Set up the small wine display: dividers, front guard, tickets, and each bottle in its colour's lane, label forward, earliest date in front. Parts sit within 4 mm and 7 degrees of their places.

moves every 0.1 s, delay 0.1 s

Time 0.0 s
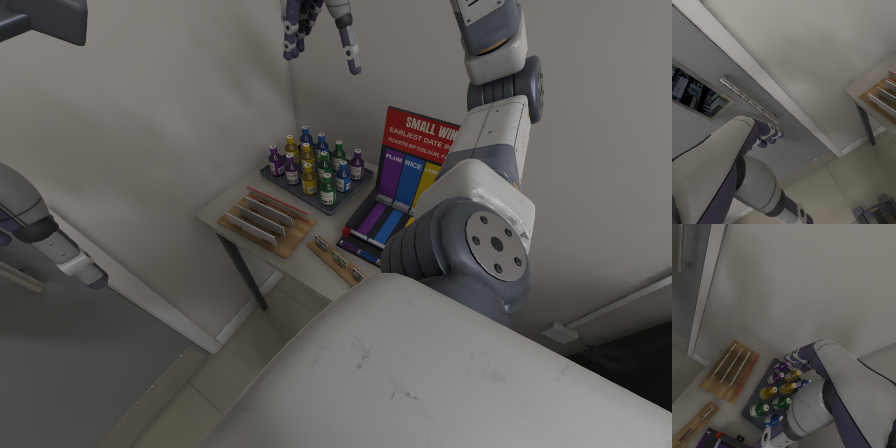C550 R494530356500600500416500554096t515488623i521606624m504606625r487607622l472604602e568544353 L436546281500600500585500447096t515512623i521394624m504394625r487393622l472396602e408488200 E443550

hold
B500500498
B500500492
B501500484
B501500475
B502500466
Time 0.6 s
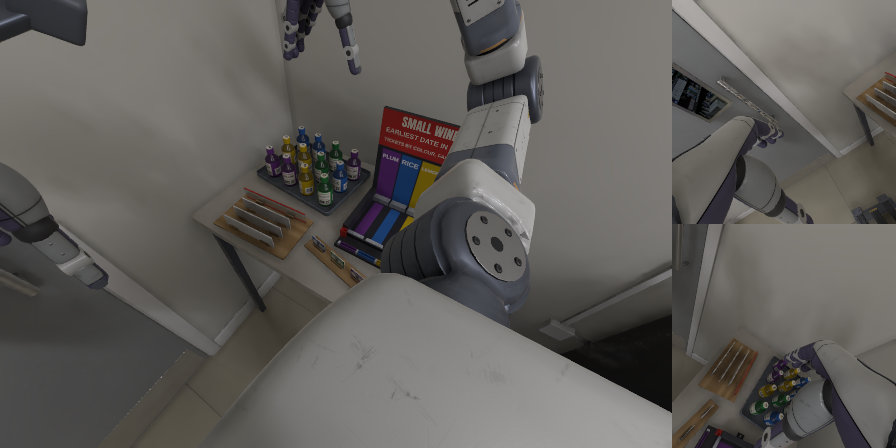C550 R494530356500600500416500554096t515488623i521606624m504606625r487607622l472604602e569544352 L436546281500600500585500447096t515512623i521394624m504394625r487393622l472396602e408488202 E443550

B502500458
B502500450
B502500444
B503501438
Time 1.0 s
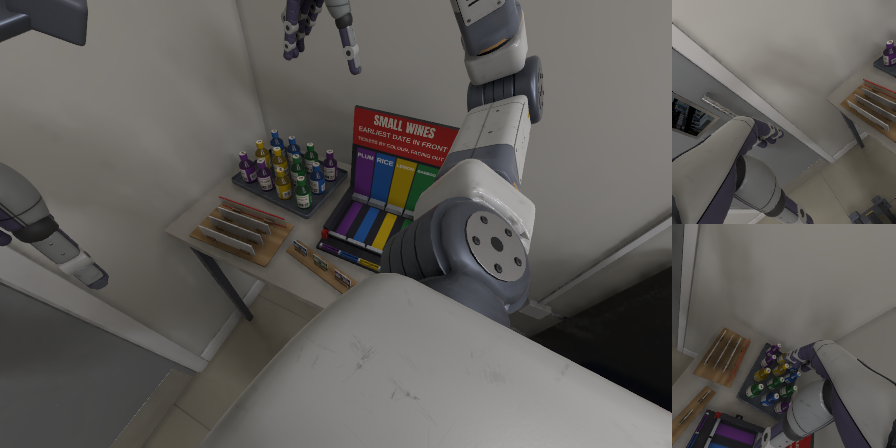C550 R494530356500600500416500554096t515488623i521606624m504606625r487607622l472604602e571544351 L436546281500600500584500447096t515512623i521394624m504394625r487393622l472396602e408488203 E443550

B504501432
B504501426
B504501422
B504501419
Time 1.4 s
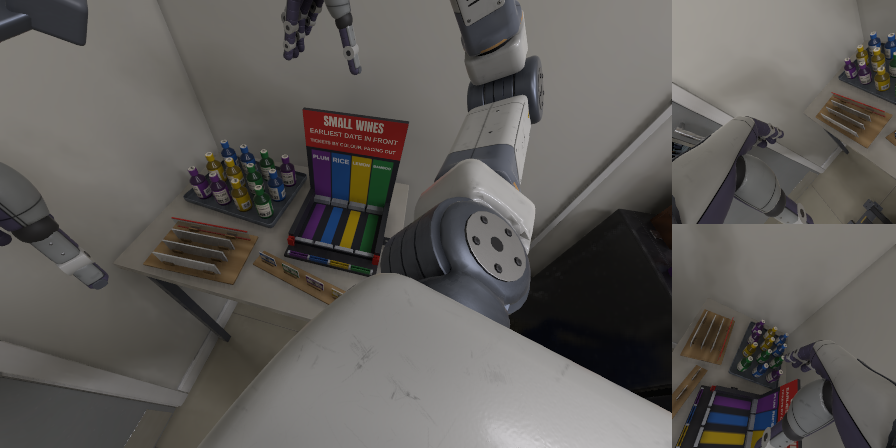C550 R494530356500600500416500554096t515488623i521606624m504606625r487607622l472604602e572544351 L436546281500600500584500447096t515512623i521394624m504394625r487393622l472396602e407488204 E443550

B504502416
B504502414
B504502412
B504502412
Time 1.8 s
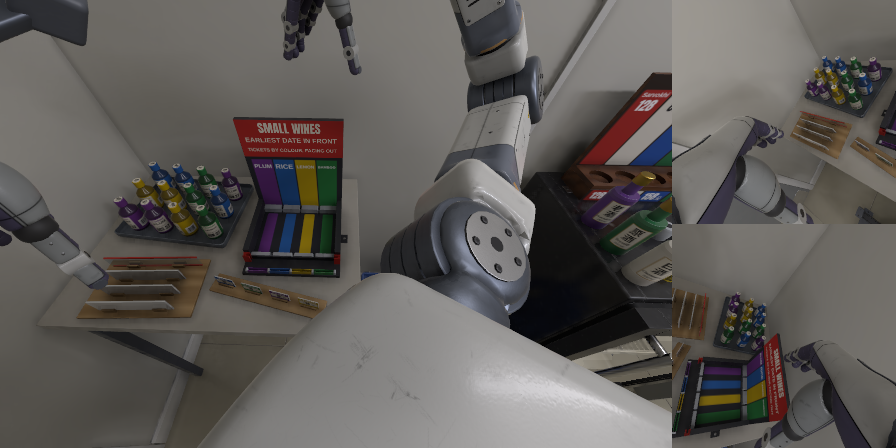C550 R494530356500600500416500554096t515488623i521606624m504606625r487607622l472604602e572544351 L436546281500600500584500447096t515512623i521394624m504394625r487393622l472396602e407488204 E443550

B504503413
B503503415
B503503417
B503503420
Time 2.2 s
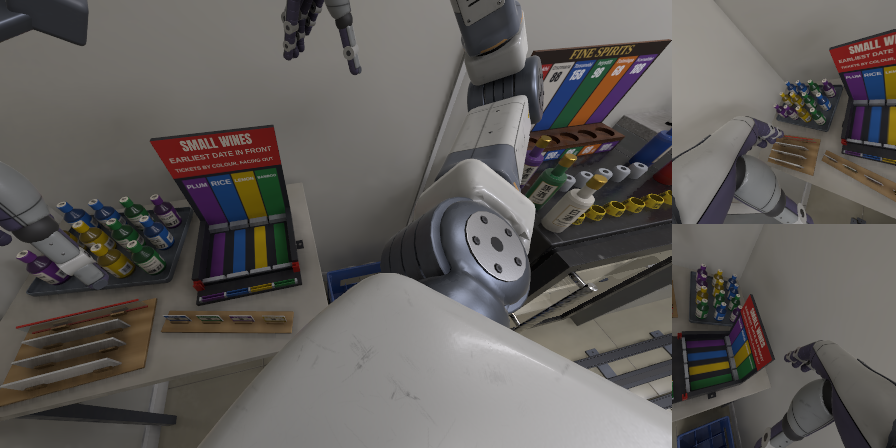C550 R494530356500600500416500554096t515488623i521606624m504606625r487607622l472604602e572544351 L436546281500600500584500447096t515512623i521394624m504394625r487393622l472396602e407488203 E443550

B502503424
B502502429
B502502435
B501503440
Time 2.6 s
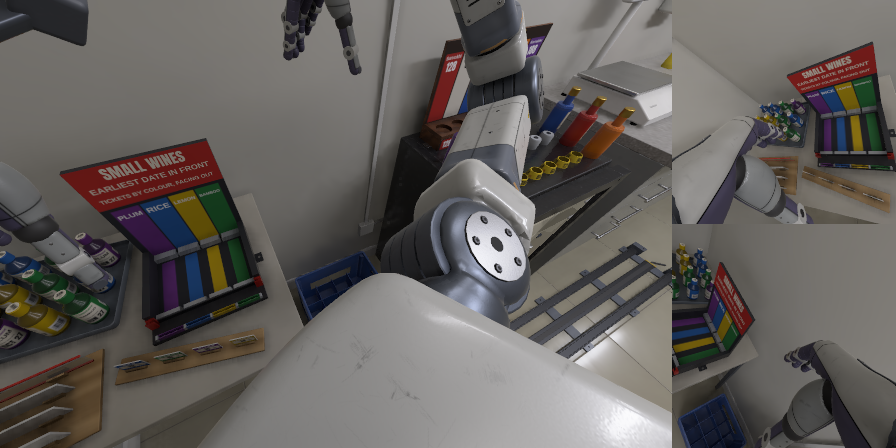C550 R494530356500600500416500554096t515488623i521606624m504606625r487607622l472604602e571544351 L436546281500600500584500447096t515512623i521394624m504394625r487393622l472396602e407488203 E443550

B501502446
B501501453
B500501462
B500502470
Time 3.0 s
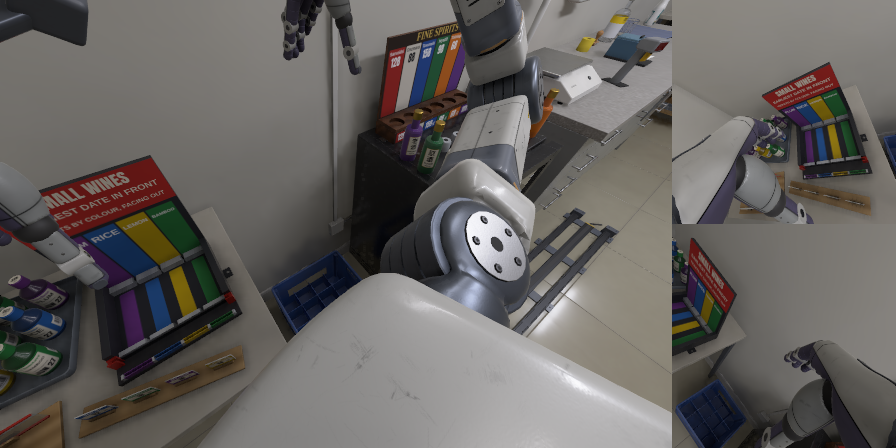C550 R494530356500600500416500554096t515488623i521606624m504606625r487607622l472604602e569544352 L436546281500600500585500447096t515512623i521394624m504394625r487393622l472396602e408488202 E443550

B501501478
B501501486
hold
hold
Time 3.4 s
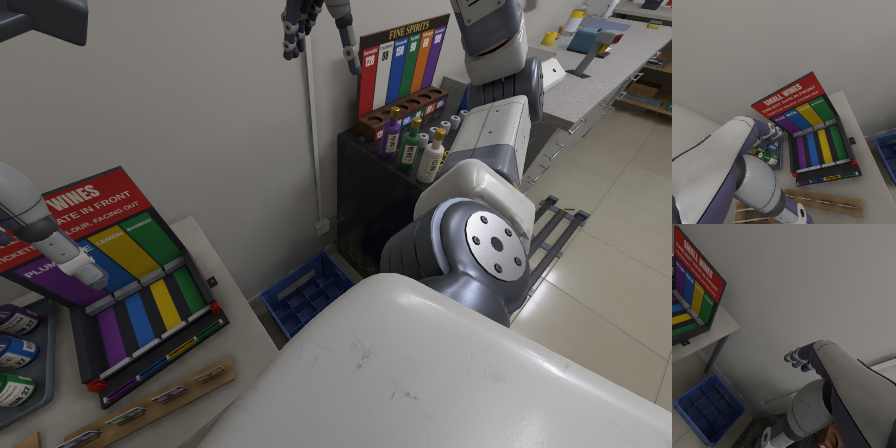C550 R494530356500600500416500554096t515488623i521606624m504606625r487607622l472604602e568544352 L436546281500600500584500447096t515512623i521394624m504394625r487393622l472396602e408488200 E443550

hold
hold
hold
E502500
E516500
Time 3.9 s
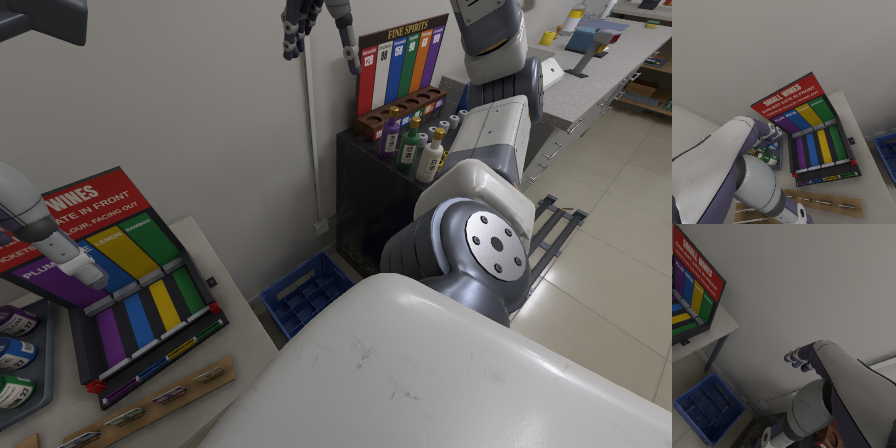C550 R494530356500600500416500554096t515488623i521606624m504606625r487607622l472604602e568544352 L436546281500600500584500446096t515512623i521394624m504394625r487393622l472396602e408488200 E443550

E542500
E574500
E606500
E632499
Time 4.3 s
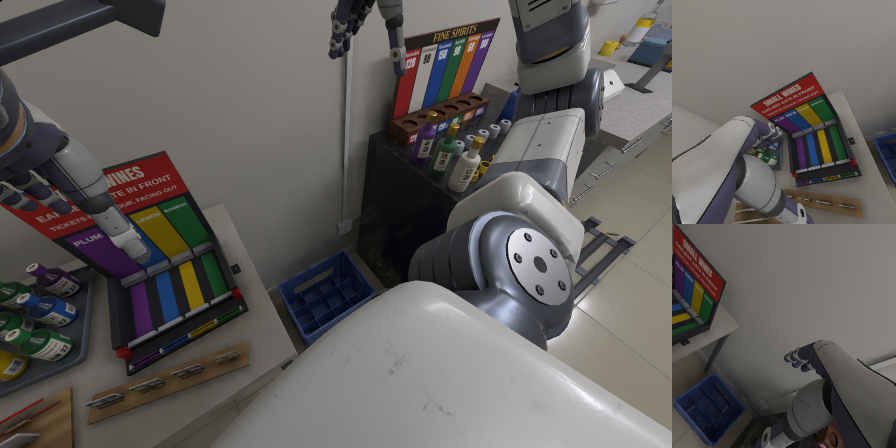C550 R525530354500600500431500572096t515488623i521606624m504606625r487607622l472604602e596544333 L450546295500600500569500428096t515512623i521394624m504394625r487393622l472396602e404488223 E457550

E652499
E661499
E661500
E650500
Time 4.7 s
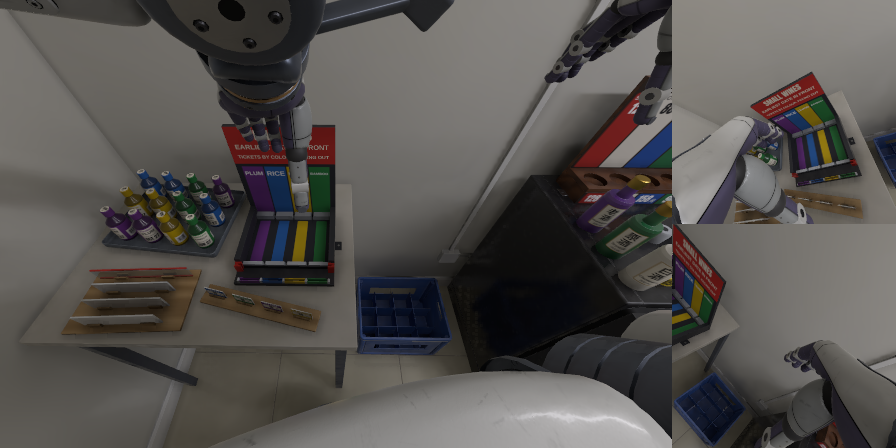C550 R595530314500600500488500599096t515488623i521606624m504606625r487607622l472604602e639544254 L500546312500600500512500401096t515512623i521394624m504394625r487393622l472396602e420488282 E494550

E630500
E602500
E567500
hold
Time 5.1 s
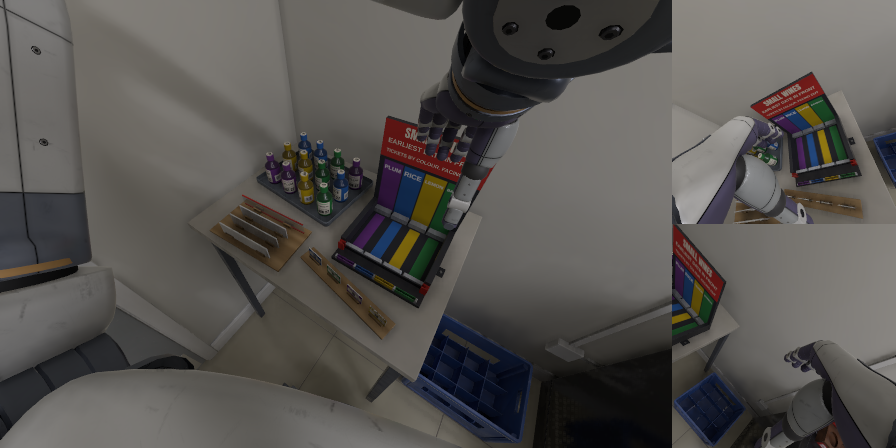C550 R624530260500600500536500593096t515488623i521606624m504606625r487607622l472604602e635544187 L539546302500600500465500406096t515512623i521394624m504394625r487393622l472396602e454488313 E521550

hold
hold
hold
hold
hold
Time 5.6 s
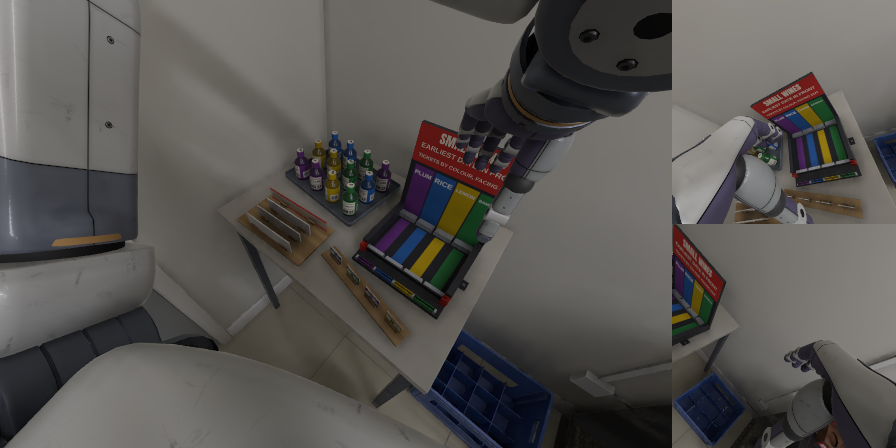C550 R625530254500600500540500592096t515488623i521606624m504606625r487607622l472604602e633544180 L542546300500600500460500408096t515512623i521394624m504394625r487393622l472396602e458488315 E524550

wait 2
Li501500500r500511501l500502501
Li502500500m501500500r500542494l502524507
Li502500500m502500500r502563467l506554496
Lr503551448l507561468
Ll505539455
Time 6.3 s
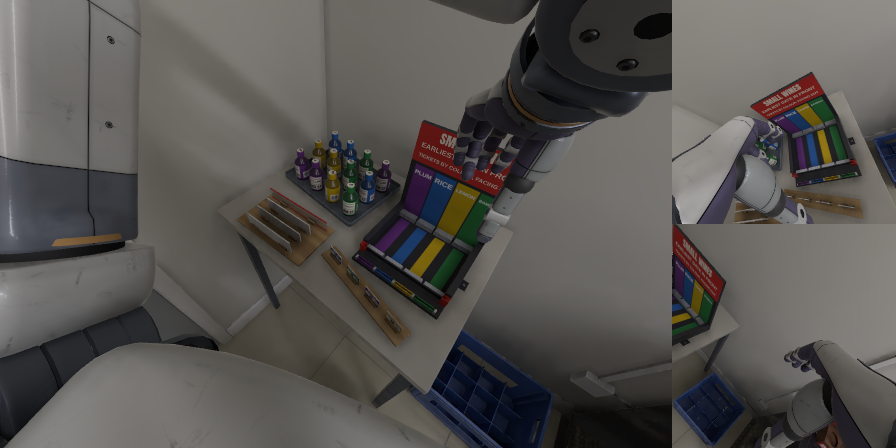C550 R625530254500600500540500592096t515488623i521606624m504606625r487607622l472604602e633544180 L542546300500600500460500408096t515512623i523395624m506394625r489457591l477450598e458488315 E524550

Ll501511465
Ll500499484
Lr500500495l500499494
Ll501500497
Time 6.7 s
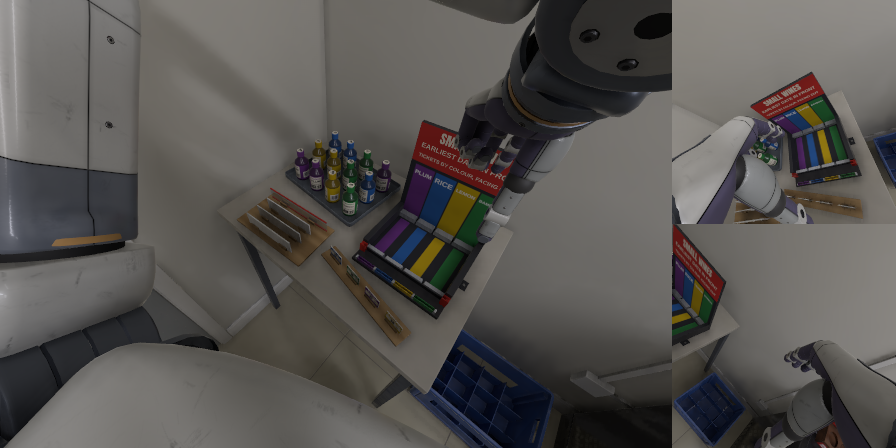C550 R625530254500600500540500592096t515488623i521606624m504606625r487607622l472604602e633544180 L542546300500600500460500408096t515512623i523394624m506394625r490460570l478461561e458488315 E524550

L500501498497499499500
L500503495492497497500
L500505491487495494500e492505506
L499506487481493492500e488507508
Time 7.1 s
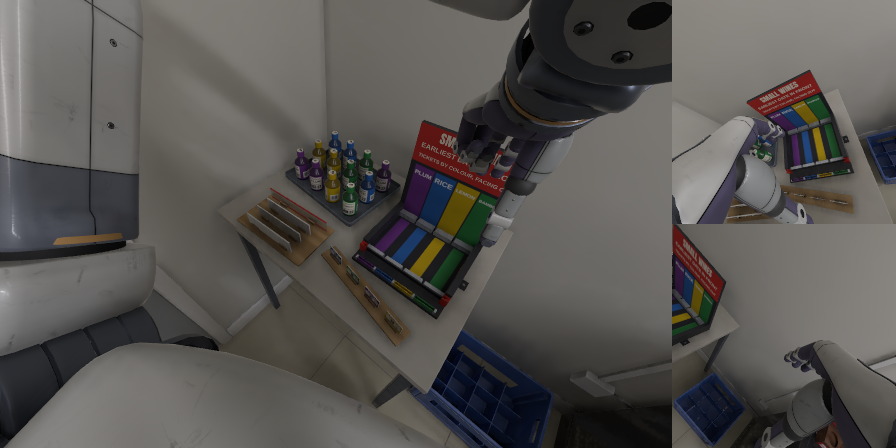C550 R625531254500600500540500592096t515488623i521606624m504606625r487607622l472604602e633544180 L543547298504599490463493407096t515512623i523394624m506394625r490460567l479461560e457490317 E524550

L499506483475490490500e484510510
L500503479470486489500e482514513
L500499477465483488500e479516514
L501493475459480488500e475519515
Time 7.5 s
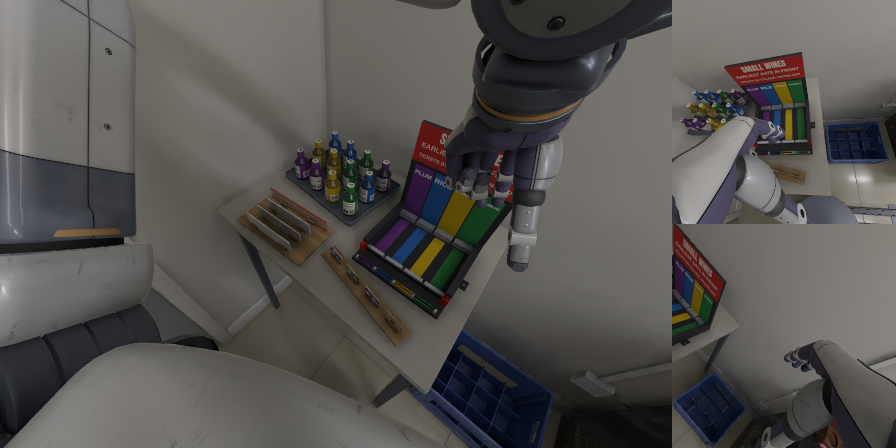C550 R625530254500600500540500592096t515488623i521606624m504606625r487607622l472604602e633544180 L544548288524586456476461411096t515512623i523394624m506394625r490460566l479461560e450495321 E524550

L501486476454476488500e472522515
L502477478448472489500e469526515
L502467484443469491500e466529515
L502459494438467493500e464530512
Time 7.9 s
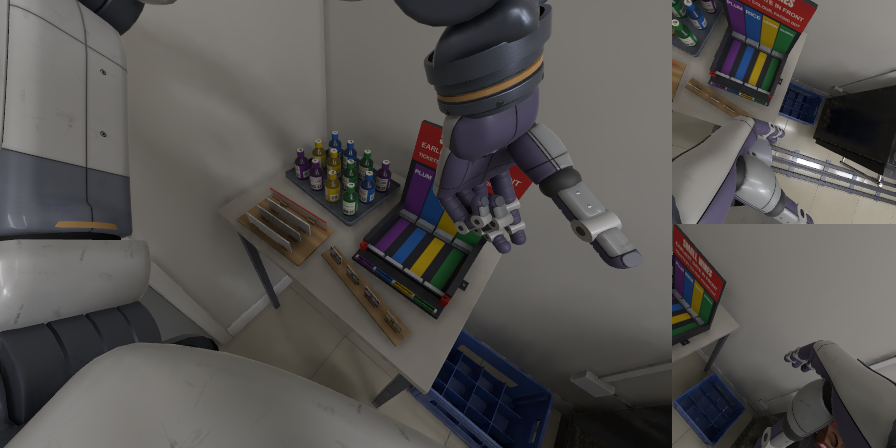C550 R625530254500600500540500592096t515488623i521606624m504606625r487607622l472604602e633544180 L546537278557537427493413451096t515512623i523394624m506394625r490460566l479461560e438504327 E524550

L501454507434465495500e462533510
L498451521429464498500e460536507
L494451536425465500500e459537503
L490454552422466501500
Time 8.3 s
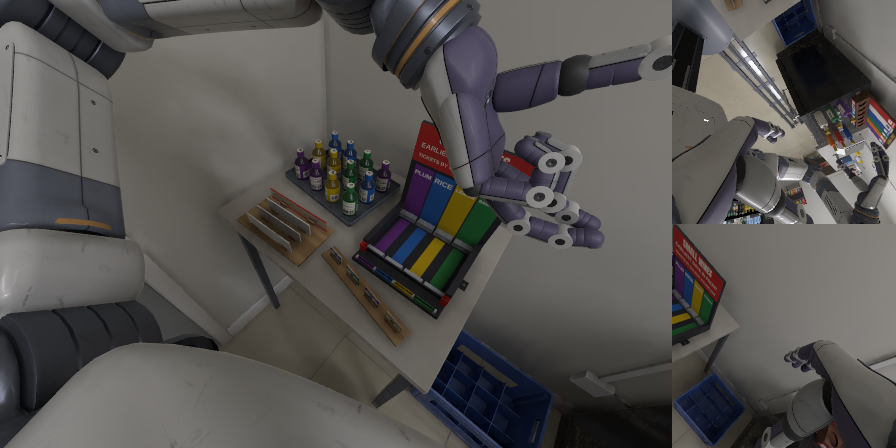C550 R625531254500600500540500592096t515488623i521606624m504606625r487607622l472604602e633544180 L546516286589475462492409541096t515512623i523394624m506394625r490460566l479461560e422517330 E524550

L485462565421468501500
L479473575421470500500
L471484582422471498500
L463495585423471495500
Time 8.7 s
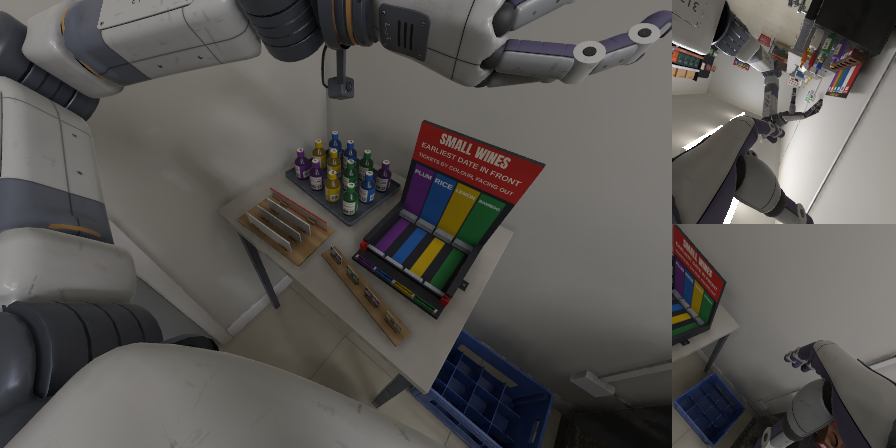C550 R625530254500600500540500592096t515488623i521606624m504606625r487607622l472604602e633544180 L539504318590474536461491592096t515512623i523394624m506394625r490460566l479461560e406530326 E524550

L456506583428471493500
L452518576434472492500
L448526567440472492500e469520477
L446533556446473493500e473518477
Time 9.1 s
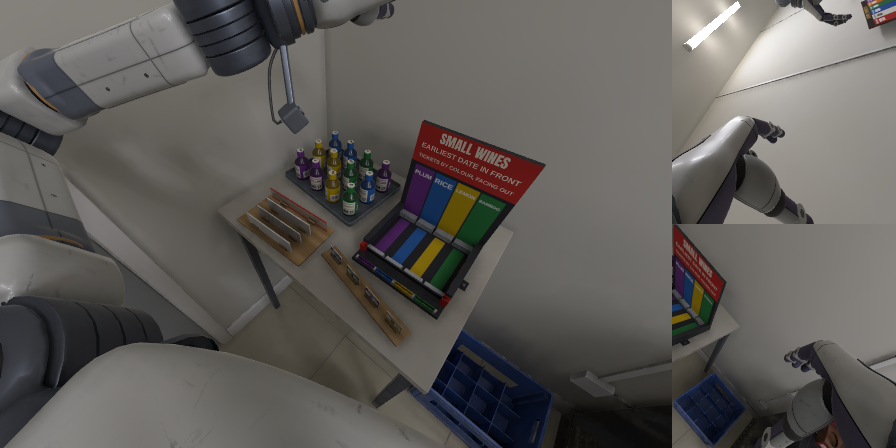C550 R625530254500600500540500592096t515488623i521606624m504606625r487607622l472604602e633544180 L519511350567521571436566541096t515512623i523394624m506394625r490460566l479461560e392539317 E524550

L446538544452474495500e476514477
L447540532458475497500e479512478
L449540521462477498500
L453539512465479499500
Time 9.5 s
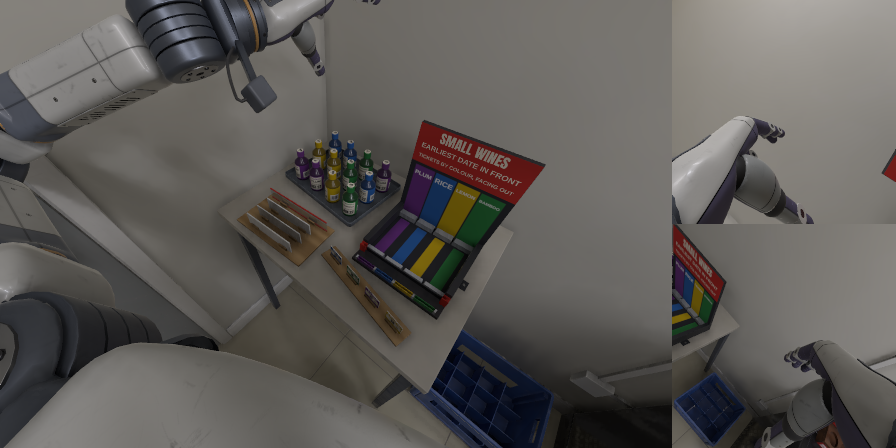C550 R625530254500600500540500592096t515488623i521606624m504606625r487607622l472604602e633544180 L497528364545561565438574473096t515512623i523394624m506394625r490460566l479461560e383544308 E524550

L458536504469482500500
L463533498473484501500
L468529494477487502500
L473524493481489502500
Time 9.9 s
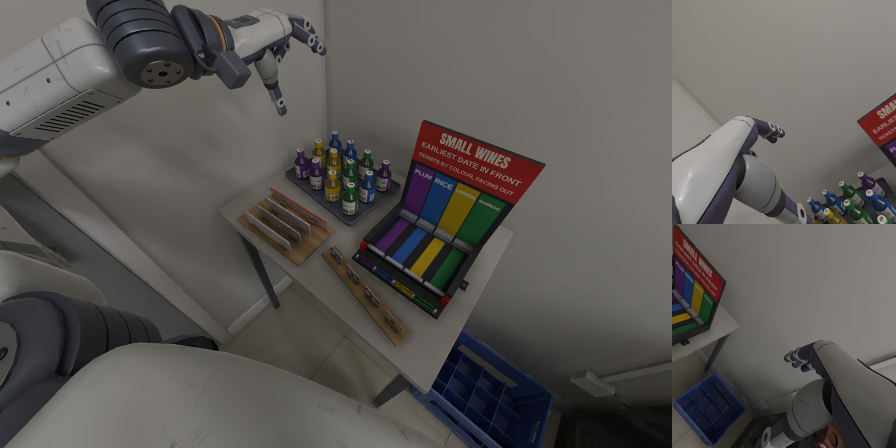C550 R625530254500600500540500592096t515488623i521606624m504606625r487607622l472604602e633544180 L481543363533583545449556434096t515512623i523394624m506394625r490460566l479461560e378545300 E524550

L479519493485492502500
L484514494489494501500
L491508495492496501500
L495504498
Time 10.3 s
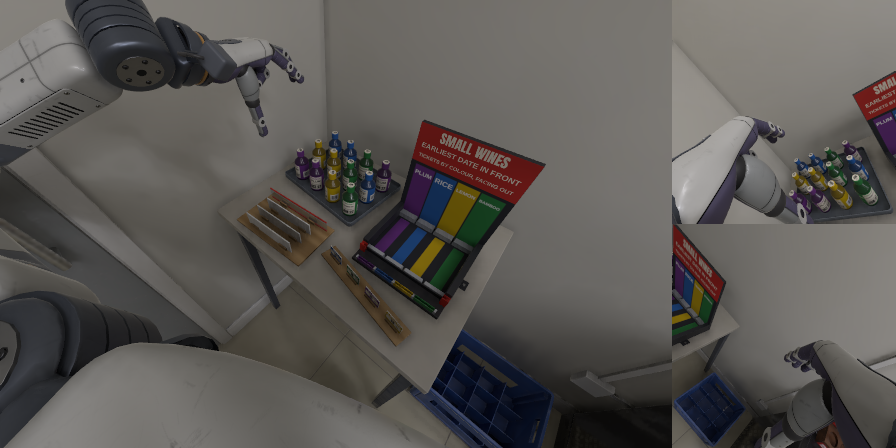C550 R625530254500600500540500592096t515488623i521606624m504606625r487607622l472604602e633544180 L473549360528590533455543421096t515512623i523394624m506394625r490460566l479461560e376546297 E524550

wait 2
L500500500
hold
L499502500t500495501i500508501m500506500
L495515500498501502500t500488501i500515501m500512500
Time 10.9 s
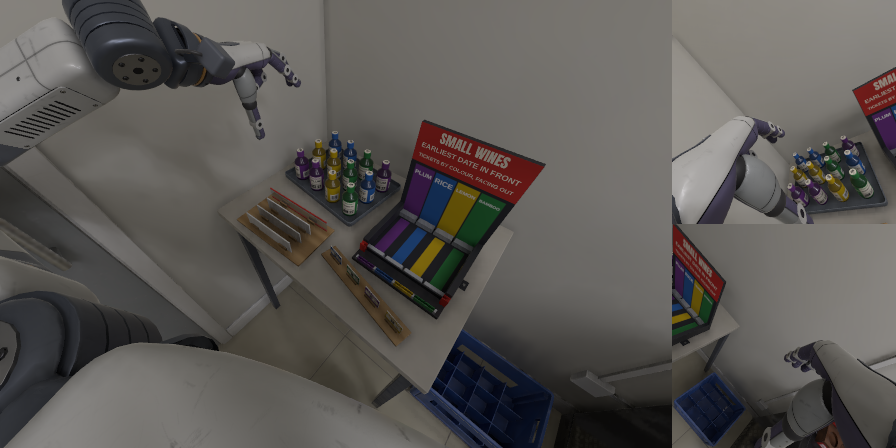C550 R625530254500600500540500592096t515488623i521606624m504606625r487607622l472604602e633544180 L473550360527591532455542421096t515512623i523395624m506394625r490460566l479461560e376546297 E524550

L490530501497501504500t500488501i501514501m500512500
L485544502495502505500t500487500i501511500m500512500
L482551502494503505500t500488500i500511500m500512500
L481555502493503506500t500487500i500511500m500512500
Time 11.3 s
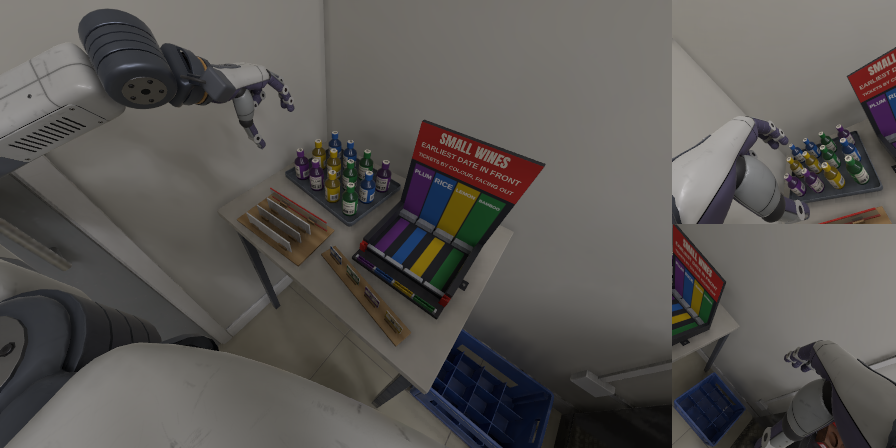C550 R625530254500600500540500592096t515488623i521606624m504606625r487607622l472604602e633544180 L468563360523594527452535420071t515497624i524412626m506409625r490460566l479461560e373548291 E524550

L482554502494503507500t500487500i500511500m500512500
L482554502494503507500t500489500i500512500m500512500
L482555502494503506500t500490500i500513500m500512500
L481555502494503506500t500491500i500513500m500512500
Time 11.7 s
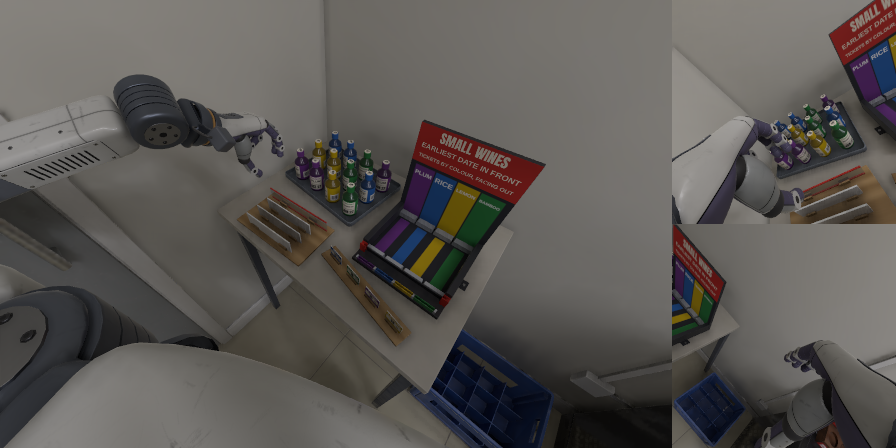C550 R625530254500600500540500592096t515488623i521606624m504606625r487607622l472604602e633544180 L461585360516597518446523419041t515482624i524427626m506425625r490460566l479461560e371548286 E524550

L481554502494503506500t500491500i500506500m500512500
L482552502494503506500t500490500i500505500m500505500
L484550502494502506500t500496500m500505500
L487542501495502505500t500496500
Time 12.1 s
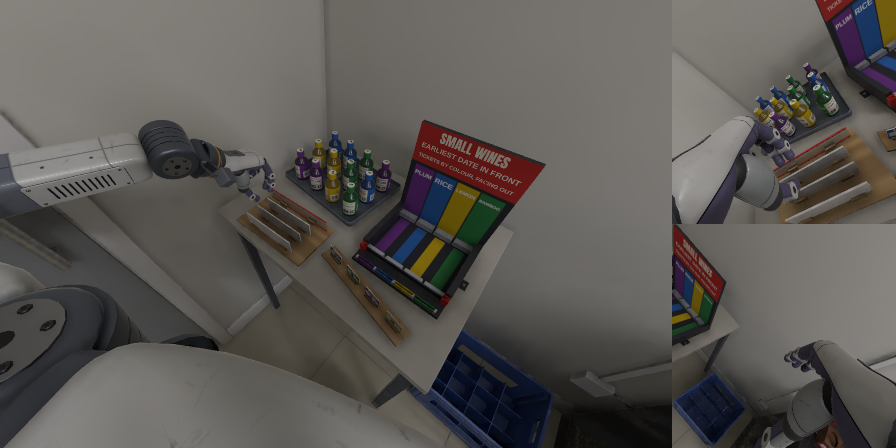C550 R625530254500600500540500592096t515488623i521606624m504606625r487607622l472604602e633544180 L453607361508599509441512420019t515471625i524437626m506436626r490460566l479461560e371548287 E524550

L489533501497502504500t500497499i499503499m500503499r500499499l500500499
L494518501t501488497i499507498m500506498r500499498l500500498
L497507500499500501500t500499500i500500499m501500500r500499500l500500499
Li501498501r500500501
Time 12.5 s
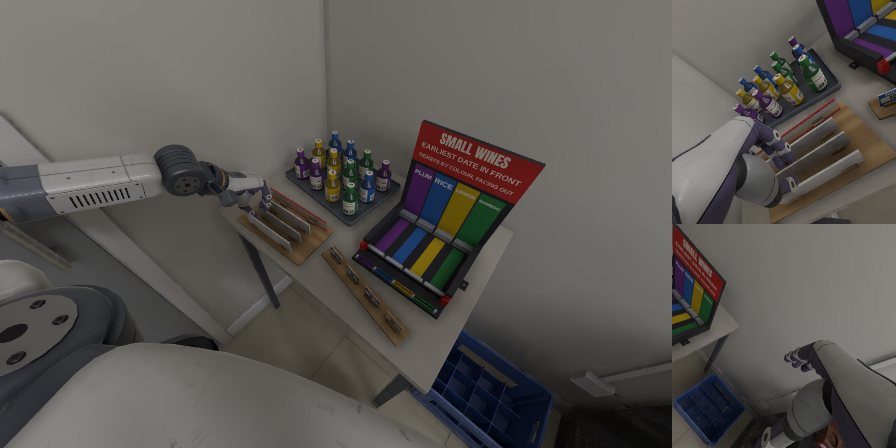C550 R625530254500600500540500592096t515488623i521606624m504606625r487607622l472604602e633544180 L449618361504600505439506421007t516464623i523442625m506442624r490460565l479461559e372548289 E524550

L500499500500500501500m500497501l500500501
hold
hold
L501509500
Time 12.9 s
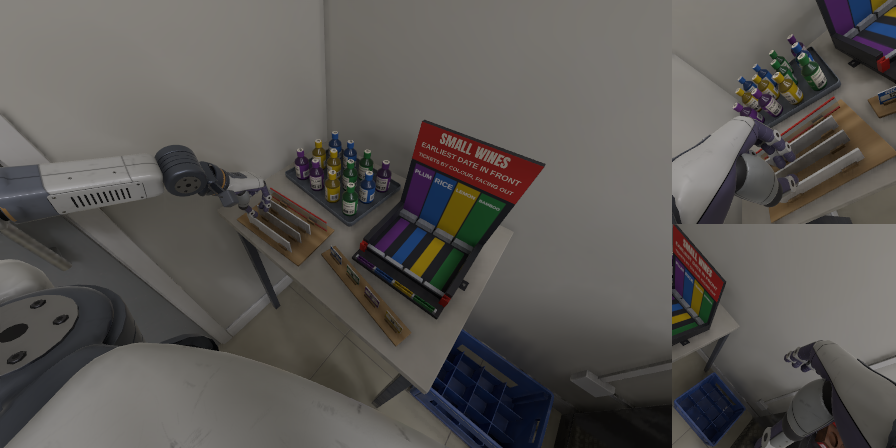C550 R625530254500600500540500592096t515488623i521606624m504606625r487607622l472604602e633544180 L449618361503600504439505421014t515468624i524439626m506439625r490460566l479461560e372548289 E524550

L501520501
L502528502
L503530503
L502531502500501500500
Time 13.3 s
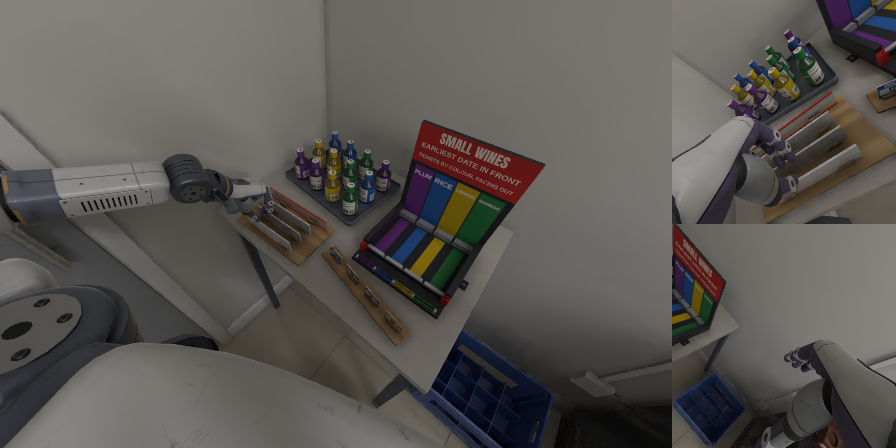C550 R625530254500600500540500592096t515488623i521606624m504606625r487607622l472604602e633544180 L450626362503600504439505421014t515468624i524439626m506439625r490460566l479461560e374550293 E524550

L501529501t500495500i500507499m500505500
L501523500
L501517500t500495500i499506500m500505500
L500509500t500495500i499505500m500505500
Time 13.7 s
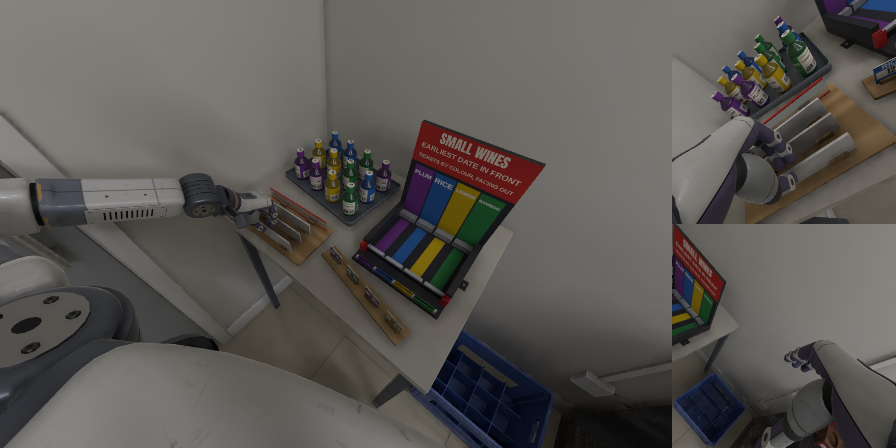C550 R625530254500600500540500592096t515488623i521606624m504606625r487607622l472604602e633544180 L450637362503600504438505422005t515464624i524445625m506443625r490460566l479461560e376553296 E524550

Lt500496500i500505500m500505500
Lt500499500i500502500m500501500
Lt500495498i499503499m500501499r500500499l500500499
Lt501490496i498504498m500503498r500500497l500500498
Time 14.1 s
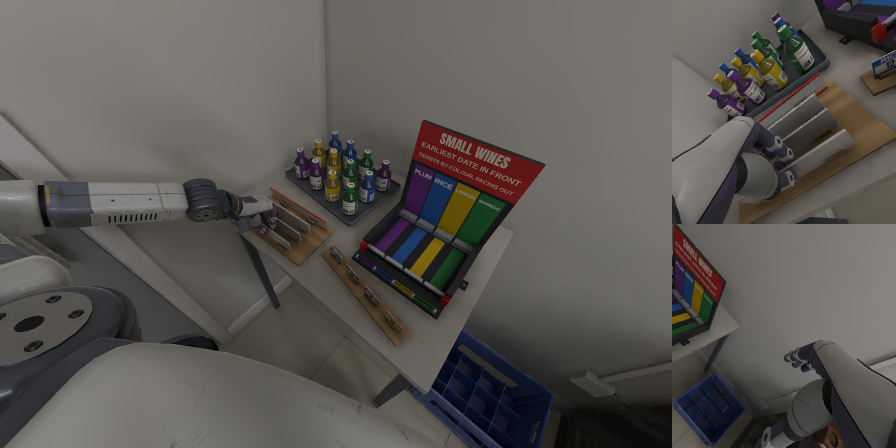C550 R625530254500600500540500592096t515488623i521606624m504606625r487607622l472604602e633544180 L450638362503600504438505422002t515463625i524447626m506446626r490460566l479461560e376553297 E524550

L500495500t501487495i498505497m500504497l501500497
L500484500t501489496i499506497r500500497
L506475497t501489496i499507497m500505497r500500497l501499497
L515472492500501500500
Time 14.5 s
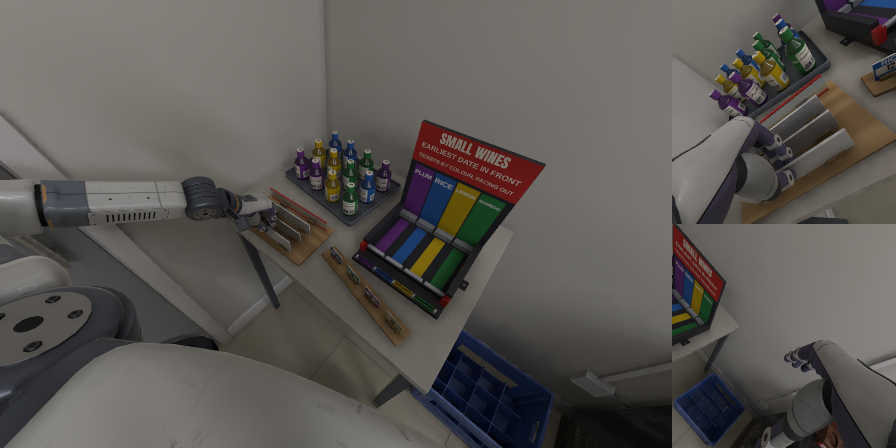C550 R625530254500600500540500592096t515488623i521606624m504606625r487607622l472604602e633544180 L450634362503600504438505422000t515461624i524447625m506446625r490460563l479461557e375551295 E524550

L527473487500505500500i498507498m499506498r500500497l500500498
L537475483500511500500r500500497l500500498
L543479482500516500500
L543483483500519500500r500499497l500499498
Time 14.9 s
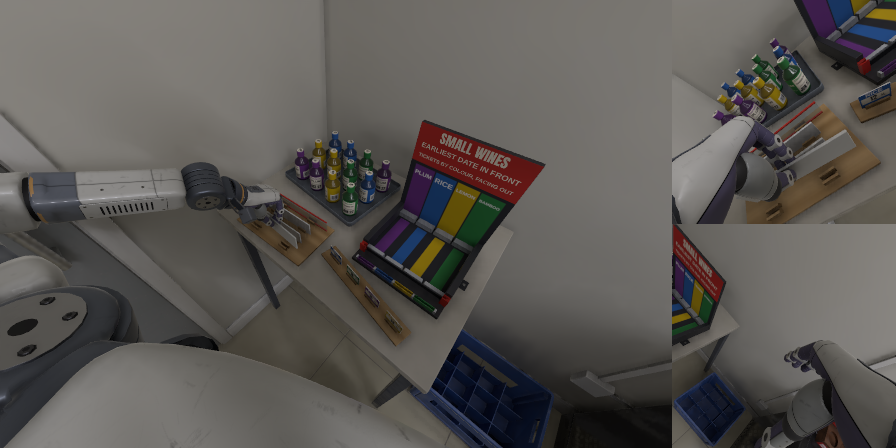C550 R625530254500600500540500592096t515488623i521606624m504606625r487607622l472604602e633544180 L462624356503600504431505428000t515461624i524447626m506446625r491460560l479460554e376552298 E524550

L542487485500520500500
L542489487500520499500e516503525
L542492488499520499500r499499499l500499499
L543494489499520500500
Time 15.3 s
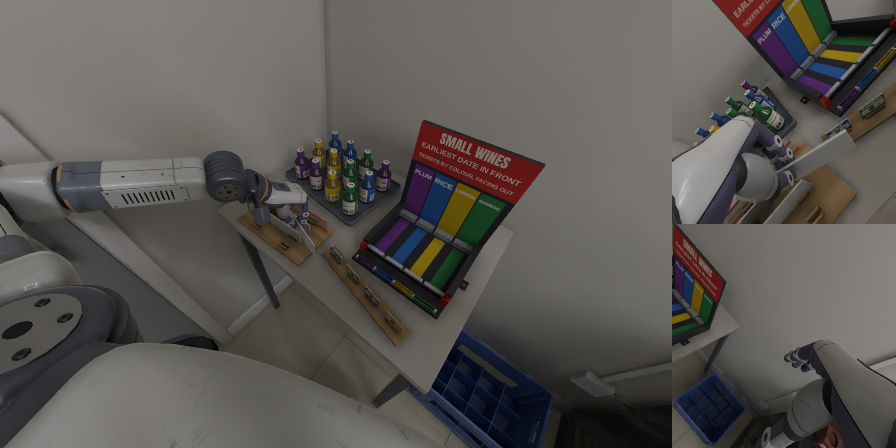C550 R625530254500600500540500592096t515488623i521606624m504606625r487607622l472604602e633544180 L479619350505600503414506450000t515461624i524447626m506447625r491459557l479459552e383554307 E524550

L543497490500520500500
L545497491500520500500r500499499l500499499
L544498492500520500500
L544500492500520500500e536504530
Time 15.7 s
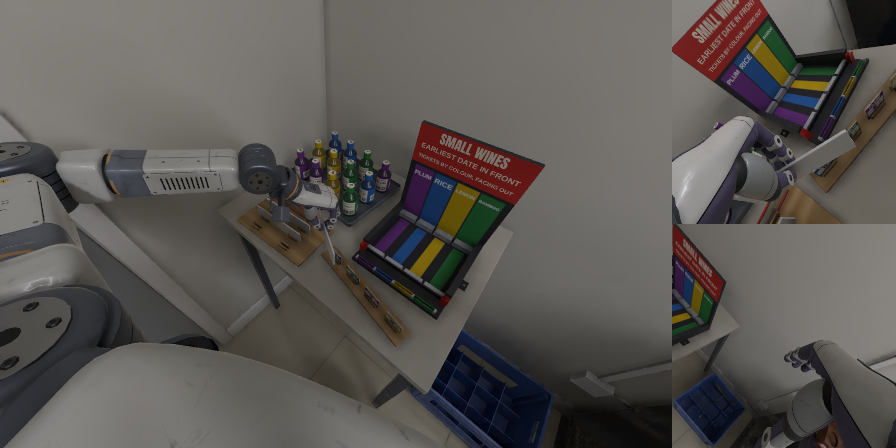C550 R625531254500600500540500592096t515488623i521606624m504606625r487607622l472604602e633544180 L497617346505600501403505476000t515461624i524447626m506447625r490458556l478458551e395557320 E524550

L544502492500519499500
L545503493500520499500
L545504493500520500500
L544504494500520500500
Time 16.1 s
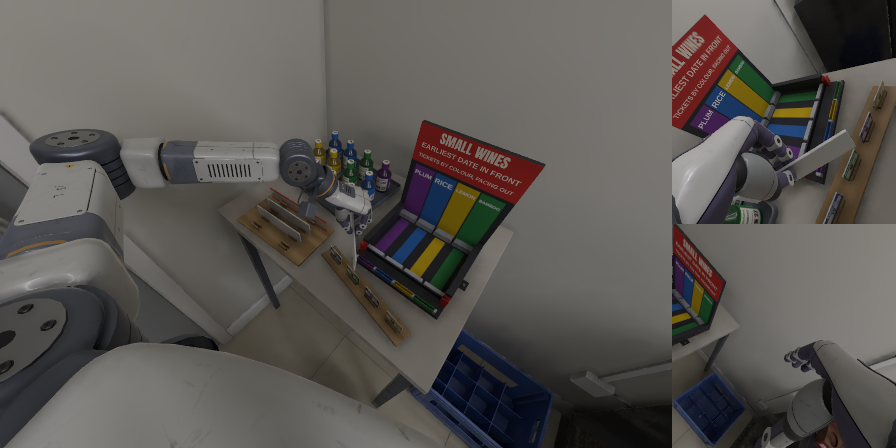C550 R625530254500600500540500592096t515488623i521606624m504606625r487607622l472604602e633544180 L515618343505600500400505504000t515461624i524447626m506447625r490458556l478458551e412560331 E524550

L544505495500520500500
L544507495500520499500
L544508495500520499500e552510513
L543508496500519500500
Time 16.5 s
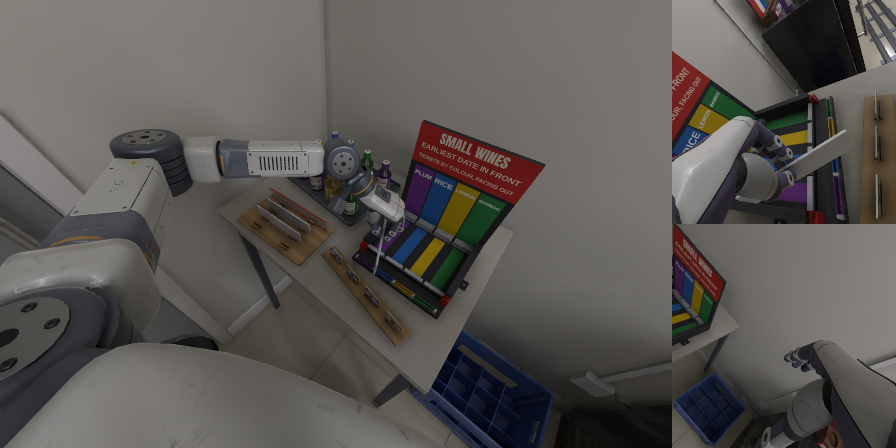C550 R625530254500600500540500592096t515488623i521606624m504606625r487607622l472604602e633544180 L533620341505600498405506531000t515461624i524447626m506447625r490458556l478458551e431565337 E524550

L544509496501520500500
L545510496501520500500
L546511495500518500500
L548512495500514500500
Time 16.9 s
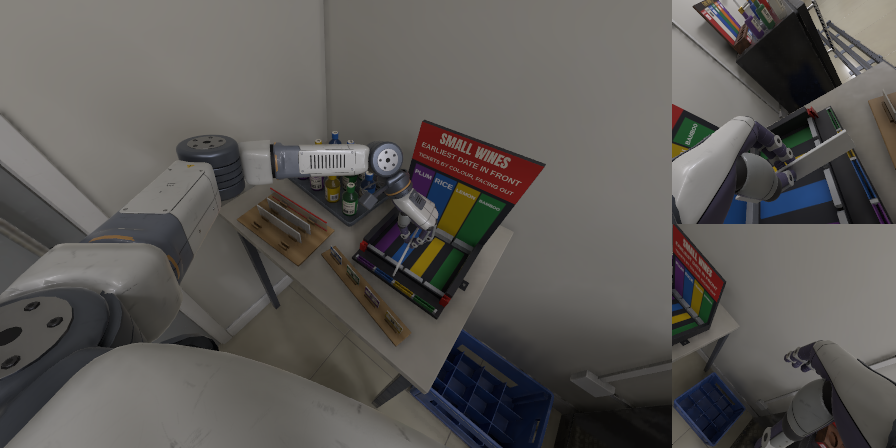C550 R625530254500600500540500591096t515488623i521606624m504606625r487607622l472604602e633544180 L550624340504600497417505556000t515461624i524447626m506447625r490458556l478458551e455569338 E524550

L544513496500510499500e554506491
L535512497
L522508499501501500500
L509504499
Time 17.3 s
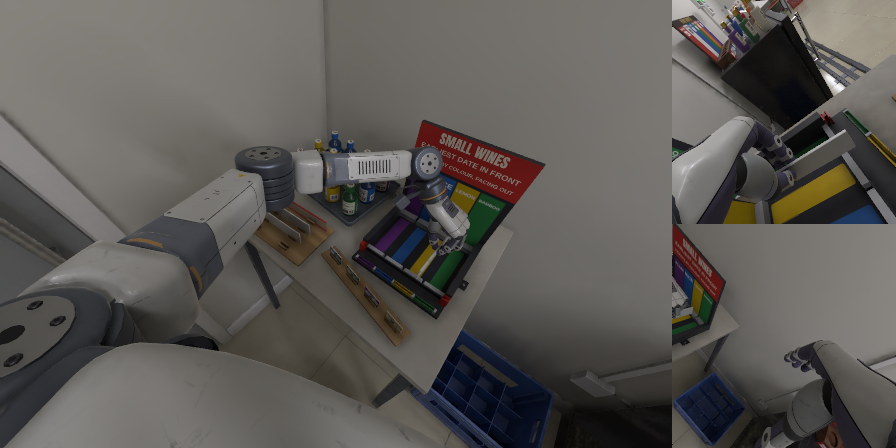C550 R625530254500600500540500592096t515488623i521606624m504606625r487607622l472604602e632544180 L566629338504600496425506565000t515461624i524447626m506447625r490458556l478458551e472572335 E524550

hold
L499500500
hold
L501501501
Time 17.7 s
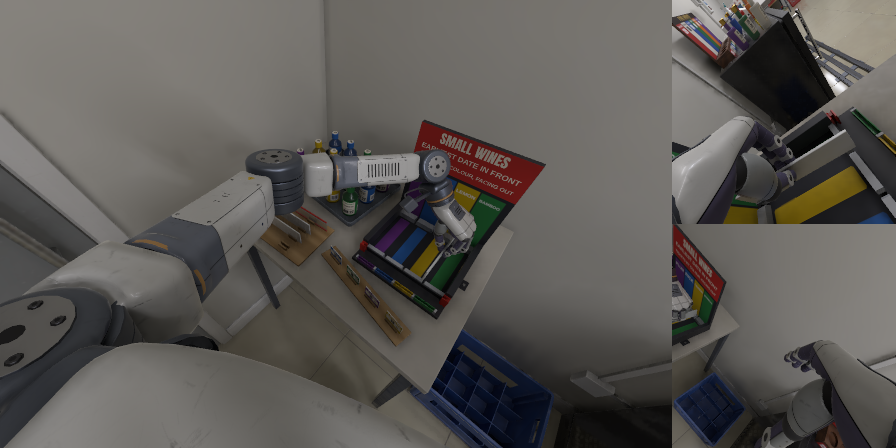C550 R625530254500600500540500592096t515488623i521606624m504606625r487607622l472604602e633544180 L568630338504600497424505565000t515461624i524447626m506447625r490458556l478458551e473572335 E524550

L502504503499499499500
L504509504498498498500
L503512504498498499500
L502513502
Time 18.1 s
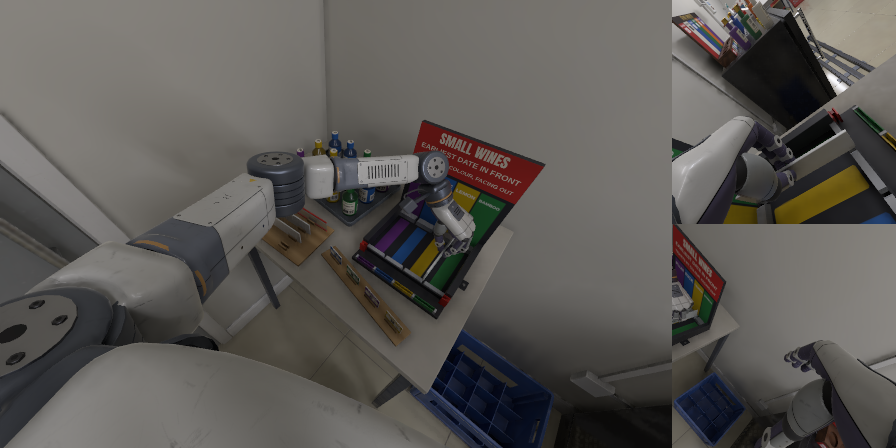C550 R625530254500600500540500592096t515488623i521606624m504606625r487607622l472604602e633544180 L569632339506600495423508564000t515461624i524447626m506447625r490458556l478458551e474574334 E524550

L500513501
L500513500
L500508500
hold
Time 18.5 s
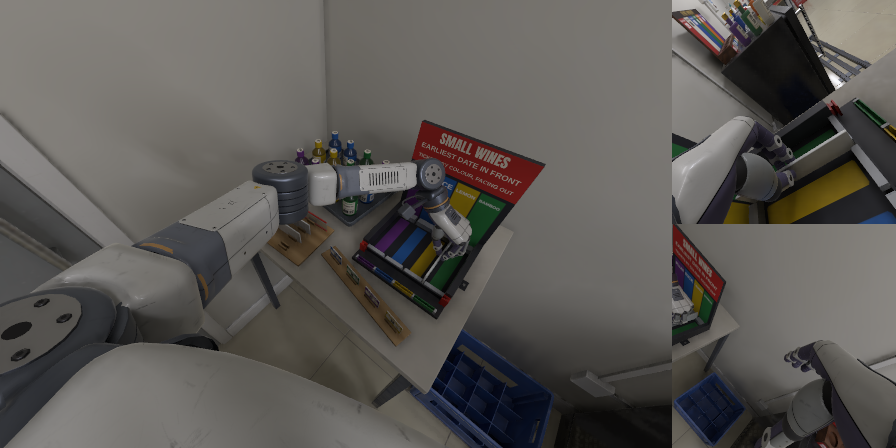C550 R625530254500600500540500592096t515488623i521606624m504606625r487607622l472604602e633544180 L569637339505600495423508564000t515461624i524447626m506447625r490458556l478458551e475577332 E524550

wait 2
L500500500t501494499i499503499m500503499
L500499500t501500500i500501500m500501500
Lt500502500i500498500m500498500
L500498500t500504500i500496500m500496500
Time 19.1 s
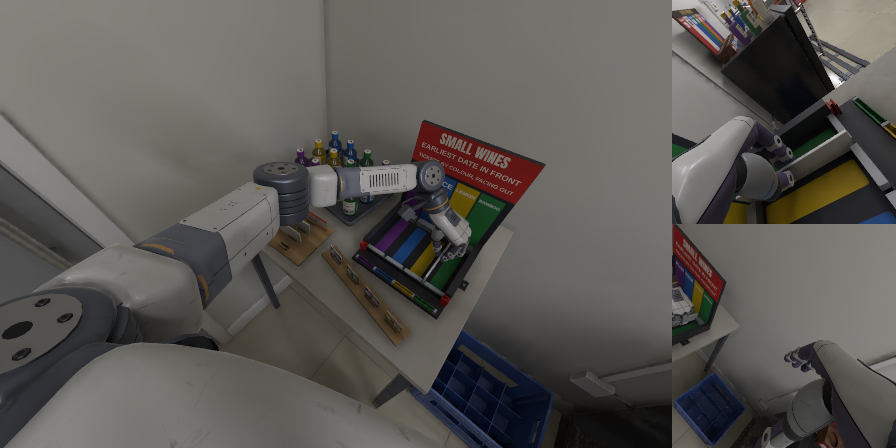C550 R625530254500600500540500592096t515488623i521606624m504606625r487607622l472604602e633544180 L569637339505600495423508564002t515463625i524446626m506446626r490458556l478458551e475577332 E524550

L500495500t500505500i501489501m500493500r500501502l500501501
L499490500i500493500r500503503l501503503
L498486501t500501500r500502506l500501504
L494482502500499500500i500501499l501502504
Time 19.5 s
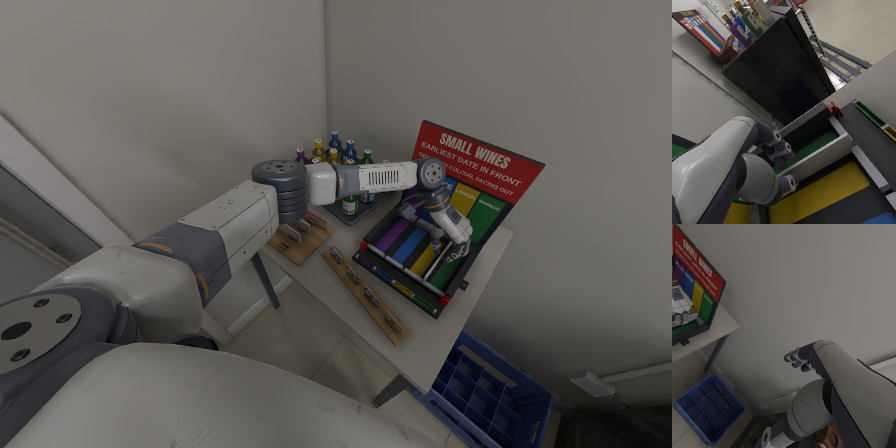C550 R625530254500600500540500592096t515488623i521606624m504606625r487607622l472604602e633544180 L569634339505600495423508564014t515468624i524438626m506439626r490460559l478460553e474575333 E524550

L480482506500497500500r500500503l501501506e474489510
L464483511500494500500r500500502e457489513
L454487514500488500500r500500502l500500503e444490512
L452489514500483500500t500501500r500500502e440491508
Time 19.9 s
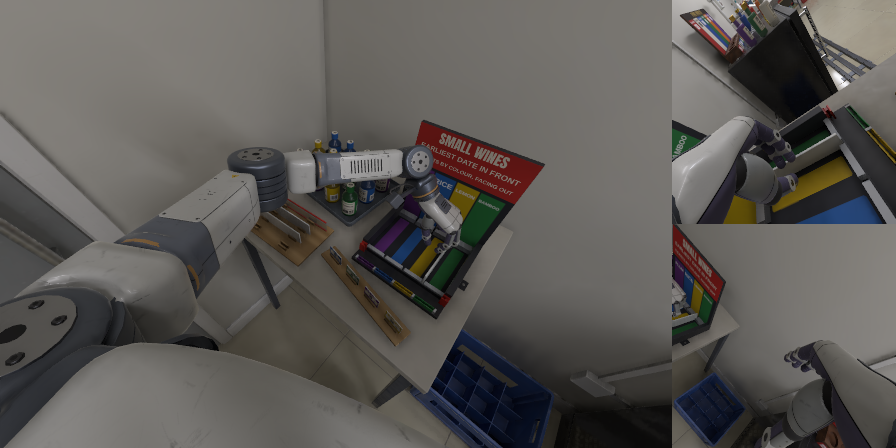C550 R625530254500600500540500592096t515488623i521606624m504606625r487607622l472604602e633544180 L557627343506600496418507557013t515467624i524439626m506439626r490460563l479461559e459571338 E524550

L454493513499480500500r500500502e440491503
L457495512499480500500r500500502e445491499
L459497511500480500500e448490496
L458497512500480501500
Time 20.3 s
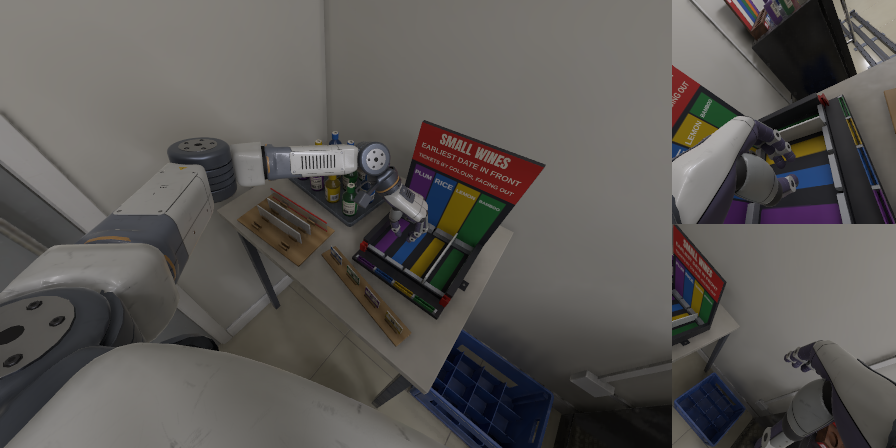C550 R625531254500600500540500592096t515488623i521606624m504606625r487607622l472604602e633544180 L539625348507600497405508532014t515468624i524439626m506439626r490460566l479461559e436567338 E524550

L458498512500480501500
L457498512500479501500
L457499512500479500500
L457500512500479500500e458488484
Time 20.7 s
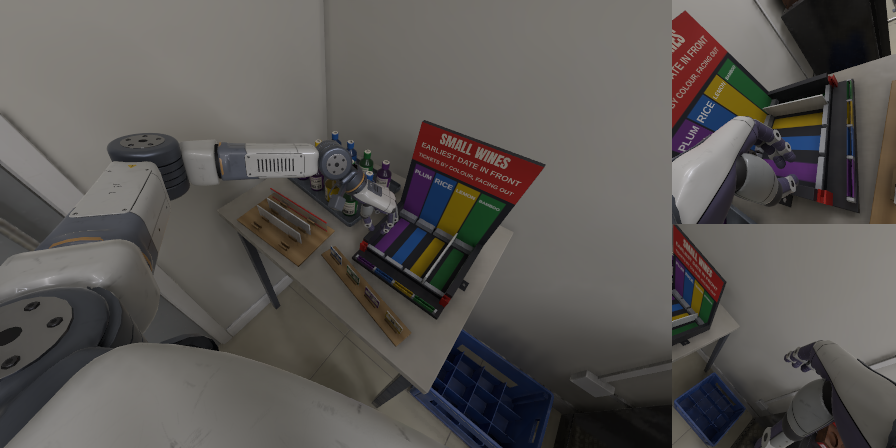C550 R625531254500600500540500592096t515488623i521606624m504606625r487607622l472604602e633544180 L522624353507600500400507503014t515468624i524439626m506439626r490460566l479461559e417563333 E524550

L458502511499480501500
L458501511500480501500
L458502511500480501500
L457503511500479500500
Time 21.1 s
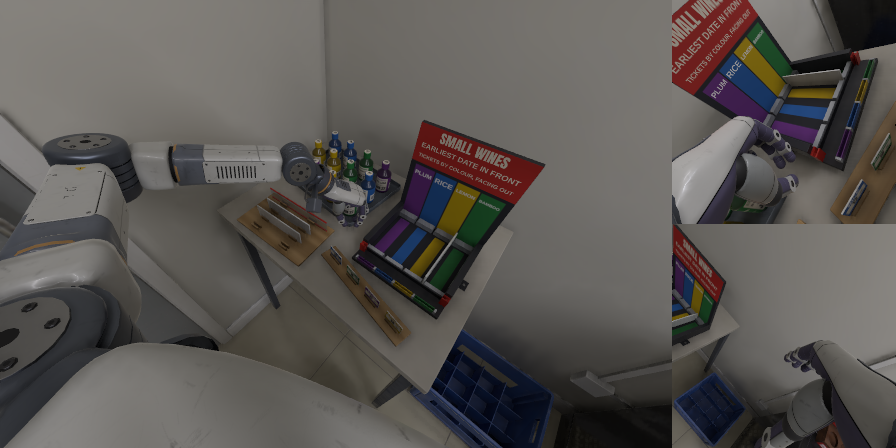C550 R625531254500600500540500592096t515488623i521606624m504606625r487607622l472604602e633544180 L504624357506600501403506475014t515468624i524439626m506439626r490460566l479461559e402560325 E524550

L458503511500479500500
L458503512500480501500
L458503512500480501500
L458504511500480501500
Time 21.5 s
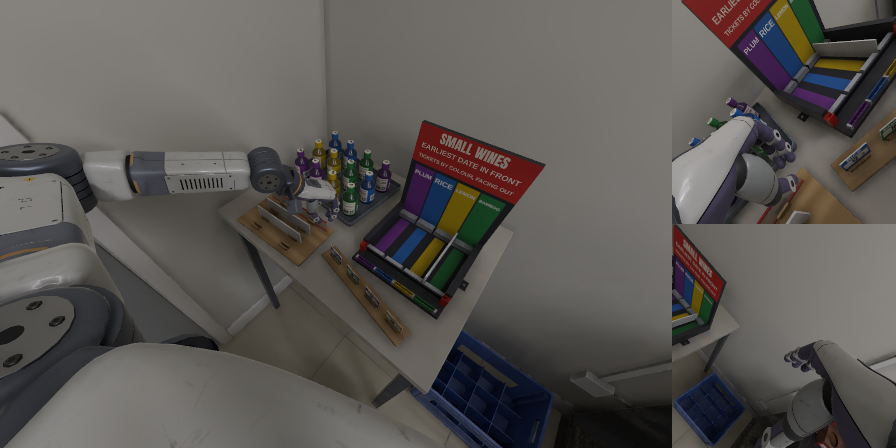C550 R625530254500600500540500592096t515488623i521606624m504606625r487607622l472604602e633544180 L487626362505600503415506448014t515468624i524439626m506439626r490460566l479461559e391558316 E524550

L458505511500479500500
L457505511500480500500
L454506512500482500500
L454507512500486501500
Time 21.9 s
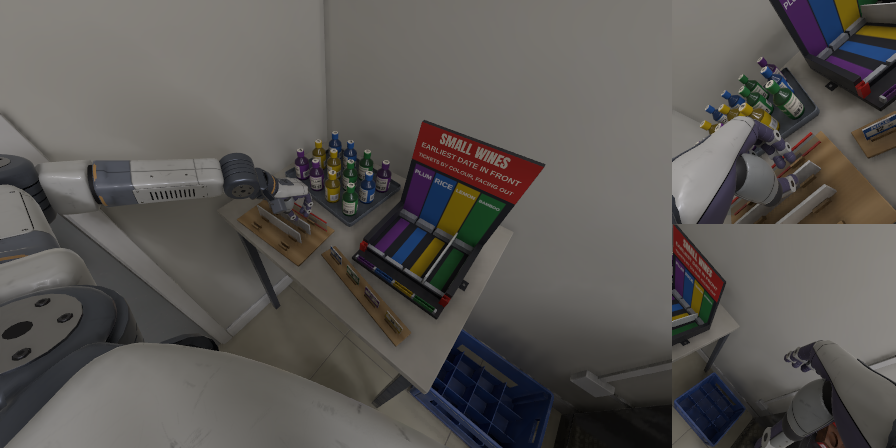C550 R625530254500600500540500592096t515488623i521606624m504606625r487607622l472604602e633544180 L470628367504600504432506427014t515468624i524439626m506439626r490460566l479461559e383556307 E524550

L460508511500491501500
L469507508
L483505505500499500500
L494502502
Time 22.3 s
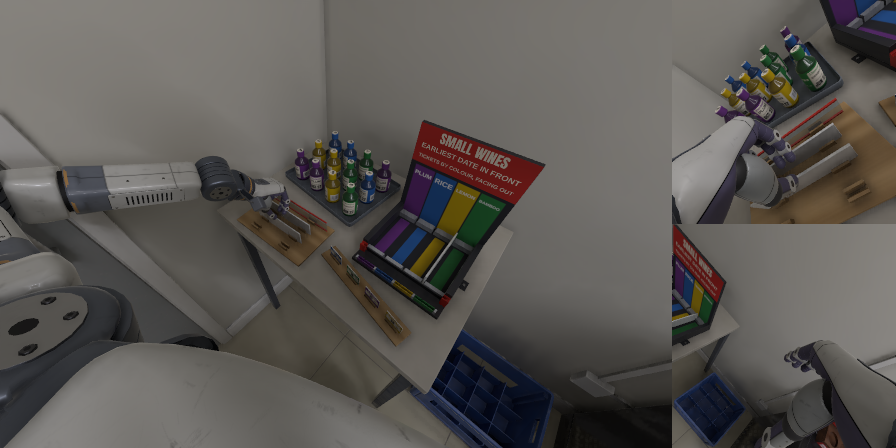C550 R625530254500600500540500592096t515488623i521606624m504606625r487607622l472604602e633544180 L457630370503600504438506422014t515468624i524439626m506439626r490460566l479461559e379554302 E524550

hold
hold
L500509500
L500518499t500495500i500506500m500506500
L500522499
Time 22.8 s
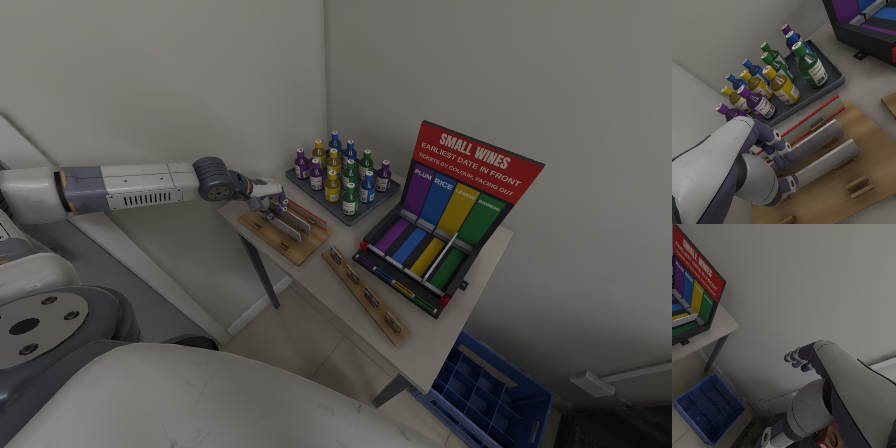C550 R625531254500600500540500592096t515488623i521606624m504606625r487607622l472604602e633544180 L457633370503600504438505422013t515468624i524439626m506439626r490460566l479461559e379555302 E524550

L500516500t500495500i499506500m500506500
L500510500t500495500i499506500m500506500
Lt500495500
Lt500497499i500502499m500502499
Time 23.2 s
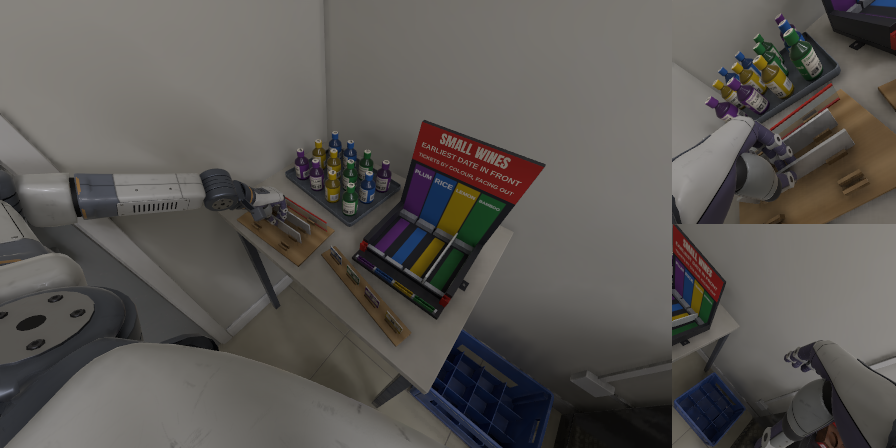C550 R625530254500600500540500592096t515488623i521606624m504606625r487607622l472604602e633544180 L457638370503600504438506422001t515463625i524446626m506446626r490460566l479461559e380556303 E524550

Lt501493497i499503498m500503497r500499499l500500499
Lt501488495i499505497m500504496r500500497l501500497
hold
L500498500i499506498m499506498r500500497l501499497
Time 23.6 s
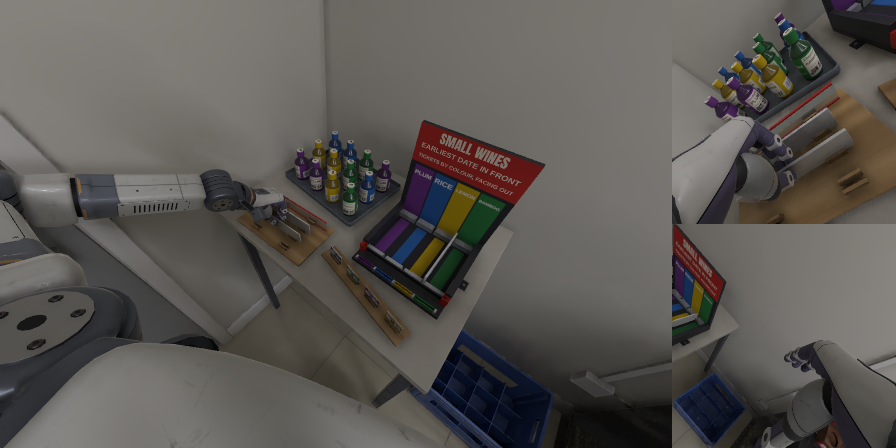C550 R625530254500600500540500592096t515488623i521606624m504606625r487607622l472604602e633544180 L456639370503600504438505422000t515461624i524447625m507446625r490460564l479461557e380557303 E524550

L500489500m499506498r500500497l501500498
L502479499r500500497l500500498
L509473495500501500500r500500497l500500498
L519472490500503500500
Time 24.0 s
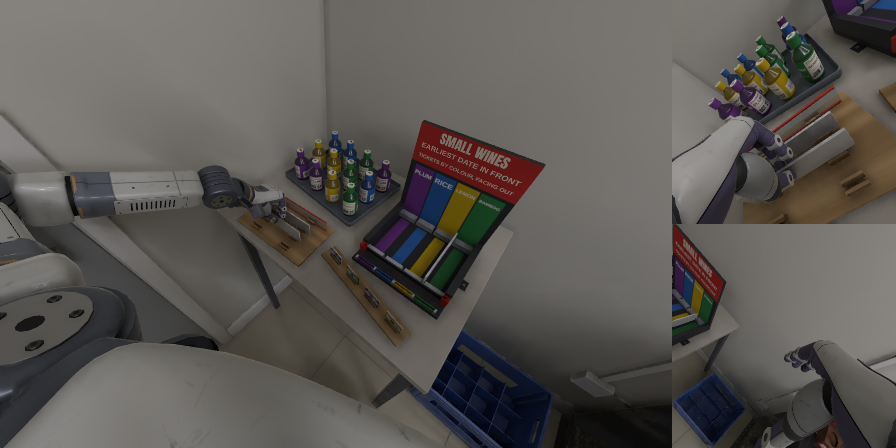C550 R625530254500600500540500592096t515488623i521606624m504606625r487607622l472604602e633544180 L457633369503600504438505422000t515461624i524447626m506447625r490460561l479461555e379555302 E524550

L529474486500509500500r500499497l500499498
L536477484500515500500e507496512
L537482484500519500500e511498515
L536486486500519500500r499499499l500499499
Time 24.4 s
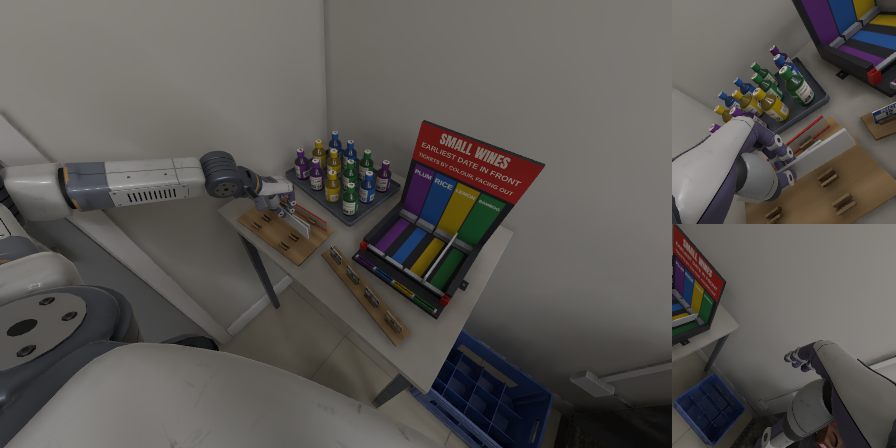C550 R625530254500600500540500592096t515488623i521606624m504606625r487607622l472604602e633544180 L469623364504600504427505432000t515461624i524447626m506447625r490459558l479460552e382554306 E524550

L535491487499519500500
L535492489500520500500
L536494490500520500500r500499499l500499499
L536496490500519500500
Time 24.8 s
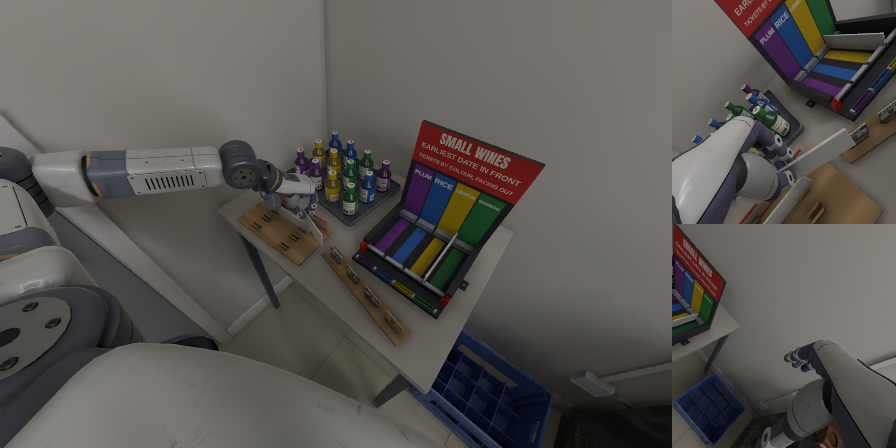C550 R625530254500600500540500592096t515488623i521606624m504606625r487607622l472604602e633544180 L483619359504600503411505454000t515461624i524447626m506447625r490458557l478459552e388555313 E524550

L536497490499519500500
L537498491500519500500
L537500492500520499500
L537502492500520499500e532506523
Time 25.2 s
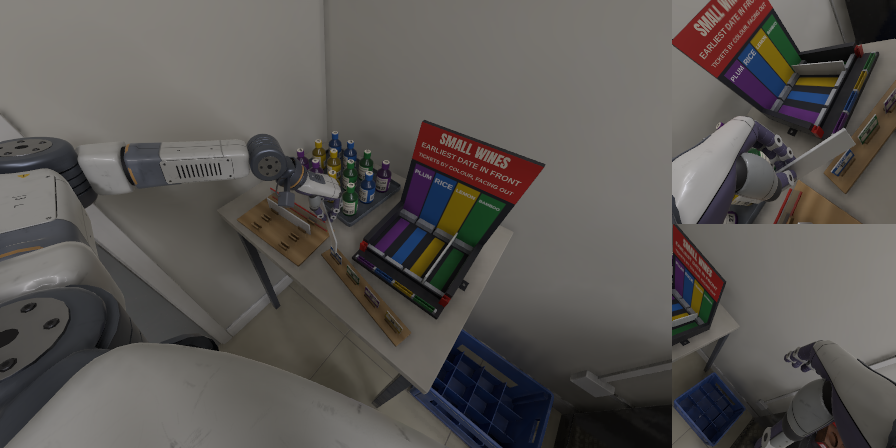C550 R625530254500600500540500592096t515488623i521606624m504606625r487607622l472604602e633544180 L498618355505600501402505479000t515461624i524447626m506447625r490458556l478458551e398558322 E524550

L537503493500519500500e533505522
L538503493500519500500e537506522
L538504494500519500500
L538504494500520500500
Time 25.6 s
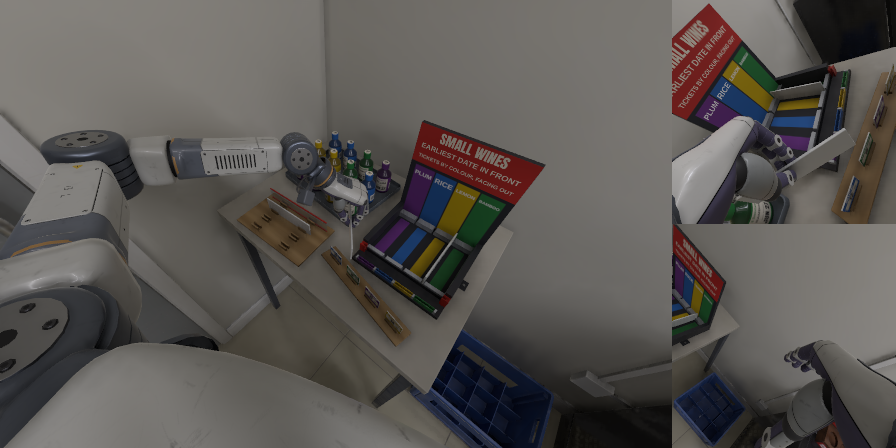C550 R625530254500600500540500592096t515488623i521606624m504606625r487607622l472604602e633544180 L513620352505600500400505506000t515461624i524447626m506447625r490458556l478458551e412560331 E524550

L537505495500520500500
L537506495500519500500
L537507496500519500500
L537507496500519499500
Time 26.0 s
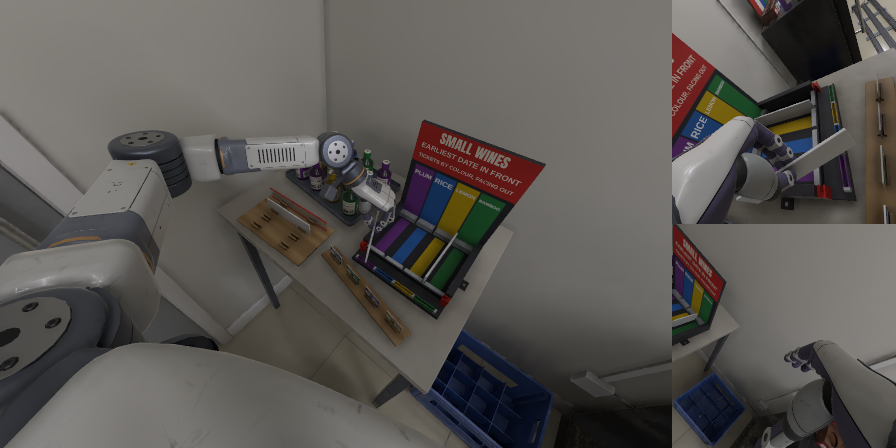C550 R625530254500600500540500592096t515488623i521606624m504606625r487607622l472604602e633544180 L528622350505600498406505533000t515461624i524447626m506447625r490458556l478458551e430565337 E524550

L538508496500520499500e550508507
L537509497501519500500
L540510497501517500500
L541512497500513500500
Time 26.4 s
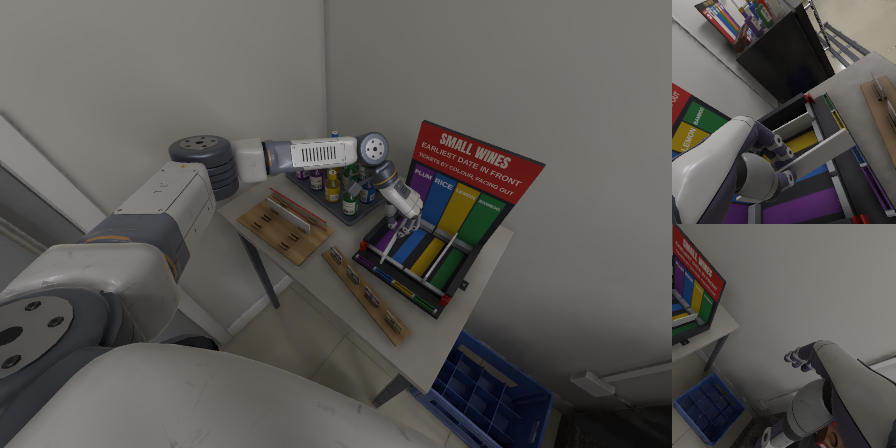C550 R625530254500600500540500592096t515488623i521606624m504606625r487607622l472604602e633544180 L543625349504600497418505557000t515461624i524447626m506447625r490458556l478458551e451569339 E524550

L537511497500508500500
L529510498
L515506499501501500500
L505502500
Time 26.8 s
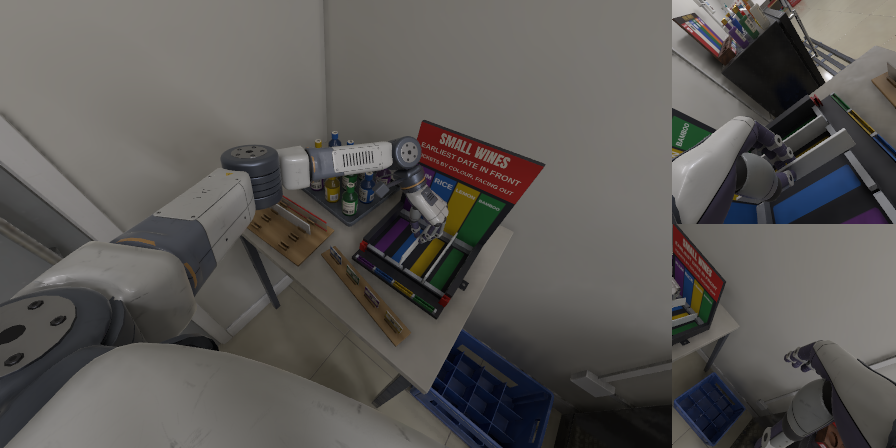C550 R625530254500600500540500592096t515488623i521606624m504606625r487607622l472604602e633544180 L557630348504600496424505565000t515461624i524447626m506447625r490458556l478458551e465572336 E524550

hold
hold
hold
L502505502500499499500t502489496i498507497r500499499
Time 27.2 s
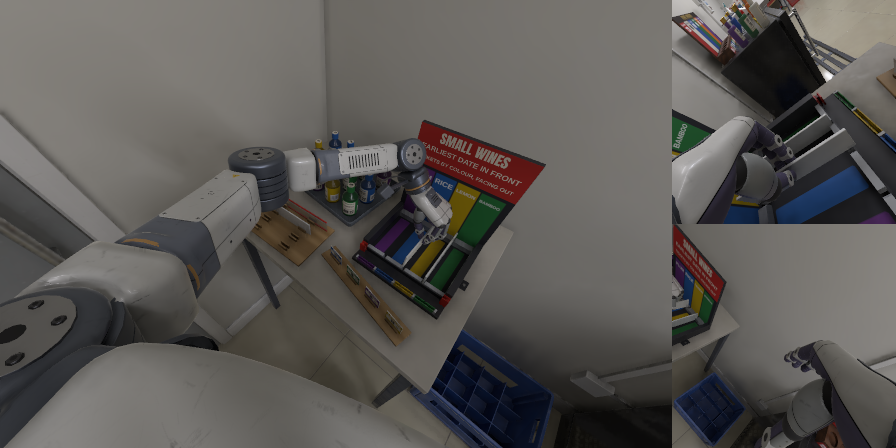C550 R625530254500600500540500592096t515488623i521606624m504606625r487607622l472604602e633544180 L557630348504600497425505565000t515461624i524447626m506447625r490458556l478458551e466572336 E524550

L503510503500498498500
L502514503
L501514502e504504498
L500514500
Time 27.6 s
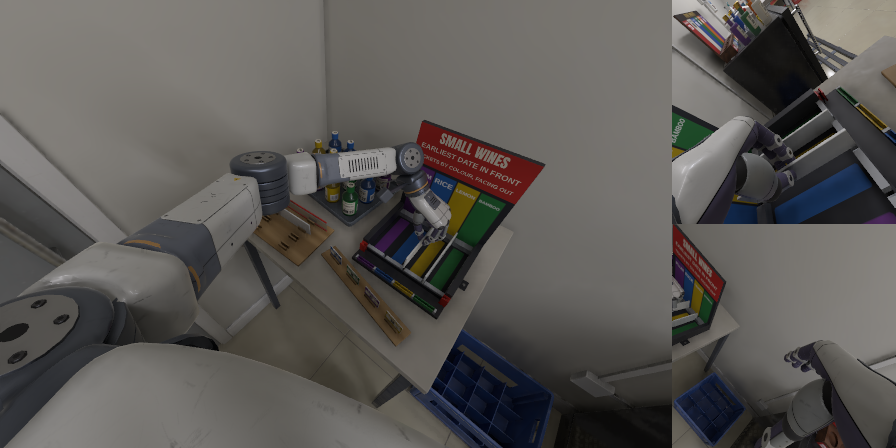C550 R625530254500600500540500592096t515488623i521606624m504606625r487607622l472604602e633544180 L558634349506600497424507564000t515462624i524448625m506447625r490457556l478458551e467574335 E524550

L500512500
L500507500
hold
hold
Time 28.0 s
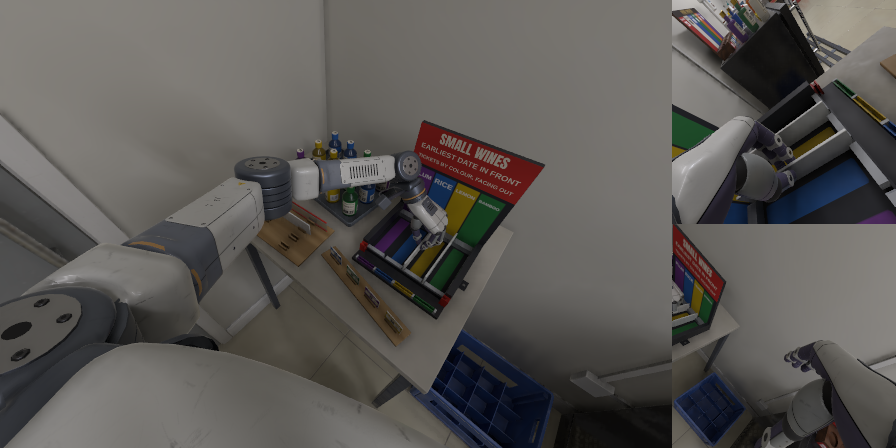C550 R625531254500600500540500592096t515488623i521606624m504606625r487607622l472604602e633544180 L558638349506600497424507564000t515462624i524448625m506447625r490457556l478458551e467576335 E524550

L500501500
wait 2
L500500500t501492498i499504499m500504498
Lt500497499i500501499m500501499
L500499500t500501500i500499500m500499500
L500498500t500503500i500497500m500497500
L500494500t500505500i500495500m500495500
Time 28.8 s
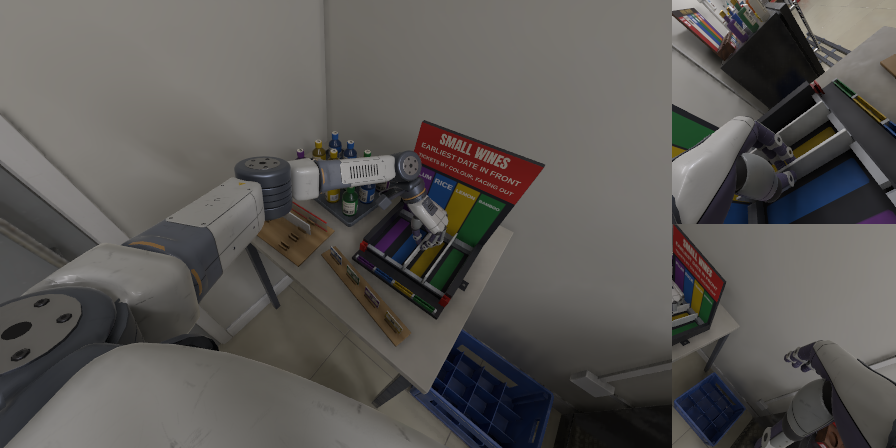C550 R625531254500600500540500592096t515488623i521606624m504606625r487607622l472604602e633544180 L558638349506600497423506564002t515463624i524446625m506446626r490457556l478458551e467575335 E524550

L500490500t500505500i500493500m500493500r500502504l500502503
L498486501t500502500i500495500m500495500r500501503l500501503
L495483502r500502507l501502506
L481482507499497500500r500501504l501501503
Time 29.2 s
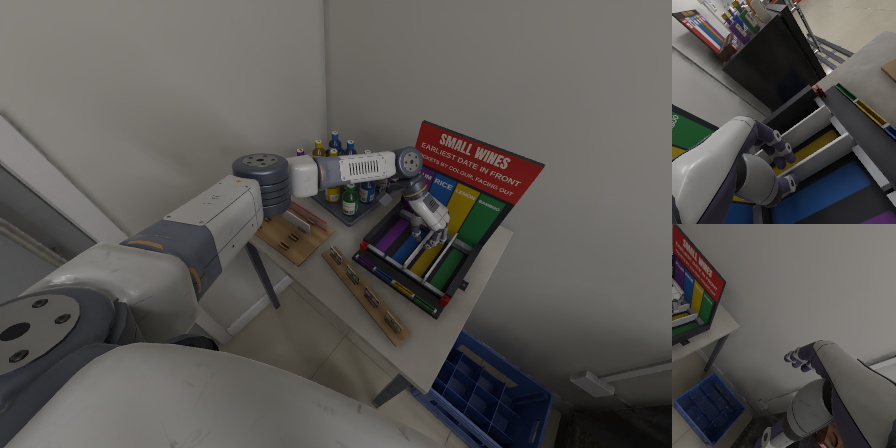C550 R625531254500600500540500592096t515488623i521606624m504606625r487607622l472604602e633544180 L558633349506600497424506564013t515468624i524440625m506439625r490458559l478459553e465573336 E524550

L467483511499493500500e461489508
L459486514500487500500r500500502l500500502
L460489513500483500500t500501500i500499500
L462494511499480500500r500500502
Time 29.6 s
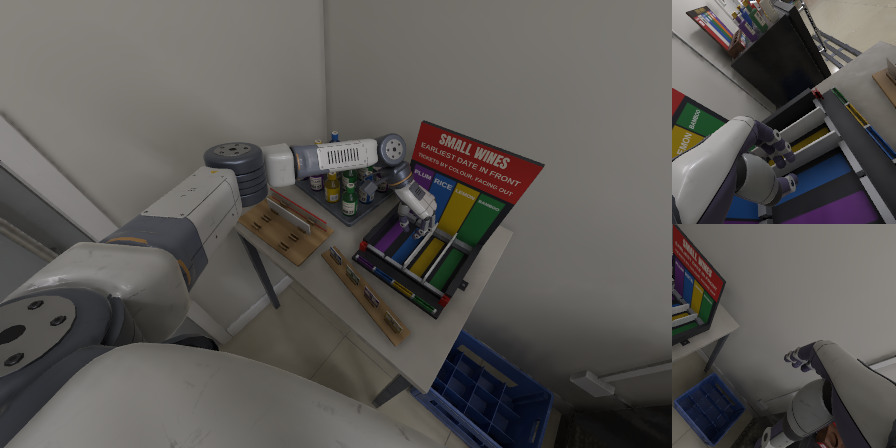C550 R625531254500600500540500592096t515488623i521606624m504606625r487607622l472604602e633544180 L545627353506600498416506554013t515467624i524439625m506439625r490460563l478460557e447569338 E524550

L465495511499480500500r500500502l500500502
L466497511500480501500r500500502e456490495
L465497511500480501500e459488494
L464498511500479500500e458489491
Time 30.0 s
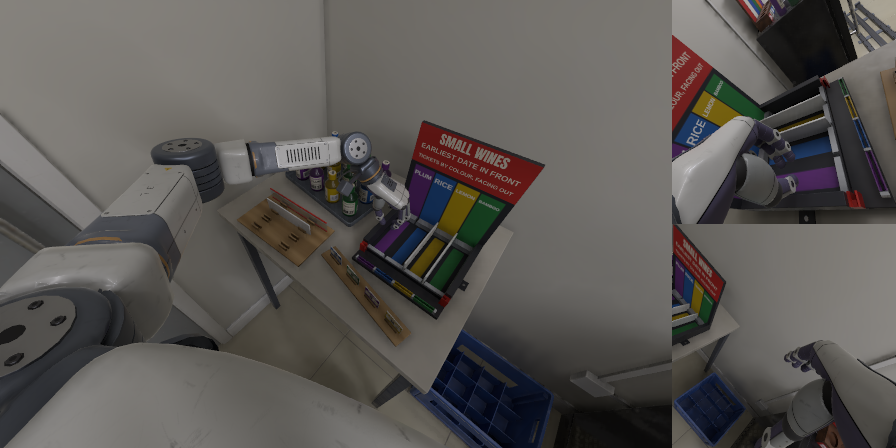C550 R625531254500600500540500592096t515488623i521606624m504606625r487607622l472604602e633544180 L531625358506600499404506529014t515468624i524439625m506439625r490460565l478460559e429566336 E524550

L464498511499480500500e460489489
L465499510499480500500
L465499511500480500500l501501500
L465501510500480500500
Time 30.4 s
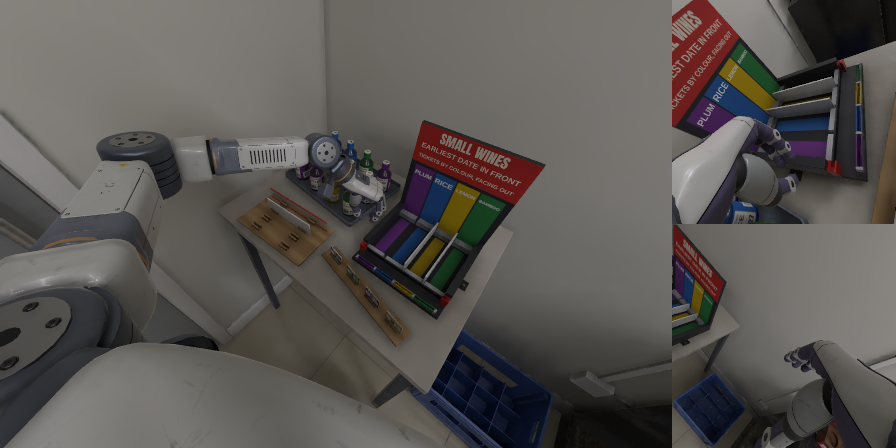C550 R625531254500600500540500592096t515488623i521606624m504606625r487607622l472604602e633544180 L516624362506600500400506500014t515468624i524439625m506439625r490459566l478460559e414562332 E524550

L465501510500480500500
L465501510500480501500
L464502511500480501500
L465502511499480500500
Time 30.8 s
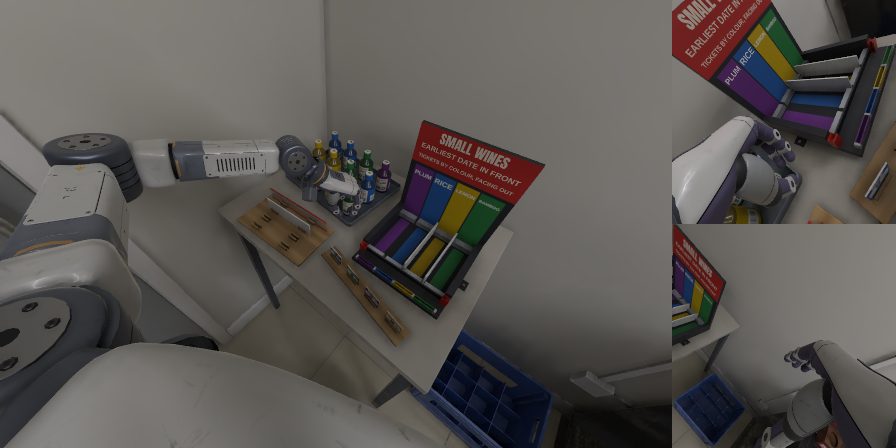C550 R625531254500600500540500592096t515488623i521606624m504606625r487607622l472604602e633544180 L502625366506600502404506473014t515468624i524439625m506439625r490460566l479461560e402559325 E524550

L464503510499479500500
L465503510500479500500
L464504510500479501500
L465505510500480501500
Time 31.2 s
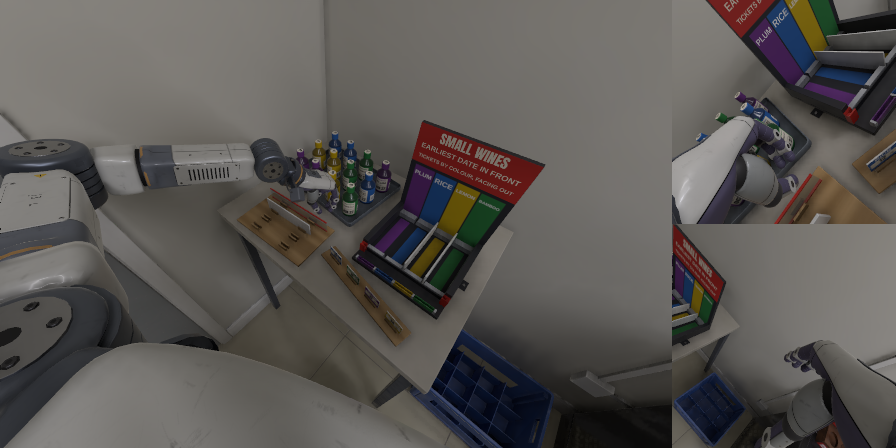C550 R625531254500600500540500592096t515488623i521606624m504606625r487607622l472604602e633544180 L488626370505600503416506446014t515468624i524439625m506439625r490460566l479461560e393558318 E524550

L464505511500480500500
L462506511500482500500
L460507512500484500500
L464508511500490501500
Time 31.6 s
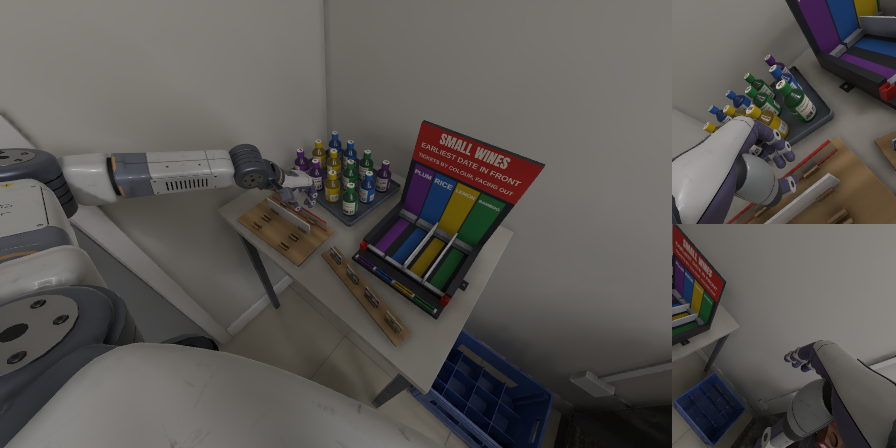C550 R625531254500600500540500592096t515488623i521606624m504606625r487607622l472604602e633544180 L472628375504600504433506426014t515468624i524439625m506439625r490460566l479461560e387557311 E524550

L471508509
L484505505500499500500
hold
L500500500
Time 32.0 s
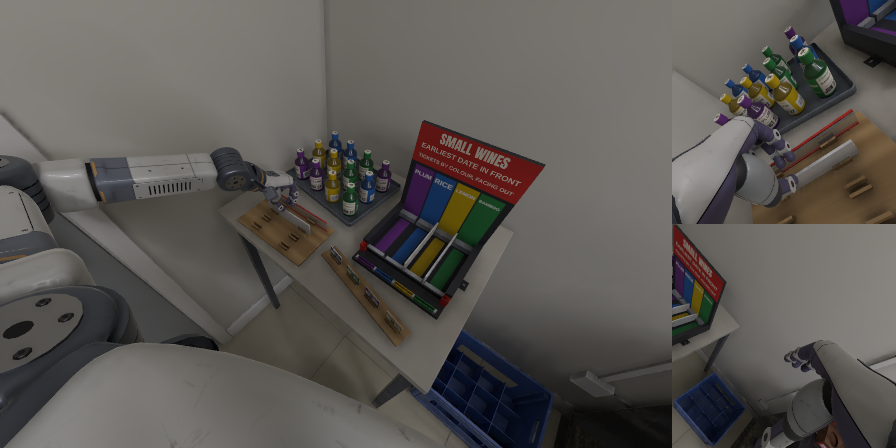C550 R625531254500600500540500592096t515488623i521606624m504606625r487607622l472604602e633544180 L463630378504600504438506422014t515468624i524439625m506439625r490460566l479461560e384557309 E524550

hold
hold
L500510500e503499504
L500519500t500496500i500505500m500505500
L500521500
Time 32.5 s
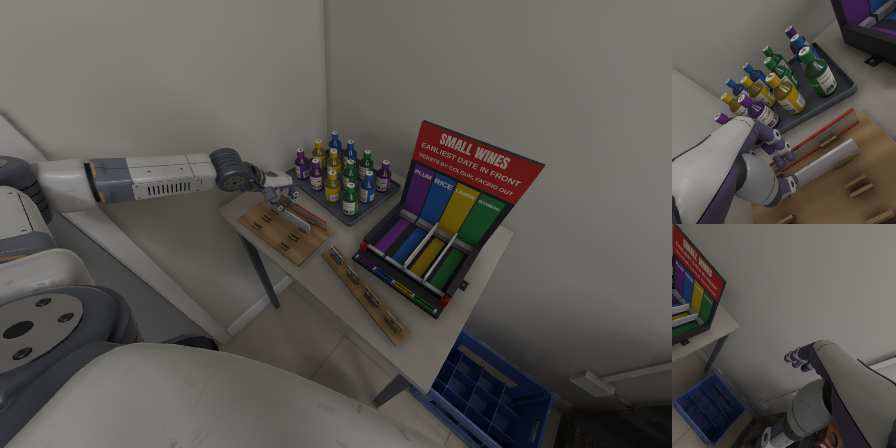C550 R625530254500600500540500592096t515488623i521606624m504606625r487607622l472604602e633544180 L463633378503600504438505422014t515468624i524439625m506439625r490460566l479461560e385557310 E524550

L500517499t500496500i500505500m500505500
L500510500t500496500i500505500m500506500
Lt500496500i500505500m500505500
Lt500496500i499505500m500505500
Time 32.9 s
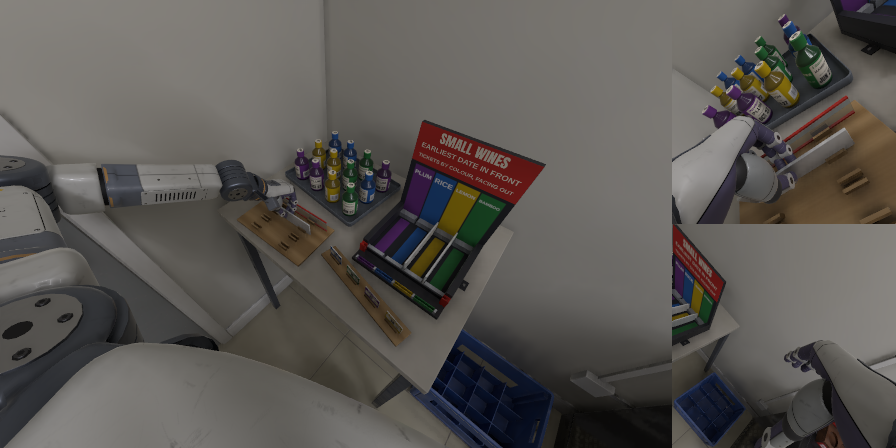C550 R625530254500600500540500592096t515488623i521606624m504606625r487607622l472604602e633544180 L463638378503600504438506422003t515463624i524445626m506446626r490460566l479461560e386558311 E524550

Lt500497499i499501499m500502499
Lt501493497i499502498m499503497r500500498l500499499
L500495500t501488495i499504497m499505496r500500497l500500497
L500484500l501500497
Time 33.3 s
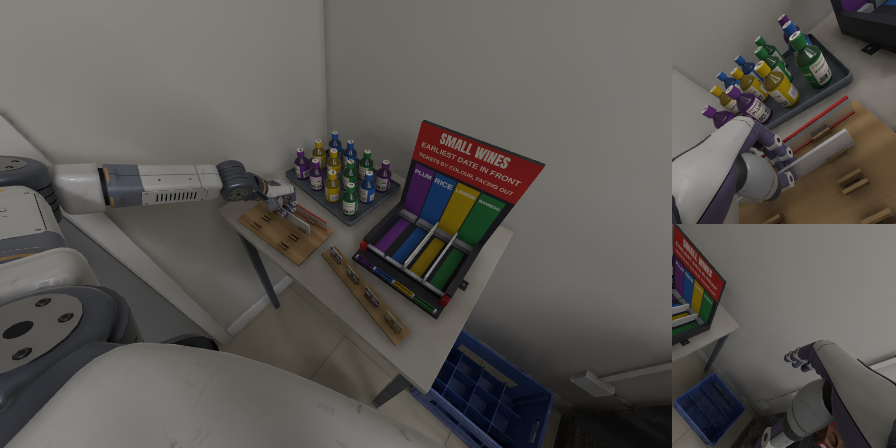C550 R625530254500600500540500592096t515488623i521606624m504606625r487607622l472604602e633544180 L463638378503600504438506422001t515462624i524447625m506447625r490460565l479461559e386558310 E524550

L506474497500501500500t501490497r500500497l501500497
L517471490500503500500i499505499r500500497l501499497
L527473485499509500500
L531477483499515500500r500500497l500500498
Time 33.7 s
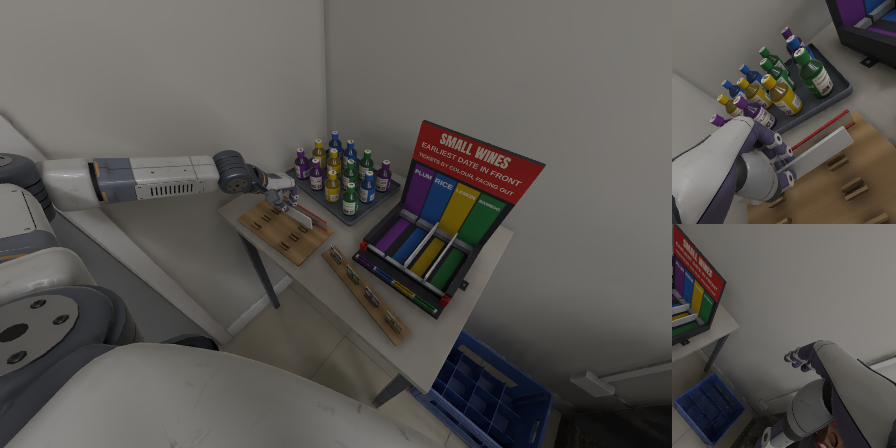C550 R625530254500600500540500592096t515488623i521606624m504606625r487607622l472604602e633544180 L467629375504600504436506424000t515462624i524447625m506447625r490460561l479460555e385556310 E524550

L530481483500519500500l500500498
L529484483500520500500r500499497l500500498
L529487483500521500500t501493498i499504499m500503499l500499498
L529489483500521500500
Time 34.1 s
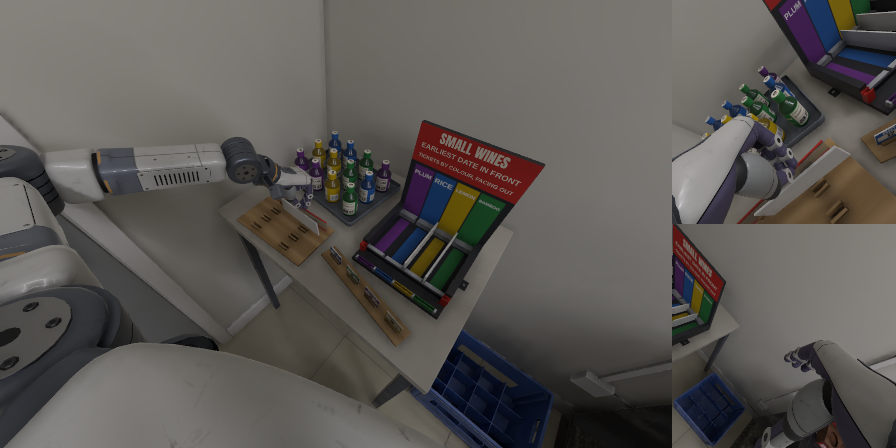C550 R625530254500600500540500592096t515488623i521606624m504606625r487607622l472604602e633544180 L479621368504600503418505443000t515457623i524449625m506450624r491459558l479460553e388555314 E524550

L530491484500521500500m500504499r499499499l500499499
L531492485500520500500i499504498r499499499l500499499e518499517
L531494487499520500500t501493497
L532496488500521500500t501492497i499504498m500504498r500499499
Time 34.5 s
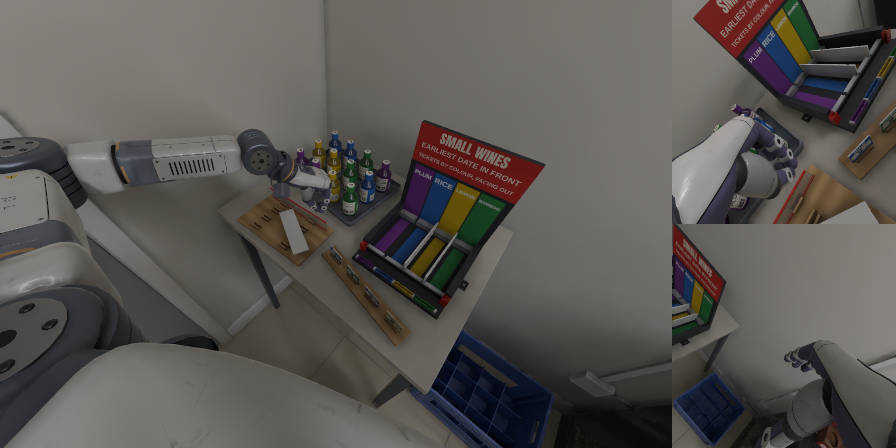C550 R625530254500600500540500592096t515488623i521606624m504606625r487607622l472604602e633544180 L491617362505600502405505468000t515458623i524449625m506450624r490458557l478459551e395555320 E524550

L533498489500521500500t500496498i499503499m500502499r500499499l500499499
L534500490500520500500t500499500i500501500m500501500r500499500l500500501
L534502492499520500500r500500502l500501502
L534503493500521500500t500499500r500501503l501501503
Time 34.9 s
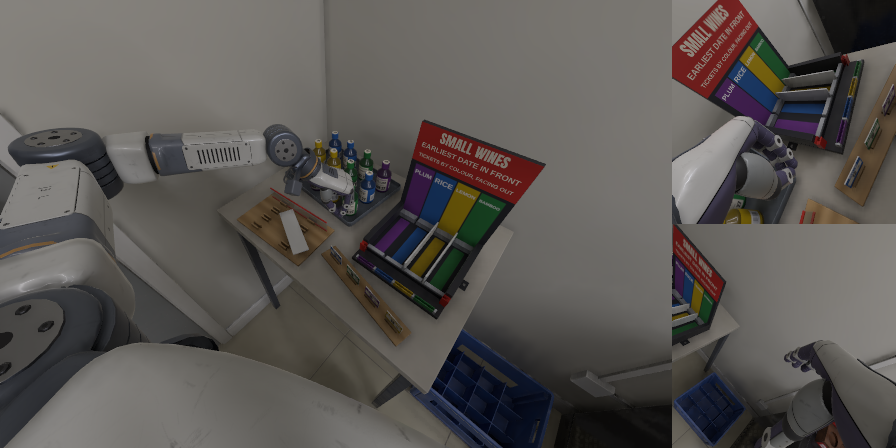C550 R625530254500600500540500592096t515488623i521606624m504606625r487607622l472604602e633544180 L505617358505600500400505497000t515459623i524449625m507450625r490457556l478458551e406558328 E524550

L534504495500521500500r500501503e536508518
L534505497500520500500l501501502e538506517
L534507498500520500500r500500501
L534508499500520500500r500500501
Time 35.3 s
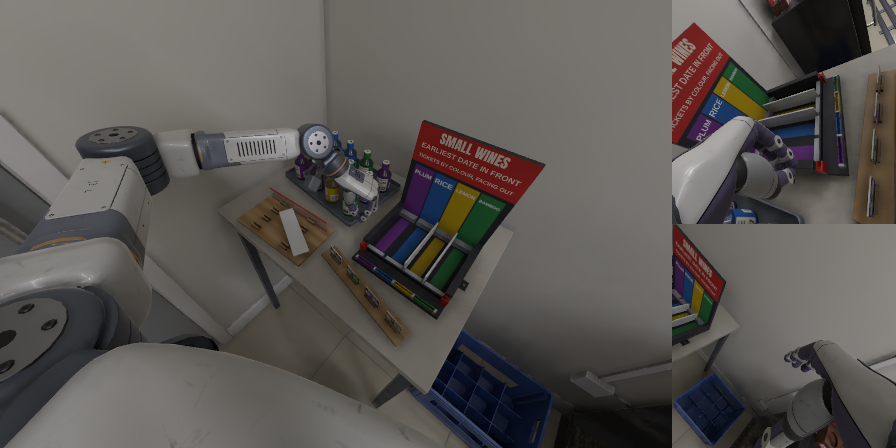C550 R625530254500600500540500592096t515488623i521606624m504606625r487607622l472604602e633544180 L518619356504600499403505525000t516459624i524449625m506450625r490458560l479460554e421561335 E524550

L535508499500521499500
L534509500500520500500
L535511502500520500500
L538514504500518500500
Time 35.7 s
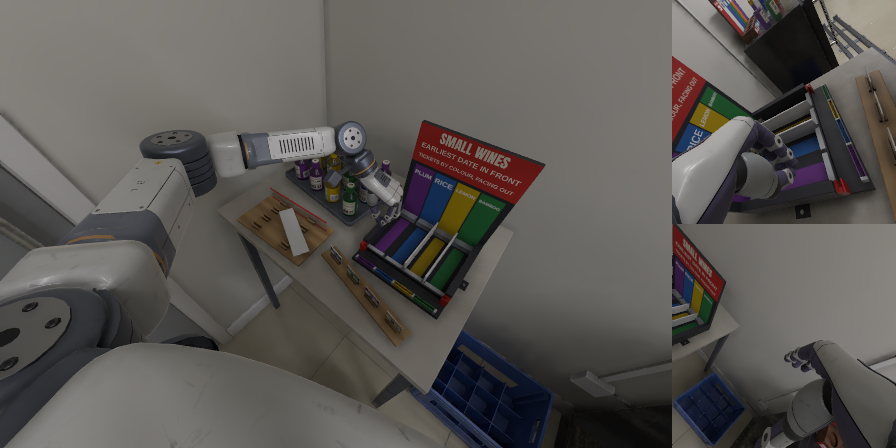C550 R625530254500600500540500592096t515488623i521606624m504606625r487607622l472604602e633544180 L532622356504600497414505552000t516459624i524449625m506450625r490458560l479460555e441566339 E524550

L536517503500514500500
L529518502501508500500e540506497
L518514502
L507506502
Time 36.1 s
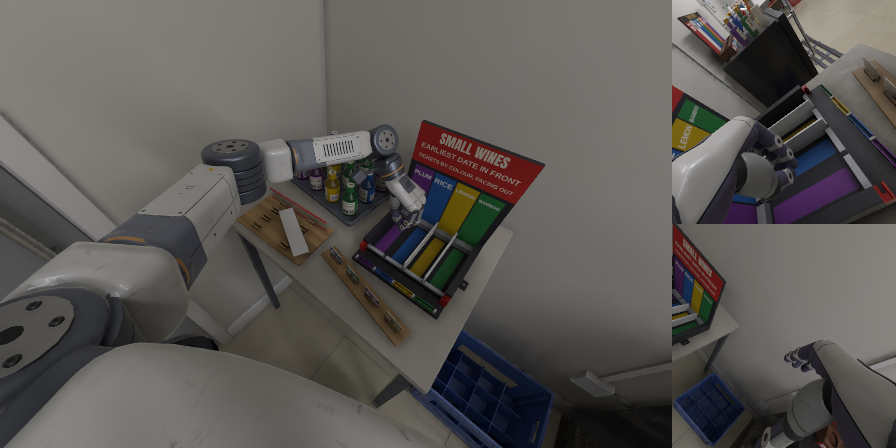C550 R625531254500600500540500592096t515488623i521606624m504606625r487607622l472604602e632544180 L545629357504600496425505566000t516459624i524449625m506450625r490458560l479460555e458570338 E524550

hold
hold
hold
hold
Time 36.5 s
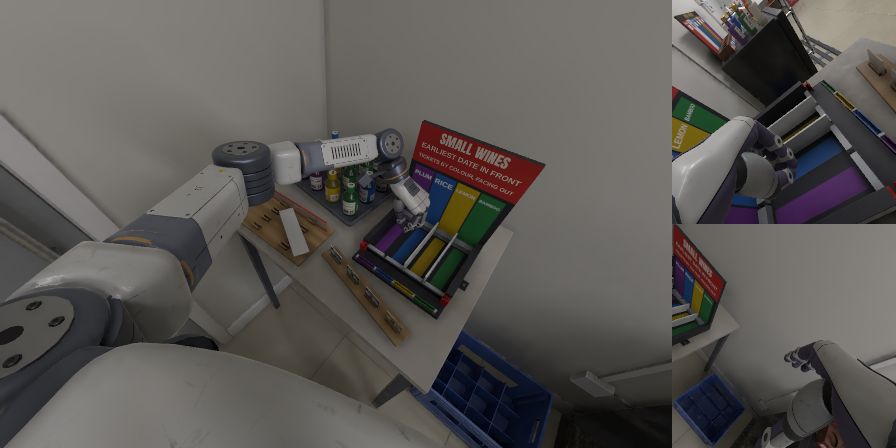C550 R625530254500600500540500592096t515488623i521606624m504606625r487607622l472604602e633544180 L546630357504600497424505565000t516459624i524449625m506450625r490458560l479460555e459570338 E524550

Lt499504501i500493502m499502499
L500500500t499518503i499475504m498510484r500501501l500500501
Lt499535503i495457502m498512467r500501503l500500502
Lt500543500i493461499m500506459r500501505l500501502
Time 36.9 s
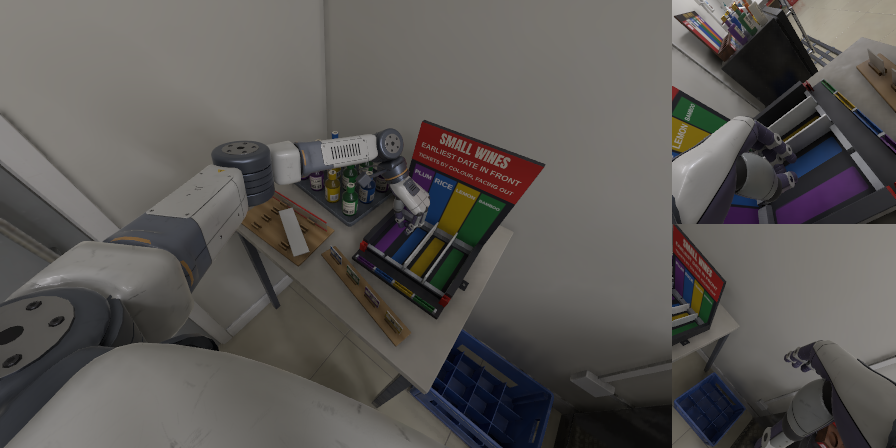C550 R625530254500600500540500592096t515488623i521606624m504606625r487607622l472604602e633544180 L546630357504600497424505565018t515475627i523425629m505461608r490459561l479460555e459570338 E524550

Lt501534497i494471495m501496468l501501503
Lt501522496i495485496m501496485
Lt500510497m501498496r500500501l500500502
Lm501499497
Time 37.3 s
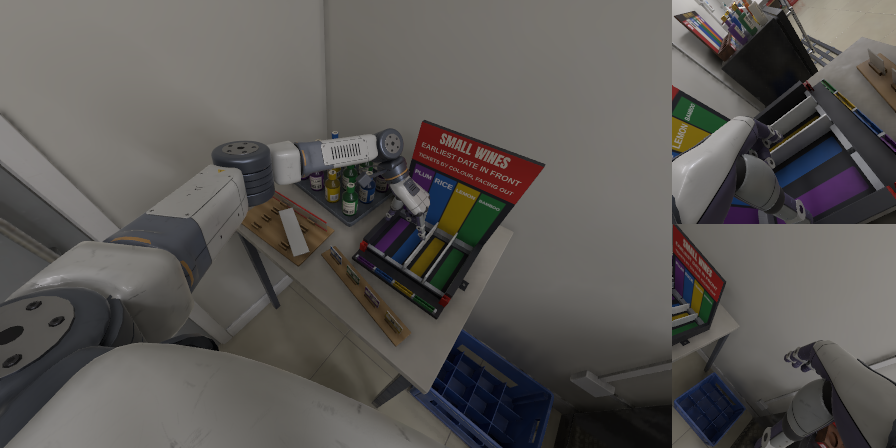C550 R625530254500600500540500592096t515488623i521606624m504606625r487607622l472604602e633544180 L546630357504600497424505565069t515511623i516396624m506458577r490460566l479461558e459570338 E524550

Lt499497501i499502501l500500501
L500495500t500486501i500515500m500499498
L499487500t500485500i500514501
L491482501500499500500i500511497
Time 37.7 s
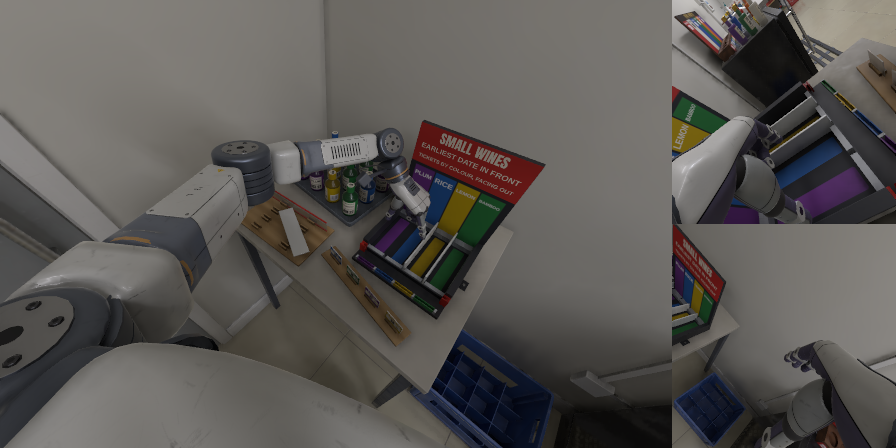C550 R625530254500600500540500592096t515488623i521606624m504606625r487607622l472604602e633544180 L546628357504600497424505565052t515500625i515408625m506457574r490460566l479461559e459569338 E524550

L478484502500497500500t500492494i499508491
L465490502500492500500t500495493i500505492
L456494503500487501500i500504493e447492500
L454498502500483501500t500497493i500502495e443492496
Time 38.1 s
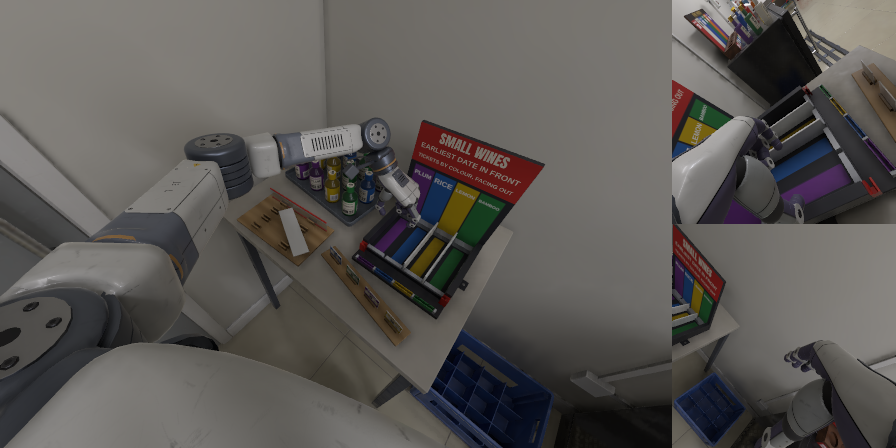C550 R625530254500600500540500592096t515488623i521606624m504606625r487607622l472604602e633544180 L534623358504600498418504557040t515491618i515416616m506457574r490460566l479461559e443566339 E524550

L456499502500481501500t500497499i500502500e445493492
L457501501499480501500t500494498i500505499m500500498r500500498l500500499e448495489
L458501502499481501500t500499499i500501499m500499500r499500500l500500501e451493486
L458503503500481501500t500496498i500503498m500500499r500500499l500500499e453491484
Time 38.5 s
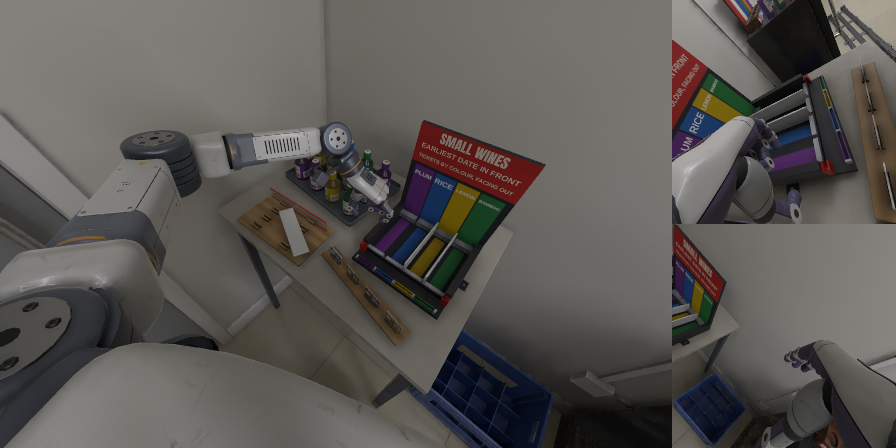C550 R625531254500600500540500592096t515488623i521606624m504606625r487607622l472604602e633544180 L517623359503600498406503534033t515487615i515421614m506457573r490460565l479461559e422563335 E524550

L458503503500481501500t500495499i501505499m500500497r500500497l501500498
L458505503500481501500t500502499i500498500m500500501r500500501l501500500
L458505504500480501500t500503498i500496499l500500501
L458507505500480501500r500500502
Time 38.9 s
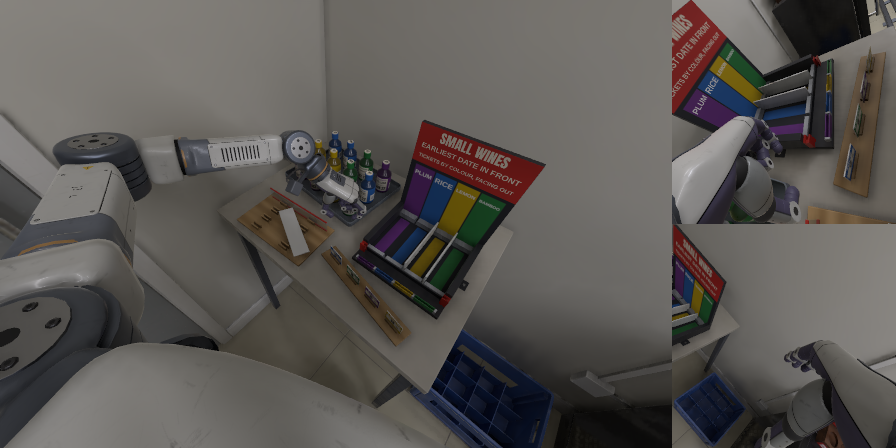C550 R625530254500600500540500592096t515488623i521606624m504606625r487607622l472604602e633544180 L500624360502600499400502507033t515487613i515420613m506456574r490460565l479461559e405560327 E524550

L458508505500481501500r500500501
L459510506500481501500
L460511507500481501500
L460513508500482501500
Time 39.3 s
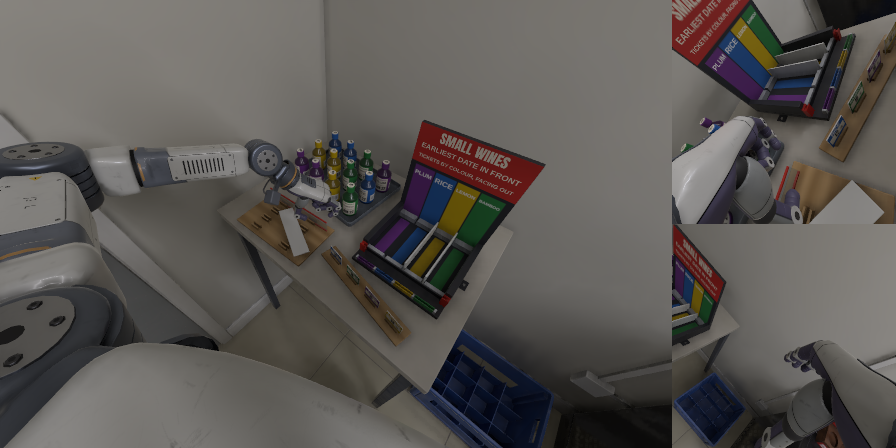C550 R625530254500600500540500592096t515488623i521606624m504606625r487607622l472604602e633544180 L483628362501600499402501480036t515488612i515418612m506456575r490460566l478461559e392559317 E524550

L461515509501484501500
L466516509501488501500
L474517507
L484513505
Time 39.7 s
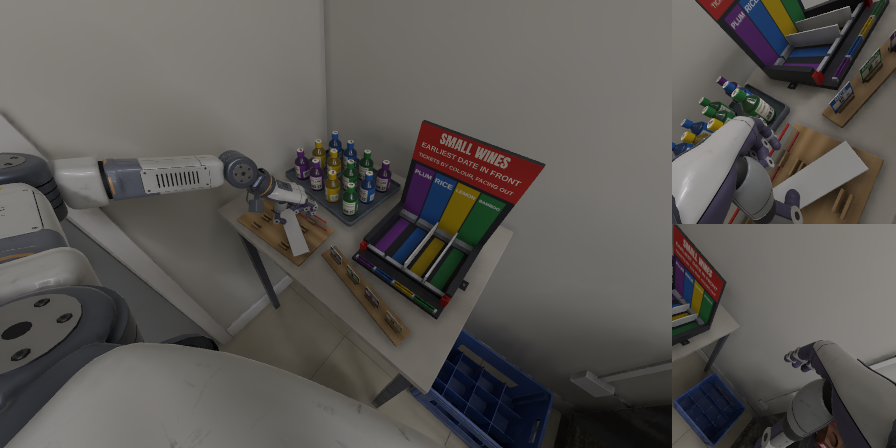C550 R625530254500600500540500592096t515488623i521606624m504606625r487607622l472604602e633544180 L469634366500600500407500464036t515488612i515418612m506456575r490460566l478461559e386558311 E524550

L493507502500500500500
hold
hold
L501512500e504499505
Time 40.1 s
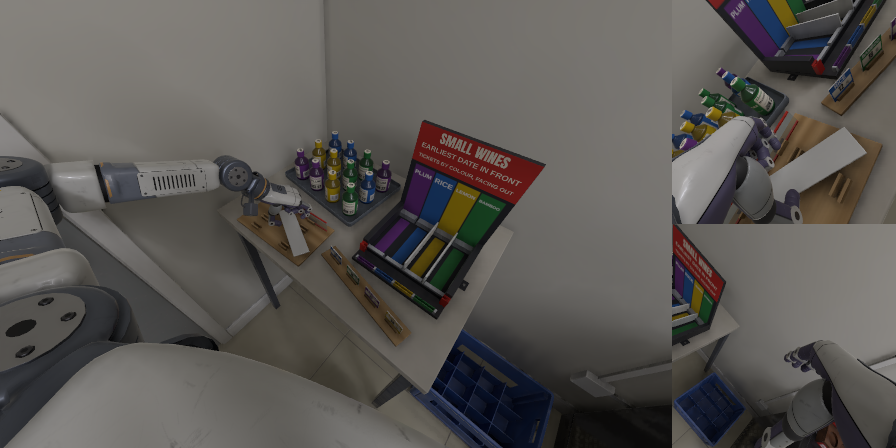C550 R625530254500600500540500592096t515488623i521606624m504606625r487607622l472604602e633544180 L467636366500600500407500464036t515488612i515418612m506456575r490460566l478461559e386558310 E524550

L502525500e507505507
L501529500500499500500e508509507
L500524500e506508505
L500514500
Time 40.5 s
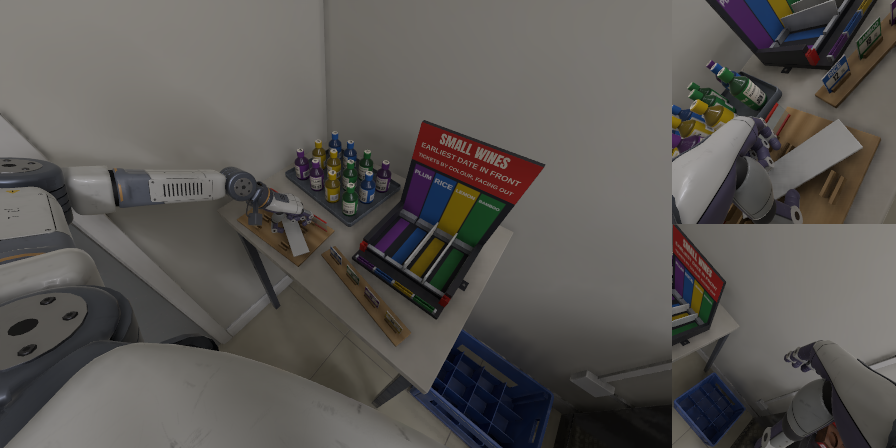C550 R625531254500600500540500592096t515488623i521606624m504606625r487607622l472604602e633544180 L468645366500600500407500463035t515488612i515419611m506456575r490460566l478461559e388561313 E524550

hold
Li500498502
Li500497503
hold
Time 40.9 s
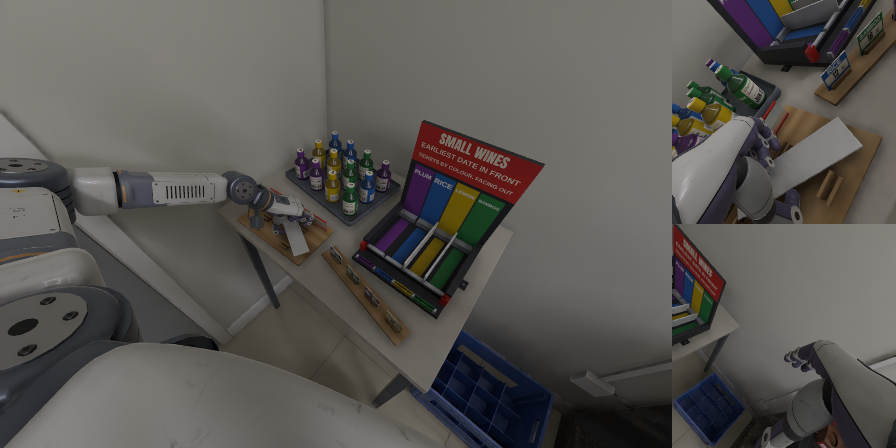C550 R625530254500600500540500592096t515488623i521606624m504606625r487607622l472604602e633544180 L468646366501600501407502463035t515488612i515421611m506456575r490460566l478461559e388561313 E524550

L498506499
Li499496503
L498506499499501501500i499495503
L498506499500501499500i499495504
L498506500500500498500t501495495i501503497
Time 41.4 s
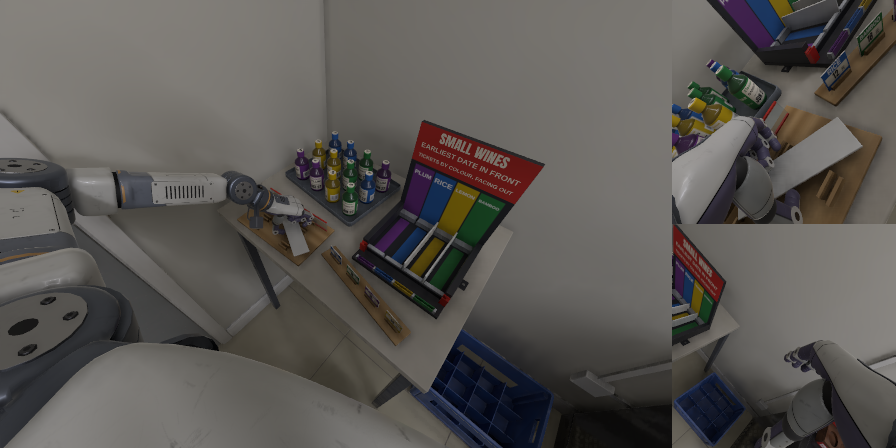C550 R625530254500600500540500592096t515488623i521606624m504606625r487607622l472604602e633544180 L468645366502600502407503463035t515488612i515420612m506456575r490460566l478461559e388561313 E524550

Li501503496
hold
Lt500496498i500503498
Lt501495499i500498500
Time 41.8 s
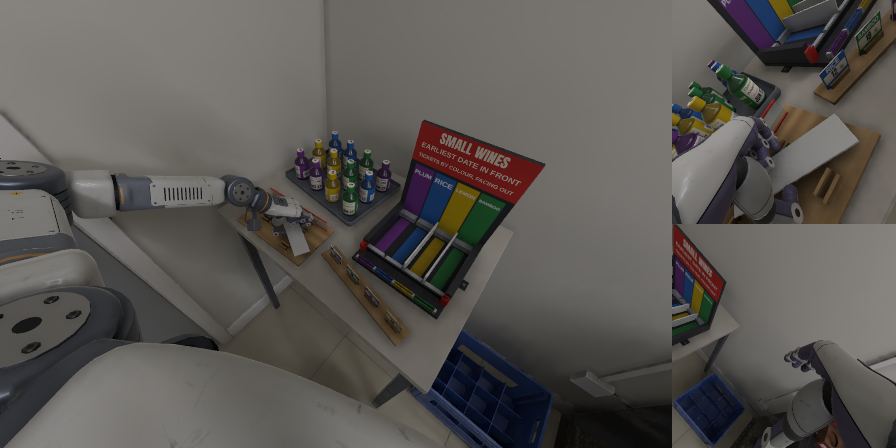C550 R625530254500600500540500592096t515488623i521606624m504606625r487607622l472604602e633544180 L468647366504600502407504463028t516483607i516423608m506456575r490460566l478461559e388561312 E524550

Lt501495500
L500500500t500501500i500502500
Lt500499500i501506499m500500498r500500498l501500499
Lm500500497r500500497l501500497
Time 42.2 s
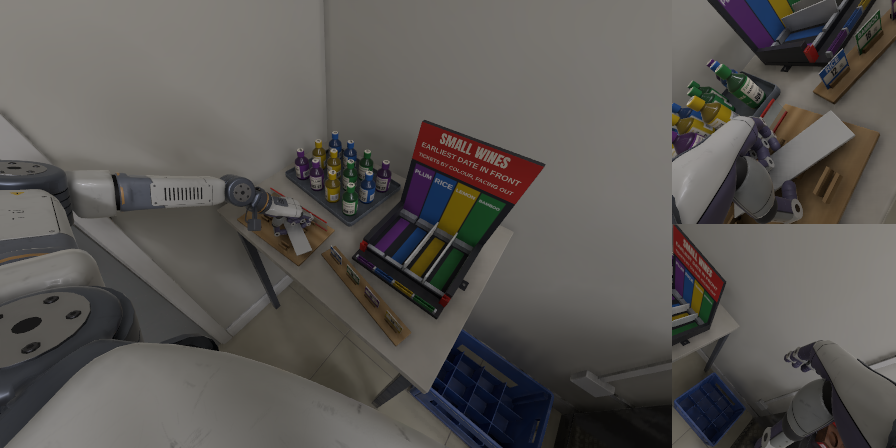C550 R625530254500600500540500592096t515488623i521606624m504606625r487607622l472604602e633544180 L468647366504600502407504463026t517481607i516423608m506456575r490460566l478461559e388561312 E524550

Lt500497499m500500497
Lt499496499m500500497r500500497l501500497
Lm500500497r500500497
Lm500500497l500499498
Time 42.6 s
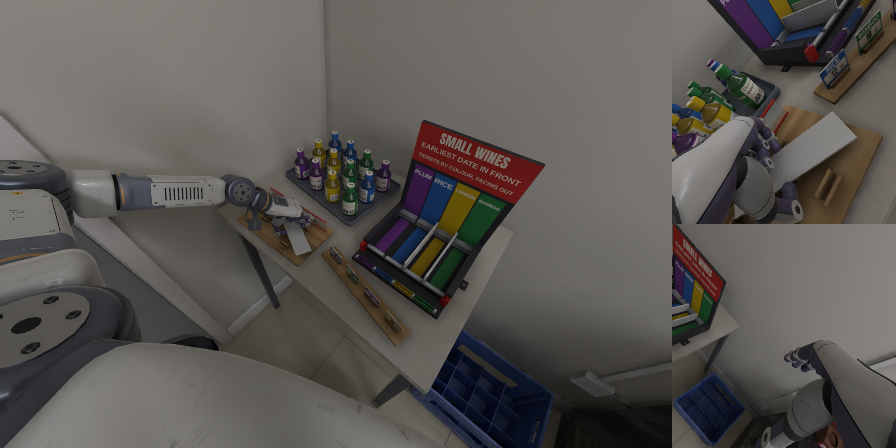C550 R625530254500600500540500592096t515488623i521606624m504606625r487607622l472604602e633544180 L468647366504600502407504463025t516480606i516425607m506456571r490460562l479461556e388561312 E524550

L500500500t500497499m500500497r500500497l500499498
L500497500
L499494499m500500497r500499498l500499498
L499492499
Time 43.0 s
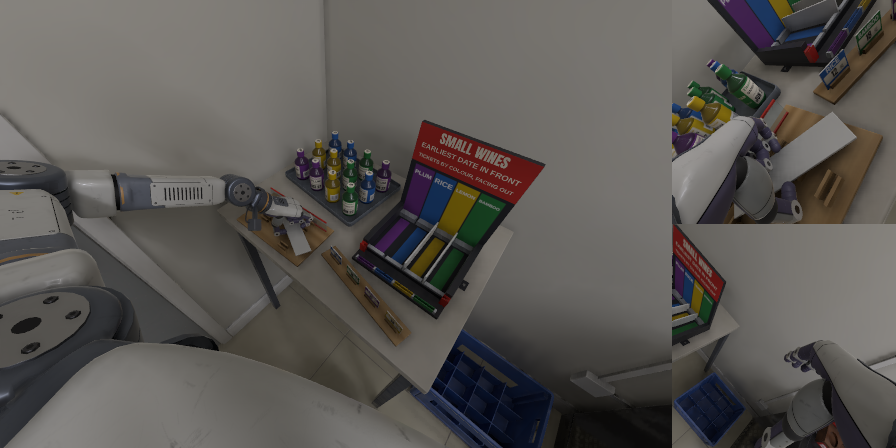C550 R625530254500600500540500592096t515488623i521606624m504606625r487607622l472604602e633544180 L468646366504600502407504463024t516480606i517425607m506456567r490460559l479460554e387561312 E524550

L499491498
L499489498i500504499m500499499r500499499
L499487499
L499481500
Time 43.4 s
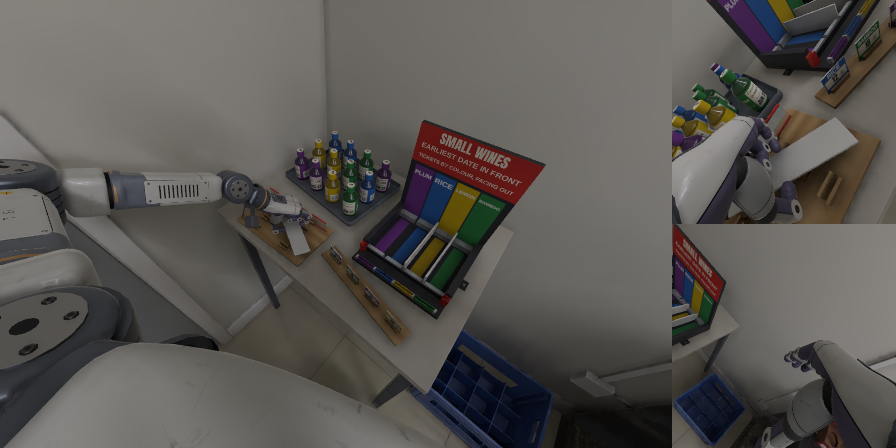C550 R625530254500600500540500592096t515488623i521606624m504606625r487607622l472604602e633544180 L467642365504600502407504463025t516480606i516425607m506456565r490459558l479459552e386559310 E524550

L501475500
L505470504500499500500
L511469510500497500500
L518473516500494500500
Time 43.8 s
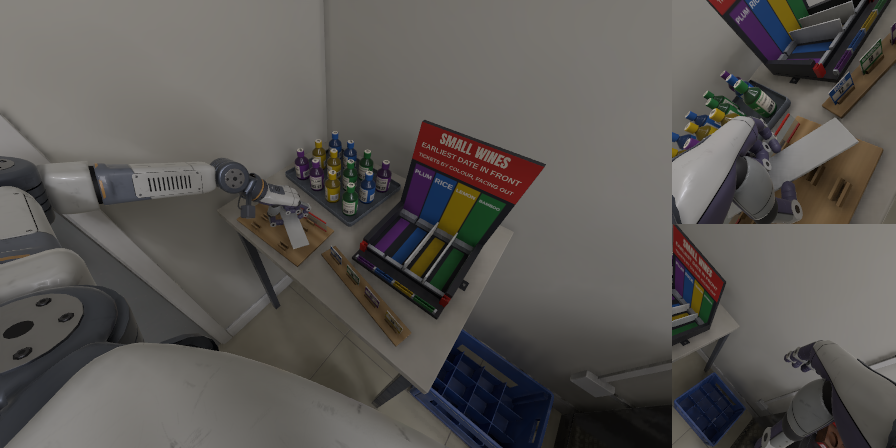C550 R625530254500600500540500592096t515488623i521606624m504606625r487607622l472604602e633544180 L468632366504600502408504462025t516480606i516425607m506455565r490459558l479459552e385557310 E524550

L525477520499492499500
L529481522499491500500
L531483521500491500500
L531483522501491500500e523496522
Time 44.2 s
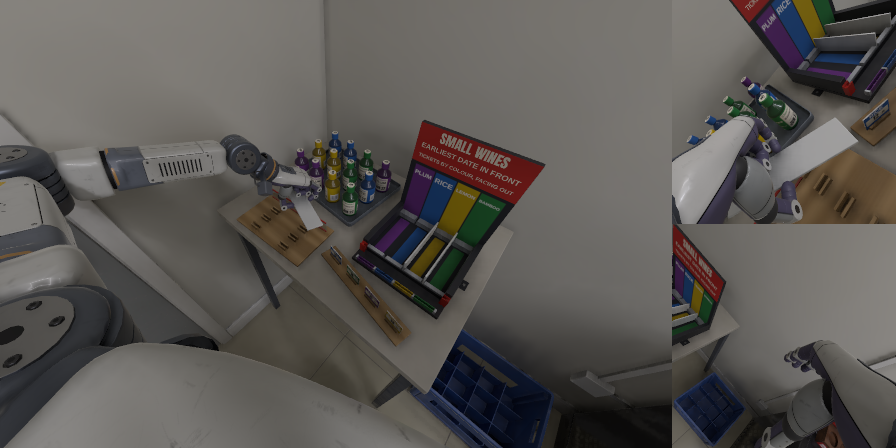C550 R625530254500600500540500592096t515488623i521606624m504606625r487607622l472604602e633544180 L478623374503600501412504452025t516480606i516425607m506455565r490459558l479459552e392557317 E524550

L529484523500491500500
L529486525500491500500
L530489527500490500500
L529492528500491500500
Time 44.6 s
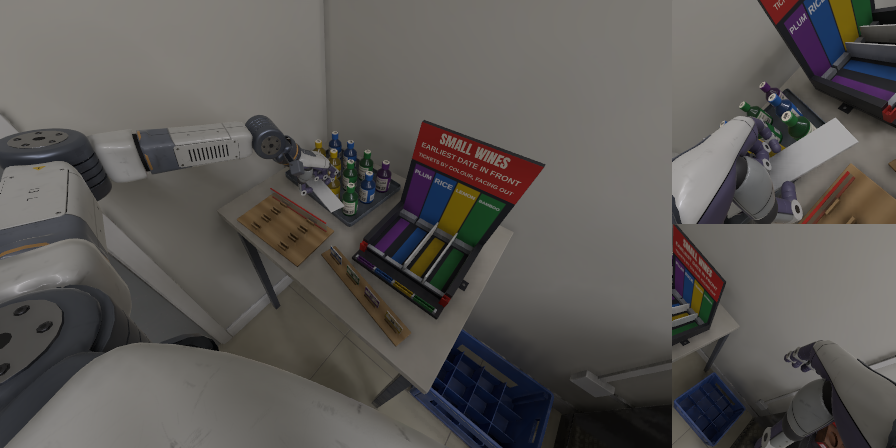C550 R625530254500600500540500592096t515488623i521606624m504606625r487607622l472604602e633544180 L490617384504600501419504441025t516480606i516425607m506455565r490459558l479459552e403556326 E524550

L527495527500492500500
L522501522501495500500
L516505516
L508505508
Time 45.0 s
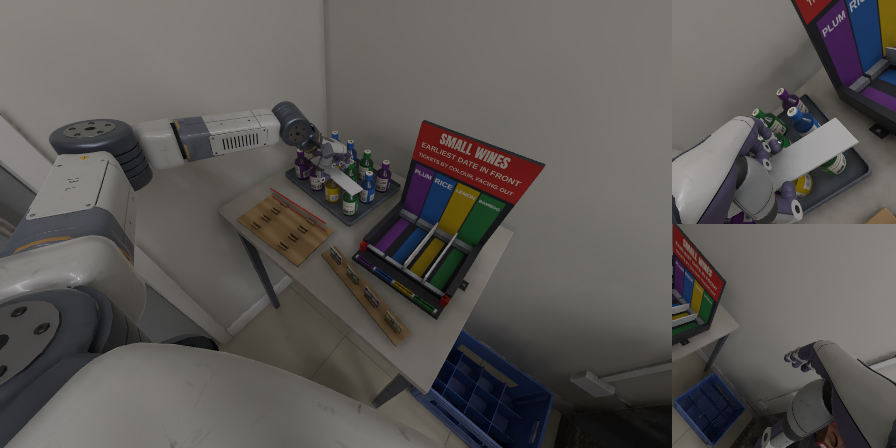C550 R625531254500600500540500592096t515488623i521606624m504606625r487607622l472604602e633544180 L500616394503600502425504434025t516480606i516425607m506455565r490459558l479459552e413557332 E524550

L503502503500499499500
hold
hold
hold
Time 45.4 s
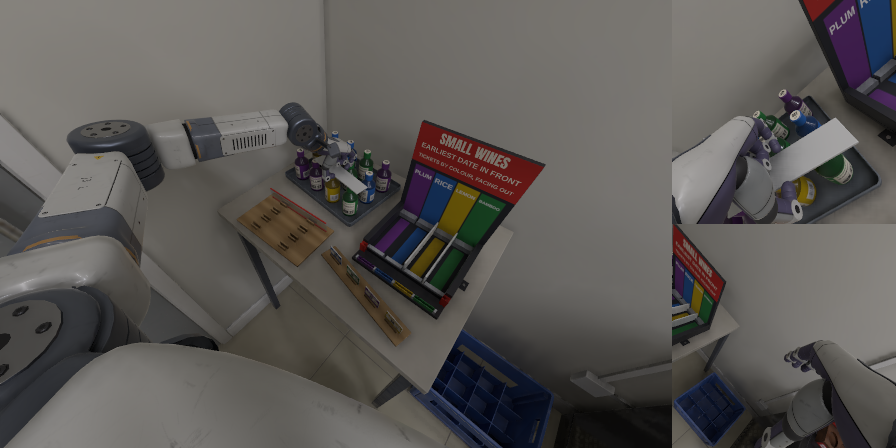C550 R625530254500600500540500592096t515488623i521606624m504606625r487607622l472604602e633544180 L502617395504600502426504433025t516480606i516425607m506455565r490459558l479459552e414558332 E524550

L500506500500500494500
L500511500500500490500
L499514500500499491500
L499511500
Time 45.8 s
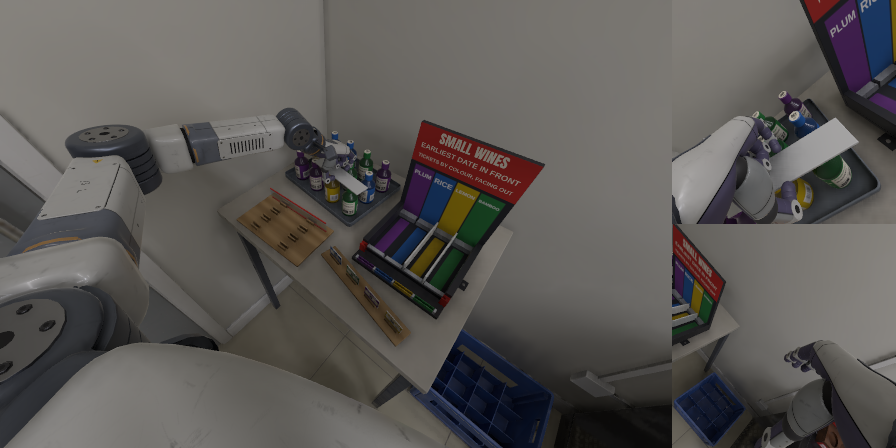C550 R625531254500600500540500592096t515488623i521606624m504606625r487607622l472604602e633544180 L502620395512599502426511433025t516480606i516425607m506455565r490459558l479459552e412561331 E524550

L500508500500500498500
hold
hold
hold
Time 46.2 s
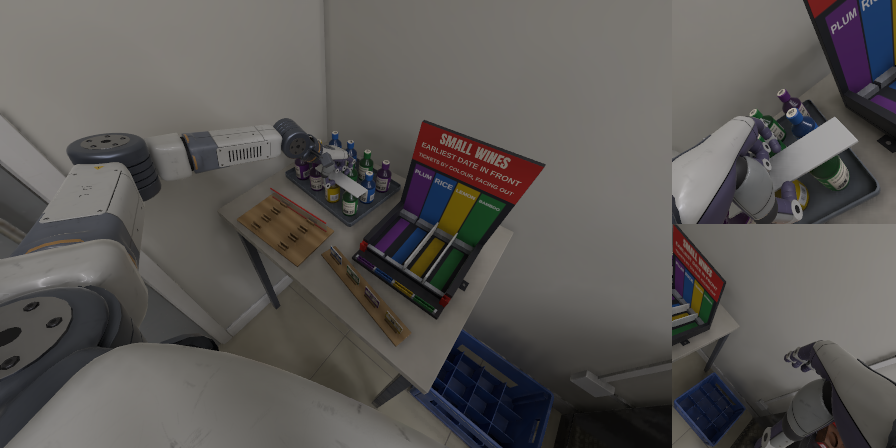C550 R625531254500600500540500592096t515488623i521606624m504606625r487607622l472604602e633544180 L502622395515599502427513433025t516480606i516425607m506455565r490459558l479459552e412562330 E524550

hold
Lt500498500i500502499
Lt499500500i500501500
Lt499502501i500498500
Lt499504502i499496502
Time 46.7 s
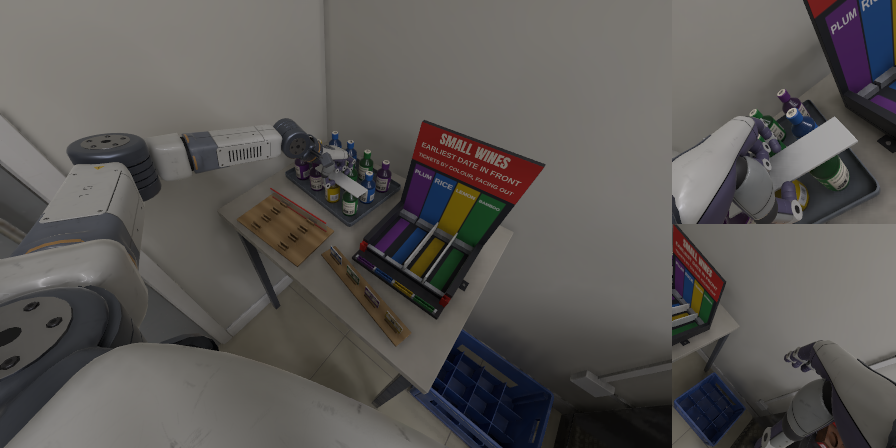C550 R625531254500600500540500592096t515488623i521606624m504606625r487607622l472604602e633544180 L502622395515599502427513433026t516481606i516425608m506455565r490459558l479459552e412562330 E524550

Lt499508507i499491508m500501502r500500502l500500502
Li499493507m500501505l501502503
Lm500500506r500501506l500501505
Lt500502502m500500506l500501504
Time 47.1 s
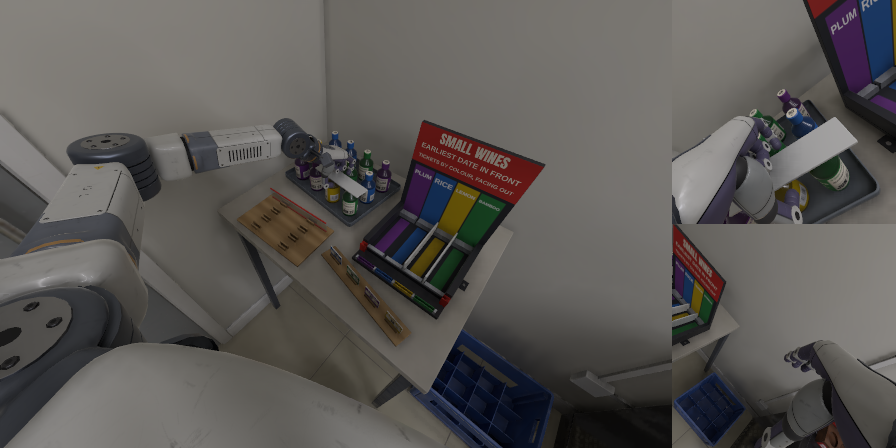C550 R625531254500600500540500592096t515488623i521606624m504606625r487607622l472604602e633544180 L502622395515599502427513433037t515488613i515416615m506456569r491459561l479461555e412562331 E524550

L500498500m500500504r500501504l500500503
L500495500m500501503
L500491500r500500502l500500502
L500487500m500500501e499491501
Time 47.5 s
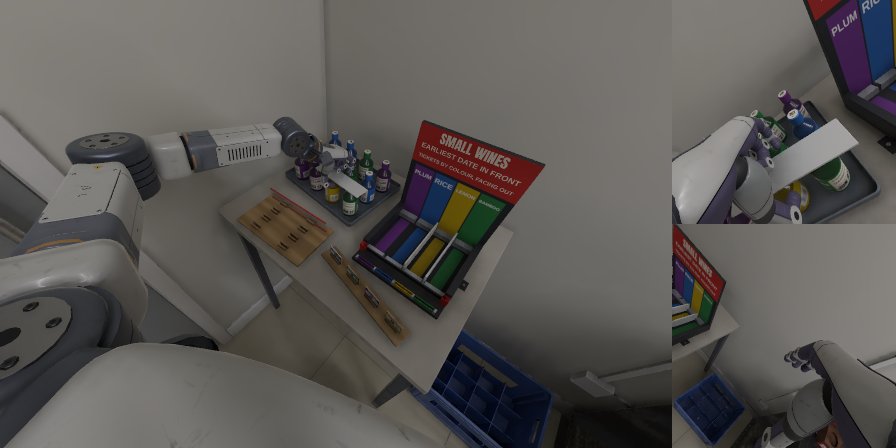C550 R625531254500600500540500592096t515488623i521606624m504606625r487607622l472604602e633544180 L502621395515599502427513433038t515489614i515416615m506457574r491460565l479461559e411561330 E524550

L500482500
L500476500
L500479499
L500489500
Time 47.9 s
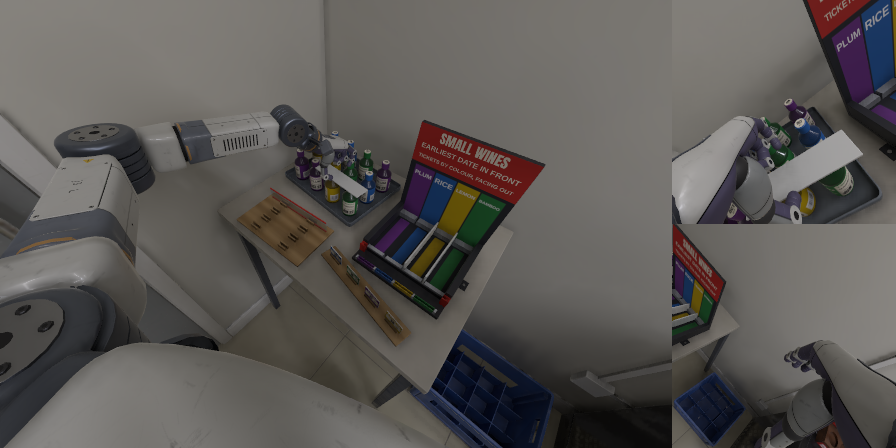C550 R625530254500600500540500592096t515488623i521606624m504606625r487607622l472604602e633544180 L502613395515599502427513433038t515489614i515416615m506456574r491460566l478461560e411557331 E524550

L500497500
hold
hold
Lt500501501i500499502m500500501
Lt501505505i501494506m500499512
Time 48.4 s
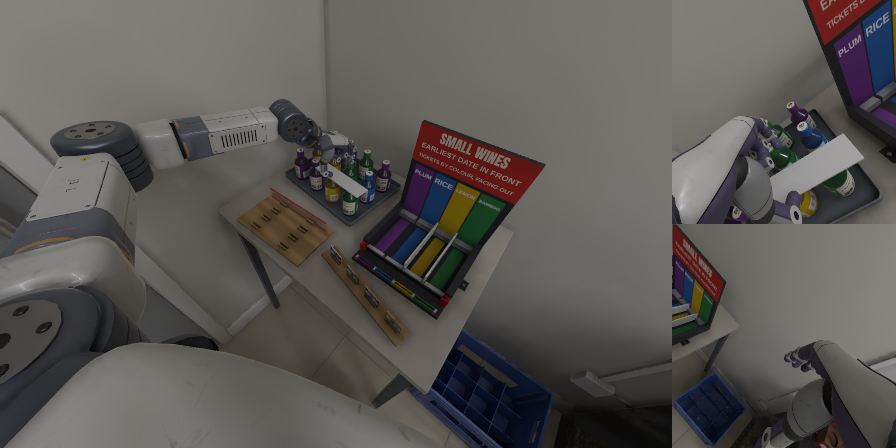C550 R625530254500600500540500592096t515488623i521606624m504606625r487607622l472604602e633544180 L502612395515599502427513433038t515489614i515416615m506456574r491460566l478461560e410557330 E524550

Lt503512509i504486510m499486535
Lt500518508i505482507m499463546
Lt498517504i506487503m501443537
Lt499510500i505494500m501451516
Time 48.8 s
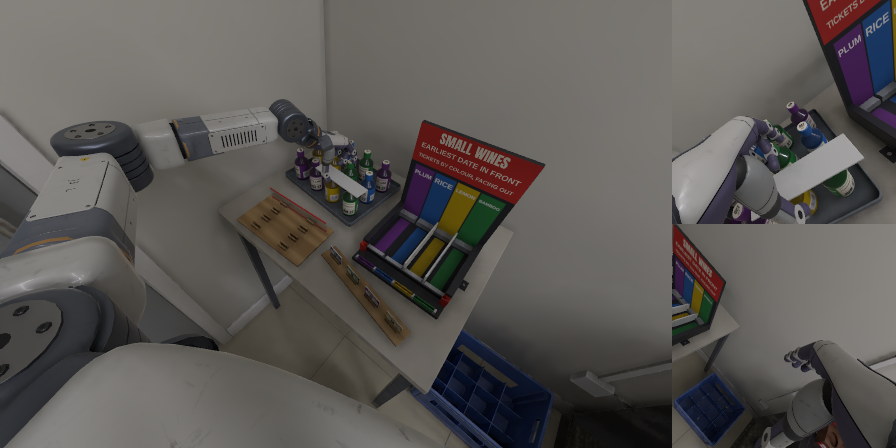C550 R625530254500600500540500592096t515488623i521606624m504606625r487607622l472604602e633544180 L502612395515599502427513433083t515508624i520396625m505423623r491460566l478461560e410557330 E524550

Lt500504499i504498500m501472502
Lm500489499
Lt500501500
L499500499501500500500t500489501i500507501m500508500
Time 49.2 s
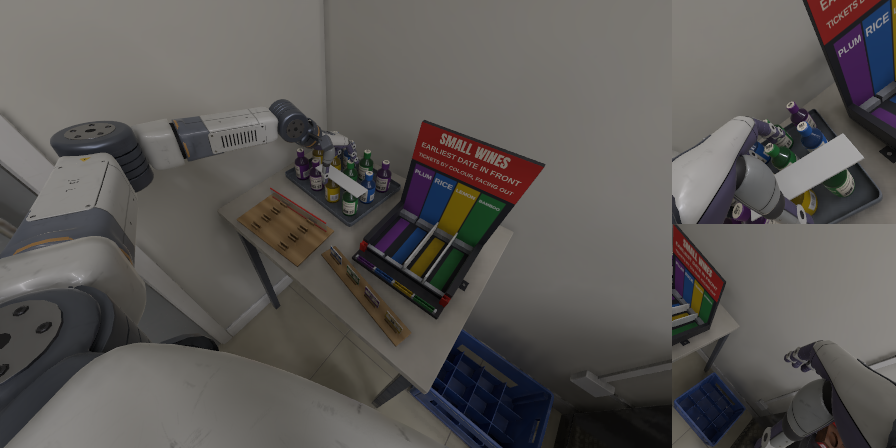C550 R625530254500600500540500592096t515488623i521606624m504606625r487607622l472604602e633544180 L502612395515599502427513433096t515512623i524396625m506394625r491460566l478461560e410557331 E524550

L496500496504500496500t500483502i500512501m500512500
L492500492508499492500t500485501i500510500m500512500
L491500491512498488500t500489500m500512500
L492500492513499487500t500490500i500506499m500512500
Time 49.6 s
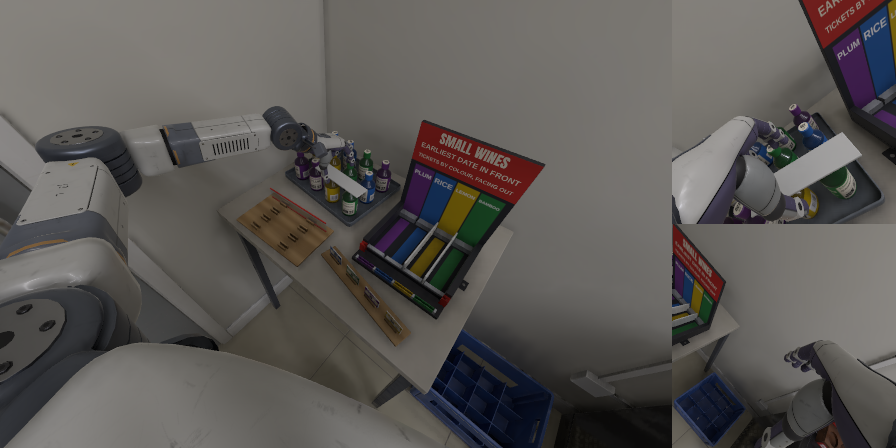C550 R625530254500600500540500592096t515488623i521606624m504606625r487607622l472604602e633544180 L500612393524596512429526434071t515495625i524408626m506408625r491460566l478461560e404559326 E524550

L493501492513499487500t500487500i500510500m500512500
L494502493513499487500t500488500i500511500m500512500
L495503493513499487500t500490500i500511500m500512500
L495503493513500487500t500491500i500511500m500512500
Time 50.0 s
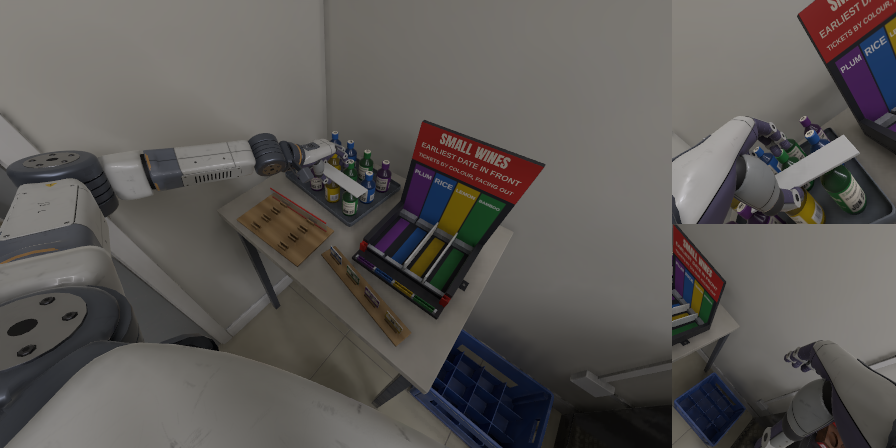C550 R625530254500600500540500592096t515488623i521606624m504606625r487607622l472604602e633544180 L498612391540587530437550440044t515481625i524420626m506424626r491460566l478461560e396566319 E524550

L494503494513500488500t500491500i500512500m500512500
L494503495512499488500t500490500i500513500m500507500e494545473
L495505495512499488500t500496500i500506500m500506500
L496506495512499488500t500496500i500506500
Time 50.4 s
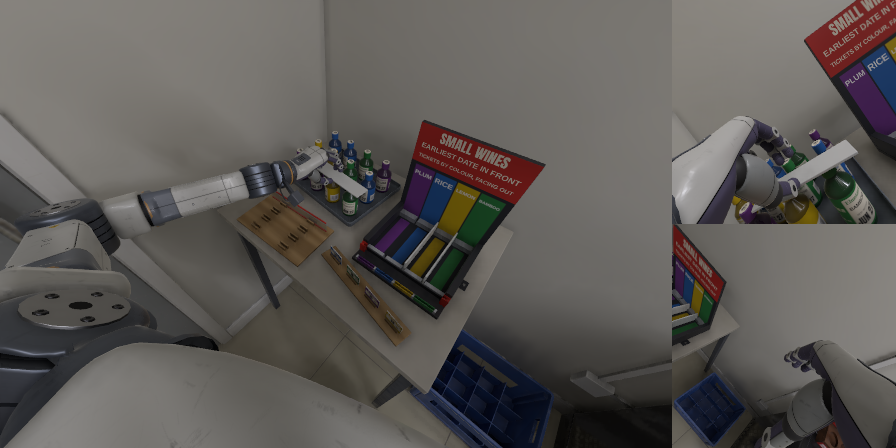C550 R625530254500600500540500592096t515488623i521606624m504606625r487607622l472604602e633544180 L497612389554572543447569450021t515470625i524434626m506435626r491460566l478461560e393584308 E524550

L493508496513498487500t500496499i500503499m500504499r500500499l501500499
L493508497514498487500t500498499i500502499m500501499r499500500l501500500
L493510497514498487500i500501500
L495509497514498487500r500500501
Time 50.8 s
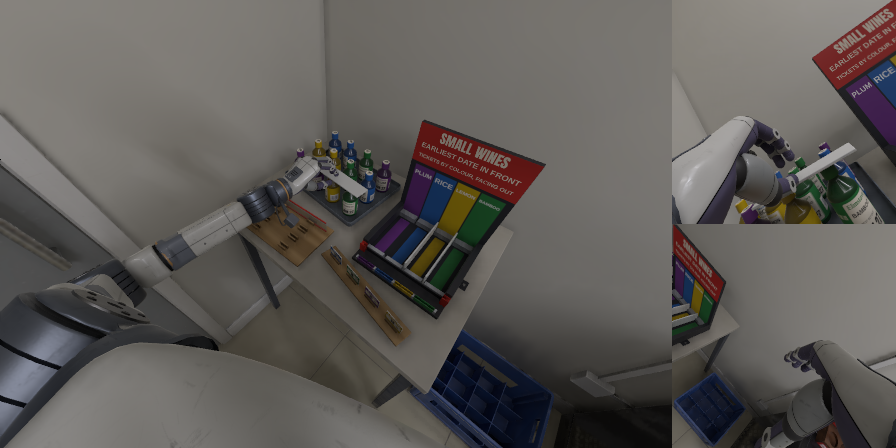C550 R625530254500600500540500592096t515488623i521606624m504606625r487607622l472604602e633544180 L495614387564553556462585464016t515468624i524437625m506438625r490460566l479461560e401608292 E524550

L495509497513498487500
L496509497513498487500m500500501
L497511497513499487500
L497513497512499488500
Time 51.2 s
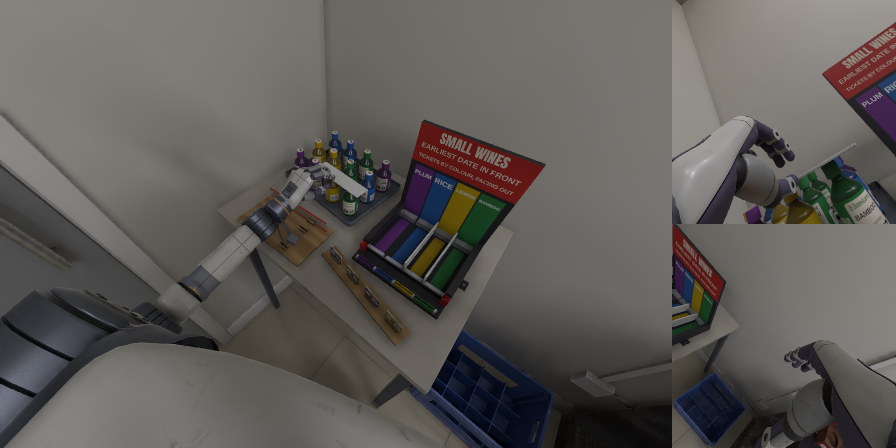C550 R625530254500600500540500591096t515488623i521606624m504606625r487607622l472604602e633544180 L493617386570529565479596480016t515468624i524437626m506437625r490460566l479461560e415622281 E524550

L498510498509499491500
hold
hold
L500499500
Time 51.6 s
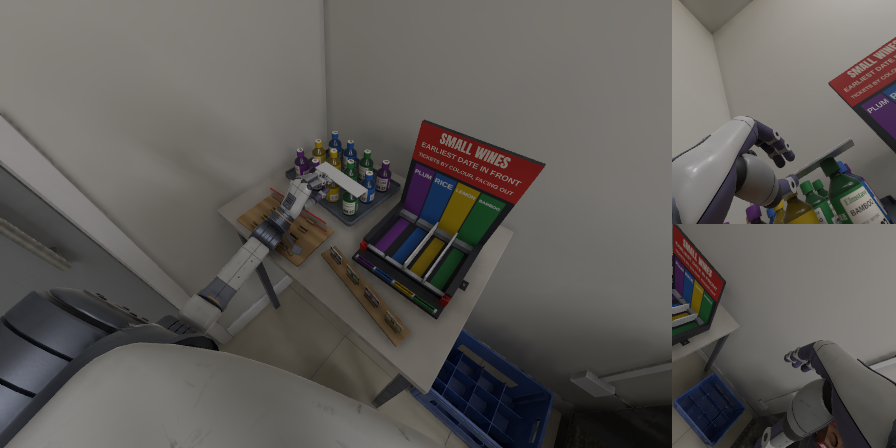C550 R625530254500600500540500592096t515488623i521606624m504606625r487607622l472604602e633544180 L493619386571518568487598487016t515468624i524437626m506437626r490460566l479461560e422626279 E524550

hold
L501500500
L503500503
L506500505
L507501507
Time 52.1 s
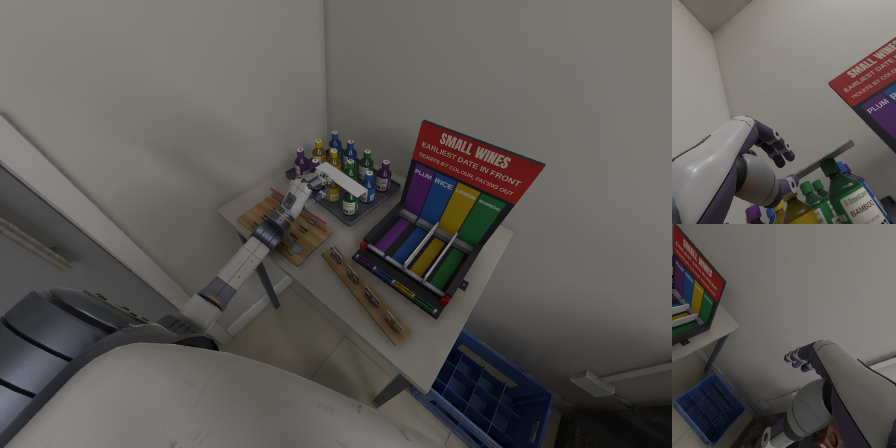C550 R625530254500600500540500592096t515488623i521606624m504606625r487607622l472604602e633544180 L493619387571518568487598487016t515468624i524437626m506437626r490460566l479461560e423626280 E524550

L507502507
L508501508500500499500
L508502508
L508502507
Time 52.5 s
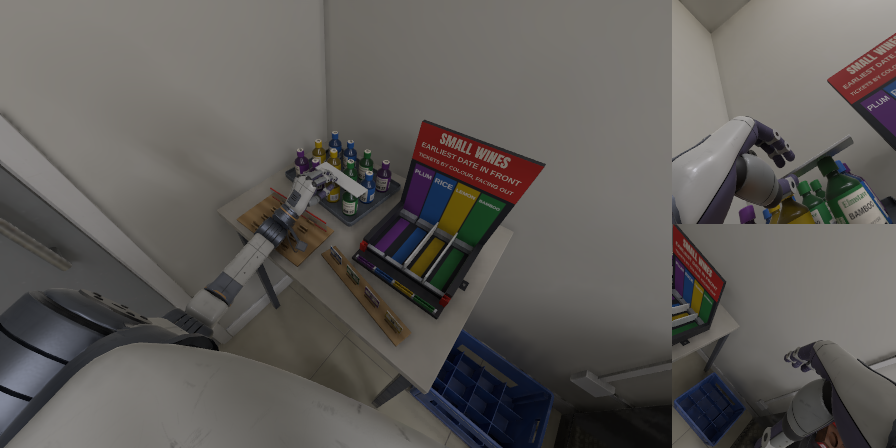C550 R625530254500600500540500592096t515488623i521606624m504606625r487607622l472604602e633544180 L497620390572518567487598487016t515468624i524437626m506437626r490460566l479461560e426626283 E524550

L506502505
L504503503
L502503502
hold
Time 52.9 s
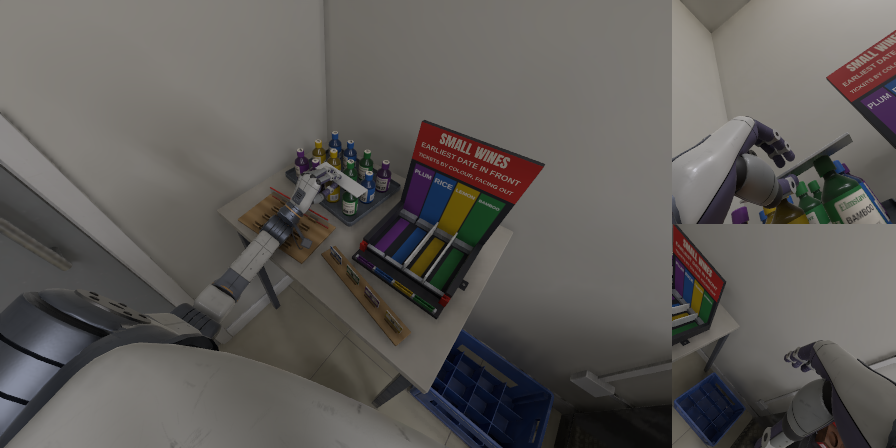C550 R625530254500600500540500592096t515488623i521606624m504606625r487607622l472604602e633544180 L499620392572517568488598488016t515468624i524437626m506437626r490460566l479461560e428626285 E524550

hold
hold
L501503501t500497501i500506500m500506500
hold
L500502501t500496500i500506499m500506499
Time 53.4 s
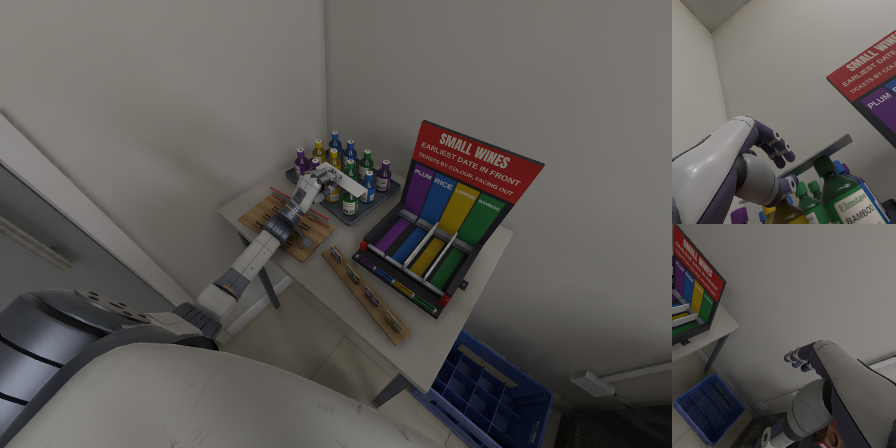C550 R625530254500600500540500592096t515488623i521606624m504606625r487607622l472604602e633544180 L499620392572517568488598488010t515467625i524442626m506442626r490460566l479461560e428626285 E524550

Lt500494500i500506500m500506500
L500501501t500494500i500505500m500505500
L500500500i500505500m500505500
L500498500t500497499i499502499m500502499
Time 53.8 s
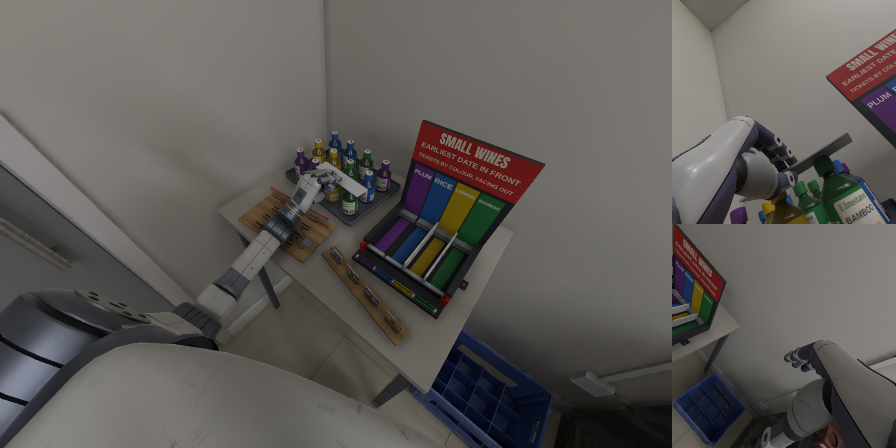C550 R625530254500600500540500592096t515488623i521606624m504606625r487607622l472604602e633544180 L499620392572518567487598487002t515463625i524447626m506447626r490460566l479461560e428626285 E524550

L500496500t500492496i499503498m500503497r500500498l500500499
L500493500t501487495i499505498m500504497r500500497l500500497
L500491500i499505498m500505497
L499489500r500500497l501500497
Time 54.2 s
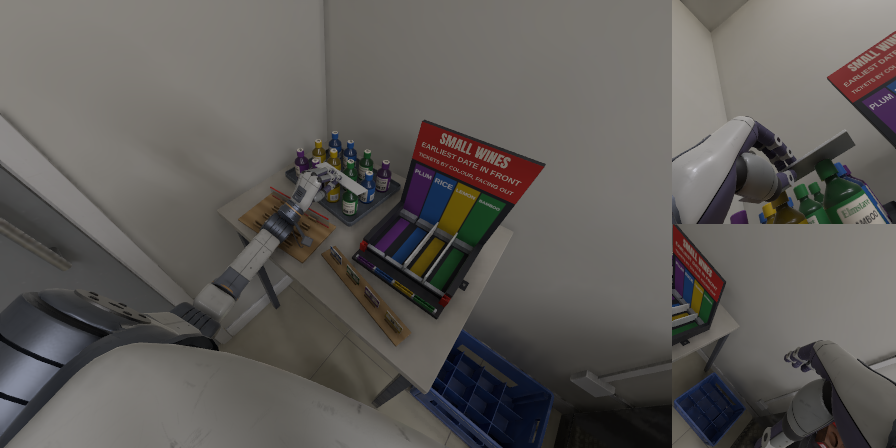C550 R625530254500600500540500592096t515488623i521606624m504606625r487607622l472604602e633544180 L499617392572518567487598487000t515461624i524447626m506447625r490460564l479461557e427625285 E524550

L500487500r500500497l501499497
L500482500
L500480500r500500497l500500498
L500486500l500500498
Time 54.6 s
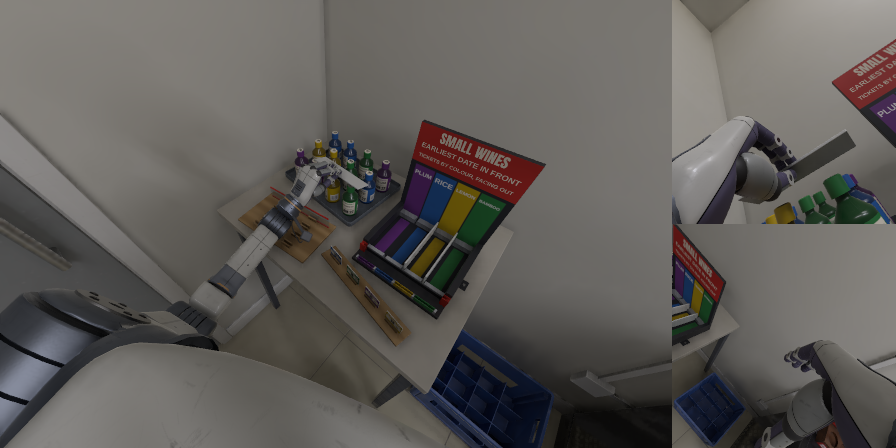C550 R625530254500600500540500592096t515488623i521606624m504606625r487607622l472604602e633544180 L499611392572518567487598487000t515461624i524447625m507447625r491460560l479460554e425624286 E524550

Lr500500497l500500498
L500500500
Lr499499498l500499498
hold
L500494499
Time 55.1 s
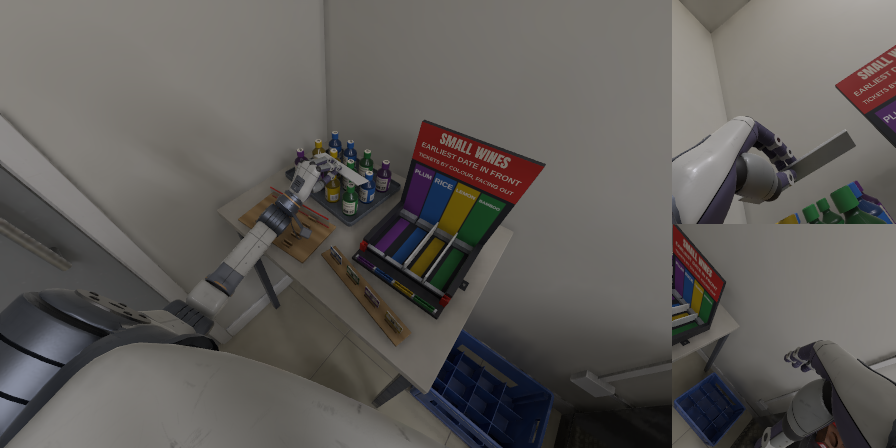C550 R625530254500600500540500592096t515488623i521606624m504606625r487607622l472604602e633544180 L499609392572518567487598487000t515461624i524447626m507447625r490459557l479459552e424624286 E524550

L500484500m499506497r500498499l500499499
L502472499500501502500
L505463498500504506500
L509465495500508509500
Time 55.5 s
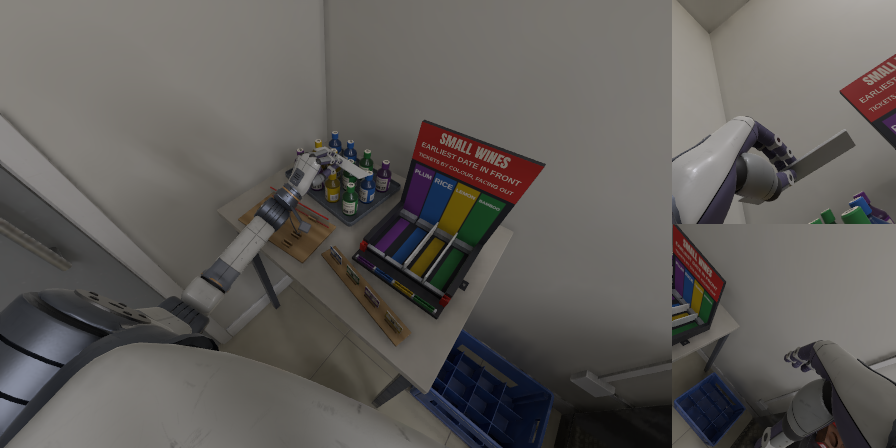C550 R625530254500600500540500592096t515488623i521606624m504606625r487607622l472604602e633544180 L500600391572521566484598487000t515461624i524447626m506447625r490458556l478458551e419621289 E524550

L513476492500511512500
L516489489500512514500
L517497488500513515500
L517504488500513515500
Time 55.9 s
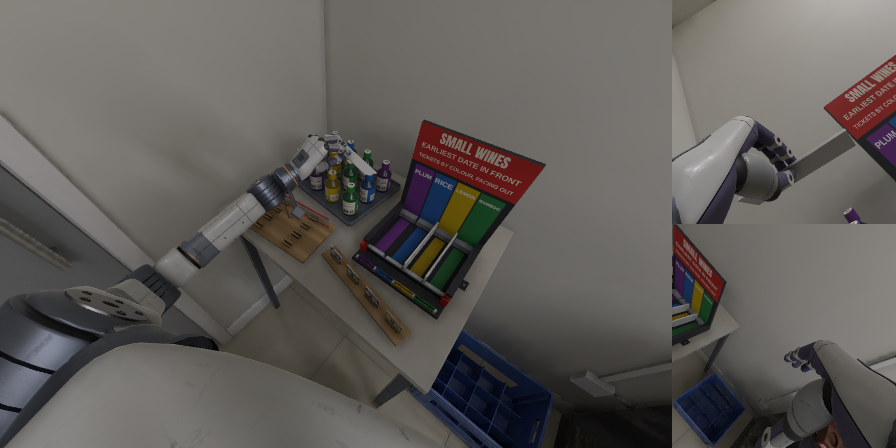C550 R625530254500600500540500592096t515488623i521606624m504606625r487607622l472604602e633544180 L506594387577534554464593492000t515461624i524447626m506447625r490458556l478458551e406607300 E524550

L516507488499513514500
L516509488499513515500
L515510488499513515500
L514510488500514515500
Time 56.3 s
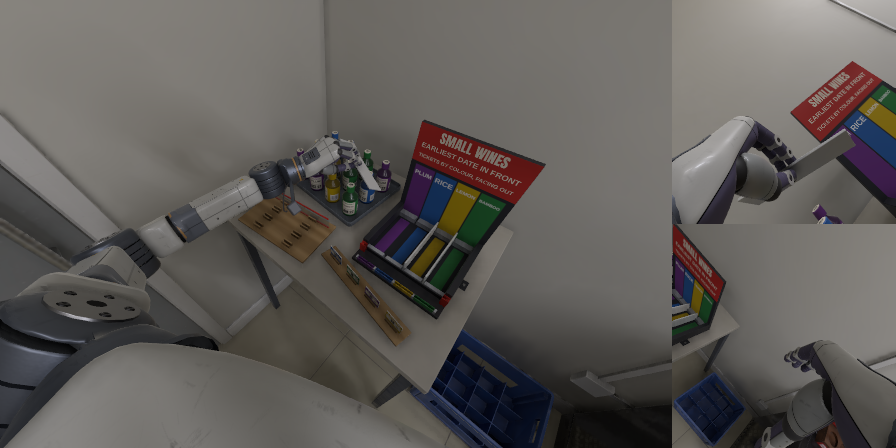C550 R625530254500600500540500592096t515488623i521606624m504606625r487607622l472604602e633544180 L513598382576551540445584499000t515461624i524447626m506447625r490458556l478458551e402592311 E524550

L514511488500514515500
L515511489500513515500
L515511489499513515500
L515512489499513515500
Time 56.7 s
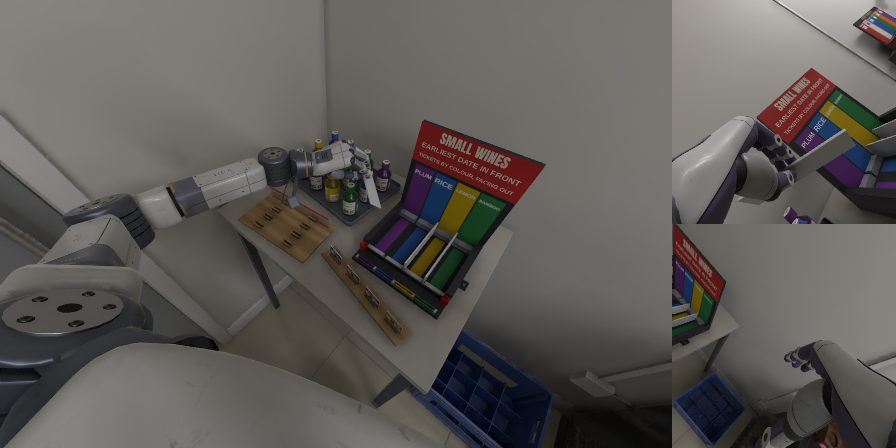C550 R625530254500600500540500592096t515488623i521606624m504606625r487607622l472604602e633544180 L518603377571566526430571510000t515461624i524447626m506447625r490458556l478458551e404580320 E524550

L515512488500513515500
L516512488500513515500
L516511489500513515500
L516512490499513515500
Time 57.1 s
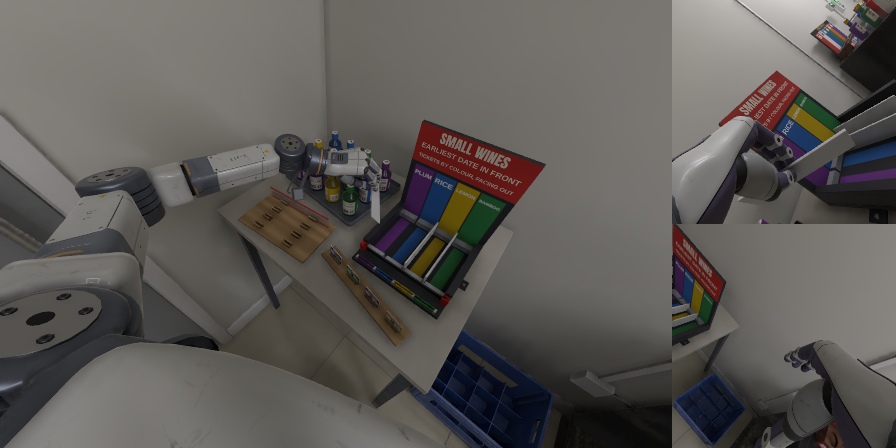C550 R625530254500600500540500592096t515488623i521606624m504606625r487607622l472604602e633544180 L524609371559580514420555524000t515461624i524447626m506447625r490458556l478458551e411573327 E524550

L516512489499513515500
L517512489500513515500
L517512489500513515500
L517512489500513515500
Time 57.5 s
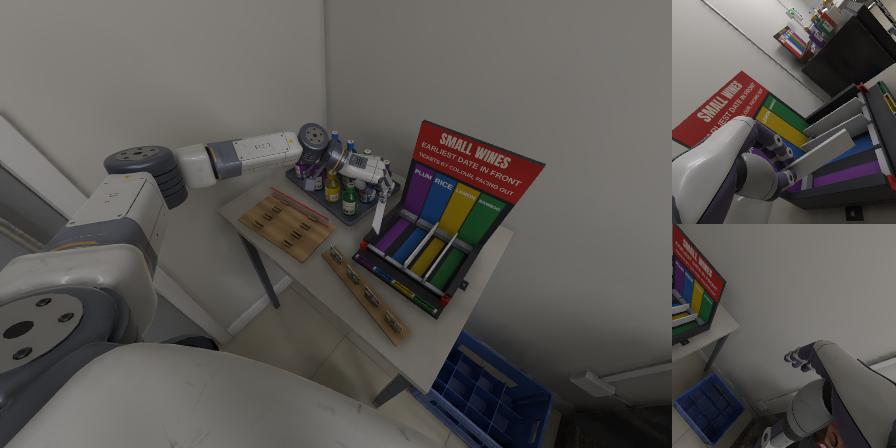C550 R625530254500600500540500592096t515488623i521606624m504606625r487607622l472604602e633544180 L530614367543590504416538539000t515461624i524447626m506447625r490458556l478458551e423568334 E524550

L517512490500513515500
L518512490500513515500
L519513490500513515500
L520514490500512515500
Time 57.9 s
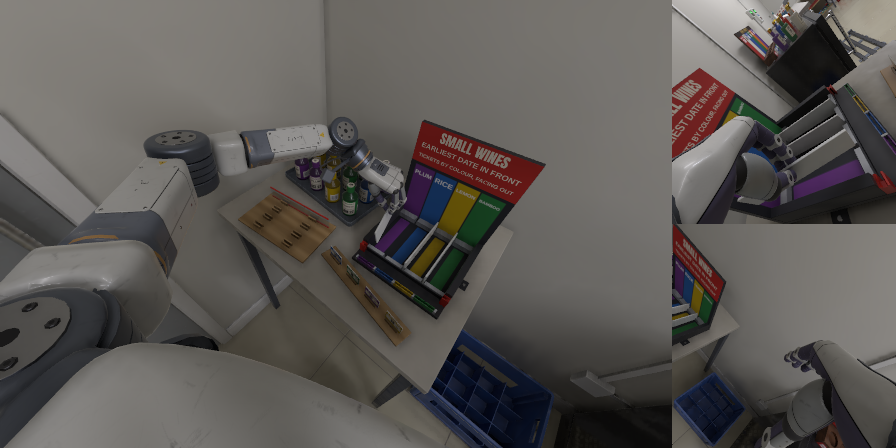C550 R625530254500600500540500592096t515488623i521606624m504606625r487607622l472604602e633544180 L536620363523597498418521554000t515461624i524447626m506447625r490458556l478458551e439564339 E524550

L523516488499512515500
L522518489500510512500
L521519489500507507500
L514515493500503503500
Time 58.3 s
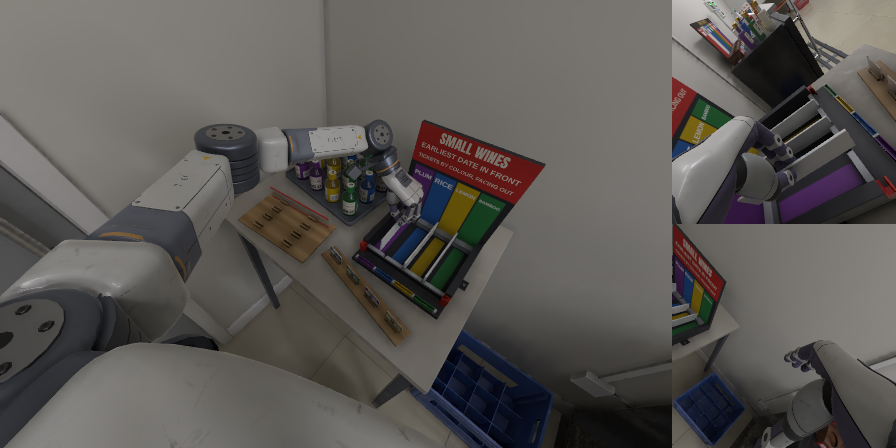C550 R625530254500600500540500592096t515488623i521606624m504606625r487607622l472604602e633544180 L544627358506600495424508565000t515461624i524447626m506447625r490458556l478458551e456564339 E524550

L506508496
hold
hold
hold
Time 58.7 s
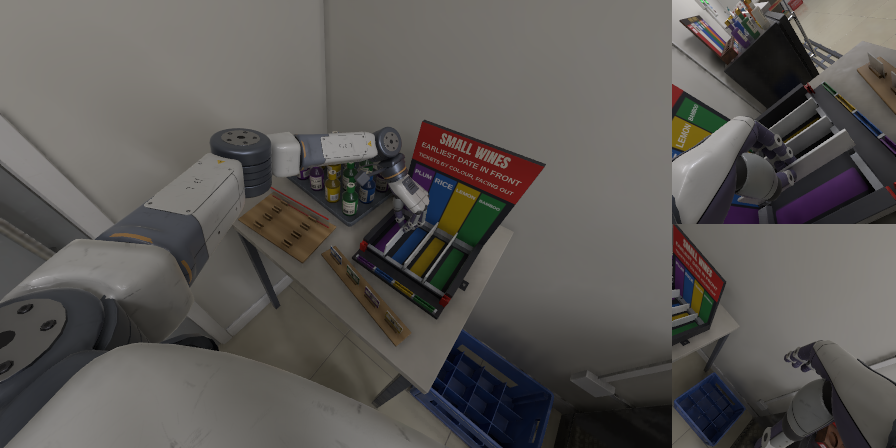C550 R625530254500600500540500592096t515488623i521606624m504606625r487607622l472604602e633544180 L546629357505600495425507565000t515461624i524447626m506447625r490458556l478458551e459565339 E524550

L503504503
L505509504500501501500
L504513503
L502514501
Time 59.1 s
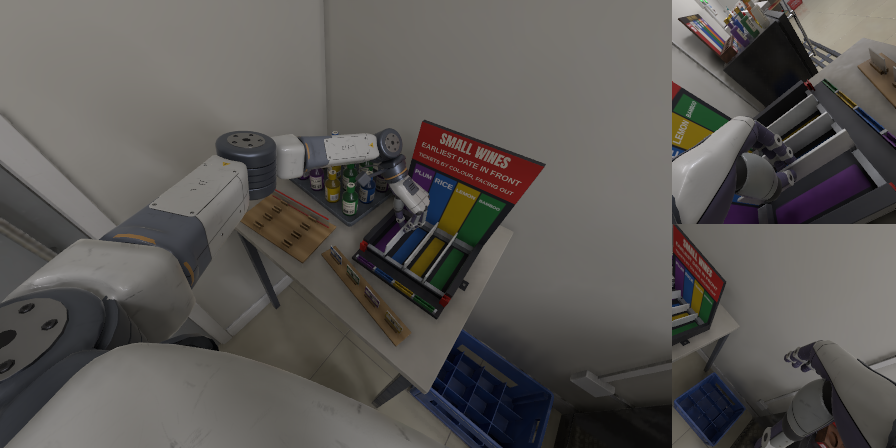C550 R625530254500600500540500591096t515488623i521606624m504606625r487607622l472604602e633544180 L547632358505600495425507566000t515461624i524447626m506447625r490458556l478458551e463567338 E524550

L500514501
L500512500t502490497i498506498
L500507500
L500503500
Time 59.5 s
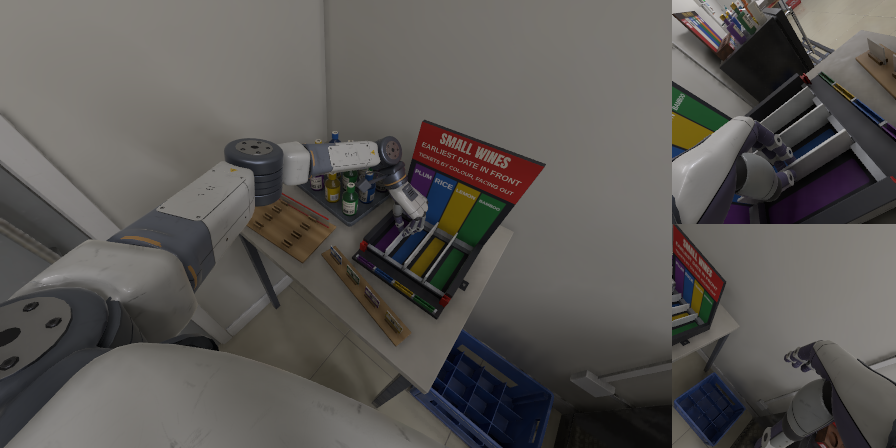C550 R625530254500600500540500592096t515488623i521606624m504606625r487607622l472604602e633544180 L547636358505600495425507566000t515461624i523447626m506447625r490458556l478458551e464569337 E524550

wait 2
Lt501495499i500503499m500503499
L500500500t501500500i501500500m500501500
L500499500t500502500i500498500m500498500
L500498500t500504500i499496500m500496500
L500495500t500505500i500492500m500493500r500501502l500501501
L500491500t500502500i500496500m500497500r500503503
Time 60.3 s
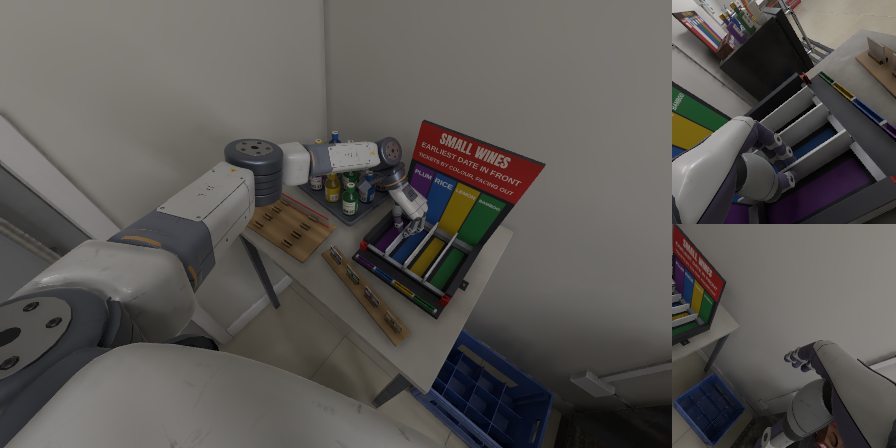C550 R625530254500600500540500592096t515488623i521606624m504606625r487607622l472604602e633544180 L547636358504600495425507566006t515465625i523444626m506444625r490458556l478458551e464569338 E524550

L499485500t500502500i500496500m500496500r500502506l501502505
L498483501l501501504
L498487501r500500503l501502504
Lr500500502l500501504
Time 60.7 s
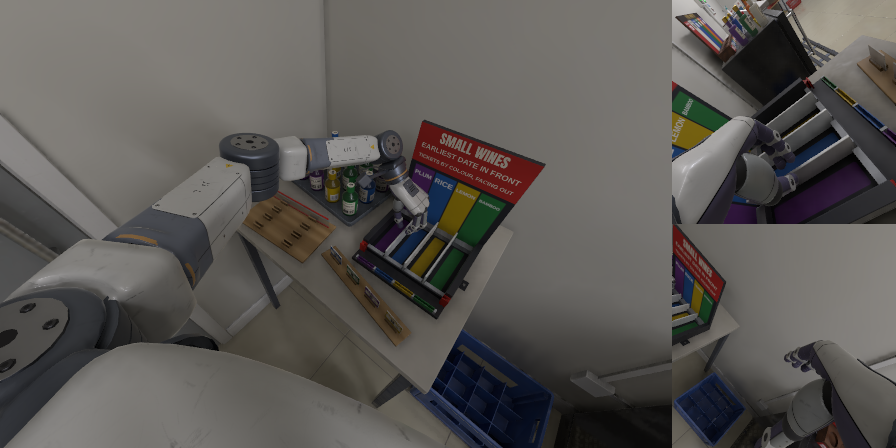C550 R625530254500600500540500592096t515488623i521606624m504606625r487607622l472604602e633544180 L547630359505600495425507566013t516467624i523439626m506439625r490460562l479460555e462566339 E524550

Lr500500502l500500504
Lr500500502
Lr500500502
L499500500r500500502
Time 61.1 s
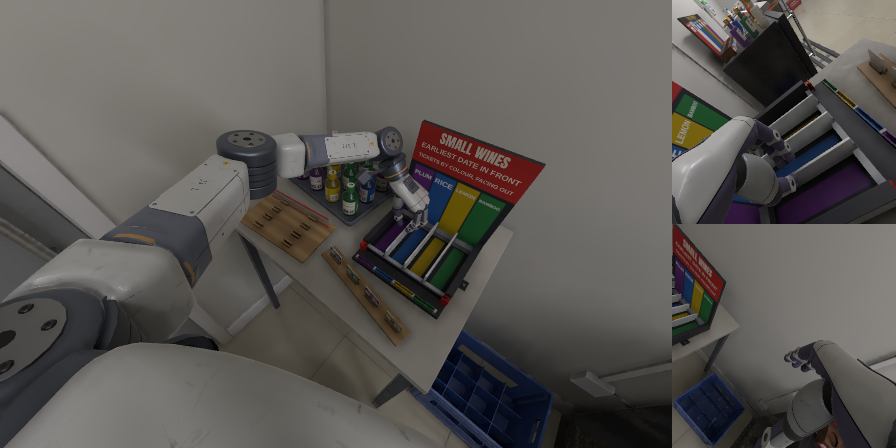C550 R625530254500600500540500592096t515488623i521606624m504606625r487607622l472604602e633544180 L547630359505600495425507566014t516467625i523439626m506439625r490460565l479461559e462566339 E524550

L498500501 B500500499
L496500502 B500500497
L495500502500499500500 B500499495
L493500503 B500499494
L492500503500498500500 B499499493
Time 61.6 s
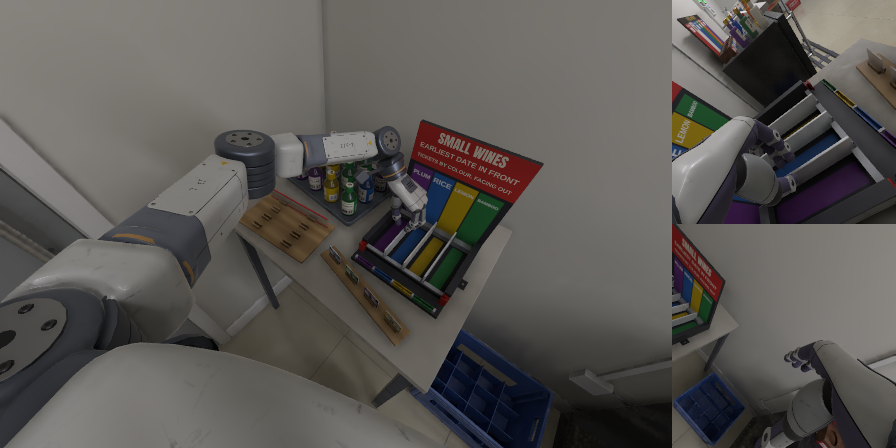C550 R625530254500600500540500592096t515488623i521606624m504606625r487607622l472604602e633544180 L545630359505600495425507565014t516467625i523439626m506439625r490460566l479461559e460565339 E524550

L490500504500498500500 B499499491
L487500504500497500500 B500498489
L486500505 B500498488
L485501506500497501500 B499498486
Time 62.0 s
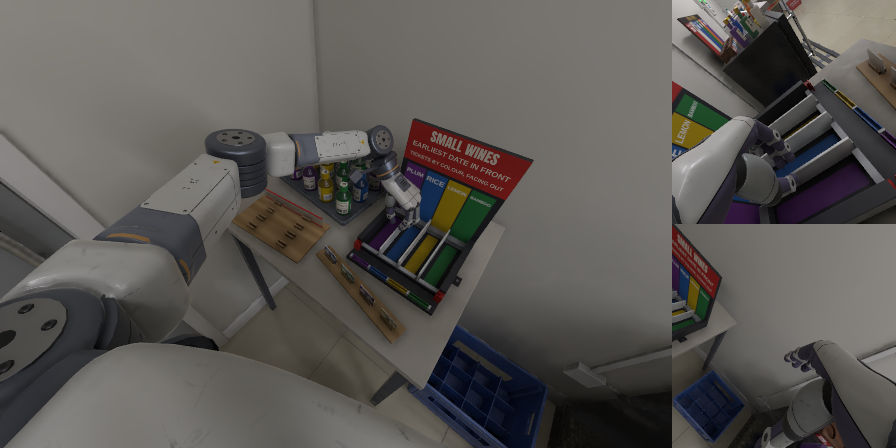C550 R625530254500600500540500592096t515488623i521606624m504606625r487607622l472604602e633544179 L541630361505600495422507563014t516467625i523439626m506439625r490460566l479461559e456565339 E524550

L483500506500497500500 B499498485
L481499506500496500500 B500498484
L480499506500497500500 B500498483
L479501507500497500500 B499498481
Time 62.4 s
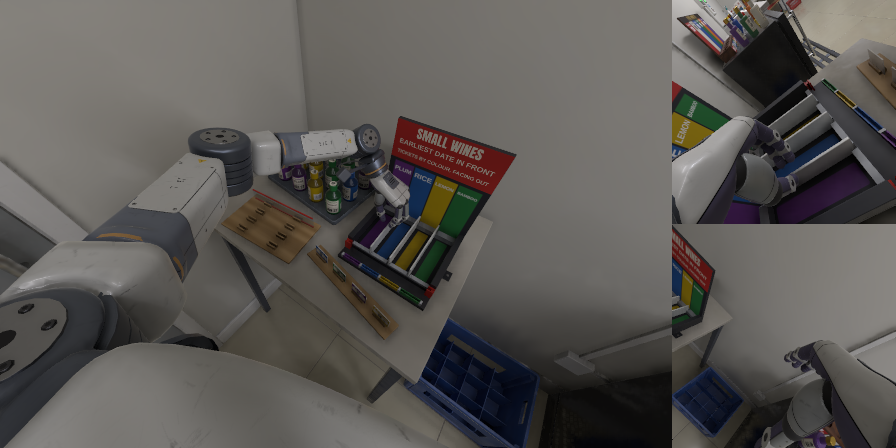C550 R625530254500600500540500592096t515488623i521606624m504606625r487607622l472604602e633544179 L534630364505600495420507559014t516467625i523439626m506439625r490460566l479461559e449565340 E524550

L477501507500496500500 B499497480
L475500506500495500500 B500497480
L474499506500495500500 B499497479
L474500506500496500500 B499497478
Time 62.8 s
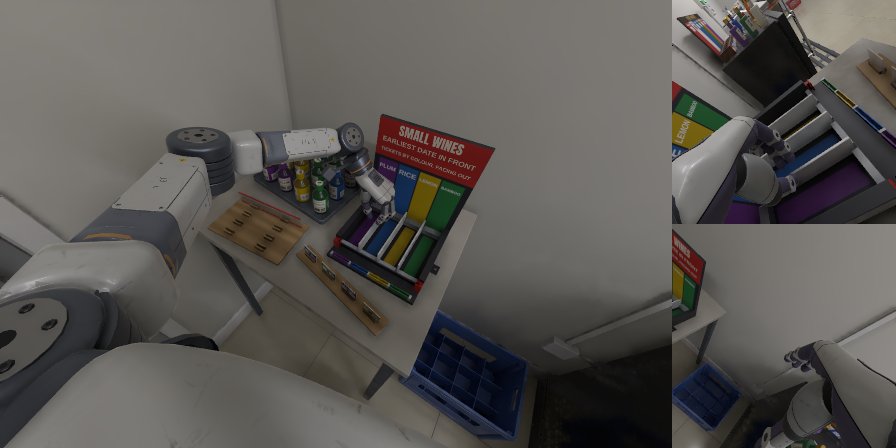C550 R625530254500600500540500591096t515488623i521606624m504606625r487607622l472604602e632544179 L524630366505600496416506555014t516467625i523439626m506439625r490460566l479461559e439564339 E524550

L472500505500496500500 B500496477
L471500506500495500500 B500496476
L471501505500495500500 B499497475
L470500505500495500500 B499497474
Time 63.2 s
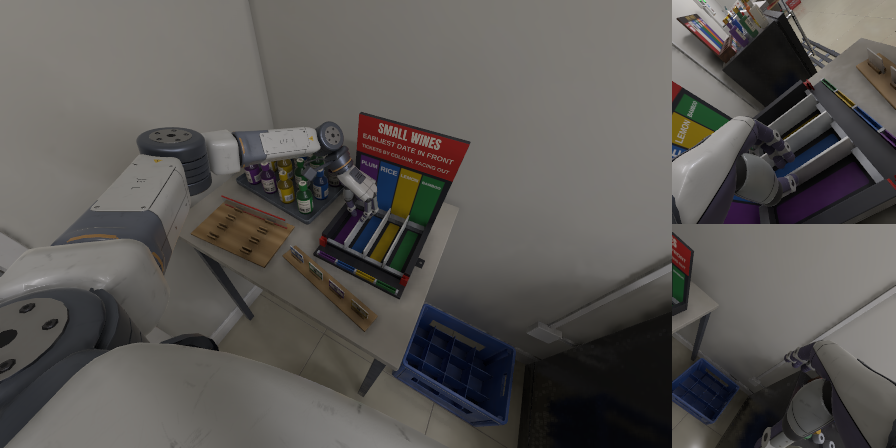C550 R625530254500600500540500592096t515488623i521606624m504606625r487607622l472604602e632544178 L513630368505600496413507549014t516467625i523439626m506439625r490460566l479461559e429563337 E524550

L469500503500495500500 B500496475
L468500504500495500500 B500496475
L469500503499495500500 B500496474
L469500502500494500500 B500496474
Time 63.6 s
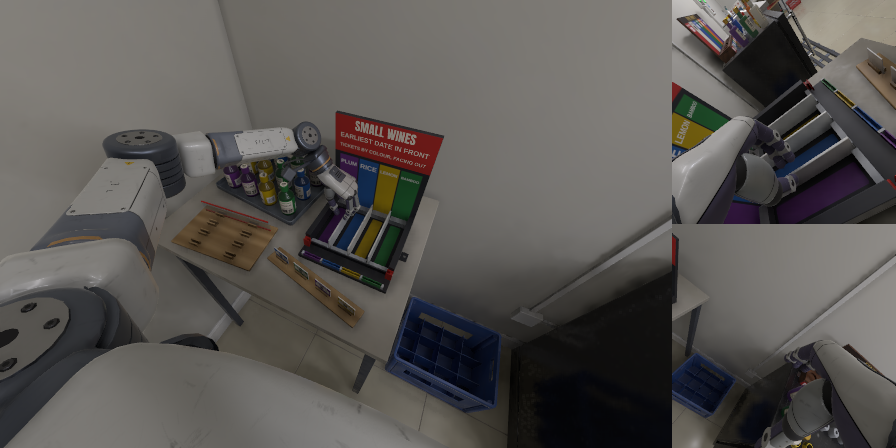C550 R625530254500600500540500592096t515488623i521606624m504606625r487607622l472604602e633544179 L500630370506600497410507543014t516467625i523439626m506439625r490460566l479461559e419562334 E524550

L468500501500494500500 B500496474
L467500501500495500500 B500496474
L468499501500495500500 B500497474
L469500500500495500500 B500497474
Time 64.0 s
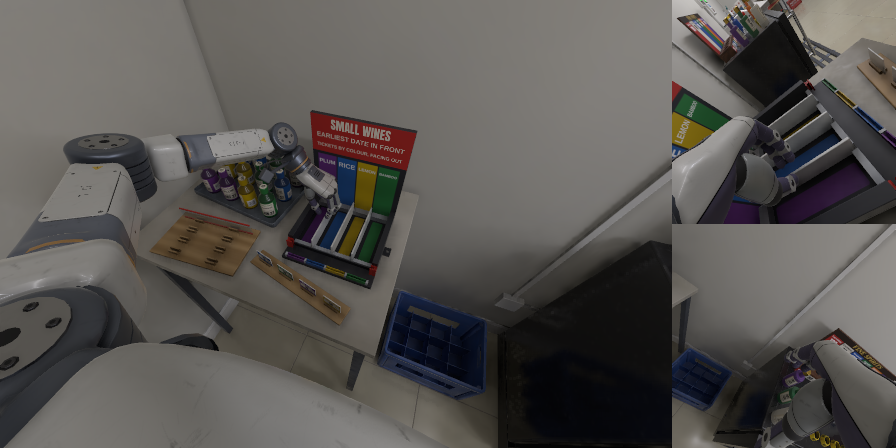C550 R625530254500600500540500591096t515488623i521606624m504606625r487607622l472604602e633544179 L487630370506600497407507536014t516467625i523439626m506439625r490460566l479461559e408561329 E524550

L470500499500495500500 B500496475
L469501498500495500500 B500496475
L470500498500495501500 B501496476
L472500497500495500500 B501497477
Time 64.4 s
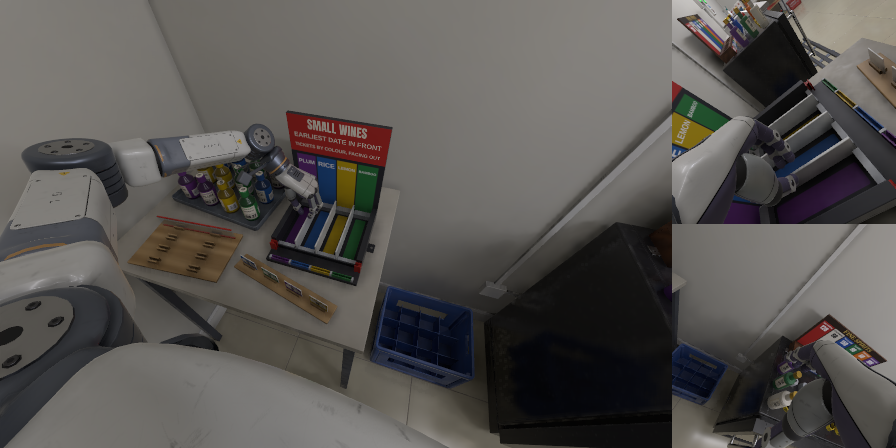C550 R625530254500600500540500592096t515488623i521606624m504606625r487607622l472604602e633544179 L475630370506600498404507529014t516467625i523439626m506439625r490460566l479461559e399560323 E524550

L472500498499495500500 B500497478
L472501496499496500500 B500497478
L474500495500496500500 B501497479
L476500496500496500500 B501497480
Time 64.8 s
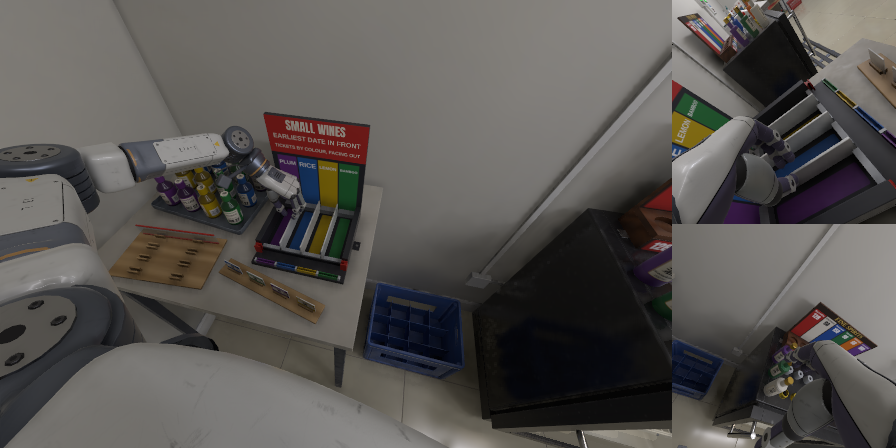C550 R625530254500600500540500592096t515488623i521606624m504606625r487607622l472604602e633544179 L464630368506600497403507523014t516467625i523439626m506439625r490460566l479461559e392559317 E524550

L478500497500496500500 B500497481
L478500496500497500500 B500497482
L480500495500497500500 B501498483
L482500496500497500500 B501498485
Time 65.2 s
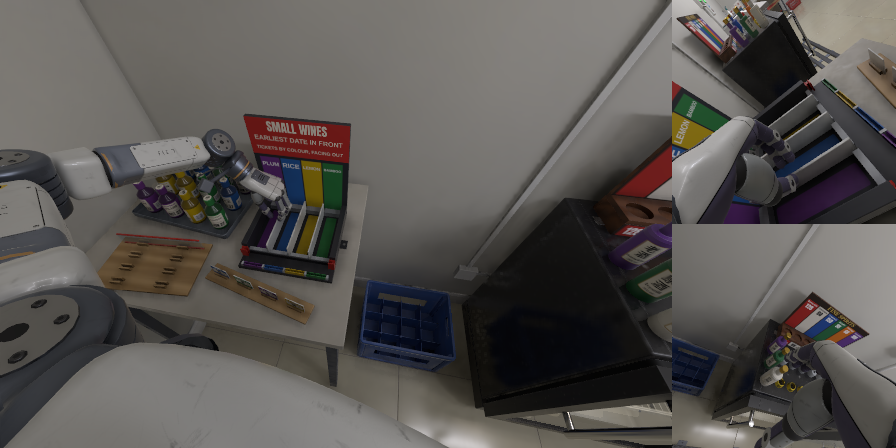C550 R625530254500600500540500592096t515488623i521606624m504606625r487607622l472604602e633544179 L455630367506600498402507518014t516467625i523439626m506439625r490460566l479461559e387557312 E524550

L484500497500497500500 B500498486
L485500497500497500500 B500498488
L487499496 B501499489
L488500497500498500500 B501499490
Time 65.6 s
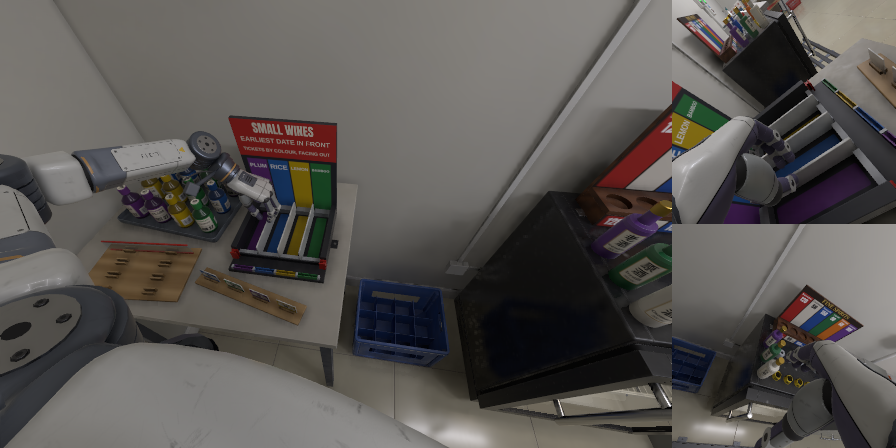C550 R625530254500600500540500592096t515488623i521606624m504606625r487607622l472604602e633544180 L448630365507600498401507514014t516467625i523439626m506439625r490460566l479461559e383556308 E524550

L490501498 B500499492
L492501498500498500500 B500499494
L494500497 B500499495
L496500499 B500500496
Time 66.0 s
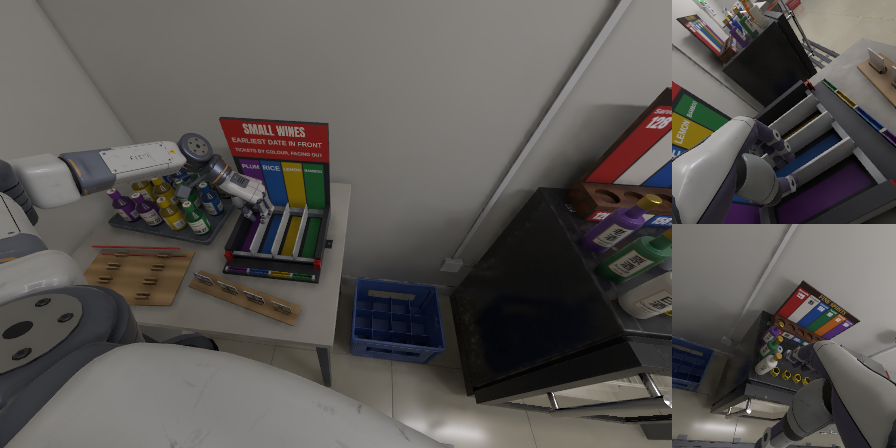C550 R625530254500600500540500592096t515488623i521606624m504606625r487607622l472604602e633544180 L444630364507600499401507511014t516467625i523439626m506439625r490460566l479461559e381555305 E524550

L498500500
hold
L499500500
hold
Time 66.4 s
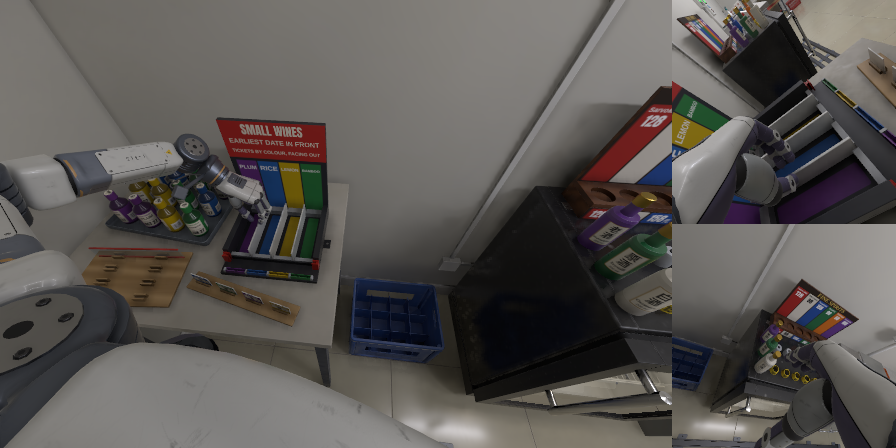C550 R625530254500600500540500592096t515488623i521606624m504606625r487607622l472604602e633544180 L444630364507600498401507511014t516467625i523439626m506439625r490460566l479461559e381555304 E524550

hold
hold
hold
hold
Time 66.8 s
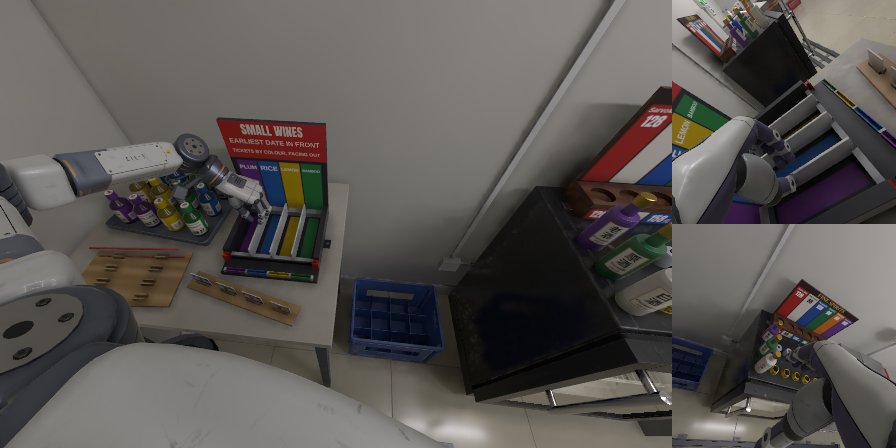C550 R625530254500600500540500592096t515488623i521606624m504606625r487607622l472604602e633544180 L443630364507600499401507511014t516467625i523439626m506439625r490460566l479461559e381555305 E524550

L489498495500499500500i500501500
L478495491500496500500
L470494488500490500500
L469495487500484500500
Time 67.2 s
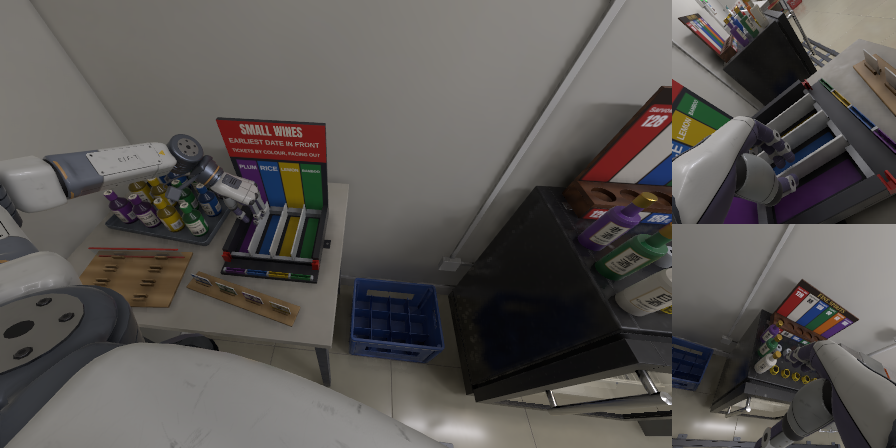C550 R625530254500600500540500592096t515488623i521606624m504606625r487607622l472604602e633544180 L438629362507600499401507508013t516467625i523439626m506439625r490460566l479461559e377553299 E524550

L470496488500480500500
L473497489500479500500
L474498491500479500500
L474498491500479501500
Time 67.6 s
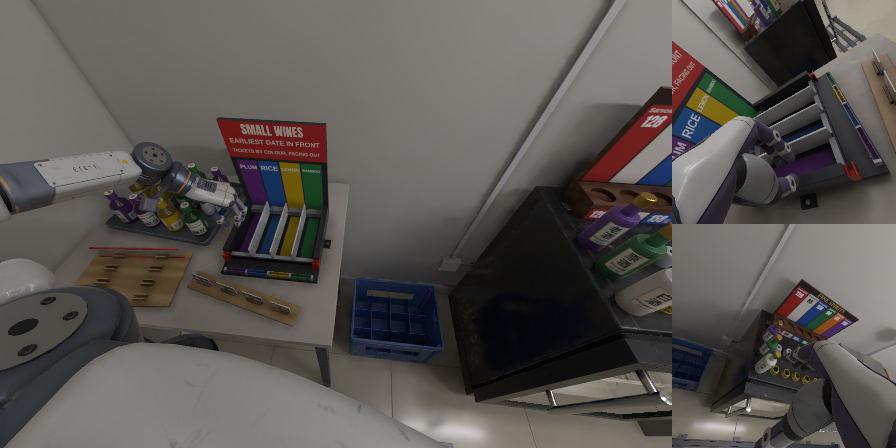C550 R625530254500600500540500592096t515488623i521606624m504606625r487607622l472604602e633544180 L427627357507600501402507481013t516467625i523440626m506439625r490460566l479461559e371547286 E524550

L474499491500480500500
L474499490500480500500
L474500491500480500500
L474499491500479501500i500499500e495489473
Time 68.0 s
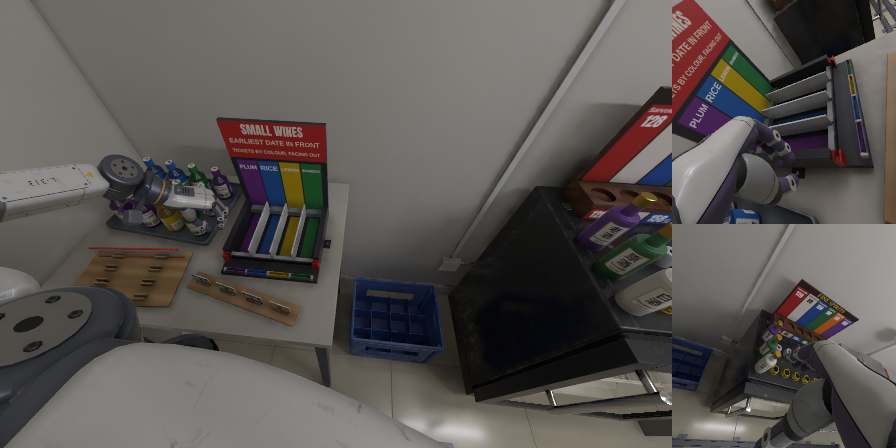C550 R625530254500600500540500592096t515488623i521606624m504606625r487607622l472604602e633544180 L416627354506600502412506453013t516467625i523440626m506439625r490460566l479461559e368541275 E524550

L474499492500480500500
L474500491500480500500
L474501492499480500500
L474501492499479500500
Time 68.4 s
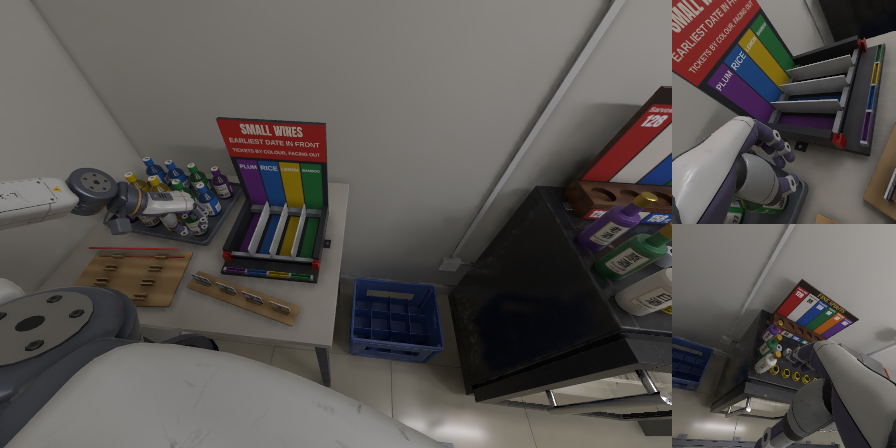C550 R625530254500600500540500592096t515488623i521606624m504606625r487607622l472604602e633544180 L405626350505600504428506431014t516467625i523439626m506439625r490460566l479461559e367537266 E524550

L474501493500479501500
L474502492500480501500
L474502492500480501500
L473502492500479500500
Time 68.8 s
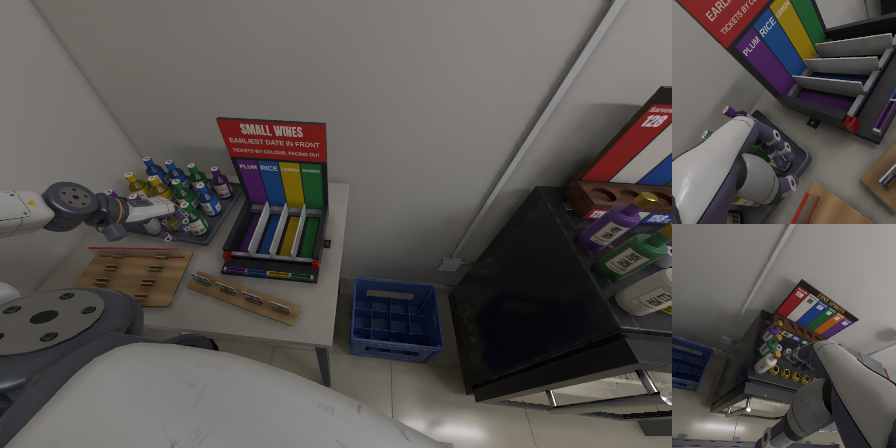C550 R625530254500600500540500592096t515488623i521606624m504606625r487607622l472604602e633544180 L395627347503600504451505413014t516467625i523439626m506439625r490460566l479461559e368529261 E524550

L474503493500479500500
L473503493500480500500
L471504493500480501500
L468505492500481501500
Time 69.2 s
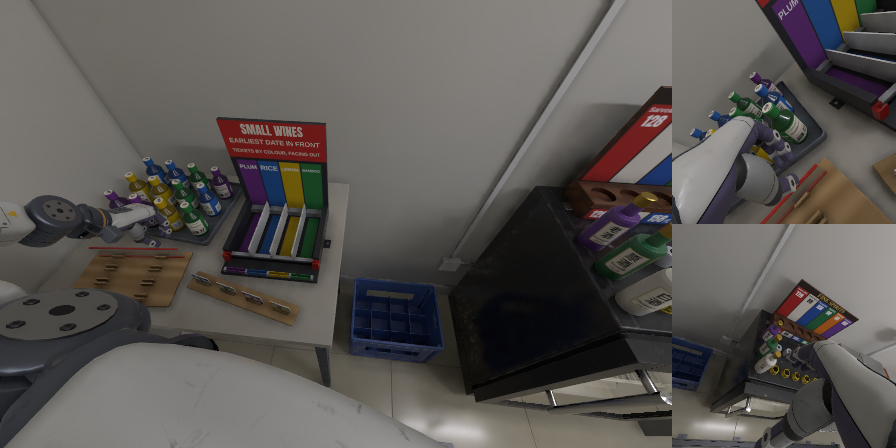C550 R625530254500600500540500592096t515488623i521606624m504606625r487607622l472604602e633544180 L384628344502600505478505403014t516467625i523439626m506439625r490460566l479461559e370522262 E524550

L469507492500487501500
L473508494500493500500
L484505497
hold
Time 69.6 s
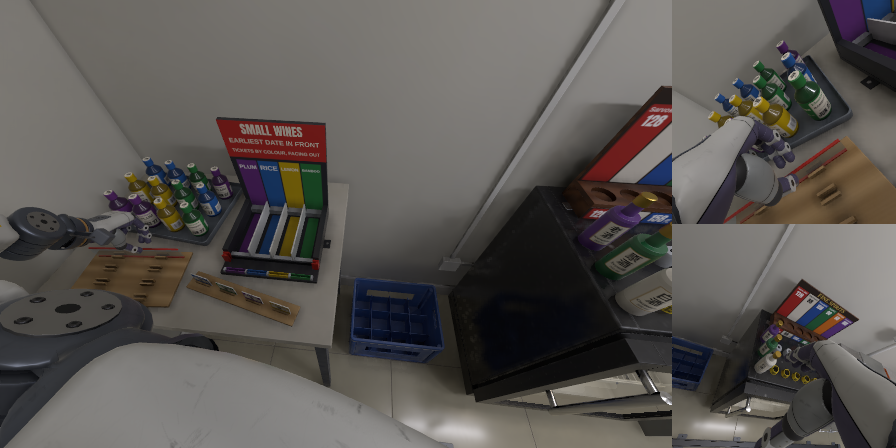C550 R625530254500600500540500592096t515488623i521606624m504606625r487607622l472604602e633544180 L372631341501600505494505400014t516467625i523439626m506439625r490460566l479461559e369524259 E524550

L500500499
hold
hold
hold
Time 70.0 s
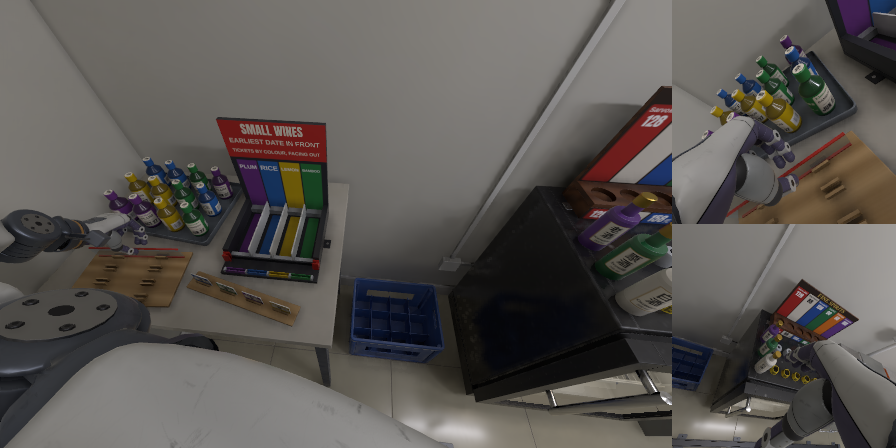C550 R625530254500600500540500592096t515488623i521606624m504606625r487607622l472604602e633544180 L372631341501600505494505400014t516467625i523439626m506439625r490460566l479461559e369524259 E524550

L498509505500498500500
L497518510500496500500t499495500i500506500m500505500
L498521509500496500500
L499518504t500495500i500506500m500505500
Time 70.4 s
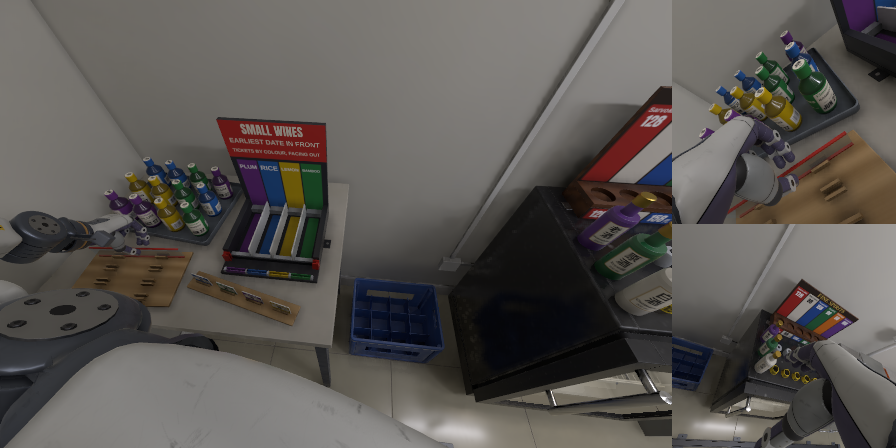C550 R625530254500600500540500592096t515488623i521606624m504606625r487607622l472604602e633544180 L371635343501600505497505400009t515465625i523441626m506441626r490460566l479461559e369527264 E524550

L500510500t500495500i500507500m500505500
Lt500495500m500505500
Lt500499500i500503499m500501500
L500501500t501493497i499504498m500502498r500500499l500500499
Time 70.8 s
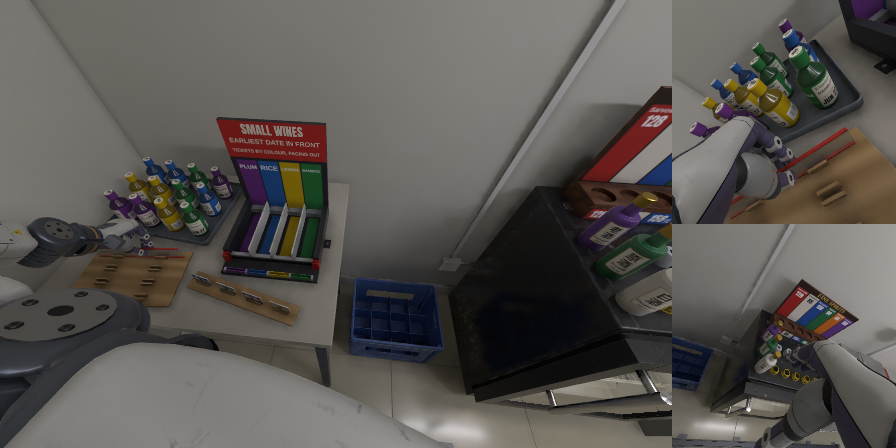C550 R625530254500600500540500592096t515488623i521606624m504606625r487607622l472604602e633544180 L371638344500600505499505400001t515462625i524446627m506446626r490460566l479461559e368529265 E524550

Lt501488495i499505497m500503497r500500497l500500497
Lt502483494i499505497m500505497l501500497
L500495500t502484494i499504497m500504498r500500497
L500485500t502485495r500500497l501499498
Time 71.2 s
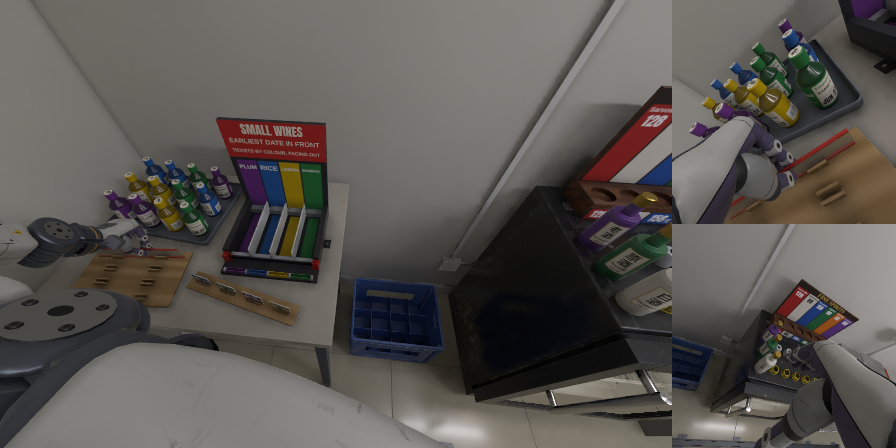C550 R625530254500600500540500592096t515488623i521606624m504606625r487607622l472604602e633544180 L371639344500600505499505400000t515462625i524449626m507447624r490460563l479461557e368528265 E524550

L500482500i498505497l500500498
L501488500i498507497r500500497l500500498
L501496500t501488496r500500497l500500498
hold
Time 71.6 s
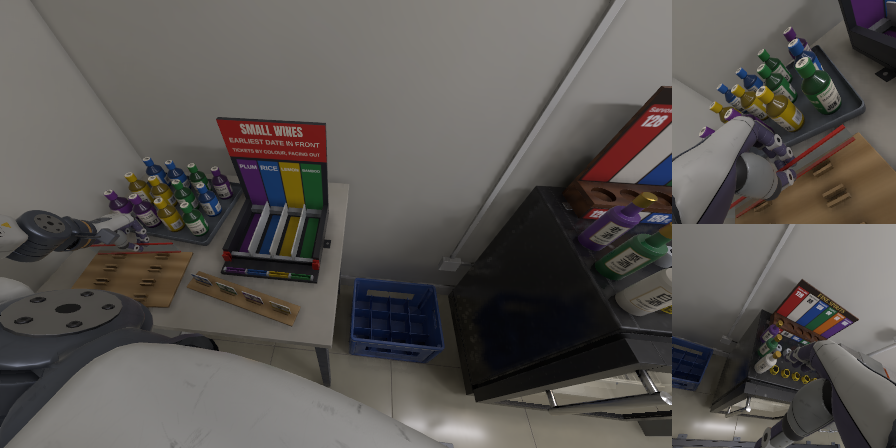C550 R625530254500600500540500591096t515488623i521606624m504606625r487607622l472604602e633544180 L371633344500600505498505400000t515461624i524446626m507446625r490460560l479460554e369524264 E524550

Lr500499498l500499498
hold
R500497500e500497499 L500501500e500499503
R500493500e500492499 Lr499499499l500499499e499498504
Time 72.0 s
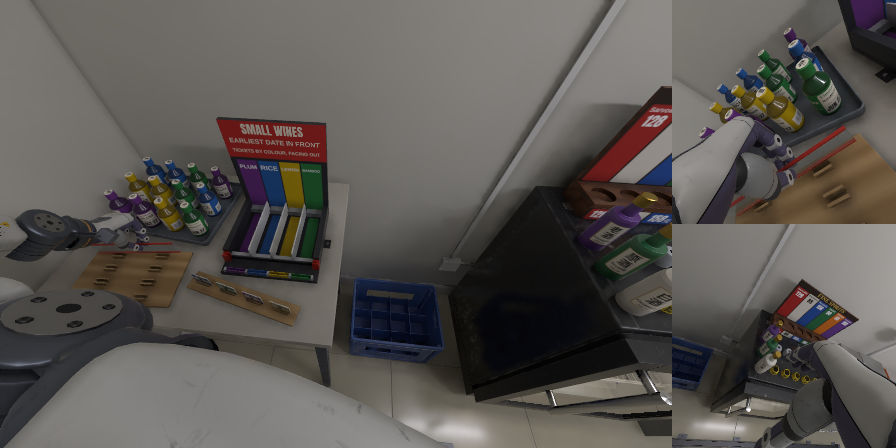C550 R625530254500600500540500592096t515488623i521606624m504606625r487607622l472604602e633543180 L371633344500600505498505400000t515461624i524447626m507446625r490459558l479459552e369524264 E524550

R500488500e500487499 Le498497504
R500484500e500484499 Le497497504
R500482500e500482500 Lt502487496i499507498r500499499e497496504
R500483500e500482500 L500500500e497496504
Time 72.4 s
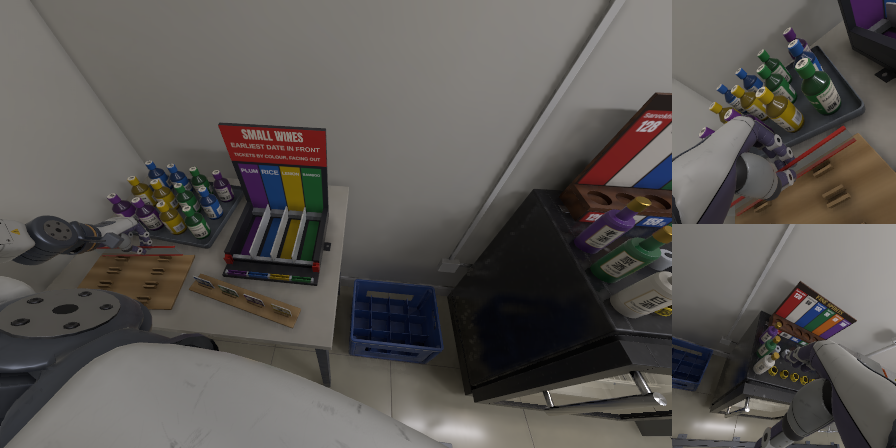C550 R625530254500600500540500592096t515488623i521606624m504606625r487607622l472604602e633543180 L371639344500600505498505400000t515461624i524447626m507446625r490459557l478458552e368528266 E524550

R500485500e500485500 Le498497504
R500489500e500488499 L500499500e498497503
R500493500 Le499498501
hold
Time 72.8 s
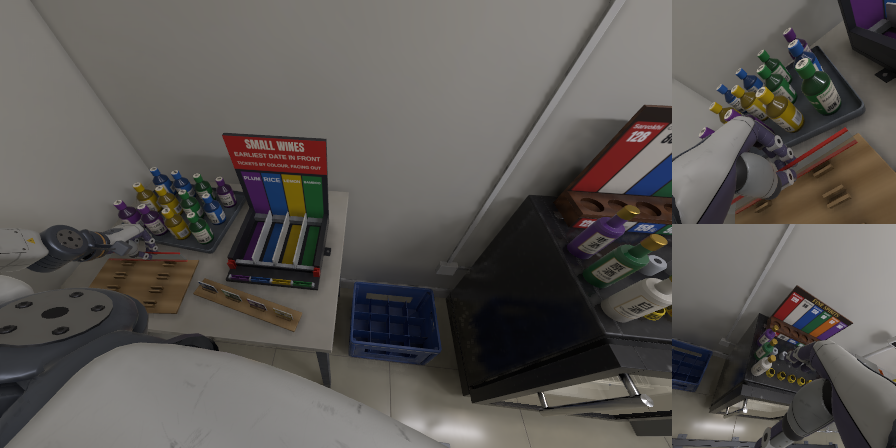C550 R625530254500600500540500592096t515488623i521606624m504606625r487607622l472604602e633544180 L371645344500600505498505400000t515461625i525447626m507446625r490458556l478458551e367533267 E524550

hold
L501498499
L509494498
L519489498
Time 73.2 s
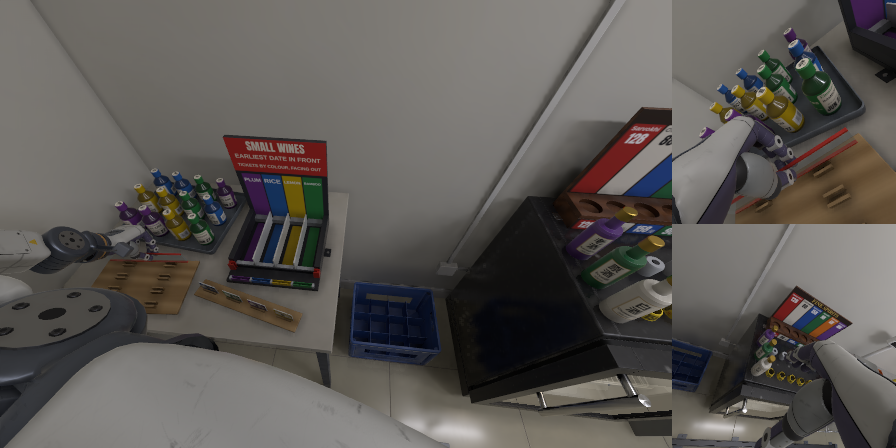C550 R625530254500600500540500592096t515488623i521606624m504606625r487607622l472604602e633544180 L371645344500600505498505400000t515461625i525447626m507446625r490458556l478458551e368532267 E524550

L532485498
L542483498500501500500
L550483499
L553485501500502500500
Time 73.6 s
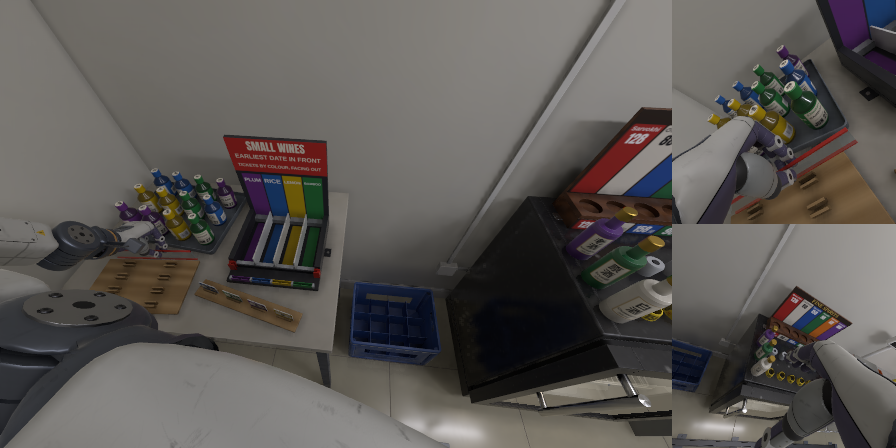C550 R625530254500600500540500591096t515488623i521606624m504606625r487607622l472604602e633544180 L385639343500600505498505400000t515461625i525447626m507446625r490458556l478458551e372521276 E524550

L554487502
R500500500 L554489502500502500500t503487495m499506497r500499499
L554490501500502500500
L556491501500502500500e509501523
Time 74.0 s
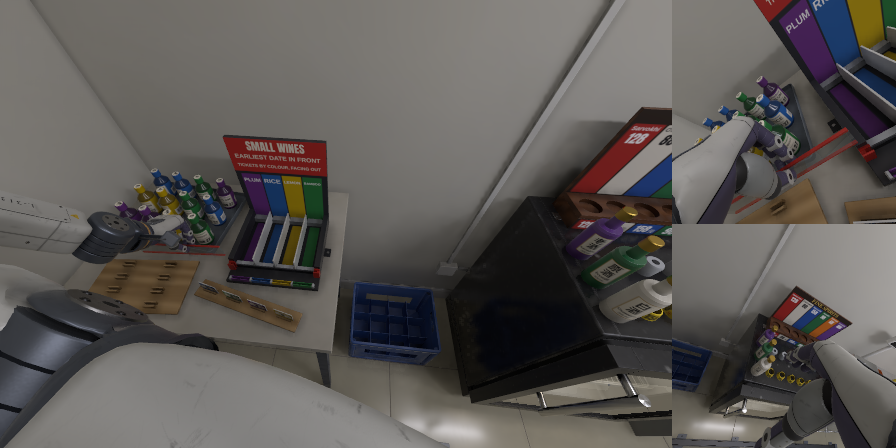C550 R625530254500600500540500592096t515488623i521606624m504606625r487607622l472604602e633544180 L407633344500600505496505400000t515461624i525447626m507446625r490458556l478458551e377517285 E524550

L556493500500502500500e507508523
L556496499
L555497498500502499500
L556499497500502499500
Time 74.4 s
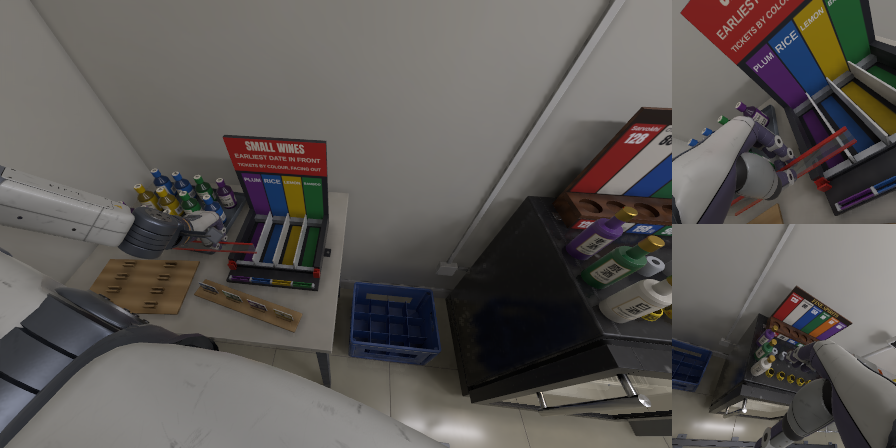C550 R625531254500600500540500592096t515488623i521606624m504606625r487607622l472604602e633544180 L429631343499600505493505400000t516461624i525447626m507446625r490457556l478458551e378524293 E524550

L554501495500502499500
L552504492500502500500
L548507490
L544510489
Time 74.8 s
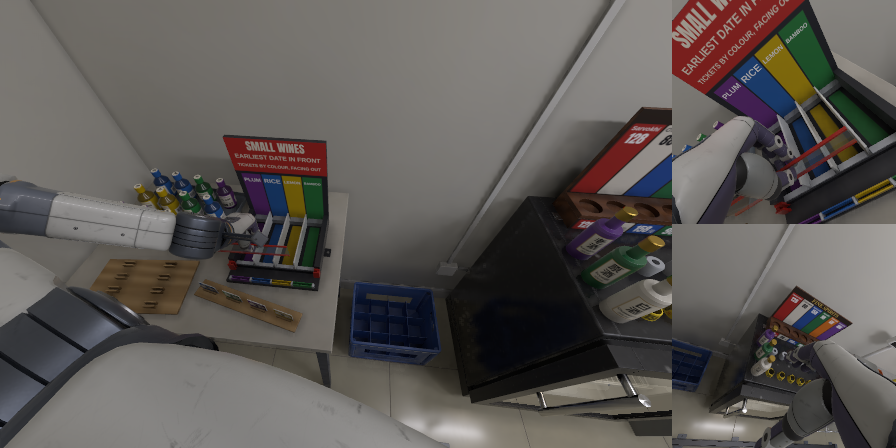C550 R625530254500600500540500592096t515488623i521606624m504606625r487607622l472604602e633544180 L451632341500600505491505401000t516461624i525447626m507446625r490457556l478458551e374556293 E524550

L534513490
L524514492
L512511495
hold
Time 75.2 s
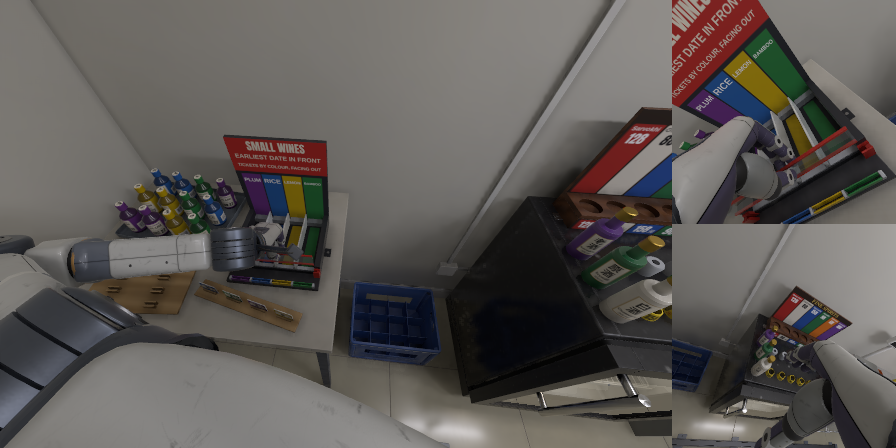C550 R625530254500600500540500592096t515488623i521606624m504606625r487607622l472604602e633544180 L463637337500600505490505401000t516461624i525447626m507446625r490457556l478458551e380581291 E524550

hold
hold
hold
L499505501500499503500
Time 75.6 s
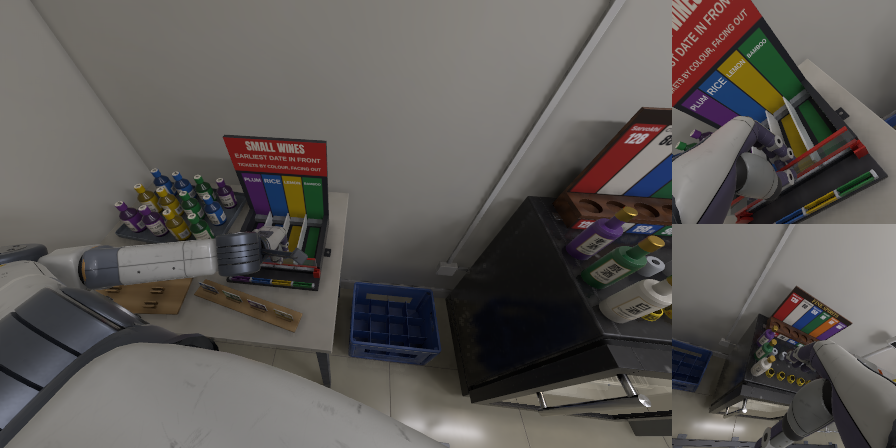C550 R625530254500600500540500592096t515488623i521606624m504606625r487607622l472604602e633544180 L464638337500600505490505401000t516461624i525447626m507446625r490457556l478458551e380581291 E524550

L499511502500498505500
L500516501
L500516500500499502500
L500516500i497508496
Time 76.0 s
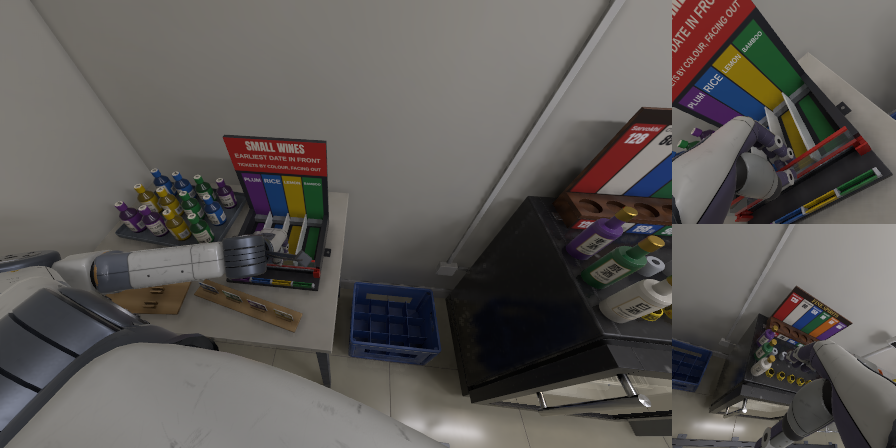C550 R625530254500600500540500591096t515488623i521606624m504606625r487607622l472604602e633544180 L463642337496600505492505400000t516461624i525447626m507446625r490457556l478458551e382587290 E524550

L499516500
L500515499
L500513499
L500508500i498507497
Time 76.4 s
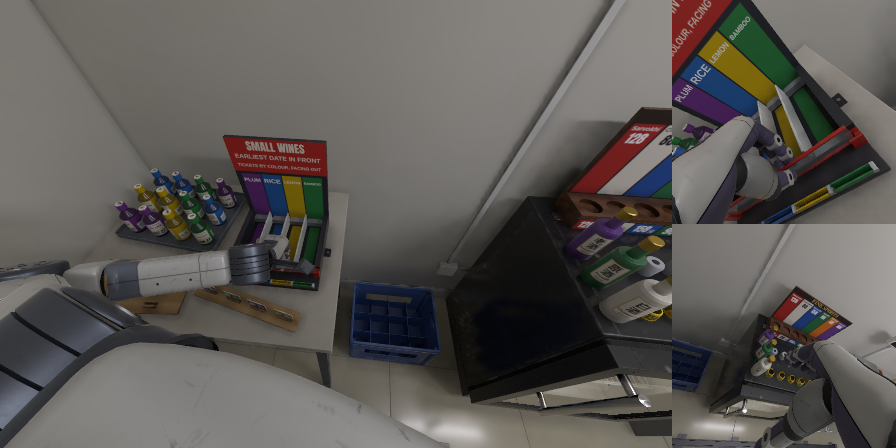C550 R625530254500600500540500592096t515488623i521606624m504606625r487607622l472604602e633544180 L463648337495600505492505400000t515461624i524447625m507446625r490457556l478458551e383590288 E524550

hold
hold
hold
hold
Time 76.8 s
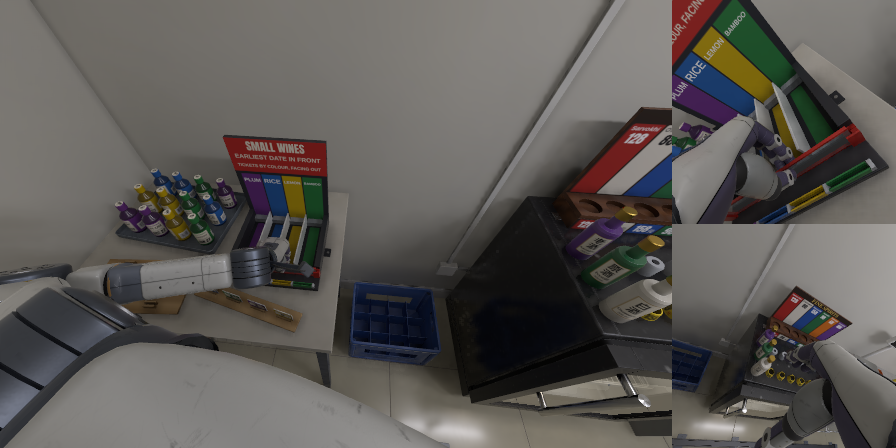C550 R625530254500600500540500592096t515488623i521606624m504606625r487607622l472604602e633544180 L463650337495600505492505400000t515461624i523447625m507446624r490457556l478458551e383590288 E524550

L500500500t501494498i499504499m500503499
Lt500501500i500500501m500501500
L500499501t500502500i500498500m500498500
Lt500504500i500495500m500496500
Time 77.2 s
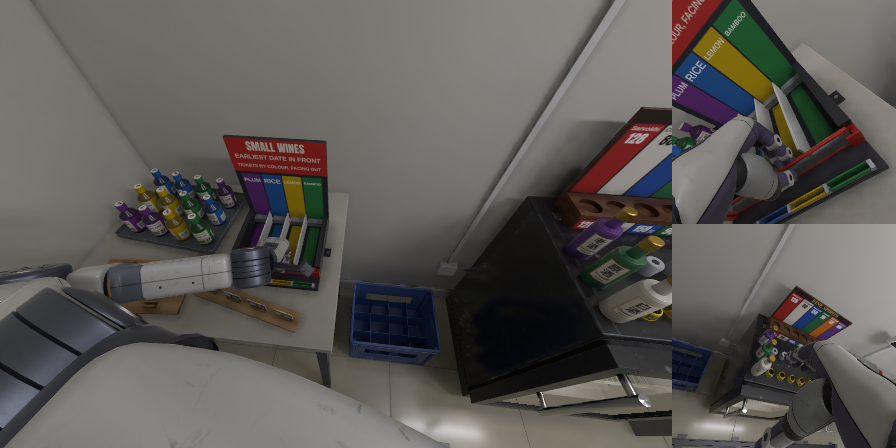C550 R625530254500600500540500592096t515488623i521606624m504606625r487607622l472604602e633544180 L463649337495600505492505400001t515462624i523446626m507446625r490457556l478458551e383590288 E524550

L500495500t500505500i501490500m500493500r500501502l500501501
L500490500i500494500r500503503l500502504
L500484500r500502506l500501503
L500481500r500501504l501501505
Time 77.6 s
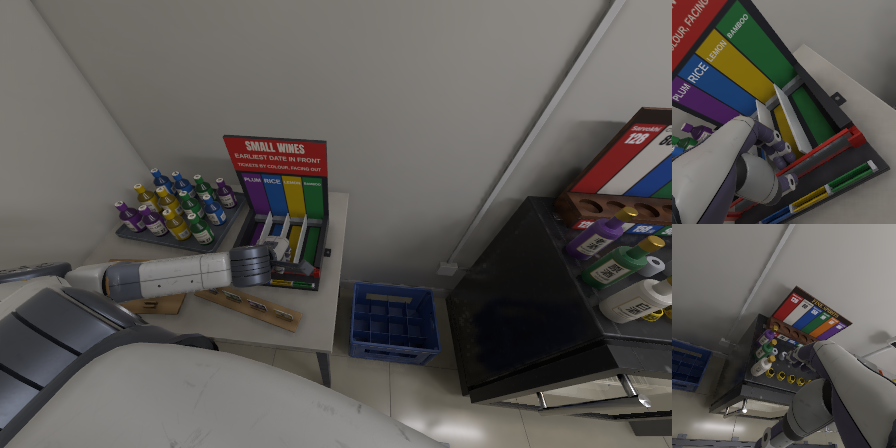C550 R625530254500600500540500592096t515488623i521606624m504606625r487607622l472604602e633544180 L463647337495600505492505400013t515467624i524438626m507439625r490459558l478460554e383589289 E524550

L500479500l501501504
L500481500r500500502l501501504
L500488500r500500502l500500502
L500495500r500500502l500500502
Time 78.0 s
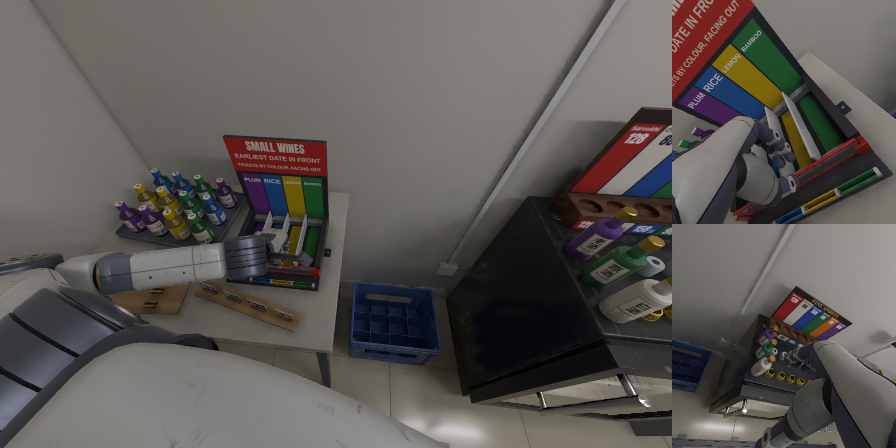C550 R625530254500600500540500592096t515488623i521606624m504606625r487607622l472604602e633544180 L463639337495600505492505400014t515468624i523439626m507439625r490460563l479461558e382586290 E524550

L500499500r500500502
Lr500500502
Lr500500502
hold
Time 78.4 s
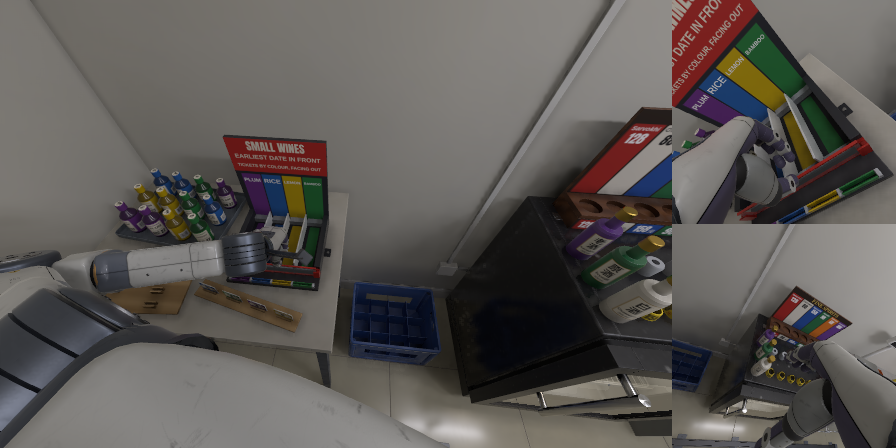C550 R625530254500600500540500592096t515488623i521606624m504606625r487607622l472604602e633544180 L463638337495600505492505400014t515468624i523439626m507439625r490460565l478461560e382585290 E524550

L502500501 B500501501
L506500501500501500500 B499502504
L509500501500502500500 B499503506
L511501501500502500500 B499504509
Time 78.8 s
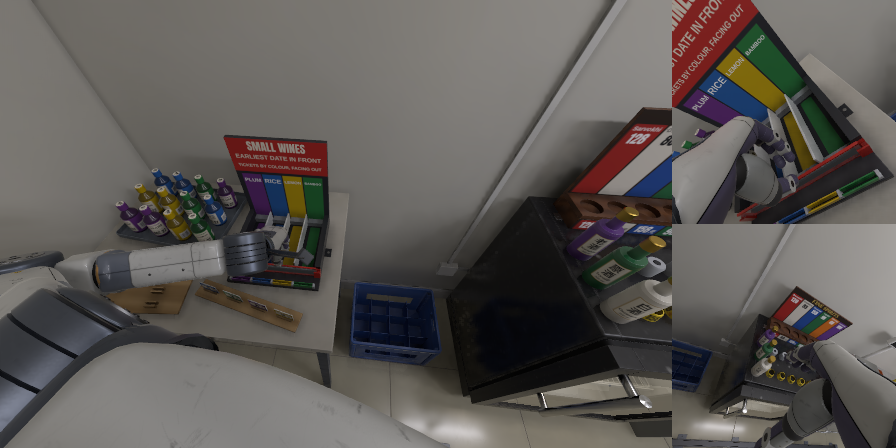C550 R625531254500600500540500592096t515488623i521606624m504606625r487607622l472604602e632544180 L464638338495600505491505400014t515468624i523439626m507439625r490460566l479461560e383588291 E524550

L514501502500502500500 B498505511
L518500502500503500500 B498506513
L521499501500503500500 B498507515
L524500501500504500500 B498508517
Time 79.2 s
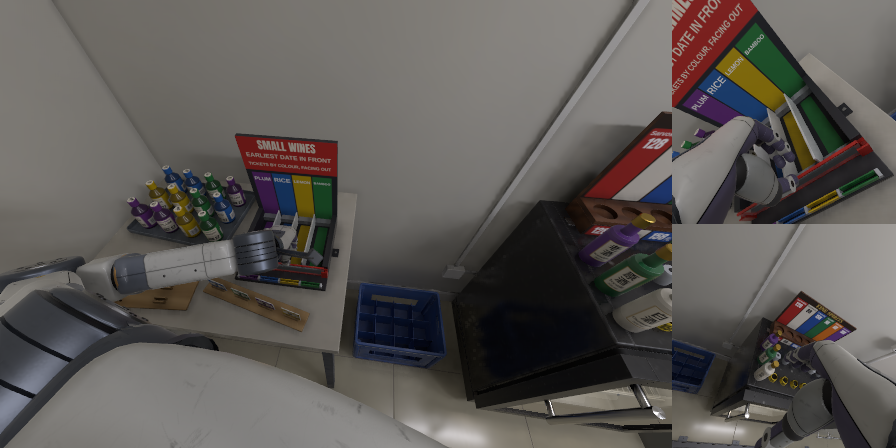C550 R625530254500600500540500592096t515488623i521606624m504606625r487607622l472604602e633544181 L471638338495600505488505401014t515468624i523439626m507439625r490460566l479461560e388595292 E524550

L526501501500504500500 B497509519
L528500501500504500500 B497510521
L529500500500504500500 B498511522
L531500499500505500500 B498512523
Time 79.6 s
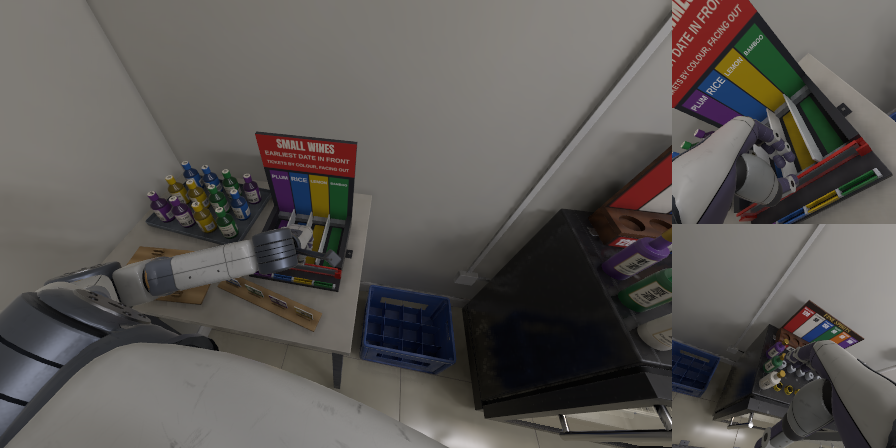C550 R625530254500600500540500592096t515488623i521606624m504606625r487607622l472604602e633544182 L481638339495600505483505402014t515468624i523439626m507439625r490460566l479461560e398604295 E524550

L533501499500505500500e528516511 B497512524
L533500498500505500500 B497512525
L533500496500505500500 B498512525
L533500495500505500500 B498512525
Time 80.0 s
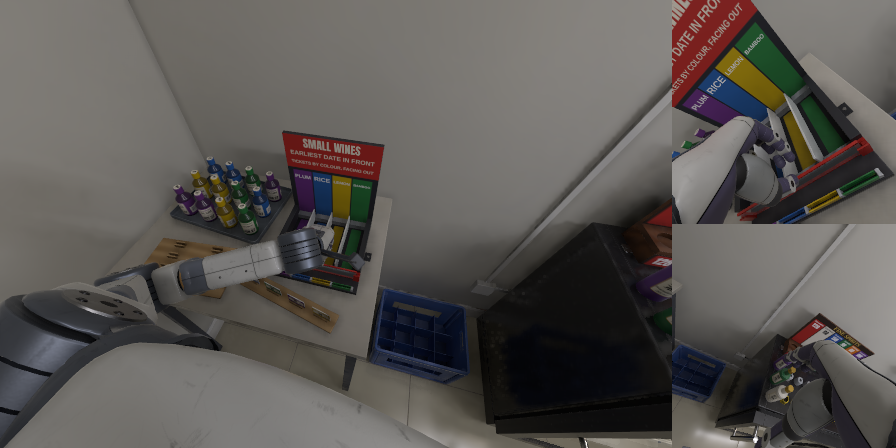C550 R625530254500600500540500592096t515488623i521606624m504606625r487607622l472604602e633544182 L494639338495600506476504403014t515468624i523439626m507439625r490460566l479461560e410610299 E524550

L533500495500505500500 B498512525
L533500495500505499500 B499512524
L531500494500505499500 B499512523
L530500494500505500500 B499512523
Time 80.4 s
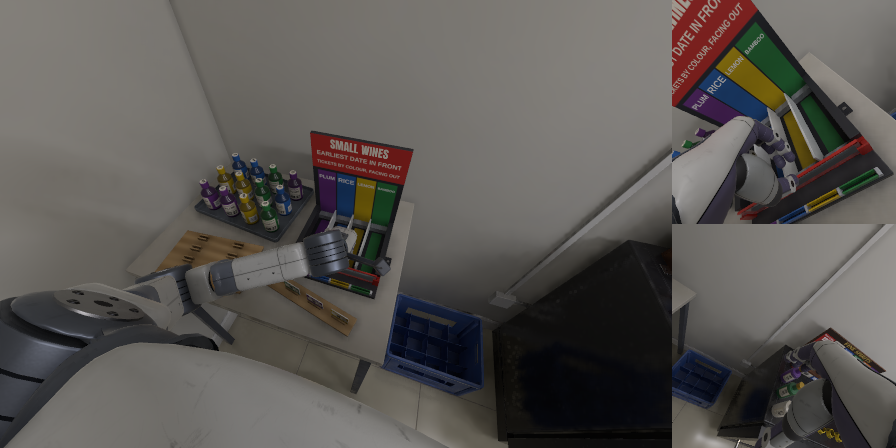C550 R625530254500600500540500592096t515488623i521606624m504606625r487607622l472604602e632544181 L508639336496600506469505405014t515468624i523439626m507439625r490460566l479461560e422615301 E524550

L528499493500504500500 B499511522
L526500493500504500500e523504506 B499510520
L524500493501504500500 B500509518
L522500493501503500500 B500508517
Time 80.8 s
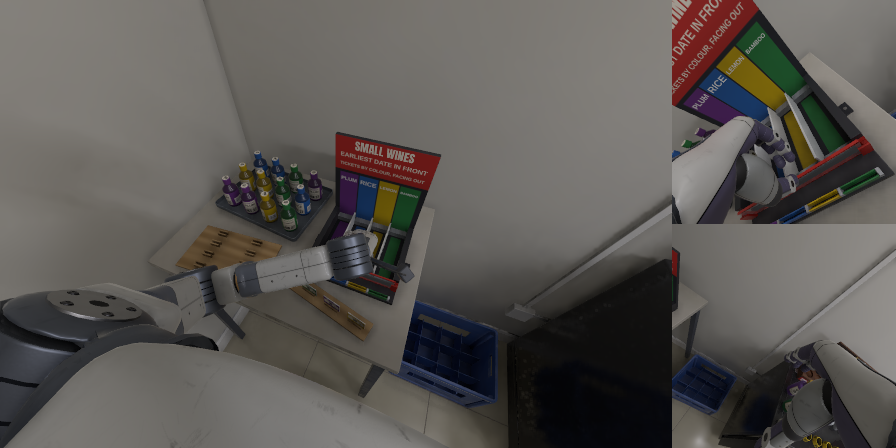C550 R625530254500600500540500592096t515488623i521606624m504606625r487607622l472604602e633544181 L519638333496600506463504407014t515468624i523439626m507439625r490460566l479461560e432617304 E524550

L519500494500503500500 B500507515
L516500494 B500506513
L513499495500502500500 B500506511
L510500496500502500500 B500504508
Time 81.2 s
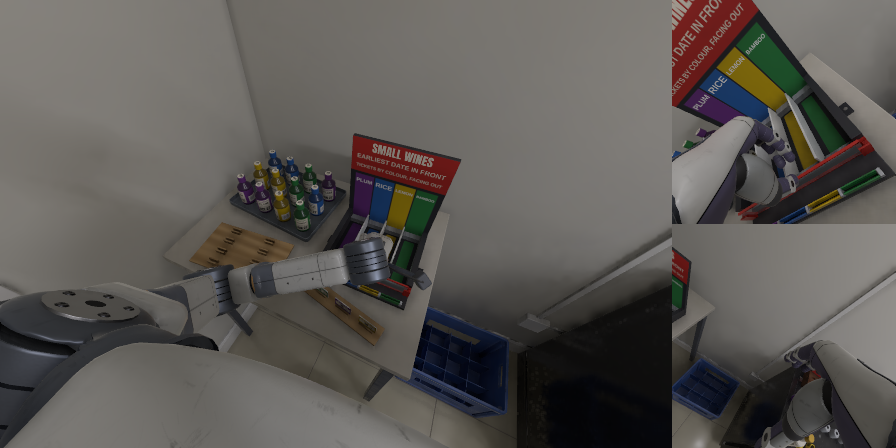C550 R625530254500600500540500592096t515488623i521606624m504606625r487607622l472604602e633544181 L526638331496600507460505408014t515468624i523439626m507439625r490460566l479461560e439618304 E524550

L507500498 B500503506
L504500499
L502500499
hold
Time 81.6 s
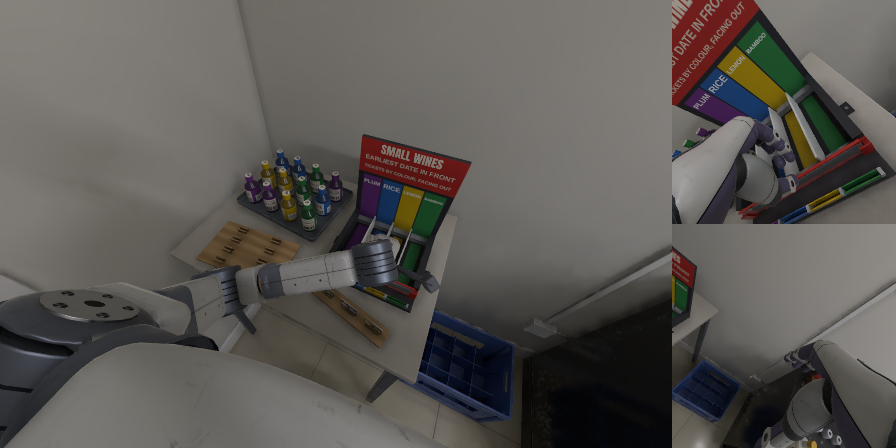C550 R625530254500600500540500592096t515488623i521606624m504606625r487607622l472604602e633544180 L529638330496600507458505409014t515468624i523439626m507439625r490460566l479461560e441618304 E524550

hold
hold
hold
L500500500e499496506
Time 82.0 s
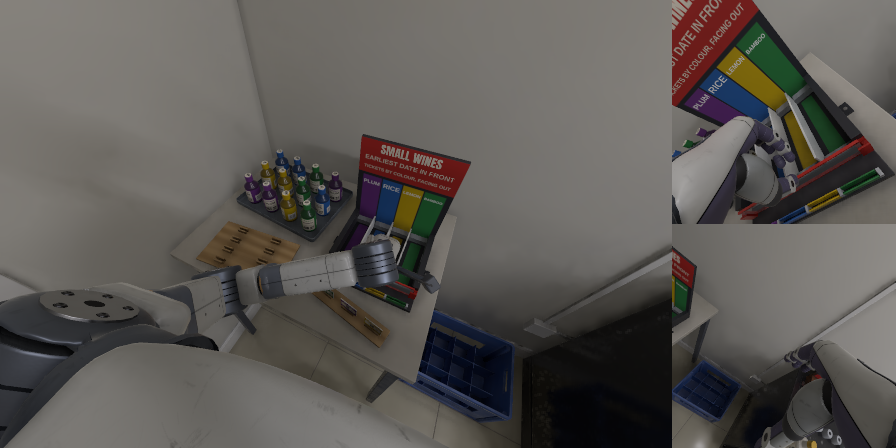C550 R625530254500600500540500592096t515488623i521606624m504606625r487607622l472604602e633544180 L529638330497600507458505409014t515468624i523439626m507439625r490460566l479461560e441618304 E524550

Le496486518
Le494477528
Le495472531
Le496471529
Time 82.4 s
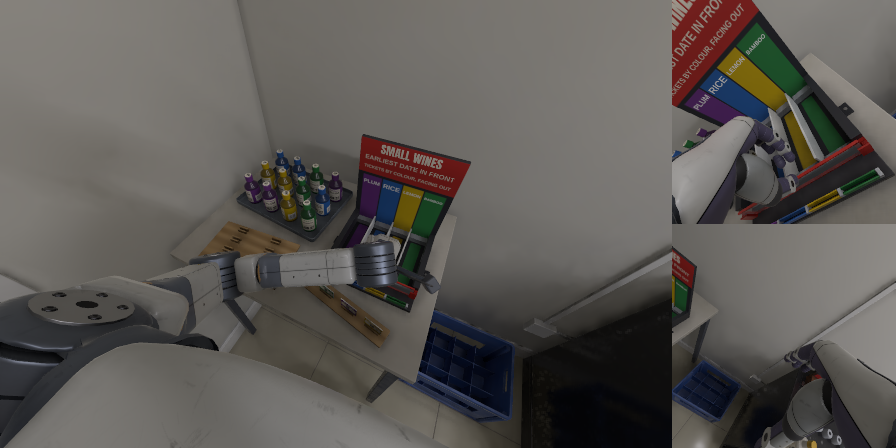C550 R625530254500600500540500592096t515488623i521606624m504606625r487607622l472604602e633544180 L529638330496600507459505409014t515468624i523439626m507439625r490460566l479461560e439611313 E524550

Le498470528
Le500469527
Le501474522
hold
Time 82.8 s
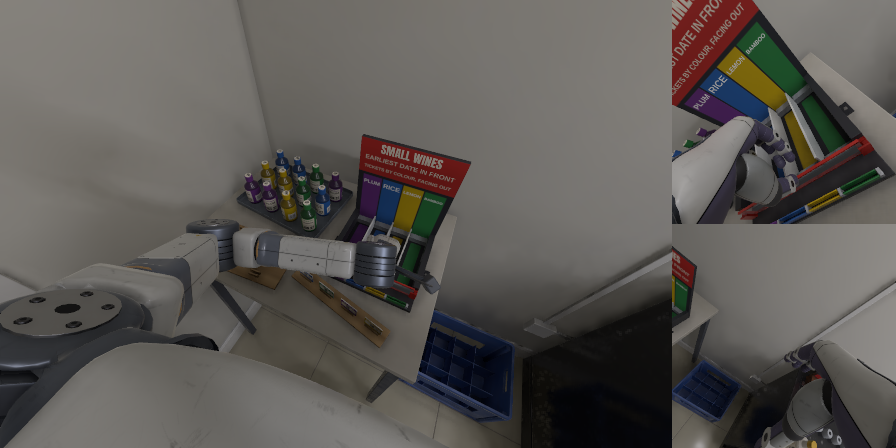C550 R625530254500600500540500592096t515488623i521606624m504606625r487607622l472604602e633544180 L529638330497600507459505409014t515468624i523439626m507439625r490460566l479461560e439599324 E524550

hold
hold
L497502489500502500500
L494504477500504499500
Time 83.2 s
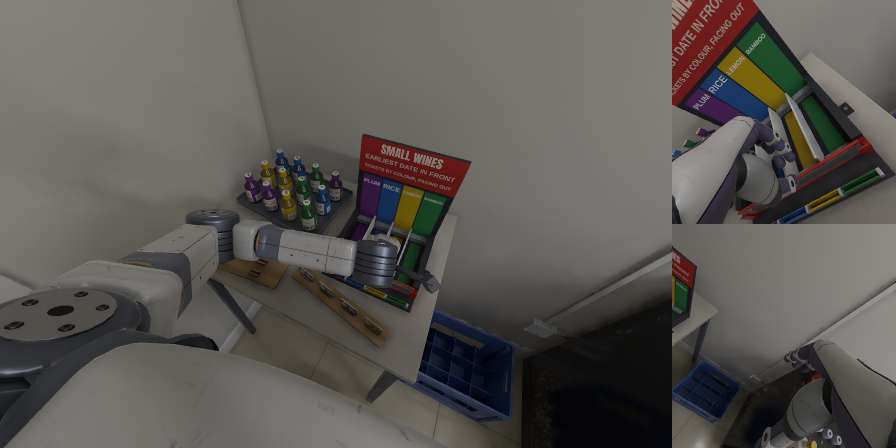C550 R625530254500600500540500592096t515488623i521606624m504606625r487607622l472604602e633544180 L528638329497600507458505409014t515468624i523439626m507439625r490460566l479461560e439598324 E524550

L491506462500509498500e489506493
L490507453500513496500e485506491
L489507449500515496500e484507490
L489506451500514496500e485508490
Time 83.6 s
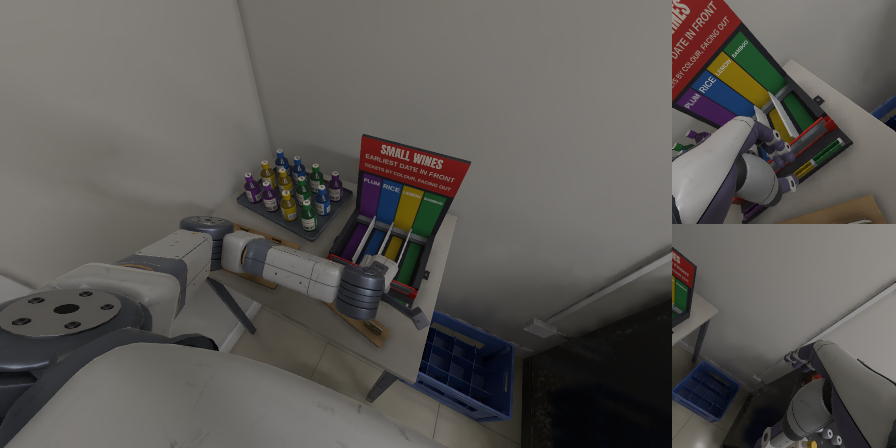C550 R625530254500600500540500592096t515488623i521606624m504606625r487607622l472604602e633544180 L525641312502600507445507417014t515468624i523439626m507439625r490460566l479461560e433601321 E524550

L490506460499510497500e490507491
L492506471499506499500
L495504485
L498502494500501500500
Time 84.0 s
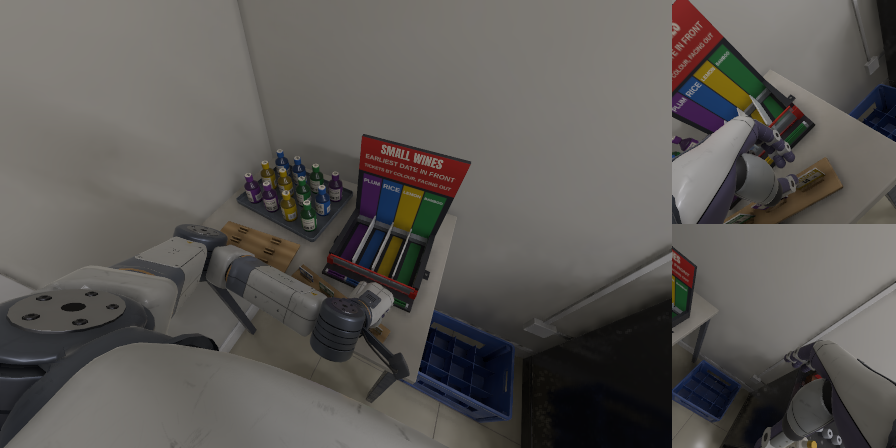C550 R625530254500600500540500592096t515488623i521606624m504606625r487607622l472604602e633544180 L522643299505600507436508423014t515468624i523439626m507439625r490460566l479461560e430604318 E524550

hold
hold
L501509501
L501518502t500495500i500506500m500504501
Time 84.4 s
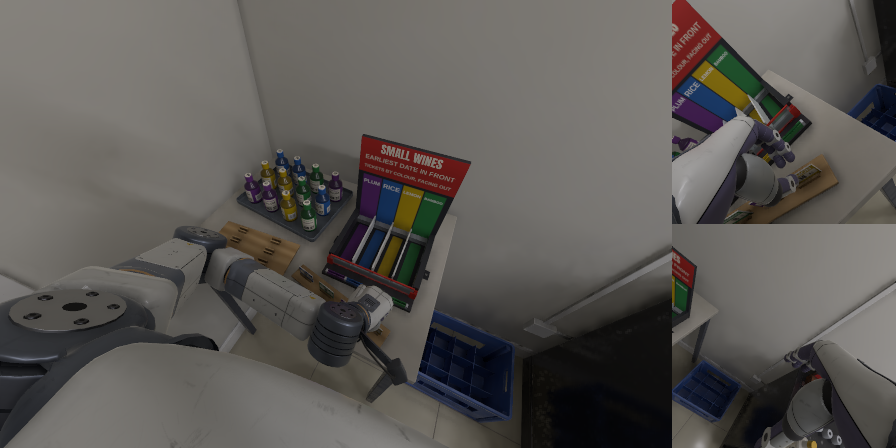C550 R625530254500600500540500592096t515488623i521606624m504606625r487607622l472604602e633544180 L522644299505600507437509423014t515468624i523439626m507439625r490460566l479461560e430604317 E524550

L501522501
L500517500t500495500i500506500m500505500
L500510500t500495500i500507500m500506500
Lt500495500m500506500
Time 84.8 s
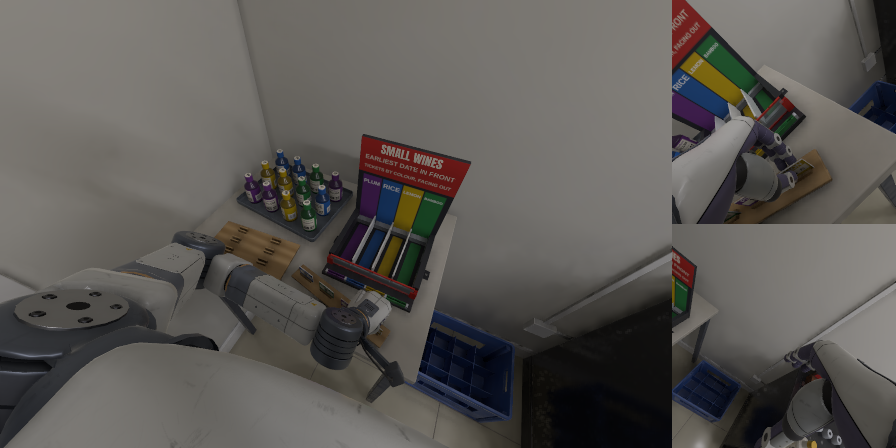C550 R625530254500600500540500592096t515488623i521606624m504606625r487607622l472604602e633544180 L522651299505600507437508423002t515462625i524445626m507444626r490460566l479461560e429606315 E524550

Lt500495500m500505500
L500500500t500497499i499504499m499502499
Lt501491496i499506497m499503497r500500498l500500498
L500496500t501486494i498508497m499506496r500500497l501500497
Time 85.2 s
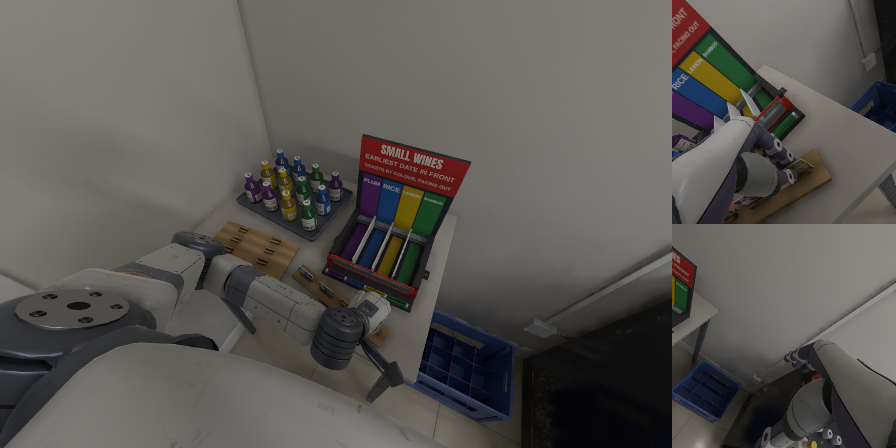C550 R625530254500600500540500592096t515488623i521606624m504606625r487607622l472604602e633544180 L522651299505600507437508423000t515461625i524448626m506447626r490460566l478461560e429606315 E524550

L500487500t502485494i498508497e504496505
L501481502500499500500r500500497l501499497e505494507
L503481507500498500500i498509497r500500497
L505486517500495500500l500500498
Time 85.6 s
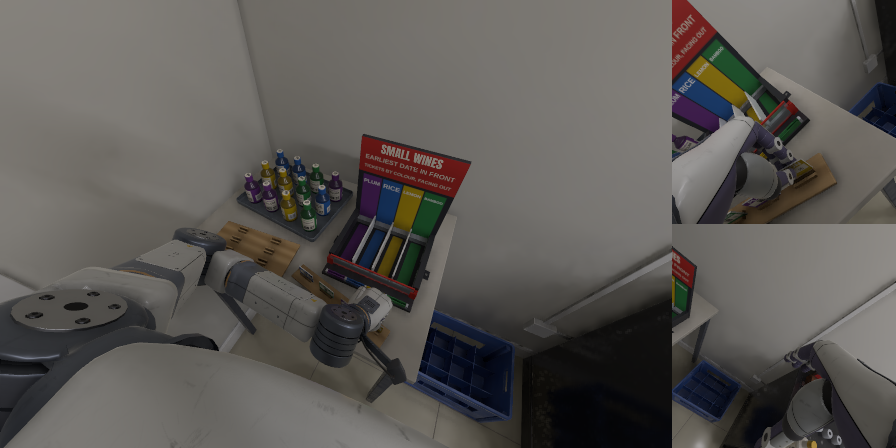C550 R625530254500600500540500592096t515488623i521606624m504606625r487607622l472604602e633544180 L522645300505600507438509422000t515460624i524448626m506447625r490460562l479460556e430604317 E524550

L507489531500490500500r500500497l500500498
L507494540500487500500
L504499542500487500500i498507497r500499497l500499498e503493507
L502504535500489500500e501494506
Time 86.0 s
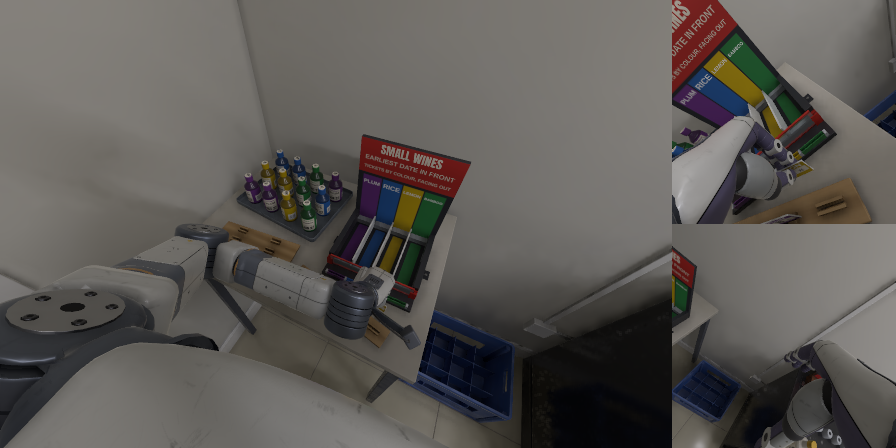C550 R625530254500600500540500592096t515488623i521606624m504606625r487607622l472604602e633544180 L525643314504600507450508414000t515461624i524450626m506447625r490460559l479460554e432602320 E524550

L502506526500493500500
L503506516500496500500i498504498r499499499l500499498
hold
hold
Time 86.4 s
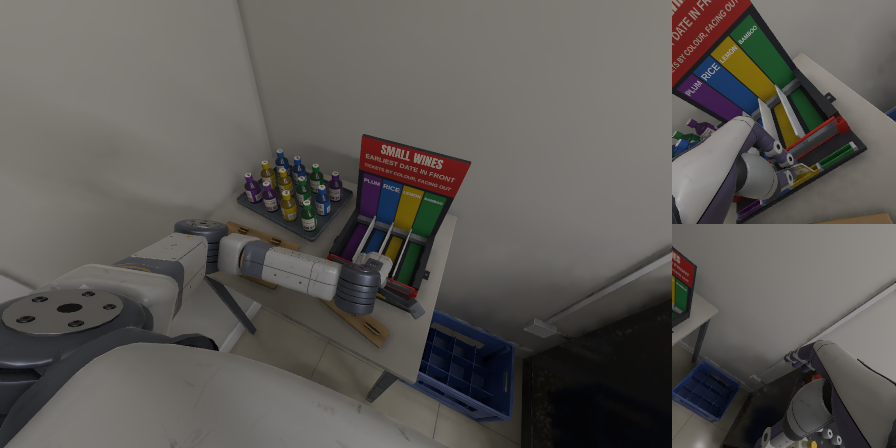C550 R625530254500600500540500592096t515488623i521606624m504606625r487607622l472604602e633544180 L525644322504600507456508410000t514461624i523451625m506447625r490459557l478459551e433601320 E524550

Lr500499499
hold
L500501500500499500500
L500503501500494500500
L501505501500488499500
L502507501499486499500
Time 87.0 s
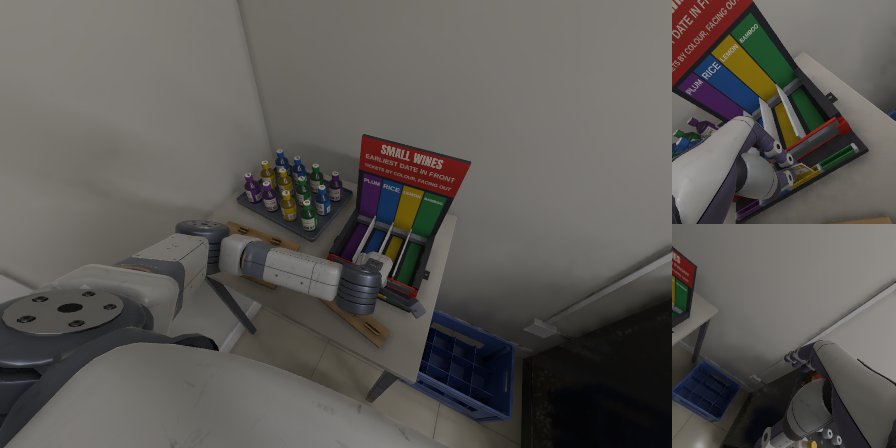C550 R625530254500600500540500592096t515488623i521606624m504606625r487607622l472604602e633544180 L525645322503600508461508408000t514461624i523451625m506447625r490458556l478459551e434603319 E524550

L502509501499487499500
L501511501
L499513499500497500500
L499509500
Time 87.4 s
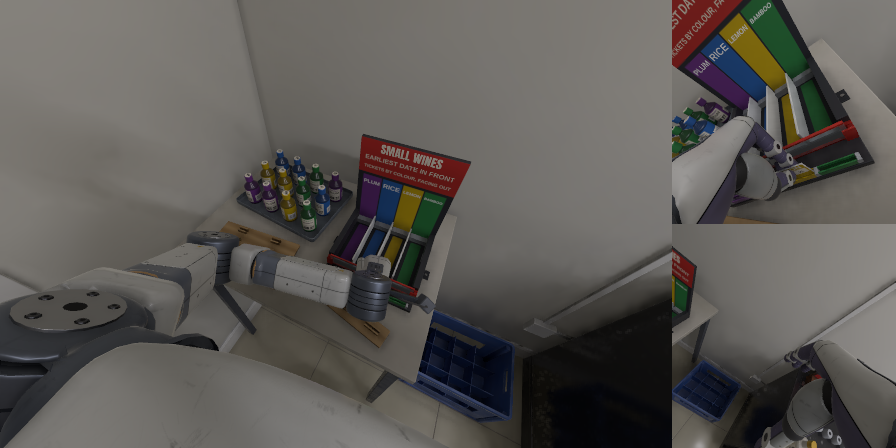C550 R625530254500600500540500592096t515488623i521606624m504606625r487607622l472604602e633544180 L526649323504600507475508404000t514461624i523451625m506447625r490458556l478459551e437607317 E524550

hold
Lt504484495r500499499
hold
hold
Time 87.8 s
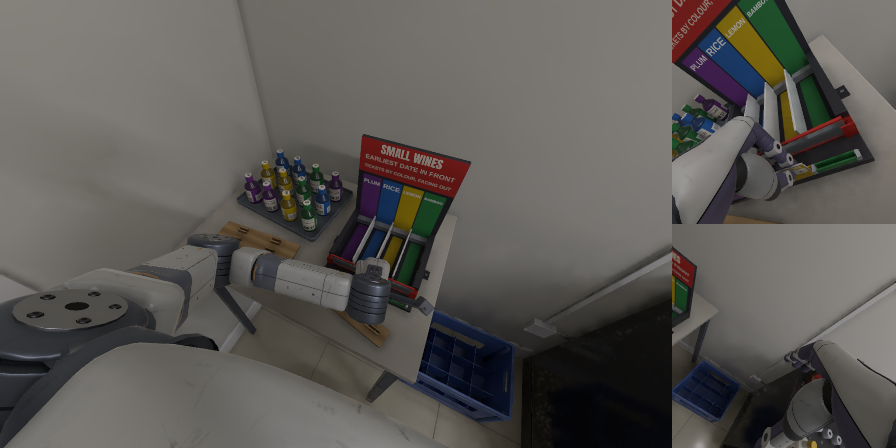C550 R625530254500600500540500592096t515488623i521606624m504606625r487607622l472604602e633544180 L526650323504600507475508403000t514461624i523451625m506447625r490457556l478459551e437607316 E524550

L500500500t502492497i500502499m500503498
Lt500500499i500499500m500501500r500501500
L501499500t500502500i500498501m500498500
L501498500t500504500i500495501m500496500
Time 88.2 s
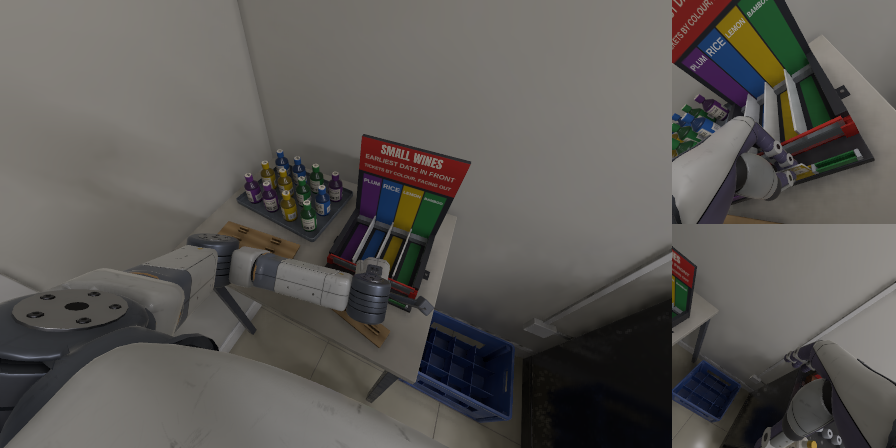C550 R625530254500600500540500592096t515488623i521606624m504606625r487607622l472604602e633544180 L526650323503600507475508403000t514463624i523452625m507447625r490458556l478459551e437607316 E524550

L500495500t501506500i500492500m500492500r500501502l500501501e501496504
L500491499t501506500i500486500r500501503l501503503
L499485499t501501500i501489500r500501507l501502505
L498482499500502500500i501494500r500501506
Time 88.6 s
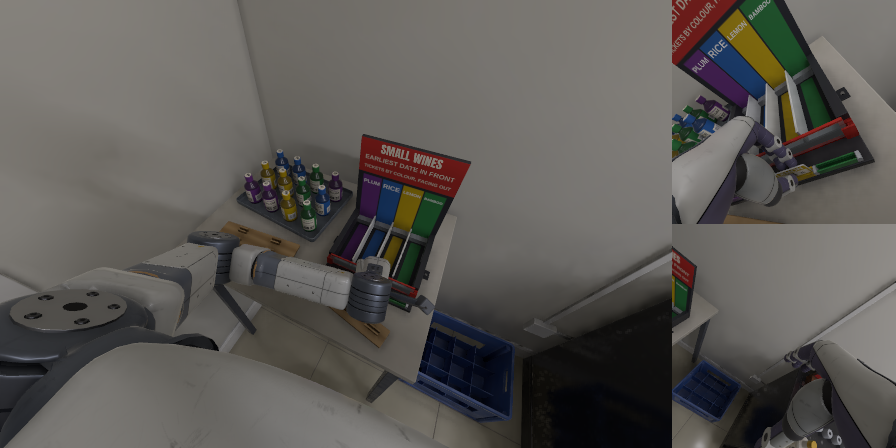C550 R625530254500600500540500592096t515488623i521606624m504606625r487607622l472604602e633544180 L526648322504600507475508403014t514469625i523442625m507440625r490459558l479461553e437606318 E524550

L491483495500507500500l500500502
L483486490500512500500r500500502l500499503
L477492488501515501500r500500502
L474497488501517501500r500500502
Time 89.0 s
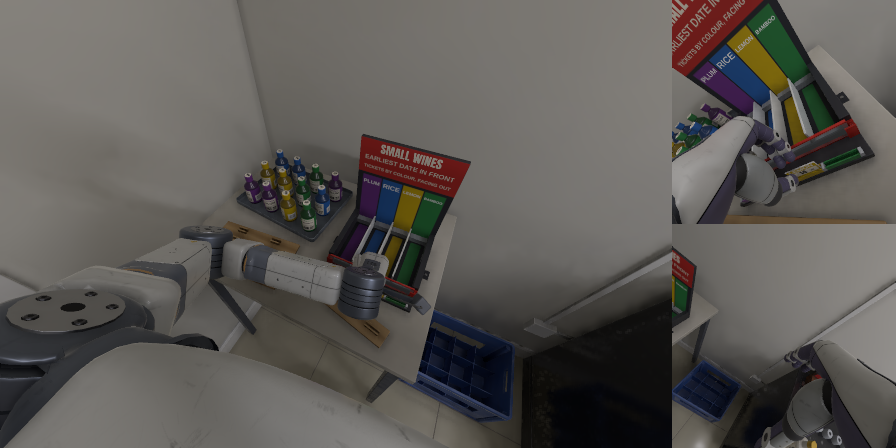C550 R625530254500600500540500592096t515488623i521606624m504606625r487607622l472604602e633544180 L521641320504600507464508407014t515467625i524439626m507439625r490460564l479461557e429602319 E524550

L473501486501519501500r500500502l500500501e458479499
L474503485500518500500e459478497
L478505485500515500500l500501501
L483506486500511500500
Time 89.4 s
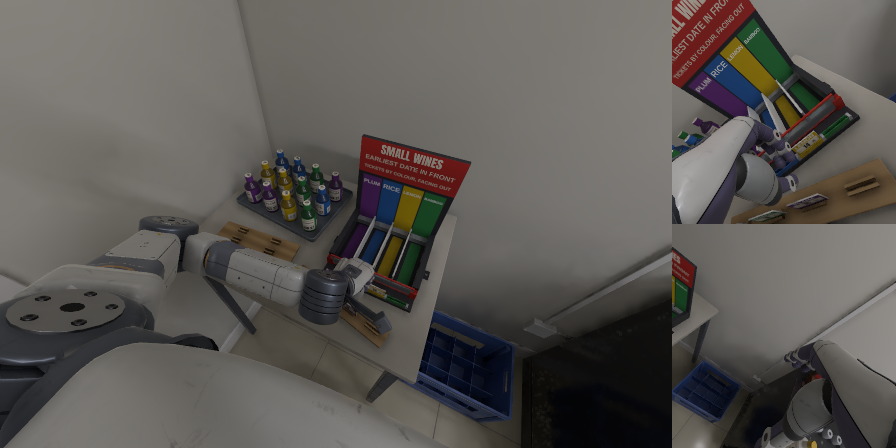C550 R625530254500600500540500592096t515488623i521606624m504606625r487607622l472604602e633544180 L511642314505600507443509418014t515467625i524439626m507439625r490460566l478460559e414594318 E524550

L490504490
hold
L500501500
hold
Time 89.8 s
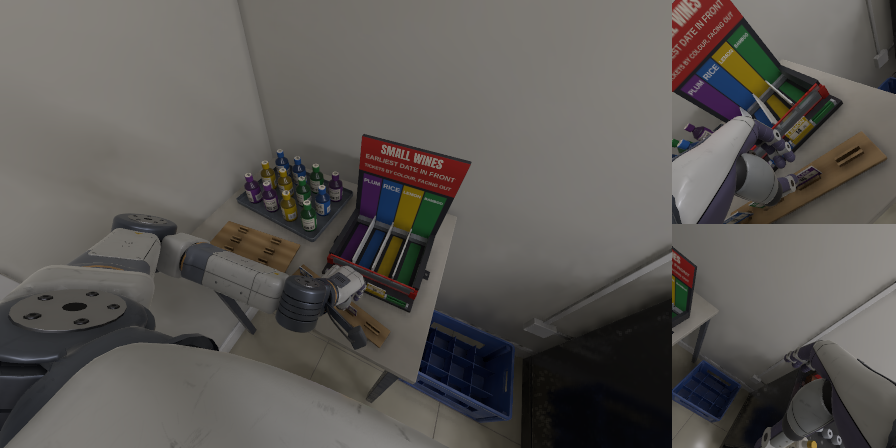C550 R625530254500600500540500591096t515488623i521606624m504606625r487607622l472604602e633544180 L508643311506600507437509423014t515467625i524439626m507439625r490460566l478461559e410593316 E524550

hold
hold
L499509500
L499519500t500494500i500506500m500505500
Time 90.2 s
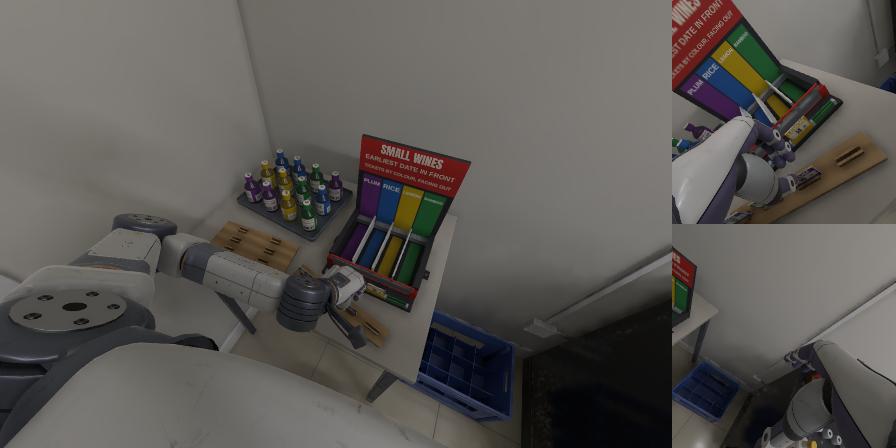C550 R625530254500600500540500592096t515488623i521606624m504606625r487607622l472604602e633544180 L508644311506600507437509423014t515467625i524439626m507439625r490460566l478461559e410593316 E524550

L500522500
L500517500500501500500i500506500m500505500
L500509500t500495500i500506500m500505500
Lt500495500i500505500m500505500
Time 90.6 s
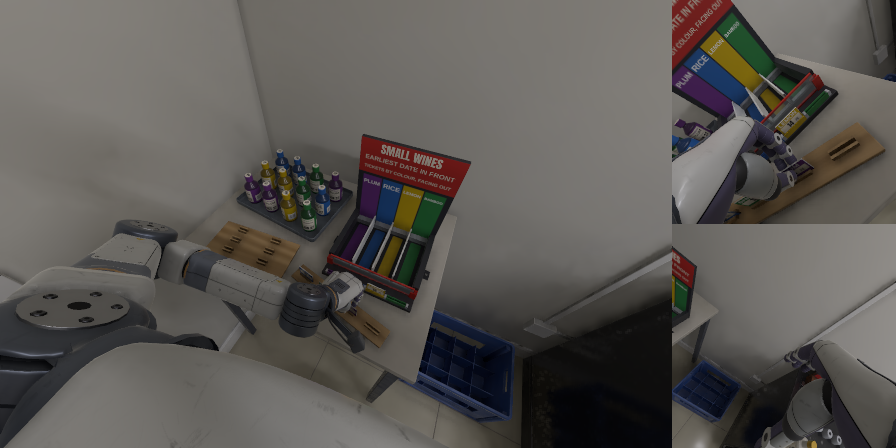C550 R625530254500600500540500592096t515488623i521606624m504606625r487607622l472604602e633544180 L507651311505600507437509423001t515461625i524446626m507445626r490460566l478461559e410596314 E524550

Lt500498499i499502499m500501499
Lt501493497i498504498m499502498r500500499l501500499
Lt502487495i498506497m499505497r500500497l501500497
L501495500t502486494m499506497
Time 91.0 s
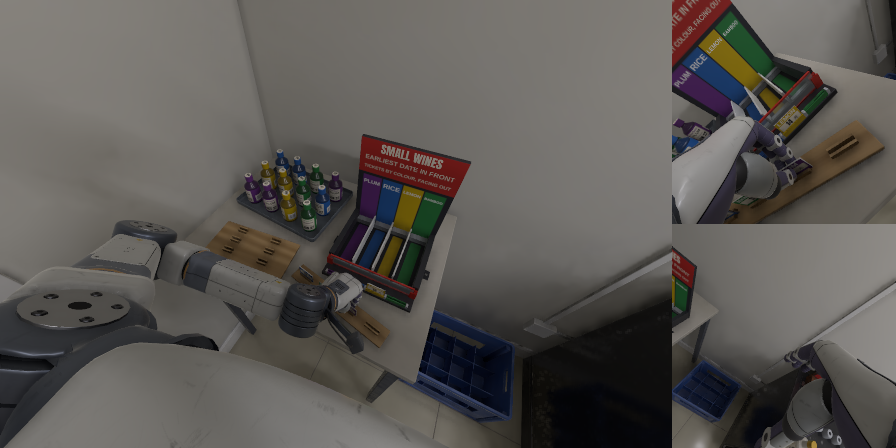C550 R625530254500600500540500592096t515488623i521606624m504606625r487607622l472604602e633544180 L507651311506600507437509423000t515460624i523447626m506446625r490460565l479461558e409596314 E524550

L501485500i499507497r500500497l501500497
L501479504500499500500m500506497r500500497l501499498e502491508
L500481512500497500500i498507497r500500497l501499498
L499487525500494500500t501487496r500500497l500500498
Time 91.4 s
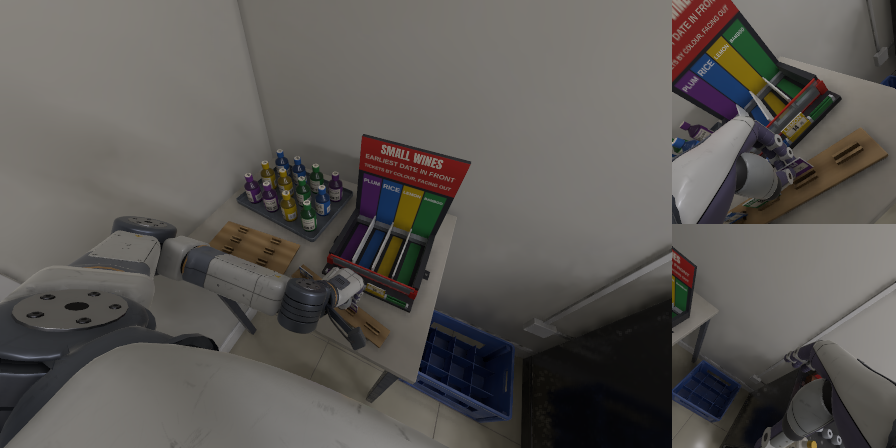C550 R625530254500600500540500592096t515488623i521606624m504606625r487607622l472604602e633544180 L508645313506600507438509422000t515459623i524447625m506447625r490460561l480460555e410593316 E524550

L498492541500490500500
L493496546500487500500r500500497l500500498
L486498541500487500500
L481502530500490500500
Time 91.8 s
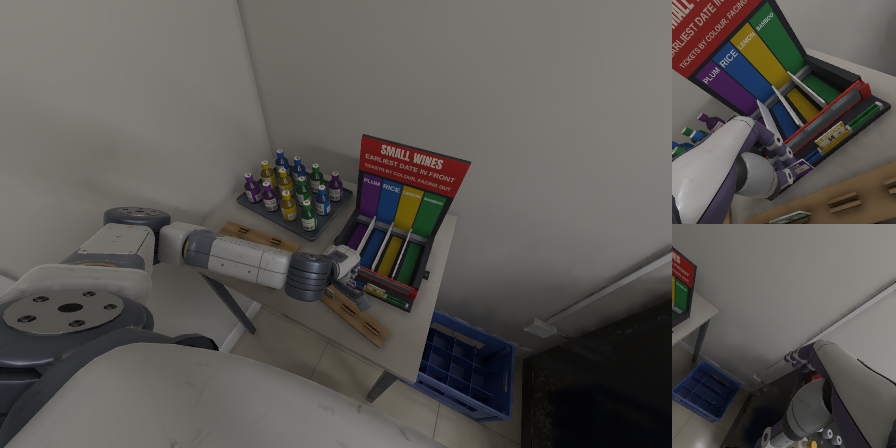C550 R625530254500600500540500592096t515488623i521606624m504606625r487607622l472604602e633544180 L505643329504600507451509413000t515459624i523447625m507447625r491460558l479460553e408589318 E524550

L482506521500494500500r499499499l500499499e487489497
L487507512500497500500
L494504505
L498501501r500499499l500499499
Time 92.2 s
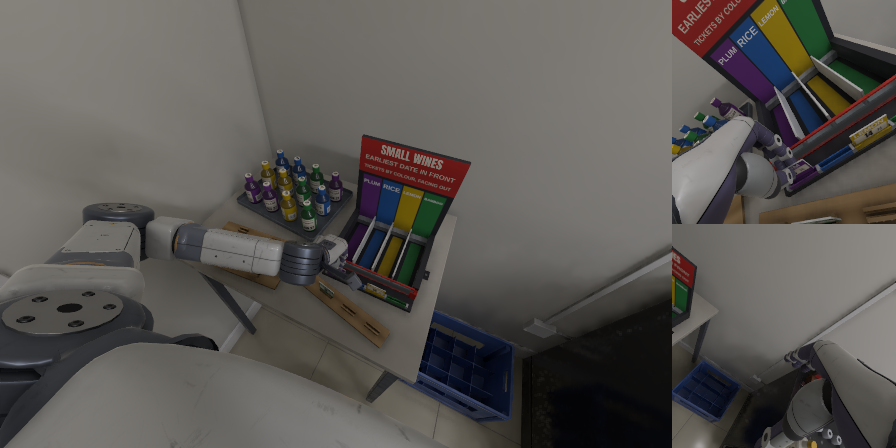C550 R625530254500600500540500592096t515488623i521606624m504606625r487607622l472604602e633544180 L500645335504600508456509411000t515459624i523447625m507447625r490459557l479459552e404586317 E524550

hold
hold
L500506501500497498500r500498499
L500512502499495496500
L499515501
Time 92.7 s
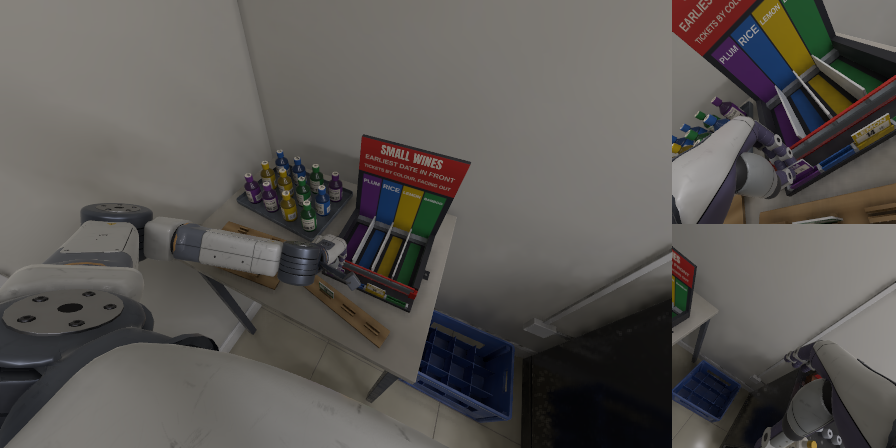C550 R625530254500600500540500592096t515488623i521606624m504606625r487607622l472604602e633544180 L499646335505600508458509410000t515459624i523447625m507447625r490458556l478458551e404587316 E524550

L500513500
L500509500
hold
hold
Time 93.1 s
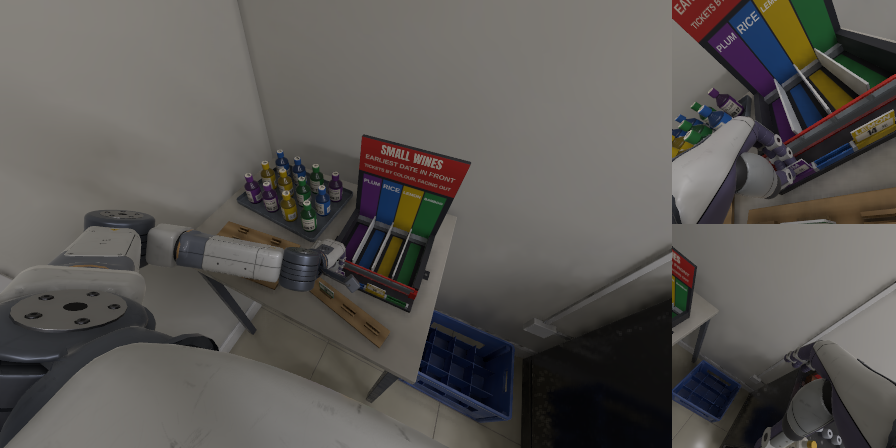C550 R625530254500600500540500592096t515488623i521606624m504606625r487607622l472604602e633544180 L500650336507599507460510409000t514459624i523448625m507447625r490457556l478458551e404588315 E524550

hold
Lt502490496i499505498m499504498
L500502500t501497499i500502500m500501500
Lt500501500i500499500m500499500
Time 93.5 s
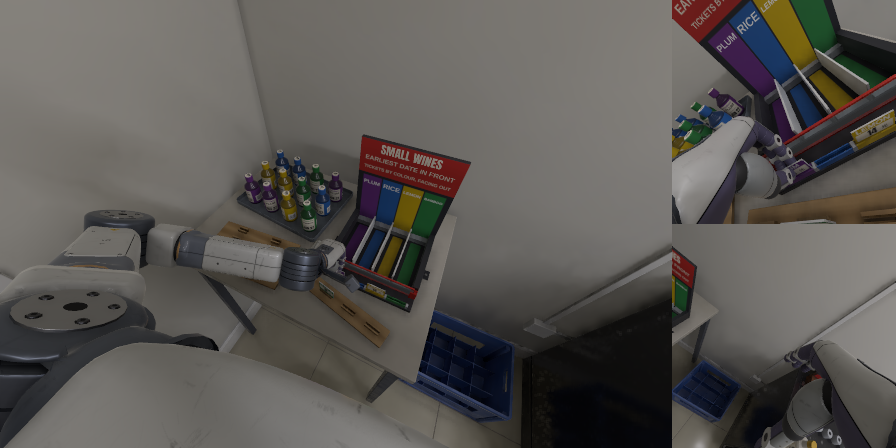C550 R625530254500600500540500592096t515488623i521606624m504606625r487607622l472604602e633544180 L499650335507599507460510409000t514459624i523448625m506447625r490457556l478458551e404588315 E524550

L500500500t500503500i500497500m500497500
L500497500t500505500i500494500m500495500
L500491500t500506500i500492500m500493500r500502504l500500503
L500484500i500495500m500496500r500501504l500501503
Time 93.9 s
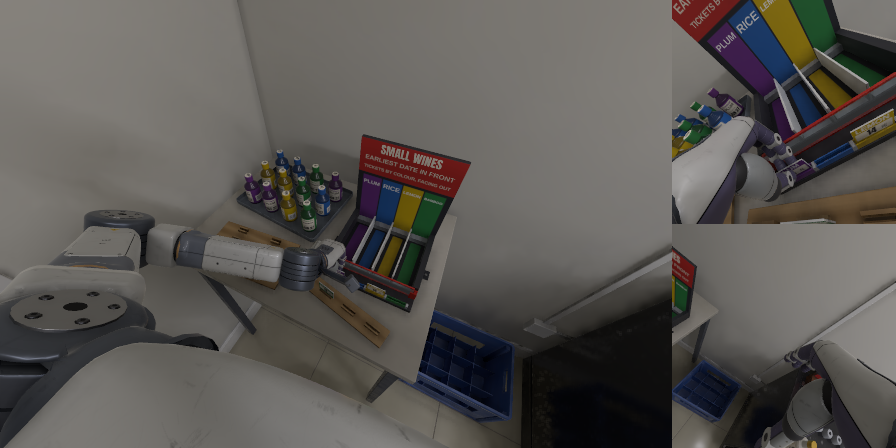C550 R625530254500600500540500592096t515488623i521606624m504606625r487607622l472604602e633544180 L499649335507599507460509409006t514463624i524443625m506443625r490457556l478458551e403588315 E524550

L499481499500502500500t501503500r500502507l501502506
L496484492500507501500t501501500l500501504
L492490484501512502500r500500504l500500503
L489496476501515502500r500500502l500500502
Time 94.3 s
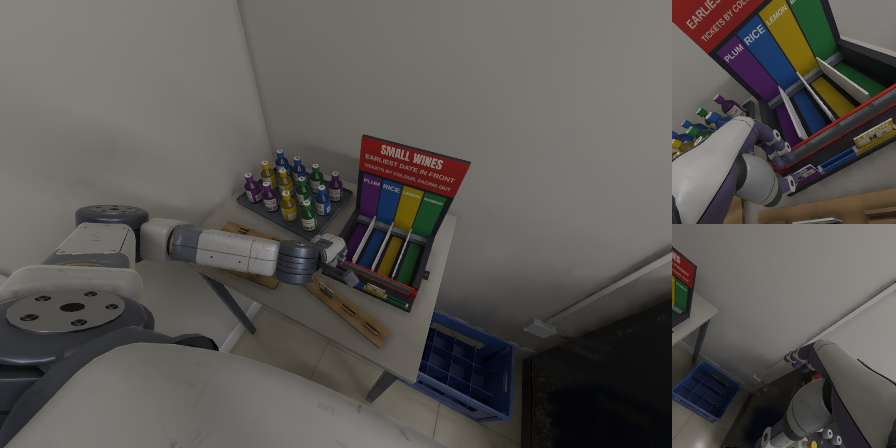C550 R625530254500600500540500592096t515488623i521606624m504606625r487607622l472604602e633544180 L498643333507600507455509411013t515467624i523439625m506439625r490459563l478460557e400584315 E524550

L488499474501515502500i500499500m500499500r500500502e482485493
L489503477500512502500
L492505484500508501500r500501502l500500501
L496505491500504501500
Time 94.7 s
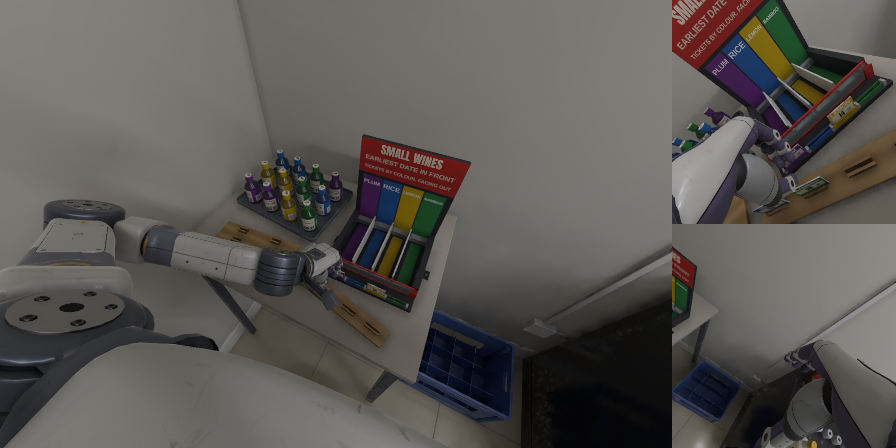C550 R625530254500600500540500592096t515488623i521606624m504606625r487607622l472604602e633544180 L494643324505600507439509421014t515467624i523439625m506439625r490459565l478460558e394580312 E524550

L499502497500502500500
Ll501501501
hold
hold
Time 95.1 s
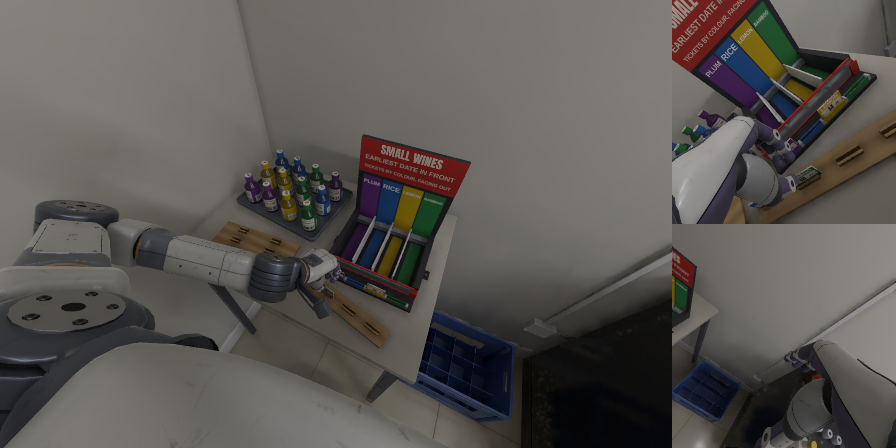C550 R625530254500600500540500592096t515488623i521606624m504606625r487607622l472604602e633544180 L493643322505600507437509423014t515467624i523439625m506439625r490460567l479461560e394580311 E524550

L500510500
L500519500t500496500i500505500m500504500
L499522500
L500516500t500496500i500505500m500504500
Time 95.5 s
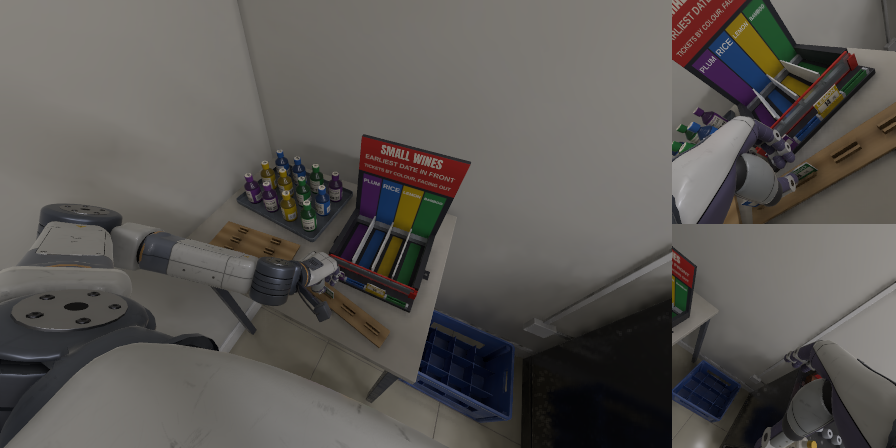C550 R625530254500600500540500592096t515488623i521606624m504606625r487607622l472604602e633544180 L493649323505600507437509423008t515465624i524442625m506441625r490460567l479461560e394582311 E524550

L500510500t500496500i500505500m500504500
Lt500496500i500505500m500504500
Lt500496500i500505500m500504500
Lt500496500m500504500
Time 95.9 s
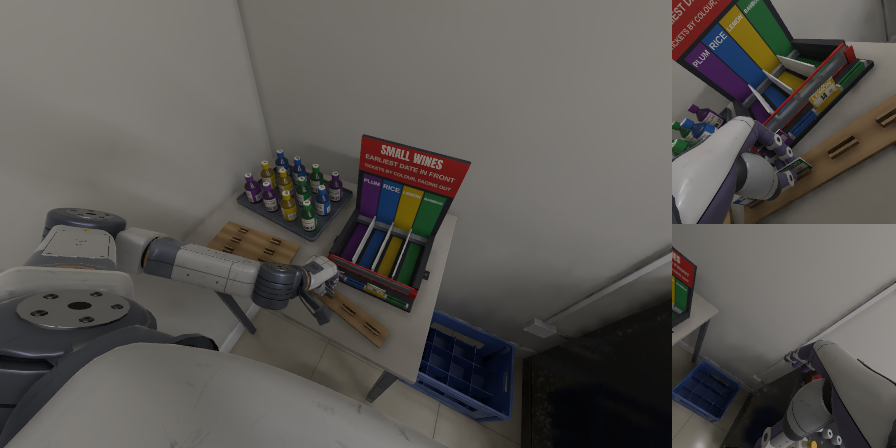C550 R625530254500600500540500592096t515488623i521606624m504606625r487607622l472604602e633544180 L493652323505600507437509423000t515461625i524447626m506446625r490460567l479461560e395583310 E524550

Lt500497499m500501500r500499499
L500494500t501492497i499504498m500502498r500499498l500500498
L500485500t501486495i498507497m499504497r500500497l500500497
L504479499t501486495m499505497r500500497l501500497
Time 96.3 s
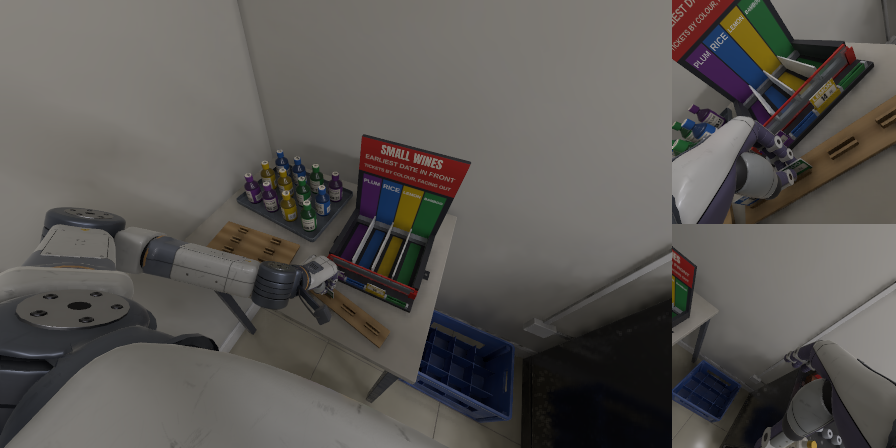C550 R625530254500600500540500592096t515488623i521606624m504606625r487607622l472604602e633544180 L493649322505600507437509423000t515460624i524448626m506446625r490460565l479461558e394582310 E524550

L510482497500499500500t502486495i498507497m499506497r500500497l501499497
L522488491500497500500i498508497r500500497
L536494483500495500500r500500497l500500498e542531516
L547498476500493500500r500500497l500500498e558541517
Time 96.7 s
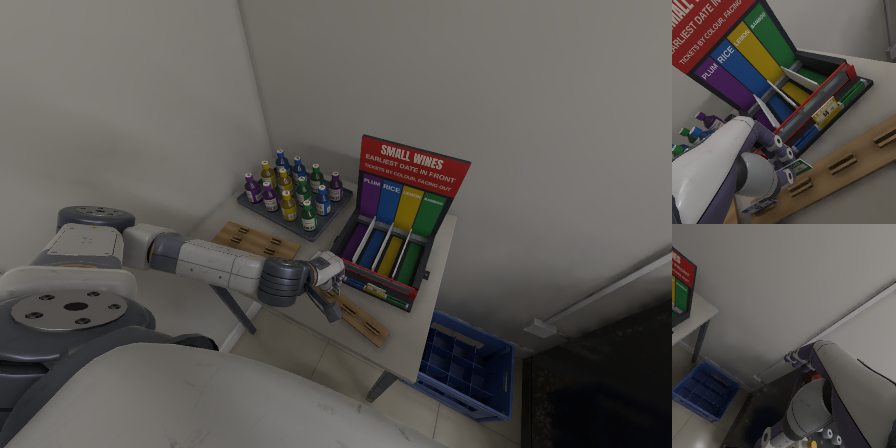C550 R625530254500600500540500592096t515488623i521606624m504606625r487607622l472604602e633544180 L501644319505600507440509421000t515460624i524448626m506446625r491460561l479460555e403588314 E524550

L551500475500492500500
L552501477500491500500r499499497l500499498
L552500482500491500500
L549500492500492500500e564524499
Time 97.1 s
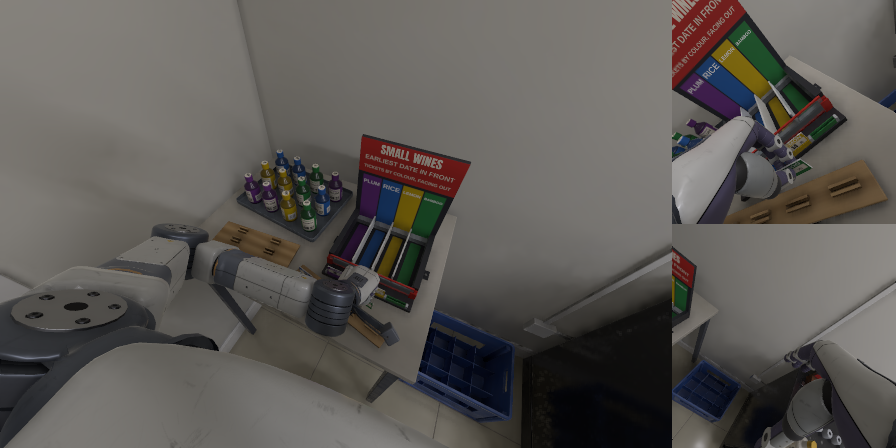C550 R625530254500600500540500592096t515488623i521606624m504606625r487607622l472604602e633544180 L522644310505600507450509414000t515460624i524448626m506446625r490459558l479460553e429605317 E524550

L545501503500493500500r500499498l500499499e553512501
L536502513500495500500
L525502517
L514502515500499500500r500498499l500499499
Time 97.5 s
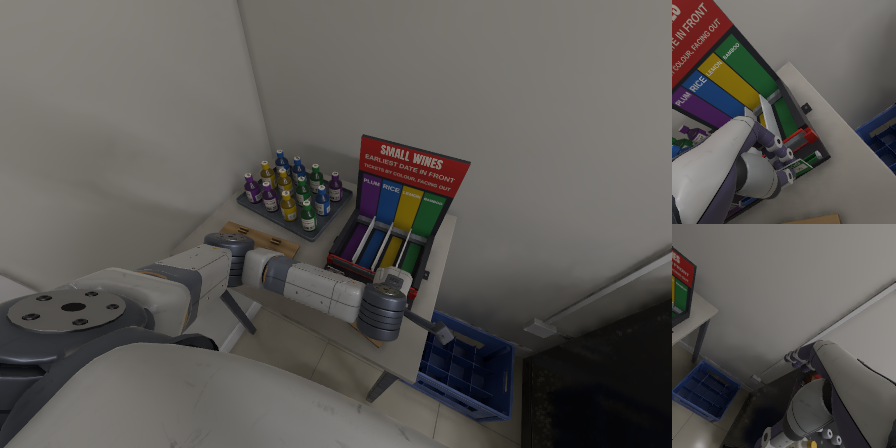C550 R625530254500600500540500592096t515488623i521606624m504606625r487607622l472604602e633544180 L537644314504600507456508410000t515460624i524448626m506446625r490458556l478459552e446608317 E524550

hold
L502500502
L500500500
hold
L500501500
L500507500500496499500
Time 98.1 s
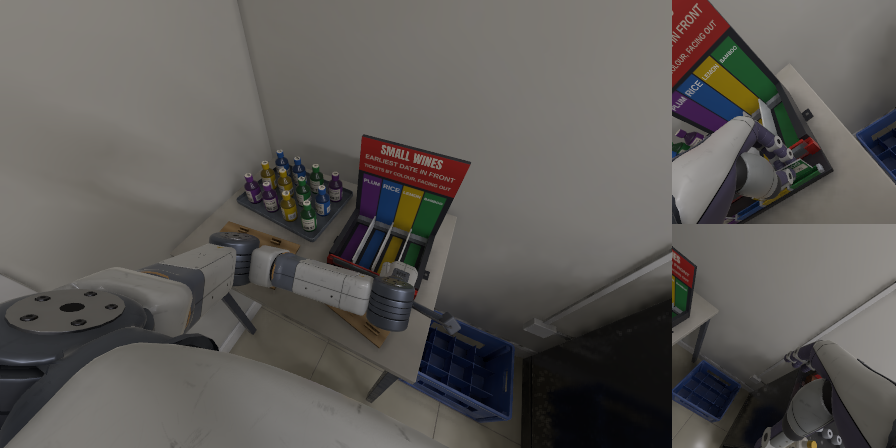C550 R625530254500600500540500592096t515488623i521606624m504606625r487607622l472604602e633544180 L538645316504600508456508410000t515460624i524448626m506446625r490457556l478458551e447608317 E524550

L500513500499493498500
L500516500
L500514500500498499500
L500509500
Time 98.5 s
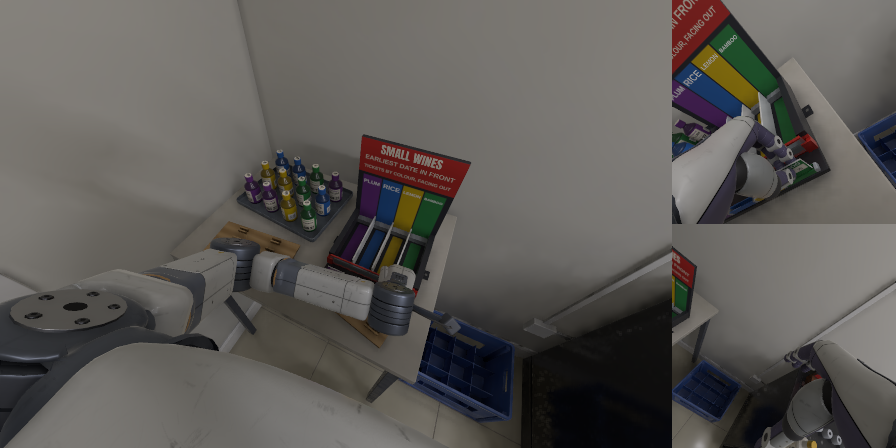C550 R625530254500600500540500592096t515488623i521606624m504606625r487607622l472604602e633544180 L539650316505600507462508408000t515460624i524448626m506446625r490457556l478458551e447610315 E524550

hold
hold
Lt501490496i498506497m500504498
L500500500t500497499i499502499m500501499
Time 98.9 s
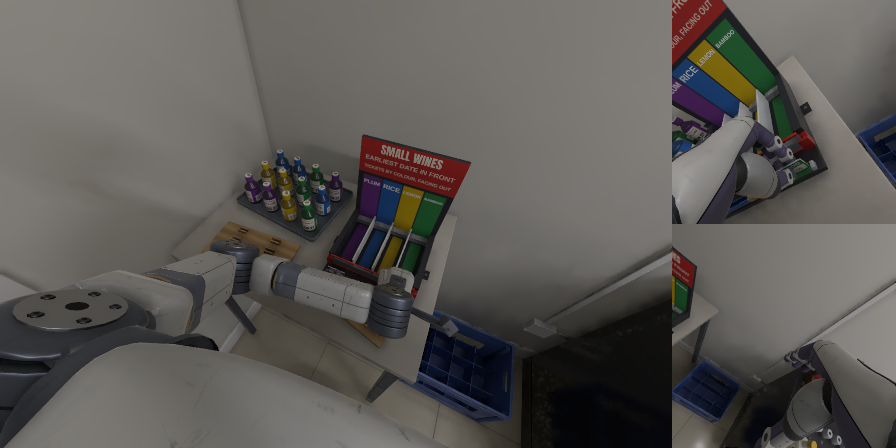C550 R625530254500600500540500592096t515488623i521606624m504606625r487607622l472604602e633544180 L539651316505600507463509408000t515460624i524448626m506446624r490457556l478458551e447611315 E524550

Lt500501500i500499500m500499500
L500498500t500503500i500497500m500497500
L500495500t500505500i500495500m500495500
L500490500t500507500i500491500m500493500r500502504l501502503
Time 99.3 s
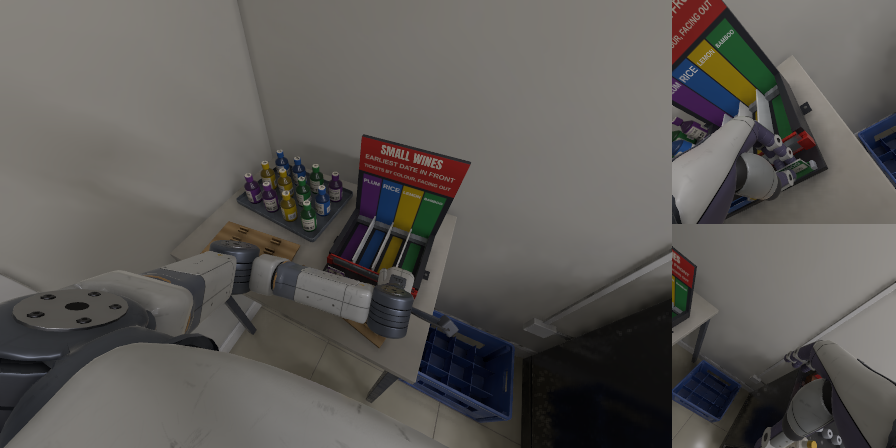C550 R625530254500600500540500592096t515488623i521606624m504606625r487607622l472604602e633544180 L538650316505600507463509408002t514462624i523446625m506444624r490457556l478458551e447610315 E524550

L499486501t500505500i500493500m500496501l501503504e502494506
L495483502t501502500i500497500r500502507l500501504
L481484508500501500500r500500504l500501502
L466486513500504500500r500500502l500500502
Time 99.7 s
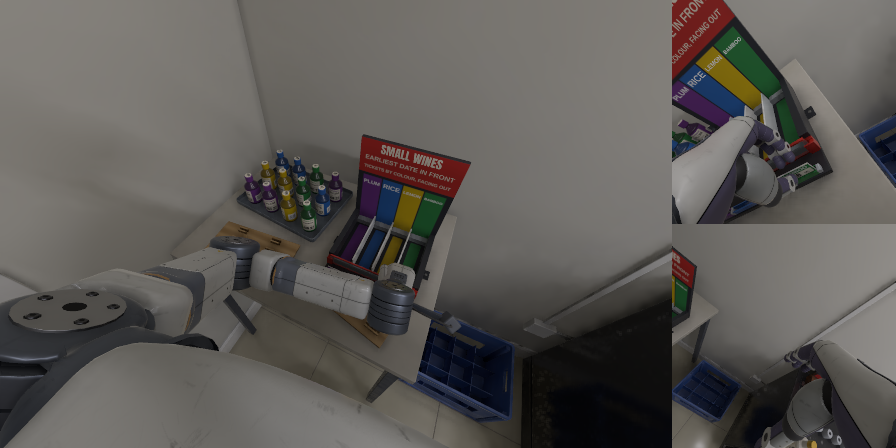C550 R625530254500600500540500592096t515488623i521606624m504606625r487607622l472604602e633544180 L537645316505600507462509408013t515467624i523439625m506439625r490459561l478460555e444608317 E524550

L453491518500507500500r500500502e442478508
L445494519500509501500i500499500m501499500l500500502e432470505
L441497518500509501500r500500502e427464499
L442499517500509501500r500500502l500500502e428460492
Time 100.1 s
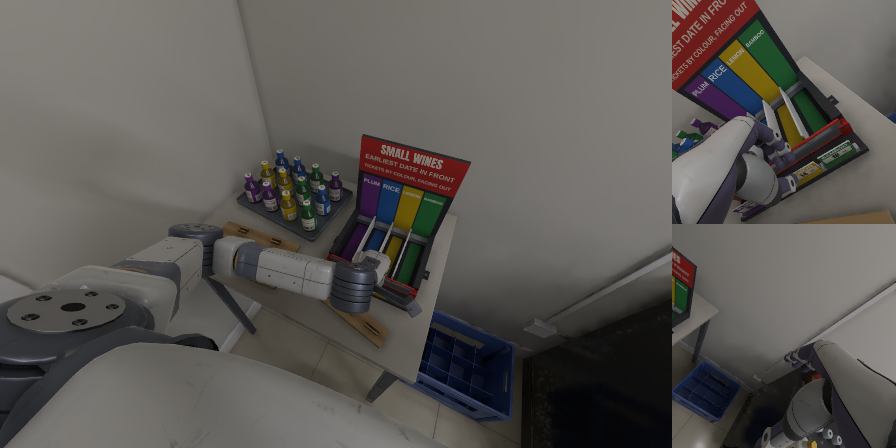C550 R625530254500600500540500592096t515488623i521606624m504606625r487607622l472604602e633544180 L518641323505600507454509412013t515467624i523439625m506439625r490459564l478460557e419597319 E524550

L442501516500510501500e429456485
L443502516501510501500e435453479
L444503516501509501500l501500501e442452475
L448504515500507500500e453455474
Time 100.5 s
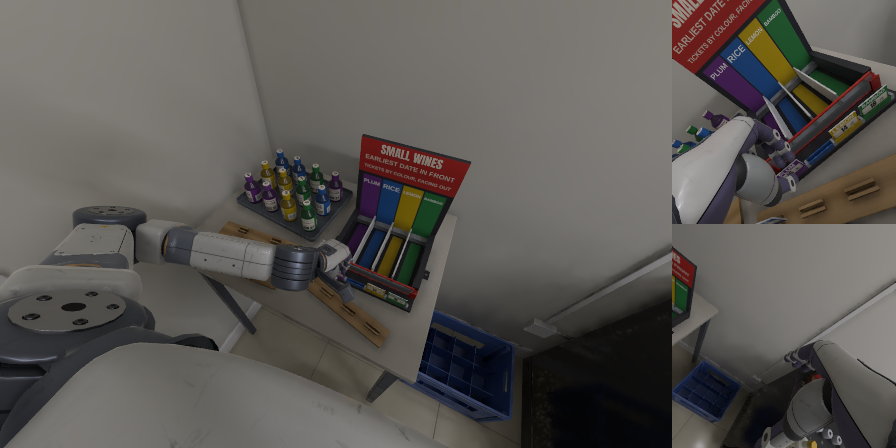C550 R625530254500600500540500592096t515488623i521606624m504606625r487607622l472604602e633544180 L495642329505600507442509419014t515467624i523438625m507438625r490459566l478460559e393579311 E524550

L458504513500505500500e468464479
L470505510
L484503506500501500500
hold
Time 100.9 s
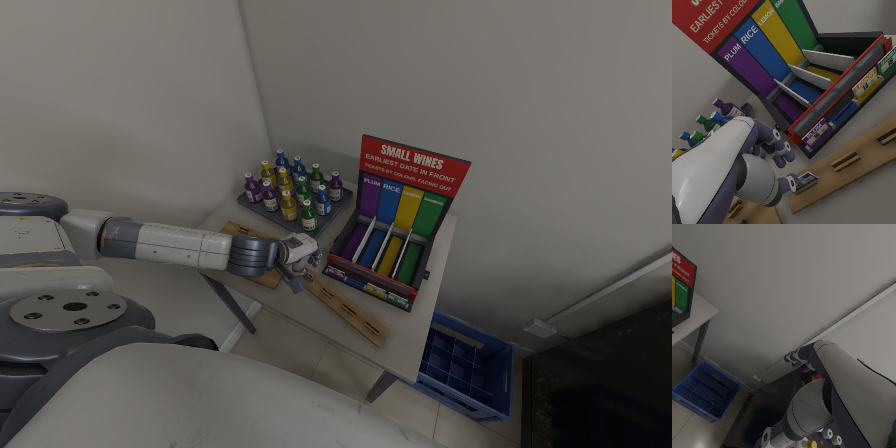C550 R625530254500600500540500592096t515488623i521606624m504606625r487607622l472604602e633544180 L479643334505600507437509423014t515467624i523438625m507438625r490459566l479460559e383568304 E524550

hold
hold
hold
L500510500
L501519500t500496500i500505500m500505500
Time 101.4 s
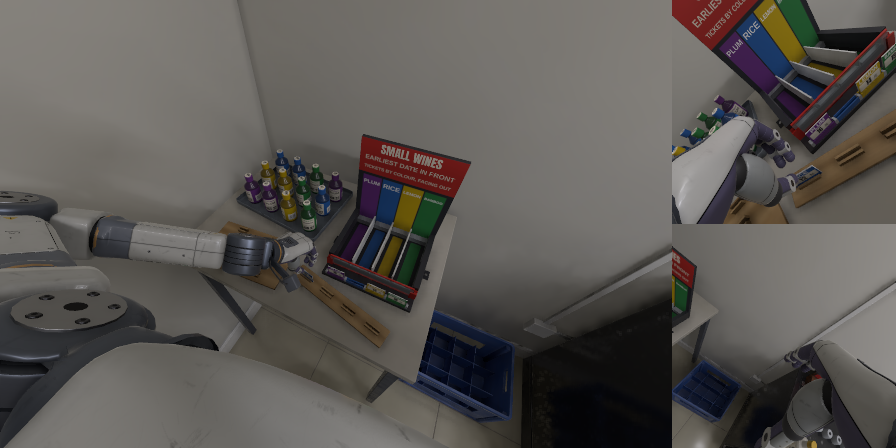C550 R625530254500600500540500592096t515488623i521606624m504606625r487607622l472604602e633544180 L479643334505600507437509423014t515467624i523438625m507438625r490459566l479460559e383568304 E524550

L500522500
L500517500t500496500i500505500m500506500
L500510500t500496500i500506500m500506500
Lt500496500i500505500m500506500
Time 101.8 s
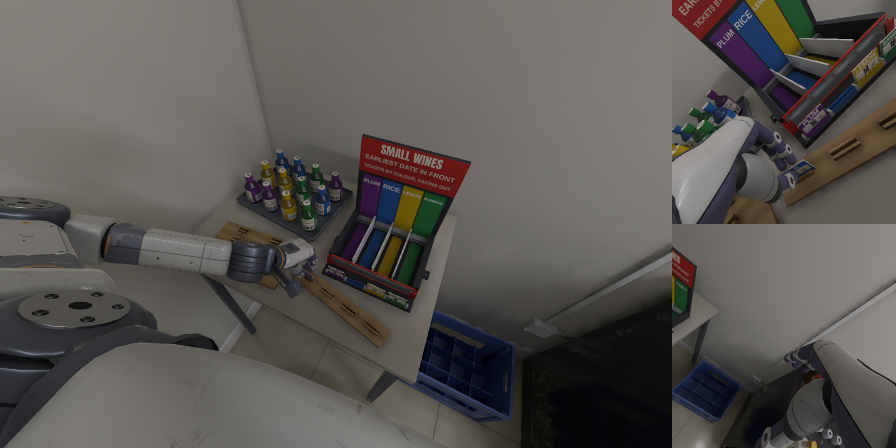C550 R625530254500600500540500592096t515488623i521606624m504606625r487607622l472604602e633544180 L479651334505600507437509423004t515463624i524444626m507444626r490459566l479460559e385572305 E524550

Lt500496500i500505500
Lt500499499i500502499m499502499
Lt500493497i499504498m499503497r500500499l500500499
L500495500t501487495i498505497m499506496r500500497l500500497
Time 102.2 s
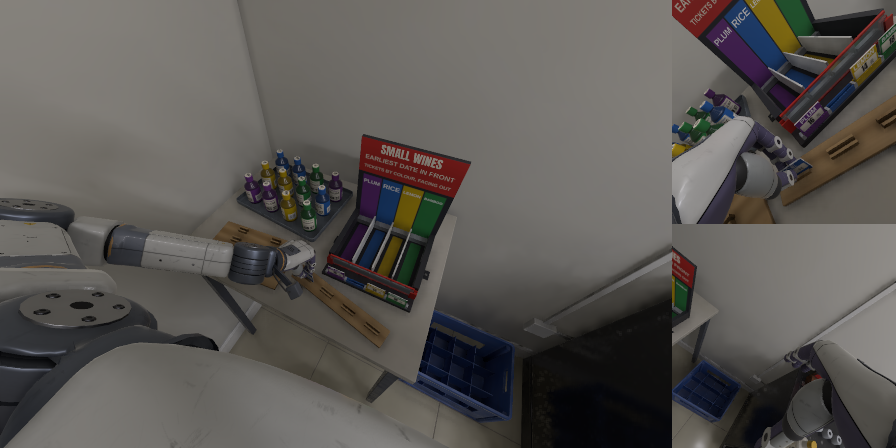C550 R625530254500600500540500592096t515488623i521606624m504606625r487607622l472604602e633544180 L479651334505600507437509423000t515462625i524448626m506448626r490459566l479460559e385572305 E524550

L500484500t501485495i498506498
L503479498t502487495r500500497
L509481494500499500500r500500497l501499498
L521488486500497500500i499507497l501499498
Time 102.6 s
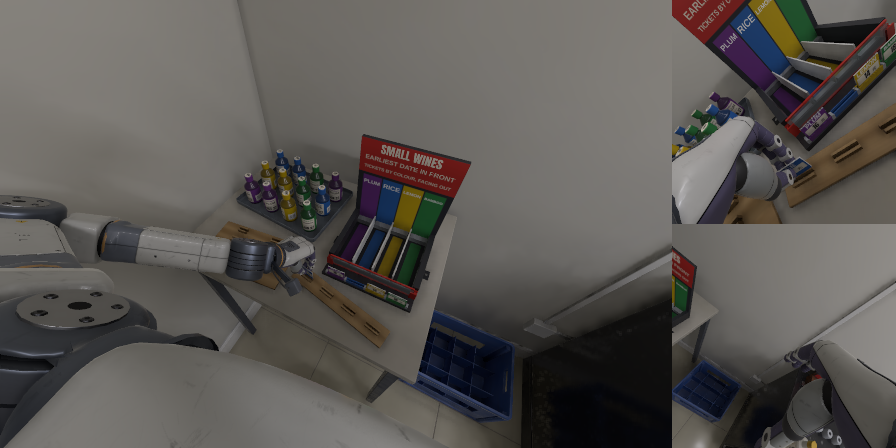C550 R625530254500600500540500592096t515488623i521606624m504606625r487607622l472604602e633544180 L480646334505600507437509423000t515460624i523448626m506448625r490459562l479460556e384570305 E524550

L535494477500493500500t501488496r500500497l500499498
L545499473500490500500
L549501477500489500500r500499497l500500498e552552521
L547501487500490500500e555544519
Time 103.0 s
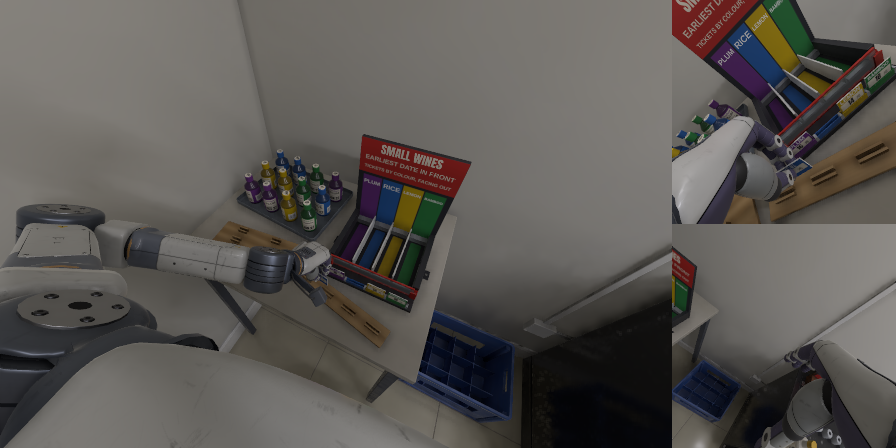C550 R625530254500600500540500592096t515488623i521606624m504606625r487607622l472604602e633544180 L494643325505600507446509417000t515461624i524448625m506448625r491459559l479459554e398586312 E524550

L543501499500491500500r499499498l500499498e552533517
L534501510500493501500e541522512
L525502516500496500500e528511509
L514503514500498500500r500499499l500500499
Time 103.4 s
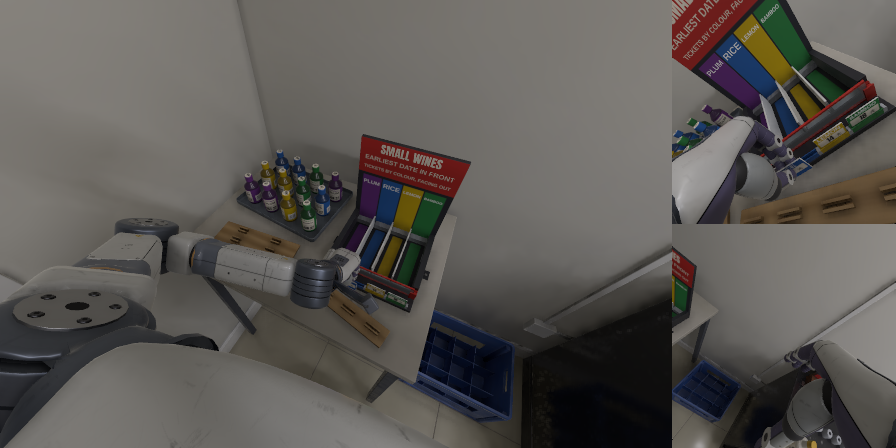C550 R625530254500600500540500592096t515488623i521606624m504606625r487607622l472604602e633544180 L510644326503600508455509411000t515460624i524448625m506448625r490458557l478458552e415597317 E524550

L506502507
hold
L500500500
hold
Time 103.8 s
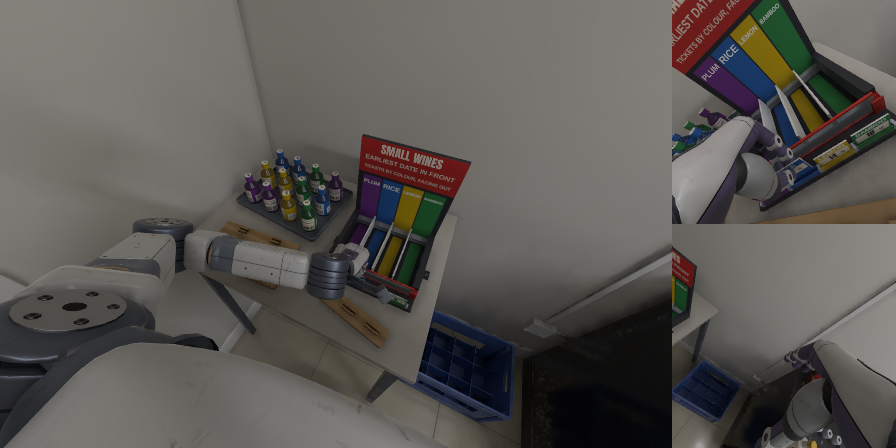C550 R625530254500600500540500592096t515488623i521606624m504606625r487607622l472604602e633544180 L512644328504600508456509410000t515460624i524448625m506448625r490458556l478458551e417597318 E524550

L500502500
L500507500501500499500
L500512499501499499500
L500515499501499499500
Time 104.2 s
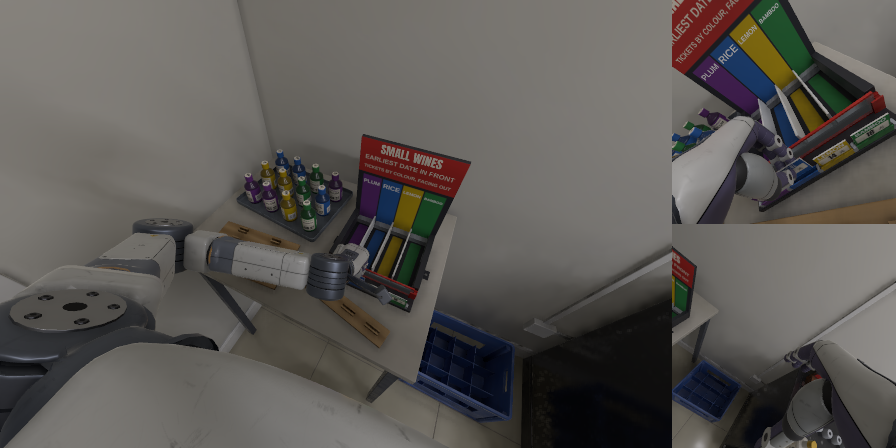C550 R625530254500600500540500592096t515488623i521606624m504606625r487607622l472604602e633544180 L513646328504600509456510411000t515460624i524448625m506448625r490458556l478458551e417598317 E524550

L500514499
L500510500
hold
hold
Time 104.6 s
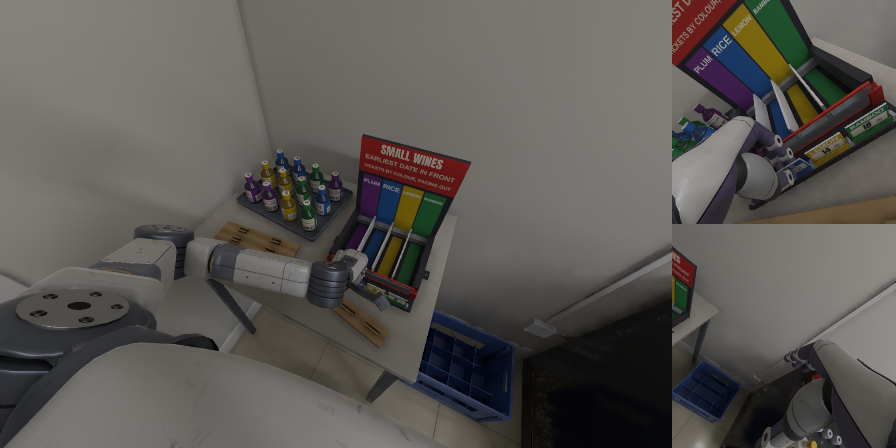C550 R625530254500600500540500592096t515488623i521606624m504606625r487607622l472604602e633544180 L513651328505599509457511410000t515460624i524448625m506448625r490458556l478458551e417599316 E524550

hold
L500500500t501493498i499503499m500503499
L500499500t500501500i500501500m500501500
Lt500502500i500498500m500498500
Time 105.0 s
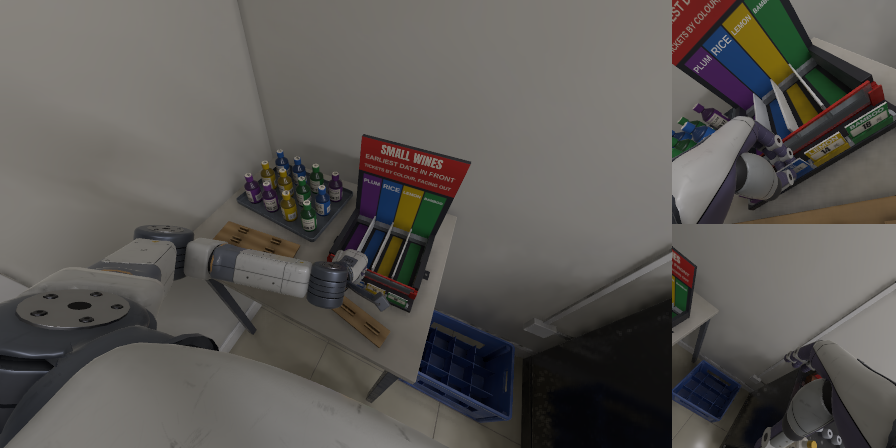C550 R625530254500600500540500592096t515488623i521606624m504606625r487607622l472604602e633544180 L513651328505599509457510410000t515461624i524448625m507448625r490458556l478458551e417599316 E524550

L500498500t500504500i500496500m500496500
L500495500t500505500i501492500m500492500r500501502l500501501
L500490501t500505500i500493500r500503503l501503503
L499486502t500502500r500502506l501502505
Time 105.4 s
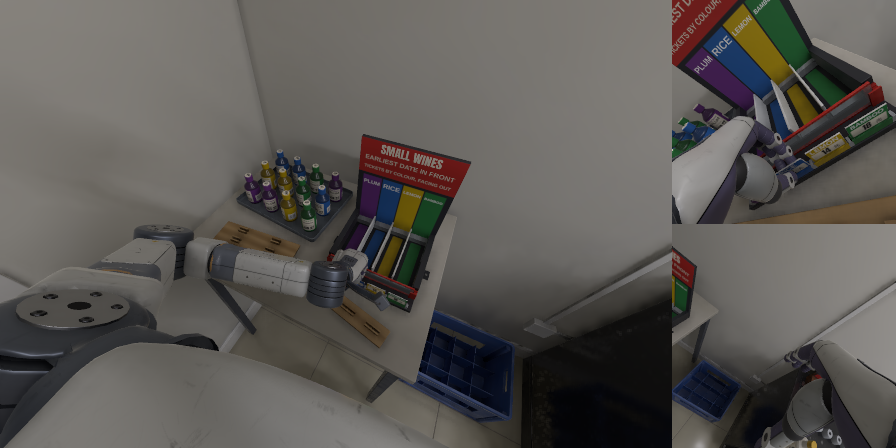C550 R625530254500600500540500591096t515488623i521606624m504606625r487607622l472604602e633544180 L513649328505599509457510410009t515466624i524442625m507442625r490458557l478459552e417599316 E524550

L496482504r500501504
L486478513500499500500r500500503l500500502
L474476524500498500500r500500502l500500502e474472504
L465476531499495500500r500500502e467466502
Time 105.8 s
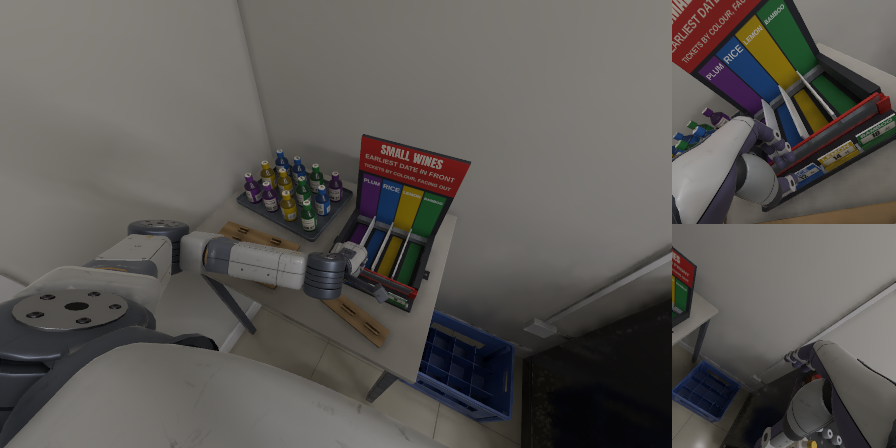C550 R625530254500600500540500592096t515488623i521606624m504606625r487607622l472604602e633544180 L509642332505599509458511410012t515467624i524439625m507439625r490460562l478461556e411593317 E524550

L461475535499493500500t500506500i500494500m500494500r500500502
L460475537498491500500t500510500i500490500m500490500r500500502l501500502
L460477537498491501500r500500502
L461477538498491501500t500506500r500500502
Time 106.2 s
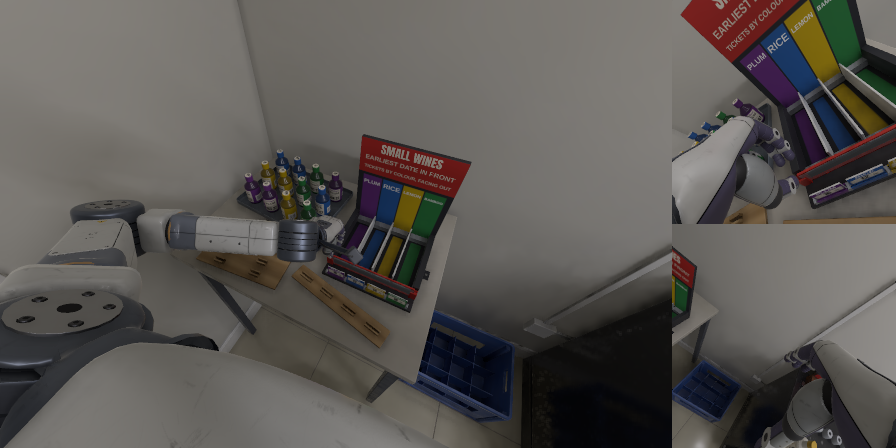C550 R625530254500600500540500592096t515488623i521606624m504606625r487607622l472604602e633544180 L494632346504600508467509406026t515473624i524432625m507432625r490460565l479461558e398579316 E524550

L461478537499491501500l500500501
L460477538499490500500
L460477537498490500500
L460477538498491501500
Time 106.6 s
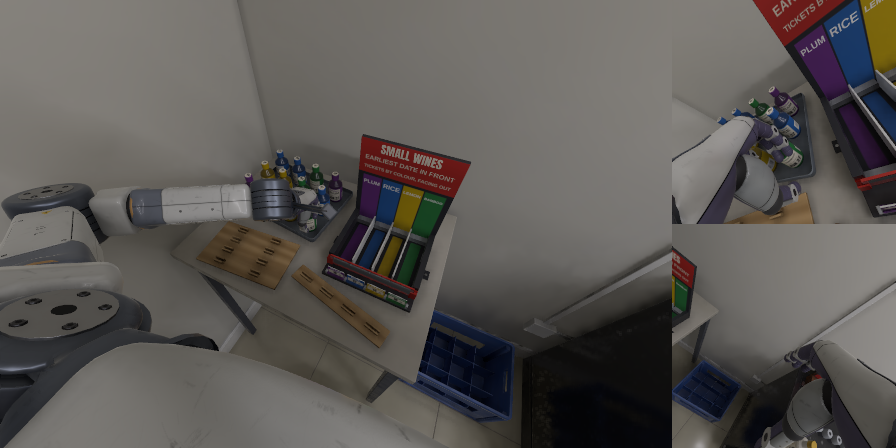C550 R625530254500600500540500592096t515488623i521606624m504606625r487607622l472604602e633544180 L477623361502600506480506402033t515477624i524430625m507429625r490460566l479461559e389569311 E524550

L461476538499491501500
L461477537499491501500e490480494
L461476537499490500500
L460475537499490500500
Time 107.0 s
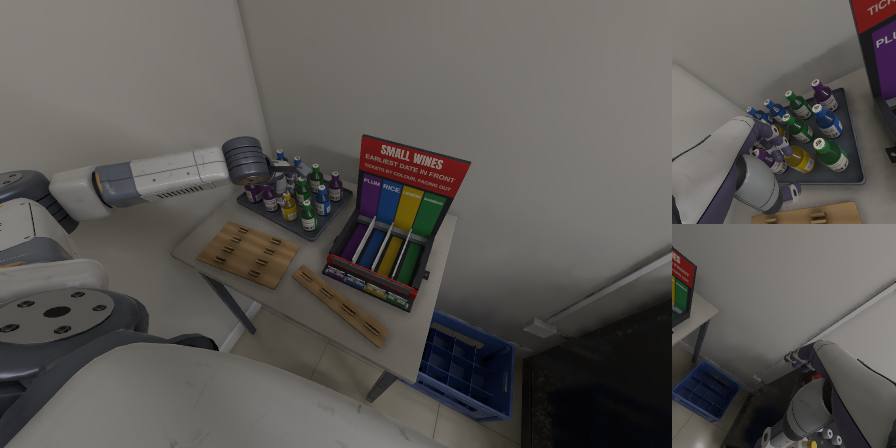C550 R625530254500600500540500592096t515488623i521606624m504606625r487607622l472604602e633544180 L461613375501600504492504400033t515477624i524430625m507429625r490460566l479461560e385561309 E524550

L461476535499491501500
L462477533499493501500
L466478531499495500500
L471483525499497500500
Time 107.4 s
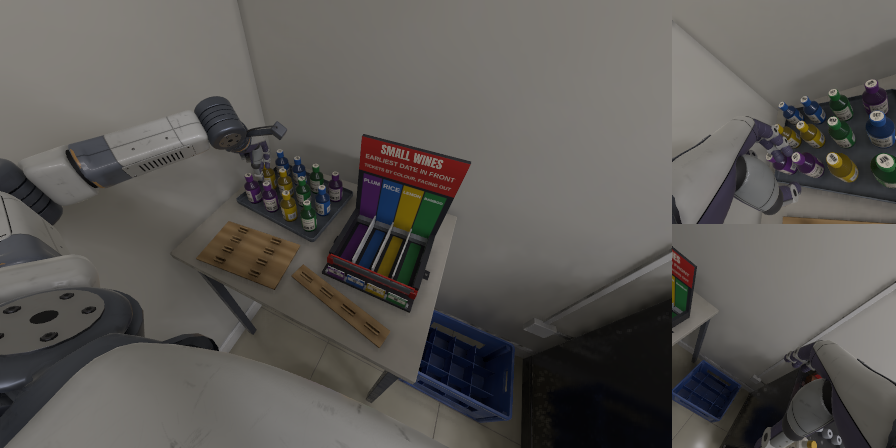C550 R625530254500600500540500592096t515488623i521606624m504606625r487607622l472604602e633544180 L446604389500600502504502400033t515477624i524430625m507429625r490460566l479461560e384558308 E524550

L478489519
L488495510
hold
hold
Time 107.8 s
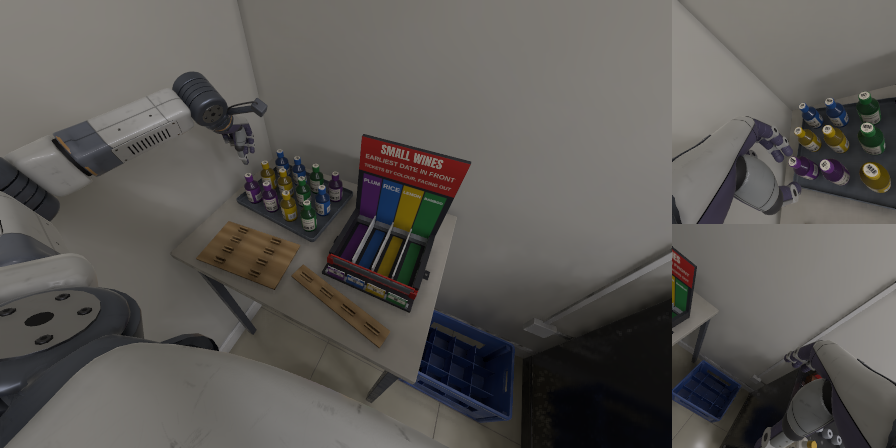C550 R625530254500600500540500592096t515488623i521606624m504606625r487607622l472604602e633544180 L438600396500600501505501400033t515477624i524430625m507429625r490460566l479461560e384558308 E524550

hold
hold
L509504505501500500500
L518509511502502500500
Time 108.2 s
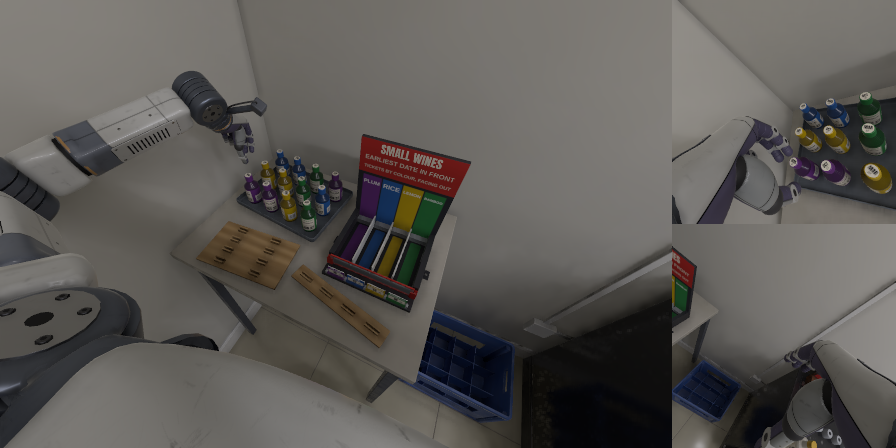C550 R625530254500600500540500592096t515488623i521606624m504606625r487607622l472604602e633544180 L438599396500600502506502400033t515477624i524430625m507429625r490460566l479461560e384558309 E524550

L530515516504506500500
L538518520506511499500
L544521522508514499500
L544521523509515499500
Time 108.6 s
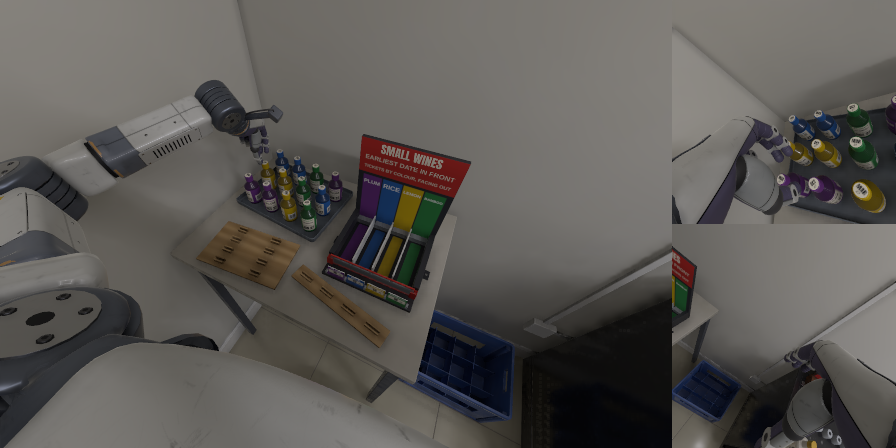C550 R625530254500600500540500592096t515488623i521606624m504606625r487607622l472604602e633544180 L451605403501600508495508400033t515477624i524430625m507429625r490460566l479461560e392565316 E524550

L544521525510516498500e523515516
L543521526510516498500
L540520526509514498500
L537519524508512499500
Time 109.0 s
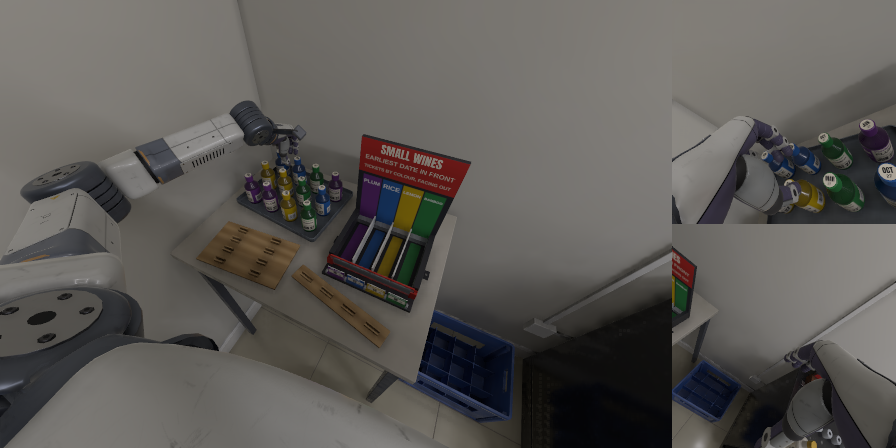C550 R625530254500600500540500592096t515488623i521606624m504606625r487607622l472604602e633544180 L469614414506598519474520406033t515477624i524430625m507429625r490460566l479461560e403571322 E524550

L529516521506508499500
L521513516
L510507509502501499500
L504502503501501500500
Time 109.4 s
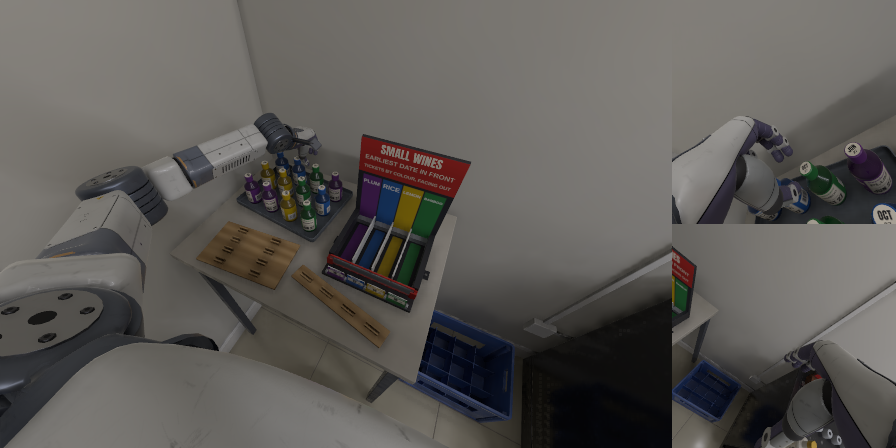C550 R625530254500600500540500592096t515488623i521606624m504606625r487607622l472604602e633544180 L480620421509597524466526410033t515477624i524430625m507429625r490460566l479461560e411576326 E524550

hold
hold
hold
L501509503
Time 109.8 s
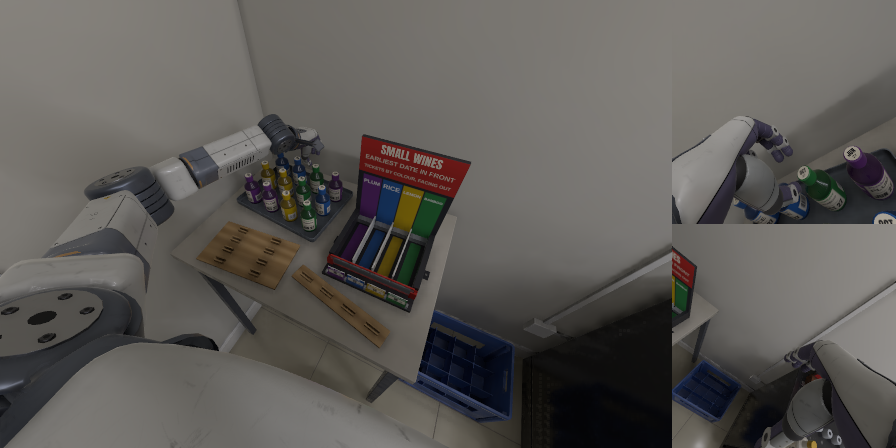C550 R625530254500600500540500592096t515488623i521606624m504606625r487607622l472604602e633544180 L480620422509596525465527410033t515477624i524430625m507429625r490460566l479461560e411576327 E524550

L502519506
L504526508
L503526508500499500500t500495500i500505500m500505500
L502523505
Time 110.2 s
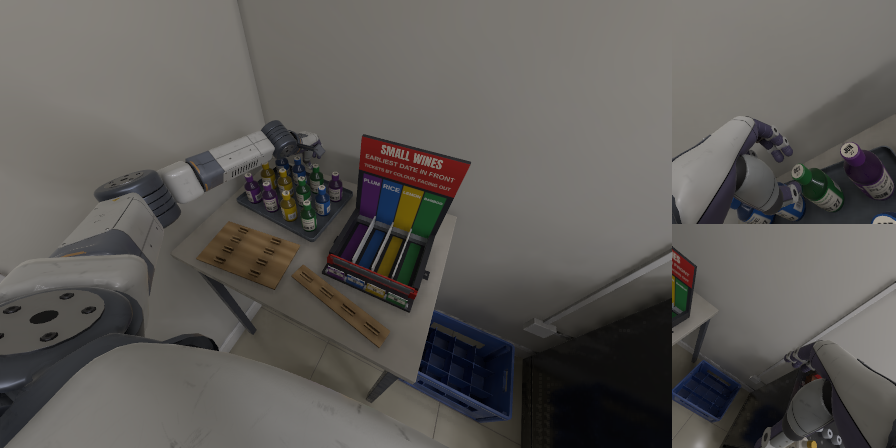C550 R625530254500600500540500592096t515488623i521606624m504606625r487607622l472604602e633544180 L481628424509596525465527410033t515477624i524430625m507429625r490460566l479461560e416579327 E524550

L500517502i500505500m500505500
L500510500t500496500i500505500m500505500
Li500505500m500505500
L500501500t500499500i500499500m500503500
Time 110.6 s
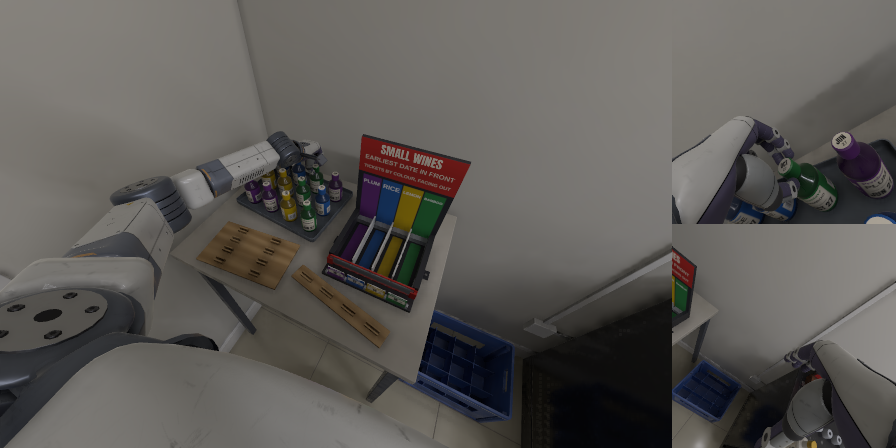C550 R625530254500600500540500592096t515488623i521606624m504606625r487607622l472604602e633544180 L481634425509596525466527410021t515472624i524435626m507436626r490460566l479461560e417581327 E524550

Lt500496499i499502499m500502499r500500499
Lt501490497i499505498m499504497r500500497l500500498
Lt501491498l501500497
Lt501491498i499506499m500505498r500500497
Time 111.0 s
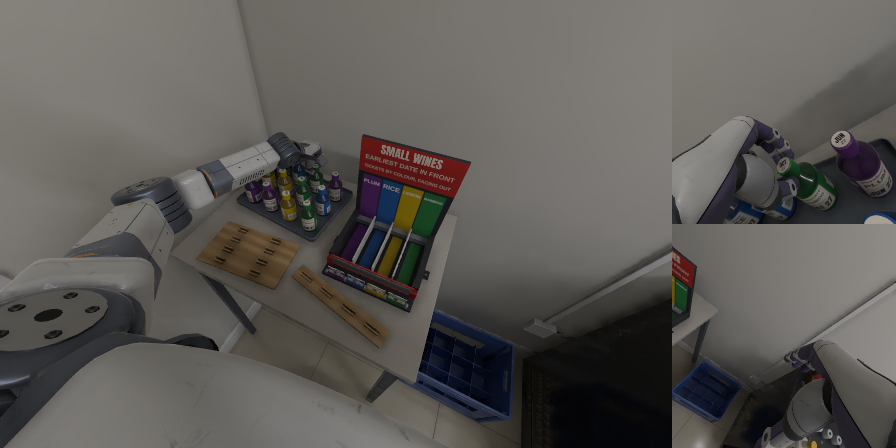C550 R625530254500600500540500592096t515488623i521606624m504606625r487607622l472604602e633544180 L481634425509596525466527410019t515470624i524436625m506437625r490460564l479461558e417581327 E524550

Lt501492498r500500497l501499497
Lr500500497
L500494500r500500497l500500498
L500484500r500500497l500500498
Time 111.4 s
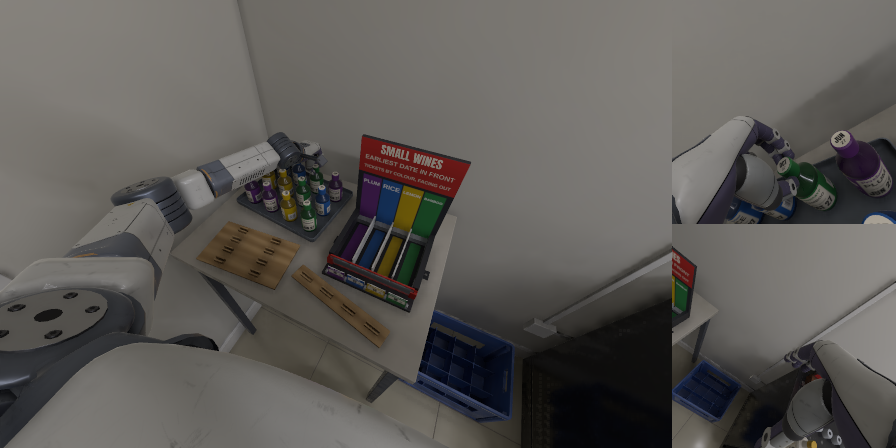C550 R625530254500600500540500592096t515488623i521606624m504606625r487607622l472604602e633544180 L481633425509596525466526410019t515471624i524436626m506437625r490460560l479460555e417581327 E524550

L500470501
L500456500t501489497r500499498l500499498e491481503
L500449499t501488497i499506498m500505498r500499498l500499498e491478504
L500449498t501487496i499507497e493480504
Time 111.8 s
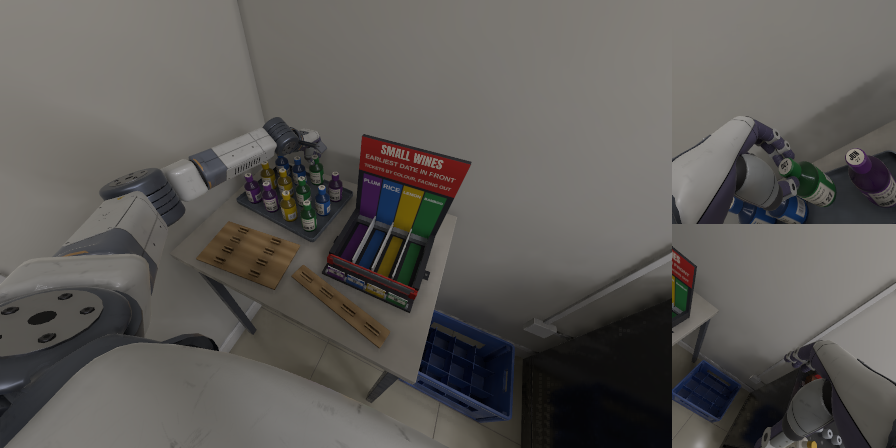C550 R625530254500600500540500592096t515488623i521606624m504606625r487607622l472604602e633544180 L481618425509596525466527410018t515470624i524436626m506438625r490459558l479460552e414575328 E524550

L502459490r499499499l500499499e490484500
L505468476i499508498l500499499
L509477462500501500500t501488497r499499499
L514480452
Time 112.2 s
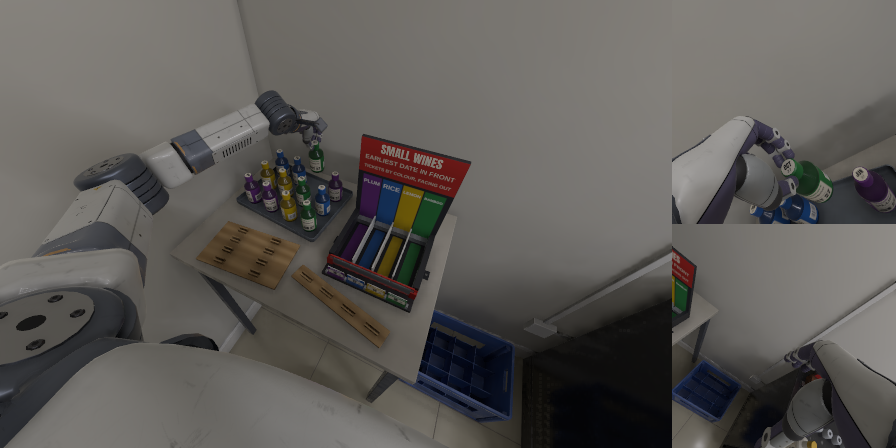C550 R625530254500600500540500592096t515488623i521606624m504606625r487607622l472604602e633544180 L483605416509596525465527410017t515469624i524436626m507438625r490459557l478458551e408570326 E524550

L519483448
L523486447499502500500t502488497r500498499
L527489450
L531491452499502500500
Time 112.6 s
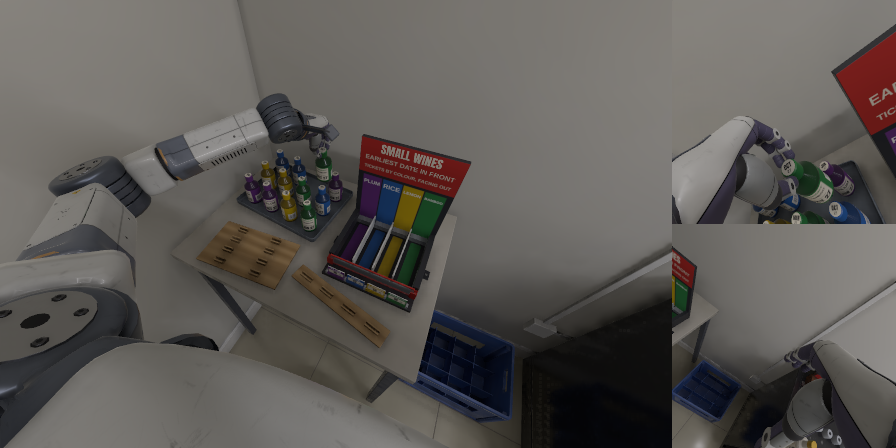C550 R625530254500600500540500592096t515488623i521606624m504606625r487607622l472604602e633544180 L492599396510596525464527411017t514470624i524436626m507438625r490457556l478458551e404570324 E524550

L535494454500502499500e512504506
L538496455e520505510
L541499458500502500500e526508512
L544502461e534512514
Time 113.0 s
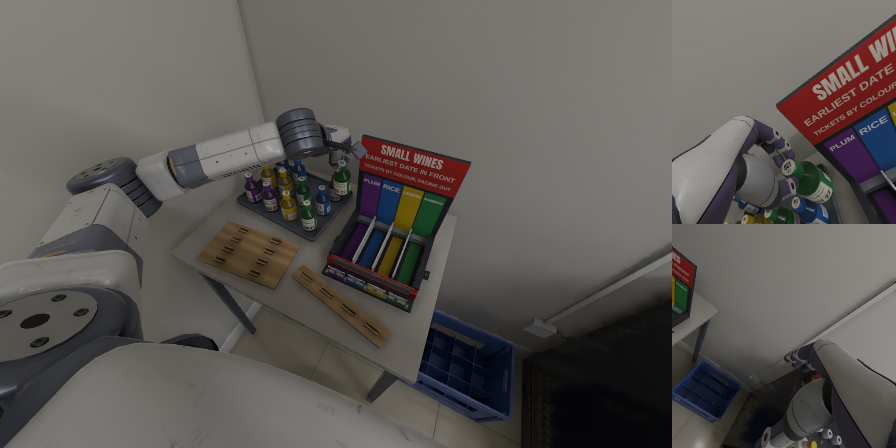C550 R625530254500600500540500592096t515488623i521606624m504606625r487607622l472604602e633544180 L507597378511596525462527412017t514470624i524436626m507438625r490457556l478458551e411572328 E524550

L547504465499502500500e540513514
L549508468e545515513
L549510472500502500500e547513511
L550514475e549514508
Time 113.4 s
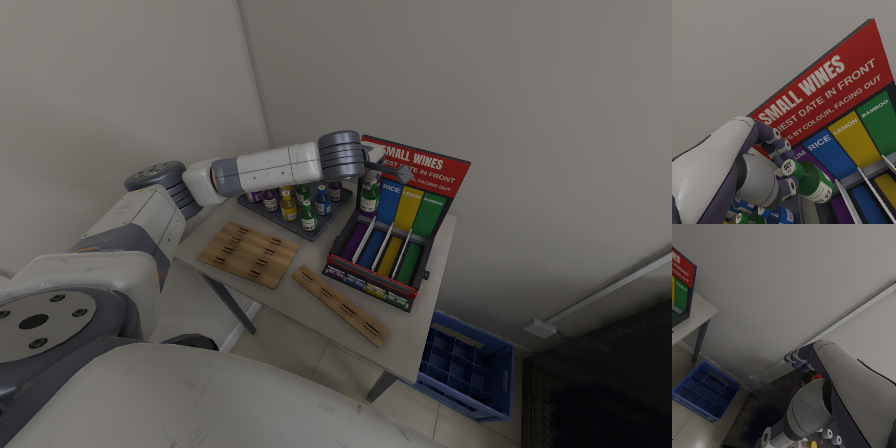C550 R625530254500600500540500592096t515488623i521606624m504606625r487607622l472604602e633544180 L526600365511596524460527412017t515470624i524436626m507438625r490457556l478458551e428578333 E524550

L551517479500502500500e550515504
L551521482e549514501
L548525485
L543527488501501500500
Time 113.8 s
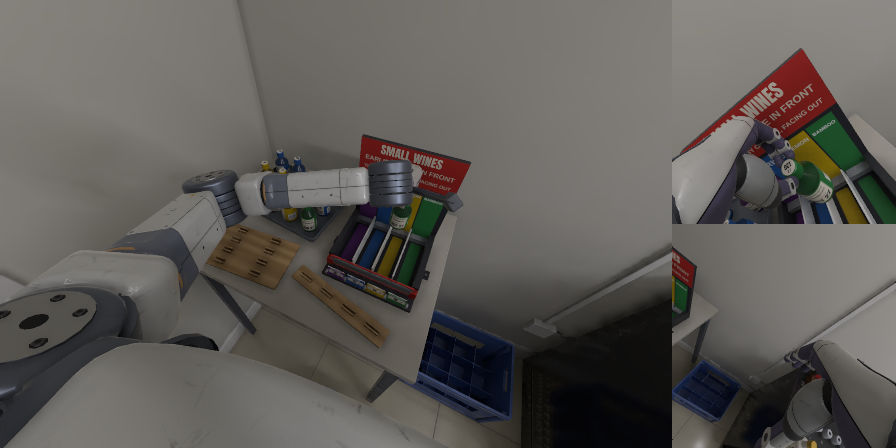C550 R625530254500600500540500592096t515488623i521606624m504606625r487607622l472604602e633544180 L546608358511596524458526413017t515470624i524436626m507438625r490457556l478458551e448583334 E524550

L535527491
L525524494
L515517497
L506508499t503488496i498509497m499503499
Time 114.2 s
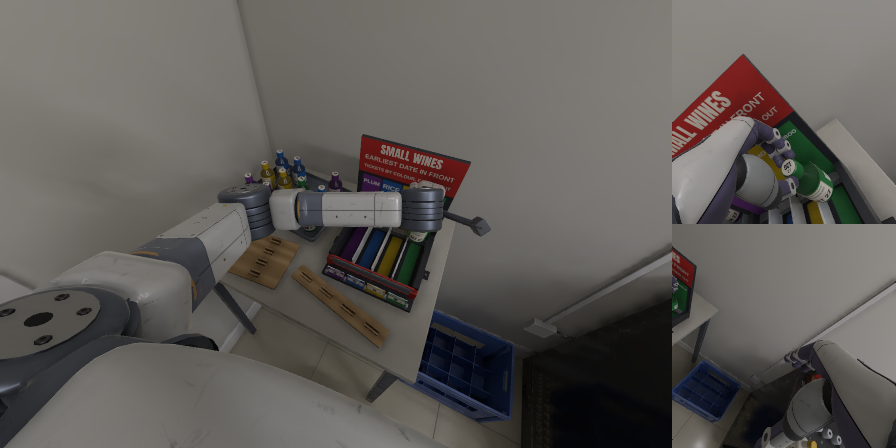C550 R625530254500600500540500592096t515488623i521606624m504606625r487607622l472604602e633544180 L557618355511596524458527413017t515470624i524436626m507438625r490457556l478458551e458589331 E524550

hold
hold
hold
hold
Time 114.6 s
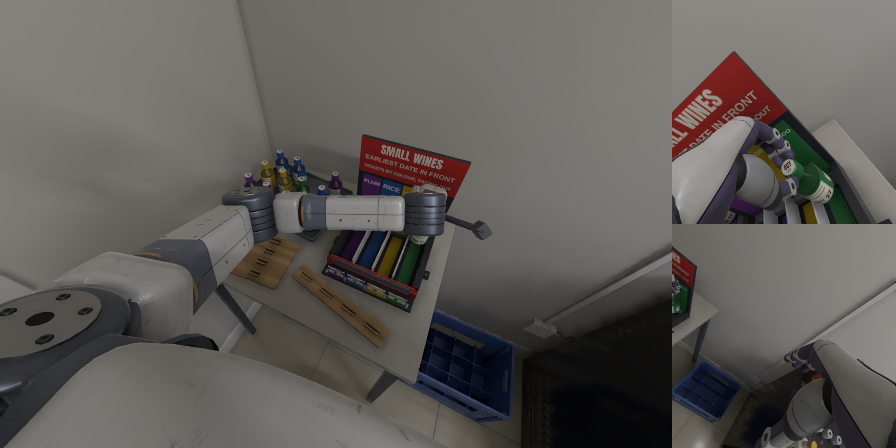C550 R625530254500600500540500592096t515488623i521606624m504606625r487607622l472604602e633544180 L558619355511596524458527413017t515470624i524436625m506439625r490457556l478458551e459589330 E524550

L500505503495503501500
L501511507490506502500
L501517508490506502500
L501520506493505501500e497500500
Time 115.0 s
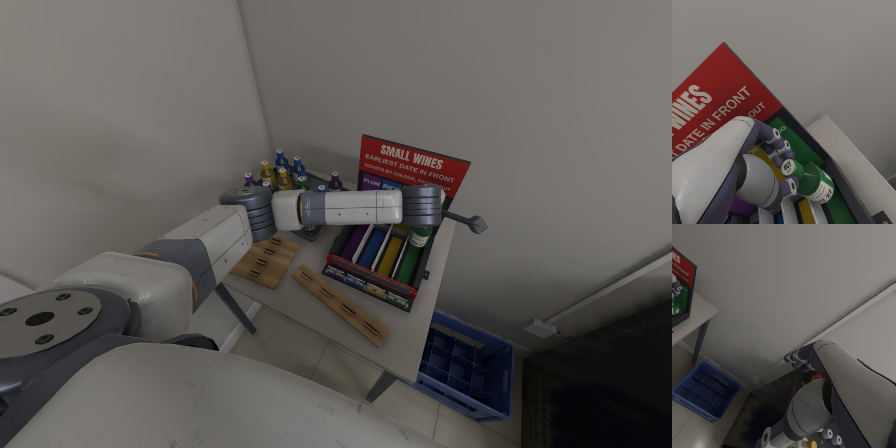C550 R625530254500600500540500592096t515488623i521606624m504606625r487607622l472604602e633544180 L558623357510598514452518414017t515470624i524436625m506439625r490457556l478458551e458589331 E524550

L500521502496503501500
L500517500
L500511500
L501505500t501491498i499507498m500502500
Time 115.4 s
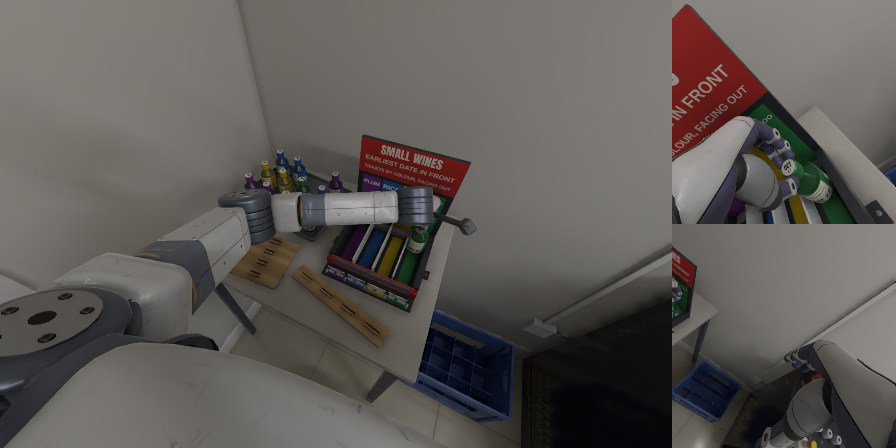C550 R625530254500600500540500592096t515488623i521606624m504606625r487607622l472604602e633544180 L558630357510599510450514415017t515470623i524436625m506439625r490457556l478458551e457590330 E524550

L499502500503500498500t500497499i500502499m500501500
L499502498506500497500t500501500i500499500m500499500
L499501498505500498500t500503500i500497500m500497500
Lt500504500i500497500m500496499
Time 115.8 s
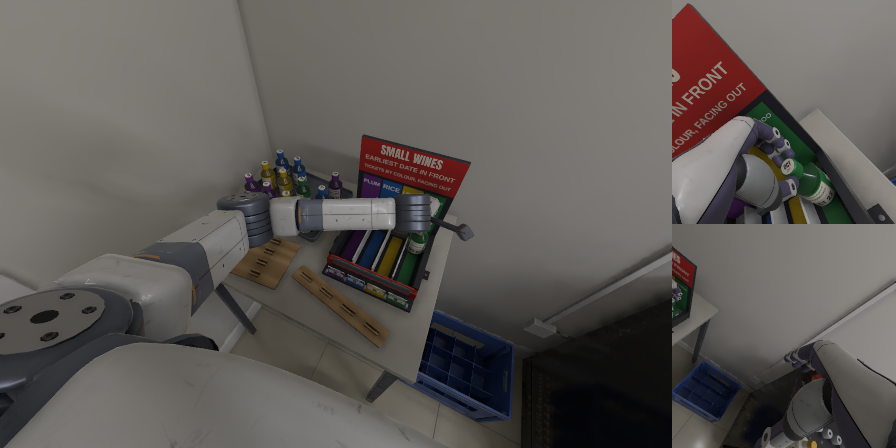C550 R625530254500600500540500592096t515488623i521606624m504606625r487607622l472604602e633544180 L558630357513598516450520416020t515471624i524434626m506437625r490457556l478458551e456592329 E524550

Lm500497500
Lt500501500
Li499499500m500497501r500502504l500501503
Lt500501501
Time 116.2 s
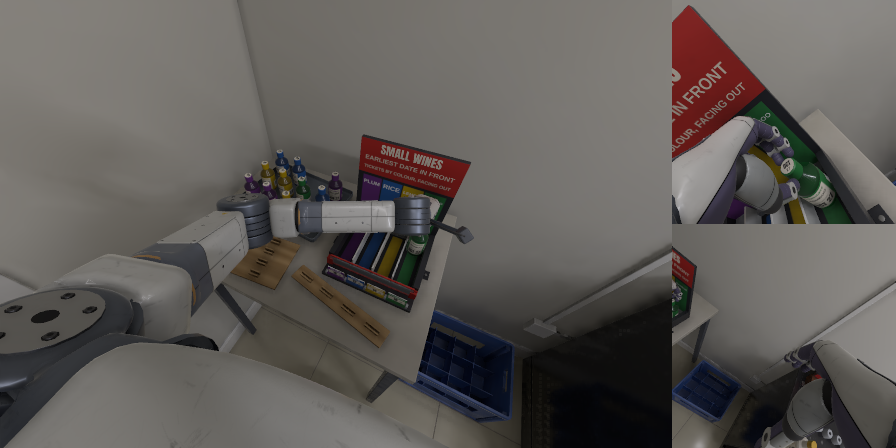C550 R625530254500600500540500592096t515488623i521606624m504606625r487607622l472604602e633544180 L558630357513598516450520416026t515474624i524432626m506434625r490457556l478459551e455592329 E524550

Lr500502507l501502506
L500494500m501498500
L500485500r500501504
L497479500
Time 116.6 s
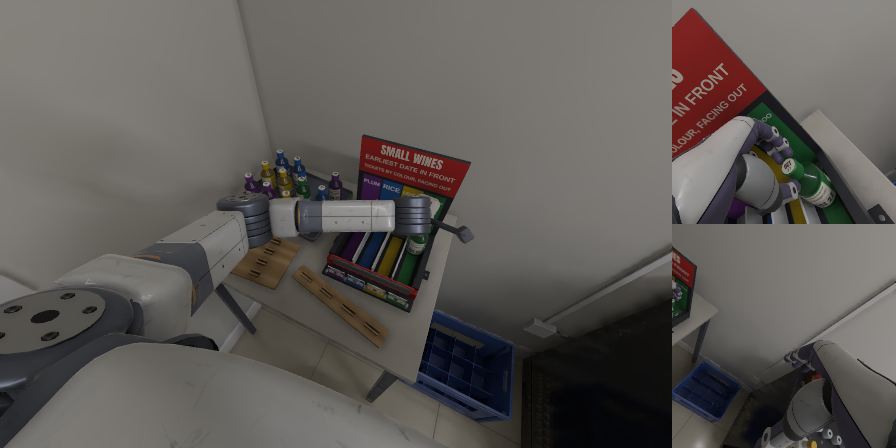C550 R625530254500600500540500592096t515488623i521606624m504606625r487607622l472604602e633544180 L558628357513598516450521416028t515475624i523431626m506432625r490459563l479461557e456591330 E524550

L491480499r500500501l500500501
L478486499500498500500e481492505
L461491500499495500500r500500501l500500501e468494504
L449495502498492501500t500502500i500498500m500498500r500500501l501500501e459496501
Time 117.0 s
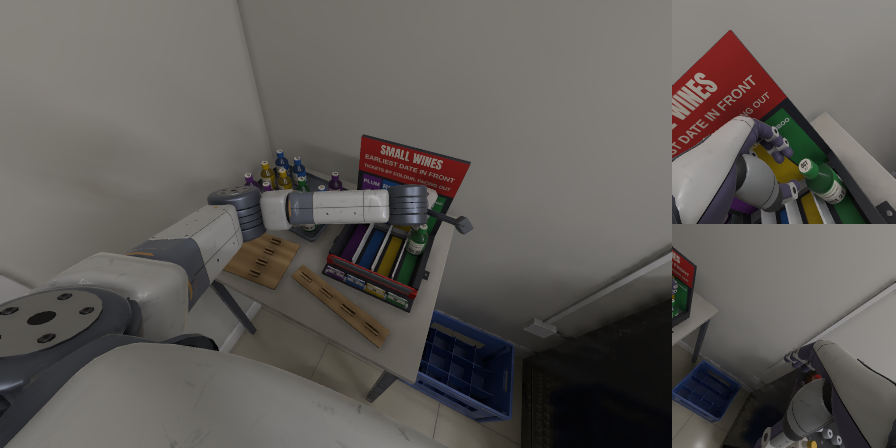C550 R625530254500600500540500592096t515488623i521606624m504606625r487607622l472604602e633544180 L549621357512598517453521414029t515475624i523431626m507431625r490460564l478461558e448588331 E524550

L445498505498490501500r500500501e458498497
L446498508498489502500t500502500r500500501l500500501e459496496
L447500511497488502500l500500501e460495494
L448500514497488502500e461493493
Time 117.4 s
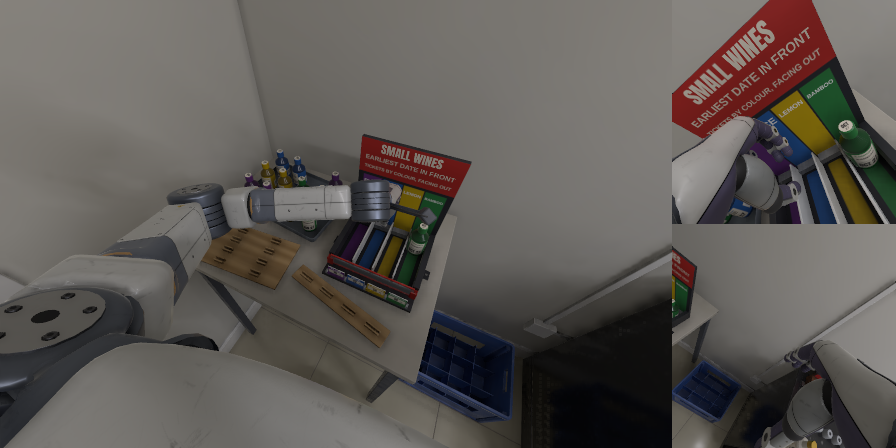C550 R625530254500600500540500592096t515488623i521606624m504606625r487607622l472604602e633544180 L528620359508598515466517408032t515477624i523429626m507429625r490460566l478461559e432587330 E524550

L447500516498488501500e461490492
L448500517498489502500
L448499519498489502500
L450499521498488502500
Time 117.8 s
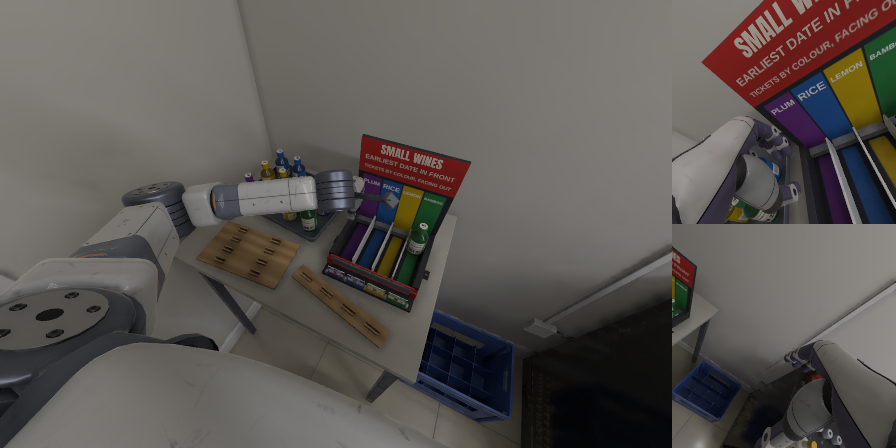C550 R625530254500600500540500592096t515488623i521606624m504606625r487607622l472604602e633544180 L506620366504599513481514403032t515477624i523429626m507429625r490460566l479461560e416583326 E524550

L450499521498488501500
L451498521498489501500e470484489
L454498519498492501500e472482489
L460499515499494501500
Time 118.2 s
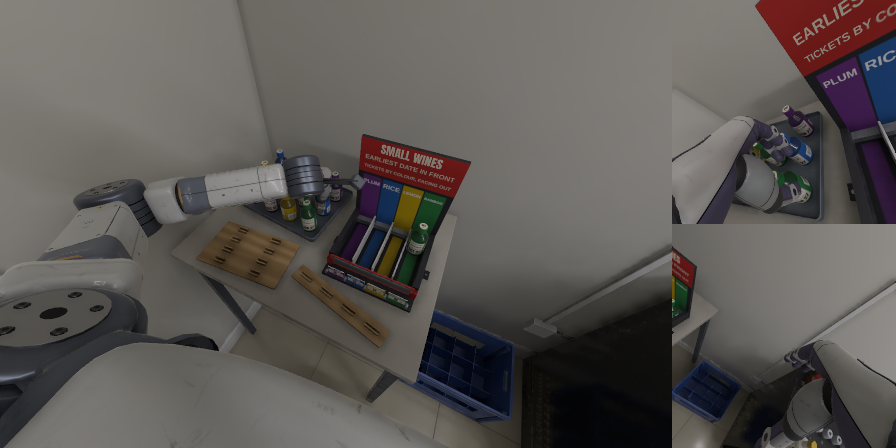C550 R625530254500600500540500592096t515488623i521606624m504606625r487607622l472604602e633544180 L486620374501599511495511401032t515477624i523429626m507429625r490460566l479461560e404577321 E524550

L469501510
L480502505
L491501503
hold
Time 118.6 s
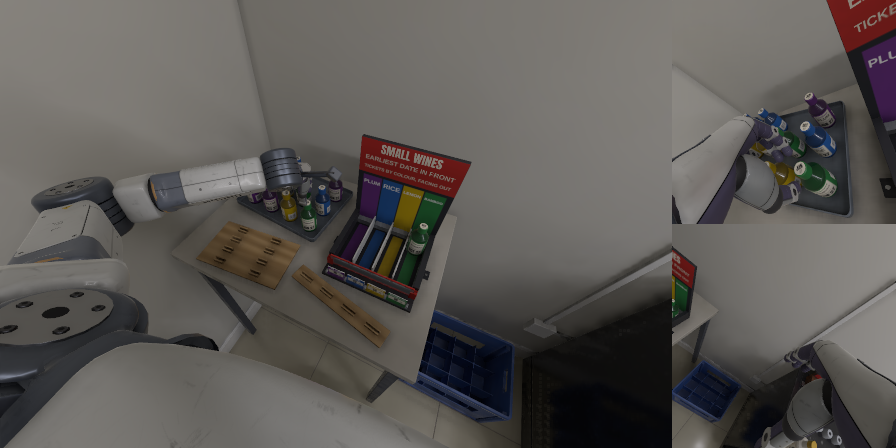C550 R625530254500600500540500592096t515488623i521606624m504606625r487607622l472604602e633544180 L477620377500599511498511401033t515477624i523429626m507429625r490460566l479461560e398574318 E524550

hold
hold
L501509503500499500500
L500519507500498500500
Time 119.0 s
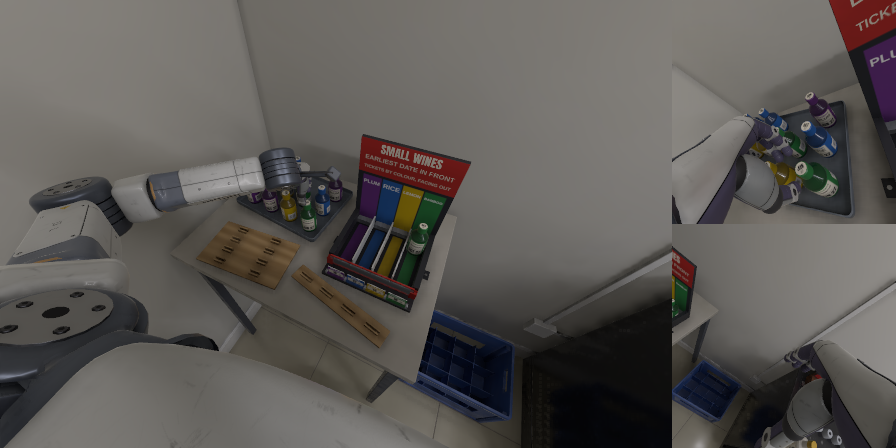C550 R625530254500600500540500592096t515488623i521606624m504606625r487607622l472604602e633544180 L477621377500599511498511401033t515477624i523429626m507429625r490460566l479461560e398574318 E524550

L500526509500498500500
L501526509500498500500t500495500i500506500m500505500
L501522506
L500517502t500495500i500506500m500505500
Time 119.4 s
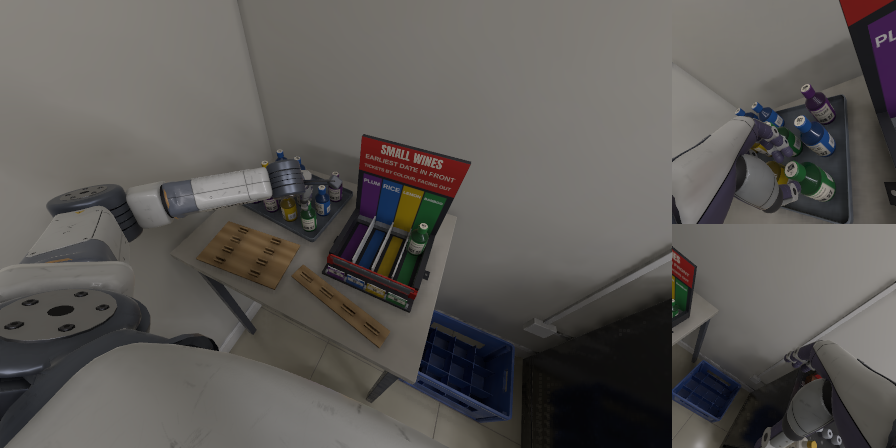C550 R625530254500600500540500592096t515488623i521606624m504606625r487607622l472604602e633544180 L478631381500599510501510401025t515473624i523434626m507433625r490460566l479461560e401579318 E524550

L500510500t500495500i500506500m500505500
Lt500496500i500506500m500505500
L500501500t500499500i500502500m500501500
Lt501494498i499503498m499502498l500500499
Lt501488496i499505497m499504497r500500497l500500497
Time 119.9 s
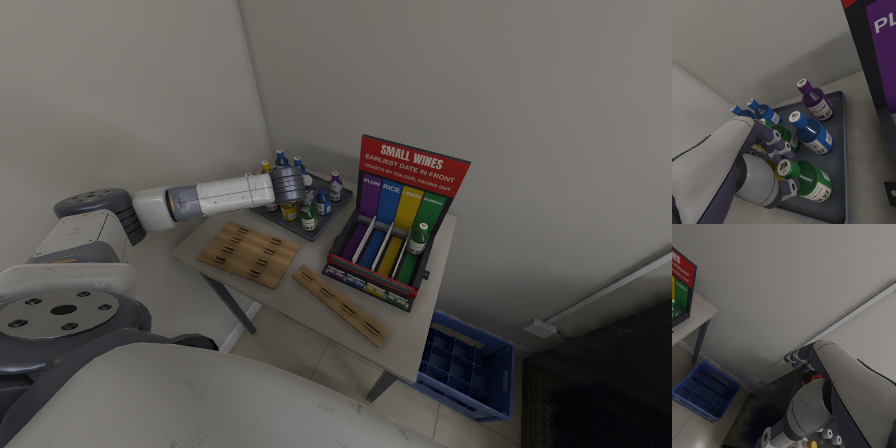C550 R625530254500600500540500592096t515488623i521606624m504606625r487607622l472604602e633544180 L478633381500599511501511401020t515472625i524437626m507436626r490460566l479461560e401580318 E524550

Lt502485495i499507497m500506497l501500497
Lt502487496m500506498r500500497
L500496500i499508498r500500497l501499498
L500488500l501499498
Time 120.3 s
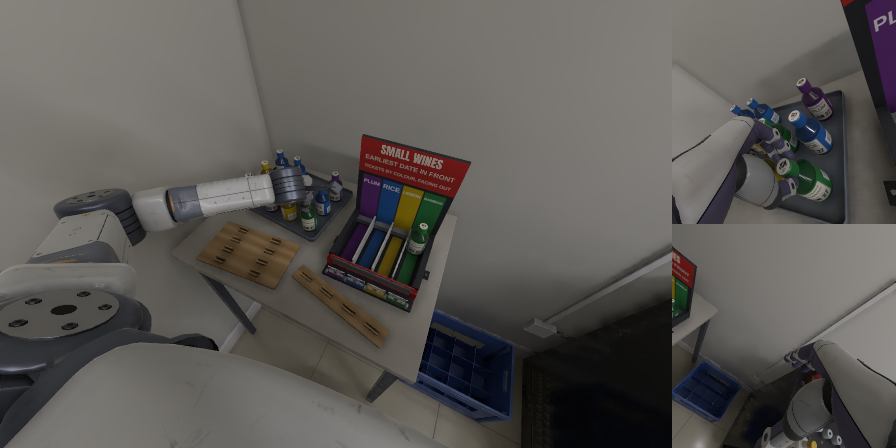C550 R625530254500600500540500592096t515488623i521606624m504606625r487607622l472604602e633544180 L478634381500599511501511401018t515469624i524437625m506436625r490460563l479461557e401580318 E524550

L505480498r500500497l500500498
L513475494500501500500t501487496r500500497l500500498
L525474487500503500500e513496511
L536474482500505500500r500499497l500499498e519497515
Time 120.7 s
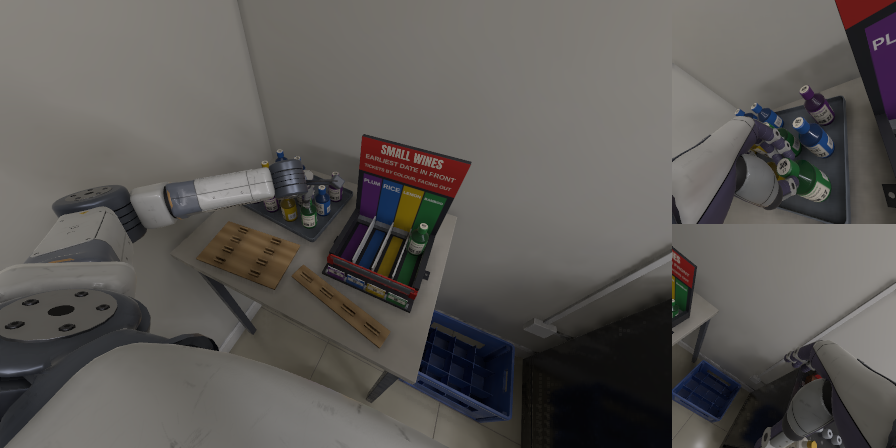C550 R625530254500600500540500592096t515488623i521606624m504606625r487607622l472604602e633544180 L481626379500599511500511401018t515470624i524437625m506436625r490460559l479460554e403578320 E524550

L544475478500508500500e525502516
L547479477500510500500e529507515
L547483477500510500500r500499499l500499499e532506515
L548486477500510500500e535505515
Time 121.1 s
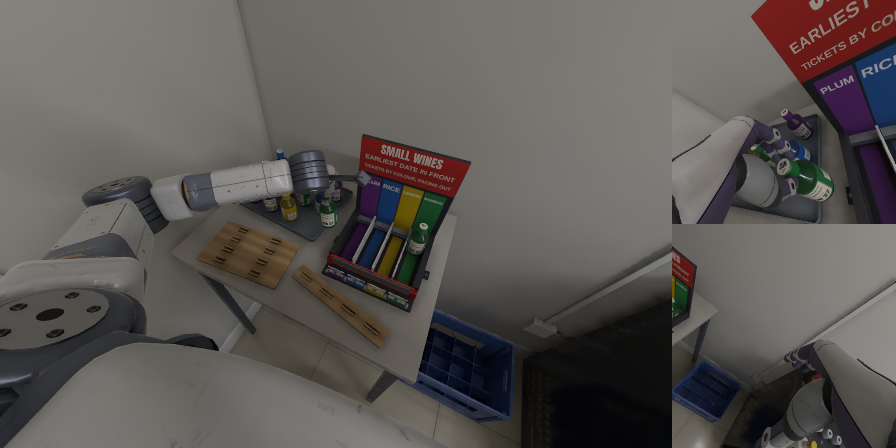C550 R625530254500600500540500592096t515488623i521606624m504606625r487607622l472604602e633544180 L498617371501599511489511401018t515470624i524437625m506436625r490459557l478459552e414580326 E524550

L548489476500510500500e537505514
L549492476500510500500r499499499e539506512
L550496476500510500500e540507510
L550498476500510500500e542507508
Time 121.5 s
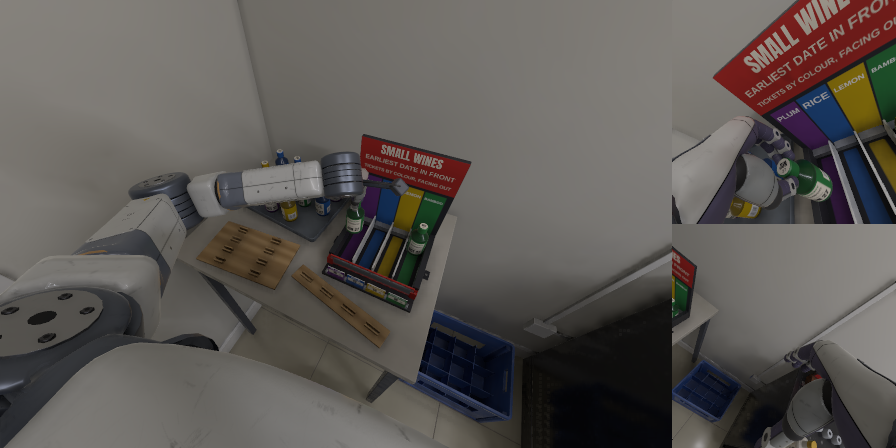C550 R625530254500600500540500591096t515488623i521606624m504606625r487607622l472604602e633544180 L518613361502599510475511404018t515470624i524437625m506436625r490458556l478458551e430582331 E524550

L549502474499510500500e541508505
L548504474499510500500e541507503
L546506475500509499500e539506501
L543507478501507499500
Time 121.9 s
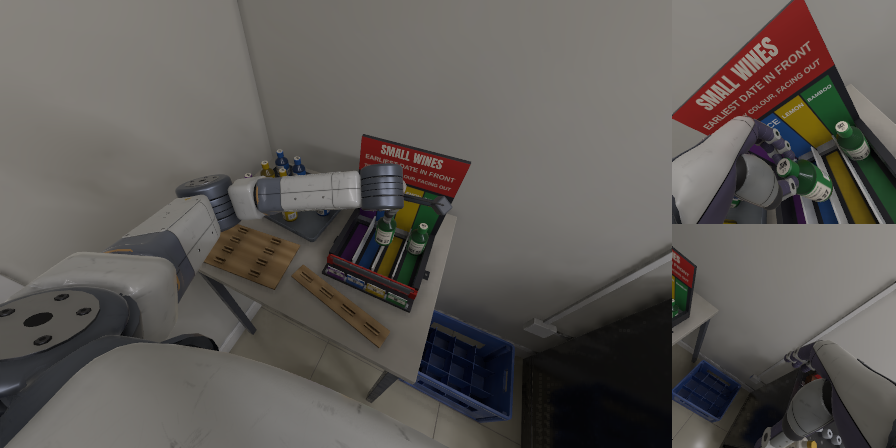C550 R625530254500600500540500592096t515488623i521606624m504606625r487607622l472604602e633544180 L537614351504600509462510408018t515470624i524437625m506436625r490458556l478458551e446585333 E524550

L536508481500505500500
L527509485500503500500
L517507490
hold
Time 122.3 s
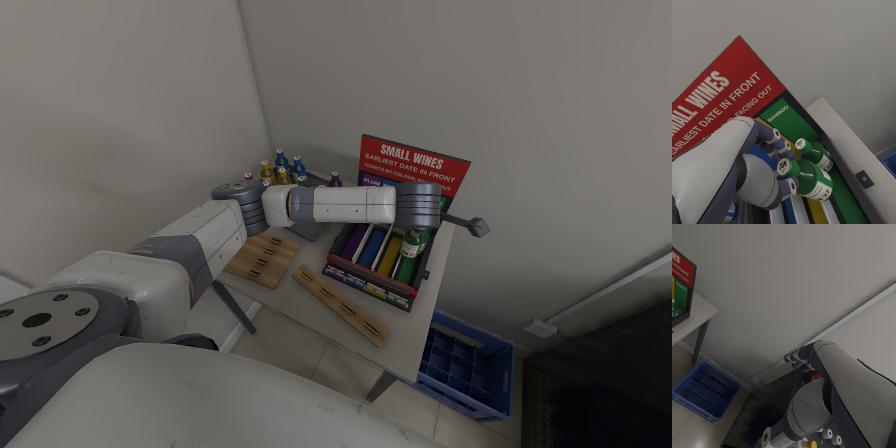C550 R625530254500600500540500592096t515488623i521606624m504606625r487607622l472604602e633544180 L551618344504599509456510411018t515470624i524437625m506436625r490458556l478458551e457587331 E524550

L502500499
hold
hold
L501509502500499499500
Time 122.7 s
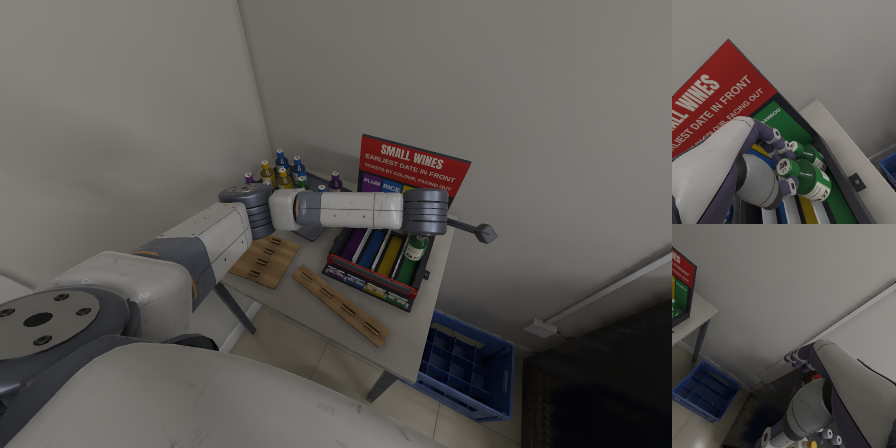C550 R625530254500600500540500592096t515488623i521606624m504606625r487607622l472604602e633544180 L552618343505599509456511411018t515470624i524437625m506436625r490458556l478458551e458588331 E524550

L502518504500498499500
L502525504
L501525502e498507496
L500521501
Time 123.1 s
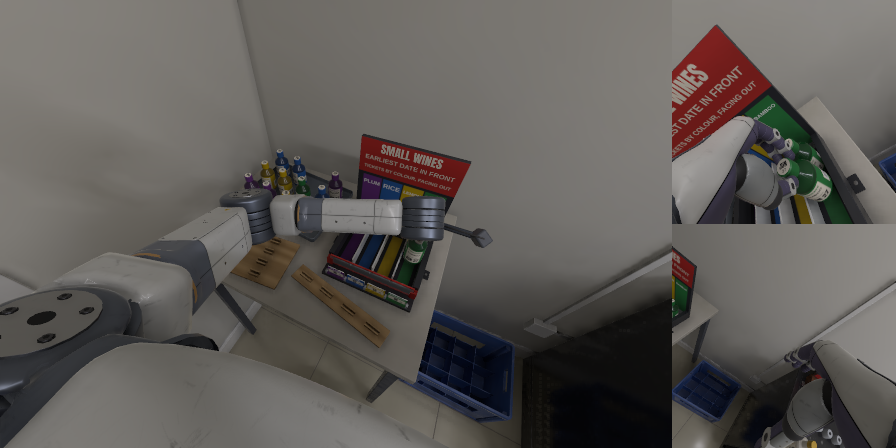C550 R625530254500600500540500592096t515488623i521606624m504606625r487607622l472604602e633544180 L553626345505599509458511410018t515470624i524437625m506436625r490458556l478458551e457591329 E524550

L500516500
L500509500
L500504500t501490498i499506499m500504499
Lt500497499i500502499m500501499
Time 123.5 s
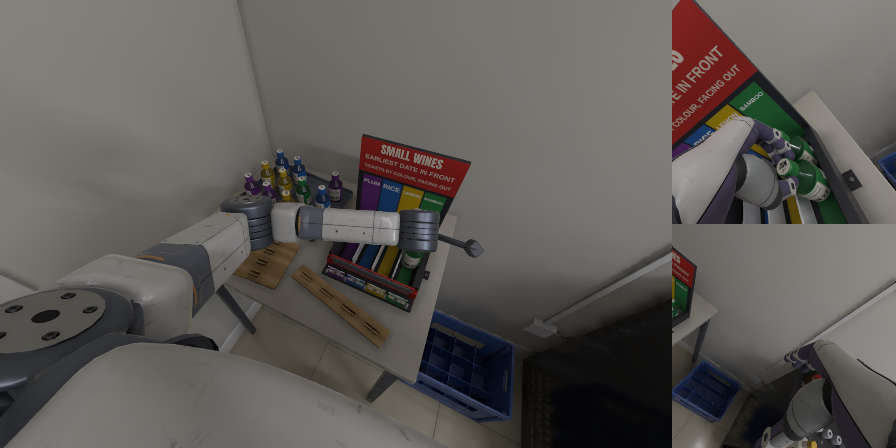C550 R625530254500600500540500592096t515488623i521606624m504606625r487607622l472604602e633544180 L553632345505599510458511410018t515470624i524437625m506436625r490458556l478458551e457593329 E524550

L499501499t500501500i500499500m500499500
L499501499499500500500t500503500i500497500m500497500
Lt500504500i500496500m500496500
hold
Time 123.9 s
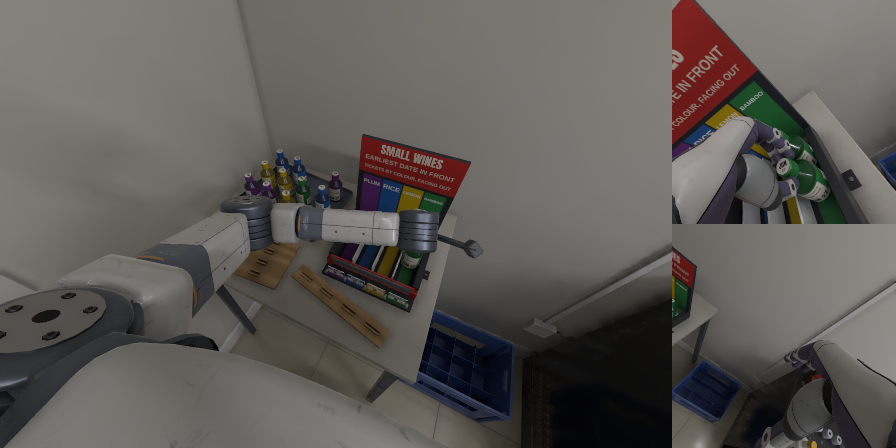C550 R625530254500600500540500592096t515488623i521606624m504606625r487607622l472604602e633544180 L553632345506599509458511410022t515472624i524435626m506434625r490458556l478458551e457593329 E524550

Li500497500r500500501
Lr500502503l500500503
L500494500i499499500r500502506l501502505
L500483500t500501500r500501504l500501503
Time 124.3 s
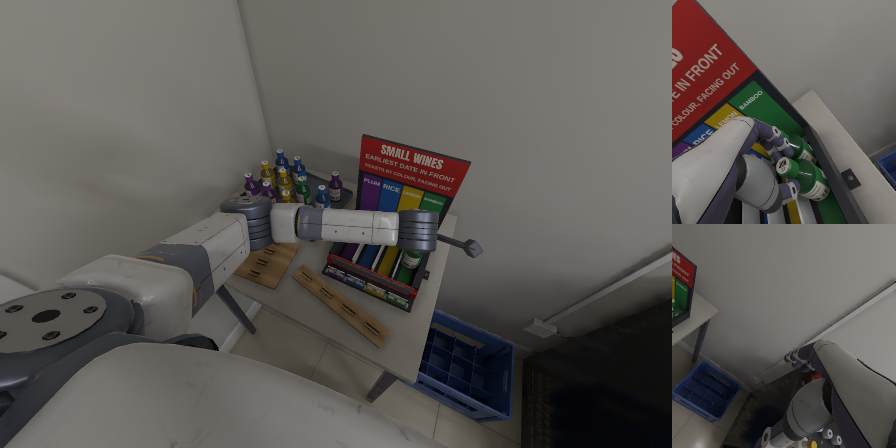C550 R625530254500600500540500592096t515488623i521606624m504606625r487607622l472604602e633544180 L553632345505599509458510410028t515474624i524431625m506431625r490459558l478459553e457593329 E524550

L495476503l501502505
L486479507r500500502l501502503
L473487514500501500500l501501503
L460492522500502500500r500500502l500500502e456489505
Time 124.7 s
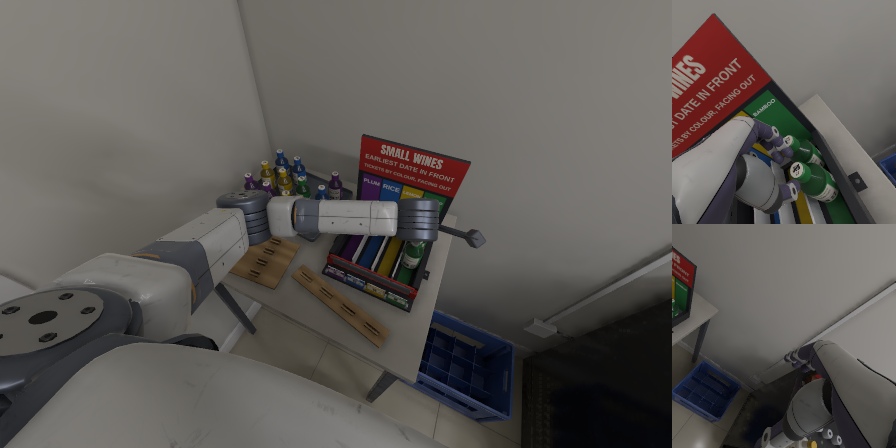C550 R625530254500600500540500592096t515488623i521606624m504606625r487607622l472604602e633544180 L549624346506599509458510410028t514475624i524431625m506431625r490460562l479461558e451589331 E524550

L451495528500504500500t501502501i500498500m500498501r500500502e445485503
L449496532500505500500r500500502e442484500
L450498533500506500500m500498500r500500502e444484496
L451498533500506500500t500501500
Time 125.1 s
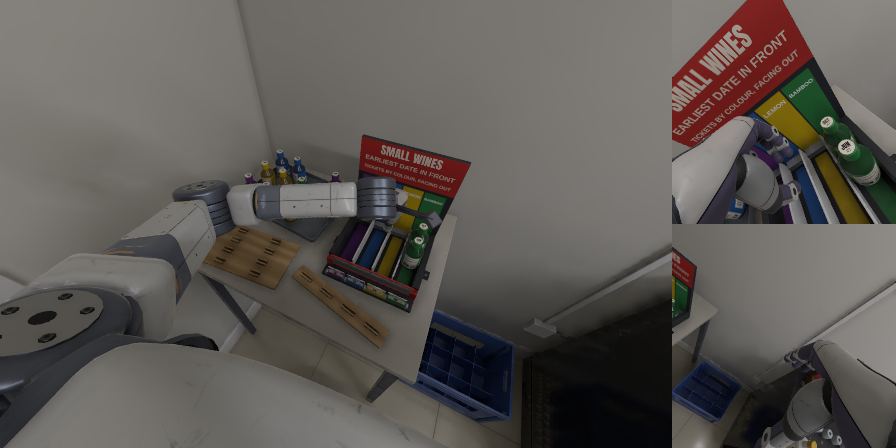C550 R625530254500600500540500592096t515488623i521606624m504606625r487607622l472604602e633544180 L530622358506599509453511412032t515477625i524430625m506430626r490460565l478461560e430583331 E524550

L453498534500506500500
L453499535500506501500
L453499537500507501500
L453498537500507500500
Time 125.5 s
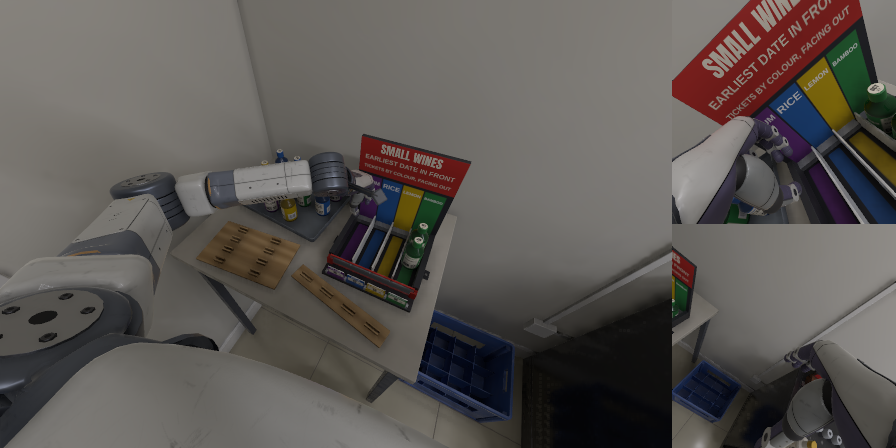C550 R625530254500600500540500592096t515488623i521606624m504606625r487607622l472604602e633544180 L511621372506599508445510417033t515477625i524429625m506429625r490460566l478461560e412577326 E524550

L454498538500506500500e471481489
L455498538501506500500e476482490
L455498538501506500500e481484492
L455499537500506500500
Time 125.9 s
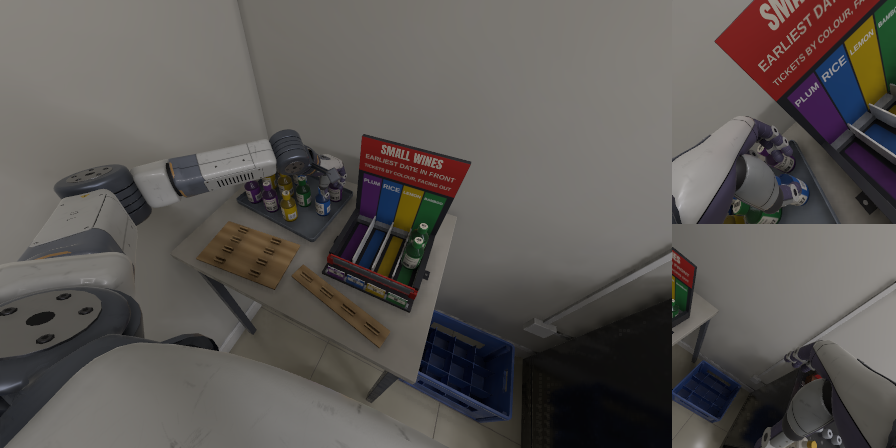C550 R625530254500600500540500592096t515488623i521606624m504606625r487607622l472604602e633544180 L493620387507599508438511422033t515478625i524429625m506429625r490460566l478461560e401570322 E524550

L456498537500505500500
L458497535500505500500
L463499528
L471501521
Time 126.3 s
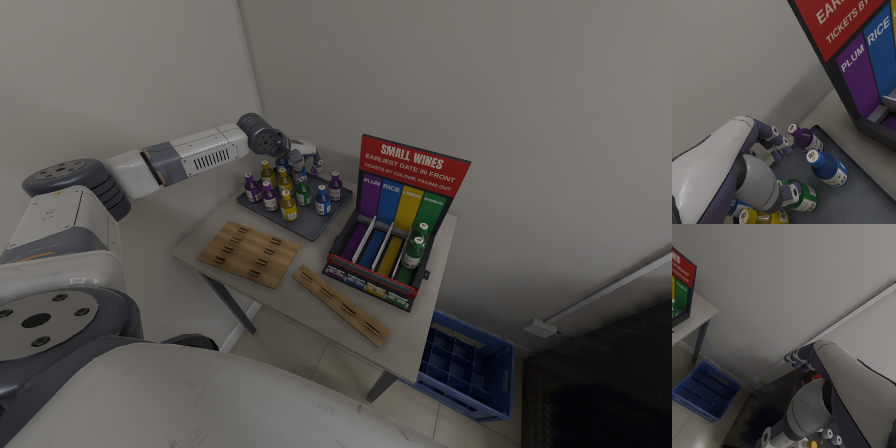C550 R625530254500600500540500592096t515488623i521606624m504606625r487607622l472604602e633544180 L475619401508599507433510427033t515478625i524429625m506429625r490460566l478461560e398567321 E524550

L481502513
hold
L498500501
hold
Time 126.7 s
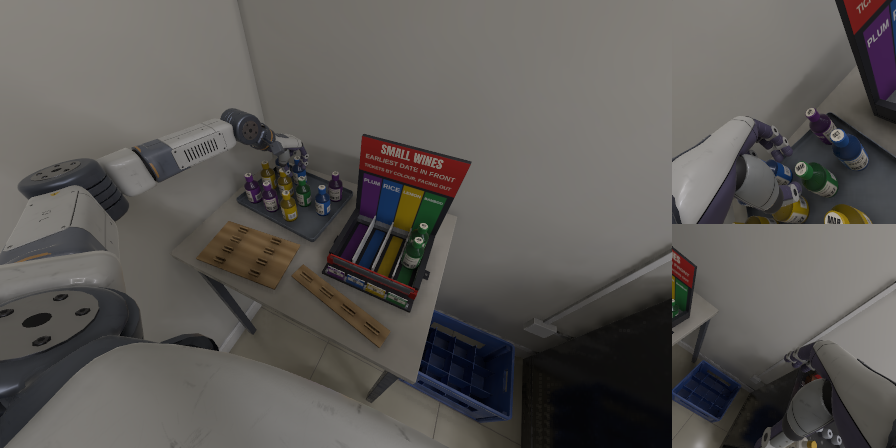C550 R625530254500600500540500592096t515488623i521606624m504606625r487607622l472604602e633544180 L468620406508599507432511427033t515478625i524429625m506429625r490460566l478461560e398567320 E524550

hold
L503510503500501501500
L505520505
L507527507500502500500
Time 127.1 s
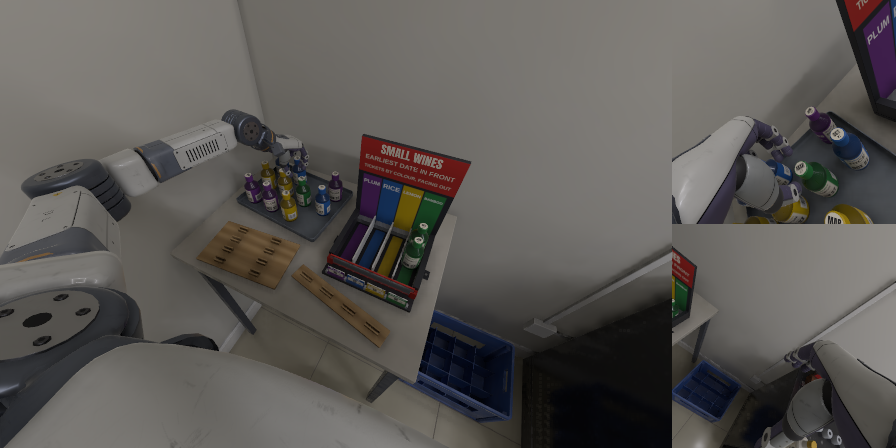C550 R625530254500600500540500592096t515488623i521606624m504606625r487607622l472604602e633544180 L469623407507600507432510428033t515478625i524429625m506429625r490460566l478461560e400569322 E524550

L506525507t500494500i500505500m500505500
L504522504
L501516501t500494500i500505500m500505500
L500510500t500495500i500505500m500505500
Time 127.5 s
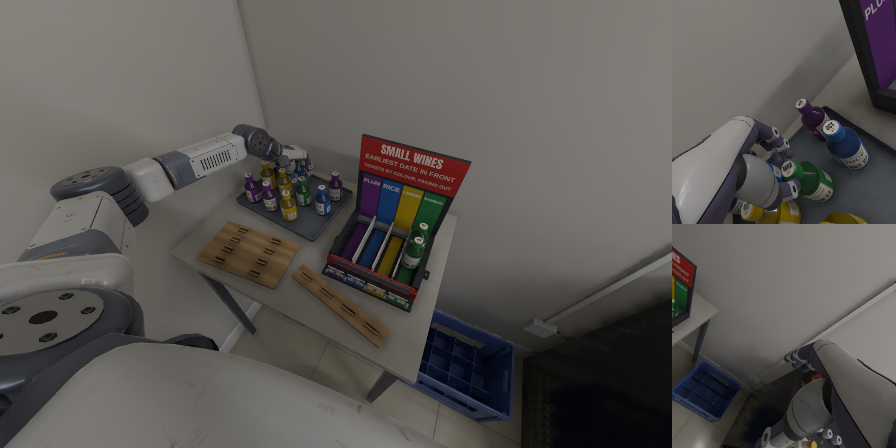C550 R625530254500600500540500592096t515488623i521606624m504606625r487607622l472604602e633544180 L471632408507599507431510429023t515472625i524434625m506434625r490460566l478461560e403573322 E524550

Lt500495500i500505500m500505500
Lt500499500i500501500m500501500
L500501500t500494498i499502499m500501499l501500499
Lt501488496i499505498m500504498r500500497l501500497
L500501500500501500500t501485495i499507497m500506497
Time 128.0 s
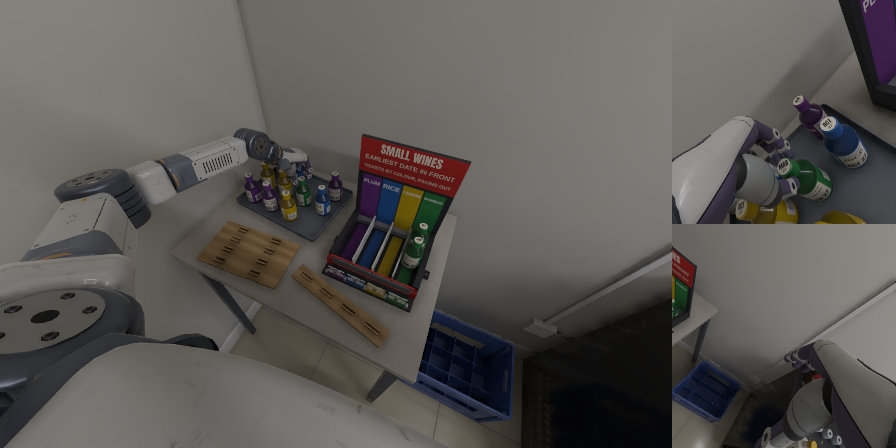C550 R625530254500600500540500592096t515488623i521606624m504606625r487607622l472604602e633544180 L471633408507599507431510429019t515470624i523436625m506436625r490460565l479461559e404574323 E524550

Lt501487496i499507498r500500497
Lt501487496i499508498m500507498r500500497l501499497
hold
L500495500r500500497
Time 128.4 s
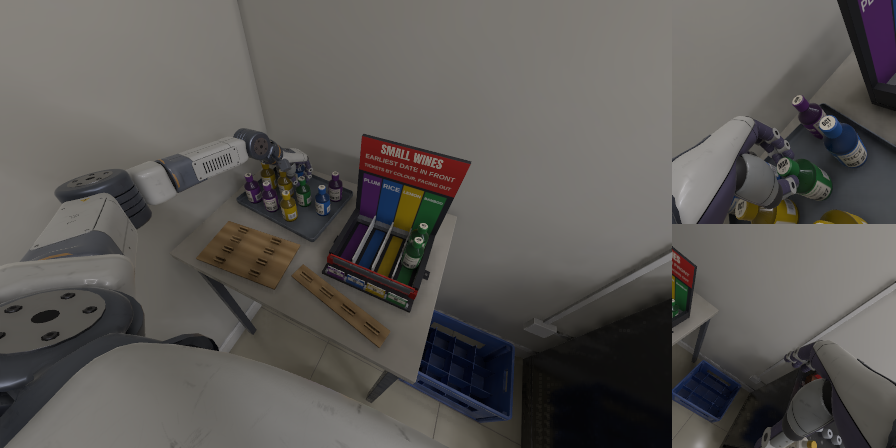C550 R625530254500600500540500592096t515488623i521606624m504606625r487607622l472604602e633544180 L471633408507599507430510429018t515469624i524436625m507436625r490460561l479460555e404574323 E524550

L500486500r500499497l500500498
L500472501e495486501
L500459500r500499497l500500498
L500455494
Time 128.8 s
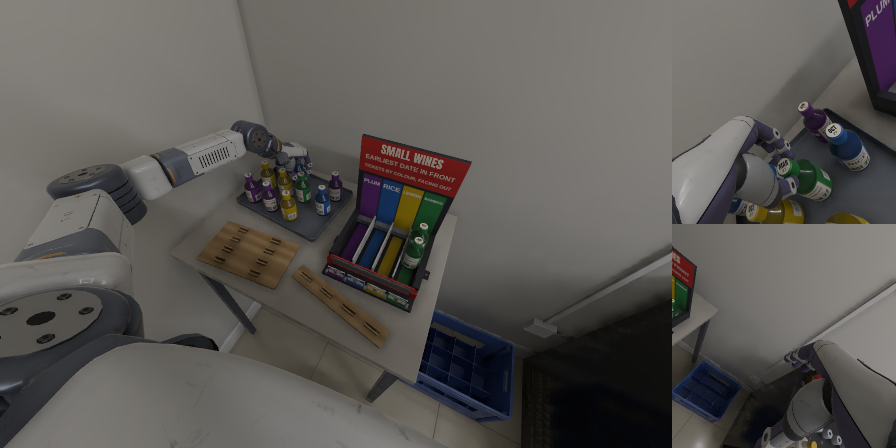C550 R625530254500600500540500592096t515488623i521606624m504606625r487607622l472604602e633544180 L471624408507599507430510429018t515469624i524437625m507436625r490459558l479460553e402569322 E524550

L501460484500499500500
L505467471r500499499l500499499
L511471459500497500500
L518475452500496500500
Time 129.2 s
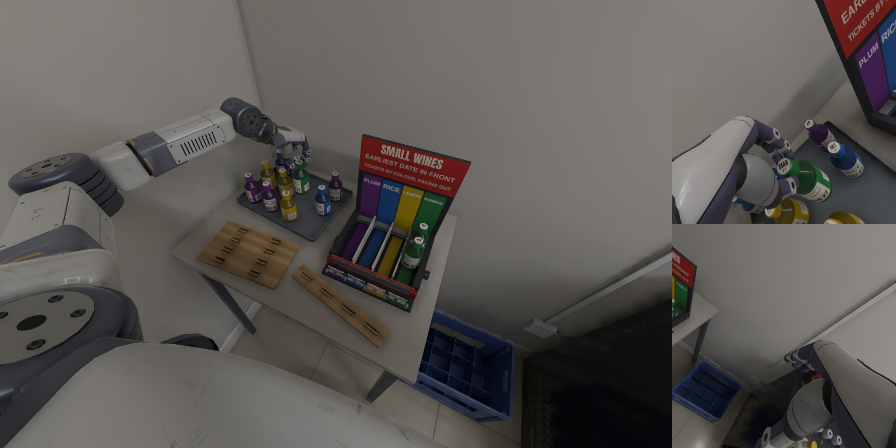C550 R625530254500600500540500592096t515488623i521606624m504606625r487607622l472604602e633544180 L473610398507599508432510428018t515469624i524437625m507436625r490458556l478459551e395564319 E524550

L524480450500495500500r499499499l500499499
L530486451499495500500
L533490452499495500500
L536495454499495500500
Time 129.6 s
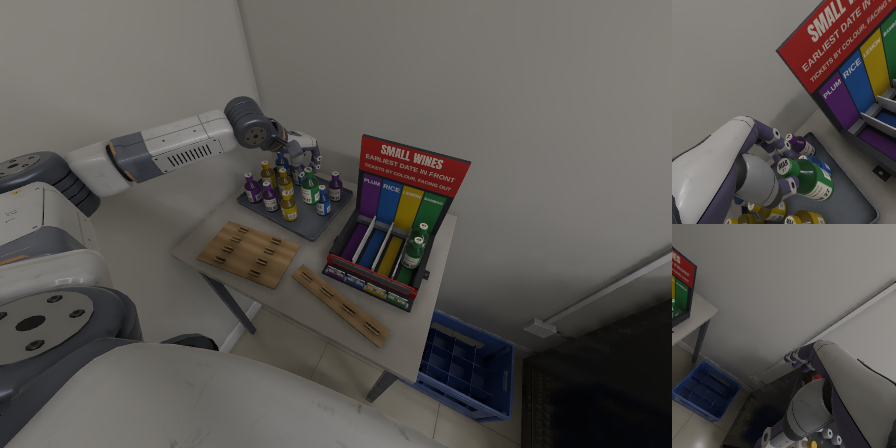C550 R625530254500600500540500591096t515488623i521606624m504606625r487607622l472604602e633544180 L484604379506599508437510423018t515469624i524437625m507436625r490457556l478458551e392562317 E524550

L538498454500494500500e514505512
L541500456500494500500
L542502458500494500500
L544505460499495500500
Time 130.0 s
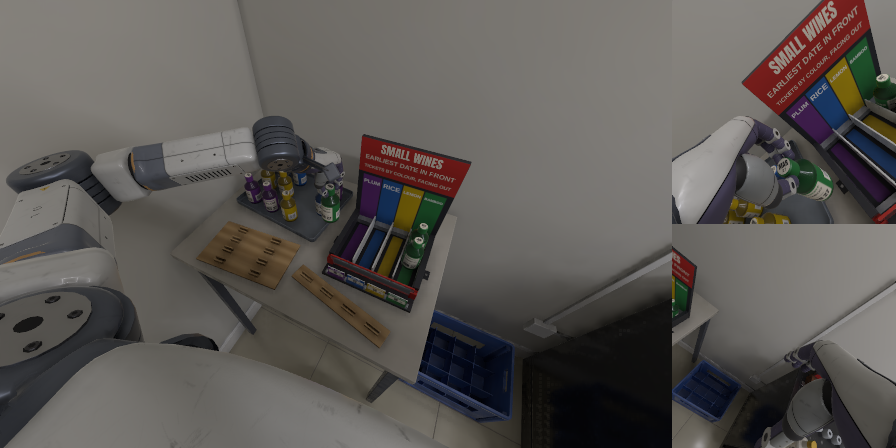C550 R625530254500600500540500592096t515488623i521606624m504606625r487607622l472604602e633544180 L500604361505599509443511418018t515469624i524437625m507436625r489457556l478458551e401566323 E524550

L545508462499495500500
L546509464499495500500
L547511466500495500500e556520519
L548513467500495500500e561519516
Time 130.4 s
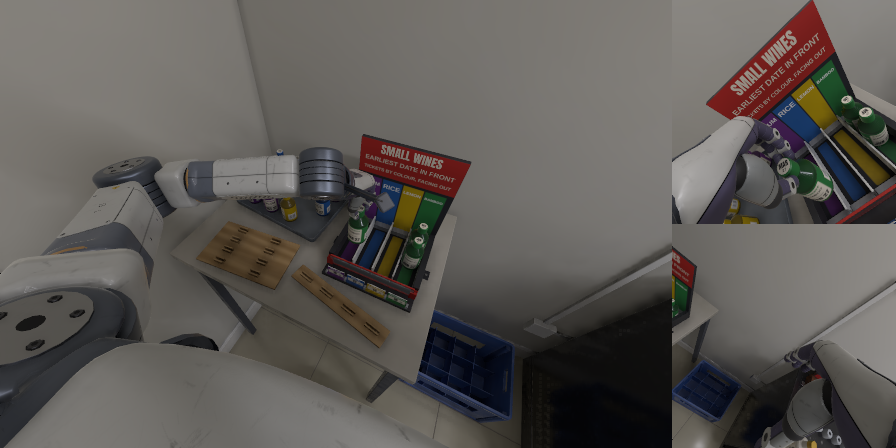C550 R625530254500600500540500592096t515488623i521606624m504606625r487607622l472604602e633544180 L518608346505599509449510414018t515469624i524437625m507436625r489457556l478458551e421574331 E524550

L549514469500494500500e563520511
L548516473500495500500e561519505
L546517476500496500500e556516501
L539517481
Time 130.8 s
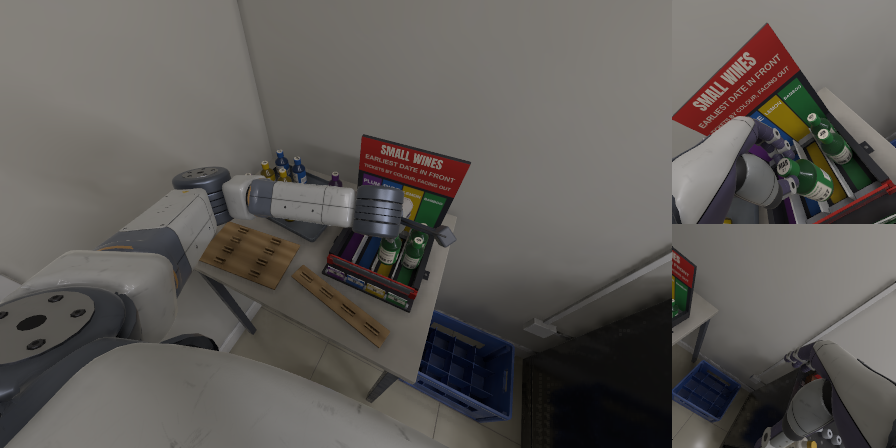C550 R625530254500600500540500592096t515488623i521606624m504606625r487607622l472604602e633544180 L537614335504599509455510411018t515469624i524437625m507436625r489457556l478458551e445582334 E524550

L531514486
L520510492
hold
hold
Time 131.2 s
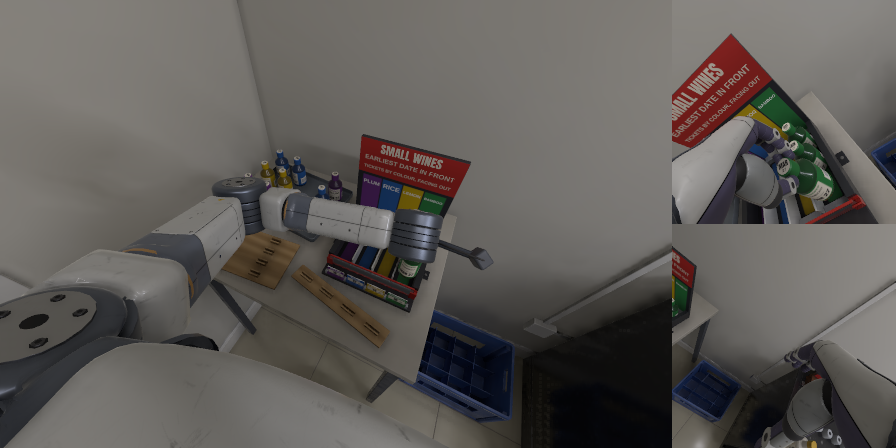C550 R625530254500600500540500592096t515488623i521606624m504606625r487607622l472604602e633544180 L546619331504599509456510411018t515469624i524437625m507436625r489457556l478458551e455585333 E524550

hold
L500499500
L501501500
L502509502500498499500
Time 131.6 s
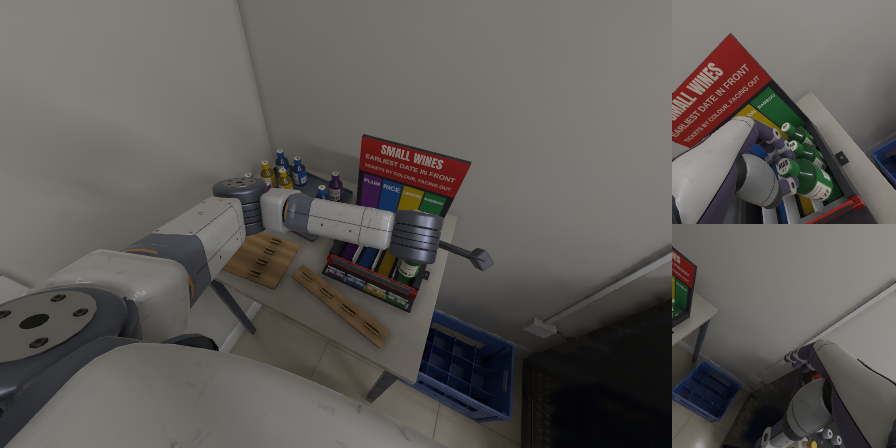C550 R625530254500600500540500592096t515488623i521606624m504606625r487607622l472604602e633544180 L546619332504599509456510411018t515469624i524437625m507436625r489457556l478458551e455585333 E524550

L502517504500496499500t502487496m499507497r500499500
L501523504
L501524503
L500521501e498506497
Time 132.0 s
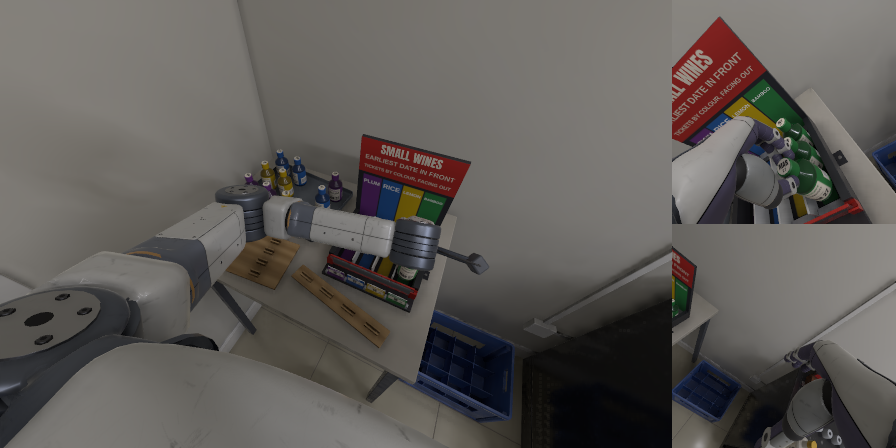C550 R625530254500600500540500592096t515488623i521606624m504606625r487607622l472604602e633544180 L547627333505599509459510409018t516469624i524437625m506437625r490457556l478458551e455589330 E524550

L500516500
L500509500
Lt501490497i499505498m500505498
L499501499500499500500t500497499i500502499m500502499
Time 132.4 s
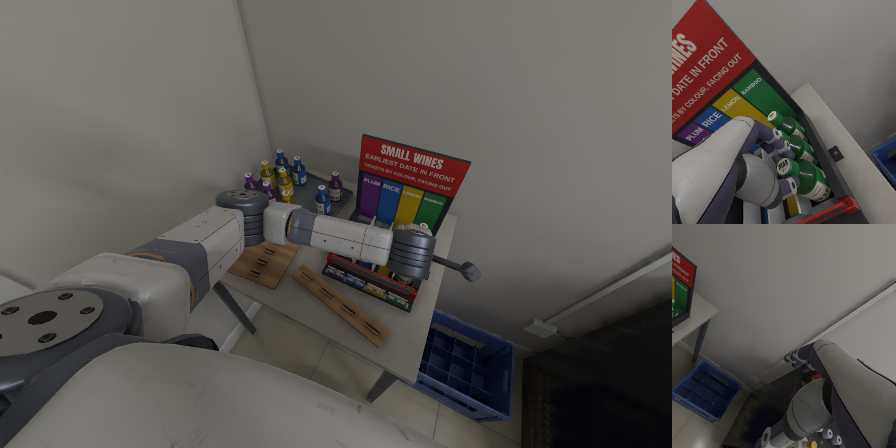C550 R625530254500600500540500592096t515488623i521606624m504606625r487607622l472604602e633544180 L547631333505599510459511409018t516469624i524436625m506437625r490457556l478458551e454590330 E524550

Lt500501500i500499500m500499500
Lt500503500i500497500m500497500
Lt500504500i500496500m500496500
hold
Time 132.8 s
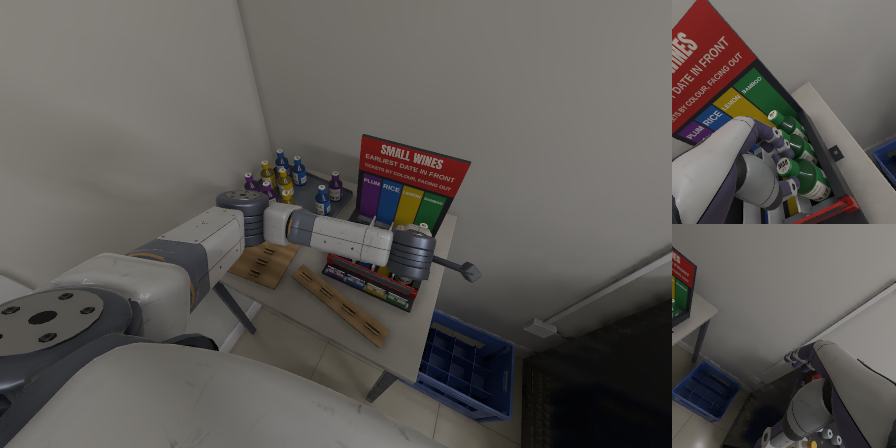C550 R625530254500600500540500592096t515488623i521606624m504606625r487607622l472604602e633544180 L547632333505599510460511409024t516472624i524433625m506434625r490457556l478458551e454591330 E524550

Li500498500
Lt500501500m500499500r500501502l500501501
L500493500t500501500r500502506l501502505
L500482500m500499500r500502504l501502504
L497477503r500502506l501501506
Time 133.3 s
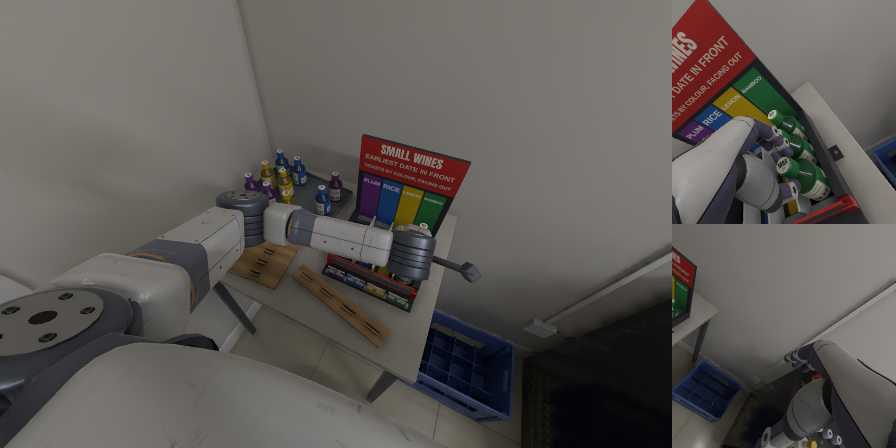C550 R625530254500600500540500592096t515488623i521606624m504606625r487607622l472604602e633544180 L547630333505599510460511409028t515475624i524432625m506432625r490458559l478460554e455590330 E524550

L490480507r500501505
L478487517500501500500l500500504e474488506
L466493528501503499500e456485505
L457496537501504499500t500502500i500498500m500498500r500500501e443484502
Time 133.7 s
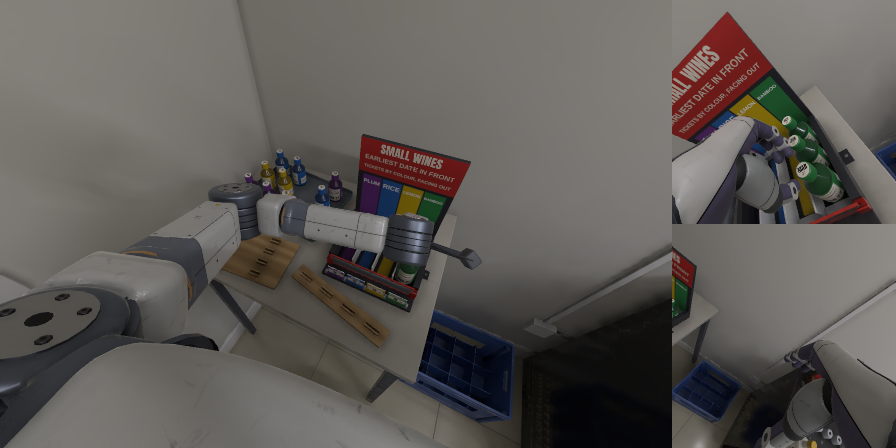C550 R625530254500600500540500592096t515488623i521606624m504606625r487607622l472604602e632544180 L541623337505599510459511409028t515475624i524431625m506431625r490460565l478461559e445585333 E524550

L454498540502506499500e439484497
L456499540502507499500r500500501e440483493
L457499540502507498500e445480490
L458499540502507498500
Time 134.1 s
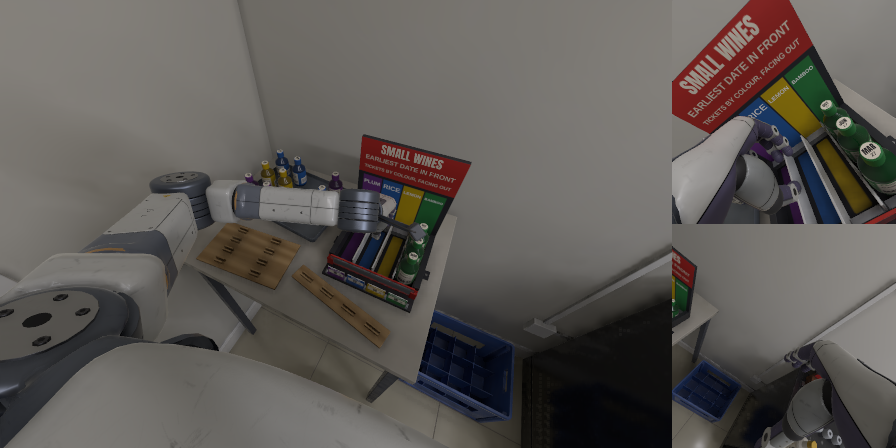C550 R625530254500600500540500592096t515488623i521606624m504606625r487607622l472604602e633544180 L524622353507599512452514413032t515477624i524430625m506429625r490460566l478460559e422578330 E524550

L457499542502507498500
L457499541502507498500
L456499541502507498500
L456499540503507499500
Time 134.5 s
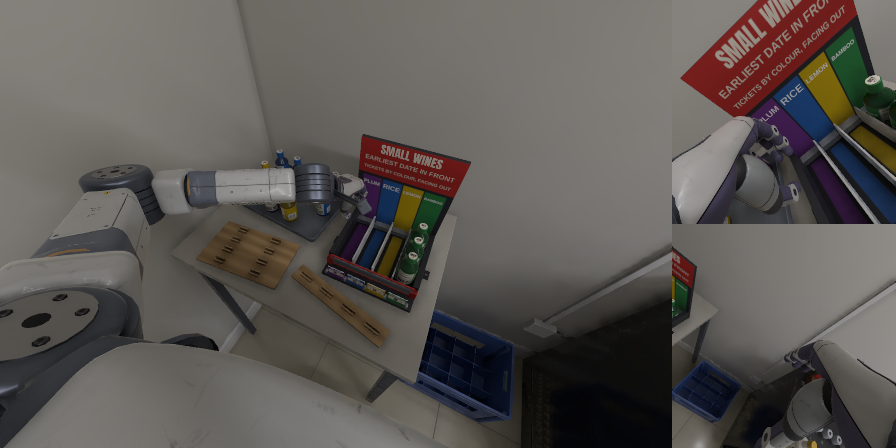C550 R625530254500600500540500592096t515488623i521606624m504606625r487607622l472604602e633544180 L506622370511598513444517419032t515477624i524430625m506429625r490460566l478460559e404571324 E524550

L457498540503508499500
L457499540502508498500
L456498540502507498500e484483491
L455498540502507499500e487482493
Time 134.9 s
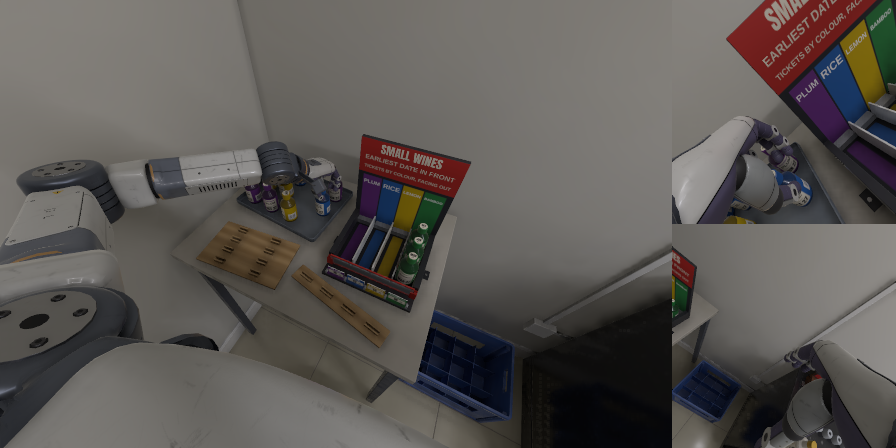C550 R625530254500600500540500592096t515488623i521606624m504606625r487607622l472604602e633544180 L489621386515598515436521426032t515477624i524430625m506429625r490460566l478460559e395564319 E524550

L455498539502507499500e492489495
L455498538502507498500e495496496
L455498537503507498500
L455498536503507499500
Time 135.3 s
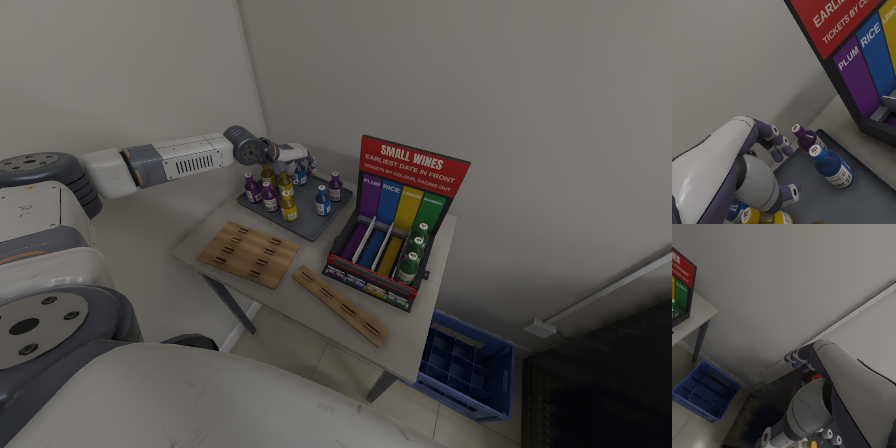C550 R625530254500600500540500592096t515488623i521606624m504606625r487607622l472604602e633544180 L471621401518597516430524433032t515477624i524430625m506429625r490460566l478460559e393562317 E524550

L458499533502506499500
L464500528
L470501521
L481501513
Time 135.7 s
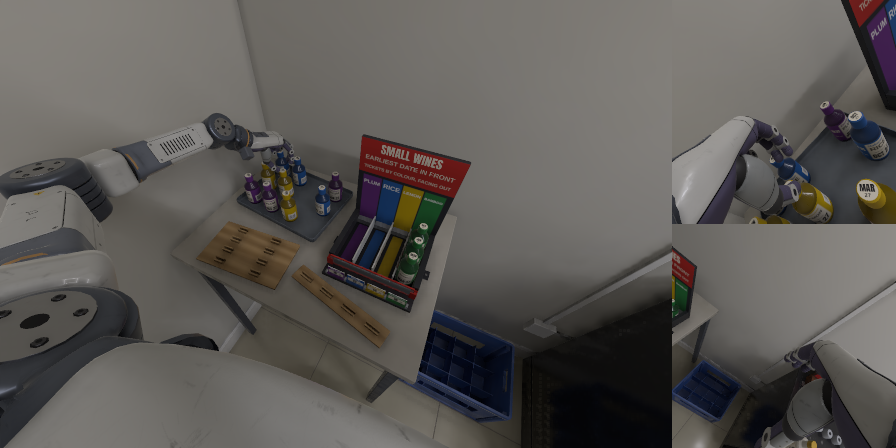C550 R625530254500600500540500592096t515488623i521606624m504606625r487607622l472604602e633544180 L454620414521596517426527438032t515477624i524430625m506429625r490460566l478460559e396566319 E524550

L491501506
hold
hold
hold
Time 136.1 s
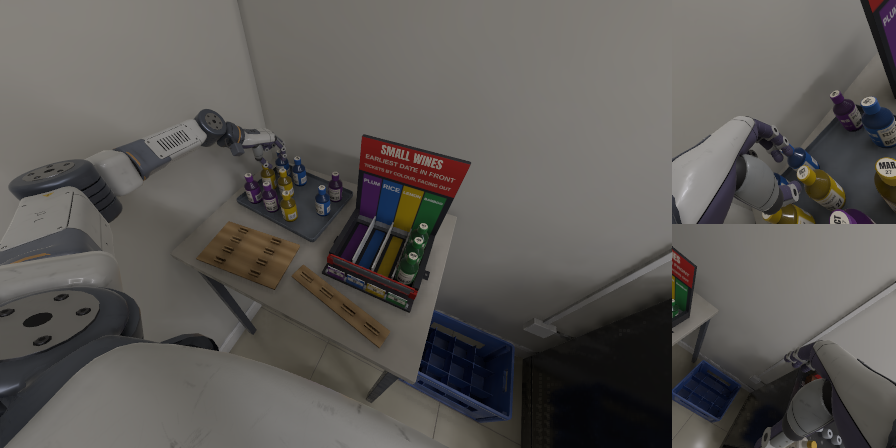C550 R625530254500600500540500592096t515488623i521606624m504606625r487607622l472604602e633544180 L451620416521596517426527438032t515477624i524430625m506429625r490460566l478460559e396567319 E524550

hold
L502509502
L505518505
L508526506
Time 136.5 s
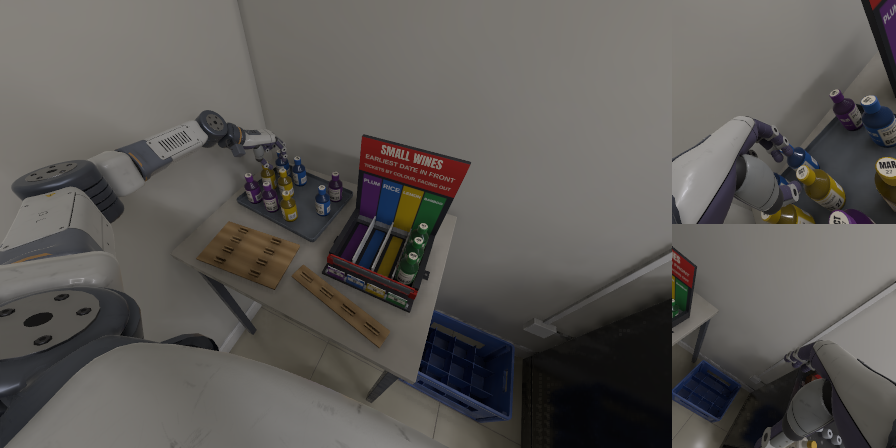C550 R625530254500600500540500592096t515488623i521606624m504606625r487607622l472604602e633544180 L452624417520596517426527438032t515477624i524430625m506429625r490460566l478460559e398569320 E524550

L507526506t500496500i500504500m500504500
L504522504e510508505
L501517501t500496500i500504500m500504500
L500509500t500497500i500505500m500504500
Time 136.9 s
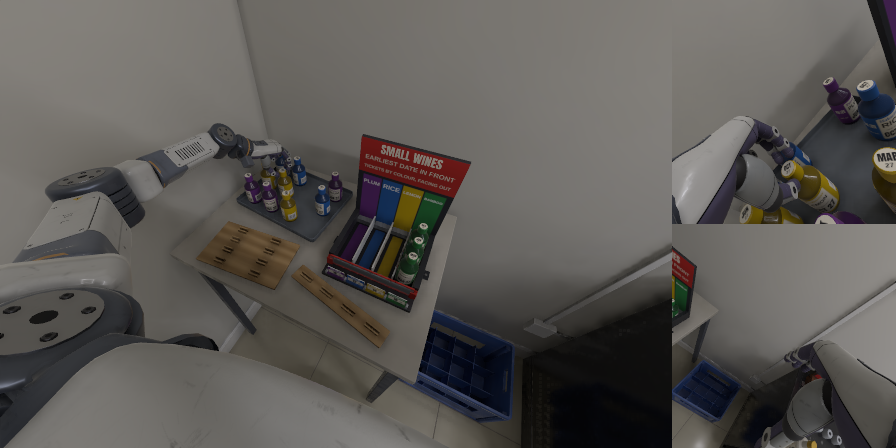C550 R625530254500600500540500592096t515488623i521606624m504606625r487607622l472604602e633544180 L453632419520596517426527438025t515473624i524433625m506433625r490460566l478460559e402572322 E524550

Lt500497500m500504500
Lt500497500i500505500m500504500
L500501500t500499500i499501500m501500500
Lt500494499i499503499m500502499r500500498l501500499
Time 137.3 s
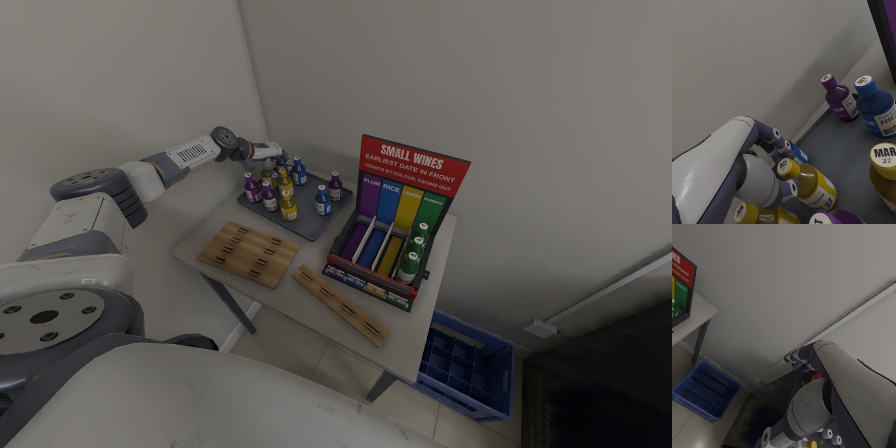C550 R625530254500600500540500592096t515488623i521606624m504606625r487607622l472604602e633544180 L454633419520596517426527438021t515472624i524436626m506435625r490460566l478460559e403573322 E524550

Lt501488497i499505498m500505498r500500497l501500497
Lt501487496i499507498m500506498
Lt501486496i499508498m500507497r500500497
L500499500t501487496r500500497l501500498
L500491500l501500498
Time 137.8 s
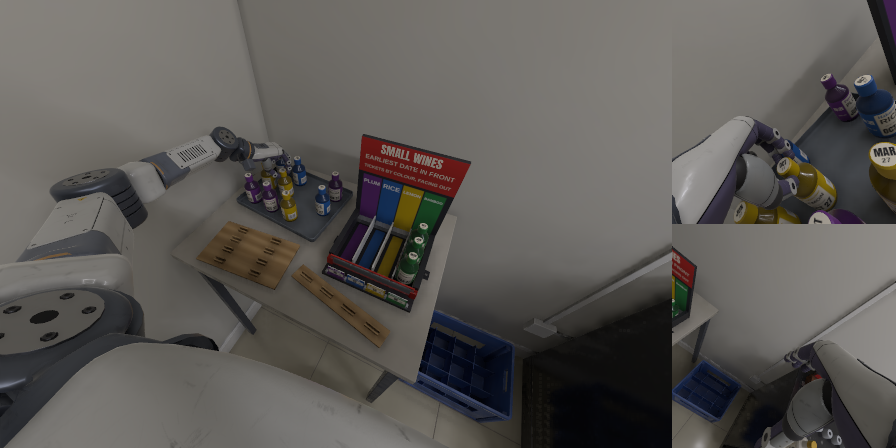C550 R625530254500600500540500592096t515488623i521606624m504606625r487607622l472604602e633544180 L454633419520596517426527438018t516470624i524437625m506436625r490460562l479460556e403573322 E524550

L501481500r500500497l500500498
L506467498
L513458494500499500500r500499497l500500498
L522453488500497500500
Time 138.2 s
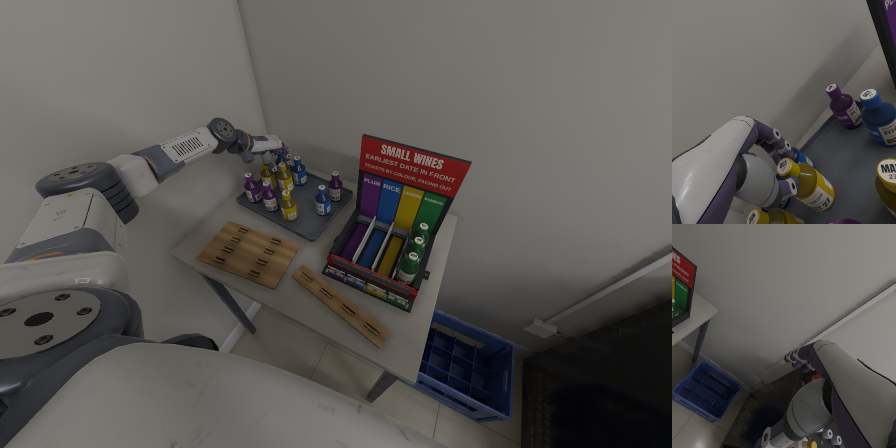C550 R625530254500600500540500592096t515488623i521606624m504606625r487607622l472604602e633544180 L456623418520596517426527438018t515470624i524437625m506436625r490460559l479460554e400568321 E524550

L529455483500496500500m500506498r500499498l500499498
L534460477500495500500
L536465473500494499500e491477497
L538470469500493499500r500499499l500499499
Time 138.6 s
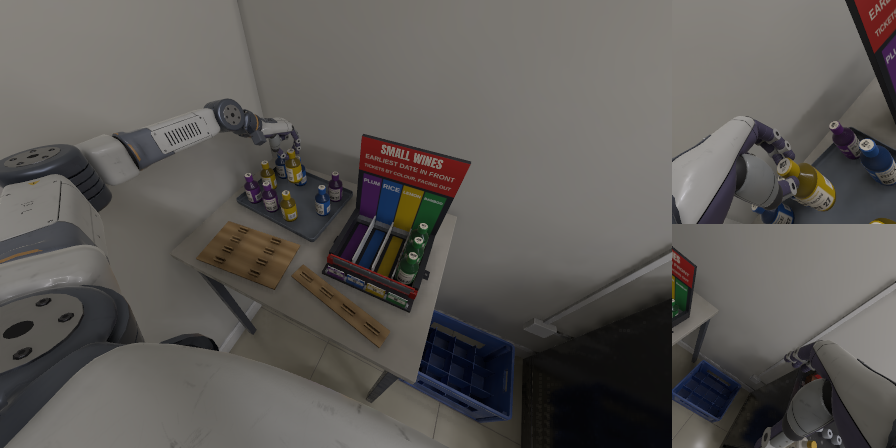C550 R625530254500600500540500592096t515488623i521606624m504606625r487607622l472604602e633544180 L469606410519596519431527433018t515470624i524437625m506436625r490459557l478459552e395558319 E524550

L538475466499494499500
L539482463499494500500
L540486462500493500500r499499499
L541492462500493500500
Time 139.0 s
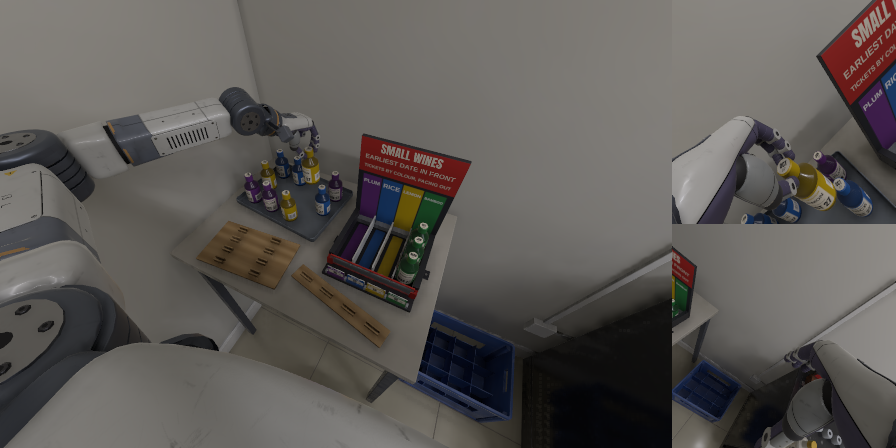C550 R625530254500600500540500592096t515488623i521606624m504606625r487607622l472604602e633544180 L484598395517596520437526427018t515470624i524437625m506436625r490458556l478459551e394555319 E524550

L542496462500493499500
L543502463499494499500
L544506464500494500500
L544509467500494500500e532511520
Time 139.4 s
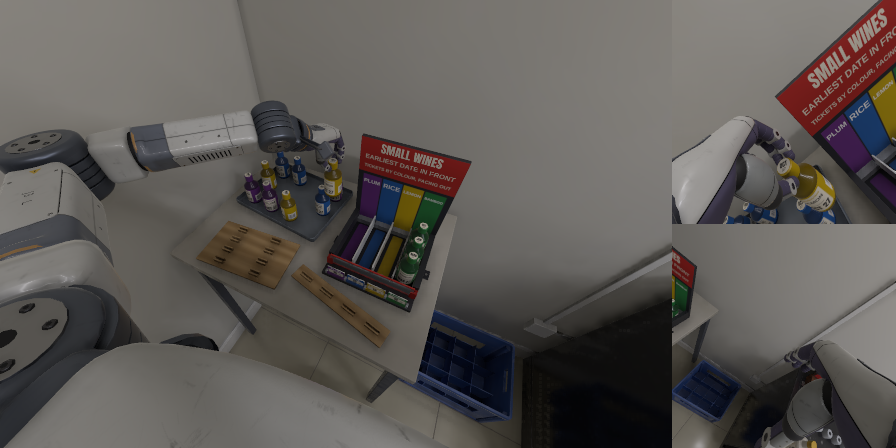C550 R625530254500600500540500592096t515488623i521606624m504606625r487607622l472604602e633544180 L501599381515596522444527422018t515470624i524437625m506436625r489458556l478458551e401558324 E524550

L545513469500493500500e536512521
L546516471500493500500e542516521
L547519474500494500500e549518520
L548521477500494500500
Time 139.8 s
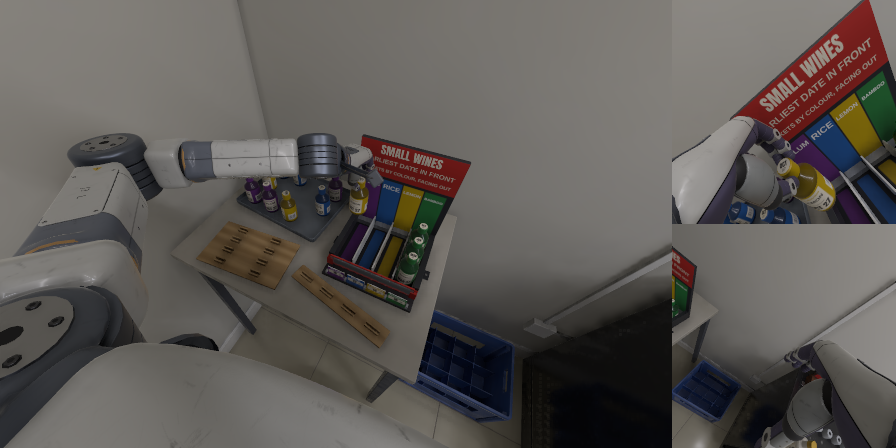C550 R625530254500600500540500592096t515488623i521606624m504606625r487607622l472604602e633544180 L520605369514596523451527417018t515470624i524437625m506436625r489458556l478458551e417564333 E524550

L548522481500494500500
L546523484500495500500
L541521488500497500500e546516505
L533519492e536511502
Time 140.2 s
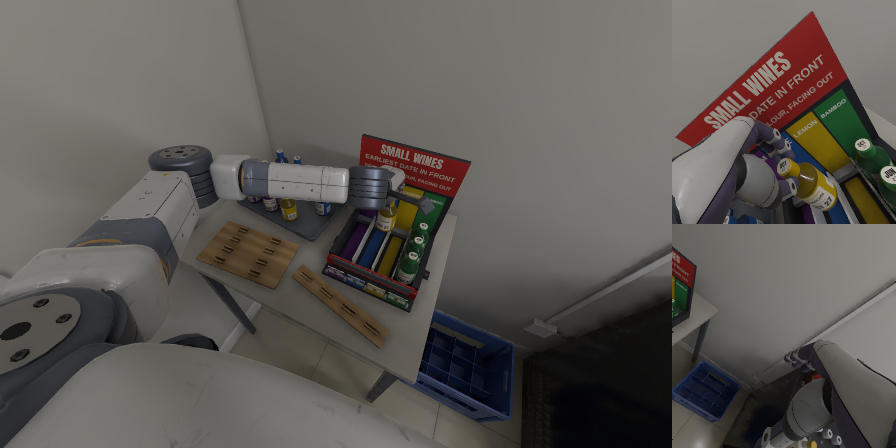C550 R625530254500600500540500591096t515488623i521606624m504606625r487607622l472604602e633544180 L538614362512596524457527414018t515470624i524437625m506436625r489458556l478458551e438572337 E524550

L524514495t503486496r500499500
L513508498500500500500
hold
hold
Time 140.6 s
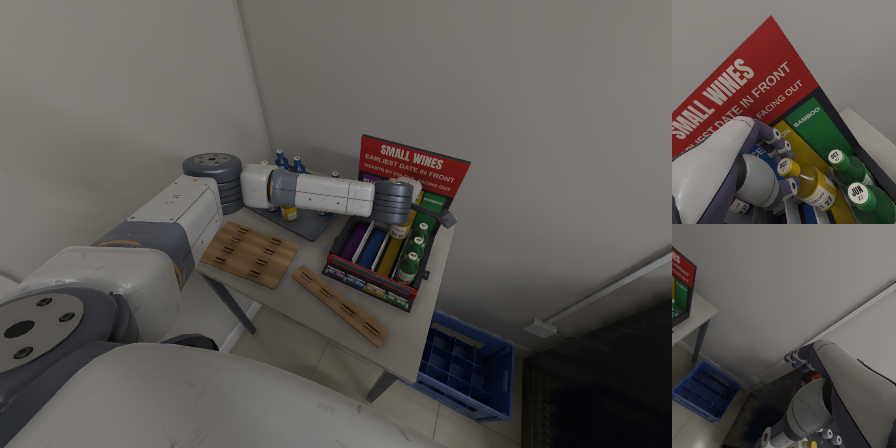C550 R625530254500600500540500592096t515488623i521606624m504606625r487607622l472604602e633544180 L545619361511596524457527414018t516470624i524437625m506437625r490457556l478458551e445575337 E524550

L499499500
hold
L501505501499499500500
L502513505498498499500
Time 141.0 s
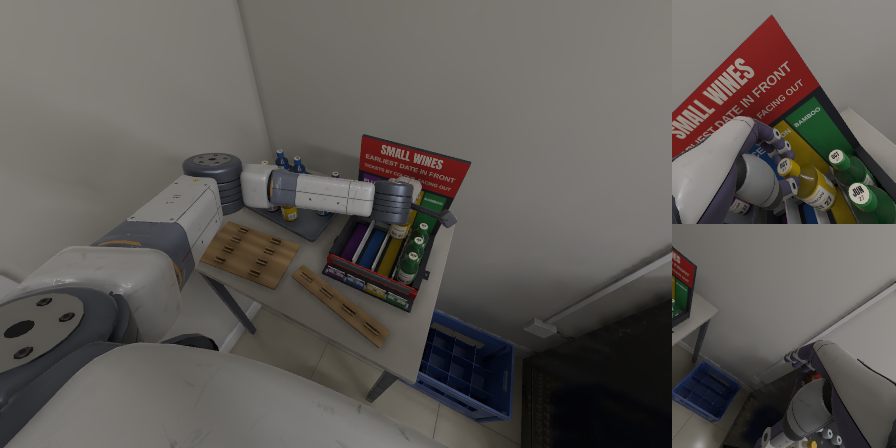C550 R625530254500600500540500592096t515488623i521606624m504606625r487607622l472604602e633544180 L545619362511596524458526413018t516470624i524437625m506437625r490457556l478458551e445575337 E524550

L503521506497498499500
L502524505
L501523501
L500518500500500500500t500486496e501506498
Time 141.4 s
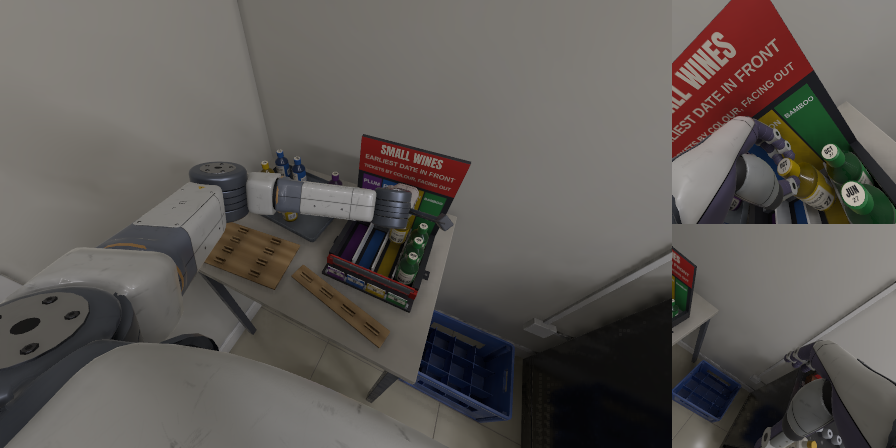C550 R625530254500600500540500591096t515488623i521606624m504606625r487607622l472604602e633544180 L545628363512597521459524412018t517470624i524437625m506437625r490457556l478458551e446580335 E524550

L500512500
L500506500
Lt501493498i499503499m500503499
L499501499501500499500t501500500i500499500m500501500
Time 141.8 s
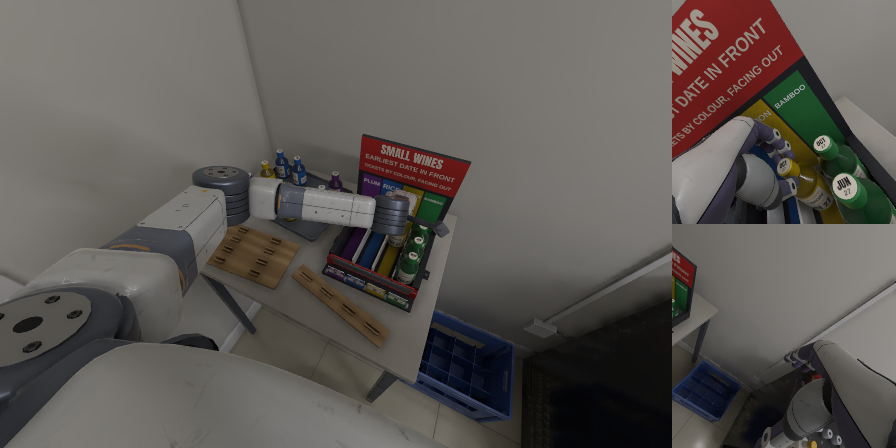C550 R625530254500600500540500592096t515488623i521606624m504606625r487607622l472604602e633544180 L546631363512597521459524412019t515470624i524437625m506436625r490457556l478458551e446581335 E524550

L499501499t501502500i500498500m500498500
Lt500504500i500496500m500496500
hold
Lt500502500
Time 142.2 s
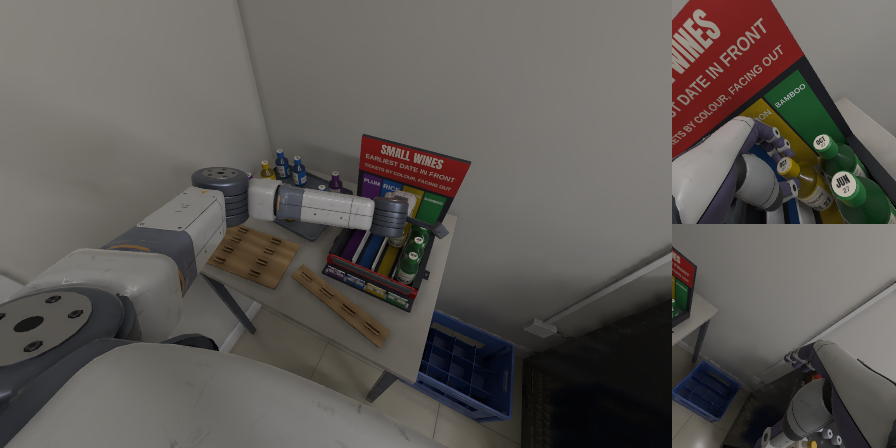C550 R625530254500600500540500592096t515488623i521606624m504606625r487607622l472604602e633544180 L545632363513597522460525412026t516474624i524433625m507433625r490457556l478458551e446581335 E524550

Li500498500r500501502l500501501
L500497500r500503504l501503503
L500488500t499500500m500499500r500502507l501502505
L499477500l501501503
L493474499t499500500r500500504l500500502
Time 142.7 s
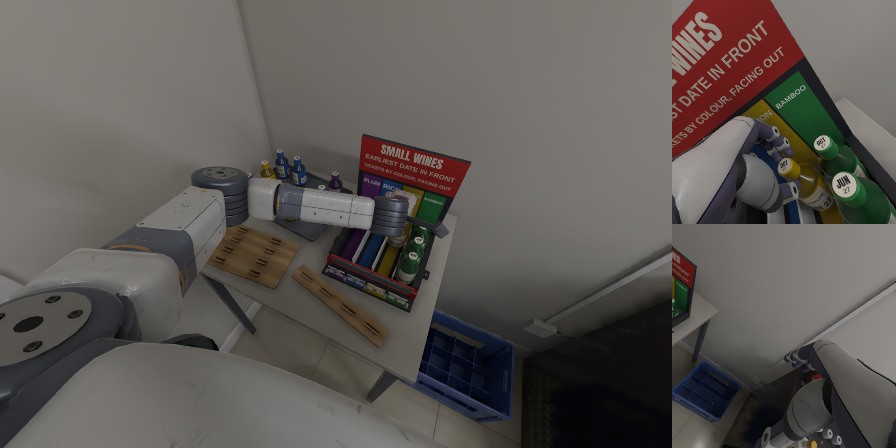C550 R625530254500600500540500592096t515488623i521606624m504606625r487607622l472604602e633544180 L545629363513597522460525412028t516475624i524431625m507432625r490460561l478461555e446579335 E524550

L484478498l500500502
L466485500r500500502e468487500
L451489504499499501500t500503500i499498500m500498500r500500502l501500502e453485497
L442493511498499501500l501500502e445485492
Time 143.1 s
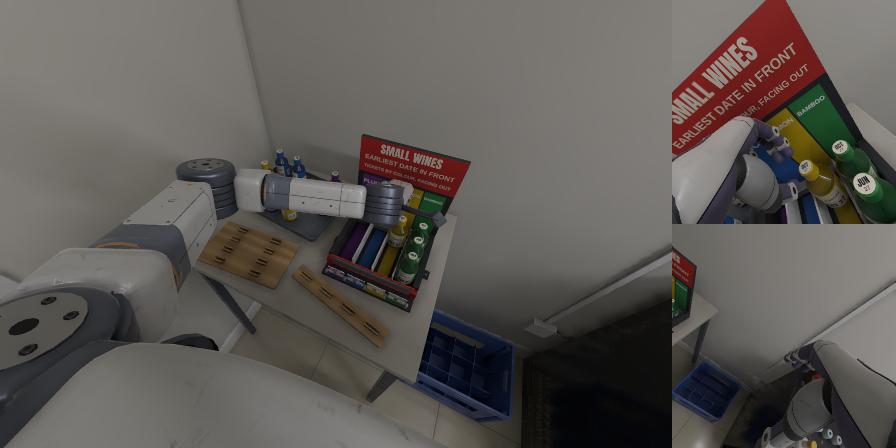C550 R625530254500600500540500592096t515488623i521606624m504606625r487607622l472604602e632544180 L536621363512597522460525412028t515475624i524431625m507431625r490459565l478461557e433574335 E524550

L442497516498499501500e446486488
L444498523498499501500e449486485
L447498527498498502500l500500501e455484485
L449498531497498502500e460484484
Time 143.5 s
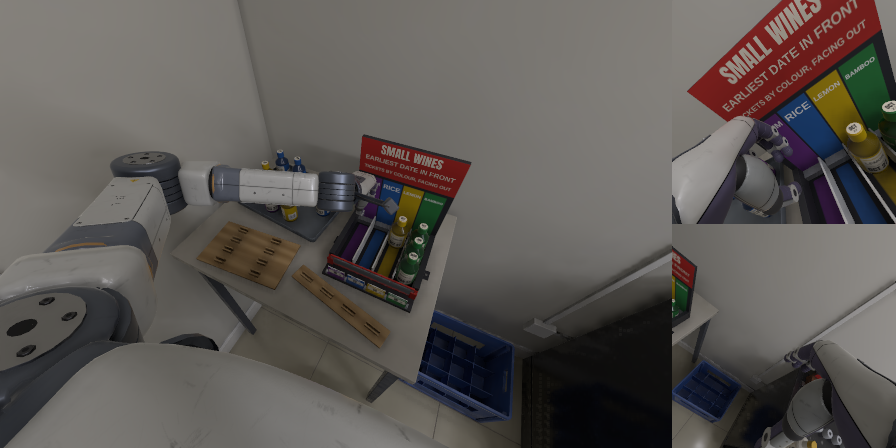C550 R625530254500600500540500592096t515488623i521606624m504606625r487607622l472604602e633544180 L513619370511597520461523411033t515478624i523429625m507429625r490459566l479461559e413569330 E524550

L450499534e466485484
L451500536498499501500e470487484
L451500537498498501500e476488486
L452499538498498501500e481490488
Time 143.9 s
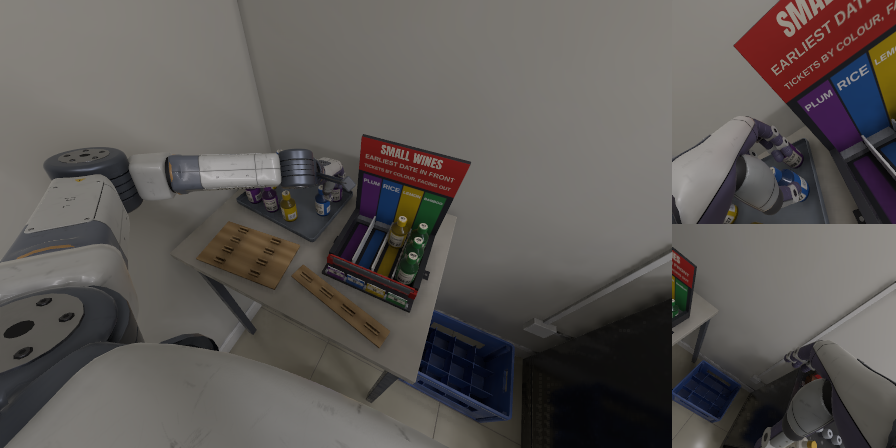C550 R625530254500600500540500592096t515488623i521606624m504606625r487607622l472604602e633544180 L493619383508598517462519409033t515477624i523429625m507429625r490459566l478461560e401563323 E524550

L454499539498498501500e486491491
L454500540498498501500e490490494
L454500540498498502500e493491496
L454500539498498502500
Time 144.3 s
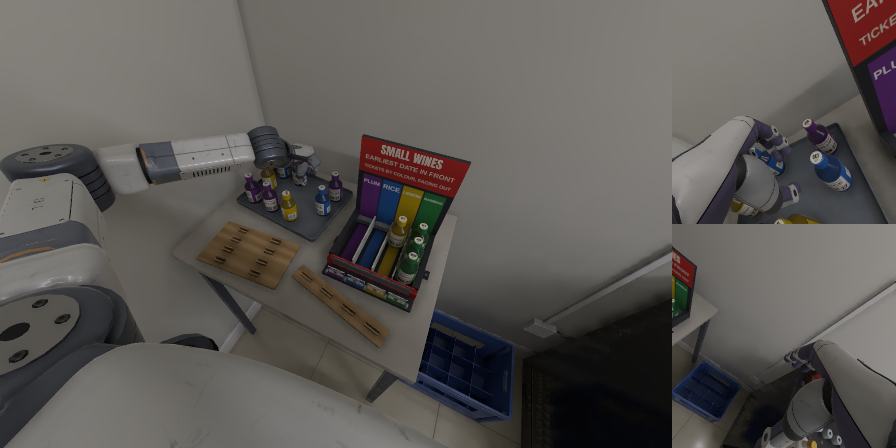C550 R625530254500600500540500592096t515488623i521606624m504606625r487607622l472604602e633544180 L474619399507599514465515408033t515477624i523429625m507429625r490459566l478461560e396559321 E524550

L454500538498499501500
L453500538498499501500
L452500537498499501500
L454501533499499501500
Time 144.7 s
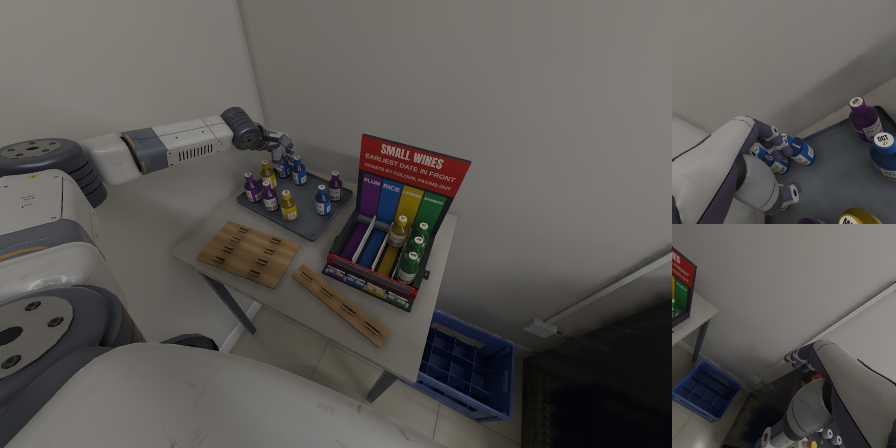C550 R625530254500600500540500592096t515488623i521606624m504606625r487607622l472604602e633544180 L455618414505599511466512407033t515477624i523429625m507429625r490459566l478461560e397558321 E524550

L456502529500499501500
L463503522500499501500
L471503515
L484503507
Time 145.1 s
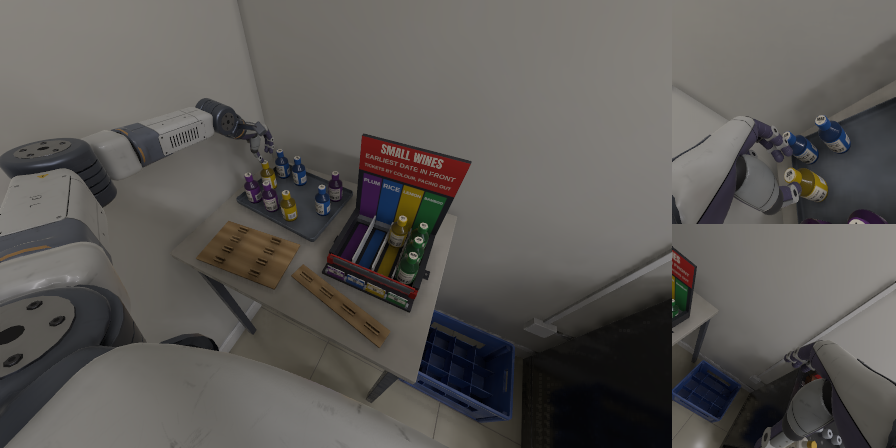C550 R625530254500600500540500592096t515488623i521606624m504606625r487607622l472604602e633544180 L438619425504599510467510406033t515477624i523429625m507429625r490459566l478461560e399560322 E524550

hold
hold
hold
L502509504
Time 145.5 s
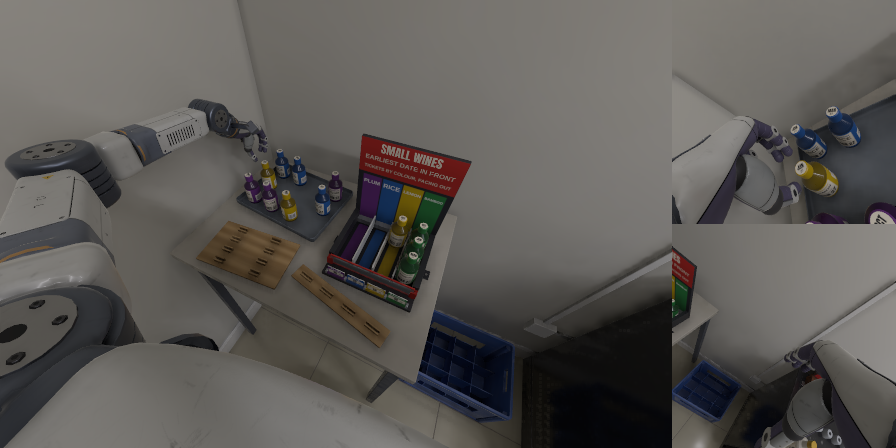C550 R625530254500600500540500592096t515488623i521606624m504606625r487607622l472604602e633544180 L436620426504599510467510406033t515477624i523429625m507429625r490459566l478461560e399560322 E524550

L503518507500499500500
L504526509500498500500e515508509
L503526508t500496500i500505500m500505500
L502522505
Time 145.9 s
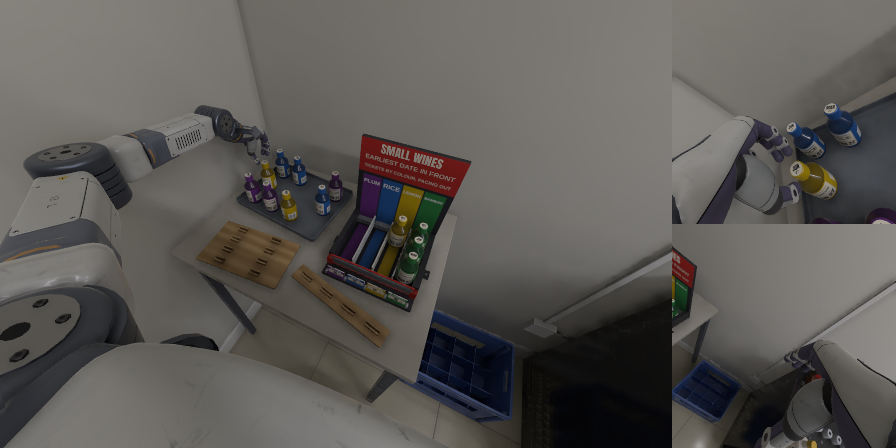C550 R625530254500600500540500592096t515488623i521606624m504606625r487607622l472604602e633544180 L437627429504599510469510406033t515477624i523429625m507429625r490459566l478461560e404564325 E524550

L501517502t500496500i500505500m500505500
L500509501t500496500i500506500m500505500
L500504500i500505500m500505500
Lt500497500i500506500m500505500
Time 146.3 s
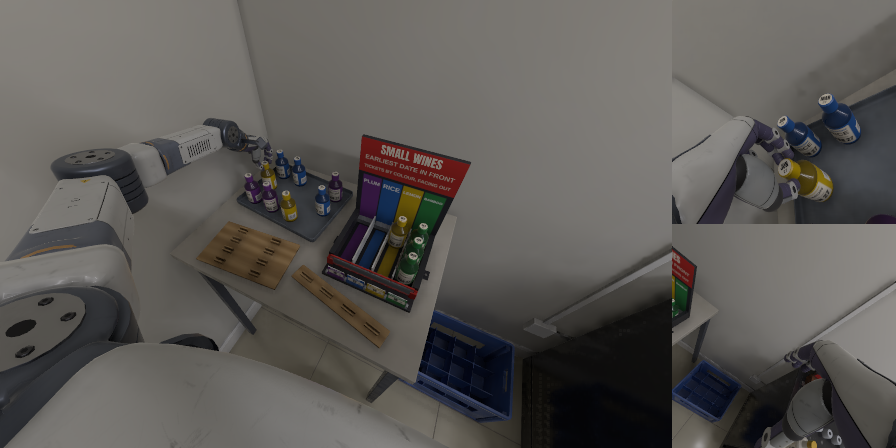C550 R625530254500600500540500592096t515488623i521606624m504606625r487607622l472604602e633544180 L437633430503599510469511406021t515472624i523436626m507436625r490459566l478461560e406566326 E524550

L500501499t500498499i500502499m500501499
Lt501492498i500504498m500502498r500500499l501500499
Lt501487497i499505498m499504498r500500497l501500497
Lt501486496i499507498m499506498
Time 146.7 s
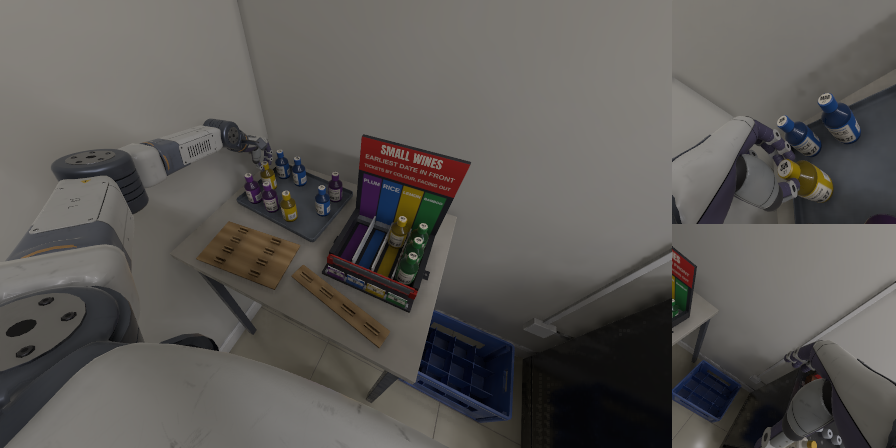C550 R625530254500600500540500592096t515488623i521606624m504606625r487607622l472604602e633544180 L437633430503599510469511406019t515472624i524438625m507437625r490459565l479461559e406566326 E524550

Lr500500497l501500497
Li499508498m500507498r500500497l501499497
L500495500
L500486500r500500497l500500498
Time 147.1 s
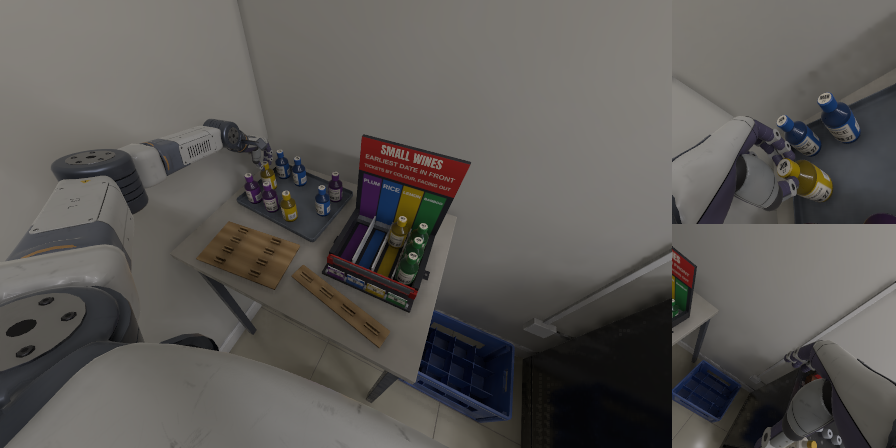C550 R625530254500600500540500592096t515488623i521606624m504606625r487607622l472604602e633544180 L437633429503599510469511406018t515471624i524438625m506438625r490460561l479461555e405566326 E524550

L505475497r500499497l500500498
L512467491
L522464483
L530464475t502486497r500499498l500499499
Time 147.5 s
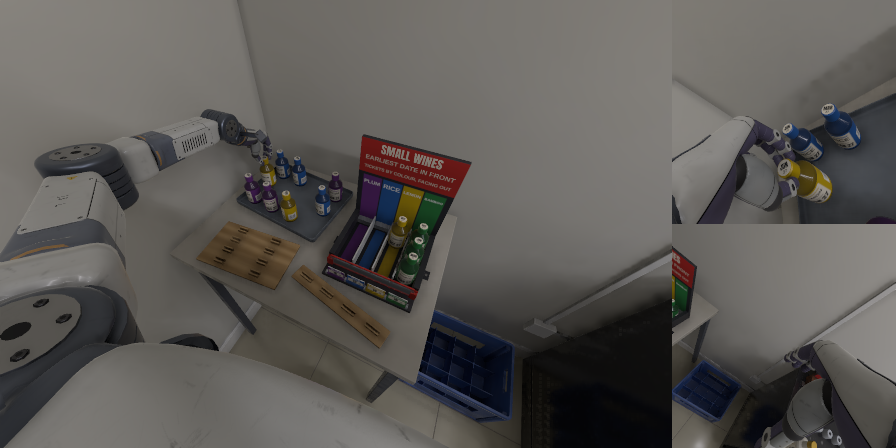C550 R625530254500600500540500592096t515488623i521606624m504606625r487607622l472604602e633544180 L440624427503599510469511406018t515471624i524439626m506438625r490459558l479460553e401561324 E524550

L536467470500501500500
L538470467500502500500e489485494
L539474466499502500500r500499499l500499499
L539477464499502500500
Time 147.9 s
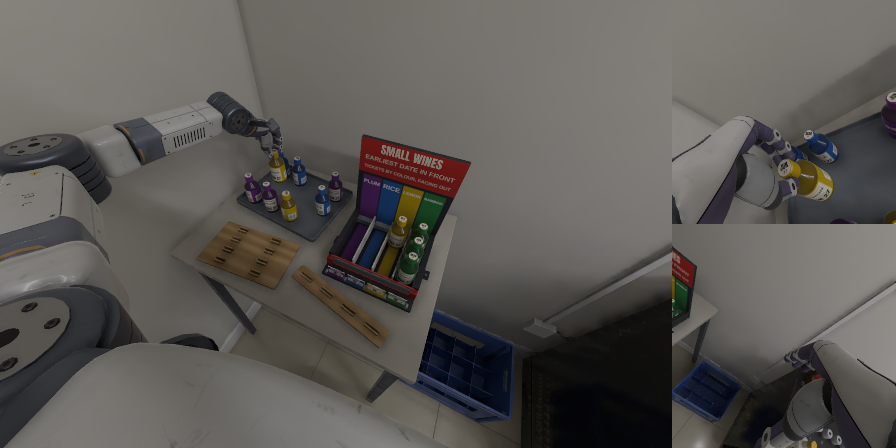C550 R625530254500600500540500592096t515488623i521606624m504606625r487607622l472604602e633544180 L454611415503599511467511406018t515471624i524438626m506438625r490458557l478459552e396555321 E524550

L541480463499503500500
L541482462
L541486461500502500500
L542488460500502500500
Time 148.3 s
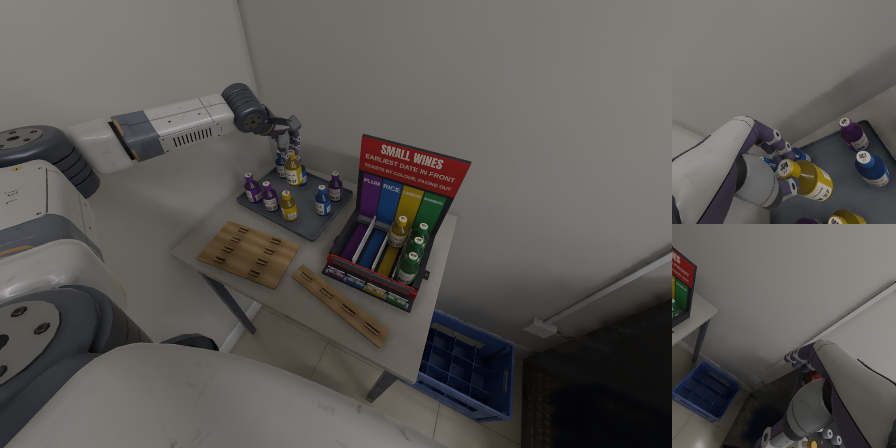C550 R625530254500600500540500592096t515488623i521606624m504606625r487607622l472604602e633544180 L470603400503599510465510407018t515471624i524438626m506438625r490457556l478459551e396554321 E524550

L542492460500502500500e510499508
L543496460499502500500e514498511
L543500461499502500500e517499513
L544502463499503500500
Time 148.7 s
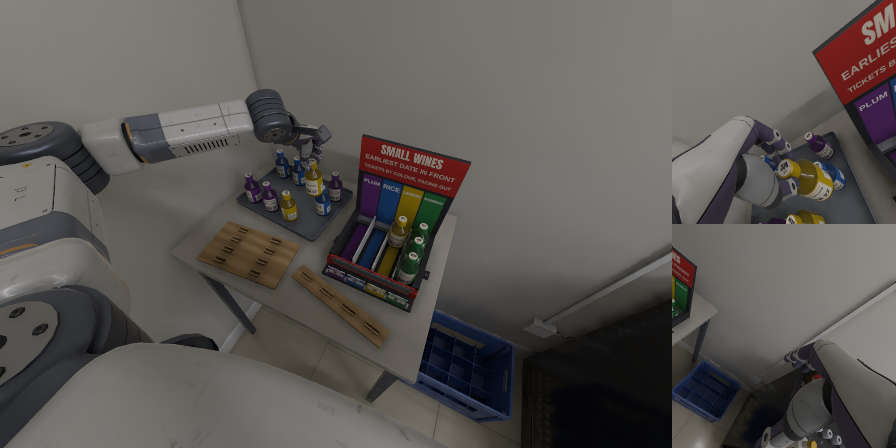C550 R625530254500600500540500592096t515488623i521606624m504606625r487607622l472604602e633544180 L487601384503599510463510408018t515471624i524438626m506438625r490457556l478459551e401554325 E524550

L544506464
L545508465500502500500
L546512465500502499500
L546514467500502499500e538509517
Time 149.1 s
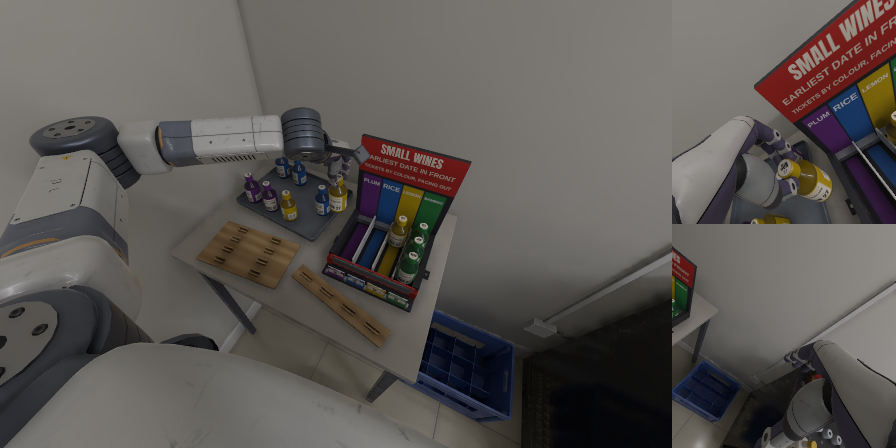C550 R625530254500600500540500592096t515488623i521606624m504606625r487607622l472604602e633544180 L505603370504599510460510409018t515471624i524438626m506438625r490457556l478459551e412557331 E524550

L546517468500502500500e542511516
L546518471500502500500e545513514
L545519473500502500500e545513512
L543519476
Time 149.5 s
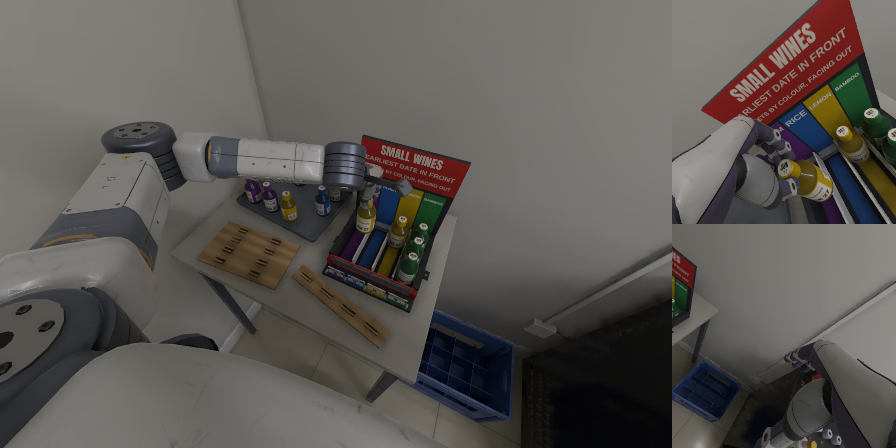C550 R625531254500600500540500592096t515488623i521606624m504606625r487607622l472604602e633544180 L524611358504599510457511410018t515471624i524438626m506438625r490457556l478459551e430562337 E524550

L537517481500501500500
L529516485
L518511490
L507505495
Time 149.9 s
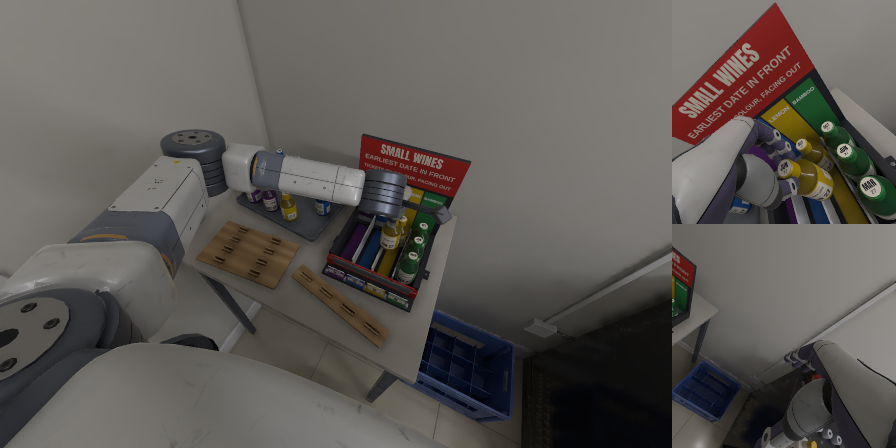C550 R625530254500600500540500592096t515488623i521606624m504606625r487607622l472604602e633544180 L538618350504599509456510411018t516471624i524438626m506438625r490457556l478459551e443567339 E524550

L501500499
hold
hold
L502508503499499500500
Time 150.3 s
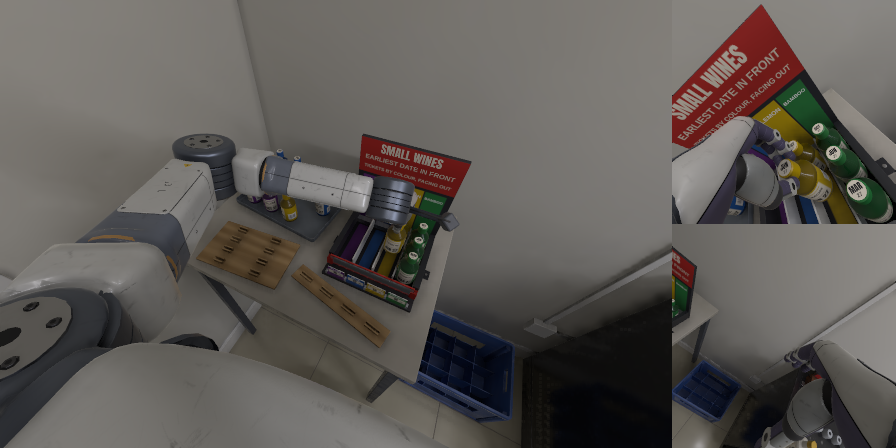C550 R625530254500600500540500592096t515488623i521606624m504606625r487607622l472604602e633544180 L539618350504599509456510411018t515471624i524438626m506438625r490457556l478459551e444567339 E524550

L503518506499498500500
L503524505
L502524503e502508498
L500520501
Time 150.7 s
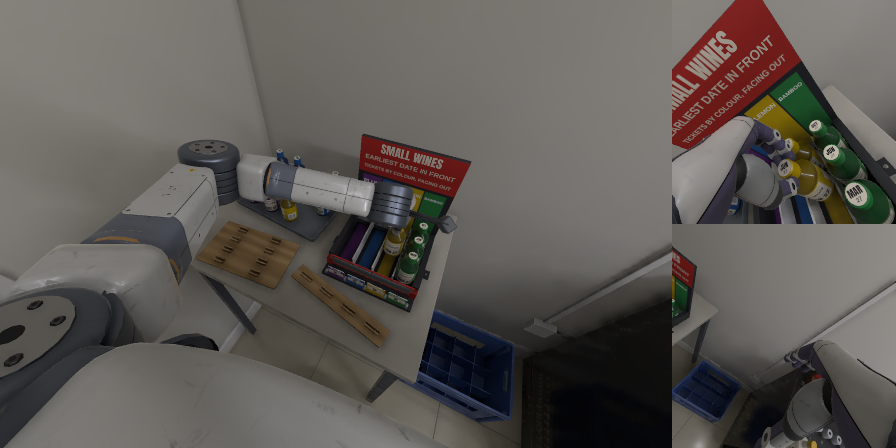C550 R625530254500600500540500592096t515488623i521606624m504606625r487607622l472604602e633544180 L540625351504600508458509410018t515471624i524438626m506438625r490457556l478459551e445571338 E524550

L499516500
L500509499
L500504499t501489497i498506498m500504498
Lt500496499i499502499m500501499
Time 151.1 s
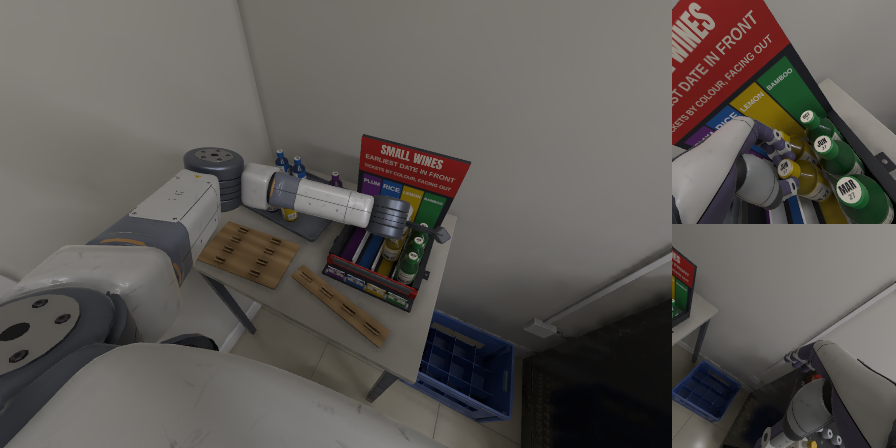C550 R625530254500600500540500592096t515488623i521606624m504606625r487607622l472604602e633544180 L540631352504600509458510410018t515471624i524438626m506438625r490457556l478459551e445573337 E524550

Lt500501500i500499500m500499500
Lt500503500i501497500m500497500
Lt500505500i500495500m500495500
Lt500506500i500493500m500494500r500501502l500500503
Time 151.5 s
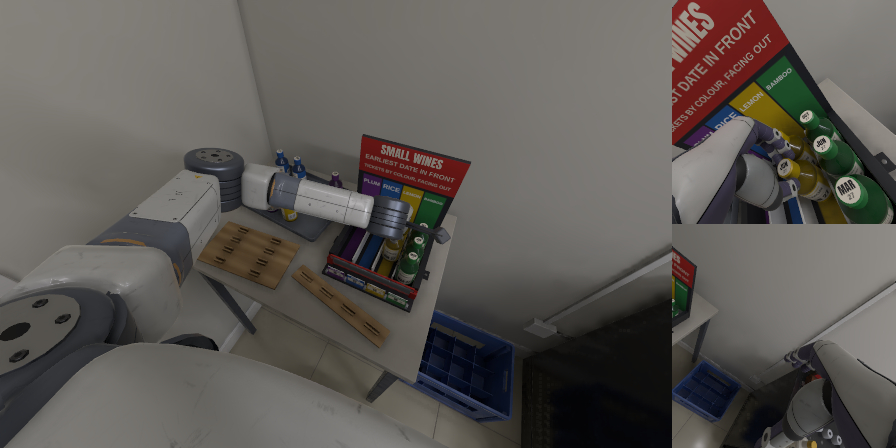C550 R625530254500600500540500592096t515488623i521606624m504606625r487607622l472604602e633544180 L540631352504600509458510410024t515474624i524435626m506435625r490457556l478459551e445573337 E524550

Lt500502500i499495500r500502506l500501503
Li500498500m500498500r500500505l501502506
L500494500r500501503
L500483500i500501500r500500502l500500503
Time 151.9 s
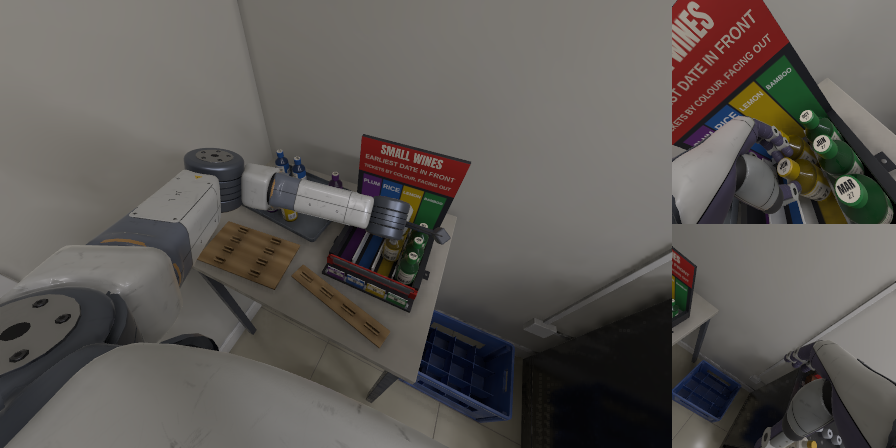C550 R625530254500600500540500592096t515488623i521606624m504606625r487607622l472604602e633544180 L540631352504600509458510410031t515476624i524430626m506430625r490459562l479461557e445573337 E524550

L496476502r500500502l500500502
L489479505499500500500r500500502l500500502
L475486511499502500500r500500502
L460492519499505500500e454485496
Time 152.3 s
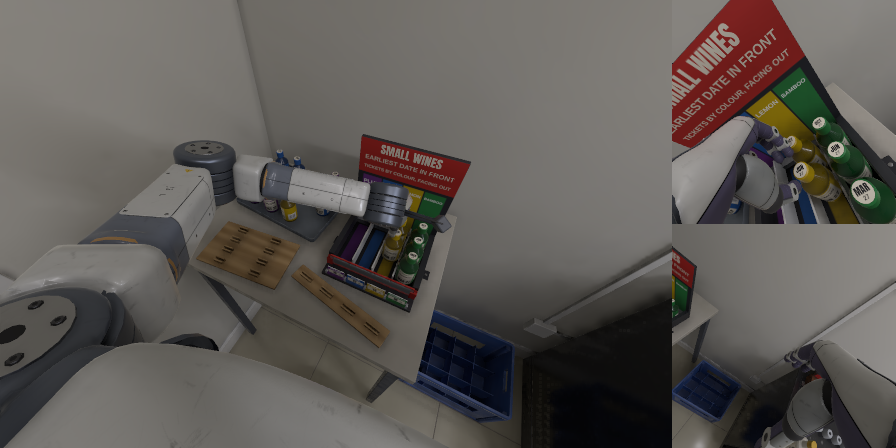C550 R625530254500600500540500592096t515488623i521606624m504606625r487607622l472604602e633544180 L535623354504600508457509410030t515476624i524431626m506430625r490459564l479461559e439569338 E524550

L449497525500509500500t500501500i500498500m500499500r500500502e440485490
L447499527500511499500r500501501e440485485
L447501526500512499500m500499500
L447500527499512499500
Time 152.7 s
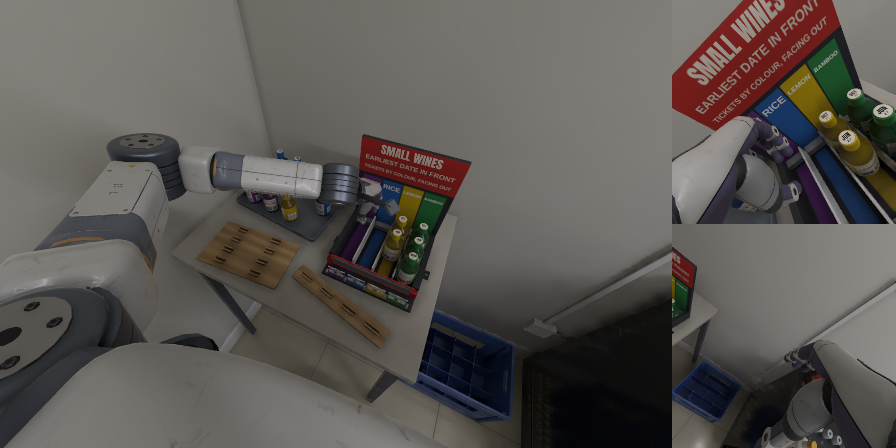C550 R625530254500600500540500592096t515488623i521606624m504606625r487607622l472604602e633544180 L515622364506600507445509417032t515477624i524429626m506430625r490460566l479460559e416563332 E524550

L447500527499513500500
L448499527500513499500
L447499527500513499500
L447498526500512500500e472484480
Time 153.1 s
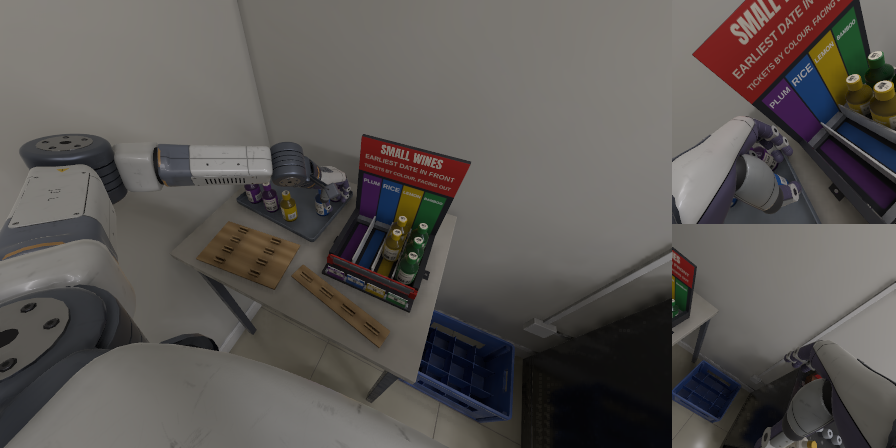C550 R625530254500600500540500592096t515488623i521606624m504606625r487607622l472604602e633544180 L494622374508600505431509428033t515477624i524429626m506429625r490460566l479460559e398558323 E524550

L446497525500513500500
L447496524500513500500
L448497523499512499500
L451496521499510499500
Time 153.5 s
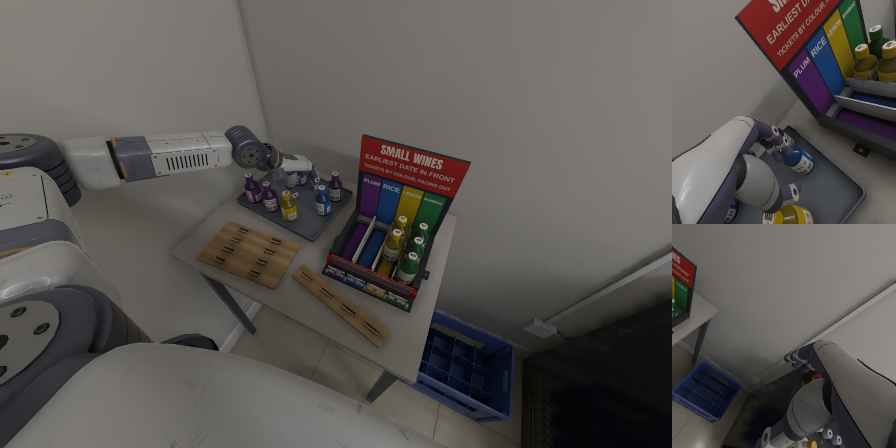C550 R625530254500600500540500592096t515488623i521606624m504606625r487607622l472604602e633544180 L472621384509600503420509440033t515477624i524429626m506429625r490460566l479460559e390554315 E524550

L457497517500507500500
L466499513500504500500
L478501508500502500500
hold
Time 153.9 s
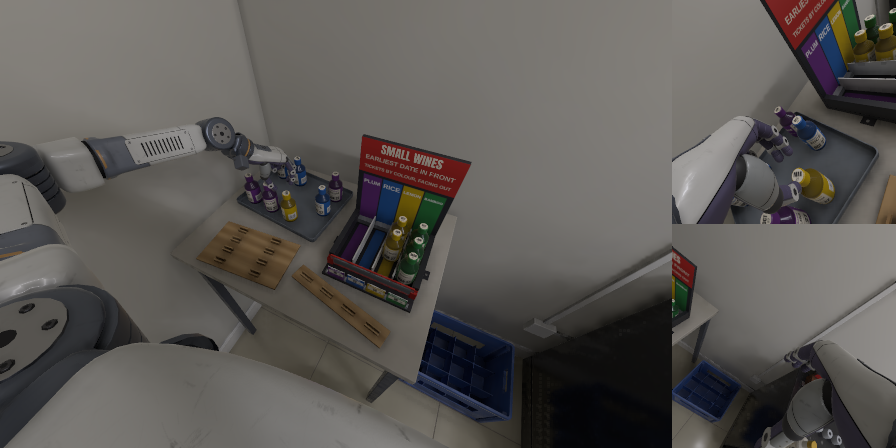C550 R625530254500600500540500592096t515488623i521606624m504606625r487607622l472604602e633544180 L458620390510599502417510446033t515477624i524429626m506429625r490460566l479460559e387555312 E524550

hold
hold
hold
L503509502
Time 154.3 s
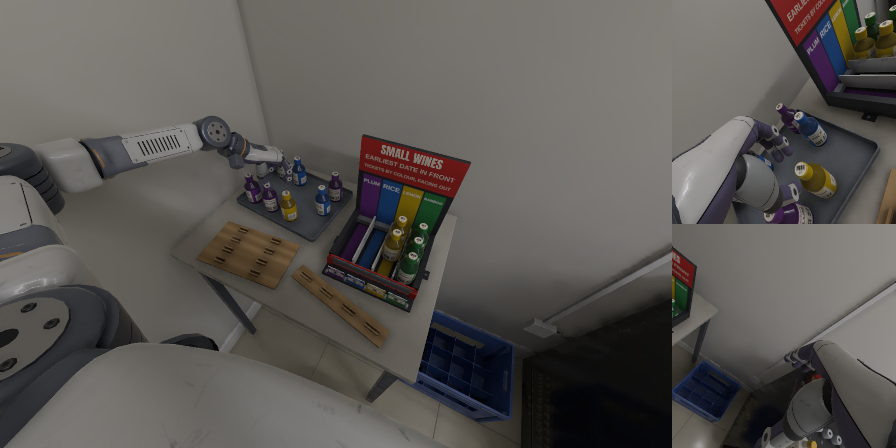C550 R625530254500600500540500592096t515488623i521606624m504606625r487607622l472604602e633544180 L457620390510599502417510446033t515477624i524429626m506429625r490460566l479460559e387555312 E524550

L505519504
L507526504
L507526504t500495500i500506500m500505500
L505522503
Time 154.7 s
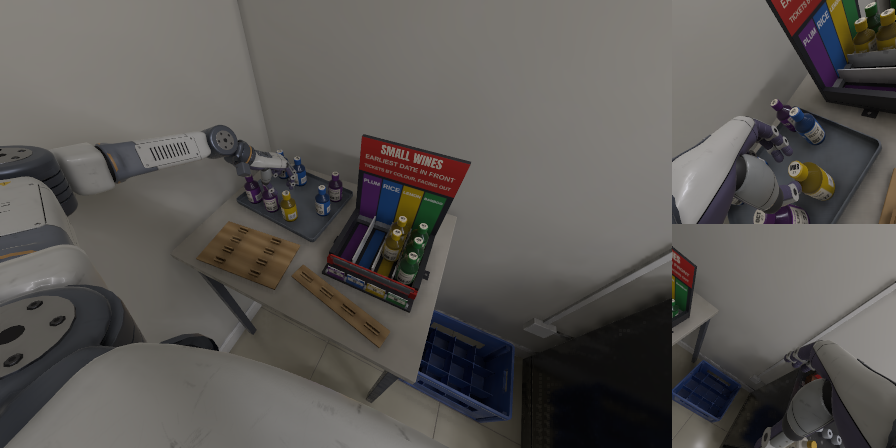C550 R625530254500600500540500592096t515488623i521606624m504606625r487607622l472604602e633544180 L460629391510599502416510446031t515476624i524430626m506430625r490460566l479460559e390558315 E524550

L502517501t500495500i500506500m500505500
L500510500t500496500i500506500m500505500
Lt500496500i500506500m500505500
L500501500t500501500i500501500m500505500
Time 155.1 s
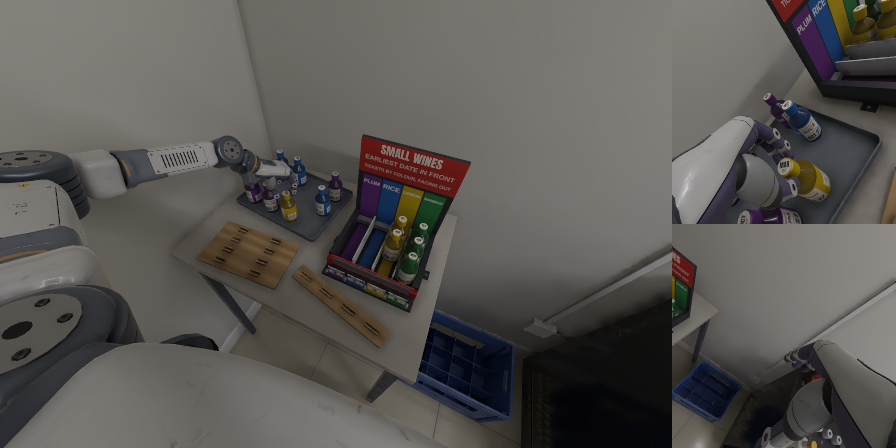C550 R625530254500600500540500592096t515488623i521606624m504606625r487607622l472604602e633544180 L460633392510599502417510446020t515472625i524437626m506437626r490460566l479460559e391560316 E524550

L500501500t500496499i499503499m500501499
Lt501490497i499505498m500503498r500500498l500500498
Lt501486496i499507498m500504498r500500497
Lm500505498l501500497
L500496500t501487497i499508498m500506498r500500497e500495501
L501488500r500500497l501499498
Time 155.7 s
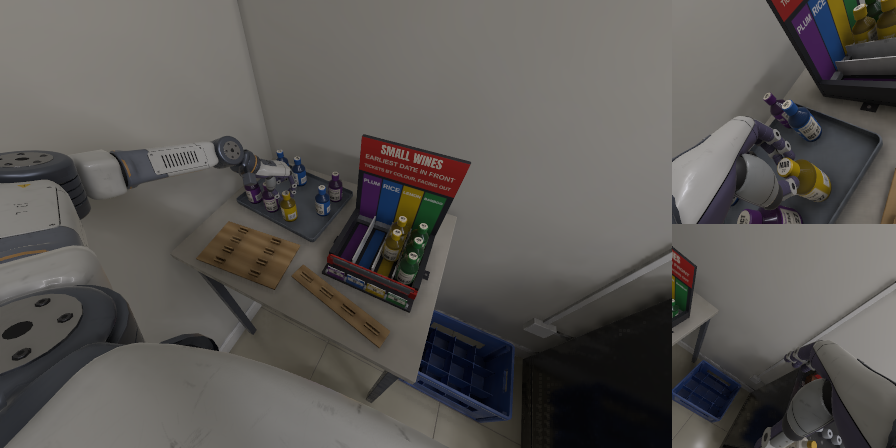C550 R625530254500600500540500592096t515488623i521606624m504606625r487607622l472604602e633544180 L460634392510599502417510446018t515470624i524437626m506437625r491460563l479460557e391559316 E524550

L506478497l500500498
L515473490500498500500t501485496r500500497l500500498
L525472482500495500500i498508497l500500498
L534474475500490500500r500499497l500499498
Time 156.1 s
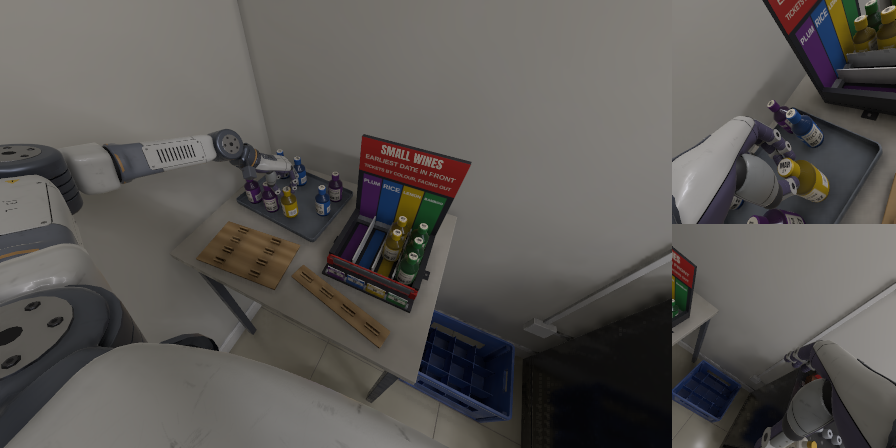C550 R625530254500600500540500592096t515488623i521606624m504606625r487607622l472604602e633544180 L464626389510599502418509444018t515470624i525438626m507437625r491460559l479460554e390555315 E524550

L539478471500486500500l500499498
L540482469500484500500
L540486469500483500500t502486496r499499499l500499498
L541488467500482500500
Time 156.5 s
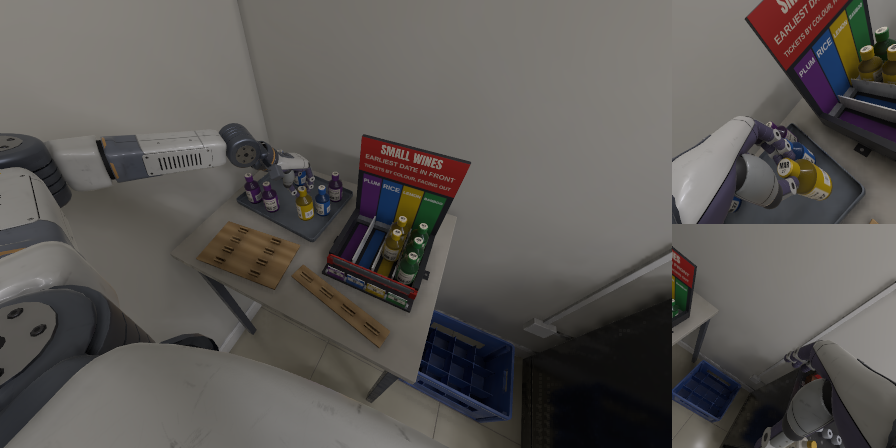C550 R625530254500600500540500592096t515488623i521606624m504606625r487607622l472604602e633544180 L479618378509600504429509430018t515470624i524438626m507437625r491459557l479459552e390553316 E524550

L544489464500481499500
L545491463500480499500r500498499
L547493463500480499500
L547496463500480500500
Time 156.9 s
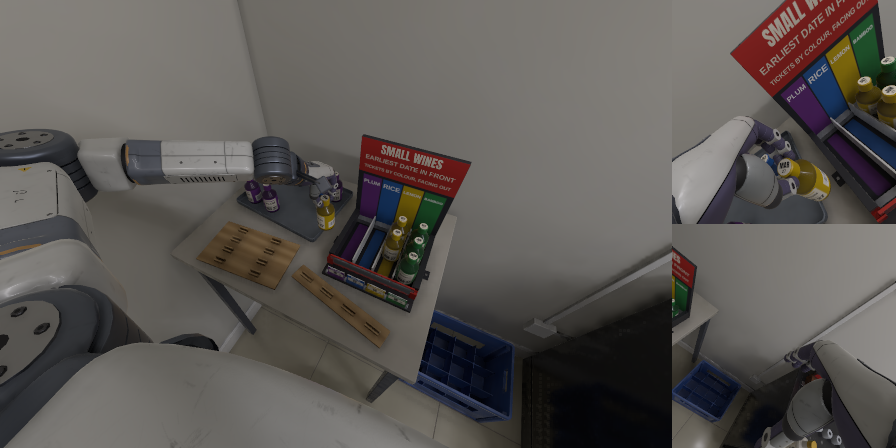C550 R625530254500600500540500592096t515488623i521606624m504606625r487607622l472604602e633544180 L497614363508599507450510414018t515470624i524438626m507437625r490458556l478458551e401556325 E524550

L547499464500480500500
L547501464500481500500
L547504465499481500500e575513525
L546506468499484500500e576508518
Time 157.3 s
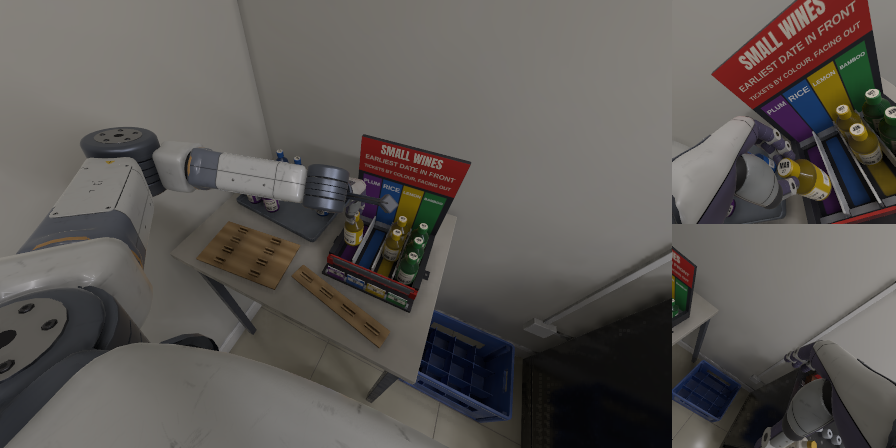C550 R625530254500600500540500592096t515488623i521606624m504606625r487607622l472604602e633544180 L515614349506599509474510404018t515470624i524438626m507437625r490457556l478458551e427563336 E524550

L542508473500487501500e570509510
L534510479500492501500e551511504
L525511485t503485496e535510500
L512507493
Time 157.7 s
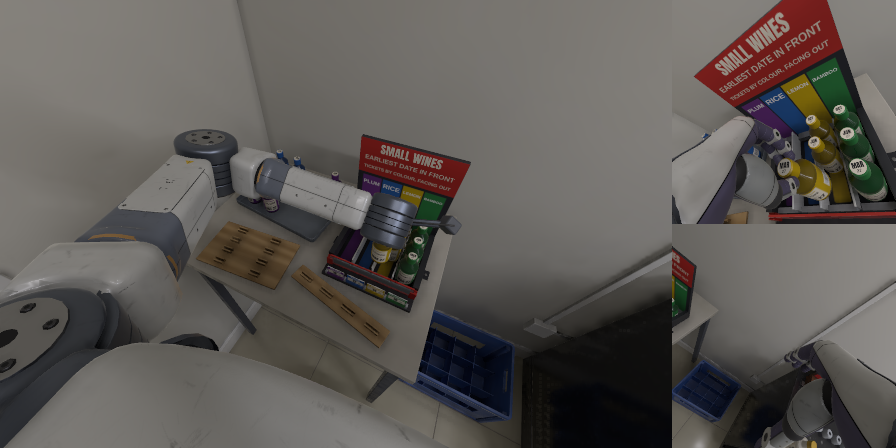C550 R625530254500600500540500592096t515488623i521606624m504606625r487607622l472604602e632544180 L531617339504599509490510401018t515470624i524438626m507437625r490457556l478458551e449567339 E524550

hold
hold
hold
hold
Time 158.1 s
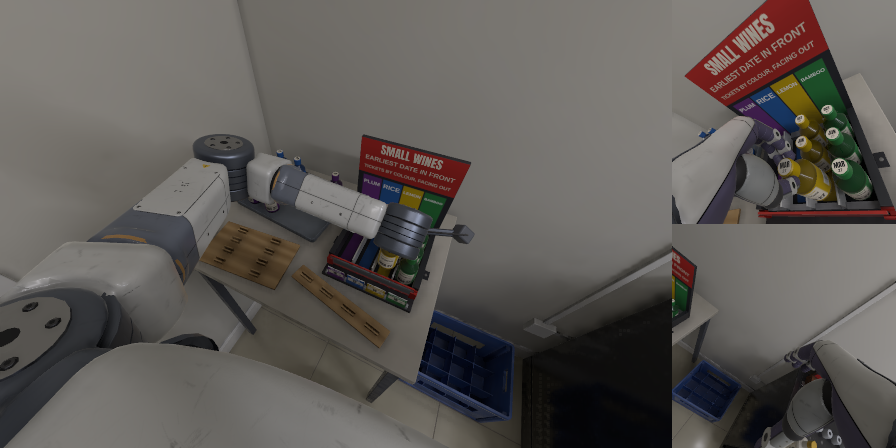C550 R625530254500600500540500592096t515488623i521606624m504606625r487607622l472604602e633544180 L533619338504599509490509401018t516470624i524437626m507438625r490457556l478458551e451567339 E524550

L502508503499500500500
L502518506
L501525505498500501500
L500524503
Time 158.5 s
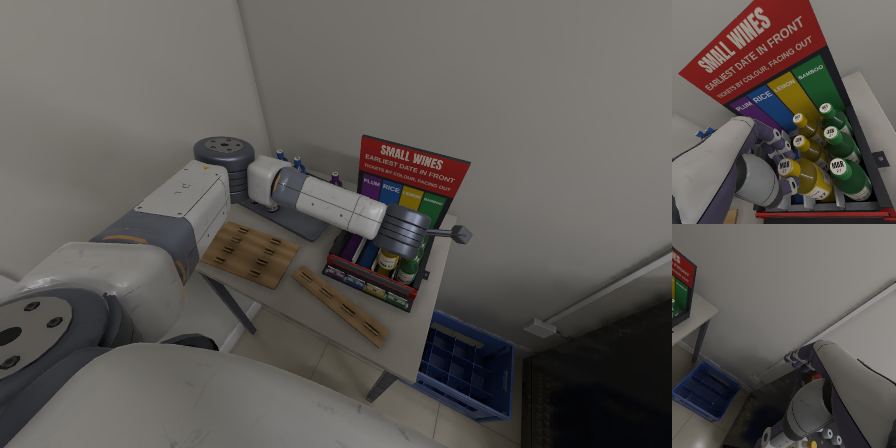C550 R625530254500600500540500592096t515488623i521606624m504606625r487607622l472604602e633544180 L534624339504600508490508401018t516470625i524437626m507438625r490457556l478458551e451570338 E524550

L501521501e501508498
L500516500e501505499
L500508499
L500504499t501489497i499506498m499504498
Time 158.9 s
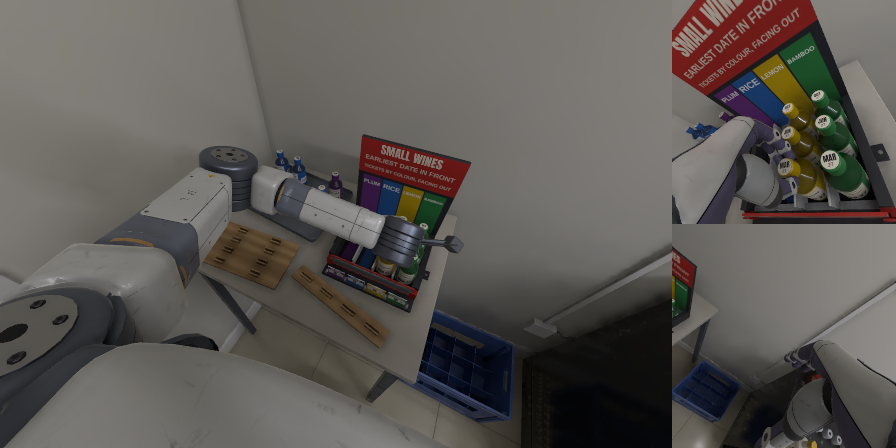C550 R625530254500600500540500592096t515488623i521606624m504606625r487607622l472604602e633544180 L534631340503600507490507401018t516470624i524437626m507438625r490457556l478458551e451573338 E524550

Lt500496499i500502499m500502499
Lt500501500i500499500m500499500
L500500499t500504500i500497500m501497500
Lt500505500i500495500m500495500
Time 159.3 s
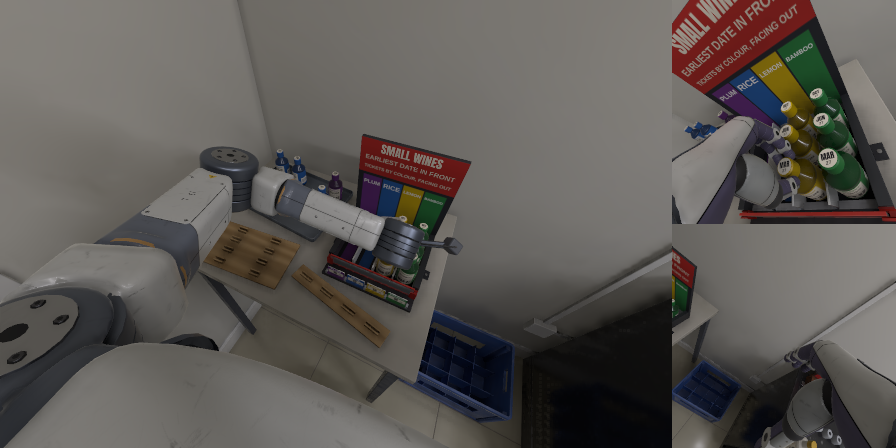C550 R625530254500600500540500592096t515488623i521606624m504606625r487607622l472604602e633544180 L534631340503600507490507401020t516471625i525436626m506436625r490457556l478458551e451573338 E524550

L500500500t500505500i499494500m500494500r500502504l500501504
Lt499502500i499496500r500501503l500501503
Li499499500m500499500r500502507l501502506
Lr500501504l500500503
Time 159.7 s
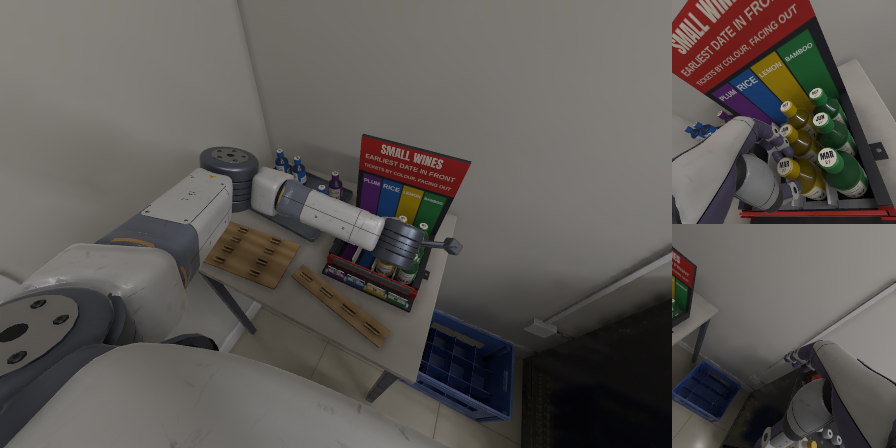C550 R625530254500600500540500592096t515488623i521606624m504606625r487607622l472604602e633544180 L534631339503600507490507401031t516476625i524430626m507430625r490458559l478459554e451573338 E524550

Lr500500504l500500503
Lr500500502l500500502
L500497500r500500502
L500487500r500500502
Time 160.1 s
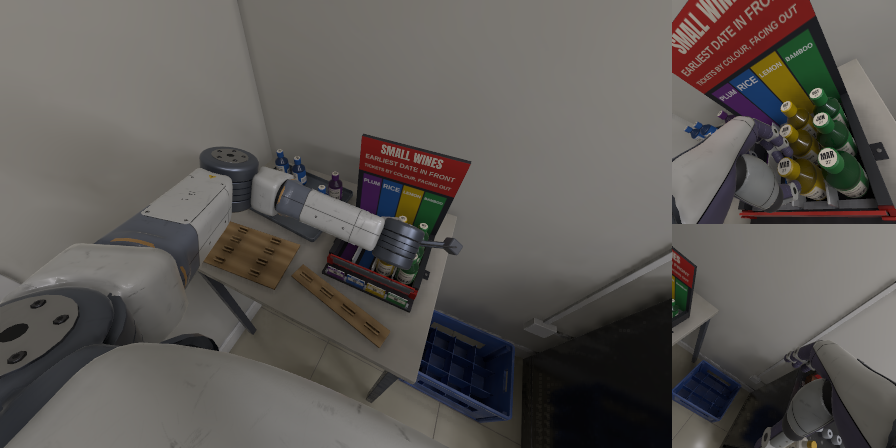C550 R625530254500600500540500592096t515488623i521606624m504606625r487607622l472604602e633544180 L534631339503600507490507401030t515476625i524431626m507431625r490459564l478460558e451573338 E524550

L498478500r500500502l500500501
L495476502r500501501
L487480507501501500500r500501501
L473488517502504499500l501501501e463486501
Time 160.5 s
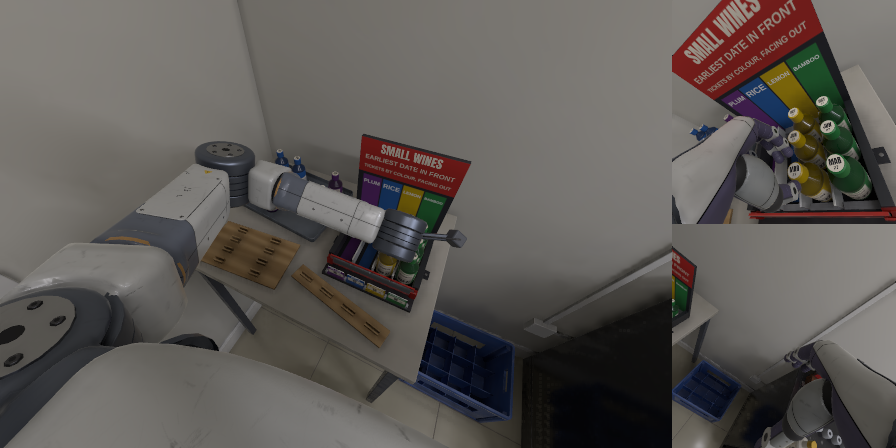C550 R625530254500600500540500592096t515488623i521606624m504606625r487607622l472604602e633544180 L532624340503600507490507401030t515476625i524431626m507431625r490460566l478460559e448569339 E524550

L461494527503509499500t500502500i500499500m500498500e445484497
L455498535504512499500e433483492
L457500538504514499500
L461500542505515498500i500499500
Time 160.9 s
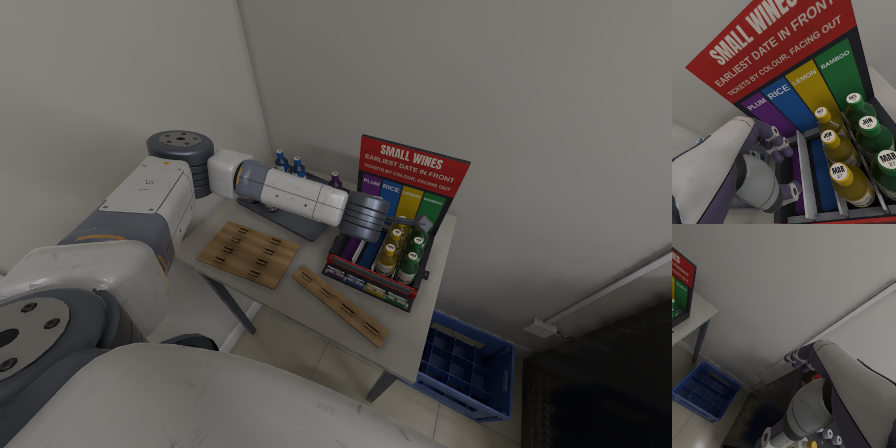C550 R625530254500600500540500592096t515488623i521606624m504606625r487607622l472604602e633544180 L518621351506599511477512403032t515477625i524430626m507430625r490460566l479461560e424563336 E524550

L464501544505516498500
L466500545505515499500e454487479
L466499547505515499500e462487480
L469498548506515498500e471489483
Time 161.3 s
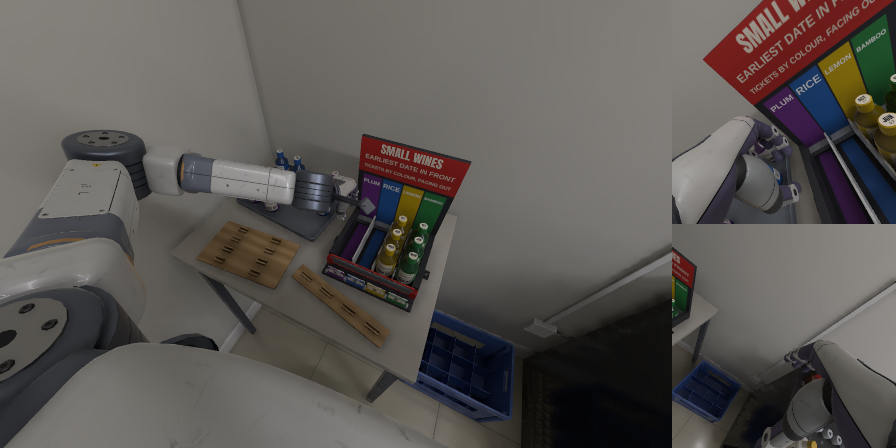C550 R625530254500600500540500592096t515488623i521606624m504606625r487607622l472604602e633544180 L503621369510598516457519411033t515477624i524429626m507429625r490460566l479461560e405558327 E524550

L469498548505515498500e478491486
L471496545505513498500e486488491
L474496539504510499500e492489495
L479498530502506499500
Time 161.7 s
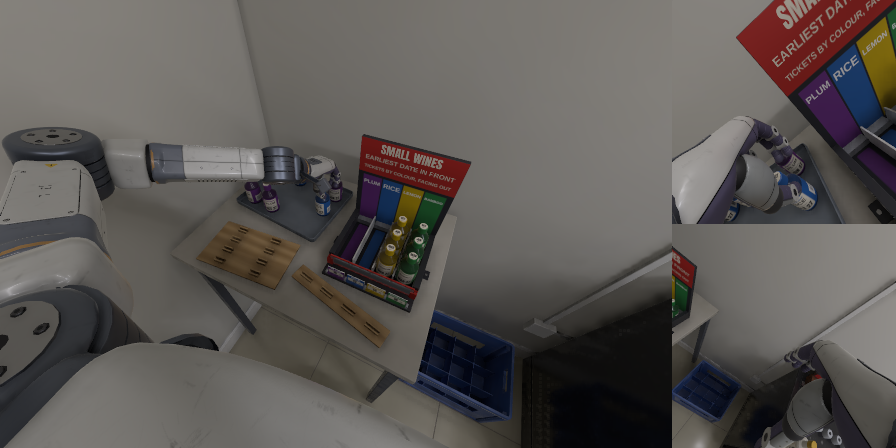C550 R625530254500600500540500592096t515488623i521606624m504606625r487607622l472604602e633544180 L491620388516597520442525423033t515477624i524429626m507429625r490460566l479461560e399554323 E524550

L484499521
L492500510
L497500503501500500500
hold
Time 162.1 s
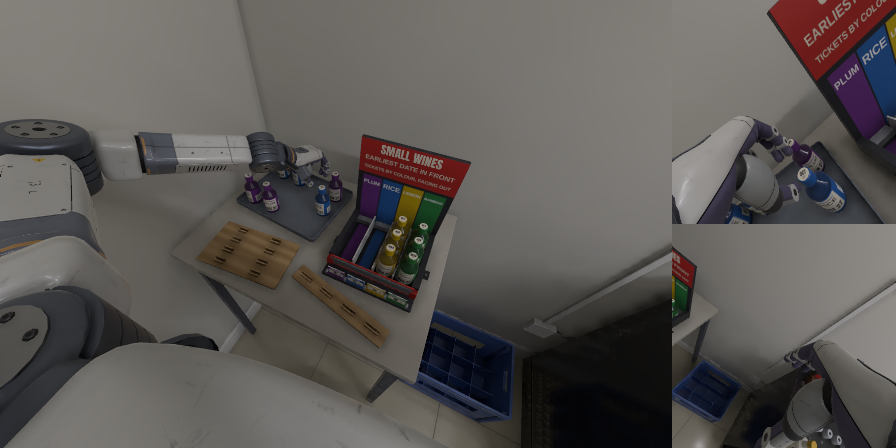C550 R625530254500600500540500591096t515488623i521606624m504606625r487607622l472604602e633544180 L485620395517596520439527425033t515477624i524429626m507429625r490460566l479461560e398553323 E524550

hold
hold
hold
hold
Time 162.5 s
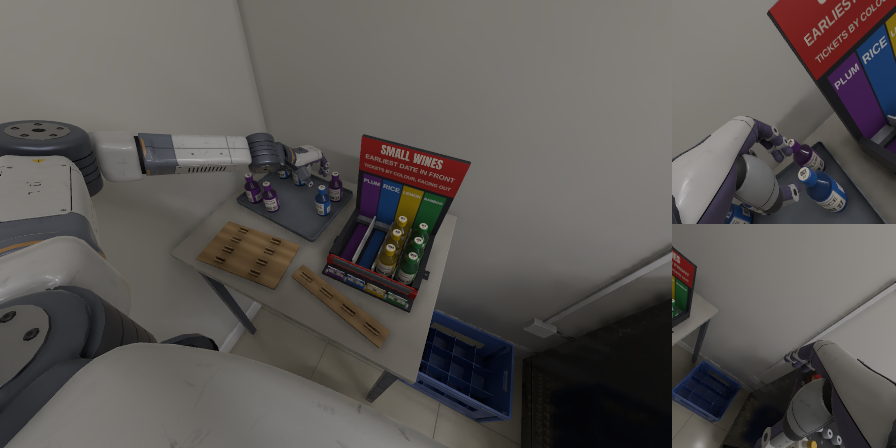C550 R625530254500600500540500592096t515488623i521606624m504606625r487607622l472604602e633544180 L485620395517596521439527425033t515477624i524429626m507429625r490460566l479461560e398553323 E524550

L501501500
hold
hold
hold
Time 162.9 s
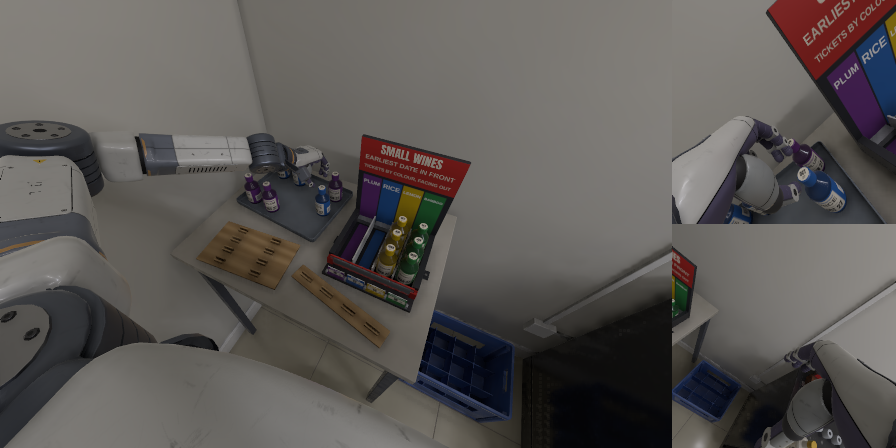C550 R625530254500600500540500592096t515488623i521606624m504606625r487607622l472604602e633544180 L486620395517596521439527425033t515477624i524429626m507429625r490460566l479461560e398553323 E524550

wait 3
L502509502
L504519504
L505526506
L504526507t500494500i500506500m500505500
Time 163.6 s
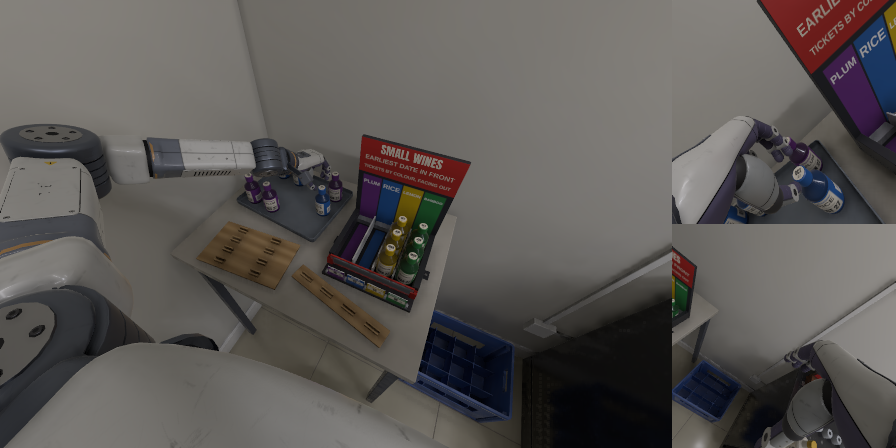C550 R625530254500600500540500592096t515488623i521606624m504606625r487607622l472604602e633544180 L487626396517596521439527425033t515477624i524429626m507429625r490460566l479461560e401556325 E524550

L503522504
L501517501i500506500m500505500
L500510500t500495500i500506500m500505500
Lt500496500i500506500m499500500
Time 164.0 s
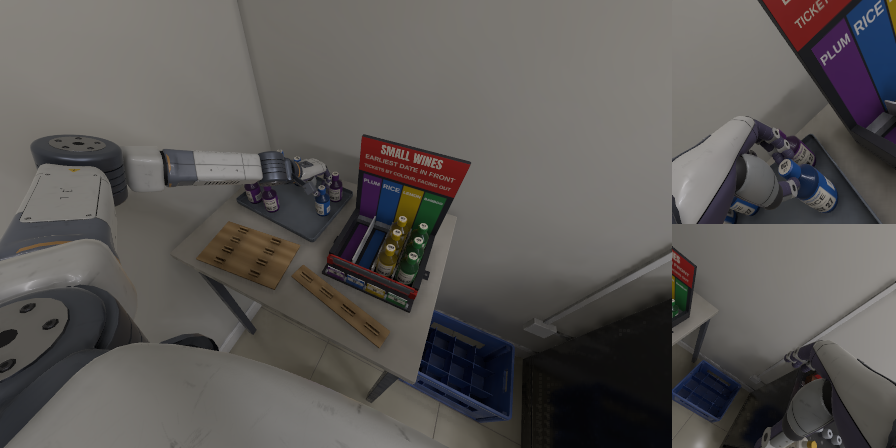C550 R625530254500600500540500592096t515488623i521606624m504606625r487607622l472604602e633544180 L488633398517596521439527425022t515472625i524436626m507434625r490460566l479461560e403560326 E524550

Lt500498499i500502499m500501499
Lt500493497i499503498m500503498r500499498l500500499
Lt501490497i499504498m500505498r500500497l500500497
Ll501500497
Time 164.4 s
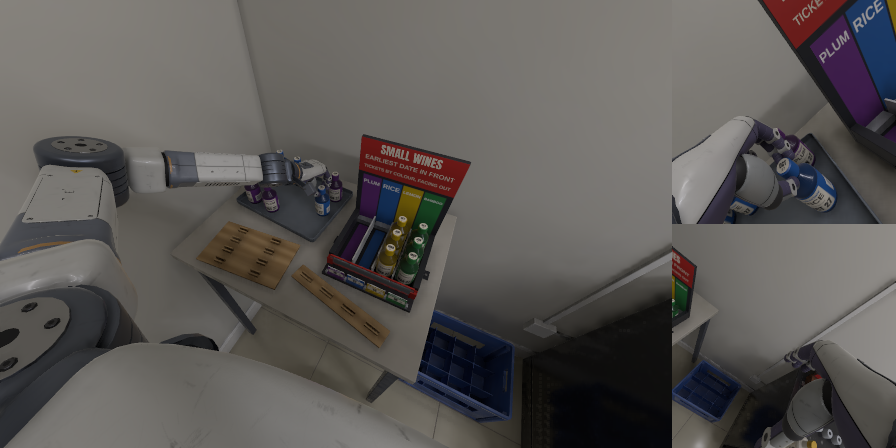C550 R625530254500600500540500592096t515488623i521606624m504606625r487607622l472604602e633544180 L488634398517596521439527425020t515470624i524436625m506435625r490460565l479461558e403560326 E524550

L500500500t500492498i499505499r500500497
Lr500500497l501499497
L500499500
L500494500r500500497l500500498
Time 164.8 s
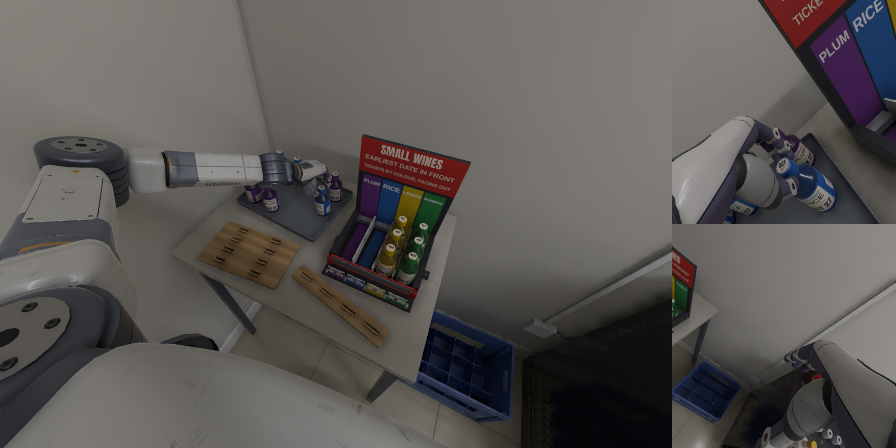C550 R625530254500600500540500592096t515488623i521606624m504606625r487607622l472604602e633544180 L488634398517596521439527425019t515470624i524437625m506435625r491460561l479460555e403560326 E524550

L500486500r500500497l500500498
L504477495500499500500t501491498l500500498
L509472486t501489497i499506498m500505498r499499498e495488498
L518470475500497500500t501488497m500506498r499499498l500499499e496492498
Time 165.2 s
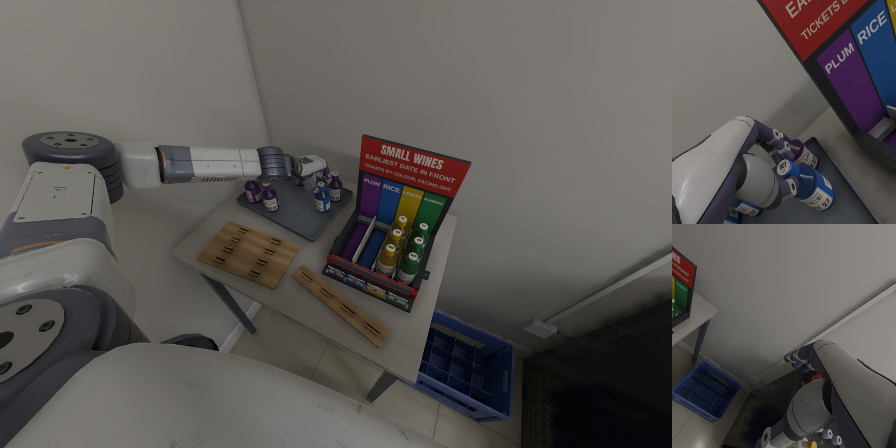C550 R625530254500600500540500592096t515488623i521606624m504606625r487607622l472604602e633544180 L489626395517596521440527425018t515470624i523438625m506435625r490460558l479460553e401557325 E524550

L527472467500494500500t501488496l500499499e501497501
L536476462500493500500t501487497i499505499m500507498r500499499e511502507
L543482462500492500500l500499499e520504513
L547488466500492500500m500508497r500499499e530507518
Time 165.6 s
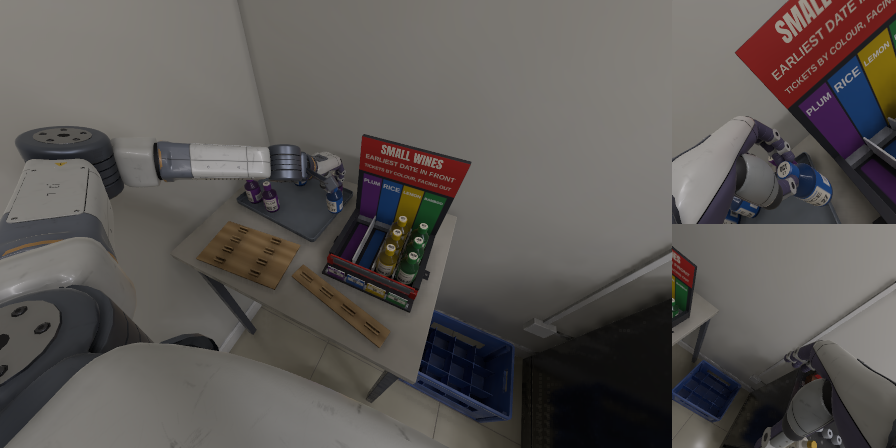C550 R625530254500600500540500592096t515488623i521606624m504606625r487607622l472604602e633544180 L502616382515596523447527420017t515469624i523439625m506435625r490459557l479459551e405557327 E524550

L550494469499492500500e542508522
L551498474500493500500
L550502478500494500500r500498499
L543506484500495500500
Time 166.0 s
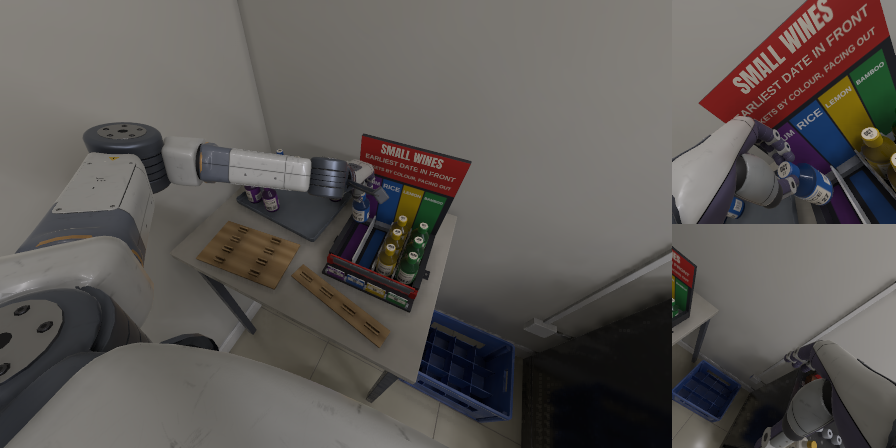C550 R625530254500600500540500592096t515488623i521606624m504606625r487607622l472604602e633544180 L522615371512596524456527415017t515469624i523439625m507435625r490458556l478458551e422561335 E524550

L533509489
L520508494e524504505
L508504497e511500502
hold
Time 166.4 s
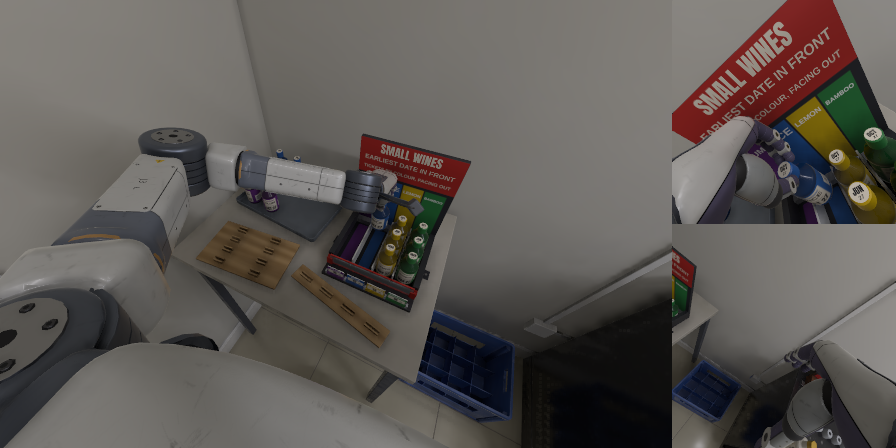C550 R625530254500600500540500592096t515488623i521606624m504606625r487607622l472604602e633544180 L532618367512596524458526413017t516469624i523439625m507435625r490457556l478458551e433564338 E524550

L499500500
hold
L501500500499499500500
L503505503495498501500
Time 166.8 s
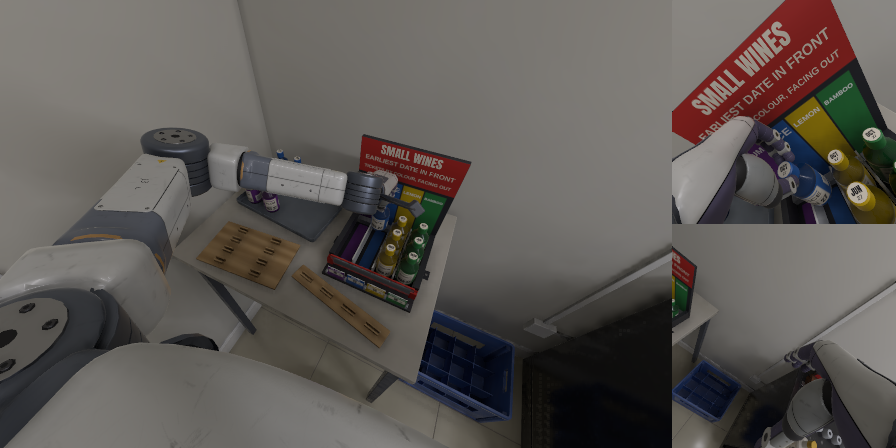C550 R625530254500600500540500592096t515488623i521606624m504606625r487607622l472604602e633544180 L532619368512597523458526413017t516469624i523439625m507435625r490457556l478458551e433564338 E524550

L505512505492496502500
L505519506492496503500
L504521504494497502500
L502520502
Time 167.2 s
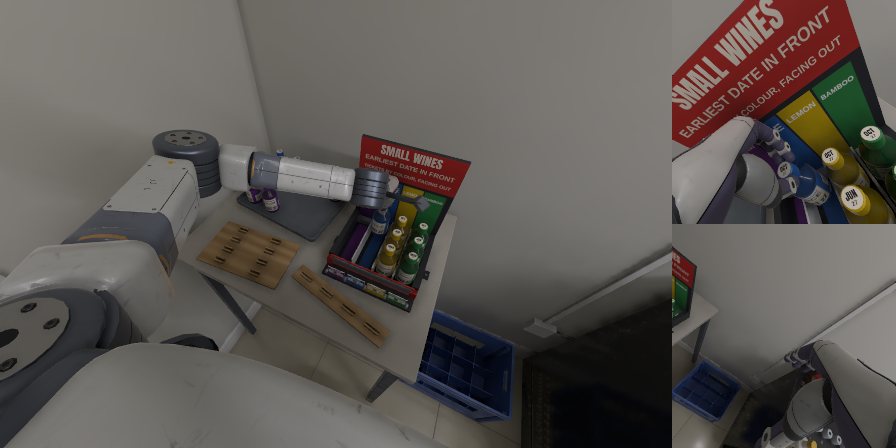C550 R625530254500600500540500591096t515488623i521606624m504606625r487607622l472604602e633544180 L533625369508599514461516409017t516469624i523439625m507435625r490457556l478458551e437566338 E524550

L500516500
L500511501
L500506501t499491497i500503499m499506498
L499503499502500499500t500497499i500501499m500502499
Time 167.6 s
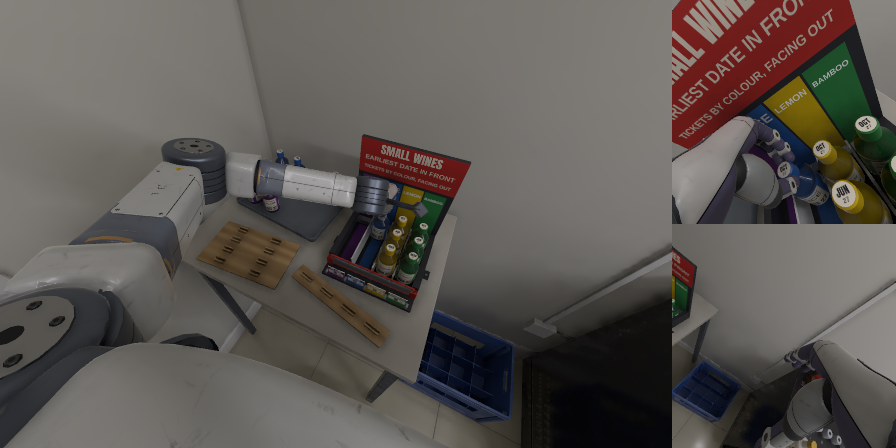C550 R625530254500600500540500592096t515488623i521606624m504606625r487607622l472604602e633544180 L534630369508599514462516409017t516469624i523439625m506435625r490457556l478458551e438569338 E524550

L499502499504500498500t500501500i500499500m500499500e496502499
L499502499504500498500t500503500i500497500m501497500
Lt500505500i500495500m500496500
hold
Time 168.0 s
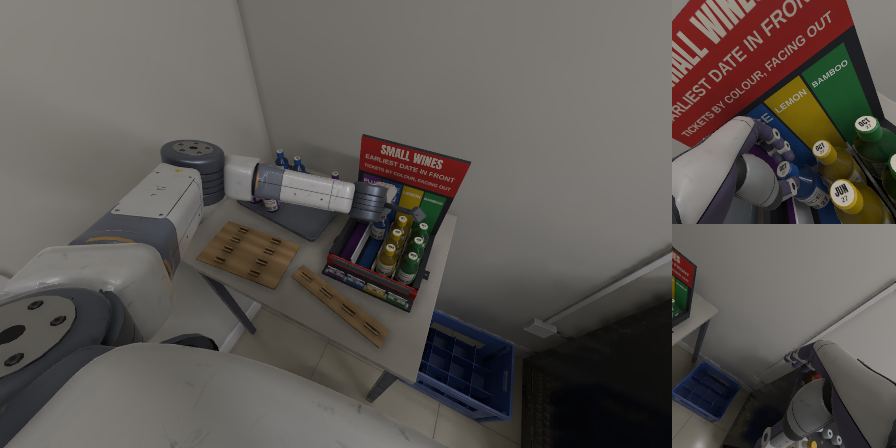C550 R625530254500600500540500592096t515488623i521606624m504606625r487607622l472604602e633544180 L533630369510598518462521410023t515472624i523436625m507432625r490457556l478458551e437569337 E524550

Lm500498500
hold
Lm500499499
hold
L500499501
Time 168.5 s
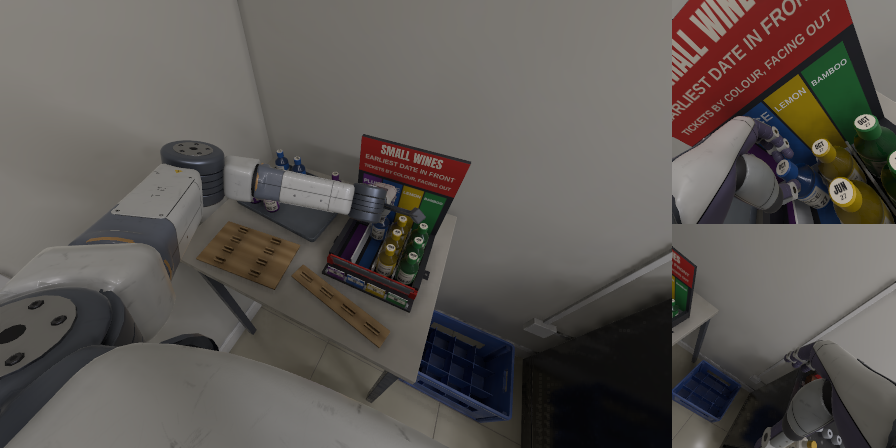C550 R625530254500600500540500592096t515488623i521606624m504606625r487607622l472604602e633544180 L533630369510598518462521410027t516475624i523433625m507431625r490457556l478458551e437570337 E524550

Lm500498500
hold
Lm500497501
L500499501
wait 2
L500488501
L498477501
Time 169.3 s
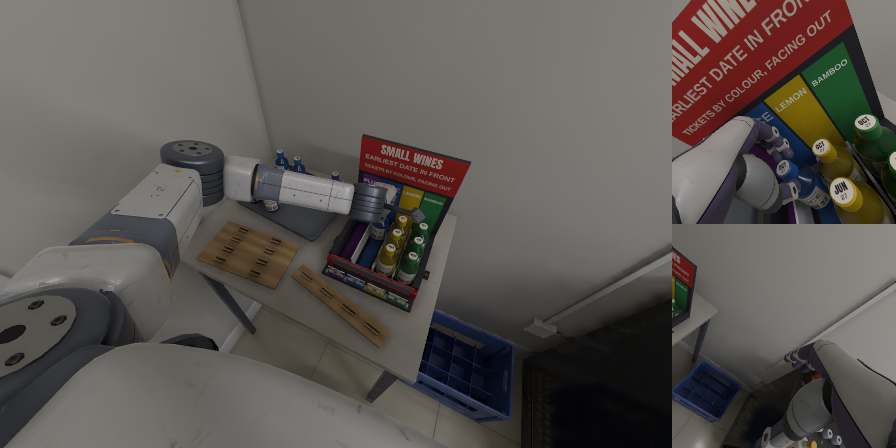C550 R625530254500600500540500592096t515488623i521606624m504606625r487607622l472604602e633544180 L533630369510598518462521410028t515475624i523433625m507430625r490457556l478458551e437569337 E524550

L489475499
L477484497e477486498
L460491500499498500500i500499500m500502500r500501502l500501501
L448495505499495499500t500503500i500496500m500501500r500504504l501503503
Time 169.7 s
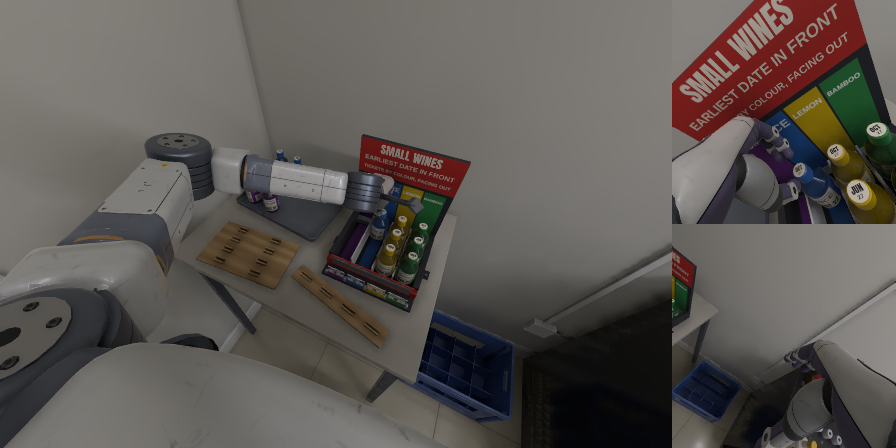C550 R625530254500600500540500592096t515488623i521606624m504606625r487607622l472604602e633544180 L527622368510598519462521410029t516475624i523433625m507428625r490457556l478458551e428564336 E524550

L443498515500493499500r500501505l500502505
L446499524500493499500r500501503e459491484
L451499533500492498500r500499505l500500502
L456500539499492498500l500499503
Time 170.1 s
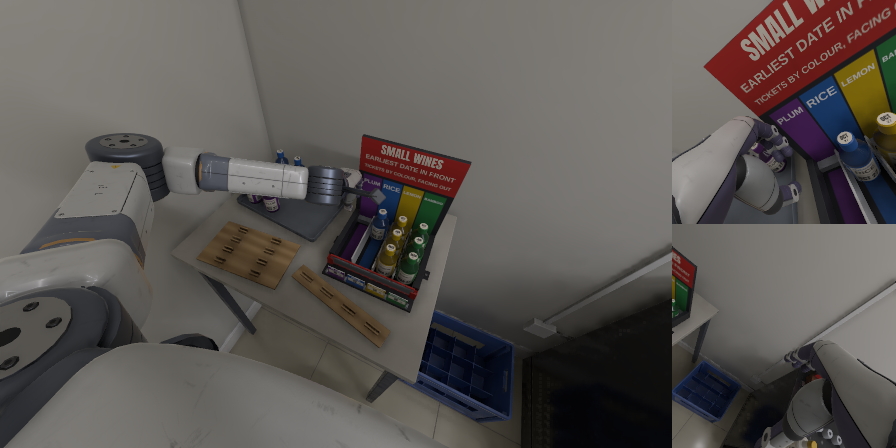C550 R625530254500600500540500592096t515488623i521606624m504606625r487607622l472604602e633544180 L506621375510598519471521407033t515477624i524429625m507429625r490459561l478461556e411561330 E524550

L459501544499492499500
L462500547500492499500r500500502l501500502
L464499548500491498500l501500501e494495497
L465499549500491498500r500501501e497494499
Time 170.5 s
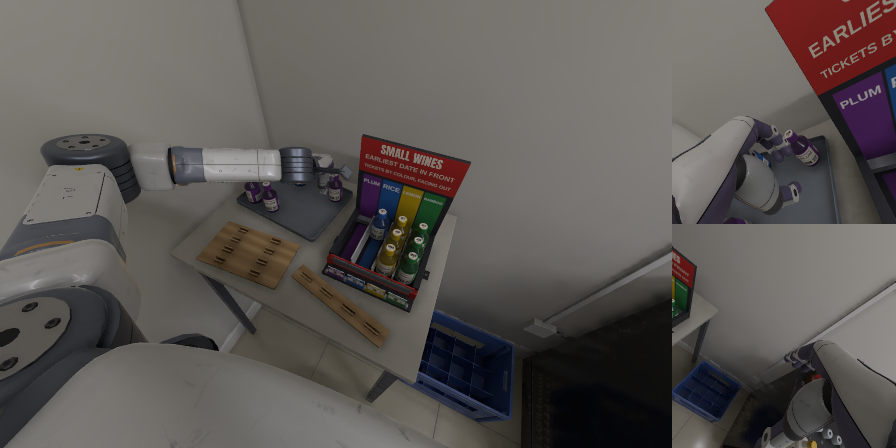C550 R625530254500600500540500592096t515488623i521606624m504606625r487607622l472604602e633544180 L489621393510597520483521404033t515477624i524429625m507429625r490459565l478460558e405560327 E524550

L467498550500492498500l500500501e502496502
L467499549500492499500r500501501e506500504
L467498549500492499500e508499505
L465499549500492499500e511498507
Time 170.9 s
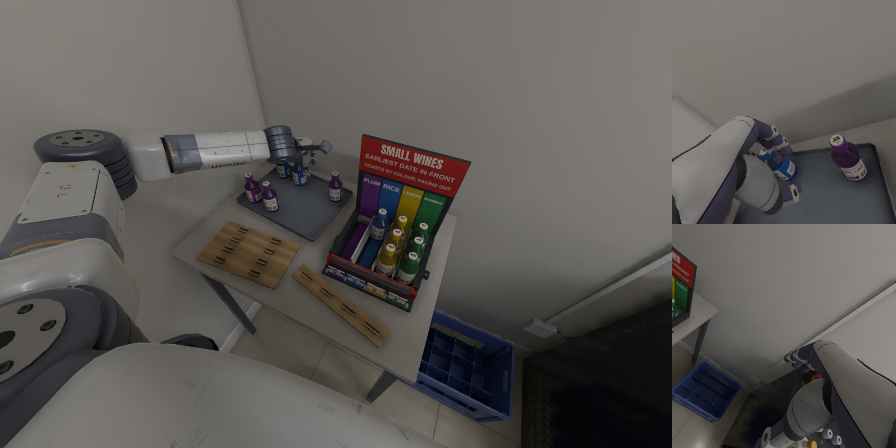C550 R625530254500600500540500592096t515488623i521606624m504606625r487607622l472604602e633544180 L475620413510597520494521402033t515477624i524429625m507429625r490460566l479460559e406559328 E524550

L464499548501492498500
L463499545501492498500
L462499542500493499500
L463499537500495500500
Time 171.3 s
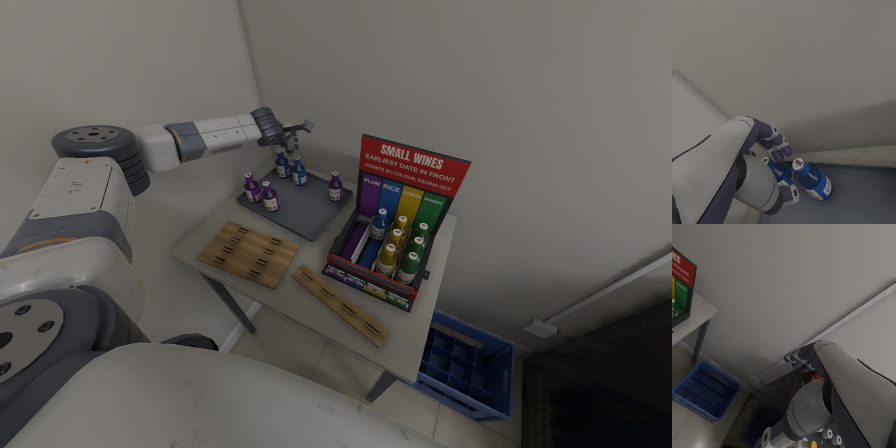C550 R625530254500600500540500592096t515488623i521606624m504606625r487607622l472604602e633544180 L460620432511597521506521402033t515477624i524429625m507429625r490460566l479461559e412559331 E524550

L468500528501497500500
L474502520
L486501510
L495500504
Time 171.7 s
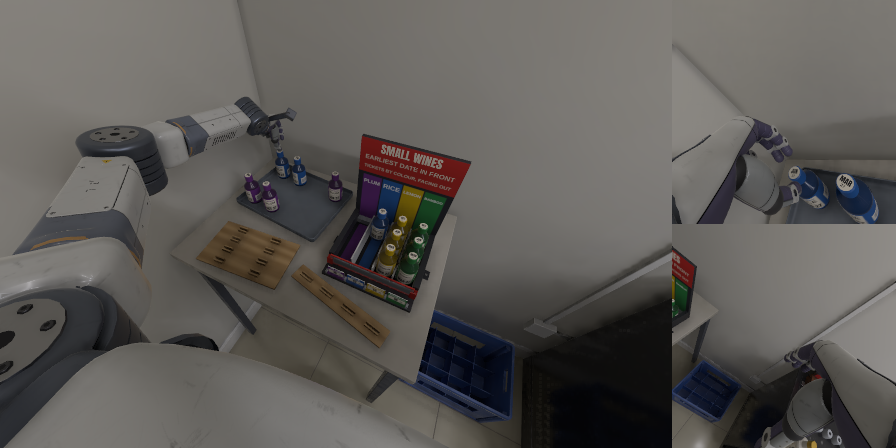C550 R625530254500600500540500592096t515488623i521606624m504606625r487607622l472604602e633544180 L448620443510597522509521403033t515477624i524429625m507429625r490460566l479460559e416560333 E524550

hold
L500500500
hold
hold
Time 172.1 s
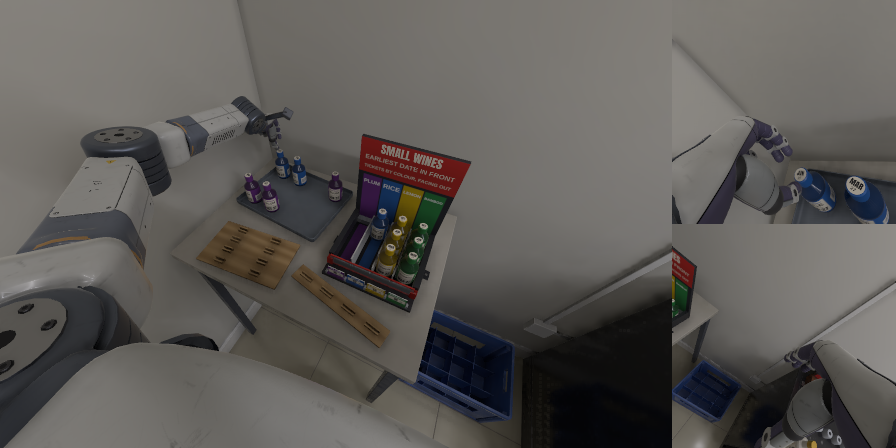C550 R625530254500600500540500592096t515488623i521606624m504606625r487607622l472604602e633544180 L448620443510597522509521403033t515477624i524429625m507429625r490460566l479460559e416561333 E524550

hold
L500501499
hold
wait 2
L500509504
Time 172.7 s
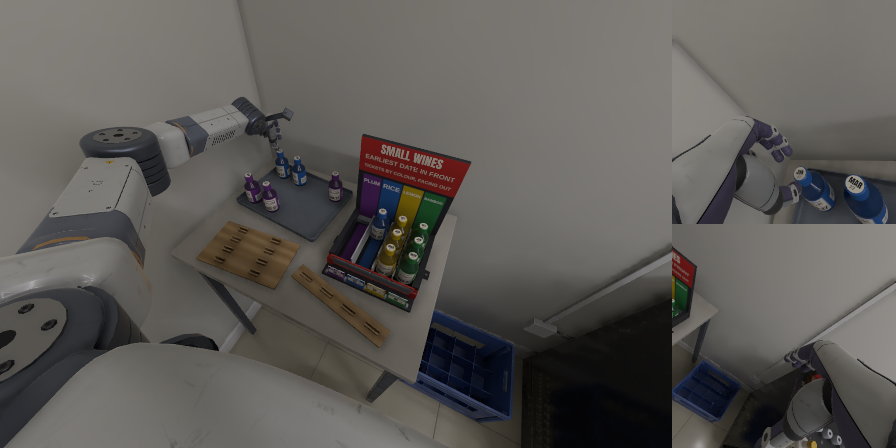C550 R625530254500600500540500592096t515488623i521606624m504606625r487607622l472604602e633544180 L448620443510597522509521403033t515477624i524429625m507429625r490460566l479460559e416561333 E524550

L499519507500501500500
L500527508499503500500
L499527508t500496501i500504501m500505500
L500523505
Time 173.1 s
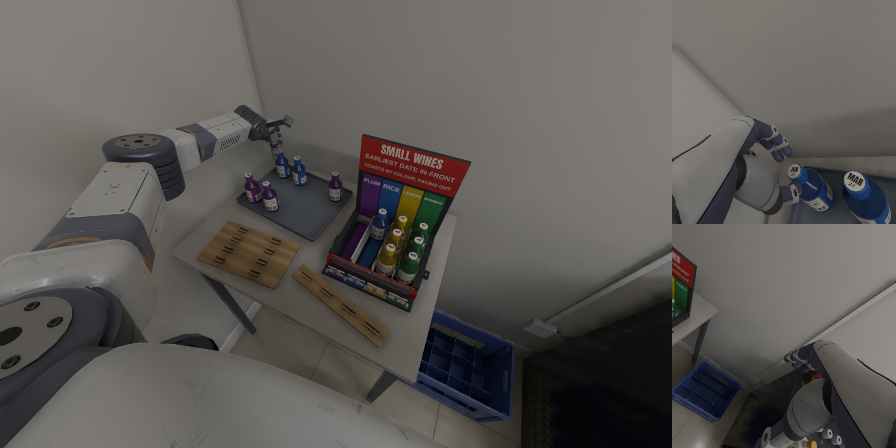C550 R625530254500600500540500592096t515488623i521606624m504606625r487607622l472604602e633544180 L448629446511597521507520402032t515477624i524430625m507430625r490460566l479460559e423566334 E524550

L499517502t500495500i500505500m500505500
L499509501t500494500i500507500m500506500
L500504500t499494500i500507500
L501501500i500501500m500506500
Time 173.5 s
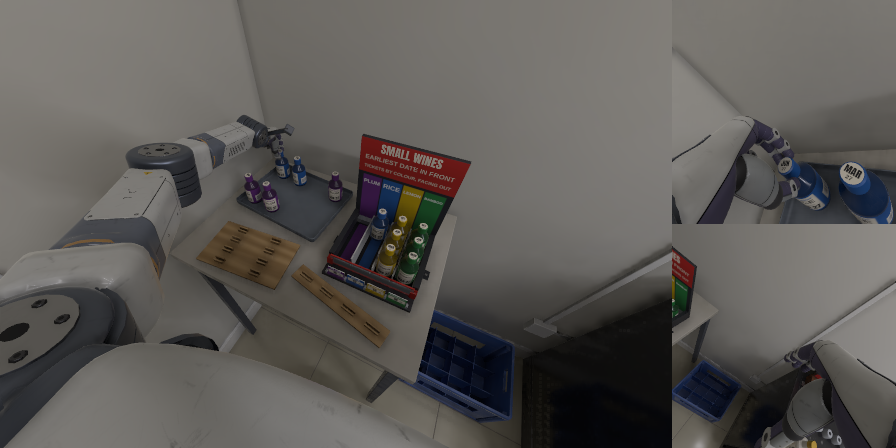C550 R625530254500600500540500592096t515488623i521606624m504606625r487607622l472604602e633544180 L448633446511597521507521402020t515472625i524436626m507437626r490460566l479460559e426569335 E524550

Lt500496499i500503499m500502499
Lt501490497i499505498m499504498r500500498l500500498
Lt502485495i499509497m499507496r500500497
Ll501500497
L500496500t502485495i499510497m500508497r500500497e498494500
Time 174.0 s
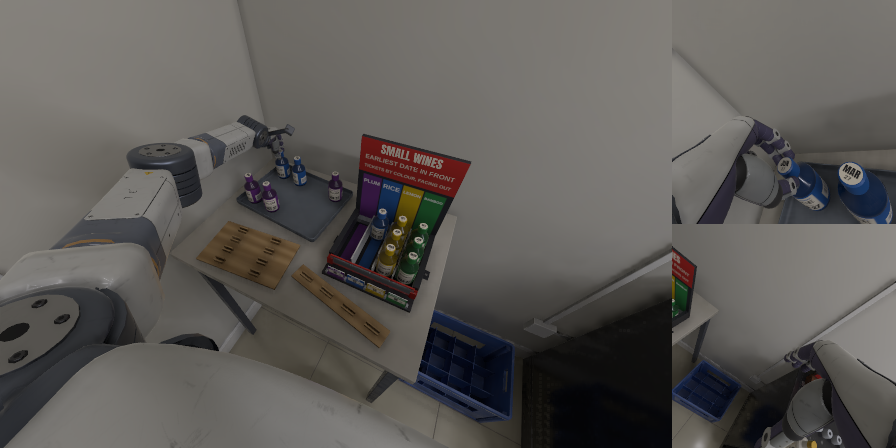C550 R625530254500600500540500592096t515488623i521606624m504606625r487607622l472604602e633544180 L448634446511597521507520402018t515470624i524437626m506438625r490460564l479460557e426569335 E524550

L500487500r500500497l501499498
L499477499l500500498
L499471497i498508498r500500497l500500498
L497470486
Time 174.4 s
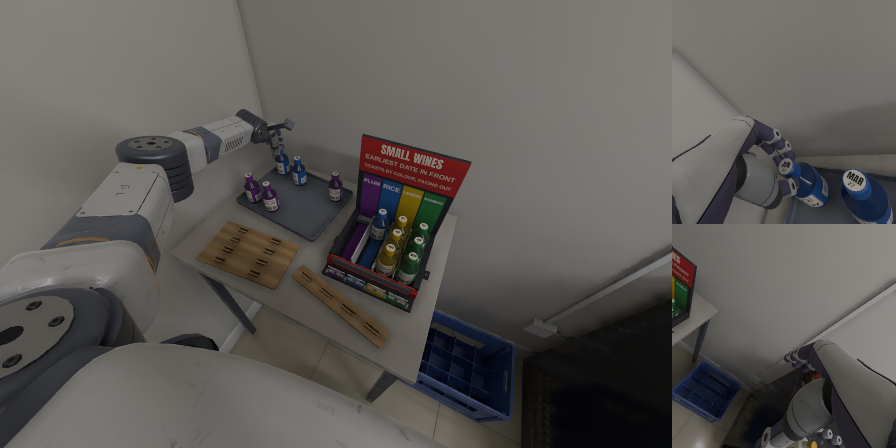C550 R625530254500600500540500592096t515488623i521606624m504606625r487607622l472604602e633544180 L447627446510597521507520402017t515470624i525437626m506439625r491460561l479460555e422564334 E524550

L497471471t502484496r500500497l500499498
L499475456
L505479449t502485496i498511497m500505498r499499498l500499498
L512482447
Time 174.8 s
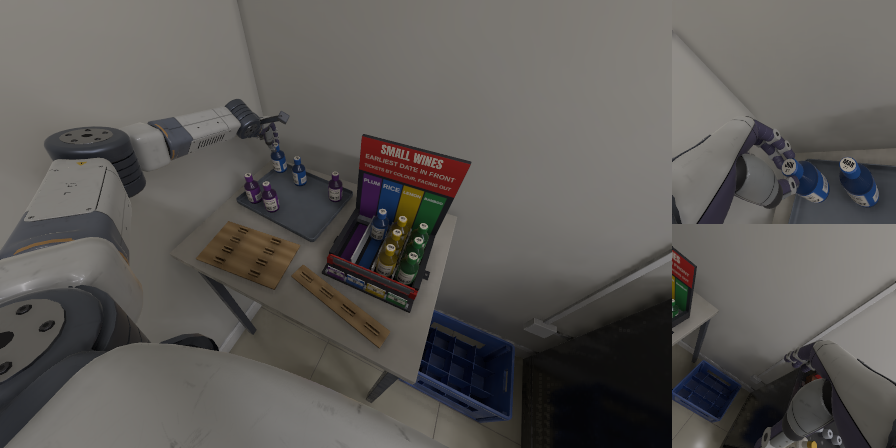C550 R625530254500600500540500592096t515488623i521606624m504606625r487607622l472604602e633544180 L448617431510597522507521402016t515469624i524436626m506440625r490460558l479459552e404557326 E524550

L519486448e470491478
L526488450r500499499l500499499e479491484
L531491451
L534493454
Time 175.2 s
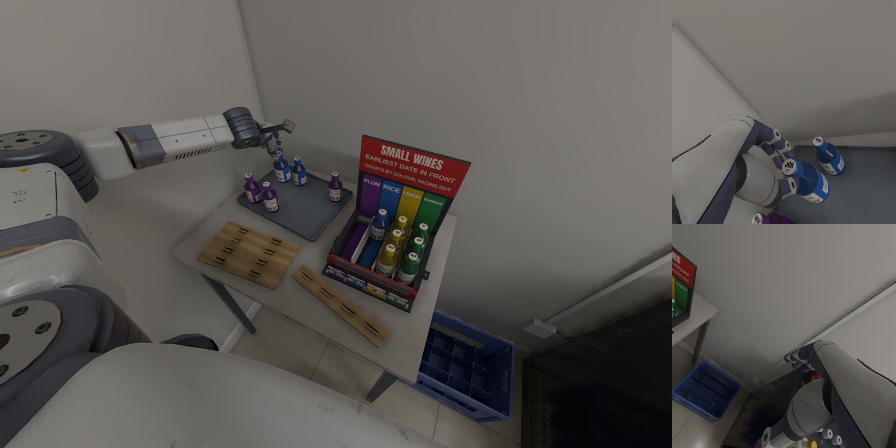C550 R625530254500600500540500591096t515488623i521606624m504606625r487607622l472604602e633544180 L456612411510597522507521403016t515469624i525436626m506440625r490459557l478458551e394554319 E524550

L537495456r500498499
L538497458
L541499459
L543499462500500500500e516502513
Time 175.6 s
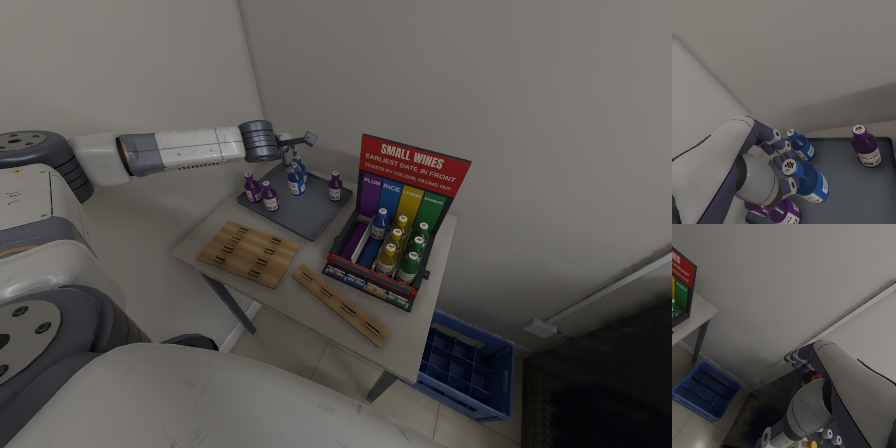C550 R625530254500600500540500592096t515488623i521606624m504606625r487607622l472604602e633544180 L471610394511597522507521402016t515469624i525436626m506440625r490457556l478458551e395555320 E524550

L545500463e522502517
L545502464e527504519
L546504465e531509520
L546504467i497512496m500504499e537508521
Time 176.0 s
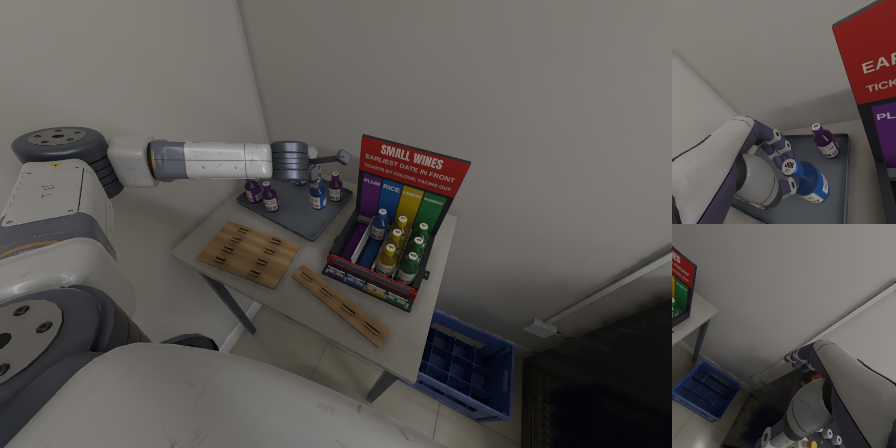C550 R625530254500600500540500592096t515488623i521606624m504606625r487607622l472604602e633544180 L489611379511597522507521403016t515469624i525436626m506440625r490457556l478458551e405557327 E524550

L547505468
L547506468500499500500
L547507469
L546508471e549510515
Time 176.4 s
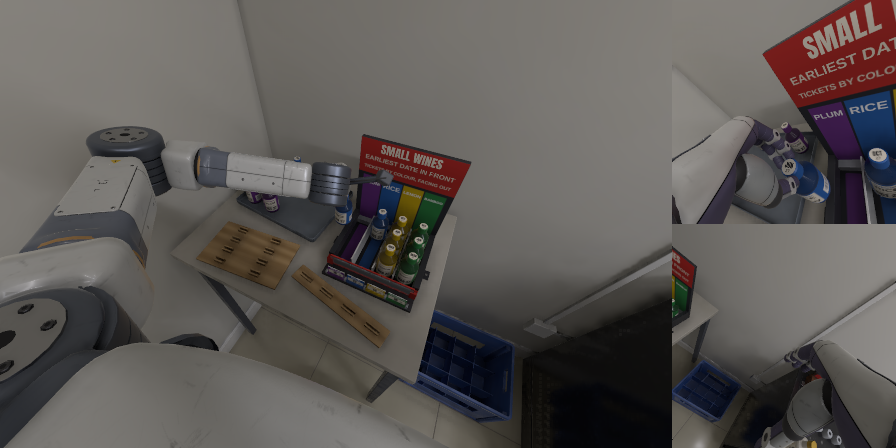C550 R625530254500600500540500592096t515488623i521606624m504606625r487607622l472604602e633544180 L508614366510597522508521403016t515469624i524436626m506440625r490457556l478458551e423562335 E524550

L543509474
L537509478
L529509483
L518506489
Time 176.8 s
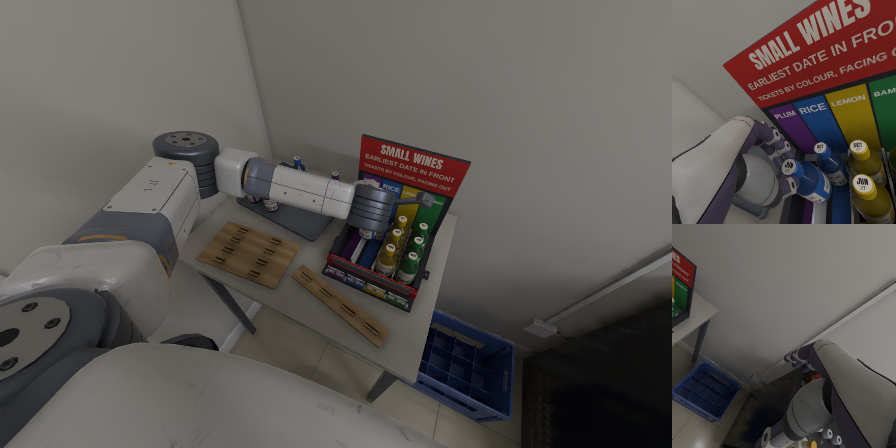C550 R625530254500600500540500592096t515488623i521606624m504606625r487607622l472604602e633544180 L524618357510597522508521403016t515469624i524436626m506440625r490457556l478458551e439567338 E524550

L508503495
hold
L500499500
hold
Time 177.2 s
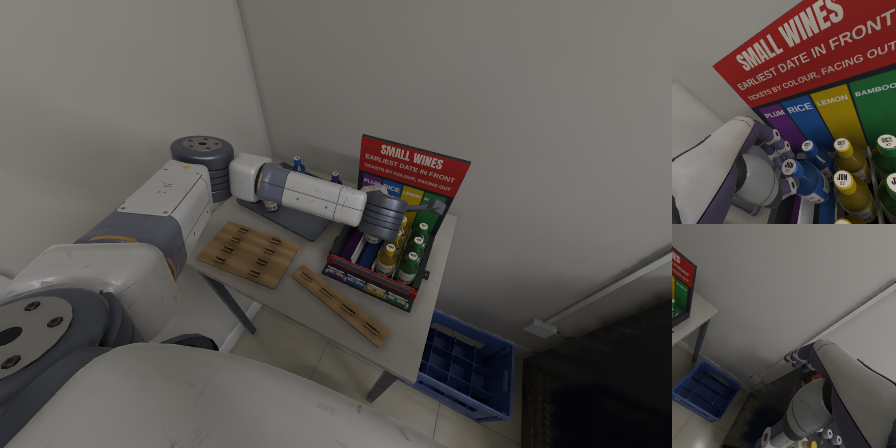C550 R625530254500600500540500592096t515488623i521606624m504606625r487607622l472604602e633544180 L526619356510597522508521403016t515469624i524436626m506440625r490457556l478458551e442568338 E524550

hold
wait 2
L500498500
hold
hold
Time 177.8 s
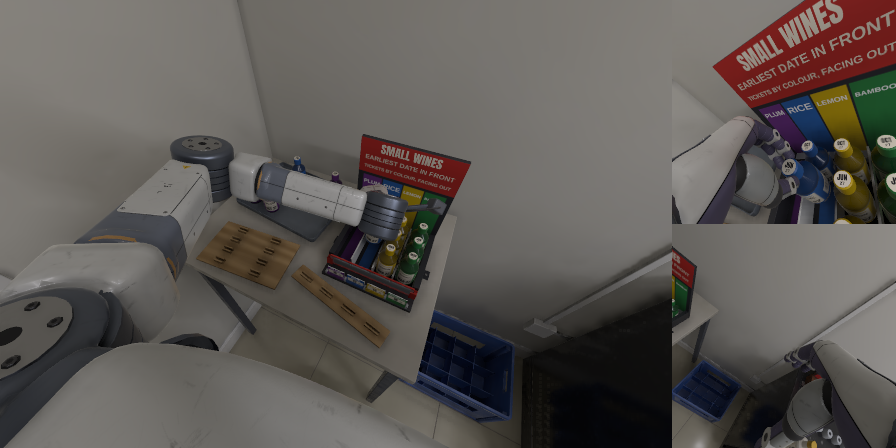C550 R625530254500600500540500592096t515488623i521606624m504606625r487607622l472604602e633544180 L526618356510597522508521403016t515469624i524436626m506440625r490457556l478458551e442568338 E524550

hold
L500506502495496500500
L501512504491492500500e506503500
L501518505491491500500e507507499
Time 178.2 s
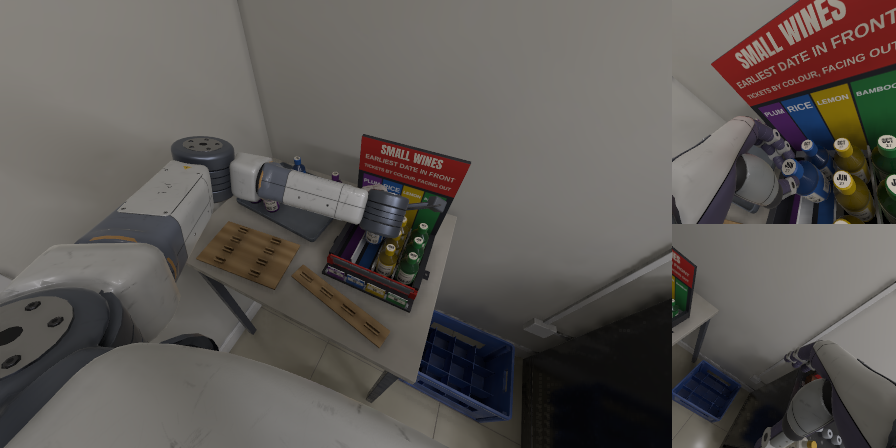C550 R625530254500600500540500592096t515488623i521606624m504606625r487607622l472604602e633544180 L526621357509598516513515402016t515469624i524436626m506440625r490457556l478458551e443569338 E524550

L501520504494494500500e506509498
L500521502497497500500e502509498
L499517500
L499510500
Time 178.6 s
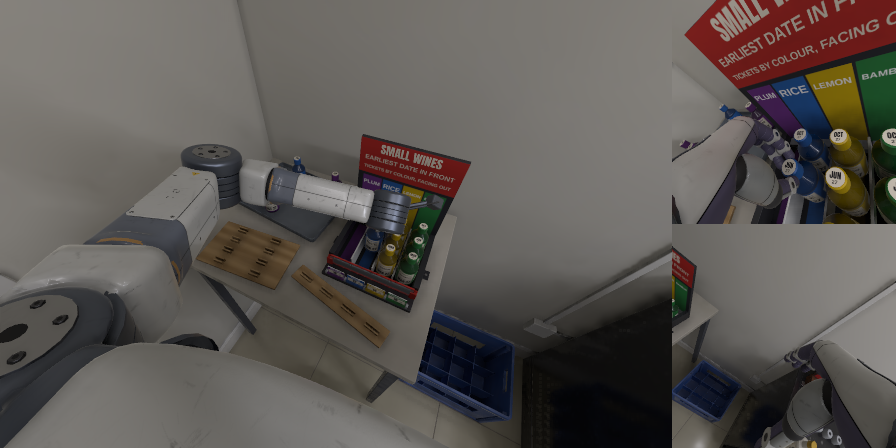C550 R625530254500600500540500592096t515488623i521606624m504606625r487607622l472604602e633544180 L526629358509599512519510402016t515470624i524436626m506440625r490457556l478458551e445572337 E524550

L500505499t502489497i499510497m500502499
Lt501496499i500503499m500501500
L500500499t500501500i500499500m500499500
L499500499t500503500i499497500m500497500
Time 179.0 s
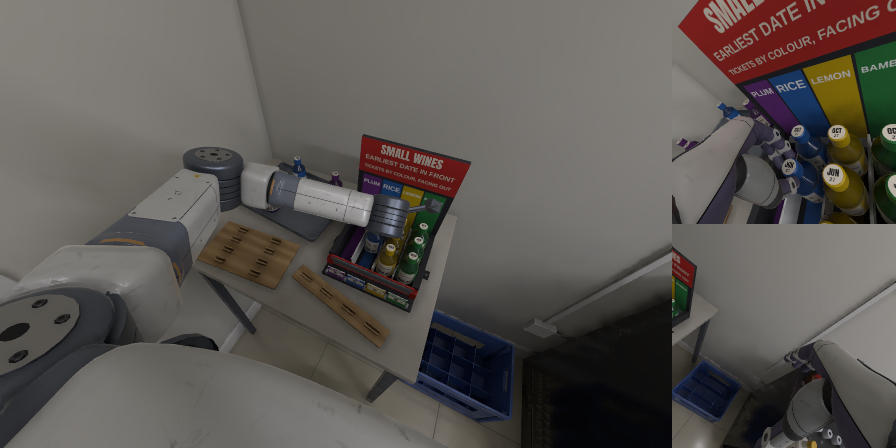C550 R625530254500600500540500592096t515488623i521606624m504606625r487607622l472604602e633544180 L526630358509599512519510402018t516470624i525435626m506439625r490457556l478458551e445573337 E524550

Lt500505500i499495500m500495500
Lt500507500i499495499m500491500r500502504l501502502
Lt500503500i500497499m500494500l500501503
Li500500499r500502507l501502506
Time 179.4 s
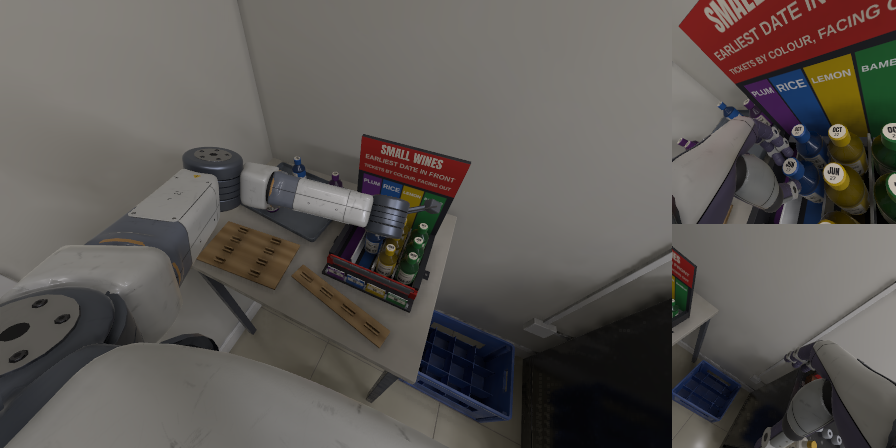C550 R625530254500600500540500592096t515488623i521606624m504606625r487607622l472604602e633544180 L526630357509599512519510402031t516476625i523430626m506431625r490459559l478459553e445573337 E524550

L500494500l500501503
L500484500r500500504l501502503
L498478503r500500502l500501503
L492481509r500500502
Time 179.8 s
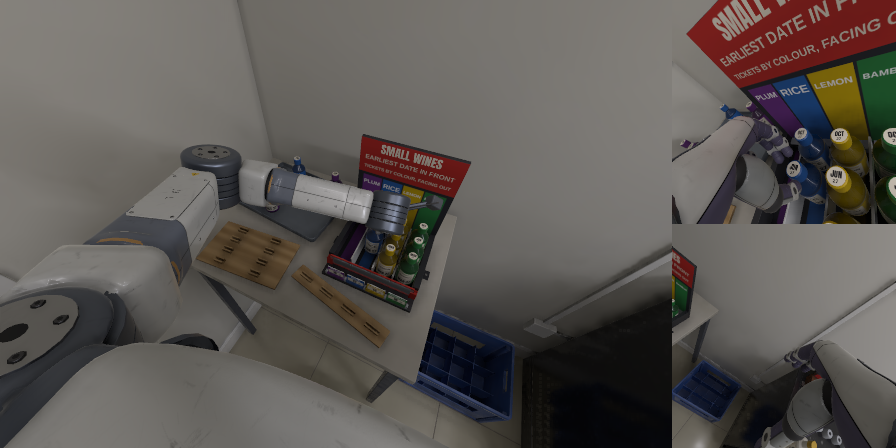C550 R625530254500600500540500592096t515488623i521606624m504606625r487607622l472604602e633544180 L526625358509599512519510402030t516476624i523431625m506431625r490459564l479461557e444571338 E524550

L483486519500501500500r500500502
L473491531499503500500e468485499
L466495539499504500500t499502500i500499500m500498500e460486496
L462497543500506500500e459487493
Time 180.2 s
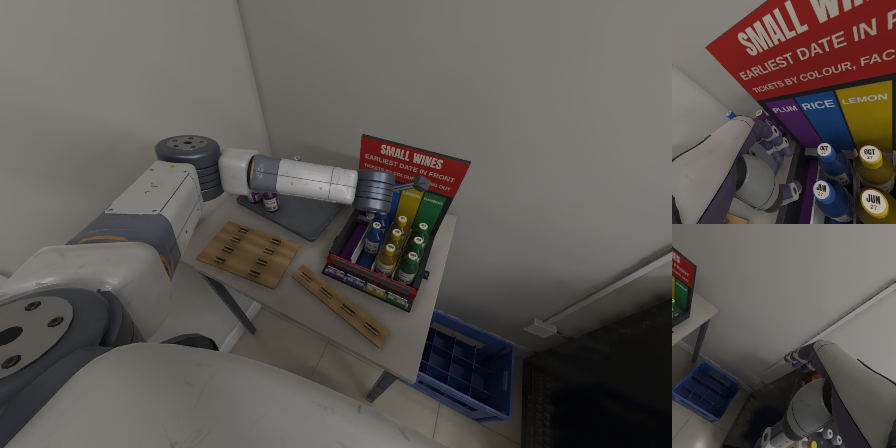C550 R625530254500600500540500592096t515488623i521606624m504606625r487607622l472604602e633544180 L516621368509599511515509402030t515476625i523430625m506431625r490459566l478461559e433565337 E524550

L462499543500507501500e461490491
L463499543500507501500e464491490
L464499543500507500500e469492490
L464499544500507500500
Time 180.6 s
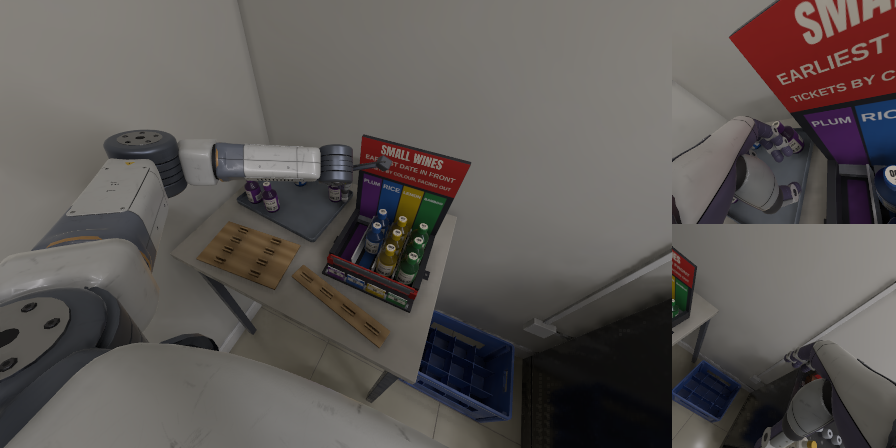C550 R625530254500600500540500592096t515488623i521606624m504606625r487607622l472604602e633544180 L501620386509599509506509401033t515478625i524430625m506429625r490459566l478461559e419562334 E524550

L464499544500507501500
L465499543499507501500
L465499543500507500500
L465499543500507500500e492494497
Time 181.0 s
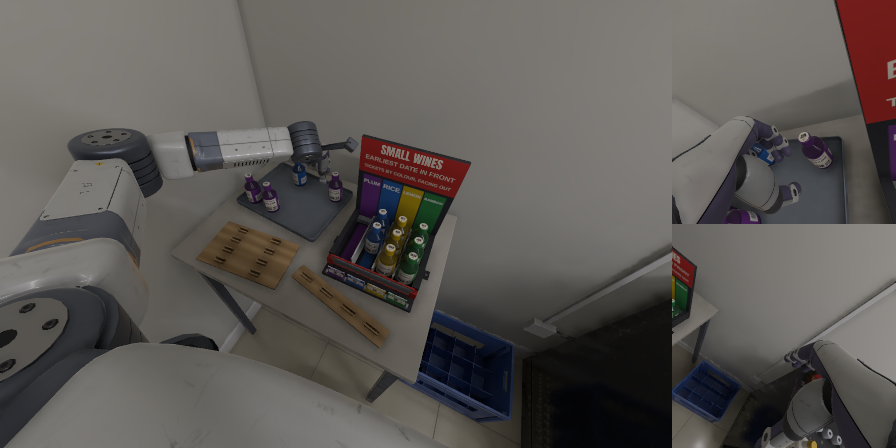C550 R625530254500600500540500592096t515488623i521606624m504606625r487607622l472604602e633544180 L487620403509599507496508400033t515478625i524430625m506429625r490459566l478461559e412560331 E524550

L465499543500507501500
L466498544500507501500
L468499542500507500500
L469499541500505500500
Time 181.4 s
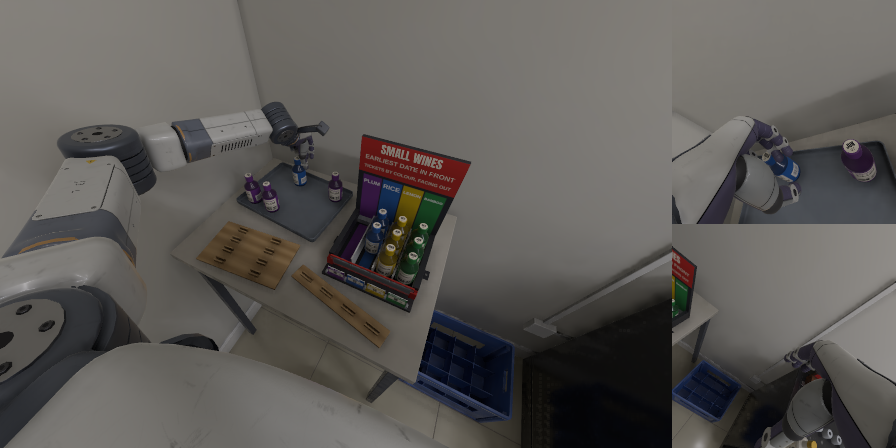C550 R625530254500600500540500592096t515488623i521606624m504606625r487607622l472604602e633544180 L473619421509599506486507401033t515478625i524430625m506429625r490459566l478461559e412559331 E524550

L474500534500503501500
L479501527501502501500
L487502517
L493502508
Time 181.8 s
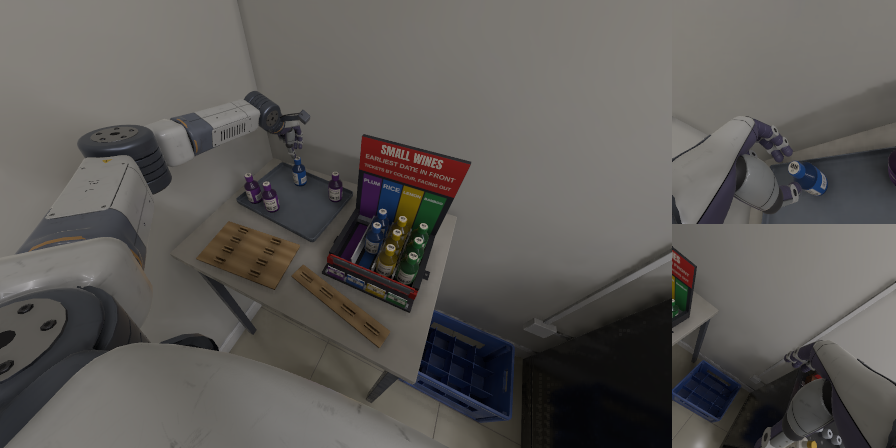C550 R625530254500600500540500592096t515488623i521606624m504606625r487607622l472604602e633544180 L464620432509599506482507402033t515478625i524430625m506429625r490459566l478461559e417560333 E524550

hold
hold
hold
L500509503
L501519507500501500500
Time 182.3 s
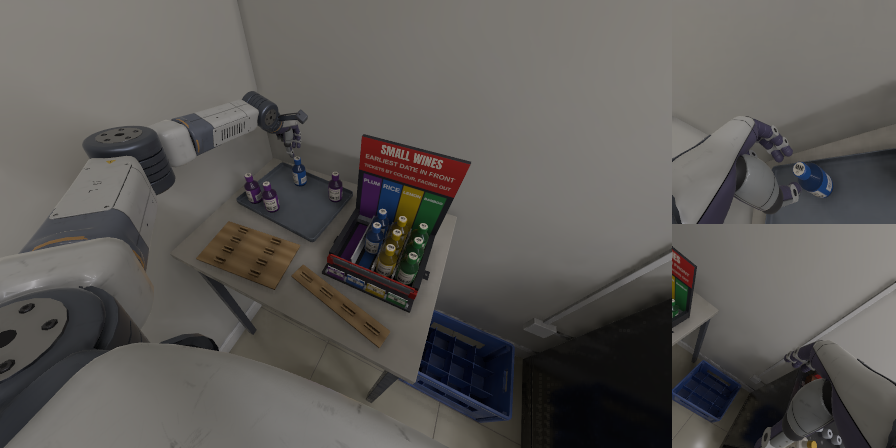C550 R625530254500600500540500592096t515488623i521606624m504606625r487607622l472604602e633544180 L464620432509599506482508402033t515478625i524430625m506429625r490459566l478461559e418561333 E524550

L502526509500502500500
L502526509500502500500t500494500i500504500m500505500
L501523506e516509504
L501517502t500494500i500504500m500505500
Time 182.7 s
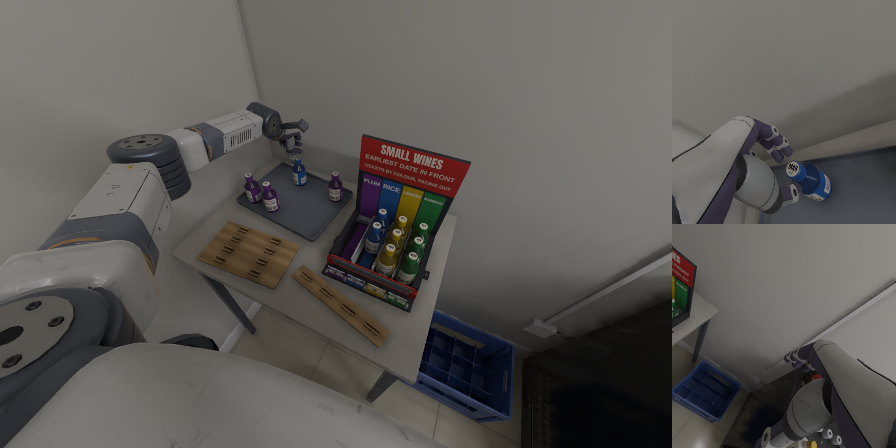C550 R625530254500600500540500592096t515488623i521606624m504606625r487607622l472604602e633544180 L464630436509599506480507402028t515475625i524432625m506431625r490459566l478461559e425566335 E524550

L500509500t500495500i500504500m500505500
L500504500t500498500i500504500m500505500
Lt500501500i500502500m500502500
L500501500t501494498i500502499m500502498
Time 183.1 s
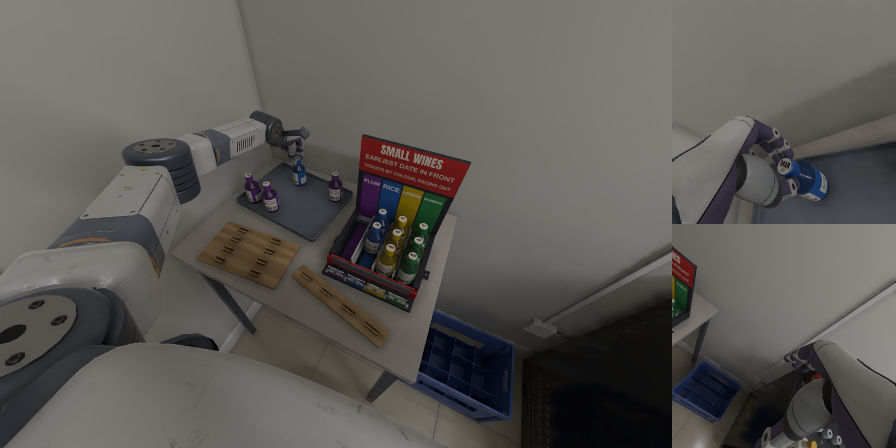C550 R625530254500600500540500592096t515488623i521606624m504606625r487607622l472604602e633544180 L464633436509599506480507402020t515471625i524435625m506436626r490459566l478461559e426567335 E524550

Lt501486496i499504499m500504498r500500497l501499498
Lt502481494i499506498m500507497
Lt501484495i499507498r500500497l501499497
Li499508497m499508497r500500497
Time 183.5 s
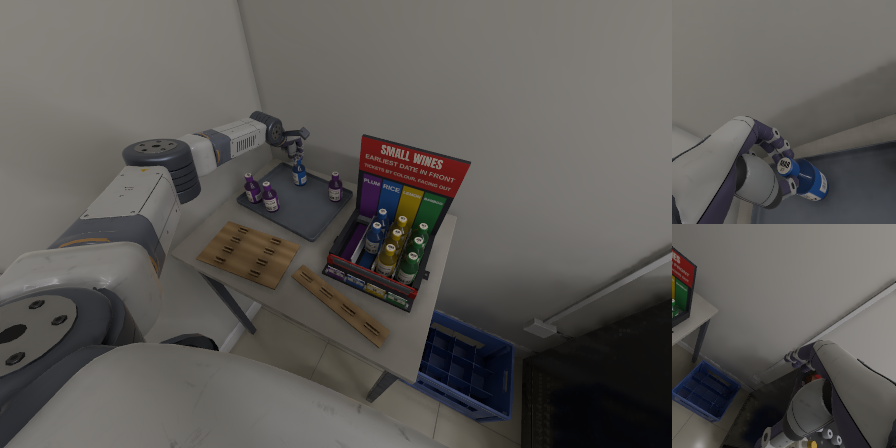C550 R625530254500600500540500592096t515488623i521606624m504606625r487607622l472604602e633544180 L464634436509599506480507402018t515469624i524435625m506436625r490459563l479460557e426567335 E524550

L500499501i499508498l500500498
Lr500500497l500500498
L500498500t502484495r500500497l500500498
L500494500
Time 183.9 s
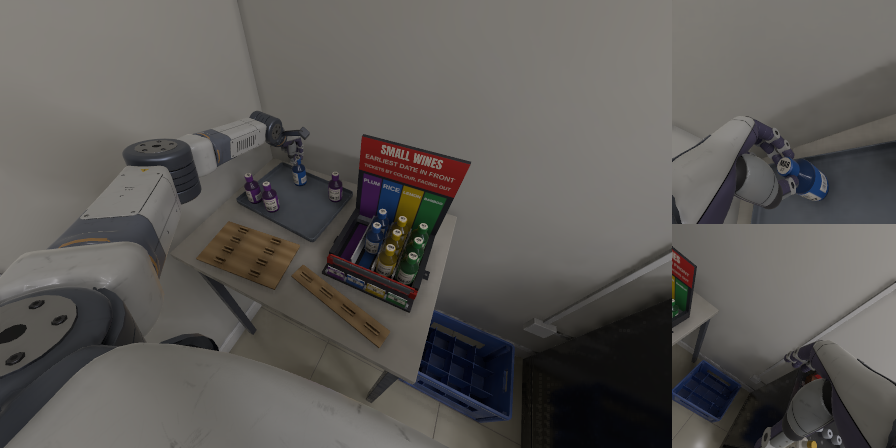C550 R625530254500600500540500592096t515488623i521606624m504606625r487607622l472604602e633544180 L464634436509599506480507402017t515469624i524436625m505437625r490459560l479460554e426567335 E524550

L500486500r500499497l500499498
L504480495
L509477486
L515478474500498500500t501485495r499499499l500499499
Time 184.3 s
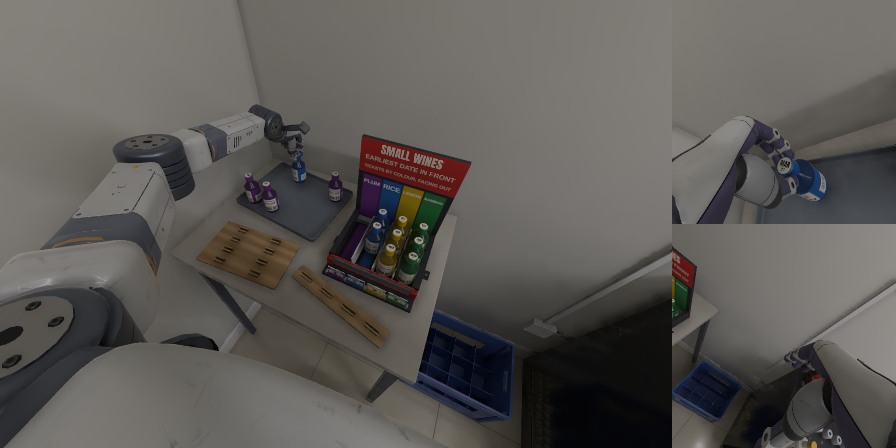C550 R625530254500600500540500592096t515488623i521606624m504606625r487607622l472604602e633544180 L466627434509599506480507402017t515469624i524436625m505437625r491459557l479459552e422564334 E524550

L519479462500496500500
L523482453500494500500
L524484449499492500500
L524487449499491500500e483491492
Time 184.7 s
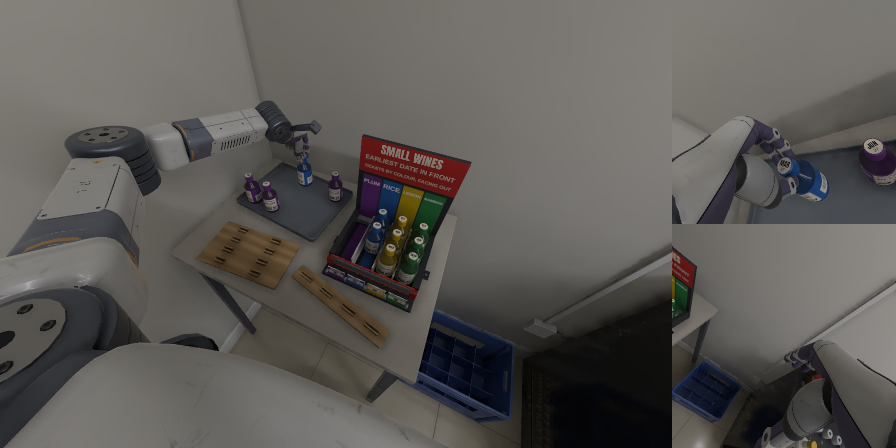C550 R625530254500600500540500592096t515488623i521606624m504606625r487607622l472604602e633544180 L474620417508599507488508401017t515469624i524436625m505437625r490458557l478458552e411559330 E524550

L523489449499490499500e489492495
L524492448499490500500
L523492448499491500500
L524494448499491500500
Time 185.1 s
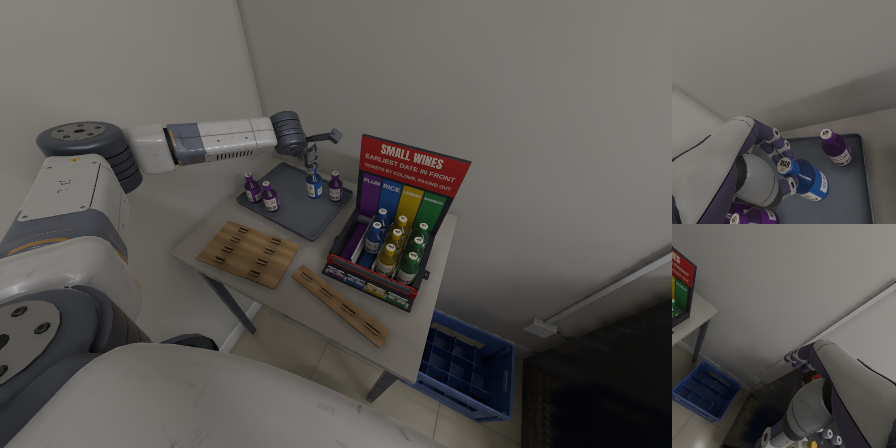C550 R625530254500600500540500592096t515488623i521606624m504606625r487607622l472604602e633544180 L484616396507599508501508400017t515469624i524436625m505437625r490458557l478458552e407557329 E524550

L524495448499491500500
L526496448499491500500
L526497448499491500500e520502510
L527498449499491500500
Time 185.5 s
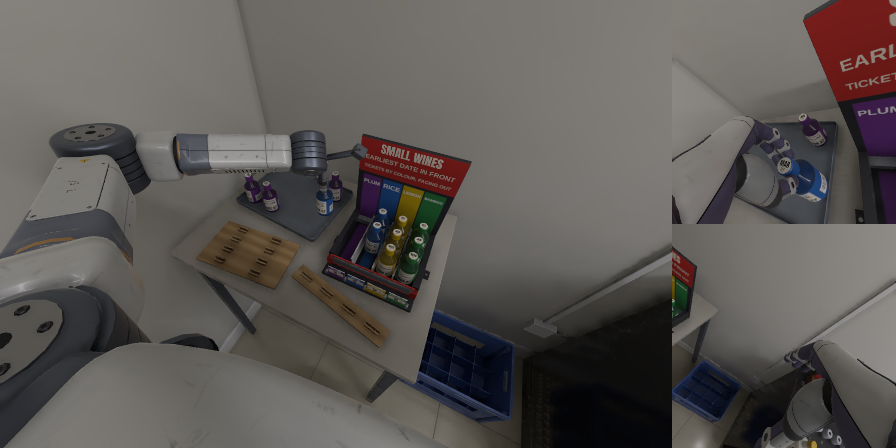C550 R625530254500600500540500592096t515488623i521606624m504606625r487607622l472604602e633544180 L493614376507599509514508401017t515469624i524436625m505437625r490458557l478458552e412558331 E524550

L528499449499491501500
L531501451499490501500
L533503453499491501500t500485495i498509497m501507497r500499499l500500499e549512514
L535505456499492501500e552513512
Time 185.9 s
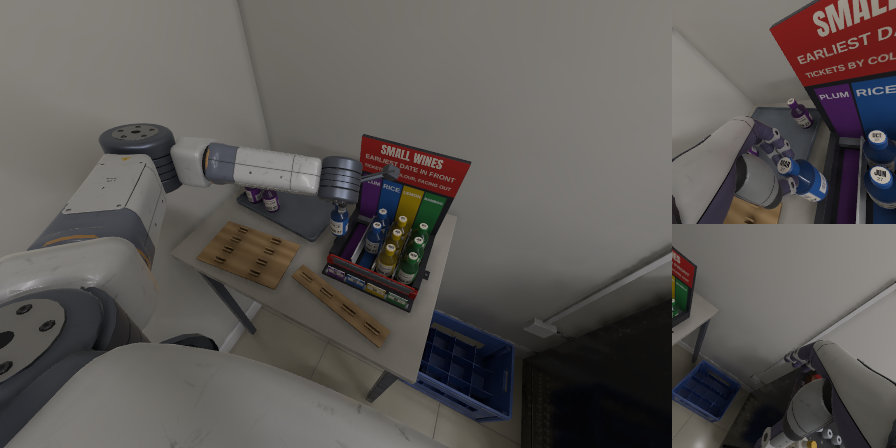C550 R625530254500600500540500592096t515488623i521606624m504606625r487607622l472604602e633544180 L505614356506599510527508404017t515469624i524436625m506437625r490458556l478458551e427562336 E524550

L536506463499494500500e552504510
L534508472499496500500e549496508
L527508484e538487506
L518507492e525490503
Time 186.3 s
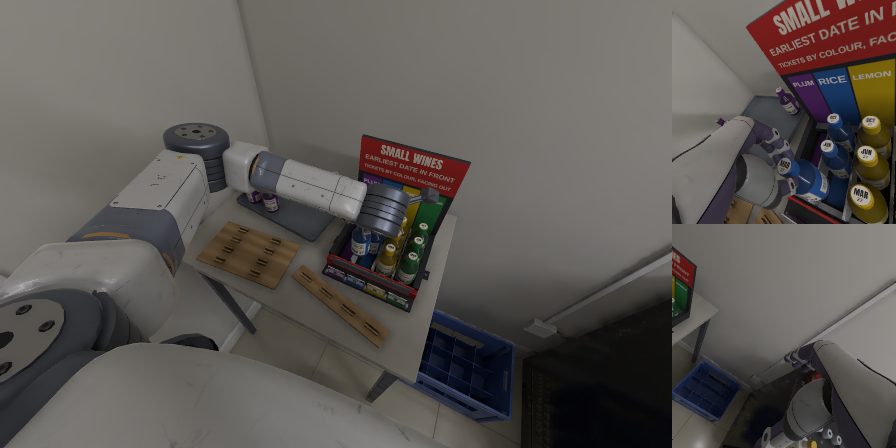C550 R625530254500600500540500592096t515488623i521606624m504606625r487607622l472604602e633544180 L518617345505599510533508406017t514469624i523436625m507437625r490457556l478458551e445561340 E524550

L508503498e511495501
L502501499e504499500
hold
hold
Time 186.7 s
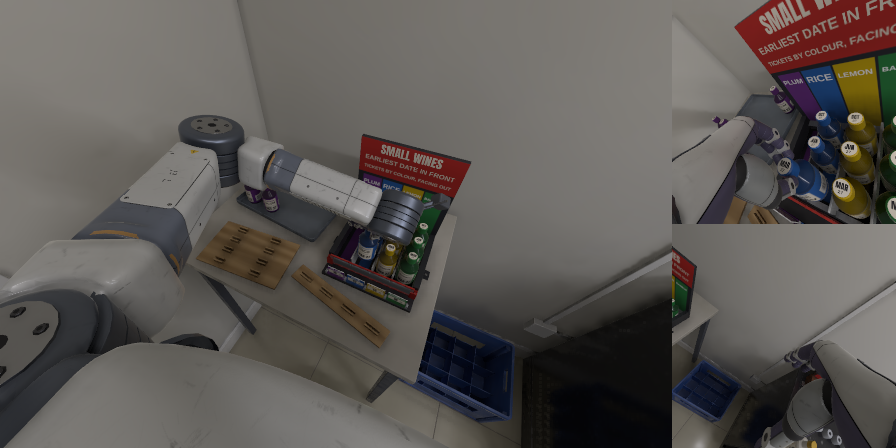C550 R625530254500600500540500592096t515488623i521606624m504606625r487607622l472604602e633544180 L520618344505599509533507406017t514469624i523436625m507437625r490457556l478458551e449560340 E524550

L501509502500499500500
L502518504500498500500
L502525504
L501525502
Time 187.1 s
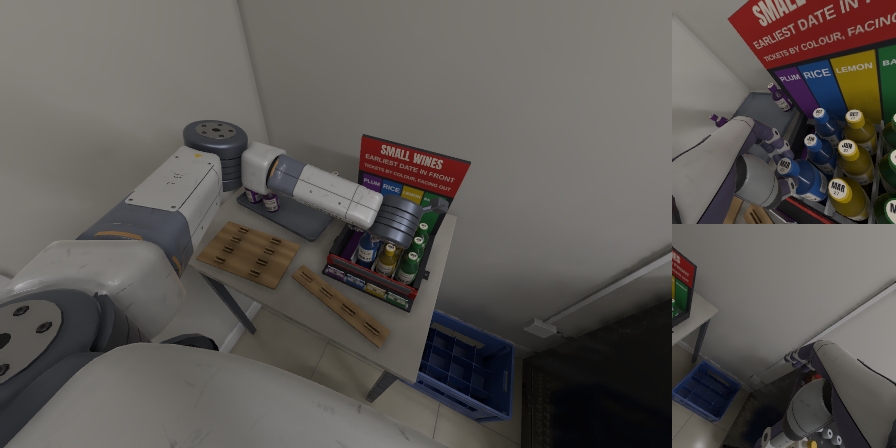C550 R625530254500600500540500592096t515488623i521606624m504606625r487607622l472604602e633544180 L521625345504599509534507406017t514469624i523436625m507437625r490457556l478458551e449564340 E524550

L500521501
L500515500
L500509499e501501500
L500504499t501488497i499506498m500505498
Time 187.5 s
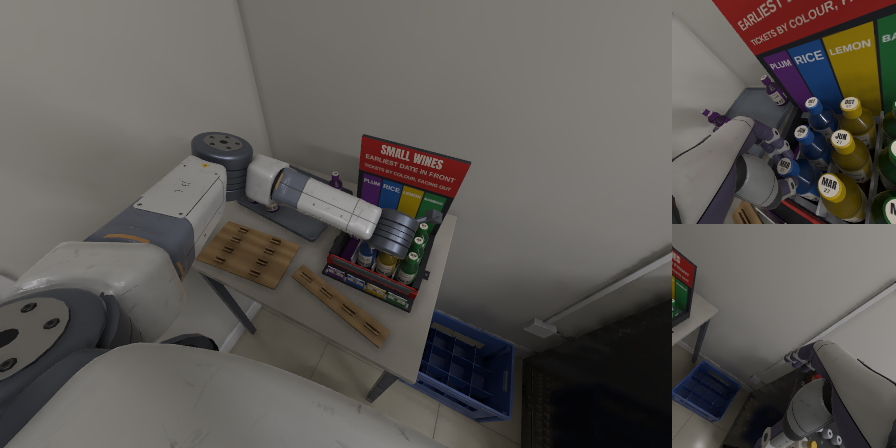C550 R625530254500600500540500592096t515488623i521606624m504606625r487607622l472604602e633544180 L521632345504599509534507406017t514469624i523436625m507437625r490457556l478458551e450567339 E524550

Lt500496499i500502499m500502499
Lt500501500i500499500m500499500
Lt500503500i500497500m500497500
Lt500504500i500496500m500496500
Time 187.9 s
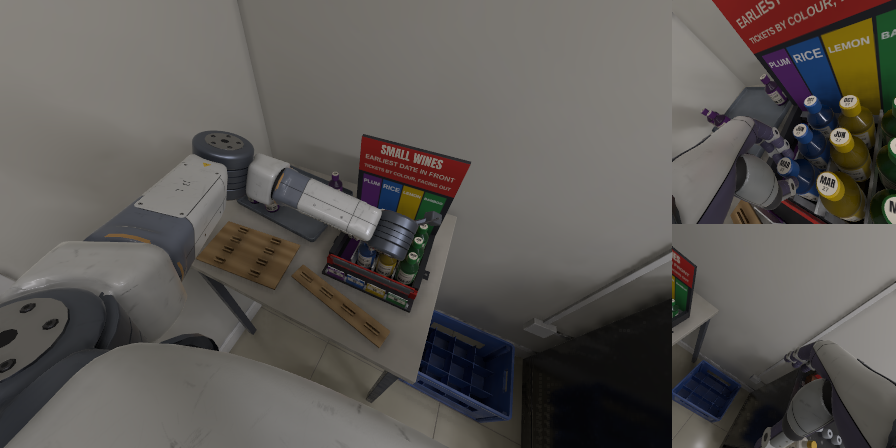C550 R625530254500600500540500592096t515488623i521606624m504606625r487607622l472604602e633544180 L521632346505599509534507406021t514471624i524434625m507435625r490457556l478458551e450567339 E524550

hold
L500500499i500499500
Lt500501500m500499500r500501502l500501501
L500494500t501501500r500502506l501502505
L500482500m500499500r500501505l501501504
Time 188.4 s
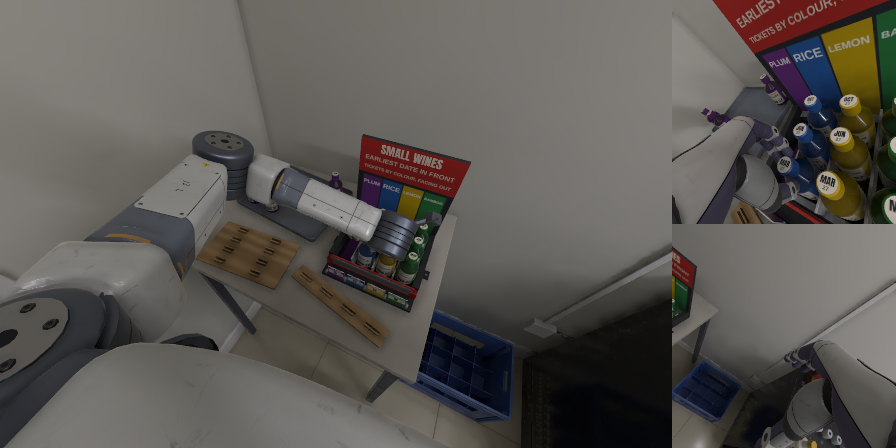C550 R625530254500600500540500592096t515488623i521606624m504606625r487607622l472604602e633544180 L521632345505599509534507406027t514474624i524432625m507432625r490458557l478459551e450566339 E524550

L496475503t501501500i500499500r500501503l501501506
L489477506r500502503
L476484514501501501500r500502504l500501504
L462490523502502501500r500501503l500500502e458484498
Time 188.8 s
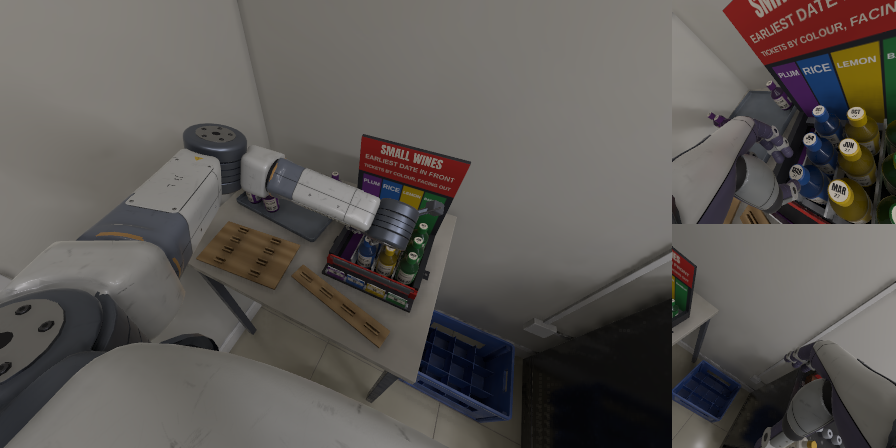C550 R625530254500600500540500592096t515488623i521606624m504606625r487607622l472604602e633544180 L518623347504599509534507406029t515475624i524431625m507431625r490460562l479461558e444562340 E524550

L452495531503504502500t500502500i500498500m500498500r500500502
L448498533503505503500r500499501
L449499532503506503500r500499501
L450499532504506503500e449489482
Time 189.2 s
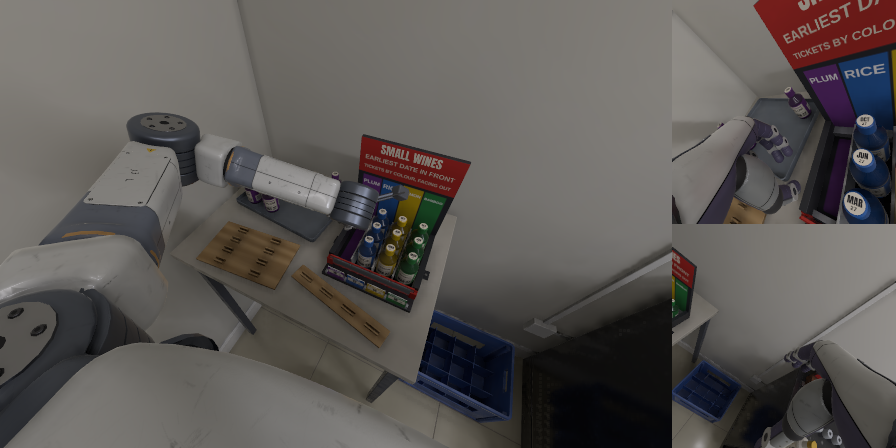C550 R625530254500600500540500592096t515488623i521606624m504606625r487607622l472604602e633544180 L500621359502599513529512405032t515476624i524429625m507429625r490460565l478461559e423557336 E524550

L451499533504506503500e450489479
L452499533504506503500e454491477
L450500534504506503500e456495474
L450499534505506503500e460496473
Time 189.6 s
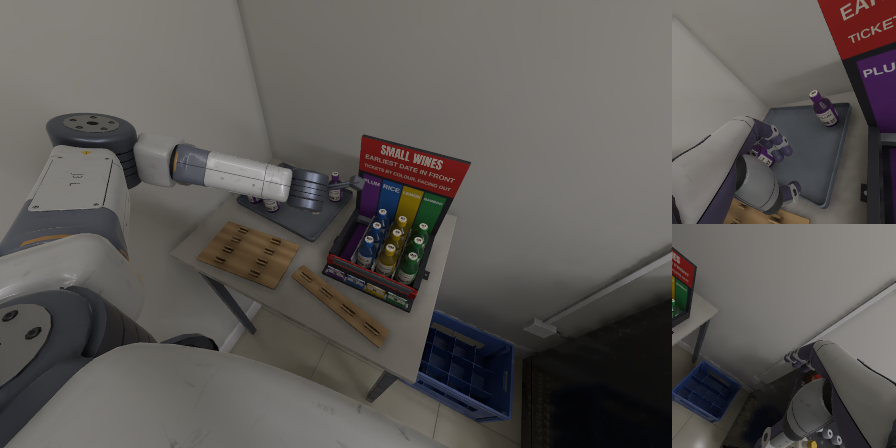C550 R625530254500600500540500592096t515488623i521606624m504606625r487607622l472604602e633544180 L479621372499598518519518404032t515477624i524429625m507429625r490460566l478461559e403553327 E524550

L450498535505506503500e464495473
L452498535504506503500e470496475
L453498534504505503500e476497478
L456498533503505502500
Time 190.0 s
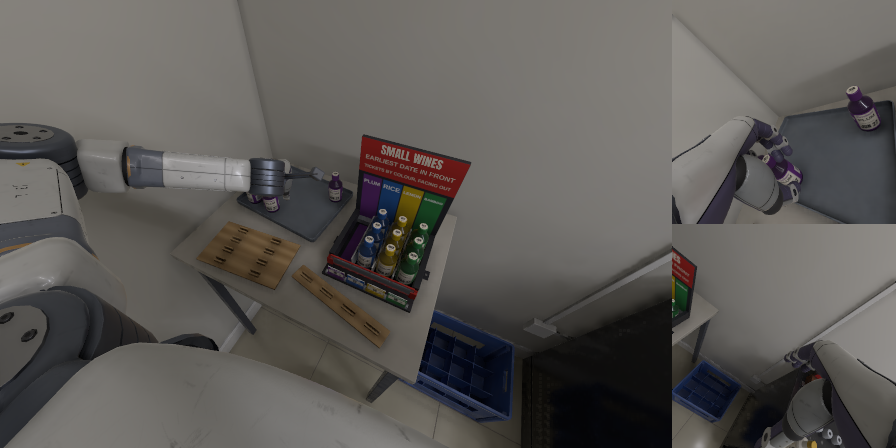C550 R625530254500600500540500592096t515488623i521606624m504606625r487607622l472604602e633544180 L460620386497597523510524403032t515477624i524429625m507429625r490460566l478461559e391552317 E524550

L461499529502503501500
L469500522501502501500
L481501513
L491501506501500500500
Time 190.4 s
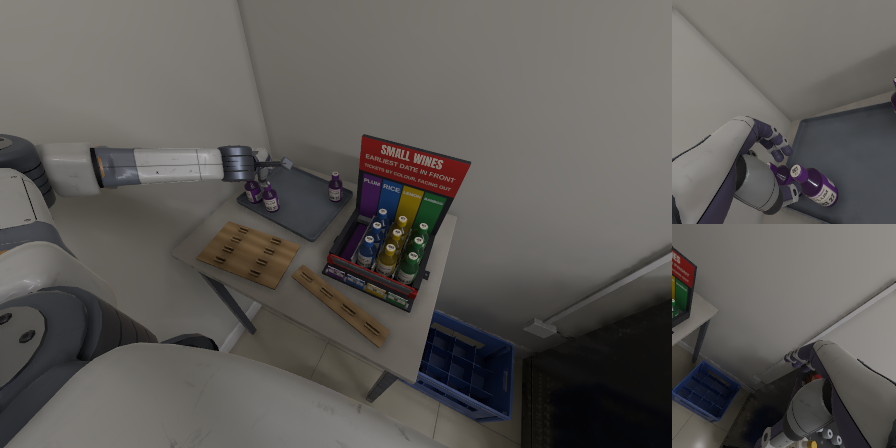C550 R625530254500600500540500592096t515488623i521606624m504606625r487607622l472604602e633544180 L445620397496597526506526404032t515477624i524429625m507429625r490460566l478461559e386551312 E524550

L499500502
hold
hold
L500509503500499500500
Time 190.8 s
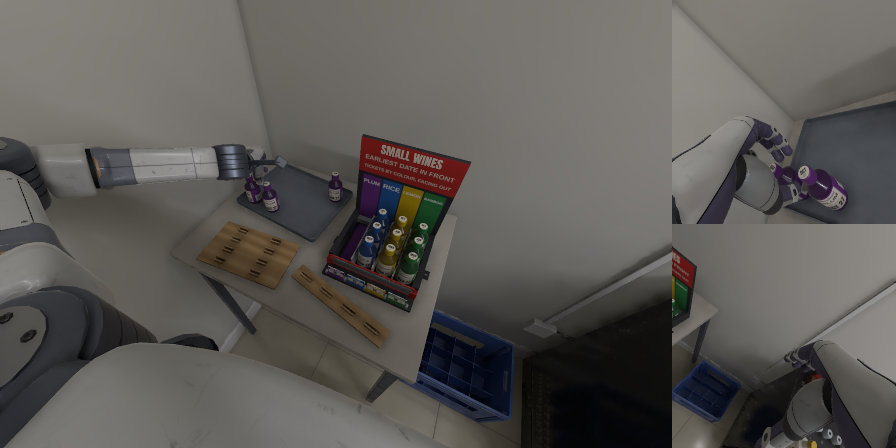C550 R625530254500600500540500592096t515488623i521606624m504606625r487607622l472604602e633544180 L444620398496596527506527404032t515477624i524429625m507429625r490460566l478461559e386552312 E524550

L500519507
L500526509500498500500
L500526509t500496500i500504500m500504500
L500522505
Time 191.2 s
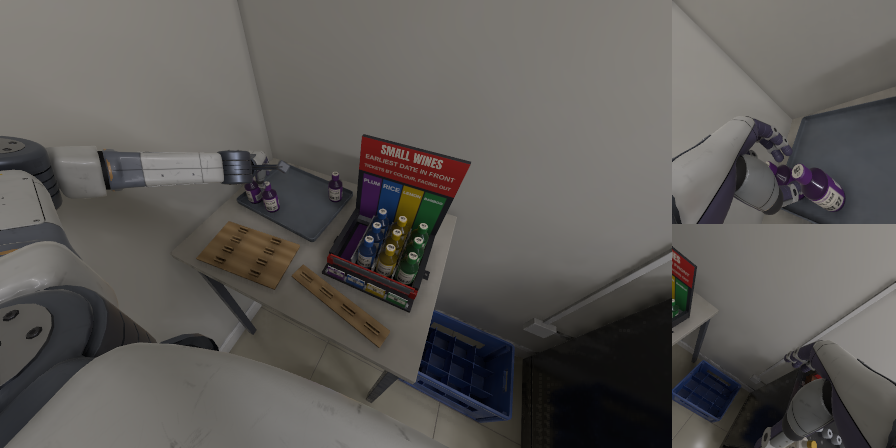C550 R625530254500600500540500592096t515488623i521606624m504606625r487607622l472604602e633544180 L444627401496596526508527404032t515477624i524429625m507429625r490460566l478461559e390554315 E524550

L500517502m500504500e507501507
L500509500t500497500i500504500m500504500e504499504
L500504500t500497500m500504500e502500502
Li500504500m500505500
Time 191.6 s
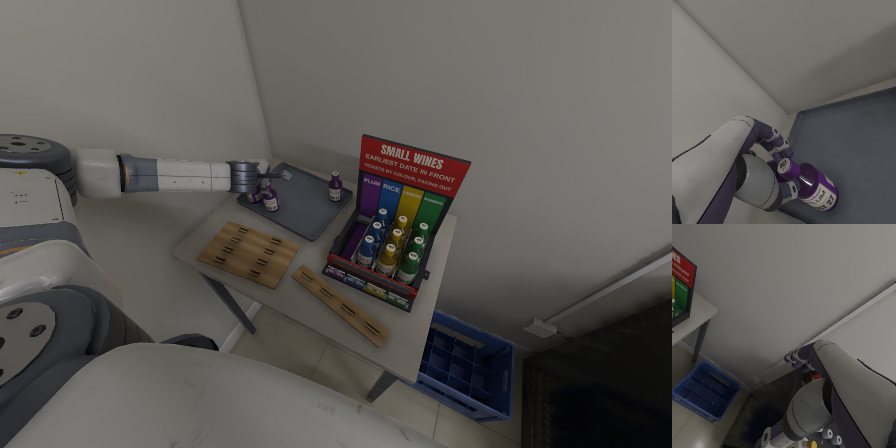C550 R625530254500600500540500592096t515488623i521606624m504606625r487607622l472604602e633544180 L444633402496596527508527404023t515472624i524434625m507434625r490460566l478461559e392555317 E524550

Lt500502500i500504500m500499500
Lt500496499i500501500m499502499
Lt501489497i499503499m499505498r500500497l501500498
Lt501488497
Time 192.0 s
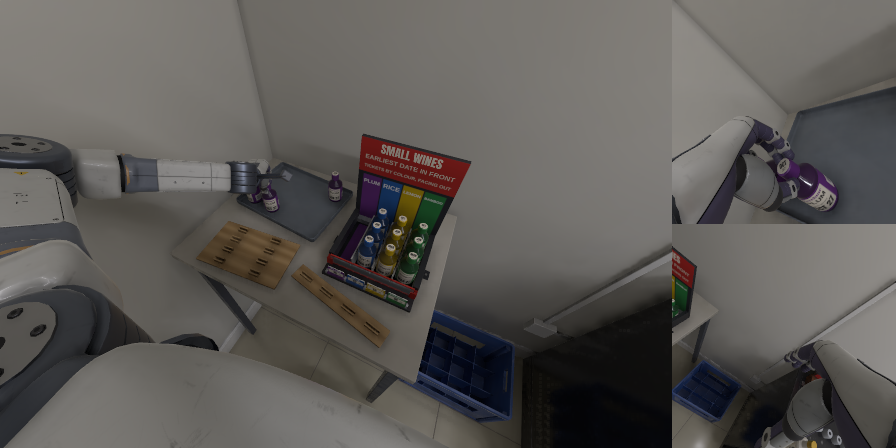C550 R625530254500600500540500592096t515488623i521606624m504606625r487607622l472604602e633544180 L444633402495596527508527404020t515471624i524436625m506435625r490460565l479461559e392555317 E524550

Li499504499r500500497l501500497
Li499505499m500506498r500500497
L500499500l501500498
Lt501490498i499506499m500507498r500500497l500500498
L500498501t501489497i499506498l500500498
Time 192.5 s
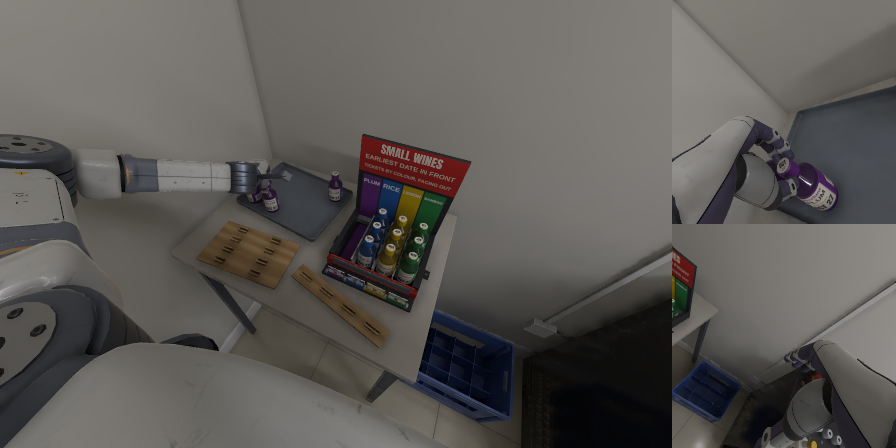C550 R625530254500600500540500592096t515488623i521606624m504606625r487607622l472604602e633544180 L444633401495596527508527404019t515470624i523436625m506436625r490460561l479460555e391555317 E524550

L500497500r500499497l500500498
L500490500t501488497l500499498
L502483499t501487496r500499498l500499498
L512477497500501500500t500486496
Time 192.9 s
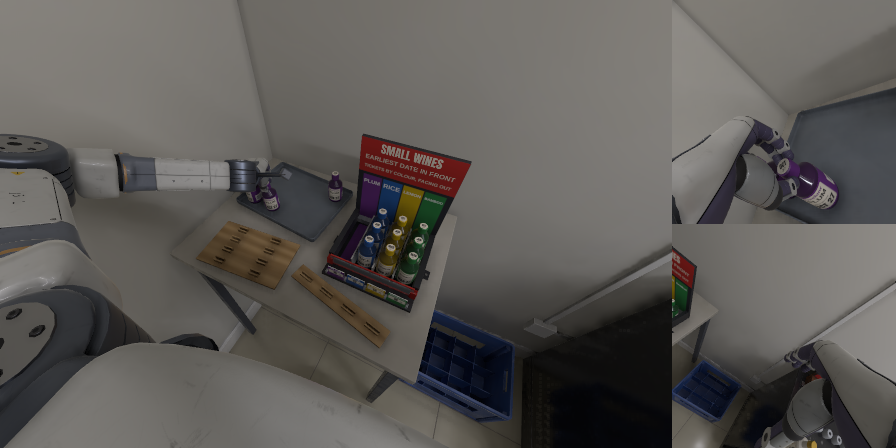C550 R625530254500600500540500592096t515488623i521606624m504606625r487607622l472604602e633544180 L444630401495596526508527404018t515470624i523436625m506437625r490459558l479460553e391554316 E524550

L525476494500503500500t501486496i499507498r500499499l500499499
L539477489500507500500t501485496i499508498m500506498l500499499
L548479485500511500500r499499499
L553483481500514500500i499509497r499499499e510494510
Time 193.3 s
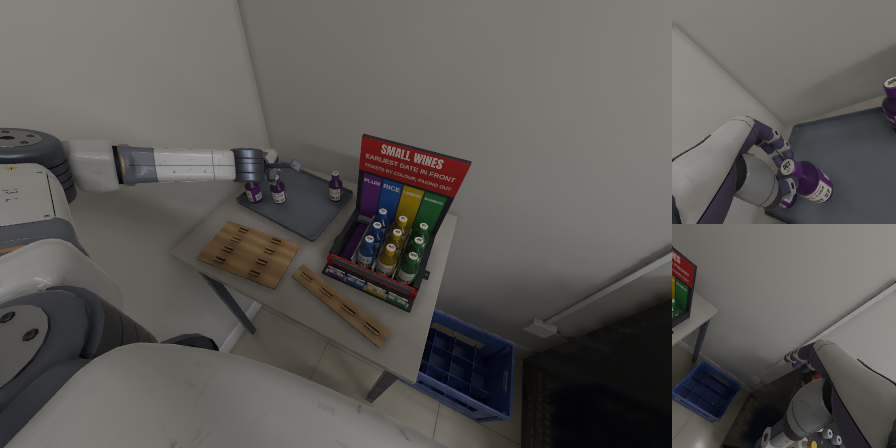C550 R625530254500600500540500592096t515488623i521606624m504606625r487607622l472604602e633544180 L458621398498596527499527404017t515469624i524435625m506438625r490458557l478458551e393552318 E524550

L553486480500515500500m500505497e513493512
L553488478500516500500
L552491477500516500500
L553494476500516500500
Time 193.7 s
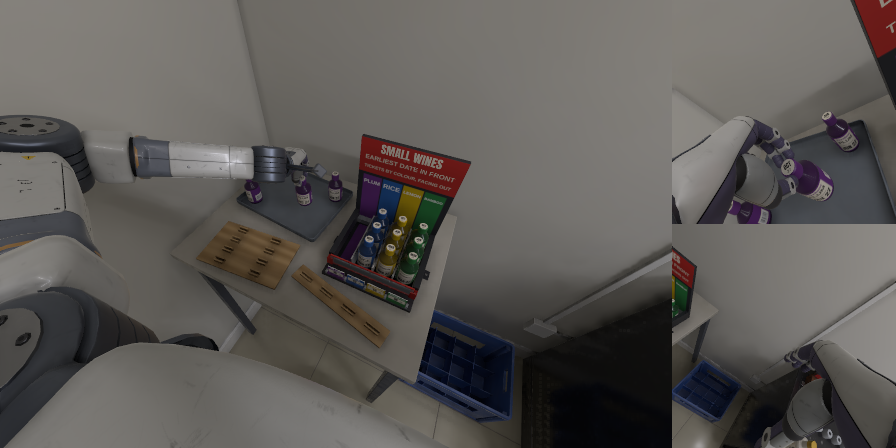C550 R625530254500600500540500592096t515488623i521606624m504606625r487607622l472604602e633544180 L479617389503596527479527406017t514469624i524436625m506438624r490458556l478458551e398551323 E524550

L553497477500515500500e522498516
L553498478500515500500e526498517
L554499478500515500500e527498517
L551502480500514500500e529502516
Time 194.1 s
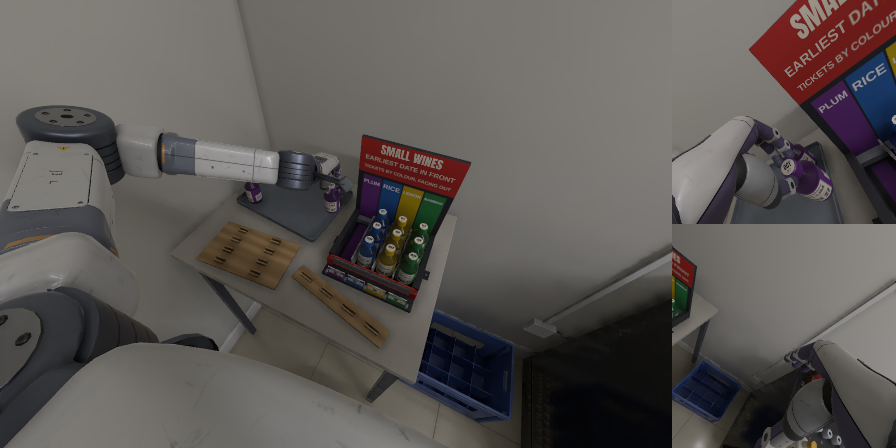C550 R625530254500600500540500592096t515488623i521606624m504606625r487607622l472604602e633544180 L501616380508596525459526413017t514469624i524436625m506438624r490458556l478458551e409551330 E524550

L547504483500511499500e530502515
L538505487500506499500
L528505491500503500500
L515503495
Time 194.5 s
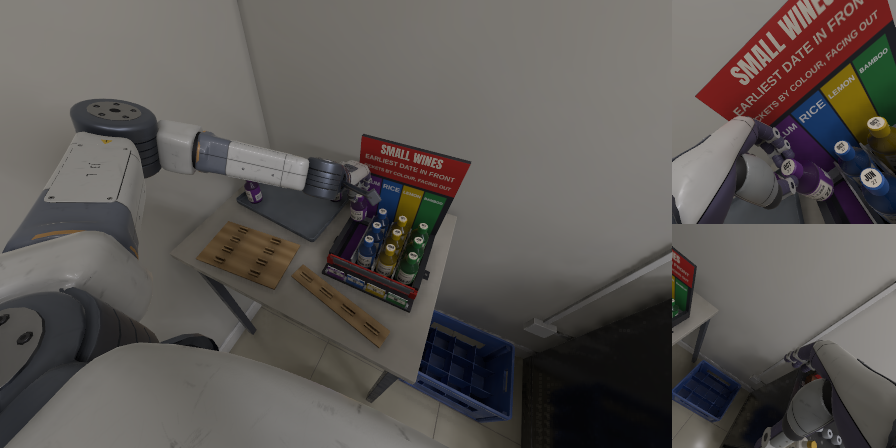C550 R625530254500600500540500592096t515488623i521606624m504606625r487607622l472604602e633544180 L517618374511596524450526417017t514469624i524436625m506438624r490458556l478458551e420552335 E524550

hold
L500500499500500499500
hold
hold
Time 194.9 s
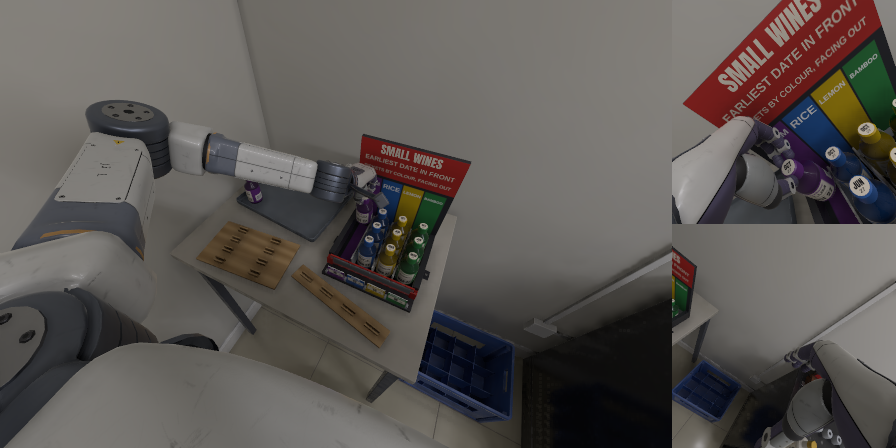C550 R625530254500600500540500592096t515488623i521606624m504606625r487607622l472604602e633544180 L518619374512596524450527417017t514469624i524436625m506438624r490458556l478458551e421552336 E524550

L501504504495500502500t503486496i498510497m500504499r500499500
L502511507490500505500
L503516508490500505500
L502520505493500503500
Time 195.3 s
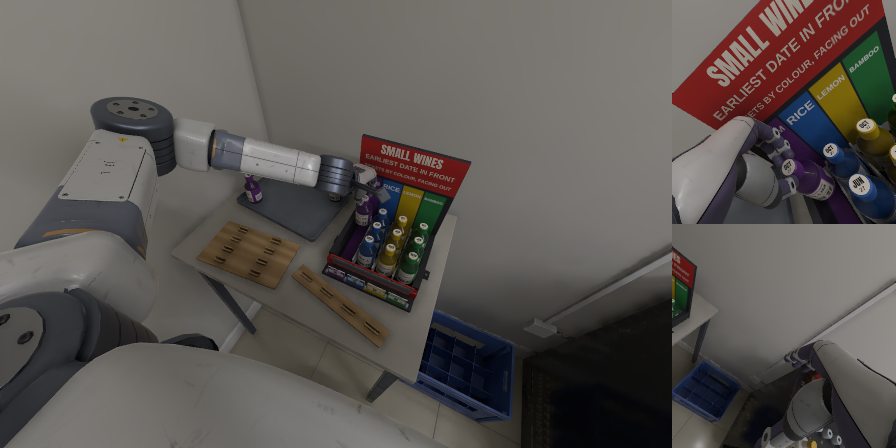C550 R625530254500600500540500591096t515488623i521606624m504606625r487607622l472604602e633544180 L519623376507599514449516415017t515469624i524436625m506438625r490457556l478458551e424551337 E524550

L500520502496500501500
L499517501
L499510501
L500505500t501489497i499508498m500502499
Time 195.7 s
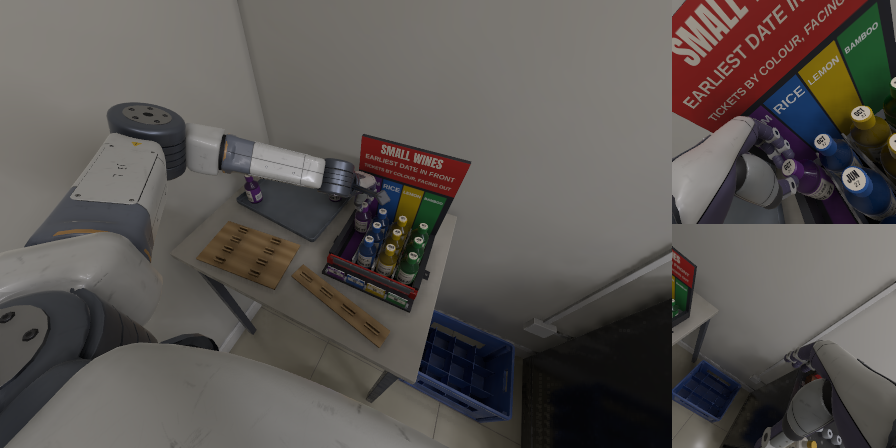C550 R625530254500600500540500592096t515488623i521606624m504606625r487607622l472604602e633544180 L519629376506599511449513415017t515469624i524436625m506439625r490457556l478458551e426555337 E524550

L500501499503500499500t500496499i500503499m500501500e498502499
L500501498506500497500t500501500i500499500m500499500e495505498
L500501498505500497500t500503500i500497500m500497500
Lt500504500i499496500m500496500
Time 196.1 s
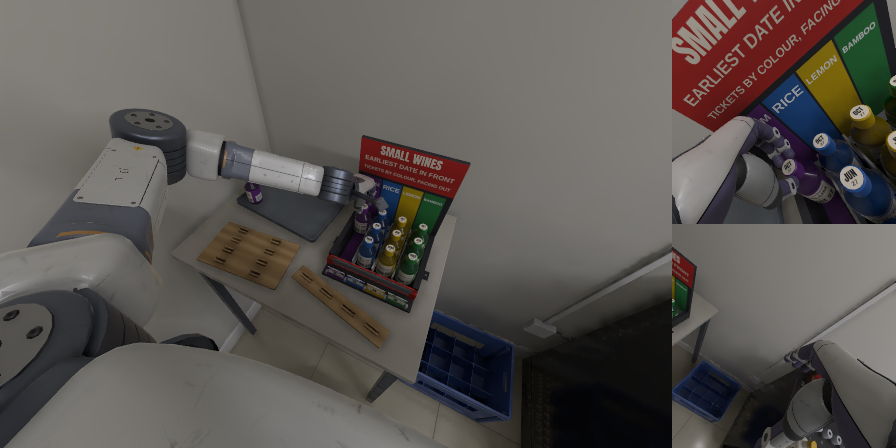C550 R625531254500600500540500592096t515488623i521606624m504606625r487607622l472604602e633544180 L519630376509598516449519416020t515471624i524433625m506437625r490457556l478458551e425556337 E524550

L499500500501500500500m500497500
Li500499500m500497500r500501502l500501501
L500500500t500502500m500497500r500502503
L500495500r500503504l501502505
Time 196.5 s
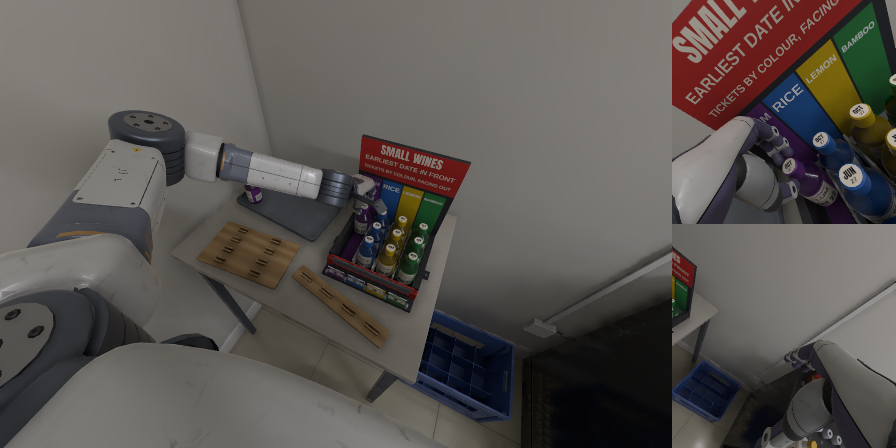C550 R625530254500600500540500592096t515488623i521606624m504606625r487607622l472604602e633544180 L519630376509598517449520416026t515474624i524431625m506433625r490458558l478459552e425557337 E524550

L500485500r500503504l500500504
L497478499l500500503
L493479497r500500502l500500502
L484485495e484487495
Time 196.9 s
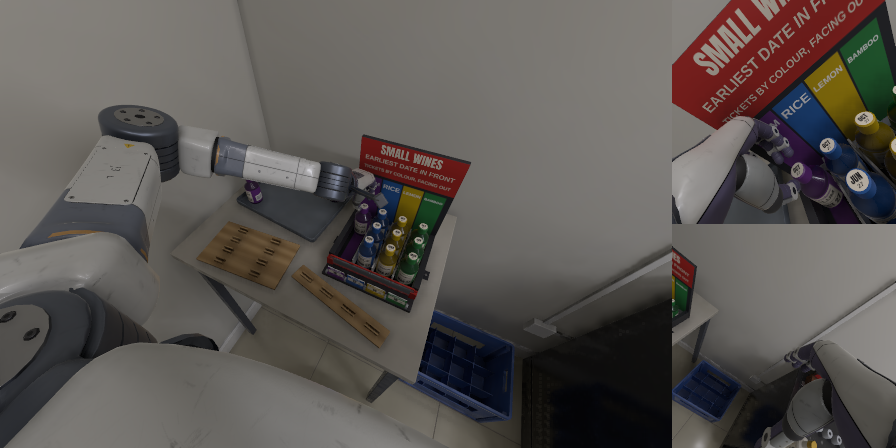C550 R625530254500600500540500592096t515488623i521606624m504606625r487607622l472604602e633544180 L518623375509598517449520416028t515475624i524431625m506432625r490461562l478460556e422553336 E524550

L471490496499499501500r500500502l501500502e474490490
L464494502498498501500t500502500i500498500m500497500r500500502e469493487
L463497511498497502500r500500502e473493488
L468499523497498502500l500500501
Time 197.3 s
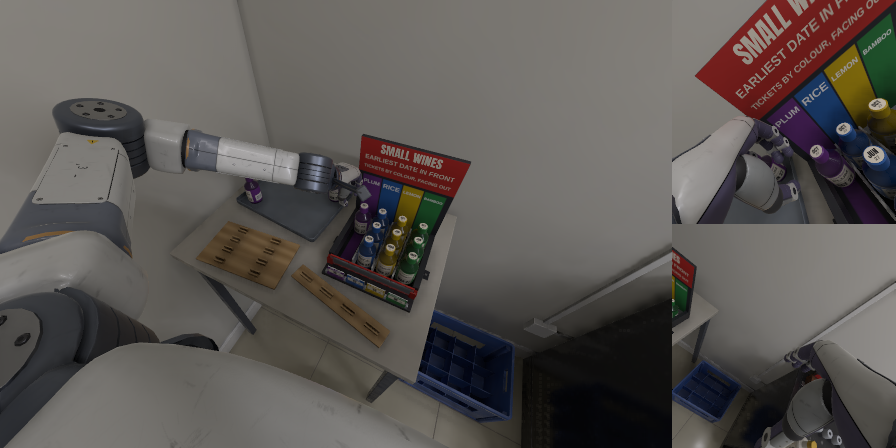C550 R625530254500600500540500592096t515488623i521606624m504606625r487607622l472604602e633544180 L505620376508598516451518415031t515476624i524430625m506429625r490461564l479460558e412550332 E524550

L474499536497498502500r500499501l500501501
L482499546498497502500r500499501
L489499551498497502500r500499501
L495498552498497502500e523493511
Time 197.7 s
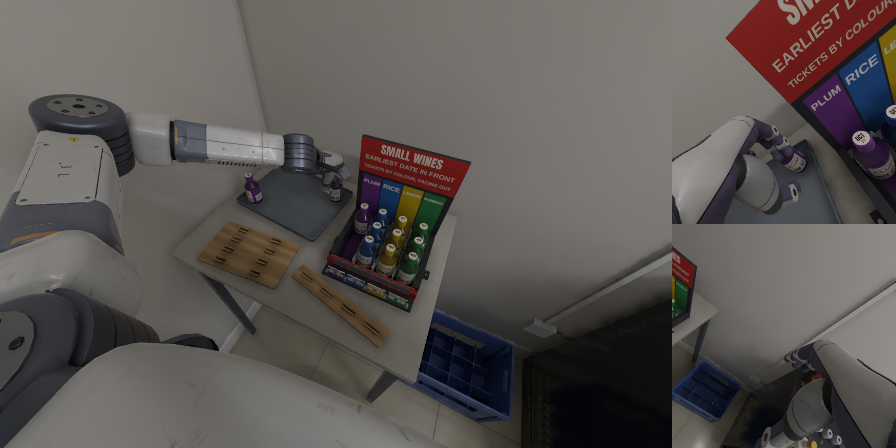C550 R625530254500600500540500592096t515488623i521606624m504606625r487607622l472604602e633544180 L497620392504599512454513412032t515477624i524429625m506429625r490460565l478461559e412548332 E524550

L499498549498497502500e527493512
L502500541e528497512
L503502532
L502503519
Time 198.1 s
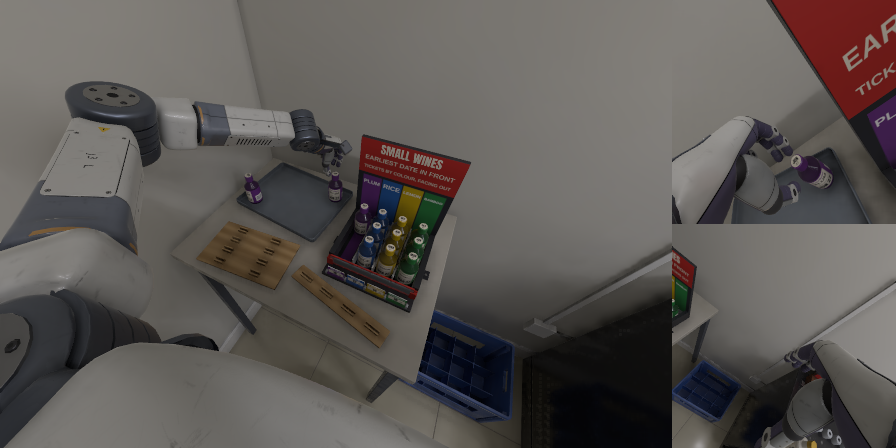C550 R625530254500600500540500592096t515488623i521606624m504606625r487607622l472604602e633544180 L496620409502599510456510411033t515477624i524429625m506429625r490460566l478461559e422546336 E524550

L501501509500500500500
hold
hold
hold
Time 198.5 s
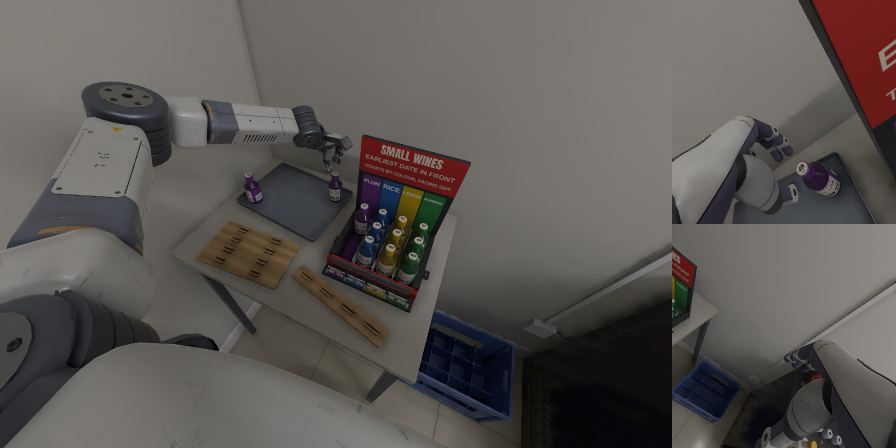C550 R625530254500600500540500592096t515488623i521606624m504606625r487607622l472604602e633544180 L497620412502599510456510411033t515477624i524429625m506429625r490460566l478461559e424547337 E524550

L501510503500499500500
L503520506
L504527508500498500500
L505526508t500496500i500505500m500504500
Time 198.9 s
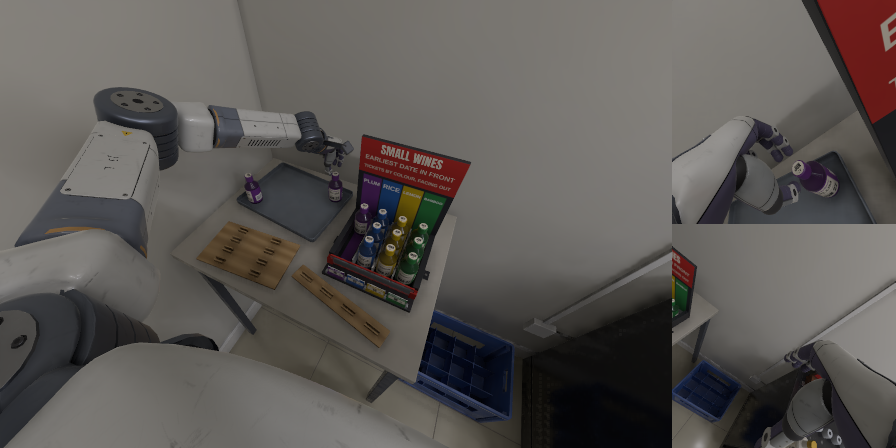C550 R625530254500600500540500591096t515488623i521606624m504606625r487607622l472604602e633544180 L498626414502599510457510410033t515477624i524429625m506429625r490460566l478461559e427550338 E524550

L503522505
L501517501i500505500m500504500
L500509500t500497500i500505500m500504500
L500504500t500497500i500505500m500504500
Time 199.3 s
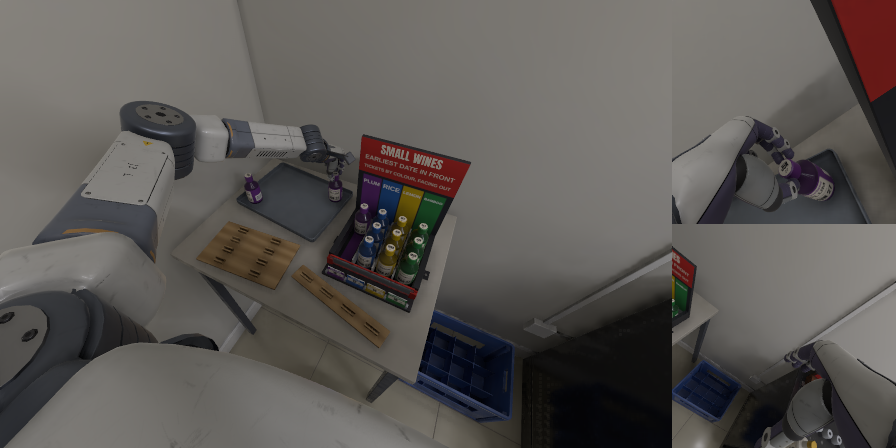C550 R625530254500600500540500592096t515488623i521606624m504606625r487607622l472604602e633544180 L499634415502599510458510410023t515473624i524435625m506433625r490460566l478461559e430555338 E524550

Li499503500m500504500
Lt500502500i499500499m500504500
Lt500501500i499502499m501500500
L499501500t501494499i499505499m500502499
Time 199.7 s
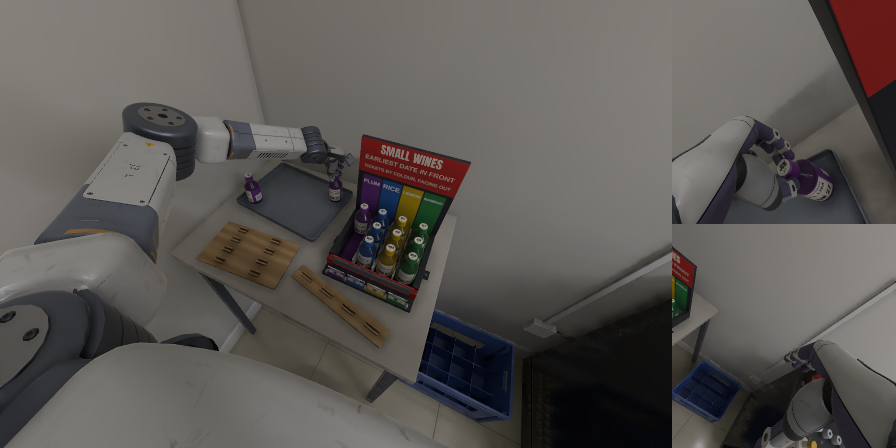C550 R625530254500600500540500592096t515488623i521606624m504606625r487607622l472604602e633544180 L499634415502599510458510410021t515473624i524437625m506437625r490460566l478461559e430555338 E524550

Lt501488497i499507499m500504498r500500497l501500497
Lt501488497i499507498
Lt501489497i499508498m500505498r500500497
L499501500r500500497l501499498
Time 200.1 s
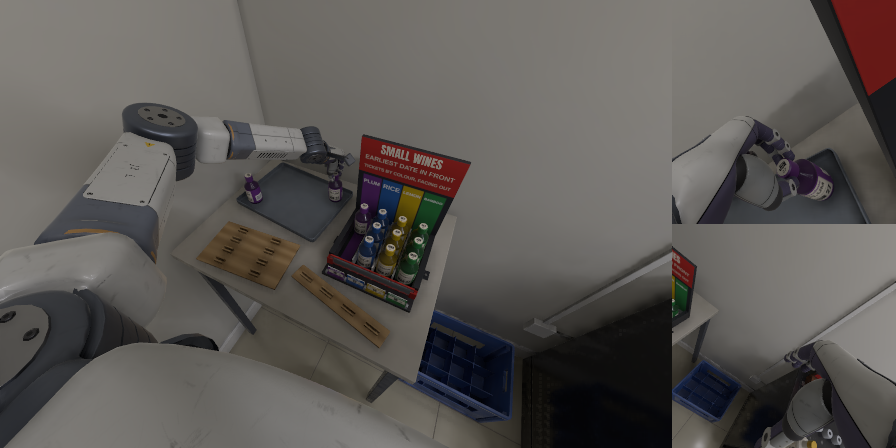C550 R625530254500600500540500592096t515488623i521606624m504606625r487607622l472604602e633544180 L498634415502599510458510410018t515471624i524438625m506437625r490460563l479461556e430555338 E524550

Lt501489497l501499498
Lt501488497m500505498r500500497l500500498
Lt501486496i499509497m500506498r500500497l500500498
Ll500500498
Lt501485496i498510497m499507498r500499497l500499498
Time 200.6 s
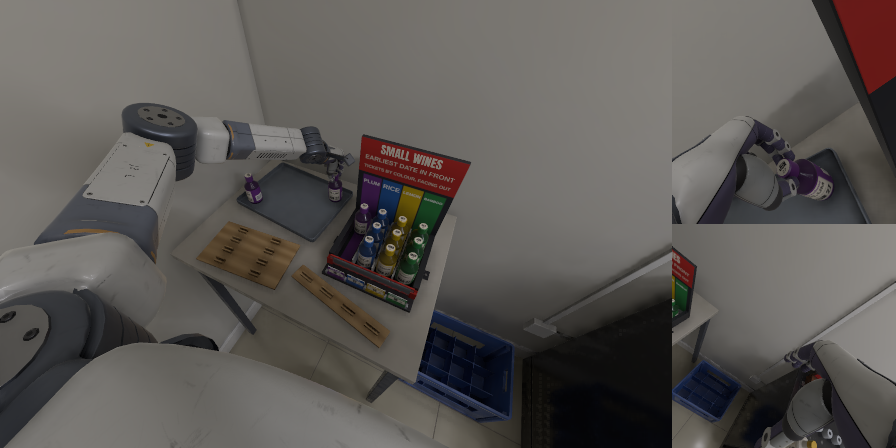C550 R625530254500600500540500592096t515488623i521606624m504606625r487607622l472604602e633544180 L498634415502599510458510410018t515471624i524438625m507438625r490460559l479460554e430555338 E524550

Ll500499498
L499500500t502484495
L499496500m500506497r500499499l500499499
L500488500
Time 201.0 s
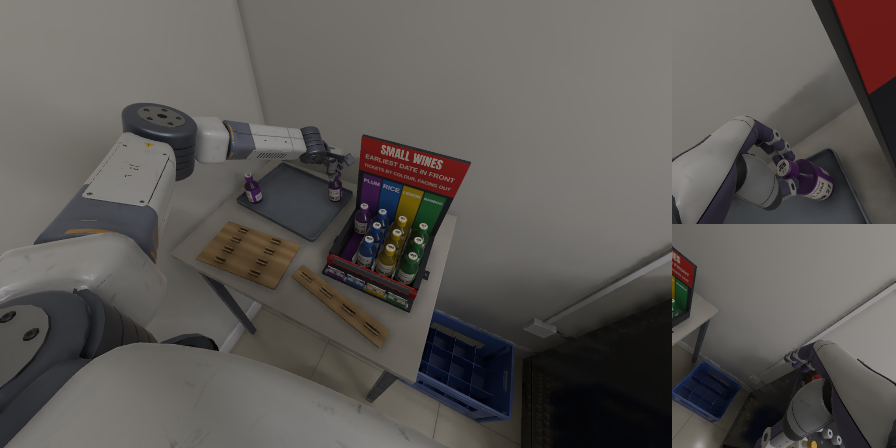C550 R625530254500600500540500592096t515488623i521606624m504606625r487607622l472604602e633544180 L498634415502599510458510410017t515471624i523438625m506438625r490459557l478459551e429555338 E524550

L500480496e495486500
L500475488r499498499
L499475475500503500500
L498476461500505500500
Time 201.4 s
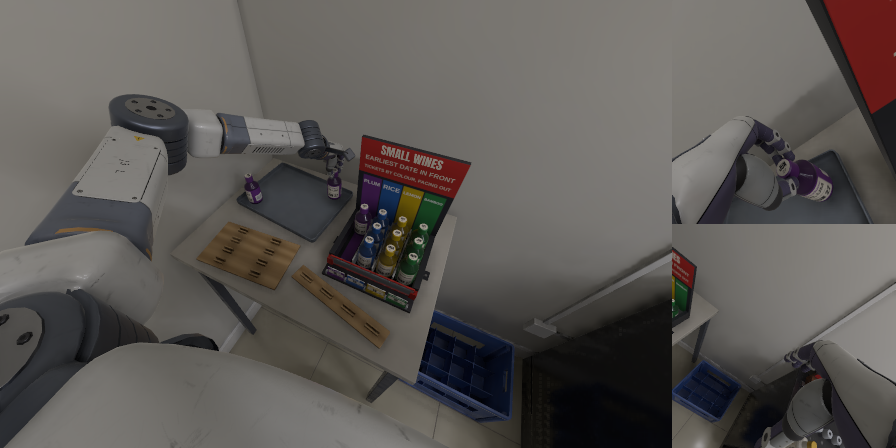C550 R625531254500600500540500592096t515488623i521606624m504606625r487607622l472604602e633544179 L498627412502599510457510410017t515470624i523438626m506438625r490457556l478458551e424549337 E524550

L497480452500507500500
L498484448500508500500
L501488446500509500500e473493487
L504491445499509500500e478492488
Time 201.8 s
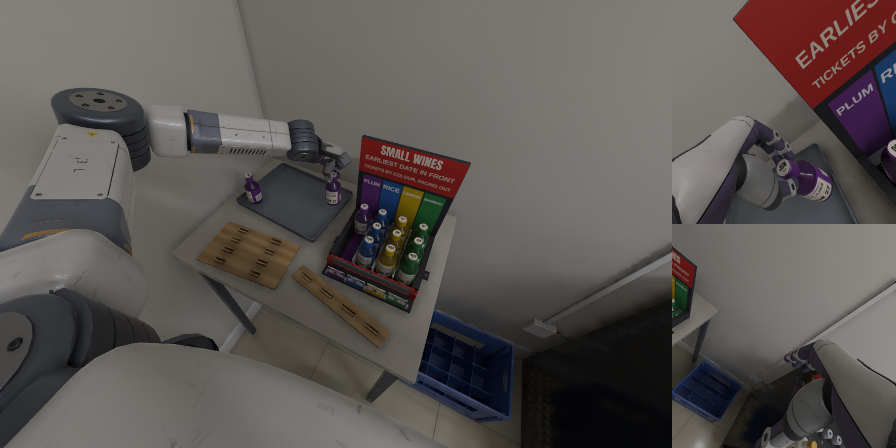C550 R625531254500600500540500592096t515488623i521606624m504606625r487607622l472604602e633544180 L497620393503599511449511415017t515470624i523439625m506437625r490457556l478458551e412546331 E524550

L508493445499509501500
L513495448499508501500
L520497454500508500500t500486496i499505498m500509497
L525501463499506500500
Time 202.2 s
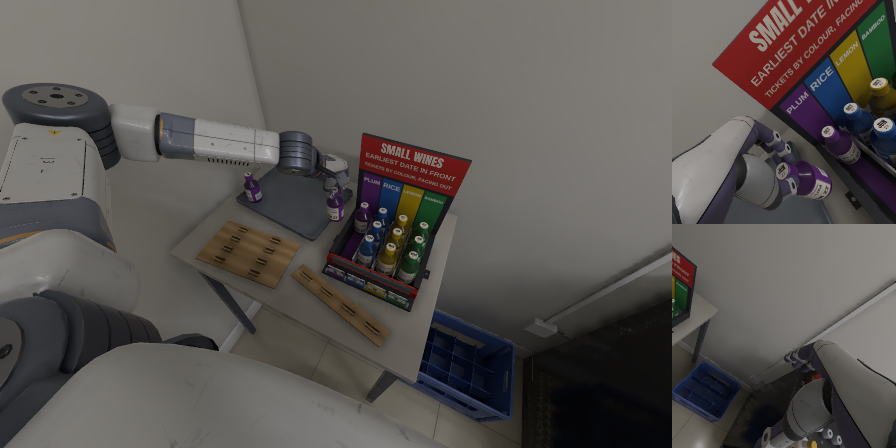C550 R625529254500600500540500591096t515488623i521606624m504606625r487607622l472604602e633543181 L501616372503599510439510421015t516469623i523443624m506436625r490457556l478458551e407544329 E524550

L527504475499505500500
L526505488
L519506496
L510503499e510499505
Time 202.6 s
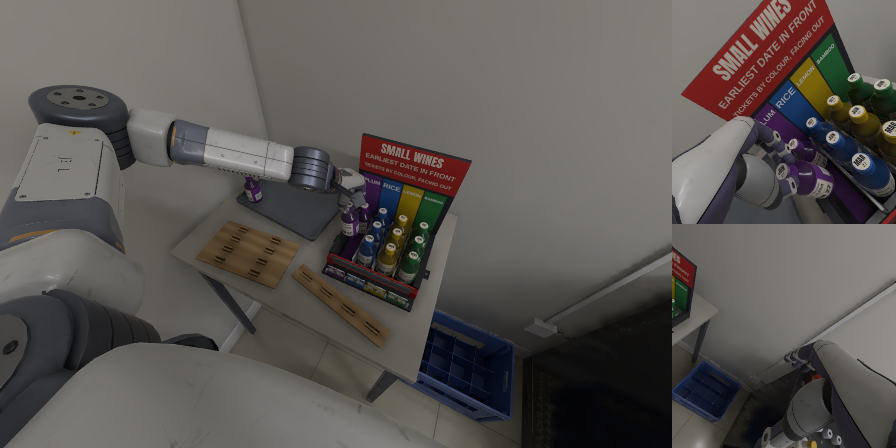C550 R625529254500600500540500591096t515488623i521606624m504606625r487607622l472604602e633543181 L511617363504599509435510425015t516469624i523443624m506436626r490457556l478458551e414546333 E524550

hold
hold
Lt498487496m500510496
L501500500
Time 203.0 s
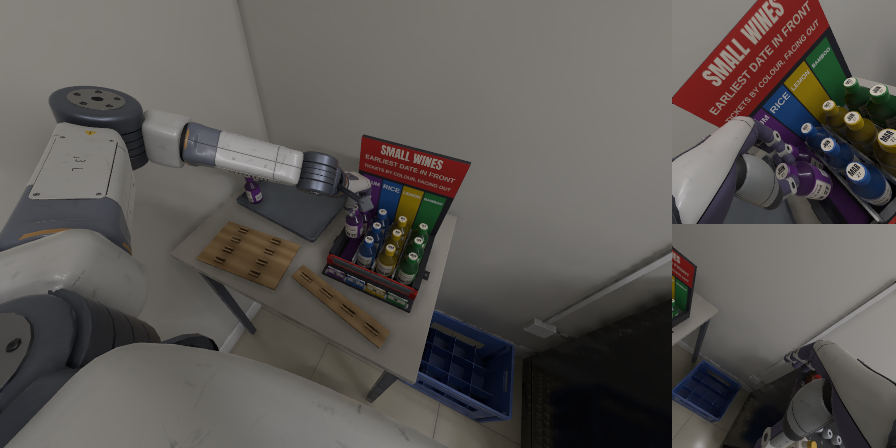C550 R625530254500600500540500592096t515488623i521606624m504606625r487607622l472604602e633544180 L513619363504599509435510425015t516469624i523443624m506436626r490457556l478458551e416547333 E524550

L505507502500496502500
L508514503499492504500
L507520502499492504500
L505522502500494503500
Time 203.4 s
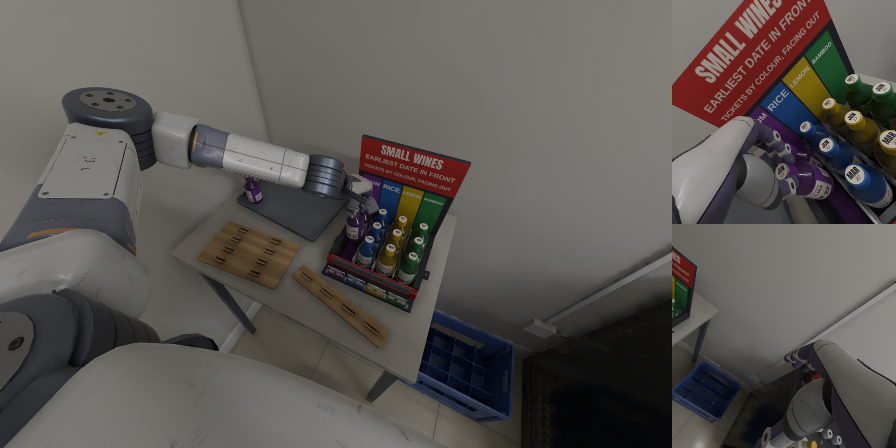C550 R625530254500600500540500592096t515488623i521606624m504606625r487607622l472604602e633544180 L515623363500600508440507420015t515469624i523443624m507436626r490457556l478458551e421549336 E524550

L502521501
L500517500i500503499m499511495e507507502
L499510500500500500500
L500504499t499490497i500502499m500508496
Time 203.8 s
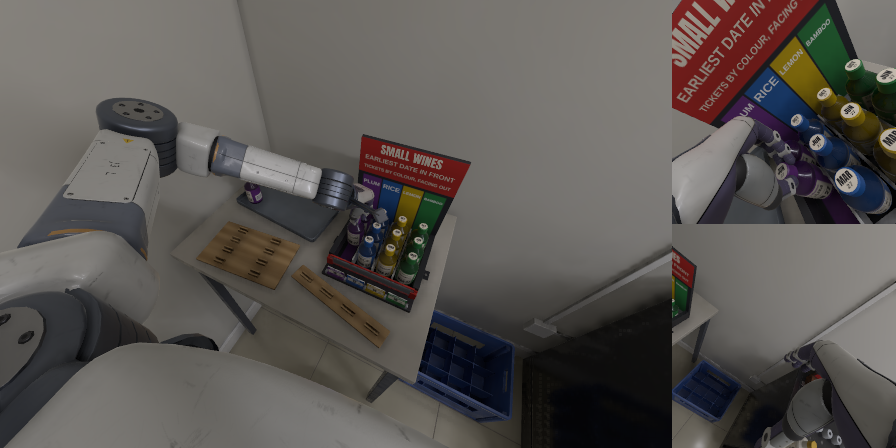C550 R625530254500600500540500592096t515488623i521606624m504606625r487607622l472604602e633544180 L515630364498600509443506418015t515469624i523443624m506436625r490457556l478458551e424552337 E524550

Lt500497499i500501500m500503499
Lt500501500i500499500m500499500
Lt500503500i500496500m500497500
Lt500505500i500495500m500495500
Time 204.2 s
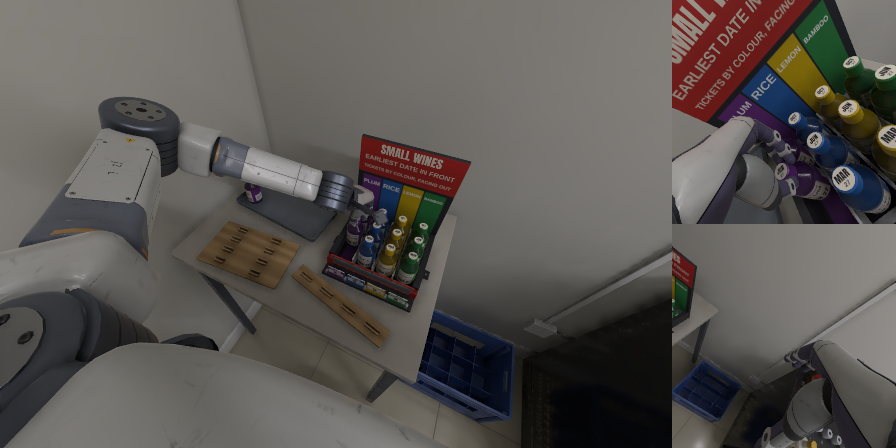C550 R625530254500600500540500592096t515488623i521606624m504606625r487607622l472604602e633544180 L515631364498600509443506418017t515470624i523442624m506434625r490457556l478458551e424552337 E524550

hold
Lt500502500
hold
Lt500499500
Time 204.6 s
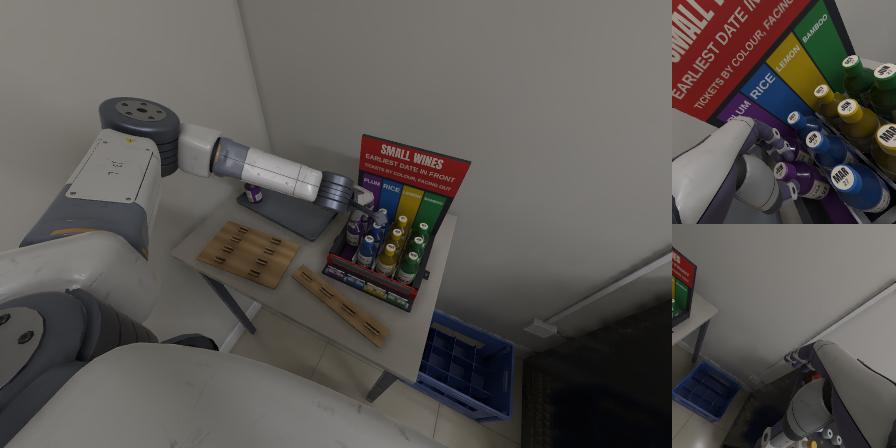C550 R625530254500600500540500591096t515488623i521606624m504606625r487607622l472604602e633544180 L515631364498600508443506418025t514474624i523438624m506431625r490457556l478458551e424552337 E524550

L500494500m501499501
L500483500
L495477502i500496500r500501502l500501501
L488480507t500501501i500495501m500501500r501504503l501503503
L475487514i500495501m499501499r500501505l501502505
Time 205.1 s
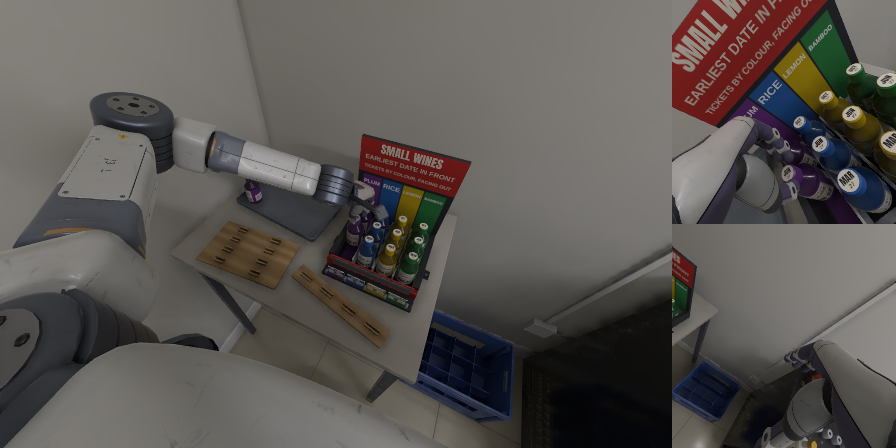C550 R625530254500600500540500592096t515488623i521606624m504606625r487607622l472604602e633544180 L514625364498600509443506418026t515474624i523436624m507430626r490458557l478459551e421549336 E524550

L462492522499500499500i500497501r500501503e466492485
L451496527499499498500t501503500i500496500m500499499r500499505l500500502e461492481
L448499528500498498500l500500502
L448499528500498498500m500499500r500499503
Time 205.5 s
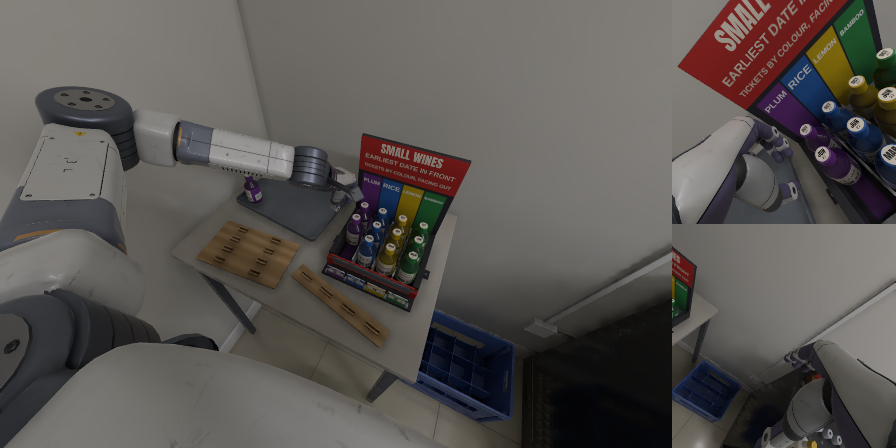C550 R625530254500600500540500592096t515488623i521606624m504606625r487607622l472604602e633544180 L498622373500600508443506418031t515476624i523431625m506430625r490459562l478461556e406546329 E524550

L448501526t500501500r500500502l500500502
L448499527500499498500
L448500526500498498500l500500502
L448499525500498498500r500501501
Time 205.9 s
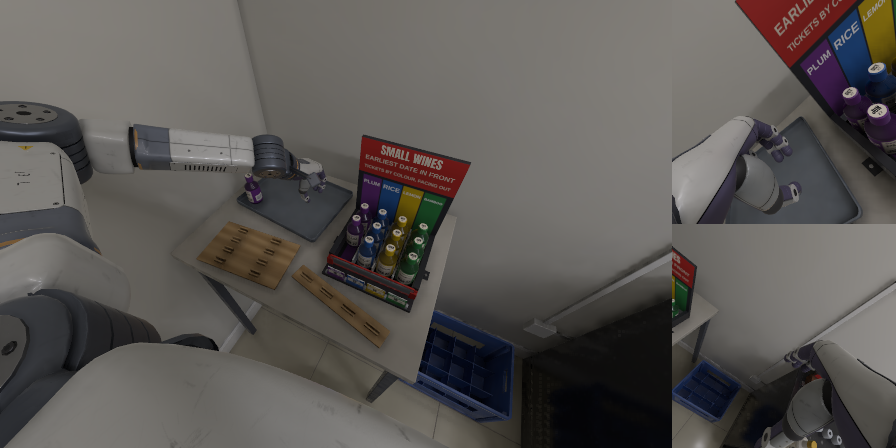C550 R625531254500600500540500592096t515488623i521606624m504606625r487607622l472604602e633544180 L477622383502600508445507417033t515477624i523429625m506429625r490459565l478461558e394547320 E524550

L448499525500498498500l501500501e482498482
L447498525500499498500e485498484
L447497525500499498500e487500486
L448497525499498498500e490503489
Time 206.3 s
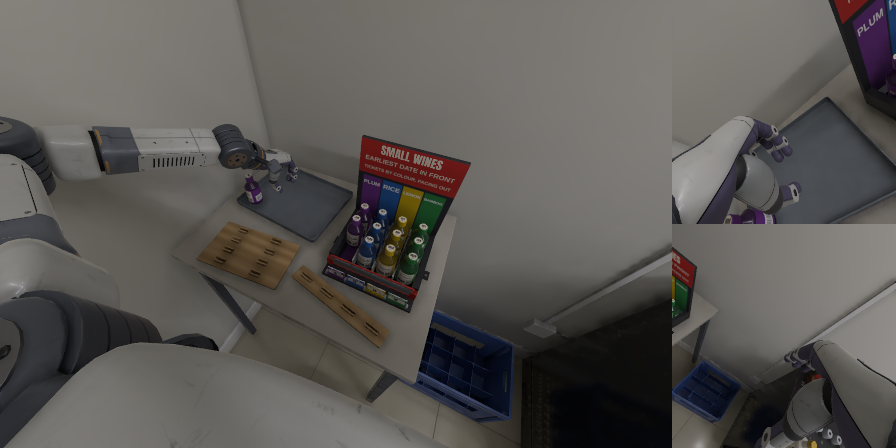C550 R625531254500600500540500592096t515488623i521606624m504606625r487607622l472604602e633544180 L456621394505600507447509415033t515478624i523429625m506429625r490460566l479461559e387547313 E524550

L448497526e493503492
L449498526500499499500e497503496
L452498524500499499500
L459499520500499499500
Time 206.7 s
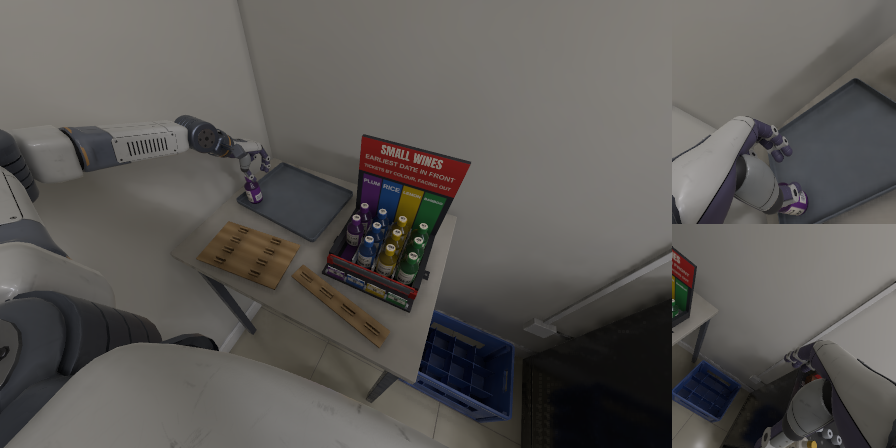C550 R625530254500600500540500592096t515488623i521606624m504606625r487607622l472604602e633544180 L436620404507600507449510414033t515478624i523429625m506429625r490460566l479461559e385548311 E524550

L469500516
L480501511
hold
hold
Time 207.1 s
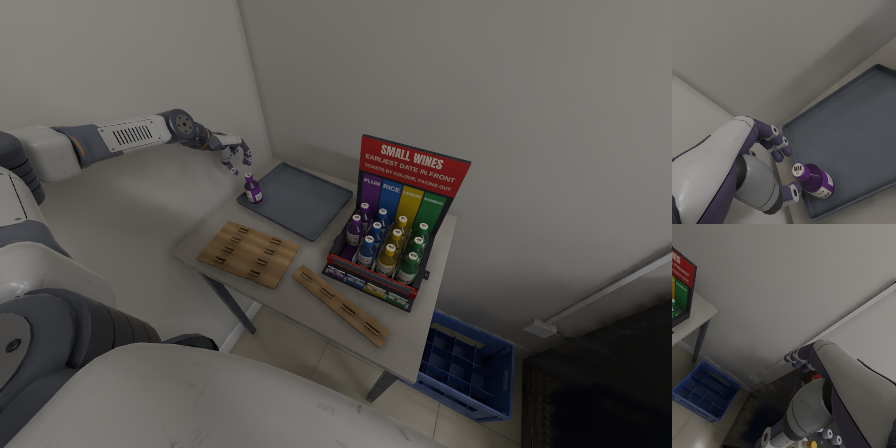C550 R625530254500600500540500592096t515488623i521606624m504606625r487607622l472604602e633544180 L424620409508599507450510414033t515478624i523429625m506429625r490460566l479461559e386549312 E524550

hold
hold
hold
hold
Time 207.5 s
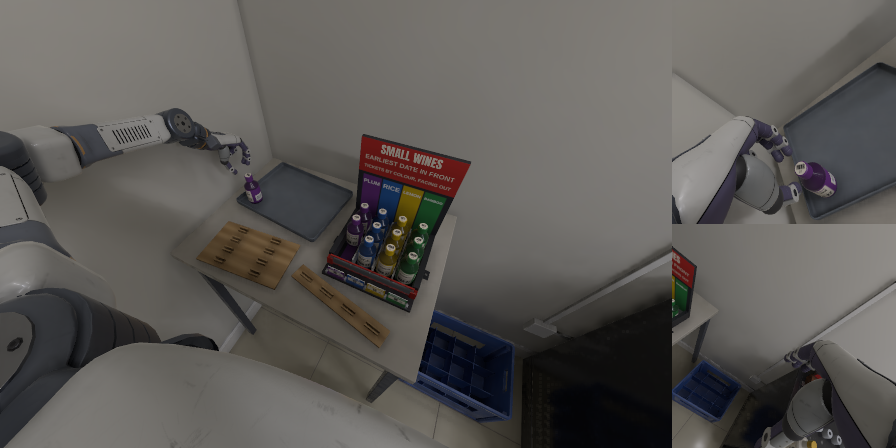C550 R625530254500600500540500592096t515488623i521606624m504606625r487607622l472604602e633544180 L424620409508599507450510414033t515478624i523429625m506429625r490460566l479461559e386549312 E524550

L502510503
L504519506
L505526508
L504526508500499500500t500495500i500504500m500505500
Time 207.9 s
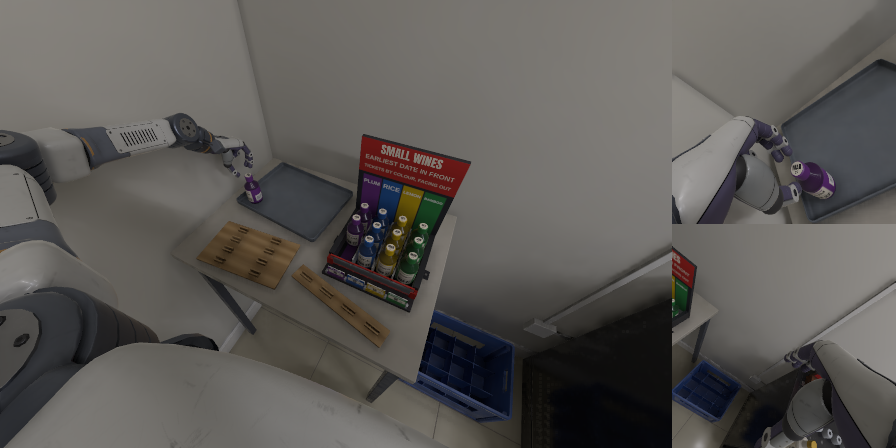C550 R625530254500600500540500592096t515488623i521606624m504606625r487607622l472604602e633544180 L425626411508599507450510414033t515478624i523429625m506429625r490460566l479461559e389551315 E524550

L503523505
L501517502t500495500i500504500m500505500
L500509500t500496500i500504500m500505500
L500504500t500496500i500504500m500505500
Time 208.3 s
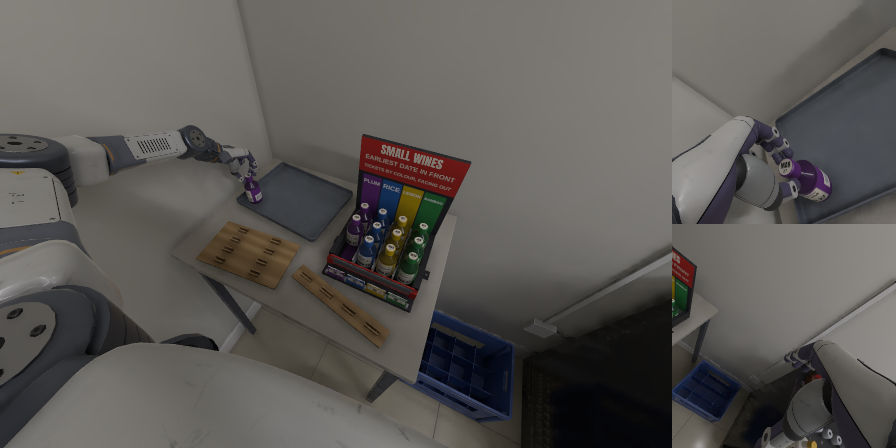C550 R625530254500600500540500592096t515488623i521606624m504606625r487607622l472604602e633544180 L426633413508599507451510414022t515472624i523434625m506435625r490460566l479461559e392555317 E524550

Lt500496500i500504500m500505500
Lt500498499i500501499m500501499
Lt501491497i500503499m500503498r500500498l500500499
Lt501485495i499506498m500506497r500500497l500500497
Lt501484495i499507498m500508497
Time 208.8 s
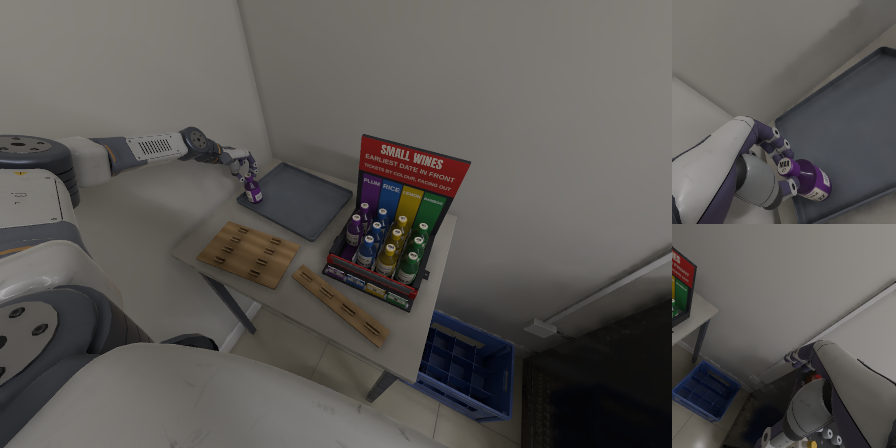C550 R625530254500600500540500592096t515488623i521606624m504606625r487607622l472604602e633544180 L426634413508599507451510414018t515469624i524435625m506437625r490460564l479461558e392555317 E524550

Li499508498r500500497l501499497
Lr500500497
L500499500l501499498
L500498500r500500497l500500498
L500494500
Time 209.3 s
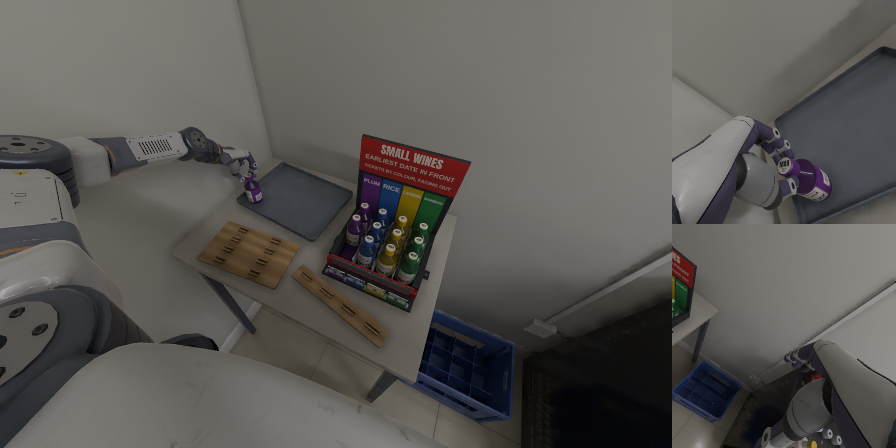C550 R625530254500600500540500592096t515488623i521606624m504606625r487607622l472604602e633544180 L426634413508599507451510414017t515469624i524436625m507438625r490460561l479460555e392555317 E524550

L500486500r500499497l500500498e498491500
L505480496
L515476490
L526476480500498500500r499499499l500499499
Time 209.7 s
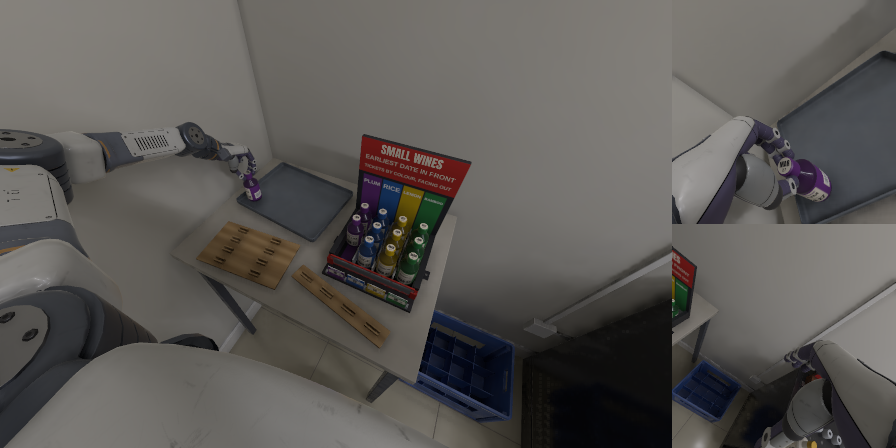C550 R625530254500600500540500592096t515488623i521606624m504606625r487607622l472604602e633544180 L428628412508599507451510414017t515469624i524436625m507438625r491459558l479460552e390550315 E524550

L535477472500496500500
L541481465500494500500
L543484463499493500500t502485496m499507497r500499499l500499499
L543487462499492500500
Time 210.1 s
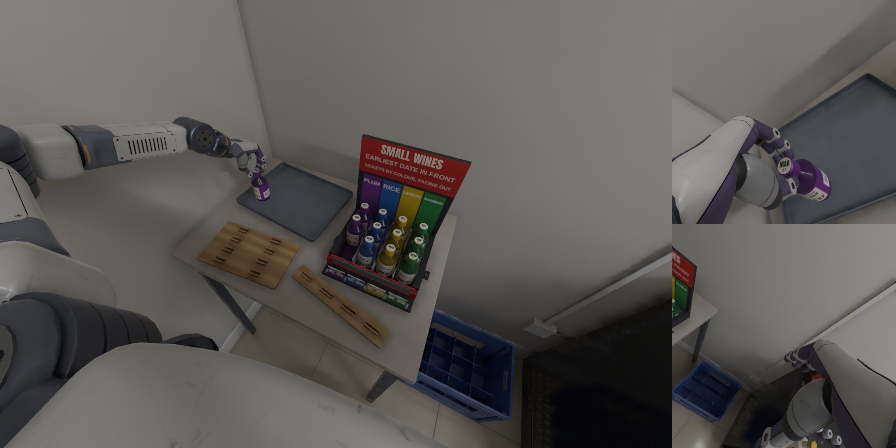C550 R625530254500600500540500592096t515488623i521606624m504606625r487607622l472604602e633544180 L442620400507599507456510411017t515469624i524436625m507438625r490458557l478459552e385545310 E524550

L542489463500491499500
L543491462501491499500
L544493462500492500500
L545495462500492500500
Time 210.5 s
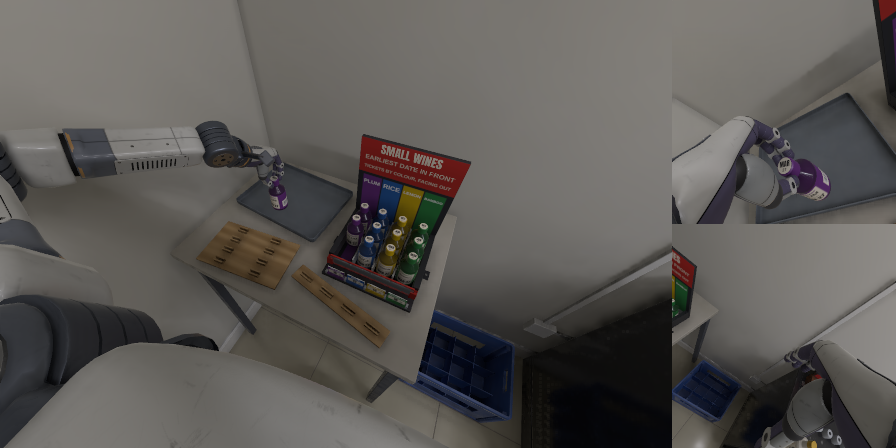C550 R625530254500600500540500592096t515488623i521606624m504606625r487607622l472604602e633544180 L459616385506599509467510406017t516469624i524436625m506438625r490458556l478458551e385546310 E524550

L545497463499492500500
L545499463499492499500
L546499465500492500500
L547501465500492500500e539496533
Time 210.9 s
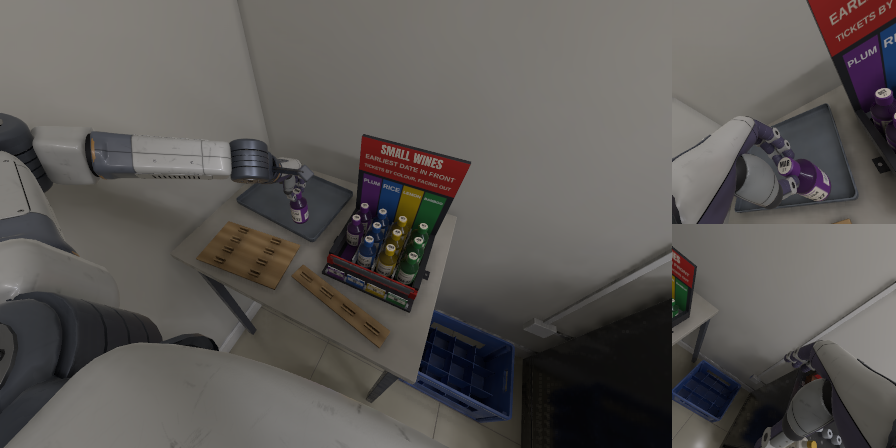C550 R625530254500600500540500592096t515488623i521606624m504606625r487607622l472604602e633544180 L477615370506599509477510403017t516469624i524436625m506438625r490458556l478458551e394545319 E524550

L548502466500492500500e546496535
L547504469499493500500e552500533
L545505471499495500500e553501529
L539505476500497500500
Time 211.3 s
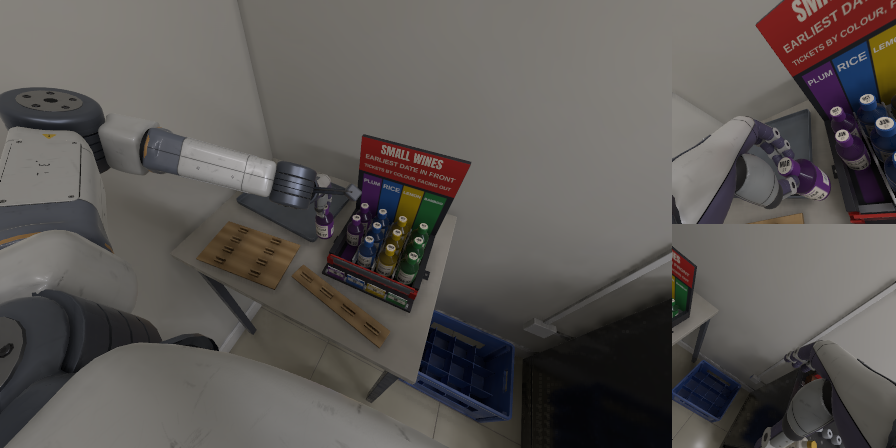C550 R625530254500600500540500592096t515488623i521606624m504606625r487607622l472604602e633544180 L496616357504599509487510401017t516469624i524436625m506438625r490458556l478458551e413545332 E524550

L531505482500498500500
L520505489
L509502495
hold
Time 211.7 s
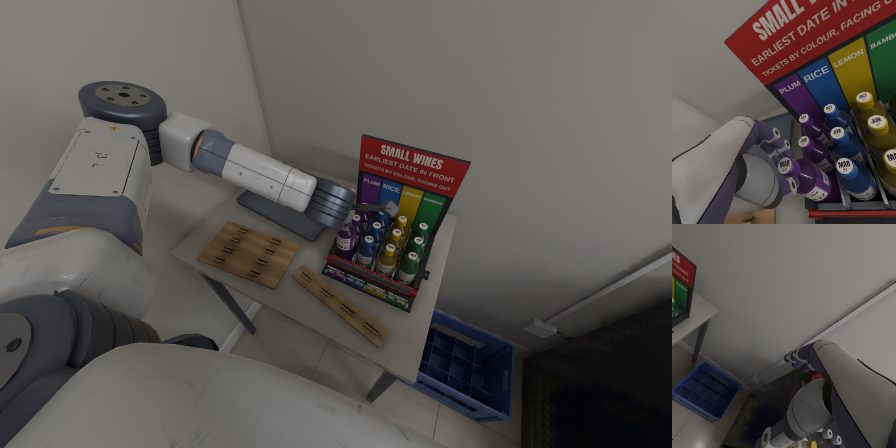C550 R625530254500600500540500592096t515488623i521606624m504606625r487607622l472604602e633544180 L507619351504599509490510401017t516469624i524436625m506438625r490458556l478458551e424547337 E524550

hold
hold
hold
hold
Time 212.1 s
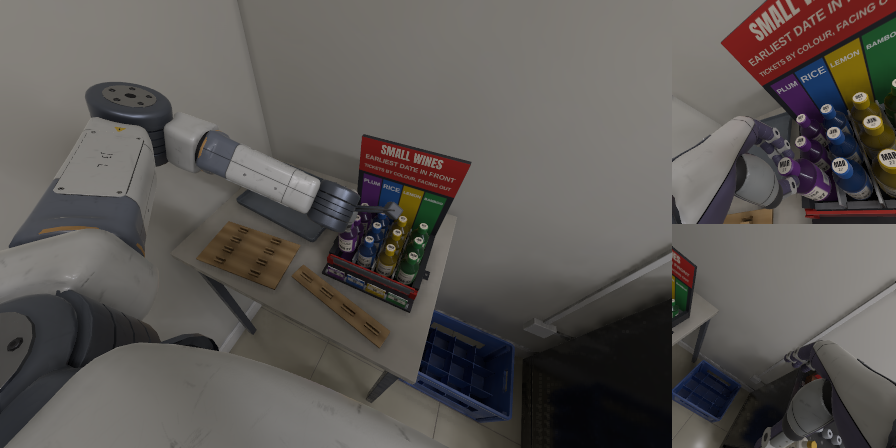C550 R625530254500600500540500592096t515488623i521606624m504606625r487607622l472604602e633544180 L507619350504599509490510401017t516469624i524436625m506438625r490458556l478458551e425547337 E524550

L501499500
Lt500485496m500506498
hold
hold
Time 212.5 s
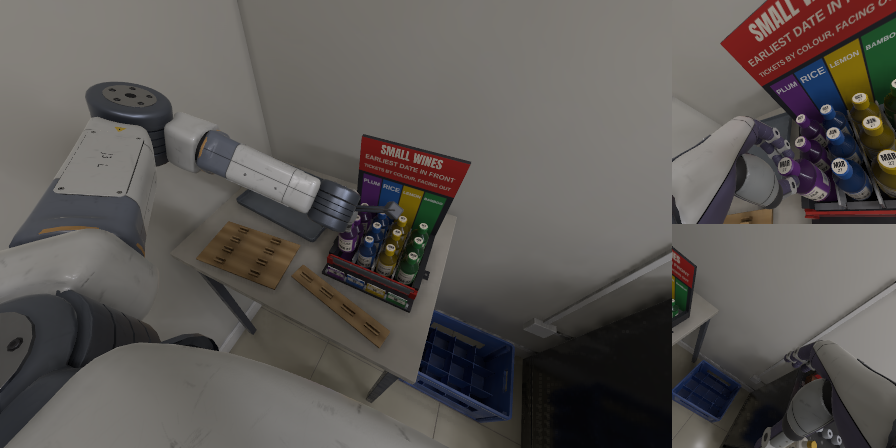C550 R625530254500600500540500592096t515488623i521606624m504606625r487607622l472604602e633544180 L507619351504599509490510401017t516469624i524436625m506438625r490458556l478458551e425547337 E524550

L501508503
L501518505499501499500
L501525504e503510501
L500525502
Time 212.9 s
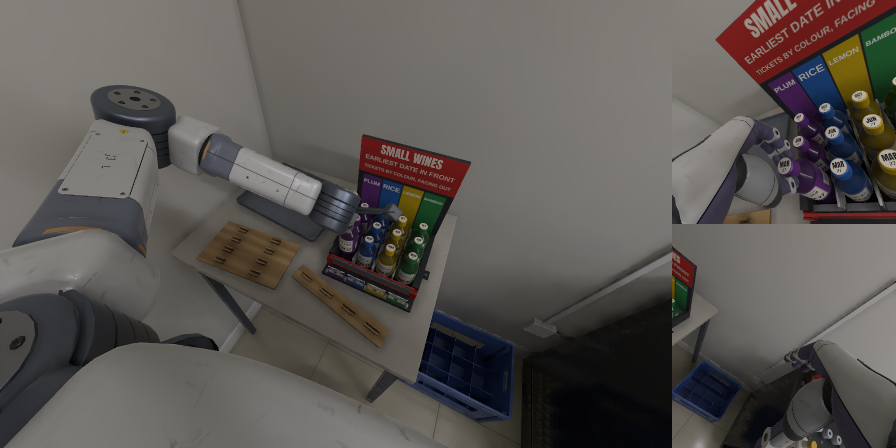C550 R625530254500600500540500592096t515488623i521606624m504606625r487607622l472604602e633544180 L507623352505600508489509401017t515469624i524436625m506438625r490458556l478458551e425550337 E524550

L500520501
L500516500
L500509500
L500504499t501489496i499506498m500505498
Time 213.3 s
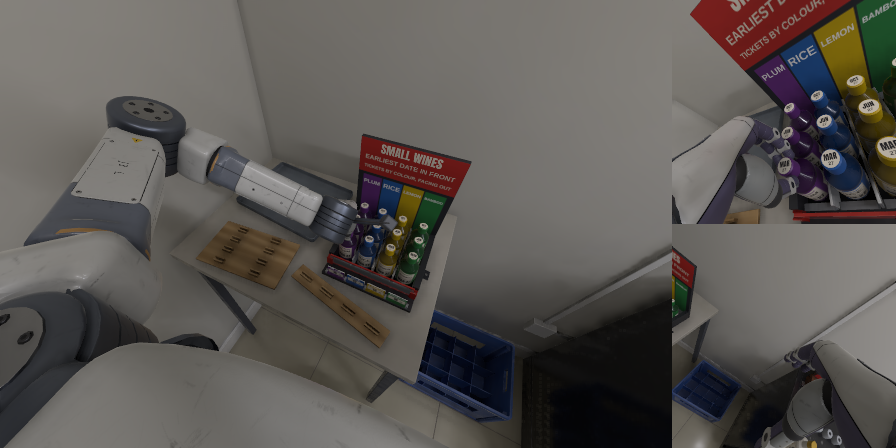C550 R625530254500600500540500592096t515488623i521606624m504606625r487607622l472604602e633544180 L508631352505600508489509401017t515469624i524436625m506438625r490458556l478458551e426553337 E524550

Lt500496499i499502499m500502499
Lt500501500i500499500m500499500
Lt500503500i500497500m500497500
Lt500505500i500495500m500495500
hold
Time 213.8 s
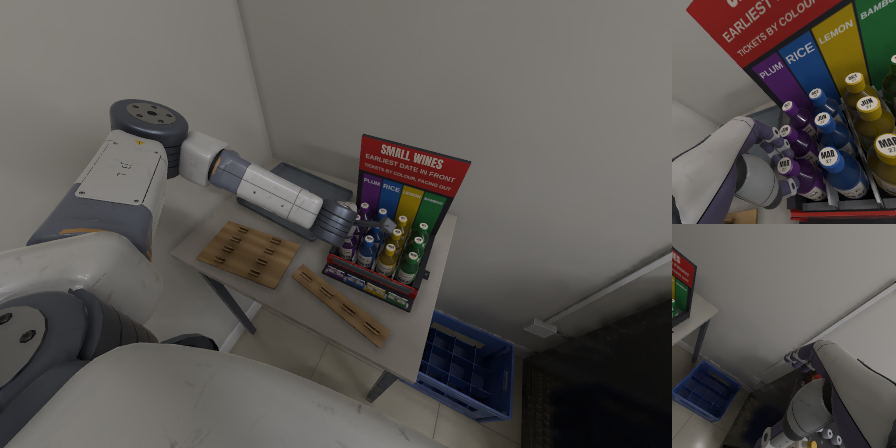C550 R625530254500600500540500592096t515488623i521606624m504606625r487607622l472604602e633544180 L508631352505600508489509401022t515471624i524433625m506435625r490458556l478458551e426553337 E524550

Lt500503500i500498500m500497500r500500501l500500501
Li500501500r500500503l501502503
L500495500i500501500r500501503l501503504
L500486500r500502507l500501503
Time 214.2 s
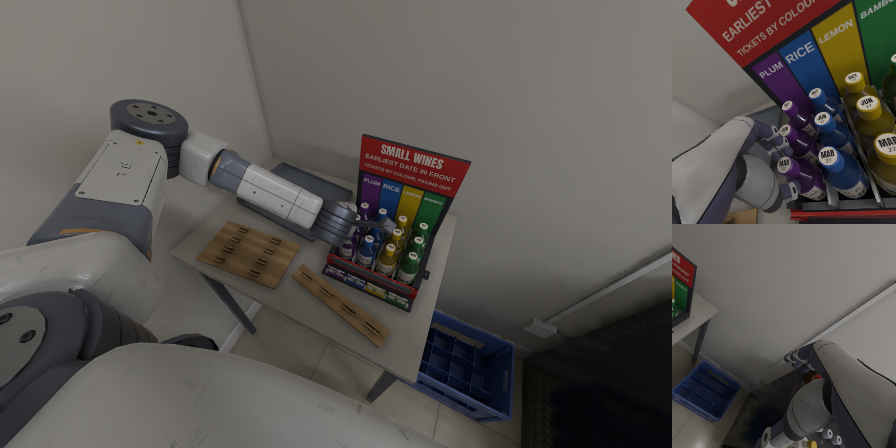C550 R625530254500600500540500592096t515488623i521606624m504606625r487607622l472604602e633544180 L507631352505600508489509401029t515475624i524431625m506431625r490458558l478459553e426553337 E524550

L500474499499501500500l500501502
Re500500499 L500465498497504501500r500500504l500500502e490477497
L499459498495508503500r500500502e487471495
L499457497493511504500r500500502l500500502e484469493
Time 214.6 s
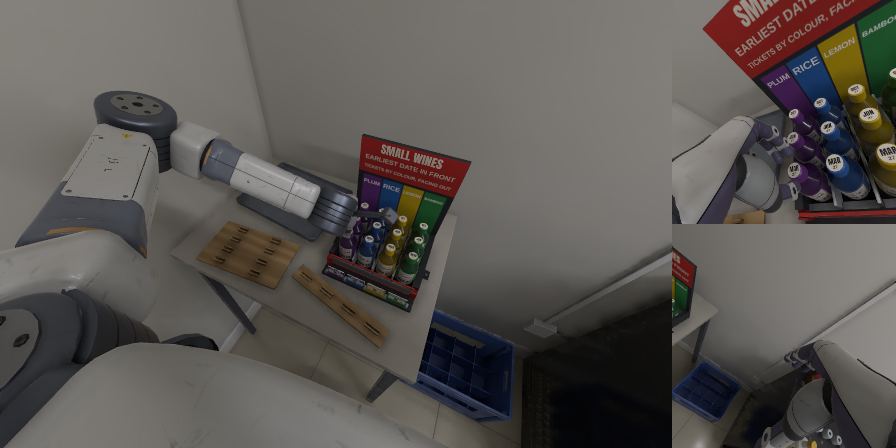C550 R625530254500600500540500592096t515488623i521606624m504606625r487607622l472604602e633544180 L507621351505600506485506401029t515475624i524431625m506431625r490459564l478461556e423545336 E524550

L498457497491513505500t500513500i500488500m500487500e483472492
L498458497491514505500i500487500l500500502e485474491
L498463497493511504500
L498473496495507502500
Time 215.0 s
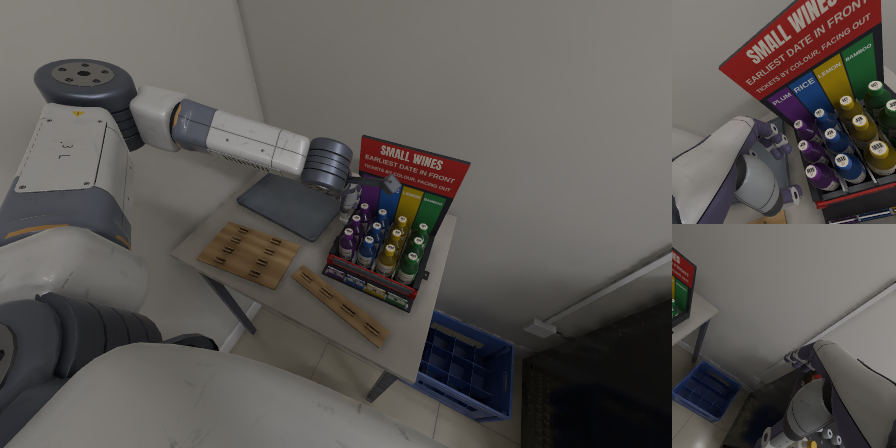C550 R625530254500600500540500592096t515488623i521606624m504606625r487607622l472604602e633544180 L506604350498600494468494405050t515486624i524420625m506420625r490460566l478461558e417535333 E524550

L499482498497504501500l501500501
L500492499
L500498500
hold
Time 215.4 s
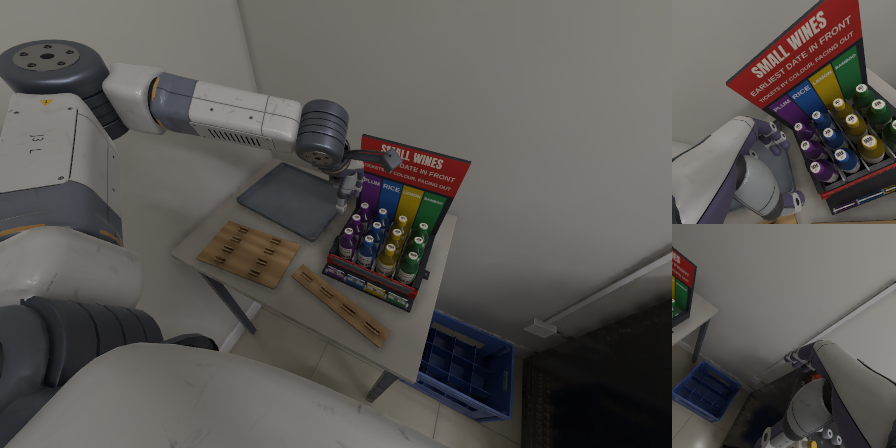C550 R625530254500600500540500592096t515488623i521606624m504606625r487607622l472604602e633544180 L506597349496600491463490408055t515488624i524418625m506418625r490460566l479461559e416533332 E524550

hold
hold
hold
hold
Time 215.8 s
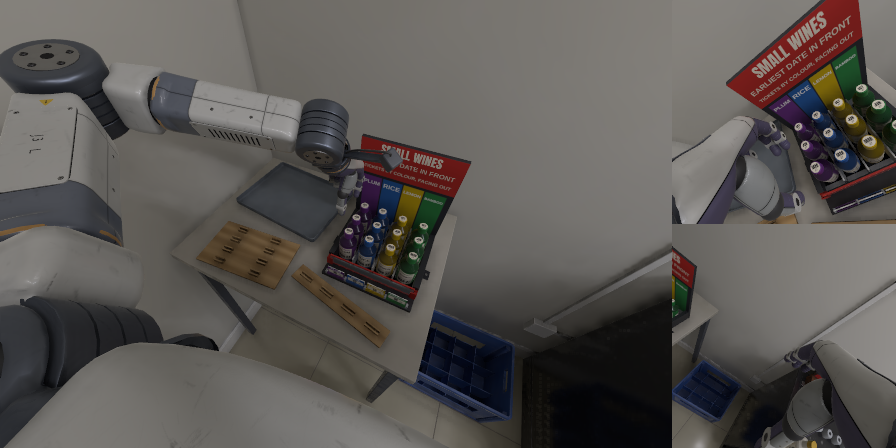C550 R625530254500600500540500592096t515488623i521606624m504606625r487607622l472604602e633544180 L506597349496600491463490407055t515488624i524418625m506418625r490460566l479461559e416533332 E524550

hold
hold
hold
hold
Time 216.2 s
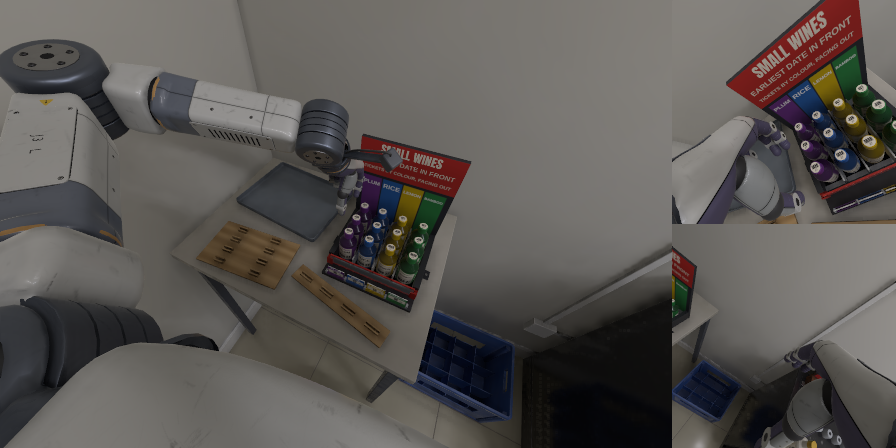C550 R625530254500600500540500592096t515488623i521606624m504606625r487607622l472604602e633544180 L506597349496600491463490407055t515488624i524418625m506418625r490460566l479461559e416533332 E524550

done
